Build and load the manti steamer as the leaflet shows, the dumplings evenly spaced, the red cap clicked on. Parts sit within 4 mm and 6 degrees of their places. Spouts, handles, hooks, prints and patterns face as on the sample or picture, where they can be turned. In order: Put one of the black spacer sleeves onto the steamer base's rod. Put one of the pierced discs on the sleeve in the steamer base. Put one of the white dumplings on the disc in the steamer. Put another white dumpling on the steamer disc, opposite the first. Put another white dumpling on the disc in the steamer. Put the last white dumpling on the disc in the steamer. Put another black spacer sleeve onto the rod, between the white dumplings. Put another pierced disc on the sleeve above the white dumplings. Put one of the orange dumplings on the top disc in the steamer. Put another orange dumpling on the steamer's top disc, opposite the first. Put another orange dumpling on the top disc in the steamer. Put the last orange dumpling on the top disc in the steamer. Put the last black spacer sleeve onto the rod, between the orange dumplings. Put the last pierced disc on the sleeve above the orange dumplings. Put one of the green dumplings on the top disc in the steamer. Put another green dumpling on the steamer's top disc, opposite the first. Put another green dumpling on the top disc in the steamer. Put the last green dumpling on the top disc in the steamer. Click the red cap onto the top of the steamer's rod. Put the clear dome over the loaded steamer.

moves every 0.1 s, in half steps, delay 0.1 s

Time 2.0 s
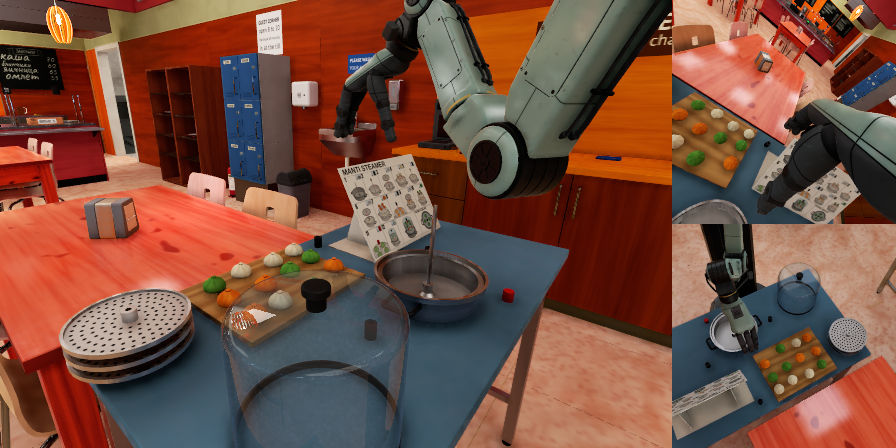C519 R510520444500600500427500568115t519487648i527625649m505626650r484626645e556522369

hold
B500500504
B500500513
B500500526
R499500499 B500500538
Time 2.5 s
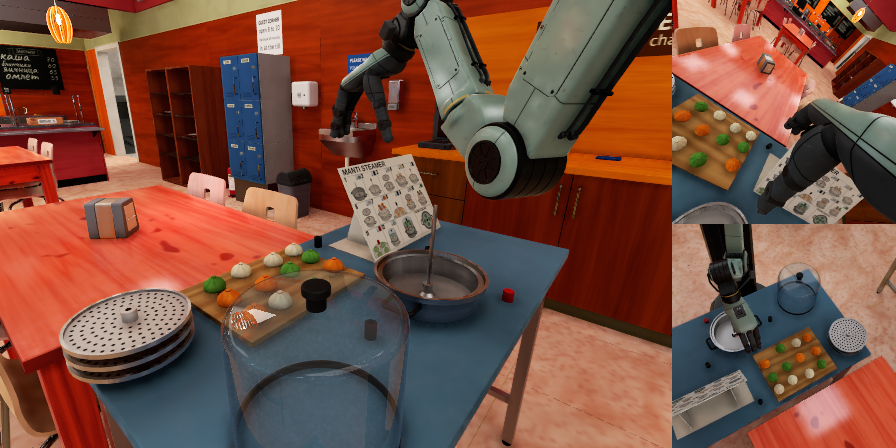C519 R505520441500600500424500565115t519487648i527625649m505626650r484626645e554522368

R497500497 B500500547
B500500553
R499500499 B500500557
B500500558
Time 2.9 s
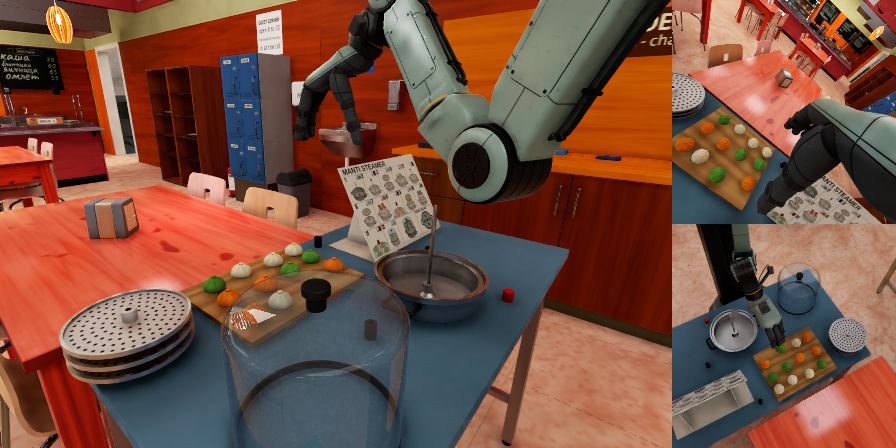C519 R486520426500600500415500552115t519487648i527625649m505626650r484626645e546522362

B500500555
B500500549
B500500541
B500500531
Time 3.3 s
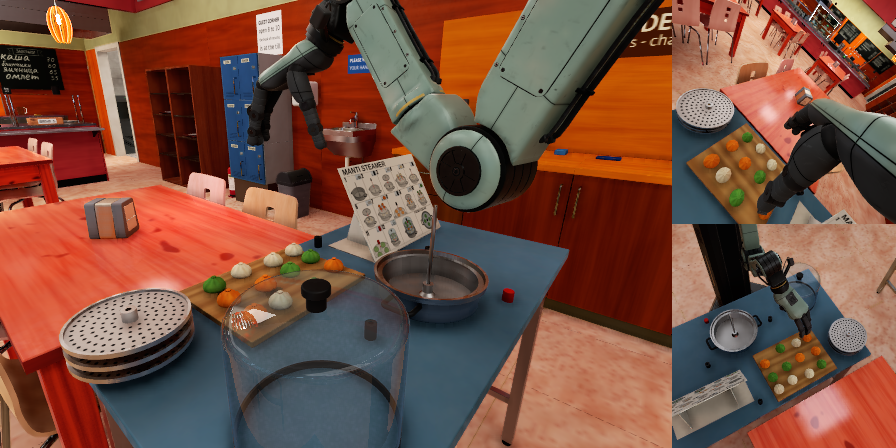C519 R470520410500600500408500538115t519487648i527625649m505626650r484626645e539522356

B500500519
R501500501
R503500503
hold
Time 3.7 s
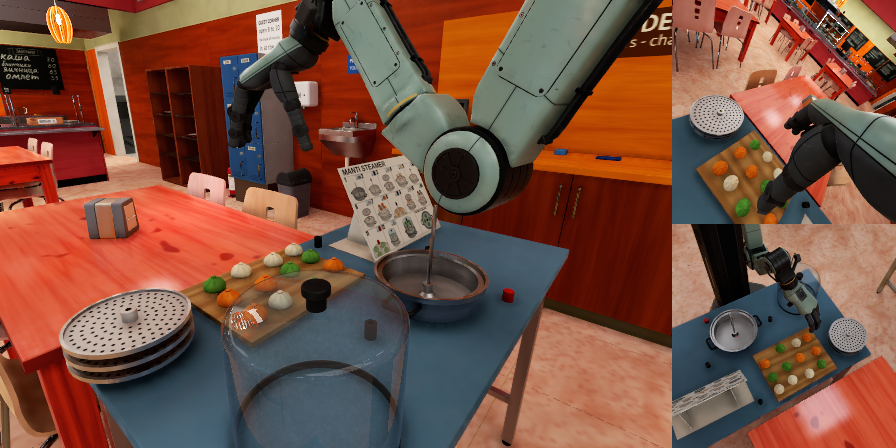C519 R467520406500600500406500535115t519487648i527625649m505626650r484626645e538522354

hold
hold
hold
R500506500
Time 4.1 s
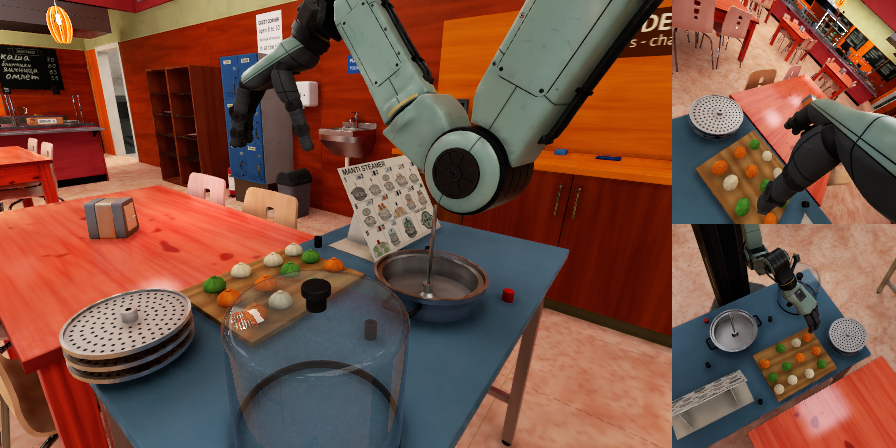C519 R467520406500600500406500535115t519487648i527625649m505626650r484626645e538522354

R500520500e500518500
R500532500e499536501
R500536500e497540503
R500528500e499532501
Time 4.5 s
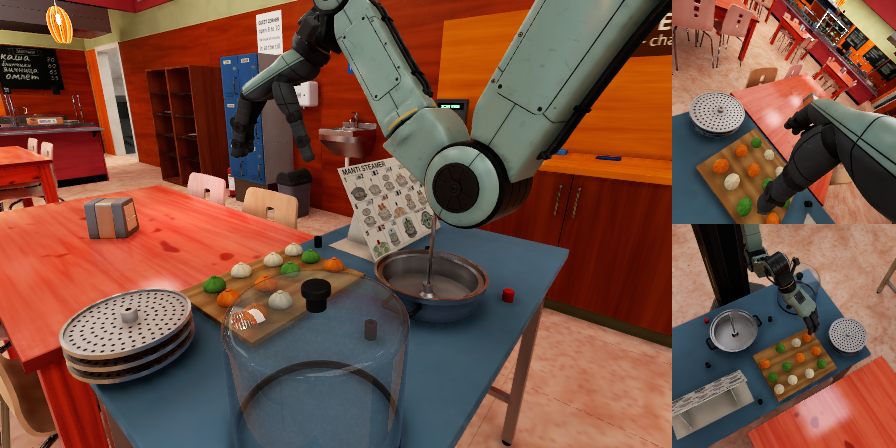C519 R467526406500600500406500535115t519487648i527625649m505626650r484626645e538529354

R500516500e499516501
hold
hold
hold
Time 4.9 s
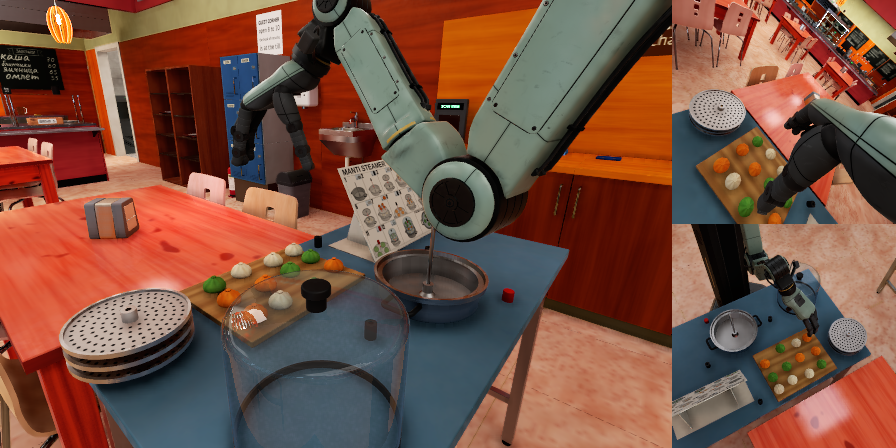C519 R467528406500600500406500535115t519487648i527625649m505626650r484626645e538531354

hold
hold
Ri498500500m500485500r500494501
Ri495500500m500453488r500468498
Ri494500499m502434460r501430472
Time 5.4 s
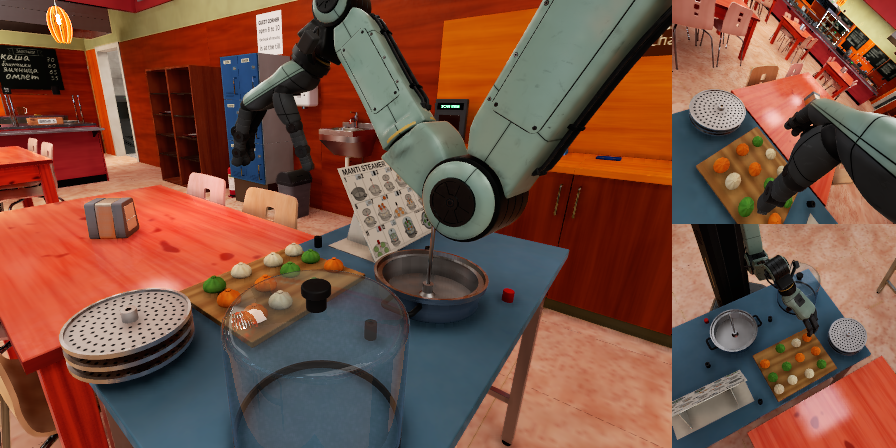C519 R467528406500600500406500535108t519487648i525625649m505604648r484614646e538531354

Ri495500499m503448444r503433442
Rm503477456r507465443
Rr502494468
Rm500499494r499498491
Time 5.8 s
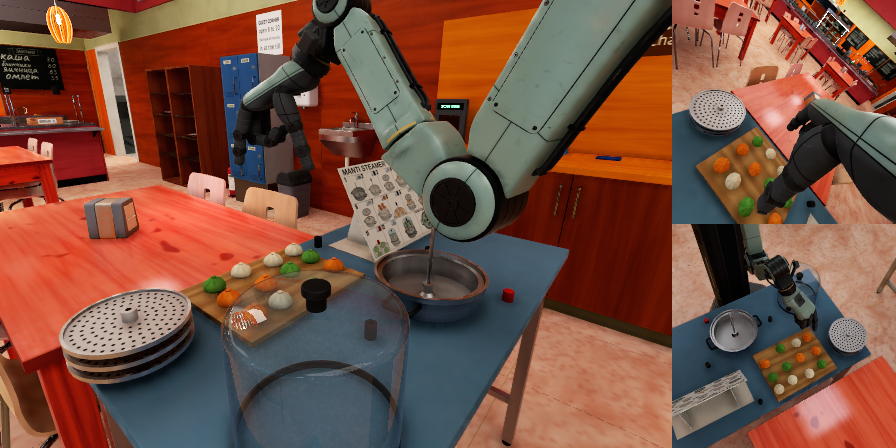C519 R467528406500600500406500535082t520487647i520625648m508553591r487549585e538531354

Rr500499495
R503500503t500501501i499492502
R516508512499502501500t500505501i499488502
R535520524496506502500t500508501i500486501r500500499
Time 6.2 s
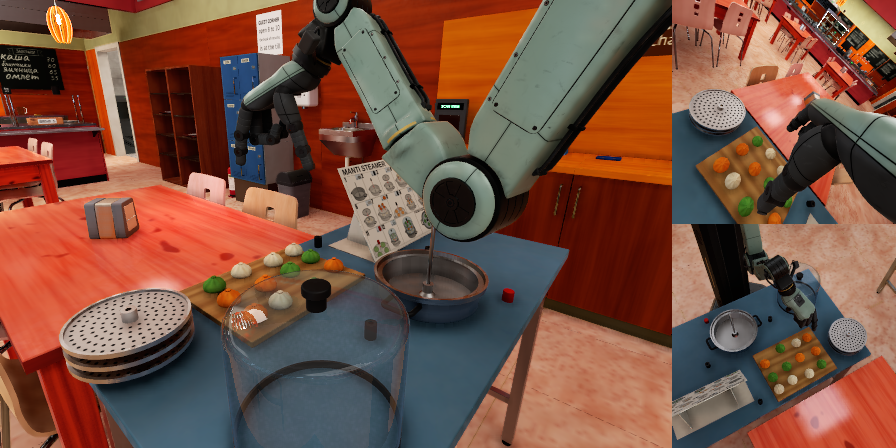C519 R468529407500600500407500536077t520488648i519617650m508552590r487548580e539531354

R557532538493510502500t500511501i500488500
R574542550492512503500t500510501i500490500
R580546555492514503500t500507499i500490500
R581546556492514503500t500505499i500490500
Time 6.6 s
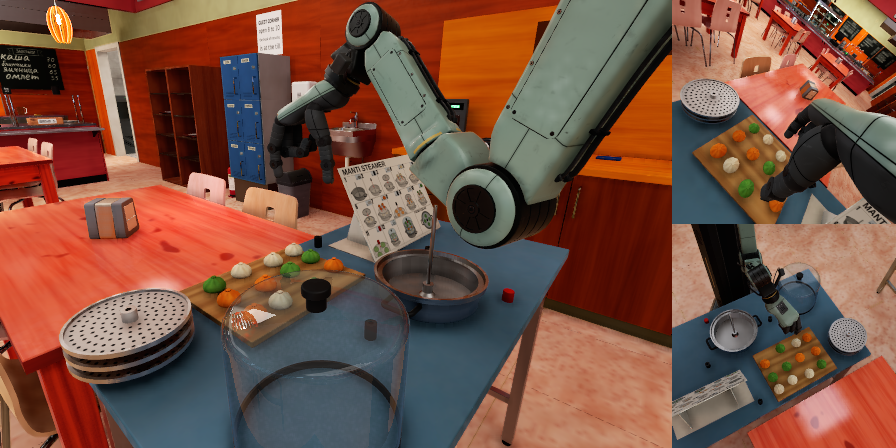C519 R483538417497600494410500544057t520501649i519602650m508552590r487548580e548533353

R583546558492514503500t500507499i500490500
R584548556493514505500t500509500i500490500
R584548556493514505500t500510500i500495500
R583546558492514503500t500511500i500495500
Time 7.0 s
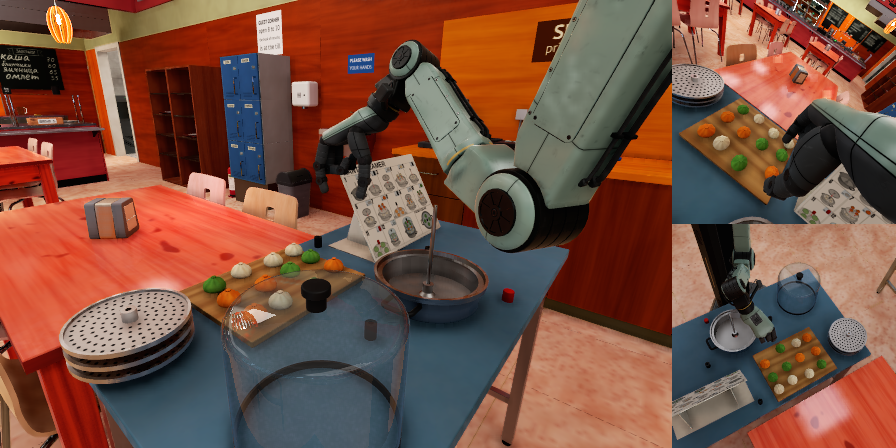C519 R502548430492599487415500553041t520511649i520591650m508552590r487548580e557535353

R581546556493516505500t500511500i500496500
R581546556493516505500t500511500
R584546556493514505500t500507499i501491499m500500499r500500499
R584544556493514505500t500499500i500499500m500501500
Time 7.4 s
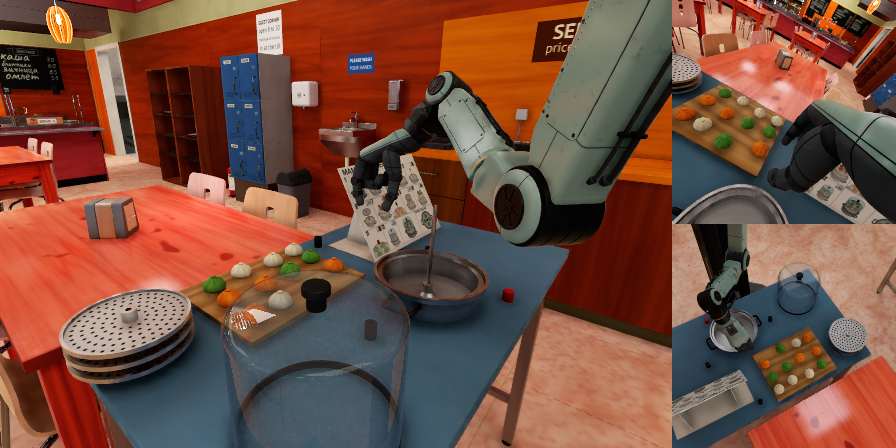C519 R520559442486597482422500563025t520524649i520586650m508552589r487548580e563534357

R583544558493514505500t500499500
R583544558493514505500t500501500
R584544556495514506500r500500501
R584542556496514504500
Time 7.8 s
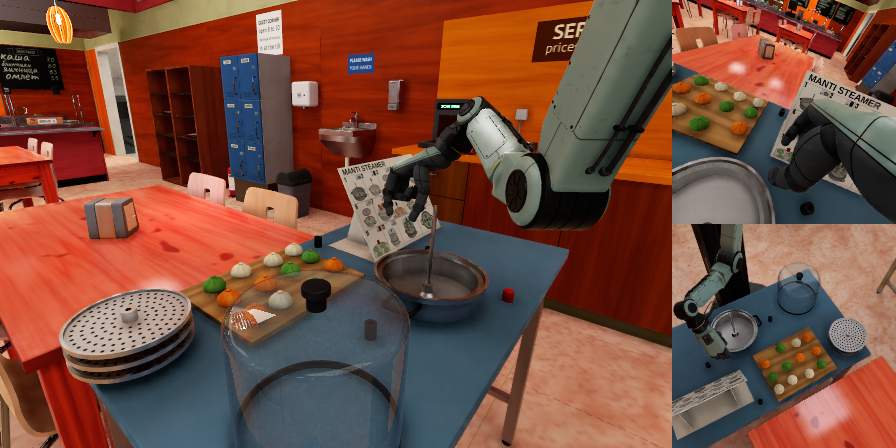C519 R539569455478595478429500571026t520524649i520587650m508553590r487548579e570531365

R584540556496514504500
R584542556495514506500
R575546551495514506500
R560548541496512504500
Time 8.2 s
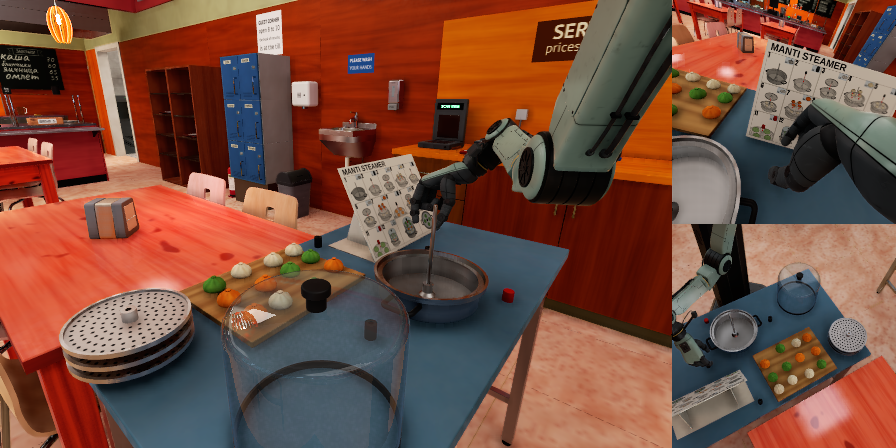C519 R557578467471593476437500578026t520525648i520587650m508553590r487548580e578524376

R535542524
R512532508501504499500
R501518501501502499500
hold
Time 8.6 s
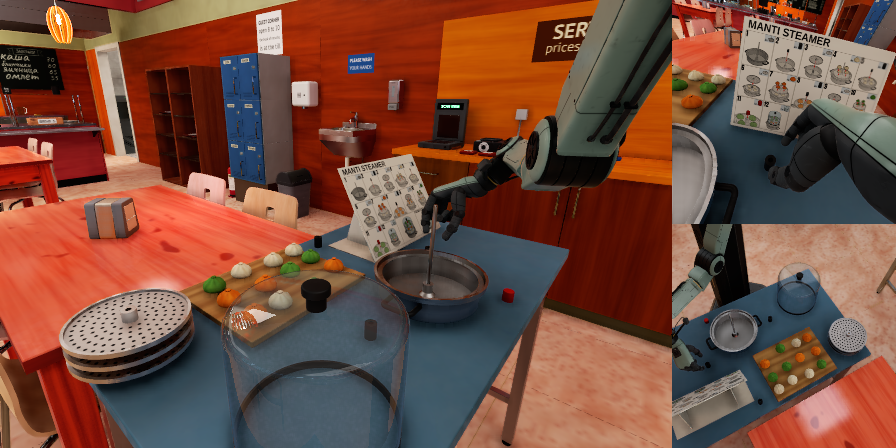C519 R562586470469592476440500580026t520525648i520587650m508553590r487548580e581521380

hold
R499500499
hold
hold
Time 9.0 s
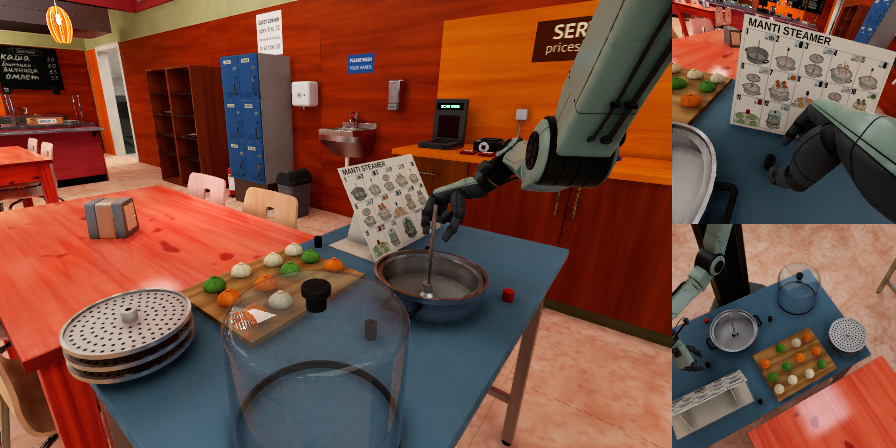C519 R562586470469592476440500580026t520525648i520587650m508553590r487548580e581521380

hold
R496514499t500501500i500499500
R490528496t500504500i500495500
R487536494t500504500
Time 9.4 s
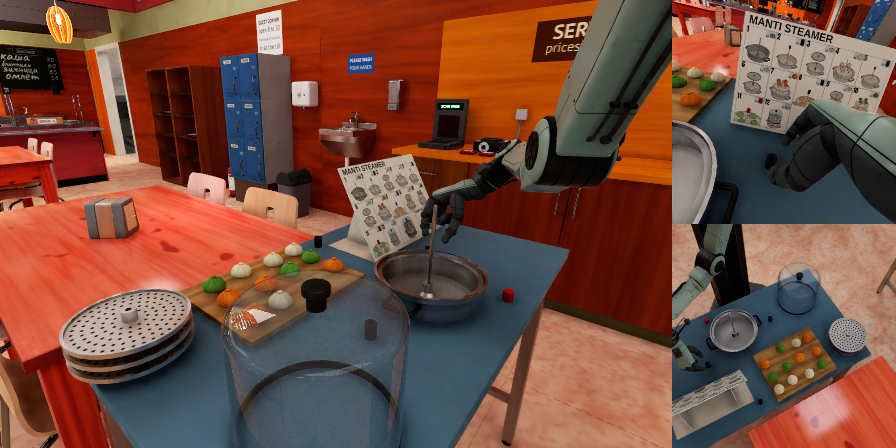C519 R561589469469592476440500580024t520526648i520585650m508553590r487548580e580521380

R485540492t499504500i500495500
R488534492t499504500i500495500
R493524493i501495500
R497512497t500504500i500495500
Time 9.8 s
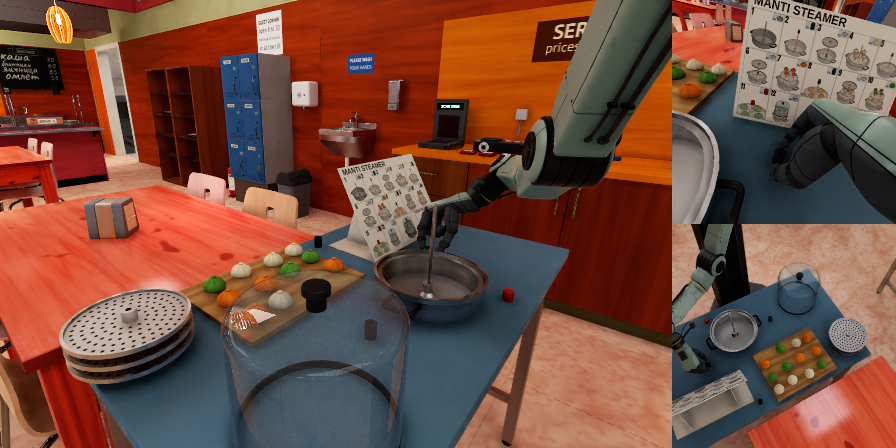C519 R558596468469592476440500580016t519531648i520579650m508553590r487548580e579521380

Rt500504500i500495500
Rt500504500i500495500
Rt500504500i501495500
Rt500504500i501494500
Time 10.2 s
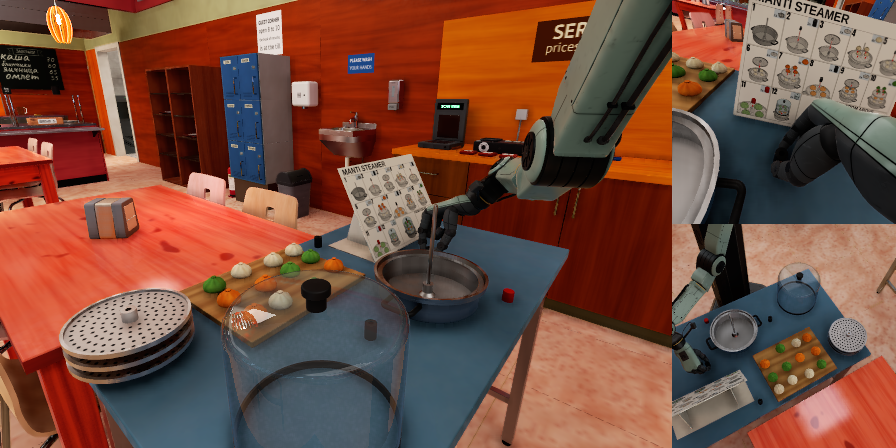C519 R558597468469592476440500580009t519535649i521574651m508553590r487548580e579521380

Ri501496499r500500499
Rt501507498i501492497m500500497r500500497
Rt501512497i501489496m500499496r500500496
Rm500500496r500500496
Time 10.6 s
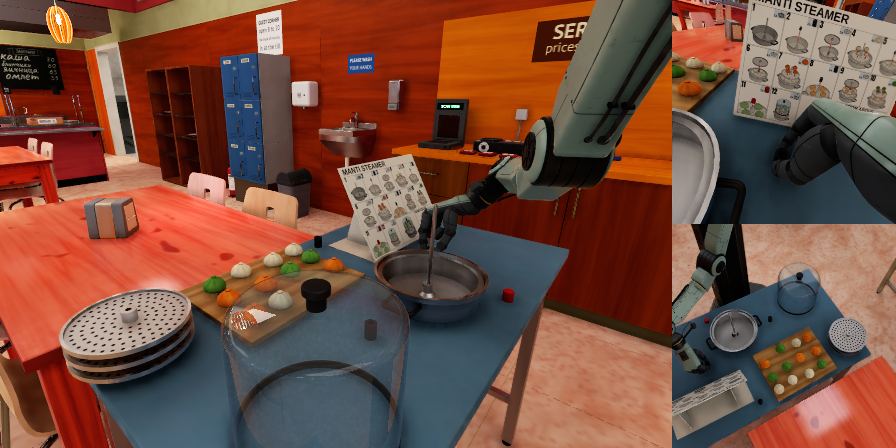C519 R558597468469592476440500580008t519535649i521572650m508553587r487548577e579521380

Rt501513497i502489497m500500496r500500496
R499496499m500500496r500500497
R499480499m500500496r500500497
R500462497m500500496r500501497
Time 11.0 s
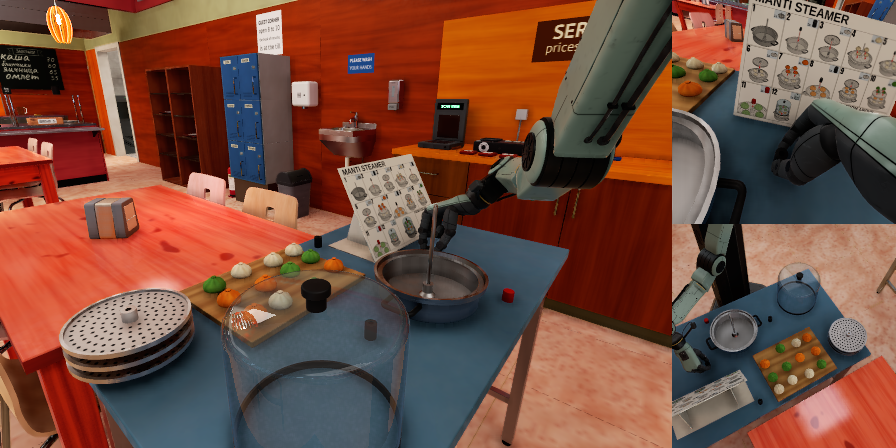C519 R558595468469592476440500580007t519536649i522572650m508553582r487548573e579522379

R498448487500502500500
R497442476500504500500m500500497r500501497
R495438469500506500500m500500497r500501497
R493440459499508501500
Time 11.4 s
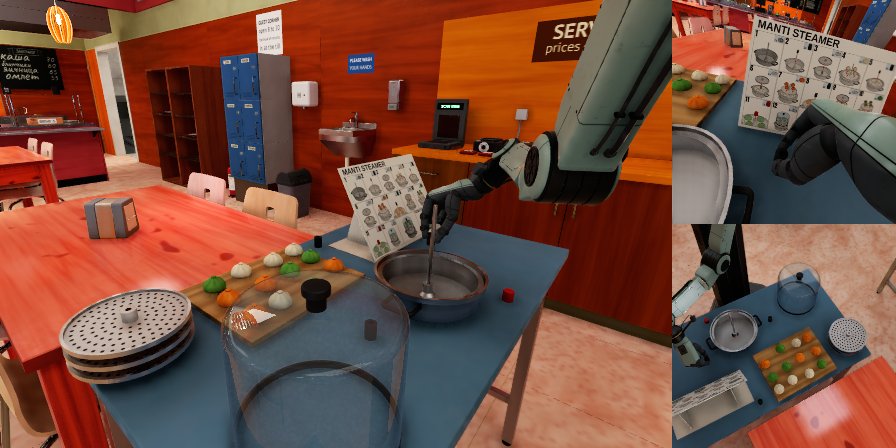C519 R557582464469592478442500582007t519536649i522572650m508553578r487550569e577527370

R492442452499510501500t502512497m500501498r500501498
R491440447499510501500
R491438441499510501500
R489434437497512500500
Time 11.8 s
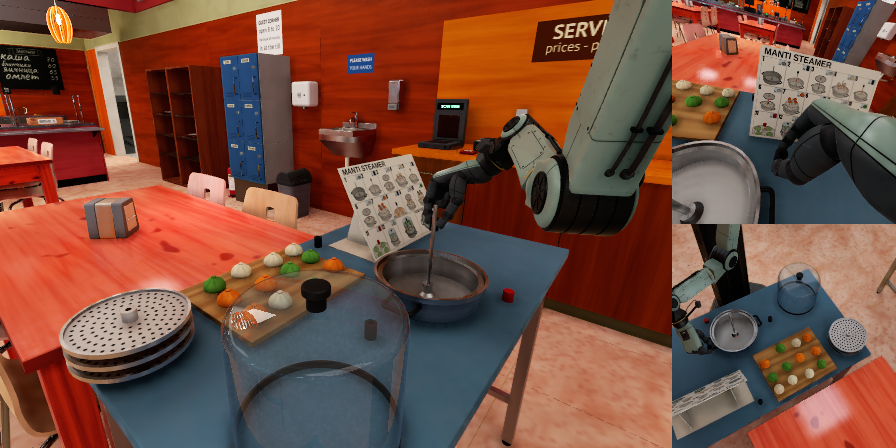C519 R556569452467592481449499586008t519536649i522572650m508554576r487551567e574534357

R488428436497514500500
R486426431499514501500
R486426429499514501500
R482428427499514501500
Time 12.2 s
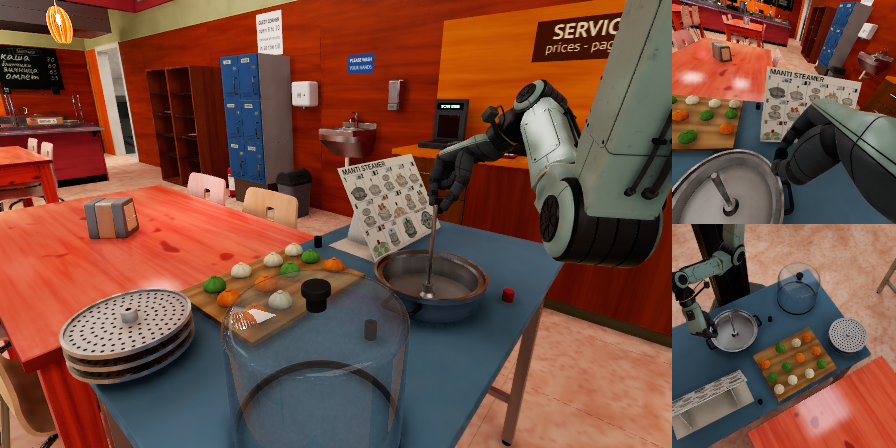C519 R553552437465593486460499592008t519536649i522572650m508554576r487551567e571537344

R476434428496512502500
R476446431496510502500
R477464439499510501500
R480486453499508501500
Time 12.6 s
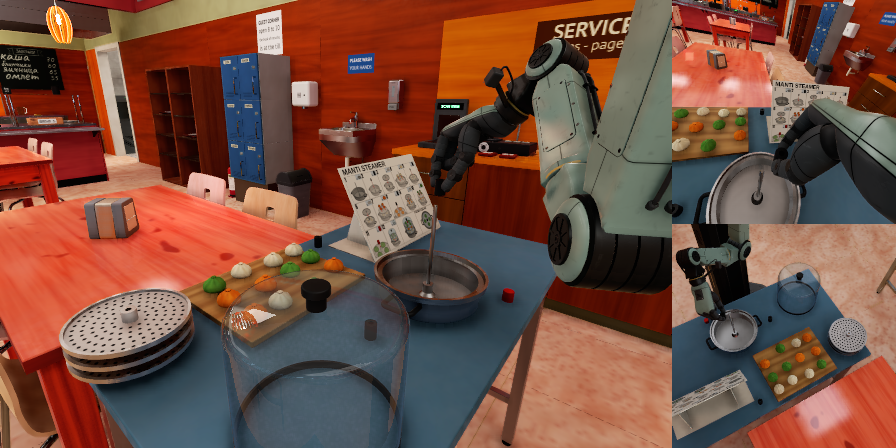C519 R548540422463592489469499595008t519536649i522572650m508554576r487551567e568539333

R487508472
R495518488
R498512496
R500504500
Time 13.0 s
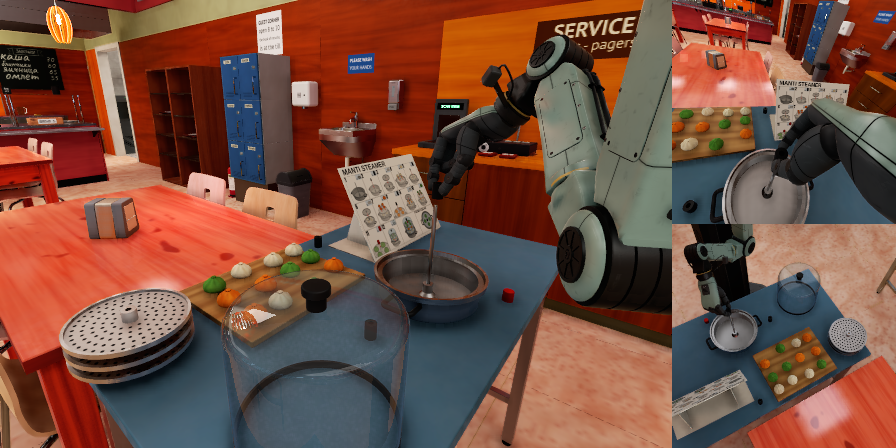C519 R546542418463592489470500595008t519536649i522572650m508554576r487551567e567540328

hold
hold
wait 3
R500508500
R499518501
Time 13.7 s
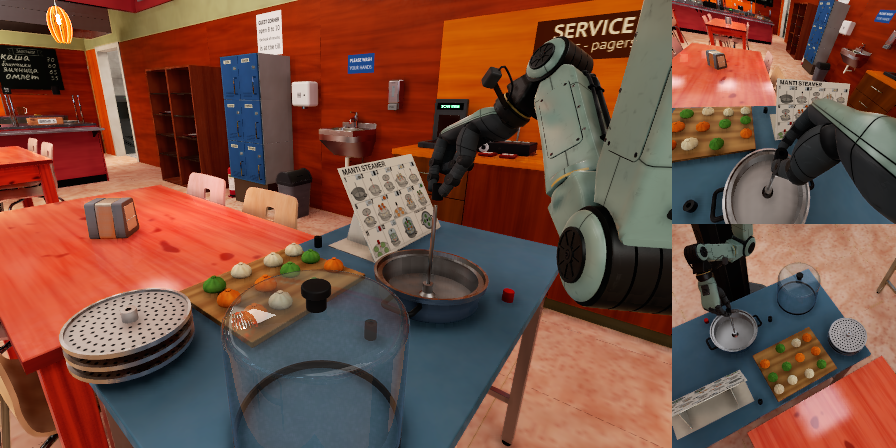C519 R546542418463592489470500595008t519536649i522572650m508554576r487551567e567540327

R499520501
R500522500
R500528500500502500500
R499538499
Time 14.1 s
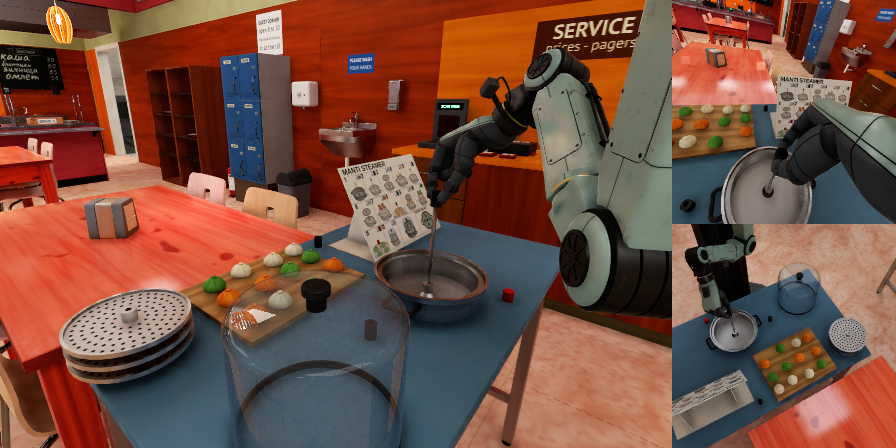C519 R546547419463592488470500595008t520536649i522572650m508554576r487551567e566540324

R499556499
R500572500
R500582500
R501586499
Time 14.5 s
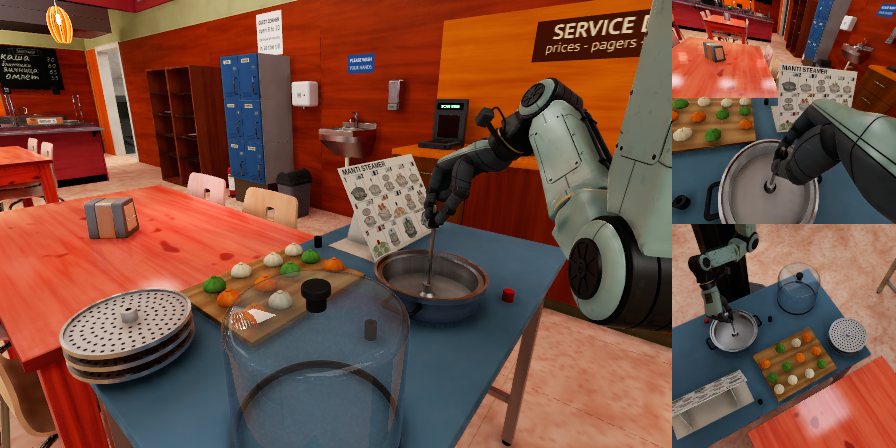C519 R545561419462592488471500596008t520536649i522572650m508554576r487551567e565540318

R501586499
R500582500
R500574500
R500562500
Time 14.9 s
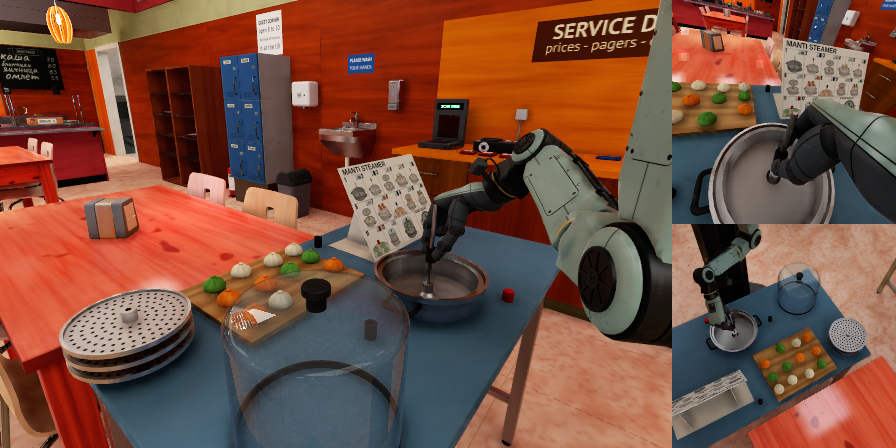C519 R545580419462592488471500596008t520536649i522572650m508554576r487551567e564540314

R500542500
R500526500
R501512499t503512497r500501500
hold
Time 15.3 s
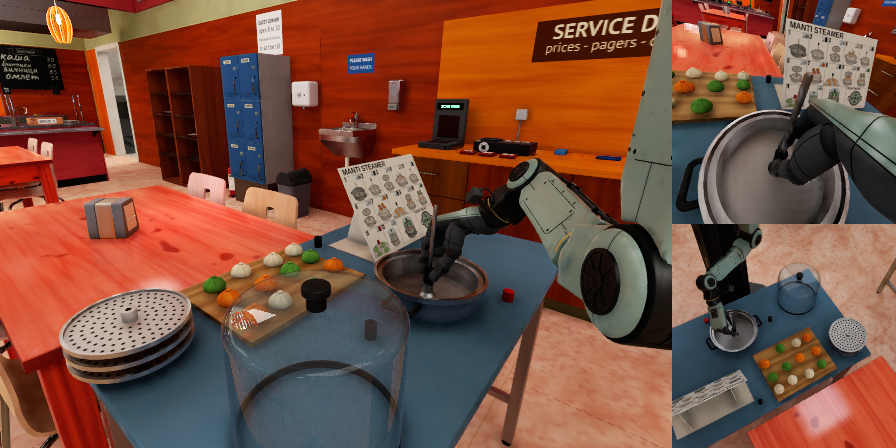C519 R546589419462592488471500596008t520536649i522572650m508554576r487551567e564539313

hold
hold
R500502500t501509498i501491498
Rt500503499i500497499
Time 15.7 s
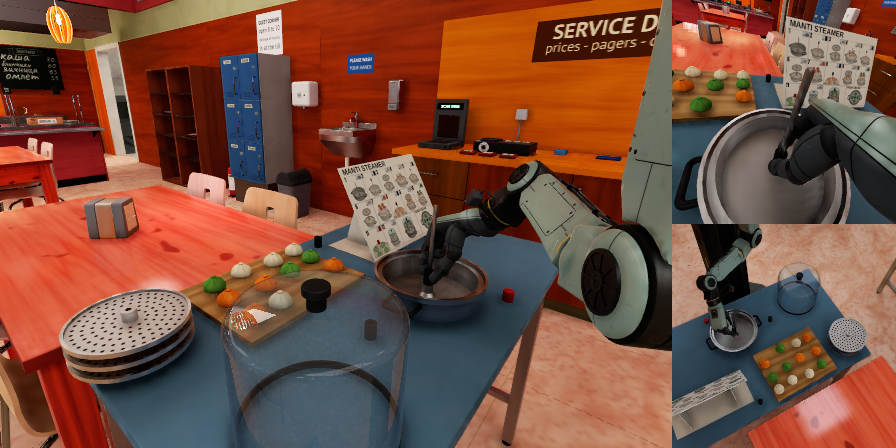C519 R546589419462592489471500596008t521536649i522572650m508554576r487552567e564539313

Rt500499500i500501500
hold
R500498500t500499500i500501500
R501494501
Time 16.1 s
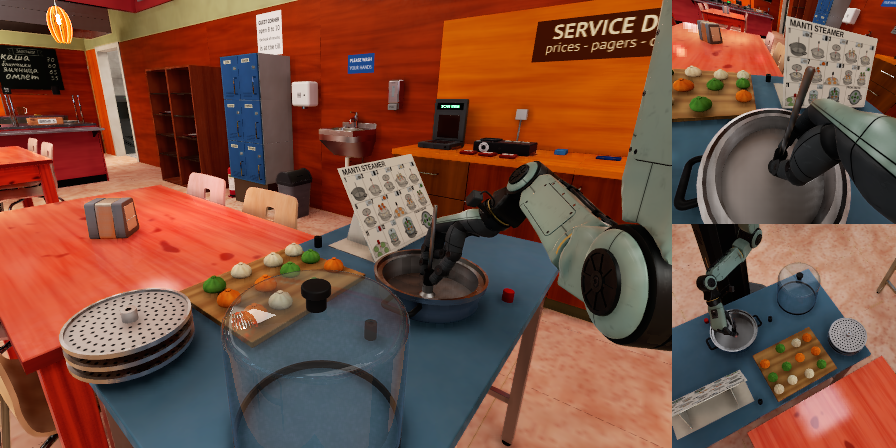C519 R546589419462592489471500596010t521534649i521574651m508554576r487552567e564539313

R509476502t500497500i500503500
R519456506t500494500i499508499m500499503r500498503
R526434513t499492500i498510500m500498505r500498506
R530414521t499491500i498511500m500499509r500499507
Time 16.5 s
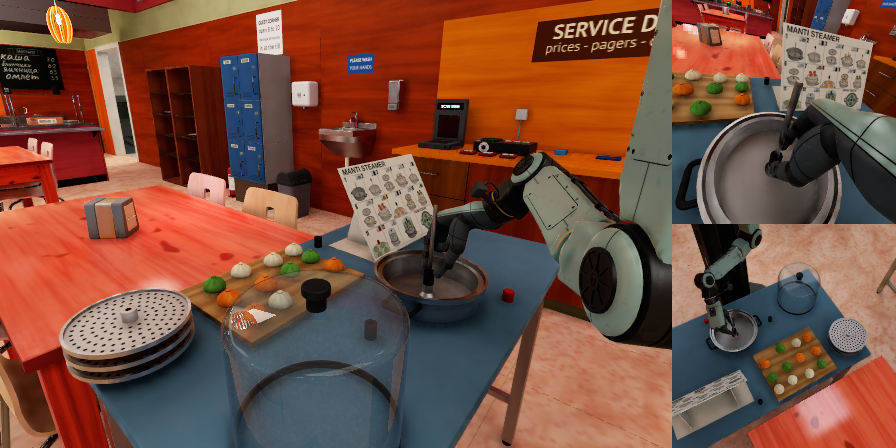C519 R549582419463592489471500596017t521530649i521579650m508553578r487550569e564540316

R527406535499502499500t499495500m500501506r500499507
R517410547499506499500t500499500m500501505r500499506
R496428558497510500500
R469448561497512500500m500500503r500499502
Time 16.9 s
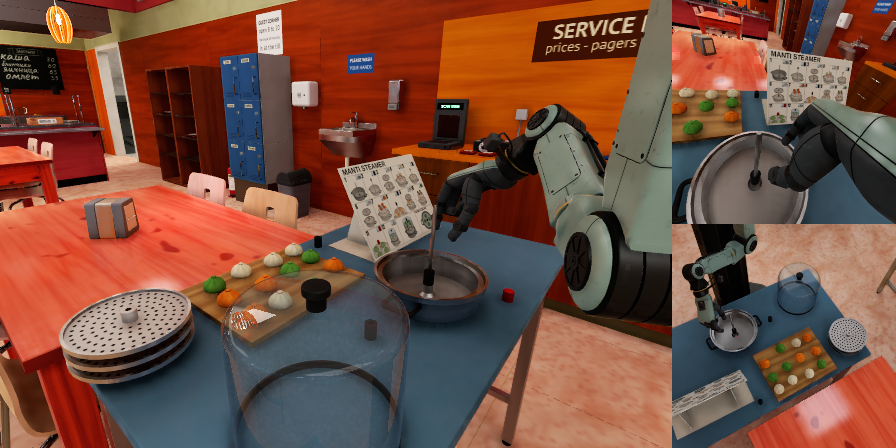C519 R553562428463592490475500597027t520524649i519588650m508553586r487549578e568540329

R439466547499514499500r500500501
R415480526500518497500m500500502r500500501
R404488500500520497500m500500502
R401492479499518499500
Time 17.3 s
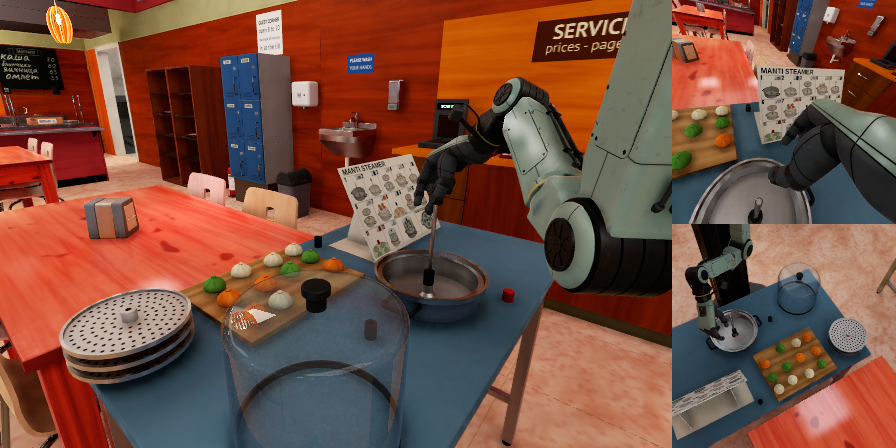C519 R539555437463593493487503599027t520525649i519589650m508553588r487549579e566539333

R405494466500516500500
R408496458500514500500
R413498457500512500500
R415498457499512499500
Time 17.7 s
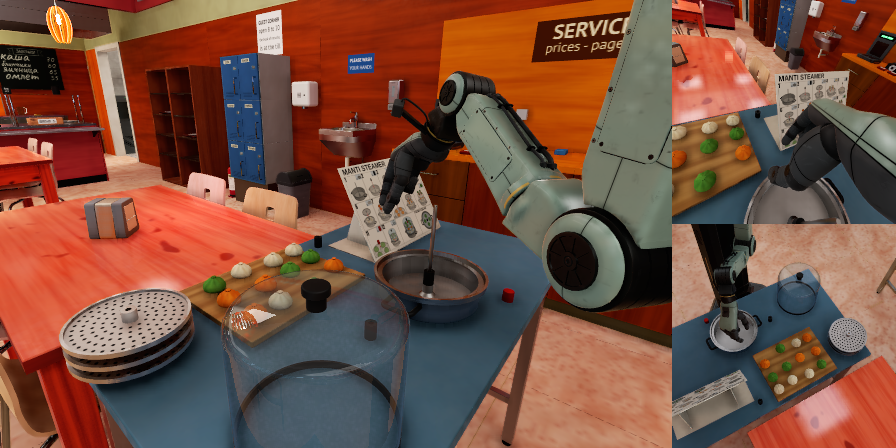C519 R517554430464593497499503600027t520525649i519589650m508553589r487549580e565540327

R417498455499512499500
R418498454500512500500
R419500452500512500500
R418500451499512499500
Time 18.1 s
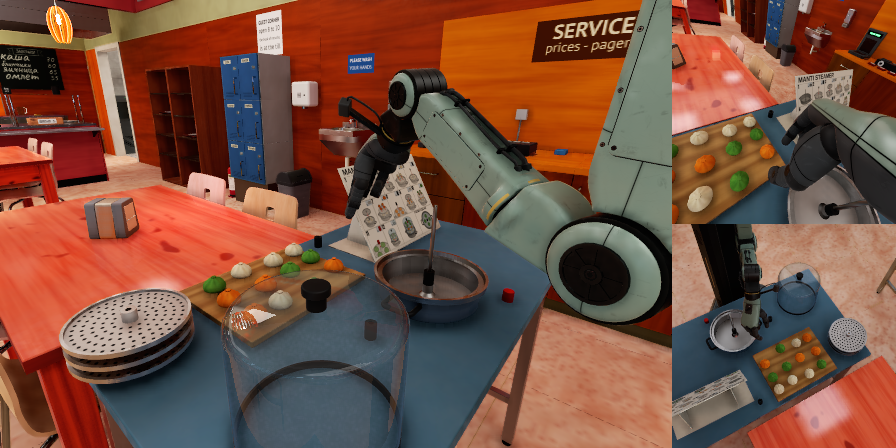C519 R499554420465594500509503600027t520525649i519589650m508553589r487549580e564540326

R415500451497512500500
R412500448499512501500
R410502444500512500500
R409502443500512500500
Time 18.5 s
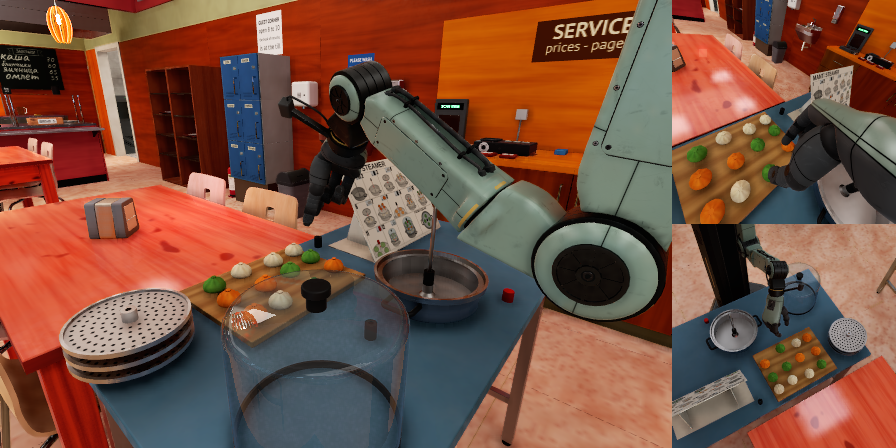C519 R480554408465594504519503598027t520525649i519589650m508553589r487549580e557539329

R407504441499512501500
R407508441499512501500
R410510441500512500500
R412512440501512501500
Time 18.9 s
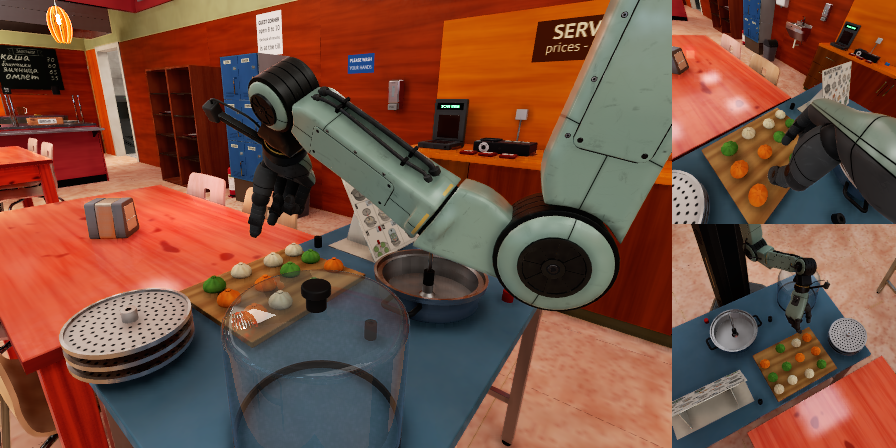C519 R459556395466594508529503596027t520525649i519589650m508553589r487549580e544537331

R412512440500512503500
R413516441500512503500
R413520441501512501500
R412528443503510503500
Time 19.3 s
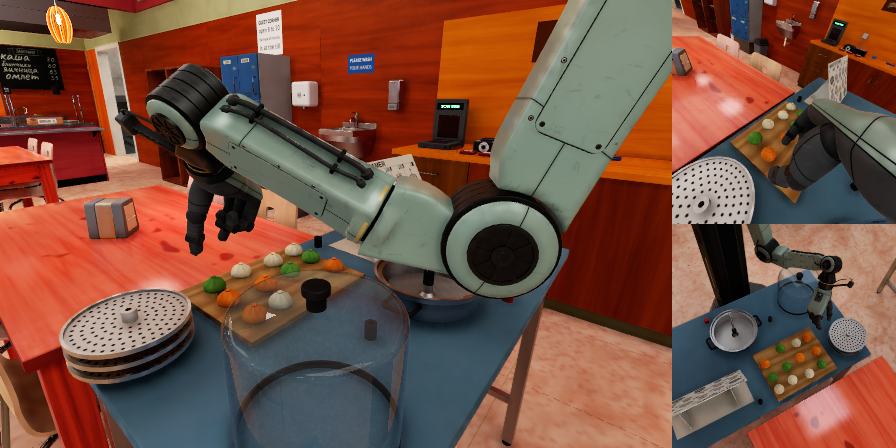C519 R439559382466593513539502592027t520525649i519589650m508553589r487549580e528532329

R415534448503510503500
R424542459501508501500
R436546470500506503500
R458544484500504503500
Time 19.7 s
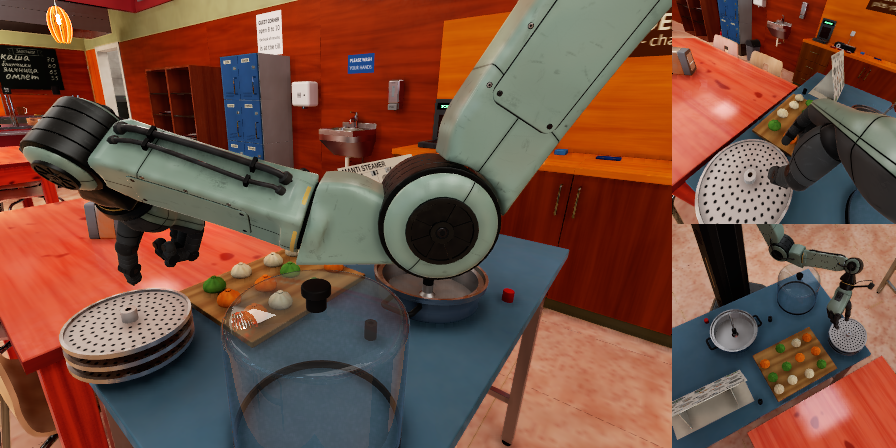C519 R421567372466592518546499589027t520525649i519589650m508553589r487549580e513525326

R476534497
R490518502
hold
R501500501
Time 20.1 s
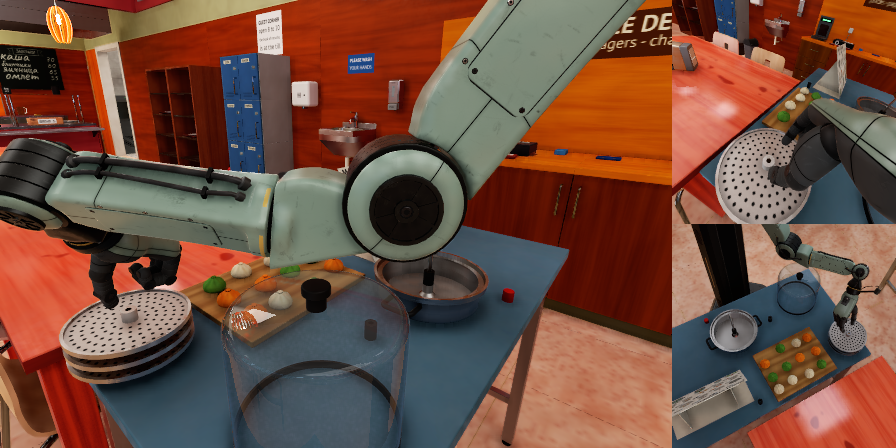C519 R416573371466592519547500588027t520525649i519589650m508553589r487549580e510523326

hold
hold
hold
hold
R495512503t499504500i500495500
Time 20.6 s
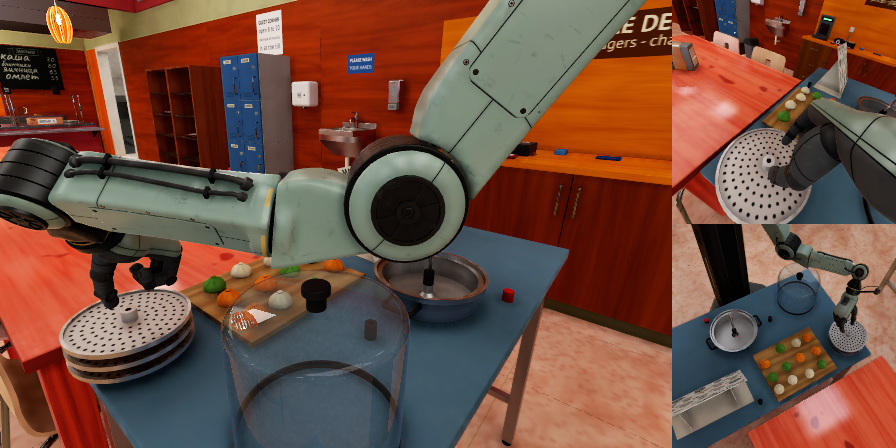C519 R416573371466592518547500588027t520525649i519589650m508553589r487549580e510523326

R489526506t500506500i501493500
R486534506i501493500
R485538508t500505500i501493500
R489532506t500505500i501493500
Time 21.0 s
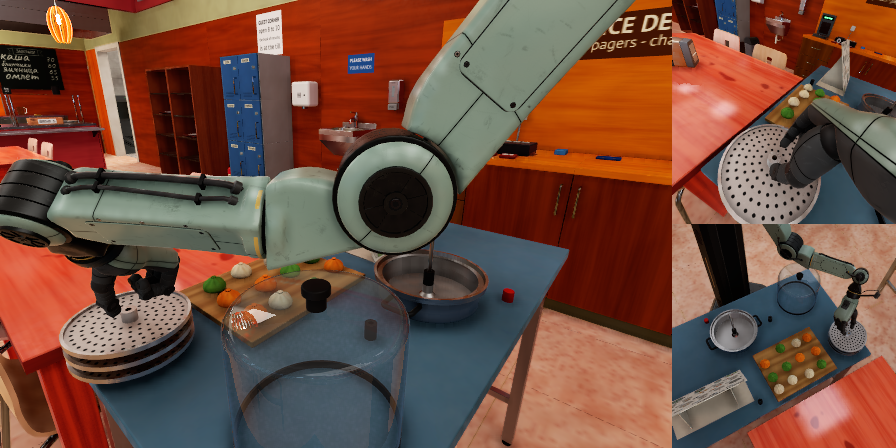C519 R413581372466592518547500588017t520531649i520581651m508553589r487549580e507521327

R493520505t500505500i501493500
R497510503t500505500i501493500
Rt499505500i500493500
Rt500504498i500495498
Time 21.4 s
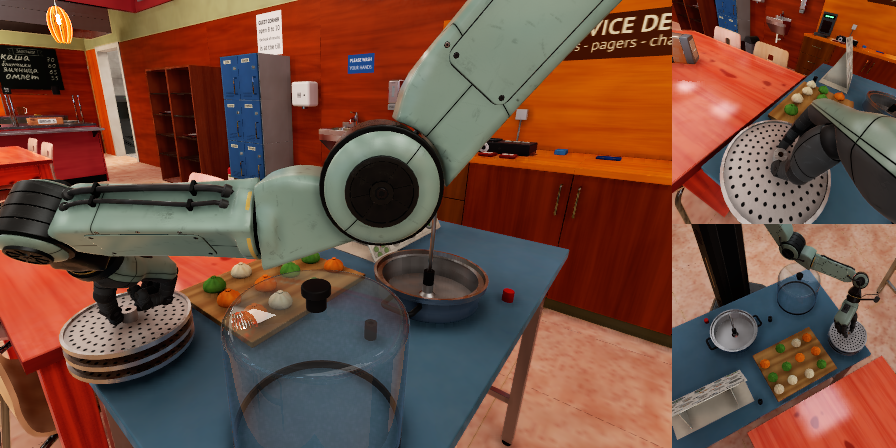C519 R412583373466592518547500588009t519535649i521574651m508553590r487549580e505520327

Rt501510497i501489496m500499497r500500497
Rt502517495i503484494m500499496r500500496
Rt502517495i503484494
Rt502518495i503483495m500500496r500500497
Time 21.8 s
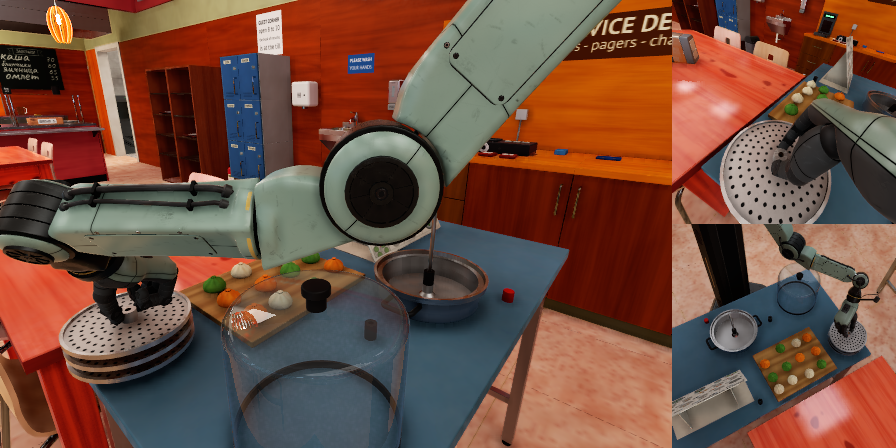C519 R412584373466592518547500588007t519536649i521573650m508552586r487549576e506520327

R500500500m500500496r500500497
Rt502517495m500500496r500500497
Ri502483494m500500496r500501497
R500496500m500500496r500501497
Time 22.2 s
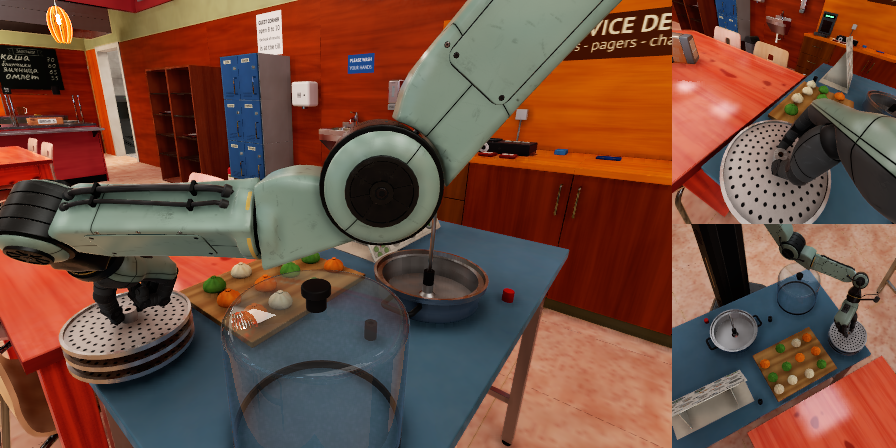C519 R412584373466592518547500588007t519536648i521573651m508552581r487549572e505520327

R500480500
R501456501m500501497r500501497
R513434506500498500500
R528422511500496500500
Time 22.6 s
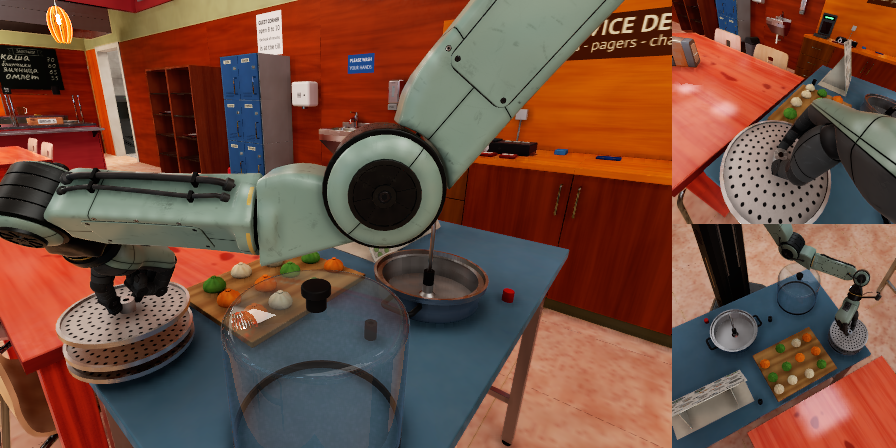C519 R413575374466592518546500589008t519536649i521573650m508553577r487550569e508522327

R544428520500492500500m500501499r499501499
R557440527500490500500
R567450530500490500500
R575456533501488501500
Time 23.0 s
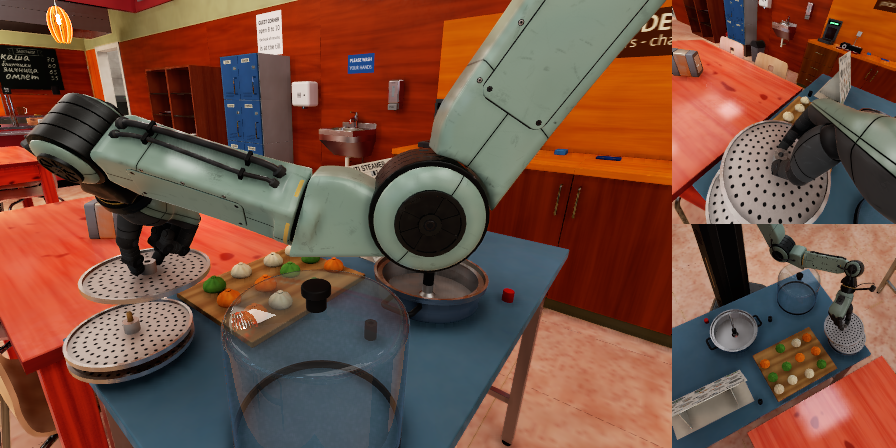C519 R425561379464592515540501592008t519536649i521573650m508554576r486551568e520529329

R586460536503486500500
R591464539501486499500
R593468540500484500500
R594472539500484500500
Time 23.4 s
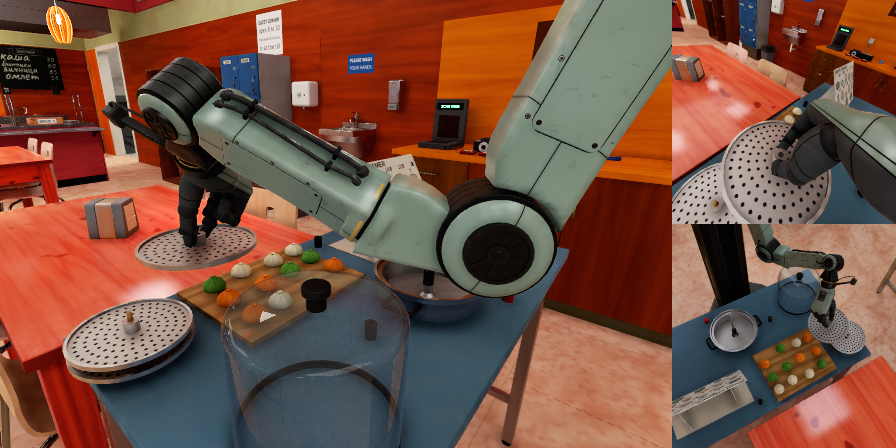C519 R445553387462592511529500596008t519536649i521573650m508554576r486551568e538536330

R596474537500484500500
R598478537500484500500
R598480537501484499500
R598482537503484500500
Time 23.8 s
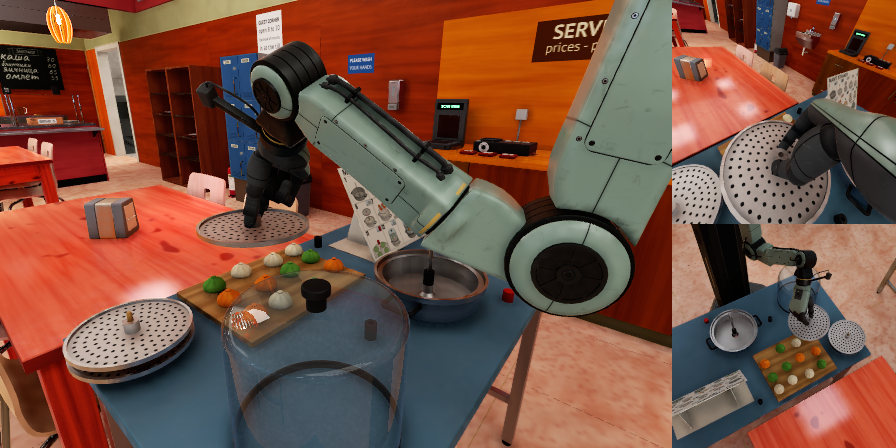C519 R467548395462592506516501599008t519536649i521573650m508554576r486551568e555539328

R597484533501484501500
R592484532500484500500
R587486532501486499500
R582488528501488499500
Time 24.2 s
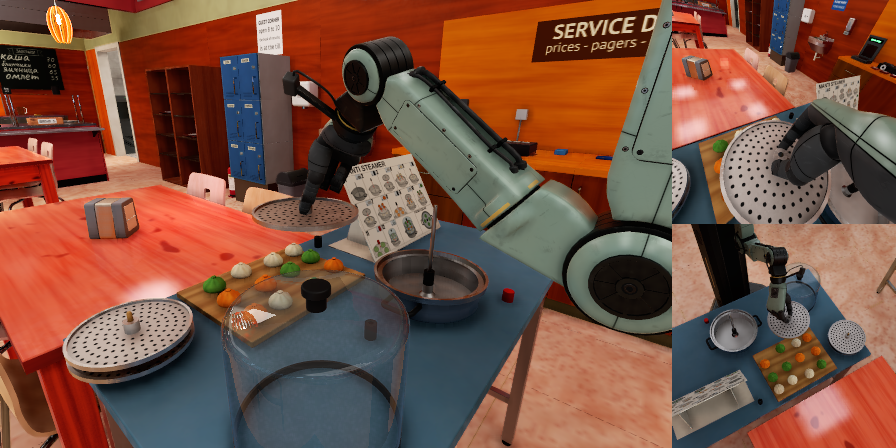C519 R488545402461592501503500600008t519536649i521573650m508554576r486551568e567540322

R577488525501488499500
R575488524501488499500
R575490524500488500500
R572490524500488500500
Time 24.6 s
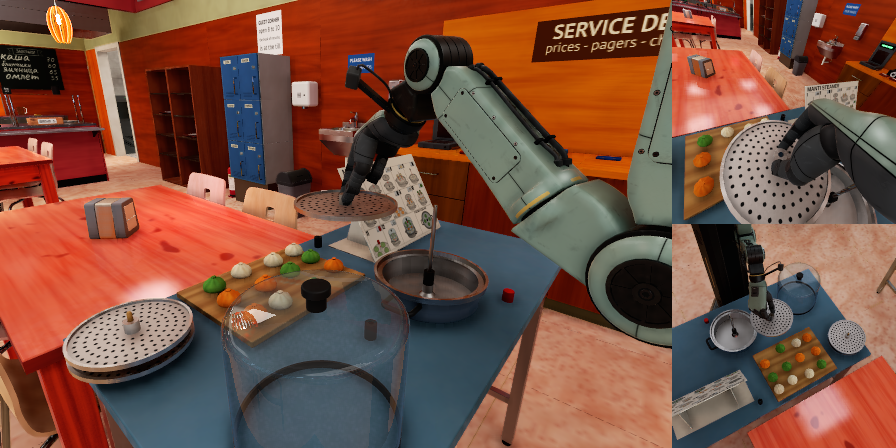C519 R505543407461592497493500600008t519536649i521573650m508554576r486551568e569540317

R572490521501488499500
R574490523501488499500
R576490523499488499500
R576490523499490499500
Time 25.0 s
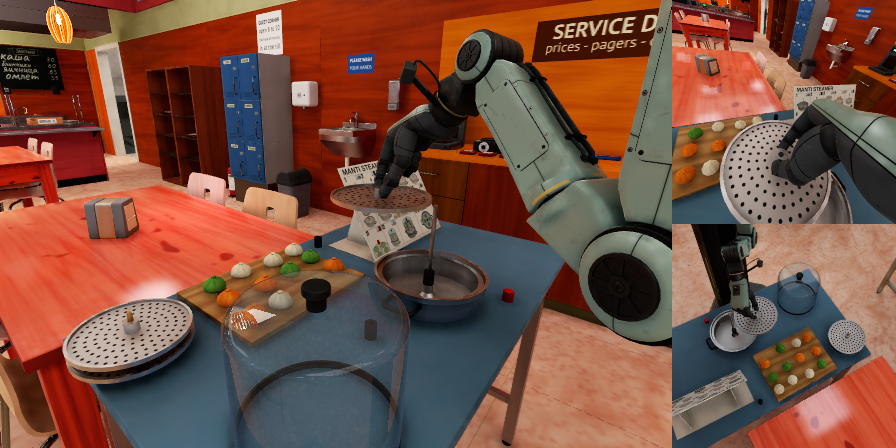C519 R522541412461592493483500599008t519536649i521573650m508554576r486551568e567540318

R576492523500490500500
R578496521501488499500
R579500522500488497500
R569510519499488499500
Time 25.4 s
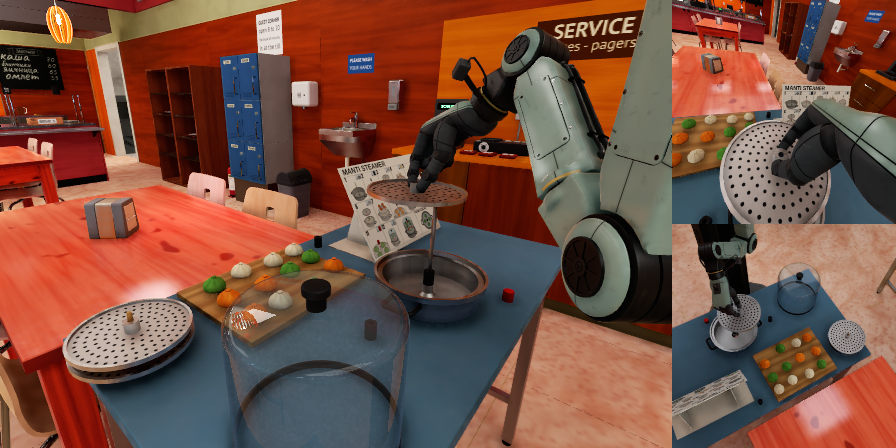C519 R539540417462592490474500597008t519536649i521573650m508554576r486551568e566540325

R545518513
R522518506
R507510501501498499500
hold
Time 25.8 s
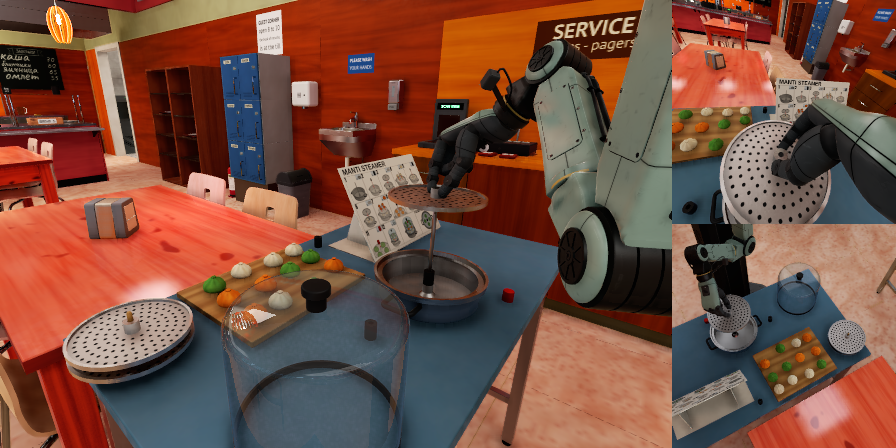C519 R546543419462592489470499596008t519536649i521573650m508554576r486551568e567540327

hold
Rt504517495
hold
hold
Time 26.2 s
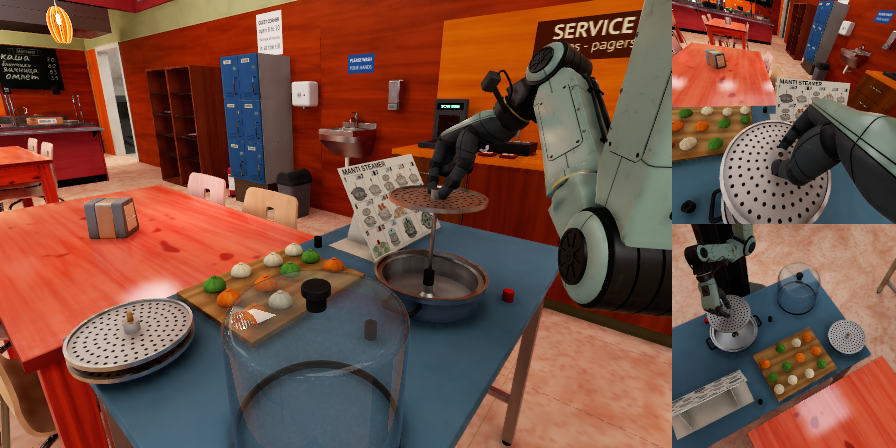C519 R546544419463592489470499596008t521536649i521573650m508554576r486551568e567540327

hold
R499506499
R499516499t501517495
R499520499
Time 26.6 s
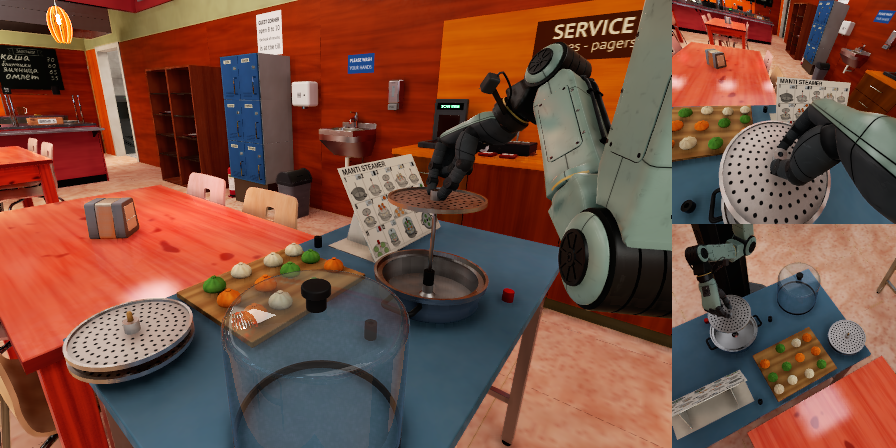C519 R546545419463592489470500596008t521536649i521573650m508554576r486551568e567540326

R499522499
R500528500
R500540500
R500560500
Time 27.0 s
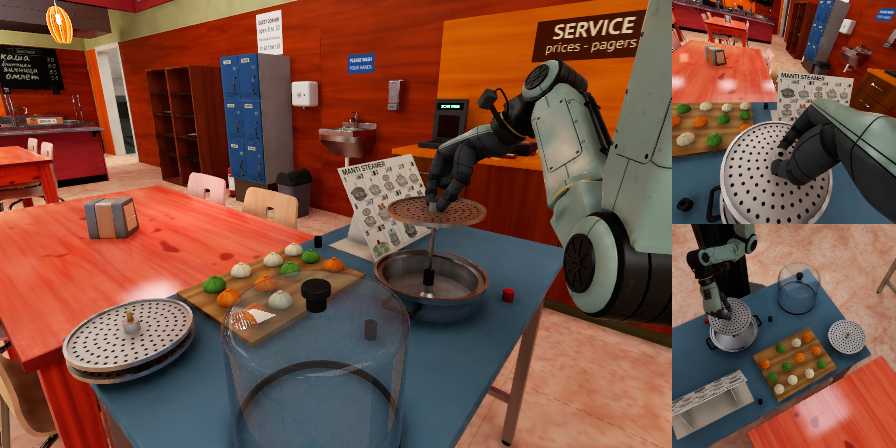C519 R546552419463592489470500596008t520536649i521573650m508554576r486551568e566540322

R499578499
R499586499
R499586499
R500578500
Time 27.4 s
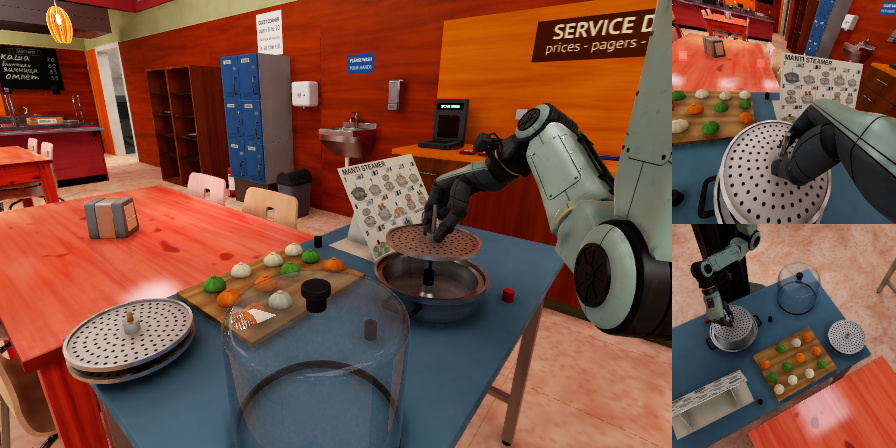C519 R545571419462592489470500595008t520536649i521573650m508554576r486551568e565540315

R500566500
R500546500
R500526500
R500510500
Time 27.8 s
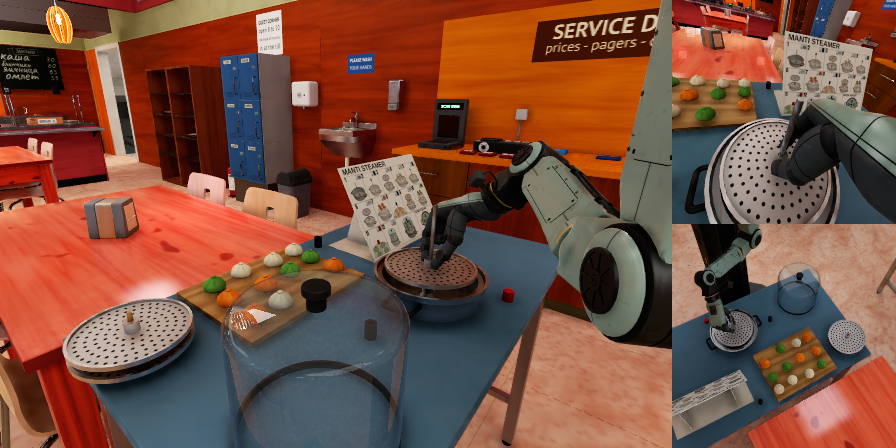C519 R545582419462592489470500595008t520536649i521573650m508554576r486551568e564540314

hold
hold
R499502499t501513497i502488496
Rt501504499i501496499
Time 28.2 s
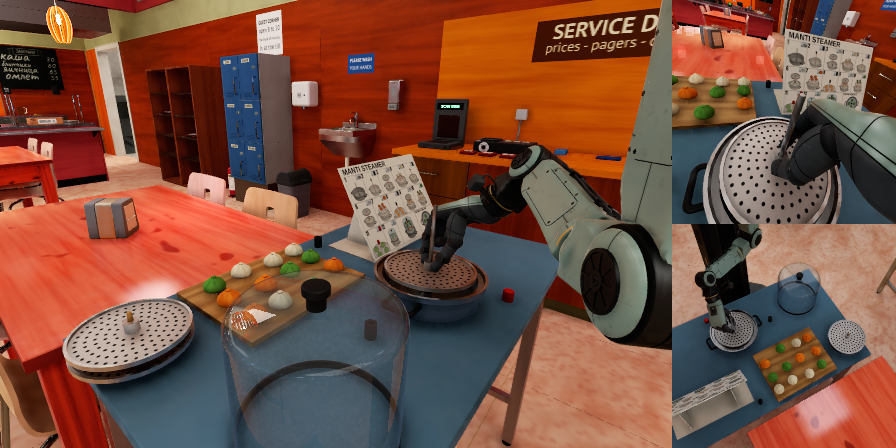C519 R545582419463592489470499596009t520536649i521573650m508554576r486551568e564539313

R500502500t500499500i500501500
R500500500
R500498500i500501500
R503494500t500499500
R510476504t500497500i499503500
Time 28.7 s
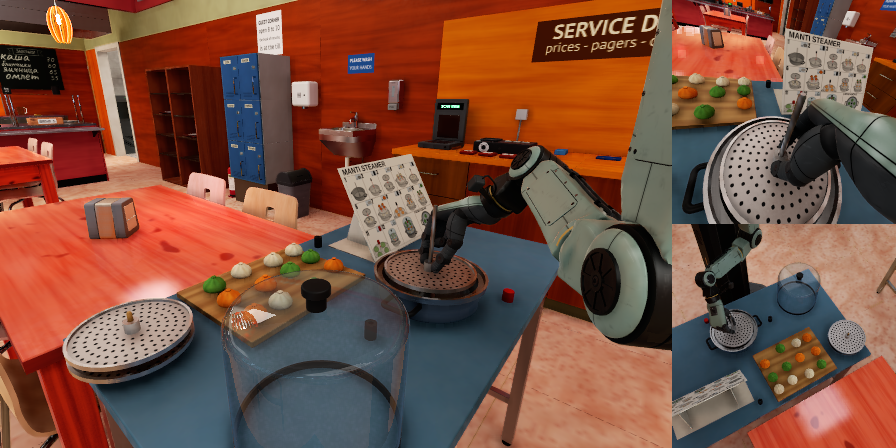C519 R545582419463592489470499596012t520534649i521575651m508554576r486551568e564539313

R517456505t500493500i498508499m500499503r500499503
R523432507t500491500i498511499m500499504r501498507
R525412509499500499500t500490500i499511500m500499509r501497508
R517402505t500490500i499510500r500499507
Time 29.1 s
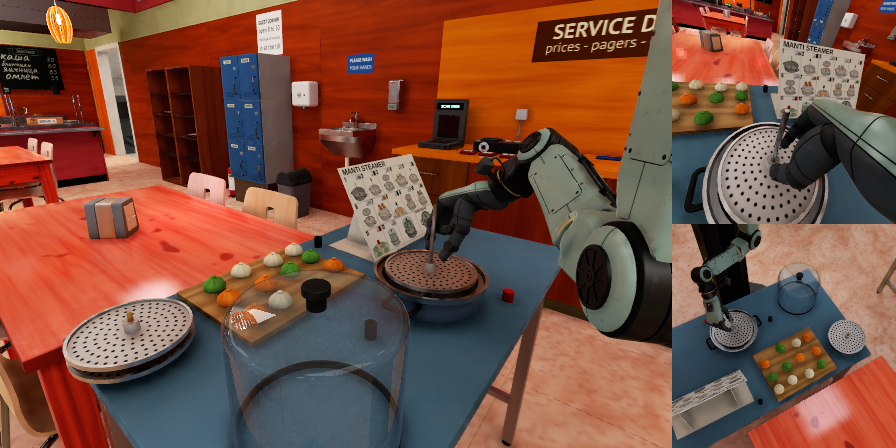C519 R550570420463592489471499596024t519526649i520584650m509553580r486549573e565540318

R501400499499498499500t500490500i500510500m499500507r500500505
R472416489500496497500t500494500m499500505r500500503
R444438482500496497500t500498500
R421468478500496497500
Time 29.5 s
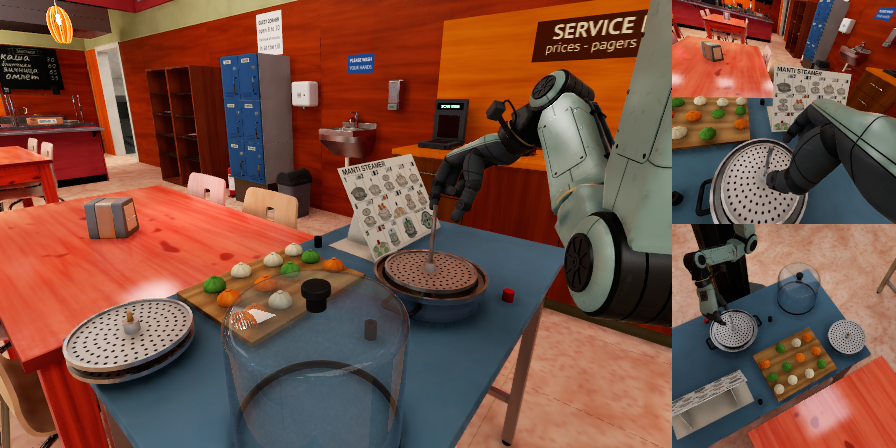C519 R547551419465593489470500595039t519516649i519595650m508553589r487549579e566540323

R407492476500496497500
R402512474500496500500
R404526478500496500500
R404534481
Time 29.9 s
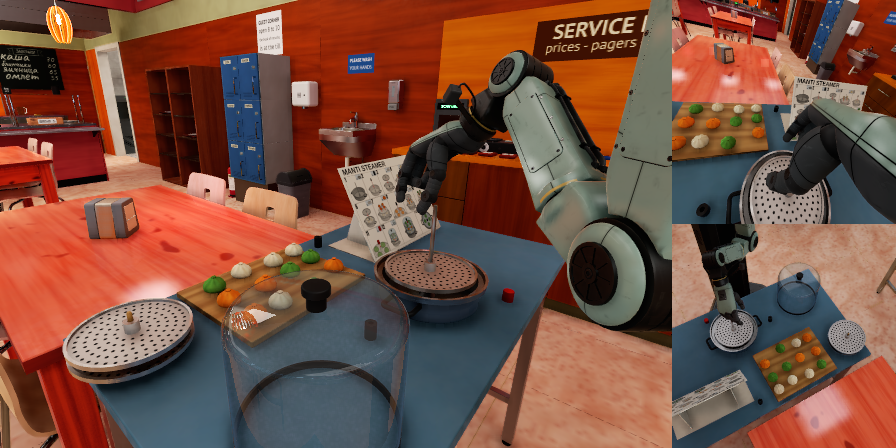C519 R527550413467594488467501594039t519516649i519596650m508553589r487548579e567540318

R401538481503498500500
R401542484503498500500
R401544484501498499500
R402544487501498499500
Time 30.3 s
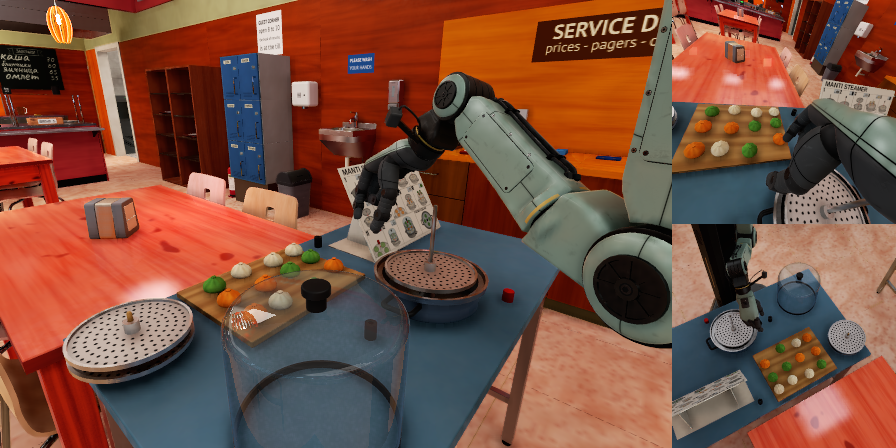C519 R505559410469594488465501594039t519516649i519596650m508553590r487548579e568540318

R402544487503496500500
R406550488
R412558488501498501500
R424564489501498501500
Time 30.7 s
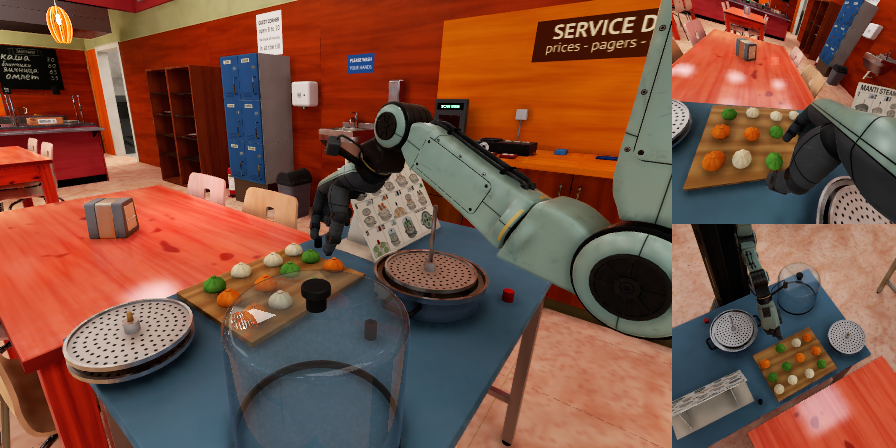C519 R484569407471595488463501593039t519516649i519596650m508553590r487548579e566540323

R443568489
R464558492500500500500
R481542497
R493524499501500501500
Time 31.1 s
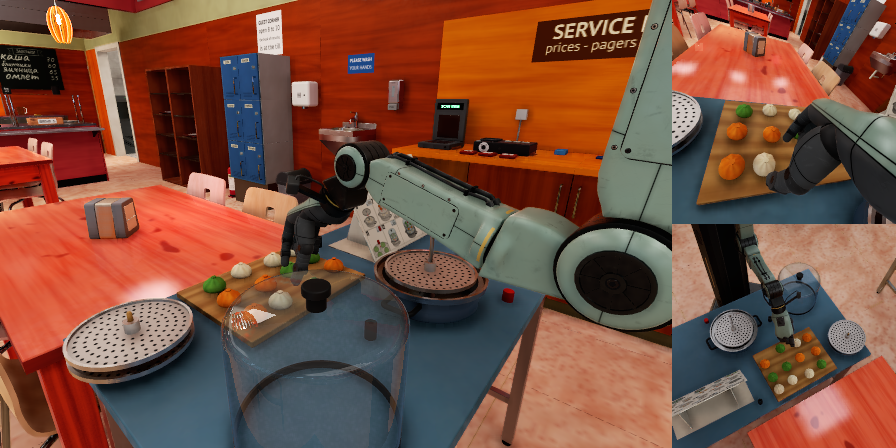C519 R472582405472595488462501593039t519516649i519596650m508553590r487548579e564540325

hold
hold
R500500500
hold
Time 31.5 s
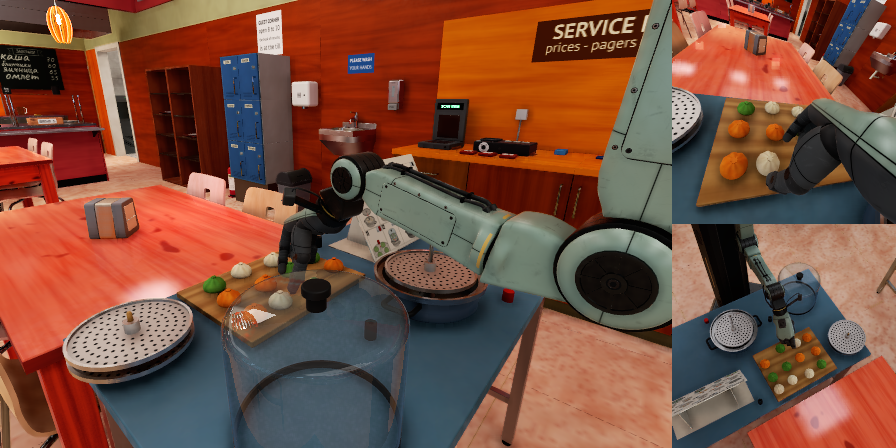C519 R472584405471595489462500593039t519516649i519596650m508553590r487548579e564540324

hold
R496512499t500502500i500499500
R491526498t500506500i500495500
R488536495
R487538494t500505500i500495500
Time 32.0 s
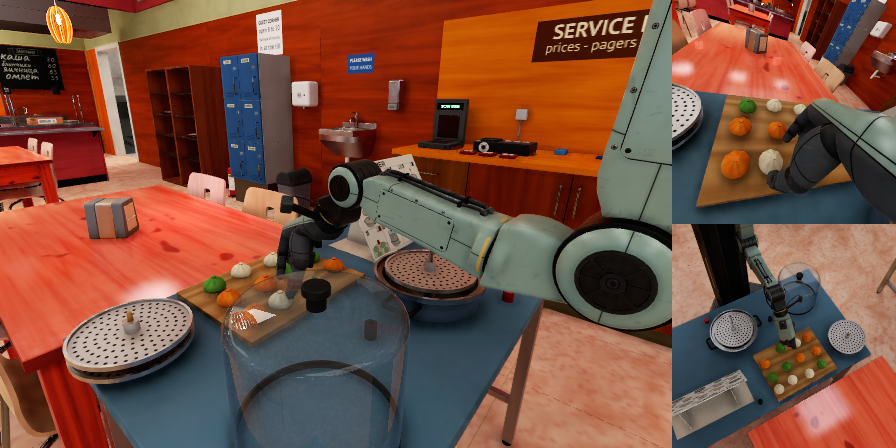C519 R470589404471595489462500593033t519521649i520592650m508553589r487548579e564540325

R491532495t500504500i500495500
R494524497t500504500i500495500
R496512499t500504500i500495500
Rt500504500i500495500
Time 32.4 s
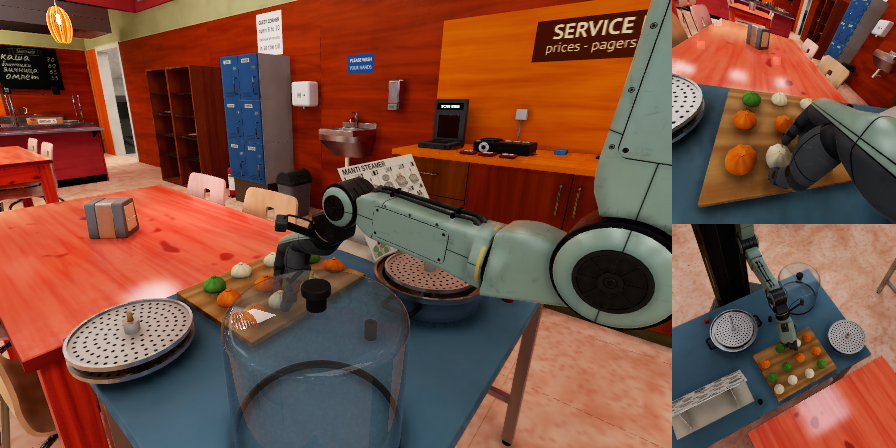C519 R469595403471595489462500593026t519525649i520587650m508553589r487548579e563540325

R500500500t501500500i500495500
Rt500503499i500497499
Rt501507499i501495499m500500496r500500497
Rr500500496
Rt500507499i500494499m500500496
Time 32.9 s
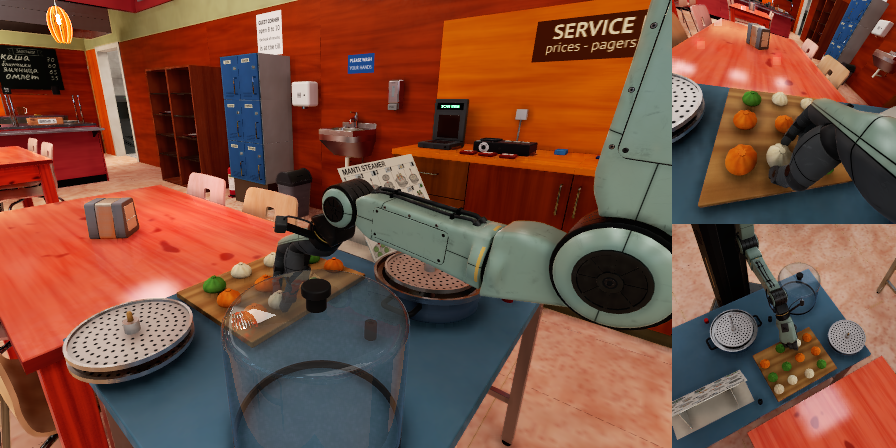C519 R469595403471595489462500593023t520527649i520586650m508553586r487548577e563540325

Rm500500496r500500497
R500496500r500500497
R503480500m500500496r500500497
R509462505t501506499i501493499m500500496r500501497
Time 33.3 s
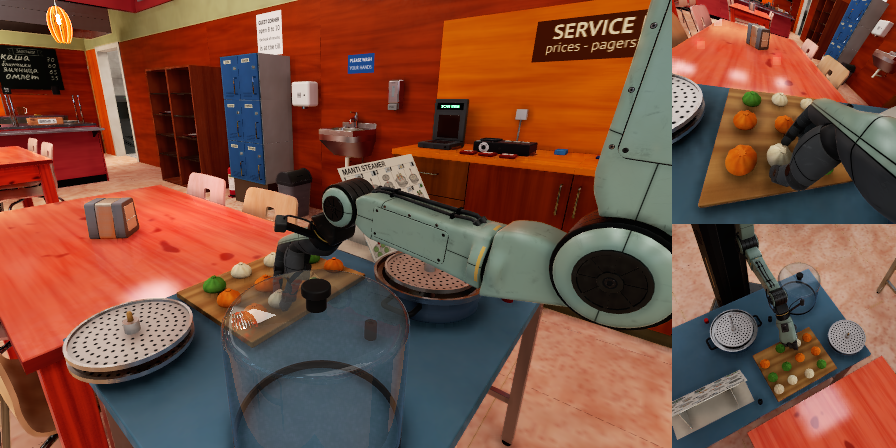C519 R469593403471595489463500593022t519528649i520585650m508553582r487548573e564540325

R530448521500498500500
R553446537500494500500
R572456548499494499500m500501499r500501498
R583468558499494499500
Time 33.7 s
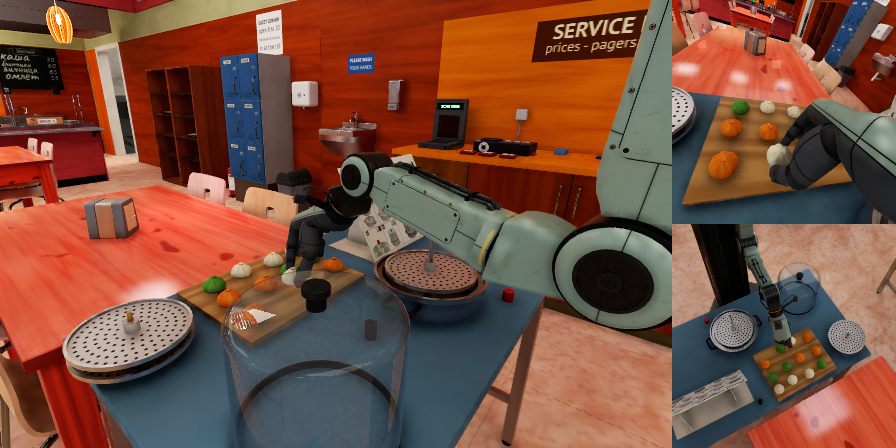C519 R480582411472595488460500592022t519528648i520584650m508553579r487550570e565540324

R586476560500492500500
R587480559500492500500
R591482557501492499500
R592484556501494499500
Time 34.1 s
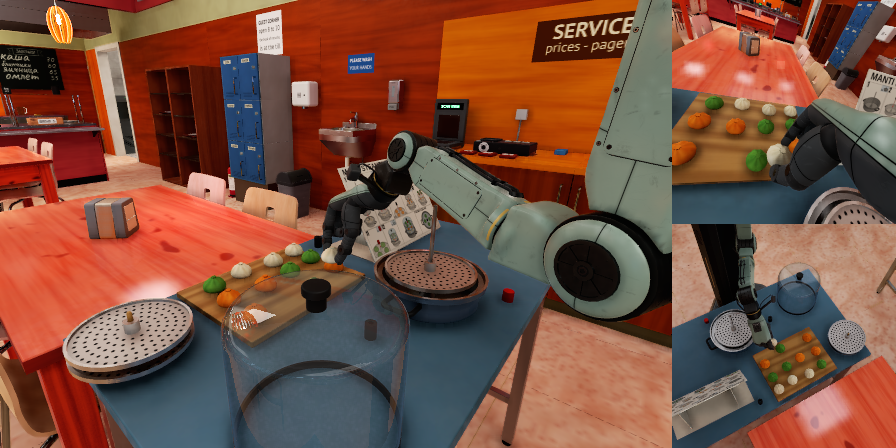C519 R500577424472595486454499589021t519528648i520584650m508554578r487550569e564540328

R592486553499494499500
R593488549499494499500
R597490544501494499500
R601494534500494497500
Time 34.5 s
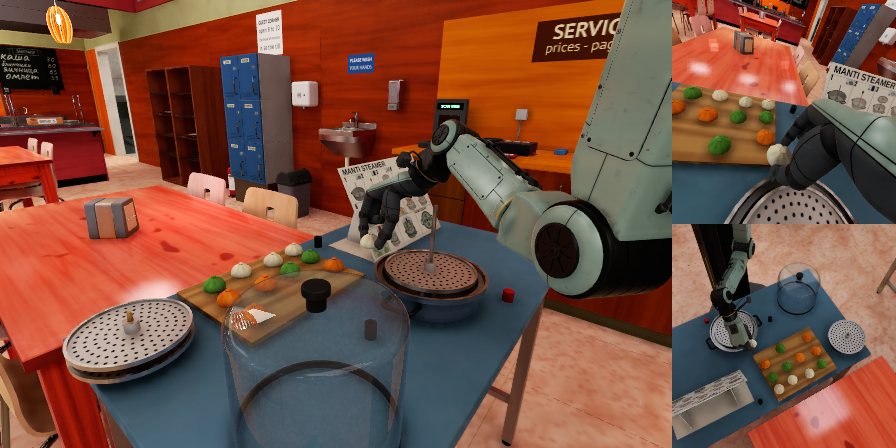C519 R521575434472595485450499586021t519528648i520584650m508554578r487550569e565539335

R603494520500494497500
R604496504
R598502480
R589508464499498499500
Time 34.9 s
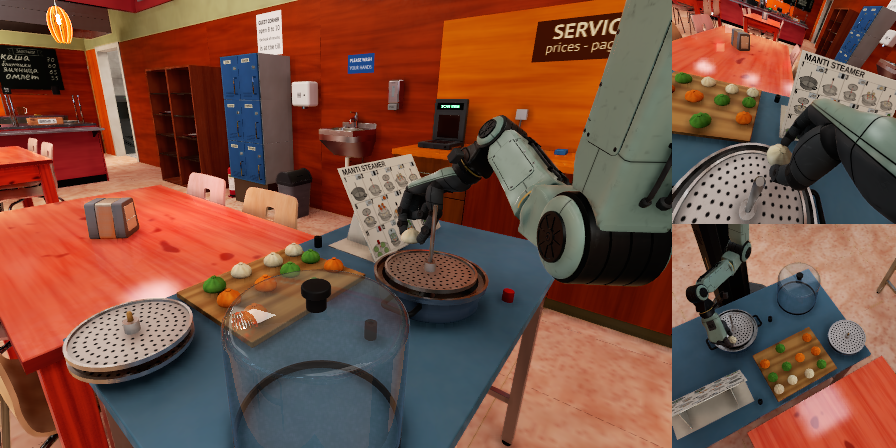C519 R544574435473595484447499585021t519528648i520584650m508554578r487550569e568539337

R565522464
R537534474
R515538486
R503530497
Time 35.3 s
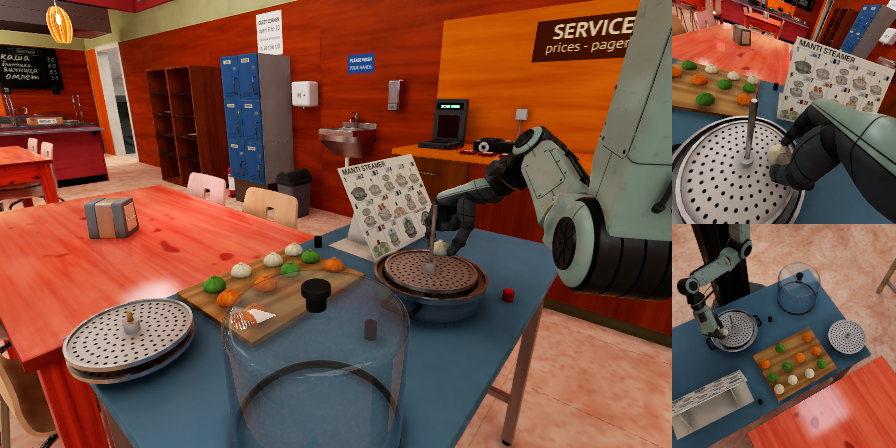C519 R554580429473595484447500585021t519528648i520583650m508554578r487550569e569539333

R500516500
hold
hold
hold
hold
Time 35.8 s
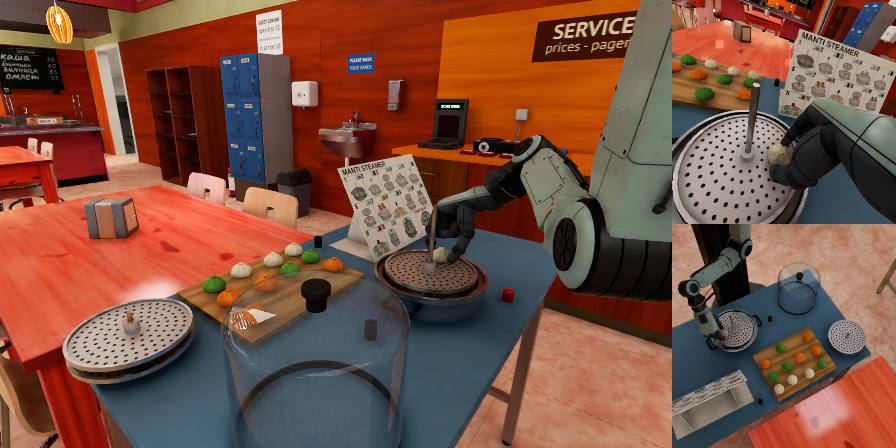C519 R554582429474595483447500585021t519528648i520583650m508554578r487550569e569539333

R499500499t500503500i500497500
R500502497t500499500i500499500
Ri500501500
Rt500499500
R500496500i500501500
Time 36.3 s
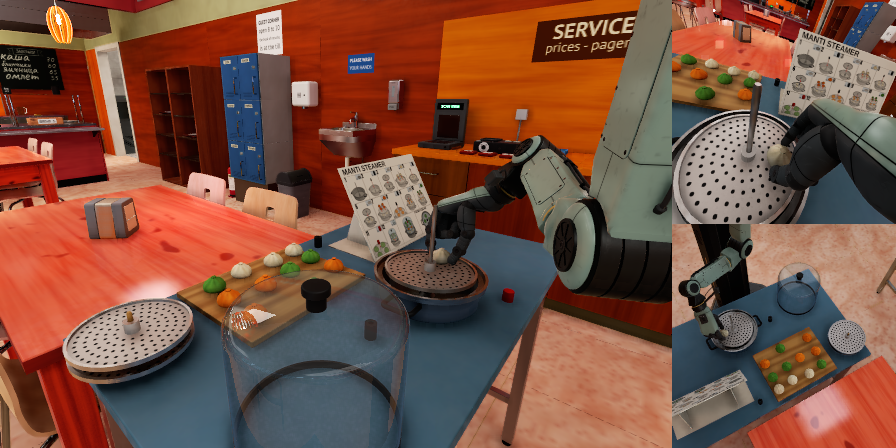C519 R554582429474595483447500585023t519527649i520585650m508554578r487550569e569539333

R500490500t500499500i500502500
R500476500t500495500i500505500m500500501r500500501
R499460501t500492500i500508500m500499505r500499505
R495448506t501491500i500508500m500500507r500499507
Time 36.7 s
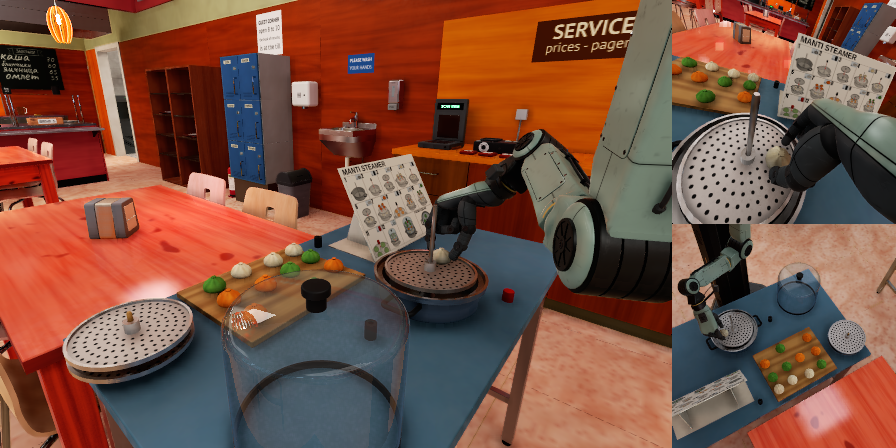C519 R554577429474595484447500585030t519522649i520590650m508553580r487550571e569539333

R488444513501496499500i500506500m500500507r500499507
R465462525504490496500t500497500m500499506r500499505
R440486535505486491500m500499504
R419504537507484490500r500500502
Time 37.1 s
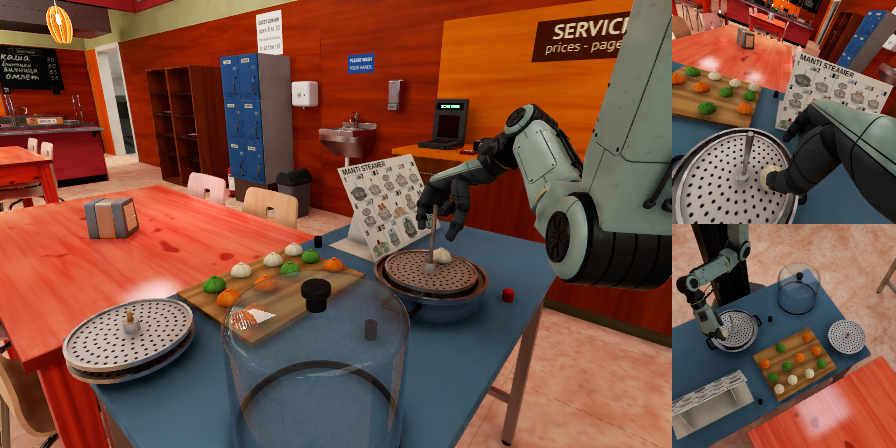C519 R547569434479597484441500581038t519516649i520596650m508552588r487548579e569538340

R406514536509482490500
R401518530511482491500
R399516523511482491500
R396514514511482491500
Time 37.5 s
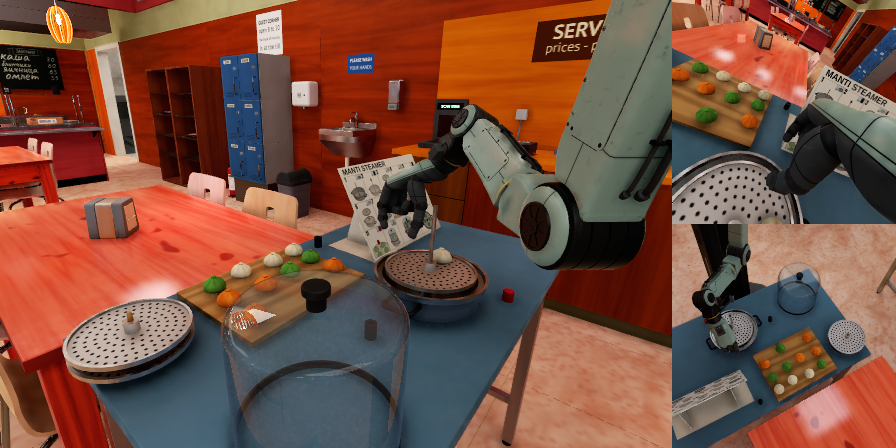C519 R525573441489599488430501572039t519516649i520596650m508552589r487549580e564537347

R394512510512484492500
R394512507511484494500
R396512506511482494500
R396512506511482494500
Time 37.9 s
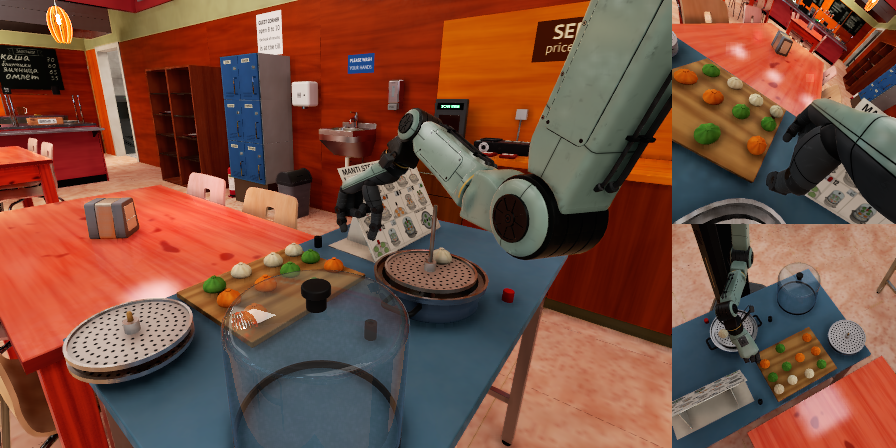C519 R502575444497600495421501562039t519516649i520596650m508552589r487549580e557535352

R396510506512484492500
R395508503514484494500
R395506503512482495500
R395506503512482495500
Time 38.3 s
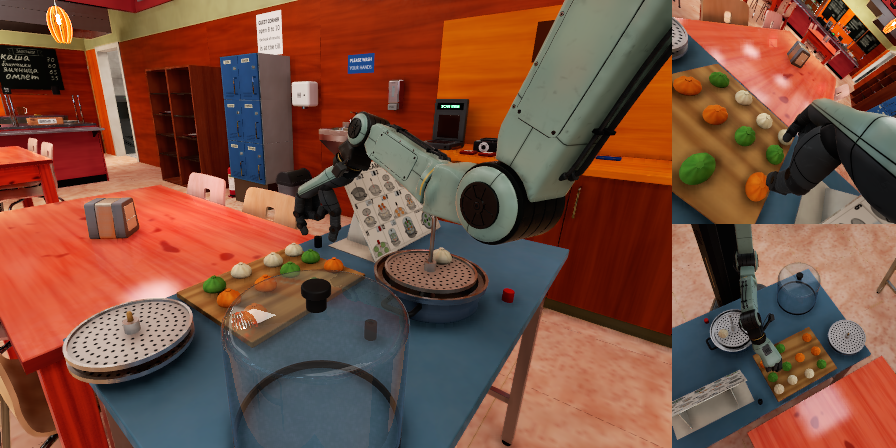C519 R479577445504600504414501551039t519516649i520596650m508552589r487549580e547532358

R397508504512484495500
R408514504511486497500
R424522504510488498500
R452526506508492500500
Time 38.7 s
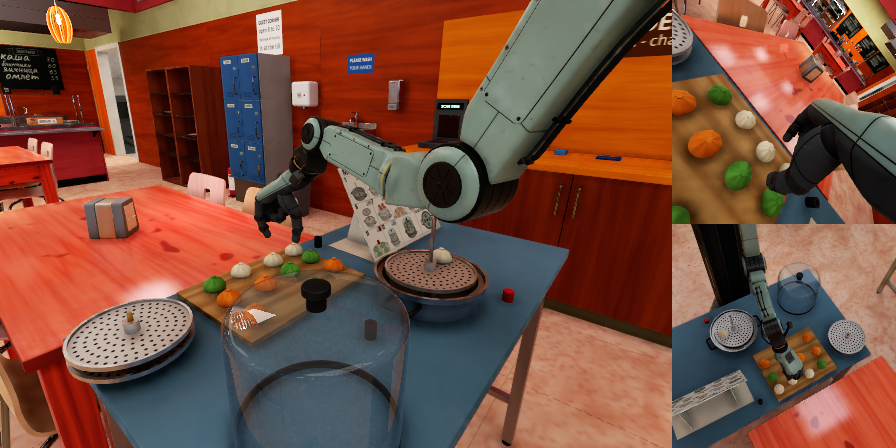C519 R459580447507599512409501541039t519516649i520596650m508552589r487549580e536526363

R479526505504496501500
R495518503501498501500
hold
hold
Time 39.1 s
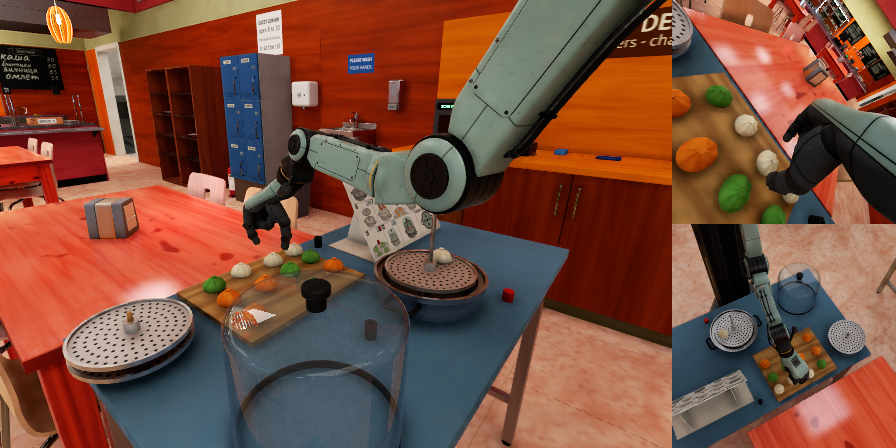C519 R456584448507599514408500539039t519516649i520596650m508552589r487549580e534525364

R503514503t500502500i500498500
R504528504t500505500i500495500
R503538505
R503540505t500504500i500495500
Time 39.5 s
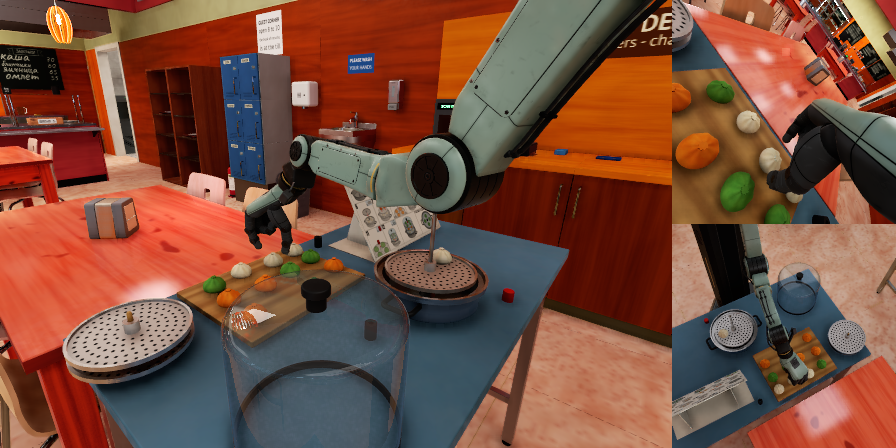C519 R456589448506599514408500539033t519520649i520592650m508552589r487549580e534525365

R503534505t500504500i500495500
R502522504i500495500
R500510500t501504500i500495500
R501504499t500504500i500495500
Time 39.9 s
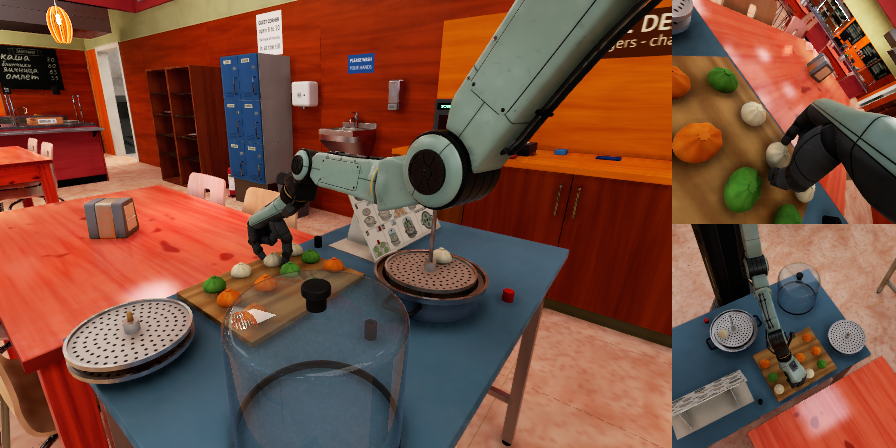C519 R457595449506599514408500539026t519524649i520587650m508552589r487549580e534524366

Rt500504500i500495500
R500500500t500501500i500498500
Rt501505499i501494499m500500498r500500498
Rm500500496r500500496
Rt501507499i501492499
Rm500500496r500500497
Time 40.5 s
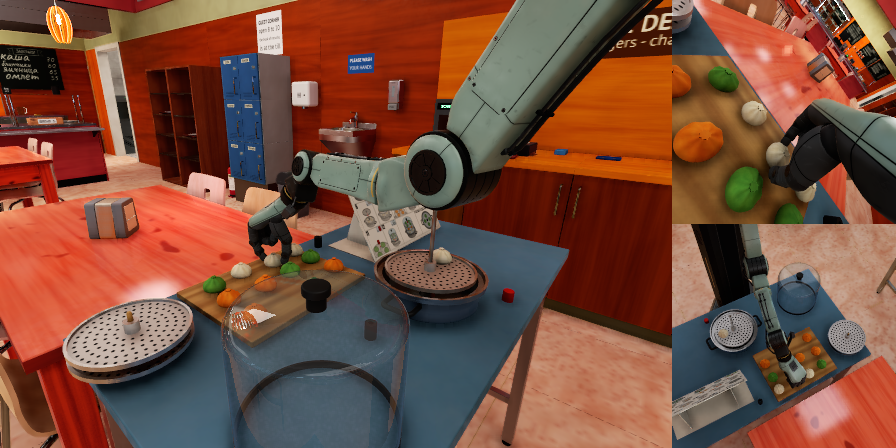C519 R457595449506599514408500539023t520526649i520584650m508552586r487549577e534525366

Rt500507499m500500496r500500497
Rm500500496r500500497
R500496500m500500496r500501497
R501482499t501507499r500501497
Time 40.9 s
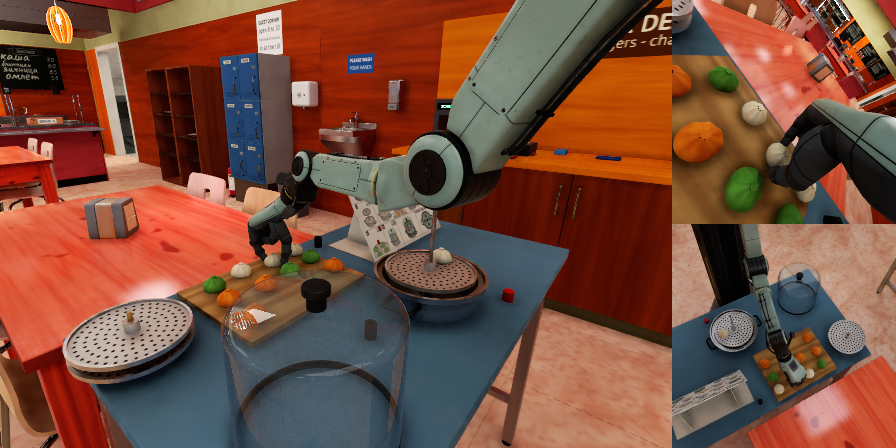C519 R457595449506599514408500539022t519526649i520583650m508552581r487549573e534525366

R505464497i500495499m500501497r500501497
R525452487
R547448475
R570460463
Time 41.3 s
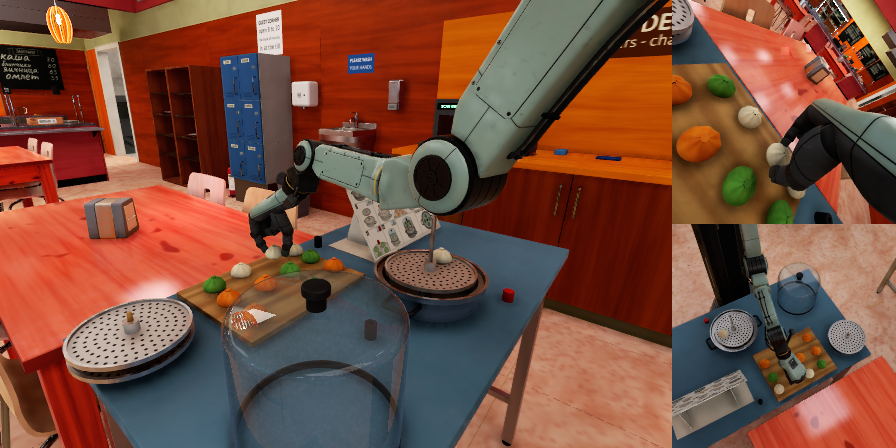C519 R460586447506599515408500539022t519527648i520583650m508553578r487550570e539528361

R584474457
R589482454
R592484454
R591486452t501507499i501493498r500501499
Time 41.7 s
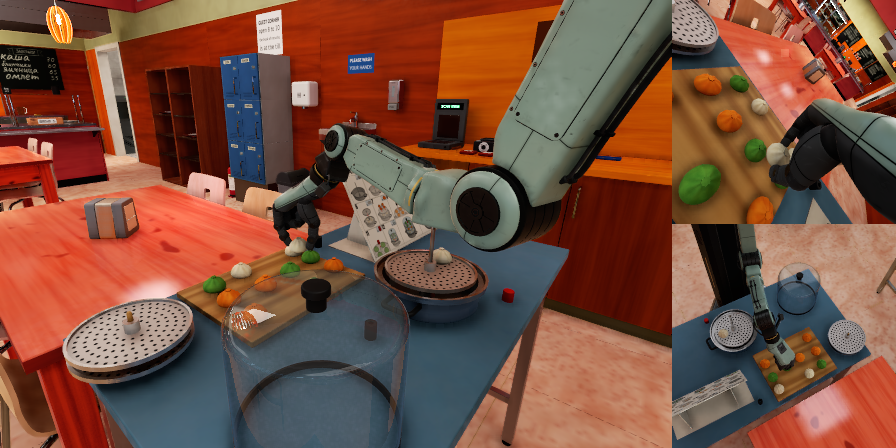C519 R479580438506599515408499539021t520528648i520583650m508553578r487550570e551536347

R591486452
R592486451
R594488452
R591488452
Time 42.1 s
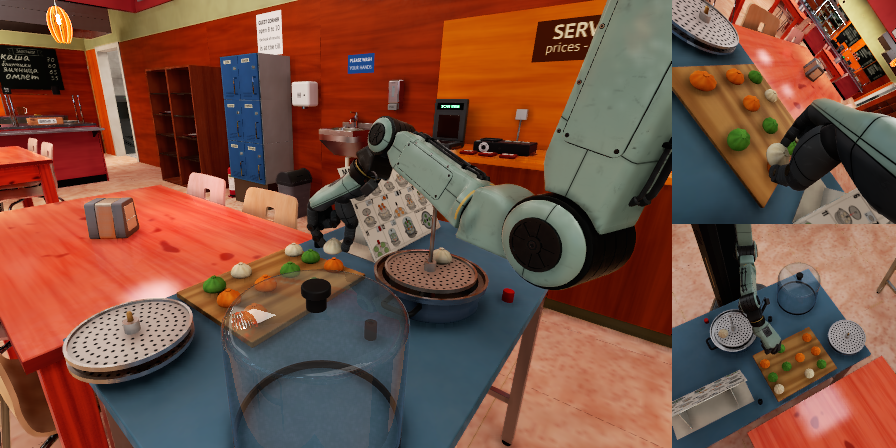C519 R499576427505599515408499539021t520528649i520582649m508553578r487551569e561539333

R591490452
R594494452
R594496452
R588500453
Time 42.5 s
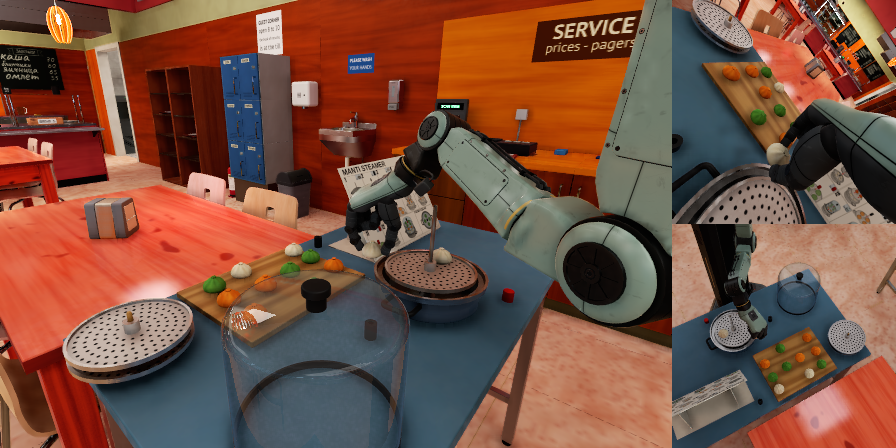C519 R519574416505599515408499539020t520528649i520582649m508553578r487551569e567540318

R581508457
R561524468
R539536481
R518536492
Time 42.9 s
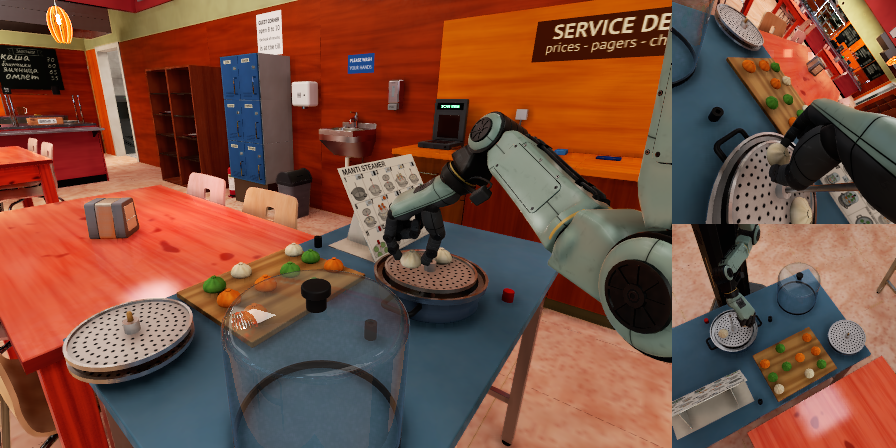C519 R534577408505599515408499539020t520528649i520581649m508553578r487551569e567539308

R506528500
R500514500
hold
R501500499
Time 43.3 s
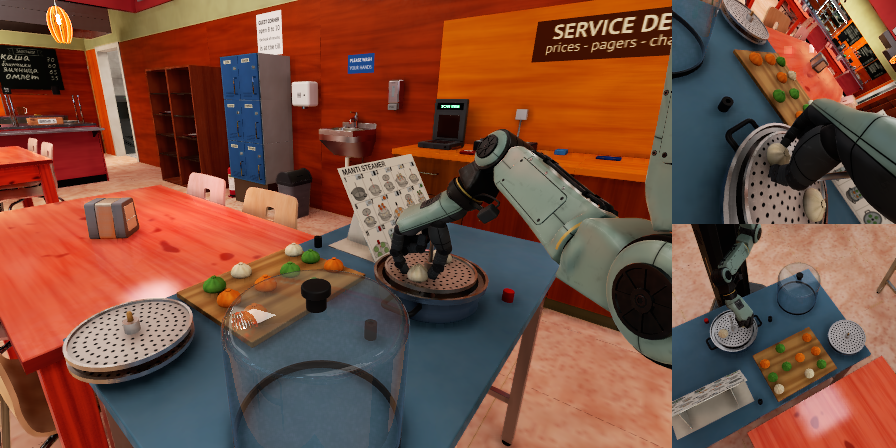C519 R536582407506599514408500539020t520528649i520581649m508553578r487551569e567539307

hold
hold
hold
R499502501t500503500i500497500
Rt500499500i500499500
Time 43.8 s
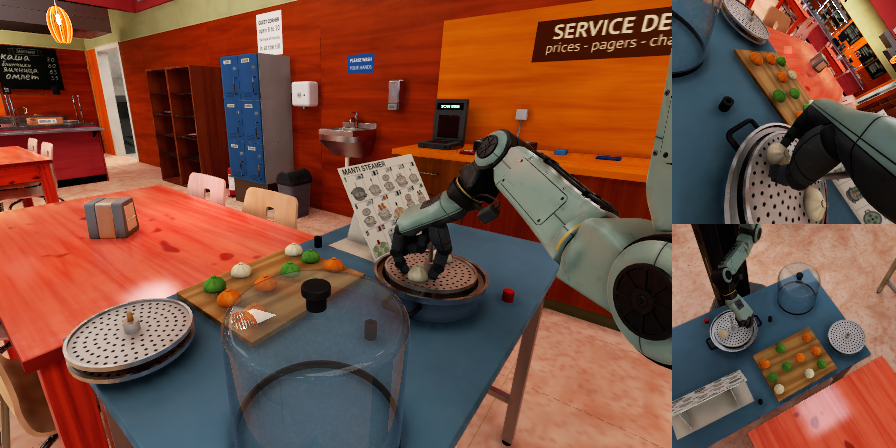C519 R536582407506599514408500539020t520528649i520581649m508553578r487551569e567539307

Ri500501500
Rt500499500
R500498500i500501500
R500492500t500499500i500501500
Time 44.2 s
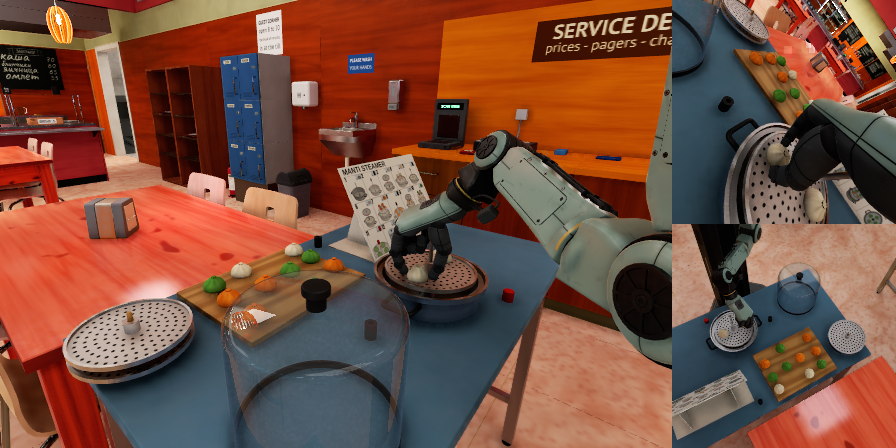C519 R536582407506599514408500539023t520526649i520583650m508553578r487551569e567539307

R500476500t500495500i500505500m500500501r500500501
R499458501t500492500i500509500m500499506r500498505
R493446505500502500500t500492500i500510500m500500507r500498507
R484444509500506500500i500507500m500500507r500498508
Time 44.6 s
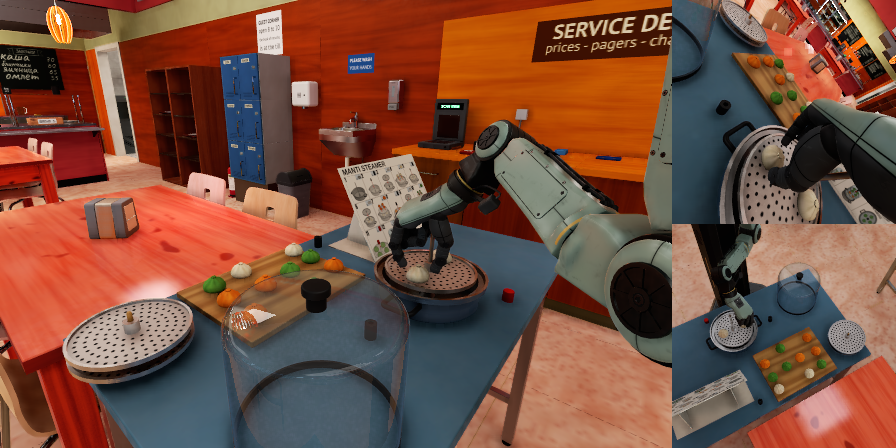C519 R536576407506599515408500539032t519520649i520590650m508553581r487550572e567539309

R462462528500514500500m500500506
R442486544500522500500r500500503
R428504556500528500500m500500503r500500502
R421516564500530500500
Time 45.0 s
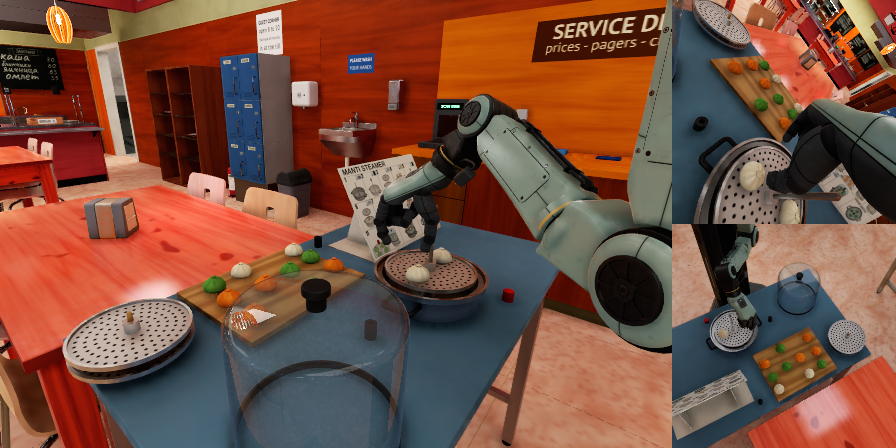C519 R526569415509599513414501551038t519517649i520595650m508552588r487548578e567540318

R419520567501530501500
R419518567501530501500
R420516565501532501500
R420514565501532501500
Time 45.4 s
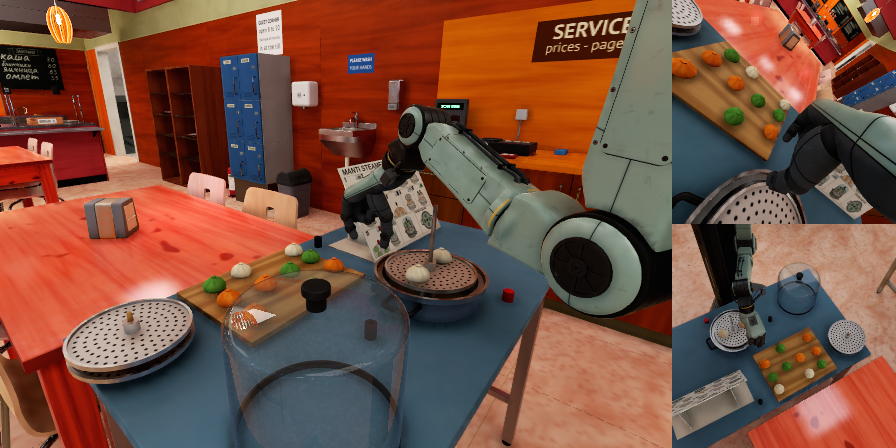C519 R508573430512599510429501570038t520517649i520595650m508553590r487548580e561539333

R417514566503530503500
R417514566503530503500
R419512567501532501500
R419508567503532500500
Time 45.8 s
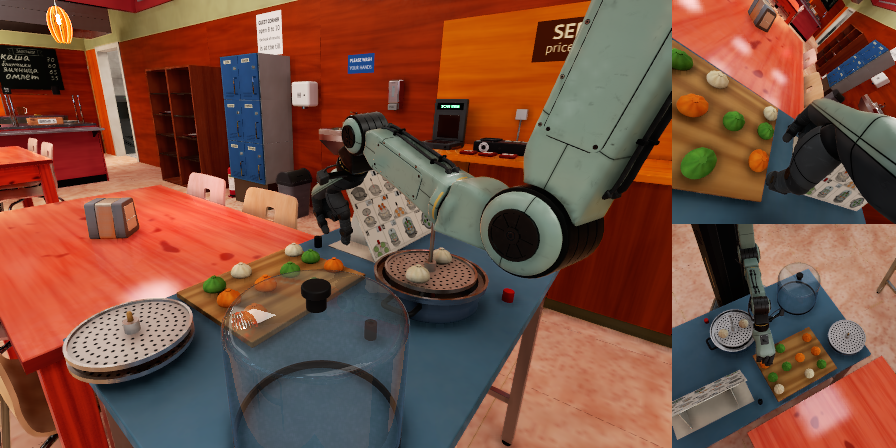C519 R490576444514599507448501585038t519517649i520595650m508553590r487548580e547535349

R423508562503530500500
R427508558501528501500
R436510553501524501500
R446516546501520501500
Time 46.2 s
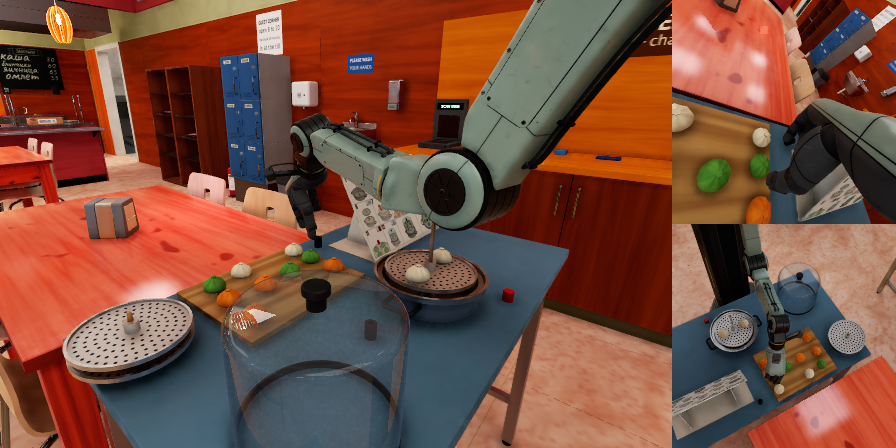C519 R473578458515599504468501595038t519517649i520595650m508553590r487548580e532525363

R458522538501518501500
R476528524
R493526510503504500500
R503516503
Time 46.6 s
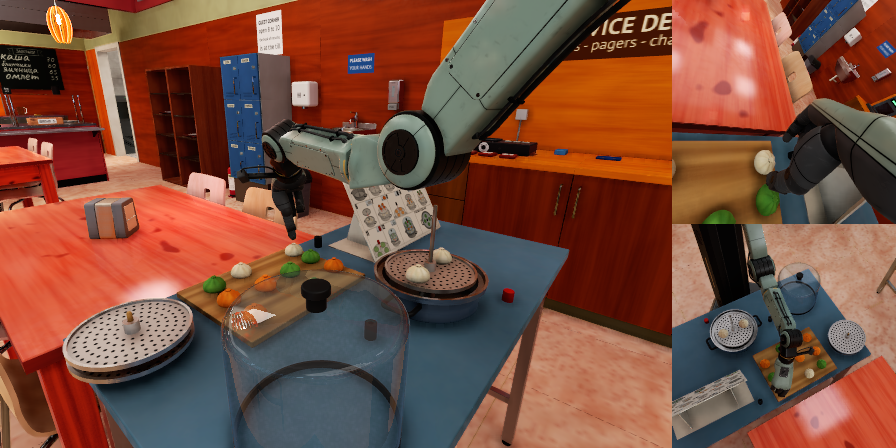C519 R465583465515599503478500598038t519517649i520595650m508553590r487548580e524518370

hold
R500500500500500500500
R500500500
hold
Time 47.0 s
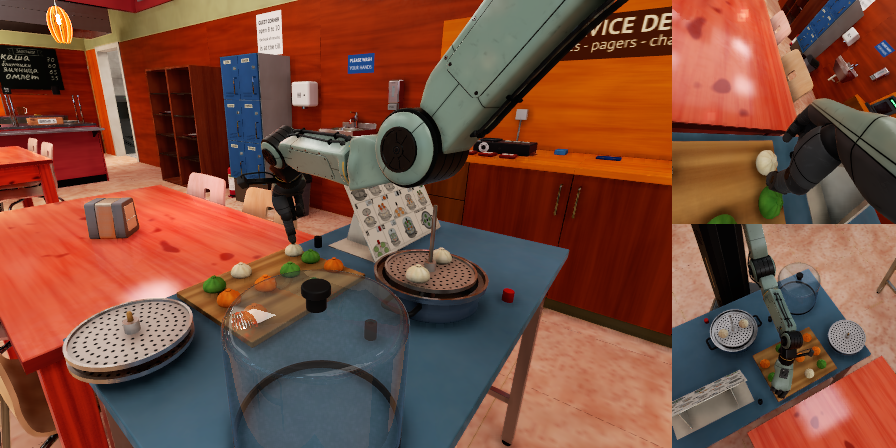C519 R466584465516599504479500598038t519517649i520595650m508553590r487548580e524518370

hold
R503514500t500503500i500498500
R504528501t500505500i500495500
R506538503t500505500
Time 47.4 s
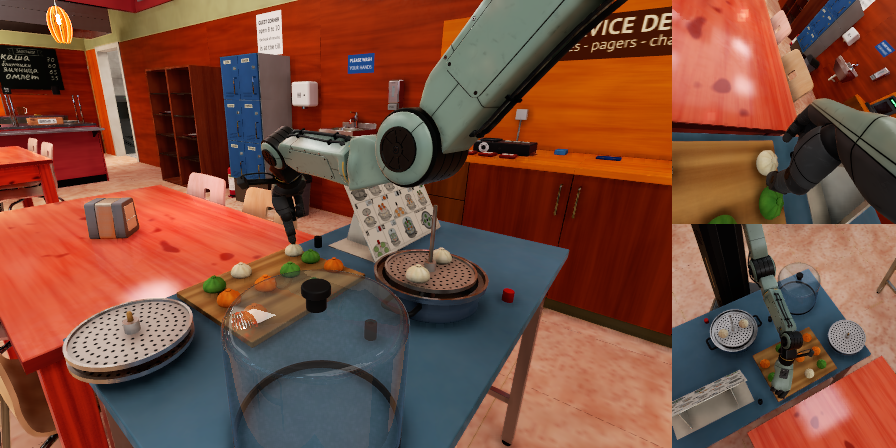C519 R466586465516599504479500598036t519518649i520594650m508553590r487548580e524518370

R506540503t500504500i500496500
R507534501t500504500i500496500
R504522501t500504500i500496500
R501512499t500504500i500496500
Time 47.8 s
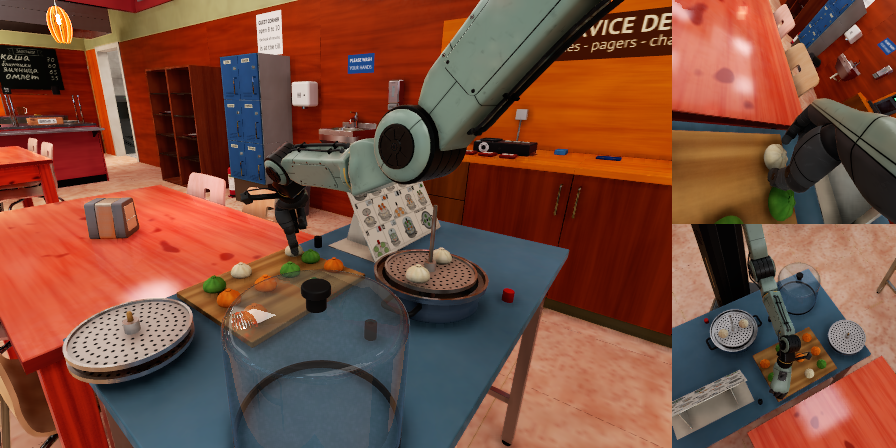C519 R467594465516599503479500598028t519523649i520588650m508553590r487548580e524517371

Rt500504500i500496500
Rt500499500i499500500
Rt500503499i500497499m500500499r500500499
Rt501506499i501494499m500499496r500500496
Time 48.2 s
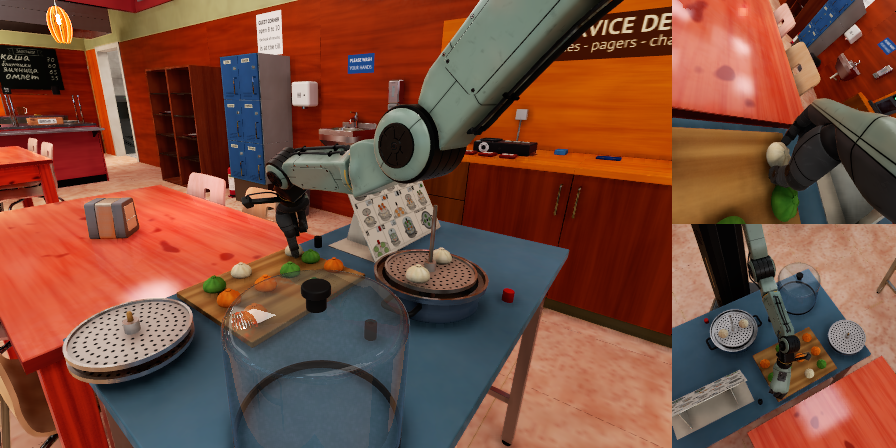C519 R467595465516599504479500598025t519525649i520587650m508553590r487548580e524517371

hold
Rm500500496r500500496
Rt500506499i500495499m500500496r500500497
R500496500m500500496r500500497
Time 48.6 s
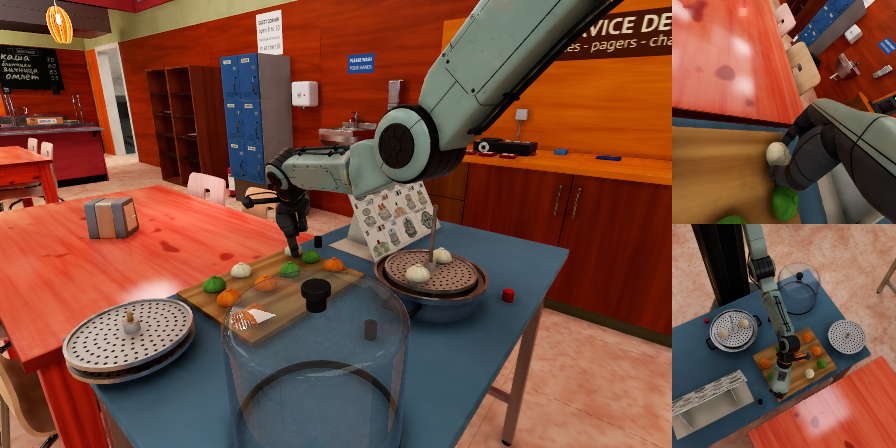C519 R467595465516599504479500598023t520527649i520585650m508552585r487548575e524517371

R501480501i500494499m500500496r500501497
R505462497500502500500
R522452487500506500500m500501497r500501498
R543450476500512500500
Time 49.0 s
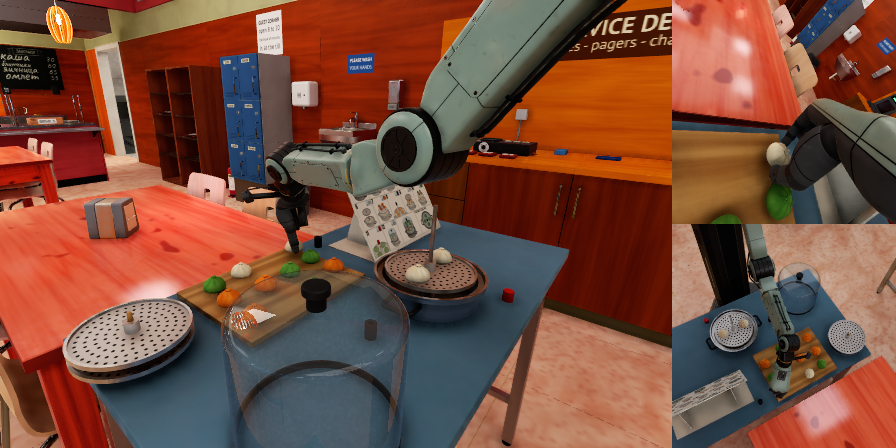C519 R468589465515599504480500598022t520527648i520585649m508552580r487549571e527520368

R565458464500518500500m500501498r500501498
R581472454499522499500
R589482451499524499500
R589484451499524499500
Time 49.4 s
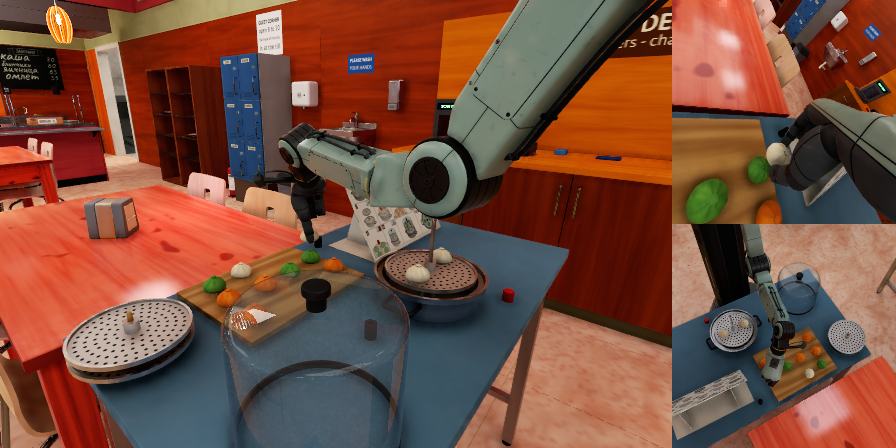C519 R484581456515599502494499600022t520528648i520584649m508553578r487550569e537529357

R589484451499524499500
R589484451499524499500
R591486450499524499500
R591488450497524497500
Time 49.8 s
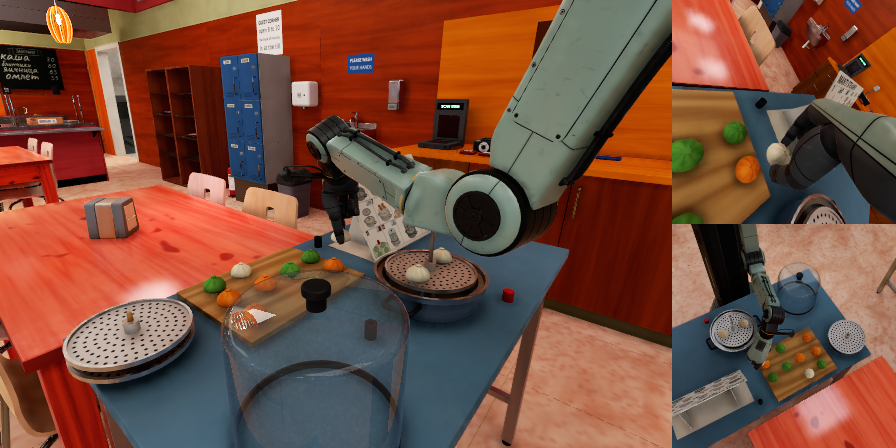C519 R503577445514599499512499599022t520528648i520584649m508553578r487550569e548536346

R591488450498524496500
R589490451500524497500
R585496453499522499500
R578504455499520499500
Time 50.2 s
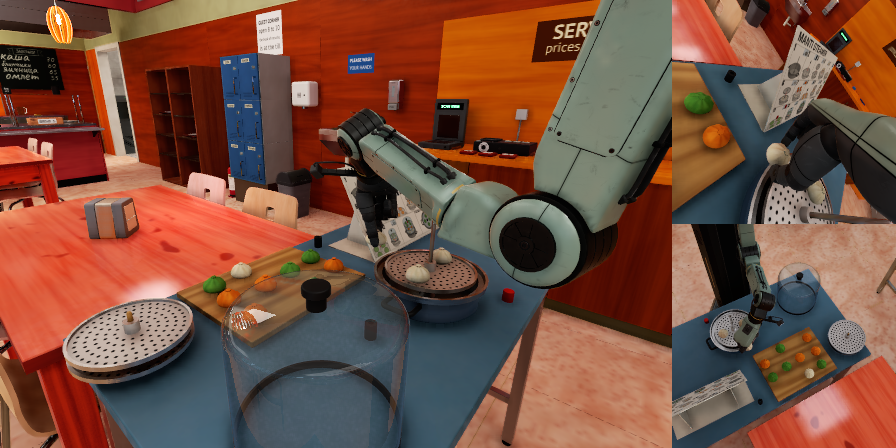C519 R523575433514599496530500595022t520528648i520584649m508553578r487550569e558539335

R559520467499516499500
R536534481500510497500
R515536492
R504528498
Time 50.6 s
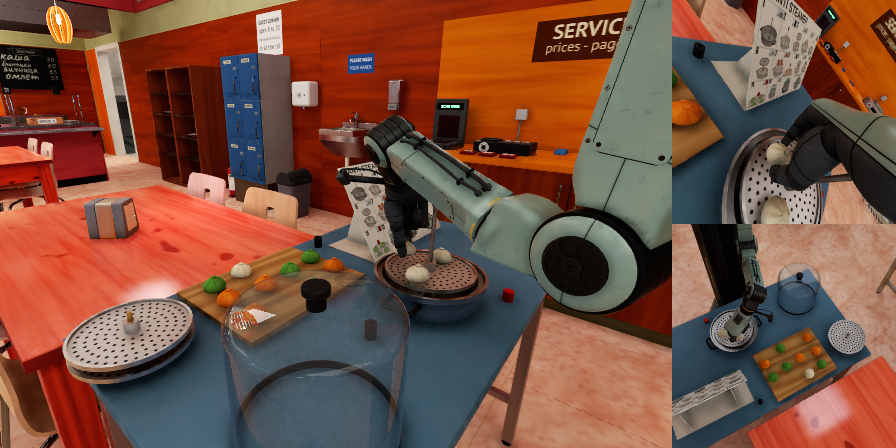C519 R534580427514599494539500592021t520528648i520584649m508553578r487550569e562540328

R500514500
hold
R500500500
hold
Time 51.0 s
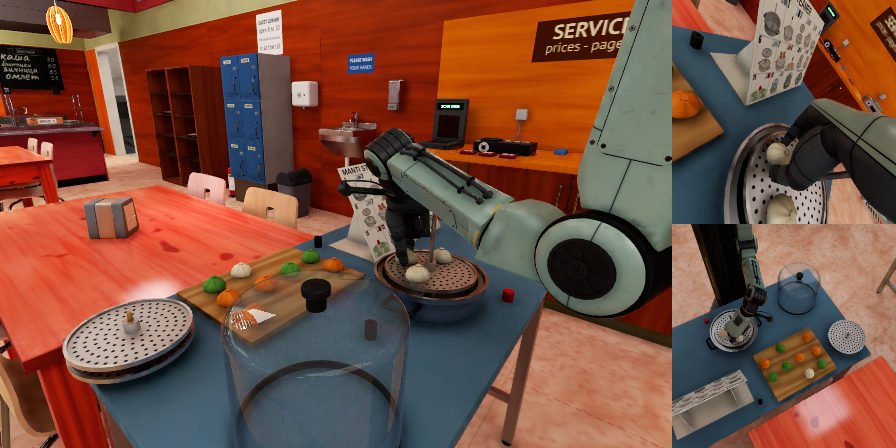C519 R534582427515599494539499592021t520528648i520584649m508553578r487550569e562540328

hold
R500500500t500504500i501497500
R499502499t500501500i500499500
Rt500499500i500501500
hold
R500498500t500499500i500501500
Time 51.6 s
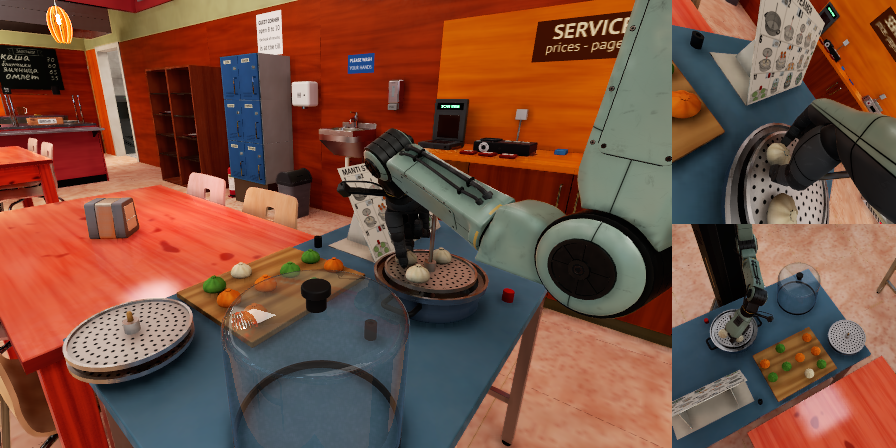C519 R534583427515599494539499592023t519527648i520585650m508553578r487550569e562540328

R500492500t500499500i500501500
R500476500t500497500i500503500
R500458500t500493500i500507500m500499503r500499503
R492446500499500501500t500491500i500508500m500499507r500499506
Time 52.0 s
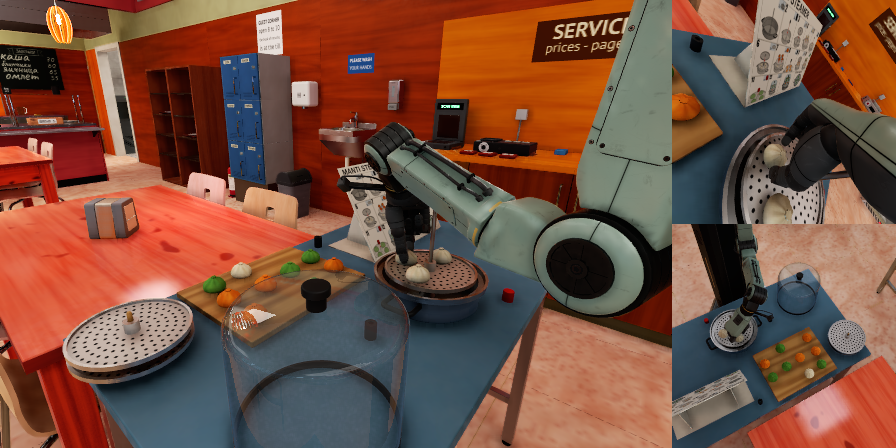C519 R534577427515599495539499592028t519524648i520589650m508553578r487550570e562540329

R479444503500500503500i500506500m500499508r500499507
R453462504502500507500i500503500m500500507r500499506
R429486504503498508500i500502500m500500505r500499504
R411504506503496511500
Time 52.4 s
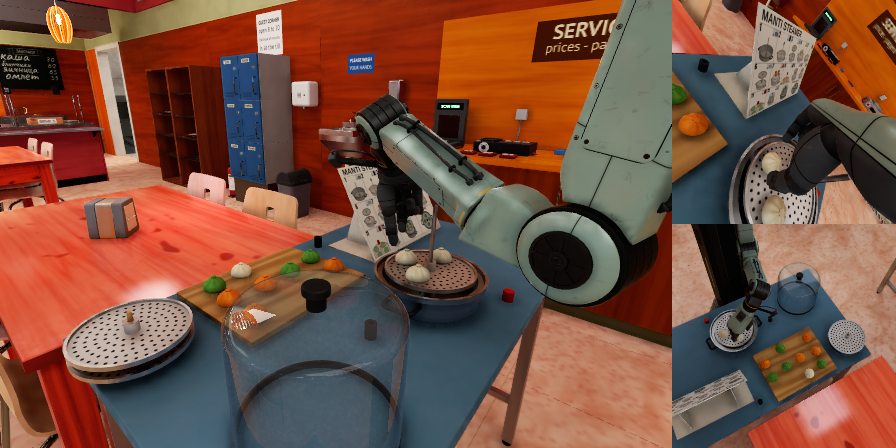C519 R524569428510599496538500592037t519517648i520595650m508552588r487548578e558539334

R404516505504496514500r500500502
R403520507505498515500r500500501
R403518507507498517500
R404516505507496517500
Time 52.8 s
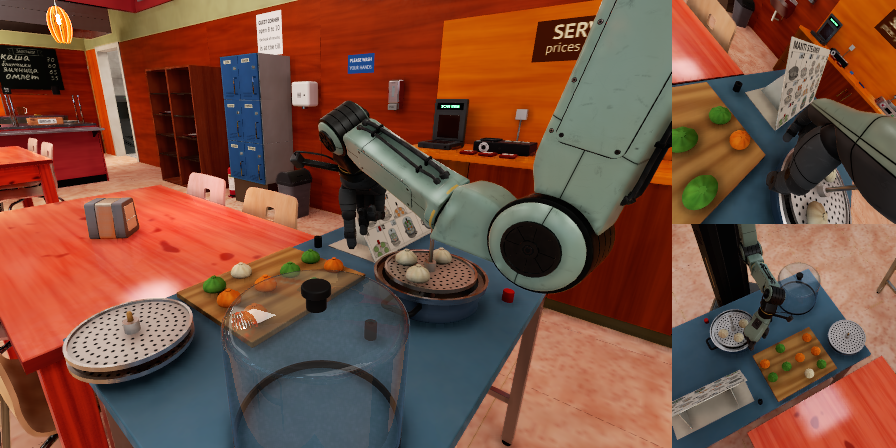C519 R502573429500600500536500593038t519517648i520596650m508552589r487548580e551538338

R402514504507496517500
R401514506507498517500
R401512506505498518500
R401512506505496518500
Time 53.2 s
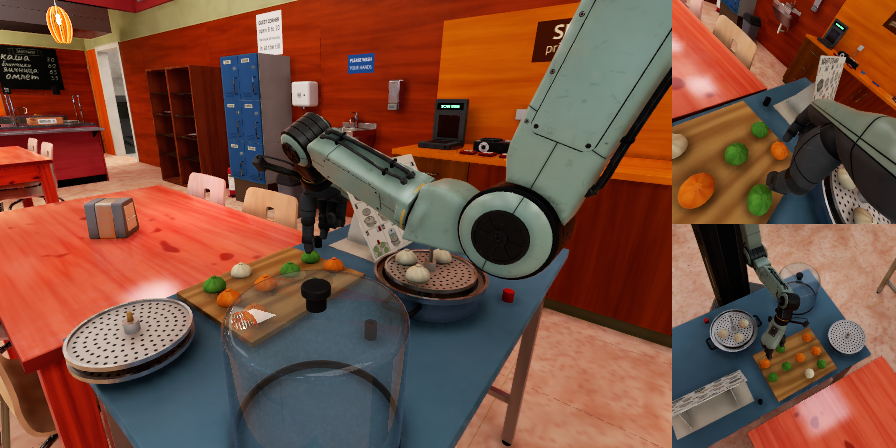C519 R479576431488599504535500594038t519517648i520596650m508552589r487548580e543535342

R403510507507496517500
R403510507505496515500
R403510507505496515500
R413516508505498515500
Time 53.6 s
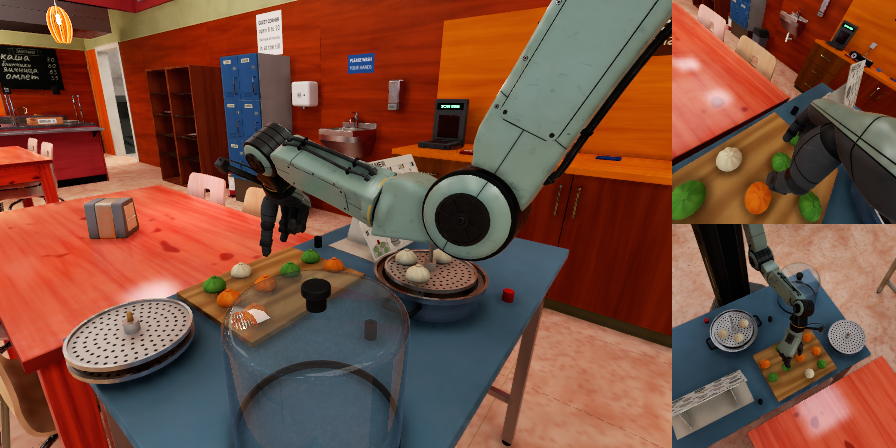C519 R457578432477597508532500595038t519517648i520596650m508552589r487548580e533531347

R428524505505498512500
R453526504503498508500
R476524503
R492514503
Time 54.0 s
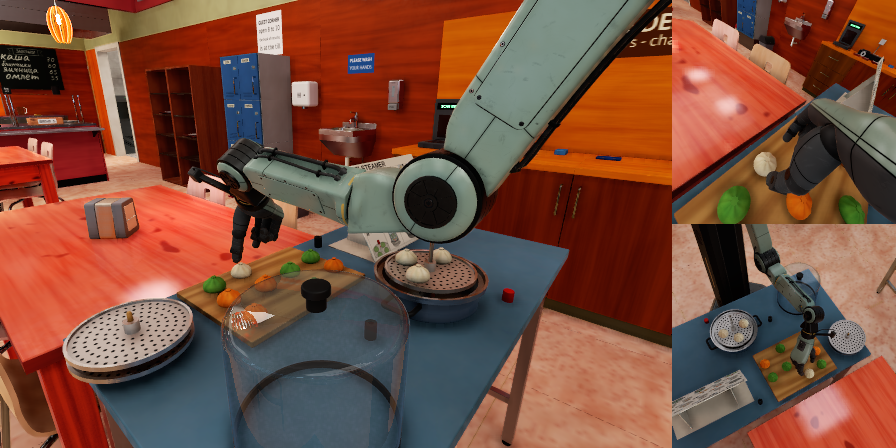C519 R445584433471595510531500595038t519517648i520596650m508552589r487548580e527528349

hold
hold
hold
R497514500t500502500i500498500
R492528503t500505500i500495500
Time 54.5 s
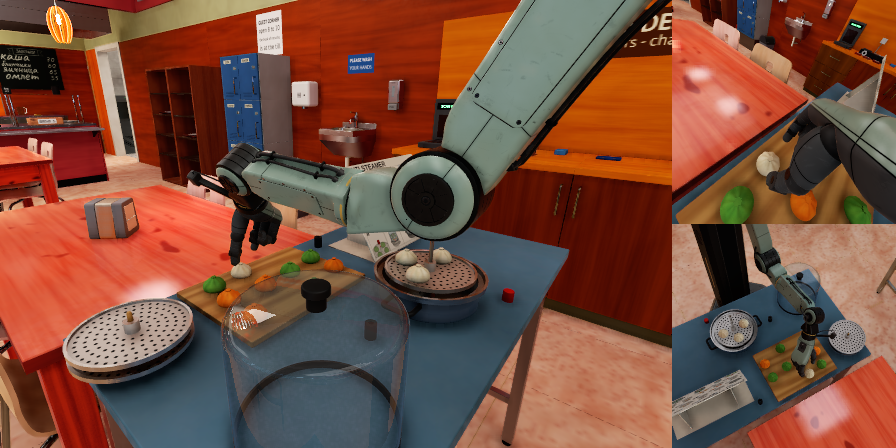C519 R444585434471595510531500595038t519517648i520596650m508552589r487548580e526528349

R489536503
R489538503t500504500i500495500
R492532503t500503500i500496500
R493522502t500503500i500496500
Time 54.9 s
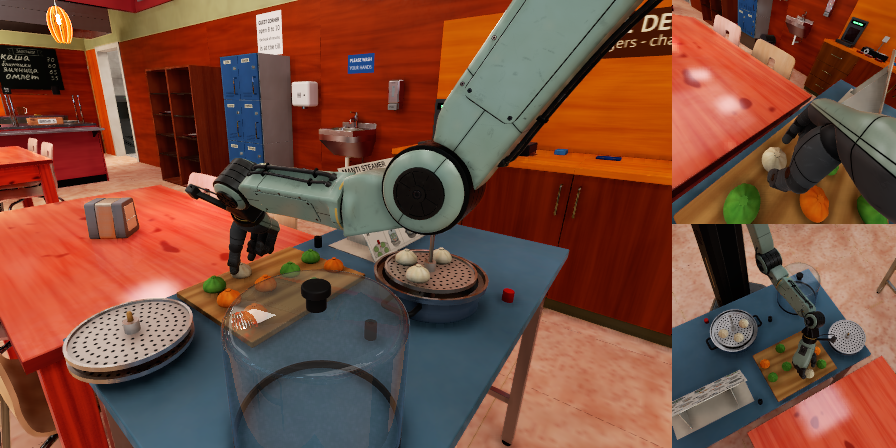C519 R442593434471595510531500595030t519522648i520590650m508552589r487548580e523526351

Rt500503500i500496500
R500502500t500504500i500496500
R500500500t500504500i500496500
Rt500499500i500499500
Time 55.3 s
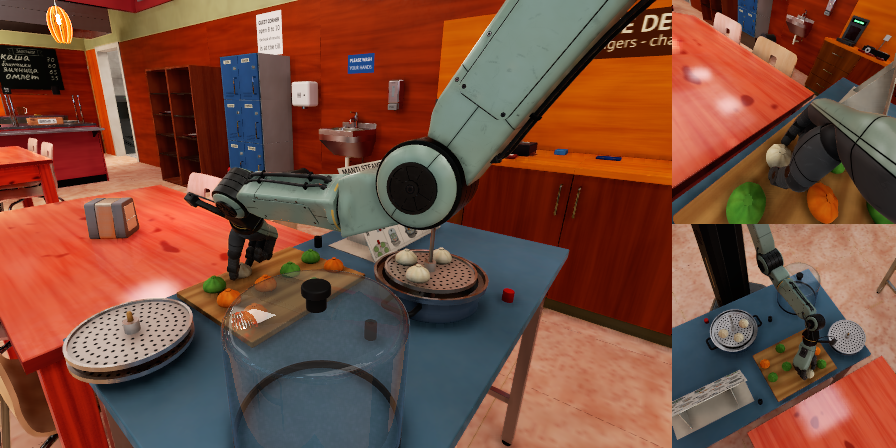C519 R441595435471595510531500595025t519525649i520586650m508552589r487548580e523526352

Rt500502500i500497500r500500499
Rt501506499i501495499m500500496r500500496
hold
Rt500507499i500494499m500500496r500500496
R500498500i500494499m500500496r500500497
R504480501m500500496r500500497
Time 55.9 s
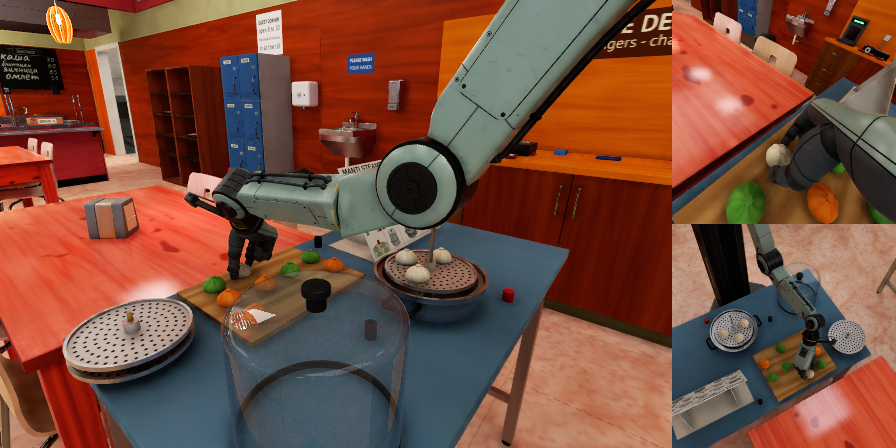C519 R441595435471595510531500595022t519527648i520584650m508552585r487548575e523526352

R511462502m500500496r500501497
R539452505500498500500t501506499i501494499m500500497r500501497
R569450510
R589458515500496500500m500501498r500501498
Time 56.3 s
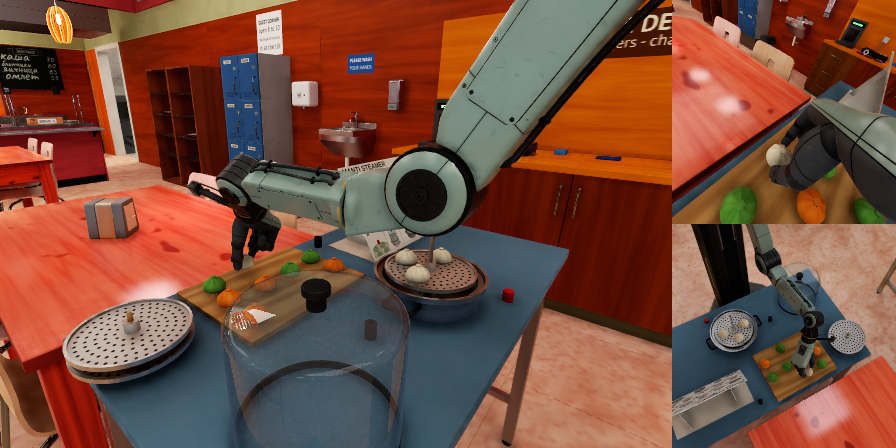C519 R448586436471595510530500595021t519527648i520584650m508552580r487549571e531530349

R600468517
R606478517500496500500
R604482515500496500500
R604484515500496500500
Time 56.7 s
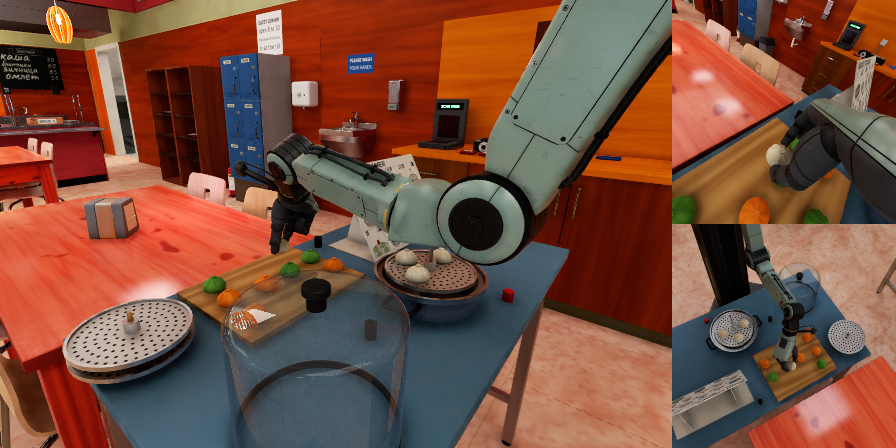C519 R470580439470595509527500596021t519528648i520583650m508553578r487550569e546536343

R604484515
R604486515500498500500
R606486514
R604486513501498499500
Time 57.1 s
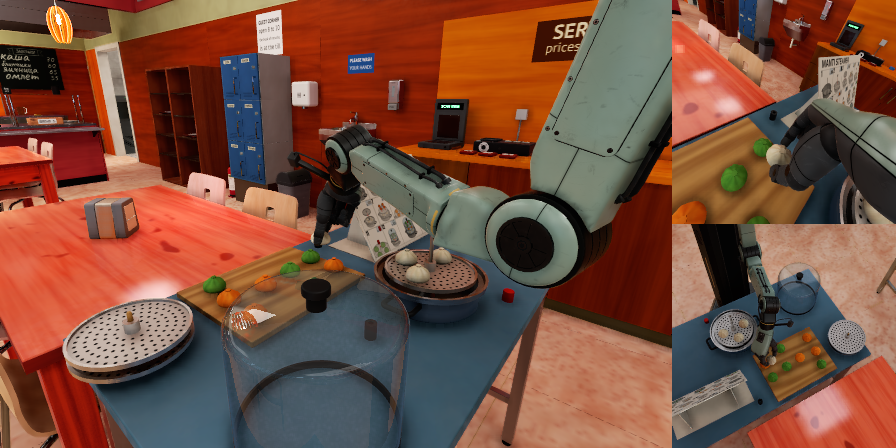C519 R493576442470595508525500597021t519528648i520583650m508553578r487550569e557538337

R605486511500498497500
R605488508499498499500
R605488505500498500500
R606486501
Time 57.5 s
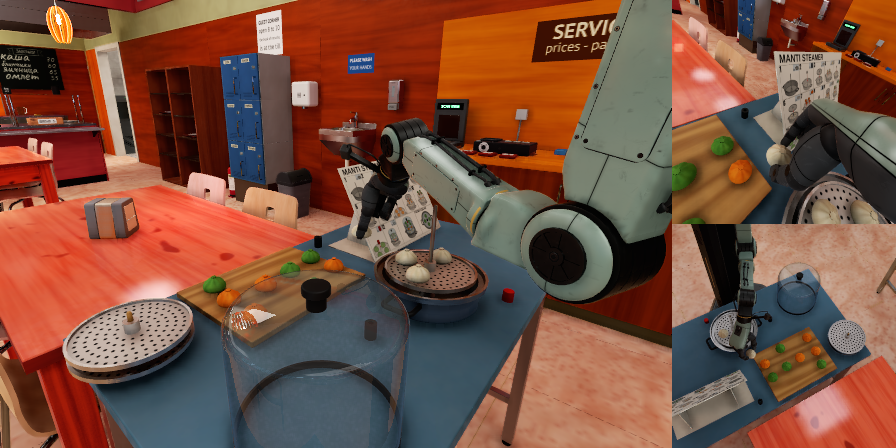C519 R517573444470595507523500597021t519528648i520583650m508553578r487550569e563540331

R607486497
R604488491500498497500
R602490481
R596490465500500500500
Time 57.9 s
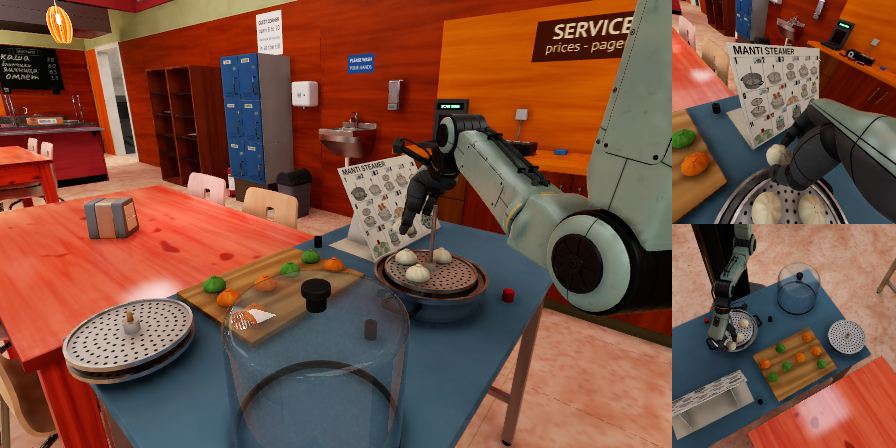C519 R541570443470595507521500598021t519528648i520583650m508553578r487550569e566540325

R586492446
R561496423
R534504407
R510518402
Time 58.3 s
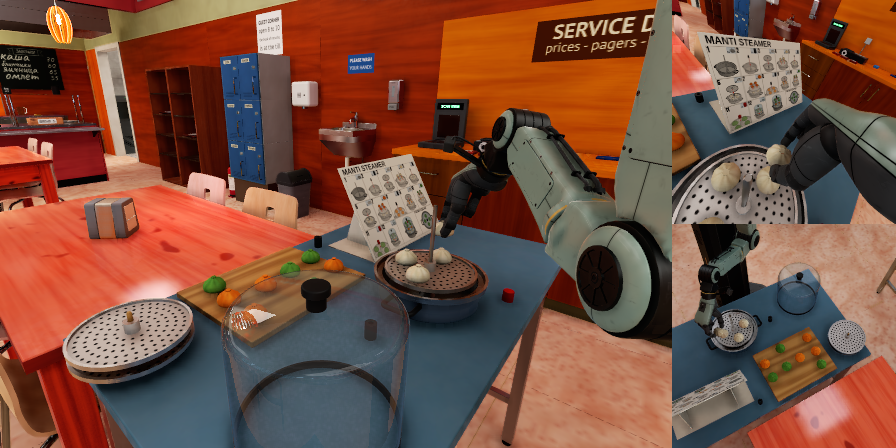C519 R558569428469595507522500598021t519528648i520583650m508553578r487550569e565539309

R495532404499502499500
R490544430
R491550459
R495544482
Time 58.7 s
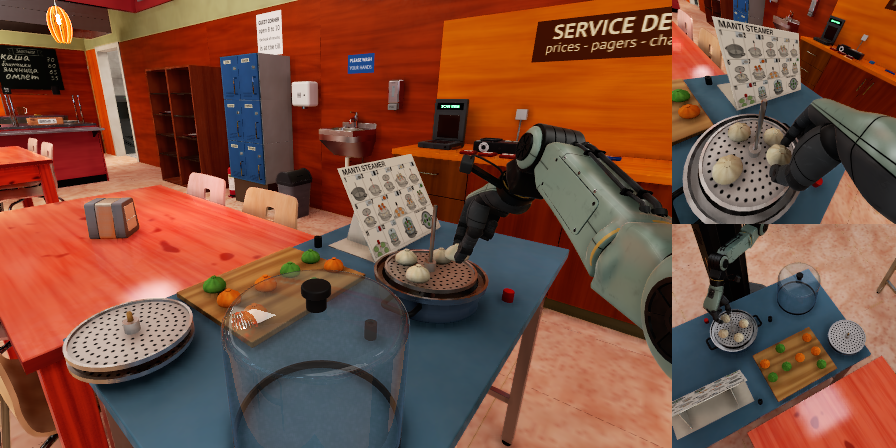C519 R557576411470595507523500597021t519528648i520583650m508553578r487550569e563535291

R498532496
R500516500
R500504500
hold
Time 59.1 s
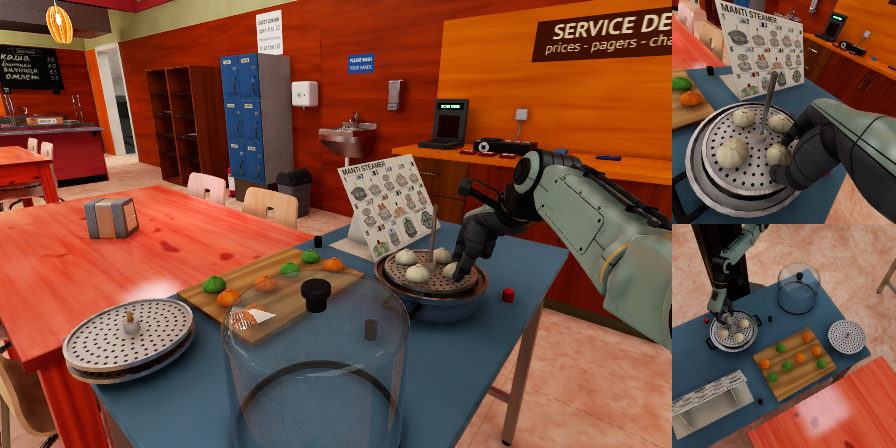C519 R556582409470595507522500597021t519528648i520583650m508553578r487550569e563534289

hold
R501500501t500503500i500497500
R502502504t499500500i500499500
Rt500499500i500501500
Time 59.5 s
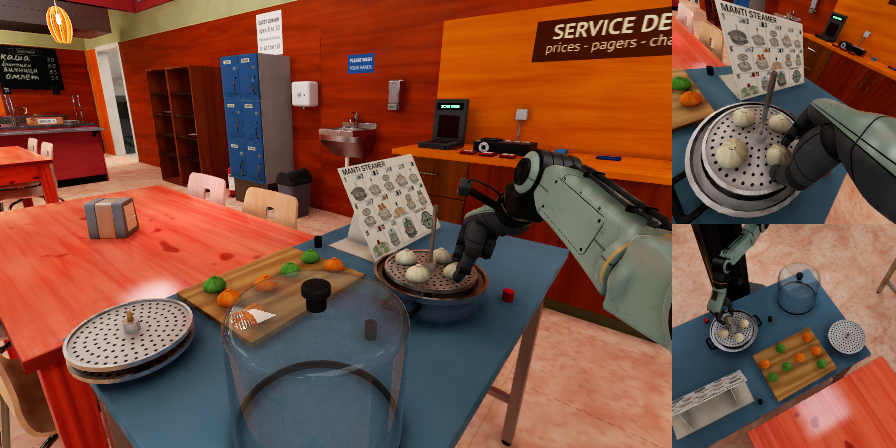C519 R557582410470595507522500597021t519528648i520583650m508553578r487550569e563535290

hold
R501498499t500499500i500501500
R501492499t500499500i500501500
R500474500t500495500i500505500m500500501r500500501
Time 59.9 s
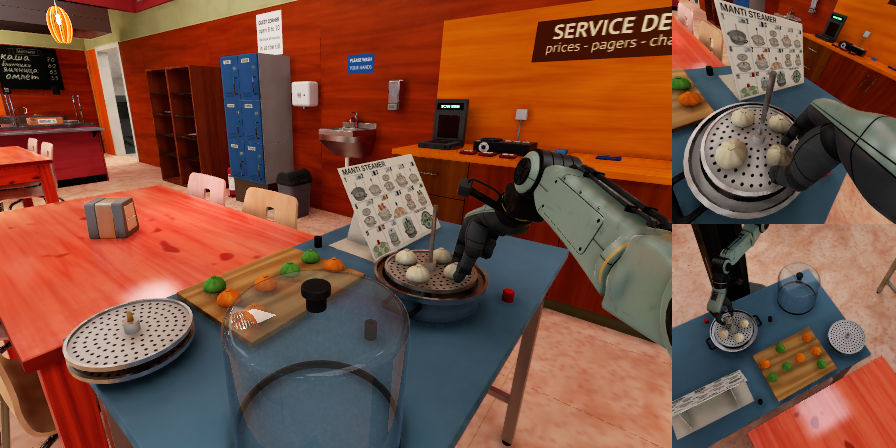C519 R557582410470595507522500597024t519526648i520585650m508553578r487550569e562535290

R499458499t501493500i500508500m500499505r500499505
R500450492500494500500m500500507r500499507
R502452483500488500500t500497500m500500507r500499507
R498466472500478500500m500500506r500499505
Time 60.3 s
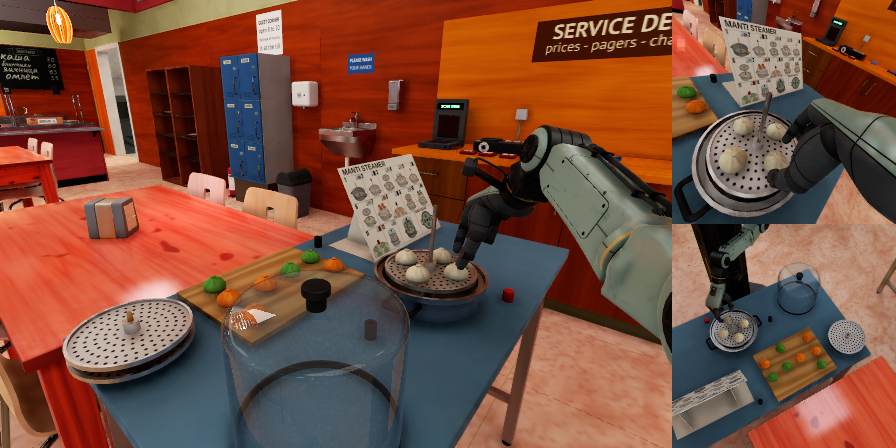C519 R557571408470595506518500598034t520520648i520592650m508553585r487549576e561535290

R492484464500470500500t500499500i500501500
R486496461500466500500
R482500463500464500500m500500501r500500501
R480504466500464500500
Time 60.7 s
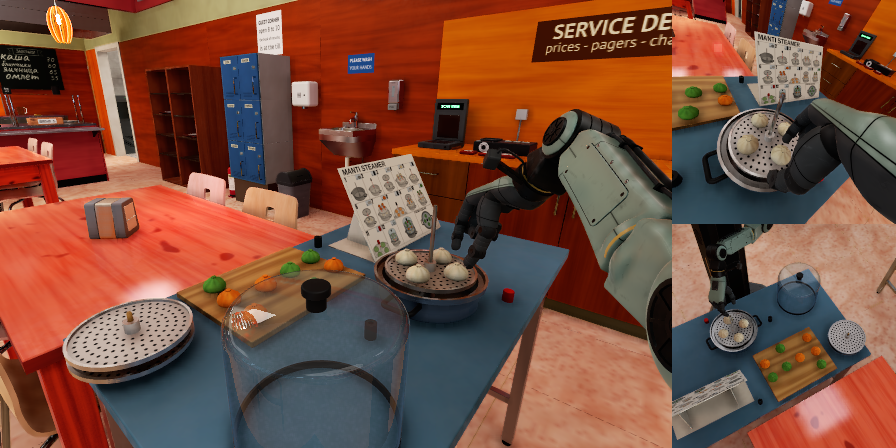C519 R554569399470595499493499600035t520519648i520593650m508552589r487548579e557534288

R477508469499464501500
R474508472499462501500
R472508478500462500500
R469508480500464500500
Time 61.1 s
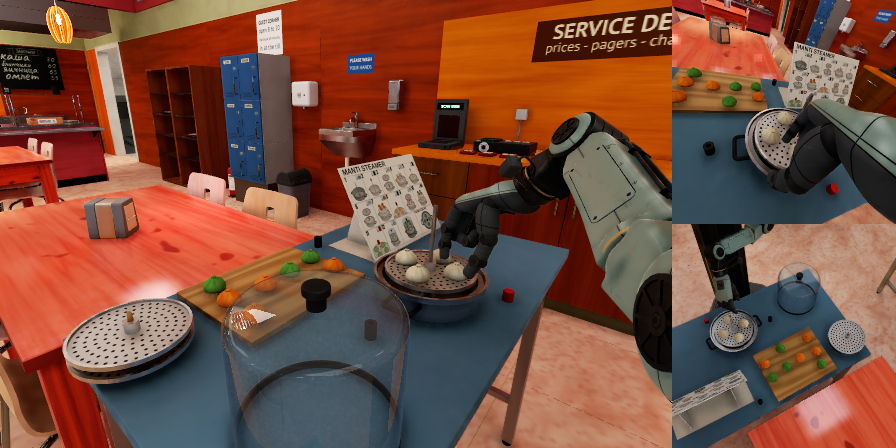C519 R548571392472595491465499594035t520519648i520593650m508552589r487548580e557534290

R466508483499464501500
R464510486499464501500
R461510489500464500500
R461510492500464500500
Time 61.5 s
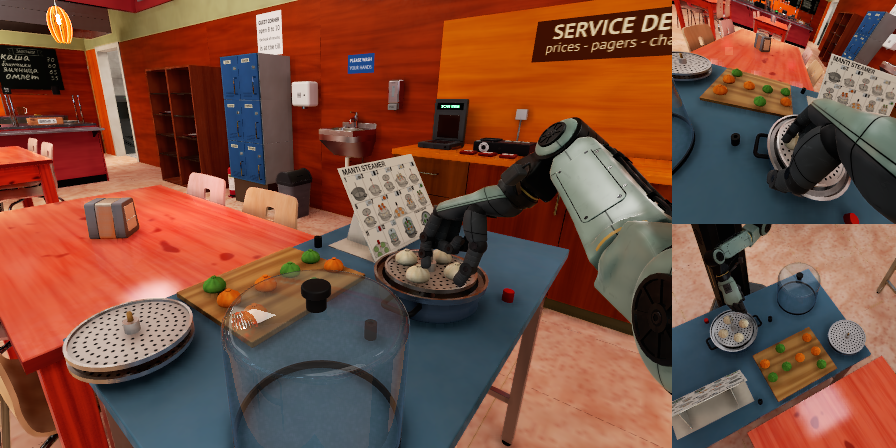C519 R540573389476596483440499580035t520519648i520593650m508552589r487548580e561536294

R460512494499464501500
R459512495499464501500
R457512497500464500500
R456512498500464500500
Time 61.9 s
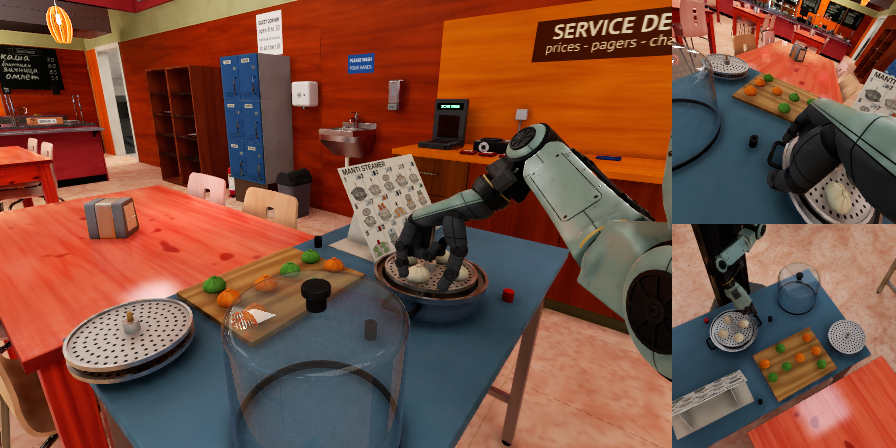C519 R531576387482596477420500560035t520519648i520593650m508552589r487548580e565538302

R456512498500466500500
R456512501500466500500
R456512501500464500500
R456514501500464500500
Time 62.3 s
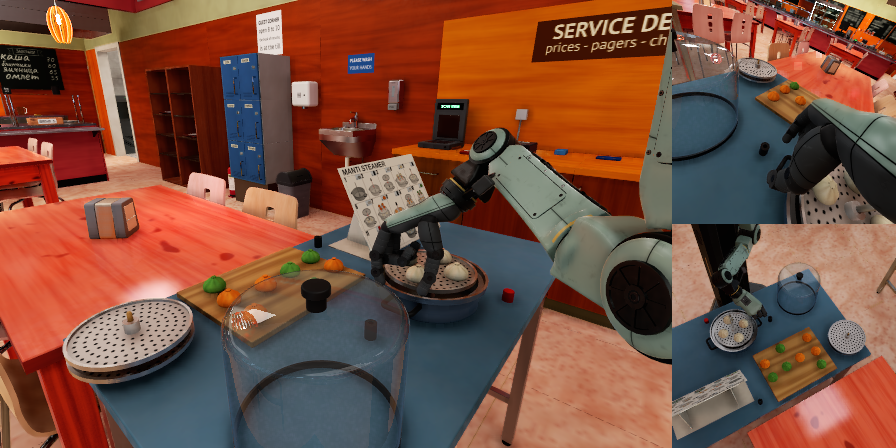C519 R522579387490596473406500535035t520519648i520593650m508552589r487548580e567539312

R456516501499466501500
R459518501499468501500
R466522499501472501500
R476524497501480501500
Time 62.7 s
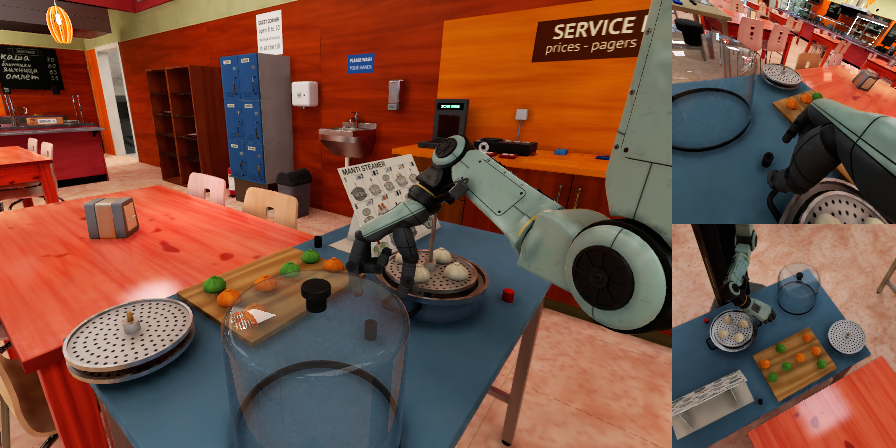C519 R513583387497596471401500510035t520519648i520593650m508552589r487548580e566540322

R486522495500490500500
R494514497500496500500
R499504499
hold
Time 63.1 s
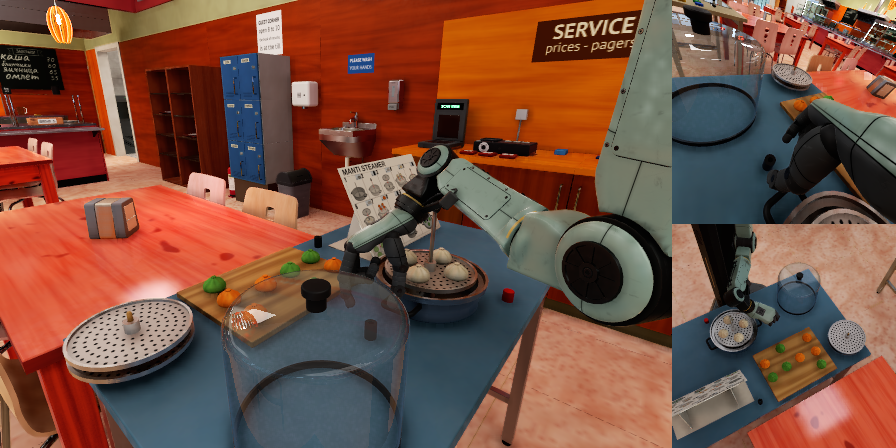C519 R511586386499596471400500505035t520519648i520593650m508552589r487548580e566540324

hold
R500514497t500502500i500499500
R500528492t500505500i500495500
R499536489
R499538489t500504500i500496500
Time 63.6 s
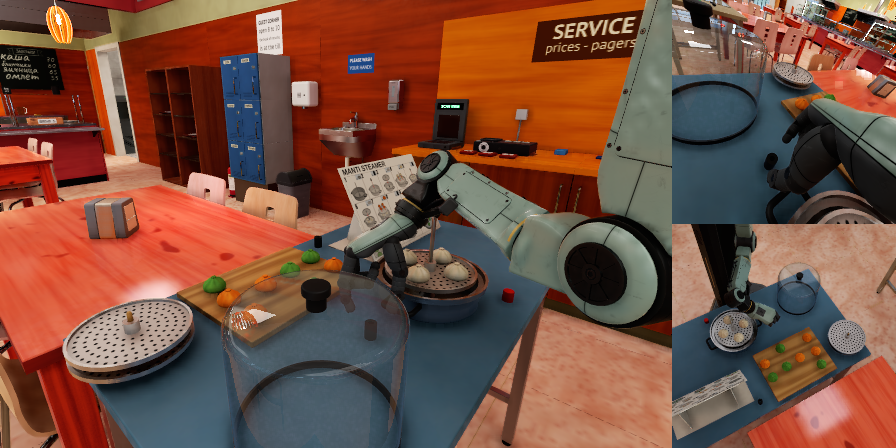C519 R511590385499596471400500505030t520522648i520590650m508552589r487548580e566540322

R499532489t500503500i500496500
R500524492t500503500i500496500
R501512496t500503500i500496500
Rt500504500i500496500
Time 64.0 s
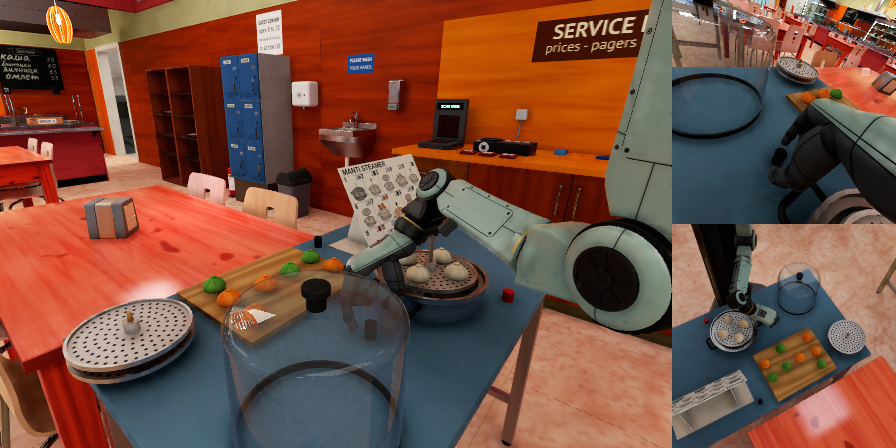C519 R511597383499596471400500505024t520526649i520585650m508552589r487548580e567540321

Rt500504500i500496500
Rt499504500i500496500
Rt499504500i500496500
Rt500504500i501496500
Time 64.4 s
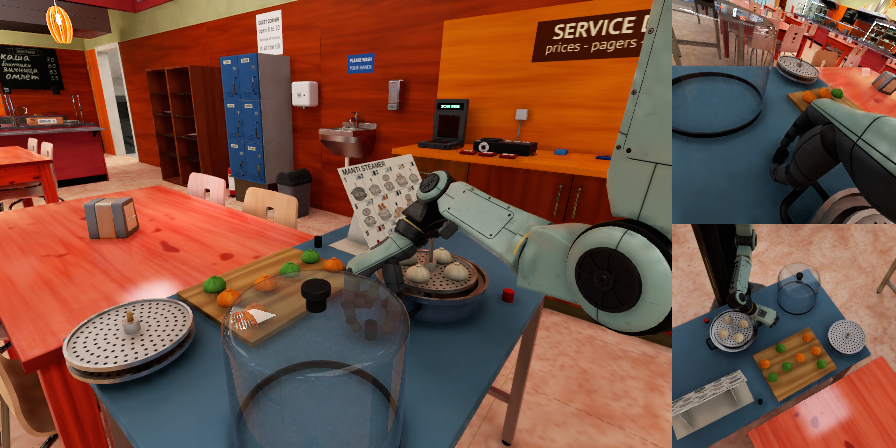C519 R511597383499596471400500505017t519530649i520581650m508552589r487548580e567540321

Rt500504500i500496500
Rt500504500i500496500
Rt500504500i500496500
Rt500504500i501495500
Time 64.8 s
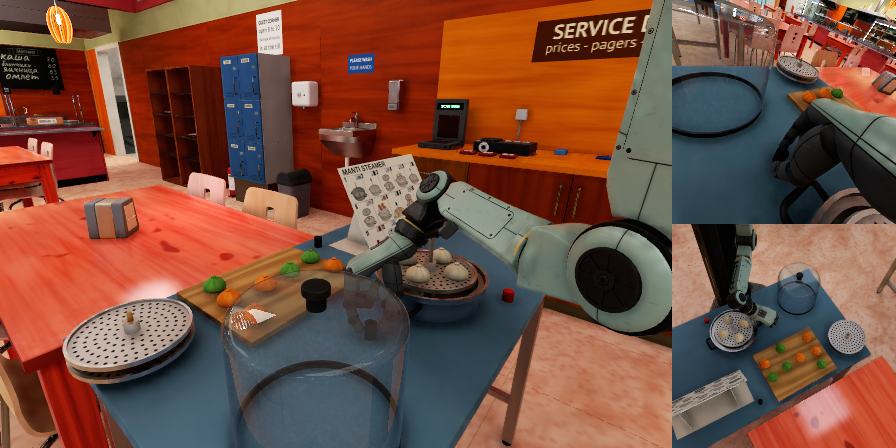C519 R511597383499596471400500505010t519535649i521576650m508552589r487548580e567540320

Rt500501500i500498500
Rt500503499i500497499r500500499
Rt501508498i501493498m500500497r500500497
Rt501511497i502490497m500500496r500500496
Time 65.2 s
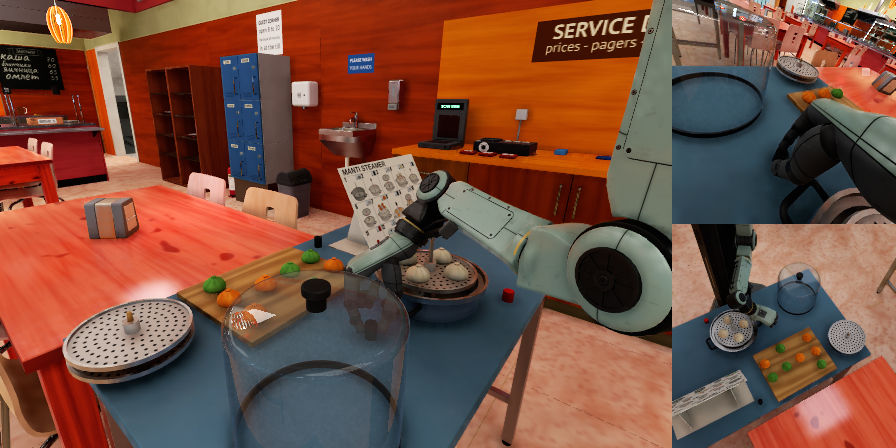C519 R511597383499596471400500505008t519536649i521574650m508552589r487548579e567540321

Rr500500496
Rt501511497i502489497m500500496r500500497
R500498500i501489497m500500496r500500497
R500482500m500500496r500500497
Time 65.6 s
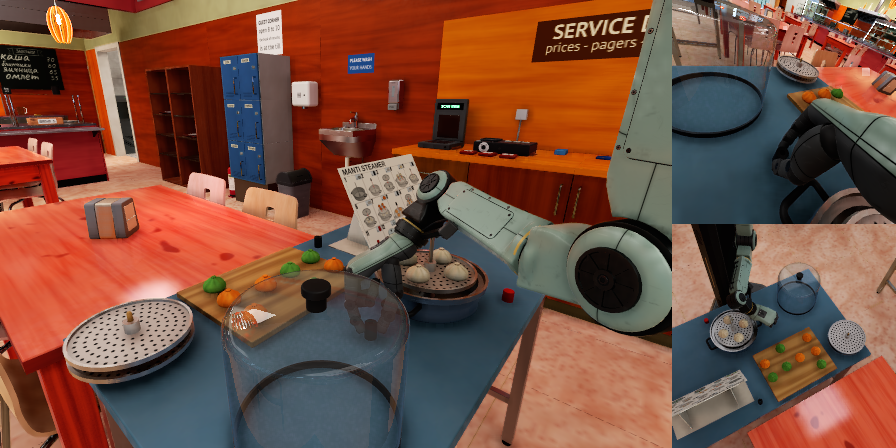C519 R511597383499596471400500505006t519538648i522574650m508553584r487548574e567540321

R502462504500502500500m500500496r500501497
R509440511500510500500m500500496r500501497
R517426517500520500500
R523428526500528500500m500501497r500501497
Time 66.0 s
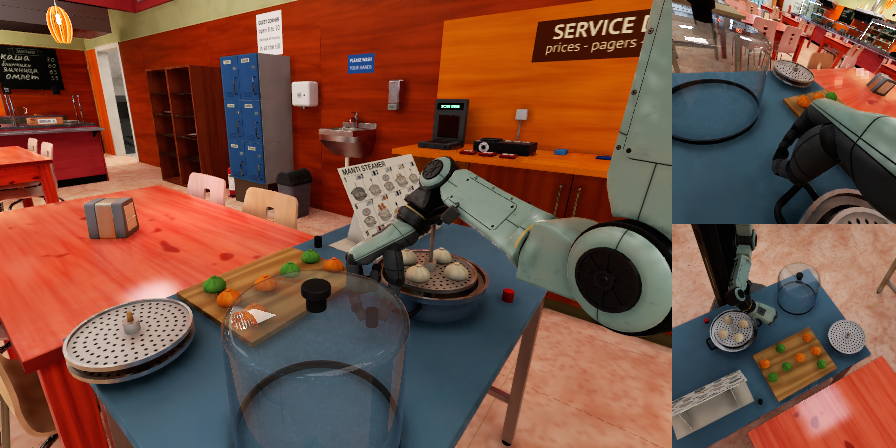C519 R512586385497596471401500511006t519538648i521574650m509553579r487549570e567540319

R529436531500532500500
R530442532499534501500
R530446532497534500500r500502499
R532446534499534499500
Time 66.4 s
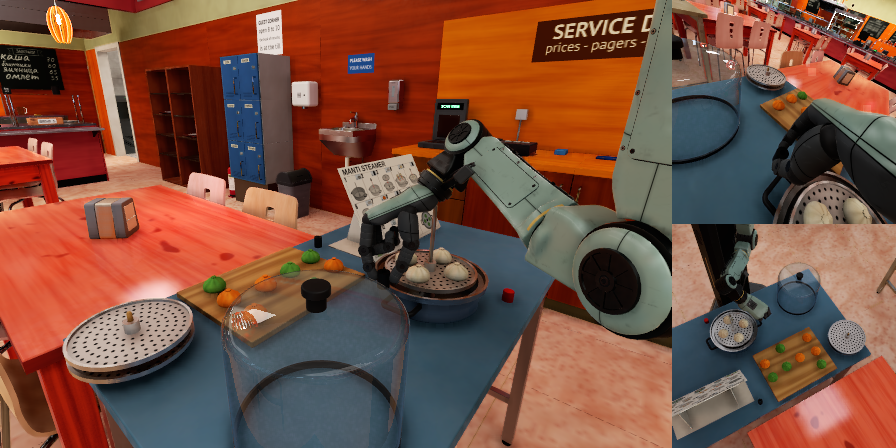C519 R518572391489596473406499535007t519538648i521574650m509554576r487550568e567540318

R532444536501534499500
R535444536501534499500
R535446536500534500500
R536448538499534499500
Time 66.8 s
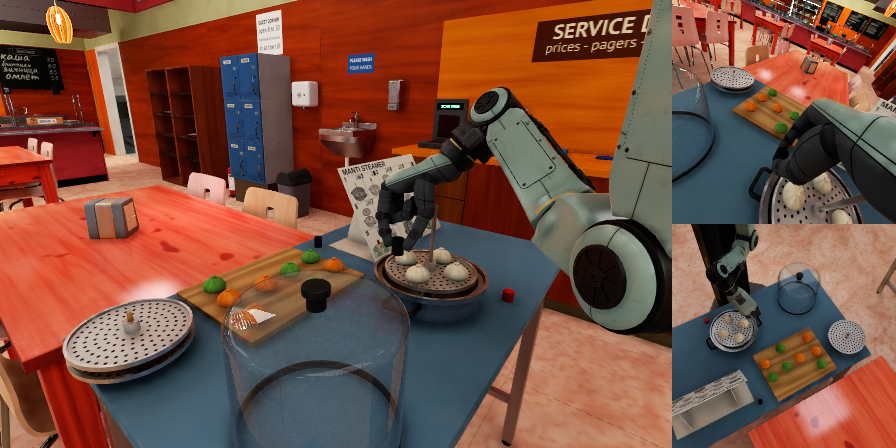C519 R526560400482596477419500559007t519538648i521574650m509554576r487552567e566540320

R539448537499534499500
R540448539500534500500
R542450537500534500500
R543452539501532499500
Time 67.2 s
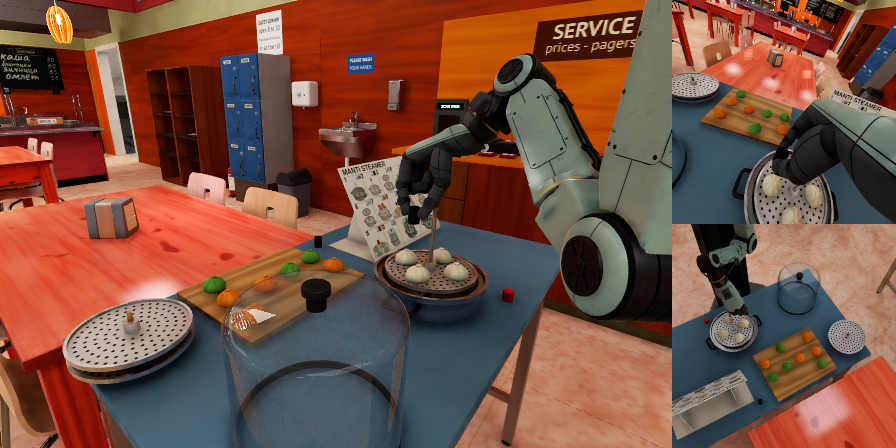C519 R534548408476595482438500579007t519538648i521574650m509554576r487552567e566540326

R543458539501532499500
R537472536500528500500
R531488528499522499500
R521504519500514497500
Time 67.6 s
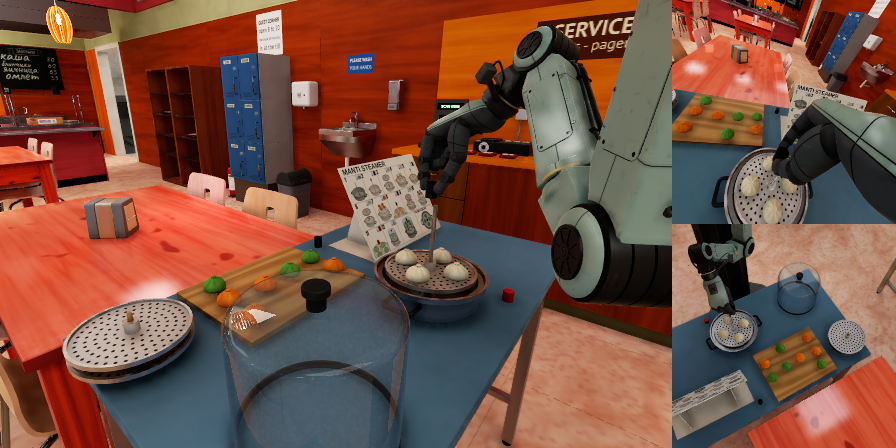C519 R543540417473595488458500591007t519538648i521574650m509554576r487552567e567539331

R509518508501508499500
R504516501
hold
hold
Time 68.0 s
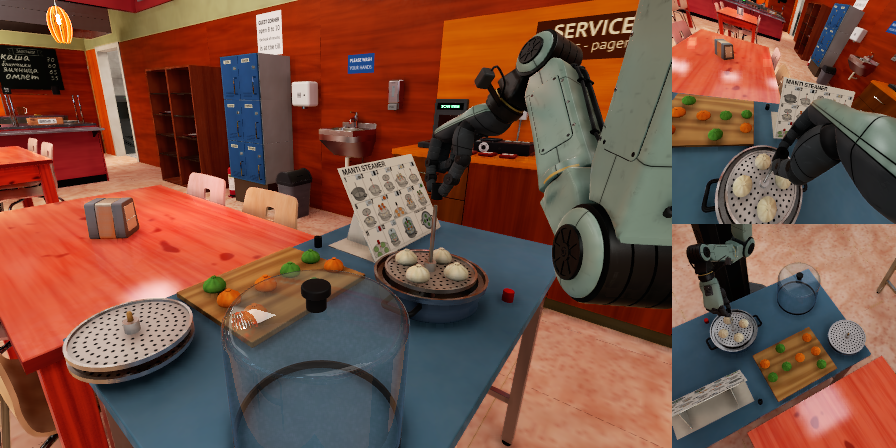C519 R546542418473596489463500593007t519538648i521574650m509554576r487552567e567540330

hold
hold
hold
hold
R497508500
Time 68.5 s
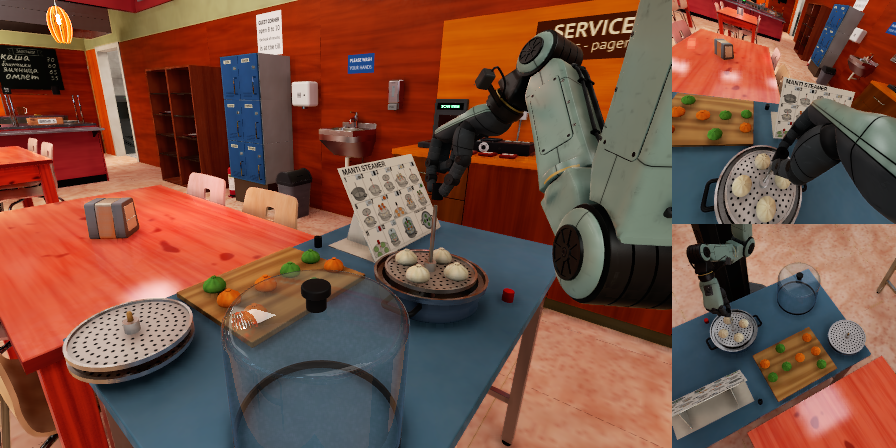C519 R546542418473596489463500593007t519538648i521574650m509554576r487552567e567540330

R496516499t503511498m500500499
R497520497
R499520499
R500522500
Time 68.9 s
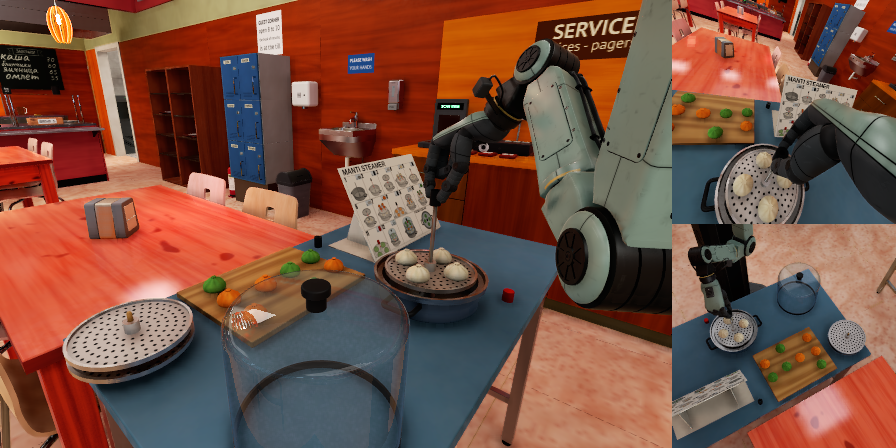C519 R545547418473596489463500593007t520538649i521574650m509554575r487552567e567540327

R500530500
R500548500
R500566500
R500578500
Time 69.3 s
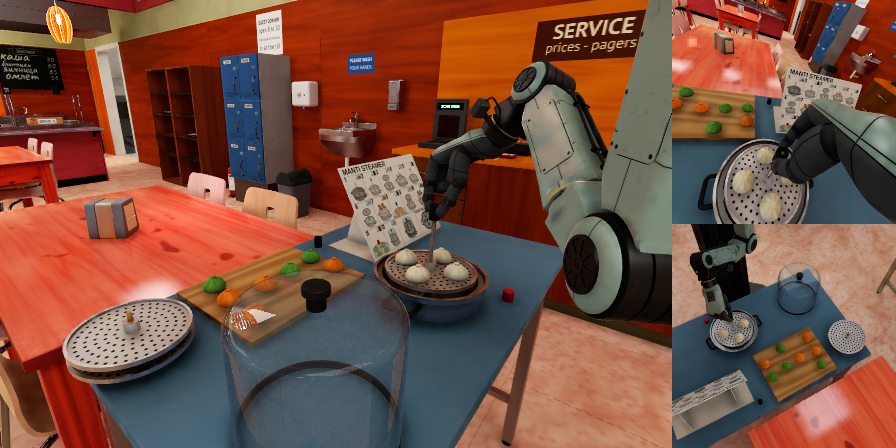C519 R545557418473596489462500593007t520537649i521573650m509554575r487552567e566540321

R499580499
R499572499
R500558500
R500542500
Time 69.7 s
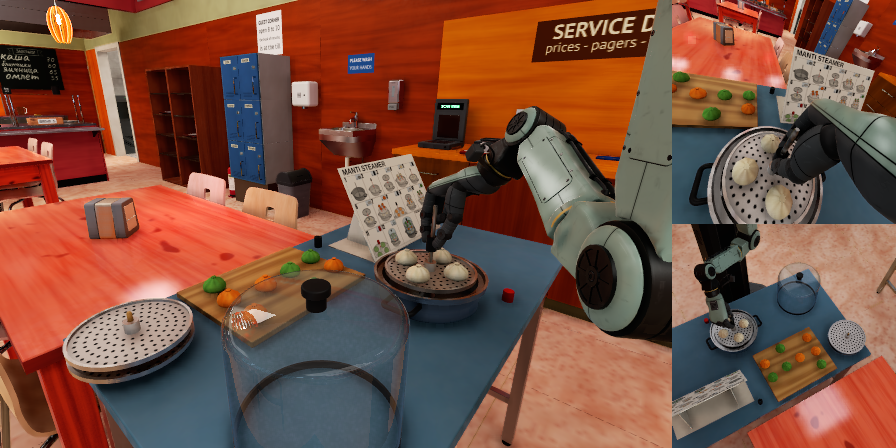C519 R545573418473596489462500593007t520537649i521573650m509554575r487552567e565540316

R499526499t501511497
R499510499
hold
R500500500
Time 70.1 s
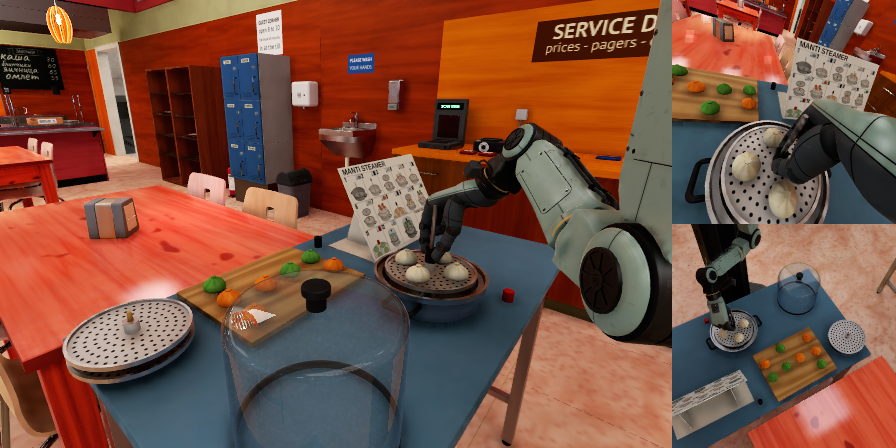C519 R545576418473596489463500593007t520538649i521574650m509554575r487552567e565540315

hold
Rt501508498i501492498
R500502500t500503499i500497499
Rt500499500i500501500
R500502500
Rt500499500i500501500
R500498500t500499500
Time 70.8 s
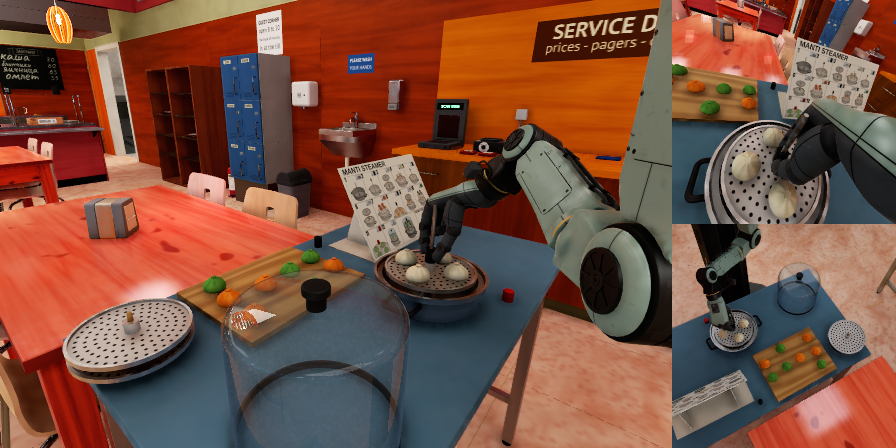C519 R545577418473596489463500593010t520536649i521575650m509554575r487552567e565540314

R501492501t500497500i499503500
R507476504t500494500i499506500m500499503r500498503
R512456505t500492500i499509500m500499505r500497507
R517432508t500491500i499509500m500497507r500497508
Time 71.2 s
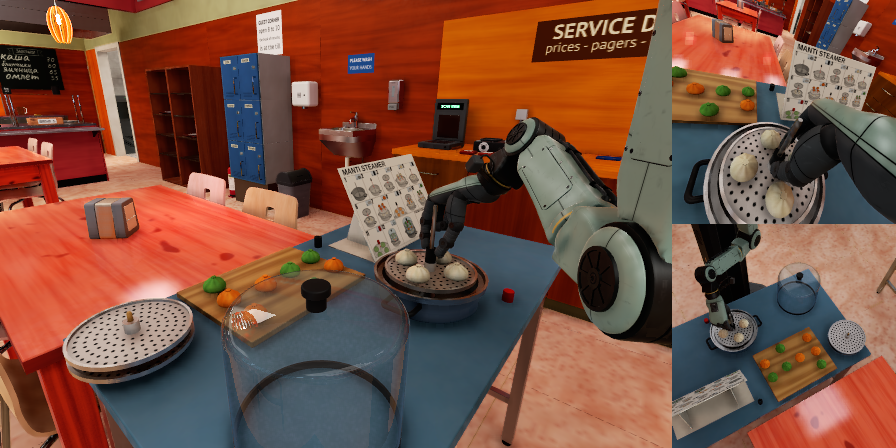C519 R547571419473596490463500593018t519530649i520582650m509553578r487550571e565540316

R522414509t500494500m499500508r500499507
R523404507499502499500m499500508r500500505
R517406505497504500500t500499500m500502505r500500504
R504422498497506500500m500500503
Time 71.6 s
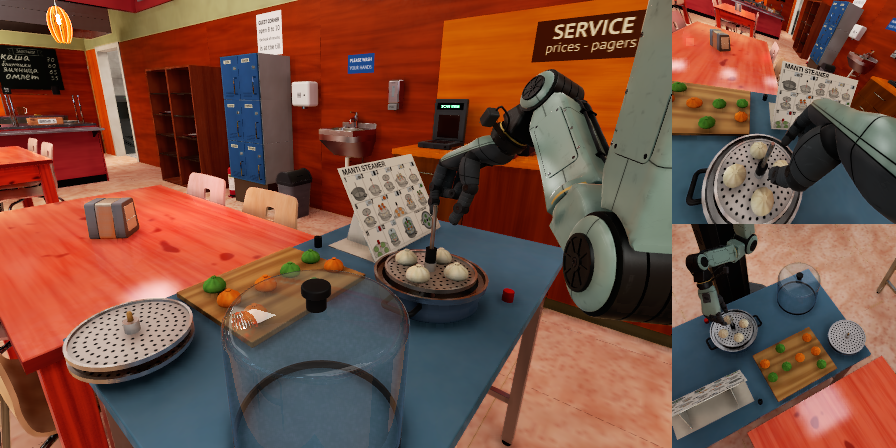C519 R551551420473596490464500593026t519524649i519588650m508552588r487549579e567540326

R485442489497510497500m500500502
R455470478496514496500
R430492470497514497500
R420504469497514497500
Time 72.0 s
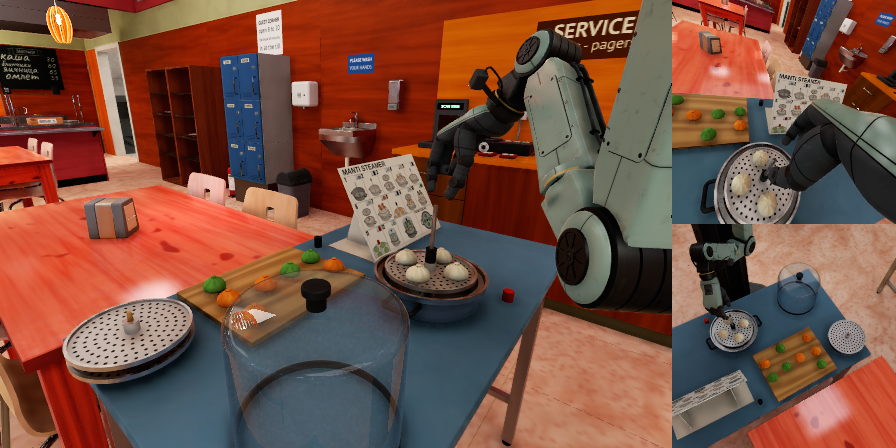C519 R542543416474596490473503596026t519524649i519588650m508552589r487548580e566540325

R421508472499514499500
R422508473499512499500
R425510473497510500500
R423510475499510501500
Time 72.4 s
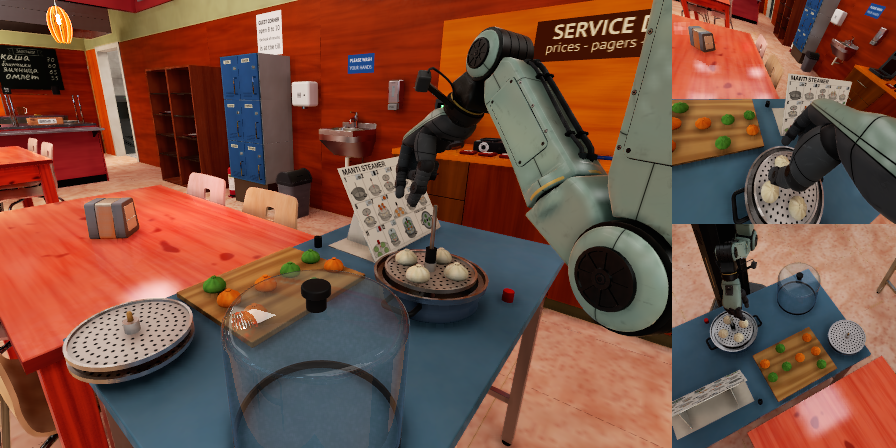C519 R525545410475596491483505598027t519524649i519588650m508552589r487548580e567540319

R423510475500510500500
R423510475500510500500
R423512475499510501500
R422512473499510501500
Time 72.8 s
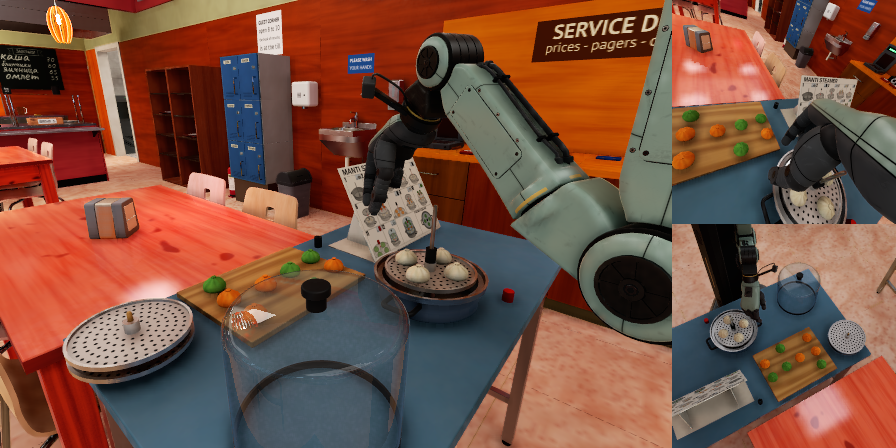C519 R507548405475597493492505600027t519524649i519588650m508552589r487548580e568540319

R419510471499510501500
R413512468500510500500
R409514467500510500500
R406514467499512501500
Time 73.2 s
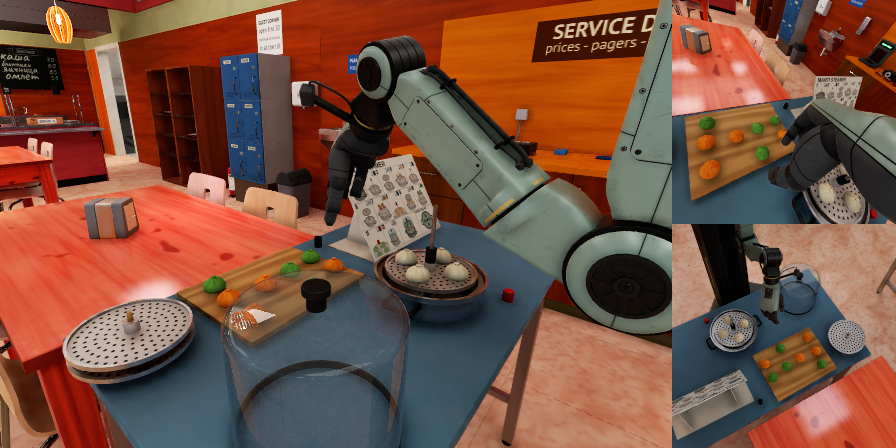C519 R488550398475597495500505600027t519524649i519588650m508552589r487548580e564540324

R405514466499512501500
R403514464500512500500
R402514463501512501500
R403516462501512501500
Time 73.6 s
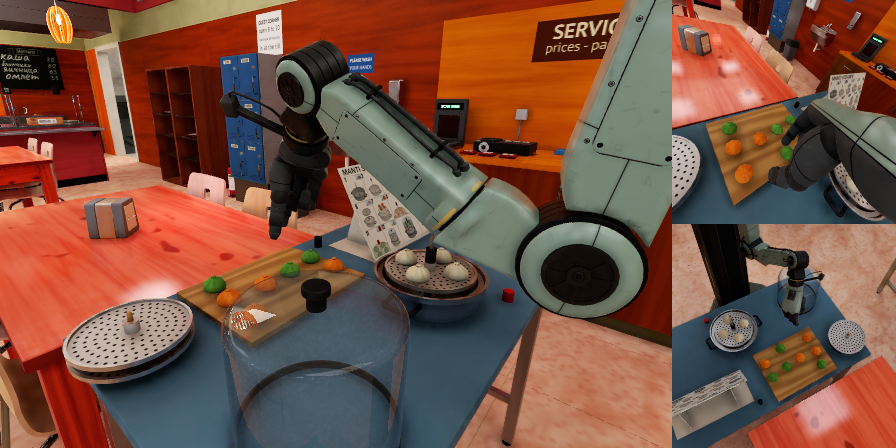C519 R466554390474597498510504599027t519524649i519588650m508552589r487548580e551539329

R406518461500512503500
R406518461500512503500
R406520461501512501500
R406524461503512503500
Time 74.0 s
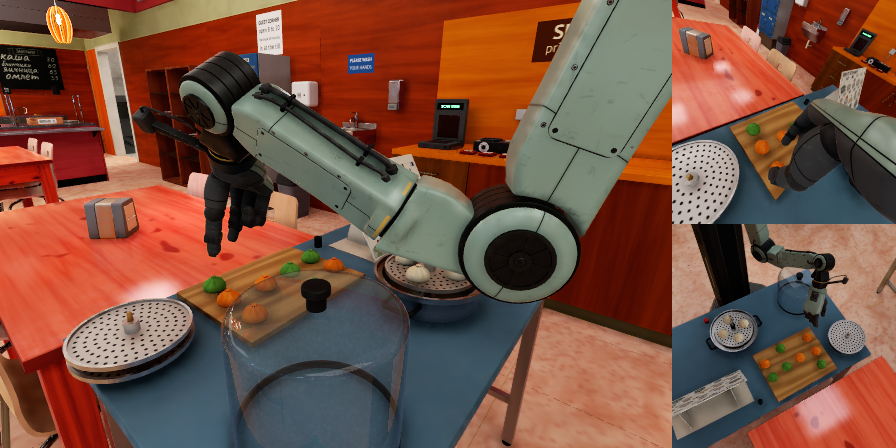C519 R445558382474596502520503598027t519524649i519588650m508552589r487548580e535535330

R407528463503510503500
R410536465503510503500
R418542469503510503500
R429552477503506503500
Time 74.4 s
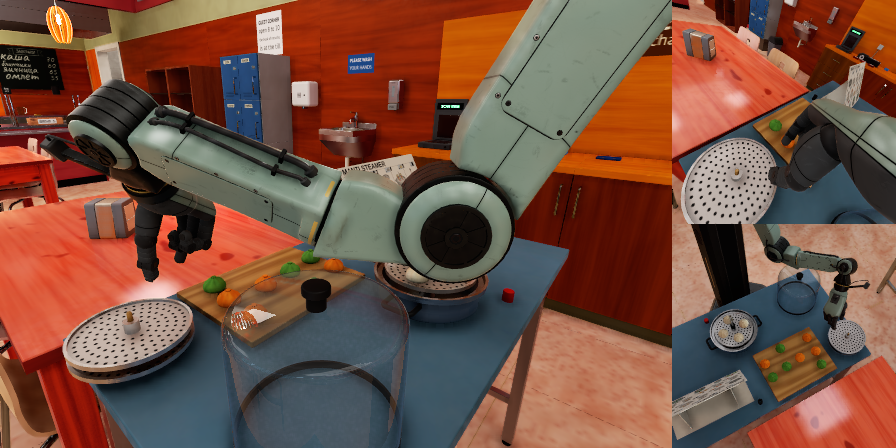C519 R424566374473596507529501596027t519524649i519588650m508552589r487548580e519528328

R443560486503504503500
R463554494
R482538500
R493522502499500501500
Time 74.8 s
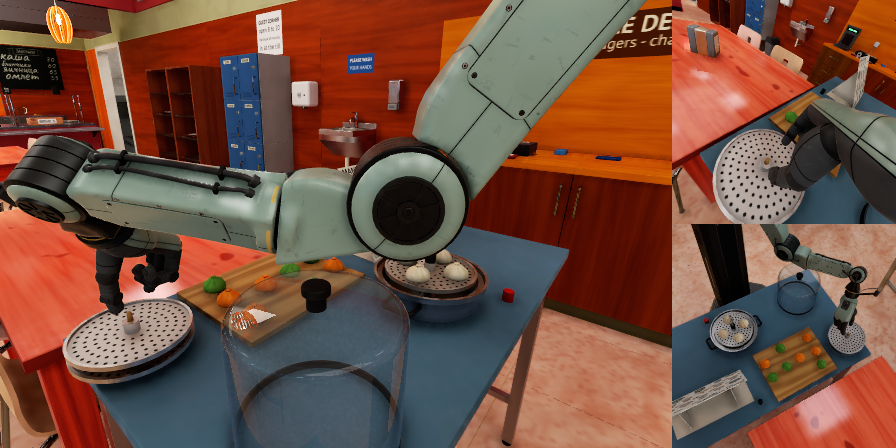C519 R415577372473596509531499595027t519524649i519588650m508552589r487548580e511524328

hold
hold
hold
R496514502t500502500i500498500
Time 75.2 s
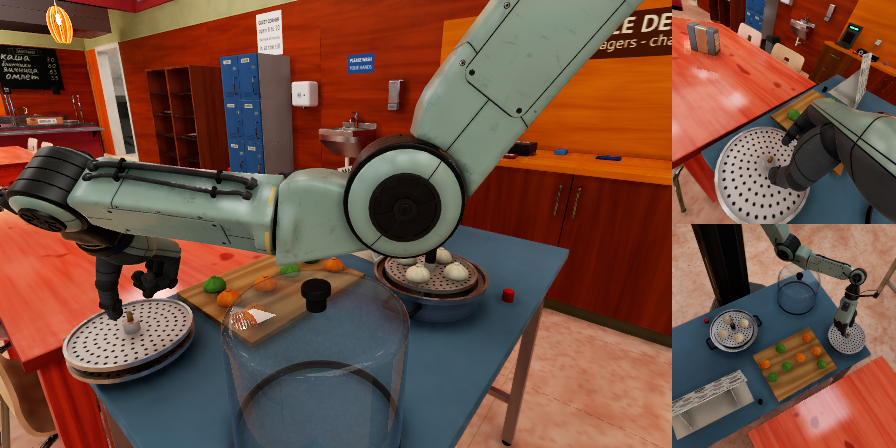C519 R415578372472596509531500595027t519524649i519588650m508552589r487548580e511523328

R492528503t500505500i500494500
R490536505t500506500i500493500
R490538505t500505500i501493500
R492534503t500505500i501493500
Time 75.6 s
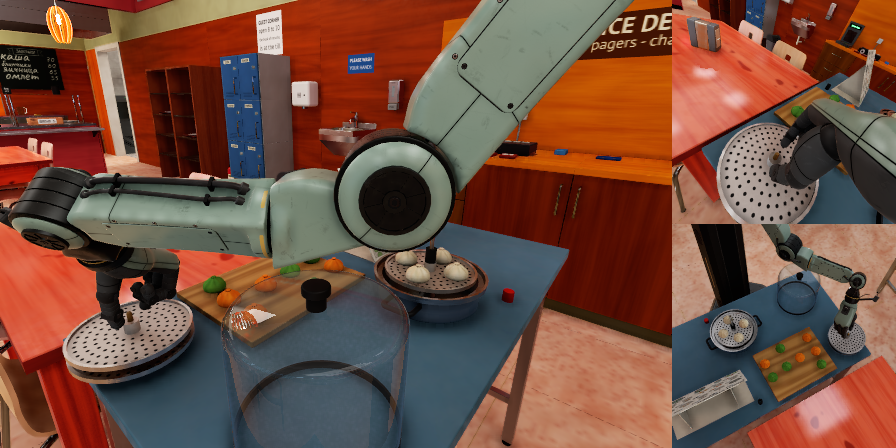C519 R413586373472596509531500595017t519530649i520581651m508552589r487548580e508521328

R493522502t500505500i501493500
R497510500t500505500i501493500
Rt500505500i501493500
Rt500505500i500498500
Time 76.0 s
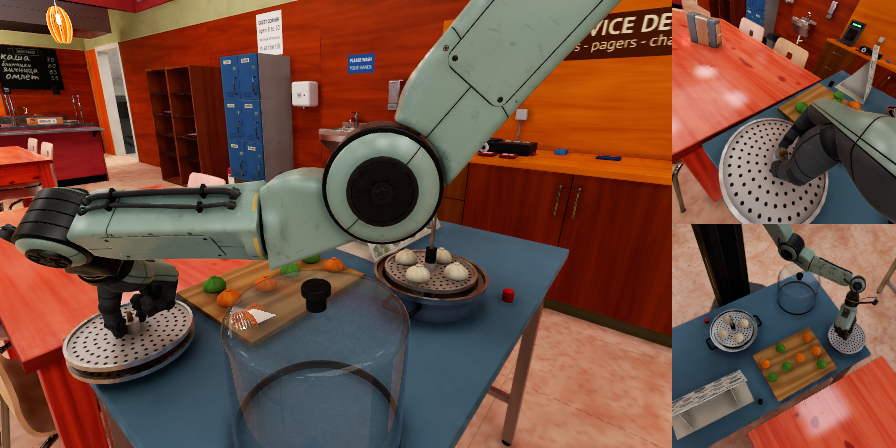C519 R412589373472596509531500595009t520535649i521575651m508552589r487548580e506520329

Rt500506498i501492497m500500499r500500499
Rt501511496i502486495m500500497r500500497
Rt501516495i503481494m500500496r500500496
Rm500500496
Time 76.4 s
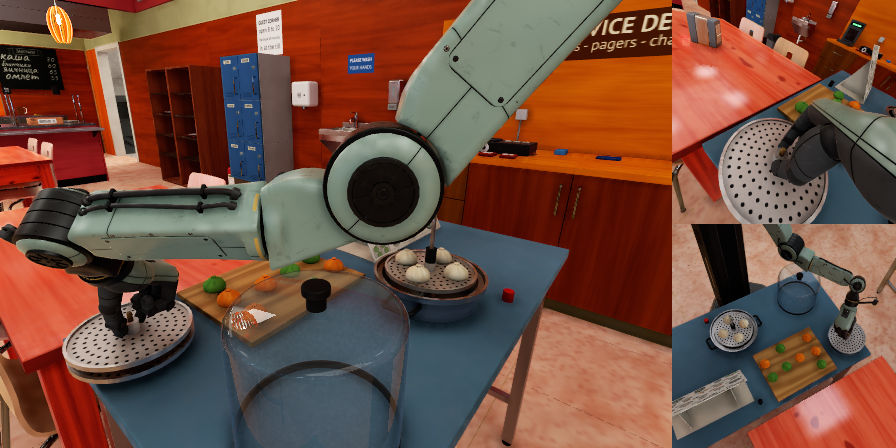C519 R412589373472596509531500595008t520536648i521573650m508552587r487549577e506520329

Rm500500496r500500497
R500500500t502517495m500500496r500500497
Rm500500496r500500497
R500488500m500500496r500501497
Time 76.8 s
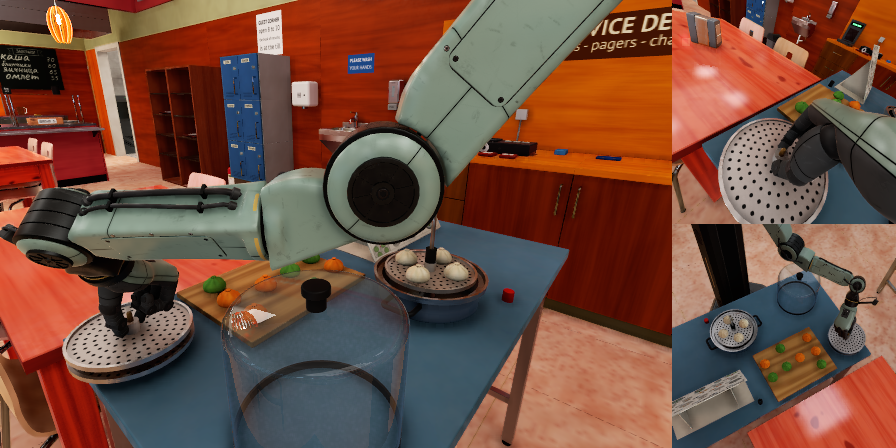C519 R412589373472596509531500595007t519536648i521573651m508552582r487549573e506520329

R500470500m500500496r500501497
R500450500
R501436501m500501497r500501497
R512428505
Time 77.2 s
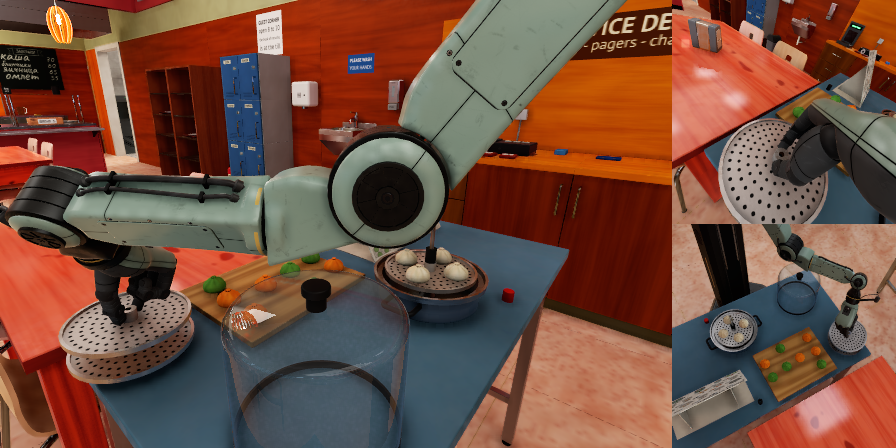C519 R412580373472596509531500595008t519536648i521573651m508553577r487550570e508521329

R531428514500496500500
R549436523500492500500m500501499r499502499
R565444529500492500500
R577452534500490500500
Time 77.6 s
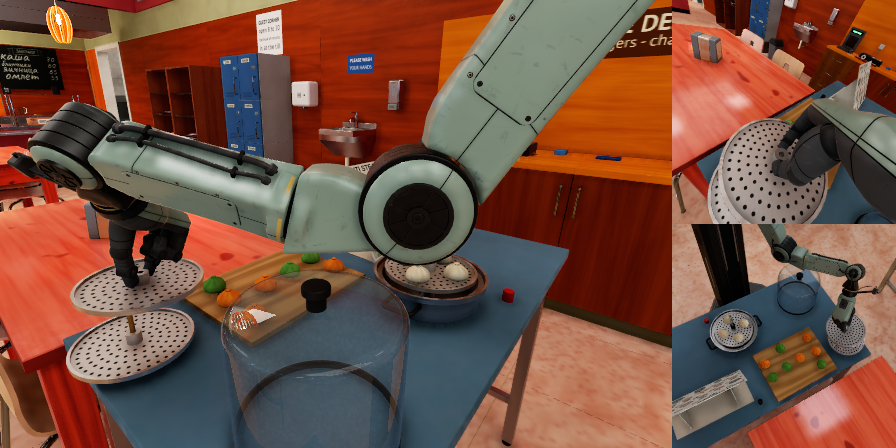C519 R422565378471596507526500596008t519536648i521573651m508554576r486552568e518528330

R583460536501488499500
R587464538501488499500
R590466537500488500500
R593470537500488500500
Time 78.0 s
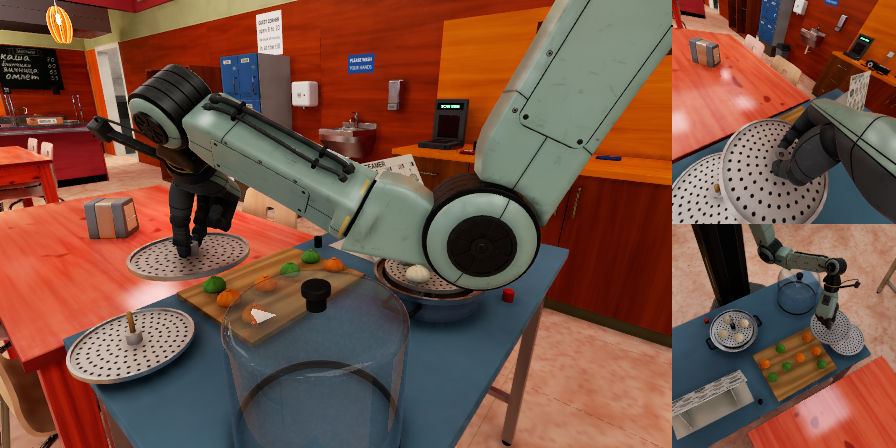C519 R441557386471596504517500599008t519536648i521573651m508554576r486552568e534535331

R594472536501486499500t504516496
R593474534501486499500
R594476533500486500500
R595478534500486500500
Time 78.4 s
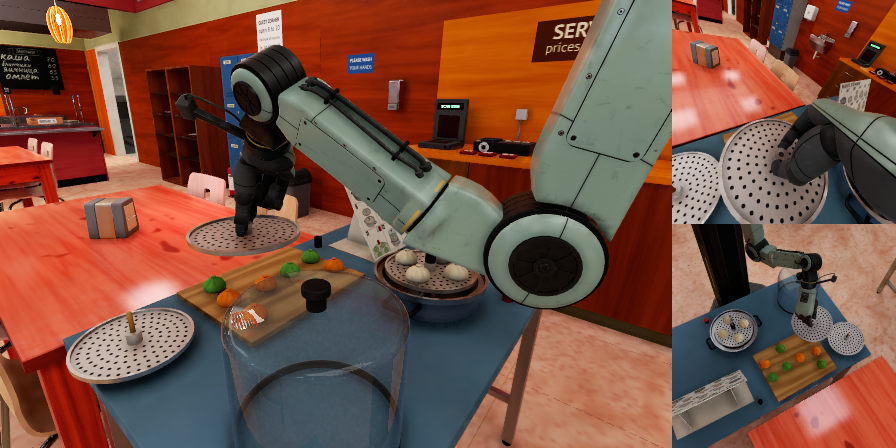C519 R463551393471596501505500600009t520536649i521573651m508554576r486552568e551538330

R595478534500486500500
R595480531501486499500
R594482530501486499500
R591482530500486500500
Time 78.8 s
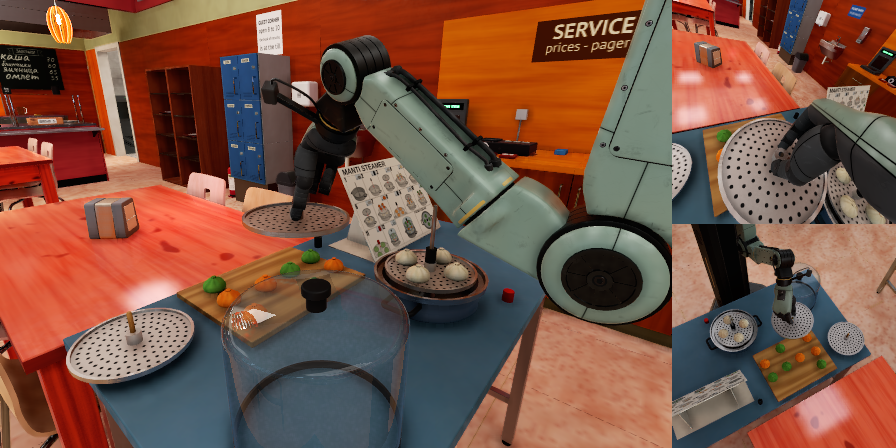C519 R484547400471596498494500600009t520536649i521573651m508554576r486552568e563540325

R587482529500488500500
R584484526501488499500
R581486527501488499500
R578486524501488499500
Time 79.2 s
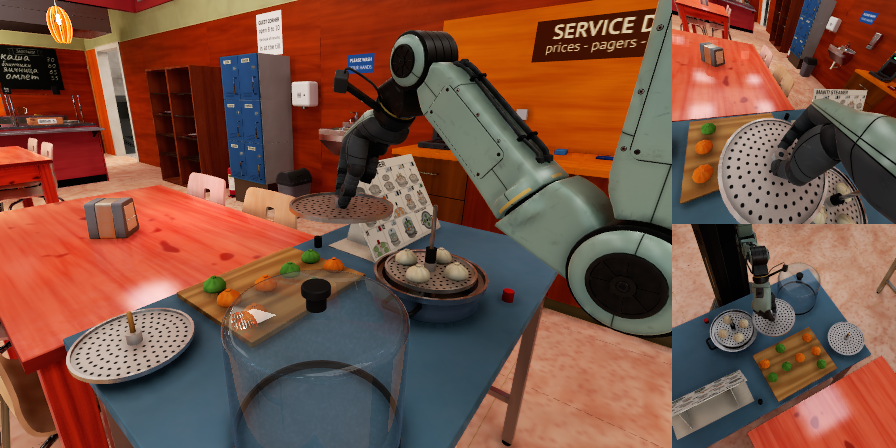C519 R503544406471596495483500599009t520536649i521573651m508554576r486552568e567540321

R578486524501488499500
R578488524500490500500
R578488524499490499500
R579488525500488497500
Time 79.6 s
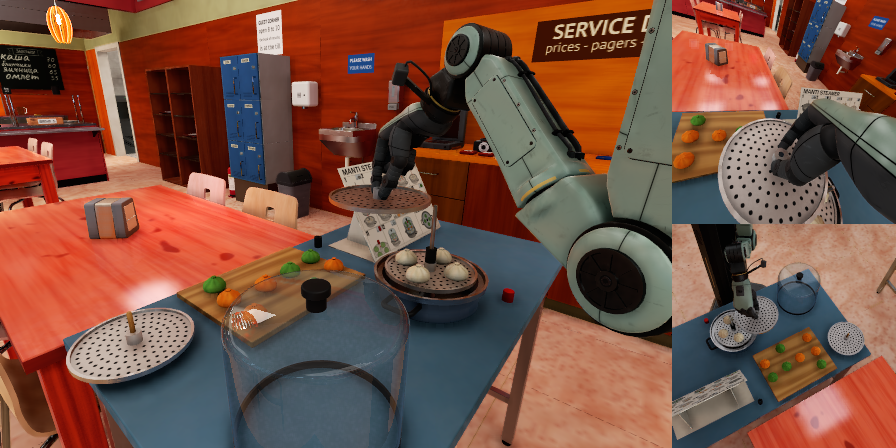C519 R521541411471595493475500597009t520536649i521573651m508554576r486552568e566540322

R581490527501488499500
R581496524500488500500
R579502522499488499500
R568510520499490499500
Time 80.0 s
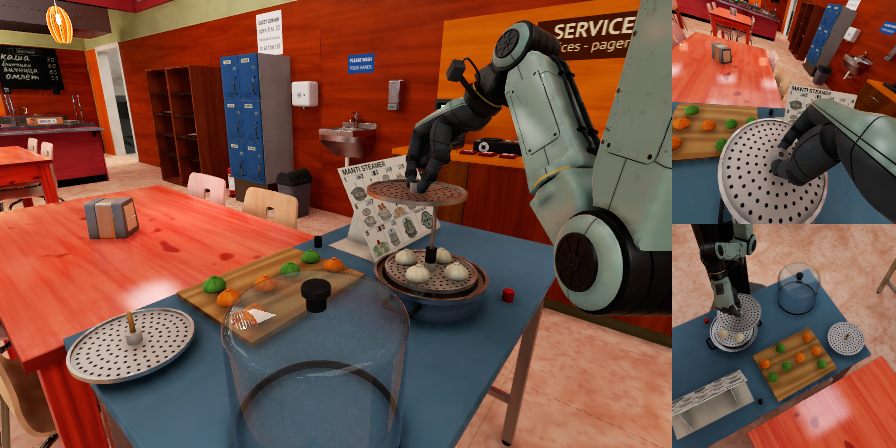C519 R539540417472595490465500594009t520536649i521573651m508554576r486552568e566540328

R543518515
R522520506500498497500
R507510501
hold
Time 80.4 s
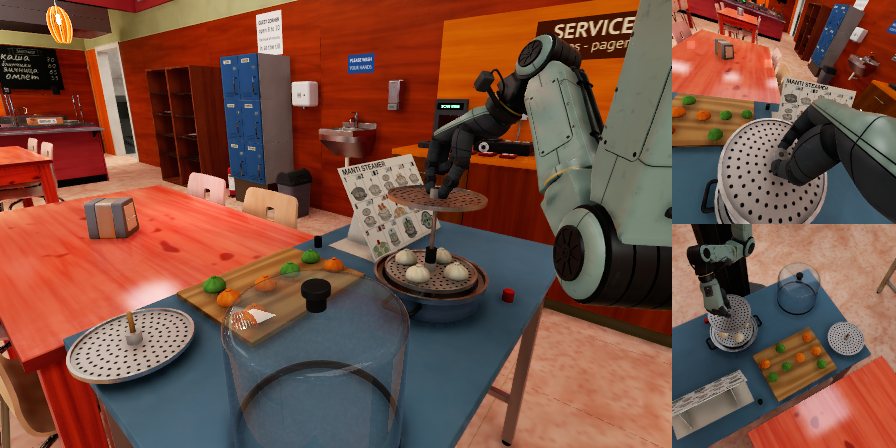C519 R545544419473596489462500593009t520536649i521573651m508554576r486552568e567540329

hold
hold
hold
hold
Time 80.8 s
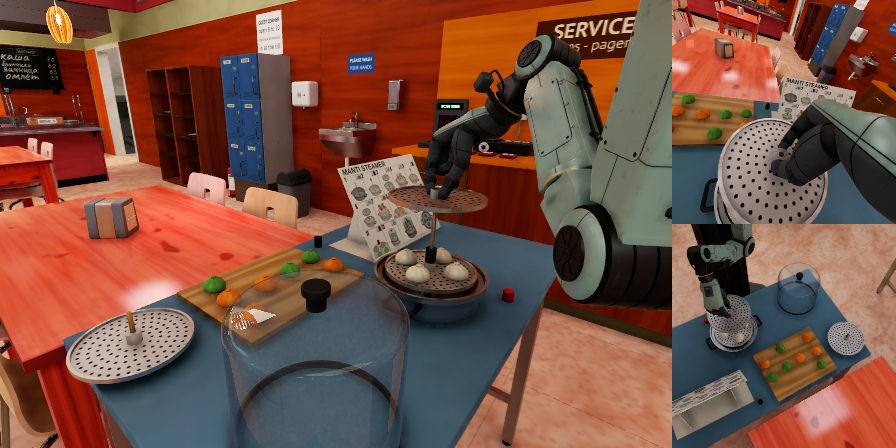C519 R545544419473596489463500593009t520536649i521573651m508554576r486552568e567540329

hold
R500508500
R501516501
R501518499
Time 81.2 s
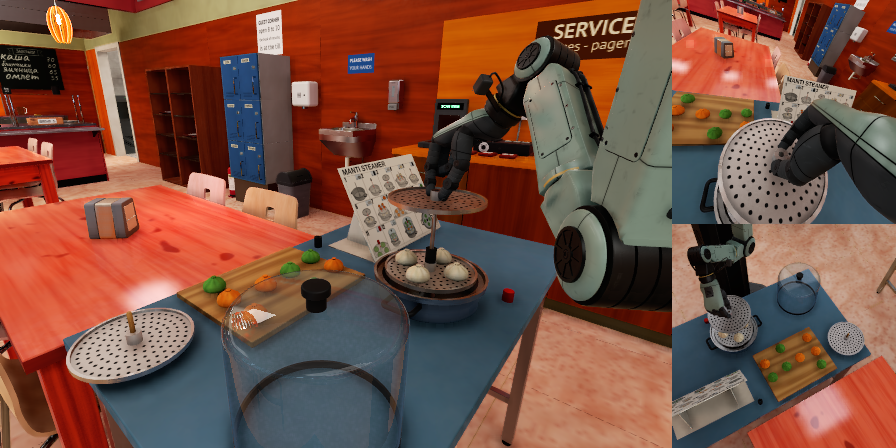C519 R545546419473596489463500593009t520536649i521573651m508554576r486552568e567540328

R501520499
R500524500
R500532500
R500552500
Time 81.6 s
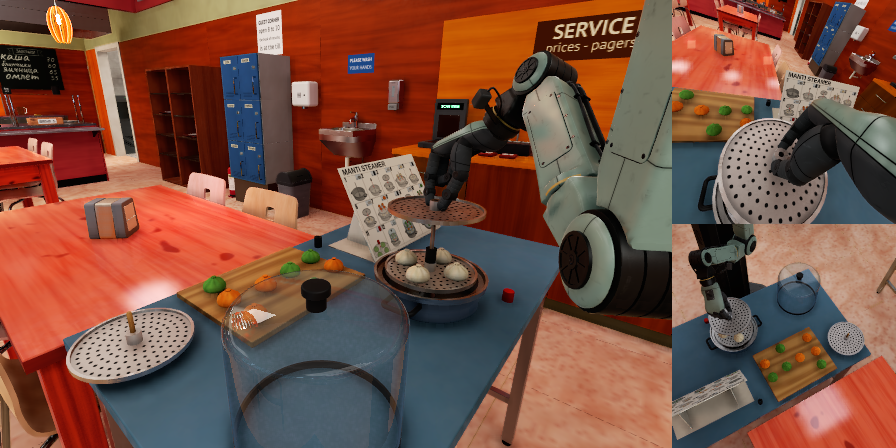C519 R545552419473596489463500593009t520536649i521573651m508554576r486552568e566540324

R500568500
R500568500
R501558499
R501540499
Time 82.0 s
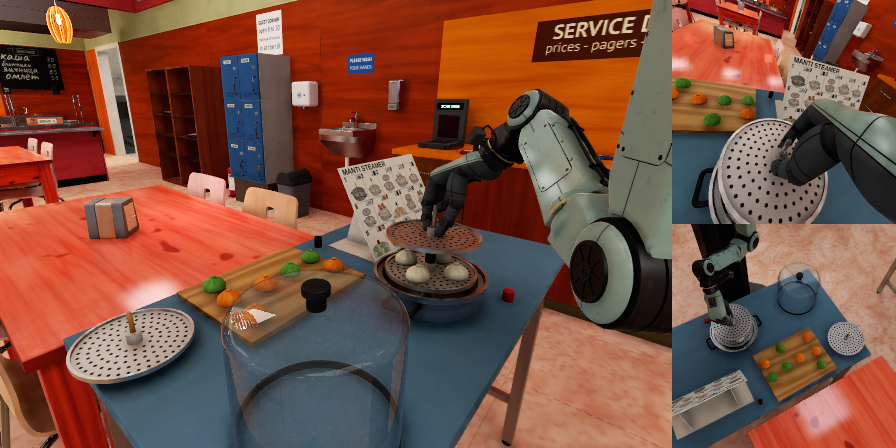C519 R545566419473596489462500593009t520535649i521572651m508554576r486552568e565540318

R500524500
R500510500
hold
hold
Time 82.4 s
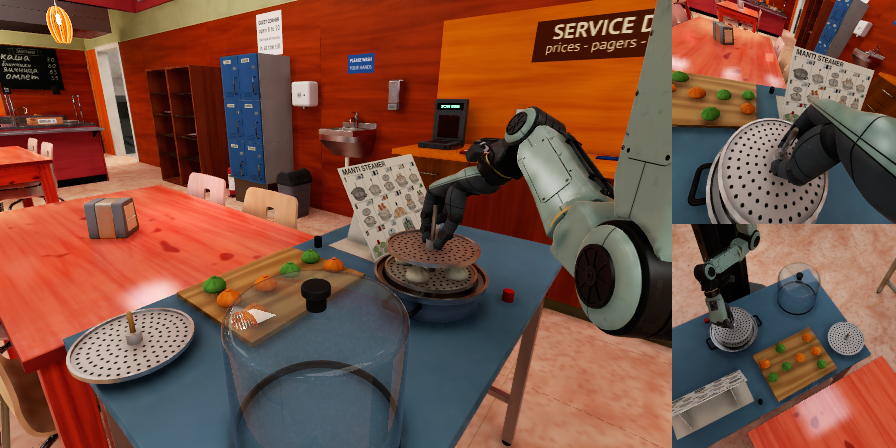C519 R545570419473596489463500593009t520535649i521572651m508554576r486552568e565540317

R500500500t501511497i501489496
R500502500t500503499i500497499
Rt500499500i500501500
hold
R500498500t500499500i500501500
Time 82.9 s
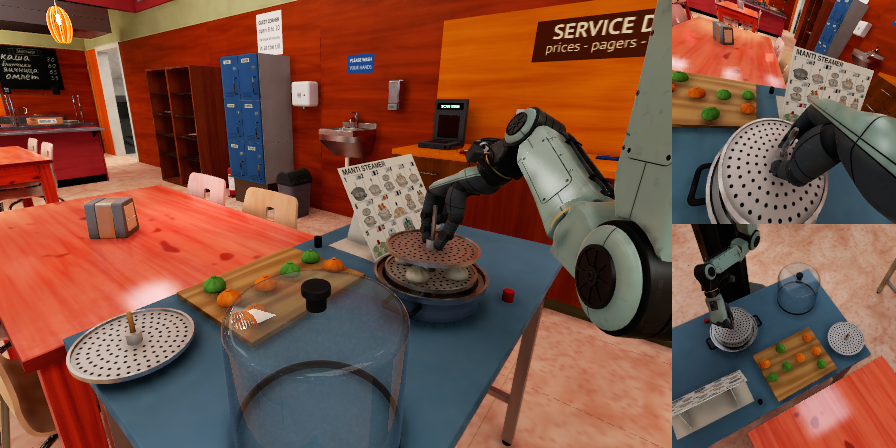C519 R545570419473596489463500593011t520534649i521574651m508554576r486552568e565540317

R501494501i500501500
R506478503t501497500i500503500
R510458504t500493500i499508500m500498504r500498504
R510438504t500491500i499511499m500499504r501497508
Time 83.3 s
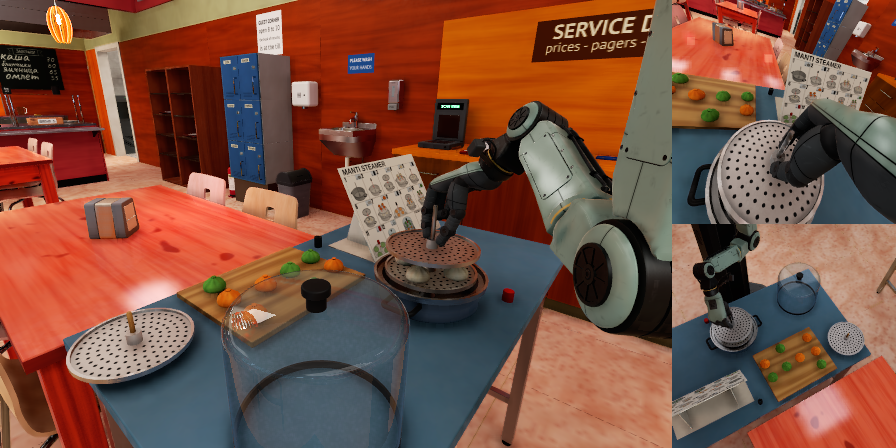C519 R547565419473596489463500593016t520530649i521578651m508554577r486552569e565540319

R504424498t499490500i498511499m500499509r501497508
R482430490499502499500t500490500i499511500m500500507r500499506
R458448484499504499500t500490500i500510500m500500507r500499504
R431474487499506499500t500494500i500507500m500500505r500500503
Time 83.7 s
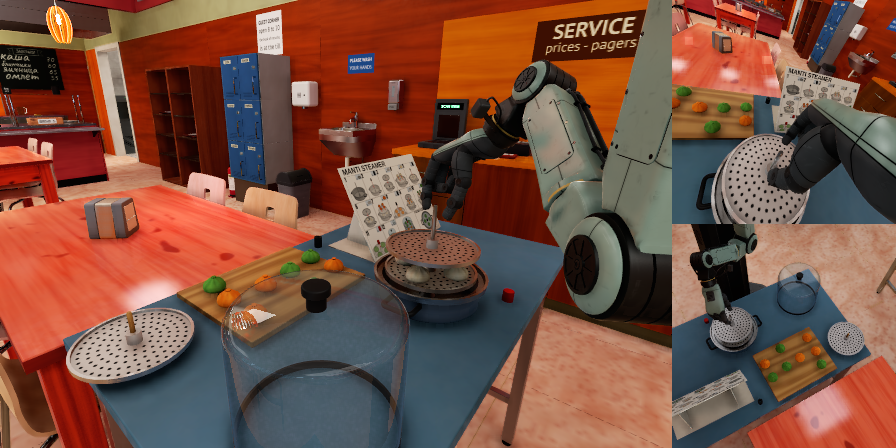C519 R543550417474596490465500593036t520518649i520593650m508553586r486549578e566540323

R412498496499506499500t500498500
R409518518t500501500r500500501
R416530537499504501500
R422540551500504503500
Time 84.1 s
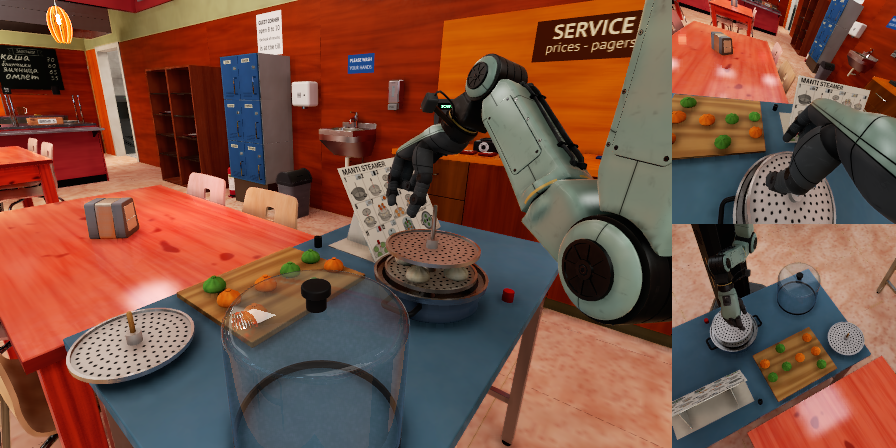C519 R524553421475596489468502595039t520516649i519596650m508553589r487548579e565540326

R430546558
R437552559502502504500
R442558558
R448564558503504503500
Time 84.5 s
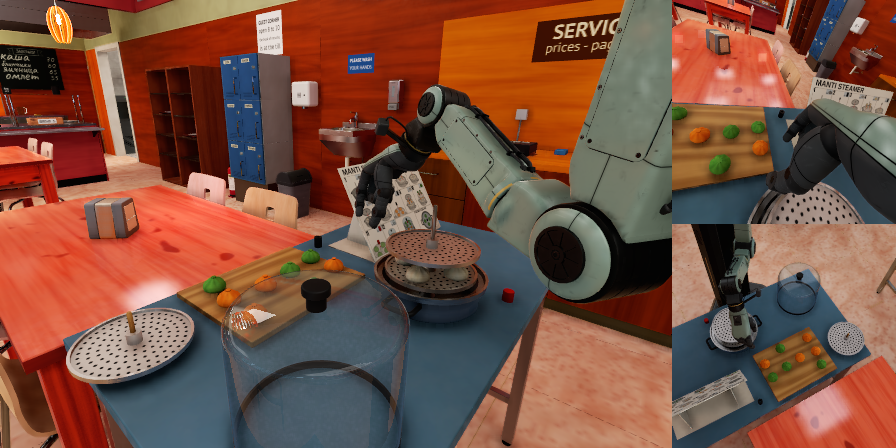C519 R509565434473596489469502595039t520516649i519596650m508553589r487548580e562539335

R454568555502504504500
R463570545502502504500
R471566530
R481552515
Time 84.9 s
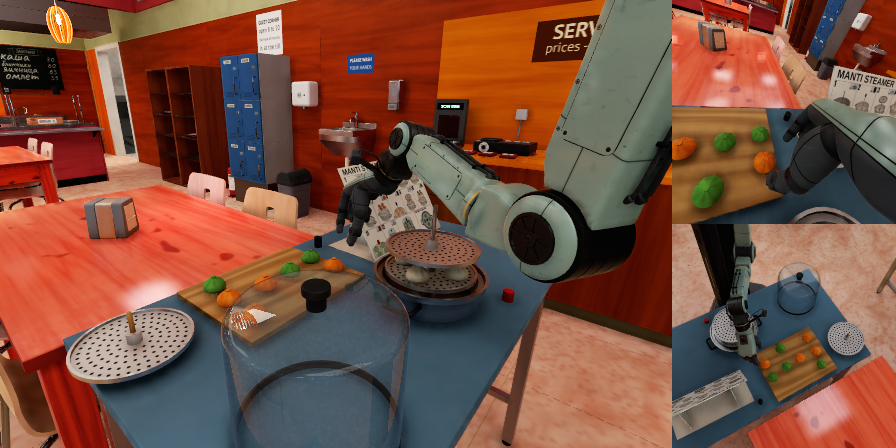C519 R500579443471595489470502595039t520517649i519596650m508553589r487548580e559538342

R490536505
R497518500
hold
hold
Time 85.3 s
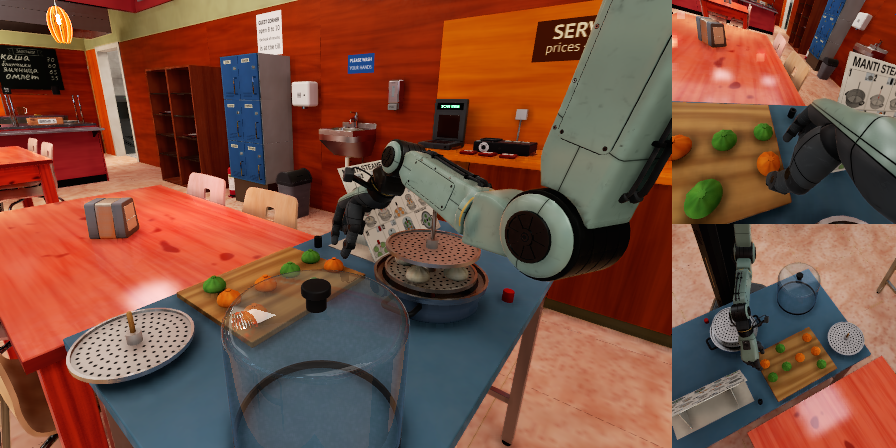C519 R498584444471595490470501596039t520517649i519596650m508553589r487548580e559538342

R497514500t500502500i500498500
R491528498t500505500i500495500
R490536496i500495500
R490538496t500504500i500495500
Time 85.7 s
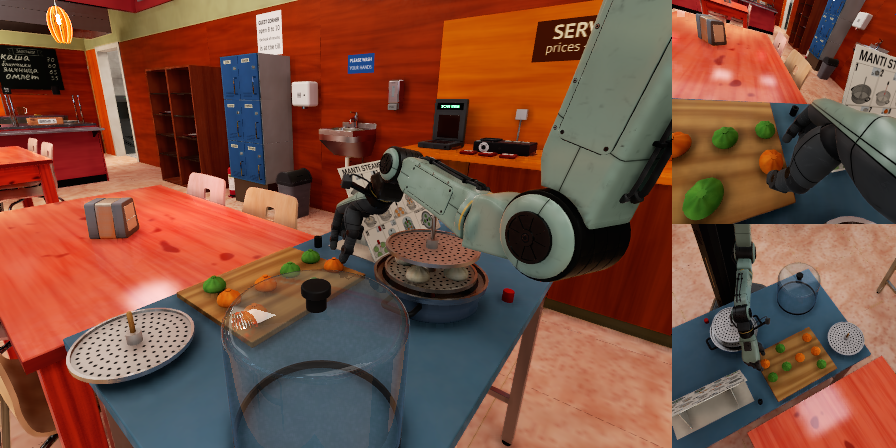C519 R497589443471595490471501596033t520520649i519592650m508553589r487548580e558538341

R490534496501500501500t500504500i500495500
R491524498t500504500i500495500
R496512499t500504500i500495500
R500502500t500504500i500495500
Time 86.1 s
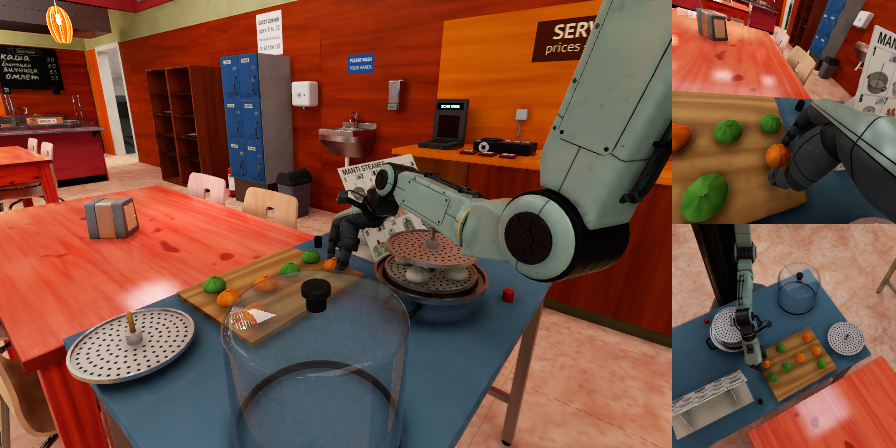C519 R495595443470595491470500596026t519525649i520586650m508553589r487548580e558538341

Rt500505500i500495500
Rt500503499i500497499
Rt500506499i501494499m500500497r500500497
Rm500500496r500500496
Rt500507499i501493499
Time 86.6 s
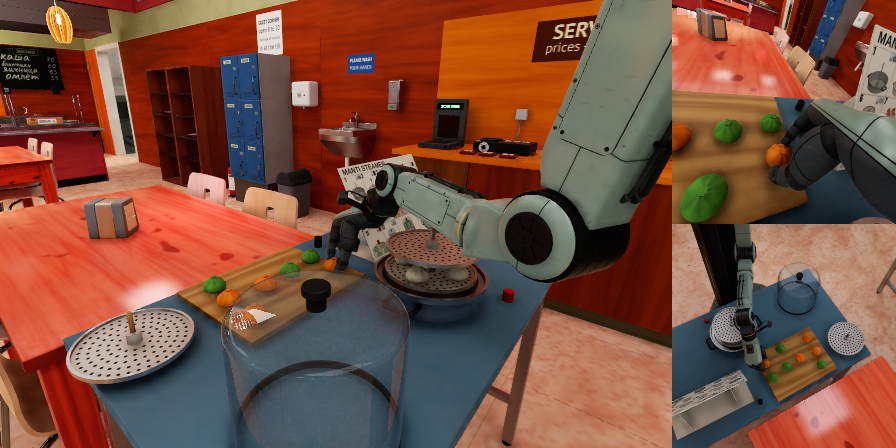C519 R495595443470595491471500596023t519526649i520584650m508553587r487548578e558538341

Rm500500496r500500497
Rm500500496r500500497
Rt501507499m500500496r500500497
R500496500m500500496r500501497
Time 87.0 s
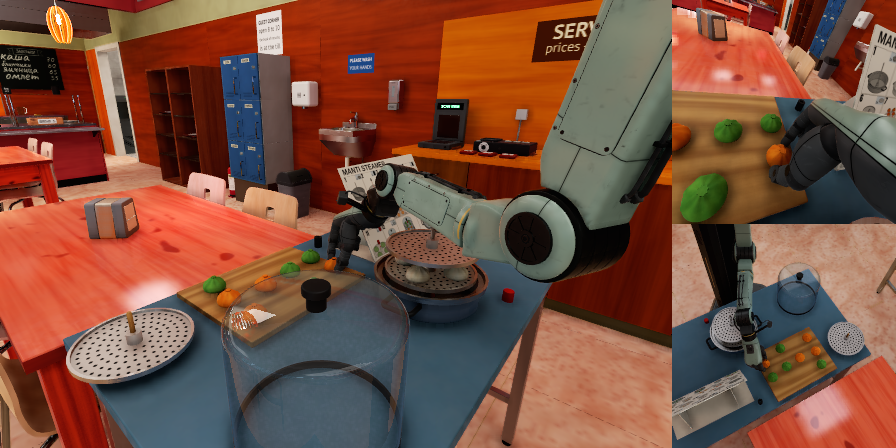C519 R495595443470595491471500596022t519527649i520584650m508553582r487548574e558538341

R500480500
R504458501m500501497r500501498
R520434502500498500500
R537418501500496500500i501494499r500501498
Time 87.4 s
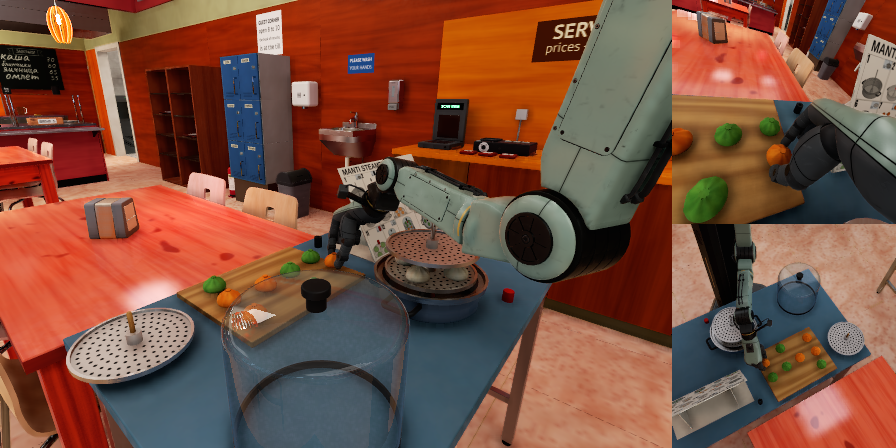C519 R496588443470595491470500596021t520528649i520583650m508553578r487550571e559538341

R554416503500492500500
R568422502499490499500
R579430501499488499500
R588438498499488499500
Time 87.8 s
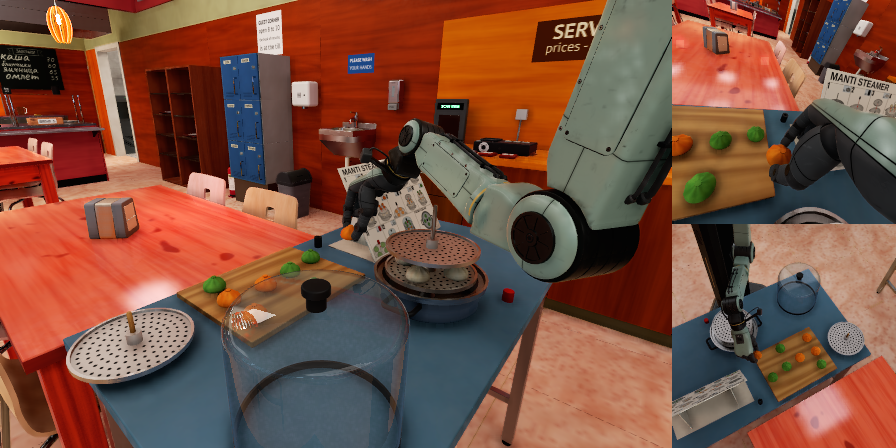C519 R509570443471595490465499594021t520528649i520583650m508554578r486550569e562538342

R593452492497486500500
R598468486499486501500
R604484477500486500500
R602494467499486499500
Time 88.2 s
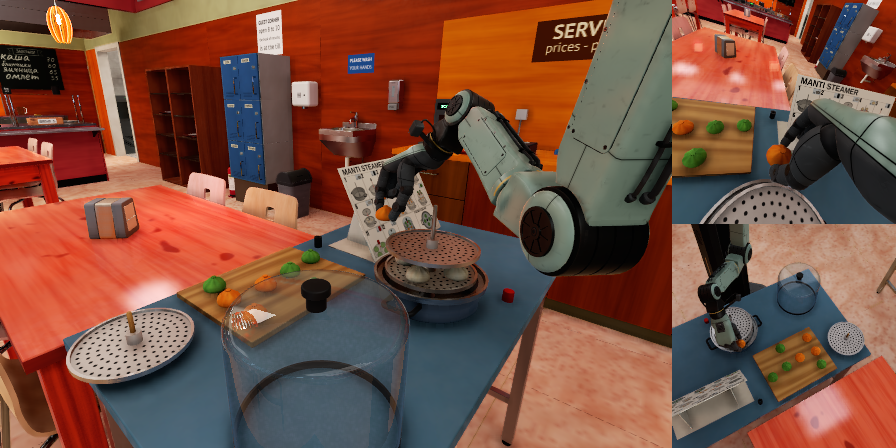C519 R530561441472595487456499590021t520528649i520583650m508554578r486550569e566538342

R595504459499488499500
R587510457499490499500
R565524464499492499500
R541536475499494499500
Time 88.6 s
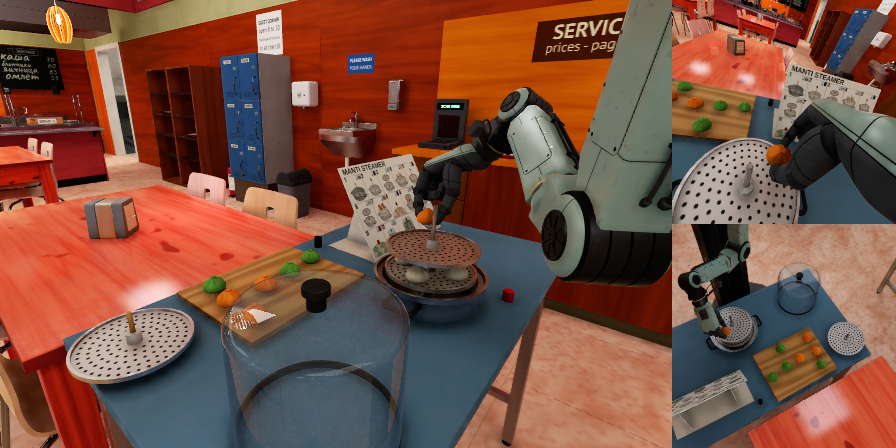C519 R550562432473595485449499586021t520528649i520583650m508554578r486550569e569539337

R519536488
R505528497
R501516499
hold
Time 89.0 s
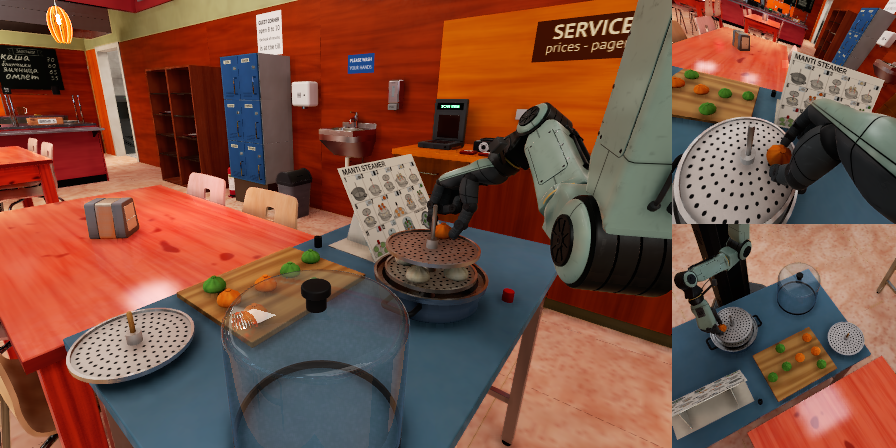C519 R554569429474595484447500585021t520528649i520583650m508554578r486550569e569539335

hold
hold
R500500500t500504499
R501502501t500501500i500498500
Rt500499500i500501500
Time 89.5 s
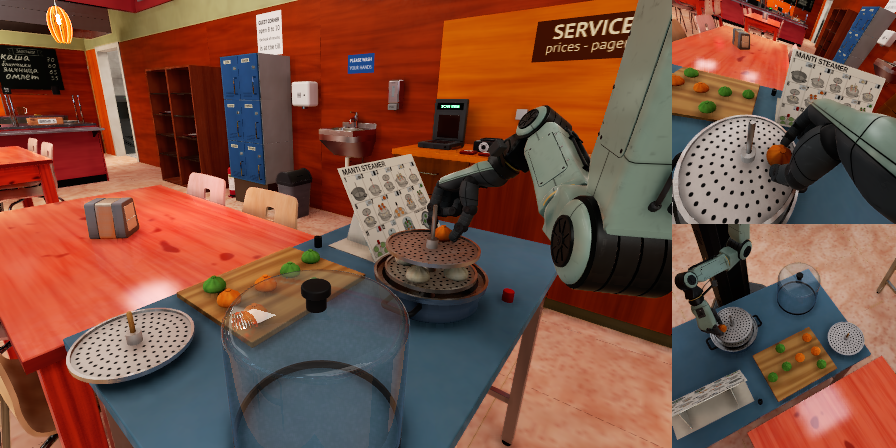C519 R554570429474595484447500585021t520528649i520583650m508554578r486550569e569539335

hold
R500496500t500499500i500501500
R500492500t500499500i500501500
R500474500t500497500i500503500
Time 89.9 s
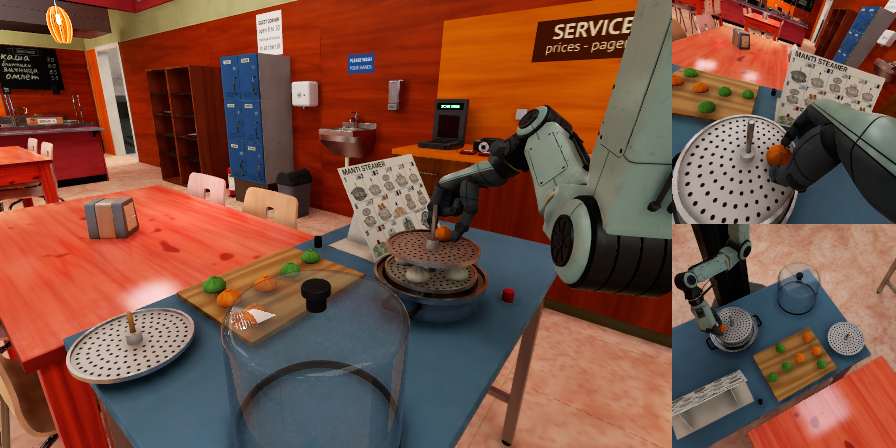C519 R554569429474595484447500585023t519526649i520585650m508554578r486550569e569539335

R500456500t500494500i500507500m500499503r500499503
R495446506500498500500t500491500i499510500m500499507r500499506
R485444516500496497500m500500507r500499507
R460464526503490494500m500500507r500499506
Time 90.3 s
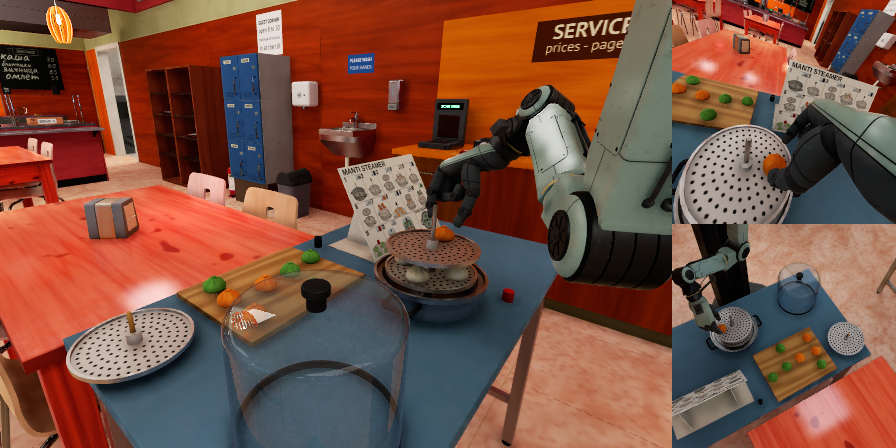C519 R553558431475596484446500584036t519518649i519594650m508553584r487549575e570538340

R435488533504486493500t500498500i500502500m499500505r500499504
R411508530507484490500r500500503
R399518520508482488500m500500502r500500502
R396522506509482490500
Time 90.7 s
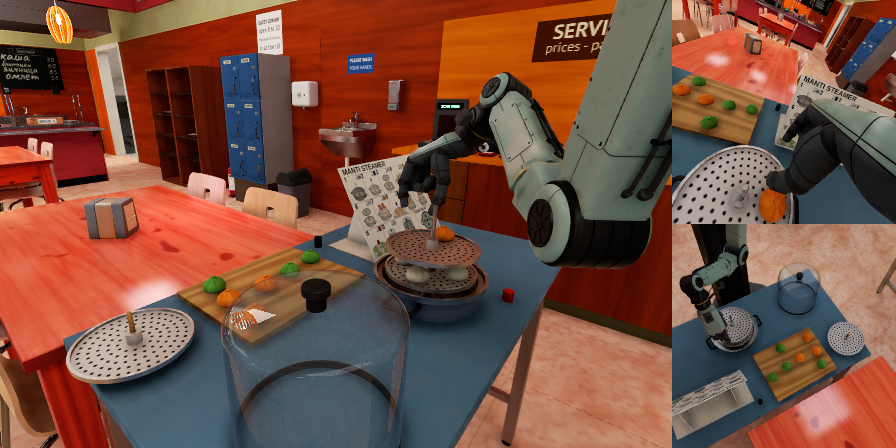C519 R535558437485598485436502577038t519516649i519596650m508553589r487549579e566537347

R393520493511484491500
R394522483511486491500
R395522476511486491500
R396524472512486492500
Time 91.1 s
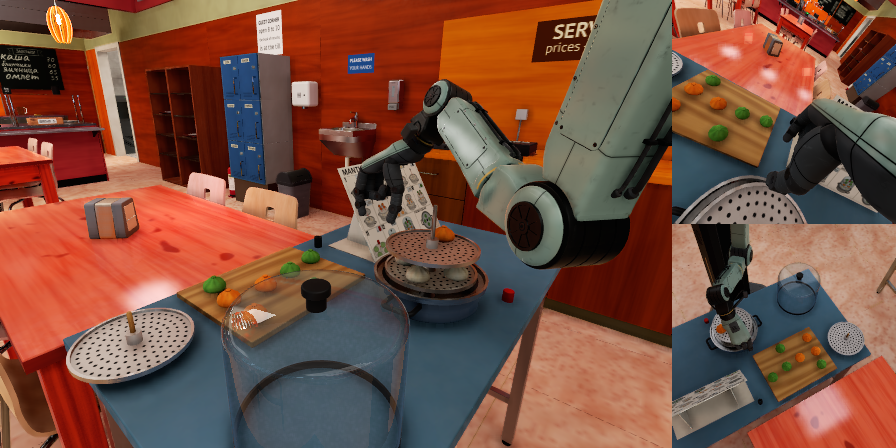C519 R512563435495599491427502569039t519516649i519596650m508553589r487548580e560537345

R396526469512486492500
R399526466511486494500
R400526465511486494500
R400528465512486495500
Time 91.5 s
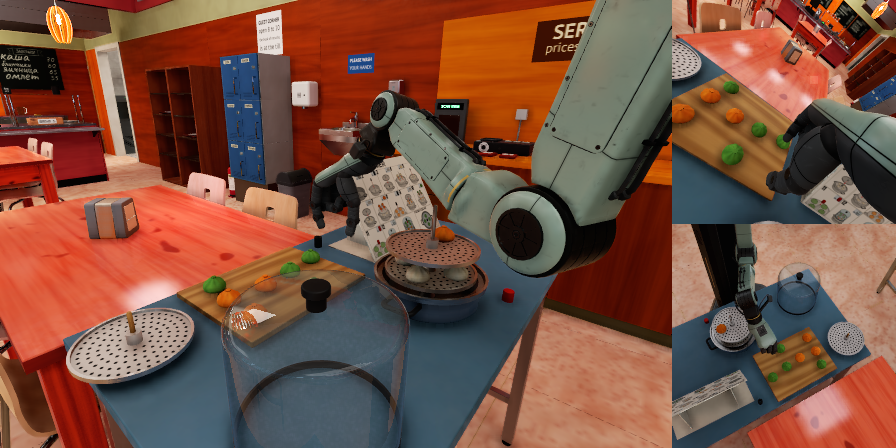C519 R489569428502600499420502560039t519516649i519596650m508553589r487548580e555537343

R400528465512486495500
R400530465512486495500
R402532466511486497500
R415536469511488497500
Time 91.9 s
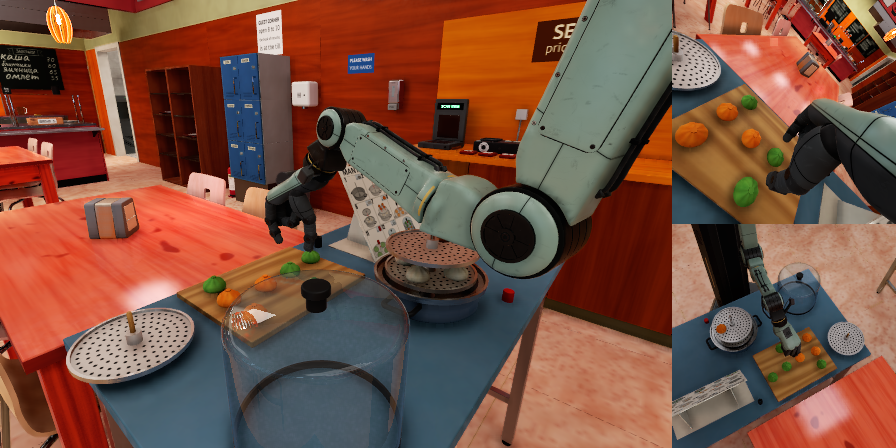C519 R467575421507599509414501552039t519516649i519596650m508553589r487548580e548536342

R429540474510490498500
R455538484506494500500
R480532495503496500500
R494518500
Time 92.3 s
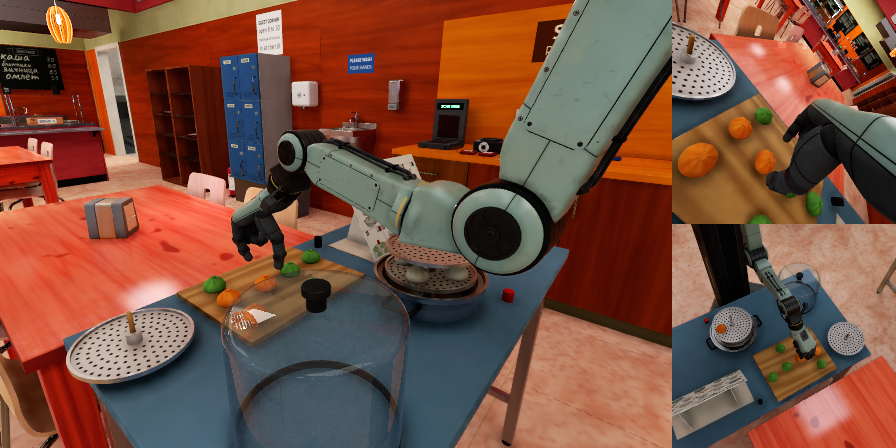C519 R456583418508599514412501547039t519516649i519596650m508553589r487548580e544535343

R500506500
hold
hold
hold
R503514503t500504500i500496500
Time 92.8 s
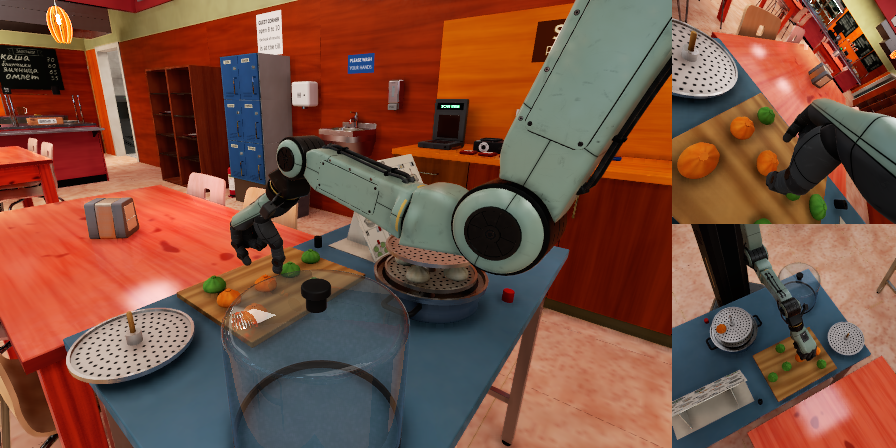C519 R456584418508599514412500547039t519516649i519596650m508553589r487548580e544535342

R503528505t500505500i500495500
R503538505t500505500i500495500
R503540505t500504500i500495500
R503534505t500504500i500495500
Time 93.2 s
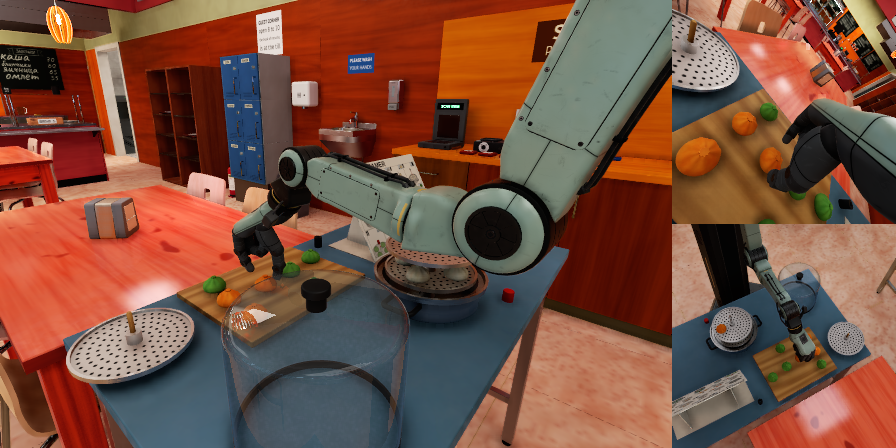C519 R457590419508599514412501547031t519521649i519591650m508553589r487548580e544535343

R502522504t500504500i500495500
R501510501t500504500i500495500
Rt500504500i500494500
Rt500501500i500498500
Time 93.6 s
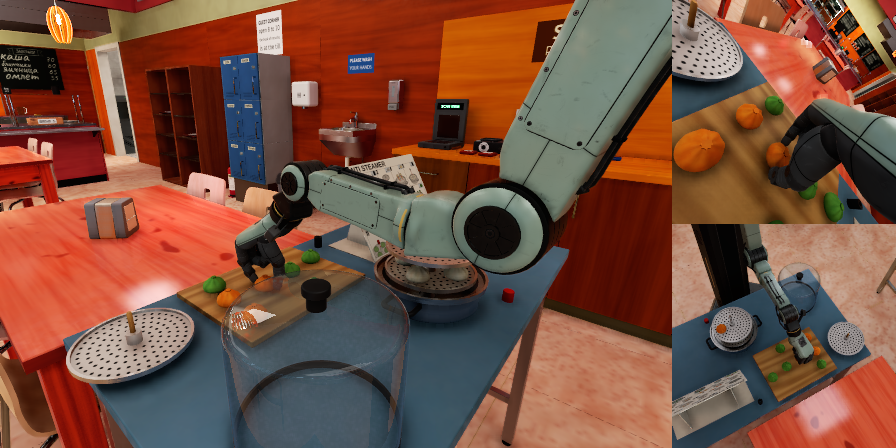C519 R457595420508599514412500547025t519525649i519586650m508553589r487548580e544535343

R500502500t501504499i501495499m500500498r500500498
Rt501506499i501494499m500500496r500500496
Rt500508499i501492499
Rm500500496r500500496
Rm500500496r500500497
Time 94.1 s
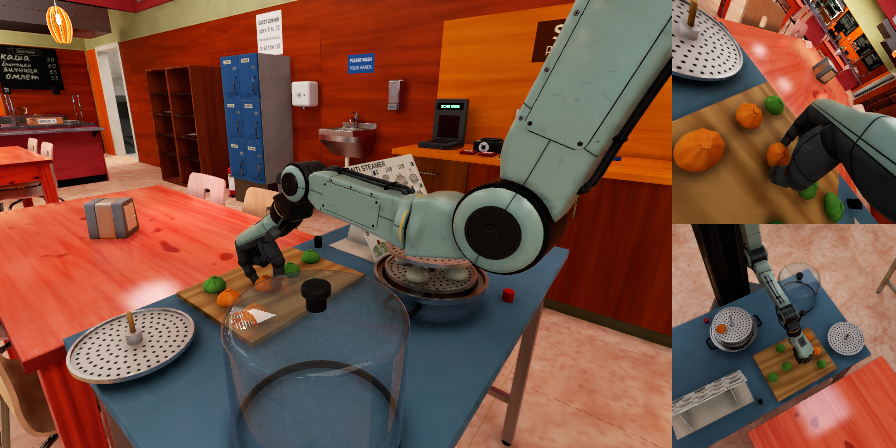C519 R457595420508599514412500547022t519526649i520584650m508553586r487548576e544535343

R500498500m500500496r500500497
R503480500m500500496r500501497
R508460500
R529442494t501506499m500501497r500501497
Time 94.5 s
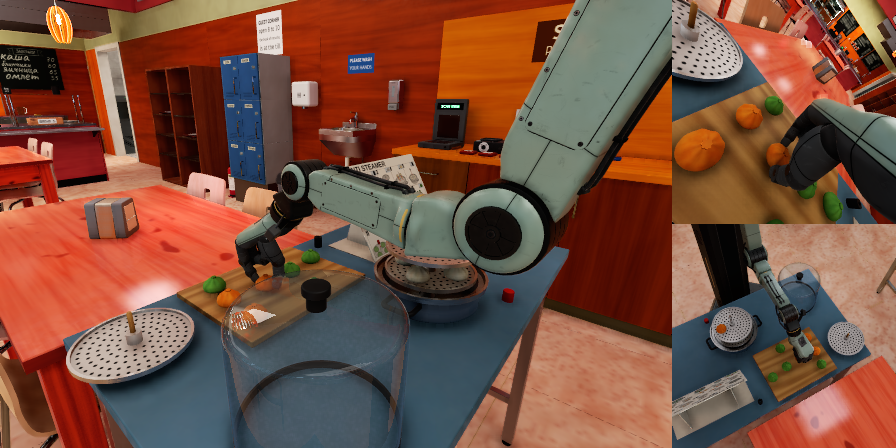C519 R458592420508599514412500547021t519527649i520583650m508553580r487549572e545536342

R555434490
R577440486
R593450483
R598456483
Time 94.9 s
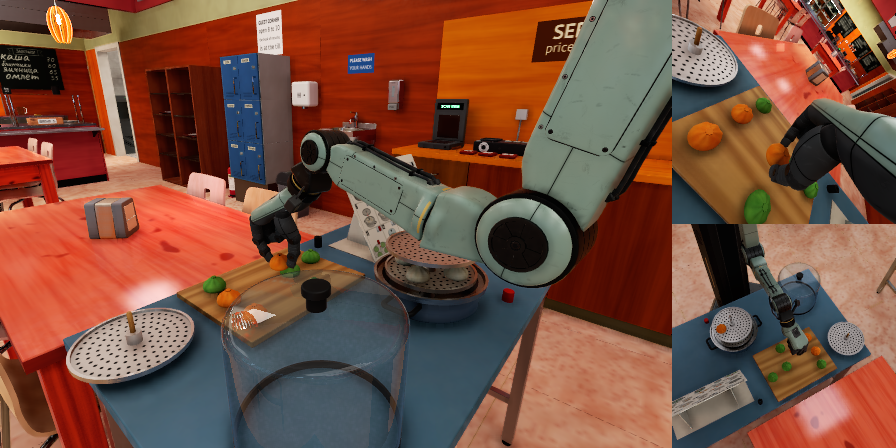C519 R471578417507599514412500547021t520528649i520583650m508554578r487550569e555538335

R597458482
R598458483
R600460484
R600464484t500507499i501493499r500501500
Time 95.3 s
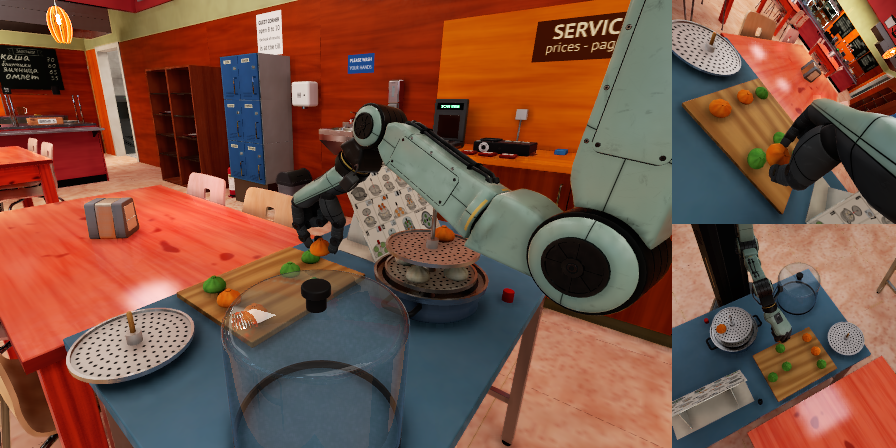C519 R493569413507599514412499547021t520528649i520582650m508554578r487550569e564540326

R600468484
R604474486
R606480487
R603492487
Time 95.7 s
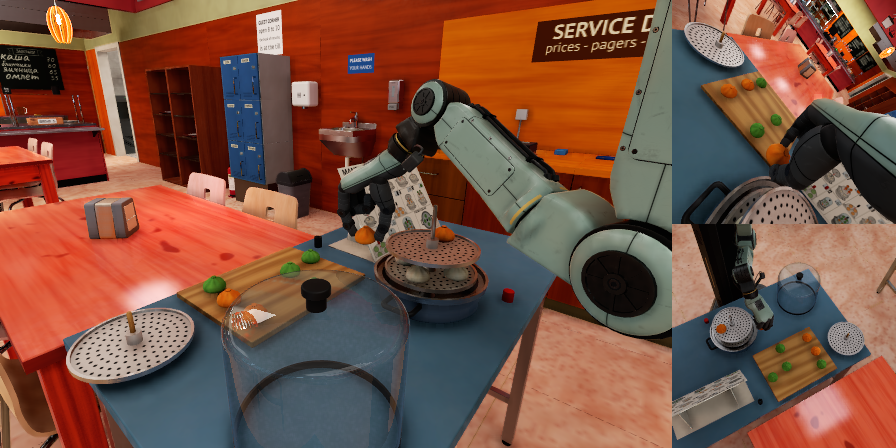C519 R516562410507599514412499547020t520528649i520582650m508554578r487551569e568540317

R596504489
R573520493
R547534496
R523536499
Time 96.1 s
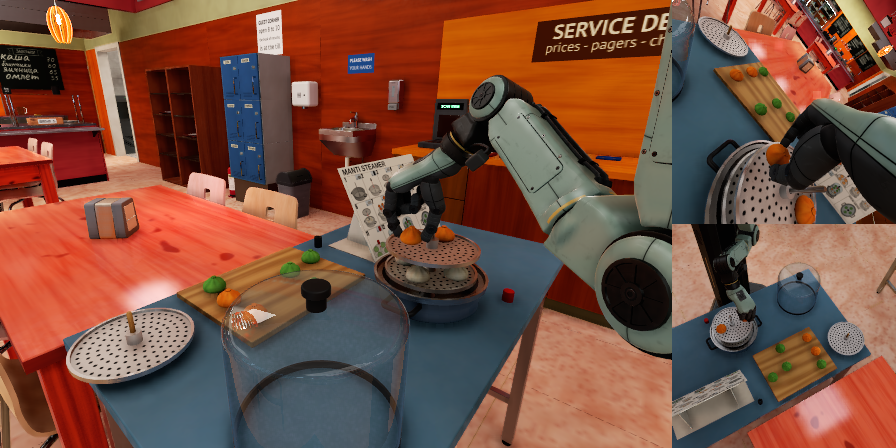C519 R534564407507599514412499547020t520528649i520582650m508554578r487551569e567539310

R508530500
R501516499
hold
hold
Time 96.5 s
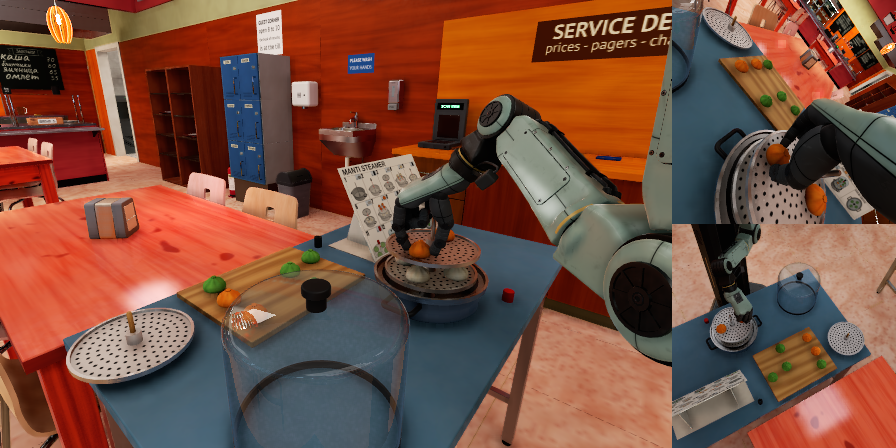C519 R536569407507599514412500547020t520528649i520582650m508554578r487551569e567539308

hold
R500502503t500505499i501495499
Rt500502500i500498500
Rt500499500i500501500
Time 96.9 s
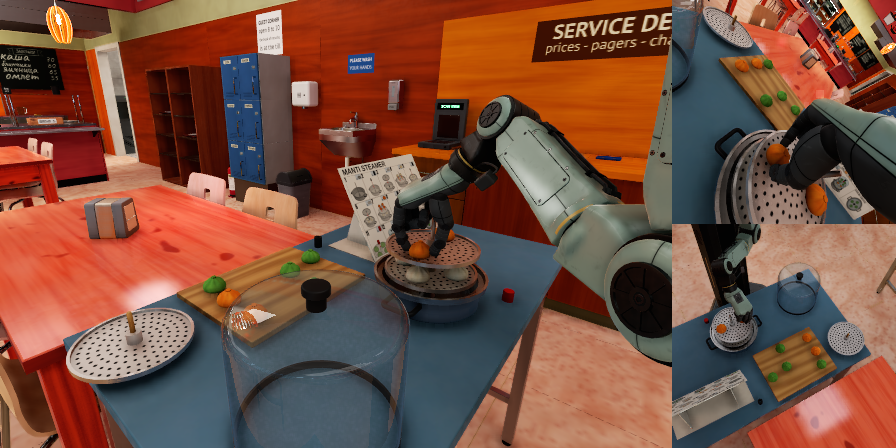C519 R536570407508599514412500547020t520528649i520582651m508554578r487551569e567539308

hold
R500498500t500499500i500501500
R500492500t500499500i500501500
R500476500t500497500i499503500
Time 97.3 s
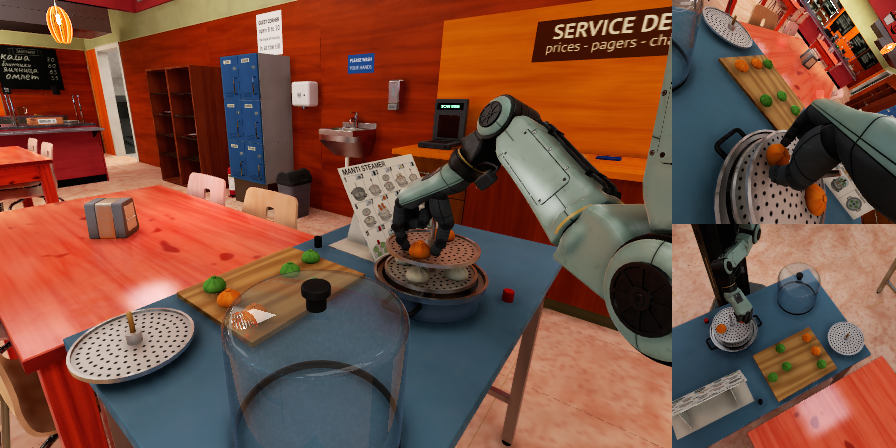C519 R536569407508599514412500547023t520526649i520584651m508554578r487551569e567539309

R499458499t500494500i499507500m500499503r500499503
R491448498499502501500t500491500i500509500m500499506r500499506
R480448495496502502500t500491500i500509499m500499508r500498507
R458470492492504503500t500495500m500500507r500499506
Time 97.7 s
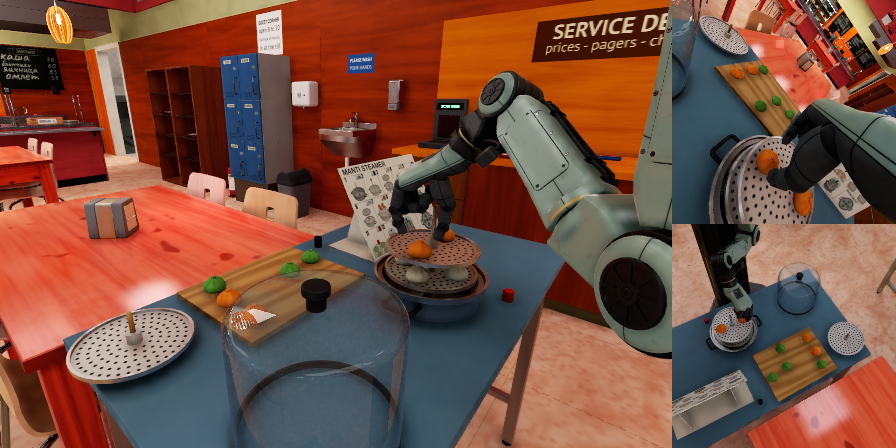C519 R534558407507599513412500548036t519518649i519593650m508552584r487549575e567539313

R434500490489506506500m500500505r500499504
R417524488488508508500
R409534488486510509500
R404538487485510511500r500500501
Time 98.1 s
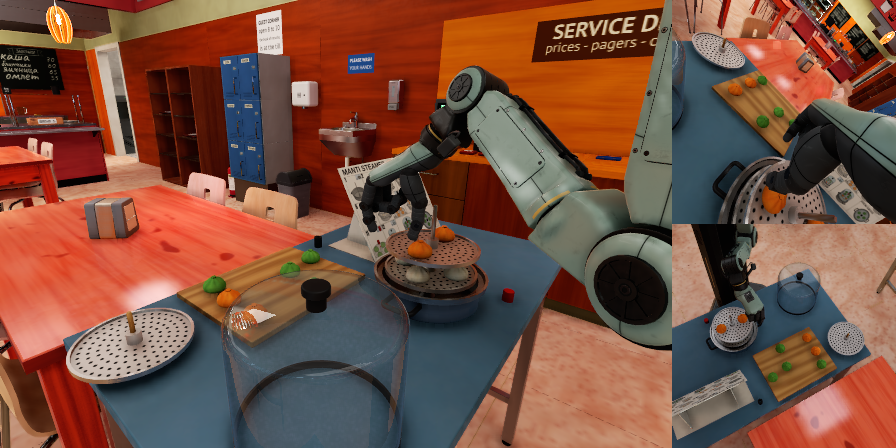C519 R516562404503600503415501553039t519516649i519596650m508552589r487548579e568540316

R403538486485510511500m499500501
R403536486485510514500
R403534486485510514500
R403532486485510514500
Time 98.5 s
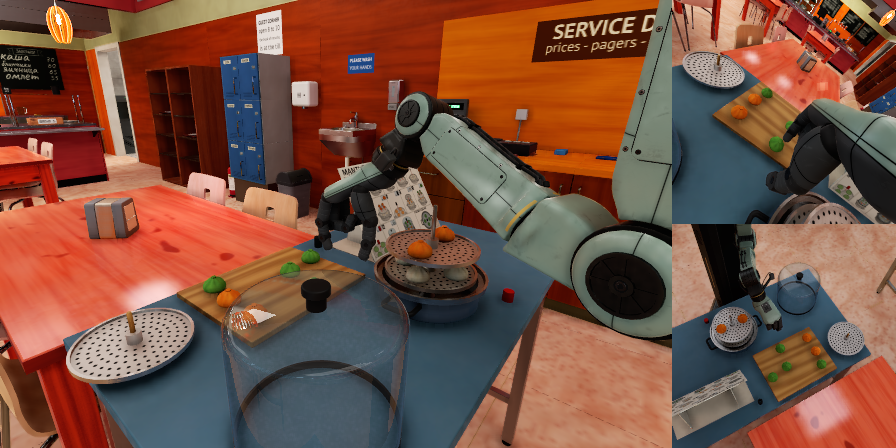C519 R494570400495599491419501559039t520516649i519596650m507552590r487548580e566540322

R402530487487510515500
R402530487487512515500
R404530487488512513500
R414534485489508512500
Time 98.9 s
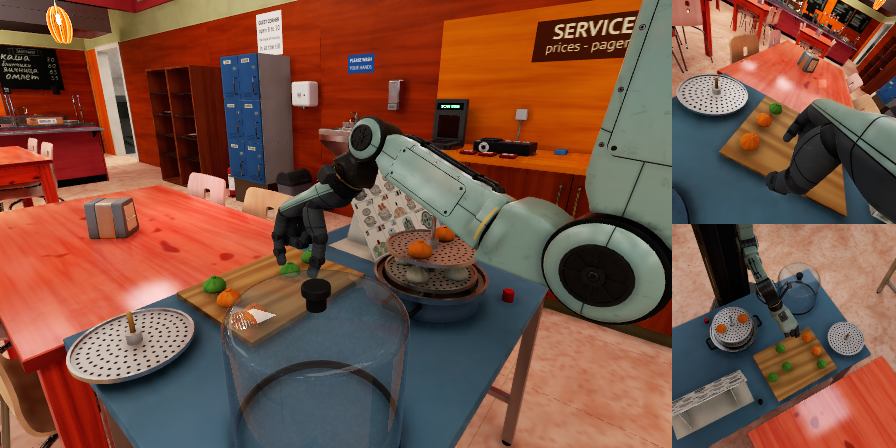C519 R472576397485597482425501566039t520516649i519596650m507552590r487548580e561540328

R430538486491506510500
R454536488495506509500
R478530491
R493518496
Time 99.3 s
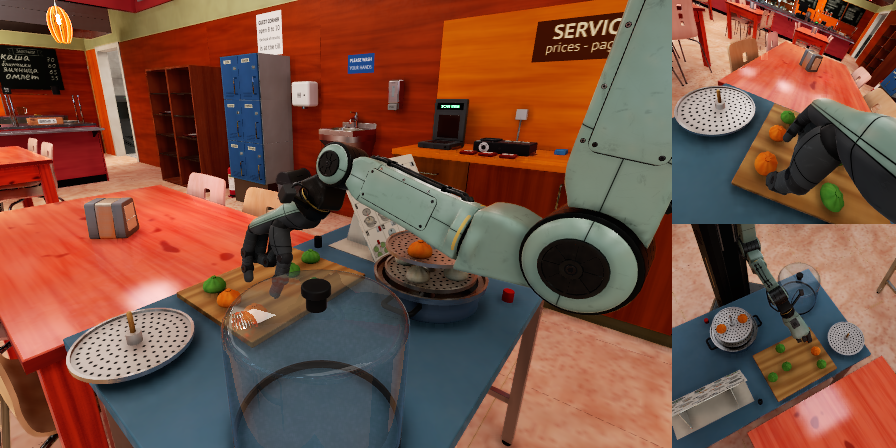C519 R461584394480595478427500568039t520516649i519596650m507552590r487548580e559539330

hold
hold
hold
R497514497t500503500i500496500
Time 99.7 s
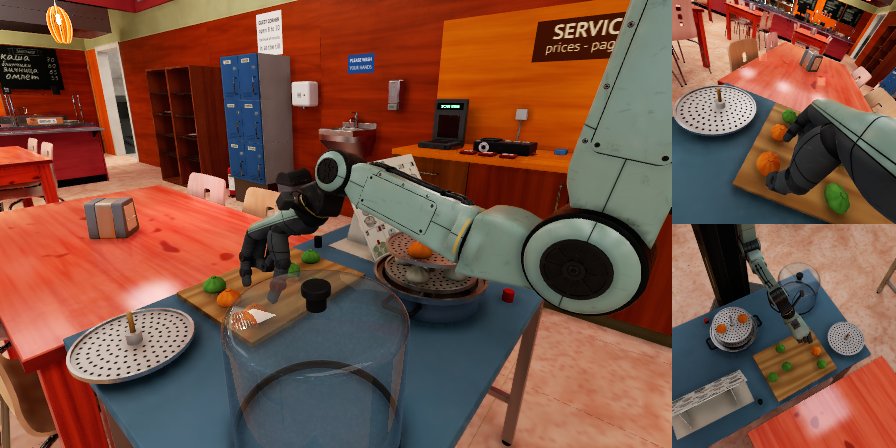C519 R460584394479595478427500568039t520516649i519596650m507552590r487548580e559539330

R495528493t500505500i500495500
R492536491i500495500
R492538491t500504500i500495500
R493532493t500504500i500496500
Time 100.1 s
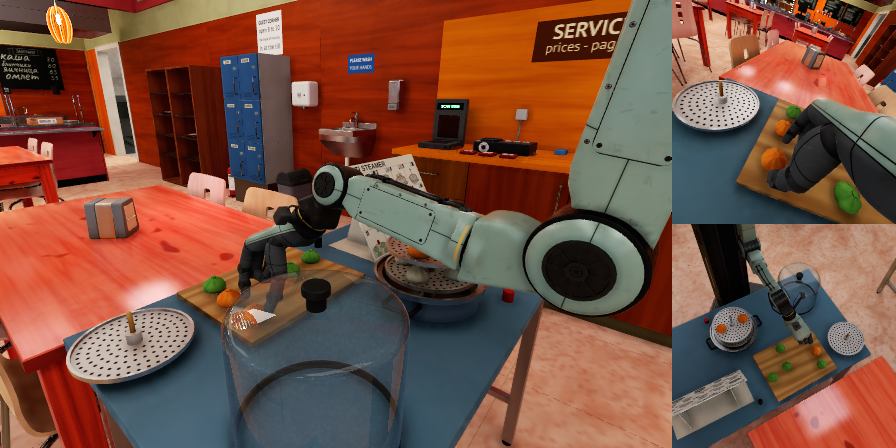C519 R459592392479595478427500568032t519521649i520591650m507552590r487548580e559539329

R496522496t500504500i500496500
R498512496t500504500i500496500
Rt500504500i500496500
Rt500504500i500496500
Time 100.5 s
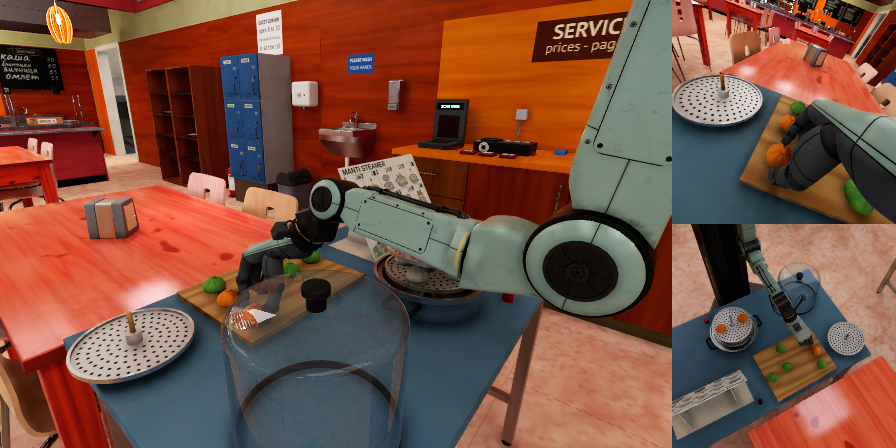C519 R458595392479595478427500568025t519525649i520587650m507552589r487548580e559539329

Rt500501500i500499500
Rt500504499i500496499m500500498r500500498
Rt500506499i500494499m501500496r500500496
Rt500507499i500493499
Rm500500496r500500496
Ri501494499m500500496r500500497
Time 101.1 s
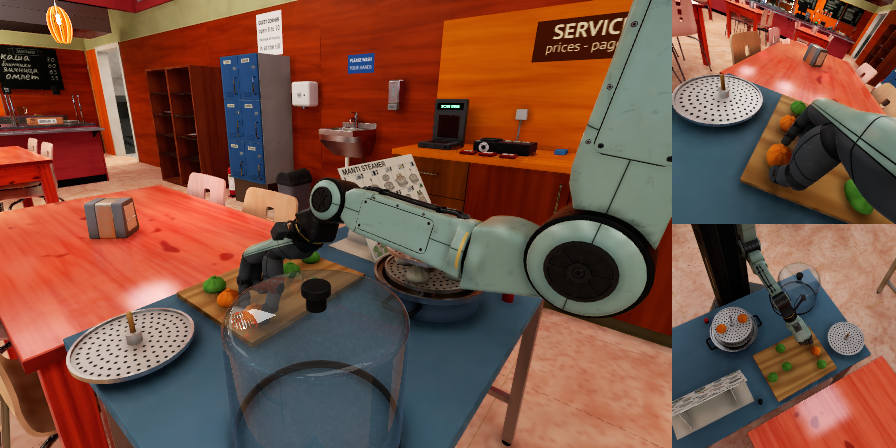C519 R458595392479595478427500568022t519527649i520585650m508552585r487548575e559539329

Rm500500496r500500497
R500496500t500507499i501494499m500500496r500501497
R501480501
R509460502m500501497r500501498
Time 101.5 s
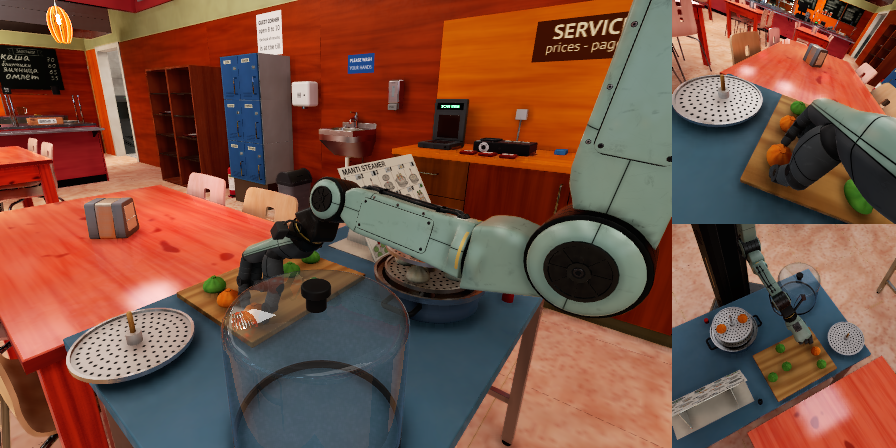C519 R458593392479595478427500568021t519528649i520585650m508552580r487549571e559539329

R533444505500504500500
R558434507500506500500r500501498
R578436508500508500500
R590444511499510499500
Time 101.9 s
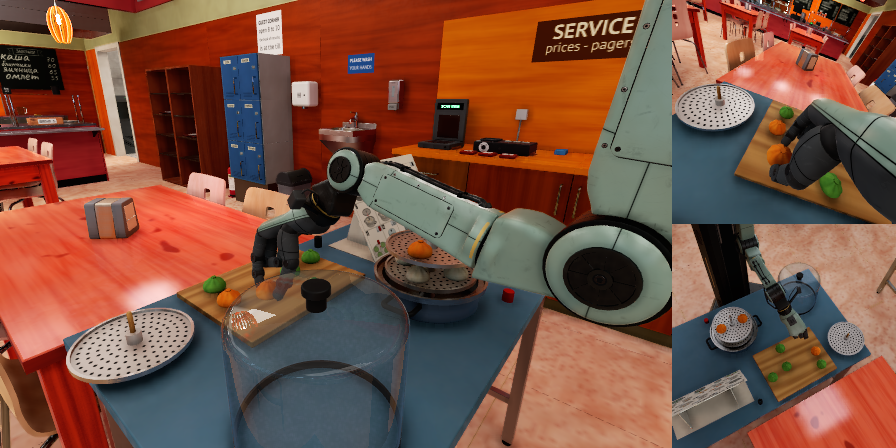C519 R470580393478595479430499571021t519528649i520584650m508553578r487550569e565540324

R595452510499512499500
R597456509499512499500
R598458507499512499500
R601460504499514499500
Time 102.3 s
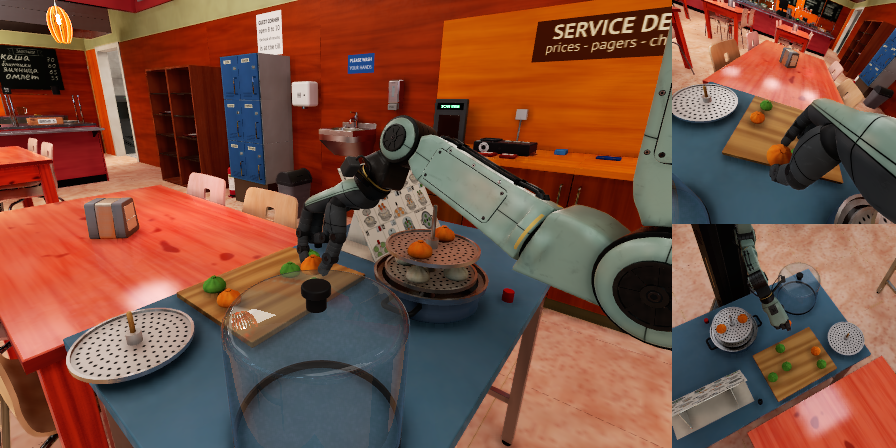C519 R491569395475595481437500578021t519529649i520584650m508553578r487550569e571539314

R601464501499516499500
R601466501501516499500
R602466500501516499500
R603470498499518499500
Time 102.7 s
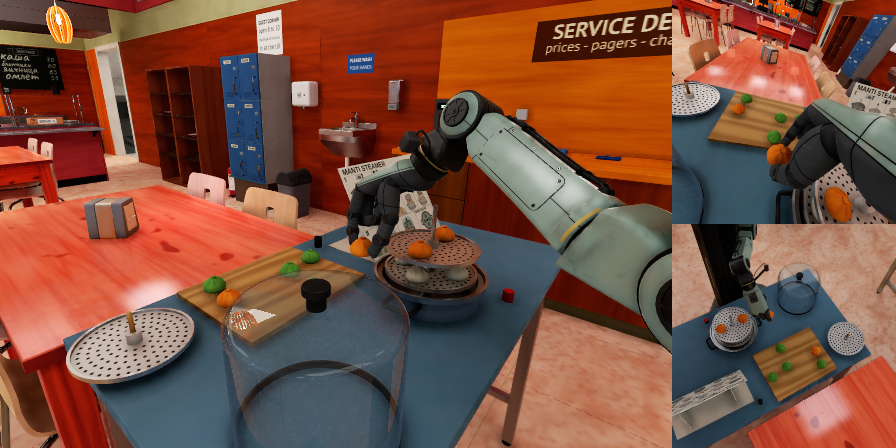C519 R514561395473595485448499585021t519529649i520584650m508553578r487550569e572538303

R599478497497522497500
R595484499500522497500
R594490500500526497500
R595498502499530499500
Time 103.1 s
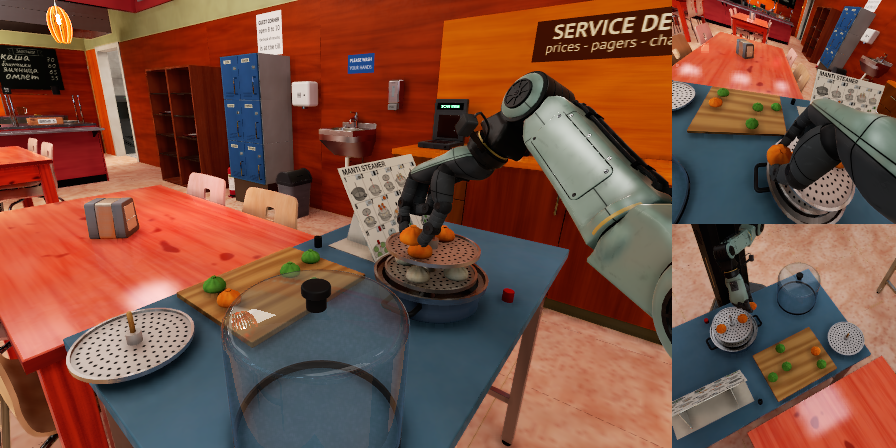C519 R535557395470595489464499593021t519529649i520584650m508553578r487550569e565536294

R590504508500534497500
R575508516500536497500
R557510524500536497500
R541512532499538499500
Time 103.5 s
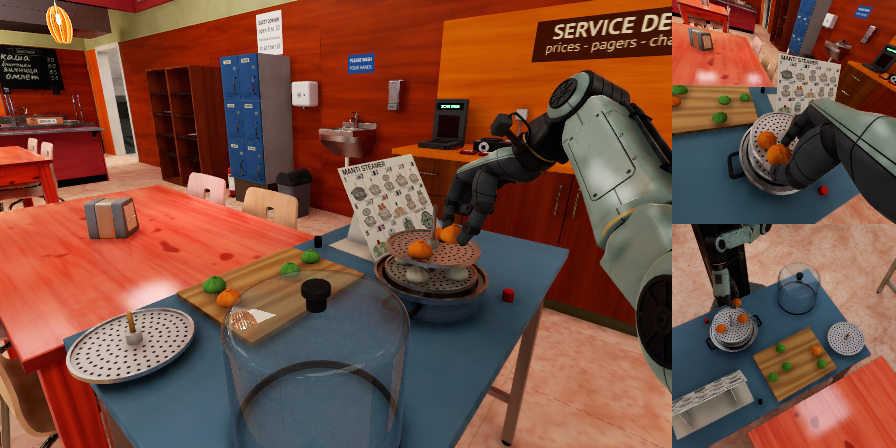C519 R552558398469595497490500599021t519529649i520584650m508553578r487550569e559535291

R528514538499538499500
R518518543500536497500
R509528541501530499500
R505536534501524499500
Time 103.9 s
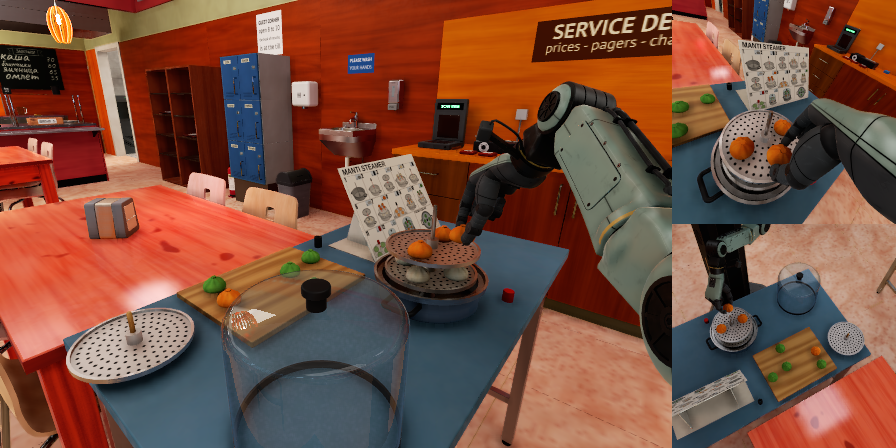C519 R556562407469595504516501599020t519529649i520584650m508553578r487550569e562535293

R503538521501514499500
R500532508501506499500
R500522500
hold
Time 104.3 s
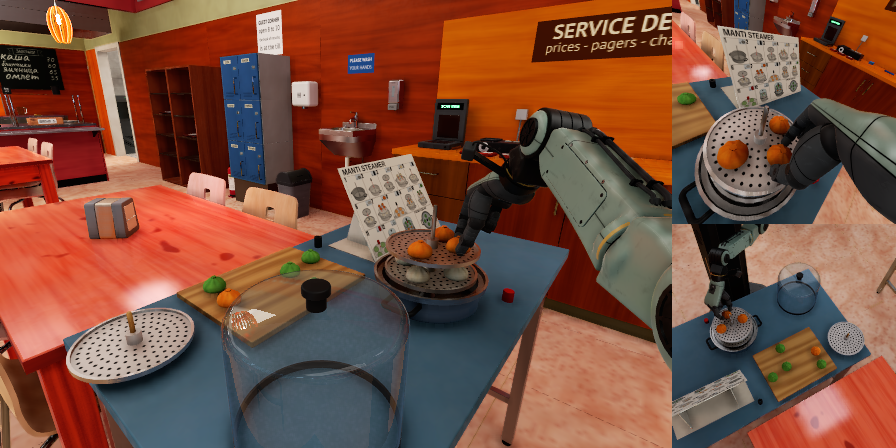C519 R556569409470595507522500597020t519529649i520584650m508553578r487550569e563535292

hold
Rt501505499i501494499
R500502500t500502500i500497500
Rt500499500i500501500
hold
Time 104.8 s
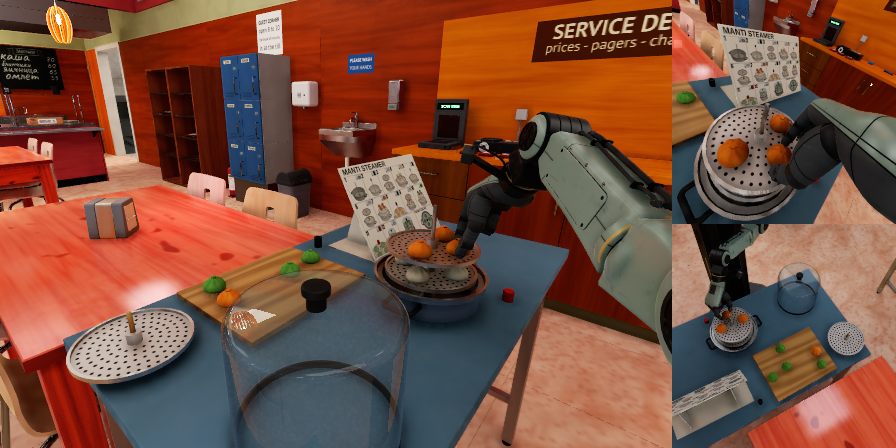C519 R556570409470595507523500597022t519528649i520585650m508553578r487550569e563535291

Rt500499500i500501500
R500498500i500501500
R500492500t500498500i500502500
R500476500t500494500i500505500m500500501r500500501
R500458500t500491500i500509500m500499506r500499505
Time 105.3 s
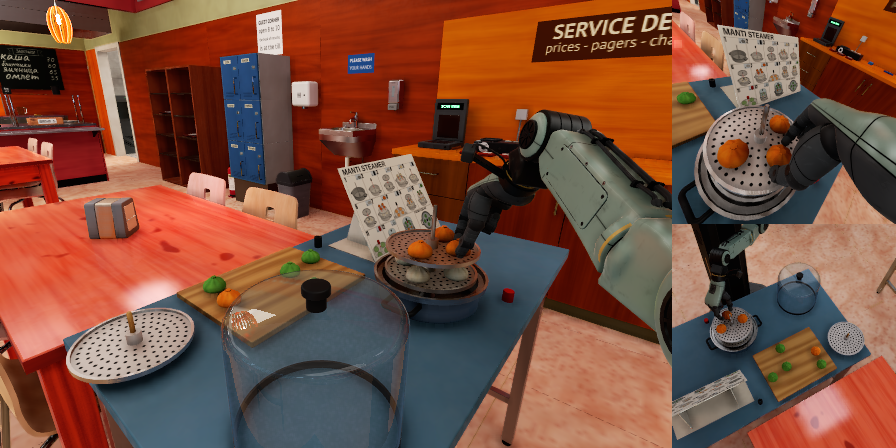C519 R556567409470595507523500597026t519525649i520588650m508553578r487550569e563535292

R499436507t500491500i500508500m500499508r500499507
R491424516499500499500m500500507r500499507
R471432530496500496500m500500505r500499505
R447446541494500495500m500500503r500499503
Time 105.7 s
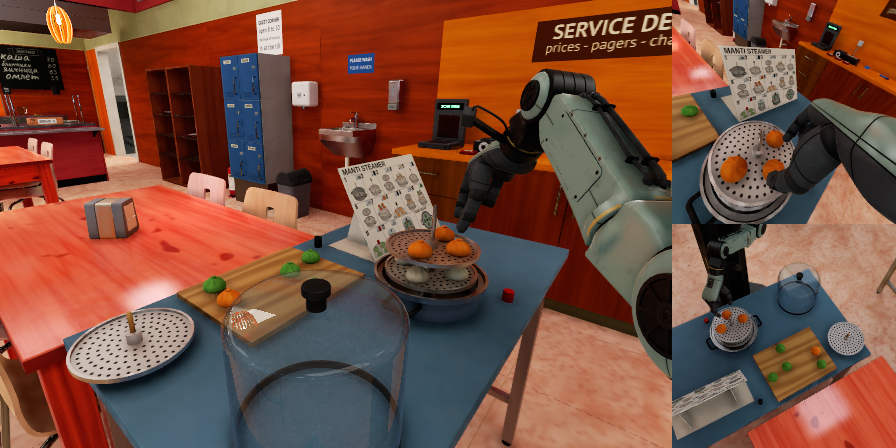C519 R554552413471596506523501597038t519517649i520596650m508552587r487549578e566538302

R433466536494500495500m500500502r500500502
R425484524495500493500r500500501
R421494513497500495500
R419502503497500495500m500500501
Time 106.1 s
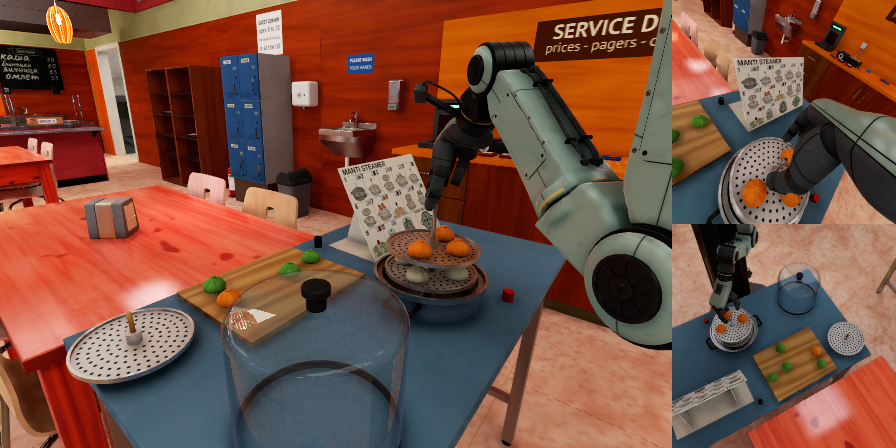C519 R538548419476597503524503597039t519516649i520596650m508552589r487548579e567540317

R419508497498502493500
R415514493500502492500
R409520488500500492500
R406524485498500493500
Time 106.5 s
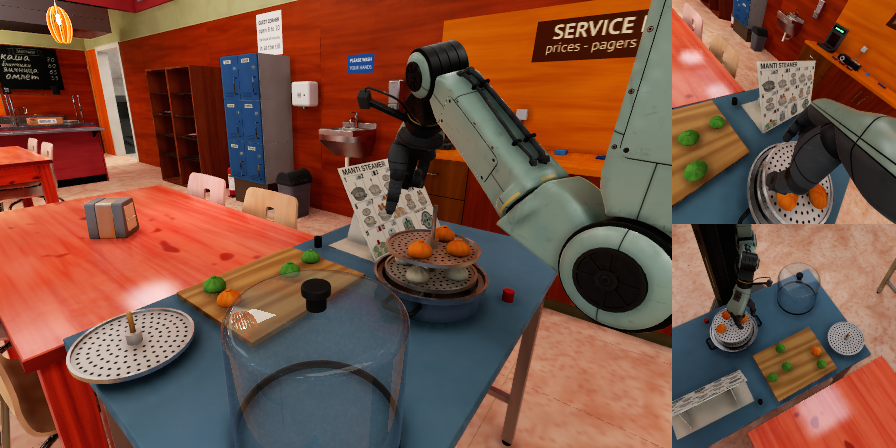C519 R519551417483599502525502597039t519516649i520596650m508552590r487548579e565540324

R401526484497500492500
R401530484498500490500
R401534484498500490500
R401536484498500490500
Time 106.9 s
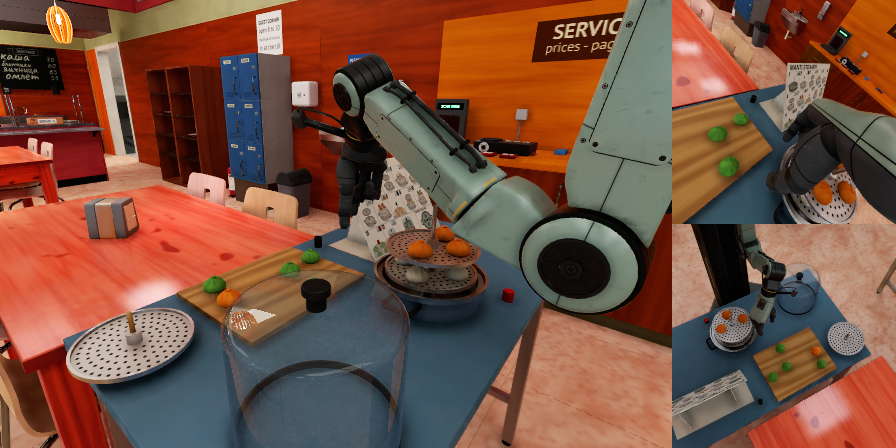C519 R497558414492600501526501597039t519516649i520596650m508552590r487548579e556539332

R401536484498502490500
R403536486498502490500
R403536486498502490500
R403534486497502489500
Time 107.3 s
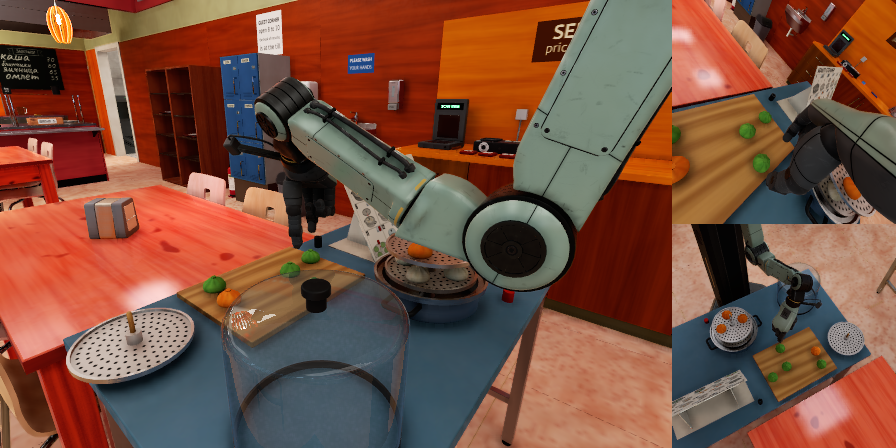C519 R475566411500600500528500596039t519516649i520596650m508552590r487548579e540535338

R404532487497502489500
R409530488498502490500
R416530486497500492500
R421530489495500493500
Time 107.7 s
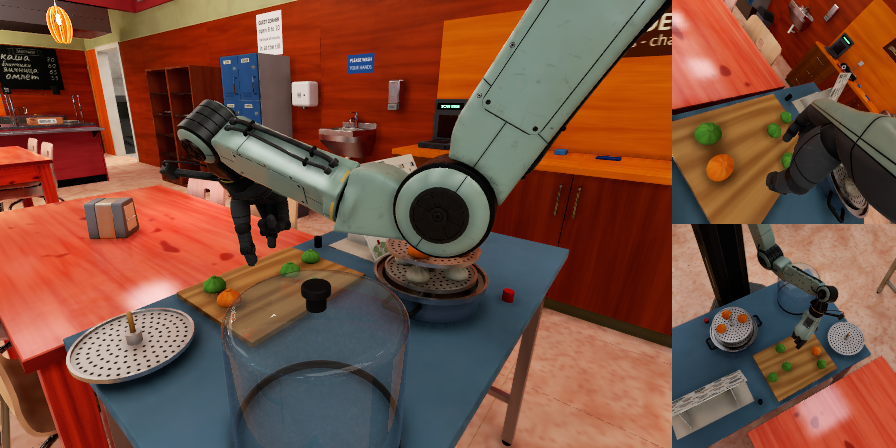C519 R455573407510599497529500596039t519516649i520596650m508552590r487548579e522528343

R432532493497502495500
R440534492498502496500
R454534491498502496500
R474530493
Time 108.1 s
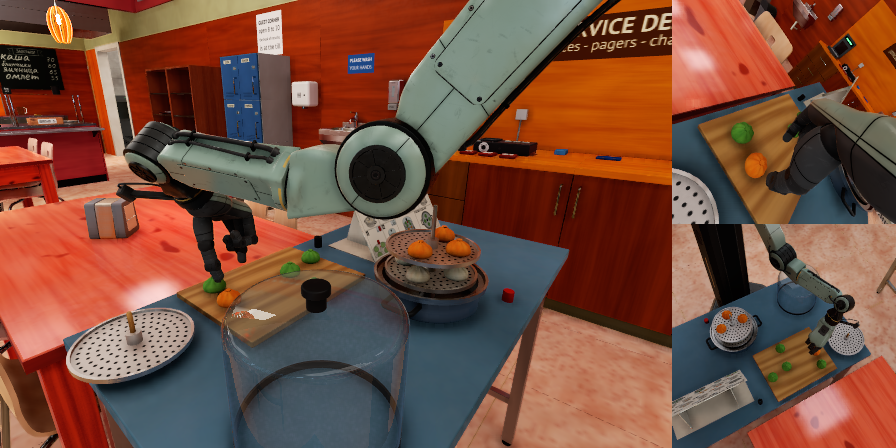C519 R441581406515599495531500595039t519516649i520596650m508552590r487548579e507518346

R490522496500500500500
R499510499
hold
hold
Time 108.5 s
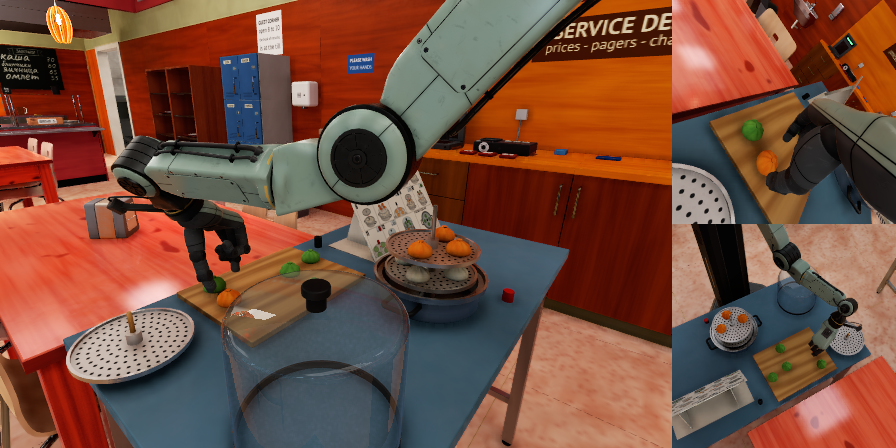C519 R440584405515599495531500595039t519516649i520596650m508552590r487548579e506517346

R503516500t500503500i500497500
R506530500t500505500i500495500
R507538498
R506540500t500504500i500496500
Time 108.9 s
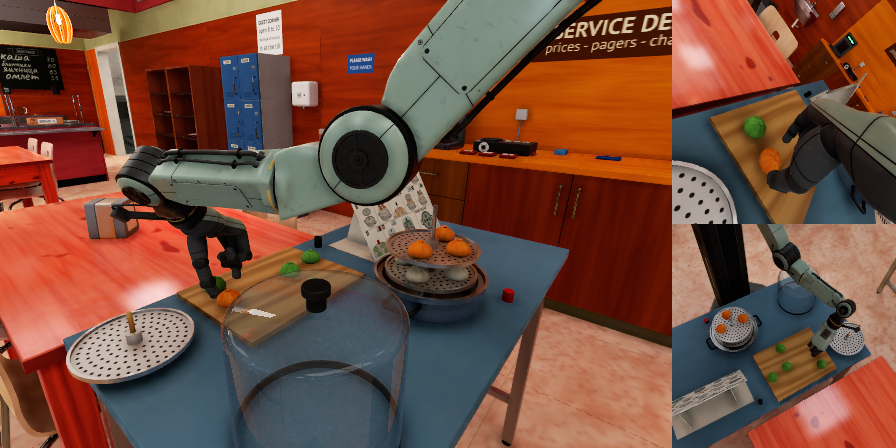C519 R441589405515599495531500595033t519520649i520592650m508552590r487548579e506517346

R506534500t500504500i500496500
R504522498t500504500i500496500
R501512499t500504500i500496500
Rt500504500i500496500
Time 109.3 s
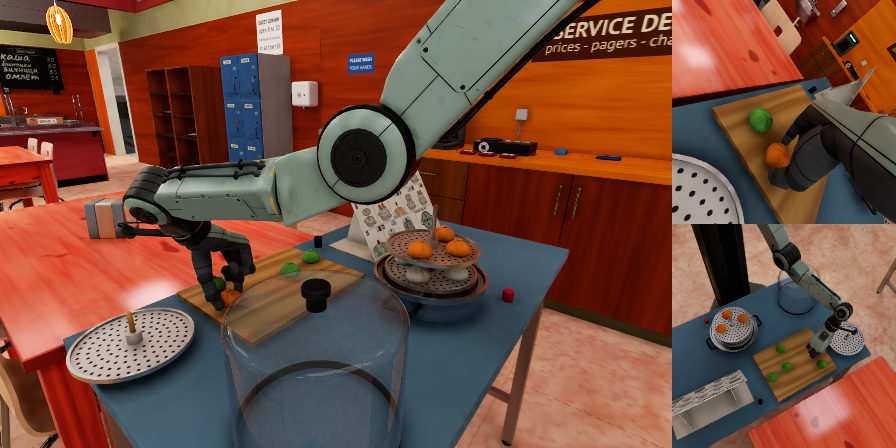C519 R442595405515599495531500595026t519524649i520587650m508552590r487548579e505516346

Rt500505500i500496500
Rt500502500i500498500m500500499
Rt501506499i501495499m500500496r500500497
Rr500500496
Rt500507499i500492499m500500496
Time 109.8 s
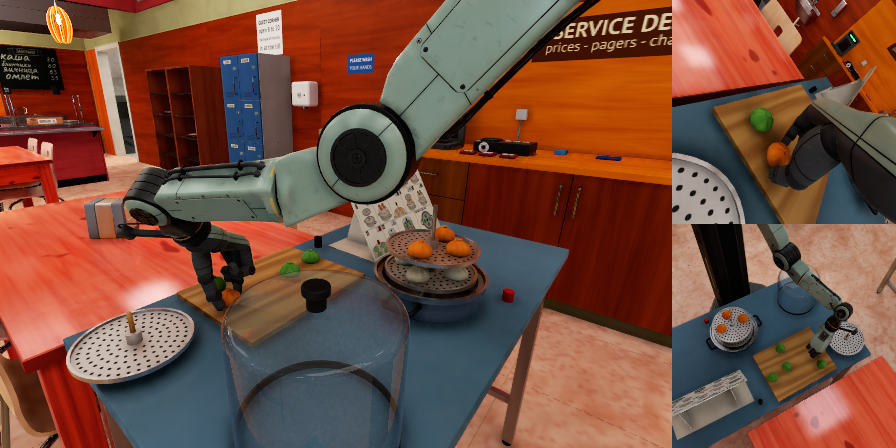C519 R442595405515599495531500595023t520527649i520586650m508552586r487548577e505516346

Ri500493499m500500496r500500497
Rm500500496r500500497
Rm500500496r500500497
R500496500m500500496r500501497
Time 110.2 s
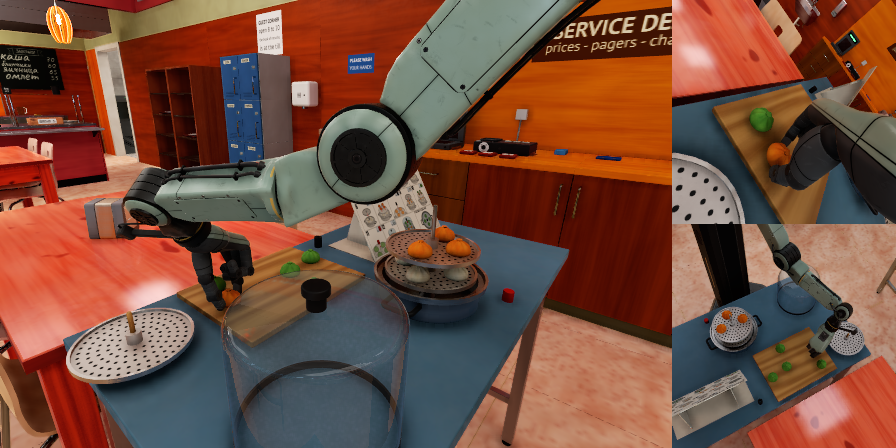C519 R442595405515599495531500595022t519527649i520585650m508553582r487548573e505516346

R503480500
R509462502t500507499i501493499m500501498r500501498
R526452507
R546448512r500501498
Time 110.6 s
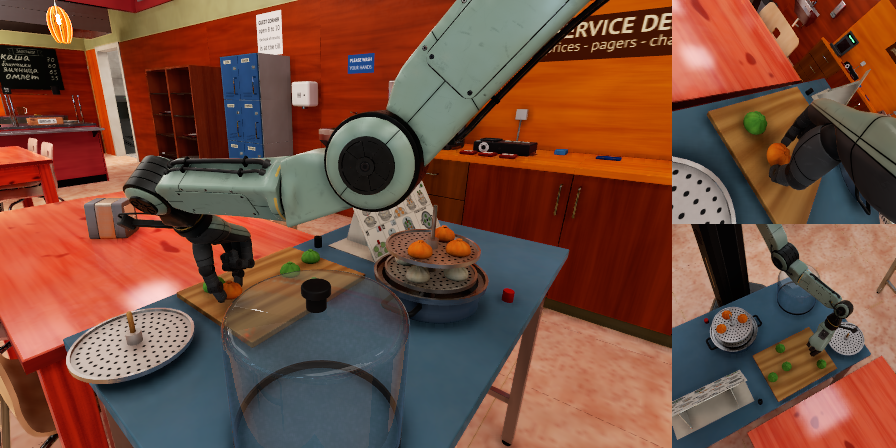C519 R444588405515599496531500595022t519528649i520584650m508553578r487550570e510520345

R562454515500502500500
R579460520
R593464524499502499500
R599466524500504497500
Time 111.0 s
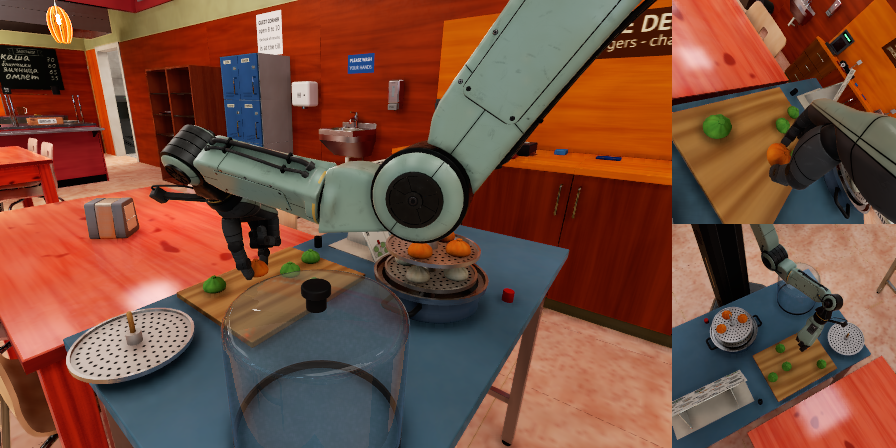C519 R461578409514599495532500595021t519528649i520583650m508554578r487551569e524529343

R601468526
R603468525500504497500
R603466525
R601466526501504499500
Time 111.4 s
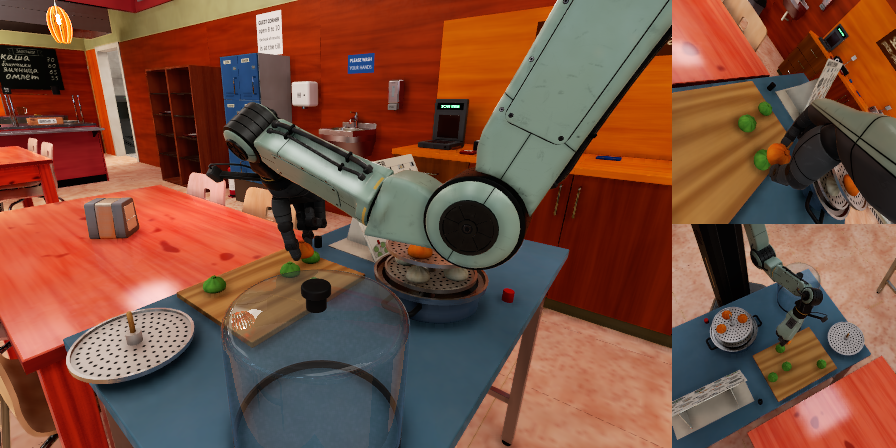C519 R484571415514599494534500594021t519528649i520583650m508554578r487551569e538534341

R601468526
R602472524500502497500
R603474525499504499500
R603476525
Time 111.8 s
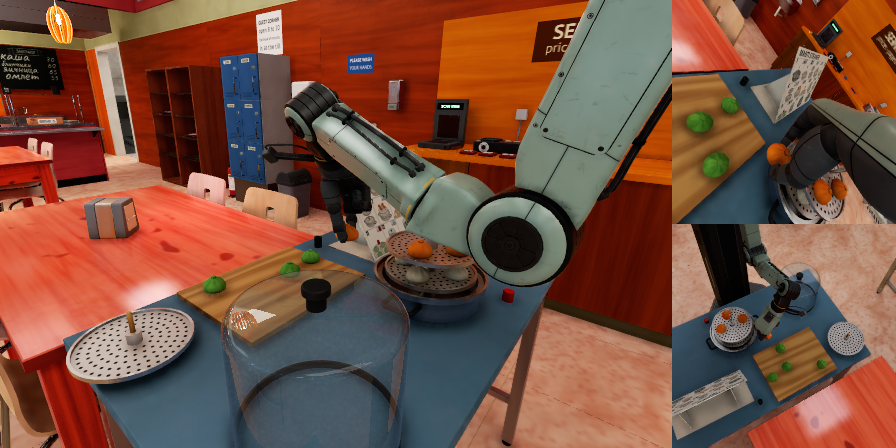C519 R507564420514599494537501593021t519528649i520583650m508554578r487551569e550537338

R603484525501504499500
R601494526
R590506522
R565522515500502497500
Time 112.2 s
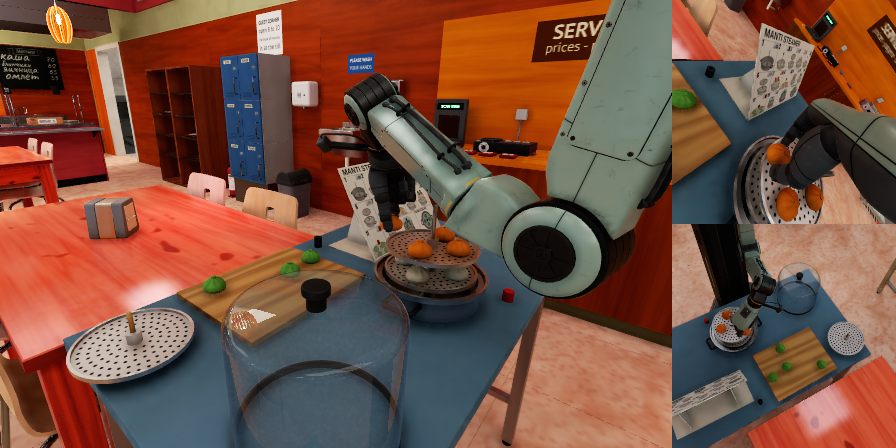C519 R529562426513599494538501592021t519528649i520583650m508554578r487551569e558539334

R537534509
R514534505
R503526500
R500512500
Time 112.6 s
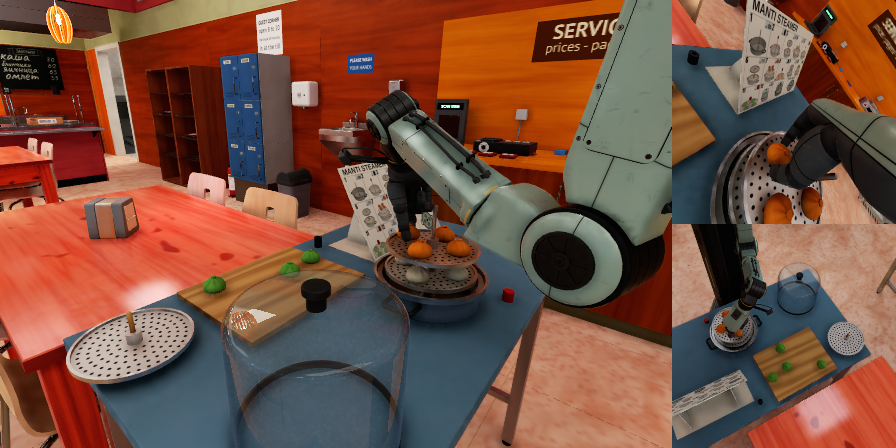C519 R534569427514599493539501592021t519528649i520583650m508554578r487551569e561539331

hold
hold
R497502500t500505499i501495499
Rt500502500i500498500
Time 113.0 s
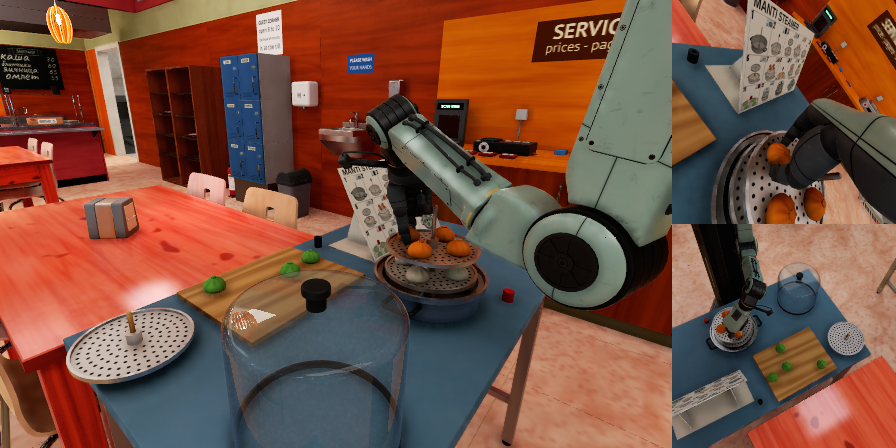C519 R534570427515599494539500592021t519528649i520583650m508554578r487551569e561539331

Rt500499500i500501500
hold
R500498500t500499500i500501500
R500492500t500499500i500501500
R500476500t500498500i500502500
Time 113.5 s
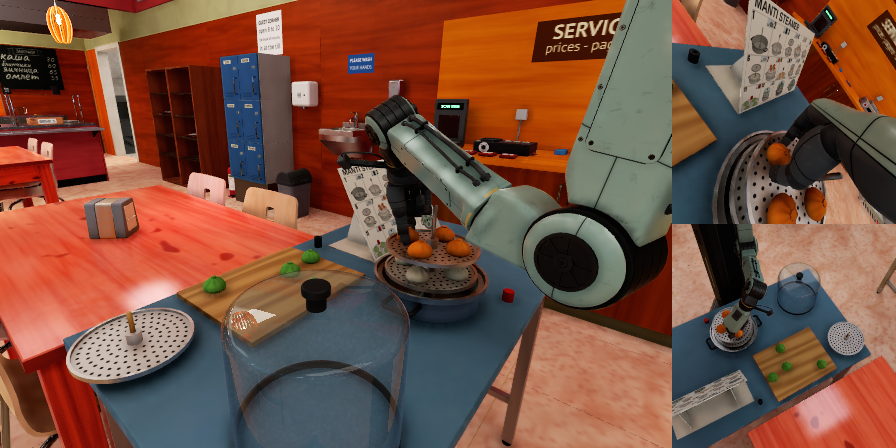C519 R534569427515599494539500592023t519527649i520585650m508554578r487551569e560539331

R499460499t500494500i500506500m500500502r500499502
R493448505501498499500t500492500i500508500m500499506r500498506
R485446511498492496500i500506500m500500507r500499507
R474466517495486490500m500500507r500499507
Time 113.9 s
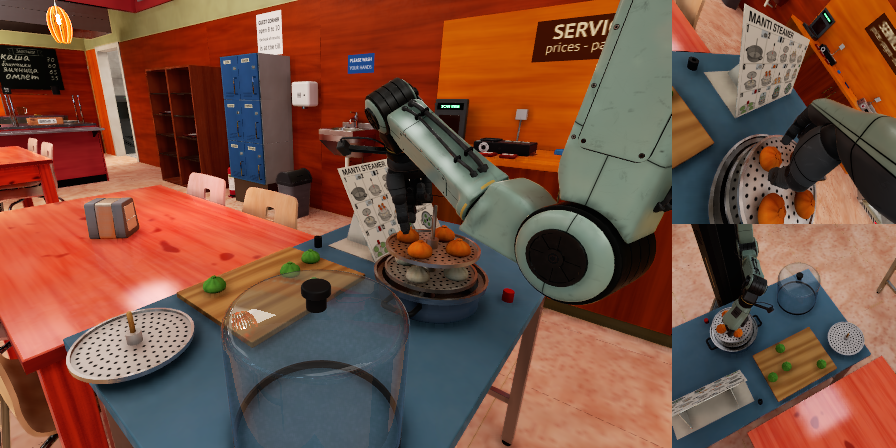C519 R533560427515599494537499593033t519520649i520592650m508553582r487549573e558539336

R463490526495478488500m500500505
R456510531495474485500t501500500r500500503
R454522534496472483500m500500502
R454526534498470482500r500500501
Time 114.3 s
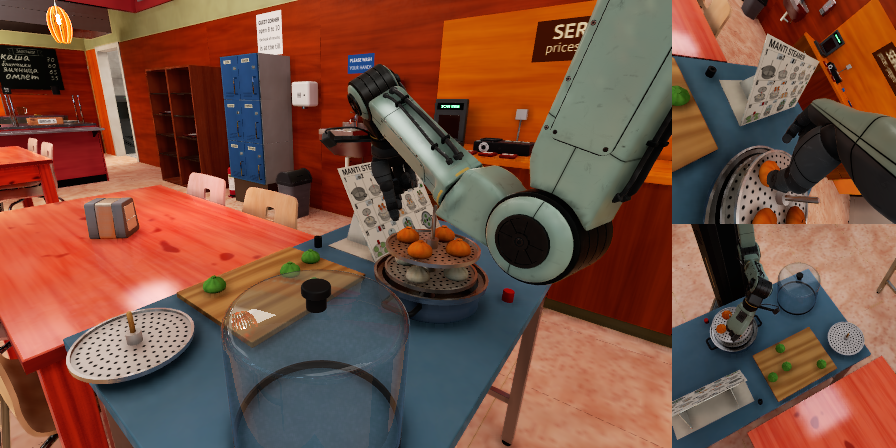C519 R525559433527596494521500598035t519518649i520593650m508553588r487548579e552537343

R452528532499470483500
R452530532499470483500
R452528532502470483500
R454528531503470484500
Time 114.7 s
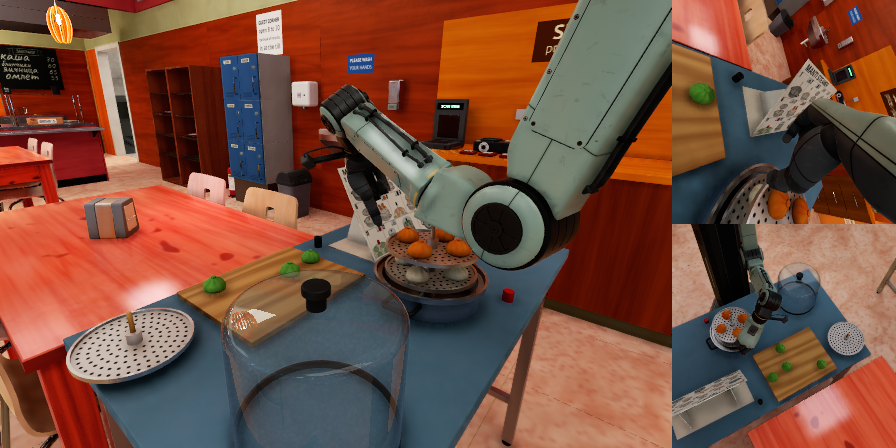C519 R515565441541591500498501600035t520519649i520593650m508553589r487548579e546535347

R454530531503468484500
R454530531505468483500
R452528530506470484500
R452528530506470484500
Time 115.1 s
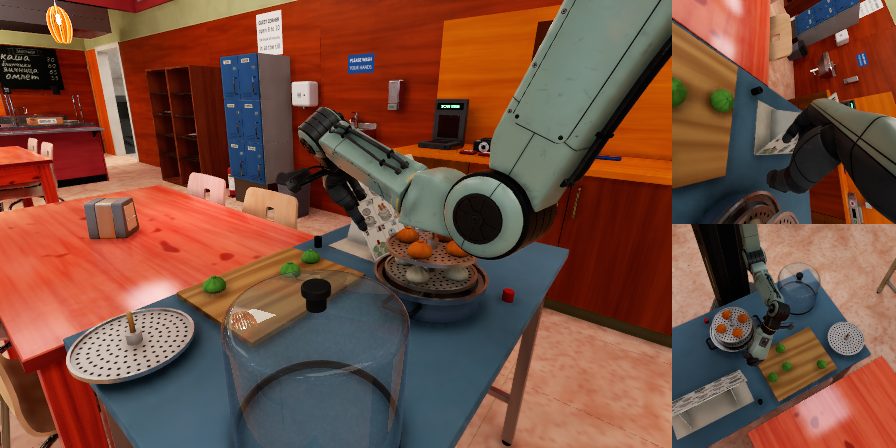C519 R505571449553584513475501597035t520519649i520593650m508553589r487548580e542533350

R454528531508470485500
R455528529509470487500
R455528529509468487500
R455528529511468485500
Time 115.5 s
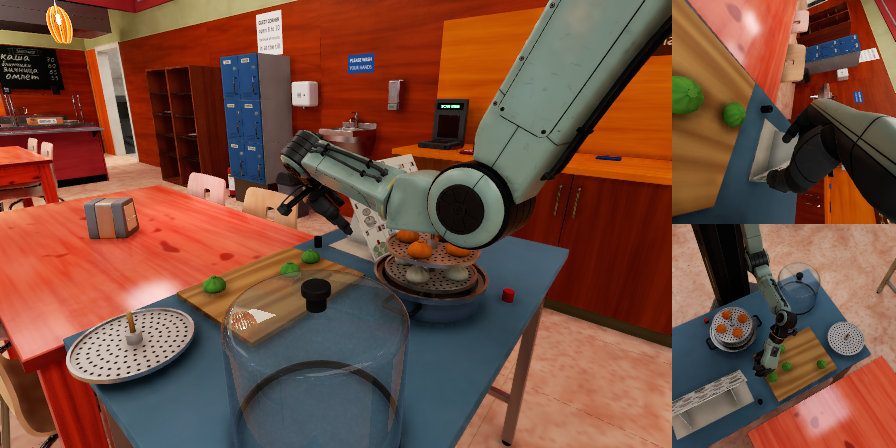C519 R495577457558576530454500589035t520519649i520593650m508553589r487548580e538531352

R456530528512468487500
R455528527511468488500
R458528526511470488500
R459528528513470488500
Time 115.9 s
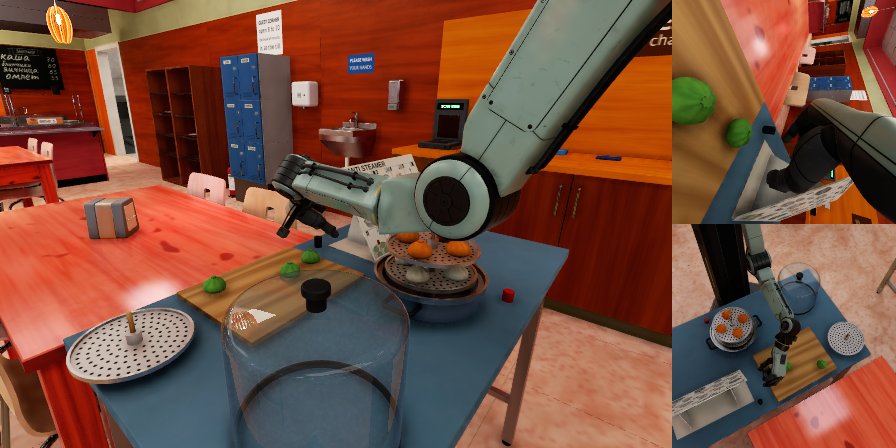C519 R485582464557566549434501575035t520519649i520593650m508553589r487548580e534529355

R461528532515470489500
R469530534515472492500
R478530537511474494500
R492528530505482497500
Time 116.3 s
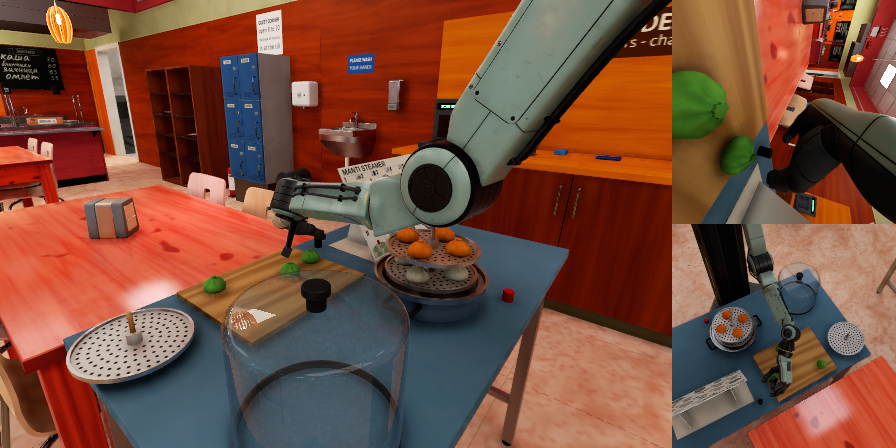C519 R477588472550555567420501560035t520519649i520593650m508553589r487548580e530526360

R501520523503490500500
R505512512
hold
R500500500
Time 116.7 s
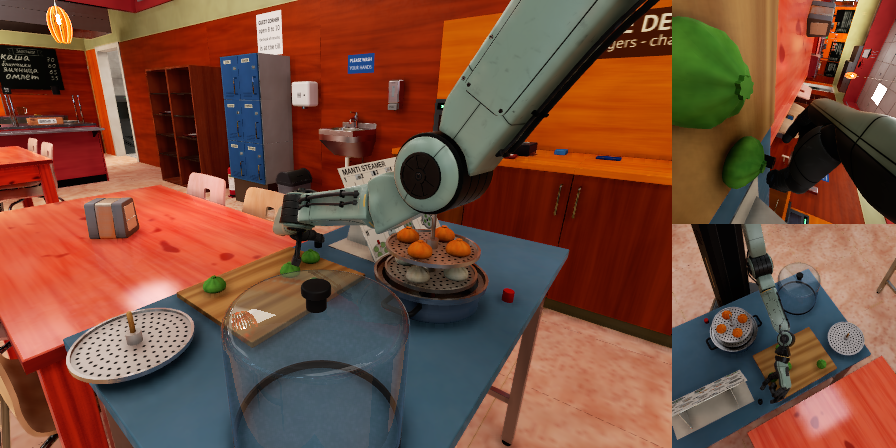C519 R476592477546553571416501554035t520519649i520593650m508553589r487548580e530525362

hold
hold
R506508511t500504500i500497500
R513516522t500505500i500495500
R517520529t500505500i500495500
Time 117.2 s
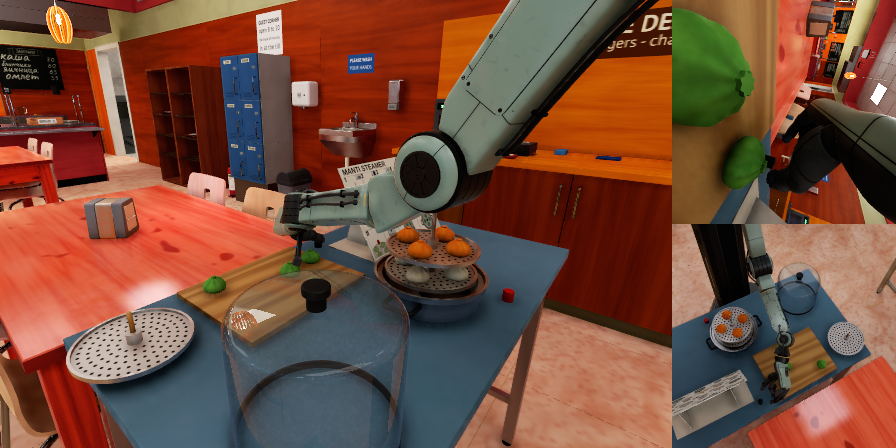C519 R477593478546553571416500554033t520520649i520592650m508553589r487548580e529523365

R519522530t500505500i500495500
R517518526t500504500i500495500
R512512519t500504500i500495500
R506506508t499505500i500495500
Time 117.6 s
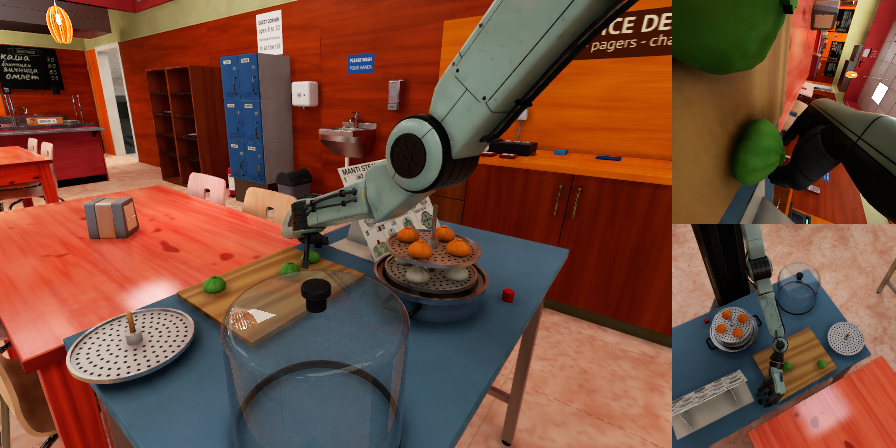C519 R481597484546553571416500554024t520526649i520585650m508553589r487548580e527518372

Rt499505500i500495500
Rt500505500i501495500
Rt500505500i501495500
Rt500506500i500495500
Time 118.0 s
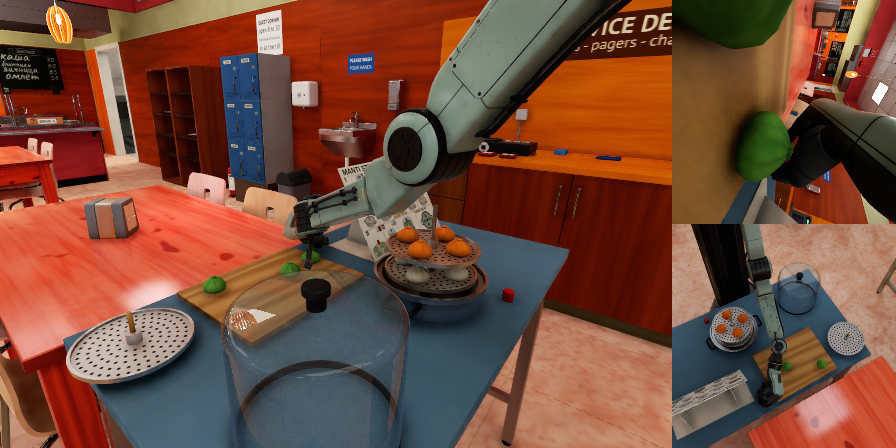C519 R482598485546553571416500554015t519532649i521579650m508553589r487548580e527518372

Rt500505500i500495500
Rt500506500i500495500
Rt500501500i500499500
Rt501505498i501495498m500500499r500500499
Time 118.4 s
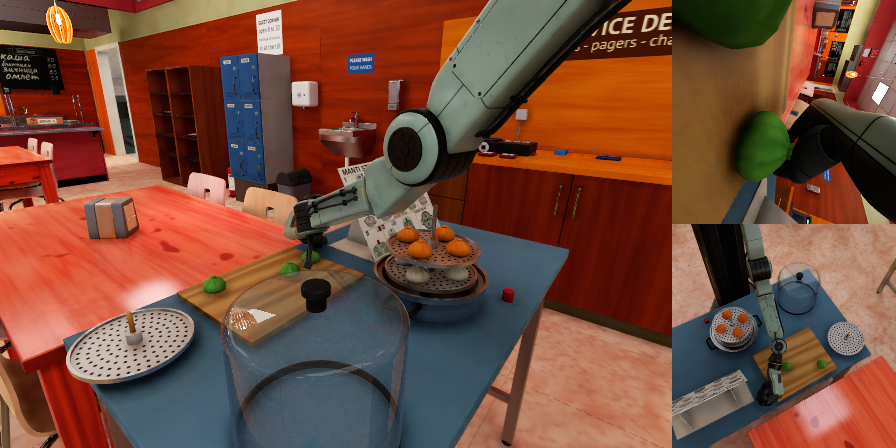C519 R482598485546553571416500554008t519537649i521575651m508553589r487548580e527518372

Rt501509497i502491497m500500496r500500497
Rt501512496i502488496r500500496
Rm500500496
Ri501489497m500500496r500500497
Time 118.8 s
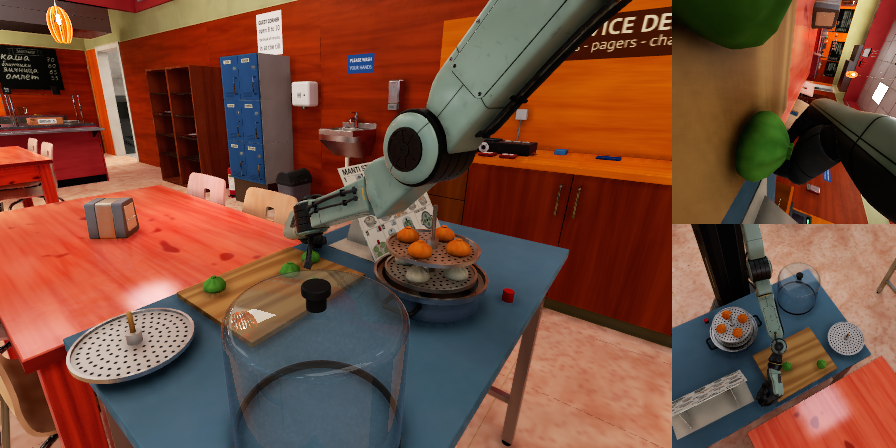C519 R482598485546553571416500554006t520538648i521574650m508553586r487548576e527518372

Rm500500496r500500497
Rm500500496r500500497
R500500500m500500496r500501497
Rr500501497
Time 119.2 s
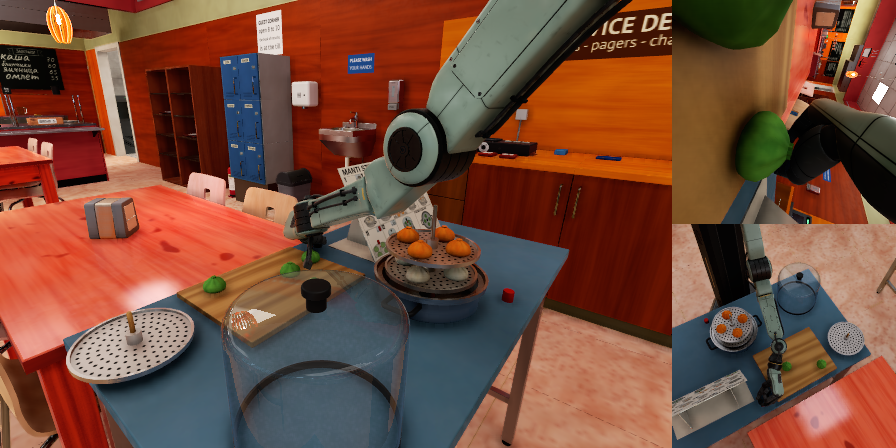C519 R482598485546553571416500554006t520538648i521574650m509553581r487549573e527518372

R500496500m500500497r500501497
R501480499
R503462494503502500500m500501497r500501498
R507454480503506500500
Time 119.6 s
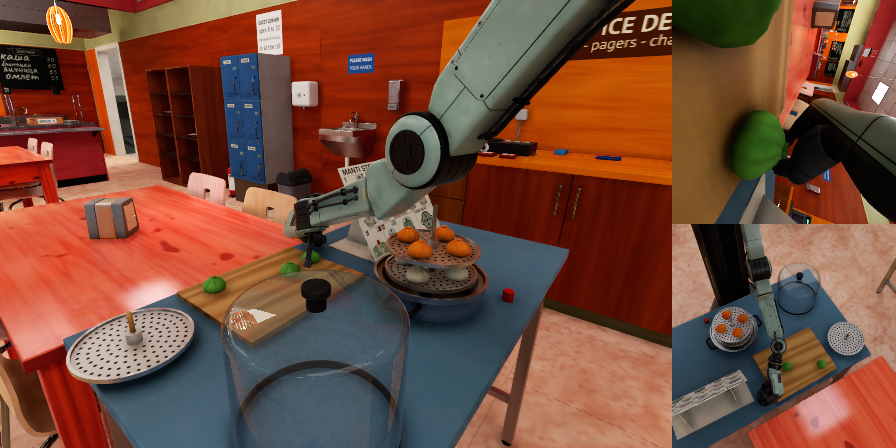C519 R482595485546553571416500555006t520538648i521574650m509553577r487550569e530522368

R512456465500508500500
R515458460500510500500r500501499
R523458451500514500500
R532460437501518499500
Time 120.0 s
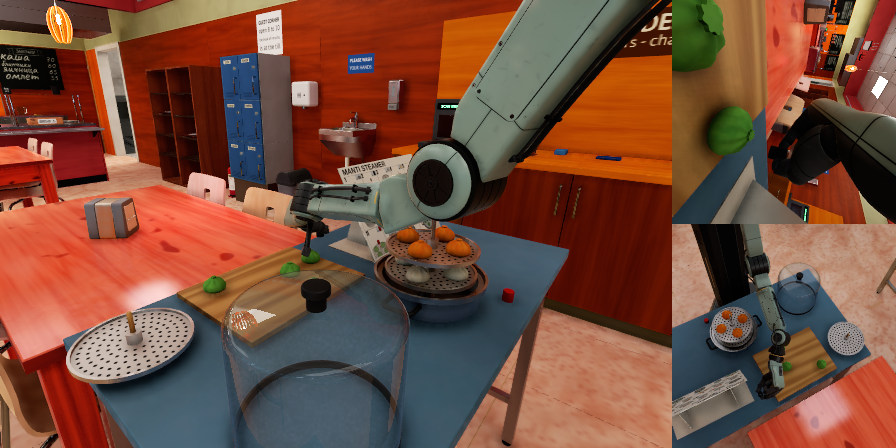C519 R485585477550553568420499560007t520538648i521574650m509554575r487551568e536529357

R541458427501522499500
R551454425501524499500
R558452429500526497500
R563450433500528497500
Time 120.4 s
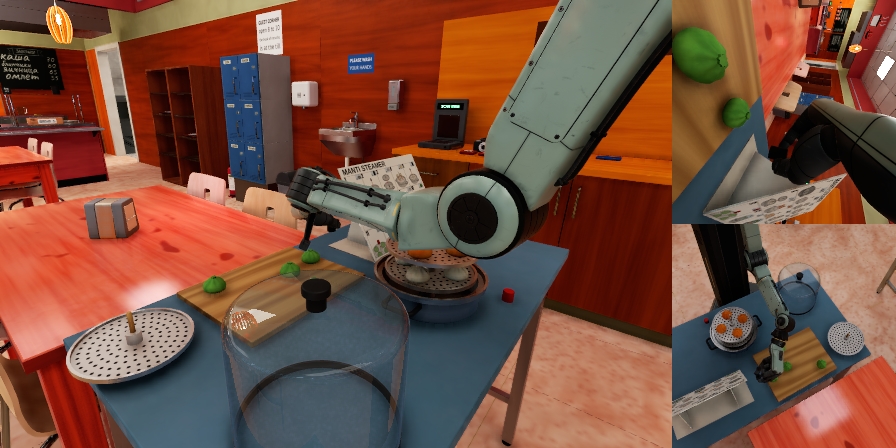C519 R495575460560553559430500571007t520538648i521574650m509554575r487551567e545535344

R566446438501528499500
R569446441501526499500
R570444442500526497500
R570444442500526497500
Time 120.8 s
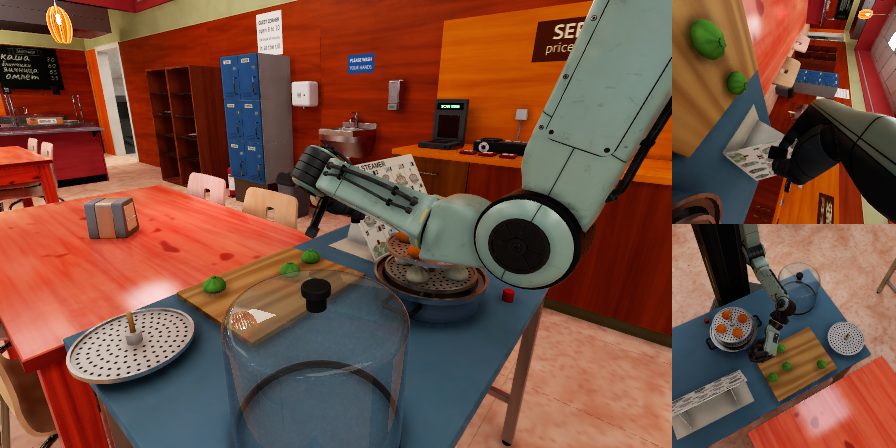C519 R510563445570554547444500583007t520538648i521574650m509554575r487551567e552538335

R569444444501526499500
R571444445501526499500
R572444444500528497500
R572444444500528497500
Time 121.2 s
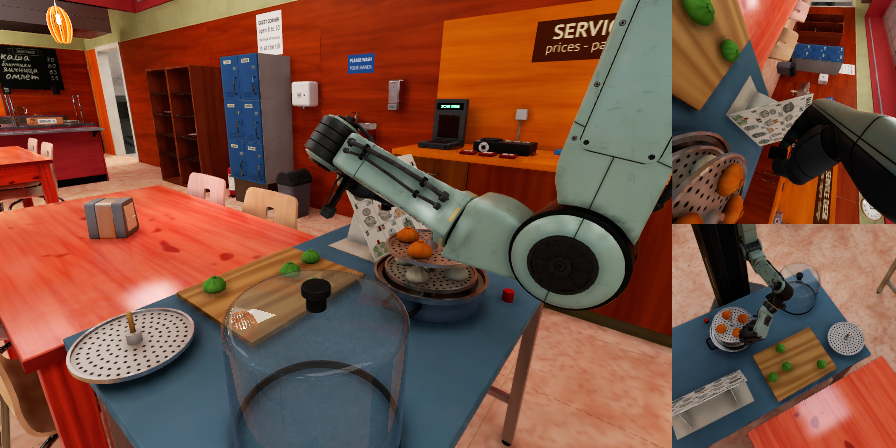C519 R526551432577554534460500592007t520538648i521574650m509554575r487551567e558539330

R568450448500524497500
R563464454500522497500
R550480465501518499500
R530504478501512499500
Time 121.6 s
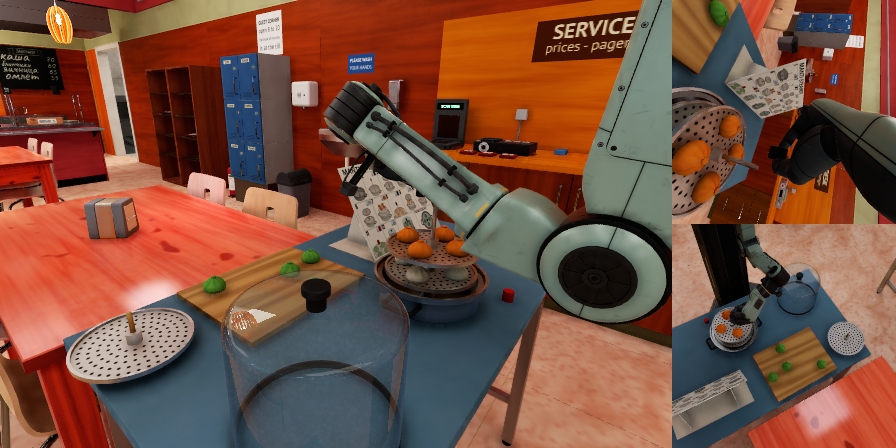C519 R540542420581554521475500597007t520538648i521574650m509554575r487551567e563540325

R514514491500508497500
R505508497500504497500
R501502501
hold
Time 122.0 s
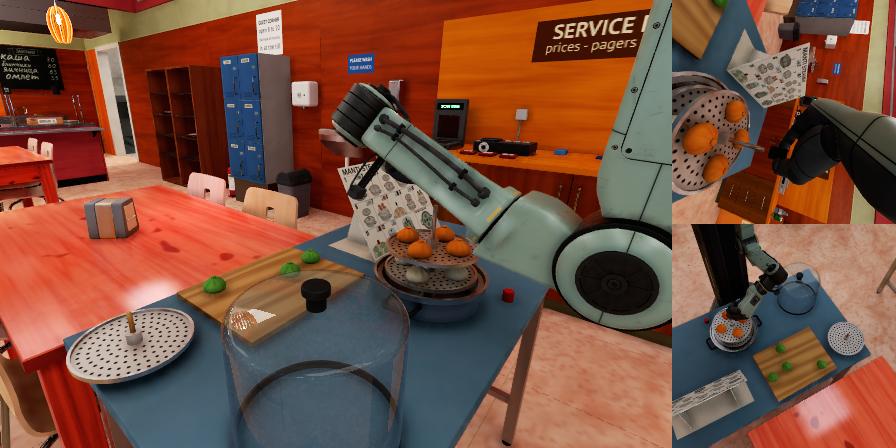C519 R543543418583553518479500598007t520538648i521574650m509554575r487551567e564540324

hold
hold
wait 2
R501510499
R501518499
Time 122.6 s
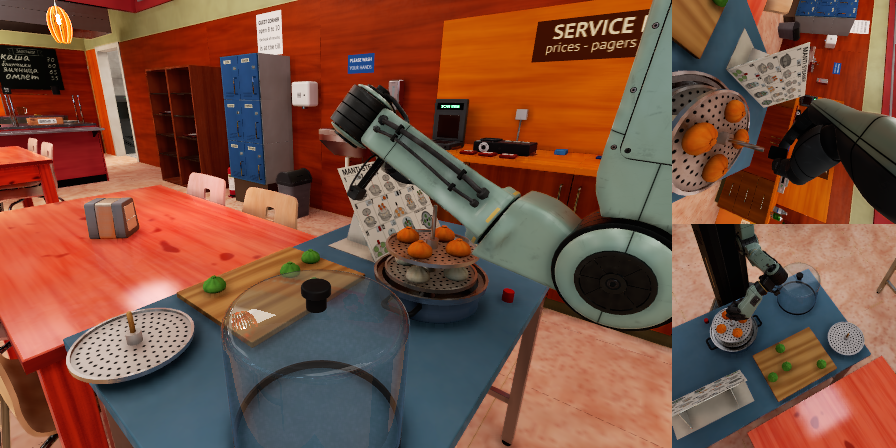C519 R543544418583553518479500598007t520538648i521574650m509554575r487551567e564540324

R501522499
R500524500
R500532500
R500544500
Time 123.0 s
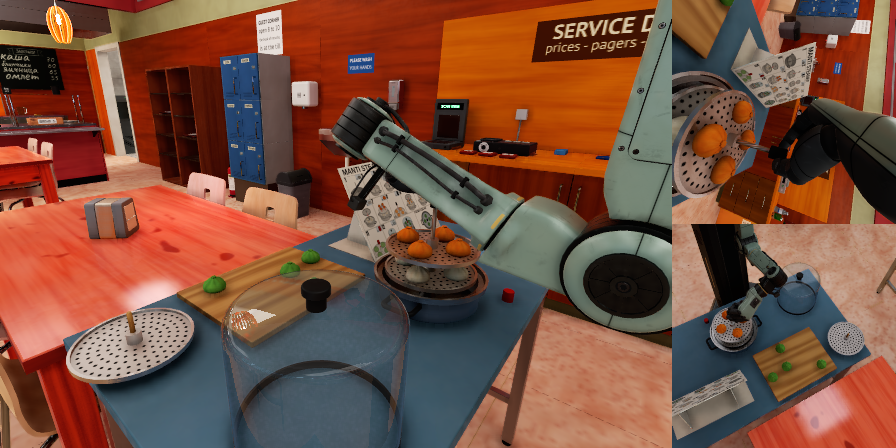C519 R543549418583553518479500598006t520539648i521574650m509554575r487551567e566540323

R500556500
R500562500
R500550500
R500530500
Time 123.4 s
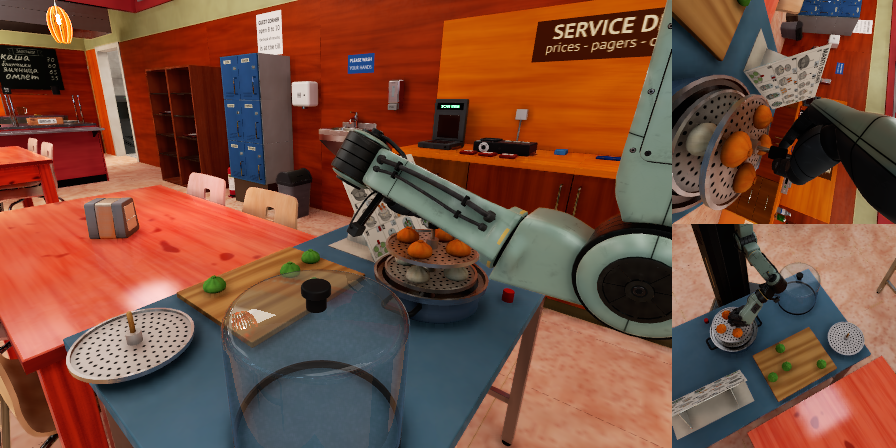C519 R544561418583553517479500598006t520539648i521574650m509554575r487551567e567540321

R500514500
hold
Rt501509498
hold
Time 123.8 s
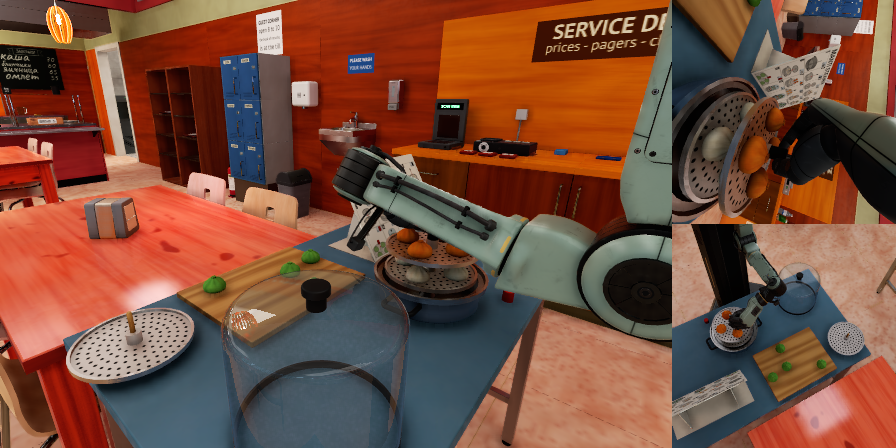C519 R544564418583553518479500598007t520538648i521574650m509554575r487551567e568540321

Rt501507498i502491497
Rt500503499i500497499
R500502500t500501500i500501500
Rt500500499
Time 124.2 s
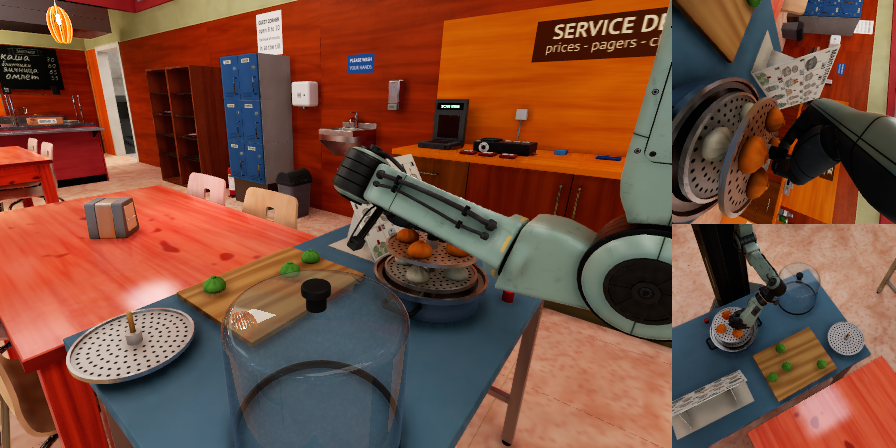C519 R544564418583553518479500598008t520537648i521575650m509554575r487551567e568540321

Rt500499500i500501500
R499498499i500501500
R494496497t500497500i499503500
R480488495t500494500i499507500m500498503r500499503
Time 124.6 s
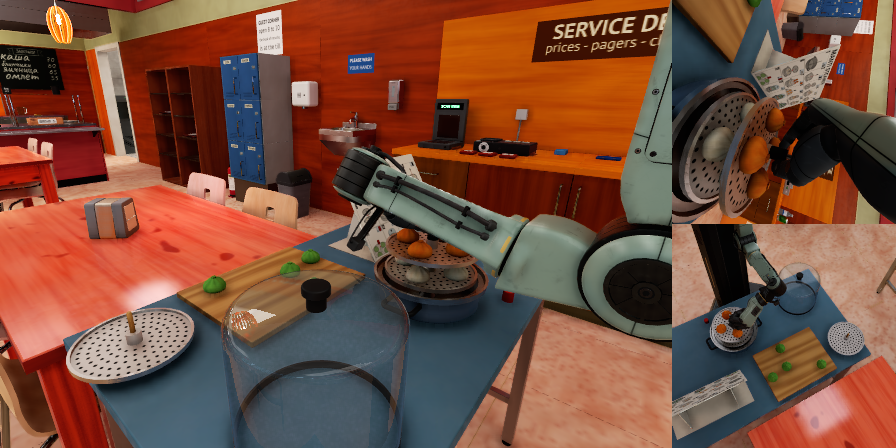C519 R543564417583553518479500598010t519536648i521577650m509554575r487551567e568540321

R463478494t500490500i499509500m500499505r500497507
R438478488499502507500t500491500i499508500m499500507r500497508
R418484483496506513500m499500507r500499507
R406494483495510520500m500500507r500500505
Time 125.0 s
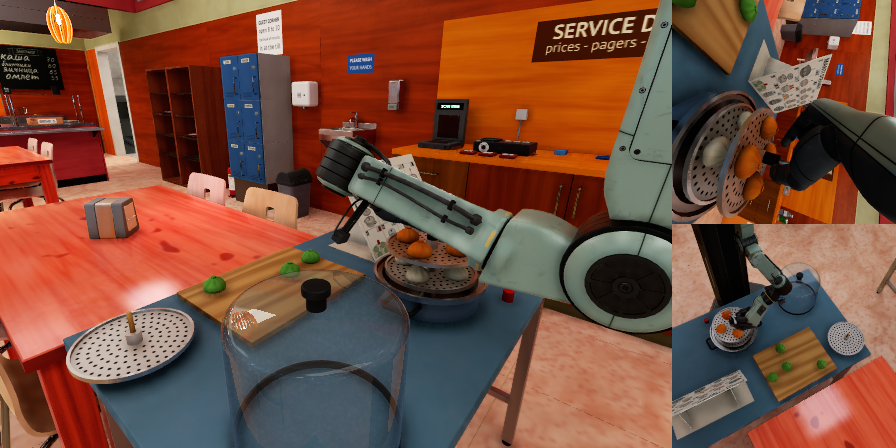C519 R533560415581556517480499598024t519526648i519586650m508553582r487548575e560540327

R403506483496512526500m500500503
R404514481496512529500m500500503r500500502
R407518481496512531500m500500503
R407518481496512531500
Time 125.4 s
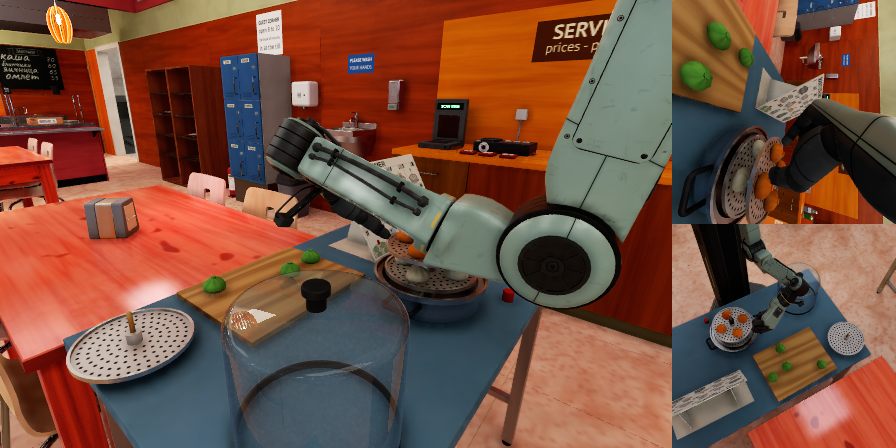C519 R510563411570571509489499599026t519525648i519588650m508552587r487548579e547538333

R405518480496514531500m500500502
R405516477497514530500
R407514476499514531500
R409512473499514531500
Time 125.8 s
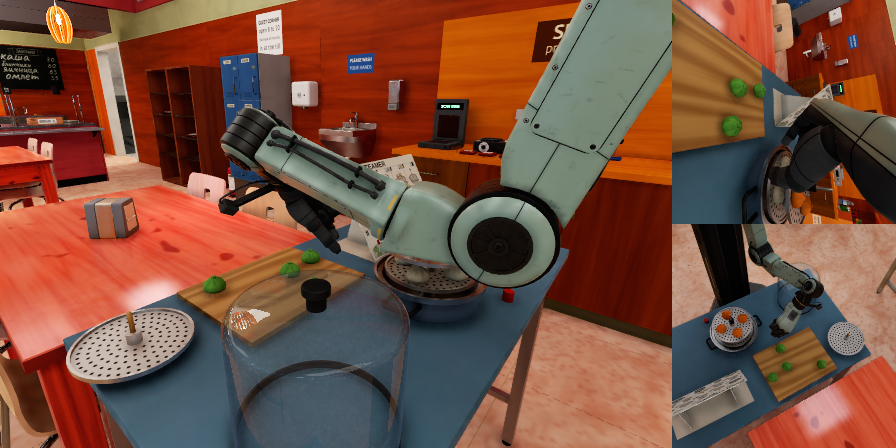C519 R488567406553585501499499600026t519525648i519588650m508552589r487548579e536534337

R409510470500514530500
R409510470502514528500
R409510467502514528500
R410510463500514530500
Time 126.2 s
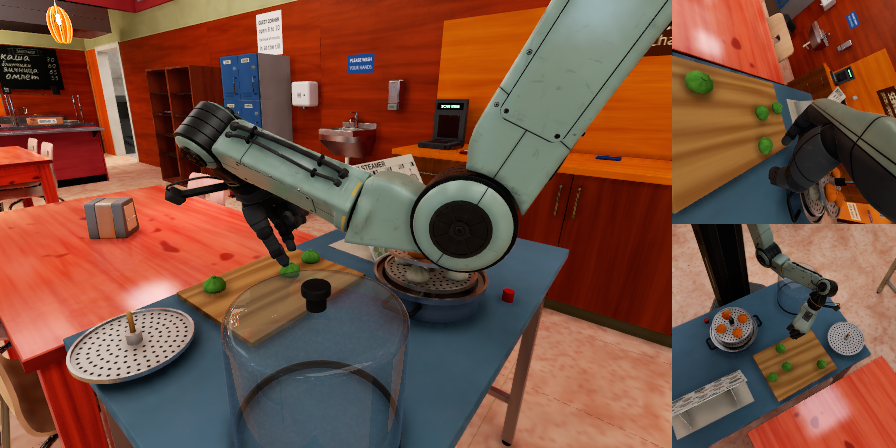C519 R467570399533594497511499599026t519525648i519588650m508552589r487548579e526530338

R411508461503514530500
R413508457503514530500
R415510454505514531500
R417512452507516531500
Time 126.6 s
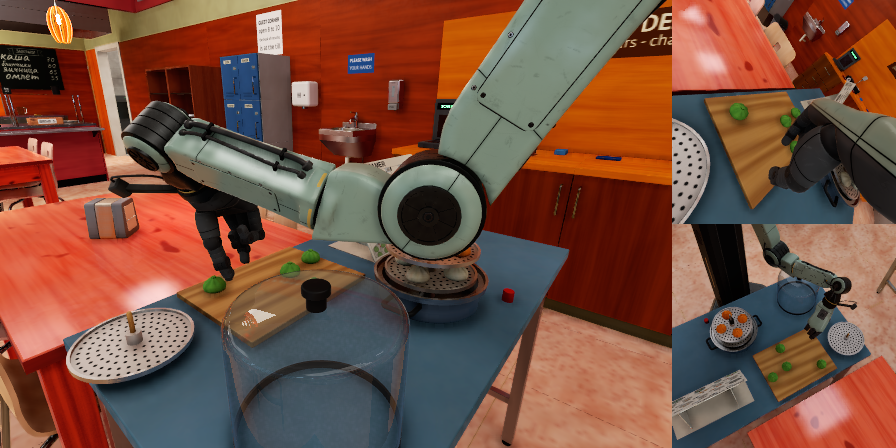C519 R446572390511599497522500598026t519525648i519588650m508552589r487548579e518527336

R419514449507516531500
R422516446509514532500
R426522447510512531500
R432528453510512528500
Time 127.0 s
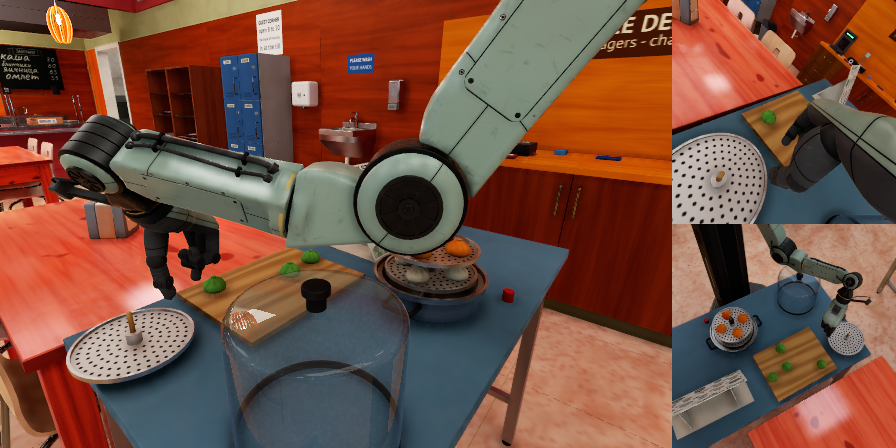C519 R427576379488599505533500594026t519525648i519588650m508552589r487548579e512524331

R444532461508510524500
R462532477505506515500
R481528491503502508500
R493514499
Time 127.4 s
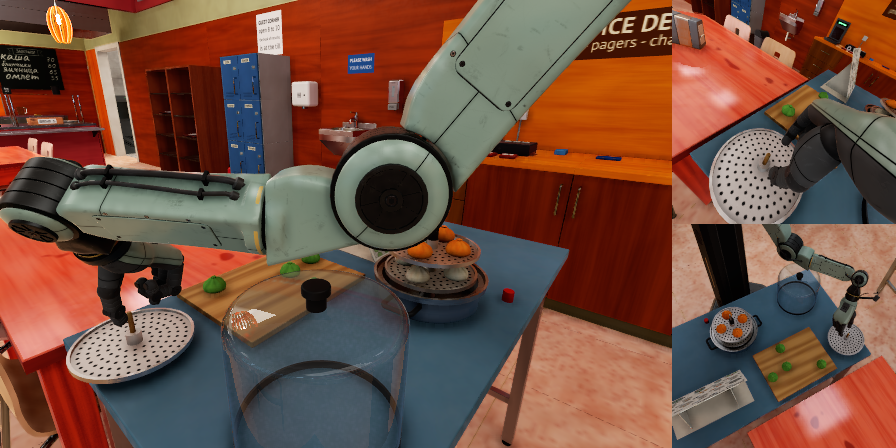C519 R415583372474596512539499592026t519525648i519588650m508552589r487548579e507521327

hold
hold
hold
hold
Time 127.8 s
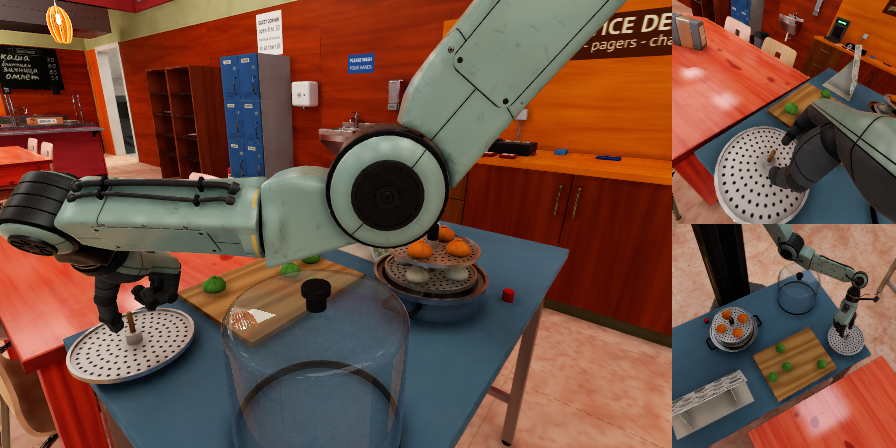C519 R415584372473596512539499592026t519525648i519588650m508552589r487548579e507521327

R496514504t500501501i500498500
R492526506t500504501i500494500
R489534506
R489538506t500506500i501494500
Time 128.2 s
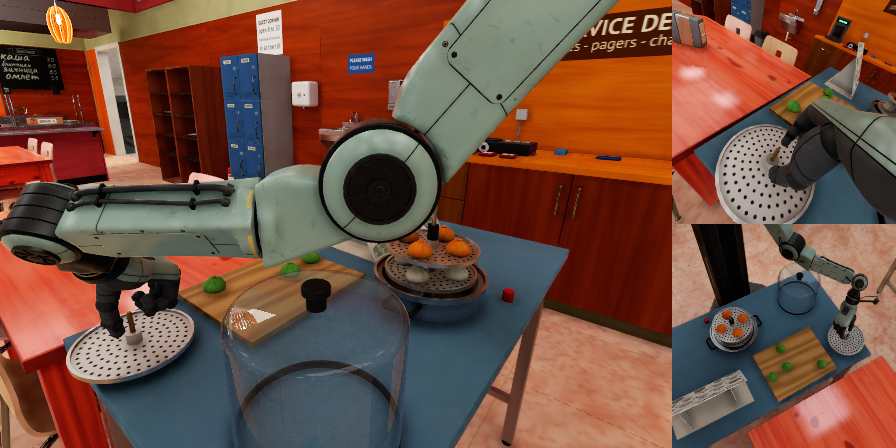C519 R413589373473596512539499592021t519528649i520583650m508552589r487548579e504519328

R490532505t500506500i501494500
R495522503t500506500i501494500
R497510500499500501500t500506500i500494500
R500504500t500505500i500494500
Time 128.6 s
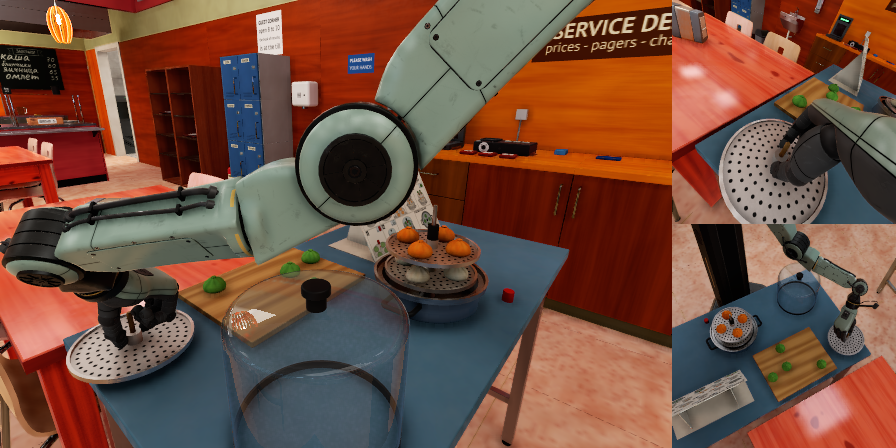C519 R412595373473596512539500592011t519534649i521576650m508552589r487548579e501516329

Rt500506500i501494500
Rt501505499i501496499
Rt501511496i502490496m500500497r500500497
Rt501517494i502484494m500499496r500500496
hold
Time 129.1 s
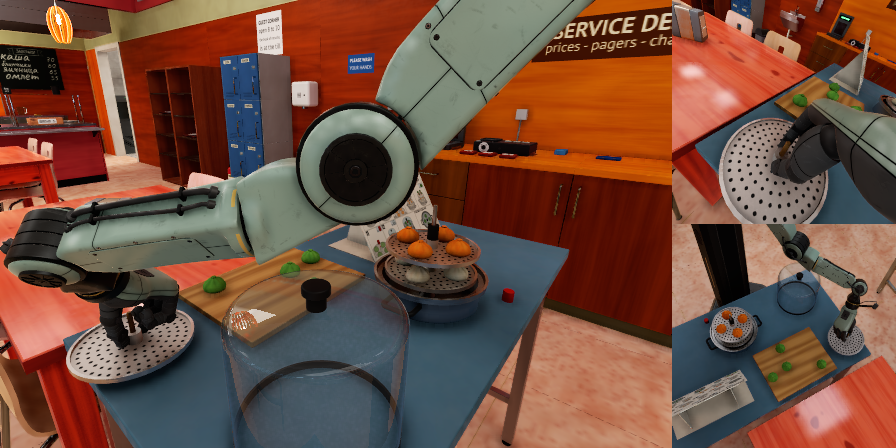C519 R412595373473596511539500592008t520536649i521574650m508552588r487548578e501516329

Rt501517495i502484495m500500496r500500497
Rm500500496r500500497
Rm500500496r500500497
R500496500m500500496r500501497
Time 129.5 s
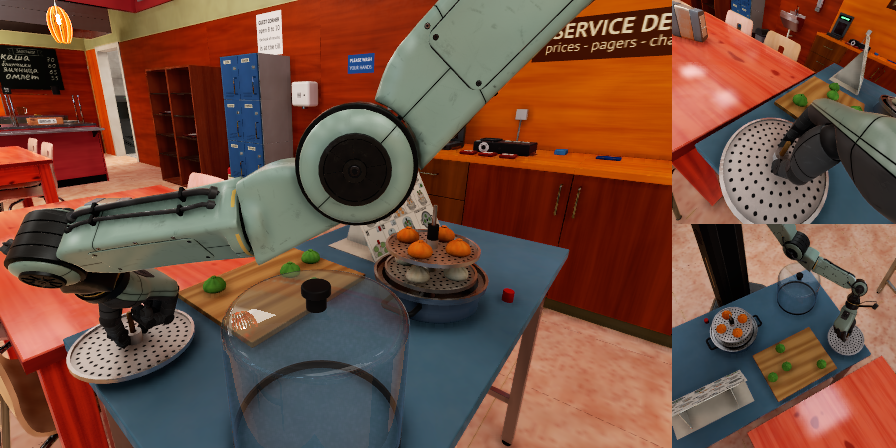C519 R412595373473596512539500592007t519537649i521574650m508552583r487549573e501516329

R500478500m500500496r500501497
R500456500
R501438499m500501497r500501497
R503428500
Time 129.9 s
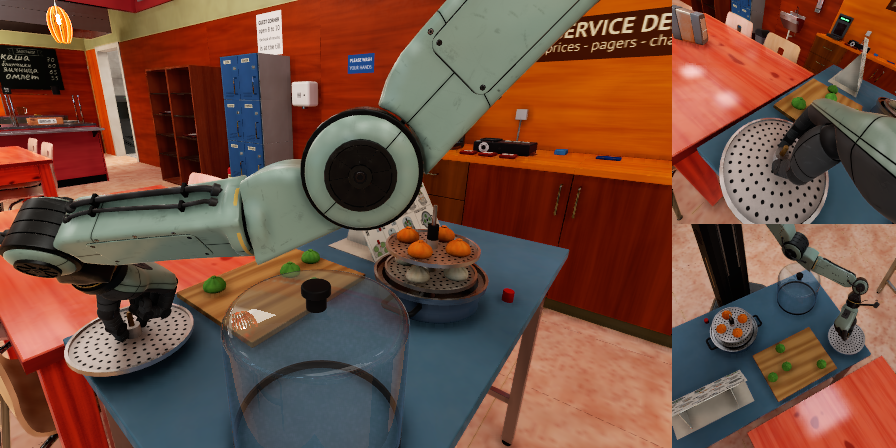C519 R412588373473596511539500592007t519537649i521574650m508552579r487550570e503518328

R507426504
R517428508500498500500t503517495m500501499r500502499
R533438514500494500500
R551450521501492499500
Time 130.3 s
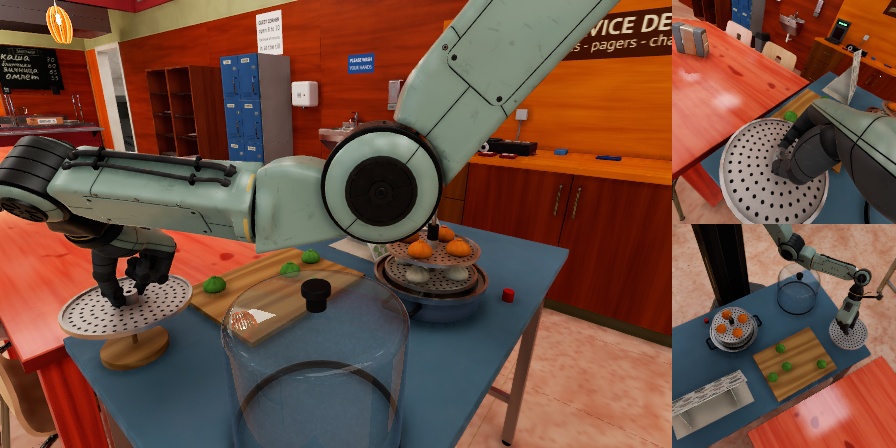C519 R414572374472596511538500593008t519537649i521574650m508554576r487551568e509523329

R561456525501490499500
R571458529500488500500
R580462534500488500500
R588464536500486500500
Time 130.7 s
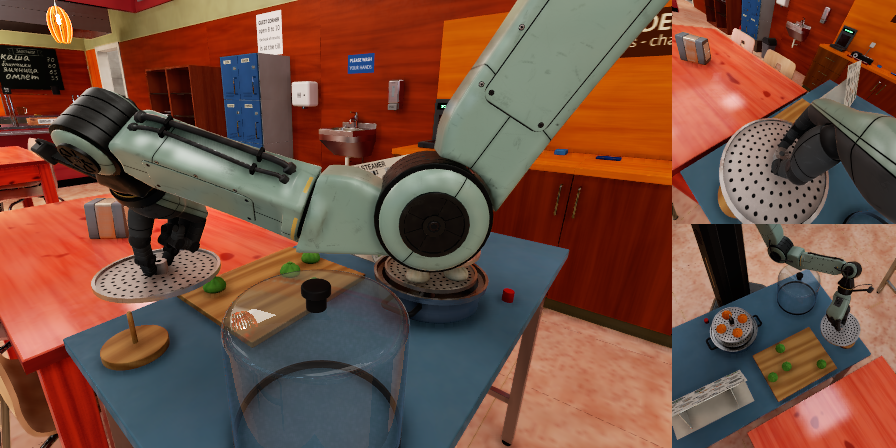C519 R429563380472596508529500596008t520537649i521574650m508554576r487552567e524531330

R593464537500484500500
R596468537500484500500
R597470538501484499500
R598472537501484499500
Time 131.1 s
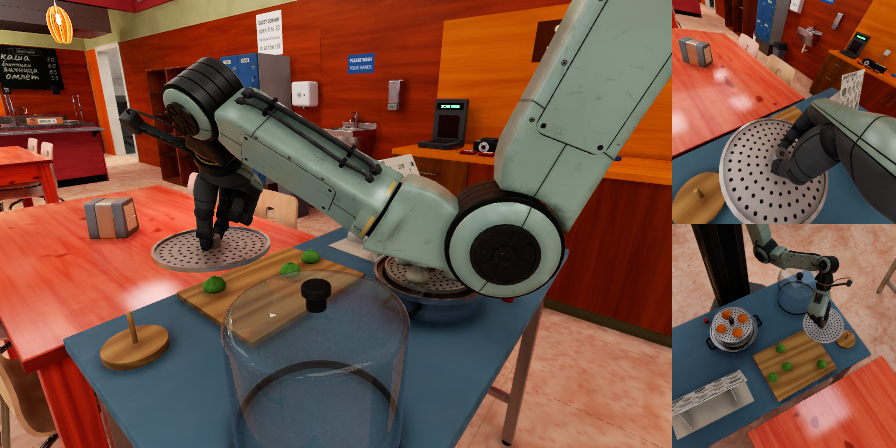C519 R450555388471596505517501598008t520537649i521574650m508554576r487552567e543537330

R597474536500484500500
R598476537500484500500
R600476535503484500500
R597478533501484499500
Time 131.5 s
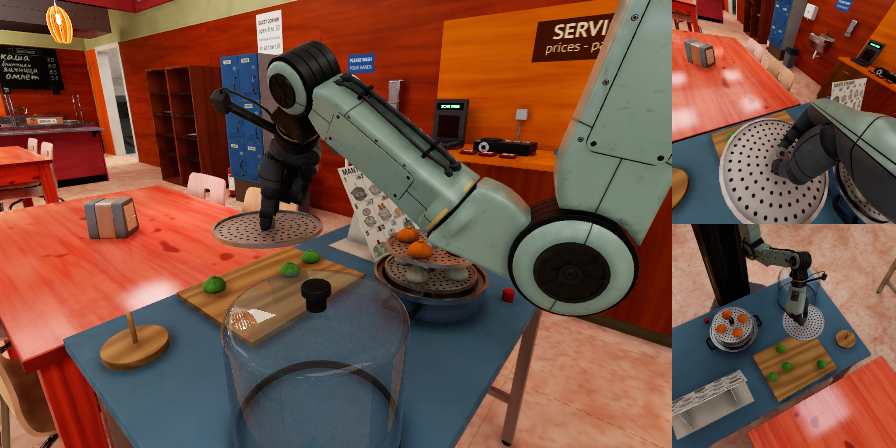C519 R472550396470596501504500600008t520537649i521574650m508554576r487552567e558540327

R594478533501484499500
R590482532501486499500
R584484529500488500500
R578484527500488500500
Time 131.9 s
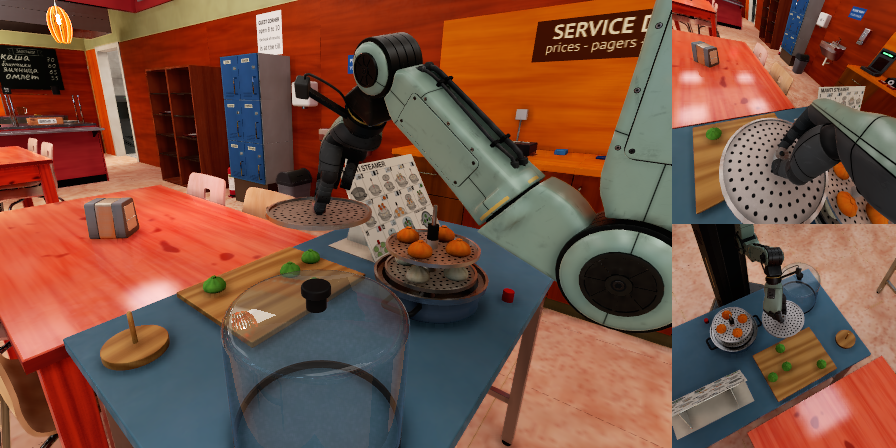C519 R493545403471596497492500600008t520537648i521574650m508554576r487552567e566540322

R577486525501488499500
R575486524501488499500
R575486524501488499500
R575488524500488500500
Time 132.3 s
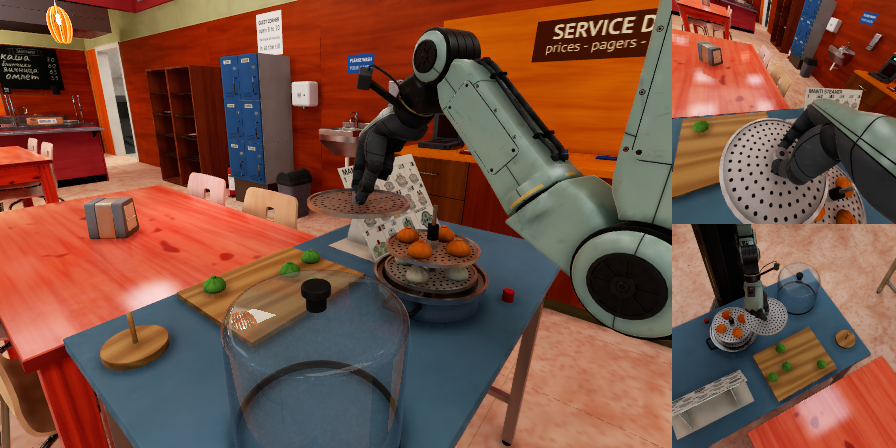C519 R510542409471596495482500598008t520537648i521574650m508554576r487552567e567540320

R575488524499488499500
R578488524500486497500
R578492524501486499500
R579496522500488500500
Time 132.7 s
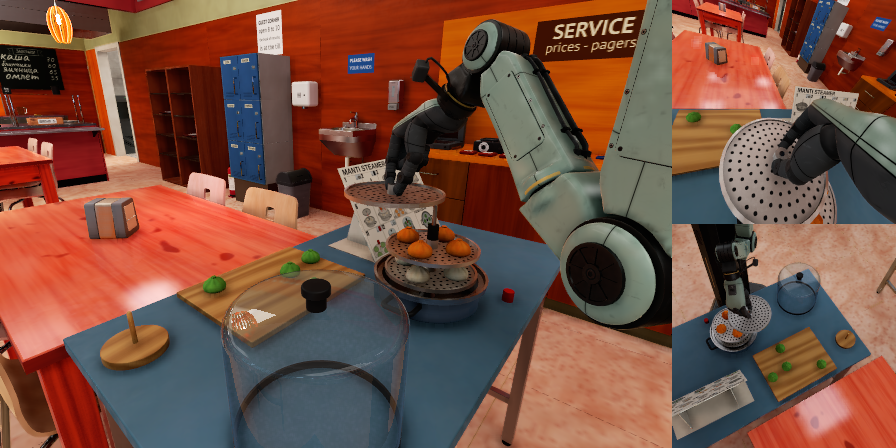C519 R528540414472596492472500596008t520537648i521574650m508554576r487552567e566540324

R581502524499488499500
R568512520499488499500
R542520513
R520520505500498497500
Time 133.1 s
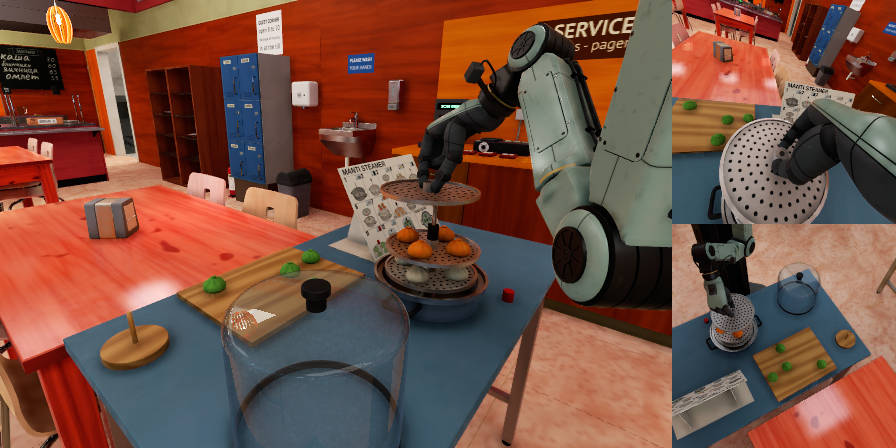C519 R544542418472595489463500593008t520537648i521574650m508554576r487552567e567540329

R506510500
hold
hold
hold
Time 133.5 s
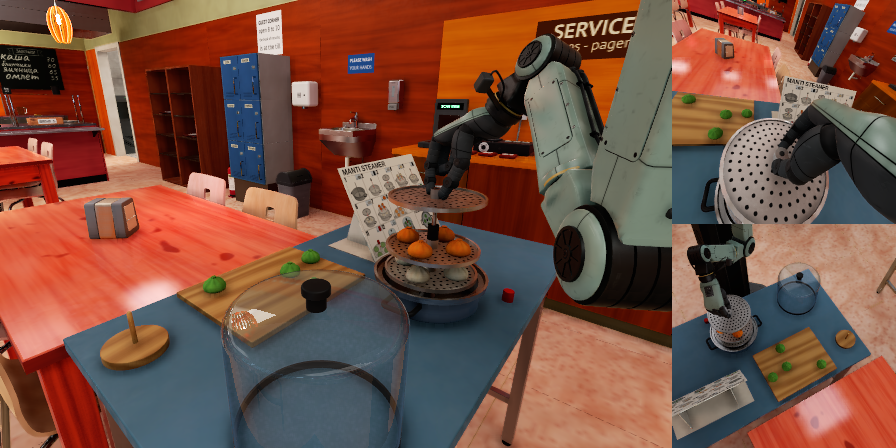C519 R545544418473596489463500593008t520537648i521574650m508554576r487552567e567540329

hold
hold
hold
R500508500
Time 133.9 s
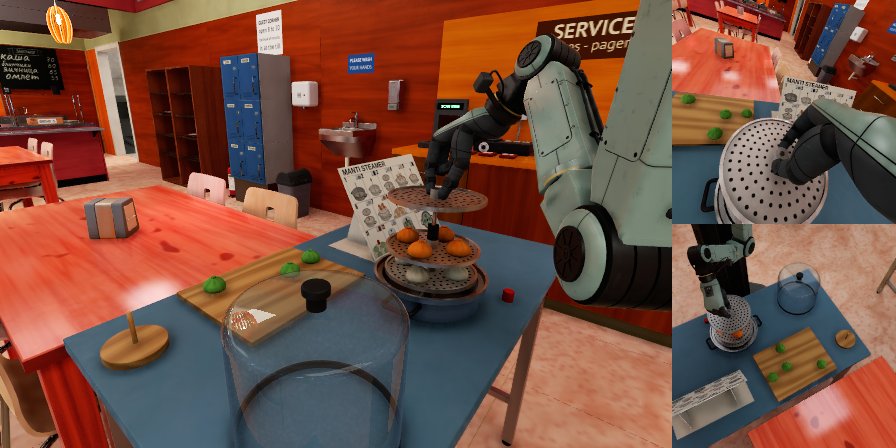C519 R545544418473596489463500593008t520537648i521574650m508554576r487552567e567540329

R501518499
R501522499
R500522500
R500532500
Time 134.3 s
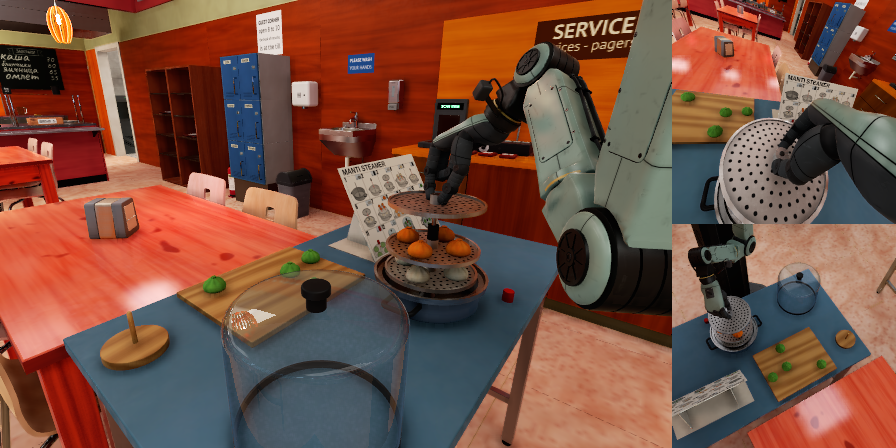C519 R545548418473596489463500593008t520537648i521574650m508554576r487552567e566540326

R500540500
R500536500
R500526500
R501514499
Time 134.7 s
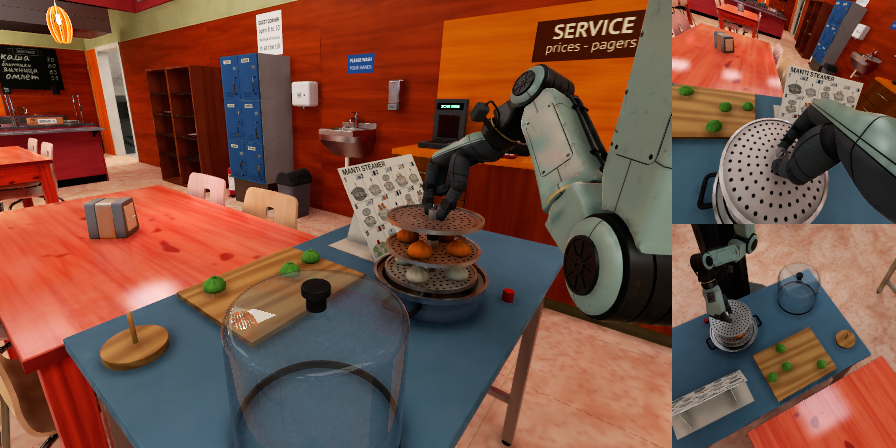C519 R545556418473596489463500593008t520537649i521574650m508554576r487552567e566540322

hold
R500498500
hold
R500500500t502512497i502487496
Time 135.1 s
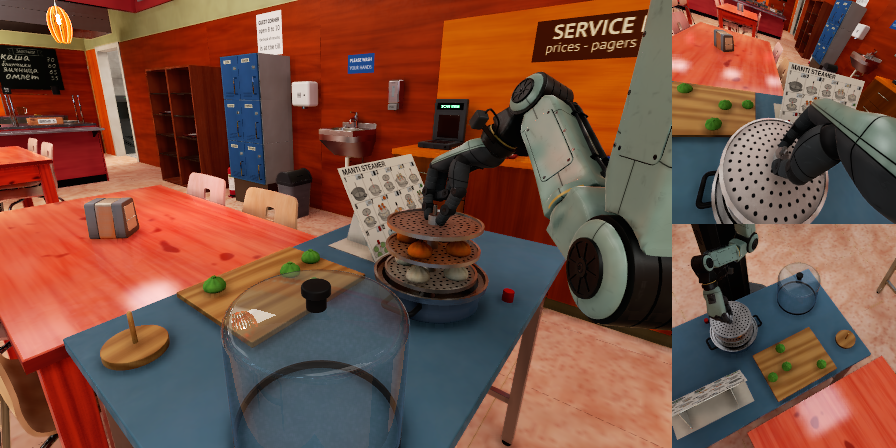C519 R545557418473596489463500593008t520537648i521574650m508554576r487552567e566540321

Rt501504499i501496499
R500502500t500499500i500501500
hold
Ri500501500
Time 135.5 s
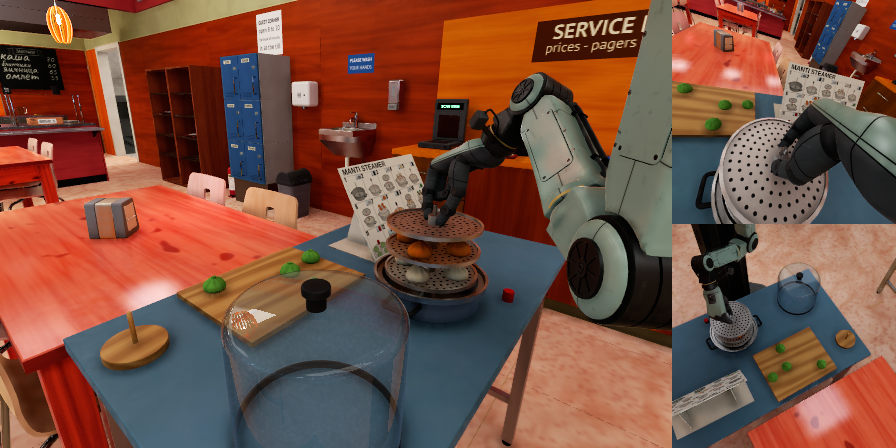C519 R545557418473596489463500593010t520535649i521575650m508554576r487552567e566540321

R500498500t500499500
R501492501t500497500i499503500
R506478503t500493500i499507500m500499503r500498503
R510464504t500491500i499510500m500498505r500497507
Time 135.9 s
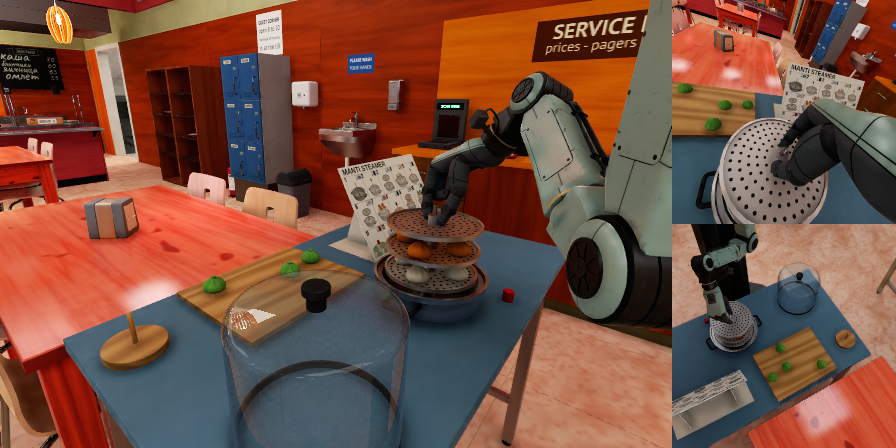C519 R546556418473596489463500593013t520533649i521578650m508554576r487552568e566540322

R502456504500502500500t500490500i499511500m500499509r500497508
R487454502500504500500t500490500i499510500m500499508r500499507
R460468497500506497500t500490500i500509500m499500507r500499505
R434488492498510496500
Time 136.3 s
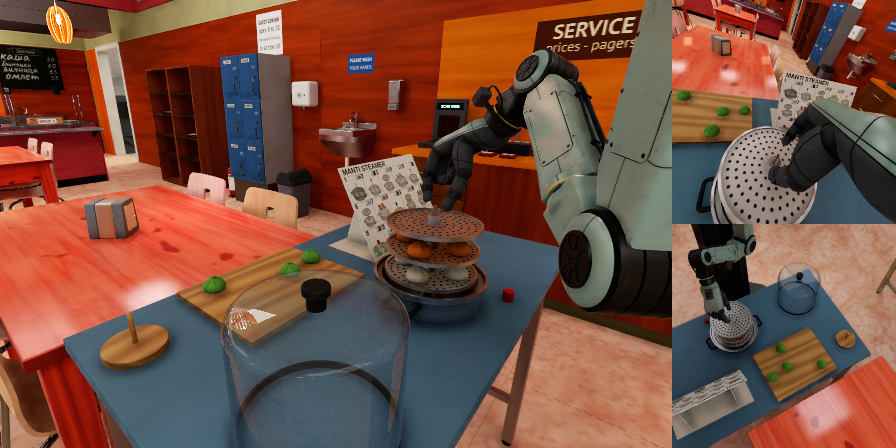C519 R544547419473596490465500594031t519521649i519591650m508552586r487549577e566540326

R420502490498512496500t500497500m500501502r500500502
R417512490500512494500
R419518492500512494500m500500501
R420524493500512497500
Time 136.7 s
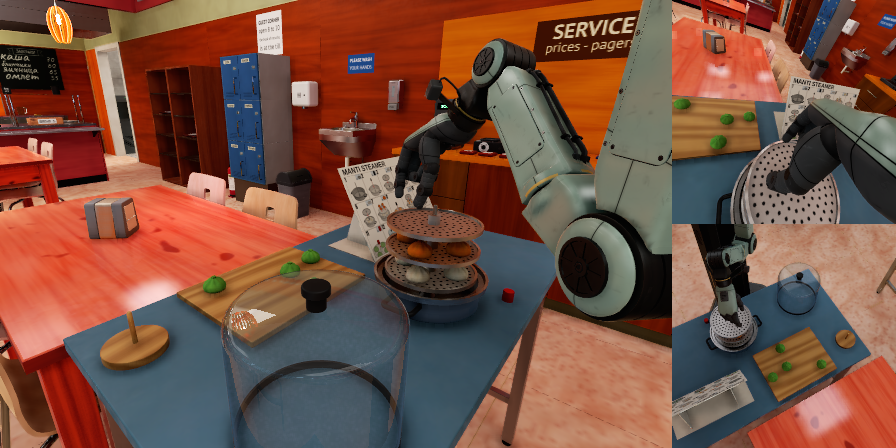C519 R527548417477597491474503596038t519516649i520595650m508553589r487548579e566540324

R419532495503512497500
R418544496503514497500
R419554497501514496500
R422562500504514496500
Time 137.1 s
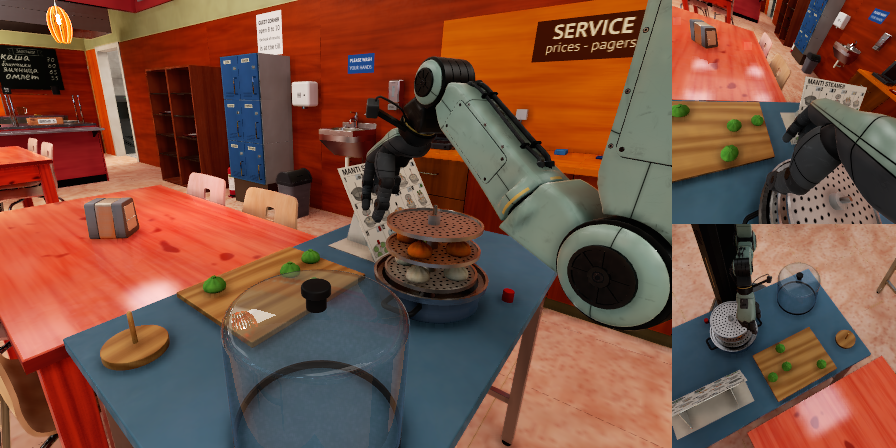C519 R509556416480598494484503599038t519516649i520595650m508552590r487549579e565540324

R425566503504512496500
R431570502504512496500
R439572502503510497500
R453570501503506500500
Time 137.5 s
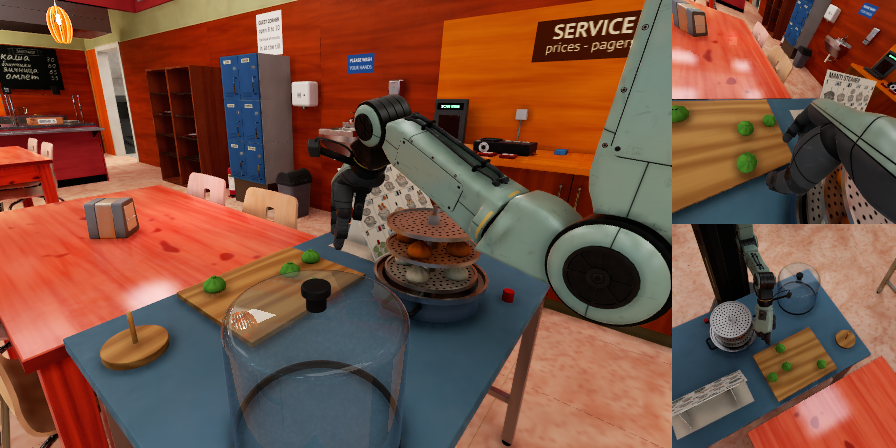C519 R493571417484599498493501600038t519516649i520595650m508552590r487549579e562540327

R467560500503504500500
R484546499
R494530500500502500500
hold
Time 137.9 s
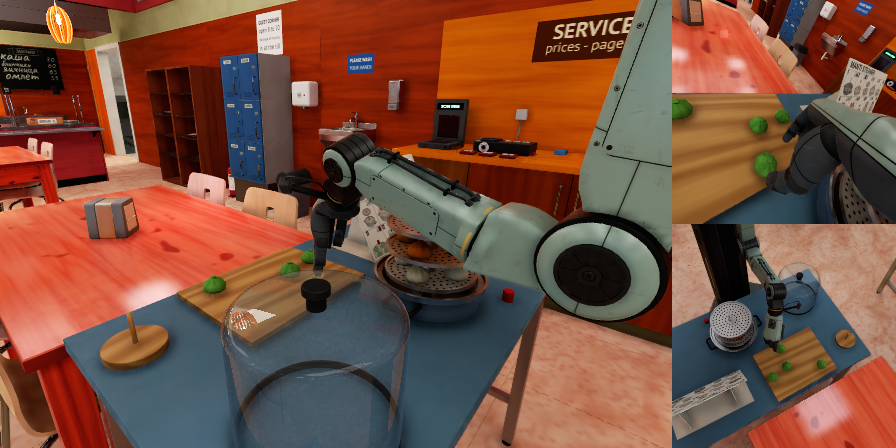C519 R486583417485599500496500600038t519516649i520595650m508552590r487549579e561540327

hold
hold
R499514501t500501500i500499500
R496530502t500505500i500495500
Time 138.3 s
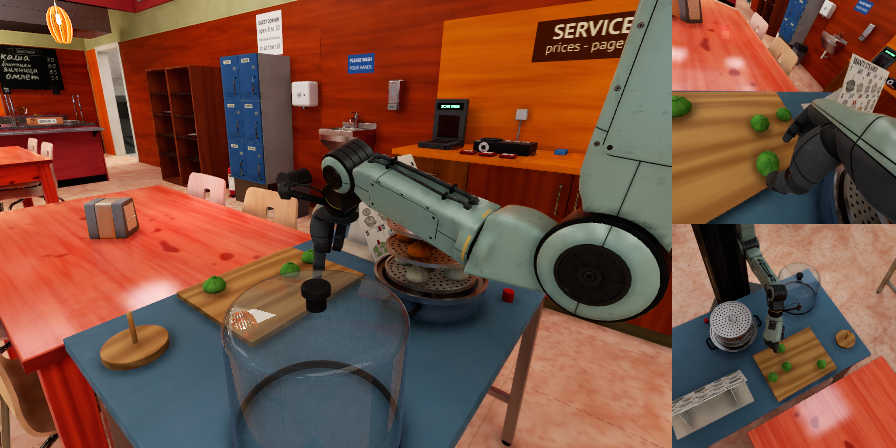C519 R486584417485599500497500600038t519516649i520595650m508552590r487549579e561540327

R494538500
R493540499t500505500i500494500
R496534499t500504500i500494500
R497524500t500504500i500494500
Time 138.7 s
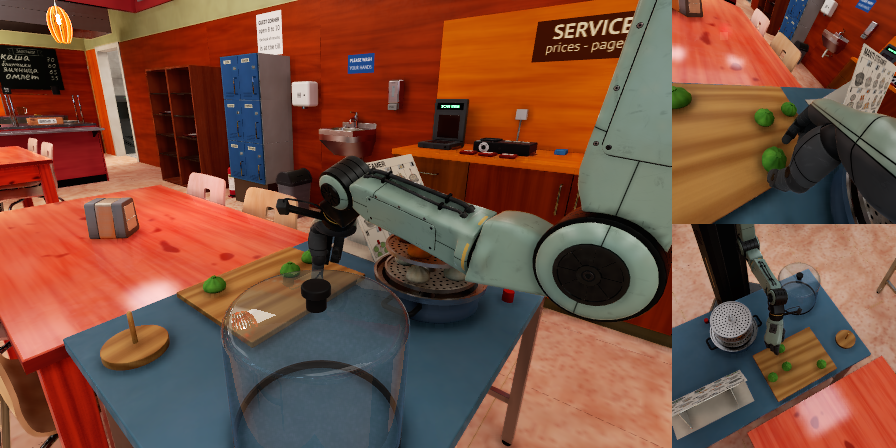C519 R485593417485599499497500600030t519522649i520589650m508552590r487549579e561540328

Rt500504500i500494500
R499502499t500504500i500493500
Rt500502499i500496499
Rt501506499i501493498m500500497r500500498
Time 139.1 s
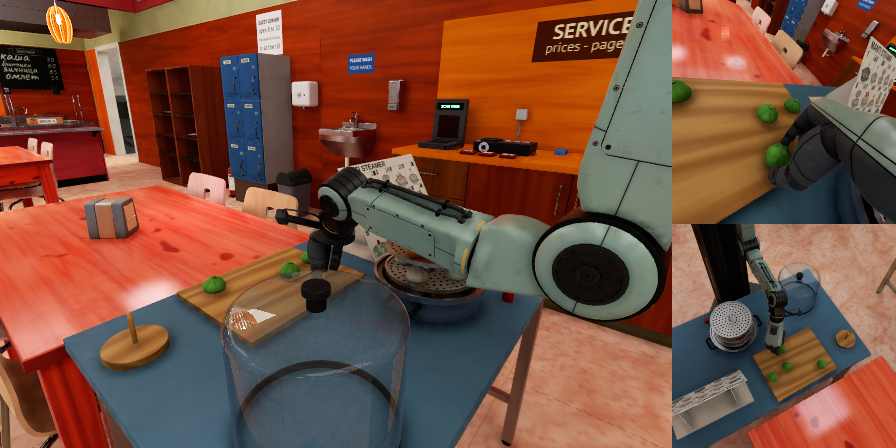C519 R484595417485599500497500600025t519524649i520584651m508552590r487549579e561540328

Rm500500496r500500496
Rt501508499i501494499
Rt500508499m500500496r500500496
Rm500500496r500500497
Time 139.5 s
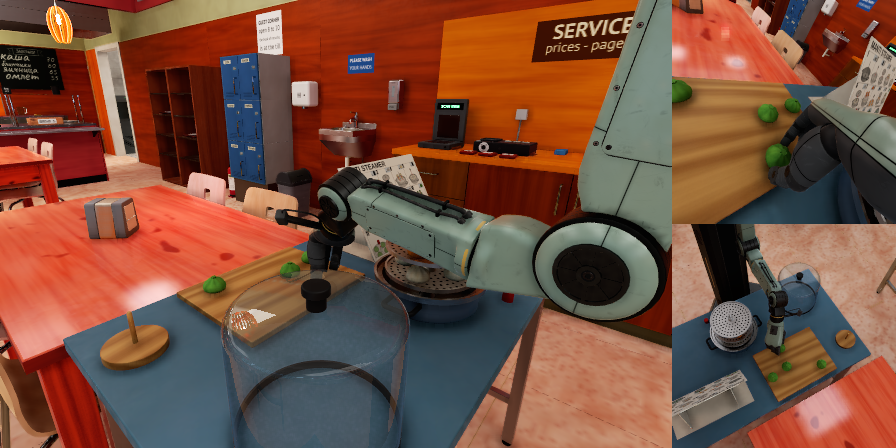C519 R484595417485599500497500600023t520525649i520583650m508552586r487549576e561540328

R500496500t500506499i500494499m500500496r500500497
R501480501m500500496r500501497
R504460501
R514436505500504500500i501494499m500501497r500501498
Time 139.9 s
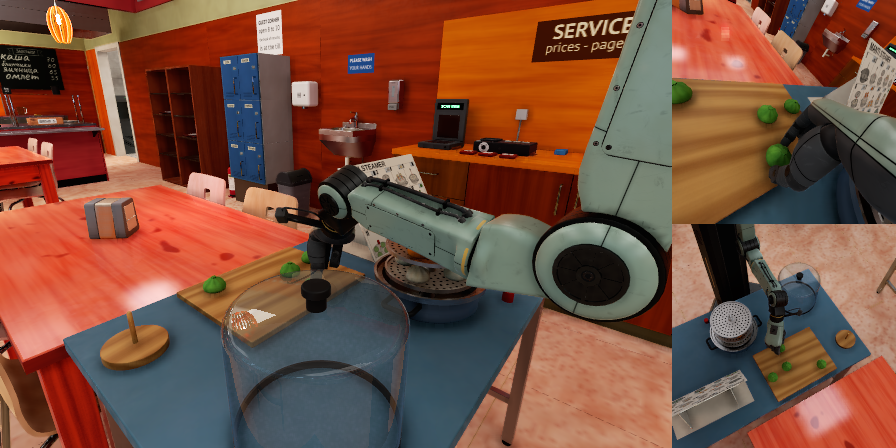C519 R485592417485599500497500600022t519526648i520583650m508552580r487549572e561540328

R527418508500508500500
R542412513500514500500r500501498
R553412515500518500500
R558414517499518499500
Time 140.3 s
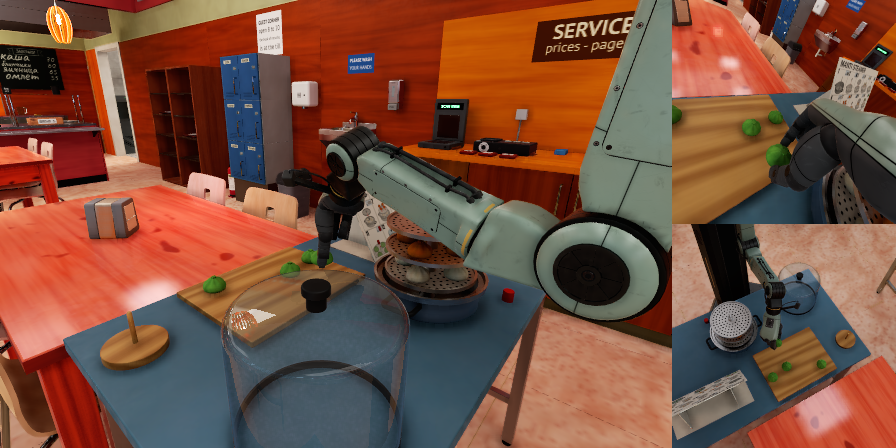C519 R492574420484599501505499600022t520527648i520582650m508553578r487550569e561540328

R561416519499518499500
R566420519499520499500
R572428519500522497500
R582442517500522497500
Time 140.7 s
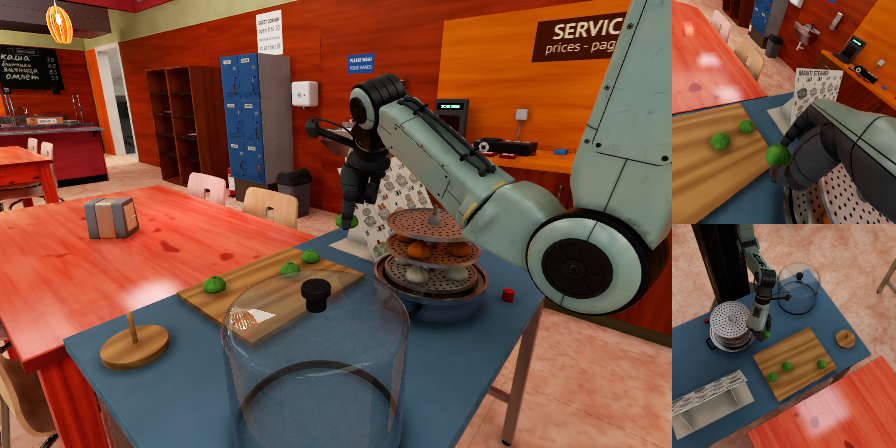C519 R506556423484599503519500598022t520527648i520582650m508553578r487551569e560539331

R591458515500522500500
R597480512500520500500
R595500507500518497500
R573522506500514497500
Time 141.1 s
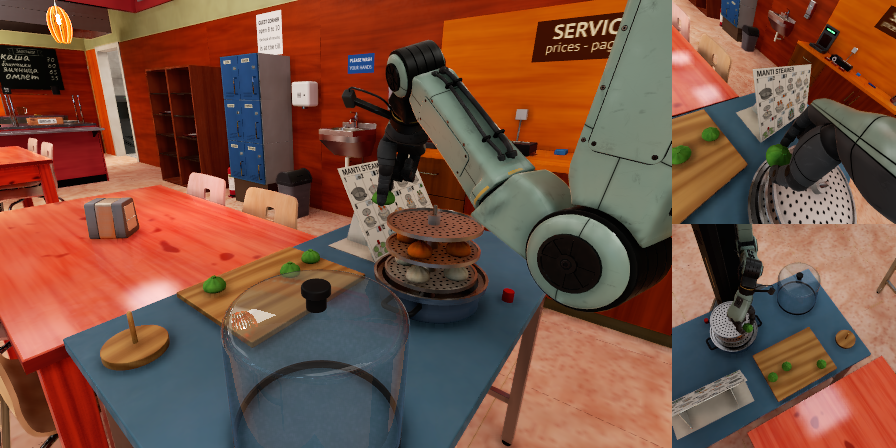C519 R526549426484599506534500594021t520527648i520582650m508553578r487551569e563540329

R544536505500508497500t500506499i501494499
R520536502
R506528500
R501516499
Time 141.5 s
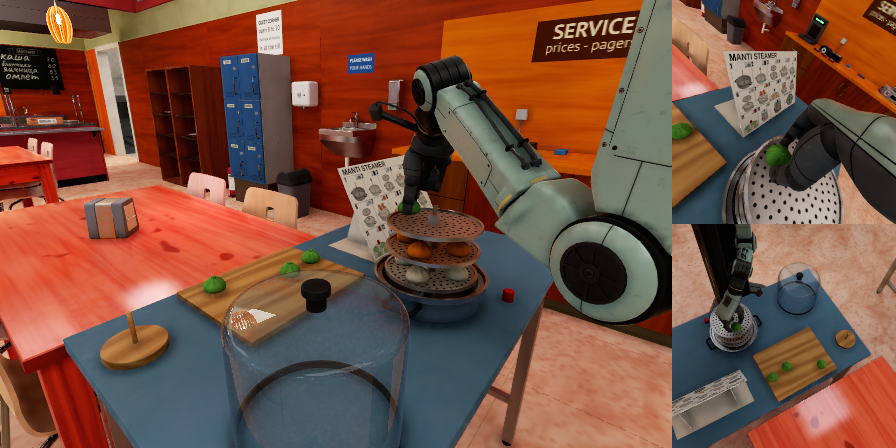C519 R535555427486599506539500592021t519527648i520582650m508553578r487551569e565540324

hold
hold
R500500500t500504499i500495499
R500502500t500501500i500498500
Rt500499500i500501500
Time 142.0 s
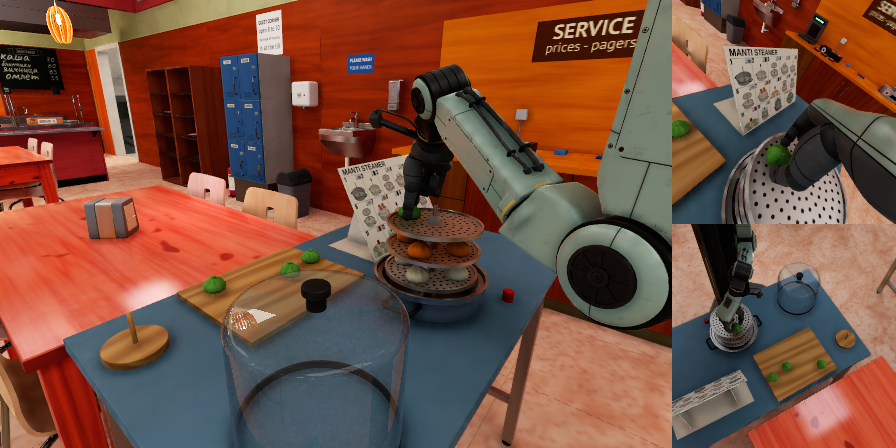C519 R535557427486599506539500592021t519527648i520582650m508553578r487551569e566540323

hold
R500496500t500499500i500501500
R500490500t500499500i500501500
R500476500t500497500i500503500
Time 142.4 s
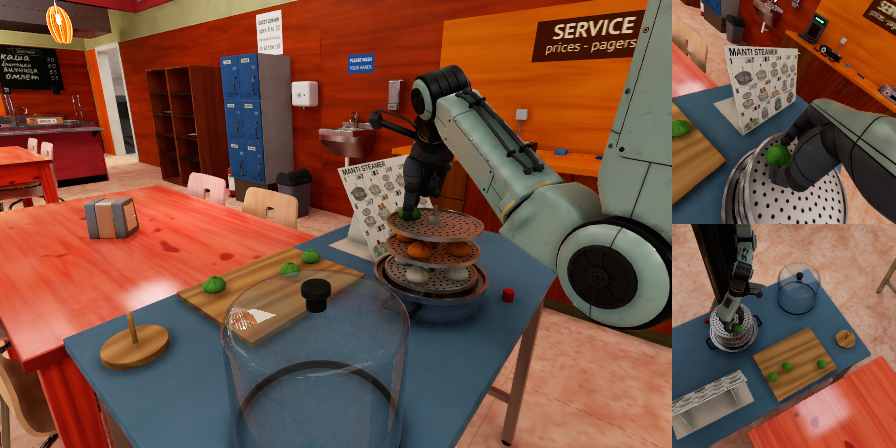C519 R535556427486599506539500592024t519525648i520583650m508553578r487551569e565540324

R500458500t500494500i500508500m500499503r500499503
R496448502t500491500i499511500m500499507r500499506
R487452502499500499500m500500507r500499507
R466476505498500496500t500497500m500500507r500499506
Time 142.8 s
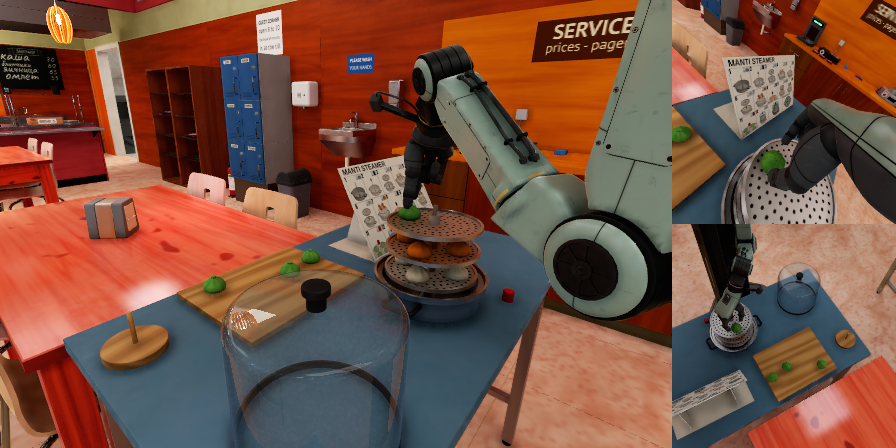C519 R534547427486599507539499592035t519518648i520593650m508552583r487550573e563540330

R445508507495500493500i500502500m500500505r500499505
R426534511494500492500
R413548513495500490500
R409554515497500489500m500500501
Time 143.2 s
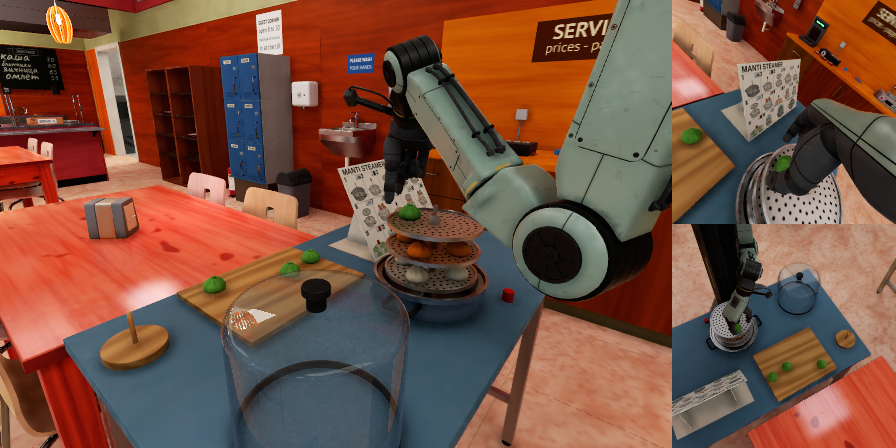C519 R521550429492600503539500592038t519517648i519596650m508552589r487548579e556538337

R407554514495500490500
R407550514495500490500
R406548515497500489500
R404548514495500490500
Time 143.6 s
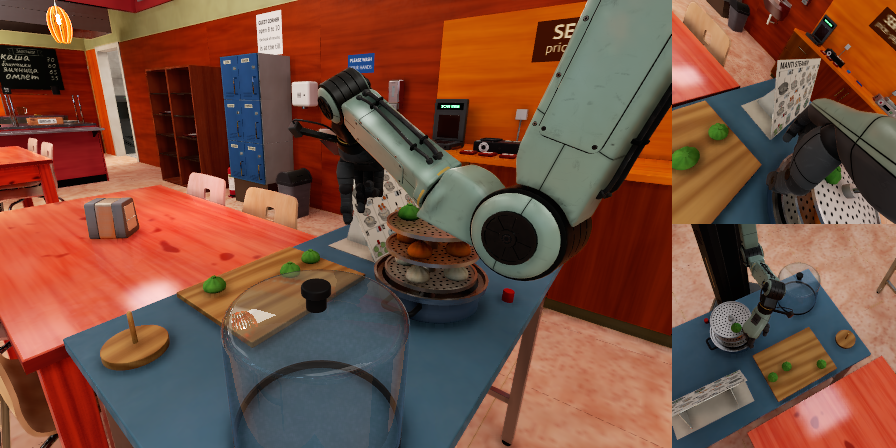C519 R500562432501600500540500592038t519517648i519596650m508552590r487548579e544535345

R404546514495498490500
R410540514497498492500
R417536512497500492500
R427538513498500493500
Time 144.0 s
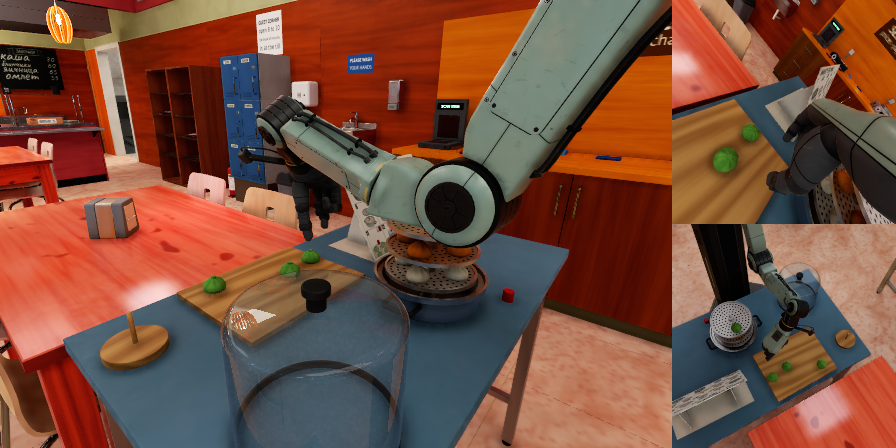C519 R480572435510599496539500592038t519517648i519596650m508552590r487548579e529528353

R437542511497500495500
R451542507497500497500
R472536504
R492528500500498500500
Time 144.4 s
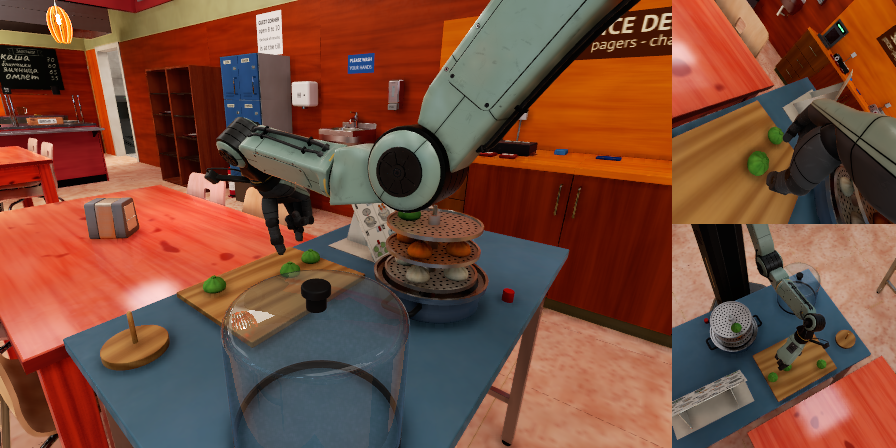C519 R467581437515599494539500592038t519517648i519596650m508552590r487548579e519521358

R500514500
hold
hold
hold
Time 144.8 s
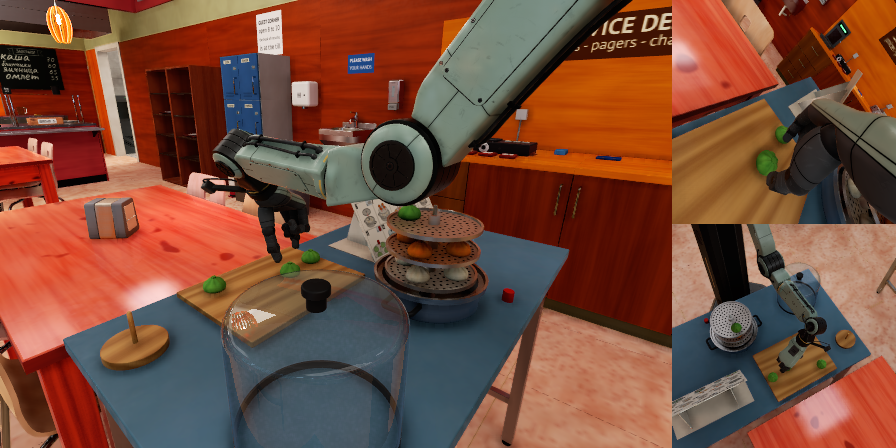C519 R467584437515599494539500592038t519517648i519596650m508552590r487548579e519521358

R501514499t500503500i500497500
R504528498t500505500i500495500
R507536498i500495500
R507538498t500504500i500495500
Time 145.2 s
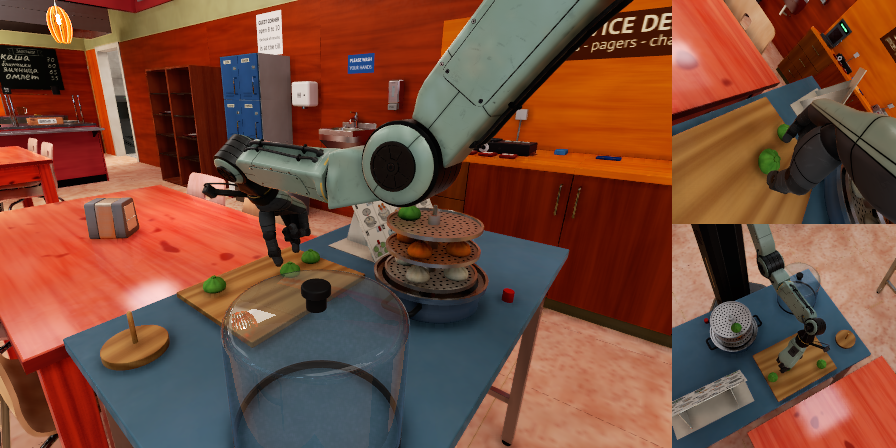C519 R468588437515599494539500592033t519520648i519592650m508552590r487548579e519521358

R505534497t500503500i500494500
R504524498t500503500i500494500
R503512500t500503500i500494500
Rt500504500i500494500
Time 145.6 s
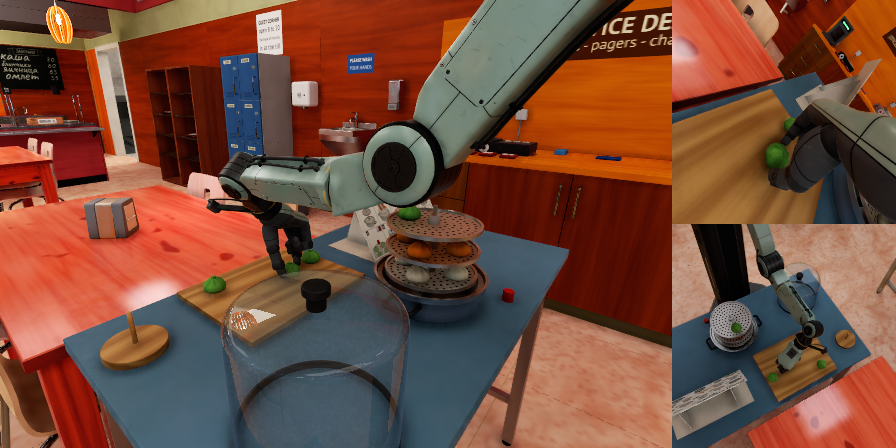C519 R469595436515599494539500592026t519524648i520586650m508552590r487548579e519521358

Rt501500500i500498499
Rt501504500i501495499m500500498r500500499
Rt501506499i501494498m500499496r500500496
Ri501494499
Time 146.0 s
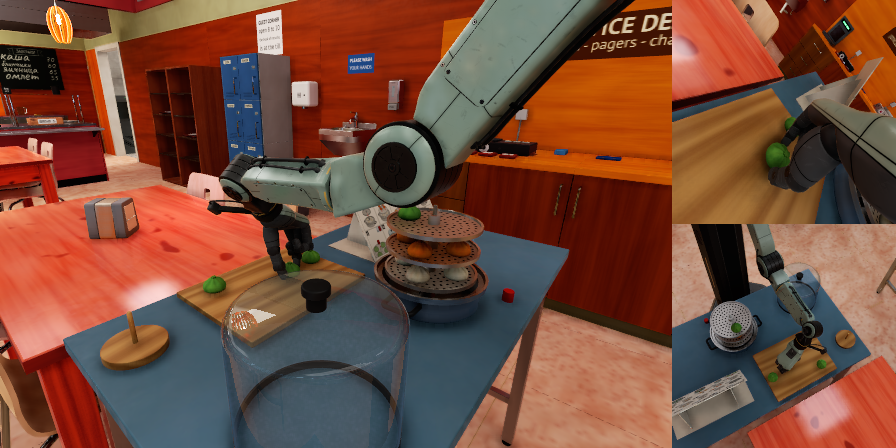C519 R469595436515599494539500592025t519524649i520584650m508552588r487548579e519521358

Rt500507499i500494499m500500496r500500496
Rm500500496r500500497
R500496500m500500496r500500497
R500480500i501494499m500500496r500501497
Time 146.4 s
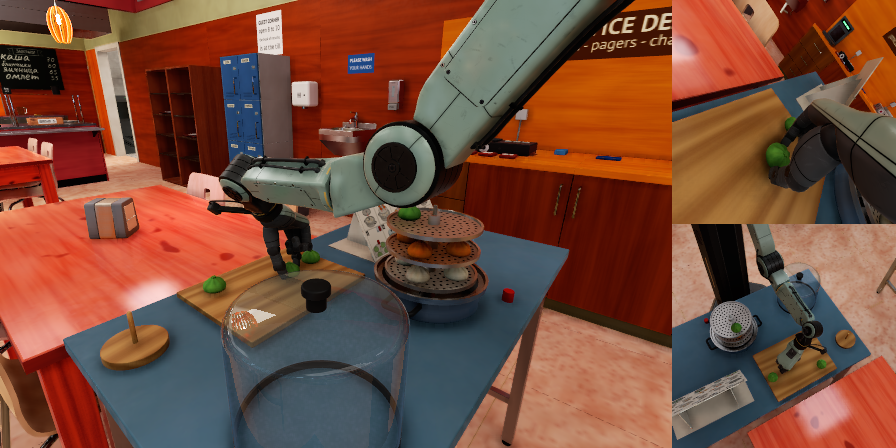C519 R469595436515599494539500592023t519525648i520583650m508552583r487549574e519521358

R506460500
R520442499t501506499m500501497r500501498
R534432498500498500500
R548428497500496500500m500501498r500501498
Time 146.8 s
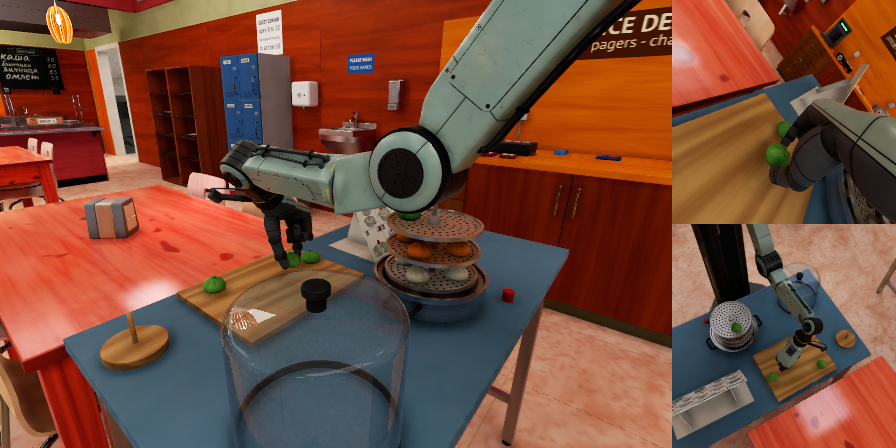C519 R472585436514599494538500592022t519526648i520582650m508552579r487550571e524525356

R561428495499494499500
R569430495499494499500
R576432496499494499500
R580434494500492497500
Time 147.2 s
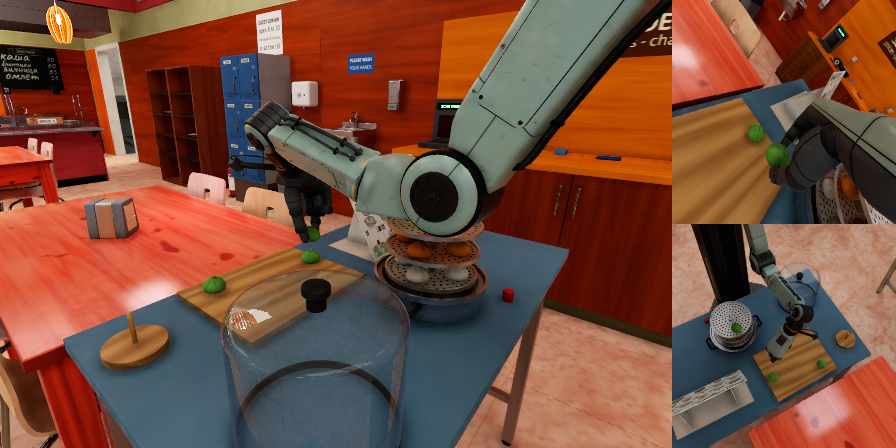C519 R485569435514599495534500594022t519526648i520582650m508553578r487551569e535531351

R583436494500492497500
R587438492499492499500
R590442492499492499500
R593446489500494497500
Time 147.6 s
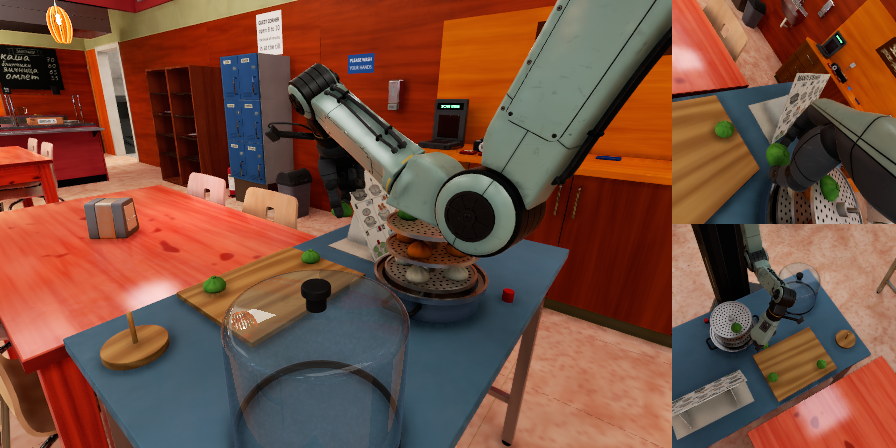C519 R504554434514599496528500596022t519527648i520582650m508553578r487551569e544534347

R593450486500494497500
R595458483
R598464477499496499500
R599472473
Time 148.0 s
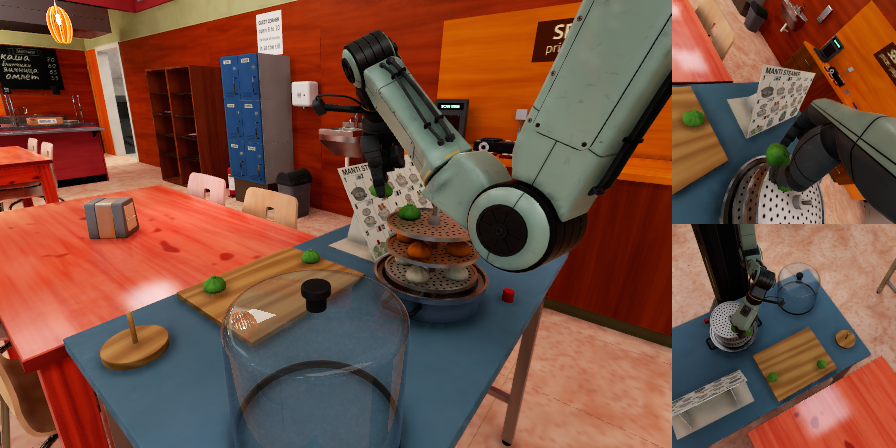C519 R525544430514599497524500597022t519527648i520582650m508553578r487551569e553537343

R600480469
R595490459500504497500
R588502450500510497500
R571516445500516497500
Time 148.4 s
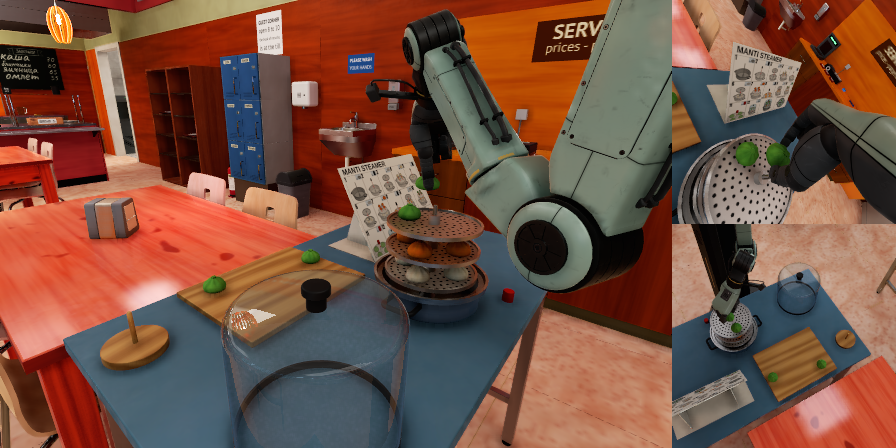C519 R547540422514599496525500597022t519527648i520582650m508553578r487551569e562539332

R545534444499522499500
R524550455499520499500
R508560473500512497500
R502554489
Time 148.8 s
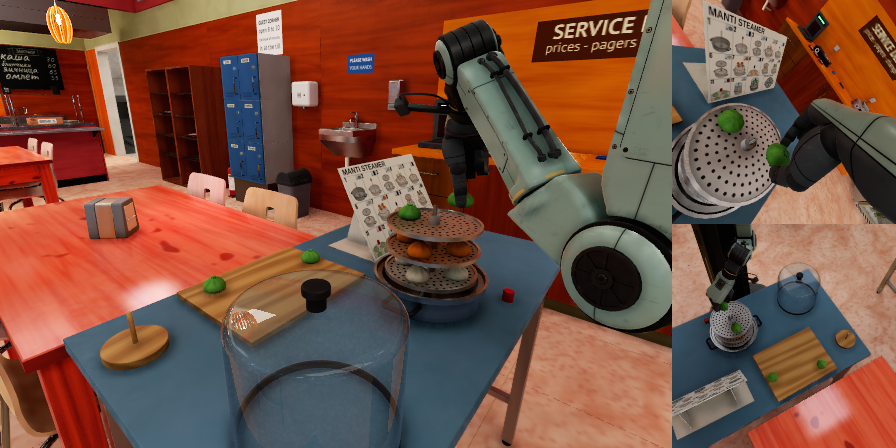C519 R556549411514599494538500593022t519527648i520582650m508553578r487551569e568540318

R500540497500502500500
R500524500
hold
hold
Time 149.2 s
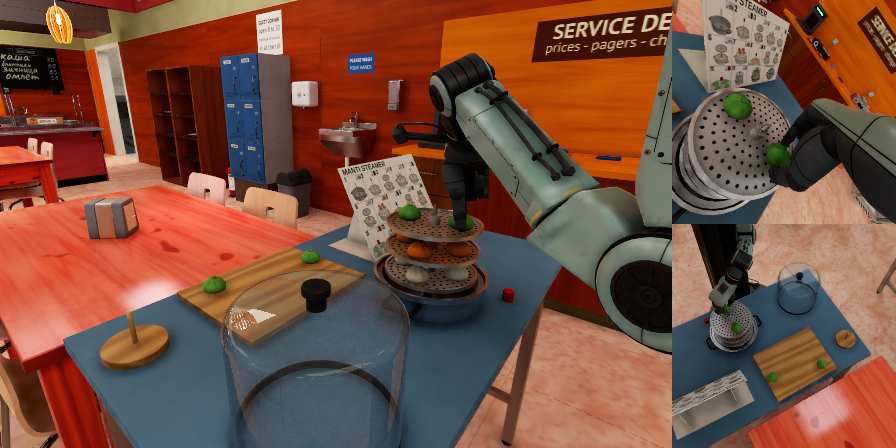C519 R556557410515599494539500592022t519527648i520582650m508553578r487551569e570539314

hold
R499500499t500503500i500497500
R499502499t500499500i500499500
Ri500501500
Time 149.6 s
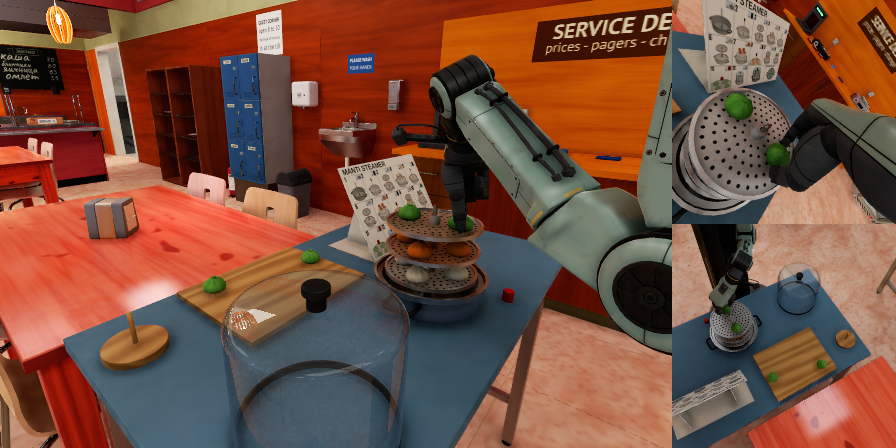C519 R556557410515599494539500592022t519526648i520582650m508553578r487551569e570539314

Rt500499500
R500498500i500501500
R500492500t500499500i500501500
R500476500t500495500i500505500m500500501r500500501
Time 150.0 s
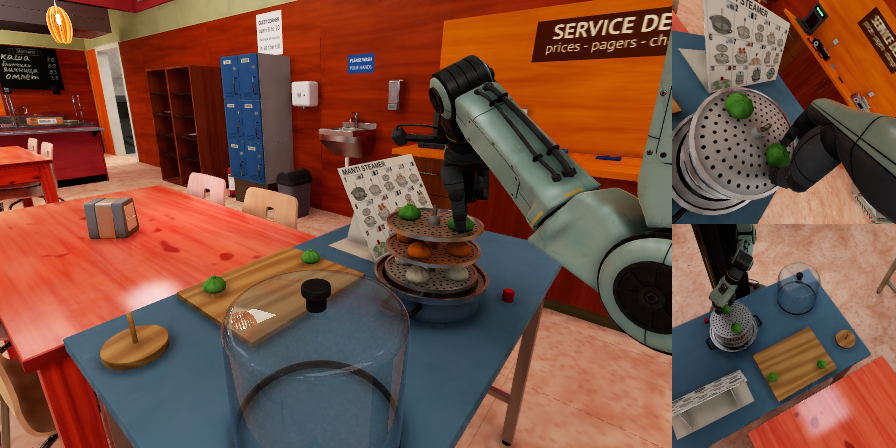C519 R556556410515599494539500592024t519525648i520584650m508553578r487551569e570540314

R499460501t500492500i499510500m500499506r500499505
R492448506500498500500t500492500i499511500m500500507r500499507
R482444511501496501500t501496500i500507500m500500507r500499507
R463460526506492503500m500500506r500499505
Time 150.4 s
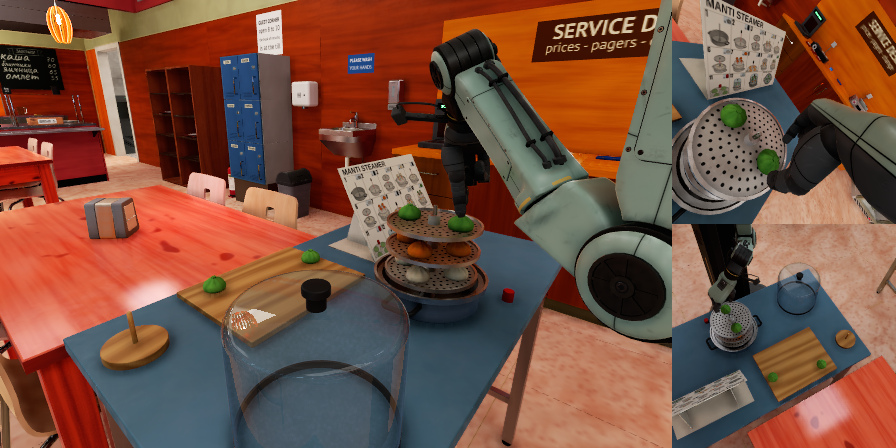C519 R554545411514599495538499593038t519517648i519595650m508553585r487549576e566540322

R443482540507488504500r500499503
R428502548509484505500m500500503
R421514553509482505500r500500501
R418518553507482507500
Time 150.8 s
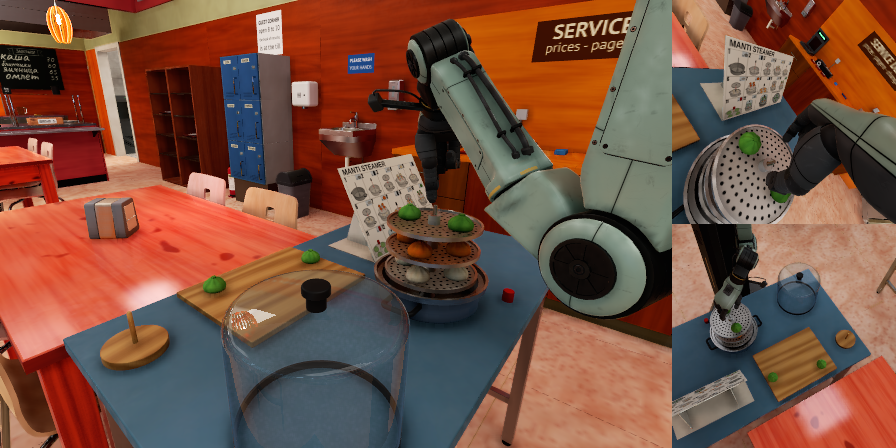C519 R538544422511599503527494596038t520516648i520595650m508552589r487548579e562540329

R416520549503482508500
R415524547502484507500
R415526547500484506500
R418532544499484507500
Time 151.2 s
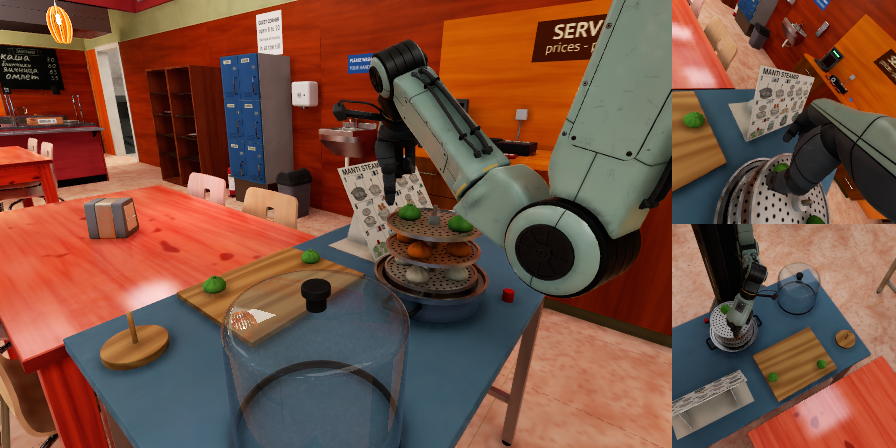C519 R520549433507600505515494599038t520516648i520595650m508552589r487549579e556538338

R419540543497484506500
R422546543499486504500
R424552542499486504500
R427556540497484506500
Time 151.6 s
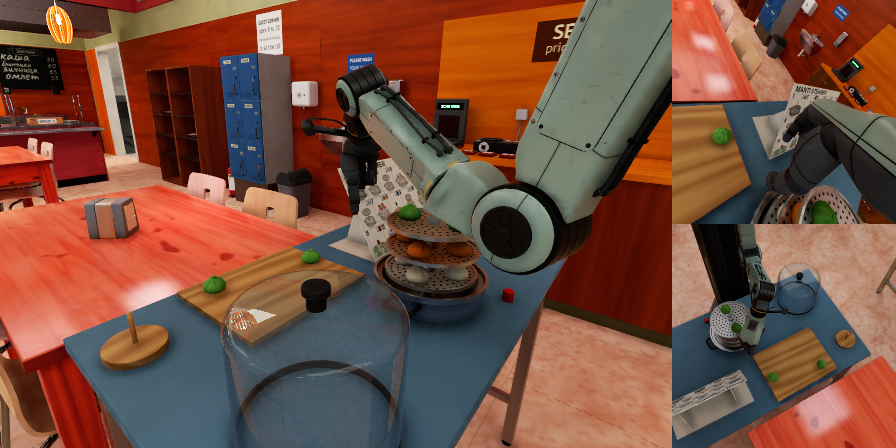C519 R502559442504600503504497600038t520516648i520595650m508552589r487549579e549536346

R430558539497484506500
R430560539499486504500
R433562536499486504500
R444564530499488504500
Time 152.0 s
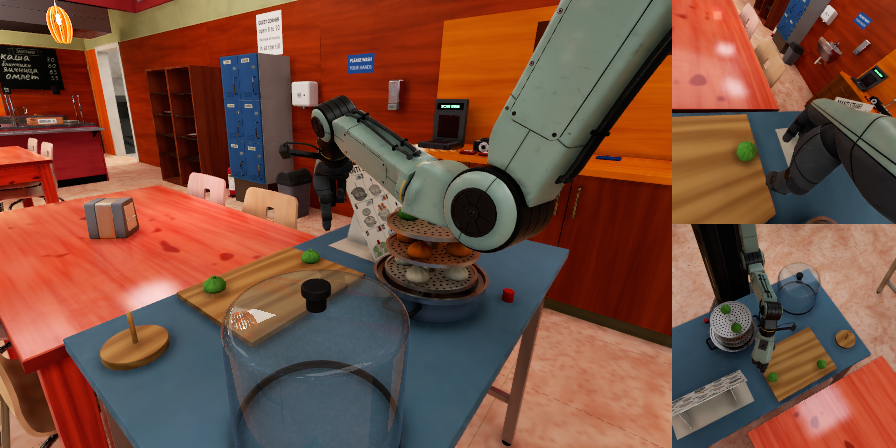C519 R486572451502600500492500600038t520516648i520595650m508552589r487549579e543532354

R457560524499492504500
R474548514500496503500
R489534506501498501500
R499520501
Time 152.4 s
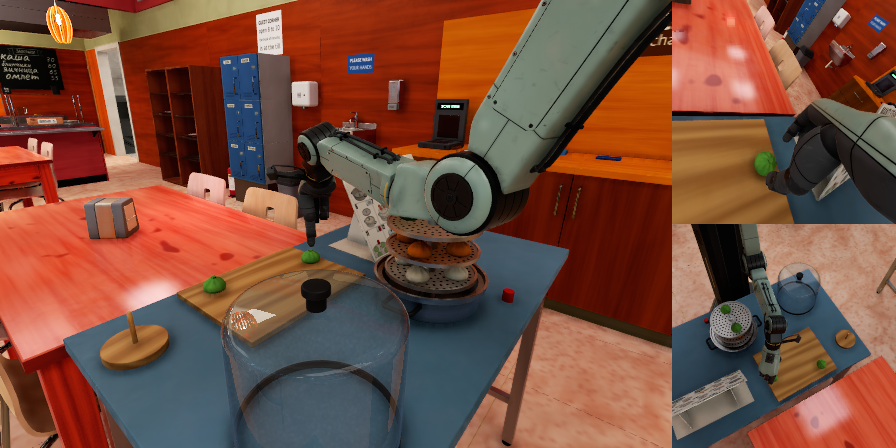C519 R479583455501600500488500599038t520516648i520595650m508552589r487549579e539530357

hold
hold
R501500499
hold
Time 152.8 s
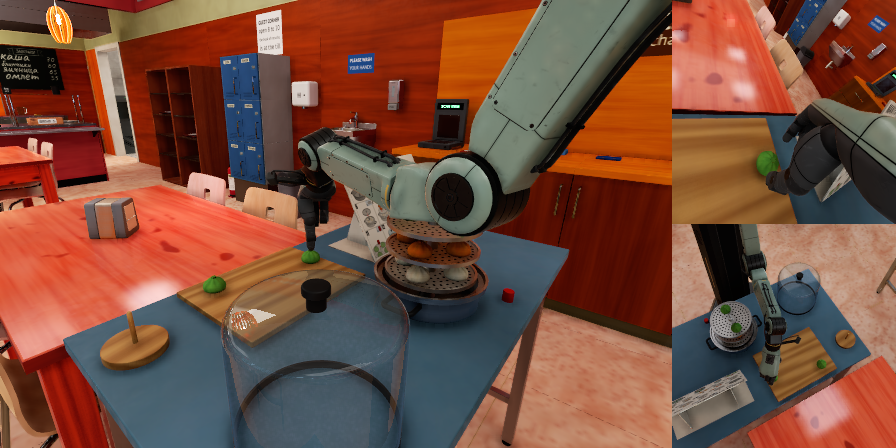C519 R479584455501600500488500599038t520516648i520595650m508552589r487549579e540530357

hold
R500514500t500502500i500498500
R500530500t500505500i500495500
R500538500
R500540500t500504500i500495500
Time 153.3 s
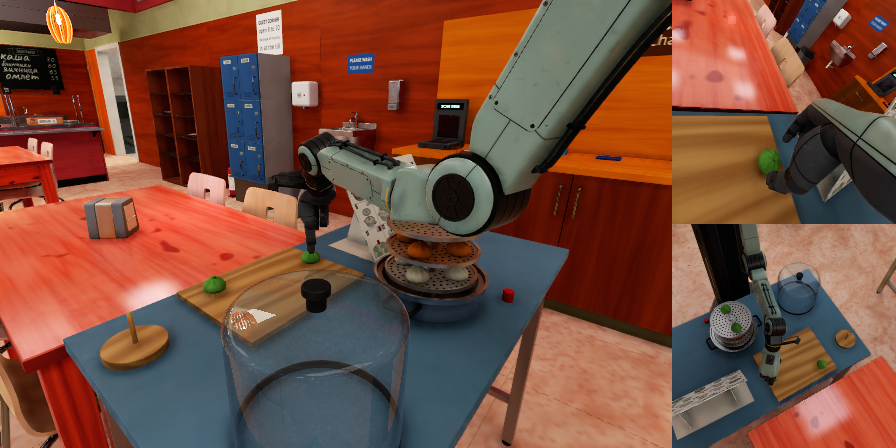C519 R479588455501600500488500599034t520519648i520592650m508552589r487549579e540530357

R500534500t499503500i500495500
R500524500t500503500i500495500
R500512500t500503500i500495500
Rt500504500i500495500
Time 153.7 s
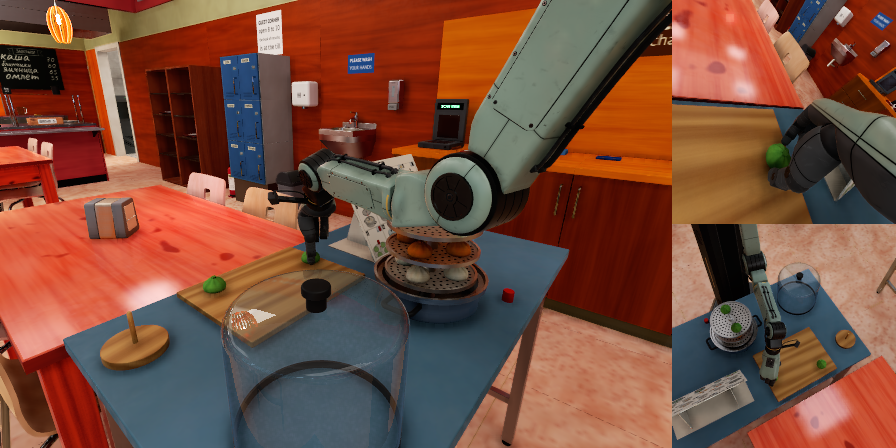C519 R479595455501600500488500599027t520523648i520587650m508552589r487549579e539530357

Rt499500500i500499500
Rt500504499i500496499m500500498r500500499
Rt500506499i500494498m500499496r500500496
Rt501507499i501493499
Rm500500496r500500496
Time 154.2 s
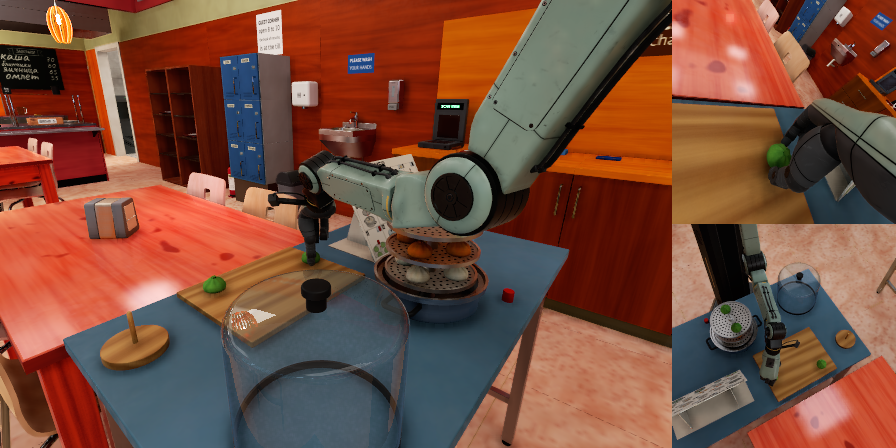C519 R479595455500600500488500599024t520525648i520584650m508552586r487549576e539530357

Rm500500496r500500497
R500496500m500500496r500500497
R501480501m500500496r500501497
R506460500
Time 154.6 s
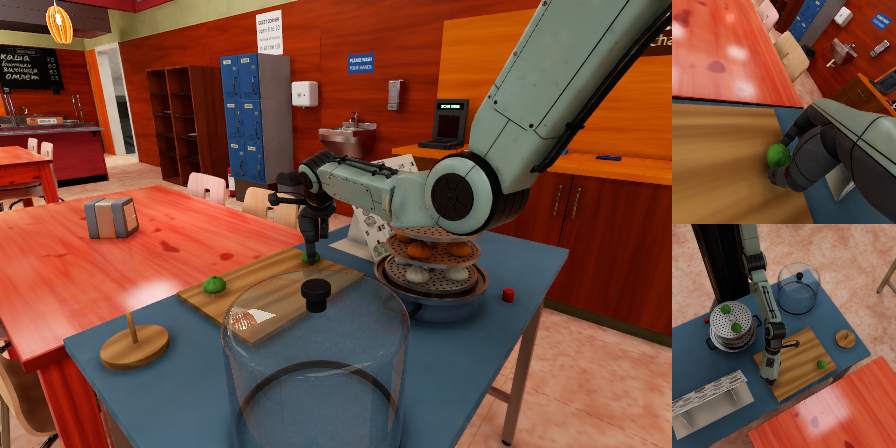C519 R479593455501600500488500599023t520525648i520583650m508552581r487549572e540530357

R518436495500496500500t500506499i500494499m500501497r500501498
R533418490500494500500
R550414486499492501500m500501498r500501498
R564420482499490501500
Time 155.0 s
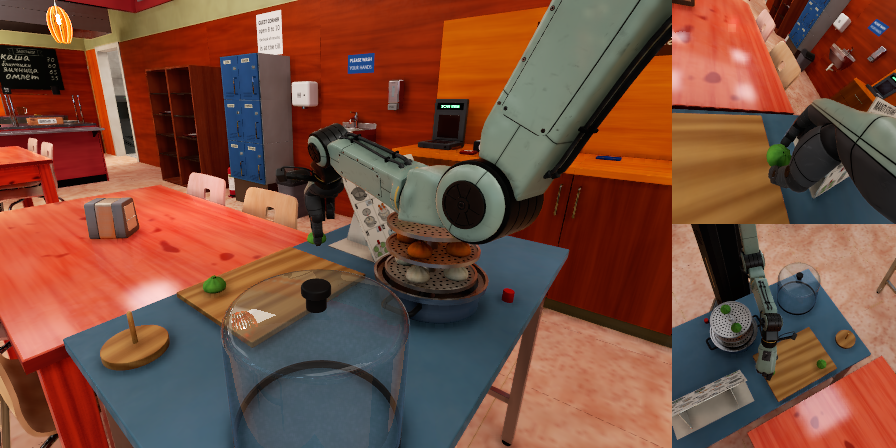C519 R487577453500600500484500599023t520526648i520583650m508553578r487550570e545533353

R574428483499490499500
R580432483499488499500
R583434485499486499500
R584436487499486499500
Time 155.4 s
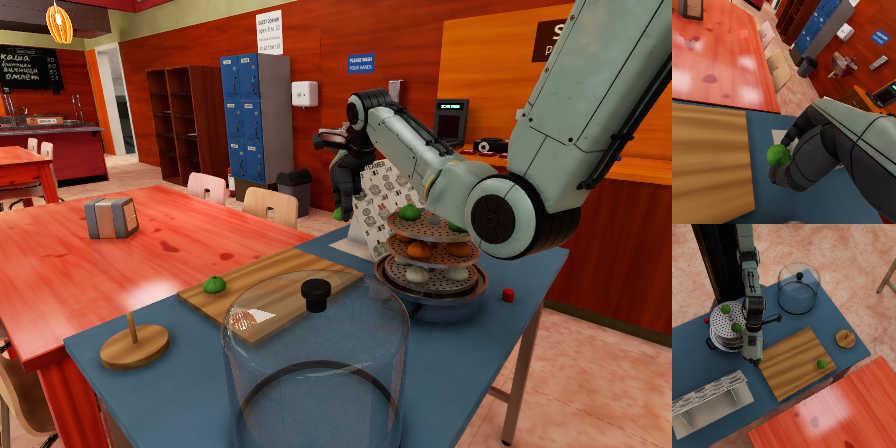C519 R504561449500600501475499597023t520526648i520583650m508553577r487551569e553535349

R586440488499486499500
R590444486499484499500
R592450481499484499500
R595458475499484499500
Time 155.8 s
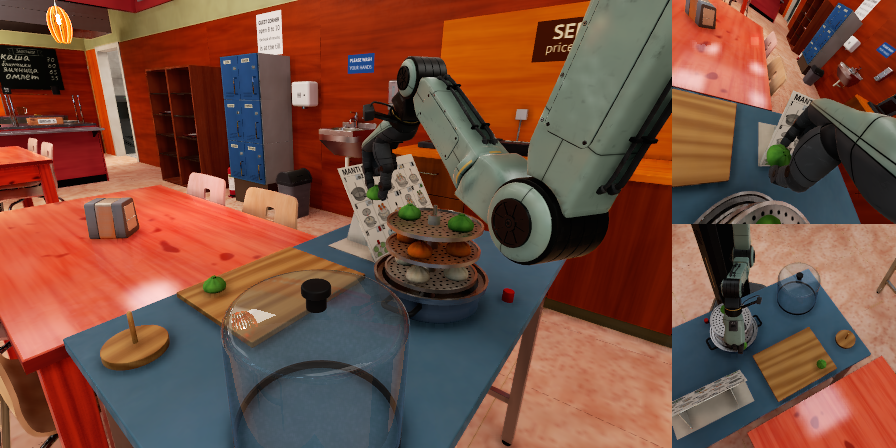C519 R524549445500600501464499593022t520526648i520582650m508553577r487551569e559536348

R596472465499482499500
R594488455499482499500
R589506448499484499500
R581524446499486499500
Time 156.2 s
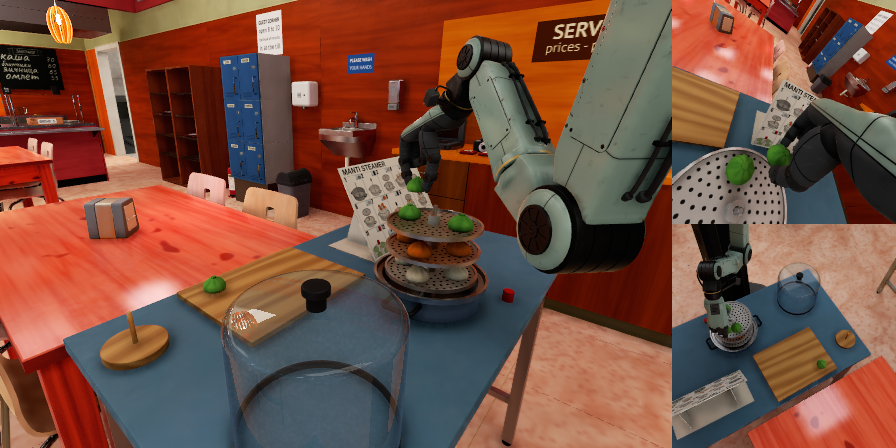C519 R544546436500600501452499588022t520526648i520582650m508553577r487551569e565538341

R559538458499488499500
R534546474
R516542488499498499500
R505530497
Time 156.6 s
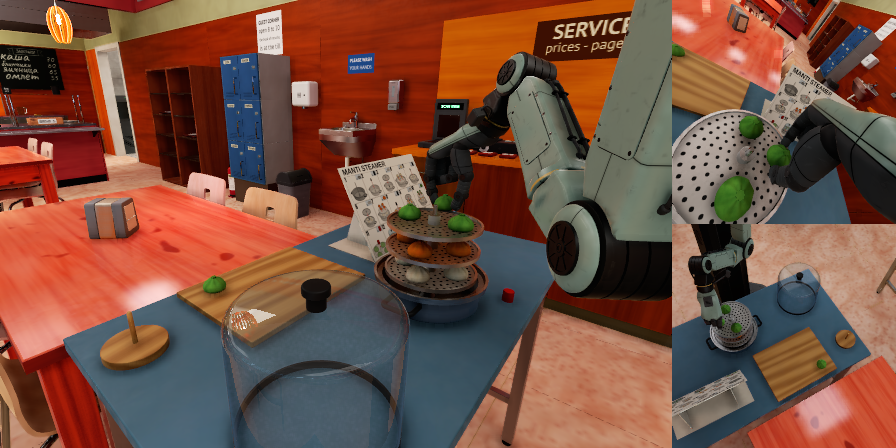C519 R553555429500600501447499585022t520526648i520582650m508553577r487551569e567540331

R500516500
R500504500
hold
hold
hold
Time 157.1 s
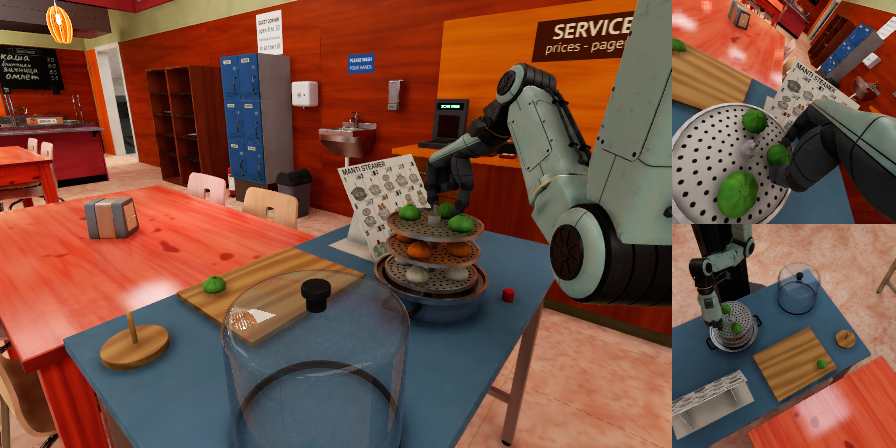C519 R553557429500600500447500585022t520526648i520582650m508553577r487551569e567540330

R500500500t500503500i500497500
R500502500t500499500i500499500
Ri500501500
Rt500499500
R500496500t500499500i500501500
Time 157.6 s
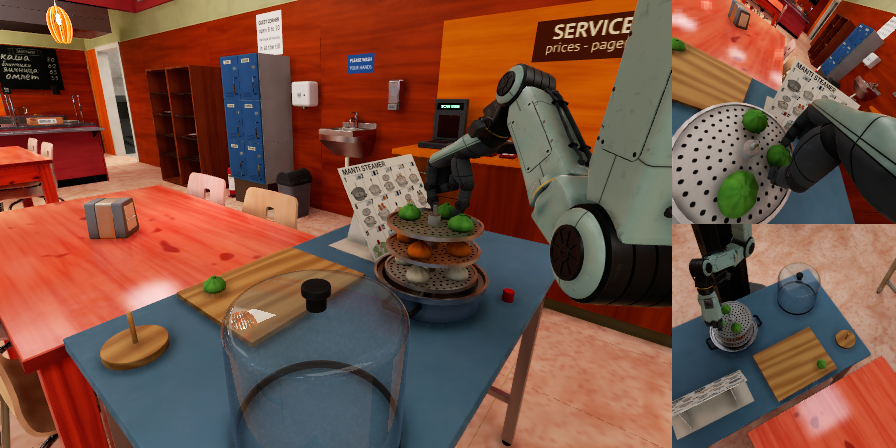C519 R553557429500600500447500585025t520525648i520584650m508553577r487551569e567540330

R500492500i500501500
R500476500t500495500i500505500m500500501r500500501
R497456500t500492500i500510500m500499506r500499505
R489442501t500492500i500510500m500500507r500499506
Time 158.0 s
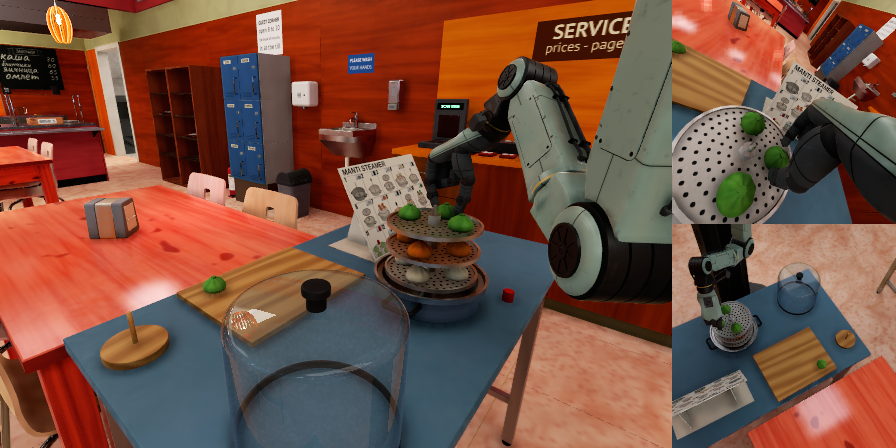C519 R553551429500600501447500585032t520520648i520589650m508553579r487550571e567539333

R476440500499498501500t500496501m500500507r500499507
R446454500497498500500m500500506r500499505
R418474499499498499500r500499504
R401496497499496499500t500501500m500500503
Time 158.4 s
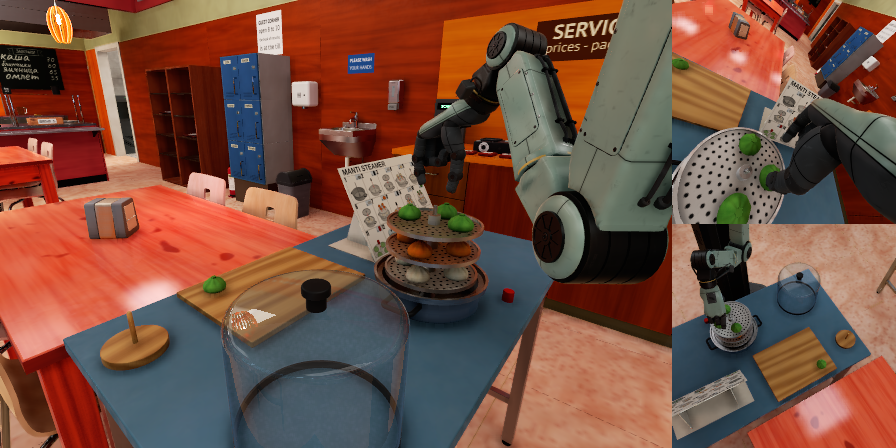C519 R542541429501600500446501584039t520516649i520595650m508552588r487549578e565538340

R395508497
R395518495
R399526493500498503500
R400532491500496503500
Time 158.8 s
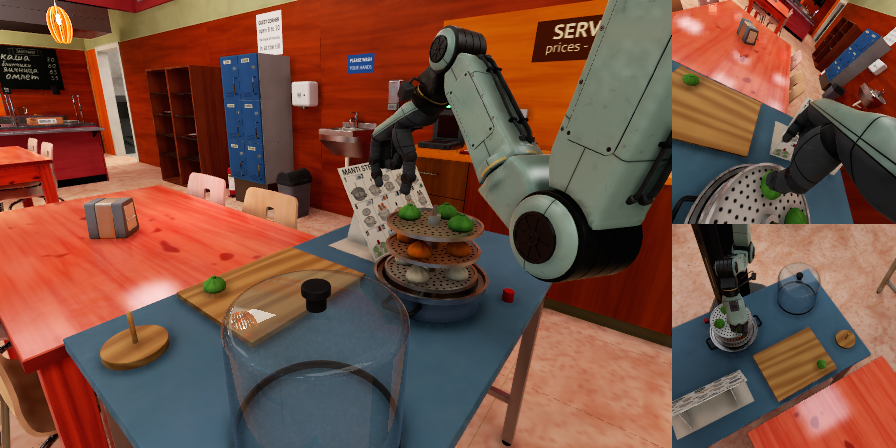C519 R518545428501600499445502583038t519517649i520595650m508553589r487548579e560538341

R400534489501496501500
R400536489
R400538489500498503500
R403540488
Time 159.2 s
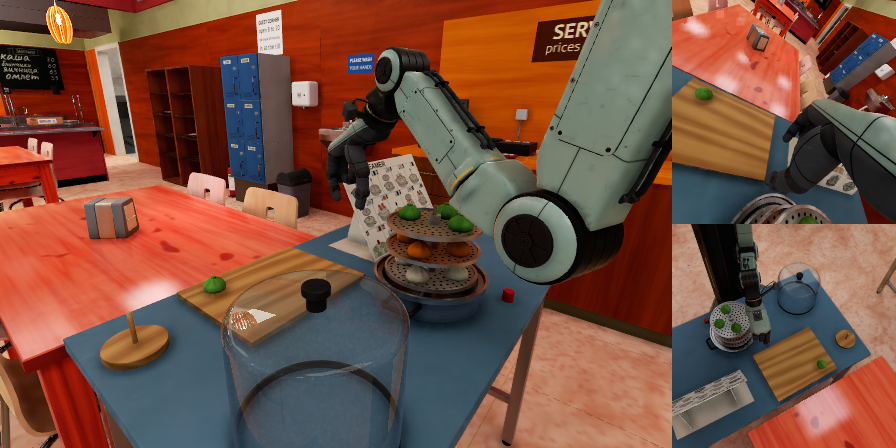C519 R496553426501600499443502582038t519517649i520595650m508553589r487548579e555538341

R403540488501498501500
R403542488501498501500
R403540488
R403540488502498504500
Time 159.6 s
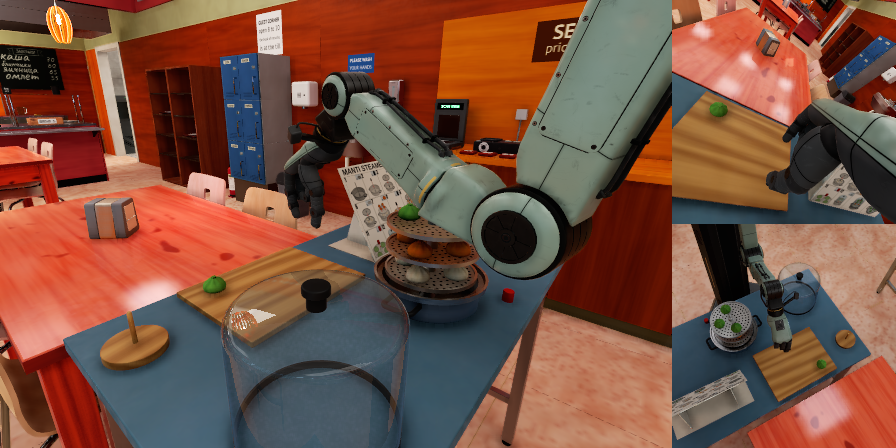C519 R474562423502600499442502582038t519517649i520595650m508553589r487548579e548536343

R402540490
R402540490501498501500
R402538490501498501500
R403538488
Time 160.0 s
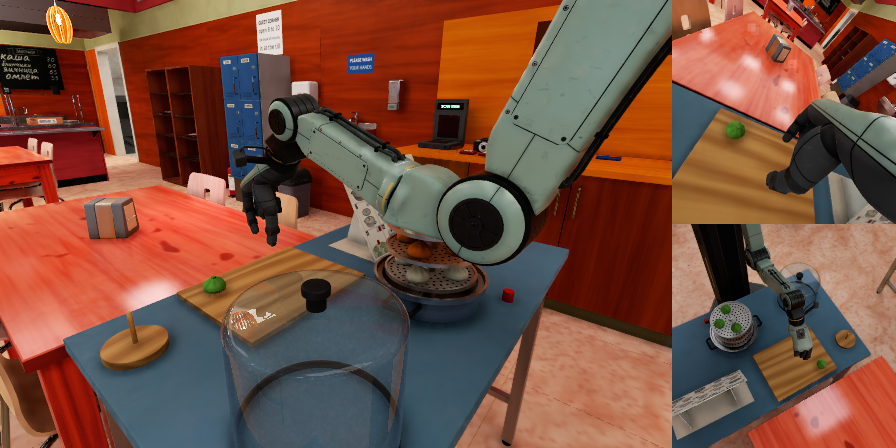C519 R452570421501600500441501581038t519517649i520595650m508553589r487548579e537533346

R407540490500498503500
R416544492
R430546494
R456540495
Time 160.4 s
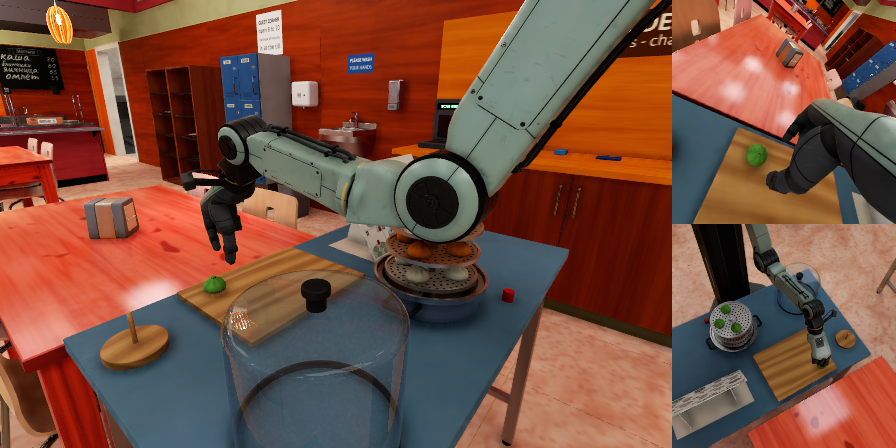C519 R433580419501600500440501580038t519517649i520595650m508553589r487548579e525527350

R480532498
R496518502
hold
R501500501
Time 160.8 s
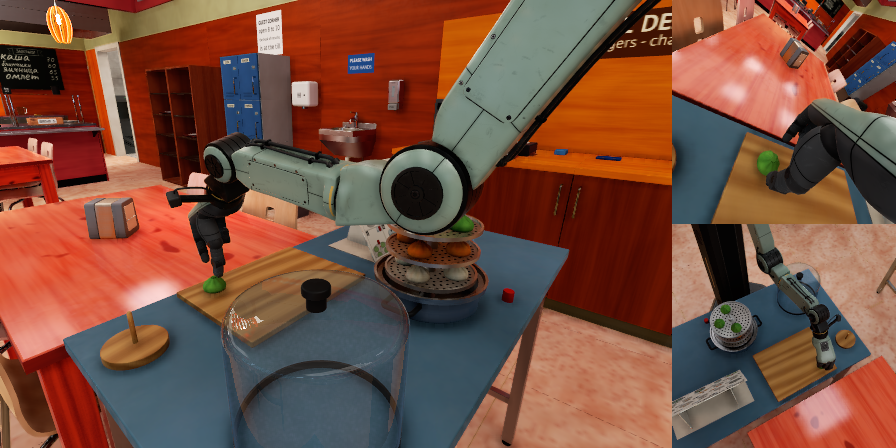C519 R430584418500600500440500580038t519517649i520595650m508553589r487548579e524527350

hold
hold
hold
R501514501t500503500i500496500
R501530501t500505500i500495500
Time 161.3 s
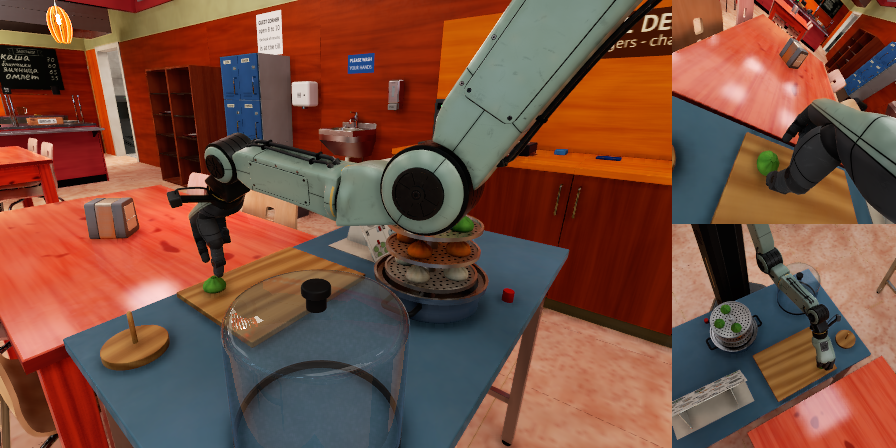C519 R430585418500600500440500580037t519517649i520595650m508553589r487548579e524527350

R500538500i500495500
R500540500t500504500i500495500
R500536500t500504500i500495500
R500524500t500504500i500495500
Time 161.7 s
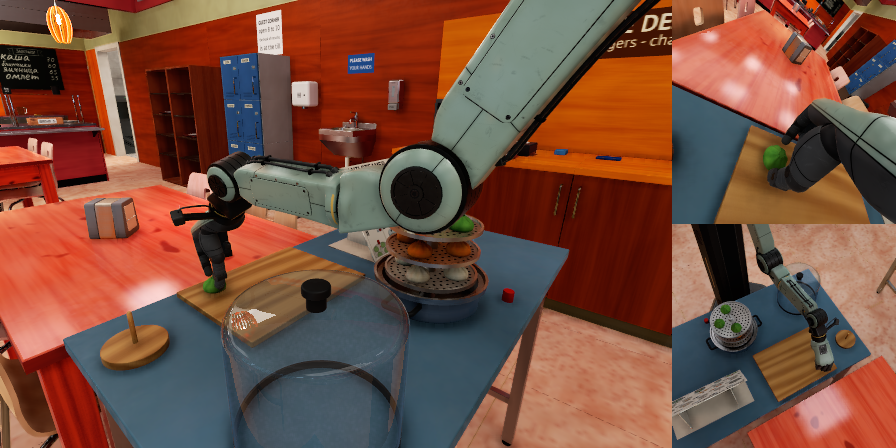C519 R430594419500600500440500580028t519523649i520588650m508553589r487548579e523526350

R500512500t500505500i500495500
Rt500501500i500499500
Rt500504499i500496499m500500499r500500499
Rt501507499i501493499m500499496r500500496
hold
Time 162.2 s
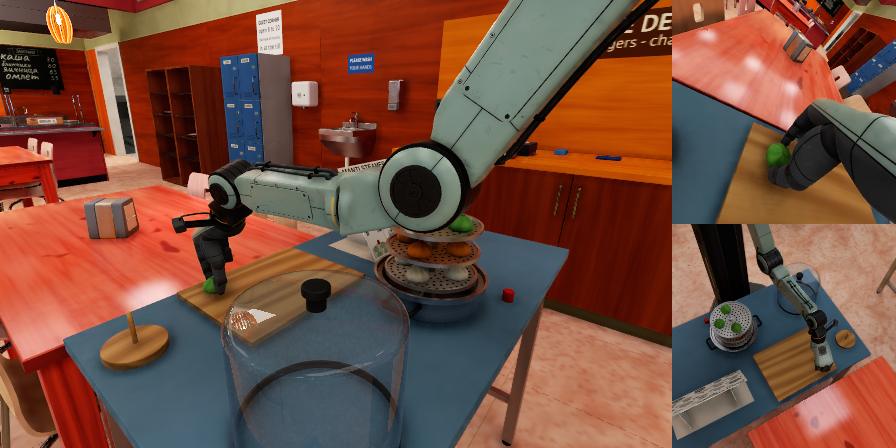C519 R430595419500600500440500580025t519525649i520585650m508553589r487548579e523526350

Rt501507499i501493499m500500496r500500496
R500500500500498500500t500507499m500500496r500500497
Rm500500496r500500497
Rm500500496r500501497
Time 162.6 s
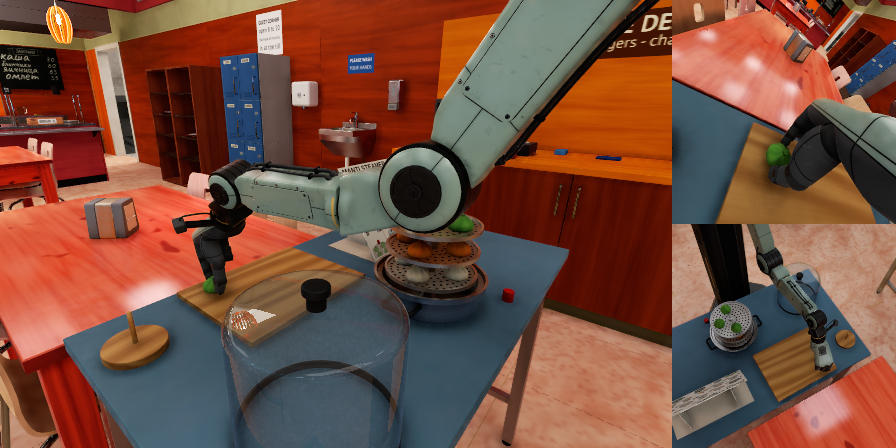C519 R430595419500600500440500580023t520526649i520584650m508552583r487549574e523526350

R500498500
R503482500m500501497r500501498
R507462498
R527446497r499501498
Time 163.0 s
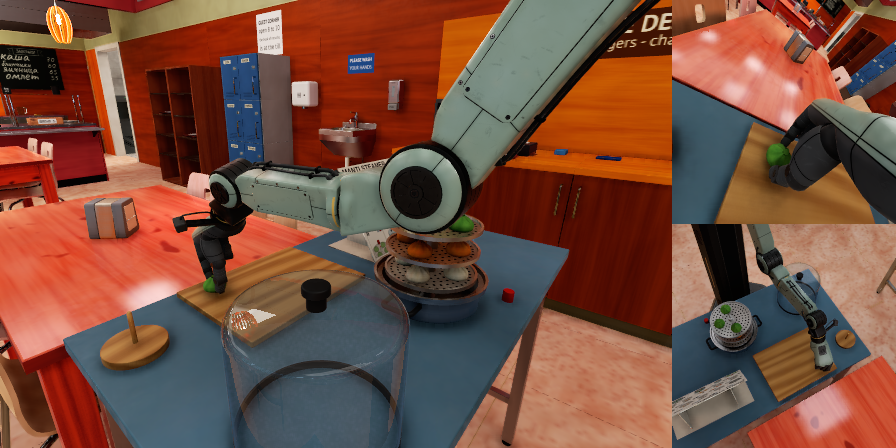C519 R431592419500600500440500580023t519526649i520584650m508553579r487550571e525527350

R552438496500498500500t501507499i501493499
R573440493500494500500
R587448492499494499500
R593456489499494499500
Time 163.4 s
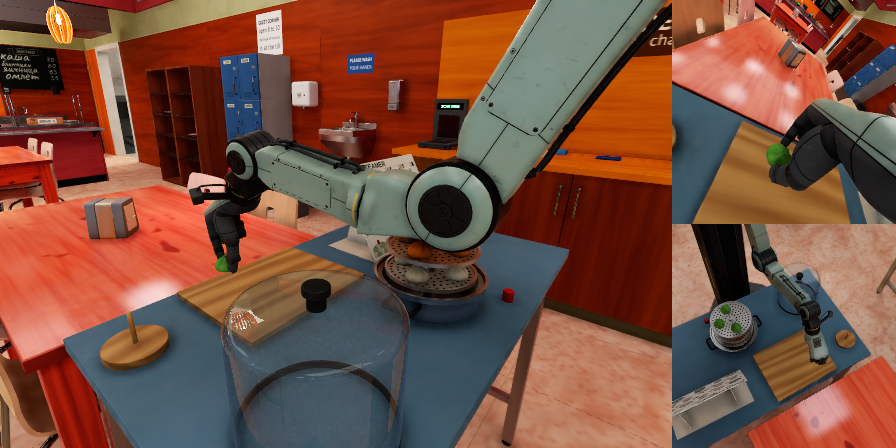C519 R443579417499600500437499578022t519527649i520583650m509553578r486551569e537533345

R593460489500494497500
R594460490500494497500
R594458490499492499500
R594458490499492499500
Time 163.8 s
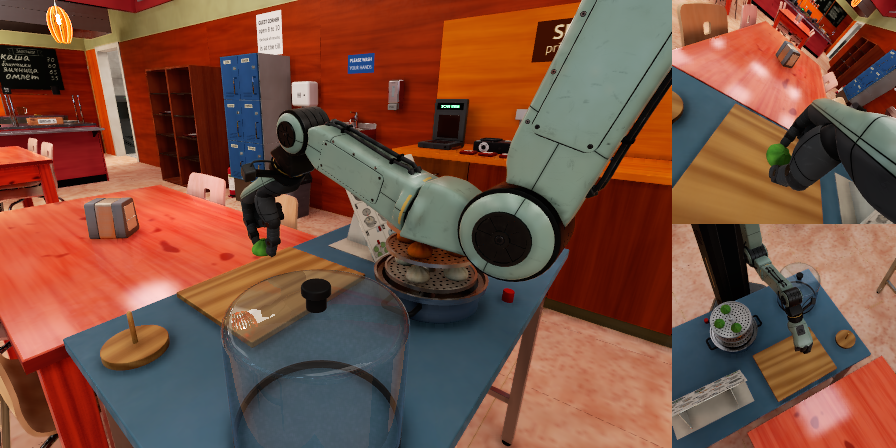C519 R464570415499600501434499575022t519527649i520583650m509553578r486551569e550537338

R593458492499494499500
R593458492499494499500
R594458490500494497500
R594460490500492497500
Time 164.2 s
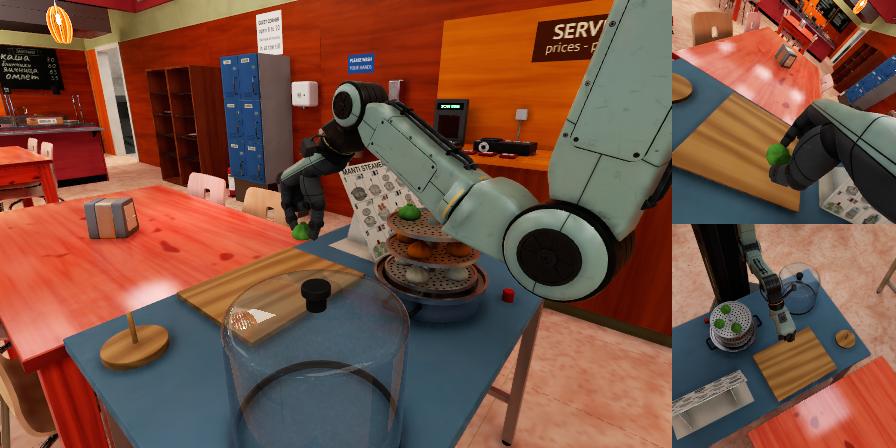C519 R485560412499600501430499571021t520527649i520583650m509553578r486551569e559539332

R596462492497492497500
R597466493497494497500
R599470492499494499500
R600476490500492497500
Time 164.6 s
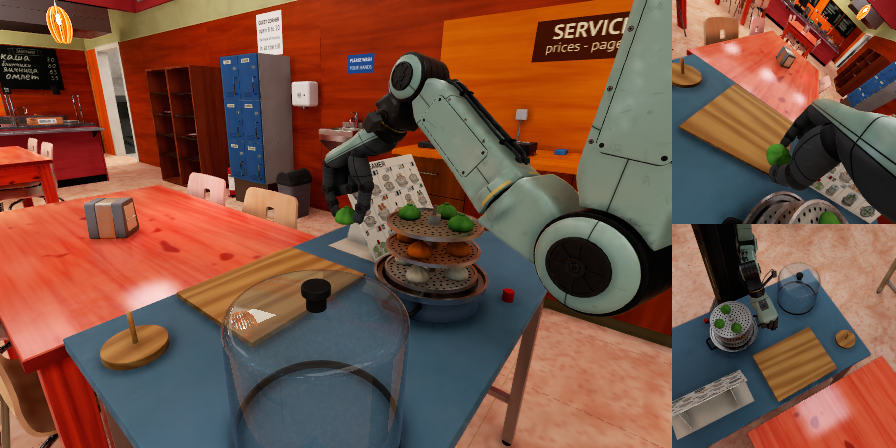C519 R506552410499600500426499567021t520527649i520582650m509553578r486551569e564540327

R602484491500492497500
R600494493499494499500
R592506493499494499500
R569522495
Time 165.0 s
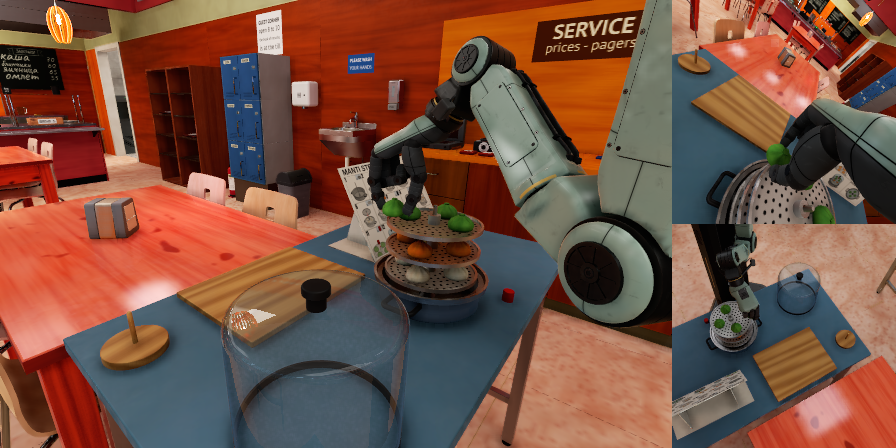C519 R528549408499600501423499563021t520527649i520582650m509553578r486551569e566540321

R542534498498496496500
R521534500
R507528501
hold
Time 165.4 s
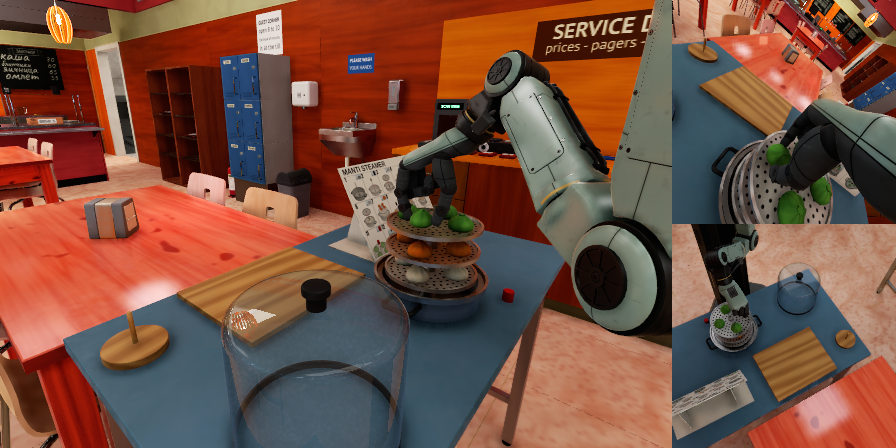C519 R536555407500600500421500561021t520527649i520582650m509553578r486551569e566540318

R500504500
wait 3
R500500500t500503499i500497499
Rt500501500i500499500
Rt500499500i500501500
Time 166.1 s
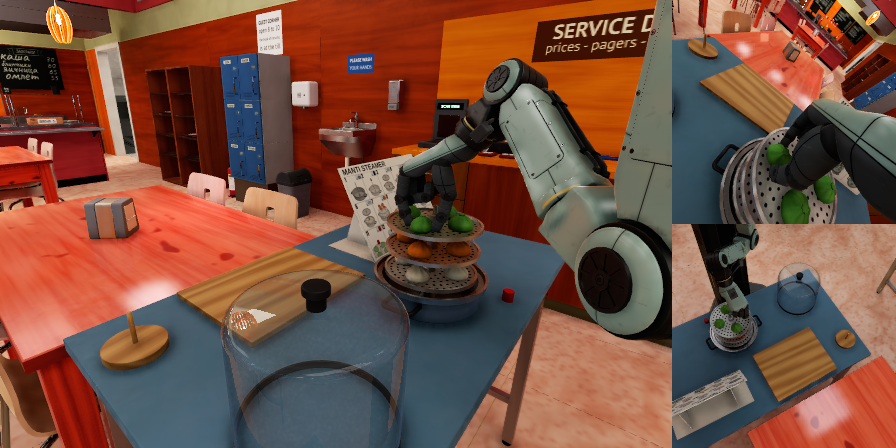C519 R536557408501600500421500561022t519527649i520583650m509553578r486551569e566540317

Rt500499500
R500498500t500499500i500501500
R500492500t500499500i500501500
R500476500t500495500i500505500m500500501r500500501
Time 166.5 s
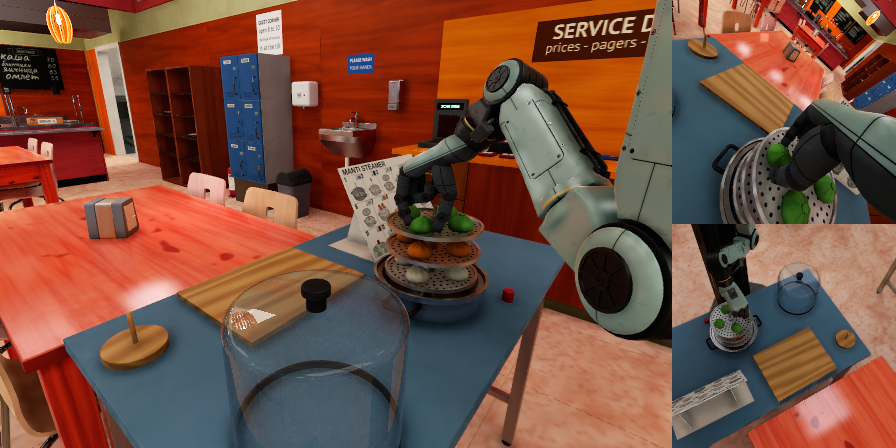C519 R536556408501600500421500561024t519525649i520584650m509553578r486551569e566540318

R503458500t500492500i499509500m500499505r500499505
R510444501501502501500t500494500m500500507r501498507
R524440503501504501500i500504500m499500507r501498507
R553454507503508503500m499500506r500499505
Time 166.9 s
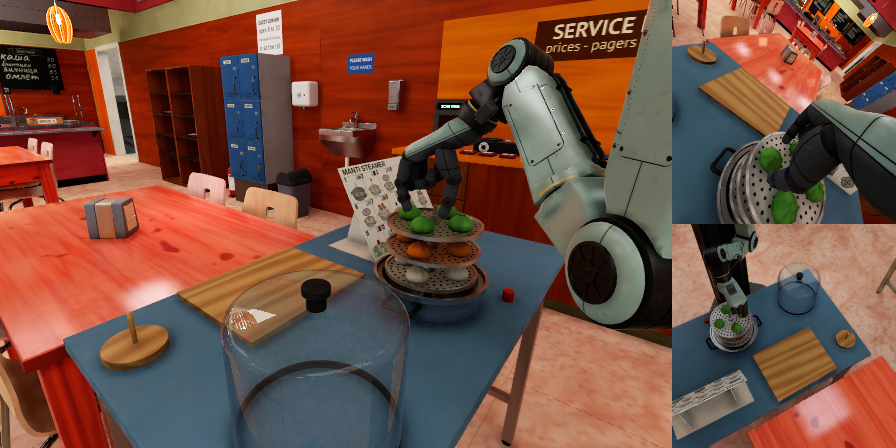C519 R538546408500600501422499562035t519519649i519593650m508552584r486549575e566540324

R581474511506512505500r500500503
R597494514507514504500t500501500r500500502
R603510514504514501500m500500501
R601522513501514501500
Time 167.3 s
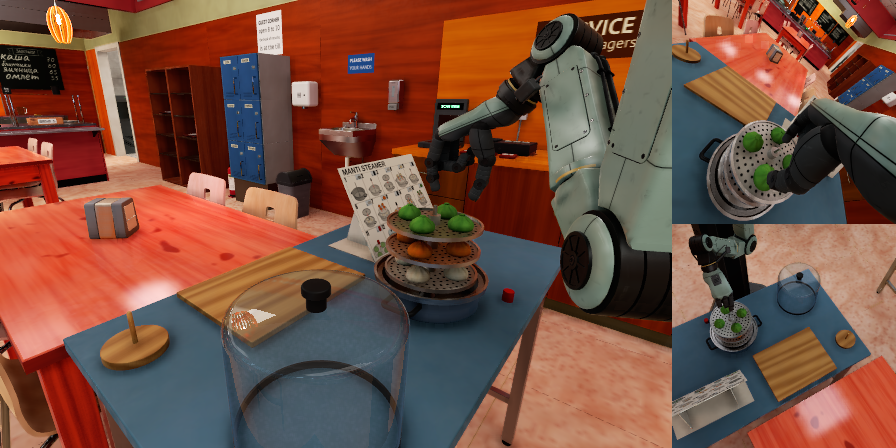C519 R556542410497600506428493569035t519519649i520593650m508552589r487548579e567540325

R600532514500514500500
R594546515497512497500
R587558514496510496500
R571572510496510496500
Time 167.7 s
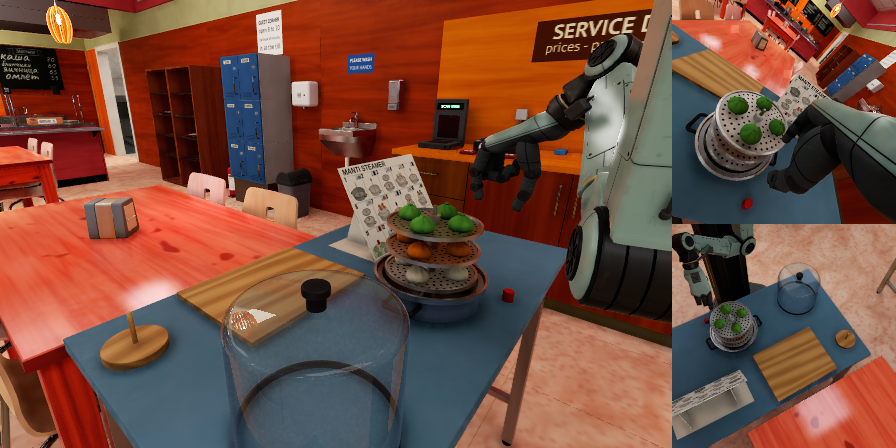C519 R577550413496600506435493575034t519519649i520593650m508552589r487548579e568540327

R553586507494510495500
R527598503494506495500
R508604500496504496500
R500600497496504496500
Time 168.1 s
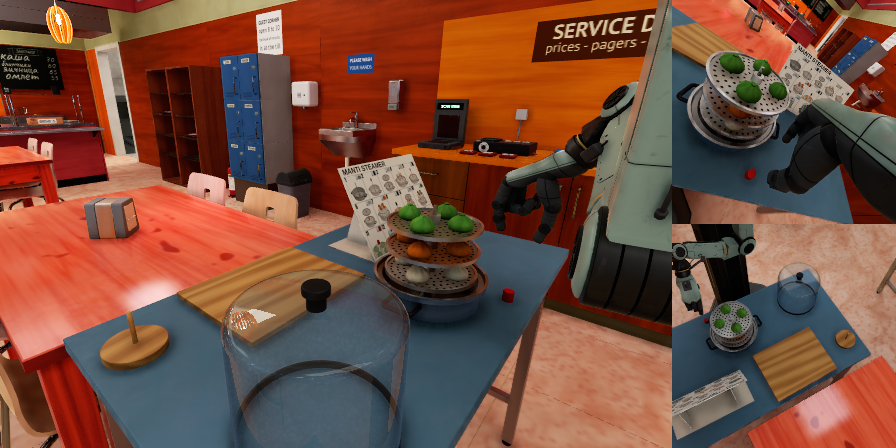C519 R587569414498600501439498579034t519519649i520593650m508552589r487548579e567540323

R496586499
R496564499
R499542499
R500520500
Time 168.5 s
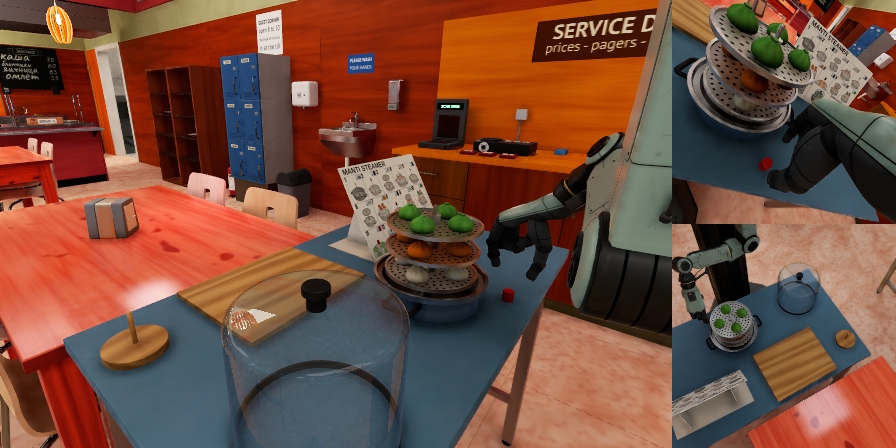C519 R587586414500600500440500580034t519519649i520593650m508552589r487548579e565540320

hold
hold
R499516499t500502500i499498500
R499530499t500505500i499495500
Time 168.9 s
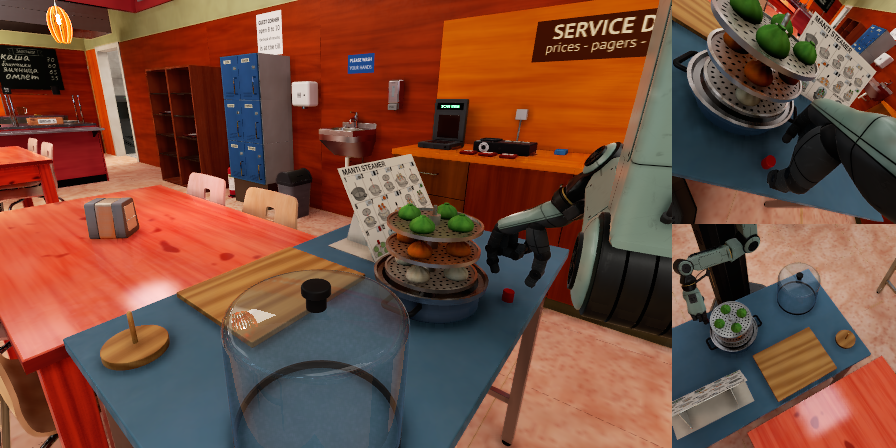C519 R587587414500600500440500580034t519519649i520593650m508552589r487548579e565540320

R500538500i500495500
R499540501t500504500i500494500
R500536500t500504500i500494500
R499526499t500504500i500494500
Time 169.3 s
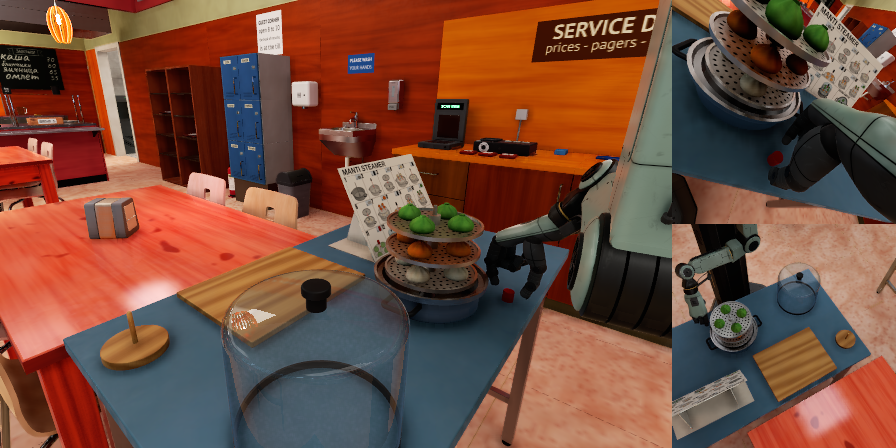C519 R586596414500600500440500580026t519524649i519588650m508552589r487548579e564540320

R500512500t500504500i501494500
Rt500504500i501493500
Rt500504500i501494500
Rt500504500i500494500
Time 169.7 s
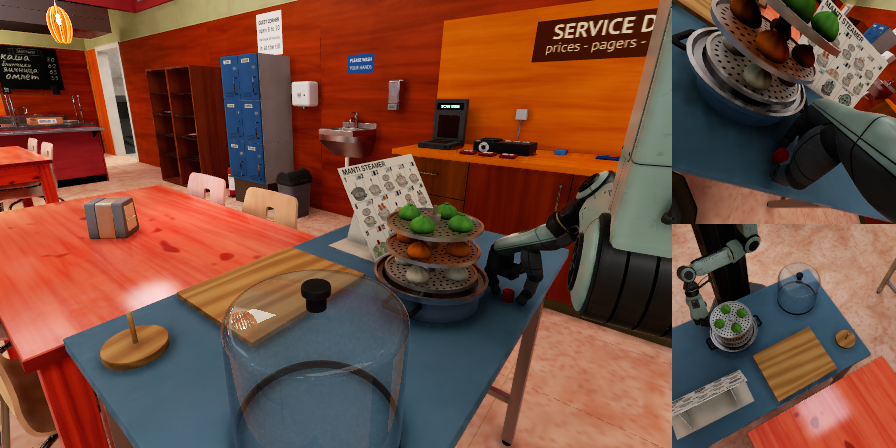C519 R587599414500600500440500580018t519529649i521580650m508552589r487548579e564540320

Rt500505500i500494500
Rt500505500i501494500
Rt500505500i501493500
Rt500502500i501496500
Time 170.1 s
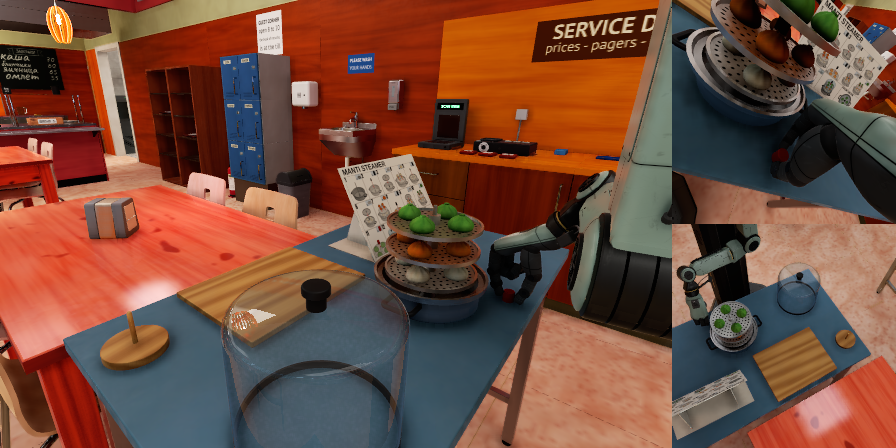C519 R587599414500600500440500580009t520534649i521573651m508552589r487548579e564540320

Rt501505499i501494498
Rt501511497i502489496m500500497r500500497
Rt501516495i502485494m500500496r500500496
hold
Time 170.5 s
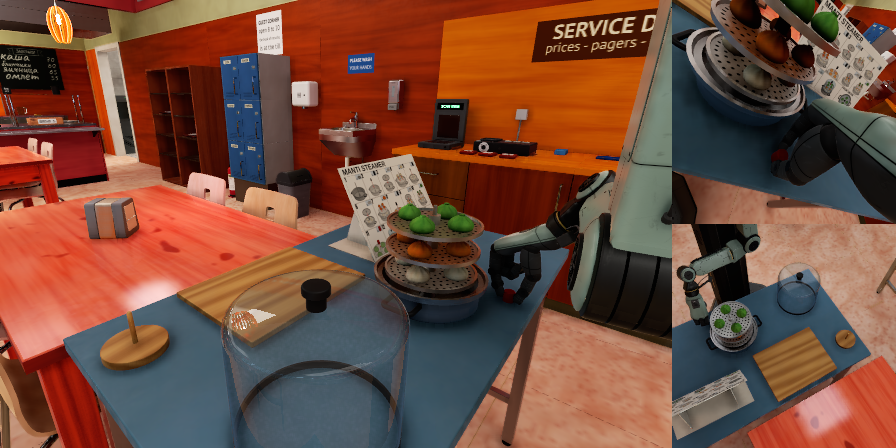C519 R587599414500600500440500580007t520535649i522571650m508552588r487548578e564540320

Rt501516496i502484495m500500496r500500497
Rt502516496m500500496r500500497
Rr500500497
Rm500500496r500501497
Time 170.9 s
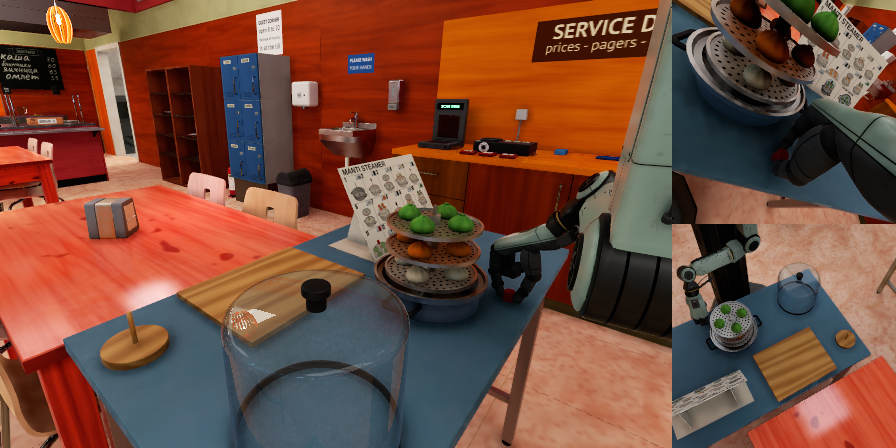C519 R587599414500600500440500580007t519536649i521571650m508552583r487548573e564540320

R500498500r500501497
R500480500m500500496r500501497
R500458500
R499434501m500501497r500501498
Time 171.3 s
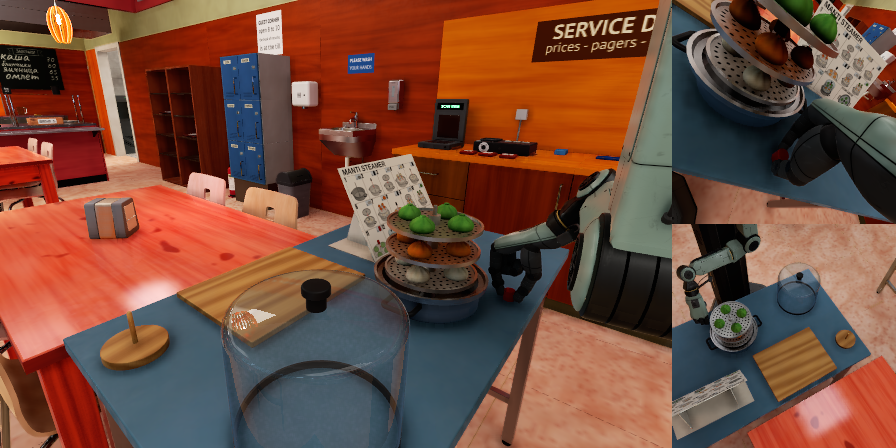C519 R587595414500600500440500580007t519536649i521571650m508553578r487549570e564540320

R500412503
R499400507
R496396510r500502499
R489396515
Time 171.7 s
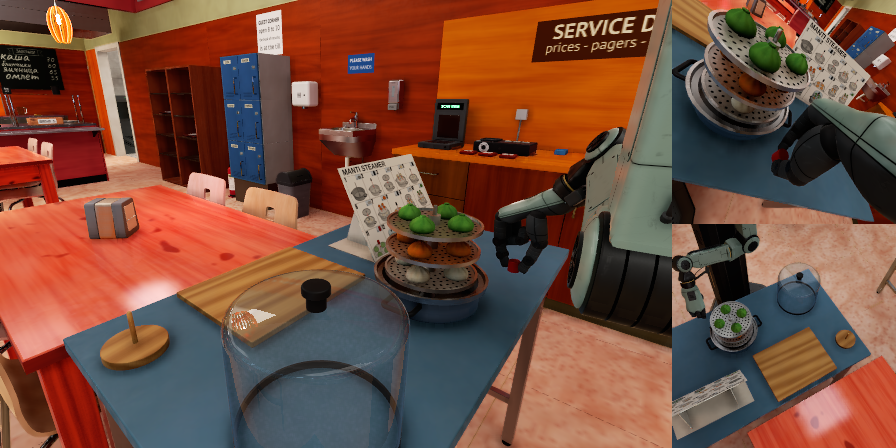C519 R586575415500600500440500580007t519536649i521571650m508554576r487550568e567540323

R478398515
R458406514
R440418510
R421436507
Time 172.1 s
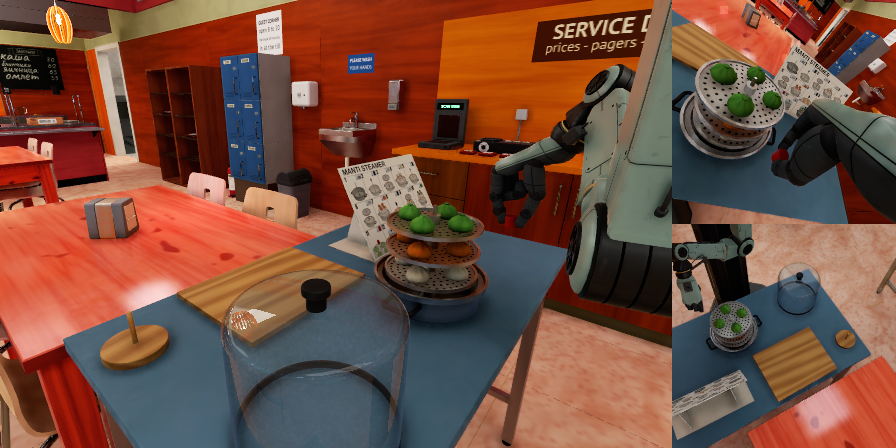C519 R579554418500600500440500580007t519536649i521571650m508554576r487552567e570540330

R408450504
R402462498
R401468497
R411480498
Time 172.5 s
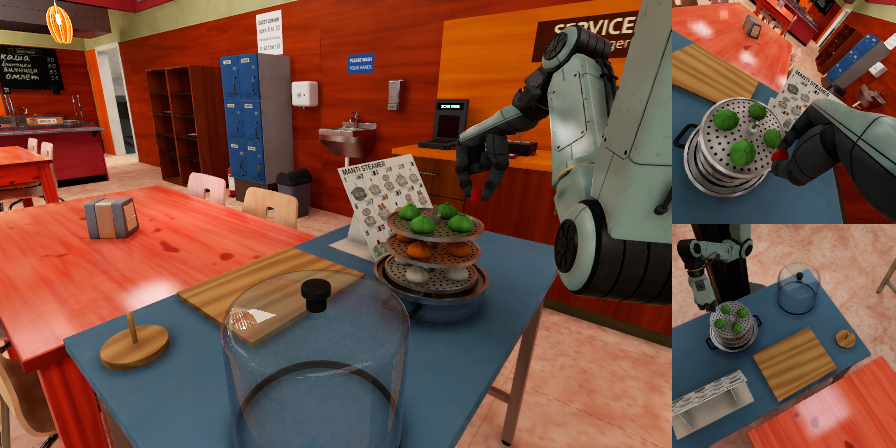C519 R559543419501600500440501580007t519536649i521571650m508554576r487552567e568539332

R426492498
R453510498
R477520498
R493516499
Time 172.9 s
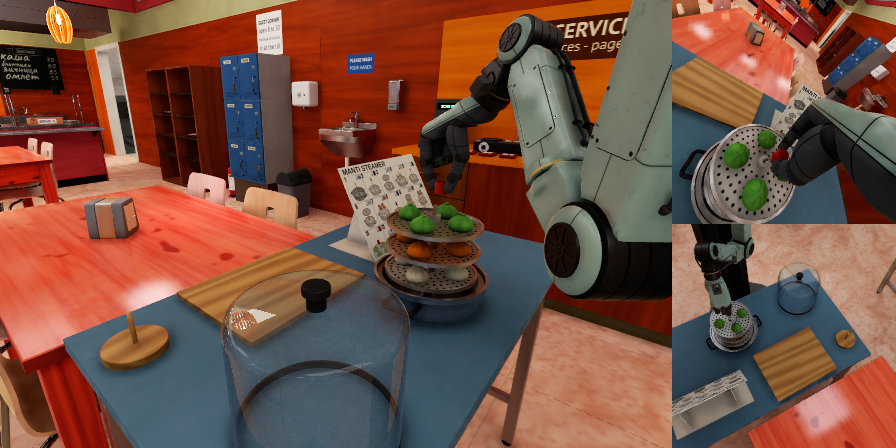C519 R545543418501600500440501580007t519536649i521571650m508554576r487552567e566540330

hold
hold
hold
hold
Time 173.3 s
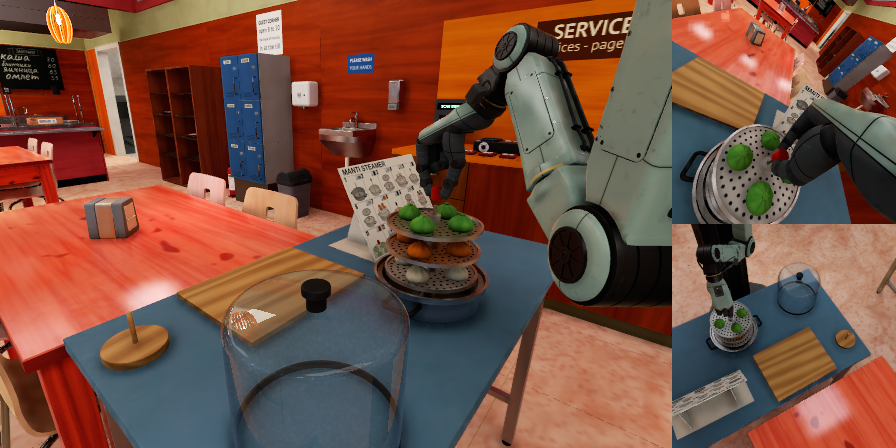C519 R544544418500600500440500580007t519536649i521571650m508554576r487552567e566540330

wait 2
R500508500t504526492i504475490m500500501r500499501
R499516501t506537485i507464482
R500518500t506538484i508463481
R500518500t506539484i508462481m500500499
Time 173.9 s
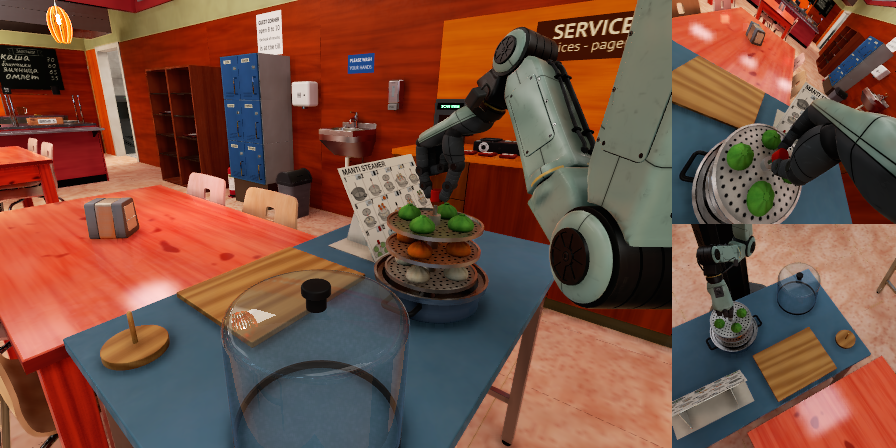C519 R544546419500600500440500580006t520537648i521571650m508554577r487551568e566540328

R500518500t506538484r500501499
R500520500
R500520500
R500518500
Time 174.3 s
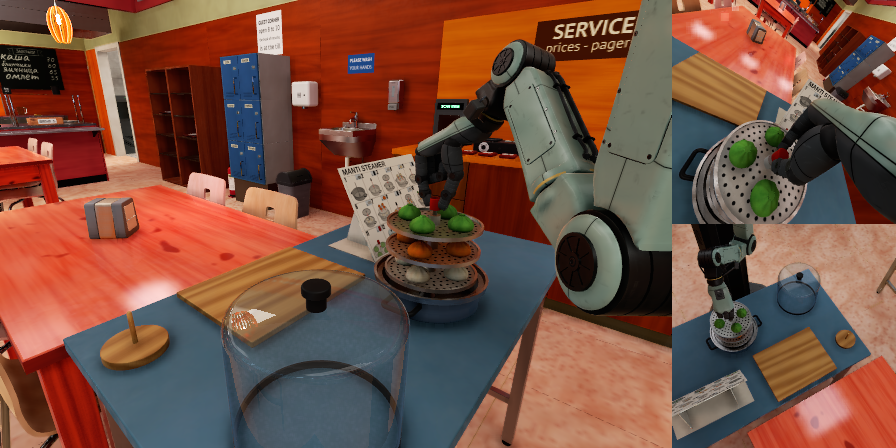C519 R544551419500600500440500580006t520537649i521570650m508554576r487552567e566540325

R500520500
R500526500
Rt504538484
hold
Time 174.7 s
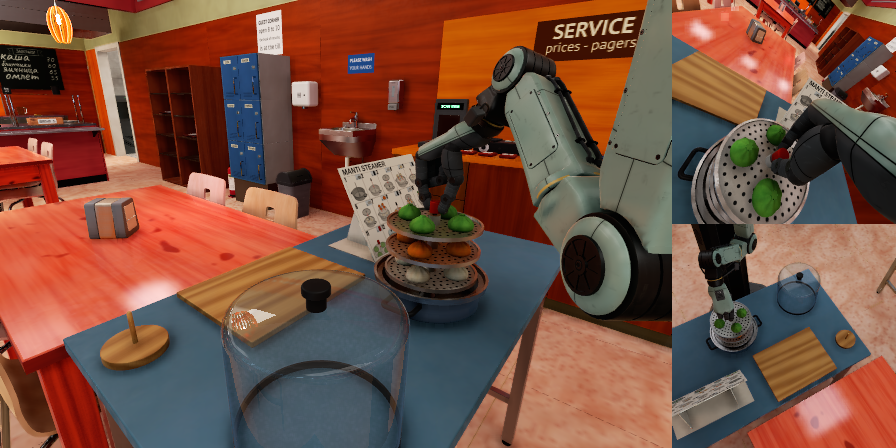C519 R545552418500600501440499580006t520537648i521570650m508554576r487552567e566540324

hold
R499512501t502520494i504480493
R499504501t501500500i500499500
R499504501i499500500
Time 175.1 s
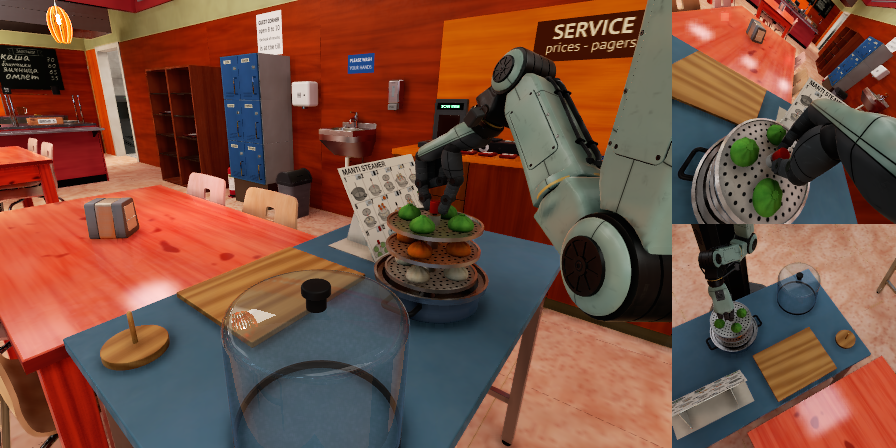C519 R545552419500600501440499580007t519536649i522571651m508554576r487552567e566540324

Rt500500499i499501500
Rt500501500
Rt500501500i500501500
R500500500t500497500i499505499m500500501r500500501
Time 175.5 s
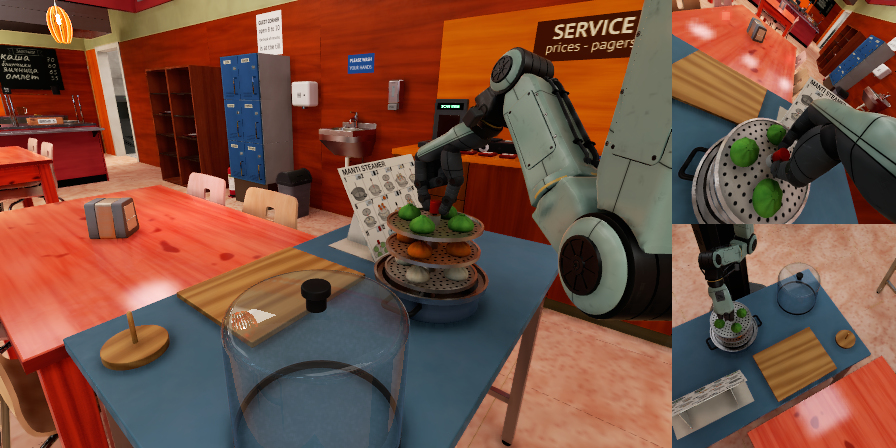C519 R544552419500600500440500580010t520534649i521572651m508554576r487552567e566540324

Rt500493500i499511499m500500502r500498505
R500496500t500490499i498513499m500499508r500499506
R500490500t500490500i499511500m500499506r500499506
R500476500t500491500i499510500m500497506r500499506
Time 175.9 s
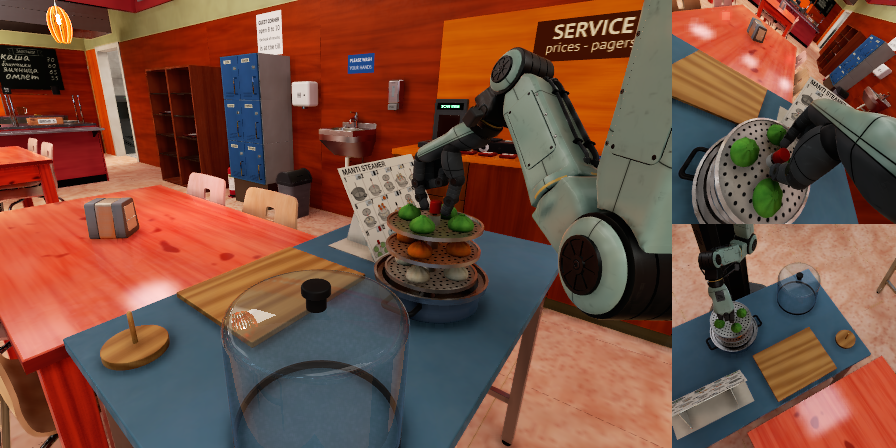C519 R544552419500600500440500580024t519526648i520584650m508553581r487551572e566540325

R499462499i500507500m500498505r500498505
R491454489497496503500t500498500m500501506r500498504
R479454476496492507500
R464474457494486513500
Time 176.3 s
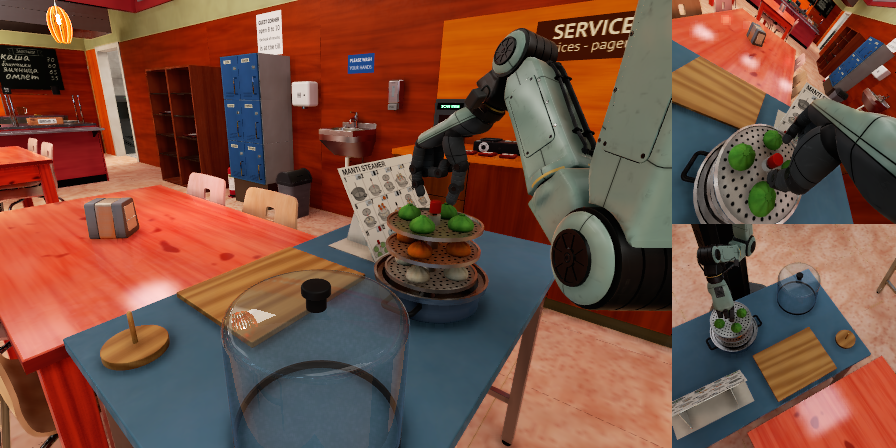C519 R543543417498600499438499579034t519519649i519593650m508552588r487548579e566540330

R448494438490480520500r500500501
R441510428486476522500
R438516428486476522500
R436518427486474522500
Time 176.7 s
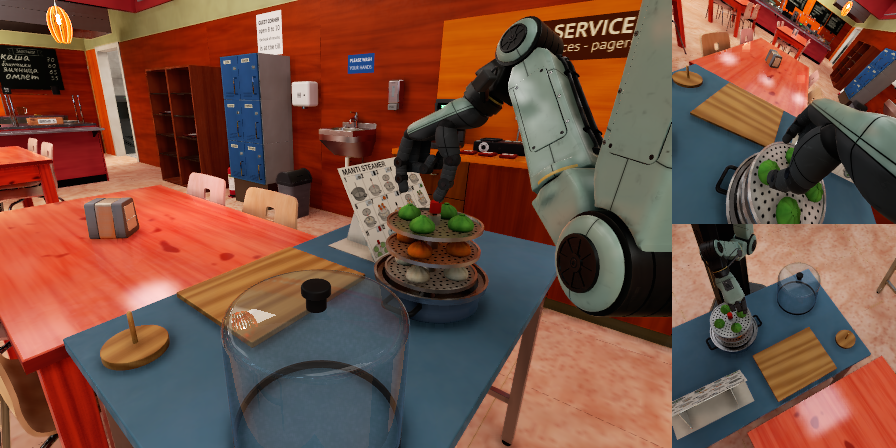C519 R531542403485598490427496568034t519519649i520593650m508553589r487548580e566540322

R436518427484474521500
R436516427481476521500
R436514427481476521500
R436514427481474518500
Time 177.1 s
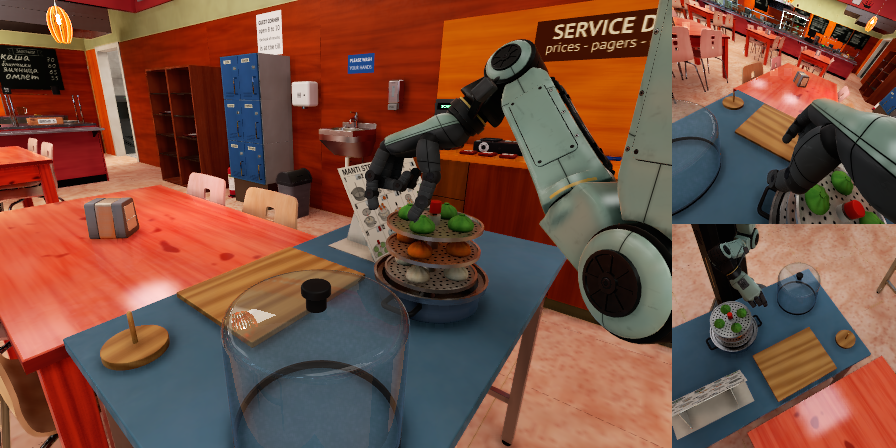C519 R516545386474593475416491554034t519519649i520593650m508553589r487548580e567540314

R438512428481474518500
R441508431480474517500
R447504434480472514500
R454500440479472511500
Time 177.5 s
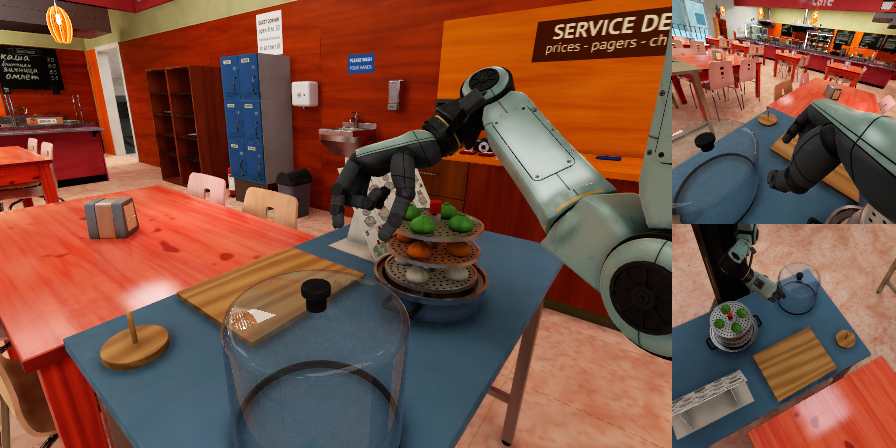C519 R502547369471585456408487537034t519519649i520593650m508553589r487548580e569539312

R462496447478472510500
R469492451478472507500
R475492453479472503500
R479496454480474501500
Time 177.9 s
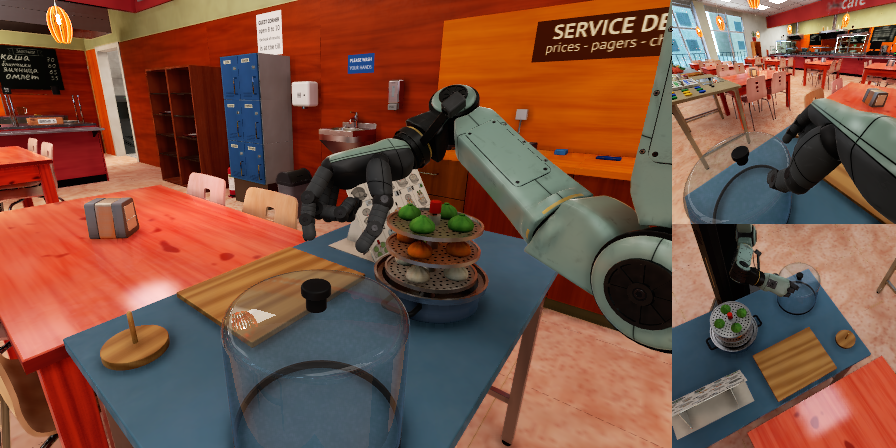C519 R495545357478575438403487519034t519519649i520593650m508553589r487548580e568540318

R483500456483478501500
R488508462489486501500
R494514471494492500500
R498508485497498500500
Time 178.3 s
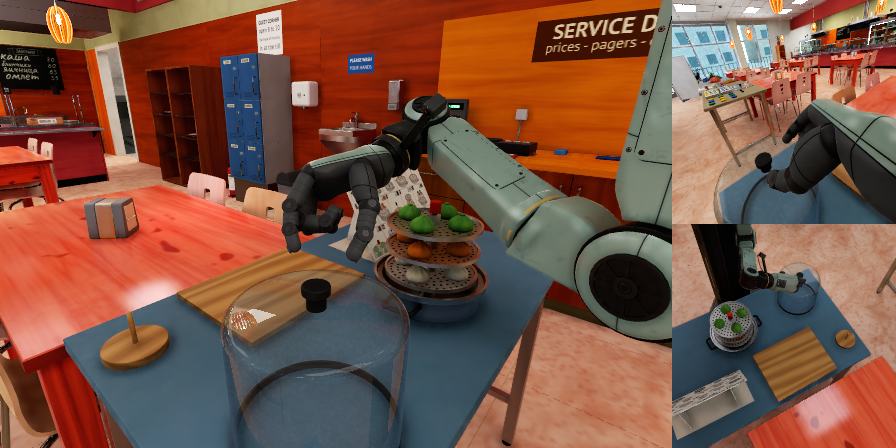C519 R492546347488568428401488506034t519519649i520593650m508553589r487548580e568540318

R500502497
hold
hold
hold
hold
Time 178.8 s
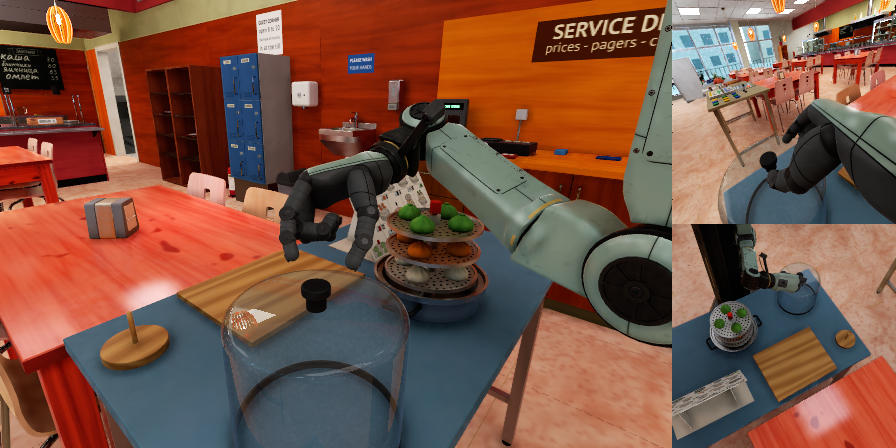C519 R492546346488568427401488505034t519519649i520593650m508553589r487548580e569540318

R497510489t500503500i500497500
R495520479t500505500i500496500
R496526472i500496500
R495528469t500504500i500496500
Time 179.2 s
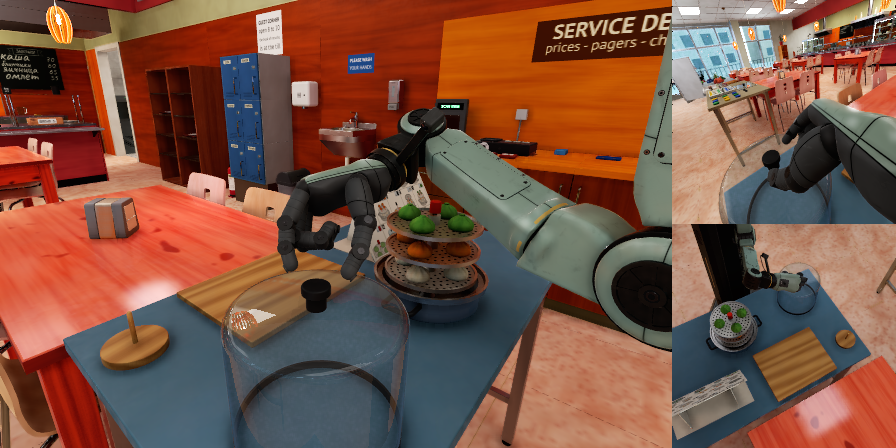C519 R491550342488568427401488505029t519523649i520589650m508553589r487548580e571539315

R496524475t500504500i500496500
R498516482i500496500
R500508492t500504500i500496500
Rt500504500i500496500
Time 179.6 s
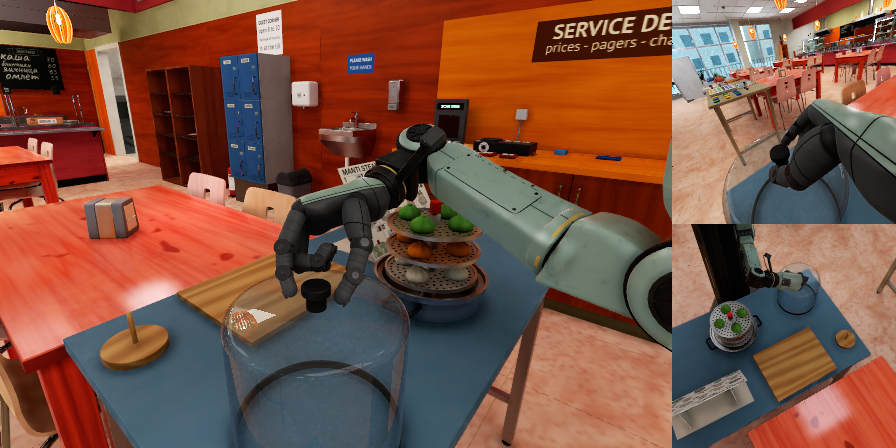C519 R490554338488568427401488505022t520527649i520585650m508553589r487548580e573539311

R500500500t500504500i500496500
Rt500504500i500496500
Rt500504500i501496500
Rt500499500i501496500
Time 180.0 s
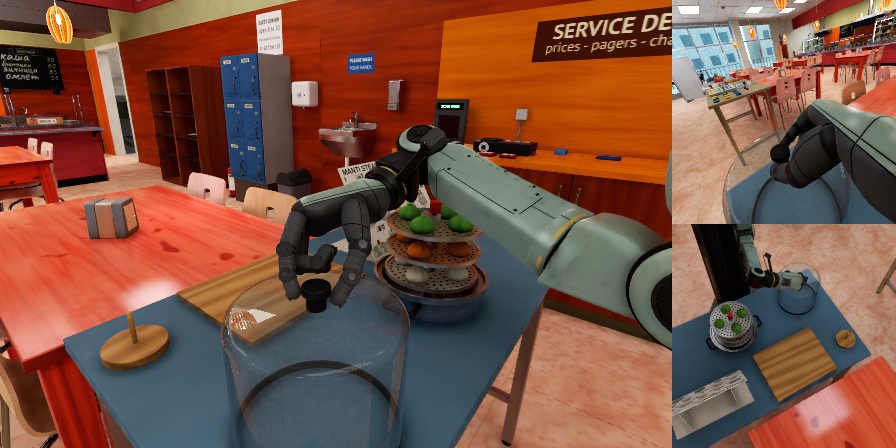C519 R490554338488568428401488506017t520531649i521580650m508553589r487548580e573539311

Rt500503499i500497499
Rt501509498i501492498m500500497r500500497
Rt501515497i501487497m500500496r500500496
Rt501515496i502486496
Rt502515496i502486496m500500496r500500496
Ri502485496m500500496
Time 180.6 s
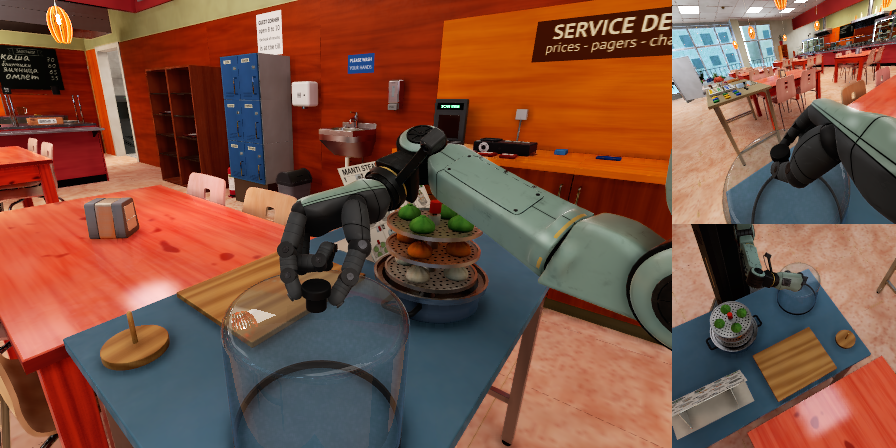C519 R490554338488568428401488506014t519533648i520579650m508553585r487548575e574539311

Rm500500496r500500497
R500494500m500500496r500501497
R499488501
R502476504m500500497r500501497
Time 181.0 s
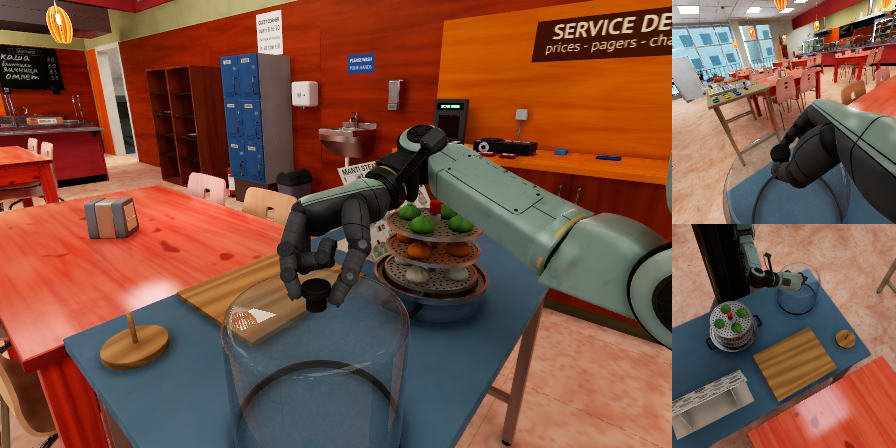C519 R490553338488568428401488506014t518533648i520579650m508553580r487549571e573539311

R502464510500502500500m500500497r500501497
R504448520500508500500
R507438531500512500500m500501498r500501498
R510434546500518500500
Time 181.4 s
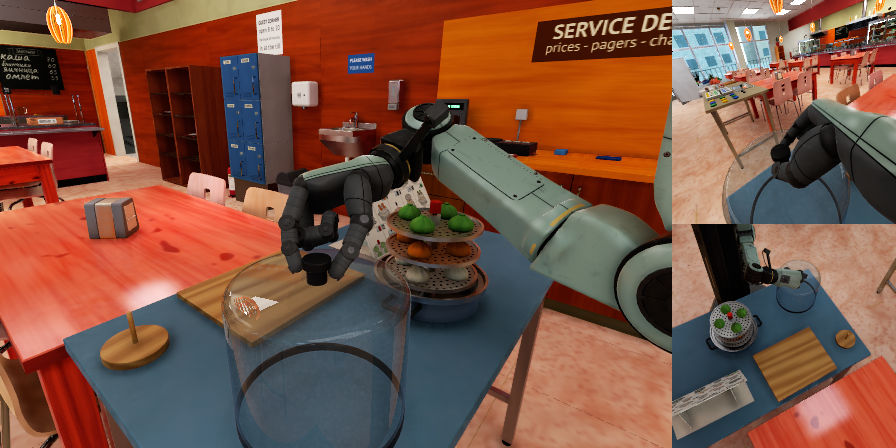C519 R491543342484568429401488511014t518533648i520579650m508553577r487550568e571539313

R512432556500522500500
R514430566499526501500
R516432576499530501500
R519434578499530499500
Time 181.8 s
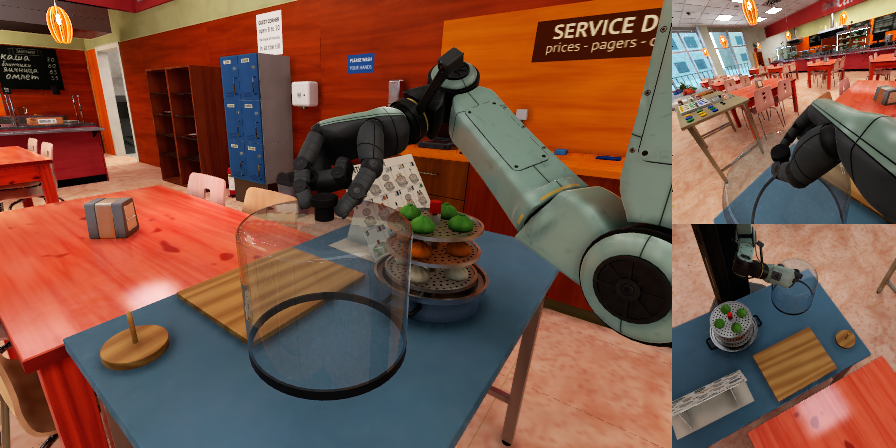C519 R493528357469568433406487531014t518533648i520579650m508554576r487551567e567540320

R520436580499530499500
R520438582500532500500
R520440582500532500500t504514497r500501500
R523442582500532500500
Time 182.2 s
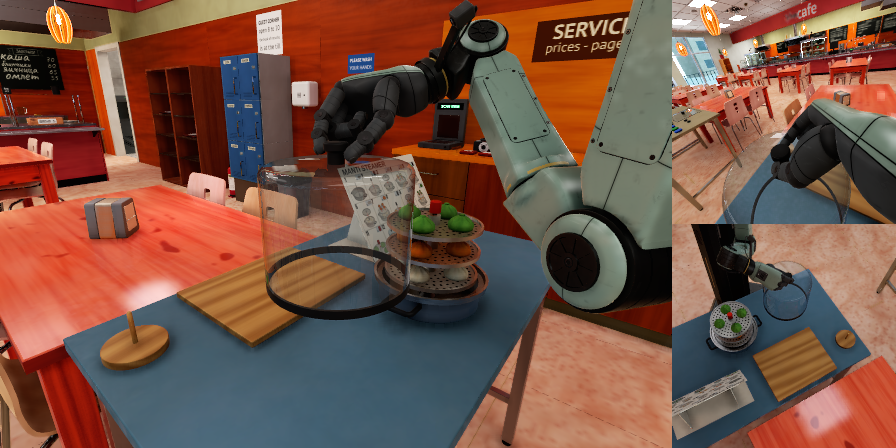C519 R497515375454568442416488553014t518533648i520579650m508554576r487551567e564539332

R526442582500532500500
R530446583500532500500
R536450583500534500500
R543454581500534500500
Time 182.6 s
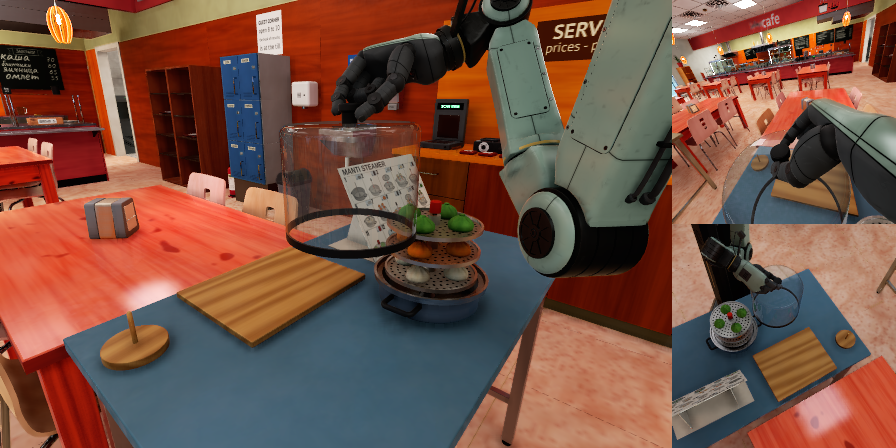C519 R503504394441568455432488572014t519533648i520579650m508554576r487552567e564537345

R548456578501534501500
R558462570501534501500
R570468563501532499500
R581474551501530499500
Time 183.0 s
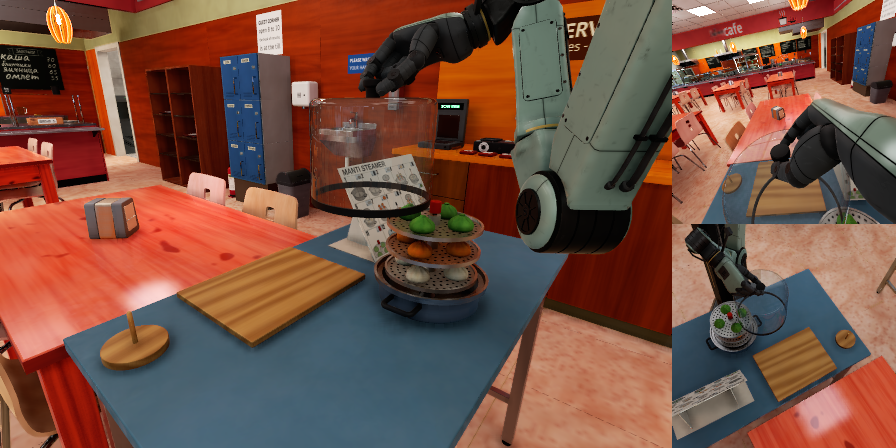C519 R516496411432568472452488587014t519533648i520579650m508554576r487552567e569535354

R586480539500530500500
R588486528500528500500
R586492518500522500500
R576502508500518500500
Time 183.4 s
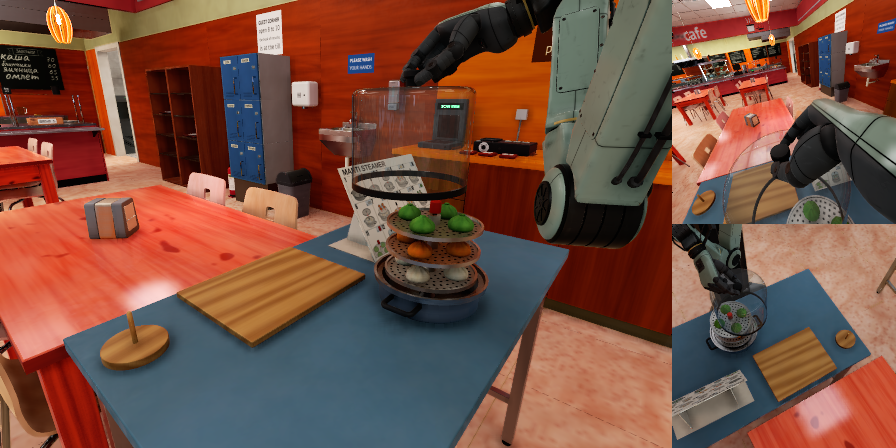C519 R535493418427567487471488595014t519533648i520579650m508554576r487552567e576534355

R561508504499514499500
R543510500500510497500
R530512500501506499500
R517510499
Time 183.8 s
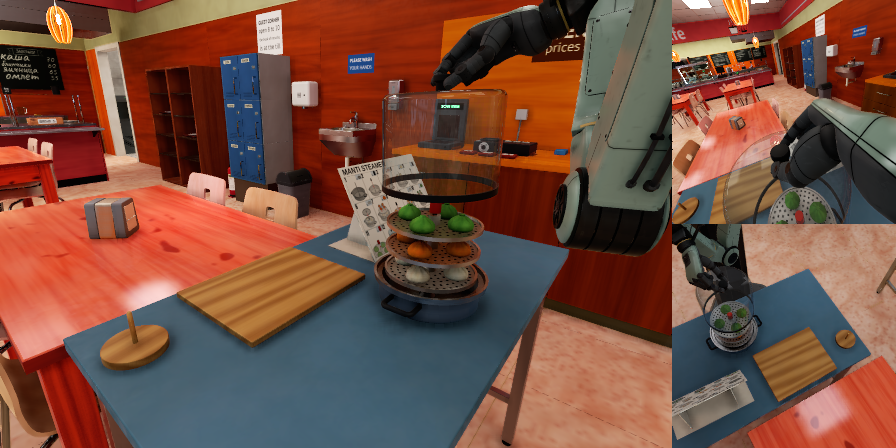C519 R545495418427568493479487597014t519533648i520579650m508554576r487552567e578535351

R508506500
hold
R501498499
hold
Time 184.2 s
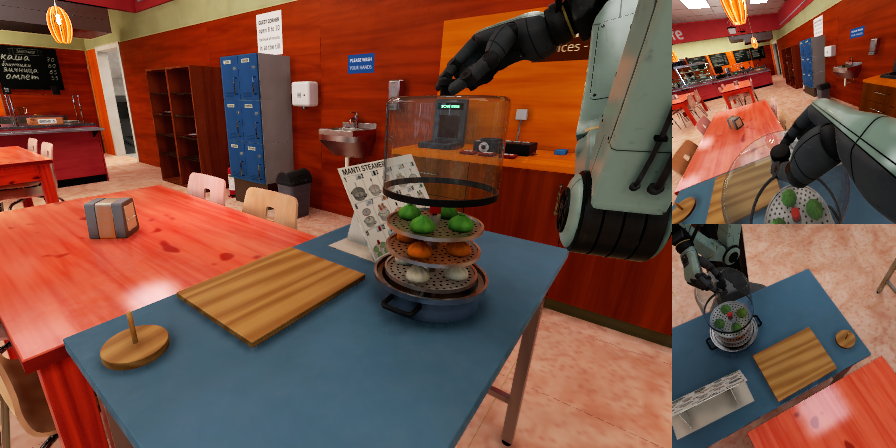C519 R546496418427568493479487597014t519533648i520579650m508554576r487552567e578535350

Rt505515496i502486496
hold
hold
R500502500
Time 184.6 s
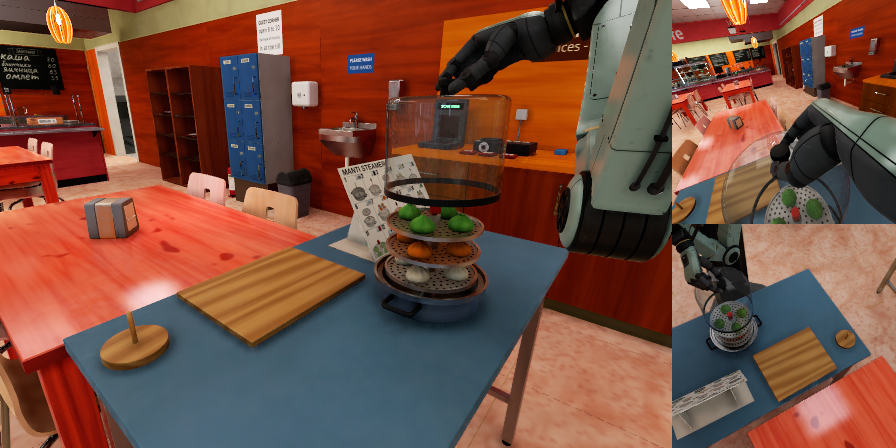C519 R546496418427568493479487597014t521533648i520579650m508554576r487552567e578535350

R500506500
R501512499t502514497
R501520499
R500528500500502503500
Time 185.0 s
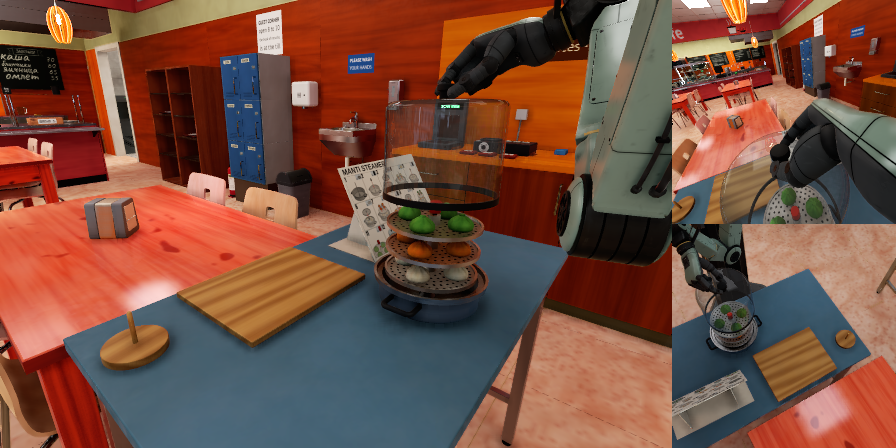C519 R546500418427568493479487597014t520533648i520579650m508554576r487552567e577536346

R500536500
R500548500501500501500
R501558499503500500500
R501566499
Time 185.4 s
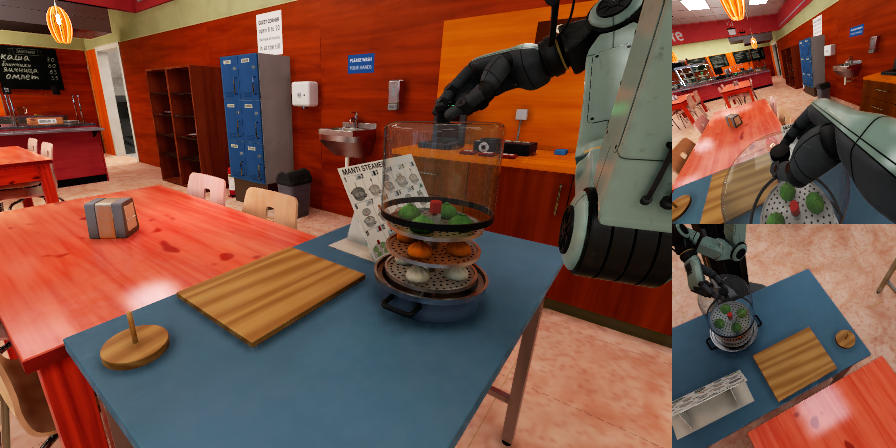C519 R546511419426567494479486597014t520533649i520579650m508554576r487552567e572539336

R499568499501500501500
R499566499
R501562499
R503556500
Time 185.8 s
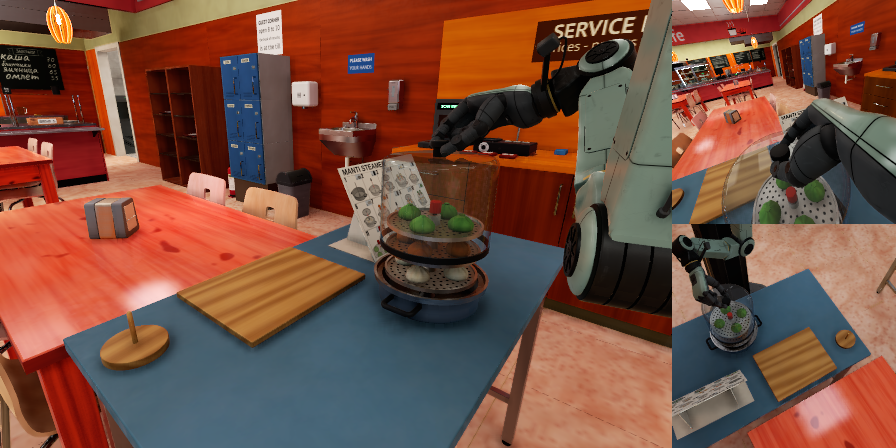C519 R546527419426567494479485597014t520533649i520579650m508554576r487552567e568540326

R501546499
R501534499
R501524499
R501516499
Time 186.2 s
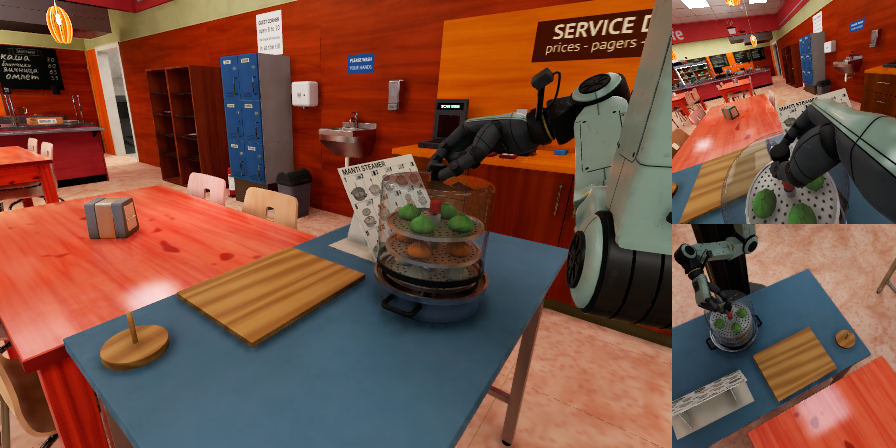C519 R546536419426567494479485597014t520533649i520579650m508554576r487552567e566540322

R500506500
R500500500
hold
hold
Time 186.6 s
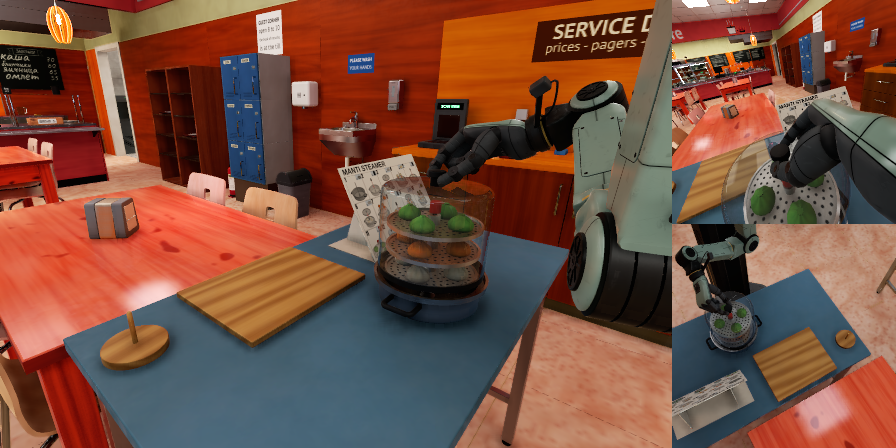C519 R546537419426567494479485597014t520533649i520579650m508554576r487552567e565540321

hold
hold
hold
hold
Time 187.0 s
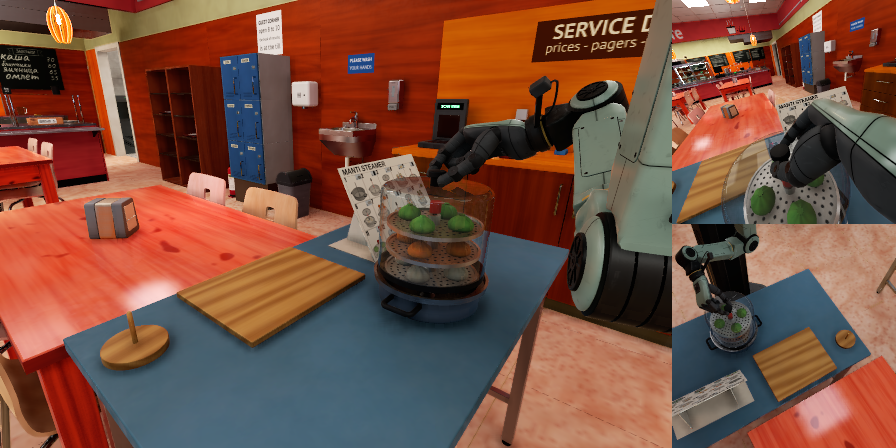C519 R546537419426567494480485597014t520533649i520579650m508554576r487552567e565540321

hold
R503496500
hold
R504498501
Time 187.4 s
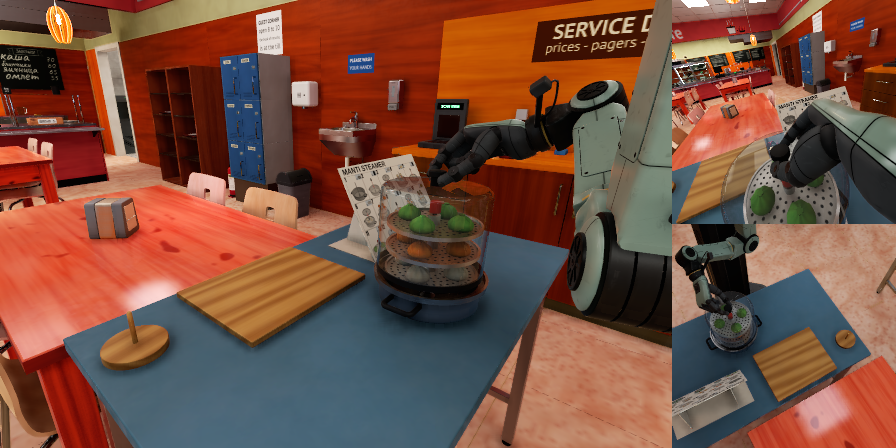C519 R546537419426567494480485597014t520533649i520579650m508554576r487552567e566540321

hold
R503500503
R503500503
R503502500
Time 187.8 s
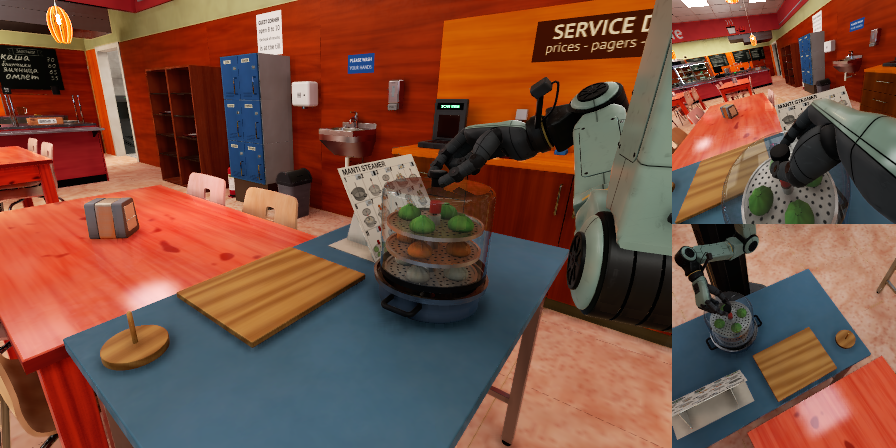C519 R546538419426567494480485597014t520533649i520579650m508554576r487552567e566540322

R503504500
R501506499
R501506499
R501506499
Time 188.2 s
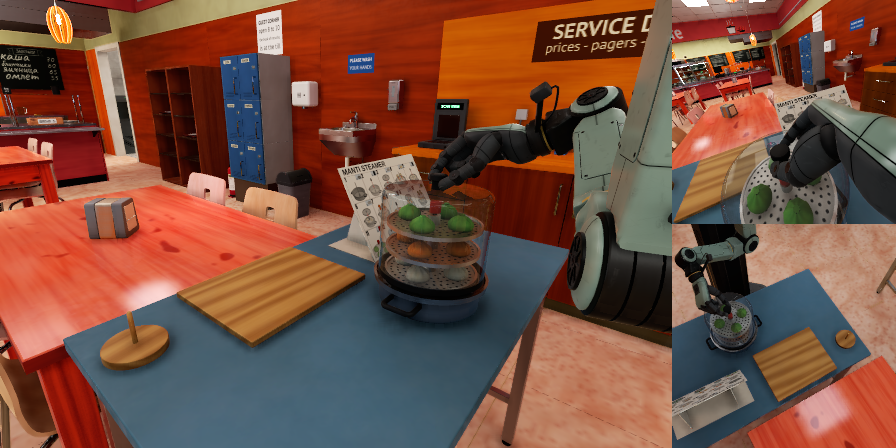C519 R547540419426567494480485597014t520533649i520579650m508554576r487552567e565540321

R500506497
R500504494
R501502496
R500500497
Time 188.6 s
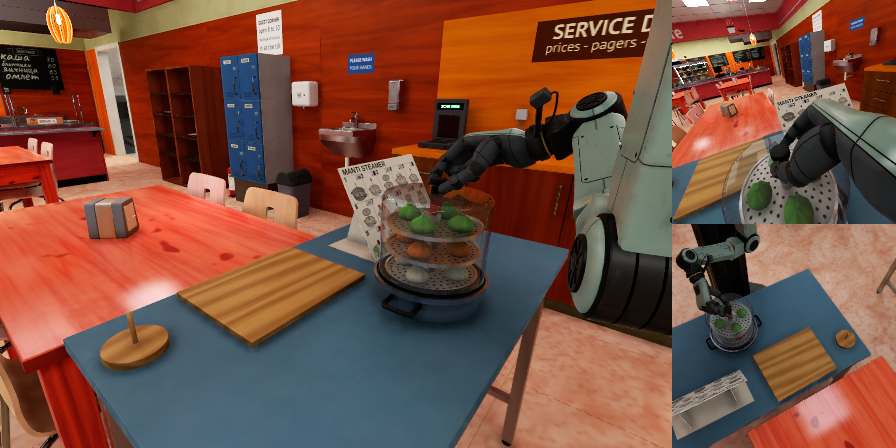C519 R547541419426567494480485597014t520533649i520579650m508554576r487552567e565540320

R500500497
hold
hold
R500504497t501507498i501493498
Rt500499500i500500501
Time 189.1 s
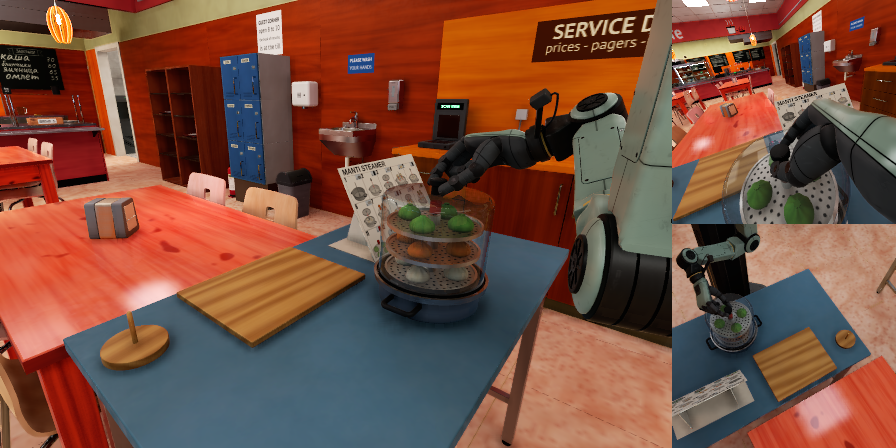C519 R546541418426567495480485597014t520533649i520579650m508554576r487552567e565540320

Ri500501500
Rt500499500
Rt500498500i500500499
Rt499498500i500501500
R501500501t499493500i499504500m500500501r500500501
R504496501t498488500i499509500m500499506r500498505
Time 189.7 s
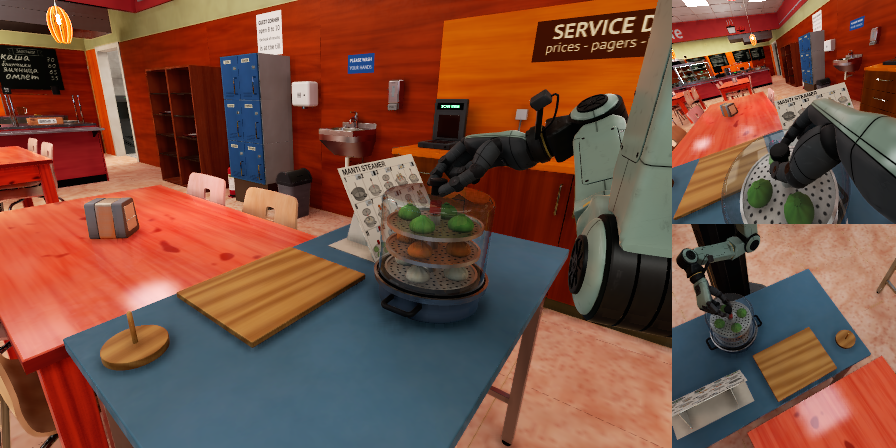C519 R547542418426567494480485597018t521531648i520583650m508554576r487552568e565540320

R513486501t498484500i500511500m500498509r500497508
R523476502t498483500i500510500m500498509r500497508
R531460504t500493500m500500507r500499506
R534448504t501500500r500500504
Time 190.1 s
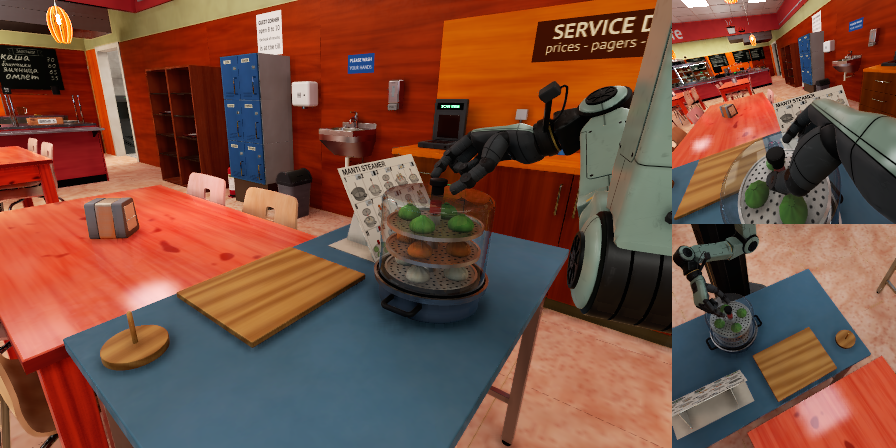C519 R551536419426567495480485597041t519513648i519595650m508552587r487548577e567540324

R533446502t501503500
R528450501m500500501
R520460502r500500501
R511474502
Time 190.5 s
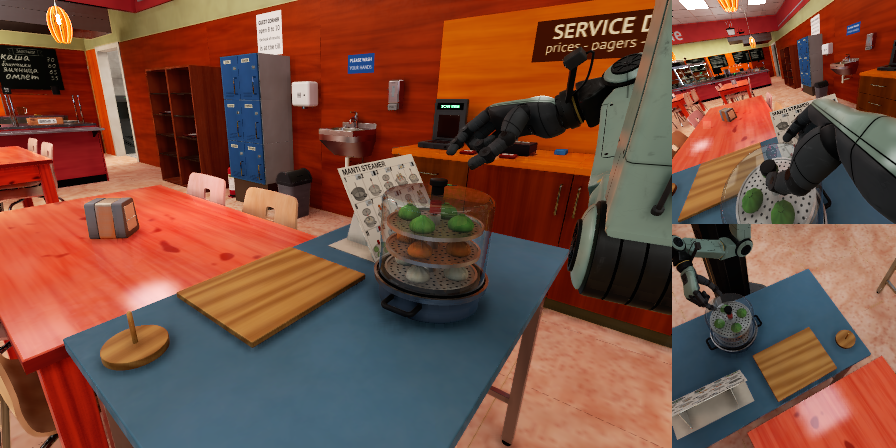C519 R557525419426567495480485597039t520516648i519596650m508552589r487548579e571539331

R504488501
hold
hold
hold
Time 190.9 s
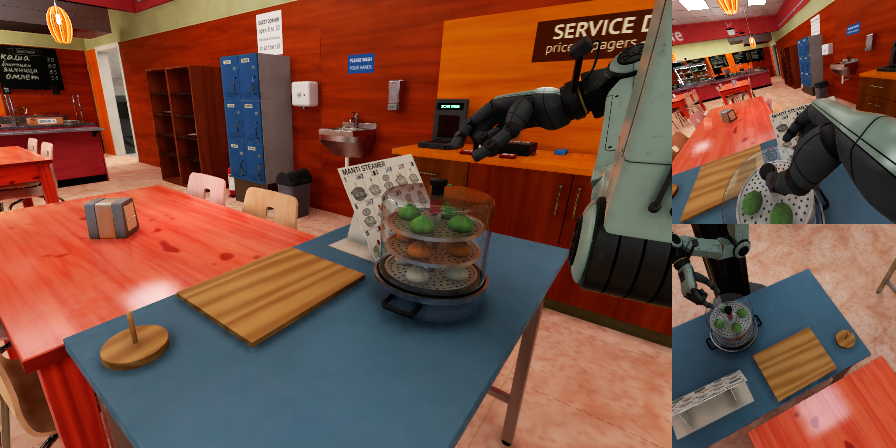C519 R558524419426567494480485597039t520516648i519596650m508552589r487548580e572539332

hold
hold
hold
hold
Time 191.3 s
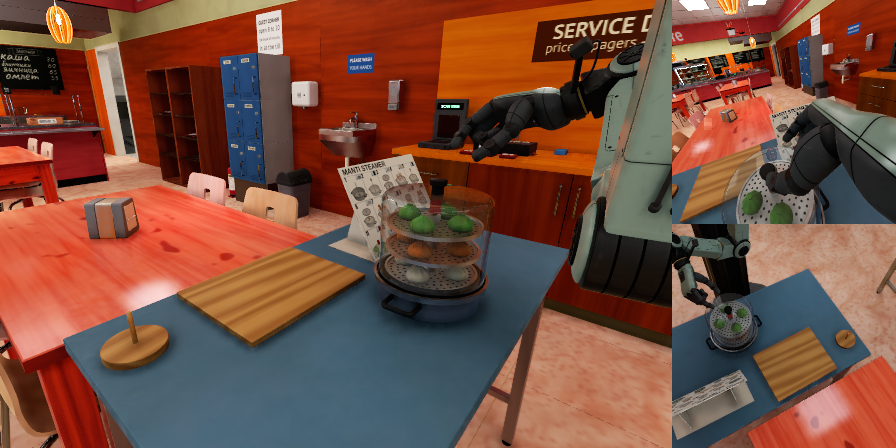C519 R558524419426567494480485597039t520516648i519596650m508552589r487548580e572539332

hold
hold
hold
hold
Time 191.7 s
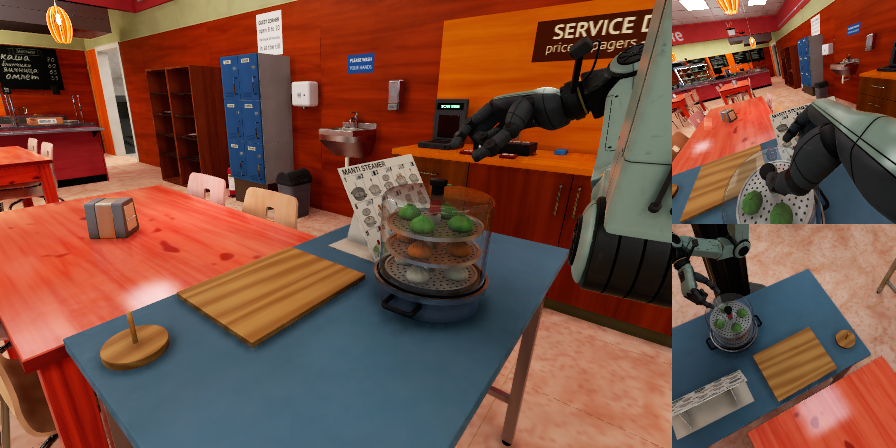C519 R558524419426567494480485597039t520516648i519596650m508552589r487548580e572539332

done
